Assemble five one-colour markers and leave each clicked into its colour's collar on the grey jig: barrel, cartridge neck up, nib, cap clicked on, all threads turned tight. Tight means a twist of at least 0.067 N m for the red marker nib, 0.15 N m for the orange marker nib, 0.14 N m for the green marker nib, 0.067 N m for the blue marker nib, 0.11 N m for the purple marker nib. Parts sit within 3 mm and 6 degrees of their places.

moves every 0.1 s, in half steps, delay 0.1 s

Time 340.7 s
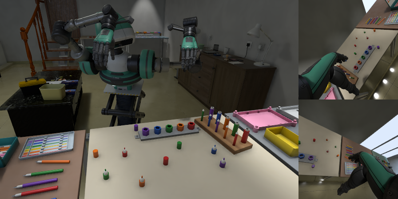C525 R454546455500600501485500401096t515488623i521606624m504606625r487607622l472604602e382521510 L547553478500600499515501599096t515512623i521394624m504394625r487393622l472396602e577570548

hold
R501490503 L501492503
R500472504498500499500e502490496 L500476504497500501500e502496479
R501454507497500501500e503476499 L499458506e502484470
R501444507e507462504 L499444506e500464473
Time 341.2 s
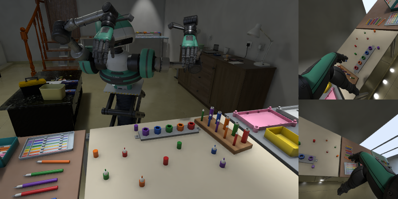C525 R454542455500600500485500401096t515488623i521606624m504606625r487607622l472604602e382521510 L547549478499600498515502599096t515512623i521394624m504394625r487393622l472396602e577570546

R500450504e507464504 L500448504e500458482
R499456497e506464505 L499454497e500456491
R499468493e504466505 L497464492e500460496
R499482493503500499500e499472502 L497478492503500499500e500472500
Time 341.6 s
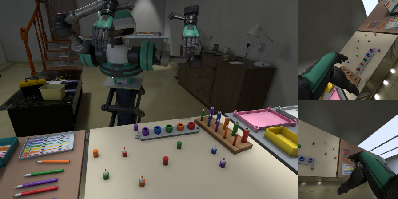C525 R454531456499600499485499401096t515488623i521606624m504606625r487607622l472604602e384512511 L547538479500600498515502599096t515512623i521394624m504394625r487393622l472396602e577561542

R498494495 L498494495e498488499
R499502497 Le498504495
hold
hold
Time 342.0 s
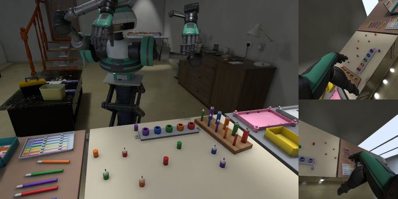C525 R454530455500600501485501401096t515488623i521606624m504606625r487607622l472604602e383509511 L547537478500600499515501599096t515512623i521394624m504394625r487393622l472396602e577558541

hold
B500501500
B503508500
B507520500
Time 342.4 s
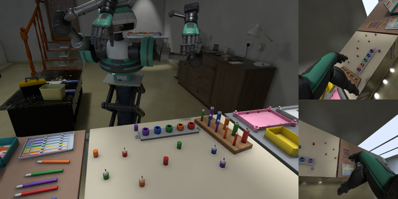C525 R454530455500600500485500401096t515488623i521606624m504606625r487607622l472604602e384509511 L547536478500600499515501599096t515512623i521394624m504394625r487393622l472396602e577558541

B513534500
B517545500
B520553500
B521557500
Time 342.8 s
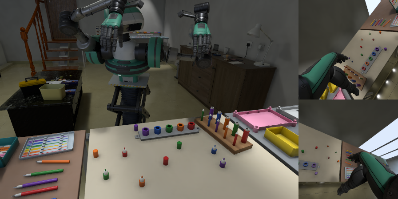C525 R469530446500600500485500401096t515488623i521606624m504606625r487607622l472604602e395509504 L561537470500600499515501599096t515512623i521394624m504394625r487393622l472396602e589558534

R499498502 B521557500
B520553500
B517547500
B514538500
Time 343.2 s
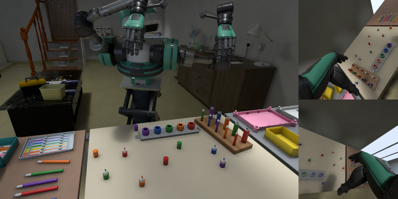C525 R492530434500600500485500401096t515488623i521606624m504606625r487607622l472604602e418509492 L584537457500600499515501599096t515512623i521394624m504394625r487393622l472396602e612558522

B509526500
B504512500
hold
hold
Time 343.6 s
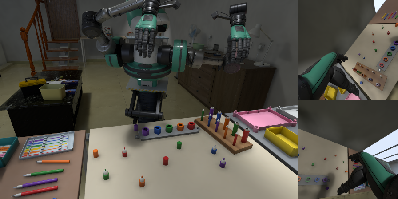C525 R501530429499600501485501401096t515488623i521606624m504606625r487607622l472604602e429509486 L593537452500600500515500599096t515512623i521394624m504394625r487393622l472396602e623558516

hold
hold
hold
hold
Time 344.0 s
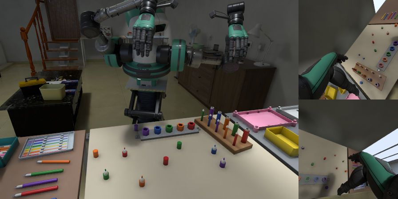C525 R499530430500600500484500401096t515488623i521606624m504606625r487607622l472604602e429509486 L592537453500600499515501599096t515512623i521394624m504394625r487393622l472396602e623558516

hold
hold
hold
hold
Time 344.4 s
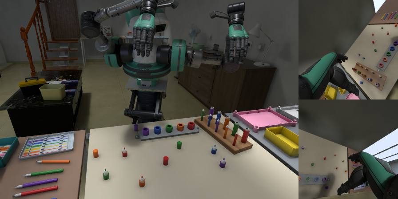C525 R499530430500600500485500401096t515488623i521606624m504606625r487607622l472604602e429509486 L592536453500600499515501599096t515512623i521394624m504394625r487393622l472396602e623558516

Li499500500m500504500
Li498500500m500524497r500516501l500505502
Li496500500m501550480r500543492l502529507
Li495500500m502554456r502561465l506557491
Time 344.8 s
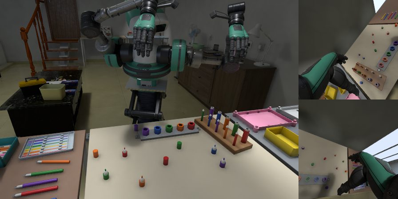C525 R500530430500600500485500401096t515488623i521606624m504606625r487607622l472604602e429509486 L592537453500600499515501599094t515512623i520394624m504412624r487404623l472400604e623558516

Lm502532458r503546448l507557463
Lm501511475l504530455
Lr501503482l500506469
Lm500501495l500500491
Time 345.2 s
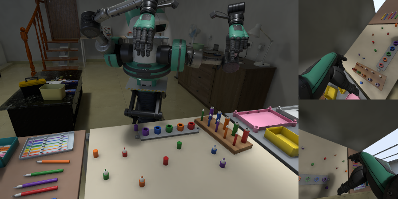C525 R500530430500600500485500401096t515488623i521606624m504606625r487607622l472604602e429509486 L592537453500600499515501599071t515512623i515396624m506456579r490460571l478462567e623558516

Lt500499501i500502501r500499496l501500496
R491500504 L499506502500504500500t500493501i500507501
R479500509 L498514504500508500500t500488502i500512501
R458500521 L497532505500516500500t500486501i500512500l500500499
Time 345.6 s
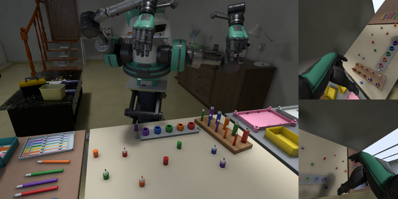C525 R498530430500600500484500401096t515488623i521606624m504606625r487607622l472604602e428509486 L592538453500600499517501599064t515509623i515402626m506456575r490460567l479461560e623559516

R436502532 L495548509500524500500i500511500
R416502540 L495562513500530500500i500511500
R403502547 L494570515500536500500t500496499i500511500
R400504549 L494576515500538500500t500491500i500511500e485564533
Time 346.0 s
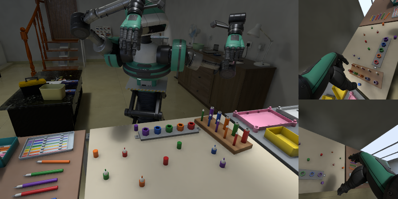C525 R484530437500600500485500401096t515488623i521606624m504606625r487607622l472604602e415511490 L591549455500600499535501594044t515496625i515418626m506456574r490460566l479461560e621568518

R399504551 L495576513500538500500t500489500i500511500e487550547
R398502548 L495576513500538500500t500490500i500505500e487540552
R397502550 L494576515499538502500t500490500i500504500e485536551
R397504550 L494576515501538503500t500495500e485530551
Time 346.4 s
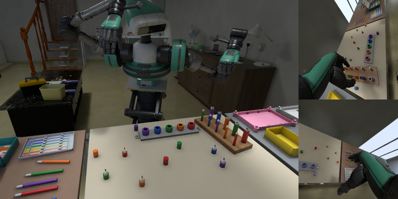C525 R462531448500600500485500401096t515488623i521606624m504606625r487607622l472604602e395516500 L590566458500600499560501580027t515484625i515428626m506457574r490460566l479461560e618580527

R398504548 L497576514500538500500t501491498i501513497m500500499r500500499l500500499e483528541
R398502548 L497576514500538500500t500499500i500501500m500499500l501500500e482528534
R400504549 L494578515500538500500t500498500i499500500m500500501l501500500
R400502549 L494574512500536500500i499494501m500500501l500500501
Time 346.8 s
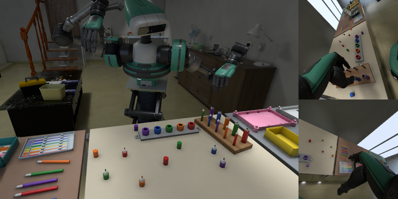C525 R440532458500600500485500401096t515488623i521606624m504606625r487607622l472604602e380525515 L589583461500600500580501560017t516478624i516434625m506456574r490460566l479461559e615587536

R400504549 L496572512500534500500e492502532
R398504548 L497562510500528500500e499492533
R400502549 L498550508500520500500e496498521
R400502549 L500534504500512500500e494504511
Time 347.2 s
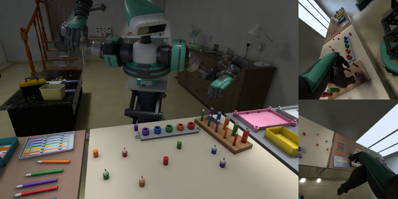C525 R419533469500600500485500401096t515488623i521606624m504606625r487607622l472604602e371535533 L589597464500600500591500541019t516477624i515430625m506456575r490460566l479461560e612589543

R401504547 L499520502500506500500l500500499
R404506545 L500508500
R412508542 L500502500
R433512533 L500500500r500500501
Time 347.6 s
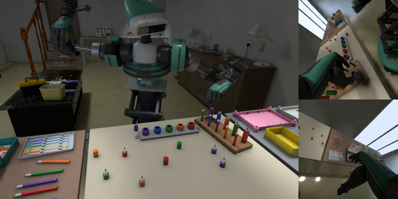C525 R398534479501600500485501401096t515488623i521606624m504606625r487607622l472604602e368545551 L589601464500600500593500537018t516477624i515430625m506456575r490460565l478461559e611589544

R456512520
R477510510
R491506504
R497504501 L500500500
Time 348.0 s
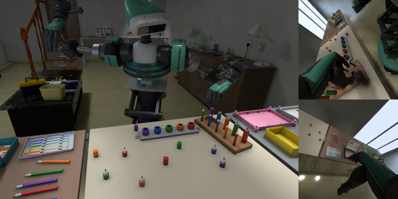C525 R389537483501600501485501401096t515488623i521606624m504606625r487607622l472604602e369550559 L589601464500600500593500537018t516477624i515430625m506456575r490460566l478461559e611589544

hold
hold
L502506501t500499500i500502500
L504514502499500497500t500495500i500505500
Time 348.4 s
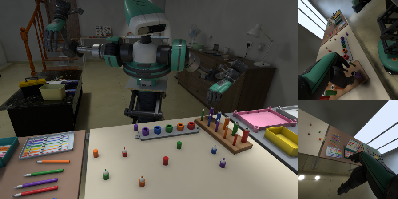C525 R389537483500600501485501401096t515488623i521606624m504606625r487607622l472604602e369550560 L589602464500600500593500537018t516477624i515430625m506456575r490460566l478461559e611589544

L504520502i500505500
R499500502 L504524502t499496500i500505500
L502520501t499496500i500505500
L500512500t499496500i500506500
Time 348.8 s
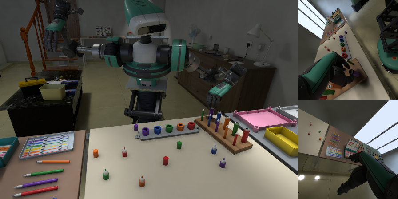C525 R389537483500600501485501401096t515488623i521606624m504606625r487607622l472604602e369550560 L589606464501600500593499537010t515472624i515436626m506456575r490460566l478461559e610590546

Lt500496500i500506500
Lt500496500i501506500
Lt501497499i501504498m500500499r500500499
Lt501493498i501507497m500500497r500500498l500500499
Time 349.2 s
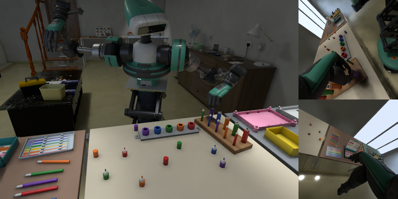C525 R389537483500600501485501401096t515488623i521606624m504606625r487607622l472604602e369550560 L589607464501600500593499537005t515469625i516441626m506456575r490460566l478461559e610591546

Lr500500497l501499498
Lt501491498i501507498m500500497r500500497l501500497
Lm500500497r500500497l500499498
L500490500m500500497r500499498l500499498
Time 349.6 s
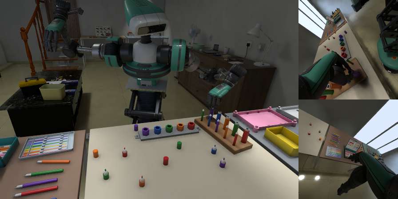C525 R389537483500600501485501401096t515488623i521606624m504606625r487607622l472604602e369550560 L589607464501600500593499537004t515468624i516442625m506456571r490460563l479461557e610591546

L500474500i501508498
L500448500500502500500
L500426500500504500500t501491497i502510497m500500498r499500498l500500499
L492408498500506500500t501489497i502511496r499499498
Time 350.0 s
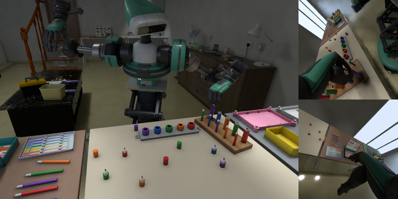C525 R389537483500600501485501401096t515488623i521606624m504606625r487607622l472604602e369550560 L589599464501600499593499536003t515467624i516442626m506456569r490459561l479460555e611590544

L480404492500506500500t501488497i502512496m500500498r500499498l500500498
L457422482500506500500t501487496i502513495m500500498r500499498e530452450
L434446475500506500500e528448456
L413476468500506500500t501485495i502515495m500499498r500499498l500499498
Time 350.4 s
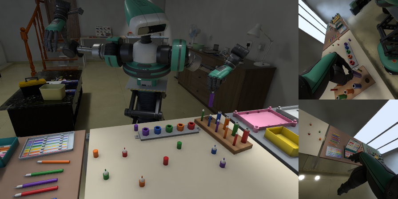C525 R389538483500600501485501401096t515488623i521606624m504606625r487607622l472604602e369550560 L583581461501600499595499532003t515467624i516443625m506456566r490458559l478460553e617582534

L400498462500506500500t501484495m500499498r500499498
L397512460499506502500
L397518460499506502500i503516494m500500498r500500499
L397520460499506502500
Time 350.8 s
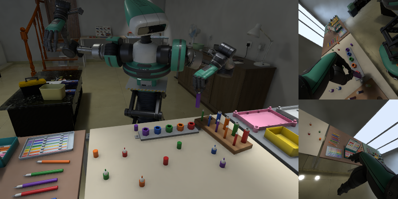C525 R389537483500600501485501401096t515488623i521606624m504606625r487607622l472604602e369551560 L562581453501600499596499527003t515466624i516442626m506455564r490457557l478459552e621570524

L397520460499508502500
L397520460498508504500
R500500500 L397522460498506504500e474394421
L398522458499506502500e457400414
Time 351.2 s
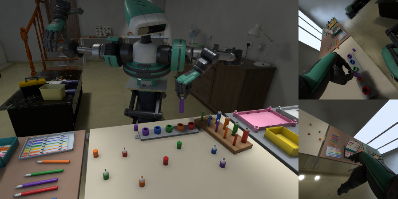C525 R389537483500600501485501401096t515488623i521606624m504606625r487607622l472604602e369550560 L539585444501600499598499521003t514466624i516442626m507455563r490457556l478459551e621549509

L398520458499506502500
L398518458496506503500
L399520461496506503500
L404522463498506504500t503484495l500500499
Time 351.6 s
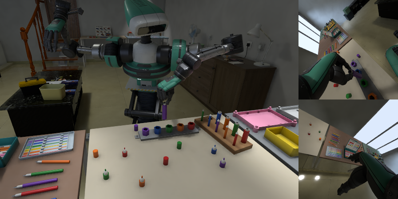C525 R389538483500600501485501401096t515488623i521606624m504606625r487607622l472604602e369551559 L517589436501600499599499516003t514466624i516442626m507455563r490457556l478459551e609529490

L415522465498504504500
L435522473499504502500
L459520483
L480514490
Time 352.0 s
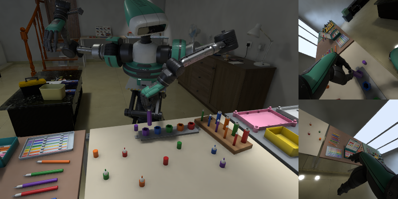C525 R389538483500600501485501401096t515488623i521606624m504606625r487607622l472604602e369551559 L500594430501600500599499512003t515466624i516442626m507455563r490457556l478459551e594524475

L493508496497500501500
hold
L500502500
hold
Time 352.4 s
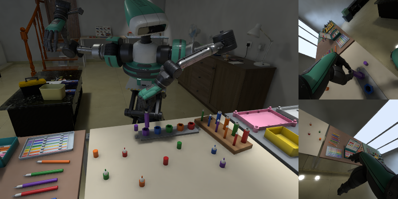C525 R389537483500600501485501401096t515488623i521606624m504606625r487607622l472604602e369551559 L499595429500600499599500512003t515466624i516442626m507455563r490457556l478459551e591524473

hold
hold
L497506496500504504500
L495512493500506509500
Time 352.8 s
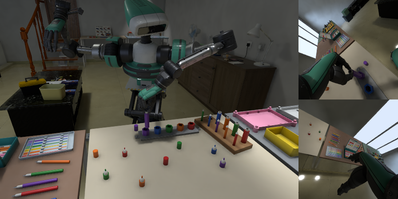C525 R389537483500600501485501401096t515488623i521606624m504606625r487607622l472604602e369551559 L498596429500600498599500512003t515466624i516442626m507455563r490457556l478459551e591524473

L497512494
L499510497
L500510500
L501512503
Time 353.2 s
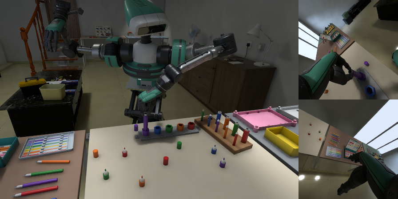C525 R389538483500600501485501401096t515488623i521606624m504606625r487607622l472604602e369551559 L498598427496600498599504509003t515466624i516442626m507455563r490457556l478459551e592528472

L500508500
L500504500
hold
hold
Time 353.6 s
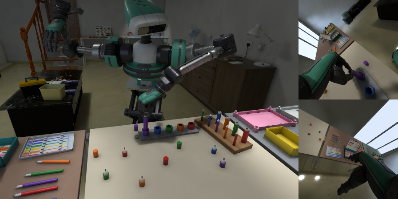C525 R389538483500600501485501401096t515488623i521606624m504606625r487607622l472604602e369551559 L498600428496600498599504509003t515466624i516442626m507455563r490457556l478459551e591528472

hold
L501504503498502499500
L501510503t503483494i502517493
L501518503
L501526503
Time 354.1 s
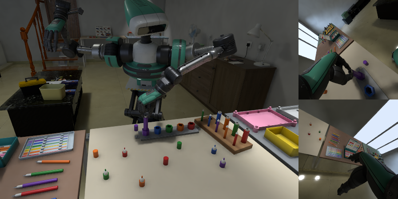C525 R389537483500600501485501401096t515488623i521606624m504606625r487607622l472604602e369551559 L498601428497600497600504509003t516466624i516443626m507455563r490457556l478459551e591528472

L500532500
L500532500500500500500
L502534501500500500500
L502528501
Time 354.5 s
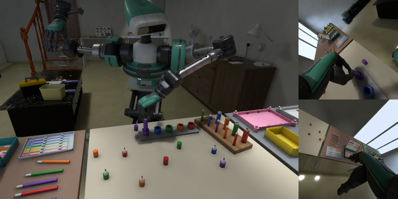C525 R389537484500600501485501401096t515488623i521606624m504606625r487607622l472604602e369551560 L498605428496600497600504509003t516467624i516443625m507455563r490457556l478459551e591530471

L502520501t500483494i503517493
L502514501
hold
hold
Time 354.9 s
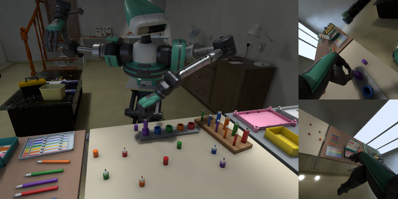C525 R389538484500600501485501401096t515488623i521606624m504606625r487607622l472604602e369551560 L498605428496600497600504509003t515467624i516443625m507455563r490457556l478459551e591530471

hold
L502510501t501487496i502513495
L502508501t501496499i501504499
L500506500t500501500i500499500
Lt500501500i500499500
Lt500502500i500499500
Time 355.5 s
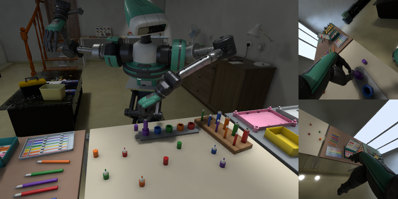C525 R389538483500600501485501401096t515488623i521606624m504606625r487607622l472604602e369551559 L498605428496600497600504509005t516468624i516442626m507455563r490457556l478459551e591530471

Lt500502500i500498500
Lt500506500i499492500m500500502r500501501l500501501
Lt499509500i499489499m500499504r500501504
Lt499508500m500501507l500501504
Lt500502500i500497500m500501504r500501507l501501504
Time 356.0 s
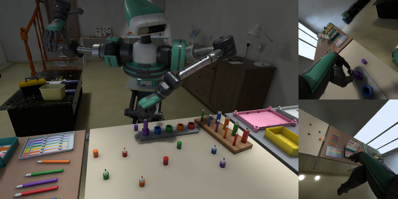C525 R389537483500600501485501401096t515488623i521606624m504606625r487607622l472604602e369551559 L498606428496600497600504509014t515474624i515434625m507455565r490458558l478459551e591530471

L500490500t500498501m500502505l501501506
L500480500m500501504r500501504
L500458500t500498500i500501500l501500504
L502436501m500500502r500500501
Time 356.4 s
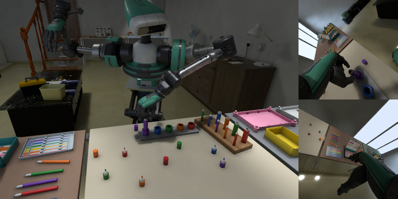C525 R389537483500600501485501401096t515488623i521606624m504606625r487607622l472604602e369551559 L498604428496600497600504509017t515476625i515431625m507457572r490459565l478461558e591530471

L500416500
L500406500
L500404500
L500412500
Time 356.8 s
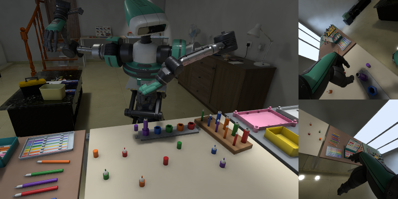C525 R389537483500600501485501401096t515488623i521606624m504606625r487607622l472604602e369551559 L498588428496600497600504509015t515475624i515431625m507457573r490460566l479461560e593524474

L500428500
L500444500
L500464500
L500478500
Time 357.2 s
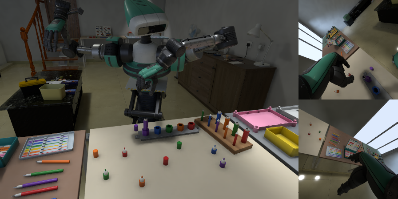C525 R389537483500600501485501401096t515488623i521606624m504606625r487607622l472604602e369551559 L498572428496600497600504509015t515475624i515431625m507457573r490459566l479461560e593520477

hold
hold
L500500500
hold
hold
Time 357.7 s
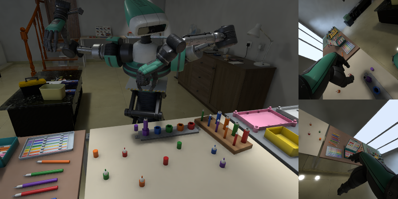C525 R389537483500600501485501401096t515488623i521606624m504606625r487607622l472604602e369551559 L498569428496600497600504509015t515475624i515431625m507457573r490459566l479461560e592519477

hold
L505498498498498499500
L513498496499498497500
L522496493497496496500e505490512
L527494492496494495500e507484517
L535490489497492494500e511484522
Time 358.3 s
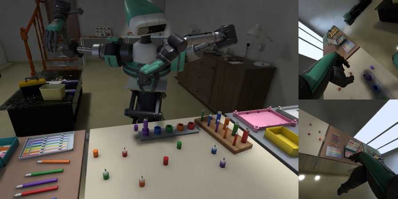C525 R389538483500600501485501401096t515488623i521606624m504606625r487607622l472604602e369551559 L500568427498600496599503511015t515475624i515431625m507457573r490459566l479461560e593518479

L542490488497490494500e515486524
L550488486495488493500e517486527
L558486488494486490500e519484533
L565484489494484490500e521484538
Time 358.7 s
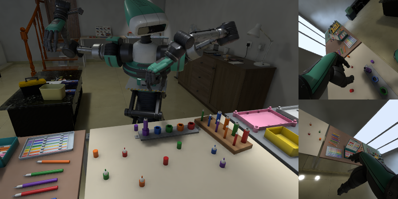C525 R389537483500600501485501401096t515488623i521606624m504606625r487607622l472604602e369550560 L509566424503600493598499518015t515475624i515431625m507457573r490459566l479461560e596515484

L569482489495482493500e523488542
L574480489495480493500e523488546
L578480493495480493500e524490549
L581478497496480495500e528494551
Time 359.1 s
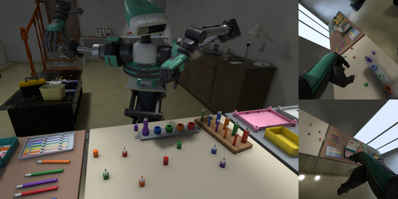C525 R389538483500600501485501401096t515488623i521606624m504606625r487607622l472604602e369551559 L525563421510599490595494531015t515475624i515431625m507457573r490459566l479461560e601513493

L583480501497478496500e529498553
L583482505496478498500e528502555
L581486509498478499500e529510553
L579488512499478502500e529516553
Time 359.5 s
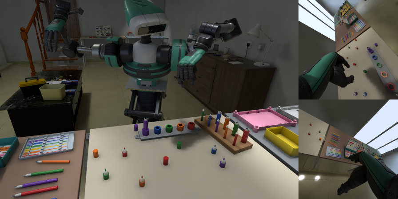C525 R389538483500600501485501401096t515488623i521606624m504606625r487607622l472604602e369551559 L543558421513598488589494546015t515475624i515431625m507457573r490459566l479461560e608513504

L575494517499480502500e528520551
L567498519500482504500e527526548
L559500522502482505500e524530544
L551506522503484508500e523536539
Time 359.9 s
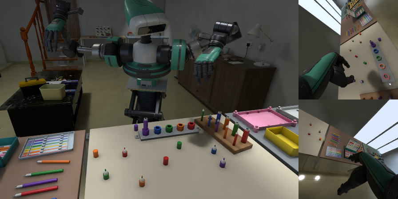C525 R389537483500600501485501401096t515488623i521606624m504606625r487607622l472604602e369550560 L559557425512599489581497559015t515475624i515431625m507457573r490459566l479461560e614518515

L541510521504488509500e523540534
L530514520503490511500e520542526
L521516520503492511500e518544521
L510518519504496509500e516546513
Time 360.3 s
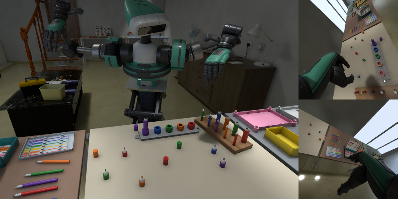C525 R389537483500600501485501401096t515488623i521606624m504606625r487607622l472604602e369551559 L568559429505600492574501567015t515475624i515431625m507457573r490459566l479461560e619527522

L500518518504498509500e513546505
L490518515504500509500e512546499
L485516512504502509500e509546491
L478518511505504507500e506540488
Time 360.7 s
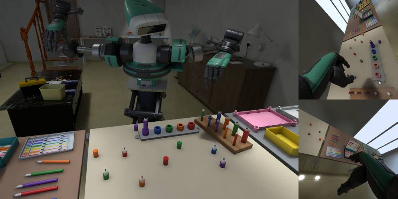C525 R389537483500600501485501401096t515488623i521606624m504606625r487607622l472604602e369550560 L569563433498600495572505569015t515475624i515431625m507457573r490459566l479461560e622536524

L472514510504508505500e505538482
L469512508503508504500e502534479
L466508509503508504500e500526478
L466506509502508501500e500522475
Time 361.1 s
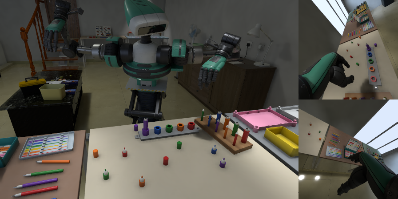C525 R389538483500600501485501401096t515488623i521606624m504606625r487607622l472604602e369551559 L563566435493600498575507566015t515475624i515431625m507457573r490459566l479461560e623544521

L466504509503510499500e500518475
L469504508501510498500e498510474
L469504507501508498500e498506478
L471502508500508496500e498504478
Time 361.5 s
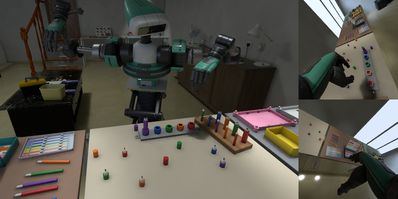C525 R389537483500600501485501401096t515488623i521606624m504606625r487607622l472604602e369551559 L556568437493600500579506561015t515475624i515431625m507457573r490459566l479461560e623548516

L473502508500508496500e496504478
L477500509500508496500
L481500506500506496500
L484498505500506496500
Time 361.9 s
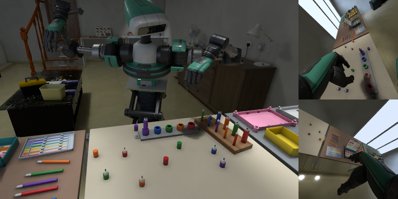C525 R389538483500600501485501401096t515488623i521606624m504606625r487607622l472604602e369551559 L550568439496600501583503556015t515475624i515431625m507457573r490459566l479461560e622549512

L486500506500504496500
L488500505499504497500
L492500503499502497500
L494500503499502497500e500494496
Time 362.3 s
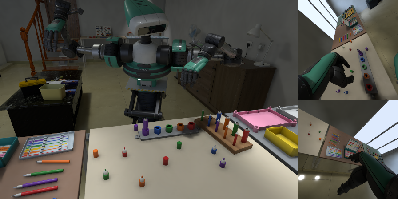C525 R389537483500600501485501401096t515488623i521606624m504606625r487607622l472604602e369551559 L547568440499600500585501553015t515475624i515431625m507457573r490459566l479461560e621549509

Re499502497 L495498502e499494497
Le501496498
hold
hold
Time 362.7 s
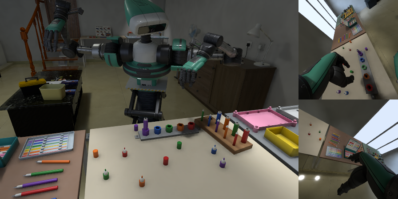C525 R389537483500600501485501401096t515488623i521606624m504606625r487607622l472604602e369551559 L546568440500600500585500552015t515475624i515431625m507457573r490459566l479461560e621548508

hold
hold
L510506503t500502500i500499500
L521514507
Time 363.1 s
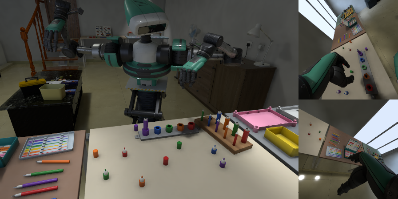C525 R389538483500600501485501401096t515488623i521606624m504606625r487607622l472604602e369551559 L546568440500600500585500552015t515475624i515431625m507457573r490459566l479461560e621549508

L542526511t500501500
L561536514
L577546517m500499501
L586552520
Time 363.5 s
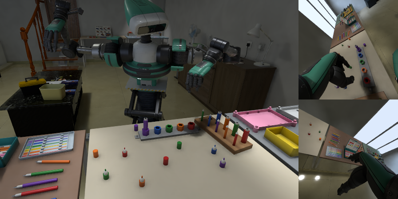C525 R389538483500600501485501401096t515488623i521606624m504606625r487607622l472604602e369551559 L556575443500600500585500552018t515476624i515430625m507457574r490459566l479461560e623548517

L588554521498500499500
L589554519
L589554519e495500558
L589556519e494504546
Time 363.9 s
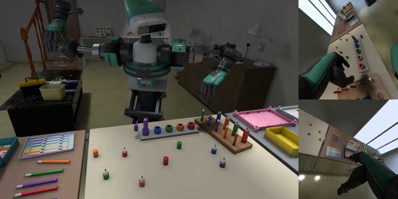C525 R389537483500600501485501401096t515488623i521606624m504606625r487607622l472604602e369551559 L576587447501600499585500552018t515476624i515430625m507456574r490459566l479461560e623546535

L581554518
L572552517
L553542512
L532530508
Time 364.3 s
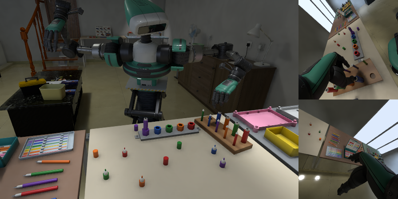C525 R389537483500600501485501401096t515488623i521606624m504606625r487607622l472604602e369551559 L592598451501600499585500552018t515476624i515430625m507456574r490459566l479461560e622546543

L514518503500498500500
L506508501
hold
L500502500
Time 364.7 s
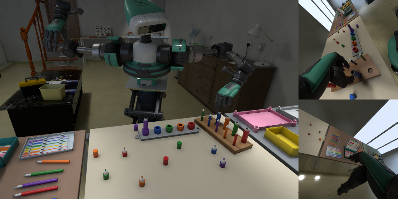C525 R389538483500600501485501401096t515488623i521606624m504606625r487607622l472604602e369551559 L596602452501600499585500553018t515476624i515430625m507456574r490459566l479461560e622546545

hold
L500500500
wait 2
L500504500t500496500i500504500
L500512500
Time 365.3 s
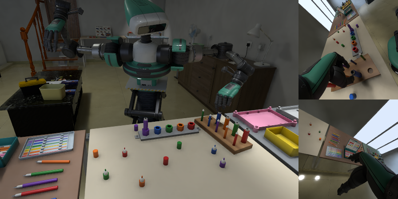C525 R389537483500600501485501401096t515488623i521606624m504606625r487607622l472604602e369551559 L596602452501600499585500553018t515476624i515430625m507456574r490459566l479461560e622546545

L498520499501500498500t500496500i500504500
L500522500t500496500i500504500
L499518502i500504500
L500510500t500497500i500504500
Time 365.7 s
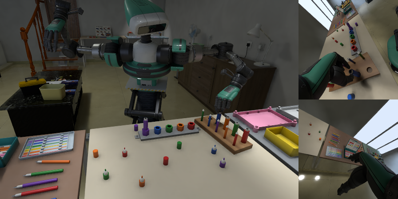C525 R389538483500600501485501401096t515488623i521606624m504606625r487607622l472604602e369551559 L596606452502600500585499553010t515471624i515436625m507456574r490459566l479461560e622546544

L500504500t500496500i500504500
Li500504500
Lt500499500i500501500
Lt500496498i501505498m500500499l500500499
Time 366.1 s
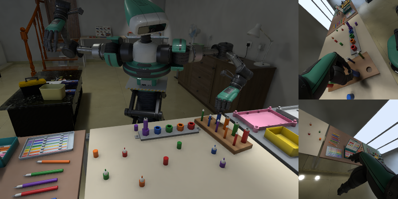C525 R389537483500600501485501401096t515488623i521606624m504606625r487607622l472604602e369551559 L596607452502600500585499553005t515468624i515439626m507456575r490459566l479461560e622546544

Lt500494498i501507498m500500497r500500498l500500498
Lt500493498i501507498r500500497l500500497
L500498500t501492498i501507498m500500497r500500497
L500488500t501491498i501508498m500500497r500500497l500500498
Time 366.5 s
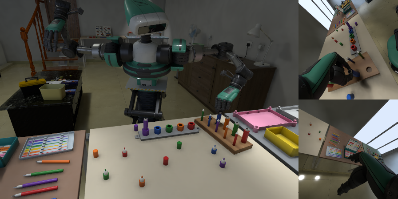C525 R389538483500600501485501401096t515488623i521606624m504606625r487607622l472604602e369551559 L596607452502600500585499553004t515467624i516441625m507456572r490460563l479461557e622546544

L500474500t501490497i501509497m500500497r500500497l500500498
L499448502500502500500t502489497i502510497m500500497l500499498
L497426501500504500500t502488497i502512496m500500497r500499498l501499498
L492410498500506500500t501487496i502513495m500500497r500499498l501499498
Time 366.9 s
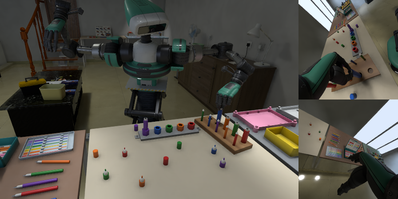C525 R389537483500600501485501401096t515488623i521606624m504606625r487607622l472604602e369551559 L595599452502600499585499552003t515466624i516441625m507456568r490460560l478460555e622546544

L480406494500508500500t501486496i502514495m500500497r500499498l500499498e505508482
L456422488500508500500t502485495i503515495m500500497r499499498l500499498
L432446483500506500500
L412478479500506500500
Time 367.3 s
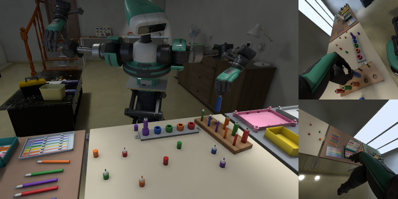C525 R389537483500600501485501401096t515488623i521606624m504606625r487607622l472604602e369551559 L589581450502600499588499548002t515466624i517442625m507456564r490458558l479459552e623546541

L399502477500508500500m500499499r500499498l500500499
L393514476500508500500
L393520476500508500500
L393522476499508502500
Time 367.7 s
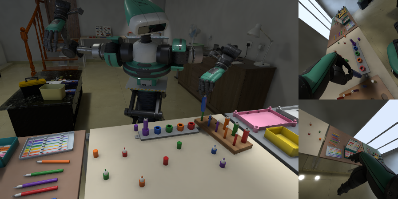C525 R389538483500600501485501401096t515488623i521606624m504606625r487607622l472604602e369551559 L567582445502600499590499543002t515466624i517442625m507455563r490457556l478458551e624547529

L396522475499508502500
L396520475499508502500
L394520474499508502500
L393522476500508500500t504485495
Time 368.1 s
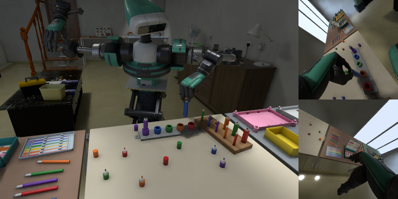C525 R389537483500600501485501401096t515488623i521606624m504606625r487607622l472604602e369551559 L544586439501600499593499537003t515466624i517442625m507455563r490457556l478458551e622550510

L395522477498508499500
L404524477497506501500e454516415
L415524478499506502500
L438522485
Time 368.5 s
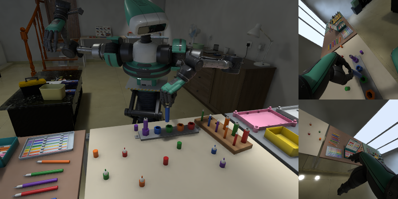C525 R389538483500600501485501401096t515488623i521606624m504606625r487607622l472604602e369551559 L522592434501600499595499532003t516466624i517442625m507455563r490457556l478458551e613555490

L462518491499504502500
L482512495497502501500
L494508499
L497504501
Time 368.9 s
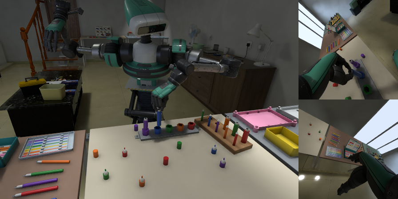C525 R389537483500600501485501401096t515488623i521606624m504606625r487607622l472604602e369551559 L515595432501600499595500530003t516466624i517442625m507455563r490457556l478458551e608557482

L498502499
hold
hold
hold
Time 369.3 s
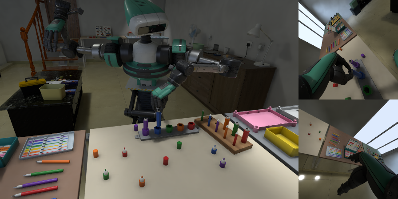C525 R389538483500600501485501401096t515488623i521606624m504606625r487607622l472604602e369551559 L514596431501600499595500530003t516466624i517442625m507455563r490457556l478458551e607557482

L500502500500492500500
L500506500501482503500
L500506500500478504500
L500506500498480504500
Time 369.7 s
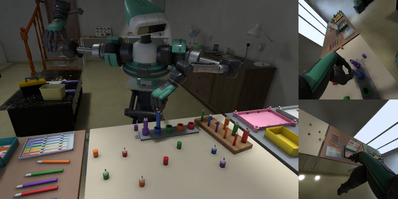C525 R389538483500600501485501401096t515488623i521606624m504606625r487607622l472604602e369551559 L514597431500600499593501538003t516466624i517442625m507455563r490457556l478458551e608557482

L498508499499488502500
L500510500
L500510500
L500510500
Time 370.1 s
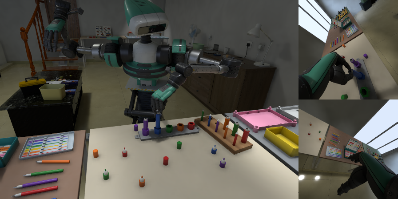C525 R389538483500600501485501401096t515488623i521606624m504606625r487607622l472604602e369551559 L514599431499600498590502544003t516466624i517442625m507455563r490457556l478458551e609558484

L500508500
hold
hold
hold
L502504501502498501500t504484495i501515494
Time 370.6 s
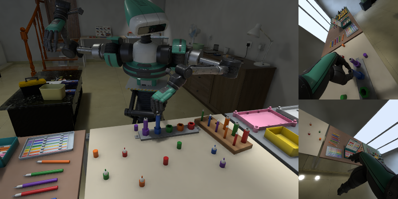C525 R389538483500600501485501401096t515488623i521606624m504606625r487607622l472604602e369551559 L514600431498600498590502544003t516466624i517442625m507455563r490457556l478458551e609558484

L503510499
L503518499
L500526500
L500534500500500500500
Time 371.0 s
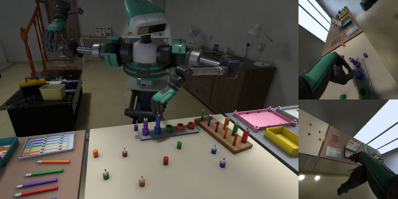C525 R389537483500600501485501401096t515488623i521606624m504606625r487607622l472604602e369551559 L514601431498600499589502545002t517466624i516442625m507455563r490457556l478458551e609559484

L500534500
L502536501t500484494
L502534501t499488496i502512496
L500518500
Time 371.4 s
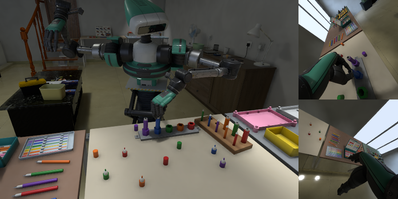C525 R389537484500600501485501401096t515488623i521606624m504606625r487607622l472604602e369551559 L514606431498600498589503545003t517466624i516442625m507455563r490457556l478458551e609560484

L502512501t499494498i501506498m499501502r500500502l500500501
Lm499501503r500501503l501501502
Lm500501504r500501504l501501503
hold
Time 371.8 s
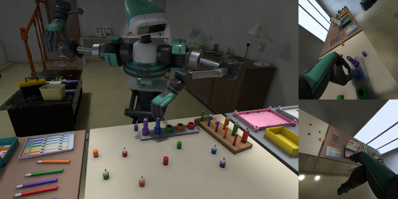C525 R389538483500600501485501401096t515488623i521606624m504606625r487607622l472604602e369551559 L514606431498600498589503545003t516467624i516442625m506456565r490458558l479459553e609560485

hold
L501508498t500496499i500503499
L501504498t500501500i500501500m500500499r500500499l500500499
Li500499500
Lt500502500i500498500
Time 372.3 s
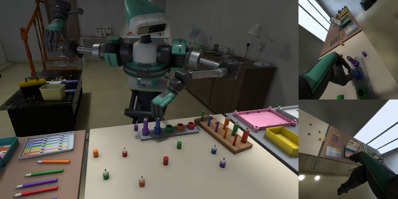C525 R389538483500600501485501401096t515488623i521606624m504606625r487607622l472604602e369551559 L514606431498600499589503545004t516468624i516441625m507456567r490458560l479460554e609560484

Lt500502500i500497500
Lt500503500i500497500
Lt499506500i499492500m500500502r500500502l500500502
Lt499506500i499492500r500502503l500500503
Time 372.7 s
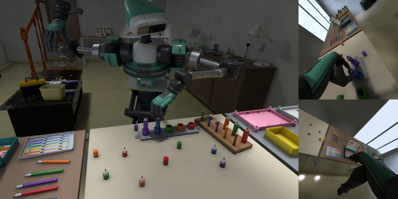C525 R389537483500600501485501401096t515488623i521606624m504606625r487607622l472604602e369551559 L514606431498600499589502545009t516471624i516438625m507456566r490459559l478460553e609560484

Lt499503501i499495501r500502504l500500503
L500494500t500502501i500497501m499500502
L500486500i500499500r500500502l500500502
L504478500m500500502r500500502
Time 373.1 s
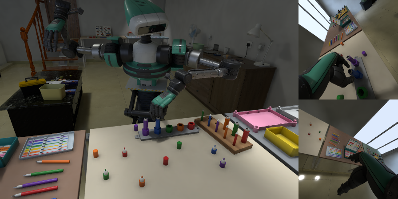C525 R389537483500600501485501401096t515488623i521606624m504606625r487607622l472604602e369551559 L514606431498600499589502545018t515476625i515430626m506456569r490461563l478460557e609560484

L515470501m500500502
L538470500m500500502r500500502
L570476496500498500500m500500502r500499501l501501502
L593484494m500500502
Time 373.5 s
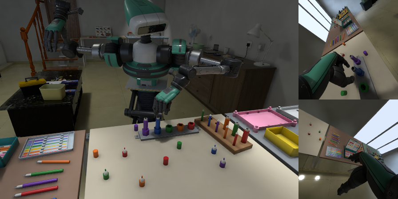C525 R389538483500600501485501401096t515488623i521606624m504606625r487607622l472604602e369551559 L520600431498600498589503545018t515476625i515430625m506456571r490460566l478460558e611558487

L603490493501496498500m500500502l500501501
L605494494m500500502
L605496494
L607498495503498499500l501500500
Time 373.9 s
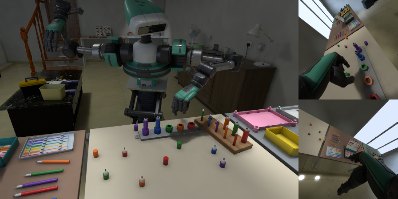C525 R389537483500600501485501401096t515488623i521606624m504606625r487607622l472604602e369551559 L542598430499600498588502547018t515476625i515430625m506457574r490460566l478461560e619554501

L607498495503496499500
L606498492500496500500
L606498492
L605498494501498498500
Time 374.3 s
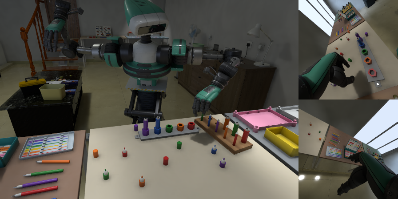C525 R389537483500600501485501401096t515488623i521606624m504606625r487607622l472604602e369551559 L565597429499600499587502549018t515476625i515430625m506457574r490460566l479461560e622550513

L605498494501496498500
L605500494e504500518
L605502494501498498500
L599504493501498498500
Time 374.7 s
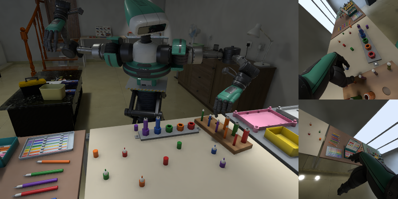C525 R389537483500600501485501401096t515488623i521606624m504606625r487607622l472604602e369551559 L588597428499600499586501551018t515476625i515430625m506457574r490460566l479461560e623548519

L589514494
L568518495501498498500
L542520497
L521518499499498497500
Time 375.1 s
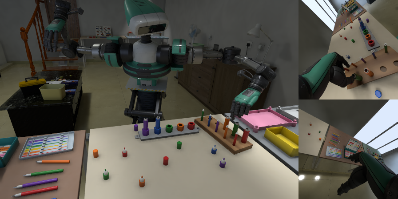C525 R389537483500600501485501401096t515488623i521606624m504606625r487607622l472604602e369551559 L605600427500600500585500552018t515476625i515430625m506457574r490460566l479461560e623549519

L507512499
hold
L500502500
L500502500
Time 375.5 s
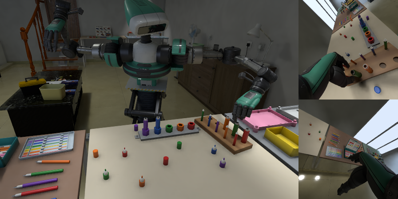C525 R389537483500600501485501401096t515488623i521606624m504606625r487607622l472604602e369551559 L607602427501600499585500553018t515476625i515430625m506457574r490460566l479461560e623549519

hold
hold
L499506502t500496500i500502500
L499512502t500494500i500504500
L499518502t500494500i500504500
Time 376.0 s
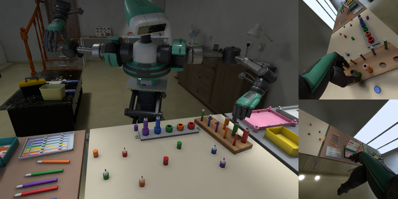C525 R389537483500600501485501401096t515488623i521606624m504606625r487607622l472604602e369551559 L607603427501600499585499553017t515476625i515430625m506457574r490460566l479461560e623549519

L500520500t500494500i500504500
L500516500t500495500i500504500
L500510500t500495500i500505500
Lt500495500i500505500
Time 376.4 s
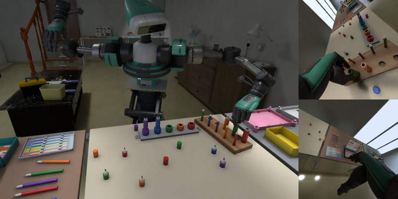C525 R389537483500600501485501401096t515488623i521606624m504606625r487607622l472604602e369551559 L607607427501600499585499553007t515468625i515435625m506457574r490460566l479461560e623549519

Lt500498499i500501500
Lt500493497i501506498m500500499r500500499l500500499
Lt500492497i501507497m500500497r500500497l500500498
Lt500492498i501508498l500500497
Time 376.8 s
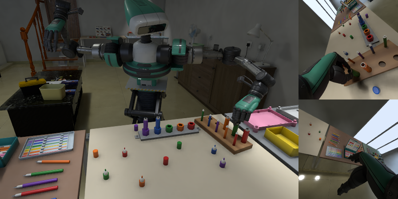C525 R389537483500600501485501401096t515488623i521606624m504606625r487607622l472604602e369551559 L607607427501600499585499553004t515466624i515437626m506456574r490460566l479461560e623549519

Lm500500497r500500497
L500500500t501493498i501506499m500500497r500499498l500499498
L500490500
L500476500
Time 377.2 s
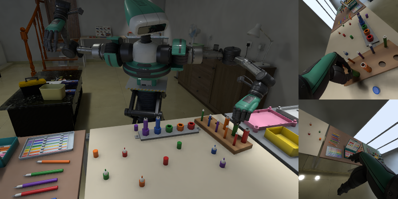C525 R389538483500600501485501401096t515488623i521606624m504606625r487607622l472604602e369551559 L607607427501600499585499553002t515465624i515439625m507456570r490459562l479460556e623549519

L500452500
L497428501t501492498i501508498m500500499r500500499l500500499
L492410503t501491497i501510497m500500498r499500498l500500498
L483406502t501489497i501511497m500500498
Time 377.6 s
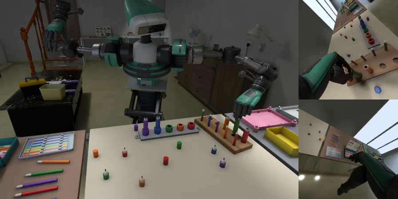C525 R389537483500600501485501401096t515488623i521606624m504606625r487607622l472604602e369551559 L606598427501600499585500553002t515464624i516438625m507456569r490459561l479460556e623548520

L461422505502502501500t501488496i502512496m500500498r500499498l500500498
L440446507t501487496i502513496m500499498r500499498l500499498
L418474509t501486495i502514495m500499498r500499498
L403494513t502484495i503515495m500499498r500499498
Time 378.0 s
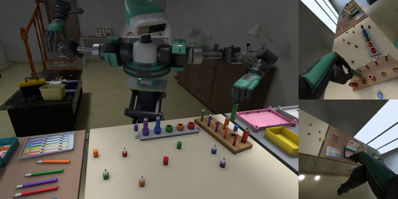C525 R389537483500600501485501401096t515488623i521606624m504606625r487607622l472604602e369551559 L599581428501600500585500552001t515464624i516439625m507456566r490458559l478459553e623548519

L398510514500502500500
L396520513
L396524513t502485495m500500498r500499499l500500499
L398522514
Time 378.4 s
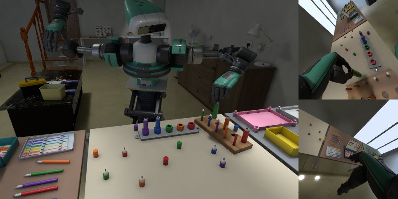C525 R389537483500600501485501401096t515488623i521606624m504606625r487607622l472604602e369551559 L577582430501600500586499551001t515463624i517439625m507455564r490457557l478459552e623548518

L399520513
L397520512499502502500
L396522513
L398522514
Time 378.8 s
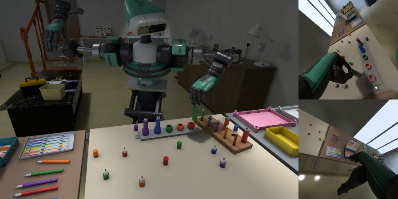C525 R389537483500600501485501401096t515488623i521606624m504606625r487607622l472604602e369551559 L555587432501600500586500551001t515463624i517439625m507455563r490457556l478459551e622550512

L406524512e485514447
L418524511
L440520507
L463518506
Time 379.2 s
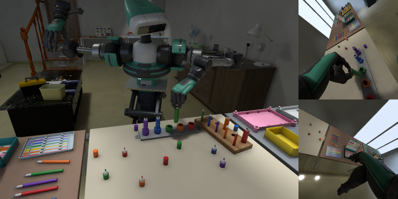C525 R389537483500600501485501401096t515488623i521606624m504606625r487607622l472604602e369551559 L534592435500600499586500551001t515463624i517439625m507455563r490457556l478459551e619553500

L482512504
L494508503
L497504501
L500502500500502500500t503485495i501515494
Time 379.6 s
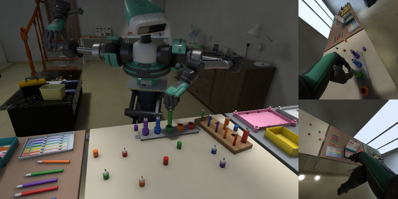C525 R389537483500600501485501401096t515488623i521606624m504606625r487607622l472604602e369551559 L529596436500600499586500551001t515463624i517439625m507455563r490457556l478459551e617554497

hold
hold
hold
hold
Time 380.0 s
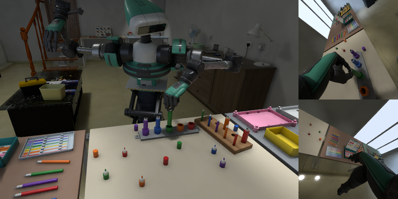C525 R389538483500600501485501401096t515488623i521606624m504606625r487607622l472604602e369551559 L529596436500600500587500550001t517464624i516440625m507455563r490457556l478459551e617555497

L501504498499504502500
L502508496498508504500
L503510499
L502510501
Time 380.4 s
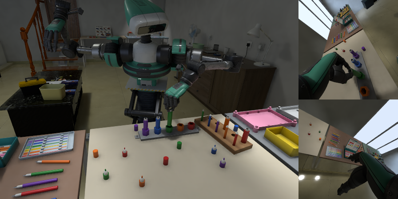C525 R389538483500600501485501401096t515488623i521606624m504606625r487607622l472604602e369551559 L529597435499600499588502547001t517464624i516440625m507455563r490457556l478459551e617555497

L500510500
L500510500
L500508500
L500504500
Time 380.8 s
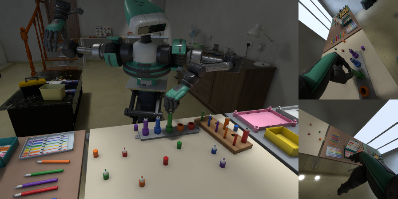C525 R389538483500600501485501401096t515488623i521606624m504606625r487607622l472604602e369551559 L529599435498600499588502547001t517464624i516440625m507455563r490457556l478459551e617555498

L500502500
hold
hold
hold
L499504502500506500500t501484494i503516495
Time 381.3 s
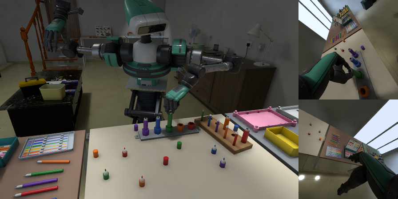C525 R389537483500600501485501401096t515488623i521606624m504606625r487607622l472604602e369551559 L529600435498600499588502547001t517464624i516440625m507455563r490457556l478459551e617555498

L499508502498512499500
L499516502
L500524500
L500532500
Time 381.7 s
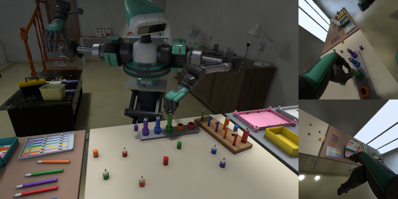C525 R389537483500600501485501401096t515488623i521606624m504606625r487607622l472604602e369551559 L529601435499600498591502542001t516463624i516439626m507455563r490457556l478459551e617556497

L500532500
L501534503
L502534501t501485495i502515495
L503516499t501484494i502516494
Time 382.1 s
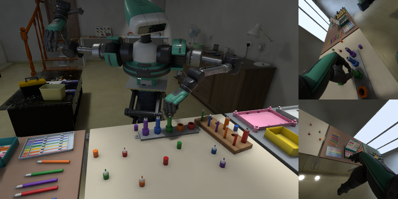C525 R389537484500600501485501401096t515488623i521606624m504606625r487607622l472604602e369551559 L529605435499600497591502542001t516463624i516439626m507455563r490457556l478459551e617557497

L503512499t500486495i501513495m500500501
Lt500488496i501512496r500501500l501500500
hold
Lt501486496i502513496m500500501r500501501l501500501
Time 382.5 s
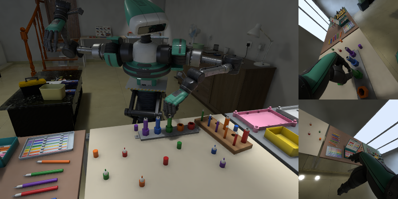C525 R389538483500600501485501401096t515488623i521606624m504606625r487607622l472604602e369551559 L529605435499600498591502542001t516463624i515439625m507455563r490457556l478459551e617557497

hold
Lt501490497i502510497
L500508500t500497499i500503499r500500499l500500499
L500506500t500501500i500499500m500500499
L500504500t500501500i500499500
Lt500502500i500498500
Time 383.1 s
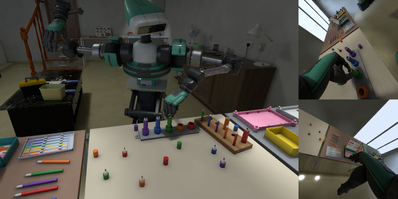C525 R389538483500600501485501401096t515488623i521606624m504606625r487607622l472604602e369551559 L529605435499600498591502542003t515465624i515438625m507455563r490458556l478459551e617557497

Lt500502500i500498500
Lt500508500i499494500m500500502r500500502l500500501
Lt500510500i499492500l500501503
Lm500501507r500502506
Lt500503500i500499500m499500506r500501504l501502505
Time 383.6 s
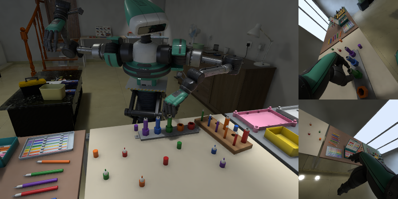C525 R389537483500600501485501401096t515488623i521606624m504606625r487607622l472604602e369551559 L529606435499600498591502542013t515472624i515432625m507455564r490458558l478459552e617557497

L502494501t500502500m499500506l500500503
L502486501t500501500m500500502r500500502l500500503
L504476500m500500502
L513472500m500500502r500500502l500500502
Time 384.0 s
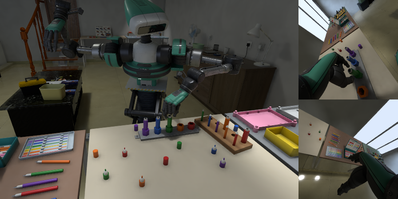C525 R389537483500600501485501401096t515488623i521606624m504606625r487607622l472604602e369551559 L529605435499600498591502542018t515476624i515430625m506456571r490459562l478460557e617556497

L539474502500498500500r500500502
L572480504500496500500m500500502l501500501
L597486505502496501500r500501502l501501501
L606494504503496499500
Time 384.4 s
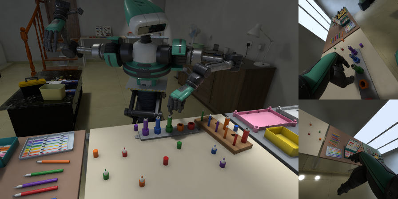C525 R389538483500600501485501401096t515488623i521606624m504606625r487607622l472604602e369551559 L538599436499600498590502543018t515476624i515430625m506456573r490459565l478460559e620553504

L606500504501494498500
L606502504501494498500
L606502504501496498500e506484557
L606502504501496498500e504492549
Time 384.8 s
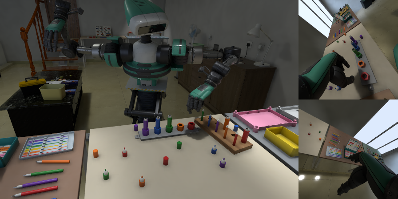C525 R389537483500600501485501401096t515488623i521606624m504606625r487607622l472604602e369551559 L561599437500600498588501547018t515476624i515430625m506456574r490460566l479461560e623547520

L605502505501494498500e501494541
L605502505501494498500
L602506504503496499500
L596510503503496499500
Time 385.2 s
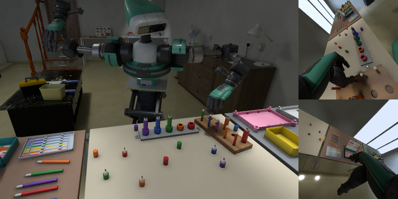C525 R389537483500600501485501401096t515488623i521606624m504606625r487607622l472604602e369551559 L584599438501600498587500550018t515476624i515430625m506456574r490460566l479461560e624546529

L575512503501496498500
L548512503
L524508501
L509506500
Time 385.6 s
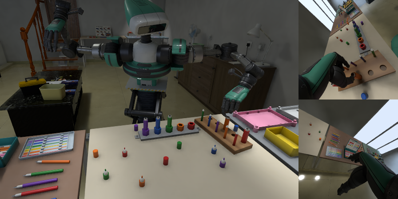C525 R389537483500600501485501401096t515488623i521606624m504606625r487607622l472604602e369551559 L600601439501600499585500552018t515476624i515430625m506456574r490460566l479461560e624545532

L503504499
hold
L500502500
hold
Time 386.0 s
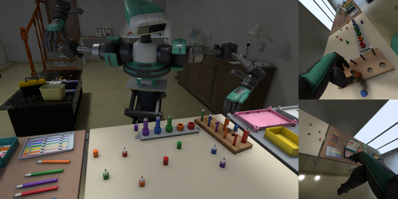C525 R389537483500600501485501401096t515488623i521606624m504606625r487607622l472604602e369551559 L601602439501600500585499552018t515476624i515430625m506456574r490460566l479461560e624545531

hold
hold
L500504500t500496500i500505500
L499510502
L499516502t500496500i500505500
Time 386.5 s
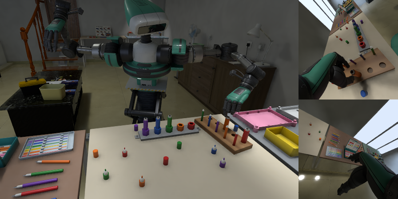C525 R389537483500600501485501401096t515488623i521606624m504606625r487607622l472604602e369551559 L601603439501600500585499552016t515475624i515431625m506456574r490460566l479461560e624545531

L500518500t500496500i500505500
L500516500i501505500
L500510500t500497500i501505500
Lt500496500i501505500
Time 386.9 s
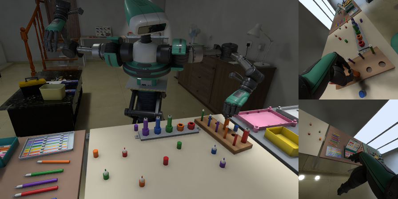C525 R389537483500600501485501401096t515488623i521606624m504606625r487607622l472604602e369551559 L601607439501600500585499552008t515470624i515438625m506456574r490460566l479461560e624545531

Lt500501500i500501500
L500500500t500495499i500506498m500500499r500499499
Lt501494498i501507497m500500497r500499498l500499498
Lt501492498i501507498r500500497l500500497
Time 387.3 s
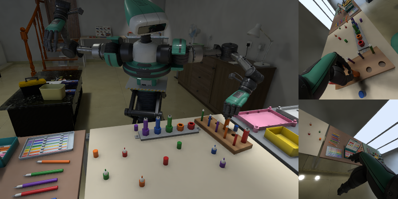C525 R389537483500600501485501401096t515488623i521606624m504606625r487607622l472604602e369551559 L601607439501600500585499552006t515469624i516441625m506456574r490460566l479461559e624545531

Lm500500497r500500497
L500498500t500493498m500500497l500499498
L500490500r499499498
L500476500
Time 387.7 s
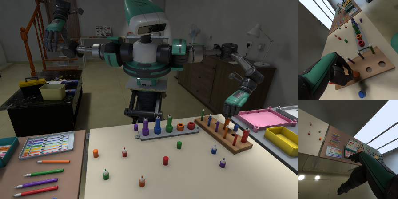C525 R389538483500600501485501401096t515488623i521606624m504606625r487607622l472604602e369551559 L601607439501600500585499552004t515468624i516442625m506456570r491460562l479461556e624545531

L500450500t500492498i501508497l500500499
L497428501t501491498i502509497m500500498r500499498
L486414502500502500500t501490497i502510497l501500498
L472414501t502488497i502510497m500500497r500499498
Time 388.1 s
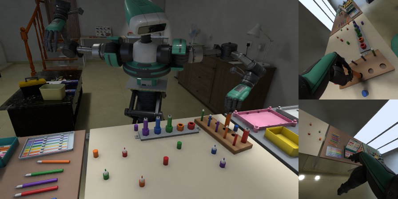C525 R389537483500600501485501401096t515488623i521606624m504606625r487607622l472604602e369551559 L601597439501600499585499552004t515468624i516442625m506456568r490459561l478460555e624545532

L447432502500502500500t501487496i501512496r500500498l500499498
L423458500500502500500t502486496i502514495m500500498r500499498
L405484500500504500500t502485495i502515494m500500498r500499498l500499498e501510480
L398504501
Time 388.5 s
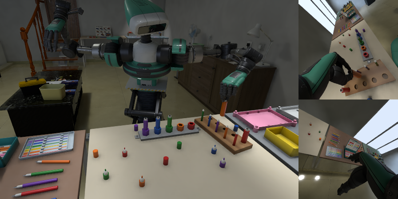C525 R389537483500600501485501401096t515488623i521606624m504606625r487607622l472604602e369551559 L590583439501600499586499551003t515467624i516442625m507456565r490458558l478459553e624544531

L395514502501504503500
L395518502
L394520504500502500500m500499499r500500499
L397524503500502500500
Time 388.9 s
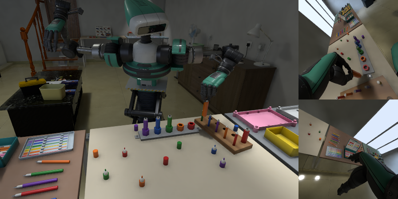C525 R389537483500600501485501401096t515488623i521606624m504606625r487607622l472604602e369551559 L568585439501600499587500549003t515467624i516443625m507456564r490457557l478458552e624546524

L407528501499504502500
L420532501
L447530502
L472524501
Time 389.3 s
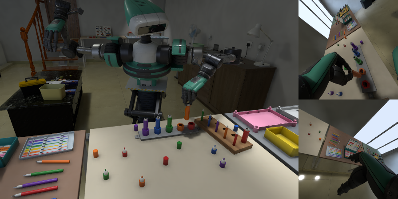C525 R389538483500600501485501401096t515488623i521606624m504606625r487607622l472604602e369551559 L547591439501600499588500547003t515467624i516443625m507454563r490457556l478458551e622550513

L488516501
L497510501
hold
L500502500
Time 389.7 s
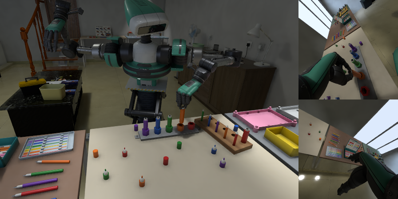C525 R389537483500600501485501401096t515488623i521606624m504606625r487607622l472604602e369551559 L543595439500600499588500547003t515467624i516443625m507454563r490457556l478458551e622551510

hold
hold
hold
L498506499500496500500
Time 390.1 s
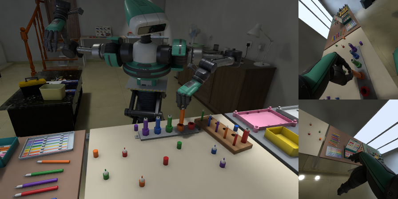C525 R389538483500600501485501401096t515488623i521606624m504606625r487607622l472604602e369551559 L543595439500600499588500547003t515467624i516443625m507454563r490457556l478458551e622551511

L496512498497494501500
L498514499
L500510500500498500500
L500510500
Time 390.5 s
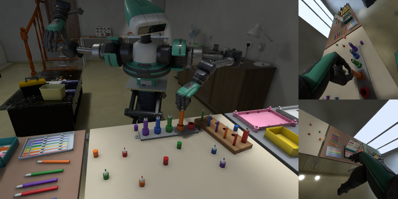C525 R389538483500600501485501401096t515488623i521606624m504606625r487607622l472604602e369551559 L543598439500600498587501549003t515467624i516443625m507454563r490457556l478458551e622551511

L500512500
L500508500
L500504500
hold
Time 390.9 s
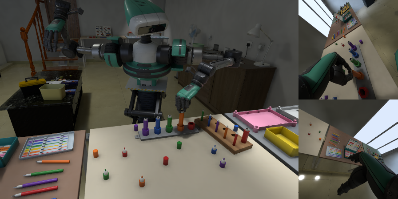C525 R389538483500600501485501401096t515488623i521606624m504606625r487607622l472604602e369551559 L543600439500600499587501550003t515467624i516443625m507454563r490457556l478458551e622551511

hold
hold
L499502502498498499500t503483494i503515494
L499508502
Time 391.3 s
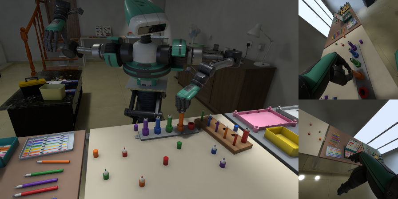C525 R389538483500600501485501401096t515488623i521606624m504606625r487607622l472604602e369551559 L543600439500600498587501550003t515467624i516443625m507454563r490457556l478458551e622551511

L501518503
L501526503
L500532500
L500532500
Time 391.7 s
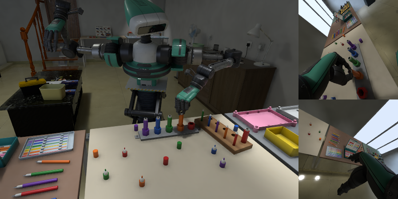C525 R389537483500600501485501401096t515488623i521606624m504606625r487607622l472604602e369551559 L543603439500600497586501550003t515466624i517442625m507455563r490457556l478458551e622551511

L502532501
L502524501
L502518501t502484495i502517494
L502514501
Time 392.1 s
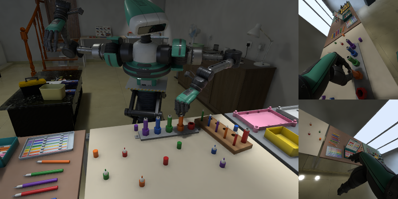C525 R389537484500600501485501401096t515488623i521606624m504606625r487607622l472604602e369551559 L543606439500600497586501550003t515466623i517443625m507455563r490457556l478458551e622551511

L502512501
hold
hold
hold
L502510501t501492498i501508497
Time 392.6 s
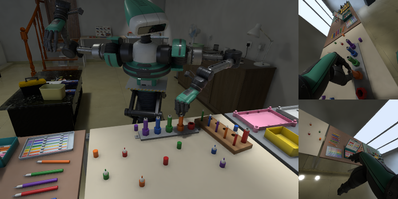C525 R389538484500600501485501401096t515488623i521606624m504606625r487607622l472604602e369551559 L543605439500600497586501550003t514467624i517443625m507455563r490457556l478458551e622551511

L503506499t501500500i500501500
Lt500501500i500499500
L502506501t500501500i500499500
Lt500502500i500498500
Lt500503500i500497500
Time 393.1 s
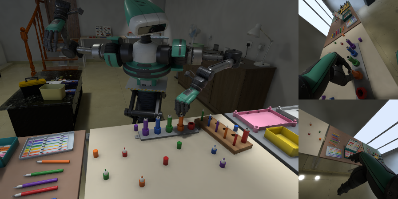C525 R389537483500600501485501401096t515488623i521606624m504606625r487607622l472604602e369551559 L543605439500600498586501550005t514468624i517441626m507455563r490457556l478458551e622551511

Lt500508500i499490499m500502503r500501502l500501501
Lt500509500i498489499m500500504r500502506l501503503
Lt500505501i498493500m500502508l501502505
L500496500t501502501m500501507l500501503
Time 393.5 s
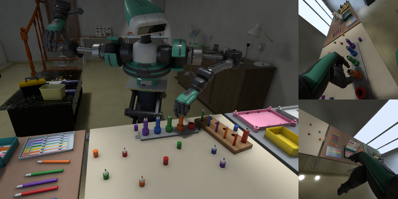C525 R389537483500600501485501401096t515488623i521606624m504606625r487607622l472604602e369551559 L543606439501600498586501550018t514477624i515431625m507455567r490459560l479461554e622552511

L500488500t501499500m500500505r500500502l500500502
L503478499m500500502r500500502l500500502
L512470495t500499500m499500502r500500502
L532470487r500500502l500500502
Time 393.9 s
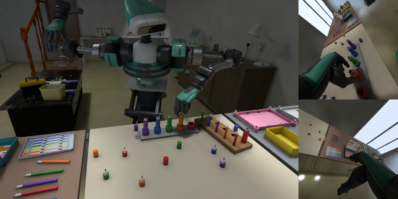C525 R389537483500600501485501401096t515488623i521606624m504606625r487607622l472604602e369551559 L543603439501600498586501550018t515476624i515430625m507457573r490459564l478461557e622551511

L564478477r500500502
L589486468502498501500l501500502
L601496462
L602500461
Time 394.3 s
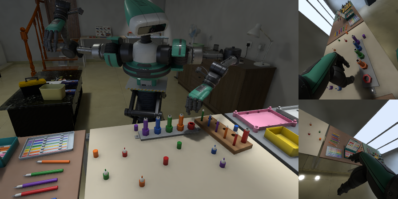C525 R389537483500600501485501401096t515488623i521606624m504606625r487607622l472604602e369551559 L558599434500600498586501551018t515476624i515430625m506457574r490459566l479461559e623549515

L601502462
L601502462501498498500
L604502462
L602502461
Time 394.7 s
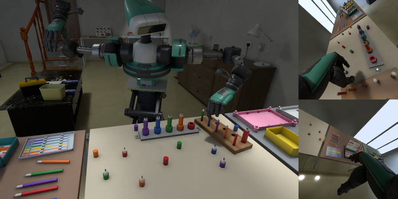C525 R389537483500600501485501401096t515488623i521606624m504606625r487607622l472604602e369551559 L580599426500600499586500552018t515476624i515430625m506457574r490459566l479461560e623548517

L601504462
L598506463
L593508465501498498500
L577508470
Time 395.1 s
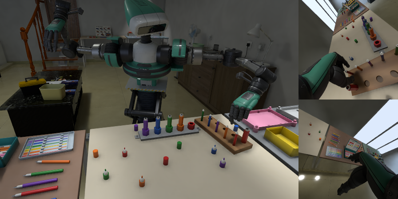C525 R389537483500600501485501401096t515488623i521606624m504606625r487607622l472604602e369551559 L602600418500600499585500552018t515476624i515430625m506457574r490459566l479461560e622550512

L550510481
L528510490
L513508496
hold
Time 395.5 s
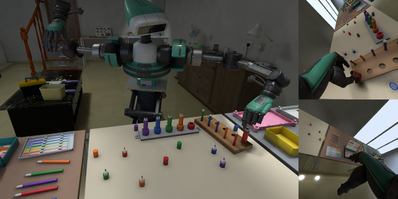C525 R389537483500600501485501401096t515488623i521606624m504606625r487607622l472604602e369551559 L612602415501600500585499553018t515476624i515430625m506457574r490459566l479461560e621553506

L500502500
hold
hold
hold
L500504500t500495500i500504500
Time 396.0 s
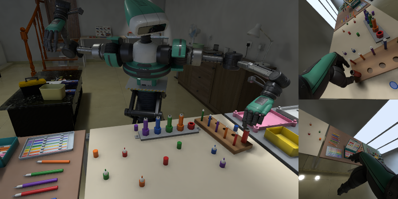C525 R389537483500600501485501401096t515488623i521606624m504606625r487607622l472604602e369551559 L612603415501600500585499553018t515476624i515430625m506457574r490459566l479461560e621554506

L501510498i500505500
L501516498t500495500i500505500
L500520500t500495500i500505500
L499516502t500496500i500505500
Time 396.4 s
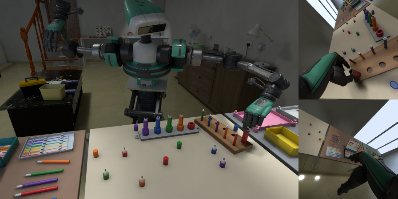C525 R389537483500600501485501401096t515488623i521606624m504606625r487607622l472604602e369551559 L612605414501600500585499553010t515471624i515434626m506457574r490459566l479461560e620554505

L499510502t500496500i501506500
Lt500496500i501506500
Lt500497499i500504499
Lt501493497i501507497m500500498r500500498l500500498
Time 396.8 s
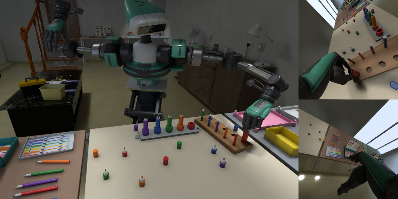C525 R389537483500600501485501401096t515488623i521606624m504606625r487607622l472604602e369551559 L612607414501600500585499553005t515468625i516439626m506457574r490459566l479461560e620554506

Lm501500497r500500497
Lt501491498i501507498l500500497
Lt501490498i501508498m500500497r500500497
L500500500t501489498i501509498m500500497r500500497l500499498
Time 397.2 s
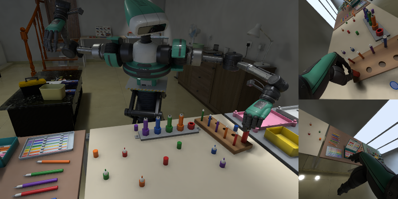C525 R389538483500600501485501401096t515488623i521606624m504606625r487607622l472604602e369551559 L612607414501600500585499553003t515466624i516440625m507457571r490459563l479461557e620554506

L500492500t501489497i502511497m500500497l500499498
L501478498t501488496i502512496m500500497r500499498l500499498
L501454498500504500500t501487496i502513496m500500497r500499498l500499498
L499432502500510500500t501486495i502514495m500500497r500499498l500499498
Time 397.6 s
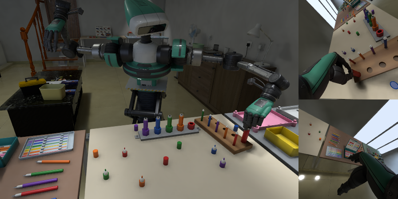C525 R389538483500600501485501401096t515488623i521606624m504606625r487607622l472604602e369551559 L612604414501600500585499552002t515465624i516441625m507456567r490459560l478460554e620554506

L490416506500518500500t502485495i503515495r499499498l500499498
L478412511500524500500t502484495m500499498r499499498l500499498
L459424522500524500500
L442444533500524500500
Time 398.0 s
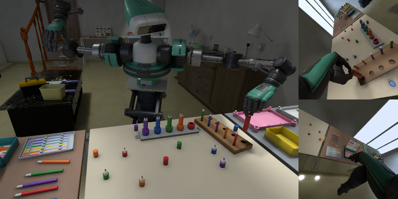C525 R389537483500600501485501401096t515488623i521606624m504606625r487607622l472604602e369551559 L609587416501600499592499540001t515465624i518441626m507456564r490458557l478458552e620553503

L426468543500526500500t503485495i501516494m500499498r500499499
L416488549501526503500
L413500549501526503500
L411506549502526501500
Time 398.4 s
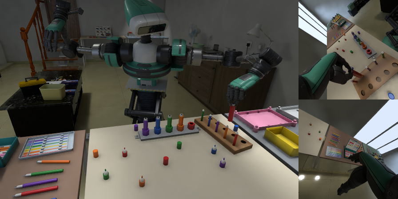C525 R389537483500600501485501401096t515488623i521606624m504606625r487607622l472604602e369551559 L593581425501600499597500522002t515464624i517441626m507455563r490457557l478458551e621551507

L411508549502526501500
L411510549501526503500
L412514547499526502500
L415522546499526502500t504485495r500500499
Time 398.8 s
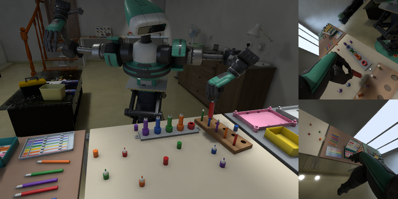C525 R389538483500600501485501401096t515488623i521606624m504606625r487607622l472604602e369551559 L573583435501600499600499503002t515464624i517441626m507455562r490457556l478458551e622550510

L430534540501524503500
L446542530502520501500
L467544519502516501500
L484538510499512502500
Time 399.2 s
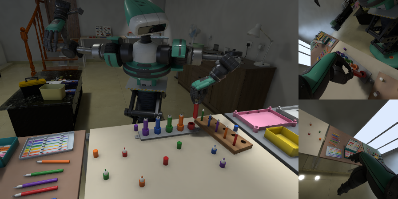C525 R389538483500600501485501401096t515488623i521606624m504606625r487607622l472604602e369551559 L559590442501600499599499486002t517465624i517441626m507455562r490457556l478458551e621551508

L494526503499506502500
L497514501500504500500
L500506500
L500504500
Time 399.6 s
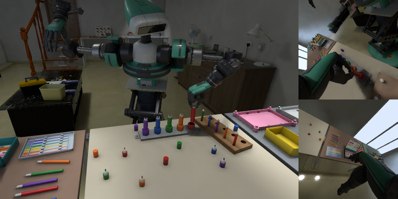C525 R389537483500600501485501401096t515488623i521606624m504606625r487607622l472604602e369551559 L558595443500600499598500481002t517465624i517441626m507455562r490457556l478458551e621552507

hold
hold
hold
L501502498499494502500
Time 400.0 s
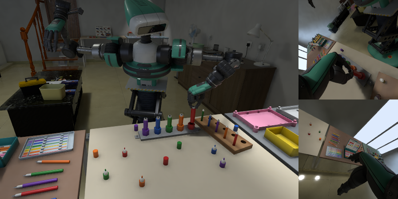C525 R389537483500600501485501401096t515488623i521606624m504606625r487607622l472604602e369551559 L558596443500600499598500481002t517465624i517441626m507455562r490457556l478458551e621552507

L501504498500486504500
L501506498500484504500
L501508498500484504500
L500508500
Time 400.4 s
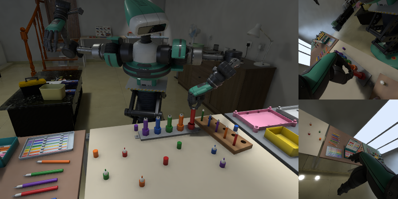C525 R389537483500600501485501401096t515488623i521606624m504606625r487607622l472604602e369551559 L558597442498600498599502490002t517465624i516441626m507455562r490457556l478458551e622551510

L500508500
L500510500
L500512500
L500508500
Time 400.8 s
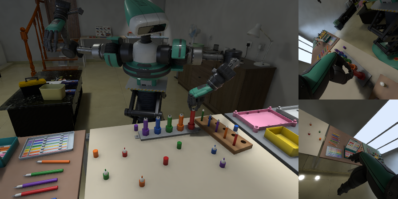C525 R389538483500600501485501401096t515488623i521606624m504606625r487607622l472604602e369551559 L558599442497600498600503493002t517465624i516441626m507455562r490457556l478458551e622551511

L500504500
hold
hold
hold
L499504502t501484494i502517493
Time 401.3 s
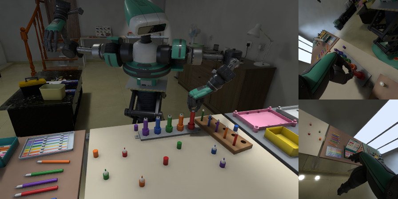C525 R389537483500600501485501401096t515488623i521606624m504606625r487607622l472604602e369551559 L558600442497600498600503493002t517465624i517441626m507455562r490457556l478458551e622551511

L501508503
L501516503
L500526500
L500534500500500500500
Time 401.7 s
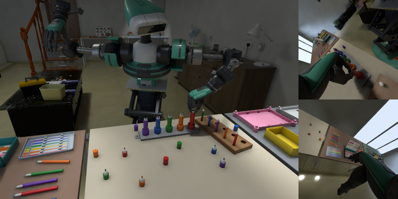C525 R389537483500600501485501401096t515488623i521606624m504606625r487607622l472604602e369551559 L558602443497600498600503493002t516465624i516441625m507455562r490457556l478458551e622551511

L500532500
L502534501
L503526499
L502518501
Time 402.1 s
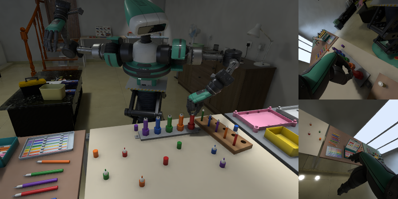C525 R389538484500600501485501401096t515488623i521606624m504606625r487607622l472604602e369551559 L558606443497600498600503493002t516465624i516441625m507455562r490457556l478458551e622551511

L500514500
hold
hold
Lt500483494
hold
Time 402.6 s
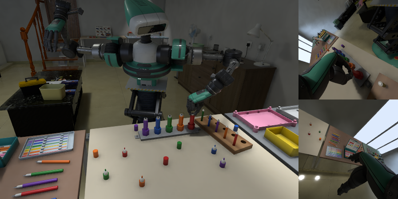C525 R389538484500600501485501401096t515488623i521606624m504606625r487607622l472604602e369551559 L558605443497600498600503493002t516465624i516441625m507455562r490457556l478458551e622551511

Lt500487496i502513496
L501510498t501496499i501504499
L501506498t500501500i500499500
L500506500t500501500i500499500
Lt500502500i500499500
Lt500502500i500498500
Lt500507500i500494500m500500502r500501501l500501501
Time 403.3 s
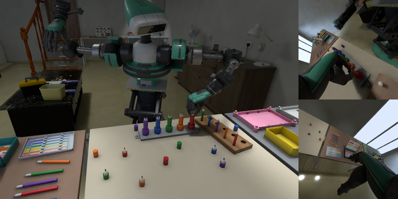C525 R389537483500600501485501401096t515488623i521606624m504606625r487607622l472604602e369551559 L558605443497600498600503493005t516467624i516439625m507455562r490457556l478458551e622551511

Lt499509500i499492500m500503504r500501502l500500503
Lt499509500i499492500m500501504r500502506l500501504
Lt499503500i499497500m500501507r500501504
L500496500t499497500i500502500m499500508r500501507l501502506
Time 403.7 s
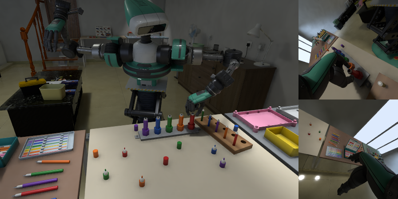C525 R389537483500600501485501401096t515488623i521606624m504606625r487607622l472604602e369551559 L558606443497600498600503493016t516475624i515431625m507457566r490459559l478459554e622551511

L500486500t500491499i501508499m500500505r500500504l501501503
L503478499500498500500t500498500i500502500m500500503r500500504l501501503
L511472497500492500500t500496499i500504499m500500501r500500501
L527472492500486500500t500503501i500498501m500500501
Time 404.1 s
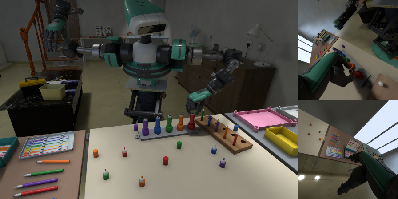C525 R389537483500600501485501401096t515488623i521606624m504606625r487607622l472604602e369551559 L558604443497600498600503493009t515470623i516435625m507457573r490459565l478461559e622551511

L551480484501476498500
L571490476502470496500e508490529
L580498472502468496500
L579504469502466496500
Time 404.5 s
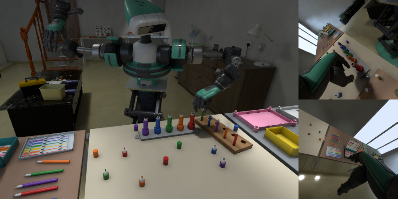C525 R389537483500600501485501401096t515488623i521606624m504606625r487607622l472604602e369551559 L568599439498600498600502510013t515473624i516433626m507457574r490460566l479461559e623548516

L575512474502468496500
L563514479501474498500
L543512486501482498500
L523510491499488497500
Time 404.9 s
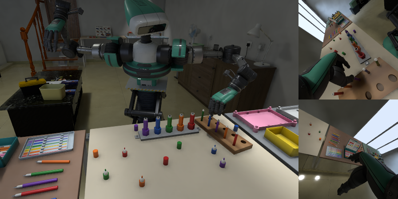C525 R389537483500600501485501401096t515488623i521606624m504606625r487607622l472604602e369551559 L584601434500600499595500532013t515473624i516433626m507457574r490460566l479461559e623546520

L509508496
hold
L500502500500500500500
L500502500
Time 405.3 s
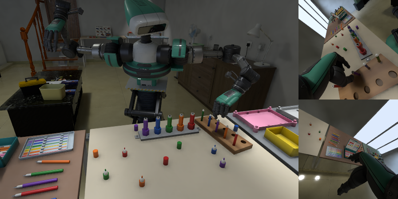C525 R389537483500600501485501401096t515488623i521606624m504606625r487607622l472604602e369551559 L587603433501600499593499537013t515473624i516433626m507457574r490460566l479461559e623546520

hold
hold
L499506502t500498500i500503500
L499514502t500495500i500506500
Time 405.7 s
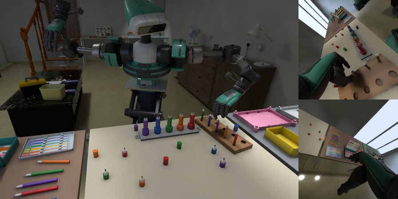C525 R389537483500600501485501401096t515488623i521606624m504606625r487607622l472604602e369551559 L587603433501600499593499537013t515473624i516433626m507457574r490460566l479461559e623546520

L500522500t500495500i500506500
L500524500t500495500i500507500
L500520500t500496500i501507500
L498514499t500496500i501507500
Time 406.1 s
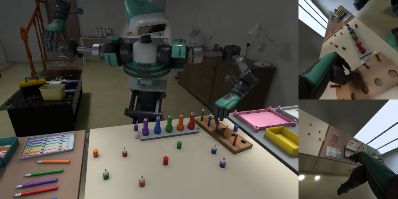C525 R389537483500600501485501401096t515488623i521606624m504606625r487607622l472604602e369551559 L587608433501600499593499537003t515467624i516441626m507457574r490460566l479461559e623547520

Lt500496500i501507499
L499502502t500497499i501505498
Lt500492497i501508496m500500498r500500498l500500498
L502500501502498501500t501488495i502511495m500500497r500500497l501500497
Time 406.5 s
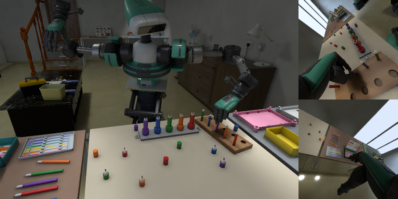C525 R389537483500600501485501401096t515488623i521606624m504606625r487607622l472604602e369551559 L587609433501600499593499537001t515466625i516445626m507457574r490460566l479461559e623547520

Lt501488496m500500497r500500497
L500500500500500500500m500500497r500500497l501499497
L498498499m500500497r500500497
L500488500m500500497r500500497l500500498
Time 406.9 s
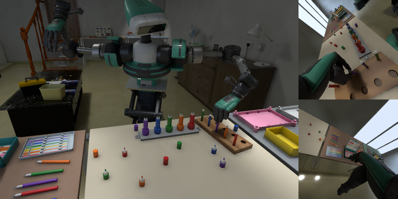C525 R389537483500600501485501401096t515488623i521606624m504606625r487607622l472604602e369551559 L587609433501600500593499537000t515465624i517445625m507457570r490460562l479460556e623547520

L500474500m500500497r500499497l500500498
L497452501500498500500
L491430500500496500500t502489497m500500497r500499497l500499498
L470420500500492500500
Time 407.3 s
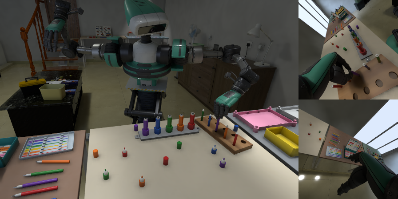C525 R389537483500600501485501401096t515488623i521606624m504606625r487607622l472604602e369551559 L587602433501600500592499538000t515465624i517445625m507456566r490459558l479460553e623546520

L449422498500490500500
L425440497500488500500m500499498r499499499l500499499
L408458495500488500500
L397476494500490500500
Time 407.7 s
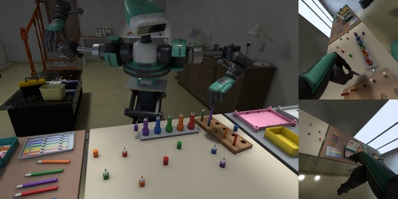C525 R389537483500600501485501401096t515488623i521606624m504606625r487607622l472604602e369551559 L574587432501600499589499545000t515465624i517445625m507456564r490458556l478459551e623546520

L395486495500490500500
L395490495502488501500
L396490495502488501500
L394490496500490500500
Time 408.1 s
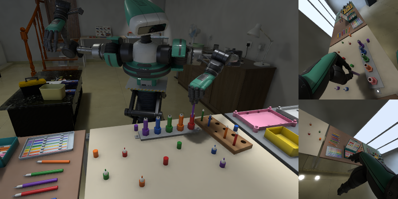C525 R389537483500600501485501401096t515488623i521606624m504606625r487607622l472604602e369551559 L552584431501600500585499552000t515465624i517445625m507455563r489458556l478458551e621550509

L394490496500490500500
L395490495500488500500e458524417
L395492495500488500500e452518419
L395490495500488500500
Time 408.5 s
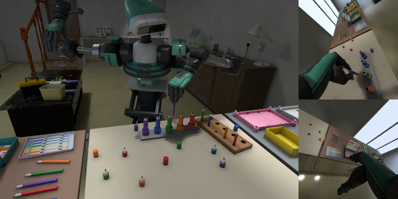C525 R389538483500600501485501401096t515488623i521606624m504606625r487607622l472604602e369551559 L529582429501600501581499559000t515465624i517445625m507455563r489458556l478458551e614557492

L396492495500488500500
L403496496500490500500
L413500498497492501500
L438504497497494501500
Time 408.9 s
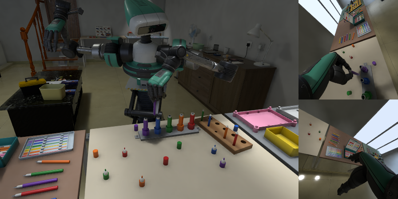C525 R389537483500600501485501401096t515488623i521606624m504606625r487607622l472604602e369551559 L507581428501600502576498565000t515465624i517445625m507455563r489458556l478458551e600560475

L464506499500496500500
L484506501
L496504500499498502500
L498504499
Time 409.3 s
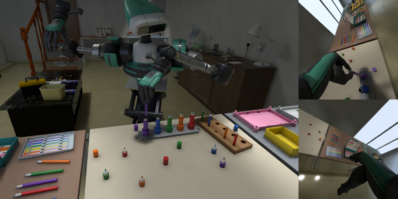C525 R389538483500600501485501401096t515488623i521606624m504606625r487607622l472604602e369551559 L500582428501600501574498567000t515465624i517445625m507455563r489458556l478458551e593561469

hold
hold
L499500502t503489497r500499499
hold
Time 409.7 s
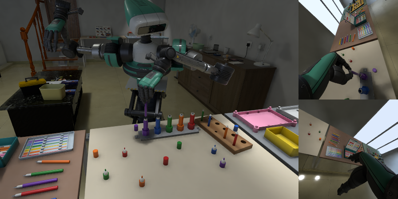C525 R389538483500600501485501401096t515488623i521606624m504606625r487607622l472604602e369551559 L499583428500600501574499567000t515465624i517445625m507455563r489458556l478458551e593562469

hold
L499506497501500498500
L498512495
L500514496
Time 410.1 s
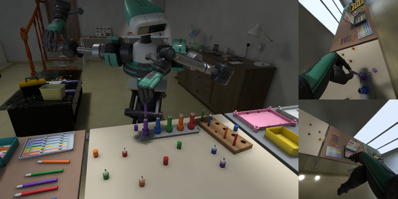C525 R389537483500600501485501401096t515488623i521606624m504606625r487607622l472604602e369551559 L499584427501600502574498567000t517465624i517445625m507455563r490457556l478458551e593562469

L501510498
L500510500
L500512500
hold
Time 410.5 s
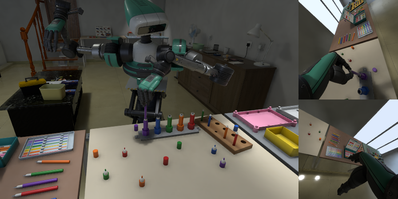C525 R389537483500600501485501401096t515488623i521606624m504606625r487607622l472604602e369551559 L499587427501600502574498567000t517465624i517445625m507455563r490457556l478458551e593563469

L500504500
hold
hold
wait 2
L502504501502500501500
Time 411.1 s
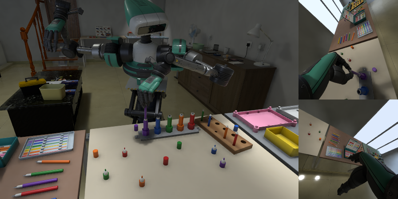C525 R389538483500600501485501401096t515488623i521606624m504606625r487607622l472604602e369551559 L499588427501600502574498567000t517465624i517445625m507455563r490457556l478458551e593564469

L502512501
L502526501t500489496e510504507
L502538501499500502500
L502546501
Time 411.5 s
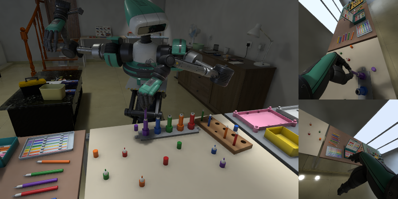C525 R389537483500600501485501401096t515488623i521606624m504606625r487607622l472604602e369551559 L499592427501600502574498567000t516465624i517445625m507455563r490457556l478458551e594564470

L502548501
L500542500
L500534500
L500522500
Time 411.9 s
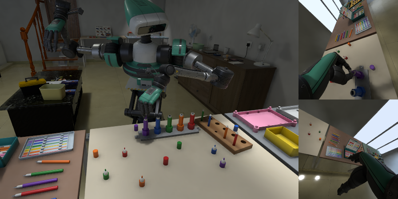C525 R389538483500600501485501401096t515488623i521606624m504606625r487607622l472604602e369551559 L499601427500600502574499567000t516465624i517445625m507455563r490457556l478458551e595568472

L500510500
L500504500
hold
hold
Lt501492498i501508498
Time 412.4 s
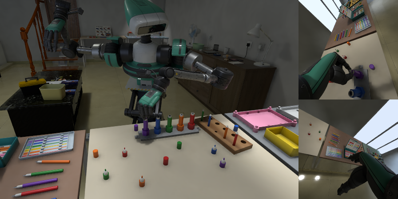C525 R389537483500600501485501401096t515488623i521606624m504606625r487607622l472604602e369551559 L499603427500600502574499567000t516465624i517445625m507455563r490457556l478458551e595569472

L499498502t500497499i500503499
Lt500501500i500500499
Lt500501500i500499500
Lt500502500i500498500
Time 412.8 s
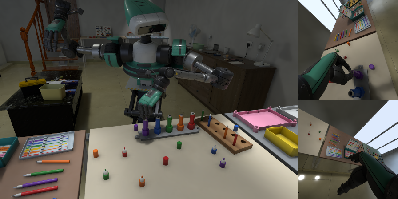C525 R389538483500600501485501401096t515488623i521606624m504606625r487607622l472604602e369551559 L499603427500600502574499567001t516466624i516444626m507455563r490457556l478458551e595569472

Lt500502500i500498500
Lt500506500i499493500m500500502r500501501l500501501
Lt500507500i499491500m500502504r500501502l500500503
Lt500504500m500501507r500502506l500501503
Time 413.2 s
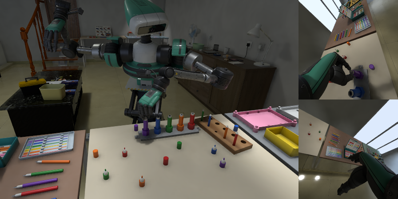C525 R389538483500600501485501401096t515488623i521606624m504606625r487607622l472604602e369551559 L499603427500600502574499567006t516469624i516440626m507455563r490457556l478459551e595569472

Lm500500504r500501504l501502506
Lm500500502
L502496501m500500502r500502503l500500503
L502486501r500502503l500500502
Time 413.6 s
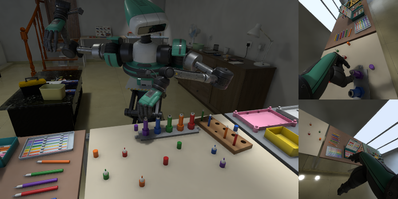C525 R389537483500600501485501401096t515488623i521606624m504606625r487607622l472604602e369551559 L499603427500600502574499567013t516473624i515433626m507457569r490459561l478461557e595569472

L502472501m499500502r500501503
L508454502500502500500m499500502l501500501
L522446505m500500502r500499501
L551452511500504500500m500500502r500499501
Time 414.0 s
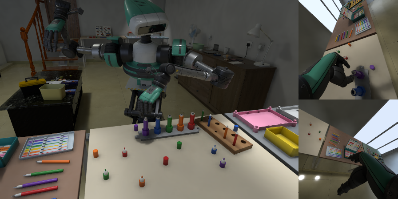C525 R389538483500600501485501401096t515488623i521606624m504606625r487607622l472604602e369551559 L500598427500600502574499567013t516473624i515433626m506457572r490461564l478461559e596567472

L578468516500506500500m500499502r500499501
L597488521500506500500e573472572
L605504523500506500500e577468590
L608512522500506500500
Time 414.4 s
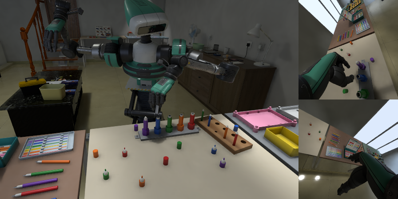C525 R389538483500600501485501401096t515488623i521606624m504606625r487607622l472604602e369551559 L515591430500600501576499564013t516473624i516433626m506456574r490460566l479461559e607562482

L608514522500508500500
L607514524500508500500
L607514524500506500500
L608514522500506500500
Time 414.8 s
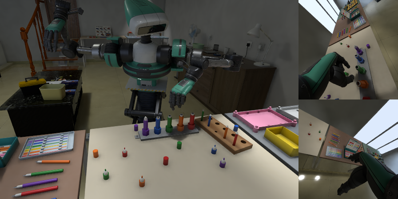C525 R389537483500600501485501401096t515488623i521606624m504606625r487607622l472604602e369551559 L538593436500600500580500560013t516473624i516433626m506456574r490460566l479461559e620554505

L610516523500506500500
L610516523501506498500
L606516522501506498500e500474570
L597518521500508500500
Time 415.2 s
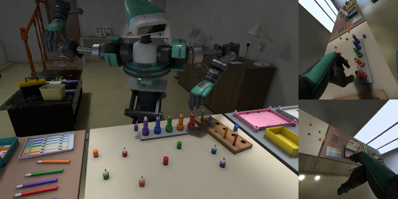C525 R389537483500600501485501401096t515488623i521606624m504606625r487607622l472604602e369551559 L562597441501600500582500557013t516473624i516433626m506456574r490460566l479461559e623543525

L583520518
L559518513500504500500
L535516507
L517510502501502498500
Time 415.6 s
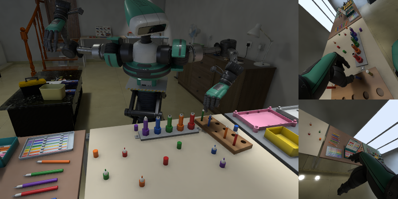C525 R389537483500600501485501401096t515488623i521606624m504606625r487607622l472604602e369551559 L579601445500600499584500554013t516473624i516433626m506456574r490460566l479461559e623540535

L506506501
L502504501
hold
hold
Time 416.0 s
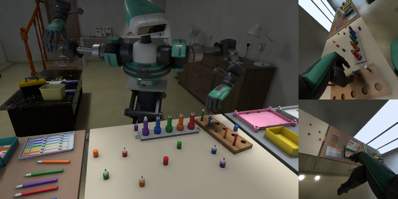C525 R389537483500600501485501401096t515488623i521606624m504606625r487607622l472604602e369551559 L582602445501600500585499553013t516473624i516433626m506456574r490460566l479461559e623540535

L500506500i499501500
L499516502t500496500i500505500
L499526502
L499528502497500501500i500506500
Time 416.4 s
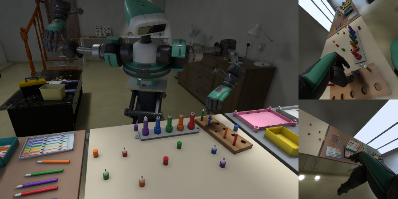C525 R389537483500600501485501401096t515488623i521606624m504606625r487607622l472604602e369551559 L582604446501600500585499553012t516472624i515434626m506456574r490460566l479461559e623540535

L500522500t499497501i500506500
L500514500500500500500i500506500
Lt500496500i501506500
L500502500t500494500i501506500
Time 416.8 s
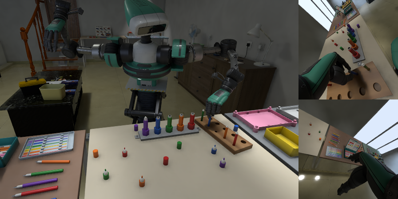C525 R389537483500600501485501401096t515488623i521606624m504606625r487607622l472604602e369551559 L582609446501600499585500553004t515468625i516442626m506456574r490460566l479461559e623540535

Lt500494500i501505500
Lt500495499i501506498
Lt501492497i502510496m500500497r500500498l500500498
Lt502487495i502512495r500500497
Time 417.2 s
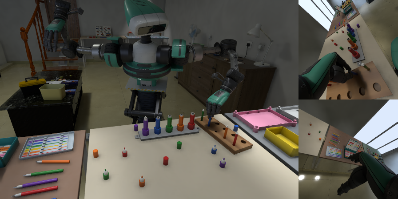C525 R389537483500600501485501401096t515488623i521606624m504606625r487607622l472604602e369551559 L582609446501600499585500553001t515466626i516445627m506456574r490460566l479461559e623540534

L500500500t501489496i501507497r500500498
L500492500t501495499i500501500m500500501r500500501l500500501
L500484500t500499500i499497501m500500503r500500502
L502472501t500500501i499496501
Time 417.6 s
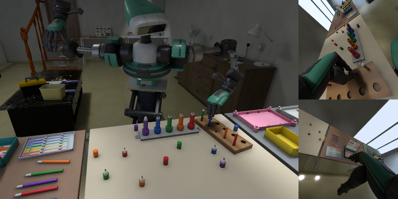C525 R389538483500600501485501401096t515488623i521606624m504606625r487607622l472604602e369551559 L582609446501600499585500553002t514469625i517448626m506456572r490460564l478461558e623540534

L502464501t500501500m500500501
L500458500t501502500i500497500
L500460500t500504499i499493500
L500470500t501507499i499488499r500500501l501500501
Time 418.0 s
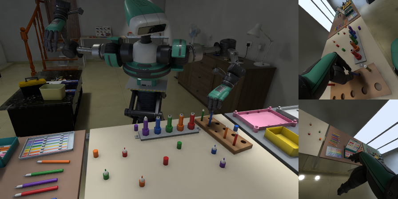C525 R389537483500600501485501401096t515488623i521606624m504606625r487607622l472604602e369551559 L582602446501600499585500553004t514470626i516445627m506456574r490460565l478460559e622539536

L500482500i499487499
L500490500t500502499
L500494500t500498500
Li500499500
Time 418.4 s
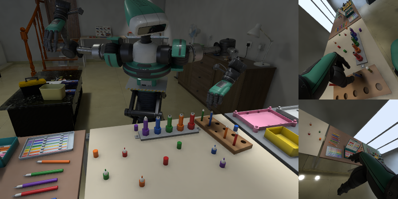C525 R389537483500600501485501401096t515488623i521606624m504606625r487607622l472604602e369551559 L582597446501600499585500553016t515476625i515434626m506456574r490460566l479461560e622539537

hold
hold
hold
hold
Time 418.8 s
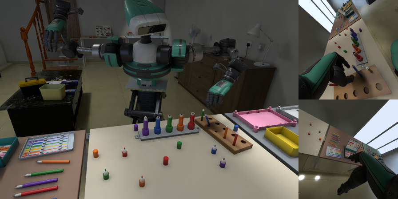C525 R389537483500600501485501401096t515488623i521606624m504606625r487607622l472604602e369551559 L582597446501600499585500553014t515474625i516433626m506456574r490460566l479461560e622539537

hold
hold
hold
hold
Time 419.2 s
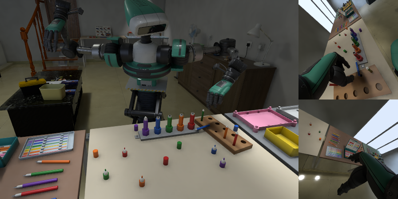C525 R389537483500600501485501401096t515488623i521606624m504606625r487607622l472604602e369551559 L582597446501600499585500553014t515474625i516433626m506456574r490460566l479461560e622539537

hold
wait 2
Lt500505500i499493501
Lt500517502i499480502
Lt499529501i499469500
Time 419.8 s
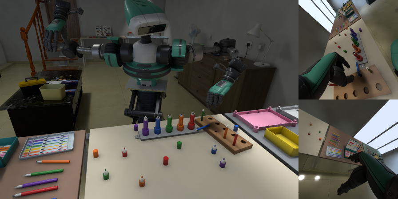C525 R389537483500600501485501401096t515488623i521606624m504606625r487607622l472604602e369551559 L582597446501600499585500553016t515475625i515431626m506456574r490460566l479461560e622539537

Lt500531498i500471497
Lt500521496i501483496
hold
hold
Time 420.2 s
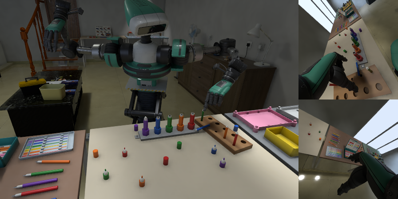C525 R389537483500600501485501401096t515488623i521606624m504606625r487607622l472604602e369551559 L582597446501600499585500553066t515508624i515398625m506456574r490460566l479461560e622539537

hold
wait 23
L500500500500498500500t500492502i499503501
L498500499498492499500t500486501i499509500
L496498498499484497500t500486499i500511500
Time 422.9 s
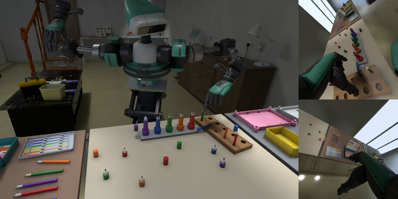C525 R389537483500600501485501401096t515488623i521606624m504606625r487607622l472604602e369551559 L582597446501600499585500553068t515510623i515399625m506456574r490460566l479461560e622539537

L495498497499476497500t500489495i500510496
L493498496499470497500t500490488i500510488
L493500496499466497500t501489485i501512483
L493500496500464496500t501490488i501510487
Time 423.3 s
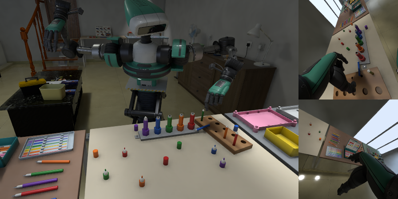C525 R389537483500600501485501401096t515488623i521606624m504606625r487607622l472604602e369551559 L581597445503600499575499566041t515492619i515415621m506456574r490460566l479461560e621537539

L492500498500464496500t501488493i501510494e495484509
L491500495499464497500t501490498i501509499
L491498495499464497500t501490499i501505500
L490500497500466496500i501505500
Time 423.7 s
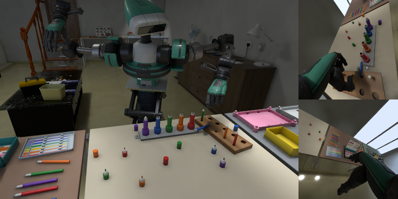C525 R389537483500600501485501401096t515488623i521606624m504606625r487607622l472604602e369551559 L579597444506600499555497584020t516478607i517429608m506456574r490460566l479461560e620533541

L491500495500466496500t499505499i500502499
L491500495499464497500t500503499i501505498m500500498r500500498l500500498
L491498495499464497500t501500500i500502500m500500501r500499500l500501500
L491498495497464496500m500500501r500500501
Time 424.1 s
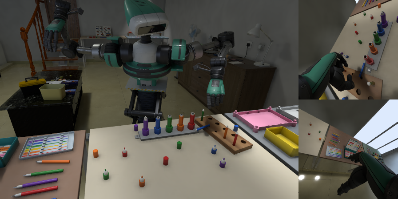C525 R389538483500600501485501401096t515488623i521606624m504606625r487607622l472604602e369551559 L577597443508600501531497595016t516476606i517434607m506456573r490460566l479460559e620529539

L493500496497464496500t501496501r500500501l500500501
L493500496500464496500t499499500i500502500
L491500495500464496500t500499500i500501500
L491500495499464497500t500499499i500502499
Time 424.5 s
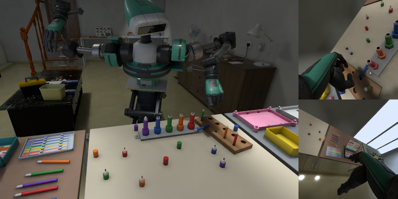C525 R389537483500600501485501401096t515488623i521606624m504606625r487607622l472604602e369551559 L576596442510599502506497600012t518472607i517435608m506456574r490460566l479461560e621530534

L491500495499464497500t500499500i500499500
L493504496499466497500
L493514496500470496500
L495530497500476496500
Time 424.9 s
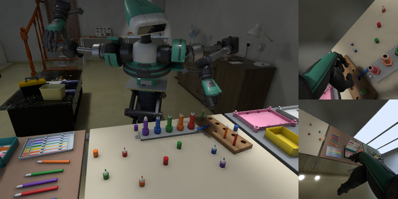C525 R389537483500600501485501401096t515488623i521606624m504606625r487607622l472604602e369551559 L574597441511599504479498598011t517471606i518435608m506456574r490460566l479461560e622536525

L496542495501482498500
L496554498500488500500
L497560501500494500500
L499558502
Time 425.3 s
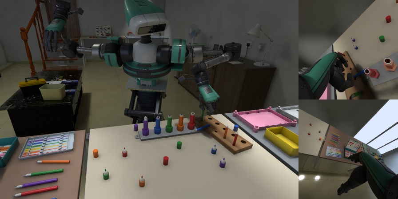C525 R389538483500600501485501401096t515488623i521606624m504606625r487607622l472604602e369551559 L573605441512599506465498594011t517471606i518435608m506456574r490460566l479461560e623543517

L500552500
L500542500
L500532500
L500518500
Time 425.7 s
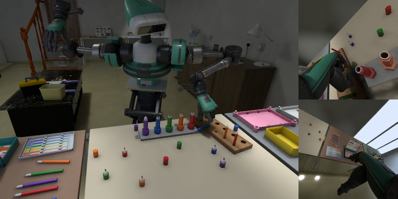C525 R389537483500600501485501401096t515488623i521606624m504606625r487607622l472604602e369551559 L573617441512599506465498594011t517471606i518435608m506456574r490460566l479461560e622547514

L502510501
L502504501
L500502500
hold
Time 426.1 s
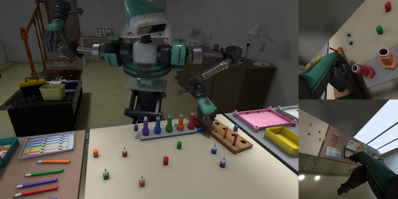C525 R389537483500600501485501401096t515488623i521606624m504606625r487607622l472604602e369551559 L573620441512599506465498594011t517471606i518435608m506456574r490460566l479461560e622548514

hold
hold
L500502500498500499500
L500508500496500498500
L500518500
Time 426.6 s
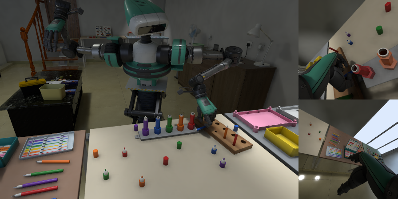C525 R389537483500600501485501401096t515488623i521606624m504606625r487607622l472604602e369551559 L573620441512599506465499594011t517471606i518435608m506456574r490460566l479461560e622548513

L497526501497500501500
L500526500
L500522500
L499512502
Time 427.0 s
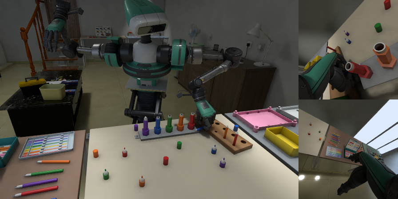C525 R389538483500600501485501401096t515488623i521606624m504606625r487607622l472604602e369551559 L573625440512599504465501594011t517471606i518435608m506456574r490460566l479461560e622550513

L499504502
hold
hold
L500500500t500495500i500505500
L500502500
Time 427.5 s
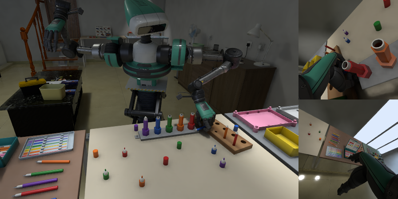C525 R389537483500600501485501401096t515488623i521606624m504606625r487607622l472604602e369551559 L573627441512599504465501594011t517471606i518435608m506456574r490460566l479461560e622551512

Li500505500
L500502500i501505500
Lt500499500i501505500
Lt500498500i501505500
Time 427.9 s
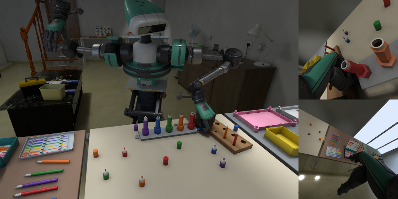C525 R389537483500600501485501401096t515488623i521606624m504606625r487607622l472604602e369551559 L573627441512599504465501594002t517466607i518441608m506456574r490460566l479461560e622551512

Lt500497500i500505500
Lt500500499i500501499
Lt501498497i501503497m500500498r500500498l500500498
Lt501495496i501505496m500500497r500500497l501500497
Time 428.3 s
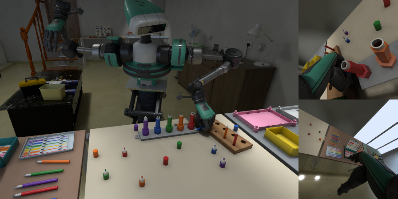C525 R389538483500600501485501401096t515488623i521606624m504606625r487607622l472604602e369551559 L573627441512599504465501594001t517466607i519444608m506456574r490460566l478461560e622551512

L500498500m500500497r500500497
L500488500t501495499i501506498m500500497r500500497l501499497
L500476500t500495499m500500497r500500497
L498460495499504502500m500500497r500500497l500500498
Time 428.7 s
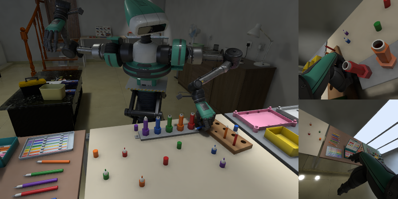C525 R389538483500600501485501401096t515488623i521606624m504606625r487607622l472604602e369551559 L573626440512599504465501594000t518465606i519445608m506456570r490460562l479460556e622551512

L493452483498510504500t501494498i501506497m500500497r500500497l500500498
L486458459498516504500
L476472433499520506500t501494497m500500497r500499497l500499498
L467492415498522508500
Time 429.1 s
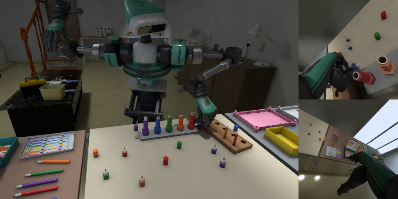C525 R389537483500600501485501401096t515488623i521606624m504606625r487607622l472604602e369551559 L570617434511599502473501596000t518465606i519445608m506456567r490460559l479460553e622549513

L464508405497522510500m500500497l500499498
L463516402497524510500m500499498r499499499
L463520402497524510500e468564445
L462522404497524510500e461556441
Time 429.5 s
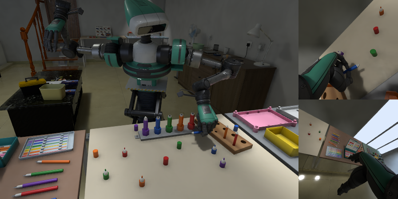C525 R389538483500600501485501401096t515488623i521606624m504606625r487607622l472604602e369551559 L563619414504600500489500599000t518465606i519445608m506455563r490459557l478459551e618563502

L462522404497524510500m500500499r500498499
L466526410498524508500
L470526419498520508500
L478524443499514506500
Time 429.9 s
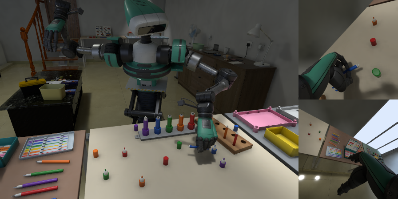C525 R389537483500600501485501401096t515488623i521606624m504606625r487607622l472604602e369551559 L555624395497600501507500600000t518465606i519445608m506455562r490457556l478459551e609575490

L488518467498510504500
L495512484
L498506495
hold
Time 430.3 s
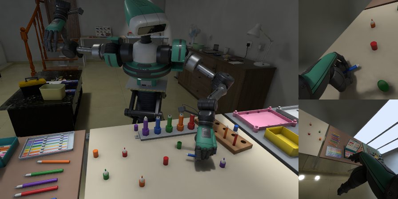C525 R389537483500600501485501401096t515488623i521606624m504606625r487607622l472604602e369551559 L553628388495600500513500599000t518465606i519445608m506455562r490457556l478459551e603579484

L500502500
hold
hold
L500500500
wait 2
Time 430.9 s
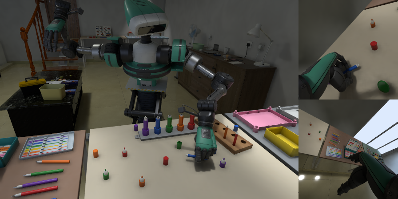C525 R389538483500600501485501401096t515488623i521606624m504606625r487607622l472604602e369551559 L553628388495600500513501599000t518465606i519445608m506455562r490457556l478459551e603579484

L499498502499494488500
L498494504499488479500
L495492504500484475500
L495494504499482472500
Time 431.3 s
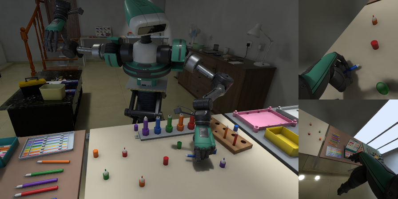C525 R389537483500600501485501401096t515488623i521606624m504606625r487607622l472604602e369551559 L553628388504600500507500600000t518465606i519445608m506455562r490457556l478459551e602579483

L496492503499482472500
L496494503500484475500
L497502501499490484500
L500512500
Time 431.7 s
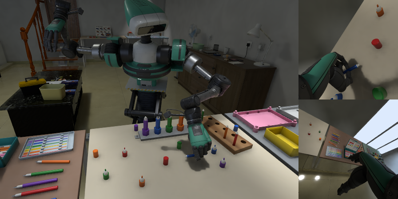C525 R389538483500600501485501401096t515488623i521606624m504606625r487607622l472604602e369551559 L553626389522597501495500600000t518465606i519445608m506455562r490457556l478459551e596581478

L502512501
L502508501
L500504500
hold
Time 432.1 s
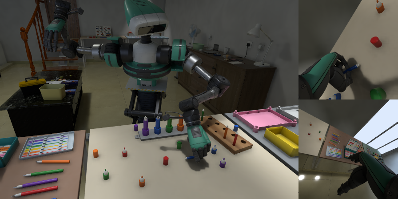C525 R389537483500600501485501401096t515488623i521606624m504606625r487607622l472604602e369551559 L553629389524597501494500600000t518465606i519445608m506455562r490457556l478459551e595581478

L499502502
hold
hold
hold
Lt500497499i500503498
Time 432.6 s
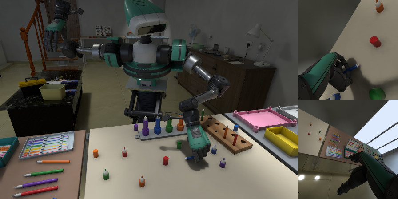C525 R389537483500600501485501401096t515488623i521606624m504606625r487607622l472604602e369551559 L553629389524597501494500600000t518465606i519445608m506455562r490457556l478459551e595582478

Lt501500500i500501500
Lt500501500i500499500
Lt500502500i500498500
Lt500502500
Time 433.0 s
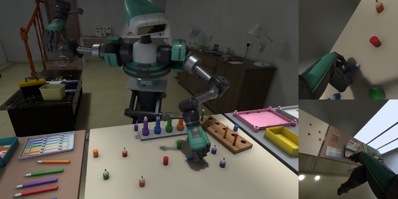C525 R389538483500600501485501401096t515488623i521606624m504606625r487607622l472604602e369551559 L553629389524597501494500600002t518466606i519443609m506455562r490457556l478459551e595582478

Lt500503500i500498499
Lt500506500i499492500m500501504r500502504l500500502
Lt500503500i499493500m500501506r500501503l500501503
Li499495500m500500507r500502507l501502506
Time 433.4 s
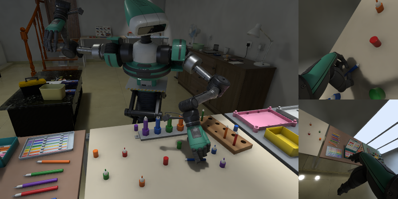C525 R389538483500600501485501401096t515488623i521606624m504606625r487607622l472604602e369551559 L553629389524597501494500600009t518471606i518438608m506456565r490458558l478459552e595582478

Lm500500506r500500504
Lm500500505r500500504l500500503
Lm500500504r500500502l500500502
Lr500500502
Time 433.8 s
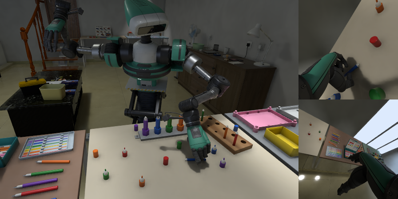C525 R389538483500600501485501401096t515488623i521606624m504606625r487607622l472604602e369551559 L553629389524597501494500600011t518471606i518435608m506456572r490459563l478460558e595582478

hold
Lr500501501l501500501
L500496500r500501501
L500494500
L500486500
L500478500
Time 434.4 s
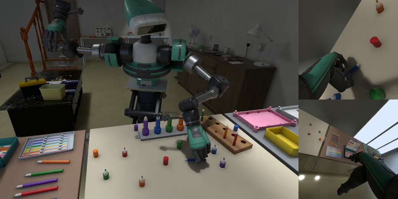C525 R389538483500600501485501401096t515488623i521606624m504606625r487607622l472604602e369551559 L553628389524597501494500600011t518471606i518435608m506456574r490460566l479461559e595582478

L500472500
L500472500
L502476501e504486497
L500484500
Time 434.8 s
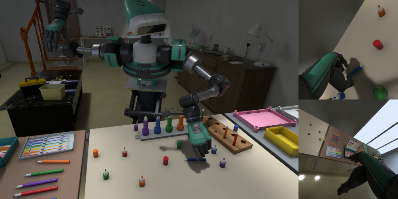C525 R389537483500600501485501401096t515488623i521606624m504606625r487607622l472604602e369551559 L553623389524597501494500600011t518471606i518435608m506456574r490460566l479461559e596580477

L500492500
L499496502
L500496500
hold
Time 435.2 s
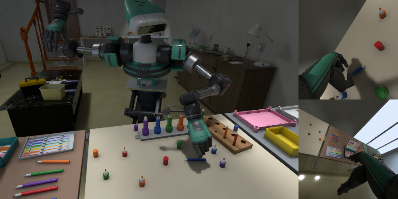C525 R389538483500600501485501401096t515488623i521606624m504606625r487607622l472604602e369551559 L553621389524597501494500600011t518471606i518435608m506456574r490460566l479461559e596579477

hold
hold
L496500500500500496500
L491502500500502491500
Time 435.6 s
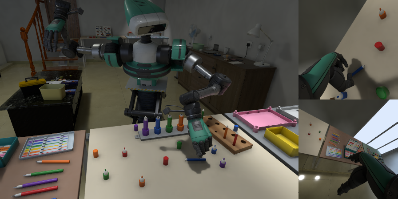C525 R389537483500600501485501401096t515488623i521606624m504606625r487607622l472604602e369551559 L553621389524597501494500600011t518471606i518435608m506456574r490460566l479461559e596579477

L484502501501502485500
L479504501501500480500
L475508500501500476500
L475508500500502473500
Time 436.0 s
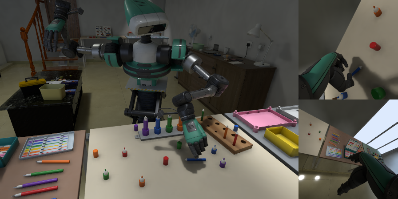C525 R389537483500600501485501401096t515488623i521606624m504606625r487607622l472604602e369551559 L550622389535594502495500600011t518471606i518435608m506456574r490460566l479461559e592579474

L481510501500502475500
L488510501500502482500
L493508501501500489500
L497504501500500496500
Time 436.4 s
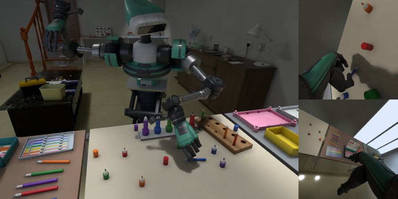C525 R389538483500600501485501401096t515488623i521606624m504606625r487607622l472604602e369551559 L546624389549587502496500600011t518471606i518435608m506456574r490460566l479461559e585581470

hold
L500500500
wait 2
L499502502
L499508502
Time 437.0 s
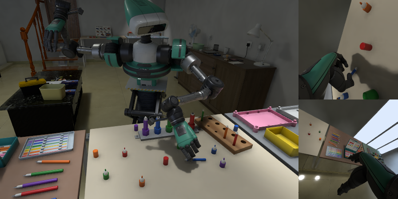C525 R389538483500600501485501401096t515488623i521606624m504606625r487607622l472604602e369551559 L546624389550586502496500600011t518471606i518435608m506456574r490460566l479461559e584581470

L499518502
L499526502
L500528500
L500522500
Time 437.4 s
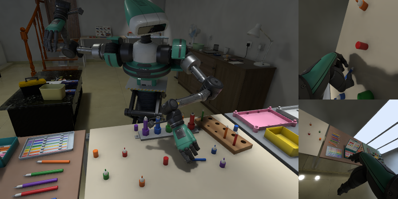C525 R389538483500600501485501401096t515488623i521606624m504606625r487607622l472604602e369551559 L546628389550586502496500600011t518471606i518435608m506456574r490460566l479461559e584582470

L500512500
L500504500
hold
hold
L500500500t500497500i500503500
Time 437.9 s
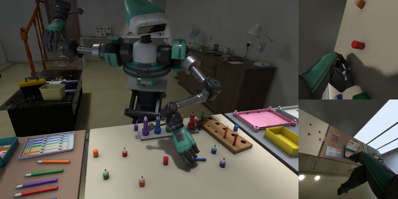C525 R389537483500600501485501401096t515488623i521606624m504606625r487607622l472604602e369551559 L546631389550586502496500600011t518471606i518435608m506456574r490460566l479461559e583583470

L500502500t500495500i500505500
Li501505500
Li501505500
L500500500i501505500
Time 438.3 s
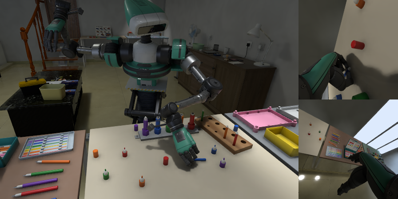C525 R389538483500600501485501401096t515488623i521606624m504606625r487607622l472604602e369551559 L546631389550586502496500600004t518467606i518440608m506456574r490460566l479461559e583584470

Lt500499500i500505500
Lt500498500i500505500
Lt499500500i500501500
Lt500499499i500502499
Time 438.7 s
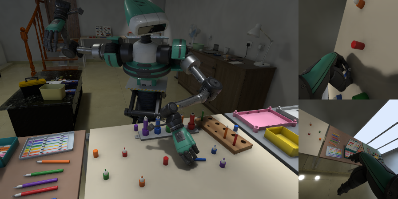C525 R389538483500600501485501401096t515488623i521606624m504606625r487607622l472604602e369551559 L546631389550586502496500600000t518466607i519444608m506456574r490460566l479461559e583584470

Lt501496497i501504497m500500497r500500497l500500498
L502500501t501495497i501505497
L502488501i501505497m500500497r500500497l501500497
L499476502501500503500t500496498i501505498m500500497r500500497
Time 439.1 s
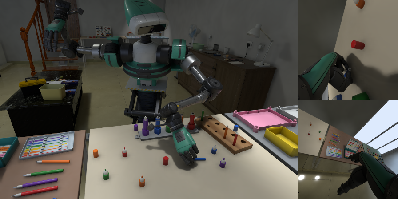C525 R389538483500600501485501401096t515488623i521606624m504606625r487607622l472604602e369551559 L546631389550586502496500600000t518466606i519444608m507456571r490460563l479461557e583584470

L497464505499502511500t500497499i500503499m500500497l501500498
L495458513501506521500m500500497r500500497l500500498e533482510
L491454522500508530500m500500497r500499498l500499498e543482518
L482454529501508537500i501504498e546486524
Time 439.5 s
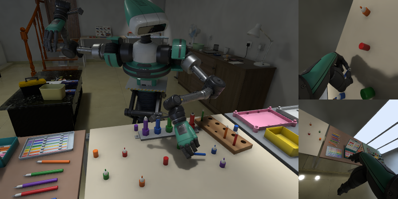C525 R389538483500600501485501401096t515488623i521606624m504606625r487607622l472604602e369551559 L545624391541591500499500600000t517466606i519444608m507456568r490460560l479461555e587581472

L480456535503508538500l500499499
L479458536503508538500t501496498i501505497m500500499r499499499l500499499
L479460536503508538500t501495498m500499498r499499498l500499498
L478462538503508538500i501506497m500499498
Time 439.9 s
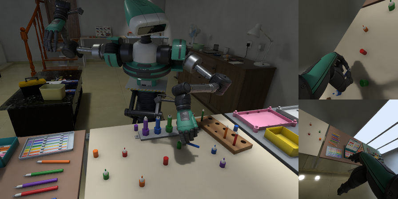C525 R389537483500600501485501401096t515488623i521606624m504606625r487607622l472604602e369551559 L539615398515599499505500600000t518466606i519445608m507456566r490459559l479459553e596579477

L478464538505508539500t500494497i501506496m500499498r500499498
L478464538505508539500l500500499
L479464536505508539500m500500499r500499499
L479466536506508539500
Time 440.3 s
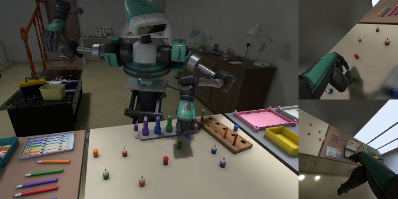C525 R389537483500600501485501401096t515488623i521606624m504606625r487607622l472604602e369551559 L533607406487599501511500599001t518466606i519445608m507455563r490458557l478459551e604577484

L476466537506508539500
L476466537507508538500
L476468537507508538500e526478532
L477468535507510538500
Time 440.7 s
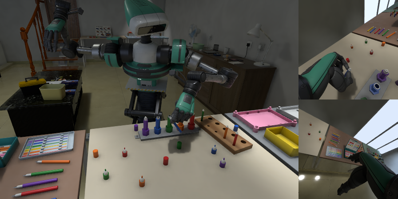C525 R389537483500600501485501401096t515488623i521606624m504606625r487607622l472604602e369551559 L527599414460591507517500599001t518466606i519445608m507455563r490457556l478459551e610574492

L477468535509510539500
L477468535510508537500
L476468537510508537500
L476470537510508537500i501505497
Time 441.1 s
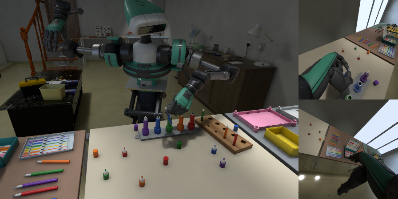C525 R389538483500600501485501401096t515488623i521606624m504606625r487607622l472604602e369551559 L521592422437577515523500597001t518466606i519445608m507455563r490457556l478459551e615570498

L477474535511508535500i501506497
L476478533510508532500
L479486527507506526500
L485494519504504518500t501495498i501505497
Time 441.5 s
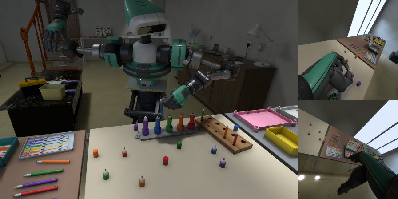C525 R389537483500600501485501401096t515488623i521606624m504606625r487607622l472604602e369551559 L515586429422558523529500596001t517466606i519445608m507455563r490457556l478459551e618567503

L494498512503504511500t501497499i501503498m500500501
L497500505m500501502r500500501l501500501
L499502502501500503500t500497499m500501503r500501502l501501502
L499504502501500503500r500501502
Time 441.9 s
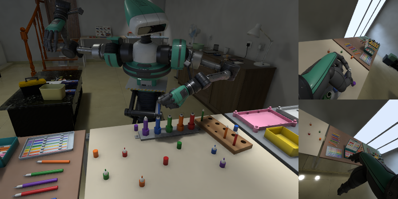C525 R389537483500600501485501401096t515488623i521606624m504606625r487607622l472604602e369551559 L513586432419552526531500595001t518466606i519445608m507456564r490457557l478459552e618568504

hold
hold
hold
L499510497504500500500
L499522497506500501500
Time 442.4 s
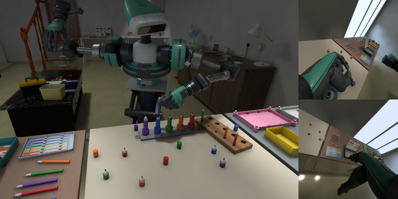C525 R389537483500600501485501401096t515488623i521606624m504606625r487607622l472604602e369551559 L513586432418551526531501595000t518466606i519445608m507456566r490458559l479460553e618568504

L499520497
L500514500
L500510500
L500510500
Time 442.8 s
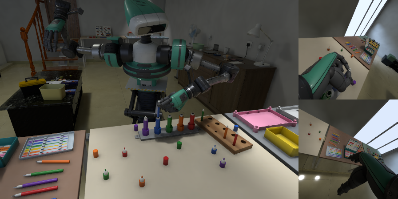C525 R389538483500600501485501401096t515488623i521606624m504606625r487607622l472604602e369551559 L513590431418550528531498595000t518466606i519445608m507456566r490458559l479460553e617570504

L500508500
L500506500
hold
hold
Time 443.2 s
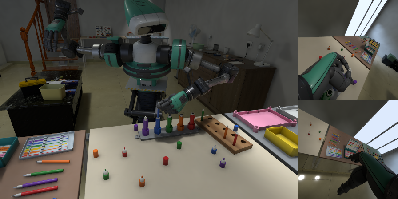C525 R389538483500600501485501401096t515488623i521606624m504606625r487607622l472604602e369551559 L513592431418550528531498595000t518466606i519445608m507456566r490458559l479460553e617571504

hold
L500504500
L500512500
L500526500
L500538500
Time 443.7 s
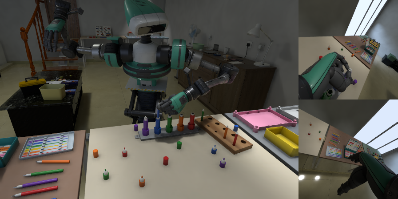C525 R389537483500600501485501401096t515488623i521606624m504606625r487607622l472604602e369551559 L513593431418550528531498595000t518466606i519445608m507456566r490458559l479460553e617572504

L500546500
L500548500
L499544502e495514502
L500534500
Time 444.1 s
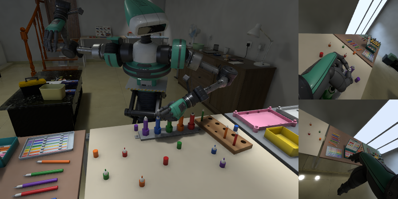C525 R389538483500600501485501401096t515488623i521606624m504606625r487607622l472604602e369551559 L513602431418550528531498595000t518466606i519445608m507456566r490458559l479460553e616576505

L500520500500500500500
L502512501
Lm500500501r500500501l500500501
Li500504498
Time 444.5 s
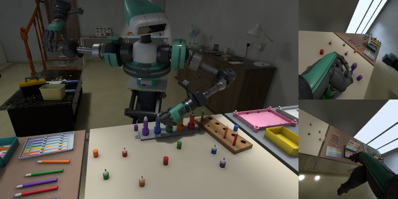C525 R389537483500600501485501401096t515488623i521606624m504606625r487607622l472604602e369551559 L513607431418550528531498595000t518466606i519445608m507456566r490458559l479460553e615577505

Lt499496498i500505498m500500499r500499499l500499499
Lt500495498m500499497r500499498
Lt500496498i501504498m500500498
L500504500t500499499i500501499m500500501r500501501l500501501
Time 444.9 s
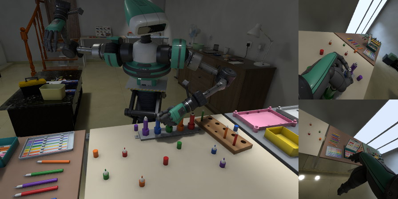C525 R389538483500600501485501401096t515488623i521606624m504606625r487607622l472604602e369551559 L513607431418550528531498595001t518466606i519445608m507456565r490458558l478459553e615577505

Lt500501500i500499500
Lt500502500i500498500m500500502
L502502501t500503500i500497500
Lt500503500
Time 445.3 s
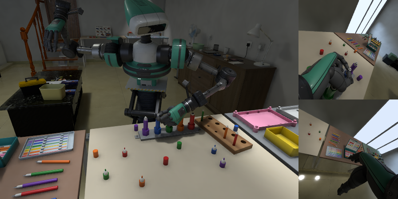C525 R389538483500600501485501401096t515488623i521606624m504606625r487607622l472604602e369551559 L513607431418550528531498595001t519467606i519444607m507456566r490459559l478460554e615577505

Lt499506501i498491501m500500501r500500501l500500501
Lt499509501i498487501m500501504r500500503l501501502
Lt499505500i498486501m500501505r500500503l501502503
Lt499500500i499496500m500500505r500499503l501501503
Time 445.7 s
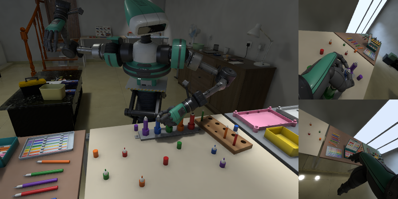C525 R389537483500600501485501401096t515488623i521606624m504606625r487607622l472604602e369551559 L513608432418550528531498595012t518473607i518436608m507456568r490459560l478460555e615577505

Li500501500r500500502
L500496500m500500502r500500502l500500502
L500486500i500502500
L500476500r500501502
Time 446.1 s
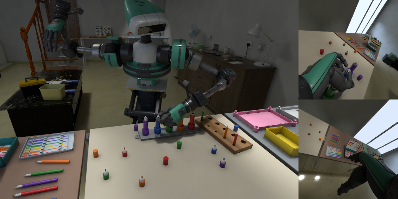C525 R389537483500600501485501401096t515488623i521606624m504606625r487607622l472604602e369551559 L513607431418550528531498595014t517474607i517432608m507456573r490459564l479461558e615577505

L500476500l500499501
L499482502
L499490502
L500496500
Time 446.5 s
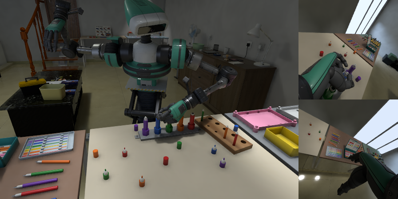C525 R389537483500600501485501401096t515488623i521606624m504606625r487607622l472604602e369551559 L513603431418550528531498595013t517473607i517433608m507457574r490459566l478461559e616575505

hold
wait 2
Lt501503505i499495507
Lt501514514i498483515
Lt500528517i498470515
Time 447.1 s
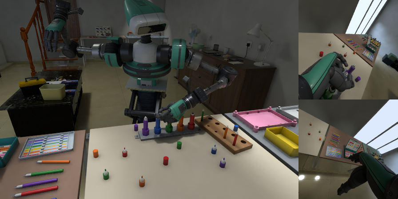C525 R389537483500600501485501401096t515488623i521606624m504606625r487607622l472604602e369551559 L513603431418550528531498595017t517475610i516429613m507457574r490459566l478461559e616575505

Lt498533510i500472508
Lt499523502
Lt498512498i500493498
Lt499504499i500497499
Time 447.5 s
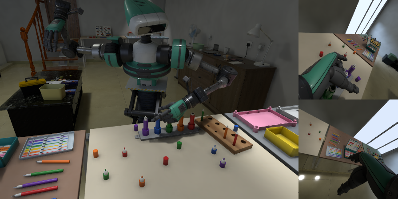C525 R389537483500600501485501401096t515488623i521606624m504606625r487607622l472604602e369551559 L513603431418550528531498595068t516510624i515397625m507457574r490459566l478461559e616575505

hold
hold
L502492501499502497500t500498501i500503501
L505486503498506495500t500493501i500509501
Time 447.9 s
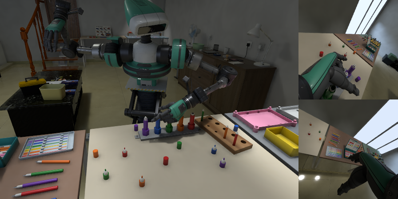C525 R389537483500600501485501401096t515488623i521606624m504606625r487607622l472604602e369551559 L513602432418550528531498595071t515512623i515395624m507457574r490459566l478461559e616575505

L517480507495512488500t500488501i500512501
L528478510492518485500t500486501i500512500
L542478515490524481500i500511500
L551484520489526478500i500512500
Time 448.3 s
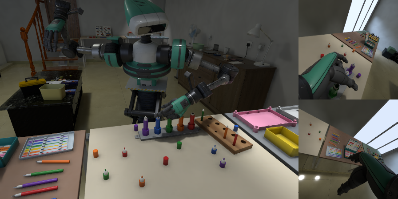C525 R389538483500600501485501401096t515488623i521606624m504606625r487607622l472604602e369551559 L518599433426558533540498592049t515498627i515411626m507457574r490459566l478461559e617572504

L555490524485528476500t500497498i500511500
L555496524485528476500t500492499i500511500
L555498524484528478500t500489500i500512500
L555500524483528480500t500488500i500505500
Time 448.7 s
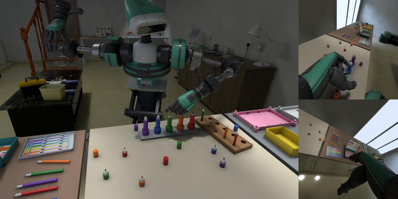C525 R389537483500600501485501401096t515488623i521606624m504606625r487607622l472604602e369551559 L530597439445574540557499582035t515491624i515425626m507457574r490459566l478461559e620563507

L555500524482528479500t500489500i500506500
L555500524481528481500t500490500
L556502527481528481500t500501500i500504499e501418523
L556502527478528482500t500496499i501508498m500500499r500500499l501500499e499430529
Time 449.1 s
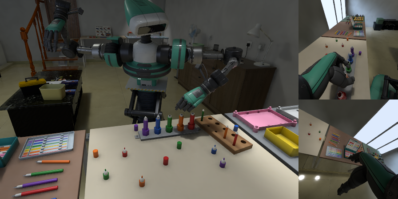C525 R389537483500600501485501401096t515488623i521606624m504606625r487607622l472604602e369551559 L543598444465586538573500568018t516477624i515433626m507457574r490459566l478461559e622548511

L556500527477528483500t500496500i499500500m499500501r500500501l501500500e495436531
L556500527478528486500t500497500i500501500m499500500r500500501
L556502527477528488500t500494499i500504499m500500499r500500499l500500499
L556504527475530487500t499500500i500499500m500500501r499500500l500501500
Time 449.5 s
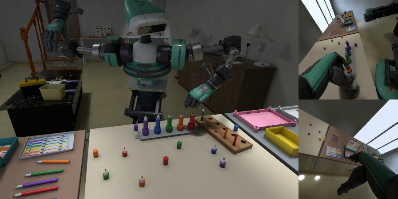C525 R389538483500600501485501401096t515488623i521606624m504606625r487607622l472604602e369551559 L555598449483595528585500552014t516475624i516436625m506457574r490460566l479461559e621534517

L558504528474528489500t499499500i499496501m500500501l500500501
L558506528476528490500r500500501l500500501
L554508526475526492500
L547510522477524492500
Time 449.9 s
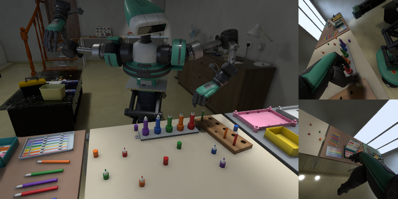C525 R389537483500600501485501401096t515488623i521606624m504606625r487607622l472604602e369551559 L568600454495599512594501533013t515474624i515433625m506457574r490460566l479461560e619526527

L536510517482520495500
L525510513488514496500
L514508507494508499500
L507506504496504498500
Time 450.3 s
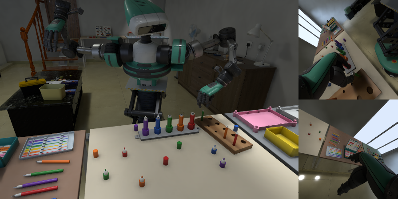C525 R389537483500600501485501401096t515488623i521606624m504606625r487607622l472604602e369551559 L576602457499600500598501521013t515473624i515433626m506457574r490460566l479461560e618524534

L502504501498502499500
hold
L500500500
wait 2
L499508502t500498500i500503500
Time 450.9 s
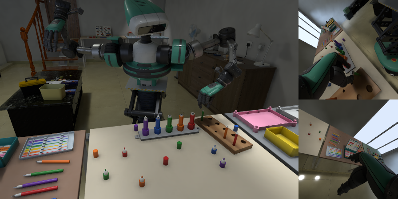C525 R389537483500600501485501401096t515488623i521606624m504606625r487607622l472604602e369551559 L576603458500600499598501520013t515473624i515433626m506457574r490460566l479461560e618524535

L499516502t500495500i500506500
L500522500
L500524500498500499500t500496500i500506500
L500522500t500497500i501506500
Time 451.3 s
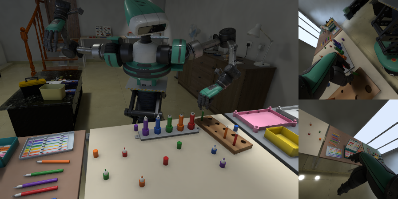C525 R389537483500600501485501401096t515488623i521606624m504606625r487607622l472604602e369551559 L576606458500600499598501520007t515470624i515438626m506457574r490460566l479461560e619525534

L499514502t500497500i501506500
Lt500496500i501506500
L500500500t500498500
Lt501497499i501505498m500500499r500500499
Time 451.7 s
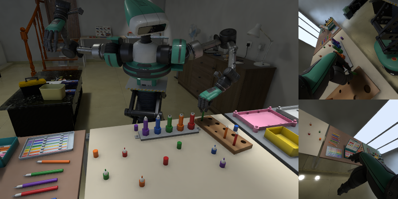C525 R389537483500600501485501401096t515488623i521606624m504606625r487607622l472604602e369551559 L576609458500600498598500519001t515467624i516444626m506457574r490460566l479461560e619526533

Lt501492497i501509496m500500497r500500497l500500498
Lt502488496i502511495l501500497
Lm500500497r500500497
L500498500t501488497i502511496m500500497r500500497l501499497
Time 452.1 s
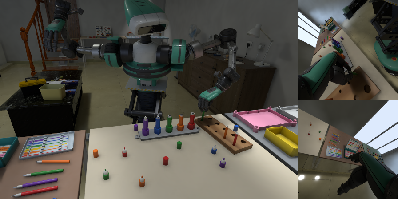C525 R389538483500600501485501401096t515488623i521606624m504606625r487607622l472604602e369551559 L576609458500600498598500519000t515466624i516446625m506457572r490460564l479461558e619526533

L500488500m500500497r500500497
L500474500m500500497r500500497l500500498
L497450501500502500500m500500497r500500497l500500498
L494428499501504498500e491482513
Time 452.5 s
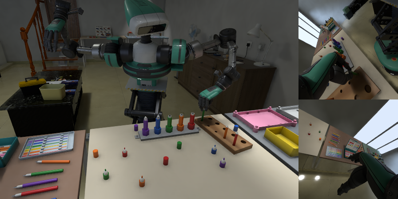C525 R389537483500600501485501401096t515488623i521606624m504606625r487607622l472604602e369551559 L576606458500600498598500519000t515465624i517445626m506456568r490460560l479460555e619525534

L480414490501506498500t502490497m500500497r500499498l500499498e494484503
L460414481501508498500e500496487
L439430470501508498500e508512459
L420450463502506501500m500499498r499499498l500499499e512526434
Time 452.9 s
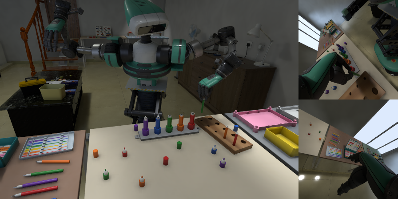C525 R389537483500600501485501401096t515488623i521606624m504606625r487607622l472604602e369551559 L571589456501600498599499515000t515465624i517445626m506456565r490459558l479459552e618523534

L420472463502506501500
L427486467500506500500
L436492471500506500500r500498499l500500499e518616419
L448492475497504501500e507672413
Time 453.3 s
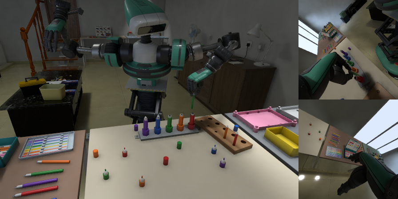C525 R389538483500600501485501401096t515488623i521606624m504606625r487607622l472604602e369551559 L555582448502600500599498510000t515465624i517445626m506455563r490458556l478458551e620531519

L457494475497504501500e484658415
L456494477498504499500e468604423
L453494482499504497500
L455494483498504499500
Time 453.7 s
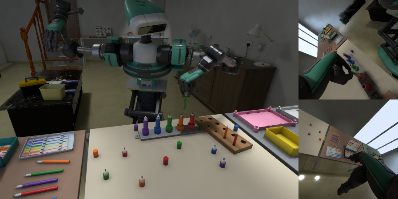C525 R389537483500600501485501401096t515488623i521606624m504606625r487607622l472604602e369551559 L545581443501600499600499508000t515465624i517445626m506455563r490457555l478458551e618561502

L440496476498506499500
L428500469498508499500
L438504472
L461506484500502500500
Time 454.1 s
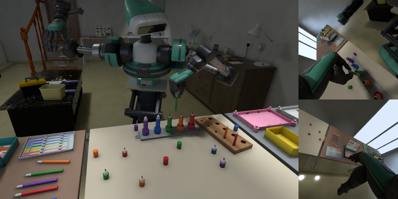C525 R389537483500600501485501401096t515488623i521606624m504606625r487607622l472604602e369551559 L532581438502600499600498504000t515465624i517445626m506455563r490457555l478458551e608571486

L484504496500502500500
L496502498
L500502500
L500504500
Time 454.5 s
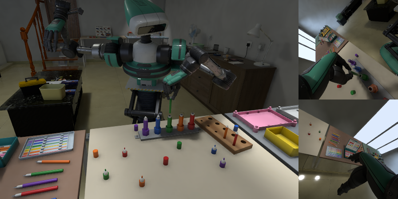C525 R389537483500600501485501401096t515488623i521606624m504606625r487607622l472604602e369551559 L527582435502600499600498502000t515465624i517445626m506455563r490457555l478458551e603573482

L500502500
hold
hold
L500508500
L501516498502500501500
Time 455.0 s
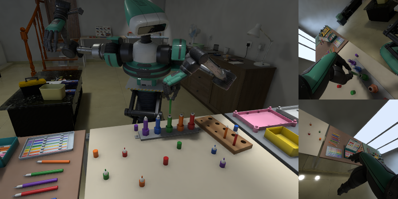C525 R389537483500600501485501401096t515488623i521606624m504606625r487607622l472604602e369551559 L527582435502600499600498502000t515465624i517445626m506455563r490457555l478458551e603573482

L501516498
L502512501
L501510503
L500510500
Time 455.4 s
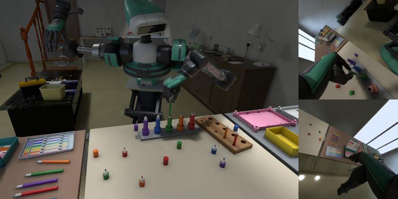C525 R389538483500600501485501401096t515488623i521606624m504606625r487607622l472604602e369551559 L527586435502600500600498502000t515465624i517445626m506455563r490457555l478458551e604574483

L500508500
L500504500
hold
L500500500
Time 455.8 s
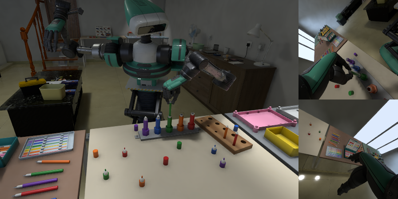C525 R389538483500600501485501401096t515488623i521606624m504606625r487607622l472604602e369551559 L527587435502600500600498502000t515465624i517445626m506455563r490457555l478458551e604575484

Lt502489496i501511496
hold
hold
L499506502
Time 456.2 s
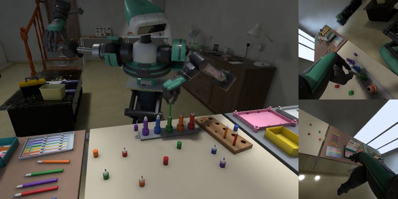C525 R389538483500600501485501401096t515488623i521606624m504606625r487607622l472604602e369551559 L527587435502600500600498502000t516465624i516445626m506455563r490457555l478458551e604575484

L499514502
L500526500
L502536501
L502546501
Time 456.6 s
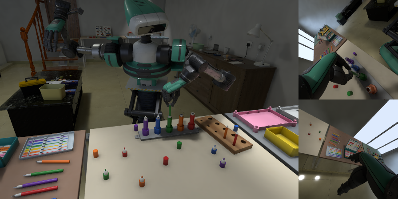C525 R389538483500600501485501401096t515488623i521606624m504606625r487607622l472604602e369551559 L527592435502600500600498502000t516465624i516445626m506455563r490457555l478458551e605576485

L502548501
L500542500
L500532500
L500522500
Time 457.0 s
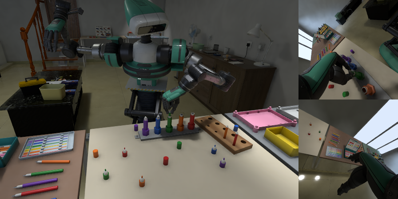C525 R389537483500600501485501401096t515488623i521606624m504606625r487607622l472604602e369551559 L527601435502600500600498502000t516465624i516445626m506455563r490457555l478458551e606578488

L499512502
hold
hold
L500498500t500492498i501509497
Lt500497499i500503499
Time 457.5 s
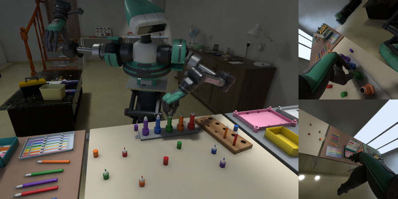C525 R389537483500600501485501401096t515488623i521606624m504606625r487607622l472604602e369551559 L528603435502600500600498502000t516465624i516445626m506455563r490457555l478458551e606579489

L500498500t500501500i500499500
Lt500501500i500499500
L500498500t501502500i500498500
Lt501502500i500498500
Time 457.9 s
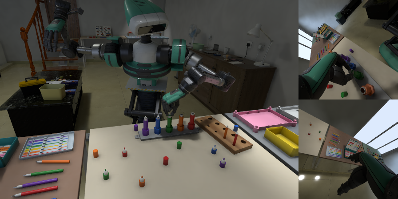C525 R389538483500600501485501401096t515488623i521606624m504606625r487607622l472604602e369551559 L527603435502600500600498502002t515467624i516443626m506455563r490457555l478458551e606579489

Lt500506500i499493500m500500502r500501501l500501501
Lt499507500i499490499m500501505r500501502
Lt499504500m500501504r500502506l500501504
Lm500502505r500501504l501501503
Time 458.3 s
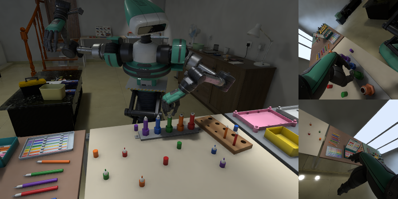C525 R389538483500600501485501401096t515488623i521606624m504606625r487607622l472604602e369551559 L527603435502600500600498502011t516472624i516437625m506456565r490458556l478459551e606579489

L500498500m500502504r500501506l501501506
L500488500m500501504r500501505
L502474501i500500501r500501504l501500504
L504456500500496500500m500499502
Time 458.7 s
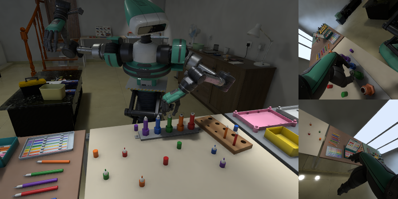C525 R389538483500600501485501401096t515488623i521606624m504606625r487607622l472604602e369551559 L527602435502600500600498502013t515474624i515432625m506458571r490459564l478461558e606578489

L513442498500494500500i500501500r500500501
L536442492500490500500m500499502
L559456486500488500500
L582480482502488501500
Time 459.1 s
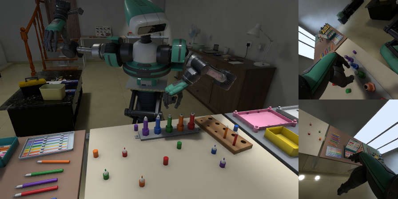C525 R389538483500600501485501401096t515488623i521606624m504606625r487607622l472604602e369551559 L531591434502600500600498507014t515474624i515433625m506457573r490460566l479460559e607575488

L598500477502486501500e543460552
L603514475500486500500
L603520475500484500500
L602524477500484500500
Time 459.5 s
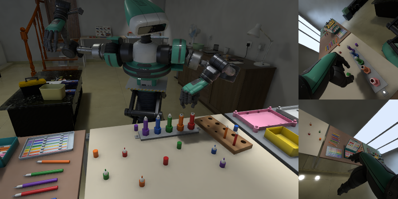C525 R389537483500600501485501401096t515488623i521606624m504606625r487607622l472604602e369551559 L551590430501600500599499516014t515474624i515433625m506457574r490460566l479460559e616567498

L602522477500486500500
L602522477500486500500
L601524476500486500500
L593526477500486500500
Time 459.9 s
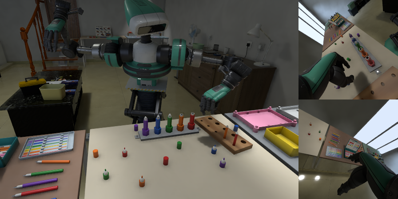C525 R389538483500600501485501401096t515488623i521606624m504606625r487607622l472604602e369551559 L573595425501600500596499527014t515474624i515433625m506457574r490460566l479460559e621557507

L583526480498486499500
L561524487498490499500
L536518492500494500500
L515512497
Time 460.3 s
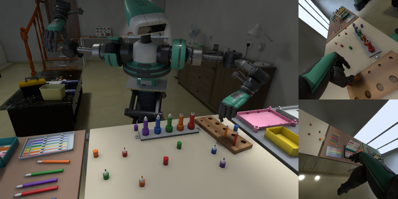C525 R389537483500600501485501401096t515488623i521606624m504606625r487607622l472604602e369551559 L590600421501600500593500536014t515474624i515433625m506457574r490460566l479460559e621553509

L505506498
L503504499
hold
hold
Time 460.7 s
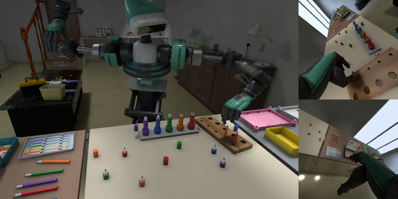C525 R389538483500600501485501401096t515488623i521606624m504606625r487607622l472604602e369551559 L593602420501600500593499537014t515474624i515433625m506457574r490460566l479460559e621554509

hold
L500508500t500496500i500504500
L500518500
L500526500498500499500i500504500
L500528500t500497500i500505500
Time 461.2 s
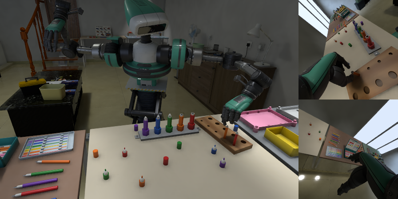C525 R389538483500600501485501401096t515488623i521606624m504606625r487607622l472604602e369551559 L593604420501600500593499537010t515471624i515435625m506457574r490460566l479460559e621554509

L500524500t500497500
L500516500i501505500
Lt500497500i501505500
Lt500497500i501505500
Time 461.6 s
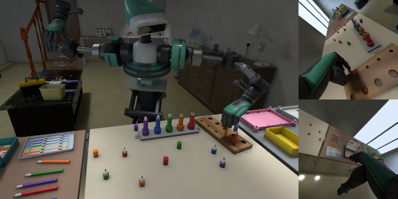C525 R389537483500600501485501401096t515488623i521606624m504606625r487607622l472604602e369551559 L593609420501600499593499537004t515468624i516441625m506457574r490460566l479460559e621555509

Lt500497500i500505500
Lt500499500i500503499
Lt501494498i501506497m500500499r500500499l500500499
Lt501490497i502510496m500500497r500500497l500500497
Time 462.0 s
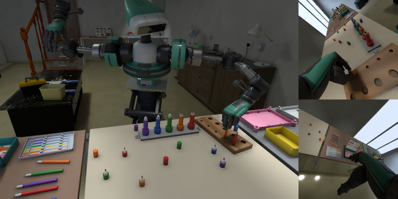C525 R389537483500600501485501401096t515488623i521606624m504606625r487607622l472604602e369551559 L593609420501600499593499537001t515467624i516444626m506457574r490460566l479460559e621555509

Lt501489496
L500490500t501489497i502510497m500500497r500500497l501500497
L499476502m500500497r500500497
L496454503i501511496m500500497l501499498
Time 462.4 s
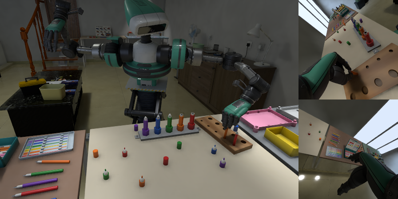C525 R389538483500600501485501401096t515488623i521606624m504606625r487607622l472604602e369551559 L593609420501600499593499537000t515465624i517445625m506457571r490460563l479460556e621555509

L488438505m500500497r500500497l500500498
L466432514
L443436522501500498500m500500497r500499497l500500498
L426448529e502466514
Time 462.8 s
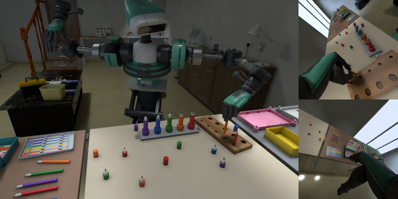C525 R389537483500600501485501401096t515488623i521606624m504606625r487607622l472604602e369551559 L589597422501600499593499537000t515465624i516445625m507457567r490460559l479460554e622550510

L414458534m500500497l500499498e502474514
L409468536m500499498r499499499e500482509
L406472537500500500500
L405478536
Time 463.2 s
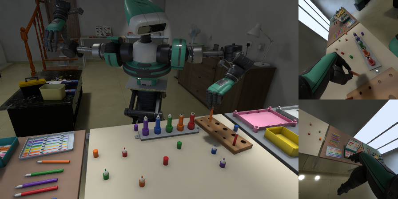C525 R389537483500600501485501401096t515488623i521606624m504606625r487607622l472604602e369551559 L572587428502600499593498537000t515465624i516445625m507456564r490459557l478459552e622544513

L405474534m500499499r500499499l500499499
L410480534500500500500
L421484531
L442492520
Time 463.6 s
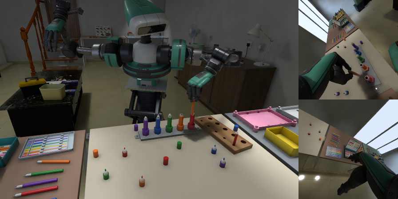C525 R389537483500600501485501401096t515488623i521606624m504606625r487607622l472604602e369551559 L551583436503600499593498537000t515465624i516445625m507455563r490458556l478458551e621555508

L468500510
L486504506500502500500
L495504504
hold
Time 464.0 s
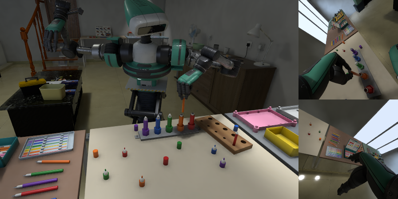C525 R389538483500600501485501401096t515488623i521606624m504606625r487607622l472604602e369551559 L543582439503600499593498537000t515465624i516445625m507455563r490458556l478458551e618563502

L498502499
hold
L500500500
hold
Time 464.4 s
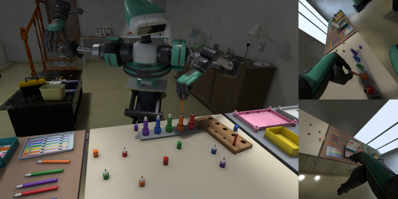C525 R389538483500600501485501401096t515488623i521606624m504606625r487607622l472604602e369551559 L542583439503600499593498536000t515465624i516445625m507455563r490458556l478458551e618563502

hold
L500506500501500503500
L501512498503498504500
L501512498503500504500
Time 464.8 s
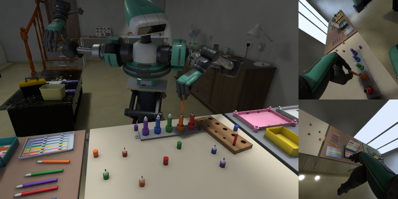C525 R389537483500600501485501401096t515488623i521606624m504606625r487607622l472604602e369551559 L542583439502600499593498536000t515465624i516445625m507455563r490458556l478458551e619563503

L500510500
L500510500500500500500
L500510500
L500508500
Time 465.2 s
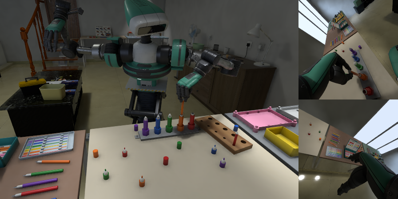C525 R389537483500600501485501401096t515488623i521606624m504606625r487607622l472604602e369551559 L543586439501600500593499537000t515465624i516445625m507455563r490458556l478458551e619563504

L500504500
hold
hold
L499506502
L499516502501500498500
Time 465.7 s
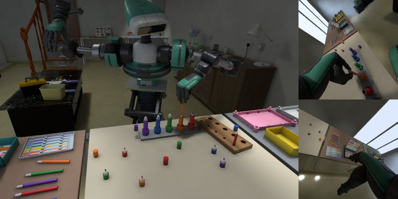C525 R389537483500600501485501401096t515488623i521606624m504606625r487607622l472604602e369551559 L543587438501600500593499537000t515465624i516445625m507455563r490458556l478458551e619562504

L499528502
L500538500
L500546500
L500548500t503489496i502510496r500499500
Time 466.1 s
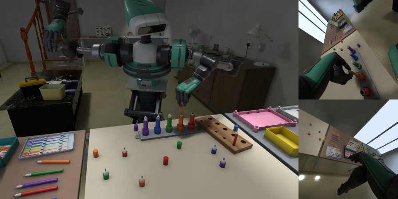C525 R389538483500600501485501401096t515488623i521606624m504606625r487607622l472604602e369551559 L542593439502600501593498537000t515465624i516445625m507455563r490458556l478458551e620562505

L500542500
L500534500
L500522500
L500510500
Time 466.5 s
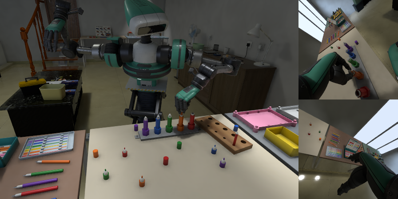C525 R389537483500600501485501401096t515488623i521606624m504606625r487607622l472604602e369551559 L542602439502600501593498536000t515465624i517445625m507455563r490457556l478458550e620562507

L500502500
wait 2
Lt501495499i501505499
L500498500t500500501i500501500
Lt500501500i500499500
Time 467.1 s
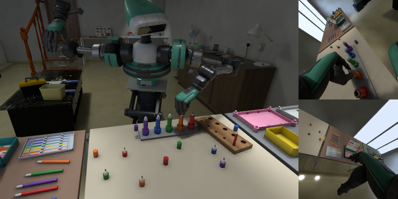C525 R389538483500600501485501401096t515488623i521606624m504606625r487607622l472604602e369551559 L543603439502600501593498537001t515465624i517444625m507455563r490457556l478458550e620562507

L500500500t500501499i500499499
Lt501502499i500498499
Lt500503500i499497500
Lt500508500i499491500m500502503r500502503l500501503
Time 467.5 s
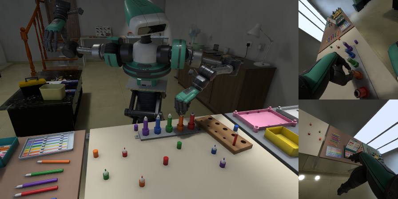C525 R389538483500600501485501401096t515488623i521606624m504606625r487607622l472604602e369551559 L543603439502600501593498537004t515467624i517443625m507455563r490457556l478458550e620562507

Lt500506500m500501503r500501503
Lt500503500i499494500m500501507r500502506l501502506
Lt500500501m500499505r500500504l501501503
Lm500500503r500500502
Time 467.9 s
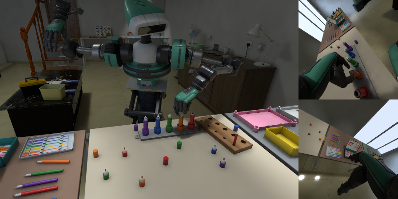C525 R389537483500600501485501401096t515488623i521606624m504606625r487607622l472604602e369551559 L543603439502600501593498537014t515474624i516434625m507456567r490459560l478460554e620562507

Lm500500502r500500502l500500502
L500496500m500500502
L500486500r500500502
L502472501m499500502r500500502l500500502
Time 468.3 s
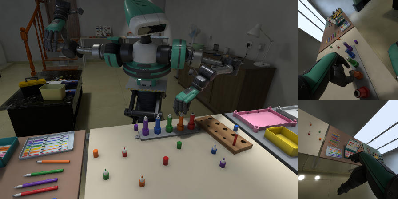C525 R389537483500600501485501401096t515488623i521606624m504606625r487607622l472604602e369551559 L543603439502600501593498537014t515473625i515433625m507456571r490459563l478460557e620562507

L505454498m499500502
L514442494m500500502r500501501l501500501
L532444483m500500502r500501501e504484502
L552460470499500502500e503474504
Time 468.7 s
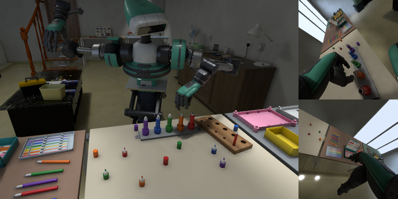C525 R389537483500600501485501401096t515488623i521606624m504606625r487607622l472604602e369551559 L544594438502600500593498537014t515473625i515433625m506456573r490459565l478460559e620561506

L573482459
L586504452
L589514450
L589522451
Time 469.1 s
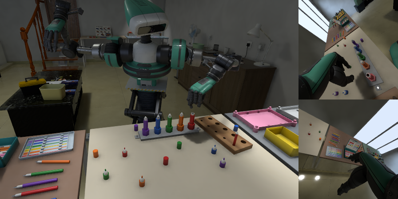C525 R389538483500600501485501401096t515488623i521606624m504606625r487607622l472604602e369551559 L558589430501600500593499537014t515473625i515433625m506456574r490460566l479460559e621556508

L587524451
L587524451498498499500
L587524451
L587524451
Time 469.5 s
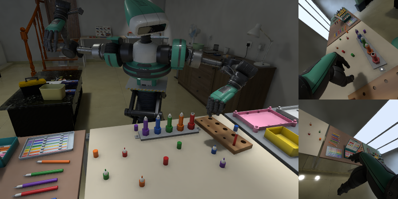C525 R389537483500600501485501401096t515488623i521606624m504606625r487607622l472604602e369551559 L577594420500600500593500537014t515473625i515433625m506456574r490460566l479460559e619563505

L579526453
L568526461
L545522474
L526516484
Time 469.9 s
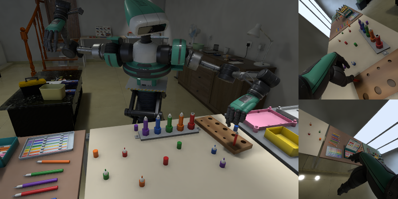C525 R389537483500600501485501401096t515488623i521606624m504606625r487607622l472604602e369551559 L595600411500600500593500538014t515473625i515433625m506456574r490460566l479460559e614570497

L511510492
L504504497
hold
L503500499
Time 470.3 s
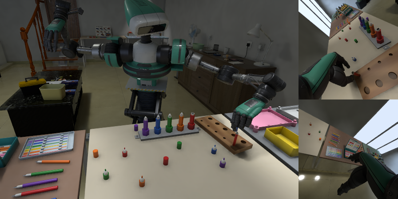C525 R389537483500600501485501401096t515488623i521606624m504606625r487607622l472604602e369551559 L598603408500600500593500538014t515473625i515433625m506456574r490460566l479460559e613571494

L501500498
hold
hold
L499506502t500498500
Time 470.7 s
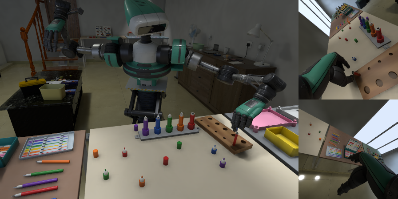C525 R389538483500600501485501401096t515488623i521606624m504606625r487607622l472604602e369551559 L598603408501600500593499538014t515473625i515433625m506456574r490460566l479460559e613571494

L500516500t500494500i500504500
L500524500
L500526500t499495500i500504500
L500522500t499495500i500504500
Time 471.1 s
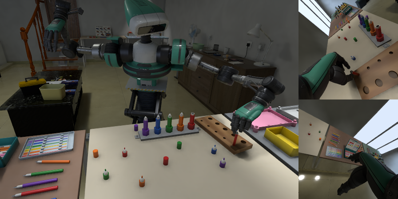C525 R389537483500600501485501401096t515488623i521606624m504606625r487607622l472604602e369551559 L598607408501600500593499538007t515468625i515436625m506456574r490460566l479460559e613572495

L500514500498500499500t500495500i500504500
Lt500495500i500505500
Lt500495500i500505500
Lt500498499i500502499
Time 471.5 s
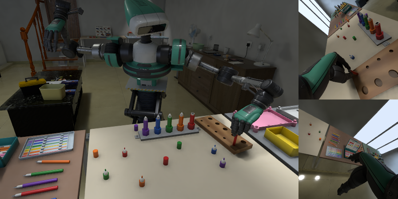C525 R389537483500600501485501401096t515488623i521606624m504606625r487607622l472604602e369551559 L598609408501600499593499538000t515463625i516440626m506456574r490460566l479460559e613573495

Lt501494498i501505498m500500499r500500499l500500499
Lt501489496i501509497m500500497r500500497l500500497
Lt502488496i502511497
L500498500t501488496i502511496m500500497r500500497l501500497
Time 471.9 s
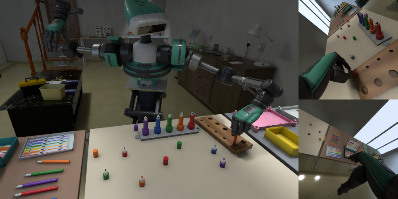C525 R389538483500600501485501401096t515488623i521606624m504606625r487607622l472604602e369551559 L598609408501600499593499538000t515462624i516441625m506456572r490460564l479460557e613573495

L500488500m500500497r500500497
L499476502m500500497r500500497l501499498
L497456505500504500500m500500497r500500497l500500498
L491438509500506500500
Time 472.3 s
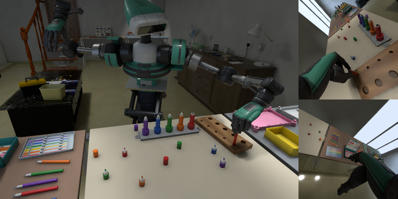C525 R389537483500600501485501401096t515488623i521606624m504606625r487607622l472604602e369551559 L598606408501600499593499537000t515462624i516442625m506456569r490460560l479460555e613572495

L472430524500510500500t502488496m500500497r500499497l500500498
L454436541500514500500e518472521
L437448555502518501500m500500497l500499498
L429458562502518501500
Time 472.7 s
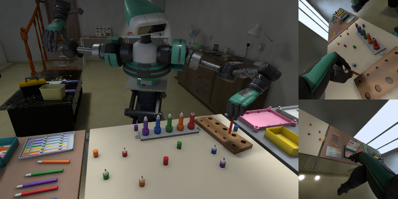C525 R389538483500600501485501401096t515488623i521606624m504606625r487607622l472604602e369551559 L591592414502600499596499529000t515462624i516442625m506456566r490459557l479460552e615568497

L425468567502518501500m500499497r499499499l500499499
L424474568502516501500
L423476570501516503500
L421476569501518503500r500498499e517424536
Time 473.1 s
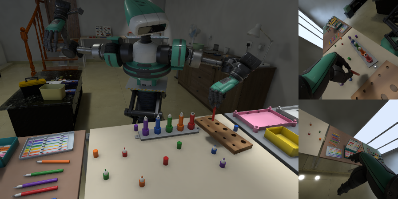C525 R389538483500600501485501401096t515488623i521606624m504606625r487607622l472604602e369551559 L575585428502600499599498517000t515462624i516442625m506455563r490458556l478459551e619561504

L426480565501516503500e510422532
L435486556501514503500e506442528
L455496539501510503500e502466517
L475502523501506503500e501486507
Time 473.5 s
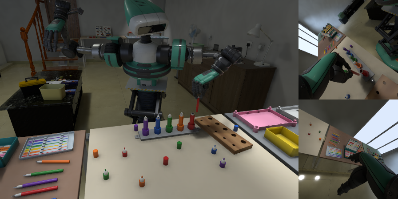C525 R389537483500600501485501401096t515488623i521606624m504606625r487607622l472604602e369551559 L560581441502600499600498505000t515462624i516442625m506455563r490457556l478459551e622546511

L488504510e499492502
hold
L497502501
hold
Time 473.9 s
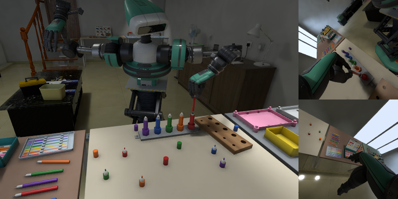C525 R389538483500600501485501401096t515488623i521606624m504606625r487607622l472604602e369551559 L557582443501600499600499504000t515462624i516442625m506455563r490457556l478459551e622544512

L500502500500502500500
hold
L500500500
hold
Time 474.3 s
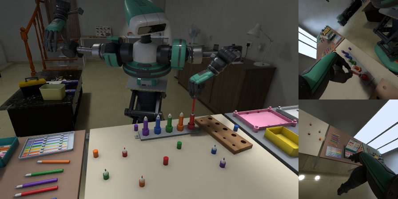C525 R389537483500600501485501401096t515488623i521606624m504606625r487607622l472604602e369551559 L557583443501600499600499503000t515462624i516442625m506455563r490457556l478459551e622545512

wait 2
L503506499
L504510497501500498500
L504512497
L501510498
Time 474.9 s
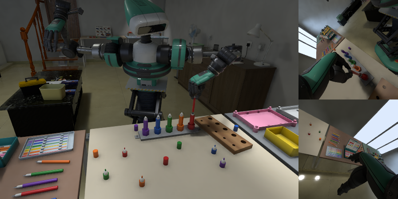C525 R389537483500600501485501401096t515488623i521606624m504606625r487607622l472604602e369551559 L558584442501600499600499503000t515462624i516442625m506455563r490457556l478459551e622545512

L500510500
L499512502
hold
L500504500
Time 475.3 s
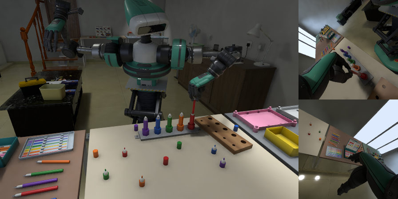C525 R389537483500600501485501401096t515488623i521606624m504606625r487607622l472604602e369551559 L558586442501600499600499503000t515462624i516442625m506455563r490457556l478459551e622545512

hold
hold
hold
L499506502
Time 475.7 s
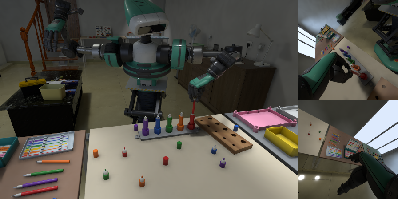C525 R389538483500600501485501401096t515488623i521606624m504606625r487607622l472604602e369551559 L558587442501600499600499503000t515462624i516442625m506455563r490457556l478459551e622545512

L499514502
L500526500
L500538500
L500546500
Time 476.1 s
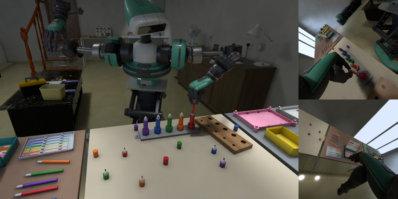C525 R389537483500600501485501401096t515488623i521606624m504606625r487607622l472604602e369551559 L558591442501600499600499503000t515462624i516442625m506455563r490457556l478459551e622544512

L500548500
L500542500
L499534502
L500520500500498500500
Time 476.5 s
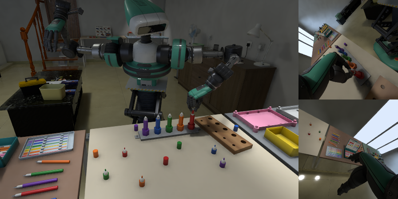C525 R389537483500600501485501401096t515488623i521606624m504606625r487607622l472604602e369551559 L558601442502600499600498503000t515462624i516442625m506455563r490457556l478459551e622545512

L500510500
L500504500
Lt503488496
hold
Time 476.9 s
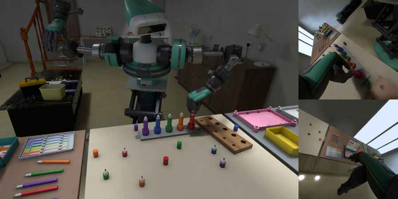C525 R389537483500600501485501401096t515488623i521606624m504606625r487607622l472604602e369551559 L558603442502600499600498503000t515462624i516442625m506455563r490457556l478459551e622545512

hold
L500498500t501494498i501505498
L500496500t499500500i500500501
Lt500501500i500499500
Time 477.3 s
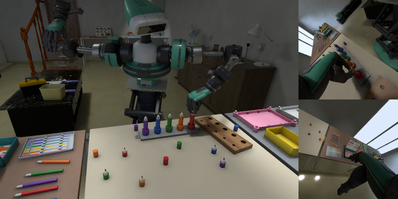C525 R389538483500600501485501401096t515488623i521606624m504606625r487607622l472604602e369551559 L558603442502600499600498503000t516462624i516441625m506455563r490457556l478459551e622545512

Lt500502500i500499500
Lt500502500i500498499
Lt500502500i499497500
Lt500509500i499493500m500501504r500502504l500500502
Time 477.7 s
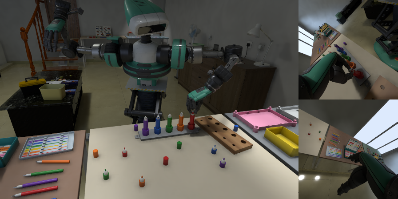C525 R389538483500600501485501401096t515488623i521606624m504606625r487607622l472604602e369551559 L558603442502600499600498503003t515465625i516439625m506455562r490457556l478459551e622545512

Li499495500r500501503l500501503
Lm500501508r500502507l501502506
Lm500500505r500500504
L500496500m500499504r500500504l500500503
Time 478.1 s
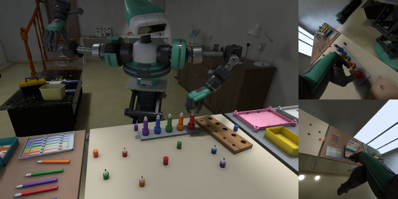C525 R389537483500600501485501401096t515488623i521606624m504606625r487607622l472604602e369551559 L558603442502600499600498503013t515473625i515433625m506456569r490459562l479460556e622545512

L500486500m500500502r500500502l500500502
L500476500m500500502r500500502l500500502
L499476502m500500502
L499482502m500500502r500501501
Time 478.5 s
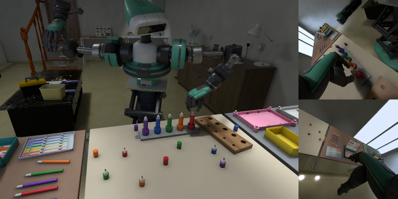C525 R389537483500600501485501401096t515488623i521606624m504606625r487607622l472604602e369551559 L558599442502600499600498503014t515473625i515433625m507456572r490459565l478461559e622545512

L500490500r500501501
Lm500500501
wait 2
Li500499501
Lt500506501i500492502m499500507
Lt499519502i501480502m498492528
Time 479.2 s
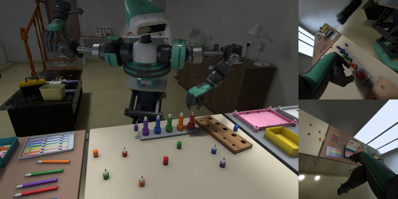C525 R389537483500600501485501401096t515488623i521606624m504606625r487607622l472604602e369551559 L558598442502600499600498503014t515473625i515433626m507456574r490460566l478460559e622544512

Lt500530500i504471500m498467546
Lt500531497i508472497m498445541
Li507482496m502449520
Lm502469504
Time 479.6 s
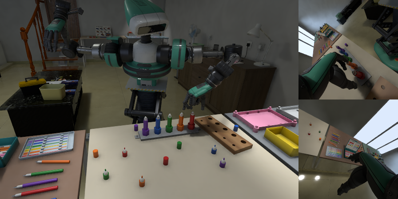C525 R389537483500600501485501401096t515488623i521606624m504606625r487607622l472604602e369551559 L558598442502600499600498503074t515502625i519402626m504425622r490460566l478460559e622544512

Lm502488499
hold
Lt500501500i501496499
hold
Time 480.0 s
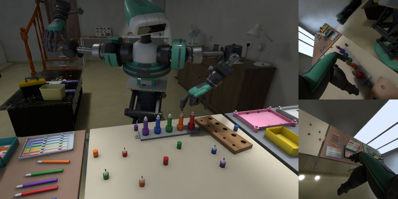C525 R389537483500600501485501401096t515488623i521606624m504606625r487607622l472604602e369551559 L558598442502600499600498503096t515511623i523398625m506394625r490460566l478460559e622544512

hold
L497496496500498500500t500492501i500503500m500504500
L494492490500494500500t500488502i500510501m500509500
L482492475500488500500t500488501i500511500m500512500
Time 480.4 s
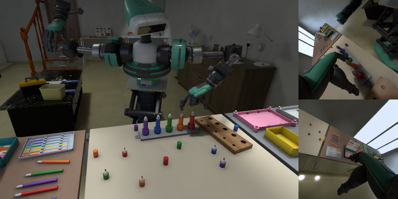C525 R389537483500600501485501401096t515488623i521606624m504606625r487607622l472604602e369551559 L557597442502600499600498504096t515510624i524397625m506395625r490460566l478460559e622545512

L470498457500480500500t500488500i500508499m500512500
L459504440500472500500t500490500i500508499m500512500
L448508428501466498500t500489500i500511500m500512500
L441512422501462498500t500488500i500512500m500512500
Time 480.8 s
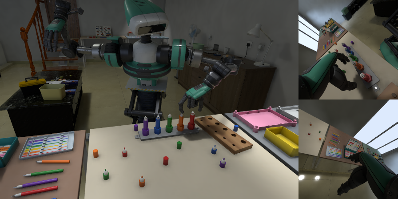C525 R389537483500600501485501401096t515488623i521606624m504606625r487607622l472604602e369551559 L552597434501600500598499518069t515494625i523410625m506411625r490460566l478460559e619564504

L440514421498462499500t500490500i500512500m500511500
L441514422498462499500t500499500i500501500m500501500
L444514421498464499500t501494499i500503499m500503499r500500498l501500498
L444516421498464499500t500498500i500503500m500503500r500500501l501500500
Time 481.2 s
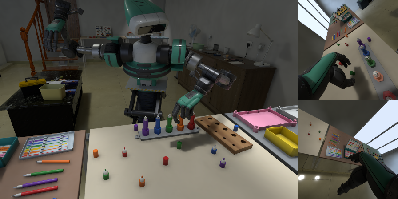C525 R389537483500600501485501401096t515488623i521606624m504606625r487607622l472604602e369551559 L540600417501600502590498544045t515483625i523423625m506423625r490460566l478460559e607578489

L444516421498462499500t500499500i500502500m500502500r500500501
L444516421497462501500t500495499i500504500m500504500r500500499l500500499
L444516421496462500500t500499500i500501500m500501500r499500500l500500501
L444516421496462498500t500495500i500502500m500502500r500500499l500501500
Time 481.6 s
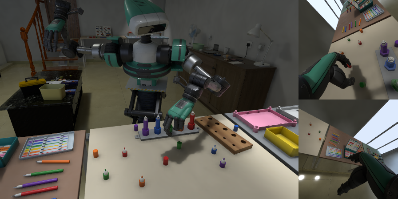C525 R389537483500600501485501401096t515488623i521606624m504606625r487607622l472604602e369551559 L528604400501600503574498567039t515480624i523426625m506426625r490460565l479460559e594582477

L444516421498462499500t500502500i500499500m500499500r500500501l500500501
L444516421498462499500t500502500
L446516422498462499500
L446516422498462499500
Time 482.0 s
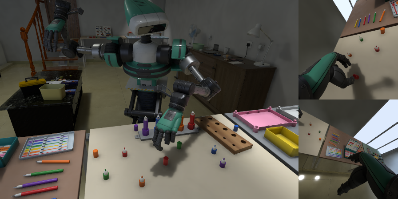C525 R389537483500600501485501401096t515488623i521606624m504606625r487607622l472604602e369551559 L516607384501600503553497585038t515479624i523426625m506426625r490460566l479461559e577582467

L446518422498464499500
L449518426496466498500
L456520434496468498500
L469520452496474498500
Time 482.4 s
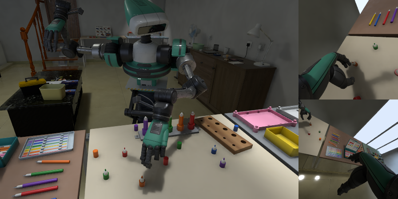C525 R389538483500600501485501401096t515488623i521606624m504606625r487607622l472604602e369551559 L504611368500600504529496596039t515480624i524426625m506426625r490460566l479461559e556576459

L481516467498482499500
L493512483
L499508493498496499500
L502504496
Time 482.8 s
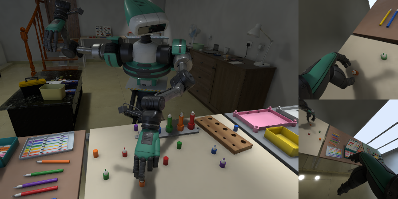C525 R389538483500600501485501401096t515488623i521606624m504606625r487607622l472604602e369551559 L498615360501600504516496599039t515480624i524426625m506426625r490460566l479461559e542570457

L501502498
hold
hold
hold
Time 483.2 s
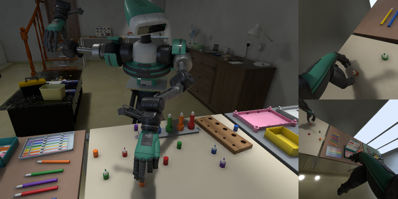C525 R389538483500600501485501401096t515488623i521606624m504606625r487607622l472604602e369551559 L499616360501600503515497599039t515480624i524426625m506426625r490460566l479461559e542570457

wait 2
L500506500497498501500t500495500i500504500m500504500
L502514501
L502526501497500501500i500504500m500504500
L500536500497500501500t500496500i500504500m500504500
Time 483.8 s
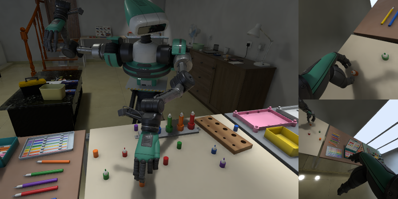C525 R389538483500600501485501401096t515488623i521606624m504606625r487607622l472604602e369551559 L499617360501600502514498599033t515476624i524429625m506429625r490460566l479461559e543571458

L500542500497500501500i500504500m500504500
L500536500t500497500i500504500m500504500
L500526500t500496500i500504500m500504500
L500514500i500504500m500504500
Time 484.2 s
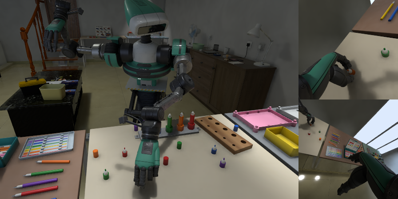C525 R389538483500600501485501401096t515488623i521606624m504606625r487607622l472604602e369551559 L499626360500600500515500599024t515473624i523434625m506434625r490460566l479461559e542575459

Lt500496500i500504500m500504500
Lt500496500i500504500m500504500
Lt500496500i500505500m500504500
Lt500499500i500501500m500501500
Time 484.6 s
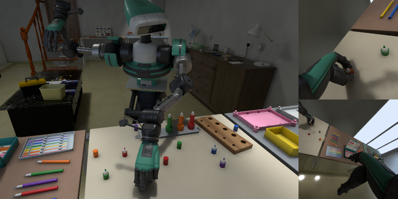C525 R389538483500600501485501401096t515488623i521606624m504606625r487607622l472604602e369551559 L499628360500600500515500599016t515469624i524438625m506438625r490460566l479461559e542575459

Lt500494498i500501499m500502499r500500499l500500499
L500500500t501490497i499503499m500503498r500500497l500500497
Lt501488496i499505498m500505497l501500497
L499492502t501490497m500505498r500500497
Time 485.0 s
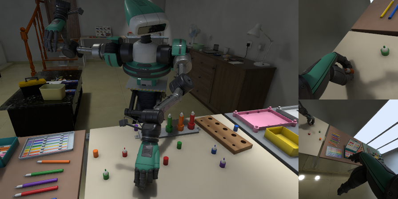C525 R389538483500600501485501401096t515488623i521606624m504606625r487607622l472604602e369551559 L499628360500600500515500599014t515468624i524438625m506439625r490460565l478461558e542575459

L503484504500502500500t500490497i499506498m500506498r500500497l501499498
L510474516500506500500l500500498
L519466533500510500500r500500497l500500498e568520504
L534462556500516500500l500500498e597530512
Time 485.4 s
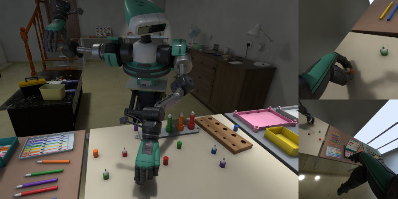C525 R389538483500600501485501401096t515488623i521606624m504606625r487607622l472604602e369551559 L499624361500600500517500599013t515467624i524439625m507439625r490460561l479460555e545576459

L545462578502520501500r500499497l500499498e610534523
L549466587503520499500e608530531
L550466589503522499500
L550468589503522499500t501489497r500499499l500499498
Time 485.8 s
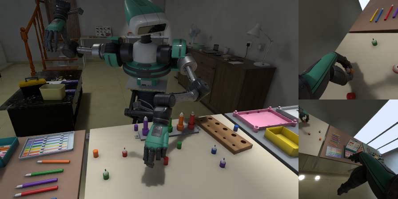C525 R389537483500600501485501401096t515488623i521606624m504606625r487607622l472604602e369551559 L508616375500600499529501596013t515467624i524439625m507439625r490459558l478459553e567583464

L550468589502522501500
L550470589502522501500
L551470588503522499500m499506498r499499499
L549470587503522499500
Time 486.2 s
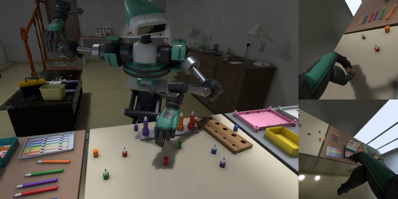C525 R389537483500600501485501401096t515488623i521606624m504606625r487607622l472604602e369551559 L518609394500600498544501590013t515467624i524439625m507439625r490458557l478458551e587585473

L549468587503522499500
L551468588503522499500
L551468588503522499500e577450565
L551470588504522502500
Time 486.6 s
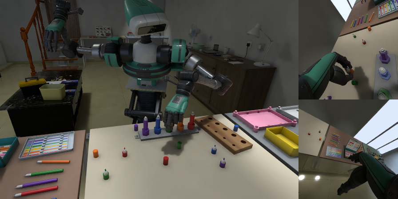C525 R389538483500600501485501401096t515488623i521606624m504606625r487607622l472604602e369551559 L529602412501600498557501582013t515467624i524439625m506439625r490458556l478458551e603580485

L551470588504520502500
L547476583502520501500
L541480573502518501500
L528490551503512499500
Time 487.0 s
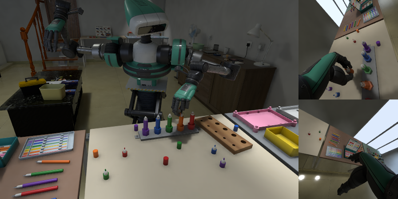C525 R389537483500600501485501401096t515488623i521606624m504606625r487607622l472604602e369551559 L539596431501600498569501572013t515467624i524439625m506439625r490458556l478458551e618563503

L516498529502508501500
L509502514
L504502505500502500500
L502502501
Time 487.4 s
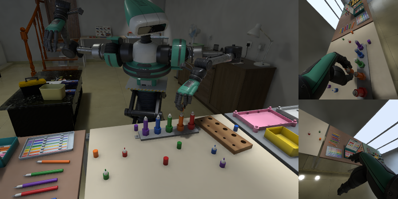C525 R389538483500600501485501401096t515488623i521606624m504606625r487607622l472604602e369551559 L543595439501600498574500567013t515467624i524439625m506439625r490458556l478458551e622545513

L502502501
hold
hold
hold
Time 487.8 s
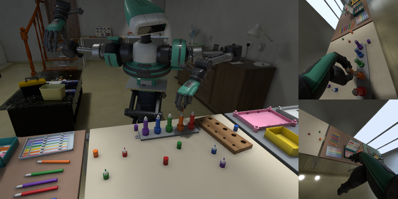C525 R389537483500600501485501401096t515488623i521606624m504606625r487607622l472604602e369551559 L543596439501600498574500567013t515467624i524439625m506439625r490458556l478458551e622544513

L501504503499500502500t501487496i499507498m500507497
L503510504496500503500
L503514504496500503500r500499499
L501516503
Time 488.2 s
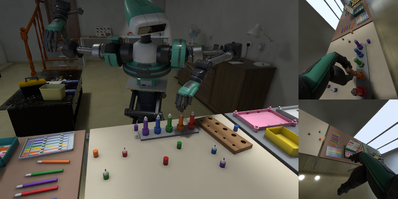C525 R389537483500600501485501401096t515488623i521606624m504606625r487607622l472604602e369551559 L543597439500600497574502567013t515467624i524439625m506440625r490458556l478458551e622542514

L500516500
L500516500
L500512500
L500508500500502500500
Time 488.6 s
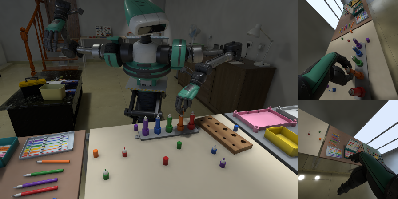C525 R389538483500600501485501401096t515488623i521606624m504606625r487607622l472604602e369551559 L543601439500600497574502567013t515467624i524439625m506440625r490457556l478458551e622541514

L500504500500512500500
L500500500500524500500
L503500499500546500500
L503500499500566500500
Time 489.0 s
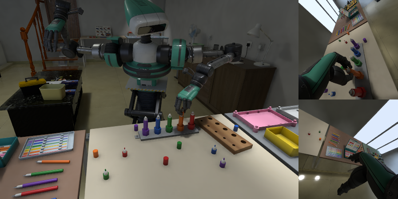C525 R389537483500600501485501401096t515488623i521606624m504606625r487607622l472604602e369551559 L543602439500600497582502557013t515467624i524439625m506440625r490457556l478458551e622543514

L501502498500584500500
L501502498500594500500
L503500499500600500500
L500502500500600500500e441590415
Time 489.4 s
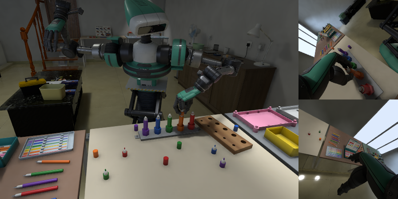C525 R389537483500600501485501401096t515488623i521606624m504606625r487607622l472604602e369551559 L544602439498600498600502498013t516467624i524439625m506440625r490457556l478458551e619562504

L500502500498600499500
L500500500498600499500e433536417
L499502497499600497500e441500422
L499502497499598497500e455468431
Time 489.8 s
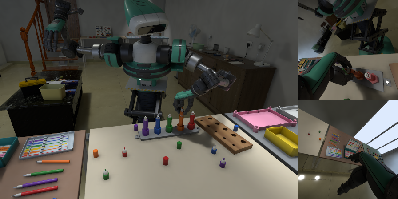C525 R389537483500600501485501401096t515488623i521606624m504606625r487607622l472604602e369551559 L543602439496600500573503431013t516467624i524439625m506440625r490457556l478458551e606576487

L501500498497590496500e469446443
L501500498496582498500e478424455
L501500498498580499500e480406460
L501500498500582500500e474400464
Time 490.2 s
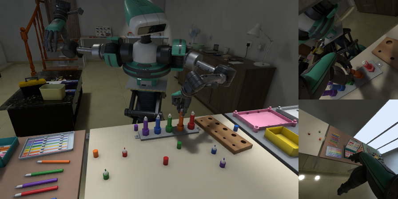C525 R389537483500600501485501401096t515488623i521606624m504606625r487607622l472604602e369551559 L543602439497600500516501401013t516467624i524439625m506440625r490457556l478458551e599566475

L500500500498588499500e468408470
L500500500497594501500e466418478
L500500500499594502500e470436484
L500500500500582500500e478456491
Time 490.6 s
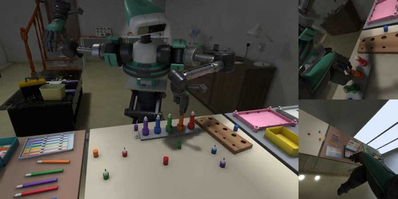C525 R389537483500600501485501401096t515488623i521606624m504606625r487607622l472604602e369551559 L543602439497600501451499413013t516467624i524439625m506440625r490457556l478458551e593546468

L500500500498566499500t500487496m500505498e485472494
L500500500497546501500t499489497i499506498m500504498e495474502
L499500502499528502500t499490497m500503498e496478503
L499500502500512500500t499491498i499505499m500503499
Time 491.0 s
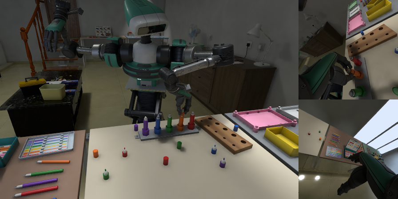C525 R389537483500600501485501401096t515488623i521606624m504606625r487607622l472604602e369551559 L542602439497600501419498442013t516468624i524439625m506440625r490457556l478458551e590539467

hold
hold
hold
L500500500t500494498i499504499m500502499e497490501
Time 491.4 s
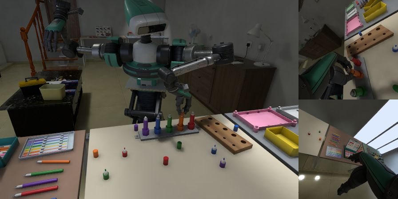C525 R389538483500600501485501401096t515488623i521606624m504606625r487607622l472604602e369551559 L542602439498600501417499444013t516467624i524439626m506440625r490457556l478458551e589537467

L500500500500496500500t500499500i500501500m500501500e496488500
L500500500500490500500t500501500i500499500m500499500e499490502
L500500500500482500500t500501500i500499500m500499500e499490502
L501500498500462500500t500502500i500498500m500498500
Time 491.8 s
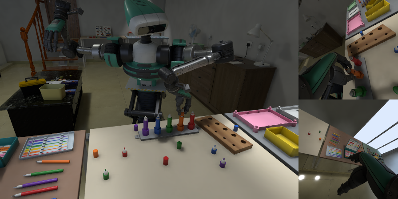C525 R389538483500600501485501401096t515488623i521606624m504606625r487607622l472604602e369551559 L542602439498600501420499440016t516469625i524438626m506439625r490457556l478458551e589535467

L500502500500440500500t500502500i500497500m500497500
L502500501499420502500t500505500i500495500m500494500r500501502l500501501e518508509
L503500499497406501500r501504503l501502505
L503498499498398499500m500497500r500501505l500501504
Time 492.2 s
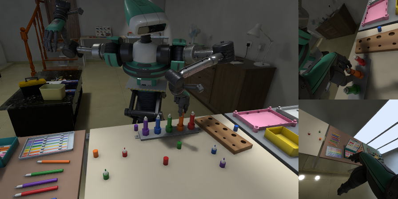C525 R389537483500600501485501401096t515488623i521606624m504606625r487607622l472604602e369551559 L542602439497600499457498410024t516473625i524433626m506434625r490458557l478459551e590536468

L504500502500398500500r500501504l501502504
L502500501499398502500t499500500r500499505l501501504
L501500503499398502500l501501504e559516551
L501500503498396499500r500499503
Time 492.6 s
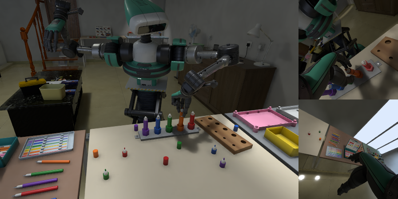C525 R389538483500600501485501401096t515488623i521606624m504606625r487607622l472604602e369551559 L543603439499600497531498405027t515475625i524432626m506432625r490459563l479461557e599539475

L501500503498396499500r500500502e560512567
L501498503497398501500
L501498503497398501500r500501501
L501500503500398500500
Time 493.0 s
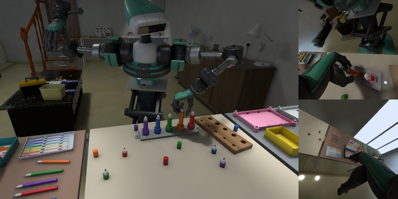C525 R389537483500600501485501401096t515488623i521606624m504606625r487607622l472604602e369551559 L543602439502600497588497453027t515474625i524432626m506432625r490459565l479461559e612542488

L501498503498398499500
L498500504497396501500
L498498504497396501500
L499498502498400499500
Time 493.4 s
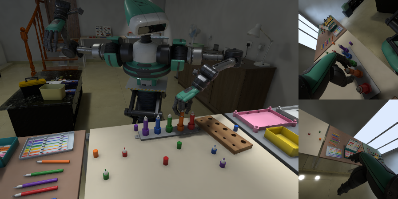C525 R389538483500600501485501401096t515488623i521606624m504606625r487607622l472604602e369551559 L544603439504600498596497528027t515474625i524432626m506432625r490460566l479461559e620549505

L497500501498402499500
L497500501499412502500
L497498501499428502500
L500500500500450500500
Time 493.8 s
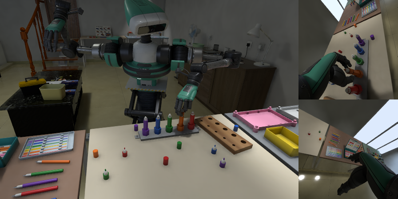C525 R389538483500600501485501401096t515488623i521606624m504606625r487607622l472604602e369551559 L543602440504600500558498581027t515474625i524432626m506432625r490460566l479461559e622553512

L500500500498468499500
L500500500500484500500
L500500500501494498500
L500500500501498498500
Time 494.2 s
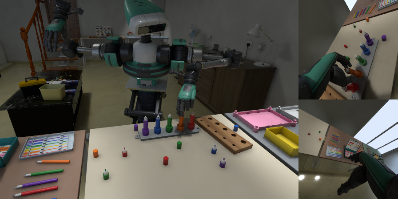C525 R389538483500600501485501401096t515488623i521606624m504606625r487607622l472604602e369551559 L543602440503600500540498592027t515474625i524432626m506432625r490460566l479461559e622552511

hold
hold
L501500498499500502500t500494500i500507500m500505500
L503500499500500504500
L503500499500502504500t500494499i500507499m500505500
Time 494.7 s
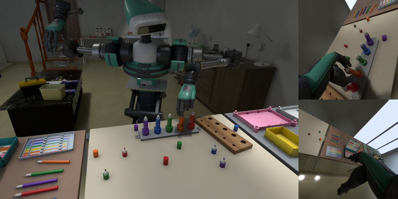C525 R389537483500600501485501401096t515488623i521606624m504606625r487607622l472604602e369551559 L543602440504600500539498592025t515473625i524434626m506433625r490460566l479461559e622552510

L501498498500504504500t500494500i500505500m500505500
L500500500499506502500i500502500m500505500
L502500501499510502500t501497499i499503499m500501499
L502500501499520502500t501491497i499505498m500503498r500500498l500499499
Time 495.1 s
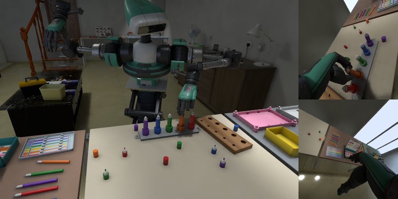C525 R389537483500600501485501401096t515488623i521606624m504606625r487607622l472604602e369551559 L543602439501600500542500591014t515468625i524439626m506438626r490460566l479461559e622552512

L500500500500534500500t501487495i498508497m500506497r500500497l501500497
L500500500500554500500l501500497
L502500501500572500500t501487495i499509497m500507497r500500497l501500497
L503500499500586500500t501486495i499509497r500500497
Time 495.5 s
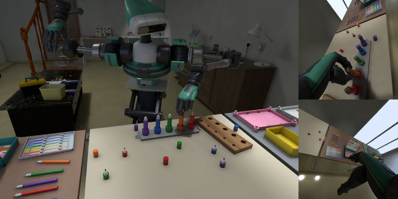C525 R389537483500600501485501401096t515488623i521606624m504606625r487607622l472604602e369551559 L544602439501600500563500577012t515467624i524440626m506439625r490460563l479461557e622553514

L501500498500592500500t500485495i498510497m499507497l500500498
L501500498500598500500r500500497l500500498
L501500498499600502500l500500498
L501500498501602503500r499499497l500499498e469472421
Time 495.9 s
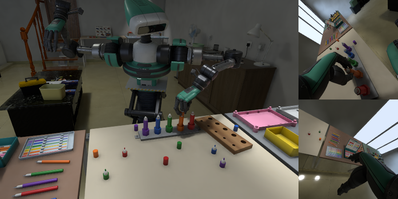C525 R389537483500600501485501401096t515488623i521606624m504606625r487607622l472604602e369551559 L544602439501600499597499523012t516466624i524440626m506439625r491460560l479461554e621551506

L501500498500602500500
L501500498500602500500
L498502499501600498500m500506498r500499499l500499499
L498502499501600498500e444484426
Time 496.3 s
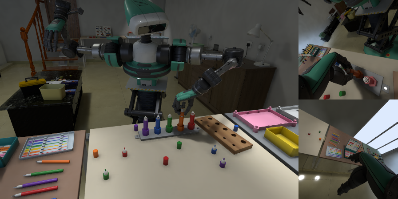C525 R389537483500600501485501401096t515488623i521606624m504606625r487607622l472604602e369551559 L544603439499600498587500451012t515467624i524440626m506440625r490459557l479460552e613546490

L498500499499602497500
L500500500498602499500r500499499l500499499e441484440
L500502500498602499500
L500502500499602497500e446486456
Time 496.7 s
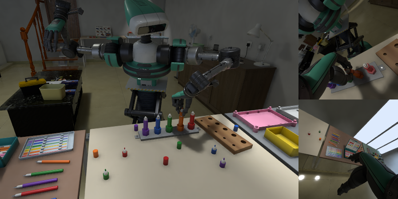C525 R389538483500600501485501401096t515488623i521606624m504606625r487607622l472604602e369551559 L543603439497600499531500405012t515467624i524440626m506440625r490458556l478459551e601543476

L498502499499602497500
L498500499499602497500
L498502499499600497500e468474483
L500502500499588497500e475462492
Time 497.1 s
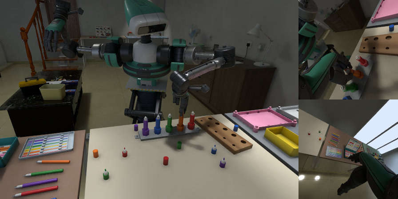C525 R389538483500600501485501401096t515488623i521606624m504606625r487607622l472604602e369551559 L542603439497600500459499409012t515467624i524440626m506440625r490458556l478458550e592541468

L500500500498574499500
L500500500498554499500
L500500500498534499500e504520497
L500500500498516499500t499485496r500499500
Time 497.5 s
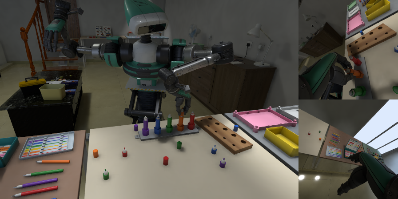C525 R389538483500600501485501401096t515488623i521606624m504606625r487607622l472604602e369551559 L542603439497600501417499444012t515467624i524440626m506440625r490458556l478458550e589536467

hold
hold
L500502500
Lt500488496i499507497m500505498
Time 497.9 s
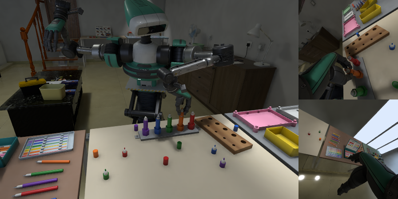C525 R389537483500600501485501401096t515488623i521606624m504606625r487607622l472604602e369551558 L542603439498600501413499450011t514467624i523441626m506439625r490457556l478458550e590539467

Lt500495498i500503499m500502499
L500502500500498500500t500501500i500499500m500499500
L500502500500490500500t500501500i500499500m500499500e496490500
L501500498500482500500t500502500i499498500m500498500e496488500
L501500498498464499500t500502500i499498500m500498500
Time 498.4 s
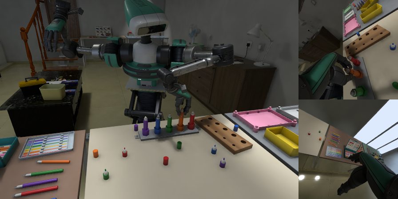C525 R389537483500600501485501401096t515488623i521606624m504606625r487607622l472604602e369551559 L542603439498600501415499447015t514468624i524439626m506438625r490457556l478458550e589538467

L500500500498444499500t500505500i500494500m500495500r500501501l500500501e502502501
L501498498500422500500t501506500i500493500m500494500r500503503l500501503
L502498501500404500500t501504500i500495500m500496500r500502506l501503504
L504502502499396502500i500499500m501499500r500500505l500501504e533514519
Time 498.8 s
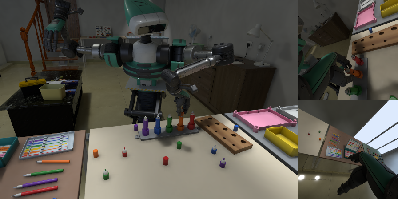C525 R389537483500600501485501401096t515488623i521606624m504606625r487607622l472604602e369551559 L542603439498600500442499419025t514473624i523433626m506433625r490458557l478459552e590538467

L504500500497394501500r500500503l500501502
L502498501498394499500r500500502l500500502
L501498503500396500500r500500502
L501498503499396502500r500500502l501500502
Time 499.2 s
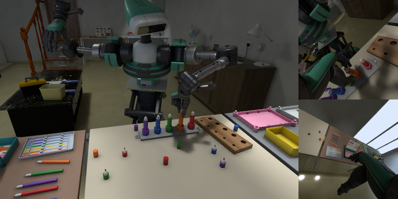C525 R389538483500600501485501401096t515488623i521606624m504606625r487607622l472604602e369551559 L543603439500600498516498401028t515475624i523432626m507432625r490459562l478461556e598541473

L503498504497394501500r500500502e563514569
L503500504498394499500r500500502l500500502
L501500503497396501500l500500502
L499498502497396501500
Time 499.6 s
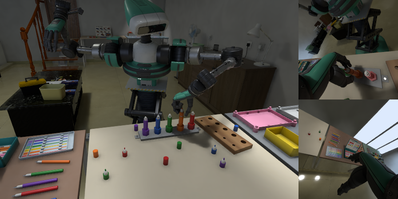C525 R389537483500600501485501401096t515488623i521606624m504606625r487607622l472604602e369551559 L543603439502600498581497441028t515475624i523432626m507432625r490459565l479461558e611545487

L499498502497394501500r500501501
L501498503498394499500
L501498503498396499500
L498498504497398501500
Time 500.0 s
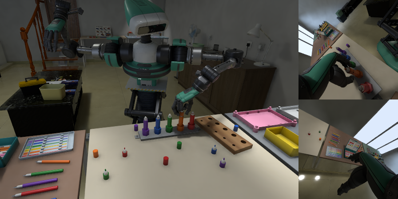C525 R389537483500600501485501401096t515488623i521606624m504606625r487607622l472604602e369551559 L544603439503600499599497515028t515475624i523432626m507432625r490460566l478461559e620550504

L496498503497402501500
L497498501498412499500
L498500499500424500500
L498500499500444500500
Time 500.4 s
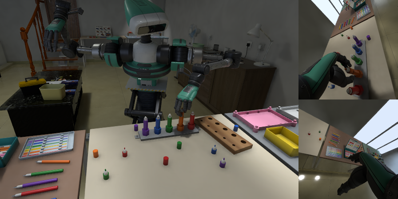C525 R389537483500600501485501401096t515488623i521606624m504606625r487607622l472604602e369551559 L544603440504600500565498576028t515475624i523432626m507432625r490460566l479461559e622552512

L498500499498466499500
L500500500498482499500
L501500503500492500500
hold
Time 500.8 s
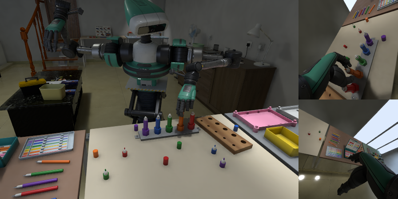C525 R389538483500600501485501401096t515488623i521606624m504606625r487607622l472604602e369551559 L543603440503600500540499592028t515475624i523432626m507432625r490460566l479461559e622552510

hold
L500498500499500502500t500499500i500502500m500501500
Lt500495500i500506500m500505500
L500498500500502504500i500506500
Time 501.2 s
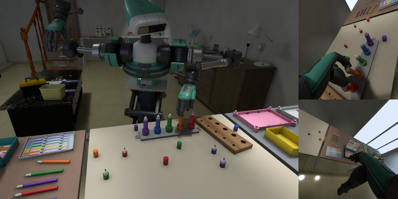C525 R389538483500600501485501401096t515488623i521606624m504606625r487607622l472604602e369551559 L543602440502600500539499592026t515474624i523433626m507432625r490460566l479461559e622552511

L500498500500504504500t500495500i500506500m500505500
L500500500499506502500t500496500i500507499m500505500
L499500502499510502500t500496500i500501499m500505500
L501500503500520500500t500499500i500502500m500501500
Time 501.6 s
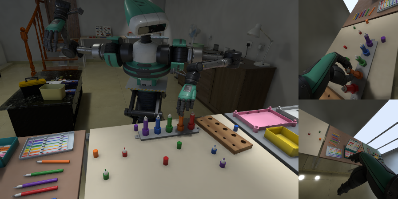C525 R389538483500600501485501401096t515488623i521606624m504606625r487607622l472604602e369551559 L543602440500600499543500591015t515469625i524440626m507438626r490460566l479461559e622552512

L502500501500534500500t501493498i499504499m500503498r500500499
L502500501500554500500t501489496i499508498m499505497r500500497l501500497
L503502499502572501500
L503500499502586501500t500490497m500506498r500500497
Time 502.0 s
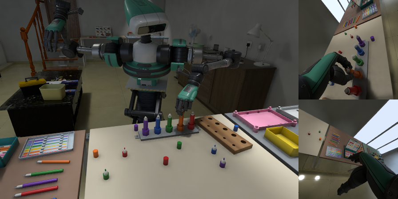C525 R389538483500600501485501401096t515488623i521606624m504606625r487607622l472604602e369551559 L543602440501600500568500573013t516467624i524440626m506439625r490460564l479461558e623553514

L503500499499594502500t500488496i498508497m500506497r500500497l500500498
L501500498499598502500t500486496i498509497m500507497r500500497l500500498
L502500496499600502500r500500497l500500498
L502500496500600500500r500500497l500499498e469482421
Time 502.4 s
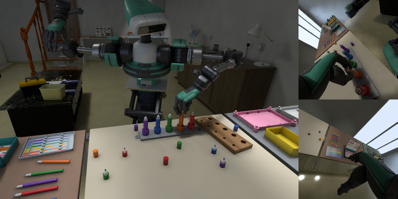C525 R389537483500600501485501401096t515488623i521606624m504606625r487607622l472604602e369551559 L544603440500600500599500514012t516467624i524441625m506439625r491460561l479461555e621551506

L501502498500600500500
L501500498500602500500r500499498l500499498
L499502497500602500500e448486419
L499502497500602500500
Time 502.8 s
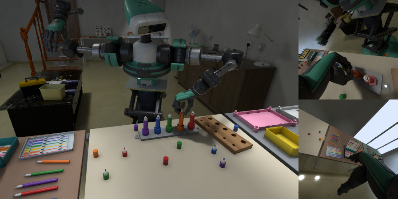C525 R389538483500600501485501401096t515488623i521606624m504606625r487607622l472604602e369551559 L544603439499600499582501443012t515467624i524441626m506439625r491460558l479459553e613548490

L498500499499602497500t500486495r499499499l500499499
L498502499499602497500e443488441
L498502499499600497500
L500500500499600497500r500499499
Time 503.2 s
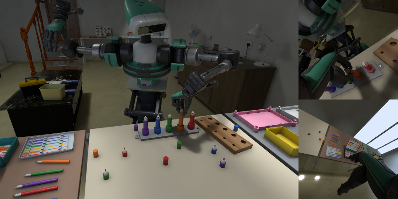C525 R389538483500600501485501401096t515488623i521606624m504606625r487607622l472604602e369551559 L543603439498600500522500403012t515467624i524441626m506439625r490459557l478458551e601546475

L498500499498602499500e453488464
L498502499498602499500e458466473
L500500500499600497500e464450483
L499500502499588497500
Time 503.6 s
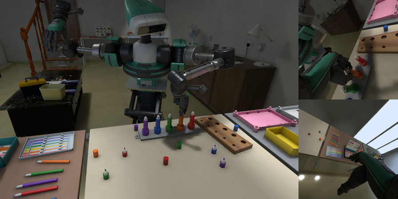C525 R389537483500600501485501401096t515488623i521606624m504606625r487607622l472604602e369551559 L542603439497600500451499413012t515467624i524441626m506439625r490458556l478458551e592542468

L499500502499574497500e484472496
L500500500498554499500
L500500500498534499500
L500500500498516499500
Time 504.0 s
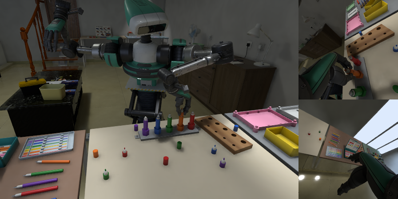C525 R389537483500600501485501401096t515488623i521606624m504606625r487607622l472604602e369551559 L542603439498600501416499446012t515467624i524441625m506439625r490458556l478458551e589536467

L500500500498506499500
hold
hold
L500500500500498500500t500492498i499504499m500503499
L500500500500496500500t500499500i500501500m500501500
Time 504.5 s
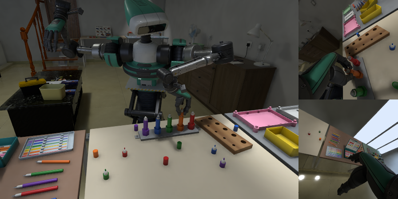C525 R389538483500600501485501401096t515488623i521606624m504606625r487607622l472604602e369551559 L542603439499600500414499450012t515467624i524441625m506439625r490458556l478458551e589536467

L500500500500490500500t500501500i500499500m500499500e496490500
L500502500500482500500t500501500i500499500m500499500e497490501
L500500500500462500500t500502500i500498500m500498500
L502502501500442500500t500502500i500497500m500498500e503508499
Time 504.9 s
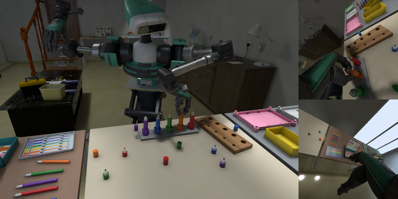C525 R389537483500600501485501401096t515488623i521606624m504606625r487607622l472604602e369551559 L542603439499600500418499443015t515469624i524440626m506437625r490458556l478458551e588534467

L503500499498420499500t500505500i500492500m500494500r500501502l500501501
L503498499498404499500t500504500i499492499m500496500r500501506l500500503e521510511
L503498499499396502500i500496500l500501503
L502500501499394502500l501503504
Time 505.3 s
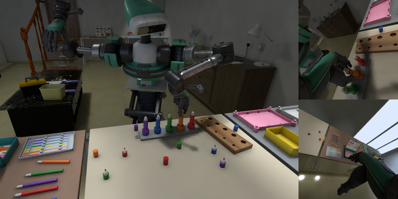C525 R389537483500600501485501401096t515488623i521606624m504606625r487607622l472604602e369551559 L542603439499600499460499408026t515473624i524433626m506432625r490459559l478459553e591536468

L502500501500394500500r500500502l501502504
L502500501498396499500r500500502l501501503
L503500504498396499500r500500502e563514560
L503498504497394501500r500500502l500500502
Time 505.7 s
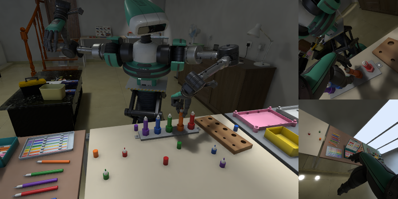C525 R389538483500600501485501401096t515488623i521606624m504606625r487607622l472604602e369551559 L543603439501600498537498407027t515474624i524432626m506432625r490459563l479461557e601541476

L501498503497394501500e560514574
L501498503497396501500r500501501
L501500503499396502500
L501500503499394502500r500500501
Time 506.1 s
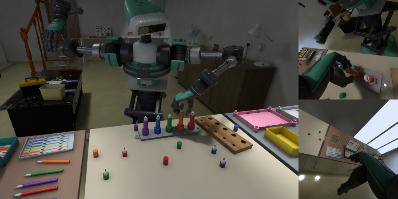C525 R389537483500600501485501401096t515488623i521606624m504606625r487607622l472604602e369551559 L543603439502600498592497460027t515474624i524432626m506432625r490460565l479461559e614544491

L500498504498394499500
L498498504498396499500
L496498503498398499500
L497500501498402499500
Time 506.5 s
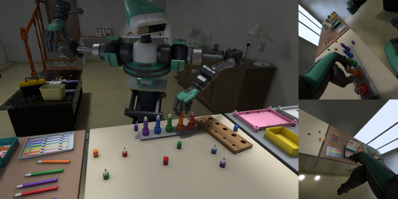C525 R389537483500600501485501401096t515488623i521606624m504606625r487607622l472604602e369551559 L544603439503600499593498536027t515474624i524432626m506432625r490460566l479461559e621551508

L497500501497414501500
L500498500497426501500
L500498500500446500500
L500498500500466500500
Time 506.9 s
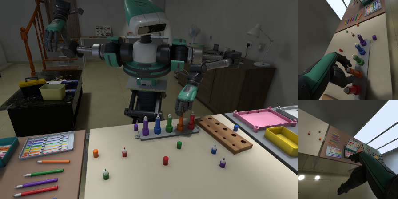C525 R389537483500600501485501401096t515488623i521606624m504606625r487607622l472604602e369551559 L543603440502600500553499585027t515474624i524432626m506432625r490460566l479461559e622553513

L500500500500482500500
hold
L500500500501498498500
hold
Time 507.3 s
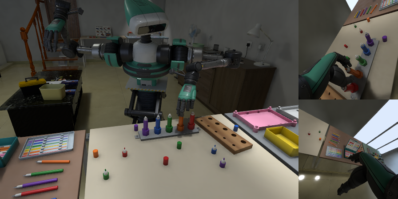C525 R389538483500600501485501401096t515488623i521606624m504606625r487607622l472604602e369551559 L543603440502600500539499592027t515474624i524432626m506432625r490460566l479461559e622552511

L500500500
hold
Lt500499500i500503499m500502500
L500500500499500502500t500496500i500507499m500505500
Li500506500m500505500
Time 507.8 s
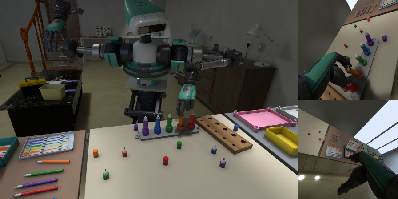C525 R389537483500600501485501401096t515488623i521606624m504606625r487607622l472604602e369551559 L543603440503600500538499592025t515474624i524434625m506433625r490460566l479461559e622552510

L497500501499502502500t500496500m500505500
L497500501498504504500t500496500i499499500m500505500
L499500502499506502500m500501500
L501500503500508500500t500499500i500502500m500501500
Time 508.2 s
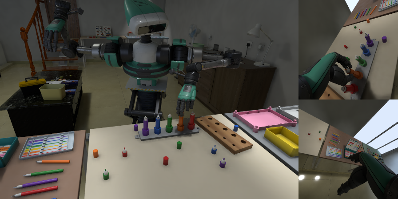C525 R389538483500600501485501401096t515488623i521606624m504606625r487607622l472604602e369551559 L543603440501600499540500592016t515469624i524437625m506438626r490460566l479461559e622552511

L500500500500518500500t501494498i500506499m500505498r500500499l500500499
L500502500500532500500t501489497i499509498m500508497r500500497l501500497
L502502501502550501500t501488496m499508497
L502500501502568501500t500490497i499505498m499505498r500500497l501499497
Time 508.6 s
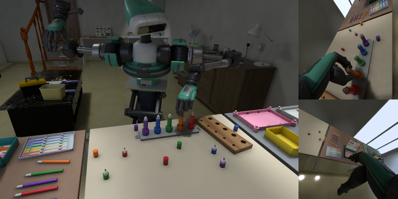C525 R389538483500600501485501401096t515488623i521606624m504606625r487607622l472604602e369551559 L543603440501600499556500583013t515468624i524439625m506440625r490460564l479461557e622553513

L502500501499582502500t500489497i499506498m500505498r500500497
L503500499499590502500t500488496i499507498m500506497r500500497l500500498
L503500499500596500500t500487496r500500497l500500498
L501502498500598500500r500500497l500500498
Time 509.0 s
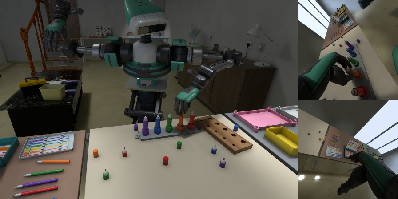C525 R389537483500600501485501401096t515488623i521606624m504606625r487607622l472604602e369551559 L544603440500600499593500536012t516467624i524439625m506440625r490460561l479460555e622552510

L501502498499600502500t499488496l500499498e474474425
L501500498499600502500r500499498l500499498
L502500496500600500500
L501502498500600500500
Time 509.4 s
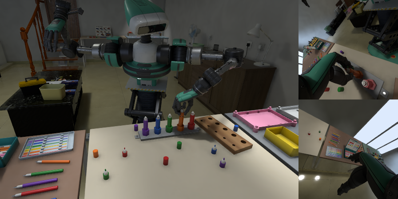C525 R389538483500600501485501401096t515488623i521606624m504606625r487607622l472604602e369551559 L543603439499600499594500465012t516467624i524439625m506440625r490459558l479459552e616547495

L501502498500598500500t498488496r499499499l500499499e445484424
L499502497500598500500
L499502497498600499500e442488438
L498502499498600499500r500499499
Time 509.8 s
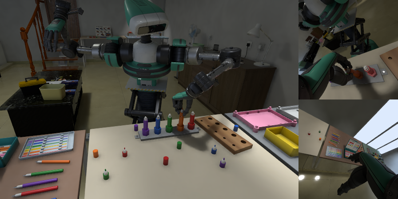C525 R389537483500600501485501401096t515488623i521606624m504606625r487607622l472604602e369551559 L543603439498600500546501411012t516466624i524440625m506440625r490458557l478458551e605544479

L498502499498598499500e448484457
L498502499498598499500
L500502500498600499500
L498502499498600499500e465486477
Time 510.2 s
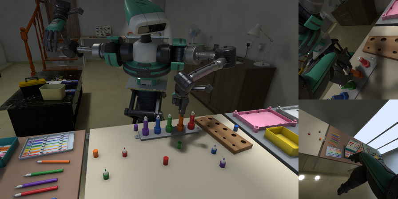C525 R389537483500600501485501401096t515488623i521606624m504606625r487607622l472604602e369551559 L542604439497600501475500403012t515467624i524440625m506440625r490458556l478458551e594542470

L498502499498590499500e471466487
L500500500498576499500
L500500500498556499500
L500502500498536499500t498489496m501505498
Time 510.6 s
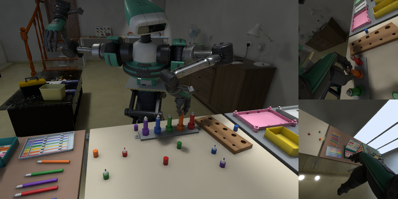C525 R389537483500600501485501401096t515488623i521606624m504606625r487607622l472604602e369551559 L542604439498600502424500435012t515467624i524440625m506440625r490458556l478458551e589537467

L501502498498520499500
Lt498488496i498508497m500506498
Lt499488496i498507497
Lt500488496
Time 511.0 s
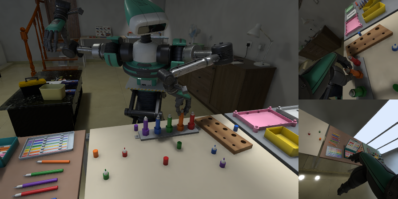C525 R389538483500600501485501401096t515488623i521606624m504606625r487607622l472604602e369551559 L542604439499600502416500446012t514467623i524440625m506440625r490458556l478458551e588537467

Lt500489497i499506498m500505498
L500500500497498501500t500495498i500503499m500502499
L500500500497496501500t500501500i500500501m501500500
L498500499499492502500i500499500m500499500e500496500
L498500499500484500500t500501500i500498500m500498500e498498499
L501502498500468500500t500502500i500498499m500498500
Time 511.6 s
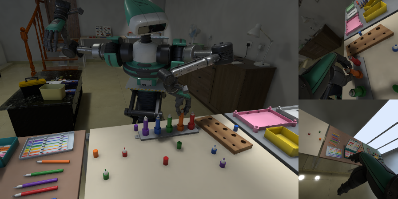C525 R389537483500600501485501401096t515488623i521606624m504606625r487607622l472604602e369551559 L542604439498600501418499443015t514468624i524439626m506438625r490458556l478458551e589536467

L501498498498448499500t500504500i499496500m500496500
L502502501498426499500t500503500e511506506
L502500501500408500500
L502498501499400502500t500501500i500498500m500498500r500500503l500502504e534506522
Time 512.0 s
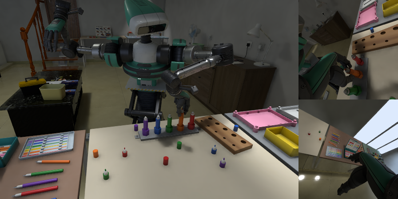C525 R389537483500600501485501401096t515488623i521606624m504606625r487607622l472604602e369551559 L542604439499600500444499417022t514472624i524435625m506434625r490458556l478458551e589538467

L504500502499398502500t501502501i500498500r500501504l500501503
L504498502498398499500r500502507l501502506
L504500502500396500500e556512548
L502500501499396502500r500499503l500500503
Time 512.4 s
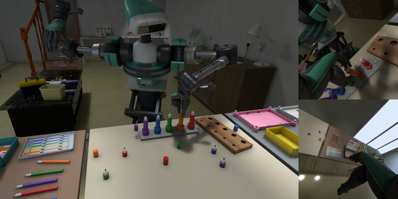C525 R389538483500600501485501401096t515488623i521606624m504606625r487607622l472604602e369551559 L543604439499600498515498401026t514474624i523433625m506432625r490459561l478460555e598540473

L502500501497398501500r500500502l500500502
L501498503498398499500r500500502e560514572
L501498503498396499500
L500498504497396501500r500501501l500500501
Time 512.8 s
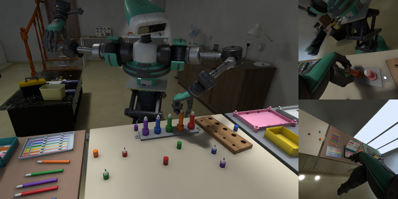C525 R389538483500600501485501401096t515488623i521606624m504606625r487607622l472604602e369551559 L543604439501600498580498440026t515474624i523433625m506432625r490459565l478461559e610543486

L500498504497398501500
L499498502497398501500
L499500502498398499500
L498498504500400500500
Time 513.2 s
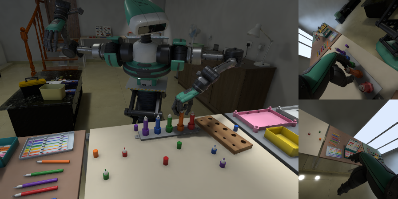C525 R389537483500600501485501401096t515488623i521606624m504606625r487607622l472604602e369551559 L544604439503600498599497512026t515474624i523433625m506432625r490460566l478461560e620549503

L498498504499402502500
L497498501497410501500
L498498499498422499500
L498500499500442500500
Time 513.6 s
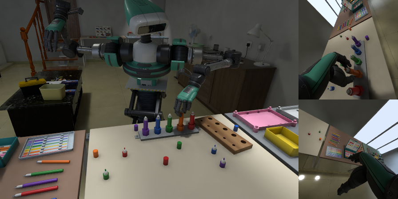C525 R389537483500600501485501401096t515488623i521606624m504606625r487607622l472604602e369551559 L543603440503600499568498573026t515474624i523433625m506432625r490460566l478461560e622552513

L498500499500462500500
L500500500500478500500
L502500501500490500500
L502500501500496500500
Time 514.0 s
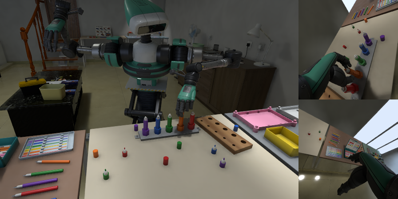C525 R389538483500600501485501401096t515488623i521606624m504606625r487607622l472604602e369551559 L543603440503600500542499591026t515474624i523433625m506432625r490460566l478461560e622552511

L500500500
hold
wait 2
Lt500494500i500504500m500504500
L500498500499502502500
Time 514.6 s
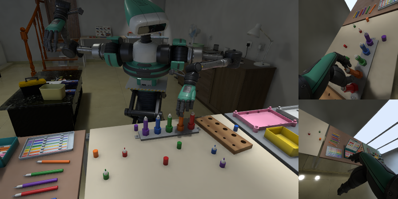C525 R389538483500600501485501401096t515488623i521606624m504606625r487607622l472604602e369551559 L543603440503600500540499592026t515474624i523433625m506432625r490460566l478461560e622552510

L500498500498502504500t500495500i500505500m500504500
L500500500498502504500t500495500i500505500m500504500
L500500500499506502500t500495500i500505500m500504500
L500500500500510500500t500500499i500503500m500499500
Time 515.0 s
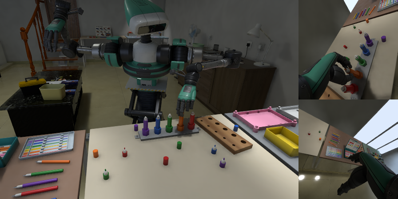C525 R389537483500600501485501401096t515488623i521606624m504606625r487607622l472604602e369551559 L543603440501600499541500591015t515468625i524438625m506437625r490460566l478461560e622552512

L500500500500520500500t501494498i500502499m500502499l501500499
L502500501500534500500t501488496i499505498m500505498r500500497l501500497
L502500501500554500500
L503500499500572500500r500500497l501500497
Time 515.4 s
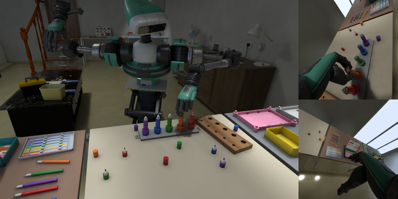C525 R389538483500600501485501401096t515488623i521606624m504606625r487607622l472604602e369551559 L543603440501600499555500584013t515467624i524439625m506438625r490460565l479461558e622553513

L503500499500584500500t500488497i499506498m500506498r500500497l501499498
L503500499499592502500t500486495i499507497m500507497r500500497l501499498
L502500496501596503500t500485495i499508497r500500497l500500498
L502500496500598500500r500500497l500500498
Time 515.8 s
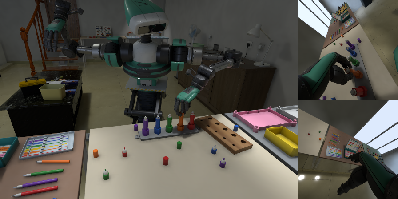C525 R389537483500600501485501401096t515488623i521606624m504606625r487607622l472604602e369551559 L544603440501600498592500539012t516466624i524440625m506438625r490460561l479460555e622551510

L501500498500600500500i498507498l500500498e469478421
L501502498500600500500
L501500498500598500500t500486495m500508497r500499498l500499498e453476417
L498502499500598500500
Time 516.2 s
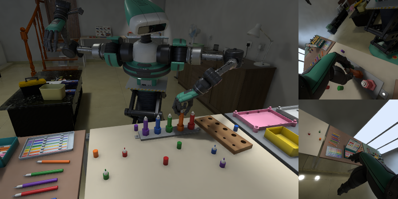C525 R389537483500600501485501401096t515488623i521606624m504606625r487607622l472604602e369551559 L544603439499600498595500469012t516465624i524439625m506438625r490460558l479460553e616548494

L498502499500600500500
L498502499500600500500r499498499l500499499e443490432
L498502499499600497500
L499502497499600497500e444486448
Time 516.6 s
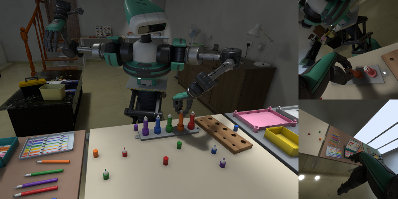C525 R389538483500600501485501401096t515488623i521606624m504606625r487607622l472604602e369551559 L543604439497600499551501414012t516466624i523440625m506438625r490459556l478459551e605545479

L498502499499600497500
L498502499499598497500
L498502499499598497500e460488472
L498502499498598499500t498486495i499507498r500499500e466468482
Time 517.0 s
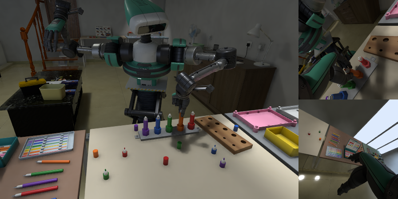C525 R389537483500600501485501401096t515488623i521606624m504606625r487607622l472604602e369551559 L543604439497600501481500402012t516466624i523440625m506438625r490458556l478458551e594543470

L500500500498588499500
L500500500498574499500e485480494
L500502500499554497500
L500502500497534496500e492486498
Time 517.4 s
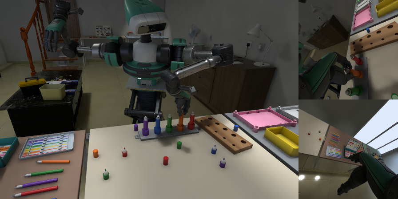C525 R389538483500600501485501401096t515488623i521606624m504606625r487607622l472604602e369551559 L542604439497600502426499432012t516466624i524440625m506438625r490457556l478458551e589538467

L500500500498516499500
L500500500498506499500
hold
Lt498491498i499504499m500505498
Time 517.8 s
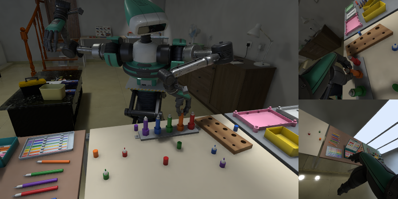C525 R389537483500600501485501401096t515488623i521606624m504606625r487607622l472604602e369551559 L542604439498600501416499445012t516466624i524440625m506438625r490457556l478458551e588536467

Lt498493498i499503499m500504498
L500502500500498500500t499497499i500501499m500502499
L500502500500496500500t501500500i501500500m499500500
L500500500500492500500t501501500i500499500m500499500
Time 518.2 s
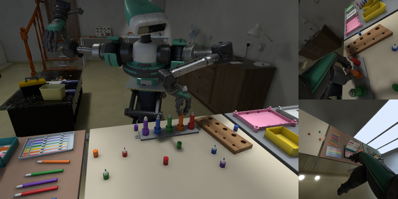C525 R389537483500600501485501401096t515488623i521606624m504606625r487607622l472604602e369551559 L542604439499600501417500445013t515467624i524440625m507438625r490457556l478458551e588536467

L500500500500484500500t500501500i500498500m500498500
L501502498500464500500t500502500i499498500m501498500e502500501
L503500499499444502500t500505500i500495500m500495500r500500501l500500501
L503498499497424501500t500505500i500495500r500501502l500501503
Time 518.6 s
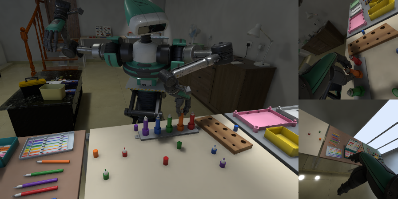C525 R389538483500600501485501401096t515488623i521606624m504606625r487607622l472604602e369551559 L542604439498600501425500433017t516469624i524437625m506435625r490457556l478458551e588536467

L502500501498408499500m500498500r500502506l501503504e521512511
L502500501500402500500r500501504l500501504
L502498501500402500500t500501500l500501502e540508528
L502500501498400499500r500500502l500500502
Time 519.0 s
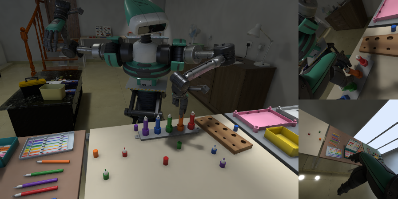C525 R389537483500600501485501401096t515488623i521606624m504606625r487607622l472604602e369551559 L542604439498600499480499402026t516473624i524433625m507432625r490459561l478461555e593539469

L502500501498400499500e555508547
L504498502499402502500r500500502l501500502
L503498504499402502500r500500502
L501500503498400499500r500500502l500500502e559518569
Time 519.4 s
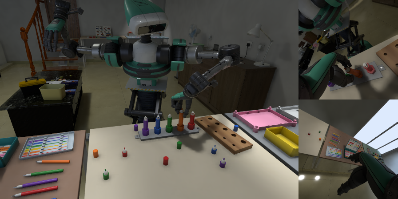C525 R389537483500600501485501401096t515488623i521606624m504606625r487607622l472604602e369551559 L543604439500600498551498414027t515474624i524432625m507432625r490459563l478461557e604541478

L501498503498400499500l500500502
L501498503497402501500r500501501
L501498503497402501500r500501501
L499498502498400499500
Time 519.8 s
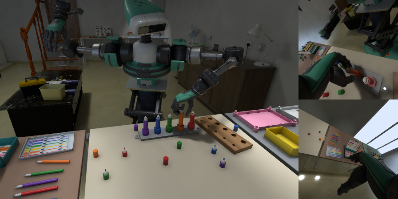C525 R389538483500600501485501401096t515488623i521606624m504606625r487607622l472604602e369551559 L543604439502600498596498471027t515474624i524432625m507432625r490459565l478461559e615545494

L498500504500402500500
L496500503499414502500
L499498502497428501500
L500498500498450499500
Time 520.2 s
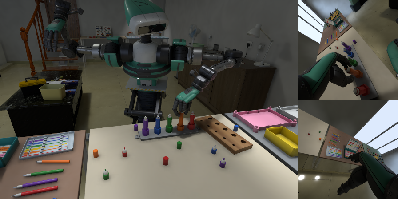C525 R389537483500600501485501401096t515488623i521606624m504606625r487607622l472604602e369551559 L543604439503600498592498539027t515474624i524432625m507432625r490460566l478461559e621551509

L500500500500468500500
L500500500500484500500
L500500500500494500500
hold
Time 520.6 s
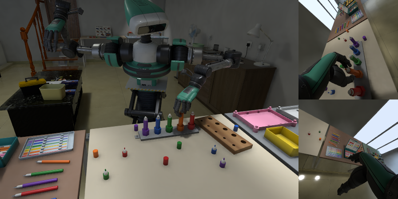C525 R389538483500600501485501401096t515488623i521606624m504606625r487607622l472604602e369551559 L543603439503600498578499562027t515474624i524432625m507432625r490460566l478461559e622552512

hold
L499500502502500501500t500495500i500504500m500505500
L499498502501500503500
L499498502501502503500t500495500i500504500m500505500
L499500502501504503500t499496500i500504500m500505500
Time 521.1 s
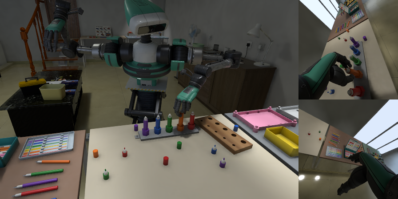C525 R389538483500600501485501401096t515488623i521606624m504606625r487607622l472604602e369551559 L543603439502600499578499563020t516470624i524435625m507435625r490460566l478461559e622553512

L500500500501506503500t499496500i500504500m500501500
L502500501501510503500t500501500i500504500
L502500501500520500500i500505500
L500500500500534500500t500495499i499502500m500504499
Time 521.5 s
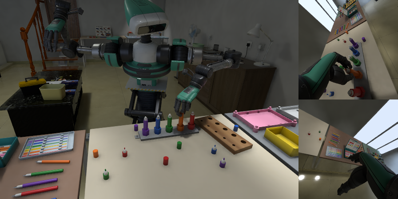C525 R389538483500600501485501401096t515488623i521606624m504606625r487607622l472604602e369551559 L543603440500600499581500559015t515468625i524439626m507437626r490460566l478461559e622553512

L501502498500554500500t500488497i499503499m499506498r500500498l501500498
L503502499500570500500t501487496i499504498m499506498r500500497
L503500499500574500500t500487496i499505498r500500497l501500497e484476449
L501502498500570500500t500487496i499506497m500507497r500500497
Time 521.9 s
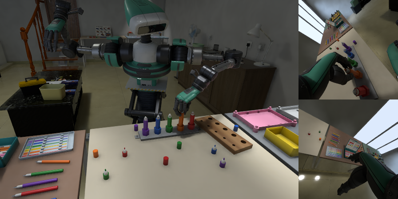C525 R389537483500600501485501401096t515488623i521606624m504606625r487607622l472604602e369551559 L543604440500600499597500526012t516467624i524440626m506438625r490460564l479461558e621551507

L501502498499568502500t500486495i498507497m500508497r500500497l501500498e477472445
Re500504496 L501502498500568500500t500485495r500500497l500500498
L501500498500566500500r500500497l500500498e471480444
L501502498500562500500i499507498l500500498
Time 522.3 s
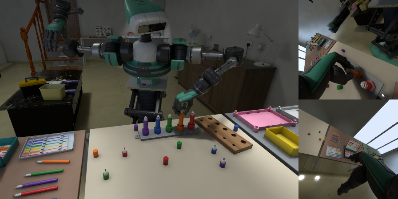C525 R389537483500600501485501401096t515488623i521606624m504606625r487607622l472604602e369550560 L543604439500600499597500475012t516466624i523440625m506439625r490460560l479461555e616546495

L501500498500548500500t499485495r500499498l500499498
L500502500500530500500
L500502500500514500500
L500502500500506500500t496485495r499499499l500499499
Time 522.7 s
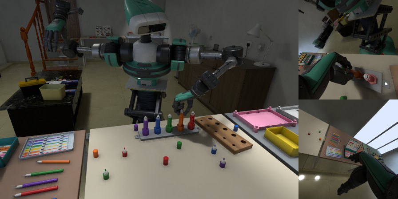C525 R389537483500600501485501401096t515488623i521606624m504606625r487607622l472604602e369551559 L543604439499600499582501443011t518466624i523440625m506439625r490459558l479460553e611543487

hold
hold
L500502500499504497500t496483494i499508498m500508497r500499499
L500502500499510497500t497475490i498511496m500512495
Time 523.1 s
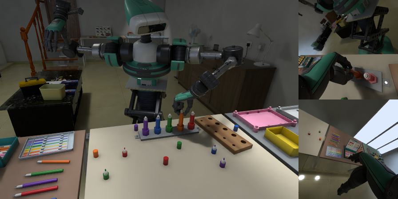C525 R389537483500600501485501401096t515488623i521606624m504606625r487607622l472604602e369551559 L543604439499600500581501441011t518466624i523441625m506439625r490459557l478459552e611543487

L500502500500520500500t496474489m500512494r500498499e488490485
L501502498500534500500t496474489i498511495m500513494
L501502498500558500500l500499499
L501502498498580499500
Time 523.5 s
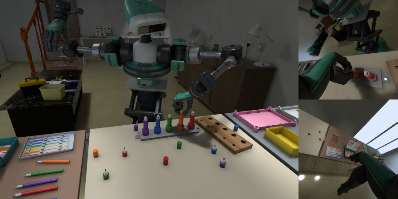C525 R389538483500600501485501401096t515488623i521606624m504606625r487607622l472604602e369551559 L543604439499600500571501429009t518465624i524442625m506439625r490457556l478459551e608542483

L501502498498590499500e446488447
L501502498499592497500t492475489
L501502498499592497500e449484460
L503502499498586499500t489476489i497514495
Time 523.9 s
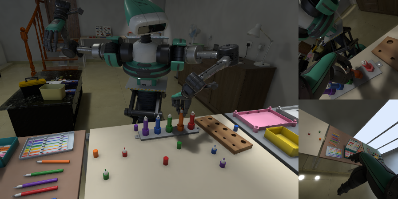C525 R389538483500600501485501401096t515488623i521606624m504606625r487607622l472604602e369551559 L543604439498600500517500401009t521464624i524440625m505441625r490457556l478458551e598540473

L504500500498566499500
L504500500499542497500
L505500498499520497500t485477489i498517494m501509495
hold
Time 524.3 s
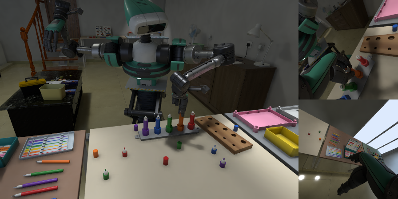C525 R389538483500600501485501401096t515488623i521606624m504606625r487607622l472604602e369551559 L542604439498600500469500405008t524463623i524438625m505443624r490457556l478458551e592538469

hold
L507500499498502499500t490483493i497513495m501507496
Lt495494498i498504499m501502499
Lt500501500i499499500m500499500
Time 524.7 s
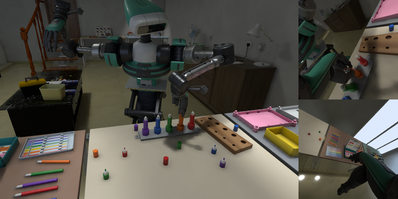C525 R389538483500600501485501401096t515488623i521606624m504606625r487607622l472604602e369551559 L542604439498600500467500406007t525463623i525438625m505443624r490457556l478458551e591538468

Lt499502500i500499500m500498500
Lt498502500i500498500m500497500
Lt498502500i500498500m500497500
Lt497506500i500495500m500494500r500501501l500501501
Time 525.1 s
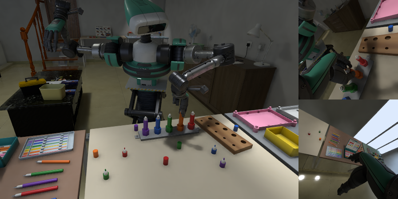C525 R389537483500600501485501401096t515488623i521606624m504606625r487607622l472604602e369551559 L543604439498600500466500406013t525465623i524435626m504440625r490457556l478458551e591538468

Lt495509501i500495500m501490500r500500503l501503503
Lt494508501i499497500m501490500r500501505l501503504
Lt494505501m502496501r500503505l501501505
Lr500502505l500500503
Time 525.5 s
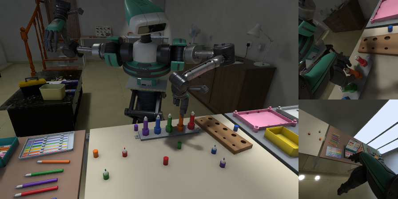C525 R389538483500600501485501401096t515488623i521606624m504606625r487607622l472604602e369551559 L543604439499600500466499406029t519474624i524431626m505429625r490458560l478461554e592538469

Lr500501504l500500502
L500500500t499501500m500501500r500500502l500500502
Lt499500500r500500502
Lr500500502l501500502
Lt499499500i500501500m500501500
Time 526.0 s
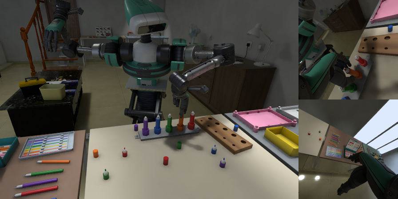C525 R389538483500600501485501401096t515488623i521606624m504606625r487607622l472604602e369551559 L543604439499600500466499406030t515476624i524430626m506430626r490460565l478461558e592538469

L500500500500498500500i500502500m500502500
L500500500500496500500
L500500500500492500500
L500498500500486500500
L502498501500476500500e510498507
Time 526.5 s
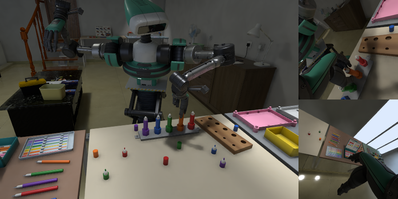C525 R389538483500600501485501401096t515488623i521606624m504606625r487607622l472604602e369551559 L543604439499600500469499405027t515475624i524432626m506432626r490460566l479461559e592538469

L501500503500462500500
L500500500500444500500
L502500501500428500500e535504527
L502498501500426500500
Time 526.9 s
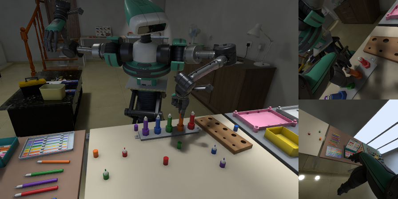C525 R389538483500600501485501401096t515488623i521606624m504606625r487607622l472604602e369551559 L543604439499600499497499400027t515475624i524432626m506432626r490460566l479461559e595539471

L501498503500430500500
L501500503498434499500
L502500501498438499500e537504537
L500498500499454502500
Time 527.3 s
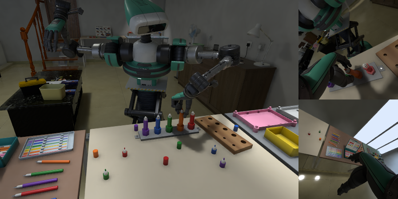C525 R389537483500600501485501401096t515488623i521606624m504606625r487607622l472604602e369551559 L543604439500600499548499412027t515475624i524432626m506432626r490460566l479461559e603541478

L499498502499474502500
L500500500500488500500
L500500500500494500500
hold
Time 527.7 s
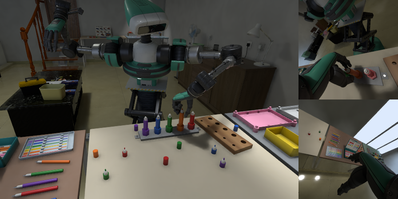C525 R389537483500600501485501401096t515488623i521606624m504606625r487607622l472604602e369551559 L543604439500600498567499426027t515475624i524432626m506432626r490460566l479461559e607541482

hold
L502488501t500502500i500497500m500497500
L502472501t500506500i500494500m500494500
L500452500500498500500t500505500
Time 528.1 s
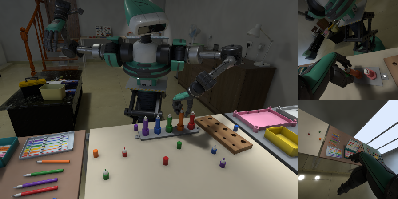C525 R389538483500600501485501401096t515488623i521606624m504606625r487607622l472604602e369551559 L543603439500600498568499427028t515475624i524432626m506432626r490460566l479461559e607541483

L502438496500494500500
L511446479500484500500
L523466460500474500500e501490503
L534490443500466500500e499496497
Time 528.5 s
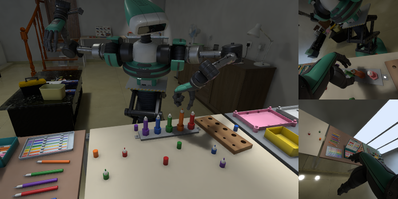C525 R389537483500600501485501401096t515488623i521606624m504606625r487607622l472604602e369551559 L544592437500600498572499431038t515480624i524427626m506426626r490460566l479461559e608539484

L540508433500462500500e497500494
L539520430501462498500e492502489
L539522430500462500500
L539526430498460499500
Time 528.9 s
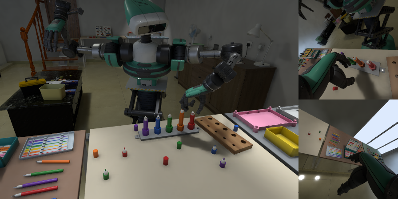C525 R389538483500600501485501401096t515488623i521606624m504606625r487607622l472604602e369551559 L552593424500600499588499453038t515480624i524426626m506426626r490460566l479461559e607539483

L541526431498460499500
L540526433498462499500
L538526432498462499500
L539526430498460499500
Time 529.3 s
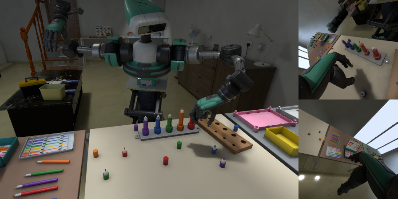C525 R389537483500600501485501401096t515488623i521606624m504606625r487607622l472604602e369551559 L561598409501600500598499480038t515480624i524426626m506426626r490460566l479461559e605541480

L539528430498460499500
L538530432498462499500
L536532435498462499500
L532534438498464499500
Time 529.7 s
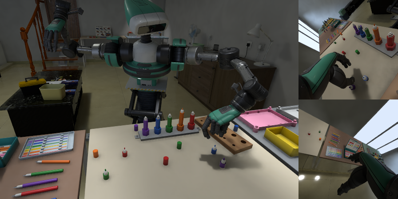C525 R389537483500600501485501401096t515488623i521606624m504606625r487607622l472604602e369551559 L570604395501600500600499509038t515480624i524426626m506426626r490460566l479461559e600544475

L528536447498466499500
L519534463498474499500
L512528477498482499500
L506520489498488499500
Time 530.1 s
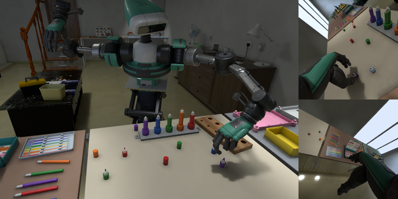C525 R389538483500600501485501401096t515488623i521606624m504606625r487607622l472604602e369551559 L576612384501600500595499532038t515480624i524426626m506426626r490460566l479461559e595549470

L502510496
L500506500500498500500
hold
hold
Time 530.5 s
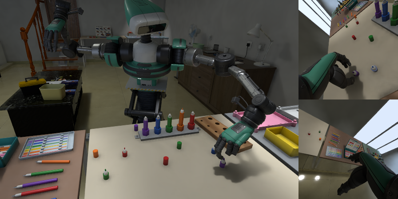C525 R389537483500600501485501401096t515488623i521606624m504606625r487607622l472604602e369551559 L577615382501600500593499538038t515480624i524426626m506426626r490460566l479461559e595550469

L500500500
hold
hold
L502506501t500496500i500504500m500504500
L501514503497500501500t500494500i500506500m500506500
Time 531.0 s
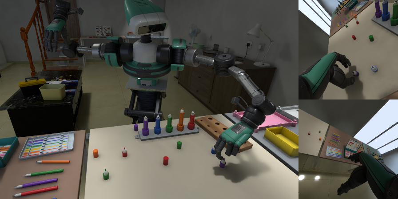C525 R389537483500600501485501401096t515488623i521606624m504606625r487607622l472604602e369551559 L577615382501600500593499538038t515480624i524427626m506427626r490460566l479461559e595551469

L501526503t500494500i500506500m500506500
L502536501t500495500i500506500m500506500
L502540501t500496500i500506500m500506500
L500536500t500496500i500506500m500506500
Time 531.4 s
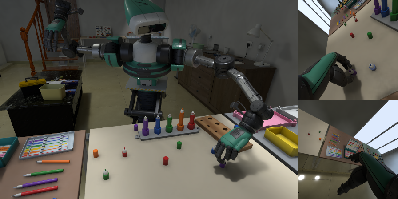C525 R389537483500600501485501401096t515488623i521606624m504606625r487607622l472604602e369551559 L577621383501600499593499538023t515473624i524435626m506435626r490460566l479461559e595553469

L500526500t500496500i500506500m500506500e496524498
L500516500t500496500i500506500m500506500
Lt500500499m500501500
L500502500t500495499i500502499m500502499r500500499
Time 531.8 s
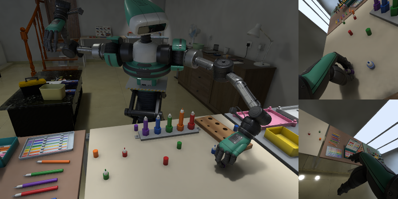C525 R389537483500600501485501401096t515488623i521606624m504606625r487607622l472604602e369551559 L577626383501600499593500538015t515470625i524441626m506441626r490460566l479461559e594558469

Lt501489497i499503498m500503498r500500497l500500498
Lt501488497i499503498m500504498
Lt501488496i499505498m500505497r500500497l501500497
Lr500500497
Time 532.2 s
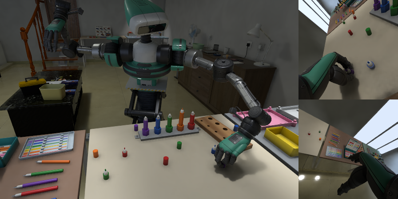C525 R389538483500600501485501401096t515488623i521606624m504606625r487607622l472604602e369551559 L577626383501600499593499538013t515469624i524441625m507440625r490460563l479461557e594558469

Lt501489497r500500497l501499498
L499494502500498500500r500500497l500500498
L496486503500496500500
L484474510500488500500r500499497l500500498
L470464518500480500500
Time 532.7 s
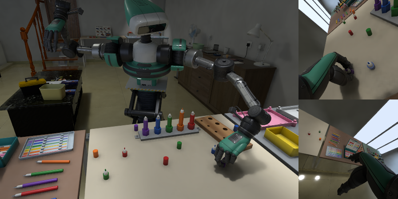C525 R389538483500600501485501401096t515488623i521606624m504606625r487607622l472604602e369551559 L577625383501600499592499539013t515469624i524441625m507440625r490460560l479461554e595557470

L452460531500470500500
L436462541500464500500r500499498l500499498
L426466547499464502500
L423470548499464502500
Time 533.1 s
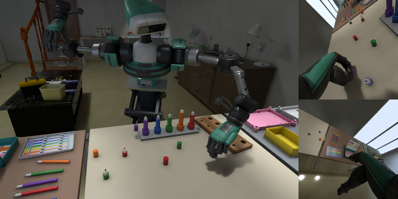C525 R389537483500600501485501401096t515488623i521606624m504606625r487607622l472604602e369551559 L567618388502600499582499557013t515469624i524441625m507440625r490459557l479460552e605550479

L421472547502462501500r499499499l500499499e517468524
L422472545502462501500
L424472546502462501500
L426474547500462500500
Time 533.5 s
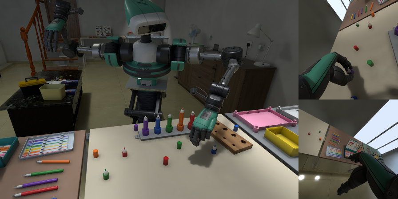C525 R389537483500600501485501401096t515488623i521606624m504606625r487607622l472604602e369551559 L551611398501600499564500577013t515469624i524441625m507440625r490458556l478459551e610544485

L425474544500462500500
L425472544500462500500
L425472544501462498500e468472470
L425472544503462499500e460466464
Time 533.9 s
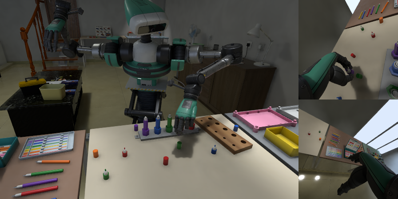C525 R389538483500600501485501401096t515488623i521606624m504606625r487607622l472604602e369551559 L534605408501600499541500591013t515469624i524441625m507440625r490457556l478458551e608539484

L425472544502462501500e450464458
L425474544500462500500e440464455
L425472544500462500500e427462453
L426476547503462499500e422464455
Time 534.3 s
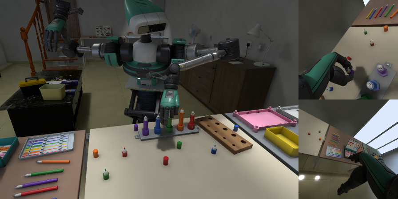C525 R389537483500600501485501401096t515488623i521606624m504606625r487607622l472604602e369551559 L518599417501600500514500599013t515469624i524441625m507440625r490457556l478458551e598532475

L429478542500464500500e416468458
L437486539500468500500e421476466
L454492528502478501500
L471500516503486499500
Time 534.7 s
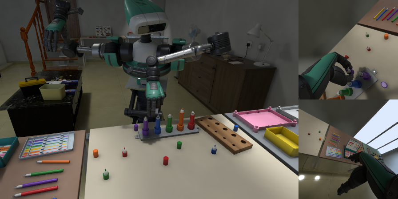C525 R389537483500600501485501401096t515488623i521606624m504606625r487607622l472604602e369550559 L502595426501600500488500599013t515469624i524441625m507440625r490457556l478458551e581525466

L487502507
L495502504500496500500
L498502504
L497502501
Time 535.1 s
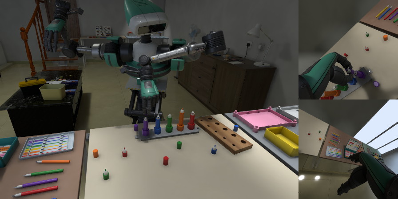C525 R389538483500600501485501401096t515488623i521606624m504606625r487607622l472604602e369551559 L498595429501600502481499598013t515469624i524441625m507440625r490457556l478458551e575525464

hold
L500500500
hold
hold
L503504499496500503500t502487497i499507498m499506498r500499500
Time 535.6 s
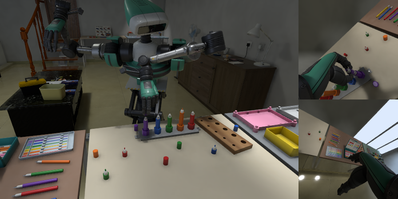C525 R389538483500600501485501401096t515488623i521606624m504606625r487607622l472604602e369551559 L498596429501600502481499598013t515469624i524441625m507440625r490457556l478458551e575525464

L504508497495500504500t502486496
L504512497m499507498
L502516496t502489497i498506498m500506498
L501516498t502491498i498505498m500505498
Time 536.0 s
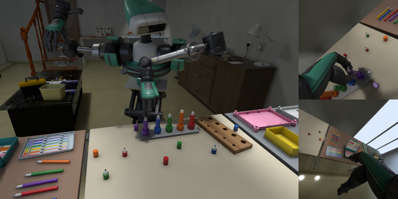C525 R389537483500600501485501401096t515488623i521606624m504606625r487607622l472604602e369551559 L498597428499600500481500598012t515468624i524441625m506440626r490457556l478458551e576526464

L500516500
L500512500
L500510500t501490497
L500504500500510500500
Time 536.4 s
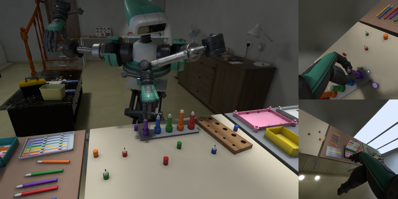C525 R389538483500600501485501401096t515488623i521606624m504606625r487607622l472604602e369551559 L498601428500600500481500598013t516469624i523441625m506441625r490457556l478458551e575527463

L502502501500526500500e522500509
L502502501500548500500t501488497
L502502501500566500500t500489497e557508525
L502502501502584501500t500488496i499507498
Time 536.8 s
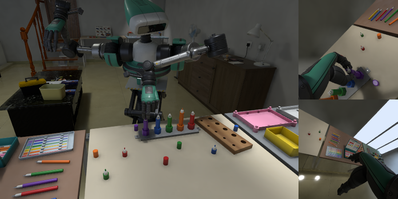C525 R389537483500600501485501401096t515488623i521606624m504606625r487607622l472604602e369551559 L498601428500600499500501600013t516469624i523440625m506441625r490457556l478458551e580528465

L500500500502594501500t500487496i499508498m500505498e566518534
L502500501502590501500t500486496m500506498
L502500501499584502500t499486496i499508497
L500502500501580503500
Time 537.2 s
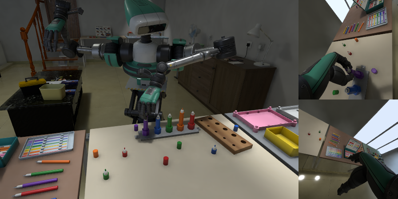C525 R389537483500600501485501401096t515488623i521606624m504606625r487607622l472604602e369551559 L499601428500600500559500581013t517468624i524440626m506441625r490457556l478458551e593531471

L500502500502578501500
L500500500502578501500e503546490
L500500500502584501500e494566481
L500502500502592501500
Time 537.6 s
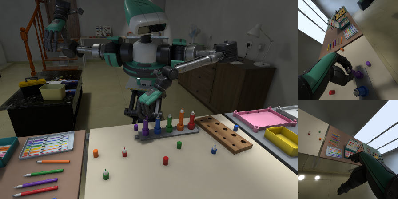C525 R389538483500600501485501401096t515488623i521606624m504606625r487607622l472604602e369551559 L499601428500600500594500535013t516469624i524441625m507441626r490457556l478458551e596537472

L500500500502598501500
L500500500500600500500
L500502500500600500500e429518458
L500500500500600500500
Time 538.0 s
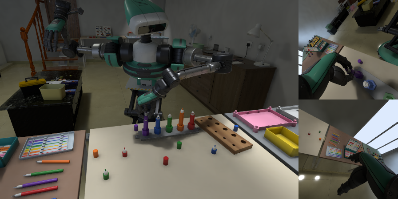C525 R389538483500600501485501401096t515488623i521606624m504606625r487607622l472604602e369551559 L499602428501600500595499467013t516468624i524441625m507441626r490457556l478458550e588548465

L501500498500600500500
L501500498501600498500e406496469
L501500498501600498500e405484475
L501500498501600498500
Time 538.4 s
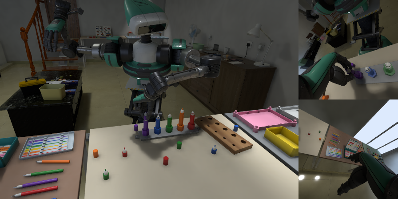C525 R389537483500600501485501401096t515488623i521606624m504606625r487607622l472604602e369551559 L499602428500600500548500412013t515468624i524441625m507441626r490457556l478458550e570549457

L498500499498600499500e418492489
L498500499498600499500e427472498
L500500500499600497500e436460502
L500500500499598497500e453466505
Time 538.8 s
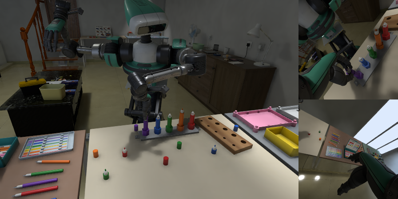C525 R389537483500600501485501401096t515488623i521606624m504606625r487607622l472604602e369551559 L499602428500600500477500403013t515468624i524441625m507441626r490457556l478458550e553546455

L500500500500588500500e471474503
L499500497500574500500
L498500499498554499500e491480504
L500500500498536499500
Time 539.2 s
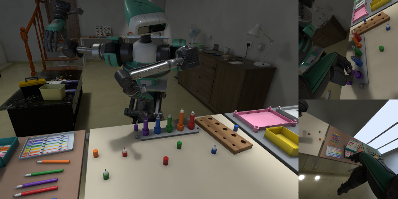C525 R389538483500600501485501401096t515488623i521606624m504606625r487607622l472604602e369551559 L499602428500600500423500437013t515468624i524441625m507441626r490457556l478458550e546540456

L500500500500518500500
hold
hold
hold
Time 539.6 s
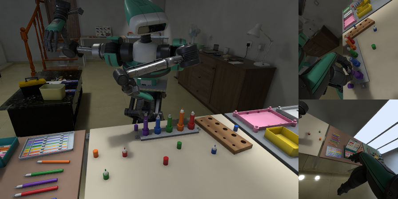C525 R389538483500600501485501401096t515488623i521606624m504606625r487607622l472604602e369551559 L498602428500600500413500451013t515468624i524440625m507440626r490457556l478458550e546538456

Lt500489497i499506498
L500500500500496500500t500495499i499503499m500503499
L500500500500490500500t500501500i500499500m500499500
L500500500500482500500t500501500
L500500500500462500500t500501500i500498500m500498500
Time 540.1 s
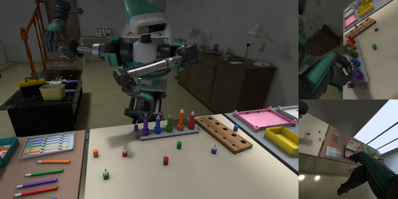C525 R389537483500600501485501401096t515488623i521606624m504606625r487607622l472604602e369551559 L498602428500600500415500448015t515469624i524440625m507440626r490457556l478458550e545539456

L501500498498442499500t500502500i500498500m500498500
L501500498497420501500t500504500i500495500m500495500e515510497
L503500499499406502500t500504500i500494500m500493499r500500503l500501501
L502500501499398502500m500495499r500502506l501502505
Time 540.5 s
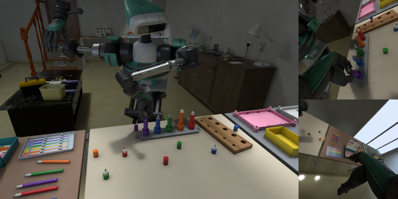C525 R389538483500600501485501401096t515488623i521606624m504606625r487607622l472604602e369551559 L498602428501600499443499418020t515472624i524437625m507436626r490457556l478458550e547541455

L504500502500398500500m500498500r500504505l500501504e563506501
L502498501500398500500r500502505l501501506
L502498501499396502500r500499503e587498511
L502500501497396501500r500499503l501501504
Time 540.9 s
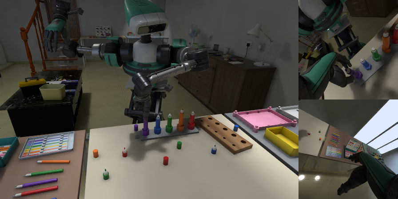C525 R389538483500600501485501401096t515488623i521606624m504606625r487607622l472604602e369551559 L499602428502600499514499401028t515474624i524432625m507431626r490460562l478460556e559543456

L504500502497398501500r500500502l500500502e594490527
L503498504499398502500
L501498503499396502500r500501501e587478541
L500500504497396501500
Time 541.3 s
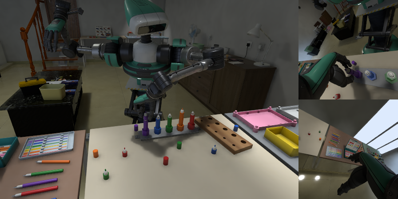C525 R389538483500600501485501401096t515488623i521606624m504606625r487607622l472604602e369551559 L499602428502600500579498439028t515474624i524432625m507431626r490459565l478461559e579541461

L500498504496398503500e564456547
L498498504496408503500
L498498504497416501500
L498500504499424502500
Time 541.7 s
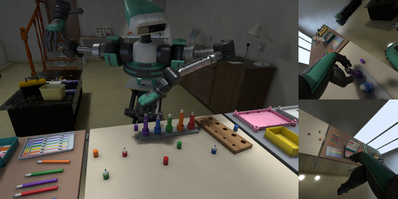C525 R389537483500600501485501401096t515488623i521606624m504606625r487607622l472604602e369551559 L499602428501600500600499507028t515474624i524432625m507431626r490460566l478461560e591533470

L499498502499432502500e482426522
L499498502500436500500e475438514
L498500504500436500500e487478502
L498500504500428500500e499520488
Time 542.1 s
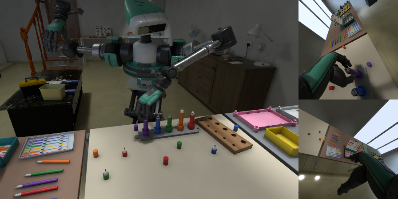C525 R389538483500600501485501401096t515488623i521606624m504606625r487607622l472604602e369551559 L499602428500600500583500555028t515474624i524432625m507431626r490460566l478461560e589519474

L500500500500418500500e494536477
L499498497500408500500
L496498500498402499500
L495498502498398499500
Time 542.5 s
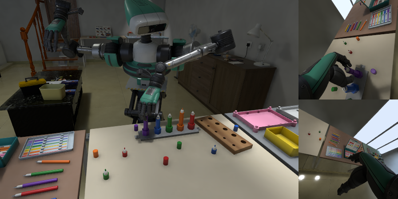C525 R389537483500600501485501401096t515488623i521606624m504606625r487607622l472604602e369551559 L499602429499600501539499592028t515474624i524432625m507431626r490460566l478461560e587523470

L495498502498396499500e405486466
L497500501499396497500
L497502501499396497500e398502474
L497502501501394498500e404504481
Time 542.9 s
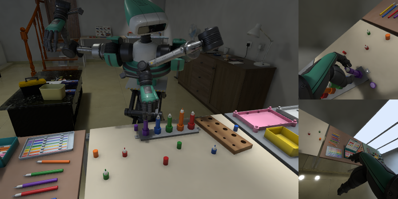C525 R389538483500600501485501401096t515488623i521606624m504606625r487607622l472604602e369551559 L497602429499600500465500594028t515474624i524432625m507431626r490460566l478461560e568521463

L496500498501394498500e413510486
L496498498501406498500
L501500498500424500500
L503500499500446500500e469514495
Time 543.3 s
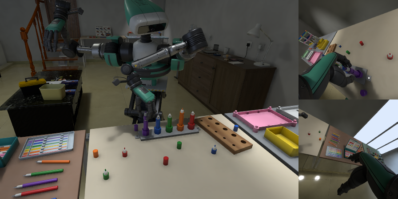C525 R389538483500600501485501401096t515488623i521606624m504606625r487607622l472604602e369550560 L497602429499600500411499545028t515474624i524432625m507431626r490460566l478461560e551524460

L503500499500466500500
L501500498500482500500
L500500500500492500500
hold
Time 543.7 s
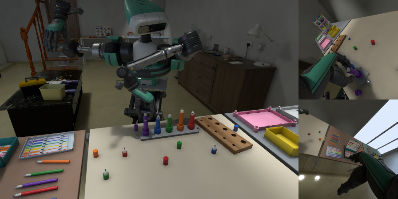C525 R389537483500600501485501401096t515488623i521606624m504606625r487607622l472604602e369550560 L497602428499600500402499517028t515474624i524432625m507431626r490460566l478461560e547526459

hold
L502500501t500496500i500504500m500505500
L503502499t500495500i500505500m500506500
L502502496500502500500t500495500i500505500m500506499
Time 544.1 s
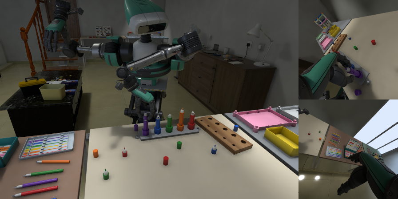C525 R389538483500600501485501401096t515488623i521606624m504606625r487607622l472604602e369550560 L497602428499600500401499516023t515472624i524434625m507434626r490460566l478461560e547526459

Lt500496500i499505500m500506499
L500500500502506501500t500496500i499506500m500501500
L500500500502510501500t500496500i500501500
L500500500500522500500t500496499i500502499m499503499
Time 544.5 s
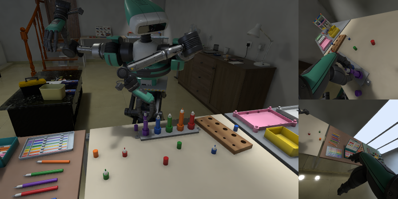C525 R389537483500600501485501401096t515488623i521606624m504606625r487607622l472604602e369550560 L498602428499600500402499519015t515469625i524439626m507438626r490460566l478461560e547526459

L499500502500534500500t501491497i499505498m499506498r500499498l501500498
L502500501500554500500t501490496i499506498m500507497r500500497
L502500501500572500500t500489497i499507498m500507498r500500497l501500497e540478510
L501500503502590501500m500507498r500500497
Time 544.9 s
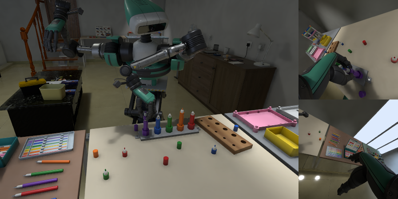C525 R389538483500600501485501401096t515488623i521606624m504606625r487607622l472604602e369550560 L498603428499600500413499549013t516467624i524439625m506439625r490460564l479461558e551524460

L501500503502602501500t500487496i499507498m500507497r500500497l501500498e572480517
L501500503502606501500t500485496m500508497r500500497l500500498
L503500504502606501500t500485495i498507498r500500497l500500498e593494526
L503500504502608501500l500500498
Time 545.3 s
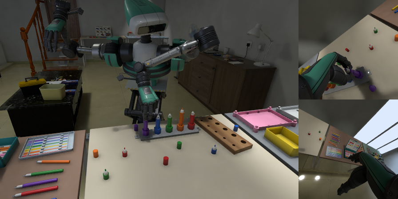C525 R389538483500600501485501401096t515488623i521606624m504606625r487607622l472604602e369551559 L498602428500600501470499595012t516467624i524440625m506439626r490460560l479461555e566520463

L504500502500608500500r500499497l500499498e593514533
L504500502502602501500t499485495m499508496l500499498
L502500501502598501500e566518530
L503502499502588501500
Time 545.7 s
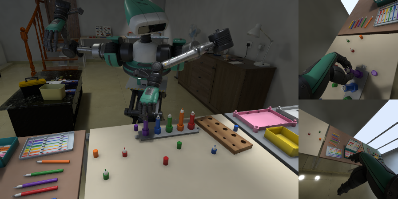C525 R389537483500600501485501401096t515488623i521606624m504606625r487607622l472604602e369551559 L498602429502600501545499589012t516467624i524440626m506439625r490459557l479460552e585522470

L504500497502578501500r500499499l500499499
L502500496502572501500
L500500496502572501500e526562493
L499500497502574501500r499498499e519588485
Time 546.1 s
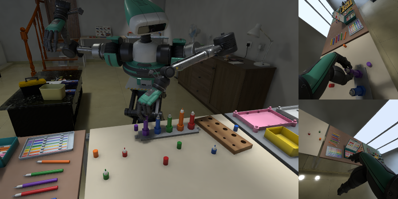C525 R389538483500600501485501401096t515488623i521606624m504606625r487607622l472604602e369551559 L499602429502600499587498550012t515467624i523440625m506439625r490458556l478459551e592527473

L503500499502580501500e504592479
L504500497503590499500
L502502496503602499500
L499500497502608501500
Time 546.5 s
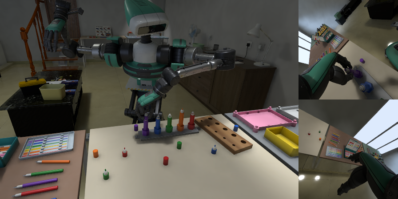C525 R389537483500600501485501401096t515488623i521606624m504606625r487607622l472604602e369551559 L500603428503600499600497491012t515467624i523440625m506439625r490457556l478459551e593544469

L501500498502608501500
L501502498500608500500e408512456
L498502499501608498500
L498500499501608498500e398488471
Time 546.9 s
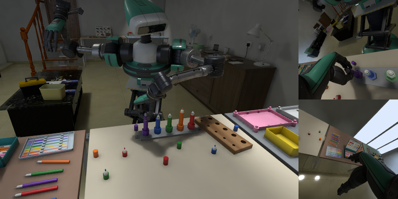C525 R389537483500600501485501401096t515488623i521606624m504606625r487607622l472604602e369551559 L500603428500600498563498423012t515467624i523440625m506439625r490457556l478459551e578550460

L498500499499610497500t498486495
L498500499499610497500e408488486
L498502499499608497500e418478493
L498500499499608497500e430466500
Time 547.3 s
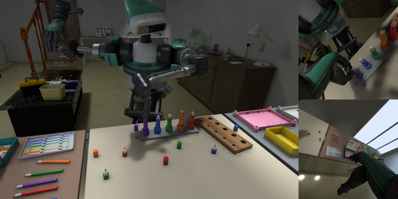C525 R389538483500600501485501401096t515488623i521606624m504606625r487607622l472604602e369551559 L499603428499600499489499401012t514467624i523441625m506439625r490457556l478459551e558548455

L498500499497606496500
L498500499497590496500e465478502
L498500499499572497500
L498500499499552497500e489482503
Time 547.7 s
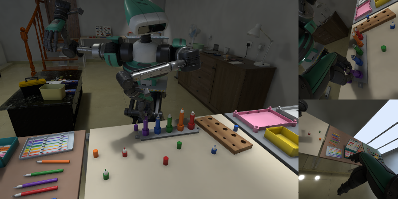C525 R389538483500600501485501401096t515488623i521606624m504606625r487607622l472604602e369551559 L498603428498600500427499432012t514467624i523441625m506439625r490457556l478459551e548543455

L500500500496534498500
L500500500496516498500
hold
hold
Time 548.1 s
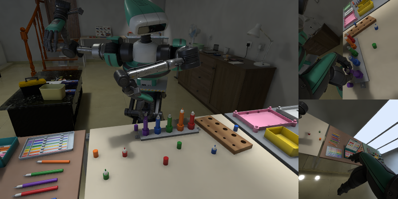C525 R389537483500600501485501401096t515488623i521606624m504606625r487607622l472604602e369551559 L498603428499600500414499448012t514467624i523441625m506439625r490457556l478459551e546541455

hold
Lt500489496i499505498m500506498
L500500500498496499500t500496499i500502499m500502499
L500500500500490500500t500501500i500499500m500499500
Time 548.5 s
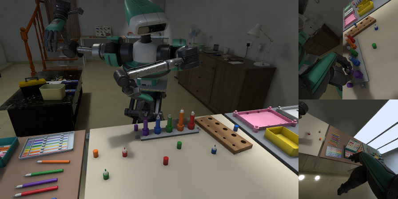C525 R389537483500600501485501401096t515488623i521606624m504606625r487607622l472604602e369551559 L498603428499600499415499448012t514467624i523441625m506439625r490457556l478459551e546540456

L498500499500482500500t500501500i500499500m500499500
L501500498497462501500t500502500i500498500m500498500
L501500498497442501500t500502500i500498500m500498500e508508497
L501500498500422500500t500505500i499493500m500495500r500501501l500501501
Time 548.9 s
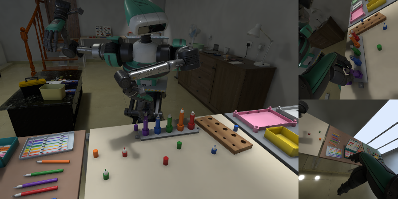C525 R389538483500600501485501401096t515488623i521606624m504606625r487607622l472604602e369551559 L498603428499600498428498431017t514469624i524438625m506436625r490457556l478459551e547542455

L501498498500406500500i500494500r500501502l501502503e532514499
L503498499499398502500t501503500r500502506l501502505
L504500502497396501500m501500500r500501504e566504503
L504500502500398500500r500501506
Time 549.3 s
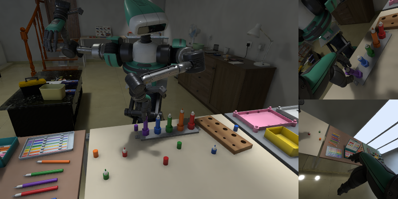C525 R389538483500600501485501401096t515488623i521606624m504606625r487607622l472604602e369551559 L498603428500600498489498401027t515474624i524432625m506432626r490459560l479461555e553544455

L504498502499398502500r500501505l500500502e586496513
L504500502497398501500r500501503
L504498502497396501500r500500502l500500502e596490528
L501498503499396502500
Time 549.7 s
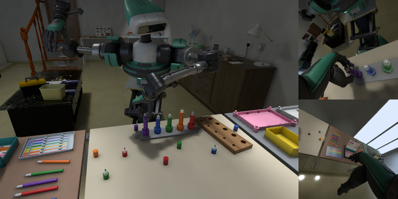C525 R389538483500600501485501401096t515488623i521606624m504606625r487607622l472604602e369551560 L499603428502600498560497420027t515474624i524432625m507432625r490460565l478461557e570544458

L501500503499396502500l501500502e583482539
L501498503497398501500
L500498504497400501500e559462542
L500498504496408503500
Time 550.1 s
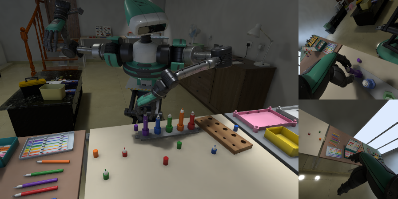C525 R389537483500600501485501401096t515488623i521606624m504606625r487607622l472604602e369551559 L499603428503600500599497484027t515474624i524432625m507432625r490460566l479461559e587540465

L498498504496418503500e519436533
L499498502499424502500
L499498502500430500500
L498502504500434500500e490470506
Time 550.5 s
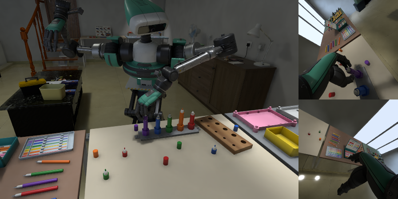C525 R389537483500600501485501401096t515488623i521606624m504606625r487607622l472604602e369550559 L499603428501600500591499542027t515474624i524432625m507432625r490460566l479461560e592528472

L499500502500432500500e497506496
L497500501500420500500e498532483
L498498499499410502500
L498496499497402501500
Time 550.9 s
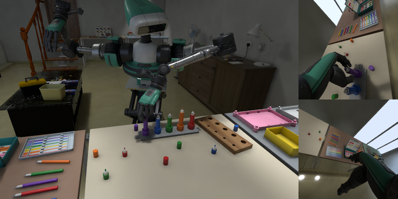C525 R389537483500600501485501401096t515488623i521606624m504606625r487607622l472604602e369551559 L498603429501600501556498583027t515474624i524432625m507432625r490460566l479461560e591527472

L497498501498398499500e419480465
L496498500499396497500
L496498500501396498500e402486467
L497500501501396498500
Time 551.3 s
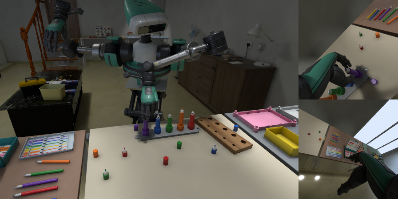C525 R389538483500600501485501401096t515488623i521606624m504606625r487607622l472604602e369551559 L498602429499600501485499599027t515474624i524432625m507432625r490460566l479461560e577525465

L497500501499394497500e403496479
L497502501499394497500
L496500500499398497500e422518486
L498500499501410498500
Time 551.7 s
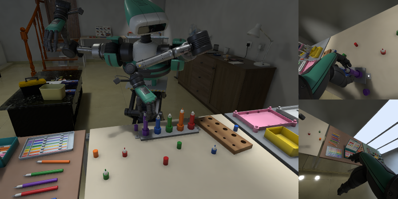C525 R389537483500600501485501401096t515488623i521606624m504606625r487607622l472604602e369551559 L497603429498600500421499561027t515474624i524432625m507432625r490460566l479461560e558525460

L501500498500428500500
L503500499500452500500e477510497
L502498501500472500500
L500498500500486500500
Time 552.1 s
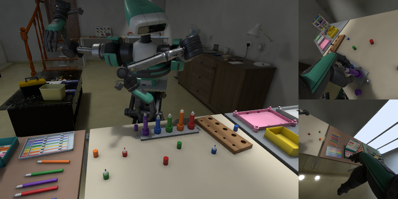C525 R389537483500600501485501401096t515488623i521606624m504606625r487607622l472604602e369551559 L497603428499600500402499518027t515474624i524432625m507432625r490460566l479461560e549529458

L500500500500494500500
L500500500500498500500
L500500500
hold
hold
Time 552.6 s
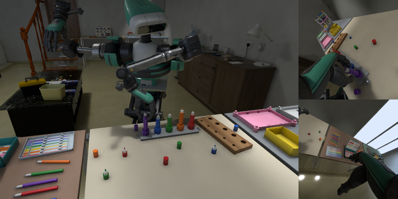C525 R389538483500600501485501401096t515488623i521606624m504606625r487607622l472604602e369551559 L497603429499600500401499513027t515474624i524432625m507432625r490460566l479461560e548529458

Lt500496500i500505500m500505500
L502500501
L502500501500502500500t500496500i500505500m500506500
L502500501502504501500t500497500i500505500m500500499
L502500501502506501500t500497500i500505500
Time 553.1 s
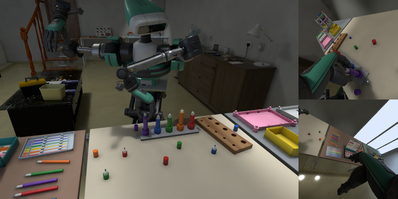C525 R389537483500600501485501401096t515488623i521606624m504606625r487607622l472604602e369551559 L497603429499600500401499514018t515470624i524437625m507436626r490460566l479461560e548529458

L500500500500510500500t500497501i500501500
L500498500500520500500t500501500i500502499
L499500502500534500500t500495498i499505498m500503499r500500499l500500499
L501500503500554500500t501490496i499507498m499506498r500500497l500500497
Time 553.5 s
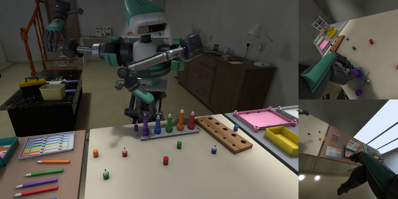C525 R389538483500600501485501401096t515488623i521606624m504606625r487607622l472604602e369551559 L497603428498600501403498526016t515468625i524439625m507435625r490460566l479461560e549529458

L502500501500574500500t501488496i498508498m499506498l501500497e536476510
L502498501500590500500t501487496r500500497
L504498502502602501500i498508498m500505499r500500497l501499498
L504500502503608499500t500487496l500500498e588486521
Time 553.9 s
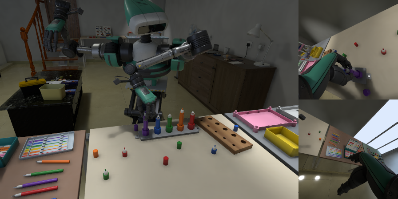C525 R389538483500600501485501401096t515488623i521606624m504606625r487607622l472604602e369551559 L497603429499600501433499575012t516466624i523440626m506438624r490460563l479461556e557525460

L504500502500608500500i499509497m500505498r500500497l500500498
L504500502502608501500l500500498e596502532
L504500500502608501500i499508497r500499497l500499498
L503500499502606501500
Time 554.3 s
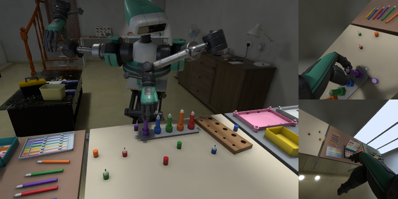C525 R389537483500600501485501401096t515488623i521606624m504606625r487607622l472604602e369551559 L498603429501600502508498600012t515467624i524441625m506438624r490460560l479460554e576523465

L503500499502602501500e571520533
L504500497502592501500r500499498l500499498
L504500497501582503500
L502498496501576503500
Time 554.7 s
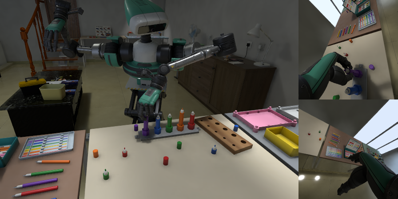C525 R389537483500600501485501401096t515488623i521606624m504606625r487607622l472604602e369551560 L499603429503600500571498570012t515466624i524442625m506438624r490459557l478459552e591527471

L500498496502574501500r499499499l500499500e516546495
L499500497502574501500e511570488
L501500498502578501500e499588479
L504500497503590499500t500486495m500506498r500499500e478578473
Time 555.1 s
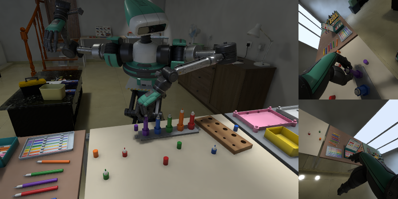C525 R389537483500600501485501401096t515488623i521606624m504606625r487607622l472604602e369551559 L499603428503600498597498522011t515466624i524442625m506438624r490458556l478458551e595537471

L502500496504602500500
L499500497504608500500
L499500497502610501500e419520456
L499500497503610499500
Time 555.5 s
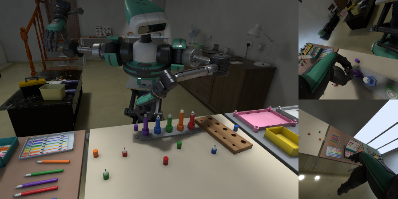C525 R389537483500600501485501401096t515488623i521606624m504606625r487607622l472604602e369550560 L500603428502600497587497451011t515466624i524442625m506438624r490457556l478458551e586550464

L498500499503610499500e400498463
L498500499503608499500
L498500499502608496500e400488479
L497500501502610496500
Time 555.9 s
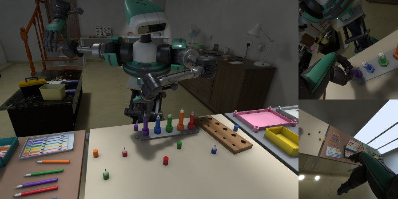C525 R389537483500600501485501401096t515488623i521606624m504606625r487607622l472604602e369550559 L499604428499600498525498403011t515466623i524442625m506438624r490457556l478458551e567550457

L497500501502610496500t499487496e417464495
L497500501501608498500e430450500
L498500499499604497500
L499500502499590497500e471478503
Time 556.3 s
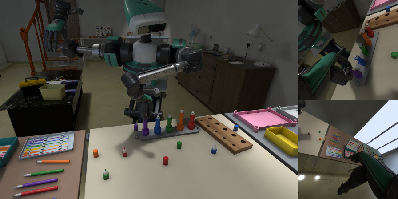C525 R389538483500600501485501401096t515488623i521606624m504606625r487607622l472604602e369551559 L499604428498600498448498415011t515466624i524442625m506438625r490457556l478458551e551544455

L499500502501572498500
L500500500501550498500
L500500500499530497500t499489497i499505499m501506498
L499500502499514497500t499491497i499504499m501505498
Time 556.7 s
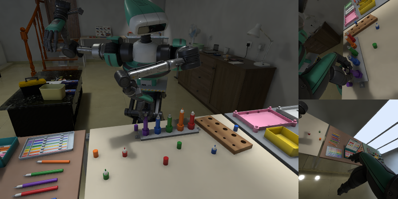C525 R389538483500600501485501401096t515488623i521606624m504606625r487607622l472604602e369551559 L498604428498600500415498448011t515466624i524442625m506438625r490457556l478458551e547541455

hold
Lt499491497m500504498
hold
hold
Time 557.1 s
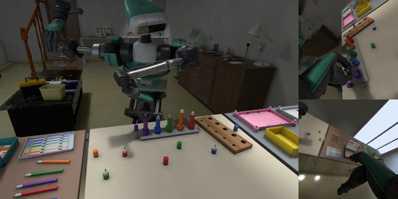C525 R389538483500600501485501401096t515488623i521606624m504606625r487607622l472604602e369551559 L498604428499600499413499451012t514467624i524442625m507438624r490457556l478458551e546541456

L500500500500498500500t500492498m500504499
L500500500500496500500t500496499i499502499m500502499
L500500500500490500500t500501500i500499500m500500499
L500500500500482500500t500501500i500499500m500499500
L500500500499462502500t500502500i500498500m500498500e503502499
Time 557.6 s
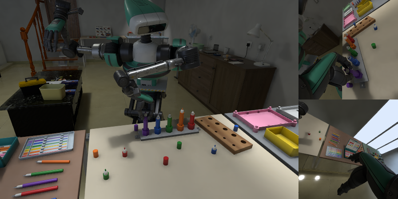C525 R389537483500600501485501401096t515488623i521606624m504606625r487607622l472604602e369551559 L498604428499600499415499448013t514467624i524441625m507437624r490457556l478458551e546541455

L502500501497442501500t500502500i500498500m500498500
L503500499498420499500t500504500i500497500m500496500
L503500499500406500500t501504500i500492500m500496500r500502503l501502503e530514498
L503498499499400502500t501504501m500497501r500503504l500501503
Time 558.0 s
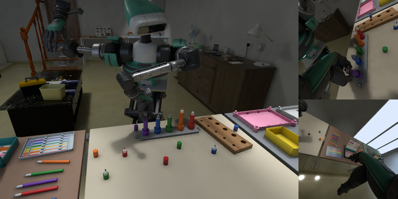C525 R389538483500600501485501401096t515488623i521606624m504606625r487607622l472604602e369551559 L499604428500600498443498418019t514470624i524438625m507434624r490457556l478458551e548543455

L502498501499398502500i499496500m500500501r500502507l500501504e563508501
L504500502499396502500t500501500
L502498501499396502500r500500504e586496513
L502498501499398502500l500500502
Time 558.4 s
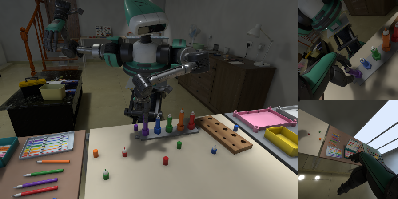C525 R389538483500600501485501401096t515488623i521606624m504606625r487607622l472604602e369551559 L499604428501600498514498401027t515474625i524432625m507431625r490460563l478460555e560545456

L501498503497398501500r500500502e592488528
L503498504497396501500
L503498504499396502500l501500501e585480540
L501500503499398502500
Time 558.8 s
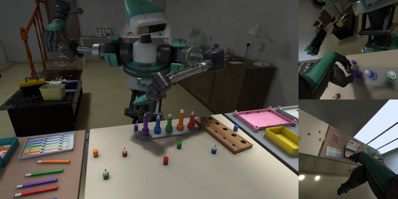C525 R389537483500600501485501401096t515488623i521606624m504606625r487607622l472604602e369551559 L499604427503600498579497439027t515474624i523432625m507432625r490460566l478460557e579543461

L499498502497400501500e559460542
L498498504497408501500l500501501
L498498504497416501500
L498498504499422502500
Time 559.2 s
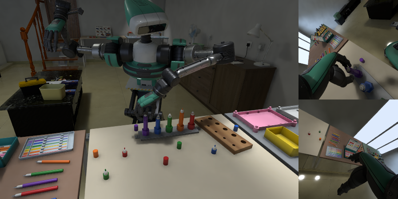C525 R389538483500600501485501401096t515488623i521606624m504606625r487607622l472604602e369551559 L499603428503600499600497507027t515474624i523432625m507432625r490460566l478460558e591535469

L501498503499426502500l501500501
L499500502499430502500e496476507
L496500503500428500500e501514494
L497500501500418500500e494536481
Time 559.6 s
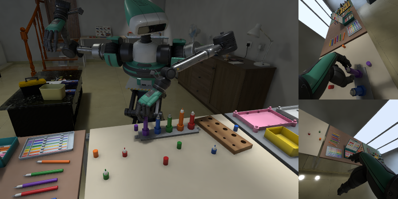C525 R389537483500600501485501401096t515488623i521606624m504606625r487607622l472604602e369551559 L499603428502600500582499557027t515474624i523432625m507432625r490460566l479461559e592526473

L498498499500408500500
L498498499500402500500
L496496500498398499500
L496498500498396499500
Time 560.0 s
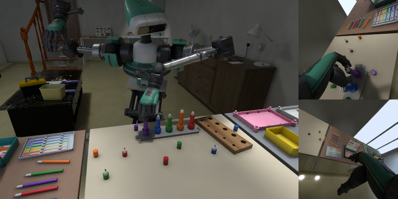C525 R389537483500600501485501401096t515488623i521606624m504606625r487607622l472604602e369551559 L498603429500600502531498595027t515474624i523432625m507432625r490460566l479460559e587530468

L497500501499394497500e404492463
L497502501500394496500
L497500501499396497500e399496477
L497502501501396498500
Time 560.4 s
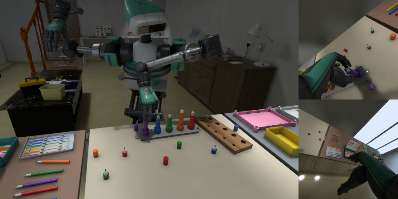C525 R389537483500600501485501401096t515488623i521606624m504606625r487607622l472604602e369551559 L497603429498600501456498590027t515474624i523432625m507432625r490460566l479460559e568529460

L498498499501400498500e422508489
L501500498501414498500e434496497
L501500498498432499500
L501498498500454500500
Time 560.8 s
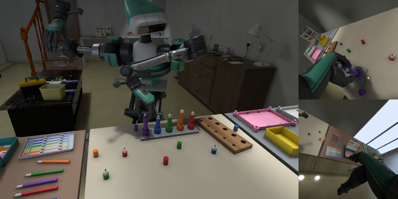C525 R389538483500600501485501401096t515488623i521606624m504606625r487607622l472604602e369551559 L497603429498600501408498540027t515474624i523432625m507432625r490460566l479460559e552529458

L502500501500474500500
L501500498500488500500
hold
hold
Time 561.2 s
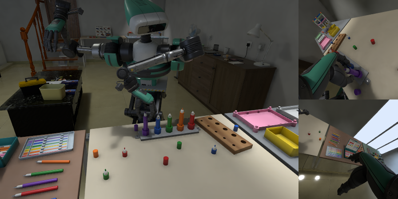C525 R389538483500600501485501401096t515488623i521606624m504606625r487607622l472604602e369551560 L497603428498600500401498516027t515474624i523432625m507432625r490460566l479460559e549530458

L501498503i500501500m500501500
Lt500496500i500505500m500505500
L504500502500502500500m500505500
L504500502498504499500t500496500i500505500m500505500
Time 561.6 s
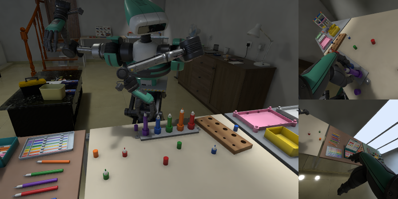C525 R389538483500600501485501401096t515488623i521606624m504606625r487607622l472604602e369551560 L497603428498600500401498516024t515473624i523433625m507433625r490460566l479460559e549530458

L502500501498506499500t500496500i500505500m500506500
L500500500500510500500i500505500m500506500
L499500502500520500500t500501500i500502500m500502499
L499500502500534500500t501494499i500503499m499503498r500500499e513484505
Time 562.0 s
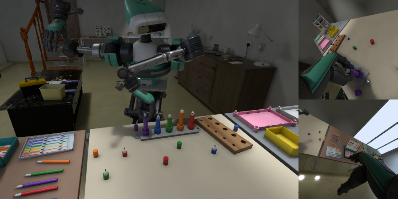C525 R389537483500600501485501401096t515488623i521606624m504606625r487607622l472604602e369551560 L498603429499600500402499521015t515469624i524439626m507439626r490460566l479460559e550530458

L500500500500554500500t501488497i499506498m499506497r500500497l500500497
L500498500503572499500t501484495i499508497m500507497
L502498501503590499500m500507497r500500497e554478513
L502500501500602500500t500484495i498509497m500508497r500500497l501499498
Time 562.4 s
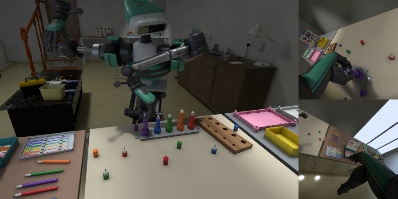C525 R389538483500600501485501401096t515488623i521606624m504606625r487607622l472604602e369551559 L498603429499600501417499556013t516468624i524440626m506439625r490460564l479460557e555527459

L504498502500608500500t500485495i498509497l501499498e587484523
L504498502502608501500r500500497l500499498
L504500502502608501500e600502534
L502500501502606501500r500499497l500500498
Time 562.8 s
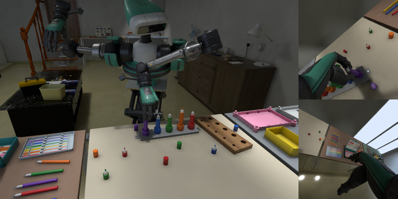C525 R389537483500600501485501401096t515488623i521606624m504606625r487607622l472604602e369551559 L498603429500600501480499598013t516467624i524439625m506440625r490460561l479459555e572524463

L502498501502604501500
L502500501502600501500r500499498l500499498e567518532
L503500499502590501500
L503500499502580501500
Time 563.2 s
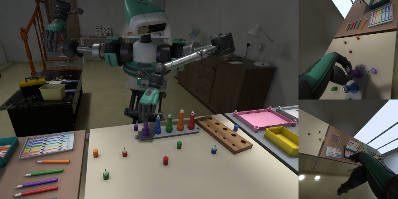C525 R389538483500600501485501401096t515488623i521606624m504606625r487607622l472604602e369551559 L499603429502600500554499584013t516467624i524439625m506440625r490459558l478459552e589527471

L503500499502574501500t499485495r500499499l500500499
Re498500499 L501498498504574502500e519558494
L501498498504576502500e514584487
L503500499502580501500r499499499e500586482
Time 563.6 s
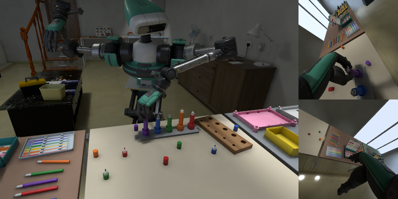C525 R389538483500600501485501401096t515488623i521606624m504606625r487607622l472604602e369551559 L499603428503600499591498541013t515467624i524440625m506440625r490458557l478458551e594534472

L503500499502592501500
L501500498503602499500
L499500497503608499500
L501500498502604501500
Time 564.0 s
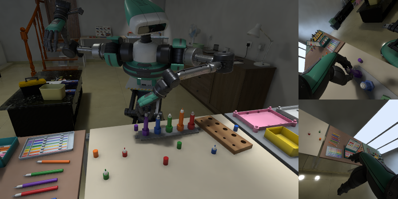C525 R389537483500600501485501401096t515488623i521606624m504606625r487607622l472604602e369551559 L500604428502600499597497477013t515467624i524440625m506440625r490458556l478458551e590548466

L501500498500590500500
L501500498500572500500e437500474
L500500500500548500500
L502500501499528497500
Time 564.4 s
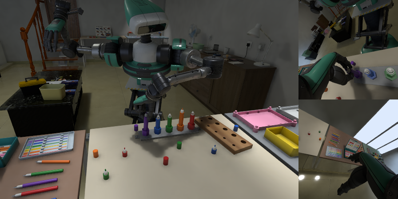C525 R389538483500600501485501401096t515488623i521606624m504606625r487607622l472604602e369551559 L499604428501600499563499422012t518467624i524439625m506441625r489457556l478458551e575551459

L503500499499514497500t494485495m500505498r500499500
hold
L503500499500502500500
Lt493486495i498510497
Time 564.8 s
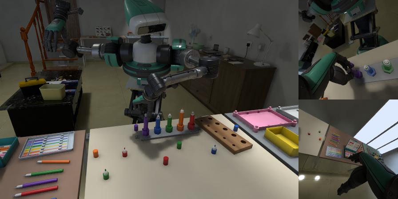C525 R389538483500600501485501401096t515488623i521606624m504606625r487607622l472604602e369551559 L499604428501600499552498415011t519467624i524439626m506441625r490457556l478458551e571551458

hold
Lt492486495
Lt492482493i498512495m501507497
L502502501498504499500t493478491i498515495m500509496
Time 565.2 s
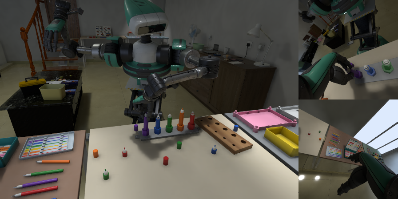C525 R389538483500600501485501401096t515488623i521606624m504606625r487607622l472604602e369551559 L499604428501600499552499414011t518467624i523439626m506441625r490457556l478458551e571551458

L504502502498512499500
L504502500500524500500t493477491
L503502499500538500500
L503502499500568500500t493478491e443494488
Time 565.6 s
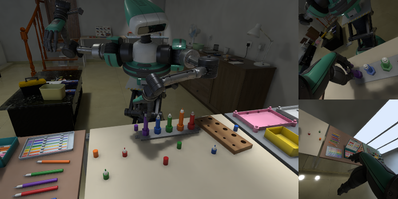C525 R389538483500600501485501401096t515488623i521606624m504606625r487607622l472604602e369551559 L499604428500600498544498410010t517466624i524440626m505441625r490457556l478458551e570551457

L504502497500594500500m501510496
L504502497501604498500t492479491m501510495e421478492
L505502498503598499500e431456498
L508500497501572498500i497518493m501506497
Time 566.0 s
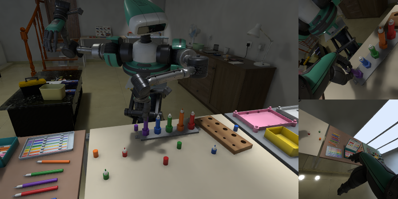C525 R388538483500600501485501401096t515488623i521606624m504606625r487607622l472604602e369551559 L498604428498600499485499401009t514465624i524438626m505444625r490457556l478458551e556549455

L509500496499542497500t503483494i497521492
L508500493498520499500t511484495i498515495m500506497
Lm499507497
Li496514495
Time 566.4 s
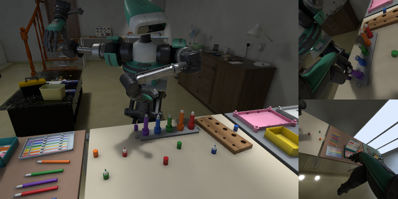C525 R389537484500600501485501401096t515488623i521606624m504606625r487607622l472604602e369551559 L499604429498600501451500413000t504455620i525442625m506448623r490457556l478458551e549545455

Lt512486495m499508497
Lt512486495i497515495
L506502492498500499500t511495499i499508497m500502498r500501502l501500501
L506502492498504499500t511510503i500497499m501491500r500502506l501502505
L506502492500508500500t510519504i500490500m501485501l500501505
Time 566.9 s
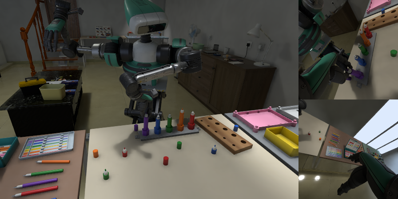C525 R389537484500600501485501401096t515488623i521606624m504606625r487607622l472604602e369551559 L499604429499600501450500414000t504456620i524441626m505446625r490457556l478458551e549545455

L505502494500512500500t511520504i500490499l500501503e496492500
L505502496500522500500t512517503i500493500m501492501r500500502l500500502
L498500499499530502500t504506501i500498500r500500502
L497498501500534500500t499500500r500500502l500500502
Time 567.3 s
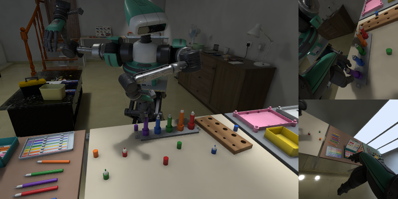C525 R389538483500600501485501401096t515488623i521606624m504606625r487607622l472604602e369551559 L499604428499600501441500419030t516476625i524431625m506432626r490459562l478460556e548544455

L496498503500536500500r500500502e489484503
L499500502500536500500r500500502
L500498500500536500500t500499500l501500501
L499500502500532500500r500501501
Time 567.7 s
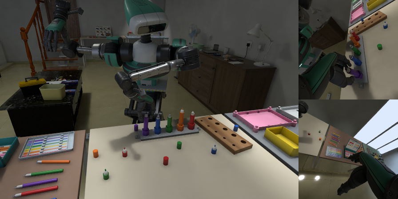C525 R389537483500600501485501401096t515488623i521606624m504606625r487607622l472604602e369551559 L499604428499600501422500438031t515477625i524431625m507431626r490459565l478460558e546542455

L498500504498522499500
L500500504497512501500l500501501
hold
hold
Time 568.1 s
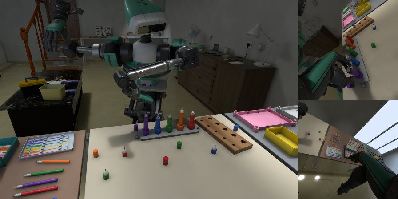C525 R389538483500600501485501401096t515488623i521606624m504606625r487607622l472604602e369551559 L498604428499600500412499452030t515476625i524431625m507430626r490460566l478460559e547541456

hold
Lt500499500i500501500m500501500l501500500
L500500500500498500500t500496499i500502499m500502499
L500500500500496500500t500498500i500501500m500501500
L500500500500492500500
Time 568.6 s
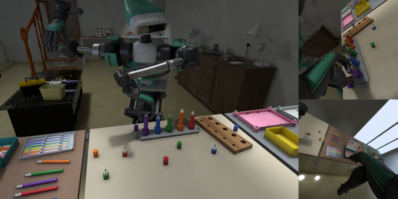C525 R389538483500600501485501401096t515488623i521606624m504606625r487607622l472604602e369551559 L499604428498600500412499452028t515475624i524432625m507431625r490460566l479461560e547541456

L500500500500486500500t500501500
L501500498500474500500
L501498498500460500500
L501498498500442500500e507508499
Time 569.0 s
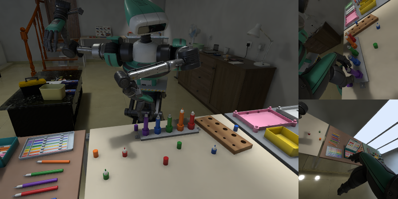C525 R389538483500600501485501401096t515488623i521606624m504606625r487607622l472604602e369551559 L499604428498600500418499442027t515474624i524432625m507432626r490460566l479461560e547542455

L501498498498424499500
L503500499498410499500
L502500501499402502500e550510499
L504498502499400502500
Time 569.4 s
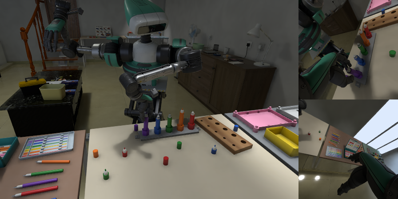C525 R389538483500600501485501401096t515488623i521606624m504606625r487607622l472604602e369551559 L499604428499600499459499409028t515474624i524432625m507432626r490460566l479461560e550545455

L504498502500398500500e575500508
L502498501500398500500
L502498501499398502500
L503500504497398501500e596494528
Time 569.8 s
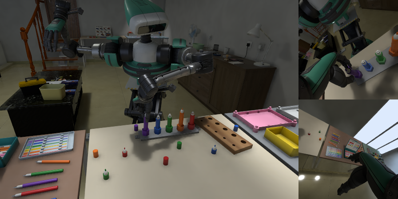C525 R389537483500600501485501401096t515488623i521606624m504606625r487607622l472604602e369551559 L499604428501600498532498405028t515474624i524432625m507432626r490460566l479461560e565545456

L503498504497398501500
L501498503499398502500e585480540
L501498503499400502500
L498498504496412503500e557468539
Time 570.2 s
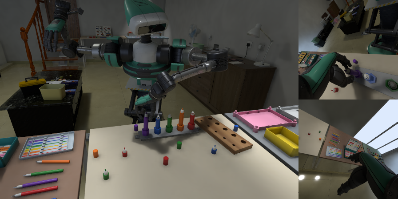C525 R389537483500600501485501401096t515488623i521606624m504606625r487607622l472604602e369551559 L500604428502600499588498453028t515474624i524432625m507432626r490460566l479461560e584543463

L498498504496430503500
L499498502499452502500
L499500502500470500500
L500500500500486500500
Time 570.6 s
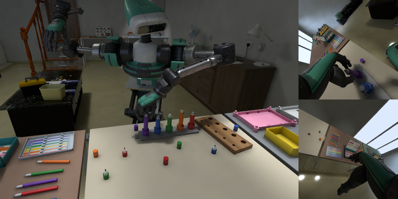C525 R389537483500600501485501401096t515488623i521606624m504606625r487607622l472604602e369551559 L499603428501600498600499504028t515474624i524432625m507432626r490460566l479461560e593537469

L500500500500494500500
hold
hold
L502488501t500503500i500497500m500497500
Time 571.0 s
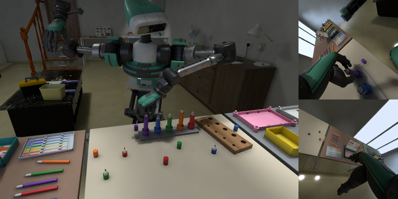C525 R389538483500600501485501401096t515488623i521606624m504606625r487607622l472604602e369551559 L499603428501600499599499512028t515474624i524432625m507432626r490460566l479461560e593536470

L502472501t500506500i500494500m500495500
L500452500500498500500i500495500m500495500e503480506
L503438499500496500500e505474512
L522444493500488500500e517480520
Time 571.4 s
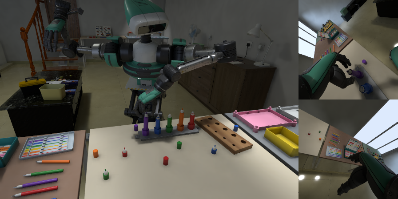C525 R389538483500600501485501401096t515488623i521606624m504606625r487607622l472604602e369551559 L499598428501600499599499512037t515479624i524427625m507427626r490460566l479461560e594534471

L544464485500478500500e530488529
L569492475500470500500
L584508469500464500500
L590522466500462500500
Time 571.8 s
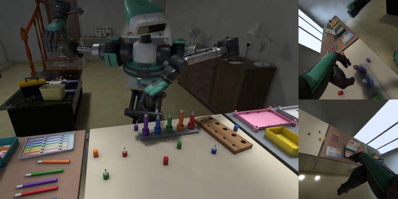C525 R389538483500600501485501401096t515488623i521606624m504606625r487607622l472604602e369551559 L508590425501600499596499527039t515480624i524426626m507426626r490460566l479461560e600532477

L590526466500462500500e540518541
L589528468500462500500e537518542
L586528468498462499500
L586532468499462497500
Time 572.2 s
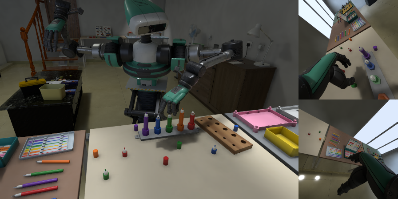C525 R389537483500600501485501401096t515488623i521606624m504606625r487607622l472604602e369551559 L528595418501600499585500553039t515480624i524426626m507426626r490460566l479461560e609536486

L588530465499462497500
L590530466500462500500
L589530468500464500500
L588530469498464499500
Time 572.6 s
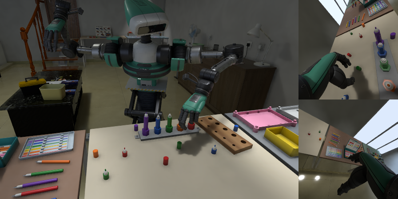C525 R389537483500600501485501401096t515488623i521606624m504606625r487607622l472604602e369551559 L547602411501600500567500574039t515480624i524426626m507426626r490460566l479461560e615542494

L586530468498462499500
L581532470498464499500
L573532473500468500500
L553526480501476498500
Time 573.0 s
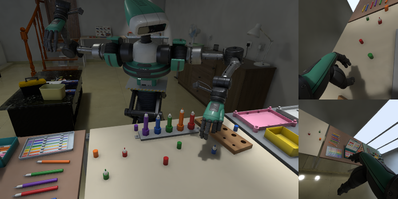C525 R389537483500600501485501401096t515488623i521606624m504606625r487607622l472604602e369551559 L566609405501600499544500590039t515480624i524426626m507426626r490460566l479461560e617546498

L534520486499484497500
L517514493498490499500
L505508498
L503504499500498500500
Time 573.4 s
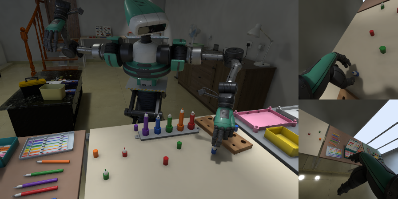C525 R389538483500600501485501401096t515488623i521606624m504606625r487607622l472604602e369551559 L574614401502600500532500595039t515480624i524426626m507426626r490460566l479461560e618548499

hold
hold
hold
L499506502t500495500i500505500m500506500
L499516502
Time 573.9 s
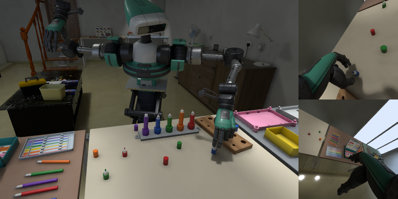C525 R389537483500600501485501401096t515488623i521606624m504606625r487607622l472604602e369551559 L575615401502600500531500595039t515480624i524426626m507426626r490460566l479461560e618548498

L499528502499500502500t500495500i500506500m500506500
L500538500t500496500i500506500m500506500
L500540500t500496500i500506500m500506500e497512496
L499538502t500496500i500506500m500506500e497516494
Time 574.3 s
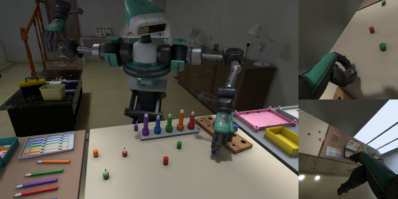C525 R389538483500600501485501401096t515488623i521606624m504606625r487607622l472604602e369551559 L574620402501600499531500595026t515474624i524433626m507434626r490460566l479461560e617548498

L501528503t500496500i500506500m500506500
L500514500t500496500i500506500m500506500
Lt500496500i500506500m500506500
L500502500t500498499i499502499m500502499
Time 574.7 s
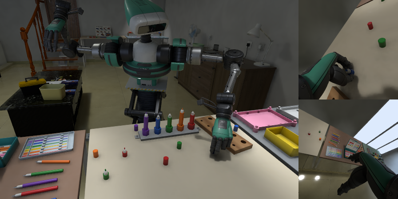C525 R389537483500600501485501401096t515488623i521606624m504606625r487607622l472604602e369551559 L574626402501600499531500595015t515471624i524440626m507441626r490460566l479461560e617550497

Lt500493498i499502498m499502498r500500499l500500499
Lt501488496i499504498m499504497r500500497l500500497
Lt501488497l501500497
Li499505498m500505498r500500497
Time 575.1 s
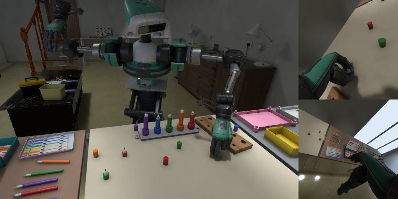C525 R389538483500600501485501401096t515488623i521606624m504606625r487607622l472604602e369551559 L574626402501600499531500595013t515470624i524441625m506442625r490460565l479461558e617550496

Li499506498r500500497l501499498
L500494500500498500500l500500498
L496486503500496500500r500500497l500500498
L485474508500490500500l500500498
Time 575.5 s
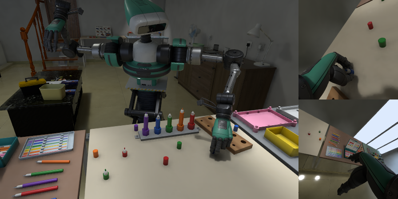C525 R389538483500600501485501401096t515488623i521606624m504606625r487607622l472604602e369551559 L574626402501600499530500595012t515469624i524442625m506442625r490460561l479460555e617550497

L472464515500480500500r500499497l500499498
L453458525500472500500
L436456532500468500500
L427460536500466500500r500499498l500499498
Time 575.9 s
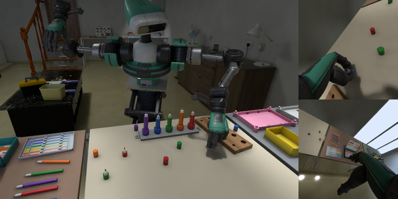C525 R389537483500600501485501401096t515488623i521606624m504606625r487607622l472604602e369551559 L568619405501600499517500598012t515469624i524442625m506442625r490459558l478460553e617550498

L426462538501464498500
L426464538501464498500e476476456
L427466536500464500500r500498499l500499500e470470450
L427466536502464501500
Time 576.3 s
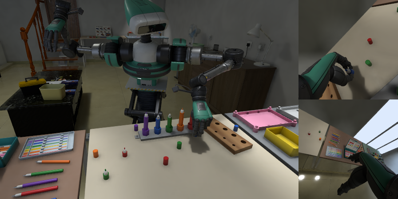C525 R389537483500600501485501401096t515488623i521606624m504606625r487607622l472604602e369551559 L552611413501600499492501600012t515469624i524442625m506442625r490459556l478459551e614547492

L425466540502464501500
L425468540503464499500
L426466538503464499500e430464434
L424466537500464500500
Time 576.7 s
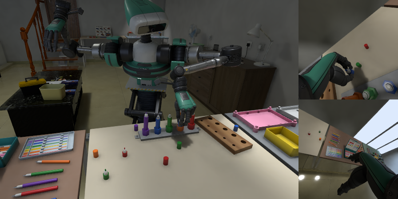C525 R389537483500600501485501401096t515488623i521606624m504606625r487607622l472604602e369551559 L536604421501600500465500594012t515469624i524442625m506442625r490457556l478458551e604541479

L424468537500464500500
L430474535502468501500
L439478531502472501500e426478461
L457488522502478501500e443480475
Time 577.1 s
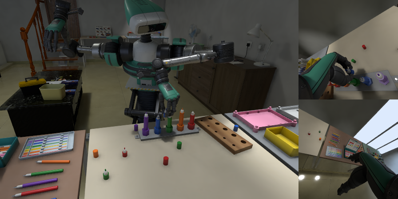C525 R389538483500600501485501401096t515488623i521606624m504606625r487607622l472604602e369550560 L520597429500600500443500582012t515469624i524442625m506442625r490457556l478458551e588535467

L472498515501486498500e461486484
L487500507500494500500e478482495
L496502503e493486501
L499502502502500501500e497492501
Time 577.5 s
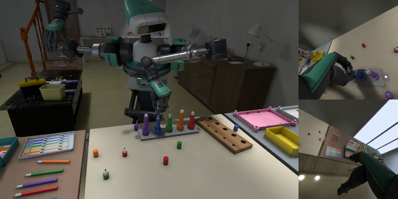C525 R389538483500600501485501401096t515488623i521606624m504606625r487607622l472604602e369551559 L513596432500600501434500575012t515469624i524442625m506442625r490457556l478458551e579531463

hold
L498500499500498500500
L500500500
hold
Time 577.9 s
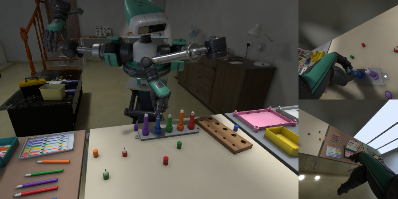C525 R389538483500600501485501401096t515488623i521606624m504606625r487607622l472604602e369551559 L513596432500600501433499574012t515469624i524442625m506442625r490457556l478458551e578530463

hold
L503504499t500488497i498506498
L504508497t500487496i498507498m500506497
L504512497
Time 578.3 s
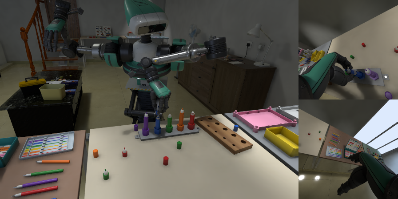C525 R389537483500600501485501401096t515488623i521606624m504606625r487607622l472604602e369551559 L513597432500600501433499574012t515469624i524442625m506442625r490457556l478458551e578530463

L501514498498500499500
L500514500
L500514500
L500514500
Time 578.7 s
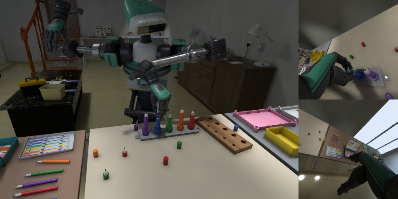C525 R389538483500600501485501401096t515488623i521606624m504606625r487607622l472604602e369551559 L513600432500600500433500574012t515469624i524442625m506442625r490457556l478458551e578532463

L500510500500502500500
L500504500500512500500
L500502500500526500500
L500502500500548500500
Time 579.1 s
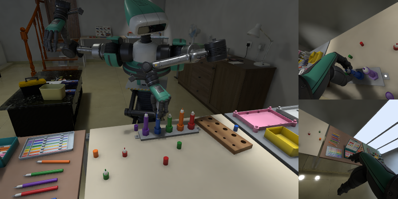C525 R389537483500600501485501401096t515488623i521606624m504606625r487607622l472604602e369551559 L513602432500600500438500578012t515469624i524442625m506442625r490457556l478458551e578533463

L500502500502568501500e557498530
L502502501502586501500
L501500503502598501500
L501500503502606501500e586522561
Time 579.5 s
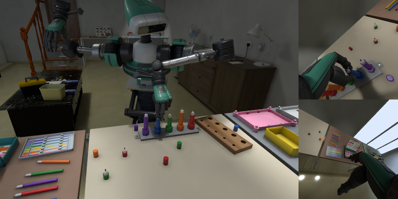C525 R389538483500600501485501401096t515488623i521606624m504606625r487607622l472604602e369551559 L513602432501600500486500599012t515469624i524442625m506442625r490457556l478458551e590533469

L499502502502606501500
L501500503499600502500
L502500501499594502500e539516538
L502502501502588501500
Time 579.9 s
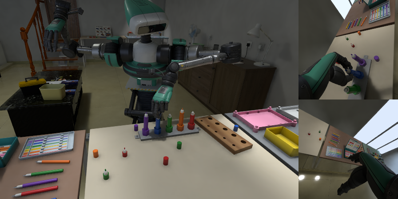C525 R389538483500600501485501401096t515488623i521606624m504606625r487607622l472604602e369551559 L513602432502600499557500582012t515469624i524442626m507442625r490457556l478458551e605538480

L502500501502584501500
L502500501502582501500
L500502500502586501500e491532482
L501500498502590501500
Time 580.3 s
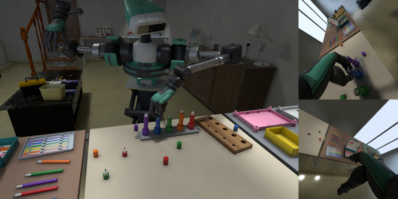C525 R389538483500600501485501401096t515488623i521606624m504606625r487607622l472604602e369551560 L514602431502600499594499534012t515469624i524442626m507442625r490457556l478458551e607540482

L503502499504596502500
L503502499504604502500
L503502499503608499500
L503502499503608499500
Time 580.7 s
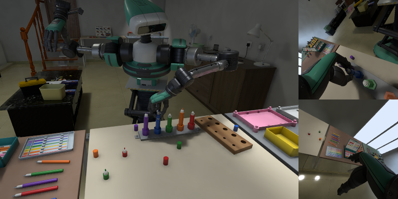C525 R389537483500600501485501401096t515488623i521606624m504606625r487607622l472604602e369551559 L514602432501600499593499463012t515468624i524442626m507441625r490457556l478458551e600546474

L501500498503606499500e420504447
L501500498503606499500
L501500498501606498500e415486460
L501500498501606498500
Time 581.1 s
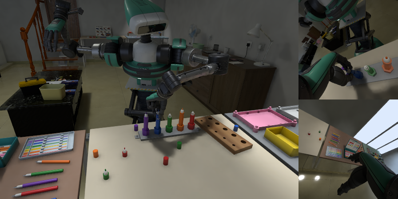C525 R389537483500600501485501401096t515488623i521606624m504606625r487607622l472604602e369551559 L514602432500600499541499409012t515468624i524441626m506441625r490457556l478458551e584548463

L499500497501608498500e423482475
L499500497501608498500e430466484
L499500497499606497500e438452490
L499500497499606497500t502488497i498508497e450452496
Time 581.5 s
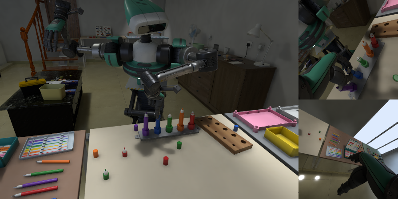C525 R389537483500600501485501401096t515488623i521606624m504606625r487607622l472604602e369551559 L513602432499600499464499407012t515468624i524441626m506441625r490457556l478458551e568543457

L499500497501594498500
L499500497501578498500e478464504
L498500499498558499500
L498500499498538499500e499510497
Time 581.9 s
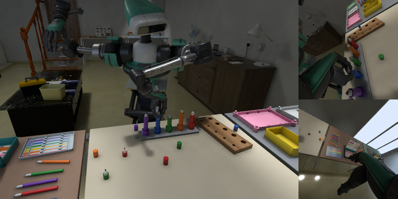C525 R389537483500600501485501401096t515488623i521606624m504606625r487607622l472604602e369551559 L513602432499600499415499447012t515468624i524441626m506441625r490457556l478458551e561535457

L496500498500520500500e510538494
hold
hold
hold
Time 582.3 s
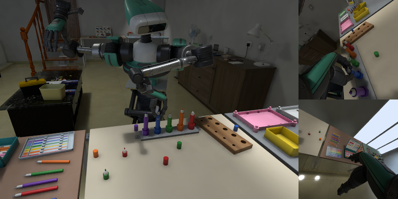C525 R389537483500600501485501401096t515488623i521606624m504606625r487607622l472604602e369551559 L513602432500600499409499458012t515468624i524441626m506441625r490457556l478458551e562538457

L499500497t500492498i499506498m500505498
L499500497500496500500t500498500i500501500m500501500e497492501
L499500497498490499500t500501500i500499500m500499500
L498500499498480499500t501501500i500498500m500498500
L499500497500462500500t501502500i500498500m500498500
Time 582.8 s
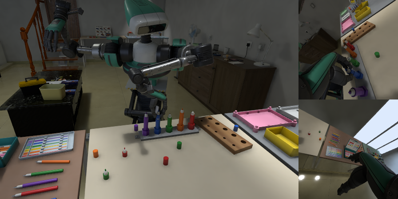C525 R389538483500600501485501401096t515488623i521606624m504606625r487607622l472604602e369551559 L513602432500600499411499454015t515469624i524439626m506439626r490457556l478458551e561537457

L501500498500442500500t500503500i500498500m500498500
L500500500499420502500t500506500i499493500m500493500r500501502l500501501e513512500
L502500501497404501500t500503500i499494499m500493499r500504503l501502505
L503500499500398500500t500502500m500496499r500501505l500501503e536512505
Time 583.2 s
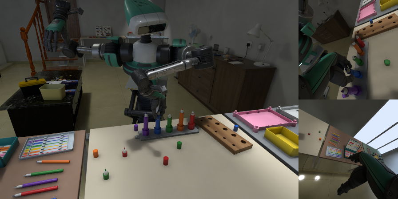C525 R389537483500600501485501401096t515488623i521606624m504606625r487607622l472604602e369551559 L513602431500600498443499418024t515473624i524434626m506434626r490458557l478459552e563540456

L503500499500398500500i500499500r500501504l501501505
L502498501499398502500m500501500r499499505l501501504e561504516
L504498502497398501500
L504498502497398501500r500500502l500500502e580496533
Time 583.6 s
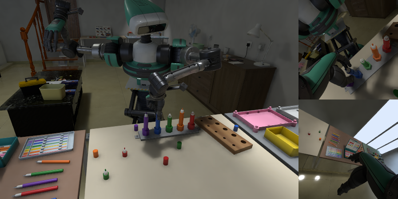C525 R389537483500600501485501401096t515488623i521606624m504606625r487607622l472604602e369551559 L513602431502600499516499401027t515474624i523432626m506432625r490459563l479460558e572542458

L501500503499398502500r500500502l500500501
L501498503499396502500
L501500503499396502500r500500502e580494551
L501500503497398501500r500501501
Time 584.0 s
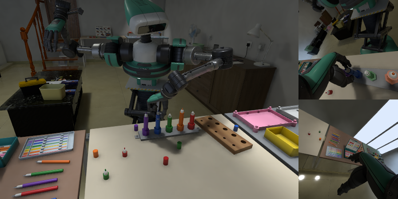C525 R389538483500600501485501401096t515488623i521606624m504606625r487607622l472604602e369551559 L514602431502600500580498440027t515474624i523432626m506432625r490459565l478461559e589542466

L500500504497398501500
L498496504497402501500e554478556
L498498504497406501500
L498498504497412501500
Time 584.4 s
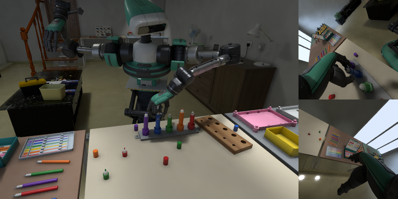C525 R389537483500600501485501401096t515488623i521606624m504606625r487607622l472604602e369551559 L514602431502600500600498509027t515474624i523432626m506432625r490460566l478461559e603539478

L498500504499416502500
L496498503499420502500e508498511
L496498503500420500500e504520497
Re497506494 L497500501498418499500e493528483
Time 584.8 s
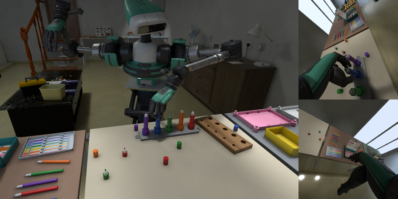C525 R389538483500600501485501401096t515488623i521606624m504606625r487607622l472604602e369551560 L513602432501600501577499564027t515474624i523432626m506432625r490460566l478461559e607536483

L498500499498410499500
L496496498498402499500
L498500499498396499500
L498500499498396499500
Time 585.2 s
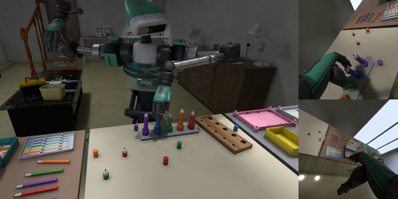C525 R389537483500600501485501401096t515488623i521606624m504606625r487607622l472604602e369551559 L513602432499600501519499598027t515474624i523432626m506432625r490460566l478461559e602538477

L499500497498396499500e407474440
L499500497499396497500e400476445
L498500499499394497500e405490453
L499504502501396498500e410488464
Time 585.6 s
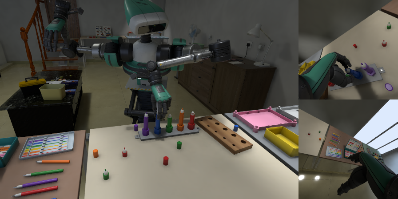C525 R389537483500600501485501401096t515488623i521606624m504606625r487607622l472604602e369551559 L512602432498600499446499584027t515474624i523432626m506432625r490460566l478461559e584534465

L500502500501406498500e418468480
Re500500500 L501498498501422498500e429454494
L502498501501444498500e445458501
L502498501501464498500
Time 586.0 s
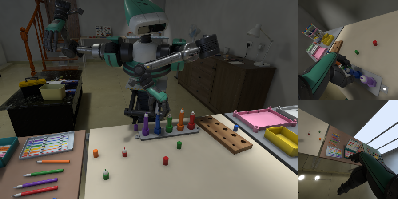C525 R389538483500600501485501401096t515488623i521606624m504606625r487607622l472604602e369551559 L512602432499600499407499536027t515474624i523432626m506432625r490460566l478461559e567528460

L500498500500482500500
L500502500502492501500
hold
hold
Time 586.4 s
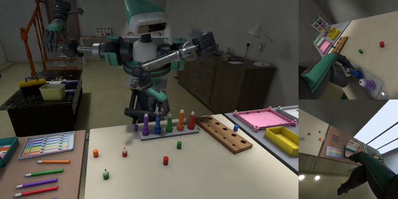C525 R389538483500600501485501401096t515488623i521606624m504606625r487607622l472604602e369550560 L512602432499600499403499523027t515474624i523432626m506432625r490460566l478461559e564526460

hold
hold
L502500501t500499500i500502500
Lt500495500i500506500m500504500
L502500501500502500500
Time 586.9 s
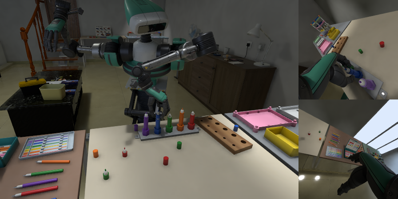C525 R389538483500600501485501401096t515488623i521606624m504606625r487607622l472604602e369550560 L512602432499600500403499524027t515474624i523432626m506432625r490460566l478461559e564526460

Lt500496500i500506500m500504500
L500498500500506500500t500496500i500506500m500504500
L500498500500510500500i500501499m500504500e503492504
L499500502502522501500t500498500i500500499m500504500e506490505
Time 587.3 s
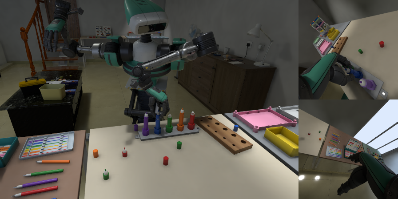C525 R389538483500600501485501401096t515488623i521606624m504606625r487607622l472604602e369550560 L512602432499600500403499526016t515469624i524438626m506437625r490460566l478461559e564526460

L499500502502534501500t500497499i500505499m500501500
L499498502500554500500t500492497i499509498m500503498r500500498l501500499
L499500502500572500500t500489496i499510497m500505497r500500497l501500497
L501500503500590500500i498508498r500500497e561488525
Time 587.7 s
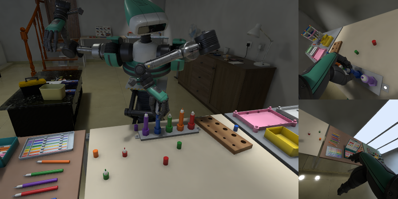C525 R389538483500600501485501401096t515488623i521606624m504606625r487607622l472604602e369551559 L512602432499600500413499550013t516467624i524440626m506438625r490460566l479461559e568524462

L501500503502602501500t501488497i498508498r500500497l501500497
L503500504502606501500t502487496i498509497m499506498r500500497e592500544
L503500504502606501500t502486496r500500497l500500498
L503500504502606501500r500500497l500500498
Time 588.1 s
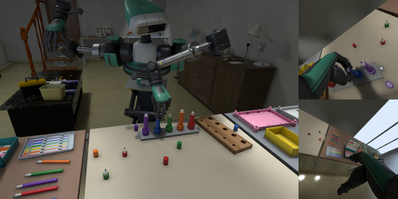C525 R389537483500600501485501401096t515488623i521606624m504606625r487607622l472604602e369551559 L513602432500600501467499594012t515467624i524440626m506439624r490460562l479460555e583523469

L503500504502606501500l500500498e596554554
L504500502500600500500r500499497l500499498
L504500502502592501500
L502500501502586501500
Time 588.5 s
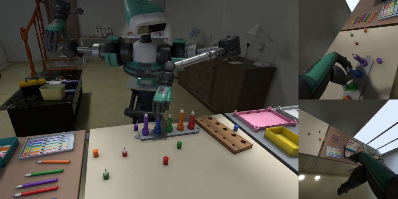C525 R389537483500600501485501401096t515488623i521606624m504606625r487607622l472604602e369551559 L513602432502600501542499591011t516466624i524440626m506439625r490460558l479460553e602531480

L503500499502582501500i498510497r500499499l500499499
L501500498502580501500e512534499
L501500498502580501500e505550491
L503500499502584501500r499498499e491558477
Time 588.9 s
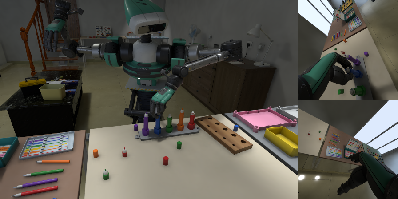C525 R389538483500600501485501401096t515488623i521606624m504606625r487607622l472604602e369551559 L514602432503600499587498550011t516466624i524441626m506439625r490459557l478459551e606537483

L503500499502590501500
L503502499502598501500
L501502498502606501500
L501502498503608499500
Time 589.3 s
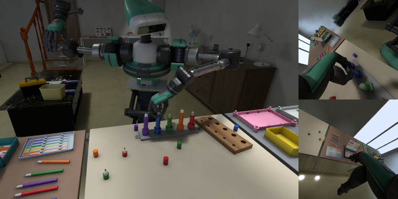C525 R389537483500600501485501401096t515488623i521606624m504606625r487607622l472604602e369551559 L514603432502600499599498487011t516466624i524441626m506440625r490457556l478458551e602546476

L501502498501608498500e421506440
L499502497500608500500
L499500497500608500500e412492452
L499502497501606498500e414484462
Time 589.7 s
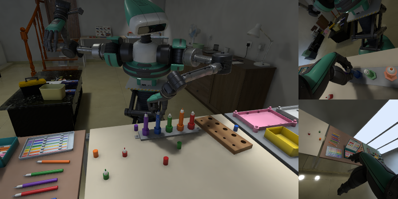C525 R389537483500600501485501401096t515488623i521606624m504606625r487607622l472604602e369551559 L514603432501600499560499420011t516466624i524441626m506440625r490457556l478458551e587548464

L501502498499606497500
L498502499498608499500e430482479
L498502499498608499500e437460487
L500500500499606497500t500486496e443450493
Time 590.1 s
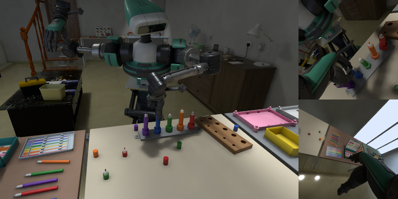C525 R389538483500600501485501401096t515488623i521606624m504606625r487607622l472604602e369551559 L513603432499600499485499401011t516466624i524441626m506440625r490457556l478458551e570545458

L500502500499598497500e461464498
L500502500499584497500e474466502
L501500498498564499500e484464505
L501502498498542499500
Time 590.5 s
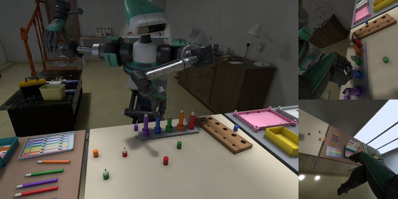C525 R389538483500600501485501401096t515488623i521606624m504606625r487607622l472604602e369551559 L513603432499600500424499435011t515467624i524441626m506440625r490457556l478458551e562537457

L500502500498524499500t500491497i498507498m501503499
L500500500500512500500t501490497
Lt501488496i498508497m500504498
Lt501486495i498509496
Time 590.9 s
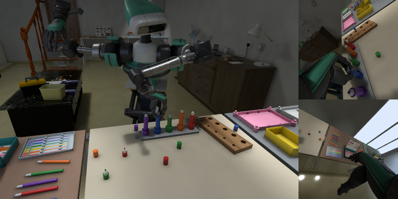C525 R389538483500600501485501401096t515488623i521606624m504606625r487607622l472604602e369551559 L513603432499600500412499453012t515467624i524441626m506439625r490457556l478458551e560534457

Lt501491497i498507498m500503499
Lt500495498i499504499m500502499
L500500500500496500500t500499500i500501500m500501500
L500502500500492500500t500501500i500499500m500499500
L500500500498488499500t500501500i500498500m500498500
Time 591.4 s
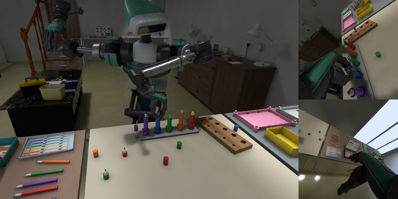C525 R389537483500600501485501401096t515488623i521606624m504606625r487607622l472604602e369551559 L513603432499600499413499451013t515468624i524440626m506439625r490457556l478458551e560534457

L500500500498476499500t500502500i500498500m500497500e502500501
L501500498499454502500t500502500i500498500m500497500
L503500499499432502500t500506500i500492499m500494500r500501502l500501502e512510499
L503500499500410500500t501504500i499492499m500496500r500502506l500501503
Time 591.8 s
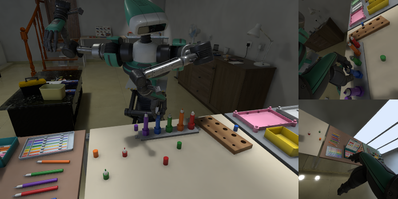C525 R389538483500600501485501401096t515488623i521606624m504606625r487607622l472604602e369551559 L513603432499600499428498431019t514470624i524437626m506435625r490457556l478459551e561535457

L502498501500396500500i500495499r500500505l501503504e536508505
L502500501500390500500i500499500r500501503l501501505
L503498499497390501500i500502500r500500502
L504498500497390501500r500500502l500499503e577500525
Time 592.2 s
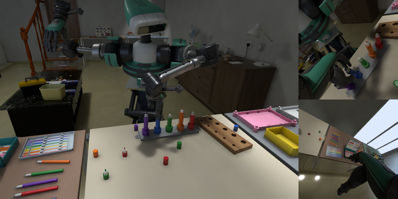C525 R389538483500600501485501401096t515488623i521606624m504606625r487607622l472604602e369551559 L513603432501600498496499400027t515474624i524431625m506432625r490459562l478461557e568537458

L504498502497390501500r500500502l500500502
L503498504499390502500r500500502e588490544
L501500503499390502500r500500502
L501500503497390501500
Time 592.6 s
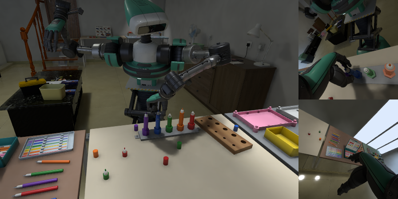C525 R389538483500600501485501401096t515488623i521606624m504606625r487607622l472604602e369551559 L514603432502600499570498428027t515474624i524432625m506432625r490459564l478461559e585537465

L501500503497392501500r500501501e577486560
L501498503497394501500e563486560
L498496504497400501500r500501501
L498500504497414501500
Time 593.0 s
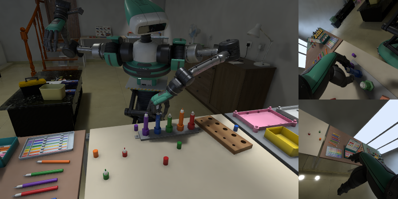C525 R389538483500600501485501401096t515488623i521606624m504606625r487607622l472604602e369550559 L514603432503600500600497500027t515474624i524432625m506432625r490460566l478461559e600534476

L497494501497424501500
L498498504499428502500e507482517
L498500504500428500500e509500509
L498500504500428500500e504518497
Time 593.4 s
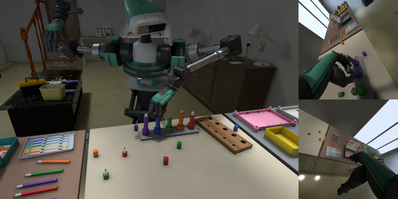C525 R389537483500600501485501401096t515488623i521606624m504606625r487607622l472604602e369551559 L514602432502600501585498553027t515474624i524432625m506432625r490460566l478461559e605530483

L497500501498422499500e498528486
L497496496498410499500e483530468
L496500498498398499500
L496498498497392501500
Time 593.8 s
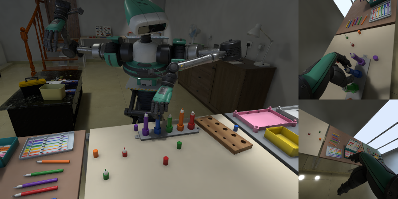C525 R389537483500600501485501401096t515488623i521606624m504606625r487607622l472604602e369551559 L513602433501600502539498592027t515474624i524432625m506432625r490460566l478461559e604535480

L496498498496390498500e413474437
L498500499499388497500
L498500499499388497500e395476445
L499500497499388497500
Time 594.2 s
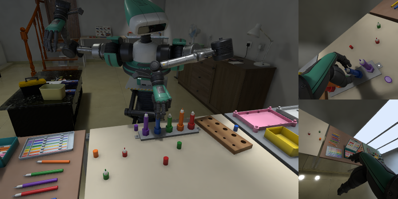C525 R389538483500600501485501401096t515488623i521606624m504606625r487607622l472604602e369551559 L512602433498600501460498592027t515474624i524432625m506432625r490460566l478461559e588532468

L500500500499392497500e414494466
L501502503501408498500e430488479
L500500500501430498500e444476491
L501498498501454498500e462474500
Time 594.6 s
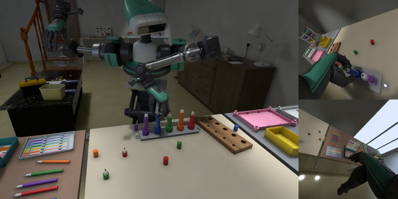C525 R389538483500600501485501401096t515488623i521606624m504606625r487607622l472604602e369551559 L512603432498600500409499542027t515474624i524432625m506432625r490460566l478461559e570530460

L500498500500472500500
L501500503500486500500
L500498500500494500500
hold
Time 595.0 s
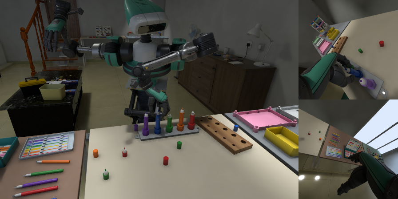C525 R389538483500600501485501401096t515488623i521606624m504606625r487607622l472604602e369551560 L512603432499600500403499525027t515474624i524432625m506432625r490460566l478461559e564527460

L500500500
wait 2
Lt500497500i500502500m500502500
Lt500496500i500504500m500504500
L500500500502502501500t500496500
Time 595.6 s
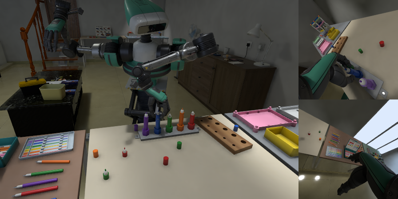C525 R389537483500600501485501401096t515488623i521606624m504606625r487607622l472604602e369551560 L512603432499600500403499524025t515473624i524433625m506432625r490460566l478461559e564527460

L500500500502504501500t500496500i500504500m500504500
L500500500500506500500i500504500m500504500
L500500500500510500500t499497500i500504500m500504500
L500500500500520500500t499497500i500499500m500499500
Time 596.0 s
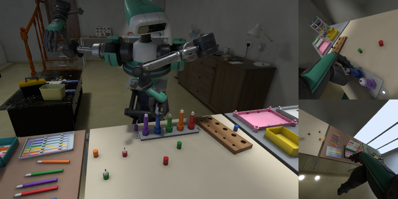C525 R389537483500600501485501401096t515488623i521606624m504606625r487607622l472604602e369551560 L512603432499600500404498527016t516468624i524437625m506437625r490460566l478461559e565527460

L500500500500534500500t500499500i500501500m500501500
L500500500500554500500t501493498i499505499m500504499r500499498l501500499e529484513
L502500501500574500500t501488496i499508498m500507498r500500497l501500497
L502500501502590501500t501486495i499508497m500508497r500500497e559486526
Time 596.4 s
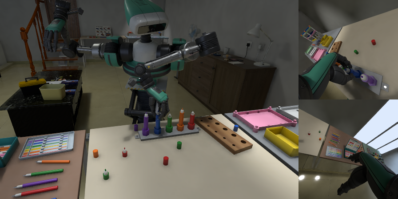C525 R389538483500600501485501401096t515488623i521606624m504606625r487607622l472604602e369551559 L512603432499600501414499550014t516467624i524438626m506438625r490460566l478461559e568525462

L502500501502600501500t501485495i499508497m500508497r500500497l501500497
L503500504500604500500r500500497
L503500504500606500500t500485495r500500497l501499498e594514549
L502500501503606499500r500500497l500500498
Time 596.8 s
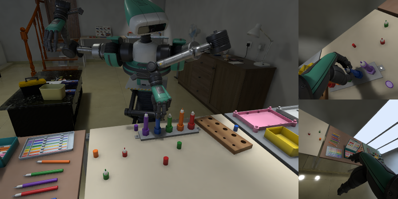C525 R389537483500600501485501401096t515488623i521606624m504606625r487607622l472604602e369551559 L513603432500600501468499595011t516466624i524440625m506439625r490460562l479461555e584524468

L502500501503606499500e591544554
L502500501502602501500r500499497l500500498
L502500501501596503500
L503500499502588501500
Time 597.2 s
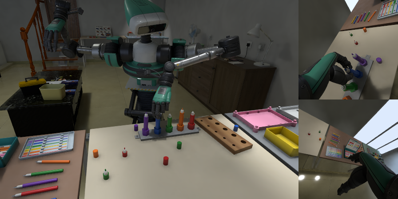C525 R389537483500600501485501401096t515488623i521606624m504606625r487607622l472604602e369551559 L513603432502600501543498590011t516466624i524440625m506439625r490460559l479460553e602531479

L503500499502582501500i498506498r500499499l500499499
L501500498502580501500e510530498
L501500498502580501500e501548489
L503500499502584501500r499499499l500499499e490552477
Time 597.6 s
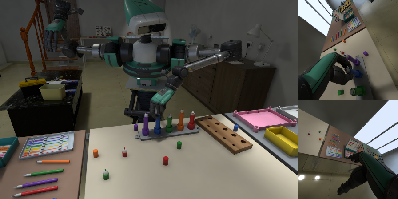C525 R389537483500600501485501401096t515488623i521606624m504606625r487607622l472604602e369551559 L514603432503600499588498548012t516466624i523440625m506439625r490459557l478459552e606537482

L503502499502590501500
L501502498503600499500
L501500498503606499500
L501502498502608501500e429506441
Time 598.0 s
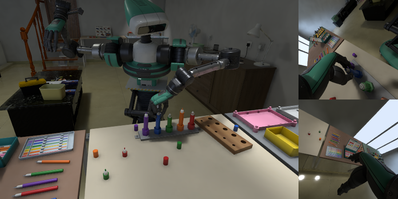C525 R389537483500600501485501401096t515488623i521606624m504606625r487607622l472604602e369551559 L514603432503600499599497484012t516466624i523440625m506439625r490458556l478458551e602545476

L499502497500608500500
L499502497501608498500
L499502497501608498500e411494454
L499502497499608497500
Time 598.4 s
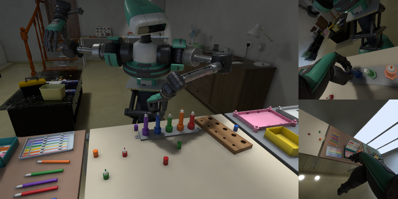C525 R389537483500600501485501401096t515488623i521606624m504606625r487607622l472604602e369551559 L514603432500600498558498419011t516466624i523440625m506439625r489458556l478458551e586547464

L498500499499608497500e420484472
L498502499499606497500
L498502499499606497500e436472485
L498502499499608497500e445454494
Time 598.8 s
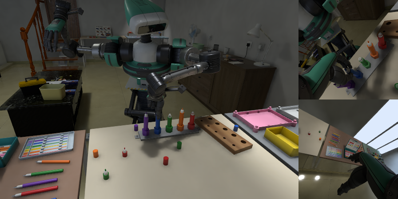C525 R389538483500600501485501401096t515488623i521606624m504606625r487607622l472604602e369551559 L513604432498600499484498401011t516466624i523440625m506439625r489458556l478458551e570545458

L500502500497600496500e458454498
L500500500497582496500
L501500498499562497500e486482502
L501502498498542499500
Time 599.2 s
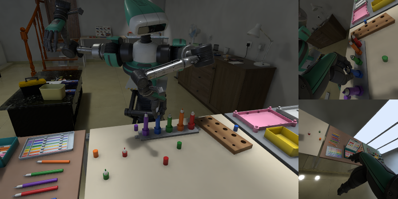C525 R389538483500600501485501401096t515488623i521606624m504606625r487607622l472604602e369551559 L513604432498600499424498436011t516466624i523440625m506439625r489458556l478458551e562537457

L501502498498524499500
Lt498491497i500504499m500506497r500499500
Lt499489497i500505499m500507497
Lt499487496i499506499
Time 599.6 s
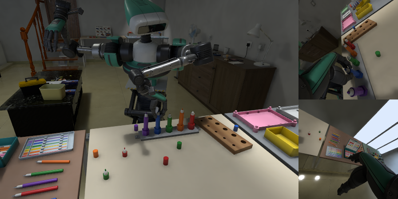C525 R389538483500600501485501401096t515488623i521606624m504606625r487607622l472604602e369551559 L513604432498600500412498453012t516466624i524440625m506439625r490458556l478458551e561536457

Lt500486495m500509496
Lt500493498i499503499m500504498
L500500500498498499500t500501500i500500499m500500501
L500500500498492499500i500499500m500499500
L501500498498486499500t500501500i500498500m500498500
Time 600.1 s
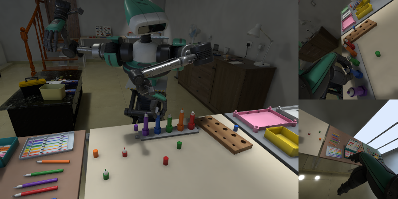C525 R389538483500600501485501401096t515488623i521606624m504606625r487607622l472604602e369551559 L513604432498600500412499452013t516467624i524439625m506439625r490457556l478458551e561536457

L501502498498472499500t500502500i500498500m500498500
L501500498497452501500t500503500i500497500m500497500e503504499
L501500498499430502500t500505500i500494500m500495500r500502503l500501503
L503498499499410502500i500496500r500503504
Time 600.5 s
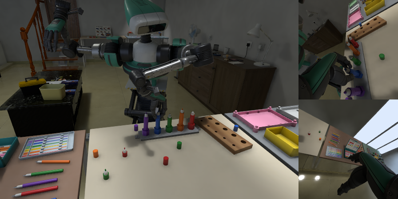C525 R389537483500600501485501401096t515488623i521606624m504606625r487607622l472604602e369551559 L513604432499600499424498435018t515469624i524437625m506436626r490457556l478458551e561537457

L504500502500396500500t500503500r500502506l501502506e538512504
L504500500498392499500r500500504l501501503
L503498499498392499500r500500503e563502517
L502498501499394502500r500500502l500500502
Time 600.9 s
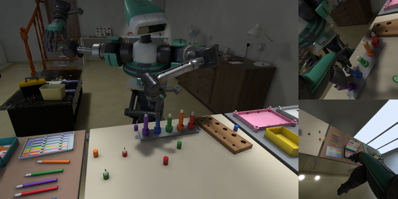C525 R389538483500600501485501401096t515488623i521606624m504606625r487607622l472604602e369551559 L513604431500600498487498401026t515473624i524433625m506432625r490460562l478460556e569539458

L503498504499392502500m501500500r500500502e583496535
L503500504497392501500r500500502
L502498501497392501500r500500502l501500502
L501500503497392501500e581488556
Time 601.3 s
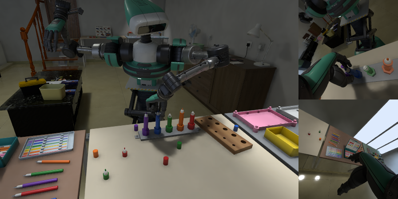C525 R389537483500600501485501401096t515488623i521606624m504606625r487607622l472604602e369551559 L514604431502600498562497421026t515474624i524433625m506432625r490460565l478460558e585539464

L501500503497392501500
L501496503497392501500
Re501500498 L500498504499400502500e546476551
L498498504497412501500
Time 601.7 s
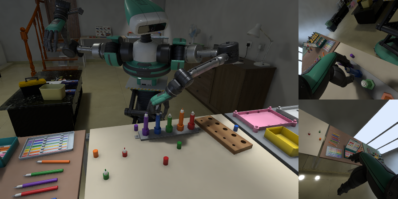C525 R389538483500600501485501401096t515488623i521606624m504606625r487607622l472604602e369550560 L514603431504600499599496490026t515474624i524433625m507432625r490460566l479461559e600537476

L496498503497420501500
L496498503497424501500
L498500504500428500500e505498507
L499500502500428500500e506524497
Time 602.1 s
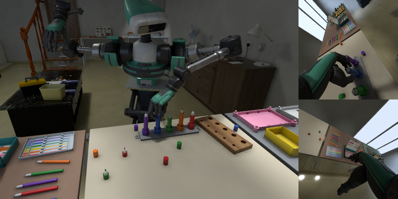C525 R389538483500600501485501401096t515488623i521606624m504606625r487607622l472604602e369550560 L513603432502600500587498549026t515474624i524433625m507432625r490460566l479461559e604529482

L498500499500420500500e499536484
L496496498497408501500e481530467
L498500499498400499500
L496498498498394499500
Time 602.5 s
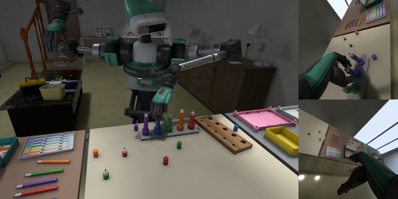C525 R389538483500600501485501401096t515488623i521606624m504606625r487607622l472604602e369551559 L513603433501600502546498589026t515474624i524433625m507432625r490460566l479461559e603536479

L496498498498402499500e420476442
L498500499498418499500
L500500500499438497500
L499502502501460498500
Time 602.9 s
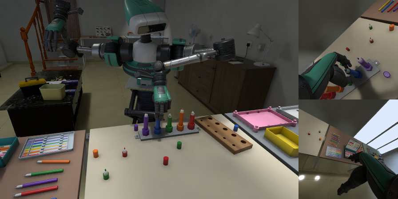C525 R389537483500600501485501401096t515488623i521606624m504606625r487607622l472604602e369550559 L512603432499600501478499598026t515474624i524433625m507432625r490460566l479461559e590533469

L500500500501478498500
hold
L500500500500496500500
hold
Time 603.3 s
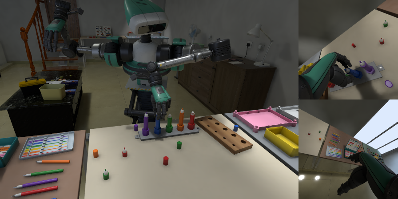C525 R389538483500600501485501401096t515488623i521606624m504606625r487607622l472604602e369551559 L512603432500600502459498591026t515474624i524433625m507432625r490460566l479461559e584533465

L500500500500500500500
hold
hold
L502498501t500496500i499505500m500505500
L504498502498502499500
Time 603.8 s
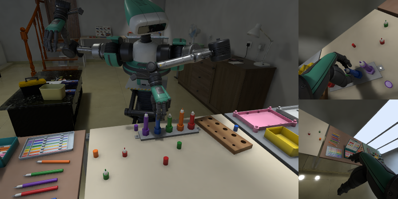C525 R389538483500600501485501401096t515488623i521606624m504606625r487607622l472604602e369551559 L512603432499600501458498591026t515474624i524433625m507432625r490460566l479461559e584533465

L501500503497502501500t500496500i500505500m500506500
L501500503497502501500t500496500i500505500m500506500
L501500503498506499500i500505500m500501499
L500500500500510500500t500496500i500501500
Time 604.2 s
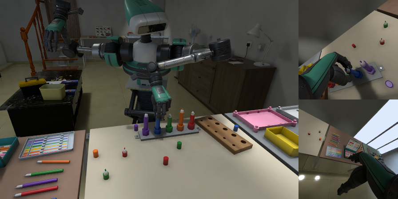C525 R389537483500600501485501401096t515488623i521606624m504606625r487607622l472604602e369551559 L513603432499600500460500592015t515469624i524439626m507438626r490460566l479461559e585533466

L499500502500522500500t500497499i499502499m499504498e515496510
L501500503500534500500t500492497i499505498m499508498r500500497l500500498
L502500501502554501500t500491497i499506498
L502500501502572501500t500490497i499506498r500500497l501500497e568516542
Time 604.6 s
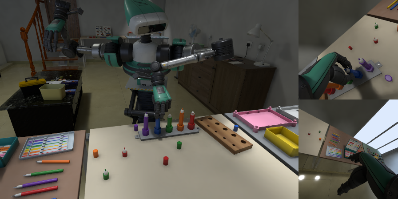C525 R389538483500600501485501401096t515488623i521606624m504606625r487607622l472604602e369551559 L513603432500600500479500598013t516467624i524440625m506439625r490460564l479460558e588532468

L504500502502590501500t500489497i499506498m500507498r500500497
L504500502500600500500t500487496i499507498m500507497l501499498e573522559
L504500500499598502500t500486496m500508497r500500497l500500498
L504502500501592503500l500500498
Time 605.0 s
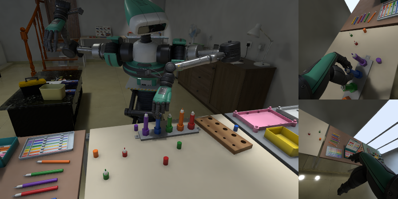C525 R389537483500600501485501401096t515488623i521606624m504606625r487607622l472604602e369551559 L513603432501600500544500590012t516467624i524441625m506439625r490460561l479460555e602536478

L503502499502586501500r500499497l500500498
L503500499502582501500e508508506
L502500496501580503500r500499498l500499498
L502502496501584503500e490534481
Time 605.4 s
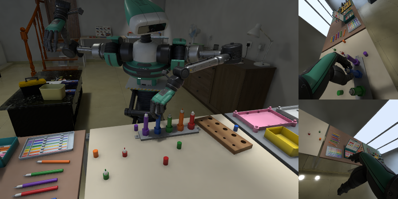C525 R389538483500600501485501401096t515488623i521606624m504606625r487607622l472604602e369551560 L514603432501600500588499548012t516467624i524441625m506439625r490459558l479460553e607539483

L501502498502590501500t499486495r500499498l500499498
L501502498502596501500
L501502498502602501500
L501502498502606501500r499499499
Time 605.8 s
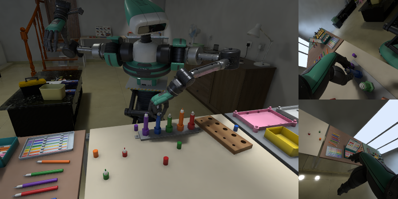C525 R389537483500600501485501401096t515488623i521606624m504606625r487607622l472604602e369551559 L514603432501600499599499483012t516467624i524441625m506439625r490458556l478459551e603545477

L499502497503608499500e421510439
L498502499503600499500
L498502499501584498500
L500500500501562498500e446500470
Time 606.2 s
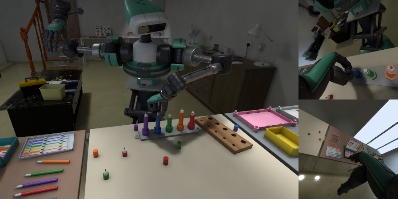C525 R389537483500600501485501401096t515488623i521606624m504606625r487607622l472604602e369551559 L514604432500600499561499421012t516467624i524441625m506439625r489458556l478459551e589548465

L500502500501540498500
L500502500501522498500
L500500500501510498500t496487495m500506497r500499500
hold
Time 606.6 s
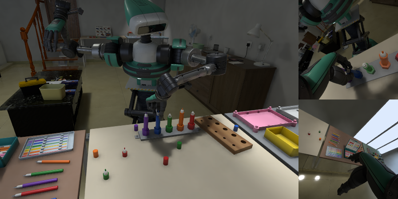C525 R389537483500600501485501401096t515488623i521606624m504606625r487607622l472604602e369551559 L514604432500600499538499408012t518467624i524440625m506440625r489457556l478459551e581548461

hold
hold
L502500501500506500500t496484495i498509497m500507498
L502500501500512500500t496482493i498510496m500508497
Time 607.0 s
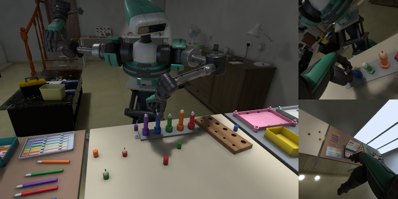C525 R389537483500600501485501401096t515488623i521606624m504606625r487607622l472604602e369551559 L514604432501600500538500407012t517467624i524440625m506440625r490457556l478459551e580548461

L500500500500522500500
L500500500500534500500t496481493m500509496
L501500498500558500500t495482493e458492485
L501500498500580500500
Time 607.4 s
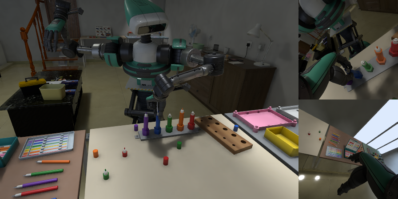C525 R389537483500600501485501401096t515488623i521606624m504606625r487607622l472604602e369551559 L514604432500600500518500402011t517467624i524441625m506440625r490457556l478459551e577548460

L499500497500588500500e444476486
L498500499502586501500e448462491
L501500498500566500500e462460496
L503502499500540500500
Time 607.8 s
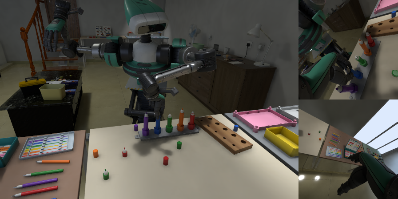C525 R389538483500600501485501401096t515488623i521606624m504606625r487607622l472604602e369551559 L513604432499600501458500409011t517466623i524440625m506440625r490457556l478459551e566543457

L504502497498518499500
Lt492482493i498511496m500507497
L504500497500502500500
hold
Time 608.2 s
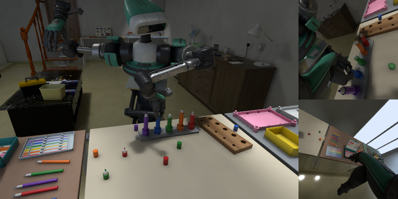C525 R389538483500600501485501401096t515488623i521606624m504606625r487607622l472604602e369551559 L513604432499600500447500415011t518466623i523440625m506441625r490457556l478459551e564541457

L504502497
Lt493487495i499509497m500505498
L504502497498498499500t498496499i500503499m500502499
L504502497498496499500t500501500i500499500m500499500
L503500499498492499500t500501500i500498500
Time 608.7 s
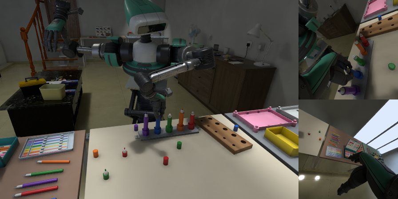C525 R389538483500600501485501401096t515488623i521606624m504606625r487607622l472604602e369551559 L513604432499600501447500415012t519467624i524439625m505441625r490457556l478459551e564541457

L503500499499484502500t499502500i499498500m500498500
L501500498499474502500t499502500i500498500m500498500
L501500498500460500500t499505500i500495500m500494500r500501501l500501501e514500503
L500500500500440500500t498505500m501494499r500500503l501502503
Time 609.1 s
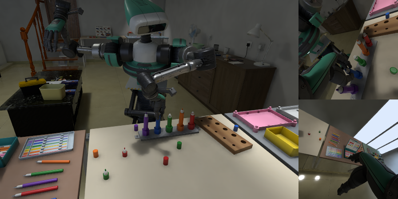C525 R389538483500600501485501401096t515488623i521606624m504606625r487607622l472604602e369551559 L513604431499600500460500408017t518469624i523437625m505437626r490457556l478459551e565541457

L502500501498424499500r500501504l501502505
L504500502498416499500t498502501m501499500r501503505e555502515
L504500502499414502500i500499500r500502505
L502498501499414502500r500501505l500500502
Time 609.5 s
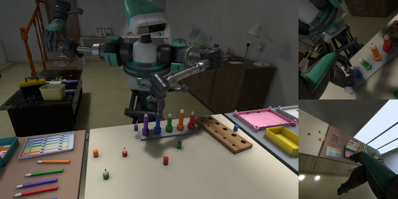C525 R389538483500600501485501401096t515488623i521606624m504606625r487607622l472604602e369551559 L514604431500600499516499401027t516474624i524433625m506432625r490460561l479461556e573542459

L499498502499414502500e566498530
L501500503499414502500r500500502l500500502
L501498503499414502500r500500501e568490542
L501500503500414500500l501500502
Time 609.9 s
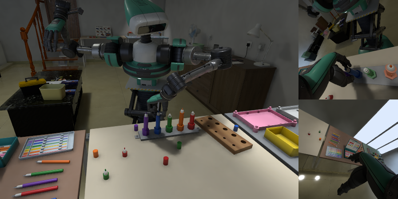C525 R389537483500600501485501401096t515488623i521606624m504606625r487607622l472604602e369551559 L514604431500600499572499430027t516474625i524432625m506432625r490460565l478461558e587542465

L501498503498416499500
L501500503497422501500
L499498502499432502500e540488539
L499498502499452502500
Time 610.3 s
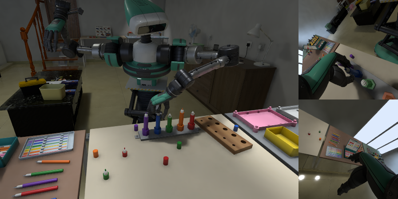C525 R389538483500600501485501401096t515488623i521606624m504606625r487607622l472604602e369551559 L514604432501600498598499482027t516474625i524432625m506432625r490460566l479461559e600540475

L499498502500472500500
L500500500500486500500
L500500500500494500500
hold
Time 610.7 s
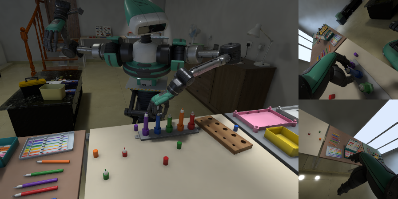C525 R389538483500600501485501401096t515488623i521606624m504606625r487607622l472604602e369551559 L514603432501600498600499502027t516474625i524432625m506432625r490460566l479461559e603539479

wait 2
Lt499494500i500504500m500505500
hold
L502500501501500503500t500494500i500505500m500505500
Lt500495500i500505500m500505500
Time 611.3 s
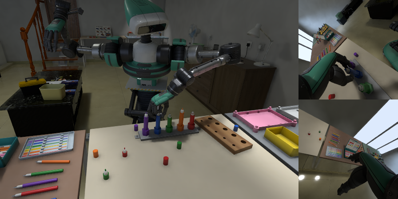C525 R389537483500600501485501401096t515488623i521606624m504606625r487607622l472604602e369551559 L514604432501600498600499502019t515470625i524435625m506436625r490460566l479461559e604539479

Lt500495500i500505500m500501500
L500500500500502500500t500498499i500501500m500501499
Lt501493497i499502499m500504498r500500499l500500499
L500500500500502500500t501487496i499505498m500507498r500500497l500500497
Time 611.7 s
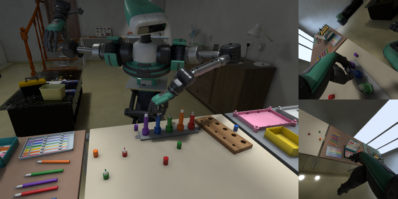C525 R389537483500600501485501401096t515488623i521606624m504606625r487607622l472604602e369551559 L514604432500600499600500502015t515468625i524438626m506437626r490460566l479461559e604539479

L500500500500502500500t501488496m500506498
L500500500500504500500t501489497r500500497l501499497
L500500500500506500500r500500497
L500500500500510500500r500500497l501499498
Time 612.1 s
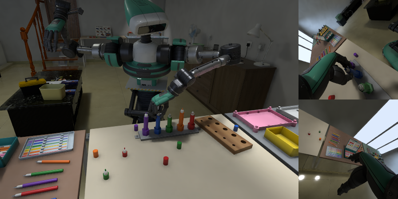C525 R389537483500600501485501401096t515488623i521606624m504606625r487607622l472604602e369551559 L514604432499600499600501500013t515466624i524438625m507438625r490460563l479461556e604539479

L502500501500514500500r500500497l500500498
L502500501500516500500
L500500500500512500500r500499497l500500498
Ll500499498
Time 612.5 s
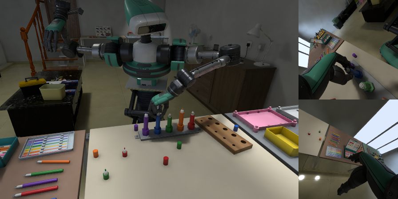C525 R389538483500600501485501401096t515488623i521606624m504606625r487607622l472604602e369551559 L514604432499600499600501491013t516466624i524438625m506438625r490460559l479460554e603540477

L502500501500502500500
L502502501500504500500t499490497r500499499l500499499
Ll500499499
Lt499489497i499506498r499499499
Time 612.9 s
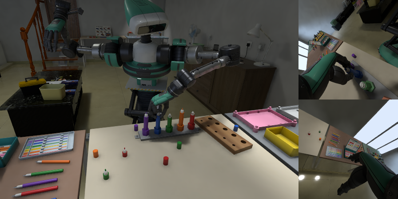C525 R389538483500600501485501401096t515488623i521606624m504606625r487607622l472604602e369551559 L514604432499600498599501487013t516466624i524438625m506438625r490459557l478459552e602541477

Lt499488496m500506498r499499499
Lt499486496i499507498
Lt499483494i498508497m499508497
L499500502501504498500t500478491i498511496m499511495r500499500
L499500502501510498500
L499500502500520500500t500482493i498509497m500510496
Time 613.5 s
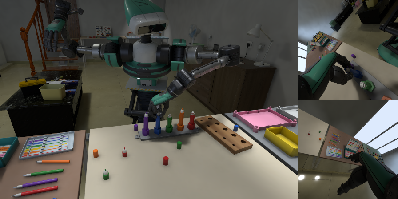C525 R389537483500600501485501401096t515488623i521606624m504606625r487607622l472604602e369551559 L514604432500600499599500485011t516465624i524439625m505439625r490457556l478458551e602541477

L499500502502534501500t500480492i498510497e479502480
L502502501502556501500t499479491i498511496m500511495
L502502501500576500500e448504457
L500502500500584500500
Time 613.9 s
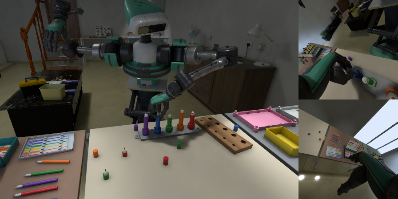C525 R389538483500600501485501401096t515488623i521606624m504606625r487607622l472604602e369551559 L514604431499600499589501455010t518464624i523439625m505439625r490457556l478458551e598541472

L501502503501582498500t495480492
L503500504501564498500e447502468
L504500502501540498500t489481492i498512496m501508497
L503500504501520498500
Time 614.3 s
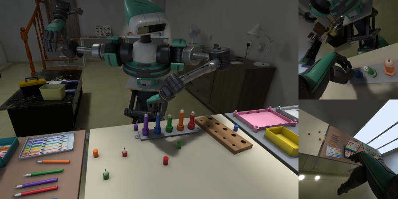C525 R389538483500600501485501401096t515488623i521606624m504606625r487607622l472604602e369551559 L514604431499600500555501417008t524463623i524438625m504442624r490457556l478458551e585542464

L504500505t485482492
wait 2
Lt493491497i499507498m501503498
Lt501500500i500501500m501500500
Lt500501500i500499500m500499500
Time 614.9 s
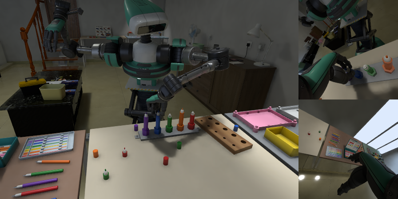C525 R389538483500600501485501401096t515488623i521606624m504606625r487607622l472604602e369551559 L514604431499600500551501414008t525463623i523438625m504443624r490457556l478458551e583542463

Lt499502500i500498500m500498500
Lt498502500i500498500m500496501
Lt498503500i500497500m500495501
Lt495509501i500494500m501490501r500501502l500501503
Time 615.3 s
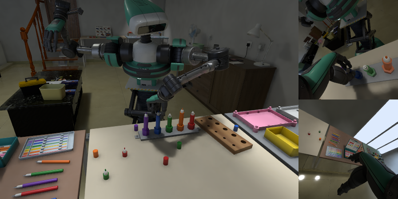C525 R389538483500600501485501401096t515488623i521606624m504606625r487607622l472604602e369551559 L514604432499600500551501414013t525466623i524436625m504440624r490457556l478458551e583542463

Lt493509501i500496500m501489500r500503504
Lt493507501m502492500r500502506l501502506
Lt495503500m502498500r500501503l500501503
Lm501501500r500500502l500500503
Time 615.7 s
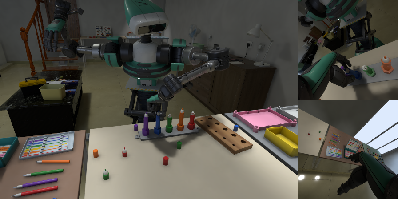C525 R389538483500600501485501401096t515488623i521606624m504606625r487607622l472604602e369551559 L514604432499600500551501414030t517475624i524431625m505429625r490460561l478460556e583542463

Lr500500502l500500502
hold
Lt499501500r500500502
Lr500500502l501500501
Lt499500500m500499500r500500502l501501501
L500500500500498500500t500493499i500503500m500502500r500500501
L500500500500494500500t500499500i500501500m500501500r500500501
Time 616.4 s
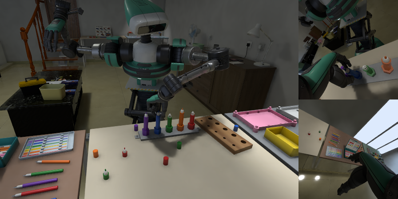C525 R389538483500600501485501401096t515488623i521606624m504606625r487607622l472604602e369551559 L514604432499600500551500414030t515475624i524431625m506430625r490460565l479461559e583542463

L500498500500490500500t500495499i500503499m500502499
L500498500500482500500t500502501i500499500m500501501
L500498500500470500500
L500500500498452499500e539492525
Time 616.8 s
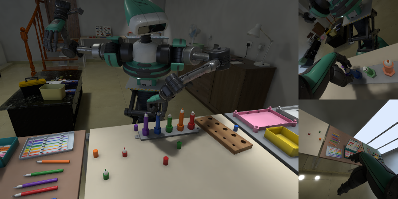C525 R389538483500600501485501401096t515488623i521606624m504606625r487607622l472604602e369551559 L514604432500600500560500420025t515473624i524433625m506432625r490460566l479461559e585543464

L499500502498434499500t500501500
L501498503499428502500
L501498503499428502500e551492540
L501498503500432500500
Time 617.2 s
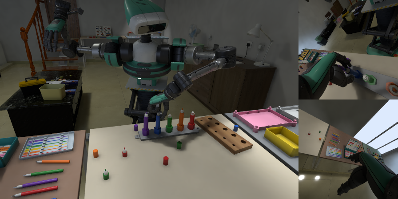C525 R389538483500600501485501401096t515488623i521606624m504606625r487607622l472604602e369551560 L514604432500600499590500456027t515474624i524432625m506432626r490460566l479461559e595542470

L499498502500436500500
L500498500500448500500
L500498500500464500500
L500500500498480499500
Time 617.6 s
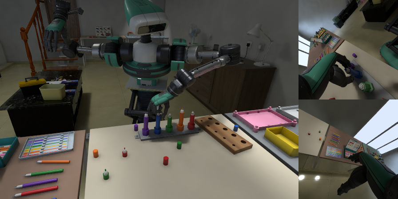C525 R389537483500600501485501401096t515488623i521606624m504606625r487607622l472604602e369551559 L514604432500600500600500497027t515474624i524432625m506432626r490460566l479461559e603540478

L499500502498490499500
hold
hold
hold
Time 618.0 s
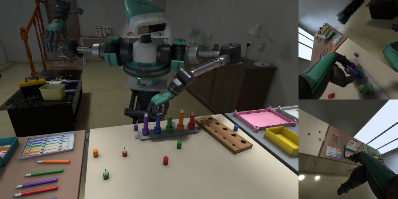C525 R389538483500600501485501401096t515488623i521606624m504606625r487607622l472604602e369551559 L514604432500600499600500504027t515474624i524432625m506432626r490460566l479461559e604539479

L503490499e501490503
L502478501
L500460500
L500444500
L500430500
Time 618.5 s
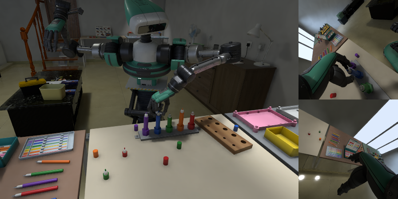C525 R389538483500600501485501401096t515488623i521606624m504606625r487607622l472604602e369551560 L514599432500600499600500504027t515474624i524432625m506432626r490460566l479461559e604537480

L500430500
L500440500e495476504
L500454500
L500470500
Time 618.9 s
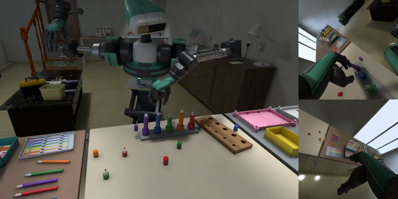C525 R389538483500600501485501401096t515488623i521606624m504606625r487607622l472604602e369551559 L514585432500600499600500504027t515474624i524432625m506432626r490460566l479461559e604533481

L500482500
hold
hold
hold
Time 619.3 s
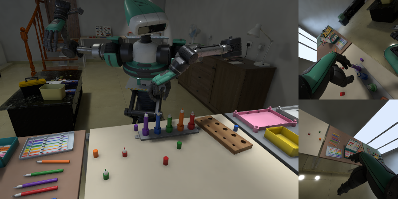C525 R389537483500600501485501401096t515488623i521606624m504606625r487607622l472604602e369551559 L514581432500600499600500504027t515474624i524432625m506432626r490460566l479461559e604532482

B500503500
B500513500
B499526500
L509500500 B498539500
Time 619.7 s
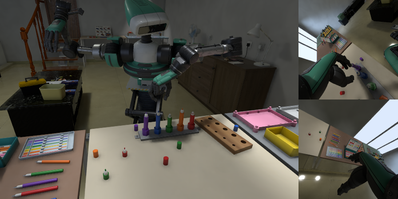C525 R391538483501600501485501401096t515488623i521606624m504606625r487607622l472604602e371551559 L516580431501600499600499504027t515474624i524432625m506432626r490460566l479461559e606532481

B498548500
B498554500
B498554500
B497551500
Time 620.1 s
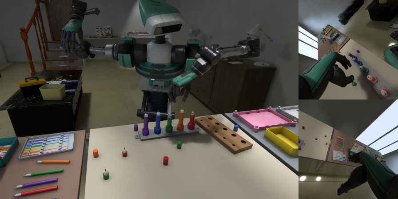C525 R413537480500600501485501401096t515488623i521606624m504606625r487607622l472604602e391551557 L539581429500600499600500504027t515474624i524432625m506432626r490460566l479461559e625532479

B498543500
B499533500
B499520500
hold
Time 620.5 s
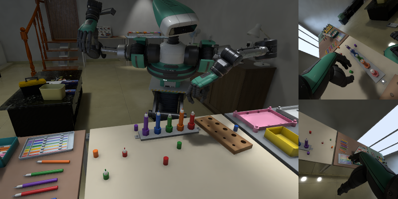C525 R431537479500600501485501401096t515488623i521606624m504606625r487607622l472604602e409551555 L556581427500600499600500504027t515474624i524432625m506432626r490460566l479461559e644532477

hold
hold
hold
hold
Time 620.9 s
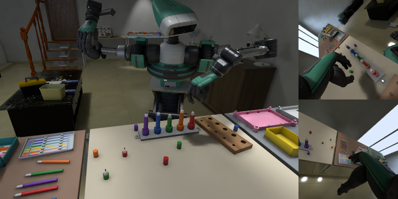C525 R430538479501600501485501401096t515488623i521606624m504606625r487607622l472604602e411551555 L555580428500600499600500504027t515474624i524432625m506432626r490460566l479461559e646532477

hold
hold
hold
hold
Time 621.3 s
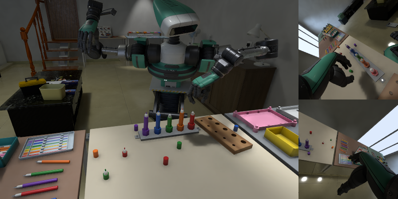C525 R431537479500600501485501401096t515488623i521606624m504606625r487607622l472604602e411551555 L556581427500600499600500504027t515474624i524432625m506432626r490460566l479461559e646532477

hold
hold
R504500497499500497500
R510504494499498493500
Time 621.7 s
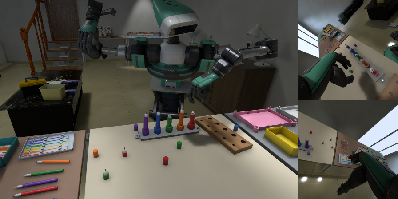C525 R431537479500600501485501401096t515488623i521606624m504606625r487607622l472604602e411551555 L556581427500600499600500504027t515474624i524432625m506432626r490460566l479461559e646532477

R519508490498496486500
R531510484499496479500
R542512479500496470500
R553514476500496462500
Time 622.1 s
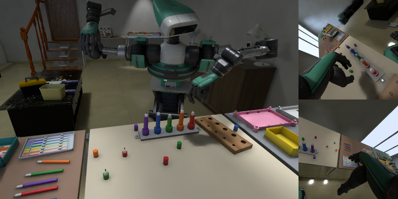C525 R436539476512599500487502401096t515488623i521606624m504606625r487607622l472604602e411551555 L556581427500600499600500504027t515474624i524432625m506432626r490460566l479461559e646532477

R560512475500496453500
R568506477500498444500
R574500475505502435500
R575490474509506426500
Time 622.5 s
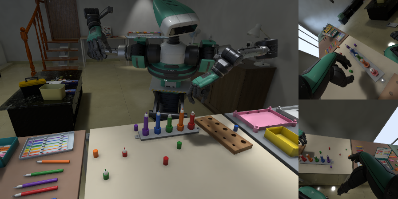C525 R452541471547588501491507401096t515488623i521606624m504606625r487607622l472604602e412552556 L556581427500600499600500504027t515474624i524432625m506432626r490460566l479461559e646532477

R572478470513510414500e504502513
R564464468518516405500e504498518 Le499496502
R552450462525520400500
R536442449531524397500
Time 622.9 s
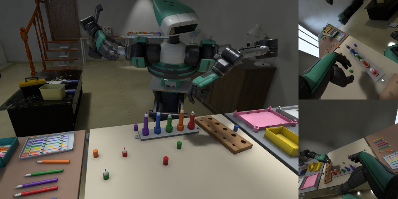C525 R468534464591542503491524403096t515488623i521606624m504606625r487607622l472604602e412552558 L556581427500600499600500504027t515474624i524432625m506432626r490460566l479461559e646531477

R514436435536526392500
R491440423542530389500
R469450412550532386500
R450468402557532383500
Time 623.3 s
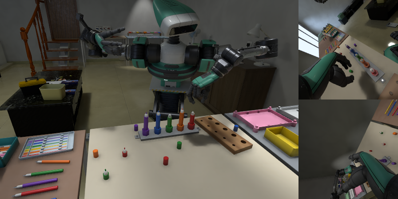C525 R469518448593467484504553416096t515488623i521606624m504606625r487607622l472604602e412552557 L556581427500600499600500504027t515474624i524432625m506432626r490460566l479461559e646531477

R436490394559532382500
R435510392564532382500
R443528393566530383500
R458546399566528386500
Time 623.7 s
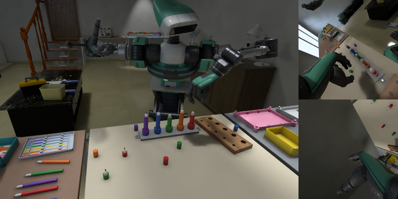C525 R454516424534426442542567439096t515488623i521606624m504606625r487607622l472604602e411550550 L556581427500600499600500504027t515474624i524432625m506432626r490460566l479461559e646531477

R476566408566526390500
R492588424566528395500
R508606441568532400500e504488428
R518618462571536404500e508480429
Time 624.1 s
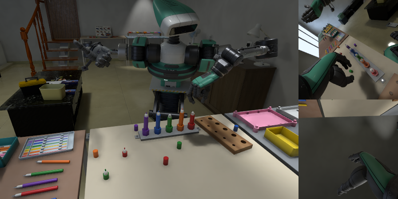C525 R447533405469463412577544454096t515488623i521606624m504606625r487607622l472604602e410549536 L556581427500600499600500504027t515474624i524432625m506432626r490460566l479461559e646531477

R516616486569542407500e510478438
R508604506563548409500e510486451
R499576520551552411500e509488466
R491550529539554417500e506490480
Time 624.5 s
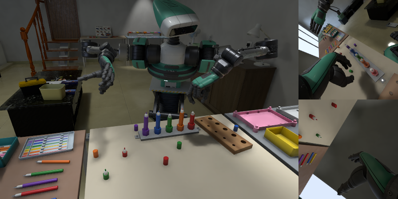C525 R448559404441536428580513441096t515488623i521606624m504606625r487607622l472604602e412545523 L556581427500600499600500504027t515474624i524432625m506432626r490460566l479461559e646532477

R486530531531556424500e504492488
R487520529525554430500e504492493
R489510526520552436500
R493506526517550441500
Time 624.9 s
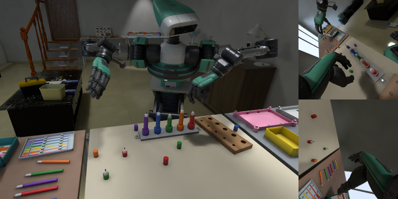C525 R446567412451579463550491414096t515488623i521606624m504606625r487607622l472604602e413544520 L556580427500600499600500504027t515474624i524432625m506432626r490460566l479461559e646532477

R498506526517548446500
R500502522516544452500
R501498521514540460500
R501496519513534466500
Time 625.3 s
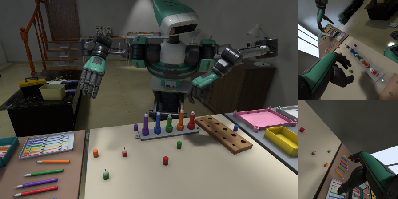C525 R446569418477596487513490401096t515488623i521606624m504606625r487607622l472604602e413543520 L556581427500600499600500504027t515474624i524432625m506432626r490460566l479461559e646531477

R502496517511530470500
R504496513510524476500
R503498511507520481500
R501496507505514487500
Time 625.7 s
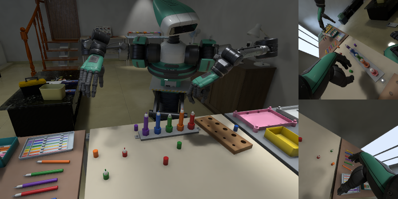C525 R448569421495600498491497400096t515488623i521606624m504606625r487607622l472604602e413543520 L556581427500600499600500504027t515474624i524432625m506432626r490460566l479461559e646531477

R500498504504510493500
hold
hold
hold
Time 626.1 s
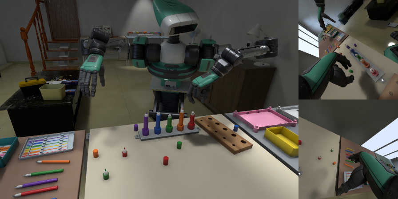C525 R448568422500600500485500401096t515488623i521606624m504606625r487607622l472604602e413542519 L556581427500600499600500504027t515474624i524432625m506432626r490460566l479461559e646531477

hold
Ri501500500r500489501l500498501
Ri502500500m501500500r500458494l502476507
Ri502500500m502500500r502437467l506446496
Rm502500500r503451448l507440468
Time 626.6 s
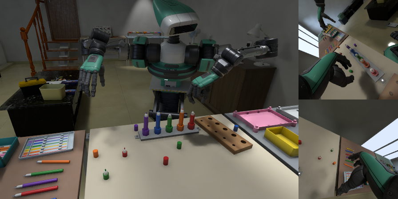C525 R448568422500600500485500401096t515488623i523605624m505606625r487575619l473587608e413542519 L556581427500600499600500504027t515474624i524432625m506432626r490460566l479461559e646531477

Rr502479458l505463455
Rl501490466
hold
Ri500498501r500501495l500501494
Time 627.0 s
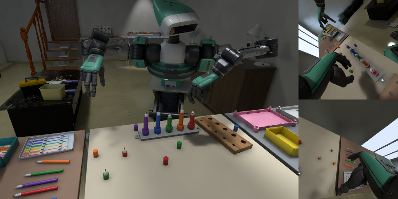C525 R448568422500600500485500401096t515488623i523606624m506606625r490539570l478538564e413542519 L556581427500600499600500504027t515474624i524432625m506432626r490460566l479461559e646531477

R502504496t500506501i500491501m500494500 L506498501500498500500
R505510487t500511501i500486501m500488500l501501498 L518496505500494500500
R509524469t500512501i501488500m500488500 L537490510500488500500
R516538452t500513500i501490500m500488500e513498462 L561484516500482500500
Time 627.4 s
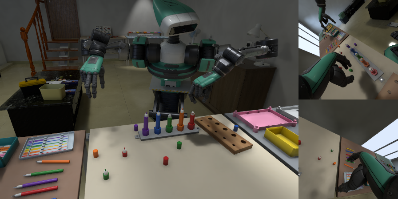C525 R448570420500600500485500401084t515496624i523593626m506597625r490540566l479539560e414543518 L559580428500600499600500507027t515474624i524432625m506432626r490460566l479461559e647532479

R521550434t500512500i500489500m500488500e520498449 L582480520500476500500
R523556422498500499500t500513500i500489500m500488500 L595478525500470500500
R526562416t500512500i500489500m500488500 L600474525500468500500
R526566416t500510500i500495500m500490500 L602474526501468498500
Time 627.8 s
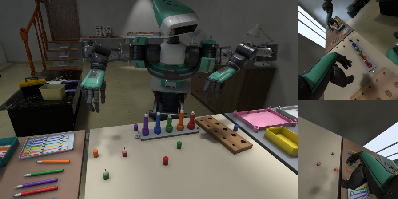C525 R453581406500600500485500401054t515512624i524580626m506582625r490540566l479539560e418543508 L577576433500600498597501526027t515474624i524432625m506432626r490460566l479461559e658539493

R526568416t500503500i500496500m500495500 L603474527501468498500
R524568415t500502500m500497500 L603474527501468498500
R526566416t500503499i500496499m500498499 L603476527501466498500
R526566416t501514497i499492498m500492498r500500498l500500498e567522431 L603476527503466499500e508558558
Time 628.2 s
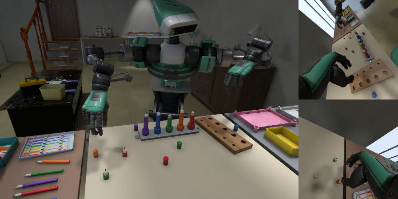C525 R458596388500600501485501401041t515518624i524574626m506574625r490540566l479539560e428547492 L599571439500600498587501549027t515474624i524432625m506432626r490460566l479461559e665552510

R524564420t500503500i500498500m500498500r500499500l500500499 L603476527501468498500e499556549
R521562425498500499500t500497501i500503501m500502501r500500501l500500501 L603476527501468498500e497540548
R517554441r500500501 L598480524501470498500e497526546
R512540459l500500501 L592482523501472498500
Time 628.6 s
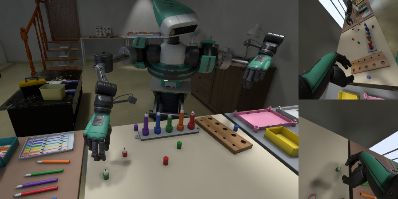C525 R463609371500600501486501401036t515522624i524572625m506573625r490540566l479539559e443553479 L621566445500600499573501568027t515474624i524432625m506432626r490460566l479461559e665564522

R505528478 L571490519501478498500
R501516489 L544498514501486498500
R500508496 L521502507501492498500
R501504498 L508502502
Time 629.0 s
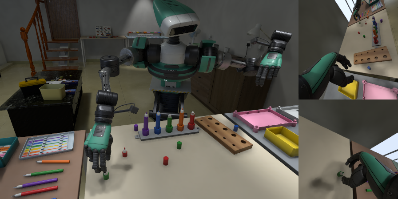C525 R464615367500600500485500401038t515520624i524574626m506574625r490540566l478539560e451557474 L634565448501600499563500578027t515474624i524432625m506432626r490460566l479461559e664568529

L504502500
R500500500 L502502501500500500500
hold
L500500500
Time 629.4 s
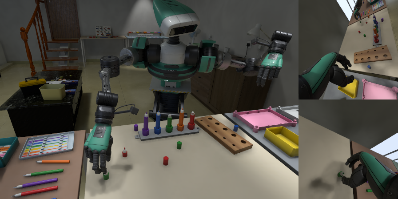C525 R464615367500600500485500401038t515520624i524574626m506574625r490540566l478539560e452557474 L635566448501600500562500579027t515474624i524432625m506432626r490460566l479461559e664568530

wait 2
R499500502t500501500i500499500m500499500
R498506504502500501500t500506500i500494500m500495500
R497514505t500505500
R497528505501500503500t500505500i500494500m500495500
R497540505t500504500i500494500m500495500
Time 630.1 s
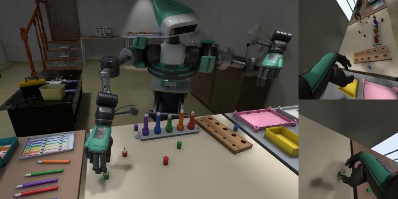C525 R464617367500600501485501401030t515524624i524569626m506570625r490540566l478539560e452558474 L635566448501600500562500579027t515474624i524432625m506432626r490460566l479461559e664568530

R501544503t500504500i500494500m500495500
R500538500t500504500i500494500m500495500
R500526500t500504500i500494500m500495500
R500514500t499504500i500494500m500495500
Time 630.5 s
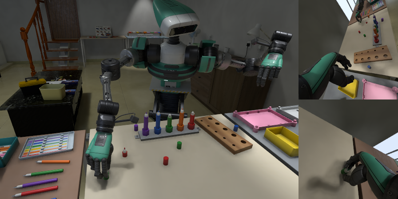C525 R463625368499600501485501401019t516529624i524562626m506564625r490540566l478539560e453562474 L635566448501600500562500579027t515474624i524432625m506432626r490460566l479461559e664568530

R502506501t499504500i500494500m500495500
Rt500503499i500498499m500499499
Rt501508497i499497498m500498498r500500498l500500498
Rt502512496i499496497m500496497r500500497l501500497
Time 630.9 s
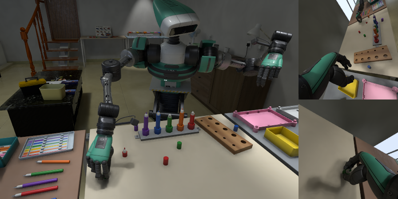C525 R464627368499600500485500401013t515530625i524557626m506560626r490540566l478539560e453563474 L635566448501600499562500579027t515474624i524432625m506432626r490460566l479461559e664568530

Rt502512497i499495498m500495498r500500497
Rr500500497l501501497
Rt501510497r500500497
R500494500r500500497l500500498
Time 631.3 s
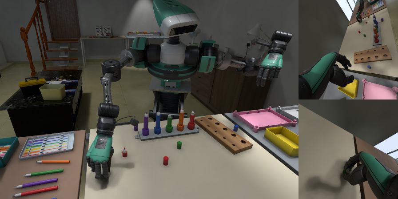C525 R464627368499600501485500401012t516532624i524558625m506561625r490540563l479539556e453563474 L635566448501600500562500579027t515474624i524432625m506432626r490460566l479461559e664568530

R501486503500496500500r500500497l500500498
R509476509500488500500
R518470518500478500500r500501497l500501498
R523470525500470500500e463484519
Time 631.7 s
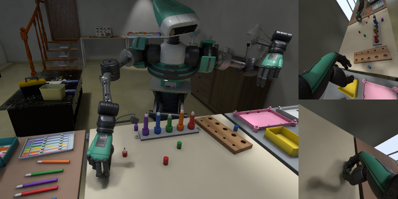C525 R464625369499600501489501401012t516532624i524558625m506561625r490540559l479540554e451562475 L635566448501600500562500579027t515474624i524432625m506432626r490460566l479461559e664568530

R525474529500464500500e465486520
R527478530500462500500r500501499l500501499
R527480530500462500500
R526484532500462500500
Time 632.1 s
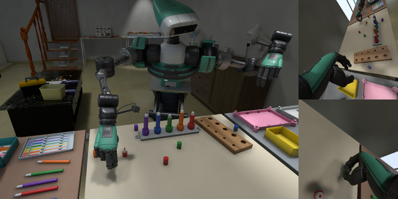C525 R470619375498600500514500401012t516532624i524558625m506561625r490541557l478541552e444559479 L635565448501600500562500579027t515474624i524432625m506432626r490460566l479461559e664568530

R527484530500462500500r499501499l500500499
R527484530500462500500
R527486530500462500500
R527486530500464500500
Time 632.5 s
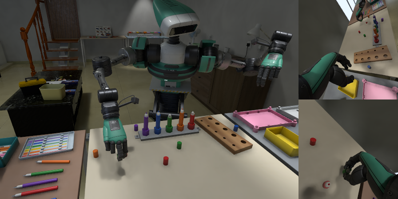C525 R476616381498600499541500409012t516532624i524558625m506561625r490542556l478542551e439560482 L635566448501600500562500579027t515474624i524432625m506432626r490460566l479461559e664568530

R527486530500464500500
R526488532500462500500e493498505
R526486532500462500500
R529486531500462500500
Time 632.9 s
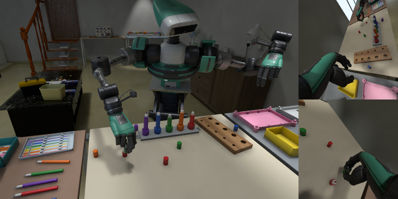C525 R482613387498600498565500424012t516532624i524558625m506561625r490542556l478542551e437560484 L635566448501600500562500579027t515474624i524432625m506432626r490460566l479461559e664568530

R527486530500462500500
R527486530500462500500
R527486530500462500500
R529486531500462500500
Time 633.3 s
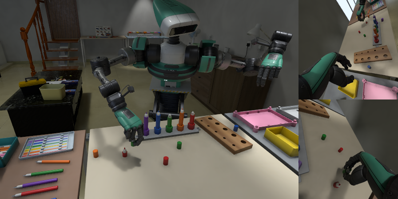C525 R488610394499600497583500445012t516532624i524558625m506561625r490542556l478542551e437561484 L635566448501600500562500579027t515474624i524432625m506432626r490460566l479461559e664568530

R529486531502464501500
R527486530500464500500
R527486530500462500500e509494491
R527486530500462500500e512492490
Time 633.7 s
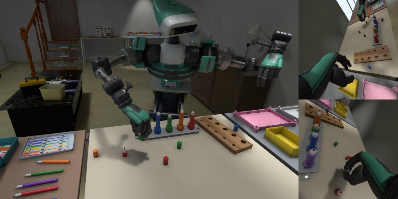C525 R494607400499600497595500470012t516532624i524558625m506561625r490542556l478542551e439561483 L635566448501600500562500579027t515474624i524432625m506432626r490460566l479461559e664568530

R527486530500462500500
R527486530500462500500
R527488530500464500500
R529486531500464500500
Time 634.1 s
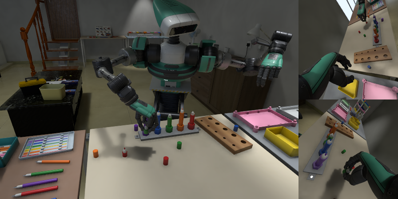C525 R500604407500600496600500498012t516532624i524558625m506561625r490542556l478542551e441560481 L635566448501600500562500579027t515474624i524432625m506432626r490460566l479461559e664568530

R526486532500462500500
R527486530500462500500
R527486530500462500500
R529486531500462500500e521488486
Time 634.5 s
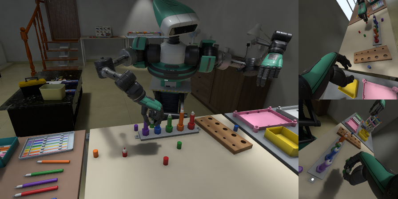C525 R505601413501600496597500526012t516532624i524558625m506561625r490542556l478542551e445560478 L635566448501600500562500579027t515474624i524432625m506432626r490460566l479461559e664568530

R527486530499462502500
R527486530500464500500t502510497r500501500
R527488530502464501500
R529488531502462501500
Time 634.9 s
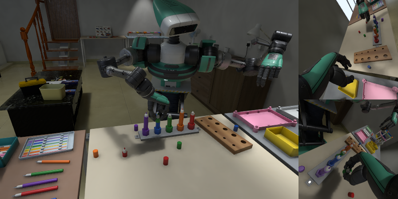C525 R511598420502600496586500552012t516532624i524558625m506561625r490542556l478542551e449558476 L635566448501600500562500579027t515474624i524432625m506432626r490460566l479461559e664568530

R529488531500462500500
R527488530500462500500
R526488532500462500500
R527490530500464500500
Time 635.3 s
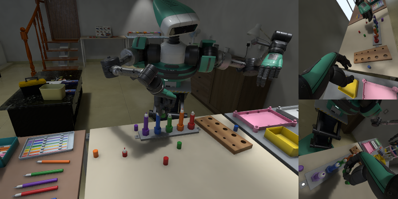C525 R518596426503600497568500574012t516532624i524558625m506561625r490543556l478542551e455558473 L635566448501600500562500579027t515474624i524432625m506432626r490460566l479461559e664568530

R527494530500464500500e524490488
R525498529500464500500
R523502525500468500500
R519508519500476500500
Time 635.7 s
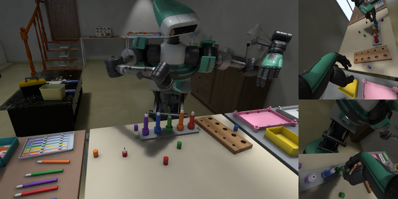C525 R523595433504600498545500589012t516532624i524558625m506561625r490543556l478542551e460556471 L635566448501600500562500579027t515474624i524432625m506432626r490460566l479461559e664568530

R512512515500484500500
R507510508500490500500
R501506503
R500504500
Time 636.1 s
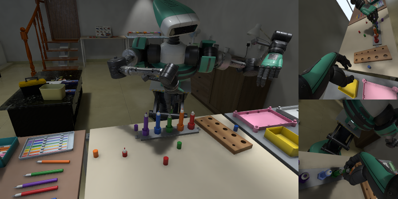C525 R526596436505600498533500595012t516532624i524558625m506561625r490543556l478542551e463557470 L635566448501600499562500579027t515474624i524432625m506432626r490460566l479461559e664568530

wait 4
R500500500
hold
hold
R499502506506500501500t501512497i498493498m500493498e503496499
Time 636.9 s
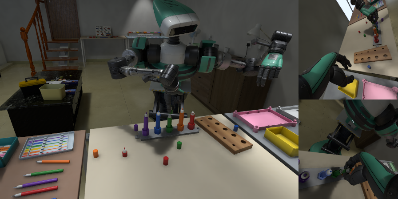C525 R526597436505600498532500595012t516532624i524558625m506561625r490543556l478542551e463558470 L635566448501600500562500579027t515474624i524432625m506432626r490460566l479461559e664568530

R498506508510500503500m500493497e504492500
R497510505e503492499
R499514502t501513496e500496500
R500516500e498500499
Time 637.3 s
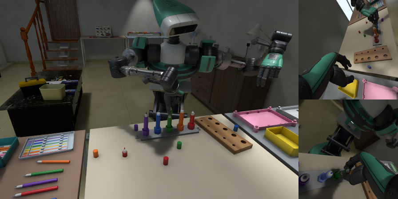C525 R526599437503600503532496595012t516532624i523557625m507560625r490543556l478542551e464556470 L635566448501600500562500579027t515474624i524432625m506432626r490460566l479461559e664568530

R500516500
R500512500
R500508500500502500500
R502506501500512500500
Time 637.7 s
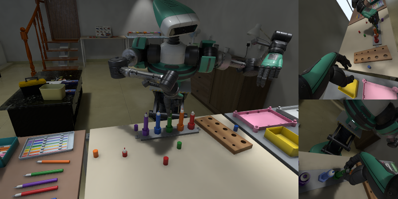C525 R526602437503600503532496595012t516532624i523557626m507560625r490543556l478542551e463557470 L635566448501600500562500579027t515474624i524432625m506432626r490460566l479461559e664568530

R501502503500524500500
R502502501500546500500
R502504501500568500500
R500502500500590500500
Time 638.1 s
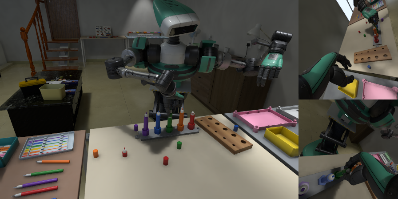C525 R527602437503600502555497584012t516532624i523557625m507560625r490543556l478542551e459558471 L635566448501600500562500579027t515474624i524432625m506432626r490460566l479461559e664568530

R500502500500604500500
R500502500501610498500
R501502498501610498500e422488554
R501502498501606498500
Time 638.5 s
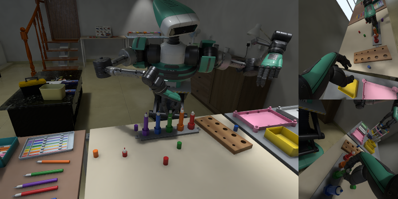C525 R527602437502600499597498524012t516532624i523557625m507560625r490543556l478542551e442561480 L635566449501600500562500579027t515474624i524432625m506432626r490460566l479461559e664568530

R500502500501600498500
R500502500501592498500
R500502500501588498500e484462514
R500502500501586498500
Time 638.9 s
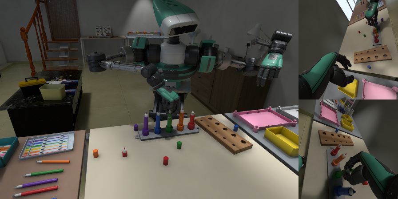C525 R527603437501600498589498455012t515532624i523557625m507560625r490543556l478542551e432555488 L635566449501600500562500579027t515474624i524432625m506432626r490460566l479461559e664568530

R500502500500590500500
R500502500500594500500
R500502500500600500500e546492459
R500502500503606499500
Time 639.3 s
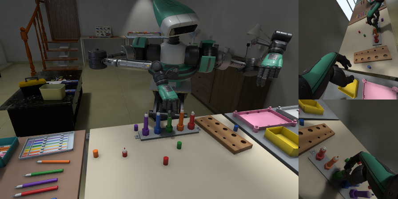C525 R527602437500600498541498409012t515532624i523557625m507560625r490543556l478542551e433551486 L635566448501600500562500579027t515474624i524432625m506432626r490460566l479461559e664568530

R501502498502610501500
R500502500502612501500e598504443
R502502501502612501500e600484451
R501504503502610501500e602452461
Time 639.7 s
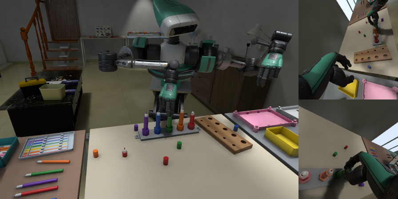C525 R527602437500600499463499407012t515532624i523557625m507560625r490543556l478542551e449551475 L635565448501600499562500579027t515474624i524432625m506432626r490460566l479461559e664568530

R501504503502610501500e602430472
R501504503504610502500e596430485
R501502503504596502500e581440495
R501502503503578499500e563454501
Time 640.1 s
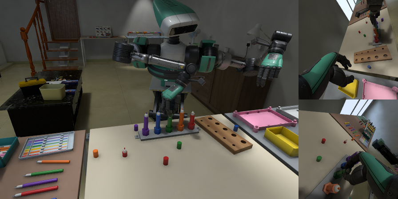C525 R527602437500600499408499461012t515532624i523557625m507560625r490543556l478542551e469539469 L635566448501600499562500579027t515474624i524432625m506432626r490460566l479461559e664568530

R502502501503556499500e543466504
R502502501503536499500e531474505
R502502501502518501500
hold
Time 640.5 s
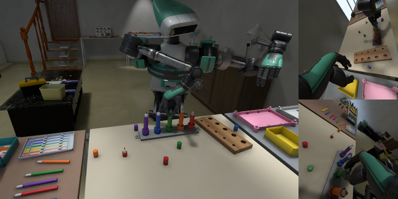C525 R527602436499600499400499497012t515532624i523557625m507560625r490543556l478542551e479531470 L635565448501600499562500579027t515474624i524432625m506432626r490460566l479461559e664568530

hold
R501502503501500498500
hold
hold
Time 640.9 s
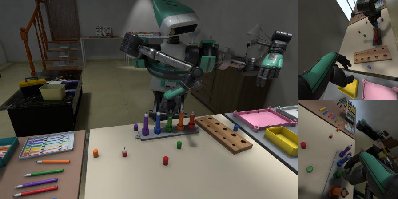C525 R527602436499600499400499498012t515532624i523557625m507560625r490543556l478542551e480530470 L635566448501600500562500579027t515474624i524432625m506432626r490460566l479461559e664568530

R501502503503498499500t502511497i499495498m499494498e506494501
R501502503502494501500t501505499i500498499m500498499e506482505
R503502504500488500500t500499500i500501500m500501500e506480505
R501502503500480500500i500501500
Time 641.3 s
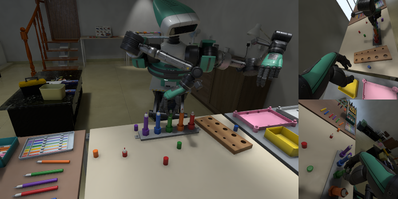C525 R527602436499600499400499495013t516532624i524558625m507561625r490543556l478542551e481528471 L635566448501600500562500579027t515474624i524432625m506432626r490460566l479461559e664568530

R502502501503462499500t499498500i499501500m500502500e491478509
R499502502502442501500t500498500i500502500m500502500
R499498502500420500500t500496500i500504500m500505500e454486510
R499498502500406500500t499494500i500509499r500500503l500499501
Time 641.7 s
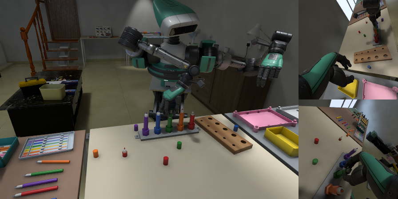C525 R527603437499600500407499463018t516529624i523561626m507563625r490543556l478542551e479524472 L635566448501600500562500579027t515474624i524432625m506432626r490460566l479461559e664568530

R499498502500400500500t499496500m500503500r500500504l501498505
R499500502498398499500t500499500i500504500r501496505l501499504e422480529
R499500502498398499500t500501500r500498505l501499503
R499498502500398500500r500500503l501499505e410496539
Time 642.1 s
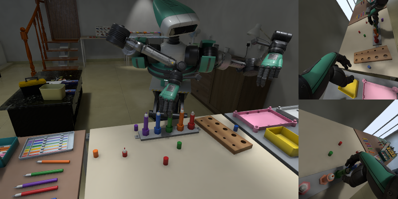C525 R527603437500600500457500410028t515525624i523569625m507567625r490541561l478540555e463521476 L635565448501600500562500579027t515474624i524432625m506432626r490460566l479461559e664568530

R497498501500396500500r500501503
R496498498498398499500r500500502l500500503e417516542
R496500498498406499500
R498500499500412500500r500499501e453512530
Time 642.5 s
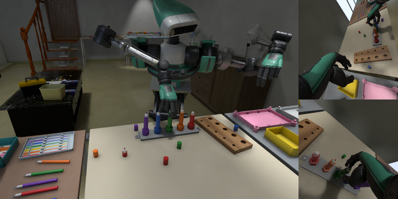C525 R527603437500600500531500405027t515526624i523568625m507567625r490541565l479539559e445522485 L635565448501600499562500579027t515474624i524432625m506432626r490460566l479461559e664568530

R498500499500418500500
R498498495501426498500
R498498495499432497500e475548500
R500498496498430499500e473584491
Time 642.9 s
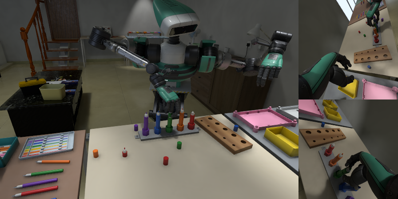C525 R527603437500600500578500438027t515526624i523568625m507567625r490540566l479539560e437525489 L635566448501600500562500579027t515474624i524432625m506432626r490460566l479461559e664568530

R497500496500424500500e482612482
R496502498500420500500e500600478
R496502498500410500500
R501500498499400502500
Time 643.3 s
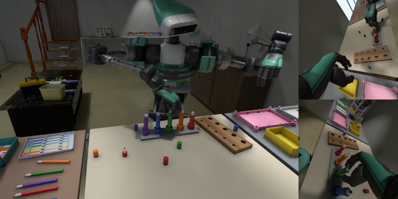C525 R526603437500600500599500489027t515526624i523568625m507567625r490540566l479539560e434544486 L635565448501600499562500579027t515474624i524432625m506432626r490460566l479461559e664568530

R503500499499396502500
R503502499500396500500e581516448
R503502499500396500500
R503500499497396501500e595494457
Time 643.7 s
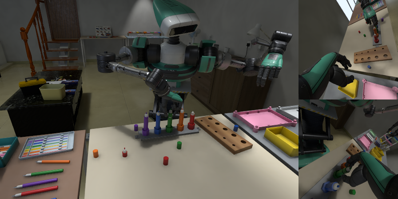C525 R527603436501600501579499561027t515526624i523568625m507567625r490540566l479539560e447552476 L635566448501600500562500579027t515474624i524432625m506432626r490460566l479461559e664568530

R502500501496396503500e595484464
R500500500496396503500
R501502498498396504500e586484482
R501502498497396505500e581468488
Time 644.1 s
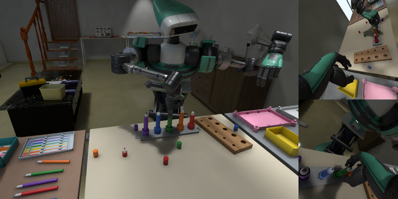C525 R527603437502600501515499599027t515526624i523568625m507567625r490540566l479539560e466551469 L635566448501600500562500579027t515474624i524432625m506432626r490460566l479461559e664568530

R501500498495396504500e566460494
R500498500495400504500e552454500
R500500500498412504500e537458503
R500498500498428504500
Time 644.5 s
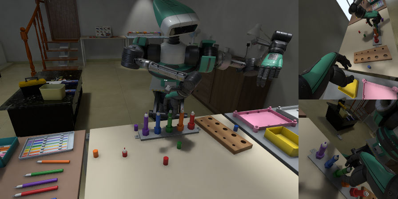C525 R527603437500600501445500583027t515526624i523568625m507567625r490540566l479539560e480544467 L635565448501600500562500579027t515474624i524432625m506432626r490460566l479461559e664568530

R498500499499450502500
R498498499497472501500
R498498499498486499500
R500500500500494500500
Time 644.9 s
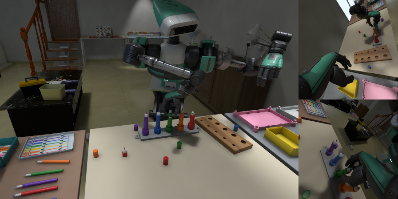C525 R527603436499600500421500561027t515526624i523568625m507567625r490540566l479539560e482540468 L635566448501600500562500579027t515474624i524432625m506432626r490460566l479461559e664568530

R500500500
hold
hold
Rt500505500i500495500m500496500
R502498501
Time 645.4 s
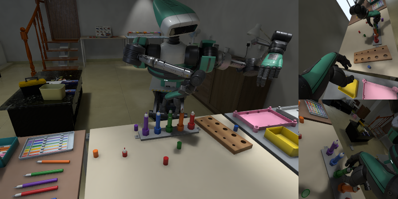C525 R527603436499600500420499560027t515526624i523568625m507567625r490540566l479539560e483540468 L635566448501600500562500579027t515474624i524432625m506432626r490460566l479461559e664568530

R504498502500502500500i500495500m500496500e506492501
R504498502502504501500t500504500i500495500m500496500
R502500501503506499500t500504500i500495500m500501500
R500500500501510498500t500504500i500500499m500501500
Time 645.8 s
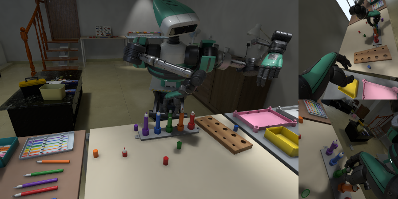C525 R528603437499600501421499561017t515531624i524563626m507563625r490540566l479539560e483539468 L635565448501600499562500579027t515474624i524432625m506432626r490460566l479461559e664568530

R500500500500520500500t500502499i499497499m500498499
R500500500500534500500t501508497i499494498m499494498r500500498l500500498
R500500500500554500500t501510497i499493498m499494498r500500497l501500497
R498500499501572498500r500500497e480512499
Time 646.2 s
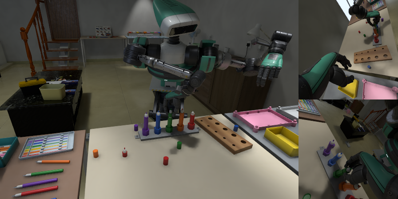C525 R528603437499600501431499572014t515533624i524562625m506563625r490540565l478539559e483541467 L635566448501600500562500579027t515474624i524432625m506432626r490460566l479461559e664568530

R498500499501590498500r500500497l501501497
R498500499498602499500r500500497
R496500498501608498500r500500497l500500498e426512509
R496498500501608498500i499493498r500500497l500500498
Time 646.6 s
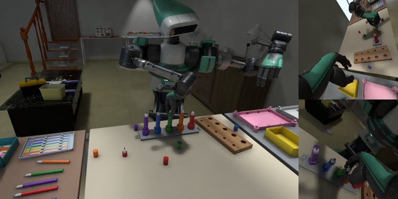C525 R527603436500600500487500599012t514534624i524561625m506562624r490540561l479540555e476544467 L635566448501600500562500579027t515474624i524432625m506432626r490460566l479461559e664568530

R496498500501608498500t503511496m500495498l500500498
R497500501501608498500t503512496i498492498m500494498r500501498l500501498e399498533
R497500501499608497500t504513496l500501498
R497498501498608499500r500501499e406480550
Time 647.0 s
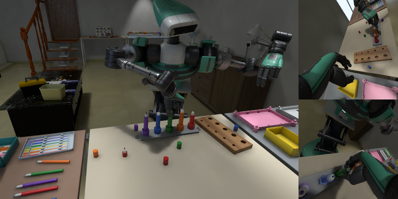C525 R527603436501600501562499578012t514534623i524561625m506561624r490540558l479540553e456545472 L635566448501600500562500579027t515474624i524432625m506432626r490460566l479461559e664568530

R497498501499608497500r499501499l500501499
R499500502499606497500e434456553
R499500502499598497500
R499498502501588498500i498491497r500501499e481426537
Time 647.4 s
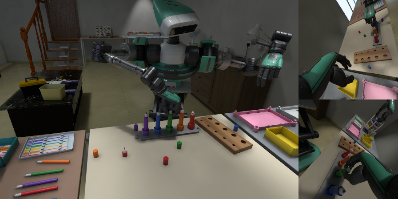C525 R527604436501600499600499510012t515534624i524561626m506561625r490541557l478541551e439539483 L635566448501600500562500579027t515474624i524432625m506432626r490460566l479461559e664568530

R501498503501578498500
R503500504500564500500
R504500502500554500500
R502500501500550500500
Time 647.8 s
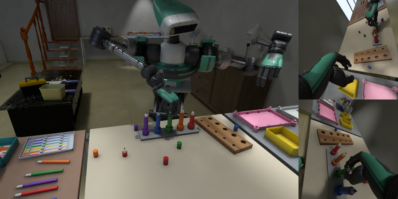C525 R527603437501600499589499454012t515534624i524561625m506561625r490542556l478542551e439522489 L635566448501600500562500579027t515474624i524432625m506432626r490460566l479461559e664568530

R499500502501552498500t502508498i499494498m500497499r500501499e544440512
R501500503503558499500e512492499
R500498500500564500500r500501500e490530486
R499498497498568499500t503511496i499493497m500496498
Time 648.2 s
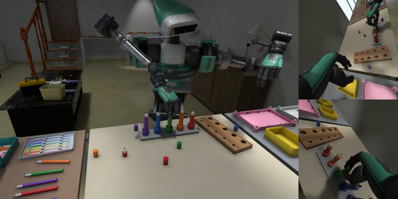C525 R527603437500600499565499424012t514534624i524560625m506561625r490543556l478542551e447511491 L635566449501600500562500579027t515474624i524432625m506432626r490460566l479461559e664568530

R501498498499582497500t503513496m500495498
R504498500501598498500t503512496e566494464
R504498500500606500500t503512496i498492498
R505498498500608500500t503513496m500495498
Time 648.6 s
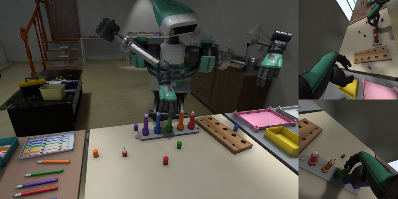C525 R527603437500600499511499401012t514534624i524560625m506561625r490543556l478542551e452514485 L635565448501600500562500579027t515474624i524432625m506432626r490460566l479461559e664568530

R504498500501610498500e582526455
R502500501503610499500t504513496i498492497
R502500501503610499500
R502500501503608499500e572532474
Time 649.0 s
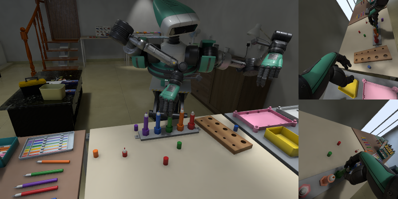C525 R527603437500600498437499423011t514534624i524560625m506561625r490543556l478542551e469518476 L635565448501600499562500579027t515474624i524432625m506432626r490460566l479461559e664568530

R502500501503596499500
R502500501503578499500
R502500501503554499500e517538484 Le500498500
R500500500502534501500
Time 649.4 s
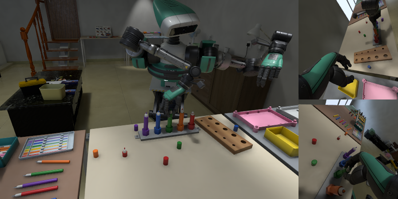C525 R527603436499600500402499482012t515534624i524560625m506561625r490543556l478542551e481524472 L635566448501600500562500579027t515474624i524432625m506432626r490460566l479461559e664568530

R500500500500518500500t502509497i499494498m500497499
hold
hold
Rt502508498
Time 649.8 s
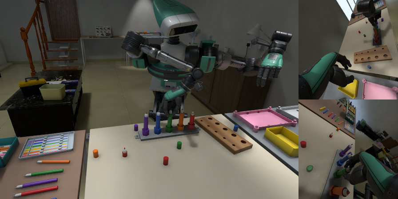C525 R527603436499600500400499498012t515534624i524560625m506561625r490543556l478542551e482528470 L635566448501600500562500579027t515474624i524432625m506432626r490460566l479461559e664568530

hold
hold
R500500500500498500500t502505499i499496499m500498500
R500500500500496500500t500501500i500499500m500499500
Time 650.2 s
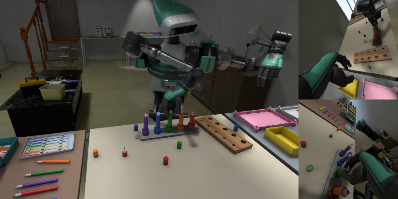C525 R527603436499600500400499498012t515533624i524560625m506561625r490543556l478542551e482528470 L635566448501600500562500579027t515474624i524432625m506432626r490460566l479461559e664568530

R500500500500490500500t500499500i500501500m500501500
R500500500500482500500t500499500i500502500m500502500
R500500500500462500500t500498500i500502500m500503500
R499500502500442500500t500498500i500503500m500503500
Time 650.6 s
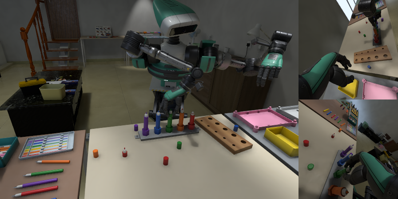C525 R527603437499600500400499490015t515532624i524562625m506562625r490543556l478542551e481528471 L635566448501600500562500579027t515474624i524432625m506432626r490460566l479461559e664568530

R499500502500420500500t500495500i500505500m500505500r500498502l500499502
R499498502498406499500m500503500r500497504l500499503e443474518
R496498503498400499500r500498507l501497504
R496498503499398502500m501501500l501499505e420480528
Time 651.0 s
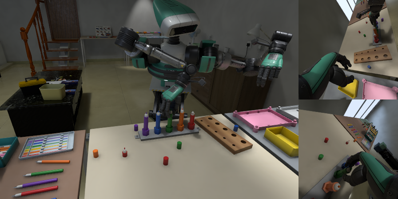C525 R527603437499600500421499439025t515527624i524567626m506567625r490541558l478541553e472523473 L635566448501600500562500579027t515474624i524432625m506432626r490460566l479461559e664568530

R499500502499398502500r500500504e415486533
R500498500500398500500l500500503e413494538
R497498501500398500500r500500502
R496500500500398500500r500500502l500500502e416510544
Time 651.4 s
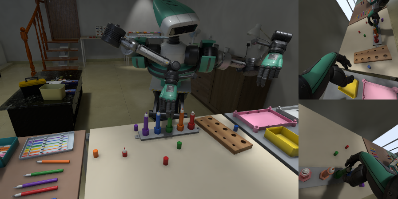C525 R527603437499600499484499401026t515526624i524568626m507568625r490540564l479539558e455520480 L635566448501600500562500579027t515474624i524432625m506432626r490460566l479461559e664568530

R496500498498404499500
R498500499500410500500e456498533
R498498499500420500500
R500496496501430498500
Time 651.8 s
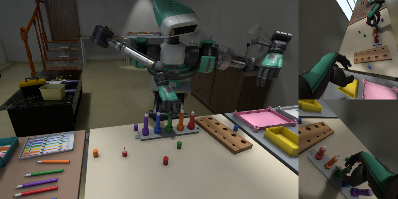C525 R527604437499600499553500415026t515526624i524568626m507568625r490540566l478539560e441522488 L635565448501600500562500579027t515474624i524432625m506432626r490460566l479461559e664568530

R498500495501436498500
R498498495498434499500e468578492 Le500502500
R497498496498428499500e466614487
R496500498500424500500e489614478
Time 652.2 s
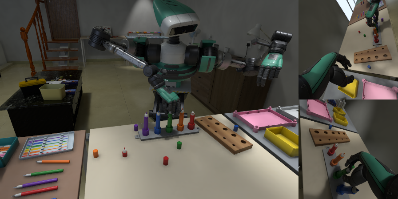C525 R527603437500600499588499452026t515526624i524568626m507568625r490540566l478539560e436529488 L635566448501600499562500579027t515474624i524432625m506432626r490460566l479461559e664568530

R496500498499416502500
R501502498499404502500
R504500497500398500500
R503500499500396500500e577522448
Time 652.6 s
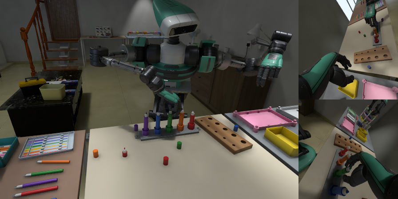C525 R526603436500600500599500512026t515526624i524568626m507568625r490540566l478539560e438548482 L635565448501600499562500579027t515474624i524432625m506432626r490460566l479461559e664568530

R501500498497396501500
R501500498497396501500e593500456
R502502501498396504500e597488461
R502500501498396504500
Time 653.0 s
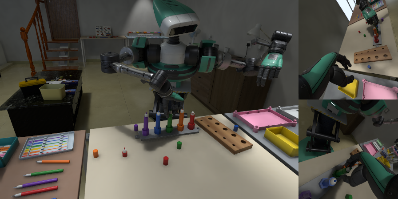C525 R527604436502600500564498577026t515526624i524568626m507568625r490540566l478539560e455552472 L635566448501600500562500579027t515474624i524432625m506432626r490460566l479461559e664568530

R502502501498396504500e591486477
R501498498496396503500e584476485
R501498498495396504500e573464493
R502498501495396504500e560458497
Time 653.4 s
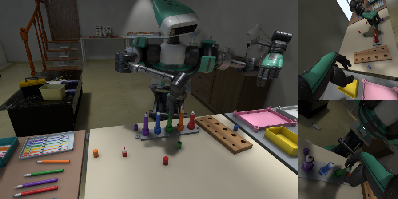C525 R527603436502600502492499600026t515526624i524568626m507568625r490540566l478539560e473549467 L635566448501600500562500579027t515474624i524432625m506432626r490460566l479461559e664568530

R500500500497408505500e542460502
R498500499498422504500
R498500499499444502500e512478504
R500498500497466501500
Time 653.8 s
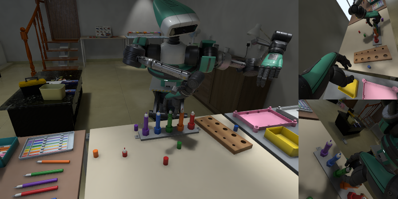C525 R528603436500600501432499573026t515526624i524568626m507568625r490540566l478539560e483542467 L635566448501600500562500579027t515474624i524432625m506432626r490460566l479461559e664568530

R500498500497482501500
R500500500500492500500
hold
hold
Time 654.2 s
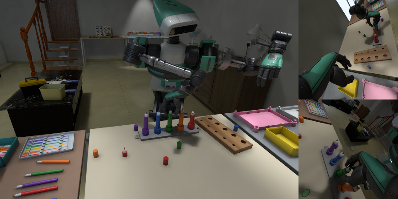C525 R527603436500600501420499560026t515526624i524568626m507568625r490540566l478539560e483540468 L635566448501600500562500579027t515474624i524432625m506432626r490460566l479461559e664568530

R499500502
hold
Rt500501500i500498500m500499500
Rt500504500i500494500m500495500
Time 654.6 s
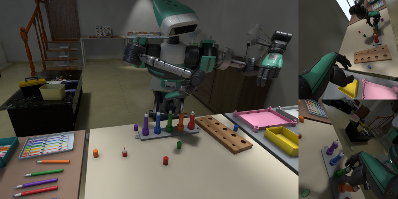C525 R527603436500600501420499560026t515526624i524568626m507568625r490540566l478539560e483540468 L635566448501600500562500579027t515474624i524432625m506432626r490460566l479461559e664568530

hold
R500500500500502500500t500504500i499494500m500495500
Rt500504500i499494500m500495500
R500500500500504500500i500499499m499500500
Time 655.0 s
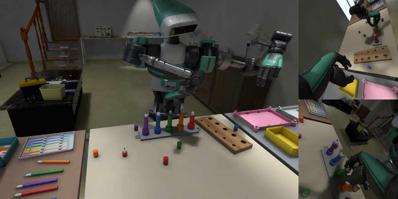C525 R527603436500600501420499561017t515530624i524562626m507563625r490540566l478539560e483540468 L635566448501600500562500579027t515474624i524432625m506432626r490460566l479461559e664568530

R500500500500508500500t501500500i500497499m500499500
R500500500500518500500t501506498i499495498m500496498r500500499l501500499
R500500500500530500500t501512496i498492498m500493497r500500497l501500497
R500500500500548500500t501515495i498491497m499492497
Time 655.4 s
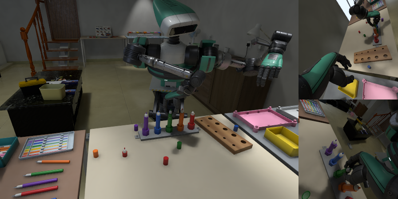C525 R527603436500600501425499566015t515532624i524560626m507562625r490540566l479539560e483540468 L635566448501600500562500579027t515474624i524432625m506432626r490460566l479461559e664568530

R500500500500566500500r500500497l501500497
R498500499501586498500t502513496r500500497e471512499
R498500499499600497500t503513496r500500497l500500498
R498500499499606497500r500500497l500500498
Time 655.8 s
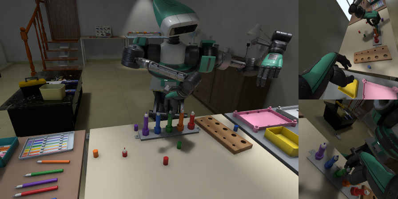C525 R527603436500600501463499593012t514533624i524559625m506561625r490540562l479539556e480544467 L635566448501600500562500579027t515474624i524432625m506432626r490460566l479461559e664568530

R498500499501608498500r500500497l500500498
R496500498501608498500e407506522
R496500500501608498500r500501498l500501498
R497500501499608497500e397490541
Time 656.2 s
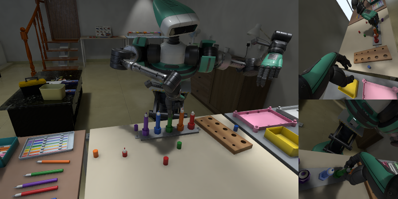C525 R527604436500600501540499592012t514533624i524560625m506561625r490540559l479539553e463546470 L635566448501600499562500579027t515474624i524432625m506432626r490460566l479461559e664568530

R497500501499608497500
R497500501499608497500r499501499l500501499e414472552
R497500501499608497500
R497498501498600499500
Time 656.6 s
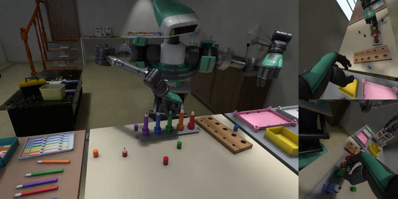C525 R527604436501600500594499535012t514533624i524559625m506561625r490541557l479541552e444543479 L635566448501600500562500579027t515474624i524432625m506432626r490460566l479461559e664568530

R499500502498590499500r500501499l500501499e473438538
R500500500498580499500
R499498502499568497500e516408526
R501498503501558498500
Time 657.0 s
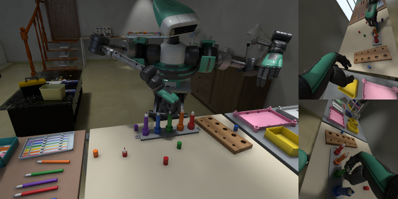C525 R526604437500600499595499468012t515533624i524559625m506560625r490542556l478542551e437530487 L635566448501600500562500579027t515474624i524432625m506432626r490460566l479461559e664568530

R499500502500552500500e541424512
R501500503500552500500t502508498i499494499m500496498r500501500e526458507
R501500503502558501500e505500496
R502500501501568498500t502509497i499494498e490536484
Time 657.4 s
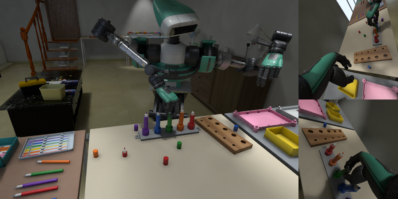C525 R526604437500600499575499433012t514533624i524559625m506561625r490543556l478542551e443515490 L635566448501600499562500579027t515474624i524432625m506432626r490460566l479461559e664568530

R501498498499574497500t502511497i498493498m500495498e497542476
R501498498498586499500t503513496i498493497m500494497
R503498499500600500500t503514495
R504498500501608498500i498492497e587490455
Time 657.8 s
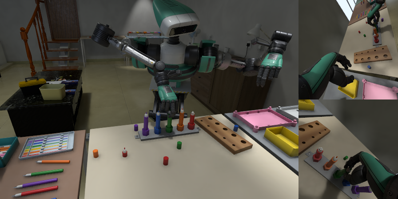C525 R527604437500600499529499404012t514533624i524559626m506560625r490543556l478542551e445521486 L635565448501600499562500579027t515474624i524432625m506432626r490460566l479461559e664568530

R503498499501608498500t503514496
R503498499503608499500e596500462
R502500501503610499500
R502500501502610501500
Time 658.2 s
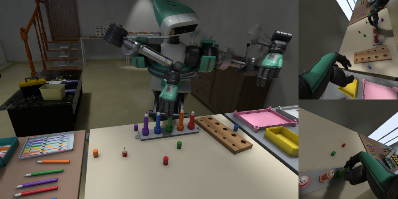C525 R527604437500600499453499412012t514533624i523559625m506560625r490543556l478542551e463520477 L635566448501600500562500579027t515474624i524432625m506432626r490460566l479461559e664568530

R502500501502608501500e581518479
R502500501503596499500
R502500501503578499500
R502502501501554498500
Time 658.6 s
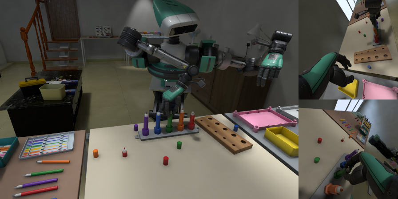C525 R527604436499600499405499470011t514533624i523559625m506561625r490543556l478542551e479525472 L635566448501600499562500579027t515474624i524432625m506432626r490460566l479461559e664568530

R500502500500534500500
R499500502500518500500t503512497i499493498
Rt503511497m500495498
Rt502509497i499494498m500496498
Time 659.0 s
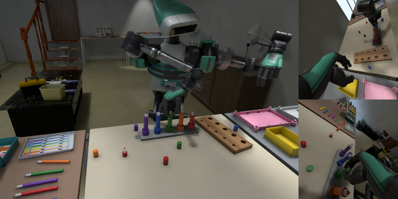C525 R527604437499600500400499499012t514533624i524559625m506561625r490543556l478542551e482528470 L635566448501600500562500579027t515474624i524432625m506432626r490460566l479461559e664568530

hold
Rt502507498i499495498m500497499
R500500500501498498500t501503499i499498499m500499499
R500500500501496498500t500500501i500501500m500501500
R500500500500492500500t500499500i500501500m500501500
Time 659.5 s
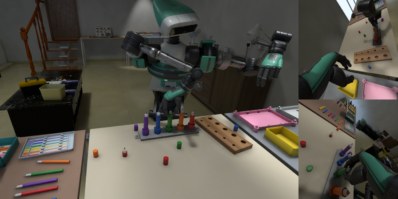C525 R527604437500600500400500498013t514532624i524560625m506561624r490543556l478542551e482528470 L635566448501600500562500579027t515474624i524432625m506432626r490460566l479461559e664568530

R500500500500484500500t500499500i500502500m500502500
R500500500500466500500t500498499i500502500m500502500
R499500502499446502500t500495500i500505500m500505500
R499500502499424502500t500495500i500507500m500506500r500500503l500499501
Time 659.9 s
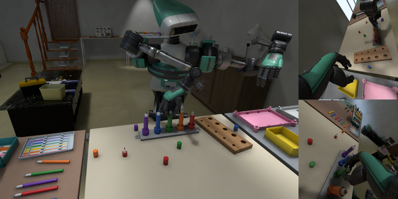C525 R527604437499600500402499479018t514530624i524562625m506564625r490543556l478542551e480527471 L635566448501600500562500579027t515474624i524432625m506432626r490460566l479461559e664568530

R497500501500406500500i500505500m500503500r500499504l501498505e445470519
R497498501500398500500t501498500r500496505l500498504
R498498504497396501500r500498505l501498506
R499498502497396501500m501500501r500500504e418486532
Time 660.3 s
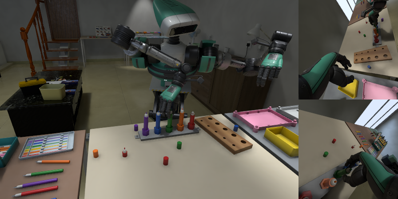C525 R527604437499600500438499422027t515526624i524568625m506568625r490540561l478540555e469522474 L635566448501600500562500579027t515474624i524432625m506432626r490460566l479461559e664568530

R497498501500396500500r500501503l501500504
R497498501500396500500r500500502l500500502e408504542
R496500500500398500500
R496498498500404500500r500499501e431508541
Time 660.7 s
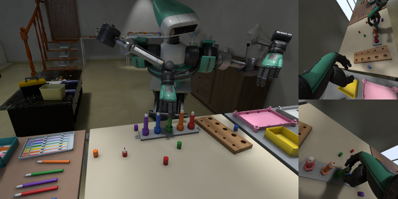C525 R527604437499600499510499401027t515526624i524568625m507568626r490541565l479539559e451521482 L635566448501600500562500579027t515474624i524432625m506432626r490460566l479461559e664568530

R499500497500410500500e456498533
R499498497501418498500e474494525
R497498496501430498500
R498496495499436497500e473534504
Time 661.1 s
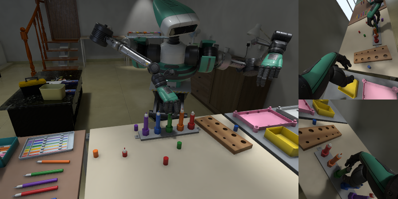C525 R527604437500600499568500427027t515526624i524568625m507568626r490540566l479539560e441521489 L635566448501600500562500579027t515474624i524432625m506432626r490460566l479461559e664568530

R500498496498436499500e466576491
R499500497498432499500e469606486
R496502498500426500500e485610481
R497500496499418502500
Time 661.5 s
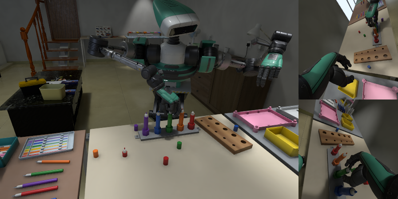C525 R527604437501600499595499467027t515526624i524568625m507568626r490540566l479539560e435535488 L635566448501600500562500579027t515474624i524432625m506432626r490460566l479461559e664568530

R499502497499406502500
R501500498499398502500
R503500499500396500500e572526449
R503500499500394500500
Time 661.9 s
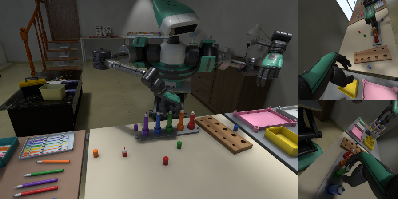C525 R526604436501600500593499536027t515526624i524568625m507568626r490540566l479539560e441549480 L635566448501600500562500579027t515474624i524432625m506432626r490460566l479461559e664568530

R503500499497394501500
R503500499496394503500e598490459
R503500499498394504500
R503498499498394504500e596482476
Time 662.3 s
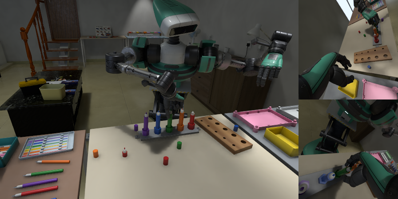C525 R527604436502600500542499591027t515526624i524568625m507568626r490540566l479539560e459551471 L635566448501600500562500579027t515474624i524432625m506432626r490460566l479461559e664568530

R502500501498396504500
R500498500495396504500e572466492
R500500500495394504500e560456497
R501498498495400504500e544456503
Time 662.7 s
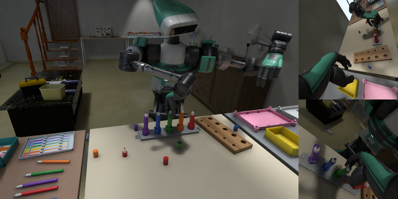C525 R527604436501600501467499594027t515526624i524568625m507568626r490540566l479539560e476548467 L635566448501600500562500579027t515474624i524432625m506432626r490460566l479461559e664568530

R500500500498416504500e528466503
R498498499499436502500
R500500500499458502500
R500500500497476501500
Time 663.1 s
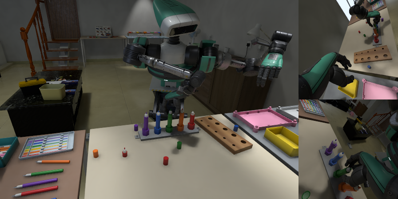C525 R527604436500600501421499562027t515526624i524568625m507568626r490540566l479539560e483540467 L635566448501600500562500579027t515474624i524432625m506432626r490460566l479461559e664568530

R499500502498488499500
hold
hold
hold
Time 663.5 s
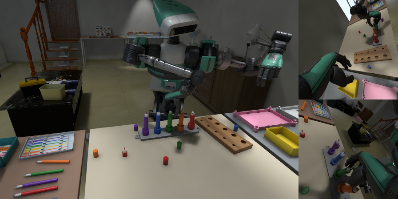C525 R527604436500600500417500555027t515526624i524568625m507568626r490540566l479539560e482540468 L635566448501600500562500579027t515474624i524432625m506432626r490460566l479461559e664568530

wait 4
Rt500503500i500495500m500495500
R502498501t500504500m500494500
R502498501502502501500i499495500m500494500
Rt500503501i499495500m500494500
R501500498502506501500t500503500i500495500m500499499
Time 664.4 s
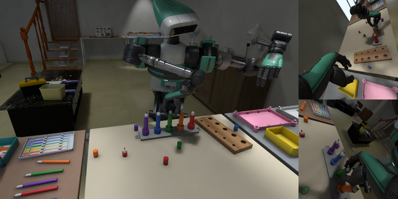C525 R527603437500600501417499556019t515529624i524563625m507563626r490540566l479539560e483540468 L635566448501600500562500579027t515474624i524432625m506432626r490460566l479461559e664568530

R501500498500510500500t500504500i500499500e507498499
R501500498500520500500t500505500e504498500
R501500498500534500500t500502499i499497499m499497499
R501500498500554500500t501507498i499493498m499493498r500501498l500500499
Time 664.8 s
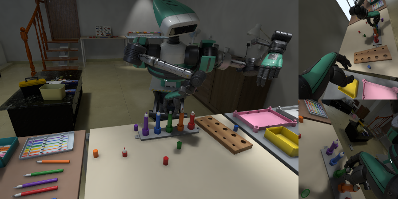C525 R528603436499600501422499562015t515532625i524562626m507563626r490540566l479539560e484540468 L635566448501600499562500579027t515474624i524432625m506432626r490460566l479461559e664568530

R498500499501572498500t502512496i499490497m499491497r500500497l501500497
R498500499501586498500t502514496i498489497m500491497r500500497e470512500
R498500499501594498500m500493497r500500497l501501497
R499500497500598500500i498491497r500500497e443506506
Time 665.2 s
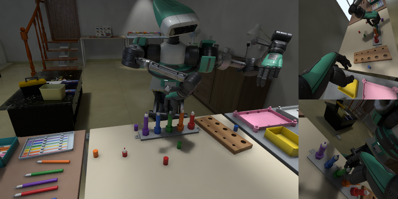C525 R527604436500600502461499592011t515533624i524559625m506560625r490540563l479539557e480543467 L635566448501600500562500579027t515474624i524432625m506432626r490460566l479461559e664568530

R497500496501598498500t502513495r500500497l500500498
R496500498499598497500r500500497l500500498
R496500498499598497500
R496500498499598497500t502513496r500501497l500501498e407496531
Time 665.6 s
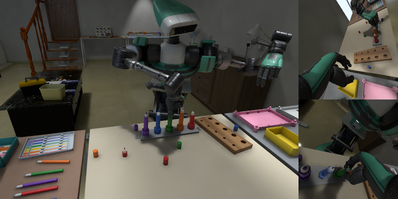C525 R527604436501600501532499595011t515534624i524560626m506561625r490540560l479540554e466545469 L635566448501600499562500579027t515474624i524432625m506432626r490460566l479461559e664568530

R498500499499598497500
R498500499499598497500e413482545
R498500499499598497500r499501499l500501499
R498500499500598500500e436460550
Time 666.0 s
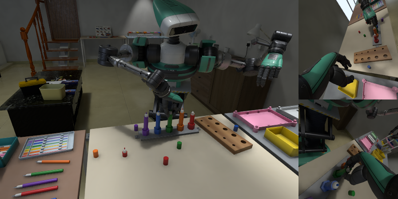C525 R527604436502600500587499550011t515534624i524559626m506560625r491541557l479540552e447543477 L635566448501600500562500579027t515474624i524432625m506432626r490460566l479461559e664568530

R498500499498596499500
R500500500498590499500r500502499l500501499e475430539
R499500502499580497500
R500500500499568497500e526402525
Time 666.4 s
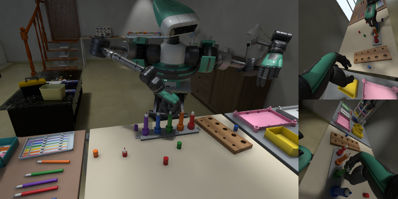C525 R527604436501600499598499482011t515533624i524559626m506560625r490542556l478542551e437532486 L635565449501600499562500579027t515474624i524432625m506432626r490460566l479461559e664568530

R502500501500552500500
R502500501500538500500t502511496i498492497m500496498
R502500501500534500500t502509498i498493498m500497499
R500500500500534500500i498494498
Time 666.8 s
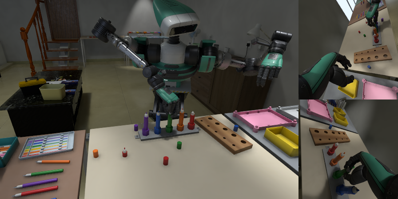C525 R527604436501600498583498445011t514533624i524559625m506560625r490543556l478542551e445514490 L635566449501600500562500579027t515474624i524432625m506432626r490460566l479461559e664568530

R499500502502534501500e572436517
R499500502503540499500t502510497i499493498m500496499e508494502
R500500500501554498500e457546482
R499498497499554497500t503511496i498493497m500495498e452560475
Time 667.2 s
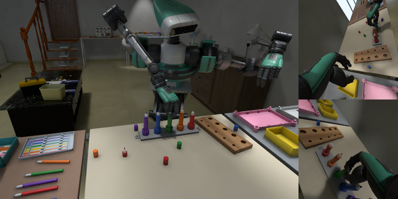C525 R527604437500600498566499425012t514533624i524559626m506560625r490543556l478542551e456502493 L635566449501600500562500579027t515474624i524432625m506432626r490460566l479461559e664568530

R499498497498540499500t503513496i498492497e468548479
R501498498500524500500t504514496m500494498e482530486
R501498498500512500500t504510497i499494498m500496498
Rt505511497i498494498
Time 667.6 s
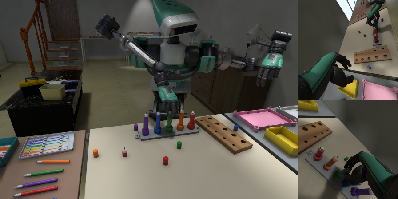C525 R527604436500600498541498409011t513533624i524558625m507560625r490543556l478542551e449512488 L635565448501600499562500579027t515474624i524432625m506432626r490460566l479461559e664568530

Rt505513496i498493498m499495498
Rt506515495i498492497m499494497
hold
Rm500494498
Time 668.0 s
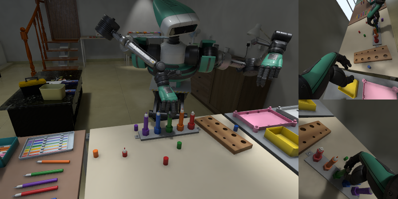C525 R527604436500600498540498408011t513533624i524558625m506560625r490543556l478542551e449512488 L635566448501600499562500579027t515474624i524432625m506432626r490460566l479461559e664568530

Rm500495498
hold
Rt506516495m500494498
R500498500500504500500t507524491i497488495m500490496
R500498500500508500500t507525490i497487495m500489495
R500498500500518500500t507525490
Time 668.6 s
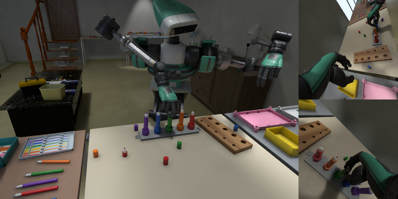C525 R527604436500600498539498408011t514533624i524558625m506560625r490543556l478542551e449512488 L635566448501600500562500579027t515474624i524432625m506432626r490460566l479461559e664568530

R499498502500530500500
R499498502503552499500t508525490i497486494e537492485
R499498502503578499500
R499498502503594499500e581492470
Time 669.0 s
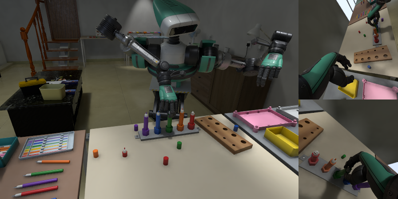C525 R527604437500600498517498401011t513534624i524558625m507560625r490543556l478542551e453512486 L635566448501600500562500579027t515474624i524432625m506432626r490460566l479461559e664568530

R499498502503598499500e564524459
R499498502503598499500t513525490m498486494e546554452
R496498503504598500500
R496498503504578502500t515525490i497489496m498484493
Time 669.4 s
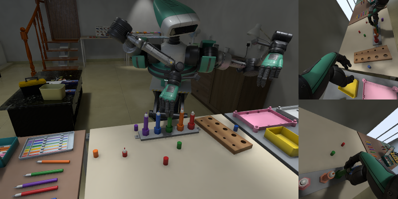C525 R527604437500600500450500414010t510534623i524556624m508563626r490543556l478542551e466517478 L635566448501600500562500579027t515474624i524432625m506432626r490460566l479461559e664568530

R498498504502550501500
R495500504500526500500
Rt506523490i497490496m498481491
R495500506502502501500t494516493i498492497m499485493
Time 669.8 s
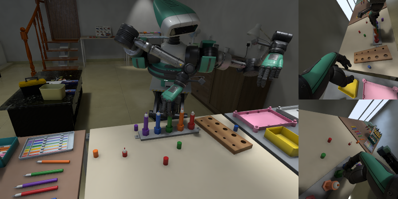C525 R528604436500600501419500441000t524543621i523552623m507562626r490543556l478542551e473521474 L635566448501600500562500579027t515474624i524432625m506432626r490460566l479461559e664568530

hold
Rm500487494
Ri499489495
Rt494508497i499490496m499489495r500499501l501499501
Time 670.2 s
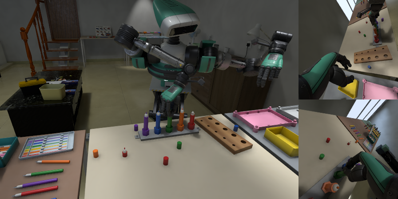C525 R527604436500600501418500443000t526548619i523555625m506558625r490543556l478542551e474521474 L635566448501600500562500579027t515474624i524432625m506432626r490460566l479461559e664568530

R502500510500500500500t491496502i500499499m500498498r500498503
R502500510500504500500t489481505i501510500m501508500r500498508l501497505
R503500508503510499500t489476505i501513500m501511500r500499505l501498507
R501500507503516499500t487472505i500511500m500510500
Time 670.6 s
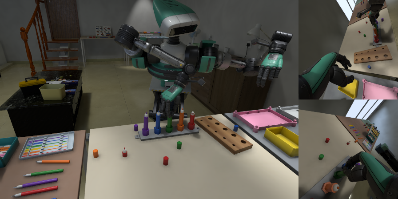C525 R527603436500600500416500445001t526546620i524561625m506562625r490541561l479540554e474521474 L635566448501600500562500579027t515474624i524432625m506432626r490460566l479461559e664568530

R500502504500524500500t487477502m500505500r500500502l500500503
R500500500500530500500t496493500m500501500l500500502
R499500497500534500500t500502500r500500502
R499500497500536500500t502505500r500500502e521508495
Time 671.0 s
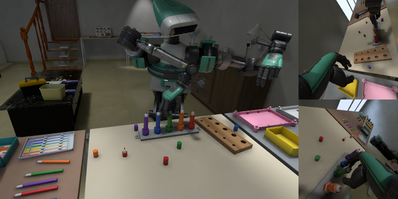C525 R527604437500600501407501462035t513520624i524570625m506570625r490541564l479539559e477523473 L635566449501600499562500579027t515474624i524432625m506432626r490460566l479461559e664568530

R501500498500538500500
R500500500500536500500r500499501
R500502500500530500500
R500500500500524500500
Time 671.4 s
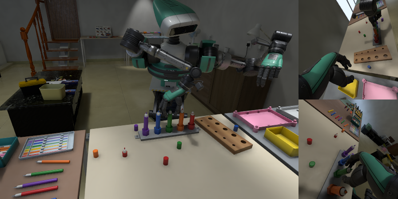C525 R527604437501600501401501488031t514524624i524570625m506569625r490540566l479539560e481525471 L635566448501600500562500579027t515474624i524432625m506432626r490460566l479461559e664568530

R500498500500516500500t501500500
R500500500500508500500e495512497
R500500500e495510497
Re501504498
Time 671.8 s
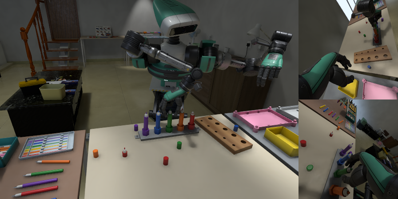C525 R527604437501600501400501499030t515524624i524570625m506569625r490540566l479539560e482528471 L635566448501600500562500579027t515474624i524432625m506432626r490460566l479461559e664568530

R500498500500500500500
R500500500
hold
Rt500502500i500498500m500498500
R499500502500498500500t500506499
R499500502500496500500t500501500i500499500m500499500
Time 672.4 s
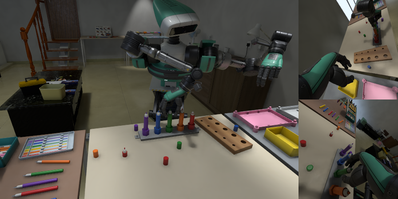C525 R527604436501600501400501499028t515525624i524569625m506568625r490540566l479539560e481528470 L635566448501600500562500579027t515474624i524432625m506432626r490460566l479461559e664568530

R500498500500492500500t500506499i500497499m500497499l500500499
R500498500500486500500t500498500i500500501m500500501l500499500
R499498502500474500500t500498501i500500501m500501501l501500500
R497500501500462500500l500500501
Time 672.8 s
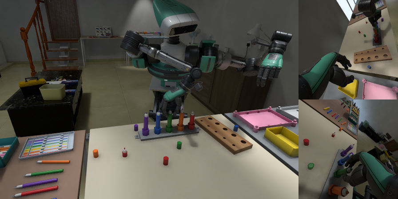C525 R527604437500600501400501490024t515528624i524567625m506567625r490540566l479539559e481528471 L635566448501600500562500579027t515474624i524432625m506432626r490460566l479461559e664568530

R499500502500442500500
R499500502499422502500e463472515
R499498502497406501500
R498498504498398499500e430470526
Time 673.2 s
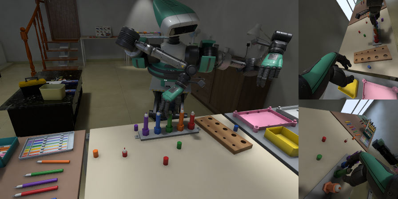C525 R527604437499600501416500445027t515526625i524567626m506568626r490540566l478539560e475524472 L635566448501600500562500579027t515474624i524432625m506432626r490460566l479461559e664568530

R496498503500394500500
R497500501499392502500e413490533
R497500501497392501500
R497500501498392499500e407506544
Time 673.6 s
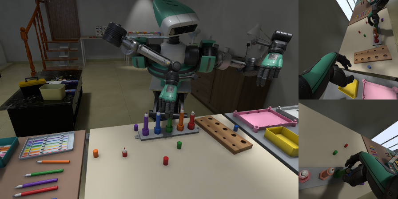C525 R527604437498600501480500402027t515526625i524567626m506568626r490540566l478539560e459520478 L635566448501600500562500579027t515474624i524432625m506432626r490460566l479461559e664568530

R497500501500394500500
R498498499500398500500e437508539
R498500499500410500500e462498530
R497498496499426497500e481494519
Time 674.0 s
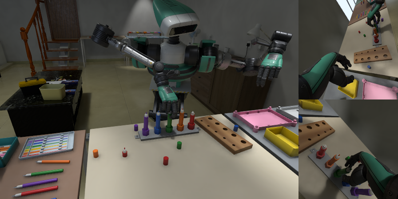C525 R526604438498600499554501416027t515526625i524567626m506568626r490540566l478539560e443521487 L635566448501600500562500579027t515474624i524432625m506432626r490460566l479461559e664568530

R498498495499436497500
R498498495498438499500e472550497
R497500496500436500500
R496500498500444500500
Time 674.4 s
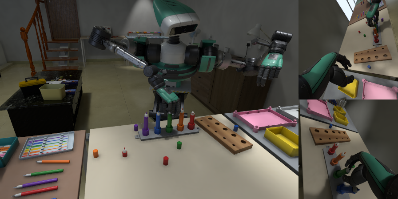C525 R526604437499600498587500451027t515526625i524567626m506568626r490540566l478539560e438525489 L635565448501600499562500579027t515474624i524432625m506432626r490460566l479461559e664568530

R498502499500460500500
R500500500500478500500
R500498500498490499500
R500500500
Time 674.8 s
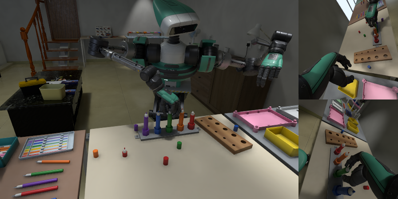C525 R526604437500600499597500475027t515526625i524567626m506568626r490540566l478539560e435535487 L635566448501600500562500579027t515474624i524432625m506432626r490460566l479461559e664568530

R500500500500498500500
hold
hold
hold
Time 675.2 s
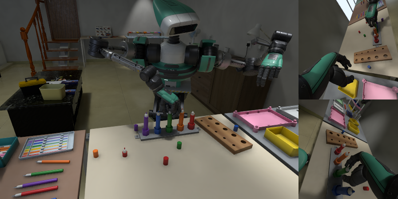C525 R526604437500600498597499476027t515526625i524567626m506568626r490540566l478539560e435536487 L635566448501600500562500579027t515474624i524432625m506432626r490460566l479461559e664568530

hold
hold
R501500503
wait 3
R500486500t500496500i500505500m500504500
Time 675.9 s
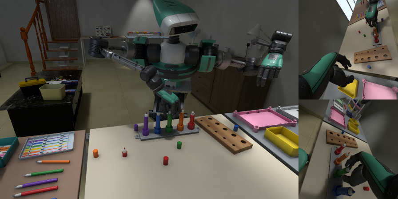C525 R526605437500600498597499476027t515526625i524567626m506568626r490540566l478539560e435536487 L635566448501600500562500579027t515474624i524432625m506432626r490460566l479461559e664568530

R500472500t500494500i500506500m500506500
R500452500e498478508
R495440497e496474512
R481448485
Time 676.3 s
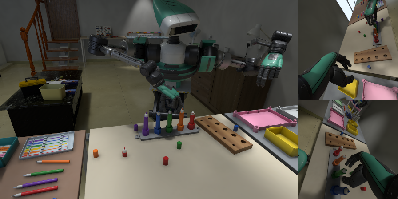C525 R526597437500600498597499476038t515521625i524573626m506574626r490540566l478539560e435534488 L635566448501600500562500579027t515474624i524432625m506432626r490460566l479461559e664568530

R462468469502498501500
R440498451
R425520436500496500500
R418534432500496500500e493536496
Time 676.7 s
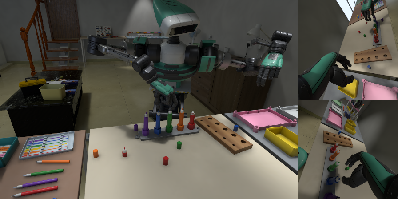C525 R517593429500600499597500477039t515520625i524573626m506574626r490540566l478539560e433534489 L635566448501600499562500579027t515474624i524432625m506432626r490460566l479461559e664568530

R418538432502496501500e499532493
R420540433e507530486
R420542433500496500500e512534481
R420540433499496502500e518534478
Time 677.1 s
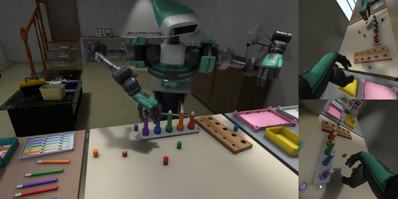C525 R499601414500600500598500480039t515520625i524573626m506574626r490540566l478539560e433542488 L635566448501600499562500579027t515474624i524432625m506432626r490460566l479461559e664568530

R422542434e528530472
R427540437499498502500
R434540445499496502500
R452534459
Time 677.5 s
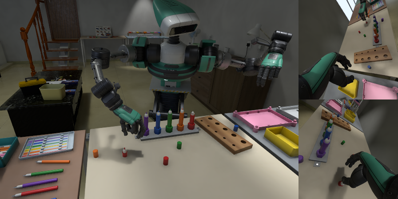C525 R483610401500600500598500483039t515520625i524573626m506574626r490540566l478539560e438549482 L635565448501600499562500579027t515474624i524432625m506432626r490460566l479461559e664568530

R469524473
R484516487
R493508496
R498502499
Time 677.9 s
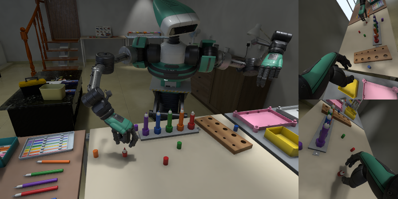C525 R477615396499600500599501484039t515520625i524573626m506574626r490540566l478539560e445554478 L635566448501600500562500579027t515474624i524432625m506432626r490460566l479461559e664568530

R500502500
hold
R500500500
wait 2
R500506500t500505500i500495500m500496500
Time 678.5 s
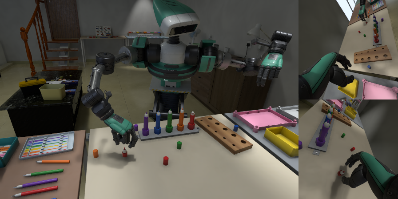C525 R477616396499600500599501484039t515520625i524573626m506574626r490540566l478539560e445554478 L635566448501600500562500579027t515474624i524432625m506432626r490460566l479461559e664568530

R498516499503500499500t500507500i500493500m500494500
R498528499t500507500i500493500m500494500
R499536497t500506500i500493500m500494500
R499540497t500505500i500493500m500494500
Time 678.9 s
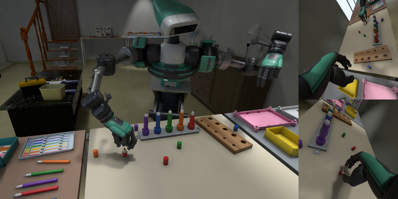C525 R476619396499600501599501484027t515526625i524567626m506569626r490540566l478539560e447556477 L635566448501600500562500579027t515474624i524432625m506432626r490460566l479461559e664568530

R500538500t500505500i500493500m500494500
R499526502t500505499i500493499m500494499
R500514500t500503499i500493499m500494499
R500508500t500503499i499498499m500498499l500500499
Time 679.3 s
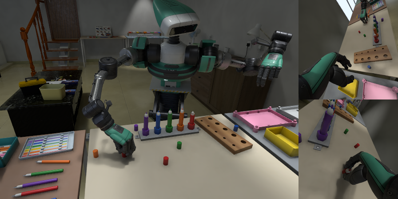C525 R476626396500600501599501484014t515531625i524559626m506562626r490540566l478539560e449560476 L635566448501600500562500579027t515474624i524432625m506432626r490460566l479461559e664568530

Rt501509498i499497499m500498499r500500499l500500498
Rt501514496i499496498m500496498r500500497l501500497
hold
Rr500500497l501501497
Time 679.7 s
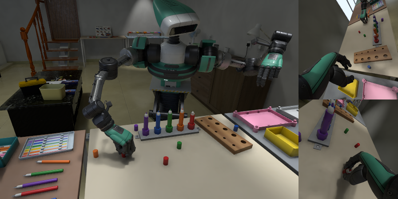C525 R476627396499600501599501483012t515531624i524557625m507561625r490540564l479539558e449561476 L635566448501600499562500579027t515474624i524432625m506432626r490460566l479461559e664568530

Rm499495498r500500497
R500502500r500500497l500500498
R502496501500498500500i498495498r500500497l500500498
R504486505
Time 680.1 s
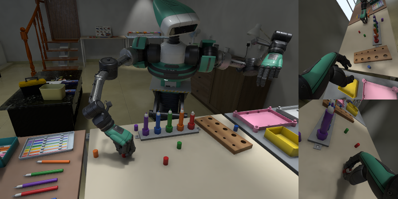C525 R476627396499600501599501484012t515532624i524558625m506561625r490540560l479540555e449561476 L635566448501600500562500579027t515474624i524432625m506432626r490460566l479461559e664568530

R517472511500492500500r500501497l500501498e487478502
R533458519500484500500
R551454531500474500500
R565454541500466500500r499501499l500501499
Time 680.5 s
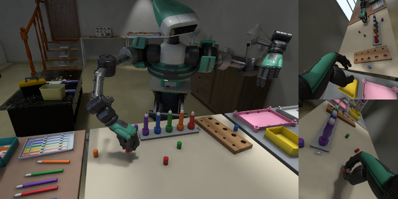C525 R481621398499600501600501492012t515532624i523558625m506561625r490541557l479541552e447557477 L635566448501600500562500579027t515474624i524432625m506432626r490460566l479461559e664568530

R572456544500462500500
R572460544500462500500e509476496
R573462545500464500500r500502499l500501499e514476491
R573464545501464498500e520478488
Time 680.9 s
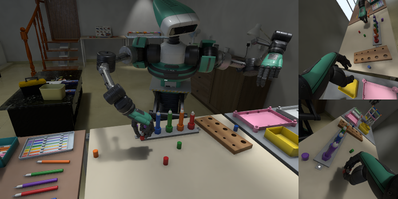C525 R496612408499600500598501520012t515532624i523558625m506561625r490541557l478542552e447552477 L635565448501600500562500579027t515474624i524432625m506432626r490460566l479461559e664568530

R573464545501464498500e523484487
R572464544500462500500e528484485
R572462544502462501500
R572462544502464501500
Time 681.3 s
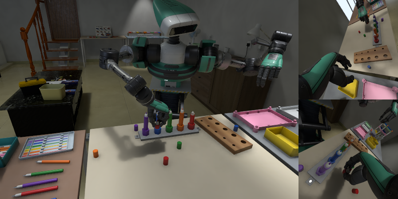C525 R512604417499600500589501546012t515532624i523558625m506561625r490543556l478542551e451548474 L635566448501600500562500579027t515474624i524432625m506432626r490460566l479461559e664568530

R572462544500464500500
R572462544501464498500
R572464544501464498500e549482485
R573464542500464500500e555478486
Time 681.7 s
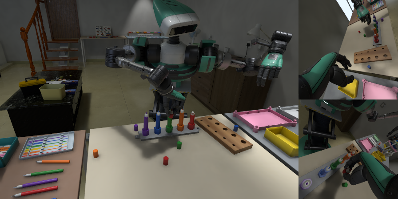C525 R528596426500600500573500568012t515532624i523558625m506561625r490543556l478542551e459545471 L635566448501600500562500579027t515474624i524432625m506432626r490460566l479461559e664568530

R573464542500462500500e561482487
R573466545500462500500e565486489
R572474544500464500500e568488490
R568486542500466500500
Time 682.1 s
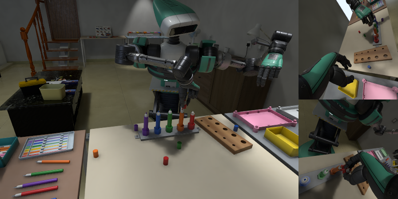C525 R543588436499600500552501586012t515532624i523558625m506561625r490543556l478542551e472541468 L635565448501600500562500579027t515474624i524432625m506432626r490460566l479461559e664568530

R557508537500470500500
R544526528500478500500e544532494
R526536516501486498500e525534495
R512538506501494498500
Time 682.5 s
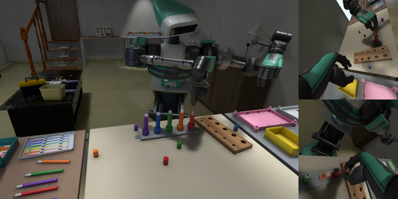C525 R555591443500600500534500594012t515532624i523558625m506561625r490543556l478542551e484543467 L635566448501600500562500579027t515474624i524432625m506432626r490460566l479461559e664568530

R504528502500498500500
R501516503
R500508500
R500504500
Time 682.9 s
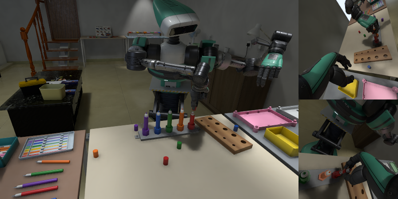C525 R556596443500600500532500595012t515532624i523558625m506561625r490543556l478542551e486547467 L635566448501600500562500579027t515474624i524432625m506432626r490460566l479461559e664568530

hold
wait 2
R496504503501500498500t500514496i499493498m500494498
R495508506502500496500
R495512504m500493497
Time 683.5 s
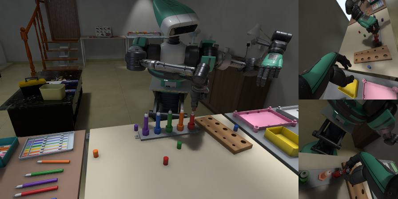C525 R556597443500600500532500595012t515533624i523558625m506561625r490543556l478542551e485547467 L635566448501600500562500579027t515474624i524432625m506432626r490460566l479461559e664568530

R499514502
R500516500
R502514501t502514496
R501512503
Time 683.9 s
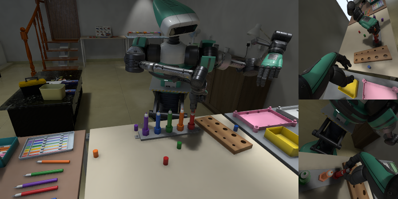C525 R555600444501600501532499595011t514533624i524558625m506561625r490543556l478542551e484549467 L635566448501600500562500579027t515474624i524432625m506432626r490460566l479461559e664568530

R499510502
R500506500500512500500
R500502500500526500500
R500502500500546500500e448494504
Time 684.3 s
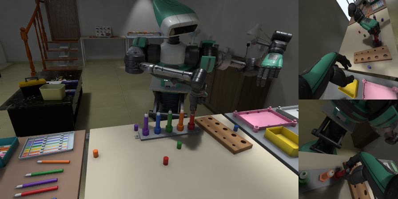C525 R555602444501600501535499594011t514533624i524557625m506561625r490543556l478542551e483550467 L635566448501600500562500579027t515474624i524432625m506432626r490460566l479461559e664568530

R500502500500568500500
R499502502500588500500e412486513
R499502502500602500500
R500502500500608500500e414456527
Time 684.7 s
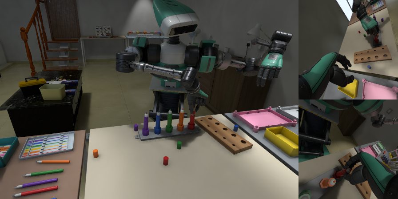C525 R556602444501600500573500568011t514533624i524557625m506561625r490543556l478542551e470548468 L635566448501600500562500579027t515474624i524432625m506432626r490460566l479461559e664568530

R502502501499606497500
R502500501499594497500e463420528
R502500501501582498500t504514496
R500502500501574498500e519394528
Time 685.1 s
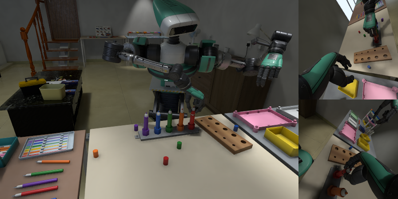C525 R556602444500600499600500500011t513533624i524557625m506561625r490543556l478542551e456536473 L635565449501600500562500579027t515474624i524432625m506432626r490460566l479461559e664568530

R499500502501566498500
R499500502500562500500e555400533
R499502502502560501500e543440520
R499502502502568501500e515496497
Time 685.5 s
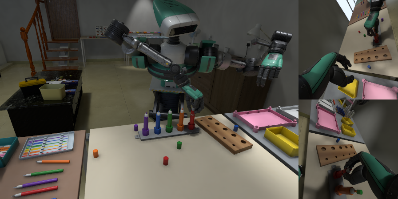C525 R556602444500600499588500452011t515533624i524558625m506561625r490543556l478542551e463515480 L635566448501600500562500579027t515474624i524432625m506432626r490460566l479461559e664568530

R500500500500584500500e513526480
R501500498500598500500
R501500498501606498500e573500486
R501500498500608500500
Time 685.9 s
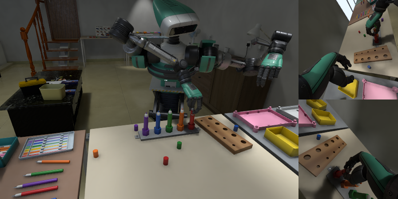C525 R556602444499600500546500411011t515533624i524558626m506561625r490543556l478542551e469515478 L635566448501600500562500579027t515474624i524432625m506432626r490460566l479461559e664568530

R501500498500608500500e584524481
R502500501502608501500e569570464
R502500501503608499500e553612455
R500500500503610499500e553628462
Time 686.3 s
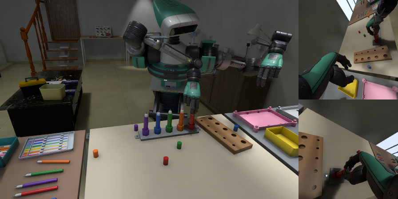C525 R556602444500600500470500405011t515533624i524558626m506561625r490543556l478542551e485521473 L635566449501600499562500579027t515474624i524432625m506432626r490460566l479461559e664568530

R499500502503610499500e559614479
R499500502502602501500e564564498
R501500503502586501500e556512509
R501500503502566501500e544488512
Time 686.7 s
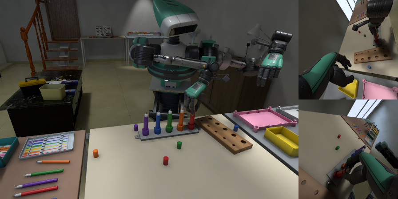C525 R556602443500600500411500454011t515533624i524558626m506561625r490543556l478542551e497542469 L635566448501600500562500579027t515474624i524432625m506432626r490460566l479461559e664568530

R499500502503544499500
R499500502501526498500e512494504
hold
R502500501500502500500
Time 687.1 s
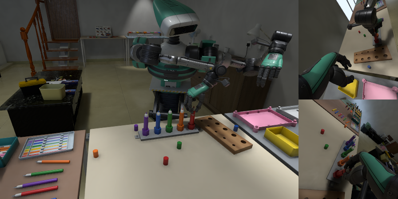C525 R556602444500600500401500488011t515533624i524558626m506561625r490543556l478542551e503540470 L635566448501600500562500579027t515474624i524432625m506432626r490460566l479461559e664568530

Ri498492497
R500500500
Rt501508498i499495499m500496499
R500500500500498500500t500502500i500499500m500499500
R499500502500494500500t500499500i500501500m500501500
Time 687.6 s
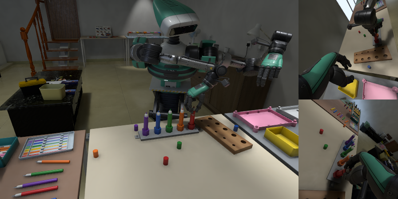C525 R556602444500600500401500489012t515533624i524558626m506561625r490543556l478542551e503540470 L635566448501600500562500579027t515474624i524432625m506432626r490460566l479461559e664568530

R499500502500488500500t500499500i500502500m500501500
R500500500500476500500t500498500i500502500m500502500e487508495
R500500500500456500500t500498500i500503500m500503500
R499500502500436500500t500494500i500508500m500507500r500498502l500499502e462500491
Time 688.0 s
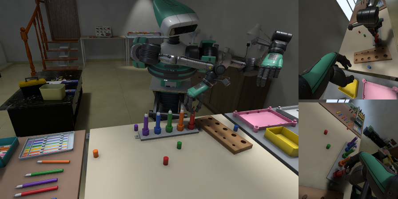C525 R556602444500600501403500475017t515530625i524561626m506563626r490543556l478542551e502540470 L635566448501600500562500579027t515474624i524432625m506432626r490460566l479461559e664568530

R497500501499414502500t500496500r500499504e447496490
R497500501500400500500m500502500r500497505l501498505e427506489
R497498501498396499500r500499506l501499503e414512491
R496498503498396499500r500500504l501498505
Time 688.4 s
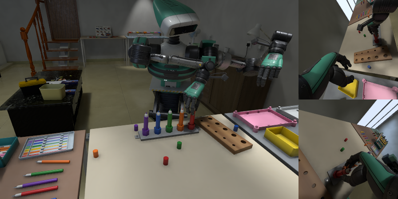C525 R556602444500600501438500421027t515526625i524568626m506569625r490540561l478540555e491540468 L635566448501600499562500579027t515474624i524432625m506432626r490460566l479461559e664568530

R498500504499394502500r500501503e406506503
R499500502499394502500r500500502
R498502499500394500500r500500502l500500502
R496498498500394500500l500500501e407504523
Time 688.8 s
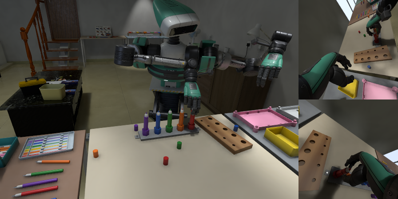C525 R556603444499600500512500401027t515526625i524568626m506568625r490541565l479539559e471542468 L635566448501600500562500579027t515474624i524432625m506432626r490460566l479461559e664568530

R497500501500394500500r500500501
R498500499500398500500
R499500497501406498500e459510517
R500500496501414498500
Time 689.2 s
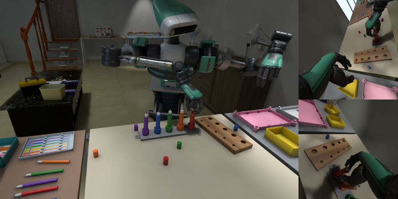C525 R555603444498600499577501437027t515526625i524568626m506568625r490541566l478539560e455544473 L635565448501600499562500579027t515474624i524432625m506432626r490460566l479461559e664568530

R500498496501416498500
R499500497501416498500
R499500497500412500500
R499502497499404502500
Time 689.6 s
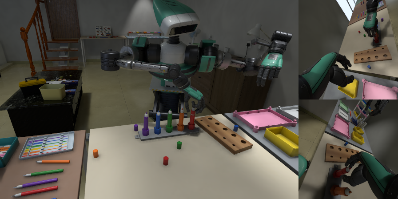C525 R555603444500600499600500494027t515526625i524568626m506568625r490541566l478539560e453549474 L635566448501600500562500579027t515474624i524432625m506432626r490460566l479461559e664568530

R501502498499396502500
R503500499500394500500e585520475
R503500499500394500500
R503500499499392502500e609486482
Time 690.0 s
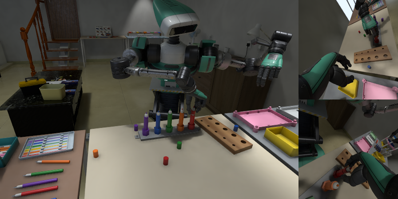C525 R556603444501600499577500564027t515526625i524568626m506568625r490541566l478539560e466557469 L635566448501600500562500579027t515474624i524432625m506432626r490460566l479461559e664568530

R503500499497392501500
R503500499496394503500e613478500
R501500498498400504500
R501498498498414504500
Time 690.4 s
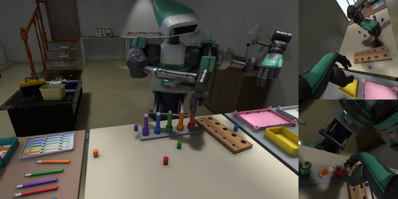C525 R556603443502600500509500600027t515526625i524568626m506568625r490541566l478539560e488555467 L635565448501600500562500579027t515474624i524432625m506432626r490460566l479461559e664568530

R500500500496434503500e558482510
R498500499496458503500
R498500499498476504500e520480506
R498500499499488502500
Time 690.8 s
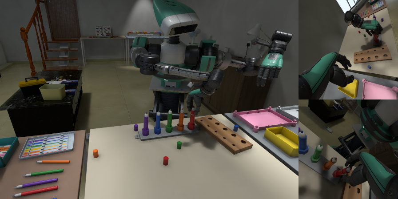C525 R556603444502600501467500595027t515526625i524568626m506568625r490541566l478539560e501552469 L635566448501600500562500579027t515474624i524432625m506432626r490460566l479461559e664568530

hold
R500500500
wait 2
Rt500503500i499496500m500498500
R502500501499500502500t500506500i499493500m500495500
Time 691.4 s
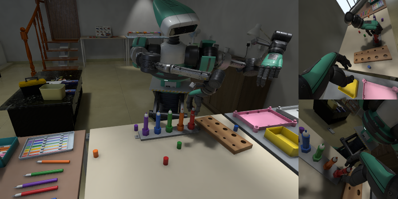C525 R556603443501600500464500593027t515526625i524568626m506568625r490541566l478539560e503550469 L635566448501600500562500579027t515474624i524432625m506432626r490460566l479461559e664568530

R502500501499502502500t500506500i500493500m500495500
R502500501499504502500t500505500i500492500m500495500
R502500501500506500500t500505500i500499499m500495500
R500500500500510500500t500501500i500498499m500499500
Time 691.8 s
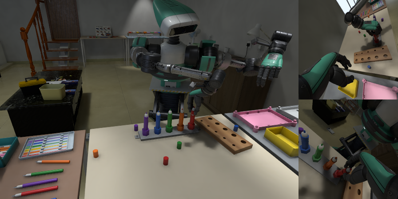C525 R556603443500600500466500594015t515532625i524561627m506562626r490541566l478539560e503550469 L635566448501600500562500579027t515474624i524432625m506432626r490460566l479461559e664568530

R500500500500520500500t501507498i499493498m500498499r500500499e488496496
R499500502500534500500t501512496i499490498m500495497r500500497l501500497
R498500499500554500500t501512496
R498500499501572498500t502513496m500495498r500500497
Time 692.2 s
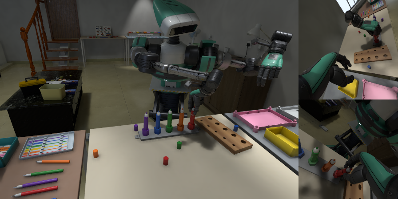C525 R556603444499600499485501599012t514533625i525559626m506561625r490541564l479539558e500550469 L635566448501600500562500579027t515474624i524432625m506432626r490460566l479461559e664568530

R498498499501588498500r500500497l501501497e413504490
R496500500501598498500t503513496i497491497m500494498
R496500500501602498500t504515495i497490496m500493497r500500497l500500498e391498502
R497500501501602498500t504516495i497489496m500492497r500500497l500500498
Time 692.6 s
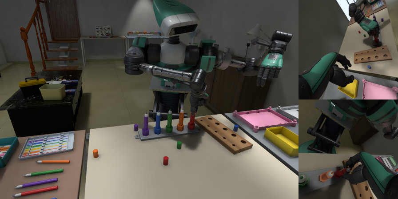C525 R556603444499600500549500587011t513534624i525559626m506561625r490540561l479540555e483551467 L635566448501600500562500579027t515474624i524432625m506432626r490460566l479461559e664568530

R497500501500602500500l500500498e399482517
R497500501498602499500r500501498l500501498
R497500501499600497500t505517494e426452525
R497500501499596497500
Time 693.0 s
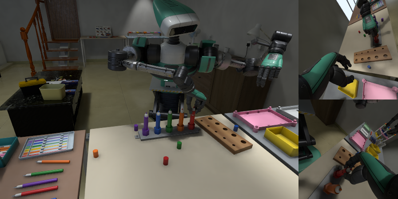C525 R556603444499600500595501530011t514534624i524559626m506560625r490541558l479540552e462548470 L635566448501600500562500579027t515474624i524432625m506432626r490460566l479461559e664568530

R499498502499586497500r499501499l500501499e475412526
R499498502500576500500
R499498502500570500500e527392526
R501498503500566500500r500501499
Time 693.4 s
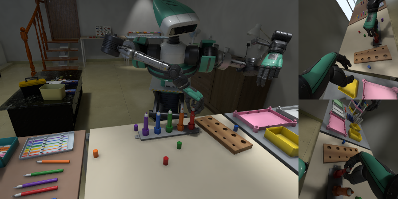C525 R556603444500600500595500469011t514534624i524559626m506560625r490542557l478541551e456531475 L635566448501600500562500579027t515474624i524432625m506432626r490460566l479461559e664568530

R501498503500564500500e539438516
R501498503500562500500e514492498
R500498500500574500500e508524484
R501496498501590498500
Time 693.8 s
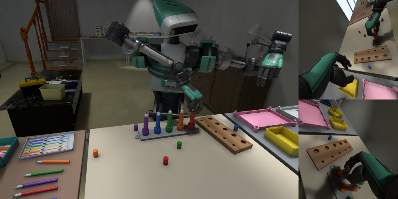C525 R556603444500600500571500430011t515534624i524559626m506560625r490543556l478541551e462518478 L635566448501600500562500579027t515474624i524432625m506432626r490460566l479461559e664568530

R503496499501600498500
R504496500500602500500e585488488
R504498502500604500500
R502498501500604500500e578542475
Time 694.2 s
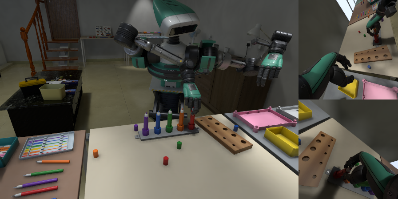C525 R556603444501600500507500400011t515534624i524559626m506560625r490543556l478541551e473520475 L635565448501600500562500579027t515474624i524432625m506432626r490460566l479461559e664568530

R502498501502604501500e562598463
R501498498503604499500e559624465
R500498500503606499500e564608481
R500500500504604502500
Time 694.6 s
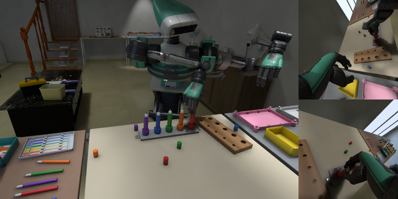C525 R556603444501600499436500423011t514533624i524559626m506560625r490543556l478541551e487536469 L635566448501600500562500579027t515474624i524432625m506432626r490460566l479461559e664568530

R501500503504594502500e563516508
R501500503502580501500e554482513
R500500500502560501500e541478512
R500500500503538499500
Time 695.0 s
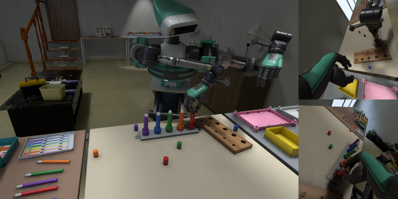C525 R556603444499600499403499477011t515533624i524559626m506560625r490543556l478541551e500542469 L635566448501600500562500579027t515474624i524432625m506432626r490460566l479461559e664568530

R500500500501520498500t505517494e510498503
Rt505512496i498492497m500496498
hold
R502500501500500500500
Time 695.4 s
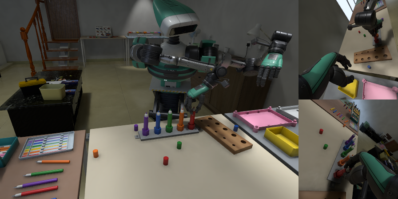C525 R556603444500600500401499490012t516533624i524559626m506560625r490543556l478541551e504541470 L635566448501600500562500579027t515474624i524432625m506432626r490460566l479461559e664568530

hold
Rt503512497i498492498
R500500500t501506499i499496499m500498500
R500500500500498500500t500499500i500499500m500500501
R500500500500492500500i500501500m500501500
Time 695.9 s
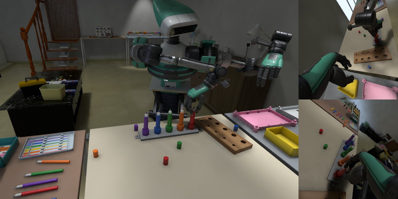C525 R556603444499600500401499490012t516533625i524560626m506560625r490543556l478541551e504541470 L635566448501600500562500579027t515474624i524432625m506432626r490460566l479461559e664568530

R500500500500486500500t500499499i500502499m500502499
R499500502500470500500t500498499i500502499m500503499e480504494
R499500502500450500500t500497500i500503500m500504500
R499500502500428500500t500494500i499507500m500506500r500498503l501498502e454504489
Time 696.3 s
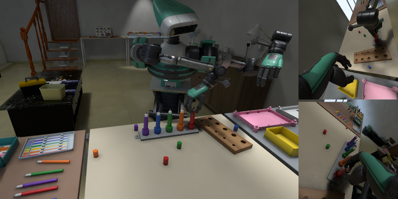C525 R556603444499600500403499478017t516531624i525562626m506563625r490543556l478541551e502541470 L635566448501600500562500579027t515474624i524432625m506432626r490460566l479461559e664568530

R497498501500408500500t500496501m500504501r500498506l500498505e438506488
R497498501500398500500i499503499r500498506l500498505e422510489
R497498501498396499500r500500502e412516492
R497500501497394501500i500499500r500500502l501500502
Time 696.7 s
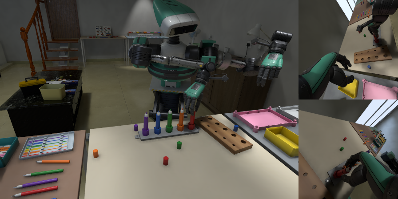C525 R556603444500600500435500424027t516526625i524569625m506568626r490540561l478539555e489542468 L635565448501600499562500579027t515474624i524432625m506432626r490460566l479461559e664568530

R497498501499394502500r500500502l501500502
R497498501499394502500
R497500501500394500500r500500502l500500502e406496521
R497500501500396500500r500500502
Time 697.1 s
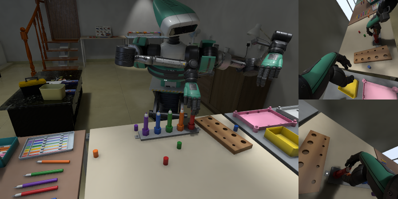C525 R556603444499600499507499400027t516526625i524568625m506568626r490540564l479539558e469542469 L635566448501600500562500579027t515474624i524432625m506432626r490460566l479461559e664568530

R497500501500396500500t499500500
R498500499501400498500r500500501e443506522
R497500496501408498500
R498498495501414498500
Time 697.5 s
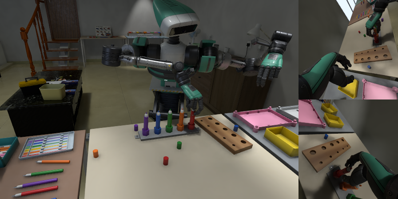C525 R556604445499600499575500433027t515526625i524568625m506568626r490540566l478539559e454543473 L635566448501600500562500579027t515474624i524432625m506432626r490460566l479461559e664568530

R500500496500416500500
R500500496500416500500e514556491
R502500496500410500500
R501500498500400500500
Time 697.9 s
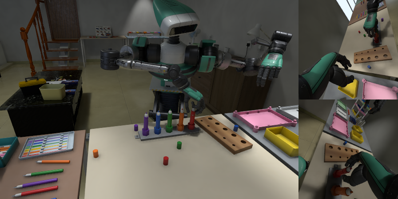C525 R555604444500600499600500490027t515526625i524568625m506568626r490540566l478539559e453550473 L635566448501600500562500579027t515474624i524432625m506432626r490460566l479461559e664568530

R501498498500394500500
R503500499499394502500
R503500499499394502500e604498478
R503500499499392502500e612476484
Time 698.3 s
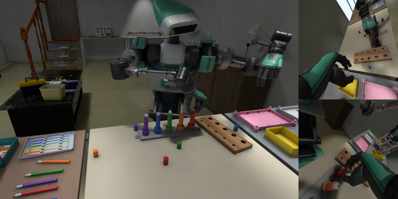C525 R556604444501600500579500561027t515526625i524568625m506568626r490540566l478539559e468559469 L635566448501600500562500579027t515474624i524432625m506432626r490460566l479461559e664568530

R503500499497392501500e615466492
R503498499496394503500
R500498500496404503500
R500500500498420504500e577482513
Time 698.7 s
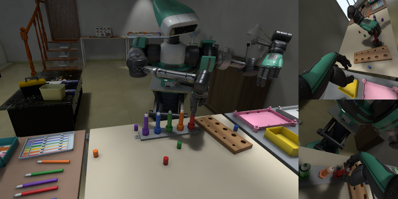C525 R556603443502600501513499599027t515526625i524568625m506568626r490540566l478539559e491554467 L635566448501600500562500579027t515474624i524432625m506432626r490460566l479461559e664568530

R499500497498442504500
R499498497496464503500e530480507
R498498499496480503500
R500500500499490502500
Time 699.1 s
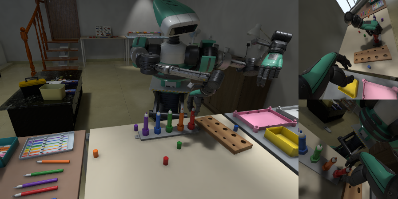C525 R556603443501600501469500595027t515526625i524568625m506568626r490540566l478539559e502551469 L635566448501600500562500579027t515474624i524432625m506432626r490460566l479461559e664568530

hold
hold
hold
hold
Rt500505500i500497500m500496500
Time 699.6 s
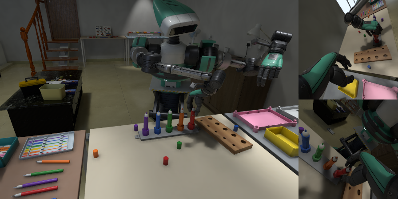C525 R556603443500600501465499593027t515526625i524568625m506568626r490540566l478539559e504550470 L635566448501600500562500579027t515474624i524432625m506432626r490460566l479461559e664568530

R500500500t500507500i500495500m500494500
R500502500497502501500i500495500m500494500
R500502500497504501500t500506500i500495500m500494500
R498500499500506500500t500502500i500499500m500499500
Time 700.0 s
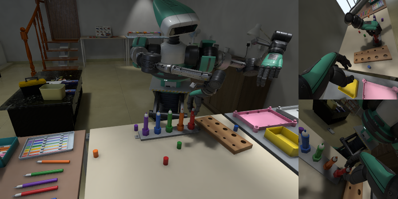C525 R556603443500600500465500594016t515532625i524563626m506563626r490540566l478539559e504550470 L635566448501600500562500579027t515474624i524432625m506432626r490460566l479461559e664568530

R498500499500510500500t501507498i499497499m500497498r500500499
R498500499500520500500t502513495i499495498m500494496r500500497l501501498e489496494
R498500499500534500500t502517494i499493497m499491496
R498500499500554500500t502515495r500500497l501501497
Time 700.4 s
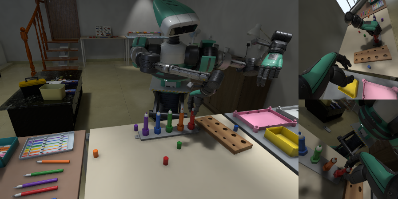C525 R556603443499600500476500597014t515534624i524562625m506562625r490540564l479539558e502550469 L635566448501600500562500579027t515474624i524432625m506432626r490460566l479461559e664568530

R497500501501572498500t502512496i499494498m500493497r500500497
R497500501501588498500t502514495m500492497r500500497l500500498e411504489
R497500501501598498500i499494498r500500497l500500498
R497498501500602500500l500500498e388498502
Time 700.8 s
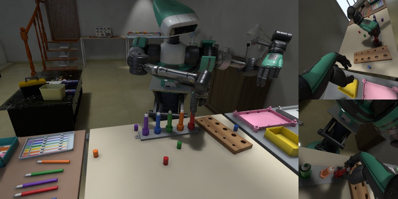C525 R556604443499600500532501595013t515534624i524562625m506562625r490540561l479540555e489552467 L635566448501600500562500579027t515474624i524432625m506432626r490460566l479461559e664568530

R496500503501602498500r500501497l500501498
R496500503499602497500e396482518
R496498503499602497500l500501498
R498498504499600497500r500501498e425450526
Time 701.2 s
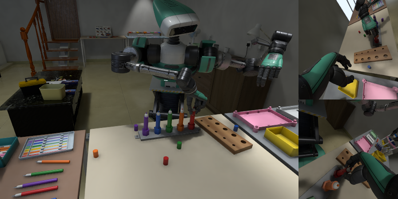C525 R555604443499600500588501547013t514534624i524562625m506562625r490541558l478541553e466550469 L635565448501600500562500579027t515474624i524432625m506432626r490460566l479461559e664568530

R499500502499598497500
R501498503501586498500e475410526
R501498503501574498500r499502499
R501498503500570500500
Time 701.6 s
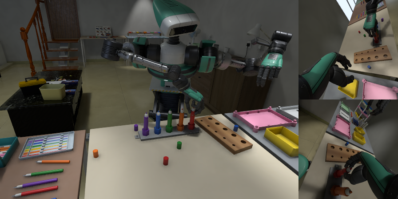C525 R555604444500600501598500482012t514534624i524562624m506562625r490542556l478541551e455536474 L635565448501600500562500579027t515474624i524432625m506432626r490460566l479461559e664568530

R501498503500568500500
R501498503500564500500e535438516
R501498503500564500500e514492498
R502496501500576500500e513522484
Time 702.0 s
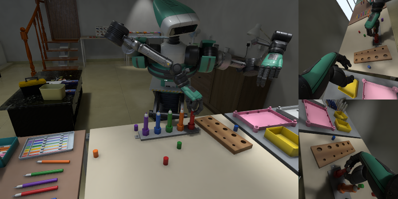C525 R555604444499600500579501438012t514535624i524562625m506562625r490543556l478541551e461518478 L635566448501600500562500579027t515474624i524432625m506432626r490460566l479461559e664568530

R503496499501592498500
R503496499501602498500
R503498499500604500500e583492487
R503498499500604500500
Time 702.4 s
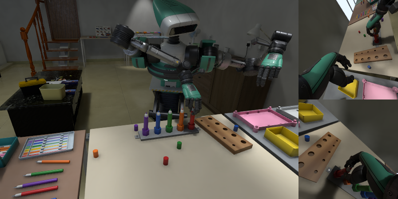C525 R556604444501600501523501403012t514535624i524562625m506561625r490543556l478541551e469521475 L635566448501600500562500579027t515474624i524432625m506432626r490460566l479461559e664568530

R503498499500604500500e581534479
R503498499502604501500e566584469 Le500502500
R501498498502604501500e560618468
R499500497502604501500e560616480
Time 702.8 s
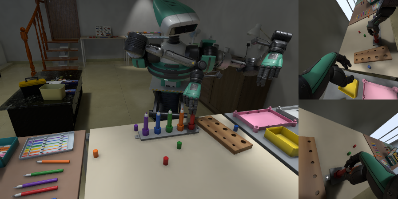C525 R556604444501600499450500413012t514534624i524561624m506561625r490543556l478541551e485529470 L635566449501600499562500579027t515474624i524432625m506432626r490460566l479461559e664568530

R498500499502604501500
R499500502502594501500t504515496e563516508
R500500500502578501500e552482513
R500500500503556499500e537480510
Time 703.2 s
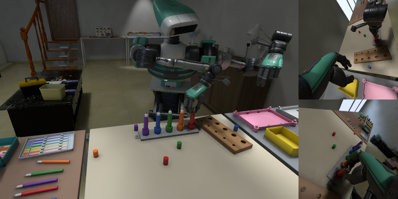C525 R556604444500600499406500467012t514534624i524561624m506561625r490543556l478541551e498544469 L635566448501600499562500579027t515474624i524432625m506432626r490460566l479461559e664568530

R500500500503536499500
R498502499501520498500t503513496e508498502
Rt502510497i499496500m500495498l500501499
hold
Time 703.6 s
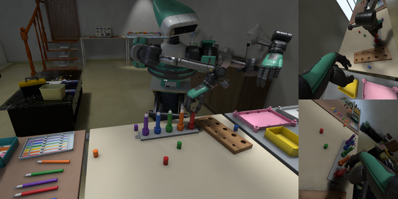C525 R556604444500600500400500490012t515534624i524561624m506561625r490543556l478541551e503542470 L635566448501600500562500579027t515474624i524432625m506432626r490460566l479461559e664568530

Rt502512496i499495499m500494497
hold
R500502500502498501500t501505498i499498499m500498499
R500500500502496501500t500499500i500501500m500501500
R499500502500492500500i500502500
R499500502500486500500t500499500i500502500m500502500
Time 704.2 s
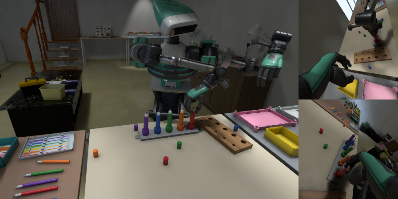C525 R556604444500600500401500489014t515533624i524562625m506561625r490543555l478542550e503541470 L635566448501600500562500579027t515474624i524432625m506432626r490460566l479461559e664568530

R500500500500468500500t500498500i500502500m500503500e482504495
R500500500500448500500t500496500i500504500m500504500e468506492
R497500501500424500500t500494500i500505500m500505500r500498504l500500503e454502489
R496500503500406500500i500503500r500499503l500498503e434504488
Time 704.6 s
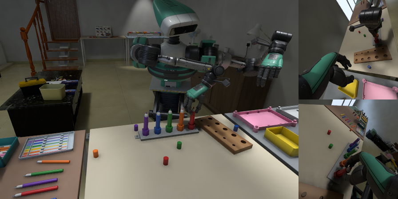C525 R556604444500600500406500467020t515530624i524565625m506565625r490543555l478542550e500542469 L635566448501600500562500579027t515474624i524432625m506432626r490460566l479461559e664568530

R498498504498398499500r500498506l501498504e420508490
R499498502498396499500r500499503l501498506e413516493
R497498501497394501500
R497500501499394502500r500500502l501499503
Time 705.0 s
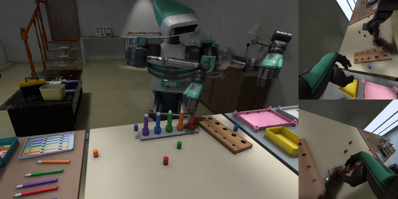C525 R556604444500600500452500412028t515525624i524568625m506568625r490541561l478540556e484543467 L635566448501600499562500579027t515474624i524432625m506432626r490460566l479461559e664568530

R497498501499394502500e404490515
R497498501500394500500r500500502l501500501
R497500501500394500500r500500502l500500501e410506525
R496500498500396500500r500500502
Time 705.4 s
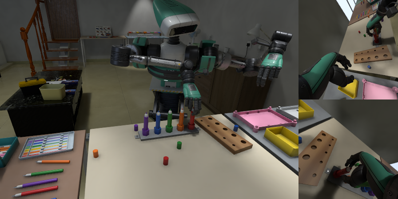C525 R556604444499600500529500404028t515525624i524568625m506568625r490541563l479539559e464543470 L635566448501600500562500579027t515474624i524432625m506432626r490460566l479461559e664569530

R499500497500402500500r500500502e449504521
R499500497501410498500
R500500496501414498500r500499501
R500500496501416498500
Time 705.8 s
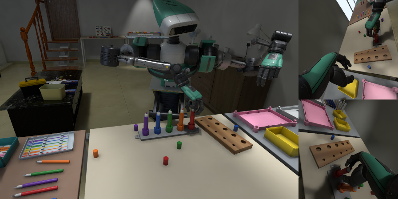C525 R555604444499600499585500448028t515525624i524568625m506568625r490541565l478539560e452544474 L635565448501600499562500579027t515474624i524432625m506432626r490460566l479461559e664568530

R500500496500416500500
R499500497500408500500
R501500498499400502500
R503500499499394502500
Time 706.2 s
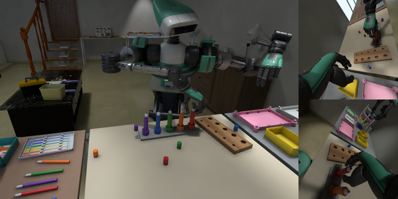C525 R555604444500600499600500509028t515525624i524568625m506568625r490540566l478539560e455553472 L635566448501600500562500579027t515474624i524432625m506432626r490460566l479461559e664568530

R503500499499392502500
R503498499500394500500
R503500499499394502500e609478485
R503500499498394504500e615462492
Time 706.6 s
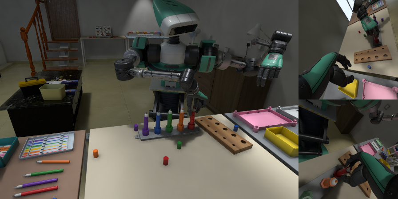C525 R556604443501600500565500576028t515525624i524568625m506568625r490540566l478539560e474559468 L635566448501600500562500579027t515474624i524432625m506432626r490460566l479461559e664568530

R501498498496394503500
R500498500498404504500
R500500500498422504500e575482512
R501500498496444503500
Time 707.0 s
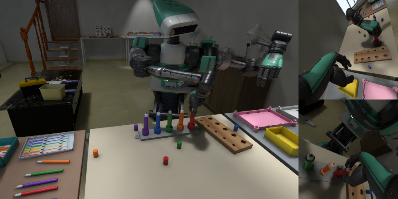C525 R556604443502600501495500600028t515525624i524568625m506568625r490540566l478539560e495554468 L635566448501600500562500579027t515474624i524432625m506432626r490460566l479461559e664568530

R499500497496464503500
R498500499499482502500e516488504
R498500499499492502500
R500498500
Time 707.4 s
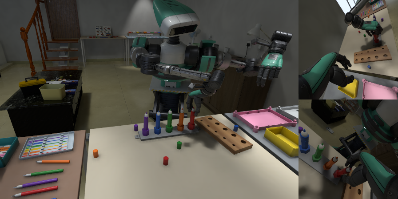C525 R556604443501600500466500594028t515525624i524568625m506568625r490540566l478539560e503551469 L635566448501600500562500579027t515474624i524432625m506432626r490460566l479461559e664568530

hold
hold
R500500500t500501500
Rt500505500i500496500m501496500
R500500500500502500500
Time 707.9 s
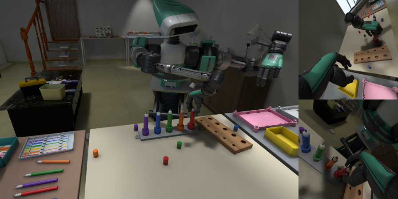C525 R556604443500600500465500594027t515526624i524568625m506568625r490540566l478539560e503550469 L635566448501600500562500579027t515474624i524432625m506432626r490460566l479461559e664568530

R500500500499504502500t500505500i500496500m500496500
R500498500499506502500t500504500i500496500m500496500
R500498500500510500500t500504500i500496500m500496500
R500500500501522498500t500504500i500501500m500495500
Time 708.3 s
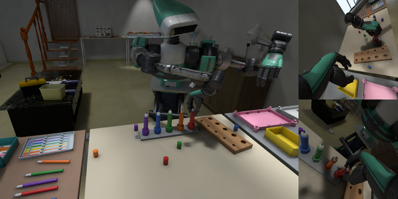C525 R556604443499600499468500595016t515532625i524563625m506563625r490540566l478539560e503550469 L635566448501600500562500579027t515474624i524432625m506432626r490460566l479461559e664568530

R498500499500534500500t501503499i499499499m500499499
R498500499500554500500t501508497i499495499m500497498r500501498l501500498e455502490
R498500499500572500500t502511496i499493498m499495497r500500497
R497500501501590498500t502512496r500500497l501500497e409506489
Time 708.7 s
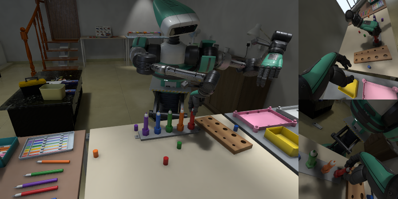C525 R556604443499600499499501600014t515533624i524562625m507563625r490540565l479539559e498551468 L635566448501600500562500579027t515474624i524432625m506432626r490460566l479461559e664568530

R497500501501602498500t502513496i499493498m499493497r500500497
R496498503501606498500t502514496r500500497l501500497e383500504
R496500503499608497500r500500497
R498500504499608497500r500500497l500500498e392480520
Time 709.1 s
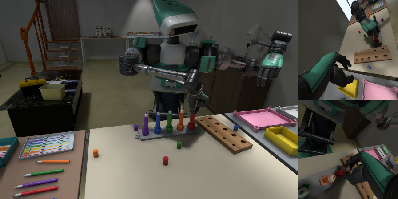C525 R556604443498600500567501575013t514534624i524562625m506562625r490540561l479539555e477552467 L635566448501600500562500579027t515474624i524432625m506432626r490460566l479461559e664568530

R498500504501606498500i498493498r500501497l500500498
R498500504501602498500e428450526
R501500503499596497500r500501498l500501498e455418526
R501498503499586497500
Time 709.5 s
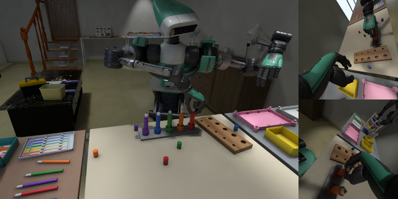C525 R555604444499600501600501507013t514534624i524562625m506562625r490541558l479539553e458545471 L635566448501600500562500579027t515474624i524432625m506432626r490460566l479461559e664568530

R499498502499574497500
R499498502501568498500r499501499l500501499e523410521
R501498503500566500500e529424518
R501498503502568501500e521472504
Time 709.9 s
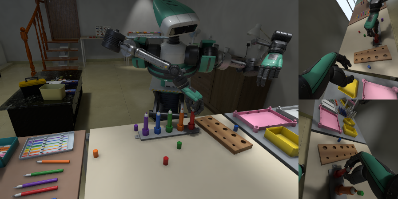C525 R555604444500600500589500454013t514534624i523562625m506562625r490541557l478541551e457526476 L635566448501600500562500579027t515474624i524432625m506432626r490460566l479461559e664568530

R502496501501570498500r500502499l500501499e508520489
R503496499501576498500
R503496499500590500500
R503498499500602500500
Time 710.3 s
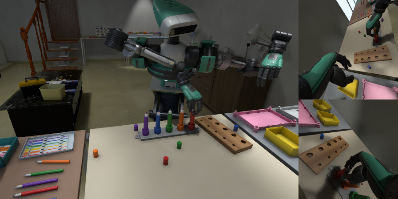C525 R555604444500600501553501415013t514534624i523562625m506562625r490543556l478542551e461525475 L635565448501600500562500579027t515474624i524432625m506432626r490460566l479461559e664569530

R504498500500608500500e590496484
R503498499500610500500
R503498499500608500500e586550477
R503498499502608501500e568602470
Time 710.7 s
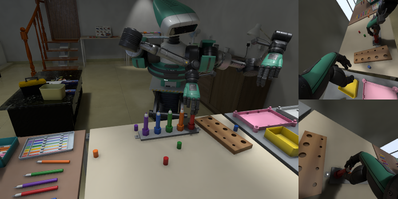C525 R556604444501600500478500402013t514534624i523561625m505562625r490543556l478542550e479525472 L635565448501600499562500579027t515474624i524432625m506432626r490460566l479461559e664568530

R500498500503610499500e566614478
R498500499502604501500
R499500502504586502500e559534504
R499500502502566501500e544502507
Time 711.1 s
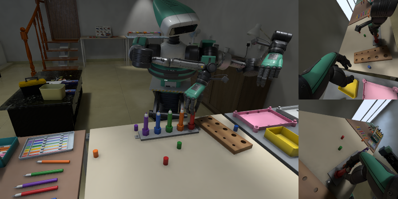C525 R556604444501600499417500445013t514534624i523561625m505562625r490543556l478542550e493544468 L635566448501600500562500579027t515474624i524432625m506432626r490460566l479461559e664568530

R499500502502544501500e530490507
R500500500502526501500
R500500500500512500500
R499500502
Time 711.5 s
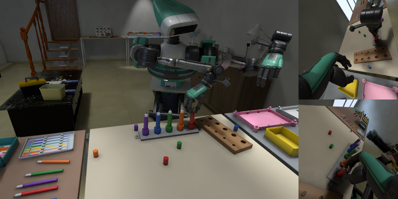C525 R556604444500600500404500471013t514534624i523561625m505562625r490543556l478542550e500544469 L635566448501600500562500579027t515474624i524432625m506432626r490460566l479461559e664568530

hold
hold
Rt501508498i500496499m500496499
R500500500502496501500t500501500i500499500m500499500
R500500500500490500500t500499500i500501500m500501500e497488501
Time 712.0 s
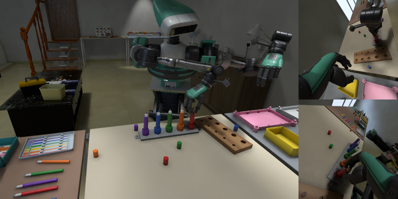C525 R556604444500600499404500471013t513533624i524561625m505562625r490543556l478542550e500544469 L635566448501600500562500579027t515474624i524432625m506432626r490460566l479461559e664568530

R499500502500480500500t500499500i499502500m500501500
R499500502500462500500t501498500i500502500m500502500
R499500502500444500500t500498500i500503500m500503500e459504492
R497498501500426500500t501495500i500505500m500505500r500498502l501499502
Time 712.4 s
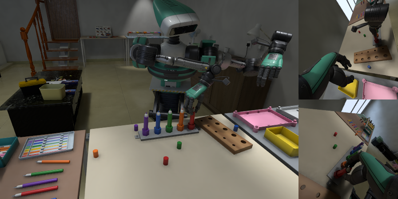C525 R556604444500600500413500451018t514531624i523564625m505564625r490543556l478542550e498541469 L635566448501600500562500579027t515474624i524432625m506432626r490460566l479461559e664568530

R497498501500416500500t501495500m500503500r500499504l500499503e432508492
R497498501498414499500i500502500m501501500r500498507l501498506e429514494
R499500502500412500500l500499503
R497498501500412500500r500500503e421506504
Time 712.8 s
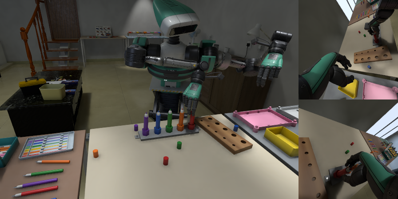C525 R556604444500600500457500410027t514526624i523568625m506568625r490541561l478540555e485543467 L635566448501600499562500579027t515474624i524432625m506432626r490460566l479461559e664568530

R498498499497412501500r500500502l500500502
R498500499498412499500r500500502
R497500501500412500500r500500502
R497498501500412500500r500500502l501500502e428502521
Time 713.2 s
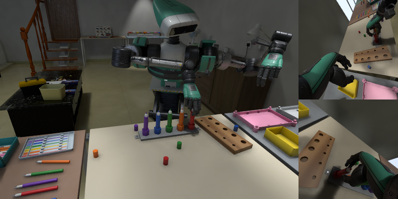C525 R556604444500600500521500402027t515526624i524568625m506567625r490541564l478540557e467544469 L635566448501600500562500579027t515474624i524432625m506432626r490460566l479461559e664568530

R498498499500414500500r500499501
R498498499500422500500r500499501
R499500497500434500500l500499501
R499500497501452498500e482502509
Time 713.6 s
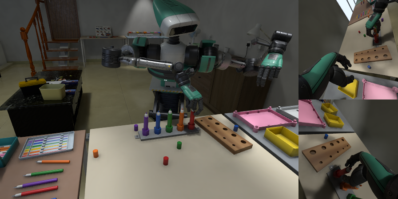C525 R555604444499600499573500431027t515526624i524568625m506567625r490540566l479540559e455545473 L635566448501600500562500579027t515474624i524432625m506432626r490460566l479461559e664568530

R501500498501472498500
R500498500500486500500
R499500502500494500500
hold
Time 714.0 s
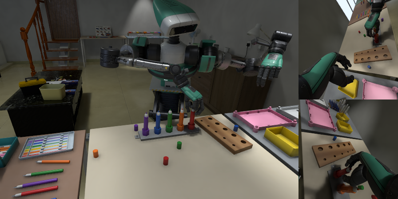C525 R555604444500600500585500447027t515526624i524568625m506567625r490540566l478539560e452545474 L635566448501600500562500579027t515474624i524432625m506432626r490460566l479461559e664568530

hold
R500500500t500503500i500498500m500498500
R500500500502500501500t500506500i500495500m500495500
R500502500
Rt500505500i500495500m500495500
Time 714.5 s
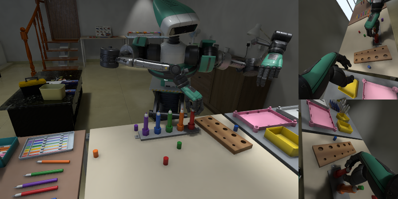C525 R555604444500600500585500447020t515530625i524564625m506564625r490540566l478539560e452546474 L635566448501600500562500579027t515474624i524432625m506432626r490460566l479461559e664568530

Rt500505500i500495500m500495500
Rt500502500i500501500m500501500
R497500501499502502500t501506498i499498499m500498499r500500499l500500499
Rt501512496i499495498m499495497r500500497l501500498
R500500500500508500500t502515494i499491497m499492496l501501497
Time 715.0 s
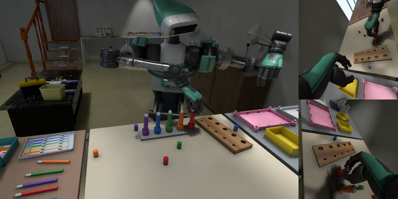C525 R555604444499600500585501447015t515533625i524563626m507563626r490540566l478539559e452546474 L635566448501600500562500579027t515474624i524432625m506432626r490460566l479461559e664568530

R502500501501514498500t501513495r500500497
R502500501500524500500t501509498i499493499m500495499r500500497l501500497
R502500501500534500500t501509498i499494499r500500497l500500498
R499500502502546501500r500500497l500500498
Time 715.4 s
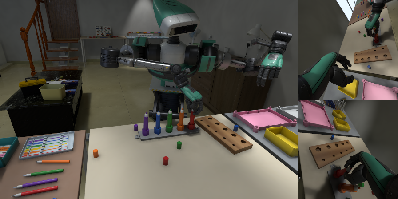C525 R555604444499600500579501438012t514534624i524562625m506561624r490540562l479539556e453545474 L635566448501600500562500579027t515474624i524432625m506432626r490460566l479461559e664568530

R499502502502554501500t503511497r500500497l500500498e526492489
R502502501500558500500t504512496i498494497m500494497l500501498
R500502500500558500500t505513495i498493497r500501498l500501498
R500502500500544500500t505514495m500493497r500501498e537492490
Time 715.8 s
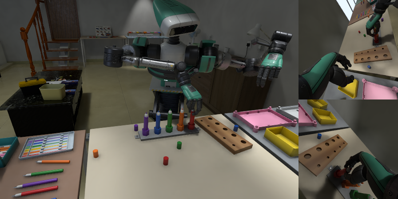C525 R556604444500600501550501414012t512534624i524561625m506561625r490540559l479540553e458544471 L635566448501600500562500579027t515474624i524432625m506432626r490460566l479461559e664568530

R500502500500528500500l500501499
R500500500502514501500t506514496r500501499l500501499
R497502501502508501500
Rt508514496r499501499
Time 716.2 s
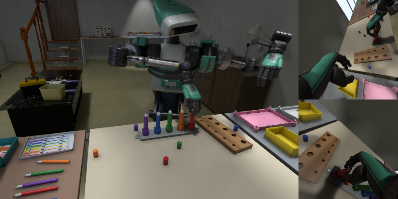C525 R556604444500600501529501404011t511534623i524561625m506561625r490541557l478541552e463543470 L635566448501600499562500579027t515474624i524432625m506432626r490460566l479461559e664568530

hold
hold
R500502500500504500500t508518494i498490497m499491497r500502499
R500502500500510500500t509519493m499490496
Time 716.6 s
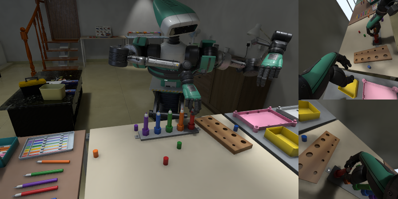C525 R556604444500600501527501404012t512534624i524561625m506561625r490542556l478541551e464543470 L635566448501600500562500579027t515474624i524432625m506432626r490460566l479461559e664568530

R499500502500520500500
R499502502502534501500t509520493m500491496
R499502502502558501500
R499502502502580501500e572504488
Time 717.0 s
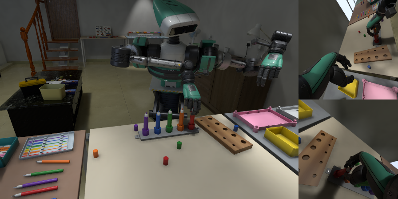C525 R556604444500600501513501401011t512535624i524561625m506561625r490543556l478542551e467544469 L635566448501600500562500579027t515474624i524432625m506432626r490460566l479461559e664568530

R502502501502590501500t510519493i497489496
R504500502502586501500
R502500501501566503500
R502500501502542501500t514518493i497487495m500495498e538506500
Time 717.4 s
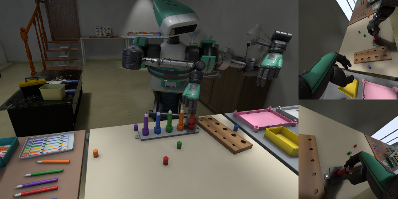C525 R555604444500600501455501411008t509536623i524561625m506558624r490543556l478542551e482546467 L635566448501600500562500579027t515474624i524432625m506432626r490460566l479461559e664568530

R504500500500520500500
Rt515517494i497486495m500501501
Rt507516494i498489496m500498499
hold
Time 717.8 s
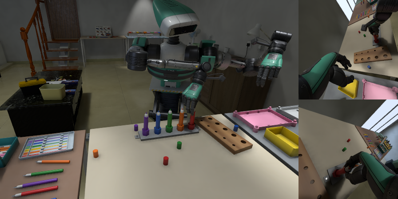C525 R555604445499600501438500421005t510538622i524562625m506554622r490543556l478542551e487547467 L635565449501600499562500579027t515474624i524432625m506432626r490460566l479461559e664569530

Ri498489497
Rt507508497i498494498m500502500r500499502l500500501
Rt507496501i499501500m500510503r500498506l501498505
Rt506487502i500506500m500514503r500499506
Rt507486502i500506500m500514503r500499504l501498506
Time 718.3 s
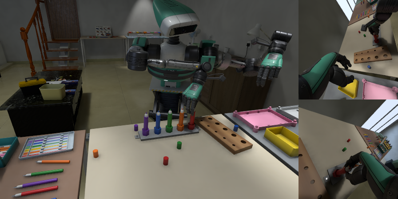C525 R555605445499600501438500421012t510535623i524564625m506560624r490542560l478540554e487547467 L635565448501600499562500579027t515474624i524432625m506432626r490460566l479461559e664568530

Rt504489501i500506500m500507501r500500502
Rt501496500i500502500r500500502l500500502
Rr500500502l500500501
Rt499501500r500500502l500500501
hold
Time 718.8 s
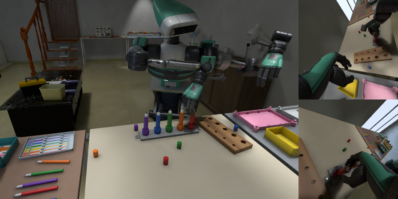C525 R556605445499600502438501421031t515524624i524570625m506570625r490541564l478539559e487547467 L635566448501600500562500579027t515474624i524432625m506432626r490460566l479461559e664568530

Rr500499501
Rr500499501
hold
R500498500t500497500i500503500m500503500
R500488500
R500474500
R500452500e498470504
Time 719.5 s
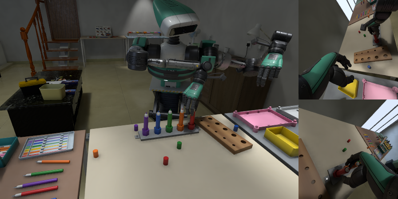C525 R556603444499600502438501421035t515522624i524572625m506572625r490540566l478539560e487547467 L635566448501600500562500579027t515474624i524432625m506432626r490460566l479461559e664569530

R495438497e495448506
R474440489e474448507
R450458479502498501500e452450509
R425478466500496500500e428442517
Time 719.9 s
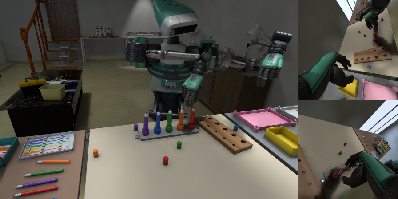C525 R552591443500600502439501421036t515521624i524572625m506573625r490540566l478539560e485538468 L635566449501600500562500579027t515474624i524432625m506432626r490460566l479461559e664568530

R408494456500496500500e416450522
R401504455500496500500e410478521
R401510455500496500500e412496522
R400516454502496501500
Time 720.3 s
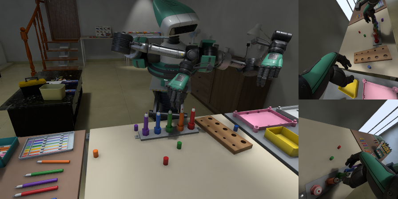C525 R533591434500600502441501419036t515521624i524572625m506573625r490540566l478539560e468529472 L635566449501600500562500579027t515474624i524432625m506432626r490460566l479461559e664568530

R401512453500496500500
R401516455
R401514455499496502500
R401514455
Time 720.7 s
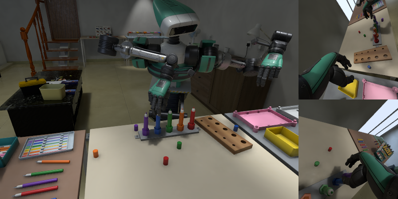C525 R512594424500600502443502418036t515521624i524572625m506573625r490540566l478539560e450532477 L635566448501600499562500579027t515474624i524432625m506432626r490460566l479461559e664568530

R401514455497496501500
R402514454498496499500
R402512454500496500500
R400514454
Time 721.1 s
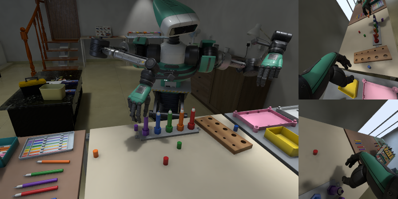C525 R491597414500600502446502416036t515521624i524572625m506573625r490540566l478539560e437536485 L635566448501600500562500579027t515474624i524432625m506432626r490460566l479461559e664568530

R401514455497498501500e466512530
R401514455497496501500e474510525
R402512454e477512522
R403524456500496500500e483516516
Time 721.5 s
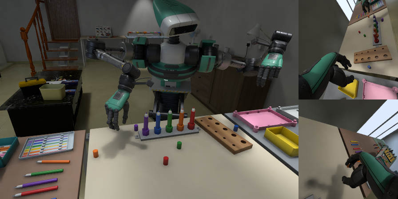C525 R469600404499600502448501415036t515521624i524572625m506573625r490540566l478539560e430539491 L635566448501600499562500579027t515474624i524432625m506432626r490460566l479461559e664568530

R410532457500496500500
R424546465498496499500
R441558474
R465558484497498501500
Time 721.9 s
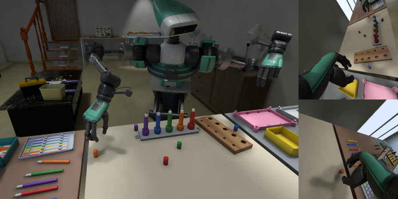C525 R451609396500600502451502413036t515521624i524572625m506573625r490540566l478539560e427543493 L635566448501600500562500579027t515474624i524432625m506432626r490460566l479461559e664568530

R484548492
R497532496
R500518500
R500508500
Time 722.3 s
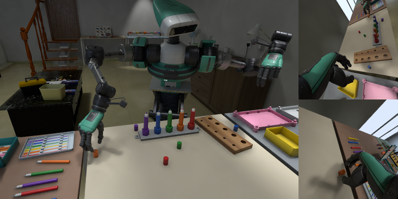C525 R448618394499600501451501413036t515521624i524572625m506573625r490540566l478539560e427548492 L635566448501600500562500579027t515474624i524432625m506432626r490460566l479461559e664568530

hold
R500500500
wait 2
R502508501t500505500i500495500m500495500
R502518501502498501500
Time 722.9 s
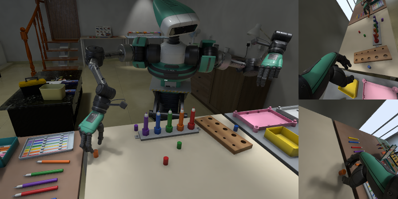C525 R447619394499600501451501413036t515521624i524572625m506573625r490540566l478539560e428549492 L635566448501600500562500579027t515474624i524432625m506432626r490460566l479461559e664568530

R502526501i500495500m500495500
R500530500500500500500t500504500i500495500m500495500e505504494
R500526500i500495500m500495500
R500514500t500503500i500495500m500495500
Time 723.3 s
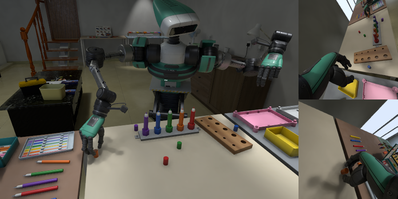C525 R448624395499600502452501412025t515527624i524566625m506566625r490540566l478539560e428550491 L635566448501600500562500579027t515474624i524432625m506432626r490460566l479461559e664568530

Rt500504500i500495500m500495500
Ri500495500m500495500
Rt500504500i500494500m500495500
R500500500t500501499i499499499m500499499
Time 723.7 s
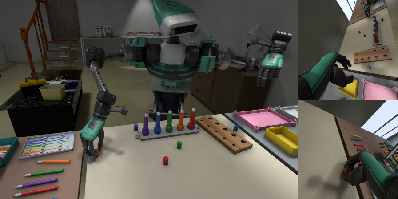C525 R448626395499600502452501412016t515530624i524560626m506560626r490540566l478539560e429551491 L635566448501600500562500579027t515474624i524432625m506432626r490460566l479461559e664568530

Rt501507498i499498498m500498498r500500499l500500499
Rt501511497i499497498m500496498r500500497l501500497
R500496500t501512497i499495499m500495498
R502486501r500500497l501501497
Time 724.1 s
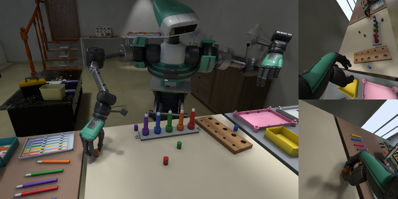C525 R448626395499600502452501412014t515531624i524560625m506559625r490540564l479539558e429551491 L635566448501600500562500579027t515474624i524432625m506432626r490460566l479461559e664568530

R504474502i499494498r500500497l501501497
R512454506
R527436514r500500497l500500498
R550428526
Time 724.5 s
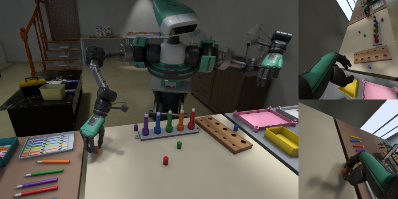C525 R449621395499600502452501412013t515531624i524559625m506559625r490540560l479540555e428549492 L635566448501600500562500579027t515474624i524432625m506432626r490460566l479461559e664568530

R571436537r500501497l500500498e501466503
R586450543
R596462546
R599470547t500510497r499501499l500501499
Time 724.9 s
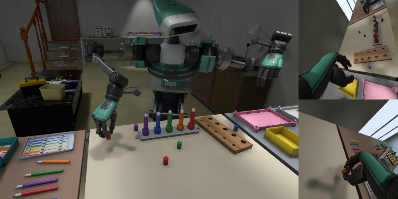C525 R463607402499600501452500412013t515531624i524559625m506559625r490541557l479540552e428543493 L635566448501600500562500579027t515474624i524432625m506432626r490460566l479461559e664568530

R598470549e525478477
R598472549502498501500e529478475
R597472548r500501499l500501499e535478471
R597472548e542480468
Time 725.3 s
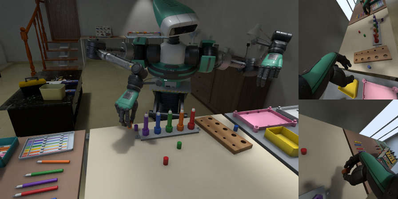C525 R483601412498600501452500412013t515531624i524559625m506559625r490542557l478541551e432539489 L635566448501600500562500579027t515474624i524432625m506432626r490460566l479461559e664568530

R597472548e543478469
R598472546
R598470546
R597472548
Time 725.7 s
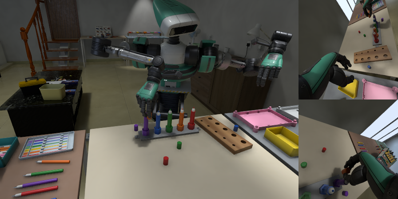C525 R504594422498600501452500412013t515531624i524559625m506559625r490543556l478542551e441534482 L635566448501600500562500579027t515474624i524432625m506432626r490460566l479461559e664568530

R597472548e569480468
R598472546e577478470
R596474546e581476475
R586486543e572488479
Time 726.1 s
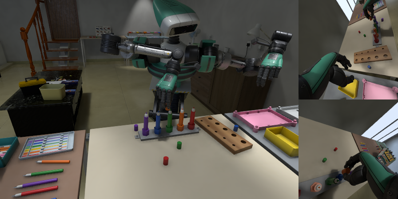C525 R525588432498600501452500412013t515531624i524559625m506559625r490543556l478542551e456530475 L635565448501600500562500579027t515474624i524432625m506432626r490460566l479461559e664568530

R572494535
R548506525
R527514514
R511512506
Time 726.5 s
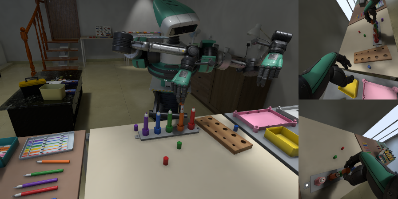C525 R541587439498600501452500412013t515531624i524559625m506559625r490543556l478542551e469529472 L635566448501600500562500579027t515474624i524432625m506432626r490460566l479461559e664568530

R504508502
hold
R501502503
hold
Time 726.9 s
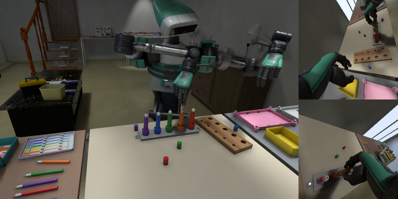C525 R542589440498600501452500412013t515531624i524559625m506559625r490543556l478542551e471529471 L635566448501600500562500579027t515474624i524432625m506432626r490460566l479461559e664568530

hold
hold
R496508498
R494516499497500501500
R496520500
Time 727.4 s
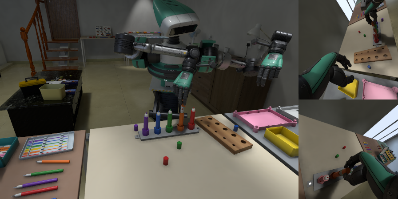C525 R542590440498600501452500412013t515531624i524559625m506559625r490543556l478542551e471530471 L635566448501600500562500579027t515474624i524432625m506432626r490460566l479461559e664568530

R497518501
R500520500
R500520500
R500518500
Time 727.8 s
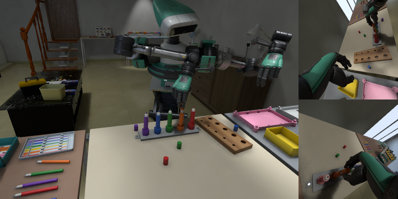C525 R541594440498600500452499412013t515531624i524559625m506559625r490543556l478542551e471532470 L635566448501600500562500579027t515474624i524432625m506432626r490460566l479461559e664568530

R500512500
R500508500
hold
hold
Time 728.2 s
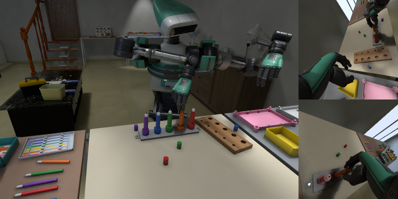C525 R541597440498600500452499412013t515531624i524559625m506559625r490543556l478542551e471533470 L635566448501600500562500579027t515474624i524432625m506432626r490460566l479461559e664568530

hold
Rt501505499i499497499m500497499
R500498500503500499500t500501500i500499500m500499500
Rt500499500i500501500m500501500
R500498500t500499500i500502500m500502500
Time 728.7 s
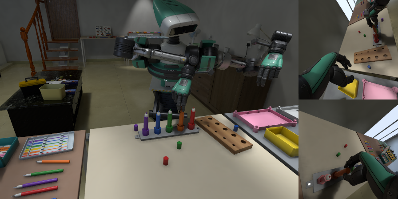C525 R541597440498600501452500412014t515530624i524560625m506560625r490543556l478542551e471533470 L635566448501600500562500579027t515474624i524432625m506432626r490460566l479461559e664568530

R500494500t500498500i500502500m500503500
R501486503t500498500i500503500m500503500
R501480503t500498500i500503500m500503500e500484504
R502476501t500499500i500504500m500504500r500498503l500499501
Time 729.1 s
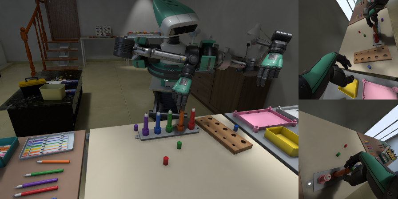C525 R542596440498600501452500412019t515528624i524562625m506563625r490543556l478542551e471533470 L635566448501600500562500579027t515474624i524432625m506432626r490460566l479461559e664568530

R502478501r500498506l501498505
R501486503r500499505l500499504
R502492501r500500503l501499506
Rr500500502
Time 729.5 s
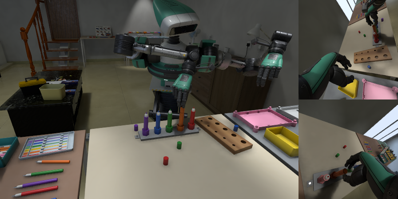C525 R542592441498600501452500412024t515527624i524566625m506567625r490541561l478540555e471530471 L635566448501600500562500579027t515474624i524432625m506432626r490460566l479461559e664568530

Rr500500502l501499504
Rr500500502l500500502
Rt500503500i500497500m500497500r500500503
Rt500505500i500495500m500495500
R500498500i500495500m500495500
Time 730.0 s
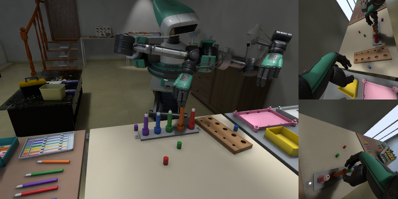C525 R542591441498600501452500412023t515528624i524565625m506566626r490541564l478539560e471530471 L635566448501600500562500579027t515474624i524432625m506432626r490460566l479461559e664568530

Rt500504500i499495500m500494500
Rt500504500i500495500m500494500
R500502500t500504500i500496500
R500504500t500504500i500497500
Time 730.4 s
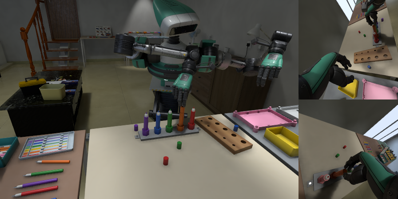C525 R542591441498600501452500412010t515533624i524559626m506559626r490541566l478539560e471530471 L635566448501600500562500579027t515474624i524432625m506432626r490460566l479461559e664568530

R500504500t501508498i499495499m500495498r500500499l500500499
R499506502t500501500i500499500m500499500r500500501l501500500
R499510502m500501500r500500501
R500514500t499498501
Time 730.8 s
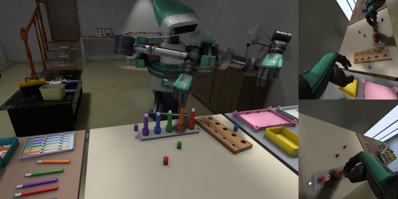C525 R542592441498600501452500412000t516540623i523554625m506554625r490540565l479539559e471531471 L635566448501600500562500579027t515474624i524432625m506432626r490460566l479461559e664568530

R500520500i500501500
R499524502m500504503
R499528502m500506504
R499530502
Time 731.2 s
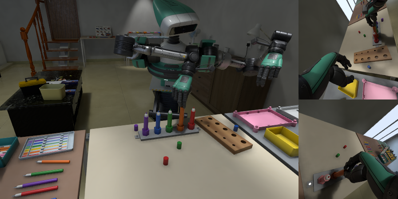C525 R542593440498600500452499412002t515537624i524556625m506553622r490540566l479539560e471532471 L635565449501600499562500579027t515474624i524432625m506432626r490460566l479461559e664568530

Rm501507505
R499526502m501508506
R499520502m501508507
R501510503m501509507
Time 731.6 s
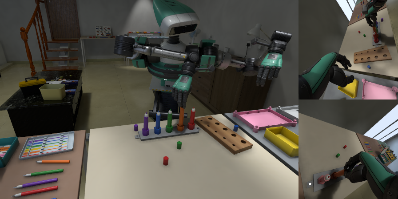C525 R542593440498600500452499412002t515537624i524556625m506553622r490540566l479539560e471532470 L635566449501600499562500579027t515474624i524432625m506432626r490460566l479461559e664568530

R501502503m501510507
R499494502m501511507
R500490500
R498490499m501509504
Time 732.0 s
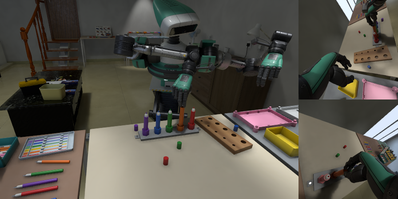C525 R542592441498600501452500412004t515538624i524556625m507558628r490540566l479539560e471531471 L635566448501600500562500579027t515474624i524432625m506432626r490460566l479461559e664568530

R498492499m500502500
Rm499494496
Rm499493496
hold
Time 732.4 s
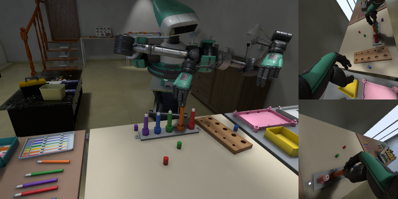C525 R542590440498600501452500412005t515538624i524556625m506559627r490540566l479539560e471531471 L635565448501600499562500579027t515474624i524432625m506432626r490460566l479461559e664568530

Rm500498499
hold
R500498500t500497500i500503500m500502499
R500494500t500492500i500508500m500508500
R498490495t500487500i500513500m500513500
R491488479t500486500i500514500m500513500e491490504
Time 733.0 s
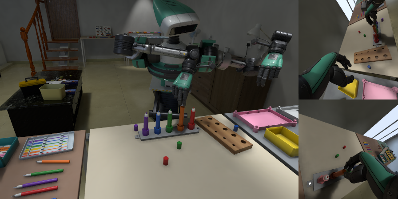C525 R542590440498600501452500412010t515535624i524559625m506559625r490540566l479539560e471531471 L635566448501600500562500579027t515474624i524432625m506432626r490460566l479461559e664568530

R484492462i500509500e487494504
R471506435m500504500e481508501
R462524413e478518500
R458536404e483522498
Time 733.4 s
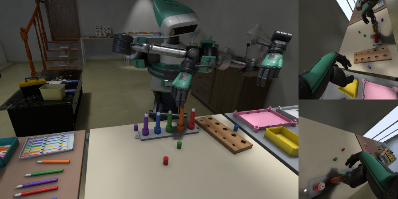C525 R538589432498600502452500412036t515521624i524572625m506572625r490540566l479539560e468530471 L635565448501600499562500579027t515474624i524432625m506432626r490460566l479461559e664568530

R459542402498500499500e488526496
R461544403e497530494
R460544404e502534492
R460544404498500499500e509534491
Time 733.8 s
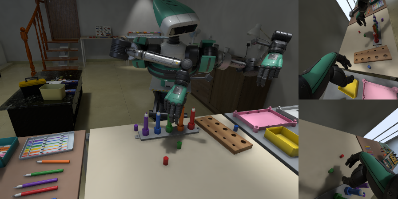C525 R530598412499600502452501412037t515521624i524573625m506573625r490540566l479539560e466536470 L635566448501600499562500579027t515474624i524432625m506432626r490460566l479461559e664568530

R460548407e516536490
R465554416
R473558432
R481554454
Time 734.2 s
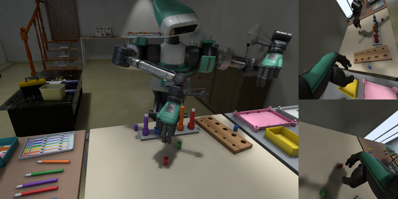C525 R521608392499600502452501412037t515521624i524573625m506573625r490540566l479539560e470544468 L635566448501600499562500579027t515474624i524432625m506432626r490460566l479461559e664568530

R490544477
R496528491
R499516497498502499500
hold
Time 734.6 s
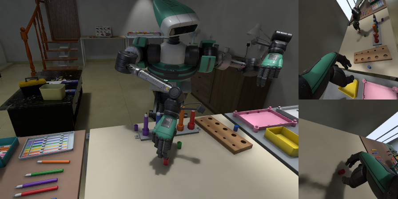C525 R518617386499600502452501412037t515521624i524573625m506573625r490540566l479539560e473550467 L635566448501600500562500579027t515474624i524432625m506432626r490460566l479461559e664568530

R502504501
hold
hold
hold
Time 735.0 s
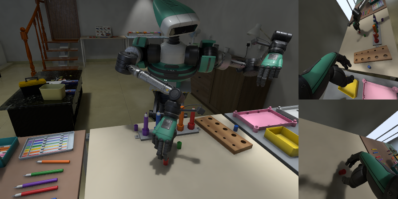C525 R518619385499600501452501413037t515521624i524573625m506573625r490540566l479539560e473551467 L635566448501600500562500579027t515474624i524432625m506432626r490460566l479461559e664568530

R500508500t500506500i500495500m500495500
R502518501
R502528501498500499500t500506500i500495500m500495500
R500530500t500505500i500495500m500495500
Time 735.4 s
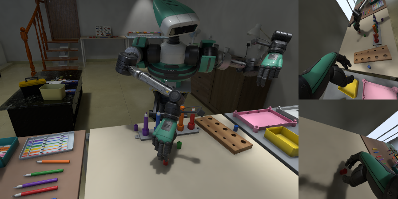C525 R519621386499600501452501412028t515526624i524568625m506568625r490540566l479539560e473552467 L635566448501600500562500579027t515474624i524432625m506432626r490460566l479461559e664568530

R500524500t500504500i500495500m500495500e504506500
R500516500t500504500i500495500m500495500
R500506500t500504500i500495500m500495500
Rt500505500i500495500m500495500
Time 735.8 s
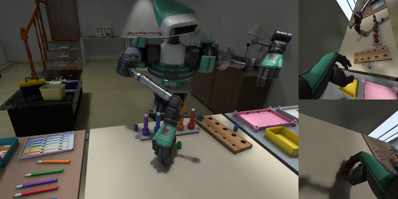C525 R519626385500600500452500413017t515531625i524562625m506562625r490540566l479539560e474554467 L635566448501600500562500579027t515474624i524432625m506432626r490460566l479461559e664568530

Rt500500499i500495500m500500499
Rt500504499i500499499m500499499r500500499
Rt501509497i499498498m500497498r500500498l500500498
Rt501512497i499497499m500495499r500500497l500500497
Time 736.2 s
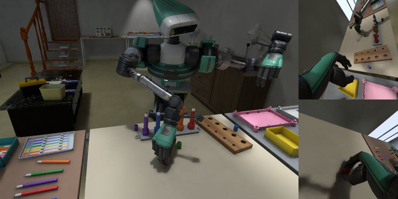C525 R519626385500600500452500412015t515531624i524560625m506561625r490541566l479539560e474554467 L635566448501600500562500579027t515474624i524432625m506432626r490460566l479461559e664568530

Rt501509498m500496499r500500497
R501492503t501507498r500500497l501500497
R502484505i499495498m500495498r500500497
R510470516t501508498r500500497l500500498
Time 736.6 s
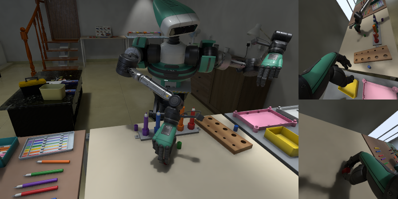C525 R519625386500600500452500412013t515533624i524561626m506561625r490540562l479539556e474554467 L635566448501600500562500579027t515474624i524432625m506432626r490460566l479461559e664568530

R521456533r500500497l500500498
R537446555
R548446572r500501497l500501498e491460504
R550448581t500510497e495458504
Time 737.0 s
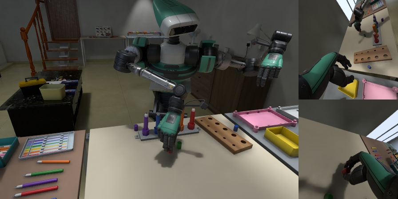C525 R525616394500600500452500413013t515532624i524560625m507560625r490540559l479539553e471549468 L635566448501600500562500579027t515474624i524432625m506432626r490460566l479461559e664568530

R554450582t501512497i499495499m499495498l500501498e503464504
R555452585r499501499l500501499e508470502
R556450583t501511497l500501499e515472501
R555452585502498501500i499494498r500501499e520472501
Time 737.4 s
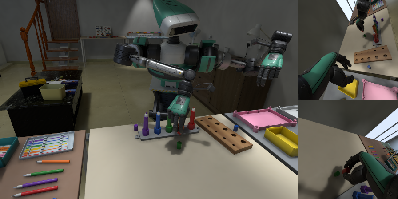C525 R536605412500600500451499413013t515533624i524560626m506560625r490541557l478541551e471541469 L635566448501600500562500579027t515474624i524432625m506432626r490460566l479461559e664568530

R555452585e526472502
R555452585e530474502
R554452582e535476502
R551460579e538482502
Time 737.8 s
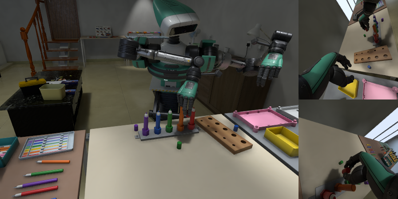C525 R547595430499600499452499412012t515533624i524560625m506560625r490542556l478541551e476535469 L635566448501600500562500579027t515474624i524432625m506432626r490460566l479461559e664568530

R547468570e535484502
R534480552e529492501
R520492531e515496501
R509500514e509500500
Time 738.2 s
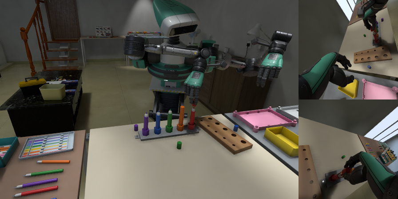C525 R556589442499600499452499412012t515533624i524560625m506560625r490542556l478541551e483531469 L635566448501600500562500579027t515474624i524432625m506432626r490460566l479461559e664568530

R503502506e504500500
R501504503
hold
Rt500510497m500494497r499501500
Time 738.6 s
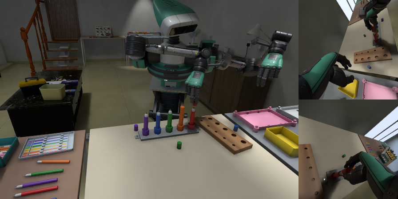C525 R557589444499600500452500412012t515533624i524560625m506560625r490542556l478541551e485531469 L635566448501600500562500579027t515474624i524432625m506432626r490460566l479461559e664568530

hold
hold
R497508501498500499500
R495514502496500498500
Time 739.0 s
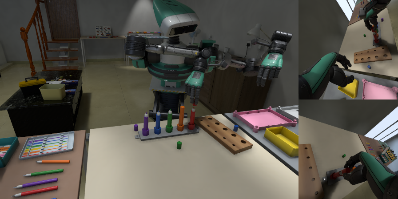C525 R557589444499600500452500412012t515532624i524560625m506560625r490543556l478541551e485531469 L635566448501600500562500579027t515474624i524432625m506432626r490460566l479461559e664568530

R495518502
R497518501
R500520500
R500520500
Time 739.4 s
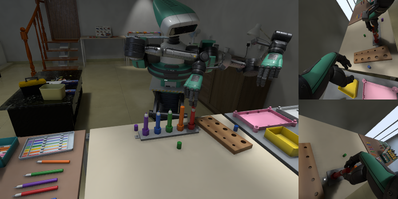C525 R556593444500600498452499412012t515532624i524560625m506560625r490543556l478541551e484533469 L635566448501600500562500579027t515474624i524432625m506432626r490460566l479461559e664568530

R500518500
R500512500e502516496
R500506500e500520496
Re497518496
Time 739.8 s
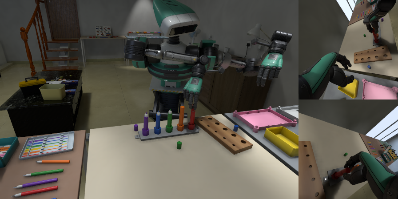C525 R556597444500600498452499412012t515532624i524560625m506560625r490543556l478541551e484536468 L635566448501600500562500579027t515474624i524432625m506432626r490460566l479461559e664568530

hold
R499500502
hold
hold
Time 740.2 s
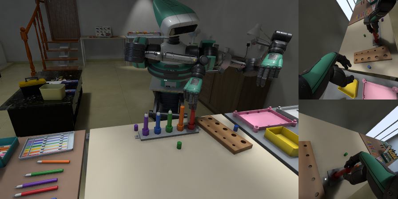C525 R556597444500600498452499412012t515532624i524560625m506560625r490543556l478541551e484538468 L635566448501600499562500579027t515474624i524432625m506432626r490460566l479461559e664568530

R500500500502500501500t499508498i499496499m500496499
R501500498504500502500t500503500i500499500m500499500
Rt500499500i500501500m500501500
R500498500t500499500i500501500
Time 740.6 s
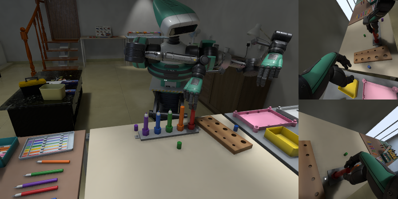C525 R556597444499600500452500412014t515531625i524560626m506561625r490543556l478541551e484538468 L635566448501600500562500579027t515474624i524432625m506432626r490460566l479461559e664568530

R500492500t500498500i500502500m500502500
R500486500t500498500i500503500m500502500
R502480501t500497500i500504500m500504500
R502476501i500504500r500498502l500499502
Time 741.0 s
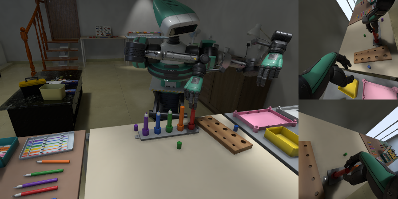C525 R556595444499600500452500412019t515529625i524563626m506563625r490543556l478541551e484538468 L635566448501600500562500579027t515474624i524432625m506432626r490460566l479461559e664568530

R502478501r500499504l501498505
R502484501m500501500r501497505l500499504
Rr500499506
Rl500500502
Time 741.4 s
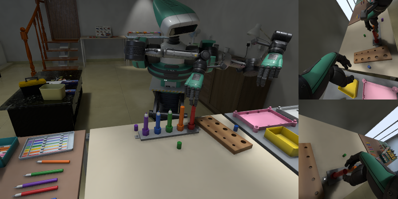C525 R557591444499600500452500412024t515527625i524566626m506566625r490540561l478540555e484536468 L635566448501600500562500579027t515474624i524432625m506432626r490460566l479461559e664568530

Rr500501503
Rr500500502l501500502
Rt500504500i500496500m500498500r500500502l501499503
R500498500t500506500i500494500m500495500
Rt500506500i500494500
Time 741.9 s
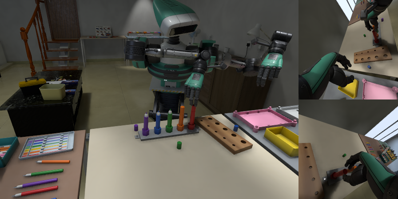C525 R557591444499600500452500412023t515528625i524566626m506566625r490540566l479539558e484536468 L635566448501600500562500579027t515474624i524432625m506432626r490460566l479461559e664568530

Rt500506500i500494500m500495500
Rt500505500i500495500m500495500
Rm500495500
R499502502t501509497i499495498m500497498r500500499l500500499
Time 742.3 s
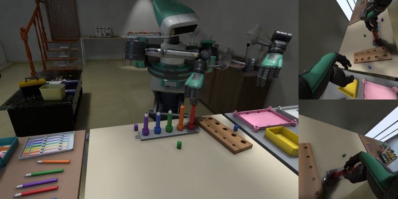C525 R557591444499600500452500412008t515536625i524558626m506559625r490540566l479539559e484536468 L635566448501600500562500579027t515474624i524432625m506432626r490460566l479461559e664568530

R499506502t500501500i500499500m500499500r500500499l500501500
R500508500i500501500r501500500
R500510500r500500501l500500501
R500514500
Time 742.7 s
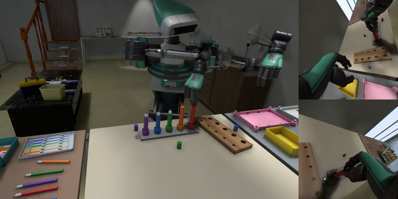C525 R557592444499600500452500412002t515539624i524555625m506556625r490540566l479539559e484536468 L635566448501600500562500579027t515474624i524432625m506432626r490460566l479461559e664568530

R499520502
R500526500503500499500
R502528501t501500499m501504503
R502530501m501504504
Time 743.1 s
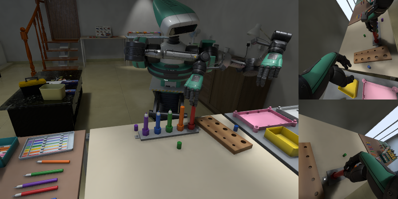C525 R556593444500600500452499412003t515537625i524556625m506554623r490540567l478539560e484537468 L635565449501600499562500579027t515474624i524432625m506432626r490460566l479461559e664568530

Rm501504505
R502526501t501502500i500499500m500506505r500500499
R503518504t501511497i499495498m500502502r500500498l501500498
R503510504t502520493i498491497m500498500r500500497l501500497
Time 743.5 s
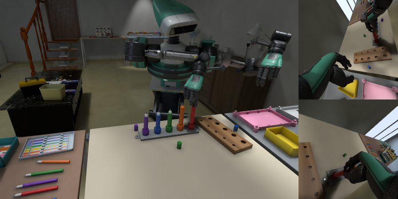C525 R556593444500600500452500412003t515537624i524556625m506553622r490540566l478539560e484537468 L635566449501600499562500579027t515474624i524432625m506432626r490460566l479461559e664568530

R502502501t503523490i498490496m500495498r500500497
R500492500t503519492i498491496r500500497l501500497
R498486499t503513495i498492497m500499500r500500497
R497484501t501506498i499496499r500500497l500500498
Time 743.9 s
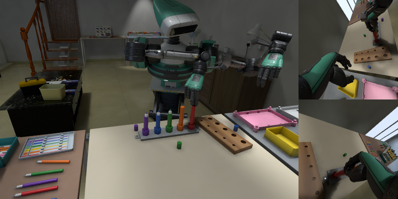C525 R557592444500600501452501412000t515546621i523553624m506553622r490540562l479539556e484537468 L635566448501600500562500579027t515474624i524432625m506432626r490460566l479461559e664568530

R499488502t500491503i500503501m500503503r500500502l500501503
Ri500503501r500500503l499501504
hold
Rr500500502l500500501
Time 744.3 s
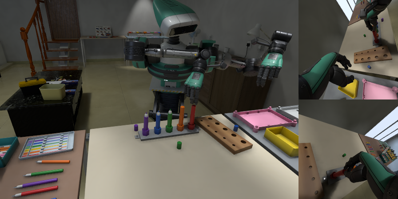C525 R556590444500600501452500412002t515539624i523555625m506556625r490540564l478540558e484536468 L635565448501600499562500579027t515474624i524432625m506432626r490460566l479461559e664568530

R500498500r500500502
hold
Rt500497500i500503500m500503500l500499501
R496496500500502500500t500491500i500509500m500509500
R489492499500504500500t500487500i500514500m500513500e492488503
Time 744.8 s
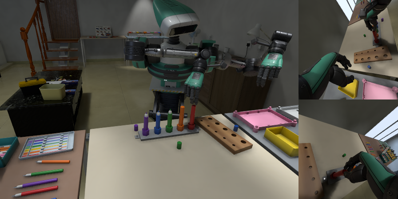C525 R556590444500600501452500412005t515537624i523556625m506557625r490540566l478540559e484536468 L635566448501600500562500579027t515474624i524432625m506432626r490460566l479461559e664568530

R471492499500508500500t500487500i500514500m500513500e477476506
R449494498500512500500l501500500e463466510
R424496499500516500500e446454517
R406502498500520500500t500498500i500501500e429464519
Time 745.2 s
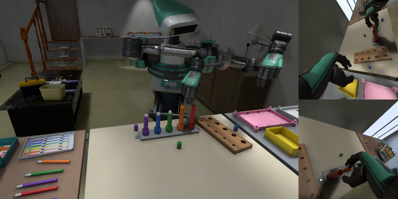C525 R551589444500600501447500415034t515523624i523572625m506572625r490540566l478539560e479532469 L635566448501600500562500579027t515474624i524432625m506432626r490460566l479461559e664568530

R398506496500524500500e425482519
R398508496502524501500e427474527
R398508496502524501500e430476531
R400510497501524503500
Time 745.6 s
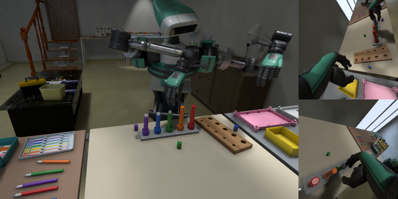C525 R530590443500600501434501425037t515521624i523573625m506573625r490540566l479539560e464525474 L635565448501600499562500579027t515474624i524432625m506432626r490460566l479461559e664568530

R400510497501524503500
R398512496502522501500
R398516496500522500500e430510538
R403524496500524500500
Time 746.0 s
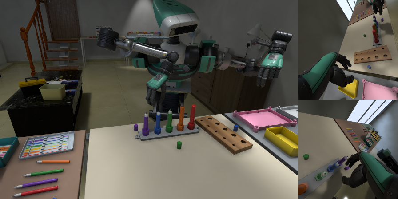C525 R508592443500600501422501437037t515521624i523573625m506573625r490540566l479539560e448526481 L635566448501600500562500579027t515474624i524432625m506432626r490460566l479461559e664568530

R416542497499524502500
R429562497501522503500
R454576498502522501500
R474580498500520500500e502532488
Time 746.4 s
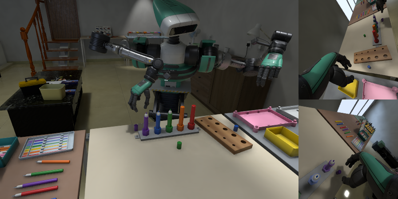C525 R489601442500600501413501451037t515521624i523573625m506573625r490540566l479539560e437531487 L635566448501600499562500579027t515474624i524432625m506432626r490460566l479461559e664568530

R489568499499516502500
R497550501499512502500
R502530501500508500500
R500516500
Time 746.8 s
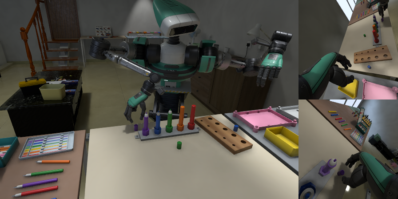C525 R486616442500600501407500462037t515521624i523573625m506573625r490540566l479539560e438537484 L635566448501600500562500579027t515474624i524432625m506432626r490460566l479461559e664568530

R500506500
hold
R502500501
hold
R500500500
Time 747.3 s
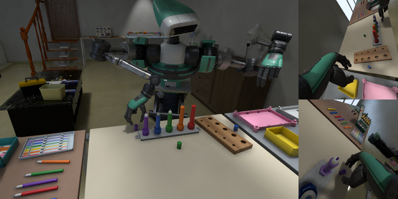C525 R486618442500600501407500464037t515521624i523573625m506573625r490540566l479539560e438539483 L635566448501600500562500579027t515474624i524432625m506432626r490460566l479461559e664568530

hold
Rt500503500i500498500m500498500
R501508503t500505500i500495500m500495500
R501518503t500505500
R502526501499500502500t500504500i500495500m500495500
R501530498t500504500i500495500m500495500
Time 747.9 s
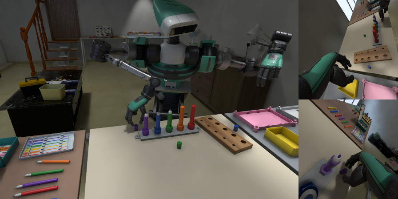C525 R486621442500600502407500464028t515526624i523568625m506568625r490540566l479539560e439540483 L635566448501600500562500579027t515474624i524432625m506432626r490460566l479461559e664568530

R500526500t500504500i500495500m500495500
R500516500t500504500i500495500m500495500
R500506500t500504500i500495500m500495500
Rt500504500i500495500m500495500
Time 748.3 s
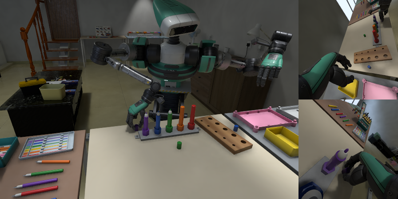C525 R486625442499600501407500464017t515530624i524562625m506562625r490540566l479539560e440542482 L635566448501600500562500579027t515474624i524432625m506432626r490460566l479461559e664568530

Rt500499500i500495500m500498500
Rt500504499i500499499m500499499
Rt501509497i499498498m500498498r500501498l500500498
Rt501514496i499497498m500496498r500500497
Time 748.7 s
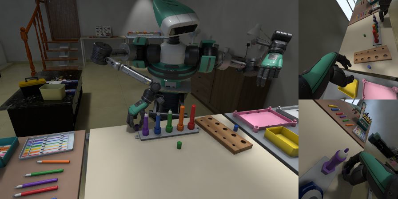C525 R486625442499600501407500464015t515530624i524560625m506560625r490540566l479539560e440543482 L635566448501600500562500579027t515474624i524432625m506432626r490460566l479461559e664568530

R500498500t501511497i499495499r500500497l501500497
R500490500r500500497
R500476500500498500500i499494498m499495498r500500497l501501497e497480505
R503454499502490501500r500500497
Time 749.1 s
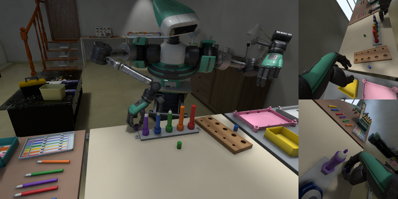C525 R486624442499600501407500464013t515532624i524560626m507560625r490540562l479539556e440542482 L635566448501600500562500579027t515474624i524432625m506432626r490460566l479461559e664568530

R505434496502484501500
R512420490502480501500r500501497l500500498
R519412481502478501500
R528412472502478501500l500500498e512456504
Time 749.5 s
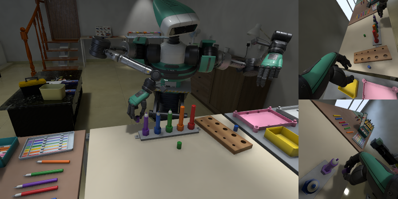C525 R488610440499600502412500453013t515532624i524560625m506560625r491540558l479540553e438535484 L635566448501600500562500579027t515474624i524432625m506432626r490460566l479461559e664568530

R534418466501478503500r499501498l500501498e518458500
R538426461501478503500e529466492
R538436461500480500500
R530460473500486500500r500502499l500501499
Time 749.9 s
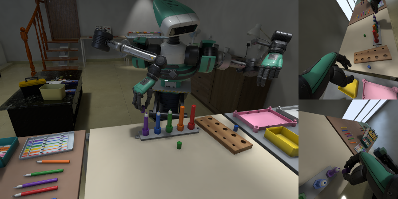C525 R495593433497600503421499439013t515532624i524560625m506560625r490541556l479541551e442527485 L635565448501600499562500579027t515474624i524432625m506432626r490460566l479461559e664568530

R518480482500492500500
R509494491500496500500
R502500496
R500504500
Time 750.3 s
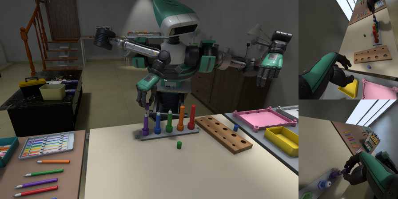C525 R499589429497600503424499435013t515532624i524560625m506560625r490543556l478542551e445525483 L635566448501600500562500579027t515474624i524432625m506432626r490460566l479461559e664568530

hold
hold
R500500500
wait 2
R498506499499498502500
R496514498496498503500
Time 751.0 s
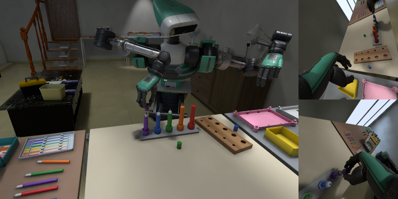C525 R499589429497600503424499435013t515532624i524560625m506560625r490543556l478542551e445525483 L635566448501600500562500579027t515474624i524432625m506432626r490460566l479461559e664568530

R498518499
R500520500
R500522500
R499522502
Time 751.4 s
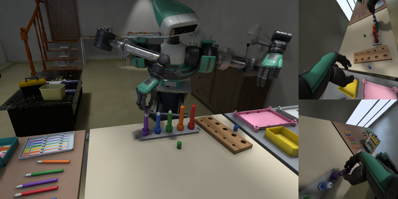C525 R499593429495600501425497434013t515532624i524560625m506560625r490543556l478542551e445527482 L635566448501600500562500579027t515474624i524432625m506432626r490460566l479461559e664568530

R496516503498500499500
R495512504496500498500
R497506505
R498504504
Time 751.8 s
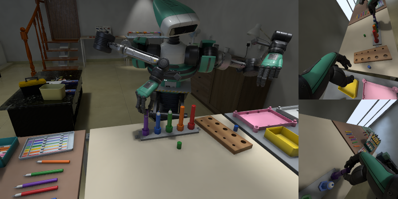C525 R498597429496600500425497434013t515532624i524560625m506560625r490543556l478542551e444529482 L635566448501600500562500579027t515474624i524432625m506432626r490460566l479461559e664568530

hold
R500500500
hold
hold
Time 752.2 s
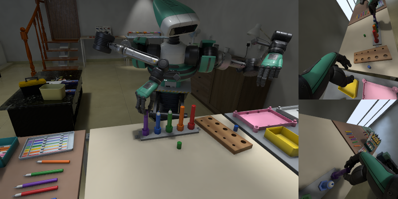C525 R498597430496600500425497434013t515532624i524560625m506560625r490543556l478542551e444529482 L635566448501600500562500579027t515474624i524432625m506432626r490460566l479461559e664568530

R500500500502500496500t500505499i499497499m500498499
R498500499503500495500t500501500i500499500m500499500
R498498499t500499500i500501500m500501500
Rt500499500i500502500m500502500
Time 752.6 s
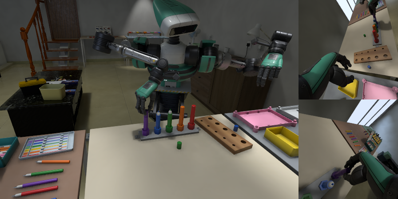C525 R498597429498600501425499434014t515531624i523560625m506560625r490543556l478542551e443529483 L635566448501600500562500579027t515474624i524432625m506432626r490460566l479461559e664568530

R502492501t500498500i500503500m500503500
R503486499t500498500i500503500m500503500e503486504
R503480499i500503500m500503500r500499501l500499501
R504476497m500503500r500499502
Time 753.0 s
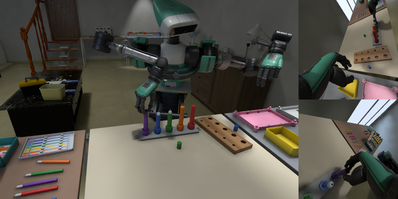C525 R498596429499600501425500434019t515529624i524563625m506563625r490543556l478542551e443528483 L635566448501600500562500579027t515474624i524432625m506432626r490460566l479461559e664568530

R503478499t500499500i500502500r500498506l500499504
R503486499r500499504l500499503
Rr500497504l501499506
R500496500r500498503
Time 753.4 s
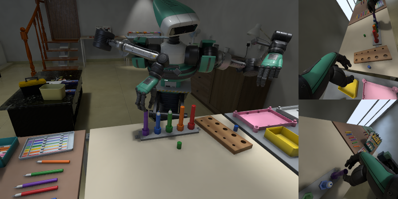C525 R499592429499600501425500434023t514528624i524566625m506566625r490541560l478540554e444526483 L635566448501600500562500579027t515474624i524432625m506432626r490460566l479461559e664568530

Rr500499503l501499504
Rl500500502
Rt501503500i500498500m500498500r500501503
R500498500t501505500i500496500m500495500
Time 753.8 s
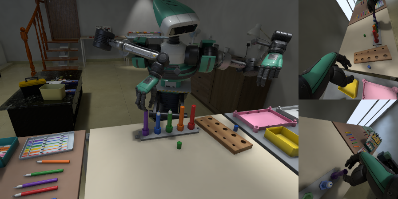C525 R499591429499600501425500434023t514528624i524566625m506566625r490539564l479539559e444526483 L635566448501600500562500579027t515474624i524432625m506432626r490460566l479461559e664568530

Ri500496500
Rt500504500i500495500m500495500
Rt500504500i500495500m500495500
R500502500t500504500i500495500m500495500
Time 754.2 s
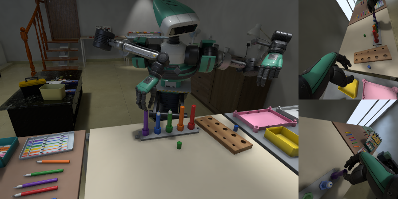C525 R499591429499600501425500434012t515533624i524561625m506560625r490540566l478539559e444526483 L635566448501600500562500579027t515474624i524432625m506432626r490460566l479461559e664568530

R500504500t500501500i500499500m501500500
R500504500t501510497i499495498m500495498r500500499l500500499
R499506502t500501500i500498500m500499500r499500500l501500500
R498510504t500506498i499497499m500497499r500500499
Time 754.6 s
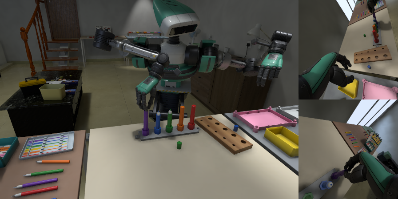C525 R499592429499600501425500434000t516540623i523556624m506555624r490540566l478539559e444526483 L635566448501600500562500579027t515474624i524432625m506432626r490460566l479461559e664568530

R497514505t501515494i499493497m500493496r500500497l500500498
R497520505t502522490i498489495m499490495l500500497
R498524504t502513495i499494498m499495498r500500497
R497526501t502505498i499497499m500499500r500500497l501501498
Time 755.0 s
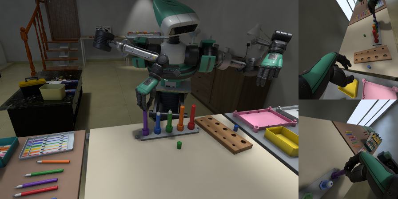C525 R499593430499600500425499434000t515545621i523553624m506551622r490540563l479540557e444527483 L635565449501600499562500579027t515474624i524432625m506432626r490460566l479461559e664568530

R496528500t501499501i500500501m501502502r500500497l501501498
R496528500503500499500t501499501i500501501r500501498l500501498
R496522500m500504504l500500499
R496516503i500501500
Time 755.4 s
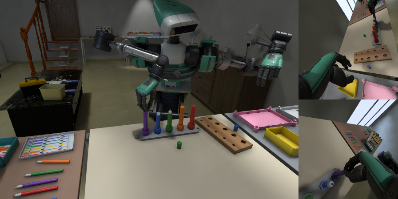C525 R499594429499600500425499434000t516542623i523553624m506549620r490540560l479541554e444528483 L635566449501600499562500579027t515474624i524432625m506432626r490460566l479461559e664568530

R496506503r500501501l500499501
R496498500
R496490500
R497484501t500502499i500499499m501503502
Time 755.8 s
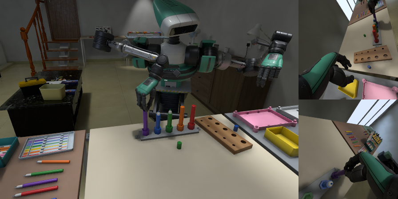C525 R499593429499600501425500434000t516542623i523554624m506551622r490541561l478540555e443528483 L635566448501600500562500579027t515474624i524432625m506432626r490460566l479461559e664568530

R499484502t500503499i500498500m500500501r499501498l500501498
R502490501t499495502i500502501m500503502r500498504l501499503
R502494501
hold
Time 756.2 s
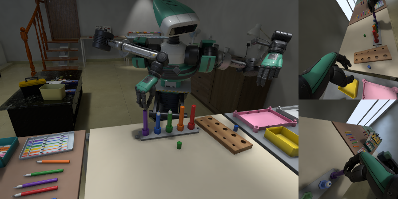C525 R498591430499600501425500434000t515541624i523555625m506554625r490540563l479539556e443527484 L635565448501600499562500579027t515474624i524432625m506432626r490460566l479461559e664568530

Rr500500502l500500502
Rt500499500
Rr500501501
R498502499e502496501
R496508500e498494504
R495514502e497502501
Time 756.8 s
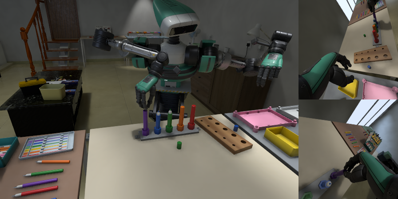C525 R498591430499600501425500434003t515538624i523556625m506556625r490540566l479539559e443526484 L635566448501600500562500579027t515474624i524432625m506432626r490460566l479461559e664568530

R496514503
R497516501
R503512499
R505510498m501503502
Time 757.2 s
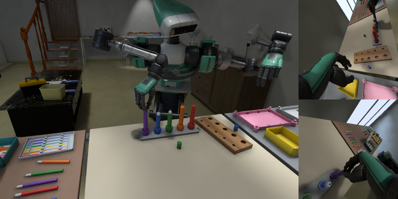C525 R498593430499600501425500434002t515537624i523556625m506553624r490540566l479539559e443527484 L635565448501600499562500579027t515474624i524432625m506432626r490460566l479461559e664568530

Rm501504502
R502506501m501505503
R502500501
R500494500m501506503
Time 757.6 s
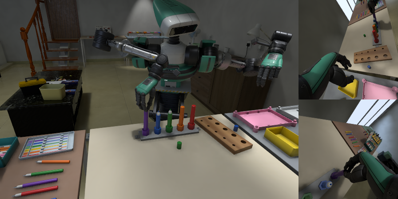C525 R498593429499600501425500434003t515537624i523556625m506554624r490540566l479539559e443527483 L635566449501600499562500579027t515474624i524432625m506432626r490460566l479461559e664568530

R500492500
R500490500m500504502
R500490500m499499500
Rm499497499
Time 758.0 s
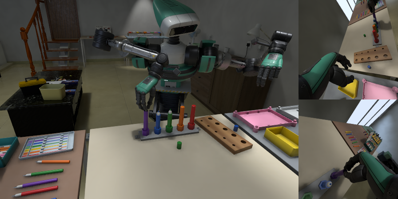C525 R498592429499600501425500434005t515537624i523556625m507559627r490540566l479539559e443527484 L635566448501600500562500579027t515474624i524432625m506432626r490460566l479461559e664568530

hold
hold
R499498502500496500500
R498498504500492500500
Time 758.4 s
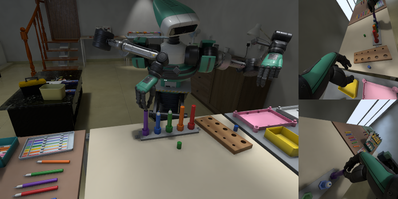C525 R498591429499600501425500434004t515537624i523556625m506557626r490540566l479539559e443526484 L635566448501600500562500579027t515474624i524432625m506432626r490460566l479461559e664568530

R495498504500482500500
R493496505500474500500
R492496507500468500500
R489496508500464500500e463500532
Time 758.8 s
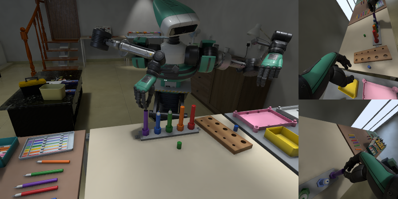C525 R497590430499600501436500423004t515537624i523556625m506557626r490540566l479539559e440527486 L635566448501600500562500579027t515474624i524432625m506432626r490460566l479461559e664568530

R489496508500462500500e464500535
R489494508498462499500
R489496508500462500500
R490494506500462500500
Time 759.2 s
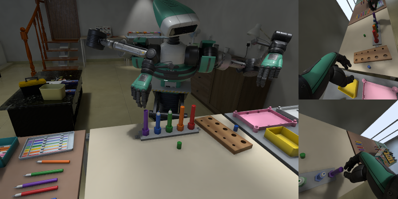C525 R495589432499600501459500409004t515537624i523556625m506557626r490540566l479539559e432527494 L635566448501600500562500579027t515474624i524432625m506432626r490460566l479461559e664569530

R491496509500462500500
R491496509500462500500
R489496508500462500500e471512539
R489496508500462500500e473512538
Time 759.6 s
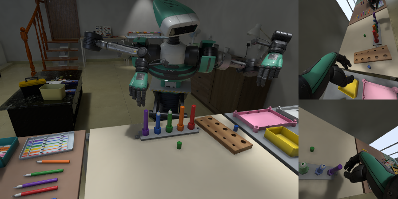C525 R493589434498600501487500401004t515537624i523556625m506557626r490540566l479539559e425531501 L635566448501600500562500579027t515474624i524432625m506432626r490460566l479461559e664569529

R489496508500462500500e477514535
R489496508500462500500e477516535
R489496508500462500500e481516533
R490496506500462500500e482514531
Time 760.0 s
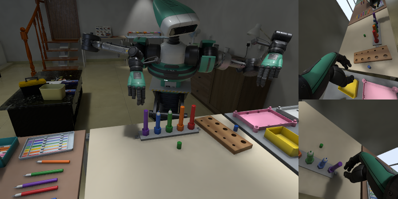C525 R491588435498600500515500401004t515537624i523556625m506557626r490540566l479539559e419533509 L635566448501600500562500579027t515474624i524432625m506432626r490460566l479461559e664568530

R490496506500462500500
R489494508500462500500
R481494515500466500500
R470488523498472499500
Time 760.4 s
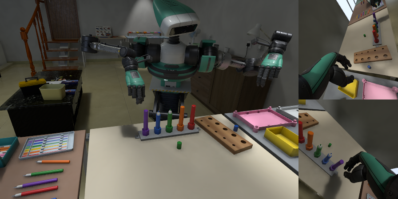C525 R489587437498600500542501409004t515537624i523556625m506557626r490540566l479539559e416537515 L635566448501600500562500579027t515474624i524432625m506432626r490460566l479461559e664568530

R448478538500482500500
R427468554
R417464563
R415464564
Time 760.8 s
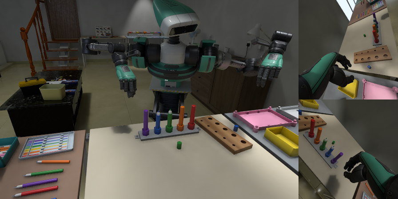C525 R476582446499600499552500414004t515537624i523556625m506557626r490540566l479539559e411542529 L635566448501600500562500579027t515474624i524432625m506432626r490460566l479461559e664568530

R415464564
R416464562
R417464565e510546575
R415464564e513548566
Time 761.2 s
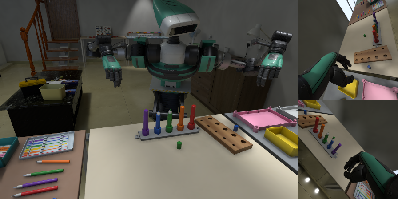C525 R459574459499600499552499414004t515537624i523556625m506557626r490540566l479539559e410551549 L635566448501600500562500579027t515474624i524432625m506432626r490460566l479461559e664568530

R415466564e515544553
R416466562e515536544
R419472559
R429478553
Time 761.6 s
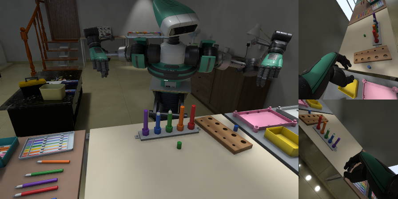C525 R441567472500600499552499415004t515537624i523556625m506557626r490540566l479539559e414561562 L635566448501600500562500579027t515474624i524432625m506432626r490460566l479461559e664568530

R449488537
R470496523
R486502510
R494504503
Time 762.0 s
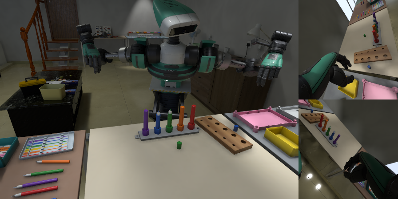C525 R432565480500600499552500415004t515537624i523556625m506557626r490540566l479539559e416564567 L635565448501600499562500579027t515474624i524432625m506432626r490460566l479461559e664569530

hold
hold
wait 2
L497502501501506498500
L491502500502518496500e504480500
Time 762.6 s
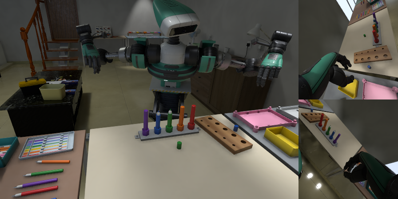C525 R431566480499600500552500414004t515537624i523556625m506557626r490540566l479539559e416565567 L635566448501600500562500579027t515474624i524432625m506432626r490460566l479461559e664569530

L485504499504530497500e507466499
Re501506498 L479506498503538499500e509456496
L473508495502544501500e508456493
L468506492501544503500e508458484
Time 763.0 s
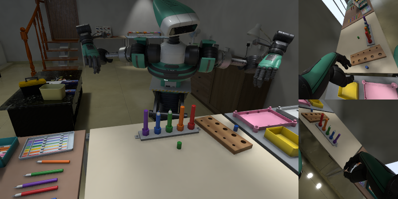C525 R431566480499600500552500414004t515537624i523556625m506557626r490540566l479539559e416565567 L632567448503600501576497565027t515474624i524432625m506432626r490460566l479461559e665562529

L469506491500540504500e504468479
Re500496504 L474506493500532504500e502476483
L484504496498520504500e501482494
L492504498
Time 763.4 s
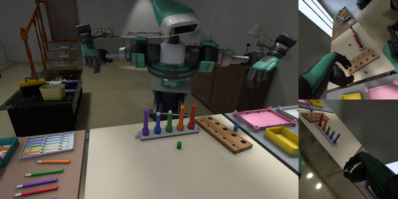C525 R431566480499600500552500414004t515537624i523556625m506557626r490540566l479539559e416564567 L625568446501600500592499540027t515474624i524432625m506432626r490460566l479461559e666555525

L498498499499502502500
hold
hold
L500506500500504500500t500501500i500499500m500499500
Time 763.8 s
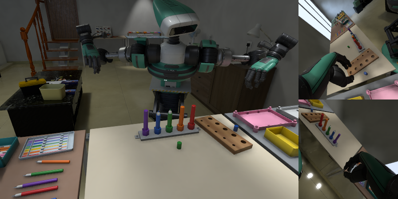C525 R431566480499600500552500414004t515537624i523556625m506557626r490540566l479539559e416564567 L624568446500600500593500536027t515474624i524432625m506432626r490460566l479461559e666554525

L498514499500508500500t500505500i500495500m500495500
L496528500500516500500
L494540499500524500500
L492552498500532500500
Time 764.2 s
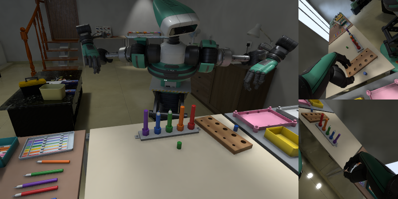C525 R431566480499600500552500414004t515537624i523556625m506557626r490540566l479539559e416564567 L624572446500600500595500530035t515478624i524428625m506428626r490460566l479461559e666554525

L490558497500536500500
L488560496500538500500
L490560497500536500500
L490560497500536500500
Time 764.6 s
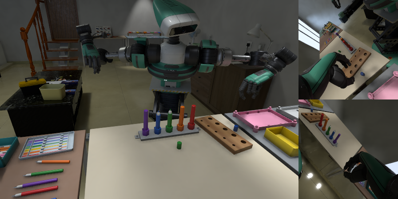C525 R431566480499600500552500414004t515537624i523556625m506557626r490540566l479539559e416564567 L622584445500600500600500505037t515479624i524427625m506427626r490460566l479461559e666553521

L490560497500538500500
L490560497499538502500
L490560497499536502500
L490560497498536499500
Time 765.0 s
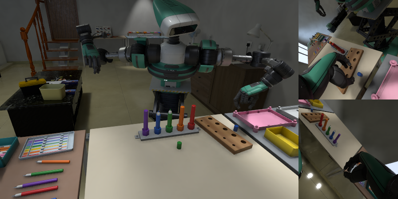C525 R431566480499600500552500414004t515537624i523556625m506557626r490540566l479539559e416564567 L620597445500600500597500477037t515479624i524427625m506427626r490460566l479461559e665552514

L490560497498536499500
L490556497500534500500
L492550498500532500500
L494542499500526500500
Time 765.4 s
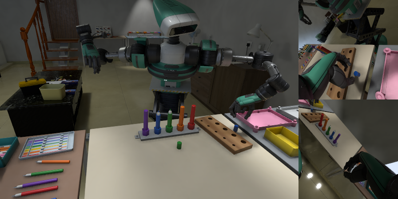C525 R431566480499600500552500414004t515537624i523556625m506557626r490540566l479539559e416564567 L618610444500600500588500452037t515479624i524427625m506427626r490460566l479461559e664552506

L496530500500520500500
L498516499500512500500
L500508500
L500504500500502500500
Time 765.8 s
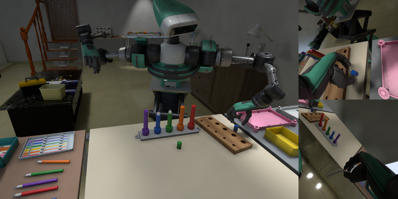C525 R431566480499600500552500414004t515537624i523556625m506557626r490540566l479539559e416564567 L617617444500600500579500439037t515479624i524427625m506427626r490460566l479461559e662553501

L500502500
hold
hold
L499504502498500499500t500496500i500503500m500504500
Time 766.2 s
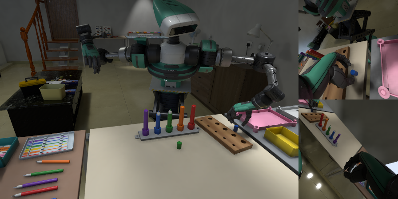C525 R431566480499600500552500414004t515537624i523556625m506557626r490540566l479539559e416564567 L617618444500600500579500439037t515479624i524427625m506427626r490460566l479461559e662553500

L499510502497500501500t500494500i500505500m500506500
L502520501i500505500m500506500
L502526501t500495500i500505500m500506500
L500528500t500496500i500505500m500506499
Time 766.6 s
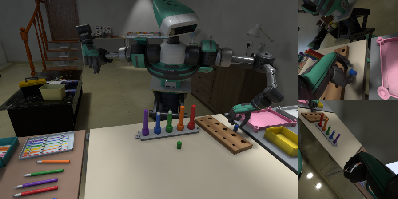C525 R431566480499600500552500414004t515537624i523556625m506557626r490540566l479539559e416564567 L617621444500600499579499439026t515474624i524432625m506433626r490460566l479461559e662553501

L500524500t500496500i500505500m500506499
L500516500t500496500i500505500m500505500
L500510500t500496500i500505500m500504500
Lt500501500i500505500m501500500
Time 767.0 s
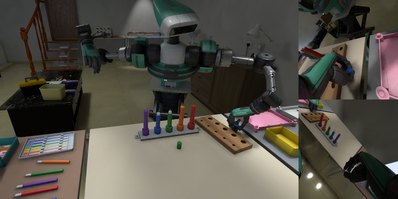C525 R431566480499600500552500414004t515537624i523556625m506557626r490540566l479539559e416564567 L617625444500600499579499438015t515469625i524438626m506440625r490460566l479461559e662554500

Lt500497499i500501499m500501499
R500500500 Lt501491498i499502499m500503499r500500498l500499499
Lt501488497i499502499m500504499r500500497l501500497
Lt501492498r500500497l501500497
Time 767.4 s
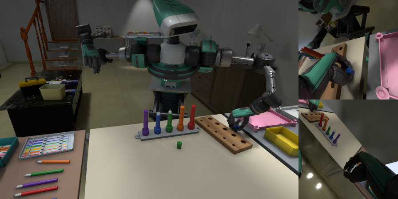C525 R431566480499600500552500414004t515537624i523556625m506557626r490540566l479539559e416564567 L617626444500600499579499438013t515468624i524439625m506441625r490460565l479461559e662554499

Lt501492498i499505499m500505498r500500497l501500497
Lr500500497
L500490500r500500497l500500498
L500474500t500491497r500500497l500500498
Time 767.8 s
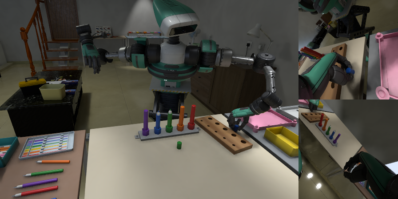C525 R431566480499600500552500414004t515537624i523556625m506557626r490540566l479539559e416564567 L617626444500600499579499438013t516468624i524439626m506441625r490460561l479461555e662554499

L500448500500498500500l500500498
L499424502r500499497l500499498
L493404501500496500500i499505498
L485396499500496500500t500490497l500499499
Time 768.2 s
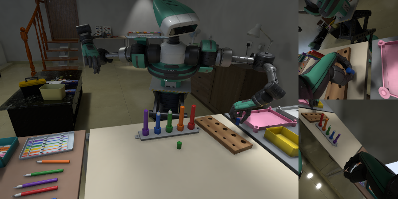C525 R431566480499600500552500414004t515537624i523556625m506557626r490540566l479539559e416564567 L616613444500600499580499439013t515468624i524439626m506441625r490460558l479460552e663553502

L460404495500496500500t501489497i499506498m499506498r500499499l500499499
L434420493500496500500
L411442489500496500500r499499499l500499499e486482454
Re500508496 L398462487502496501500r499499499e480478444
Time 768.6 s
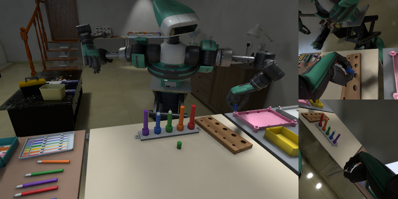C525 R431566480499600500552500414004t515537624i523556625m506557626r490540566l479539559e416564567 L606594442499600498582499442012t515468624i523440625m506441625r490459557l478459551e662551500

L393476489500496500500
L390486490500496500500
L389486487499496502500
L389486487499496502500
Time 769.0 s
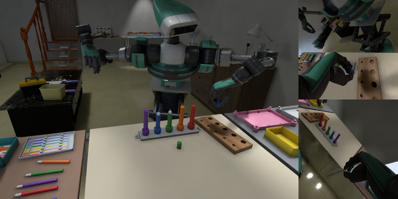C525 R431566480499600500552500414004t515537624i523556625m506557626r490540566l479539559e416565567 L583589440500600498583499444012t515468624i523440625m506442625r490458556l478458551e656547487

L389486487499494502500e448482435
L389488487499494502500e441480435
L389488487499496502500e438478441
L387488488499496502500
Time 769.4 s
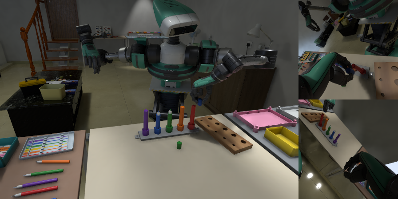C525 R431566480499600500552500414004t515537624i523556625m506557626r490540566l479539559e416565566 L559586437500600498585500447012t515468624i523440625m506442625r490458556l478458551e645543473

L387488488499494502500
L389490487
L389490487498496504500e418488455
L392496486499496502500e414484462
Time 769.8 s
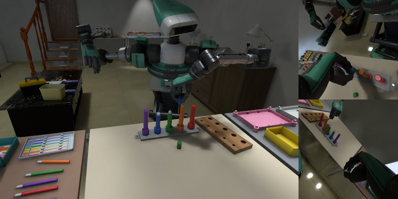C525 R431566480499600500552500414004t515537624i523556625m506557626r490540566l479539559e416565567 L535583434499600499586500450012t515468624i523440625m506442625r490458556l478458551e629540461

L403508488499496502500e421492470
L420518490499496502500
L449528494t500489497r500499500
L473530495499498502500
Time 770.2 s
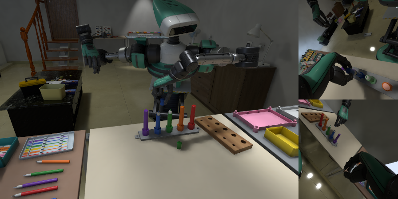C525 R431566480499600500552500414004t515537624i523556625m506557626r490540566l479539559e416565566 L516585432499600499588500452012t515468624i523440625m506442625r490458556l478458551e612538454

L490522497
L498512499
L500506500
hold
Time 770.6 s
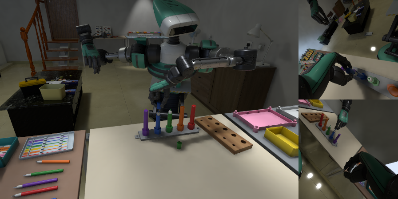C525 R431566480499600500552500414004t515537624i523556625m506557626r490540566l479539559e416565567 L514589431499600499588501453012t515468624i523440625m506442625r490457556l478458551e609540453

hold
hold
L500506500501500507500
L501514498502500510500
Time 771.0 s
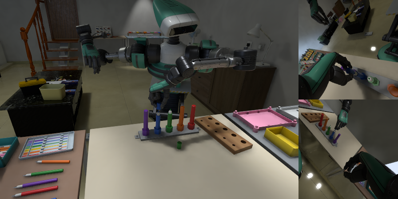C525 R431566480499600500552500414004t515537624i523556625m506557626r490540566l479539559e416565567 L513589431498600499588501452012t515468624i523440625m506442625r490457556l478458551e609540453

L501518498503500508500
L501518498
L500520500
L500520500
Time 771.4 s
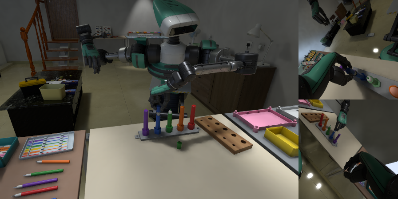C525 R431566480499600500552500414004t515537624i523556625m506557626r490540566l479539559e416565567 L513593431493600500588506453012t515468624i523440625m506442625r490457556l478458551e611544453

L500516500e500502500
L500512500e496494500
L499506502e494496499
L499502502e498502499
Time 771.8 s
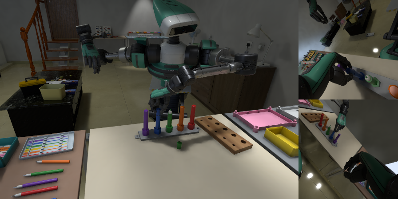C525 R431566480499600500552500414004t515537624i523556625m506557626r490540566l479539559e416565567 L513597431493600500588506452012t515468624i523440625m506442625r490457556l478458551e611545453

L500502500
hold
hold
hold
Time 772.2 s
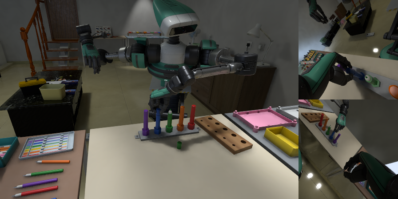C525 R431566480499600500552500414004t515537624i523556625m506557626r490540566l479539559e416565567 L513597431493600500588506453012t515468624i523440625m506442625r490457556l478458551e611545453

L500500500499500493500t500492498i499504499m500504498
L498500499498498487500t500497499i500501499m500502499
Lt500501500i500499500m500499500
L499498502499500497500t500501500i500499500m500499500
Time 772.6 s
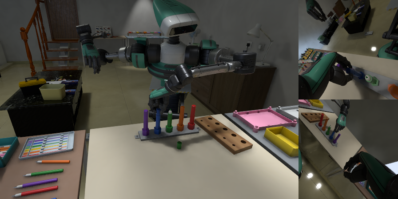C525 R431566480499600500552500414004t515537624i523556625m506557626r490540566l479539559e416565567 L513597431499600499588501453014t515469624i524439625m506441625r490457556l478458551e609544452

L502492501t500502500i500498500m500498500
L502486501t500502500i500497500m500497500
L504478502t500504500i500496500m500496500
L503474504t500502500m500495500r500501502l500501501
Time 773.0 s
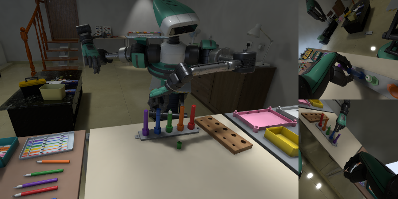C525 R431566480499600500552500414004t515537624i523556625m506557626r490540566l479539559e416565567 L513595431499600499588500453019t514471624i524436625m506438625r490457556l478458551e609543452

L504478502r500501504l501502505
L502484501l500501504
Lm501499500r500501506l500501503
Lt501500500l501502503
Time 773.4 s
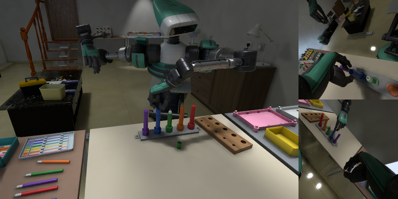C525 R431566480499600500552500414004t515537624i523556625m506557626r490540566l479539559e416565567 L514591431499600499588500453024t514473624i524434625m506434625r490458560l478460555e609541453

Lr500501504l501502503
Lr500500502
Lt500497500i500503500m500503500r500500502l500499502
L500498500t500495500i500505500m500506500
L500496500i500505500
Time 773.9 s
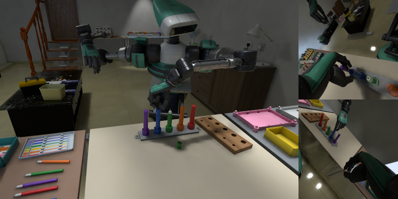C525 R431566480499600500552500414004t515537624i523556625m506557626r490540566l479539559e416565567 L514591431499600499588500453023t515472624i524435625m507434626r490459565l479462558e609541453

Lt500496500i500505500m500506500
L500500500t500496500i500505500m500505500
L502502501t500496500i500504500
L502504501t500496500
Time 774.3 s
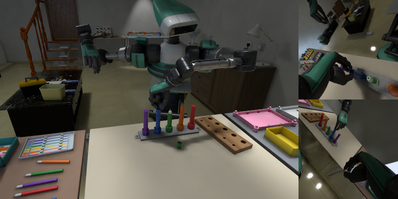C525 R431566480499600500552500414004t515537624i523556625m506557626r490540566l479539559e416565567 L514591431499600499588500453010t515467624i524441626m507442626r490459566l478461559e609541453

L500506500t500496499i500503499m500503499
L500506500t501488496i499507498m499507497r500500498l501500498
L500510500t502482493i498510497m499509496r500500497
L500516500t501486494i498507497m499506497r500500497l501499497
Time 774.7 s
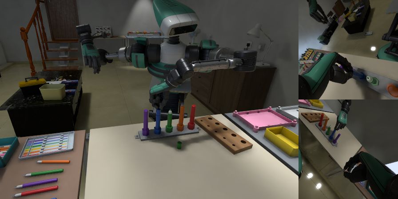C525 R431566480499600500552500414004t515537624i523556625m506557626r490540566l479539559e416565567 L514591431499600499588501453000t516460623i523446625m506447624r490459566l479461559e609541453

L501522498t499507503i500496501m500495502r500500502l500500502
L501528498t499509504r500500502l500500502e496504498
L500532496t499511504i501497501r500500502
L499536497t498512504m501495503l500500501
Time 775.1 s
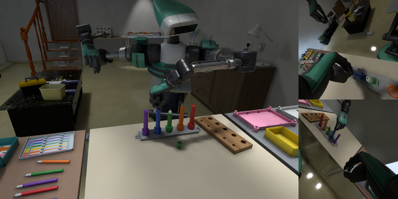C525 R432565480499600500552500414004t515537624i523556625m506557626r490540566l479539559e416565567 L514592432498600499588501453000t517455622i523444625m506448623r490459565l479461559e609542453

L501536498t497514505i500501500m501495503
L501534498t497516505m501494503
L501528498t496517505
L502520496t496518504m501494503
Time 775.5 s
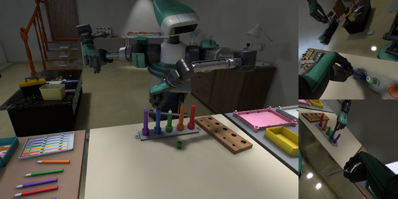C525 R432566480499600500552500414004t515537624i523556625m506557626r490540566l479539559e416565567 L514592432498600498588501453000t517455623i524443626m506446624r490459566l479461559e609541453

L502510496t496519504
L504502497t495520504m500495503
L505496496t495520503m500501500
L503488499t499502500m499503499
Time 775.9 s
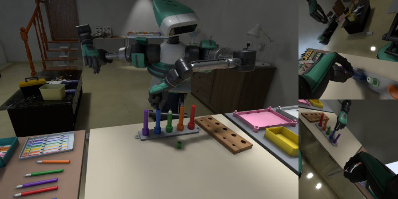C525 R431566480499600500552500414004t515537624i523556625m506557626r490540566l479539559e416565567 L513592432499600499588500453011t514468626i524444626m507441627r490459566l479461559e609541453

L500488500t502490498m499504498
L499494502t503488498
L499498502t502492498m500501499
hold
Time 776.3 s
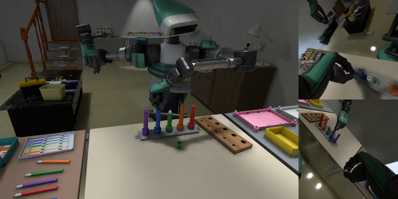C525 R431566480499600500552500414004t515537624i523556625m506557626r490540566l479539559e416565567 L514590431499600499588500453007t514466626i524444626m506444626r490459566l479461559e609541453

hold
hold
L501494498500498500500t500503500i500497500m500497500
L505488496500494500500t500508500i500491500m500491500
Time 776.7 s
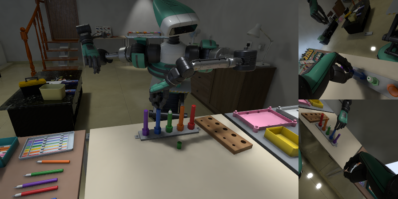C525 R431566480499600500552500414004t515537624i523556625m506557626r490540566l479539559e416565567 L514590431499600499588500453004t515463624i524444626m506444625r490459566l479461559e609541453

L514486487500488500500t500513500i500486500m500486500
L525488474500480500500t500513500i500487500m500487500e525488508
L540498458500472500500t500509500e535490511
L549512449501466498500i500496500m500496500e540494514
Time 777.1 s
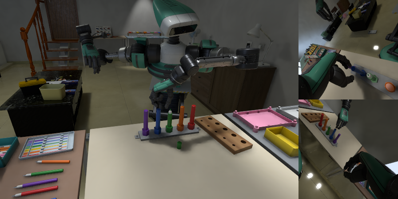C525 R431566480499600500552500414004t515537624i523556625m506557626r490540566l479539559e416565567 L517587427499600499593500463032t515476624i524430626m506429625r490459566l479461559e612539454

L554522445501462498500
L551528445498462499500
L548540451498462499500
L544548455498462499500
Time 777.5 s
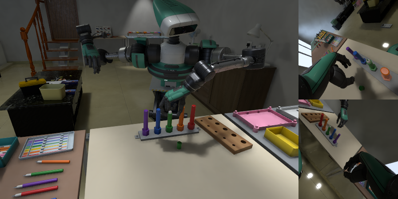C525 R431566480499600500552500414004t515537624i523556625m506557626r490540566l479539559e416565567 L529593416500600499600500490037t515479624i524427626m506427625r490459566l479461559e621539457

L536558462500462500500
L527564469500464500500e517510507
L519568481500466500500e511502506
L510564489498468499500e505502503
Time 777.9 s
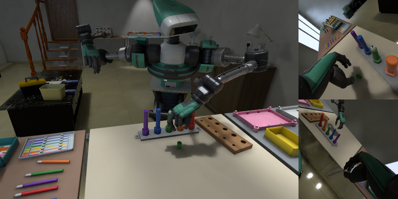C525 R431566480499600500552500414004t515537624i523556625m506557626r490540566l479539559e416565567 L536606408501600499598499518037t515479624i524427626m506427625r490459566l479461559e626542459

L505552496498474499500e502502501
L502540501500480500500
L500524500500488500500
L500512500500494500500
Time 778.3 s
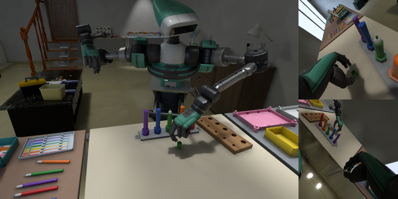C525 R431566480499600500552500414004t515537624i523556625m506557626r490540566l479539559e416565567 L537616407501600500594499535037t515479624i524427626m506427625r490459566l479461559e626543459

L500506500
hold
hold
hold
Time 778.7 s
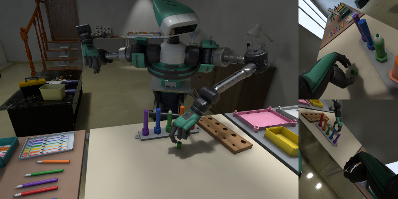C525 R431566480499600500552500414004t515537624i523556625m506557626r490540566l479539559e416565567 L537617407501600500593499536037t515479624i524427626m506427625r490459566l479461559e626543459

L501508503t500494500i500506500m500505500
L501520503499500502500
L502530501t500494500i500506500m500505500
L502532501t500495500i500506500m500505500
L502526501t500496500i500506500m500505500
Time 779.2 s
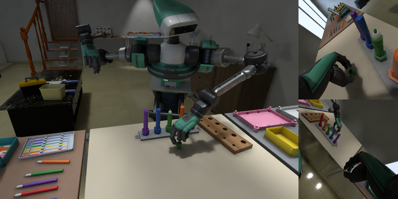C525 R431566480499600500552500414004t515537624i523556625m506557626r490540566l479539559e416565567 L537621407500600499593500537026t515473624i524433626m506432625r490459566l479461559e626545459

L500516500t500496500i500506500m500505500
L500506500t500496500i500506500m500505500
L500502500t500496500i500506500m500505500
Lt500499500i500502500m500501500
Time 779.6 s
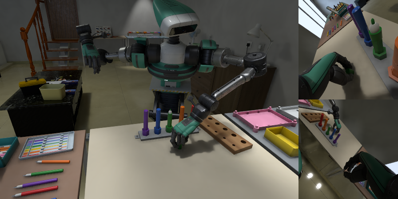C525 R431566480499600500552500414004t515537624i523556625m506557626r490540566l479539559e416565567 L537625408500600499593500536015t515469625i524440626m506438625r490459566l479461559e626547458

Lt501494498i499503498m500501499l500500499
Lt501489497i499504498m500503498r500500497l500500497
Lt501487496i499506498m500505498l501500497
Li499506498r500500497
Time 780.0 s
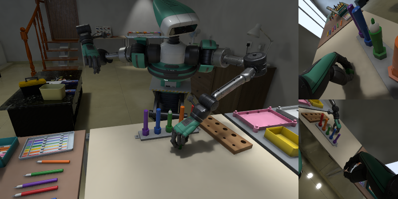C525 R431566480499600500552500414004t515537624i523556625m506557626r490540566l479539559e416565567 L537625408500600499593500536013t515468624i524441626m506439625r490459565l478461558e626547458

L499492502500498500500i499507498m500506498r500500497l501499498
L498482504500494500500l501499498e501478503
L495464513498486499500r500500497l500500498
L492448525498478499500r500500497l500500498
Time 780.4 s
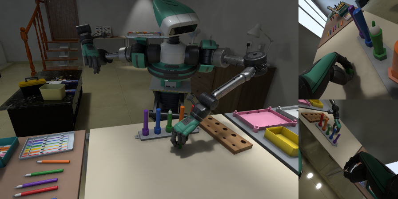C525 R431566480499600500552500414004t515537624i523556625m506557626r490540566l479539559e416565567 L537624408500600499592500538012t515467624i524442626m507439625r490459561l479460555e626545458

L489438539498470499500
L486432549500466500500r500499497l500499498
L484432552500464500500
L481434553500462500500
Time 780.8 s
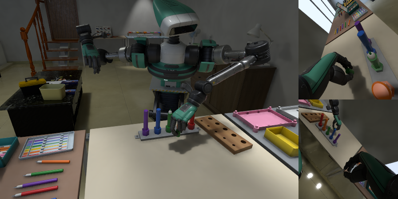C525 R431566480499600500552500414004t515537624i523556625m506557626r490540566l479539559e416565567 L535611415500600498583501556012t515467624i525442626m507439625r490459558l479460553e627533461

L479434557498462499500t502489497r500499499l500499499
L481436558498464499500e483454511
L483440554500466500500e478454511
L483448550500468500500r499499499
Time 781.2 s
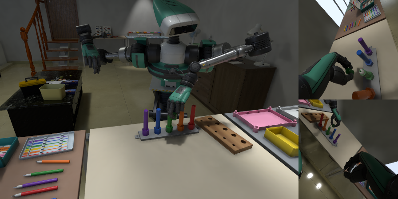C525 R431566480499600500552500414004t515537624i523556625m506557626r490540566l479539559e416565567 L530597427501600497565502576012t516468624i525442626m507439625r490458556l478458551e626523464

L487464538500476500500
L491480527501486498500
L495492513503492499500
L497498505
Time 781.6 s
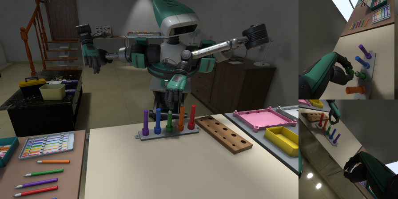C525 R431566480499600500552500414004t515537624i523556625m506557626r490540566l479539559e416565567 L527589436501600497551502586012t516468624i525442626m507439625r490457556l478458551e622517466

L499502502
L501502503500500500500
hold
L500500500
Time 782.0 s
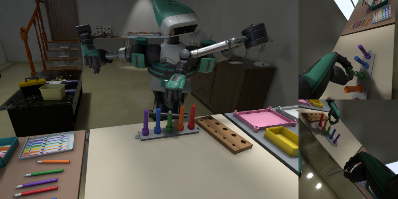C525 R431566480499600500552500414004t515537624i523556625m506557626r490540566l479539559e416565567 L527589437501600498549501587012t516468624i525442626m507439625r490457556l478458551e621516466

hold
hold
L500506500496500503500
L500512500494500503500
L500516500
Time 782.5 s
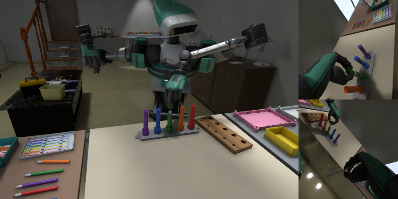C525 R431566480499600500552500414004t515537624i523556625m506557626r490540566l479539559e416565567 L527590437500600496549504587012t516468624i525442626m507439625r490457556l478458551e621517465

L500516500499500502500
L500518500
L501520498
L502518496504500502500e497506496
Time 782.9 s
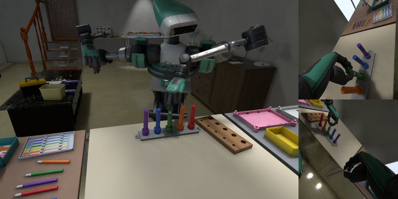C525 R431566480499600500552500414004t515537624i523556625m506557626r490540566l479539559e416565567 L527593436499600495549505587012t516468624i525442626m507439625r490457556l478458551e621519464

L501514494505500503500e501504498
L501506494
hold
L500500500
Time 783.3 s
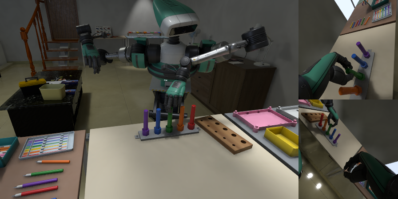C525 R431566480499600500552500414004t515537624i523556625m506557626r490540566l479539559e416565567 L527596436498600497549503587012t516468624i525442626m507439625r490457556l478458551e621520464

L500500500
hold
hold
L500500500504500497500t500494499i499503499m500503499
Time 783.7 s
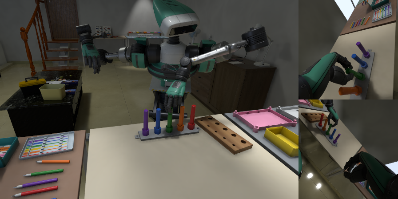C525 R431566480499600500552500414004t515537624i523556625m506557626r490540566l479539559e416565567 L527596435498600497549503587012t516468624i525442626m507439625r490457556l478458551e621520464

Lt500499500i500501500m500501500
L500498500503500499500t500501500i500499500m500499500
Lt500501500i500498500m500498500
L500492500t500502500i500498500m500497500
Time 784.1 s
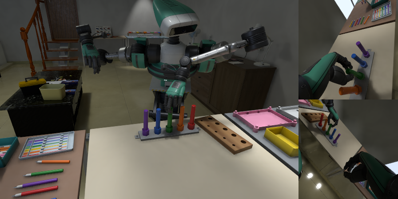C525 R431566480499600500552500414004t515537624i523556625m506557626r490540566l479539559e416565567 L527596436499600500549501587015t516470625i525441626m507438626r490457556l478458551e621520464

L501486503t500502500i500497500m500497500
L500478504t500504500i500494500m500496500r500500503l501502502
L501474507t500502500i499495500m500498500r500501504l501503503
L501478507r500502507l500501504
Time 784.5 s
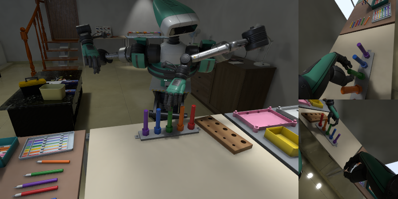C525 R431566480499600500552500414004t515537624i523556625m506557626r490540566l479539559e416565567 L527593436499600499549501587023t515473625i525435626m507434626r490458558l479460552e621519464

L500486504l500501503
L499492502r500499503
Lr500500502l501500502
Lr500500502l501500502
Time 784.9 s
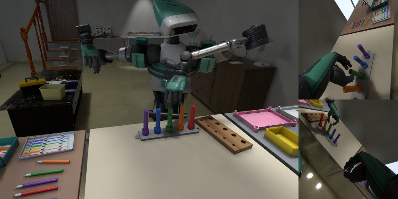C525 R431566480499600500552500414004t515537624i523556625m506557626r490540566l479539559e416565567 L527590437499600500549501587024t515473625i524434626m507434626r490459564l478461556e622518465

hold
Lt500496500i500505500m500504500r500501502l500500503
L500498500t500493500i500507500m500506500l500500502
Li500507500m500506500
Lt500494499i500506499m500506499
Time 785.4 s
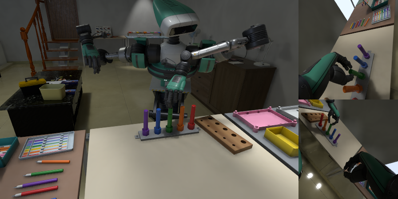C525 R431566480499600500552500414004t515537624i523556625m506557626r490540566l479539559e416565567 L527590437499600500549501587015t515468625i524439626m507438626r490460566l479461559e622518465

Lt500495499m500503499
L500502500t501484495i498509497m499507497r500499498l500499498
L500504500t500499500i500501500m500501500r500499500l501500500
L500504500t501490496i499505498m499505498r500500498l501500499
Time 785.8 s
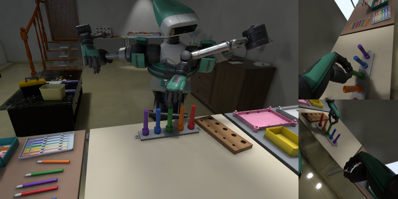C525 R431566480499600500552500414004t515537624i523556625m506557626r490540566l479539559e416565567 L527590437499600500549501587000t516457622i523447624m506445624r490459565l478461558e622518465

L500506500t499505502i501497501m500498502r500500501l500500501
L502510496t500497499i500502499m500501499r500500499
L503514495t500502501i500500501m500499501r500500497l500500498
L503518495t500504501i500498501m501497502r500500501l500500501
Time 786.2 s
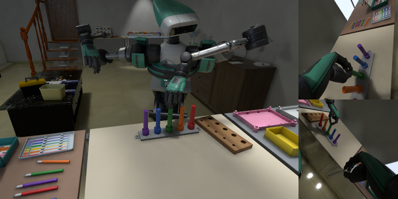C525 R431566480499600500552500414004t515537624i523556625m506557626r490540566l479539559e416565567 L527591436499600499549501587000t515458623i523446624m506447623r490459565l478461559e622518465

L501524498t500505502i500497501m501496503r500500502e491502495
L503528499t500505502m501494504
L503530499
Lt500504502m501491506l501500500
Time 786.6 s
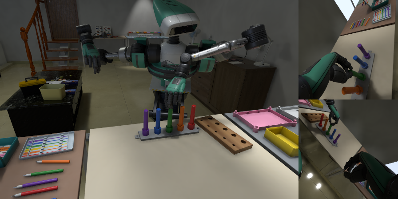C525 R431566480499600500552500414004t515537624i523556625m506557626r490540566l479539559e416565567 L527592436498600498549502587000t515461624i523444626m506449622r490459566l478461560e621518465

L504526500t500504501m501490506
L504520500m501489507
L503510499m501488507
L503502499m501487508
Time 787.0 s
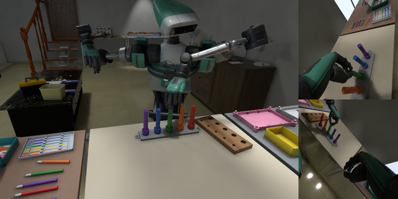C525 R431566480499600500552500414004t515537624i523556625m506557626r490540566l479539559e416565567 L527592436499600499549502587000t515461624i523443626m506449622r490459566l479461560e621518465

L503494499t499505501m501486507
L503490499t499500500m501486506
L501490498t500498500
L501492498m500494502
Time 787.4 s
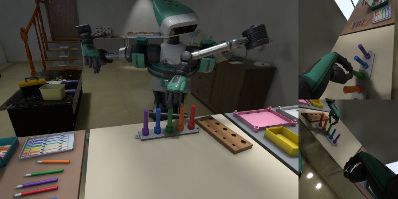C525 R431566480499600500552500414004t515537624i523556625m506557626r490540566l479539559e416565567 L527590436499600500549501587010t515465625i523443626m507436629r490459566l479461560e622518465

Lm499506497
L500496500m499509496
Lm500508497
Lm500504499
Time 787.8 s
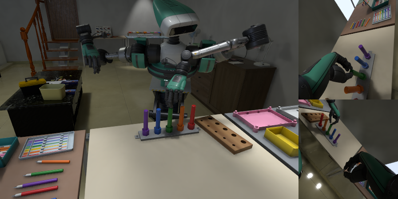C525 R431566480499600500552500414004t515537624i523556625m506557626r490540566l479539559e416565567 L527589436499600500549501587006t515463625i523443626m506441627r490459566l479461560e622517466

Lm500502499
L500502500
L501508498501500498500
L499512497
L499514497
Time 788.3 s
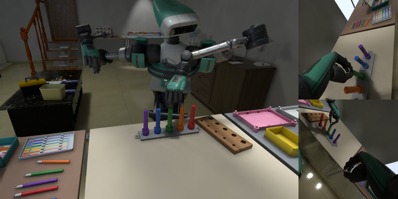C525 R431566480499600500552500414004t515537624i523556625m506557626r490540566l479539559e416565567 L527590436499600500549500587004t515463625i523443626m506444625r490459566l479461560e622518465

L500514500
L503512504
L503510506
L503506504t500499499m500497502
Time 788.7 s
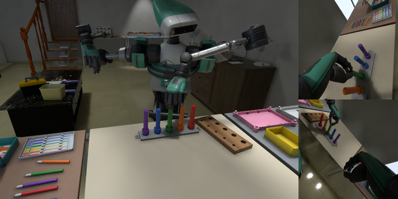C525 R431566480499600500552500414004t515537624i523556625m506557626r490540566l479539559e416565567 L527591435499600499549501587004t515464625i523443626m506446624r490459566l479461560e621518465

L501504503t500498499
L502500501m500496503
L502494501
L502490501e502492505
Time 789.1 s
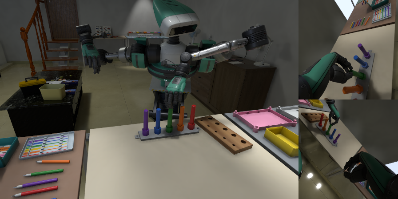C525 R431566480499600500552500414004t515537624i523556625m506557626r490540566l479539559e416565567 L527591436500600500549500587003t515462624i523443626m506445624r490459566l479461560e622518465

L500490500t500501500m501497501e499488506
L500492500m500501499e500492504
L500494500e502498501
Lm500502499
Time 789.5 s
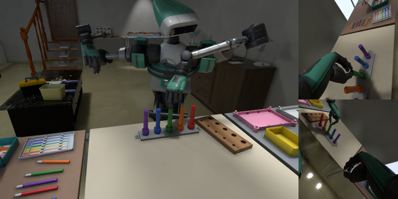C525 R431566480499600500552500414004t515537624i523556625m506557626r490540566l479539559e416565567 L527589436500600500549500587005t515463624i523443626m507442626r490459566l479461560e622517466

hold
hold
hold
Rt500497500i500503500m500502499 L507490504t500503500i500497500m500497500
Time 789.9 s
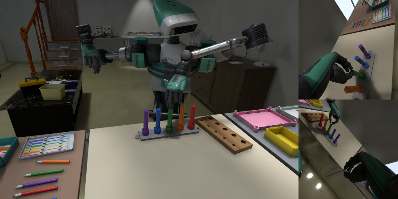C525 R431566480499600500552500414004t515537624i523556625m506557626r490540566l479539559e416565567 L527589436500600500549500587004t515463624i523443626m507444625r490459566l479461560e622517466

Rt500492500i500509500m500508499 L516480504t500509500i500492500m500491500
Rt500487500i500514500m500513500 L530460507t500514500i500487500m500486500
Rt500484500i500516500m500516500 L544442507t500516500i500484500m500484500
Rt500484500i500515500m500515500 L556428509t500515500i500485500m500486500
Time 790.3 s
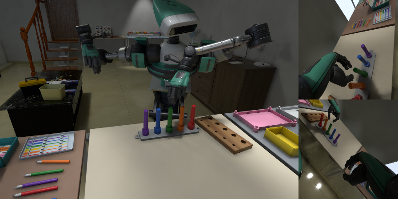C525 R431566480499600500552500414025t515527625i523567625m506567625r490540566l479539559e416565567 L532583437499600500549500587026t515474624i523433626m507432625r490459566l479461560e626516468

Rm500510500 L562420510m500491500e566500555
L563422513500500500500e561502557
L557430512e554516544
L545448510500500500500e539528525
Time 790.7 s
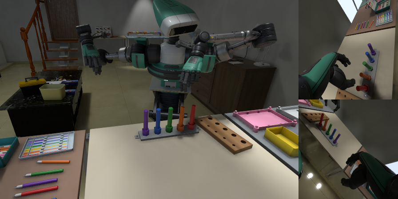C525 R431566480499600500552500414050t515515624i523579625m506579625r490540566l479539559e416565567 L545567439499600499549501587050t515486624i523421626m507421625r490459566l479461560e640517479

L531472505
L517490502
L507496499
L502500501
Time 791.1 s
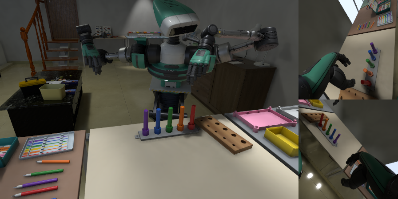C525 R431566480499600500552500414050t515514624i523579625m506579625r490540566l479539559e416565566 L551561440499600499549501587050t515486624i523421626m507421625r490459566l479461560e646521484

hold
hold
hold
hold
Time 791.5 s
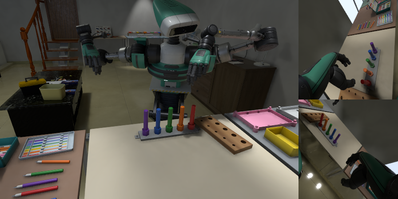C525 R431566480499600500552500414050t515514624i523579625m506579625r490540566l479539559e416565566 L551561440499600499549501587050t515486624i524421626m507421625r490459566l479461560e646521484

hold
hold
hold
hold
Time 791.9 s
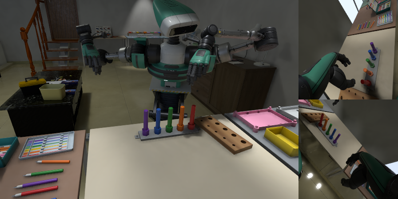C525 R431566480499600500552500414050t515514624i523579625m506579625r490540566l479539559e416565566 L551561440499600499549501587050t515486624i523421626m507421625r490459566l479461560e646521484

done
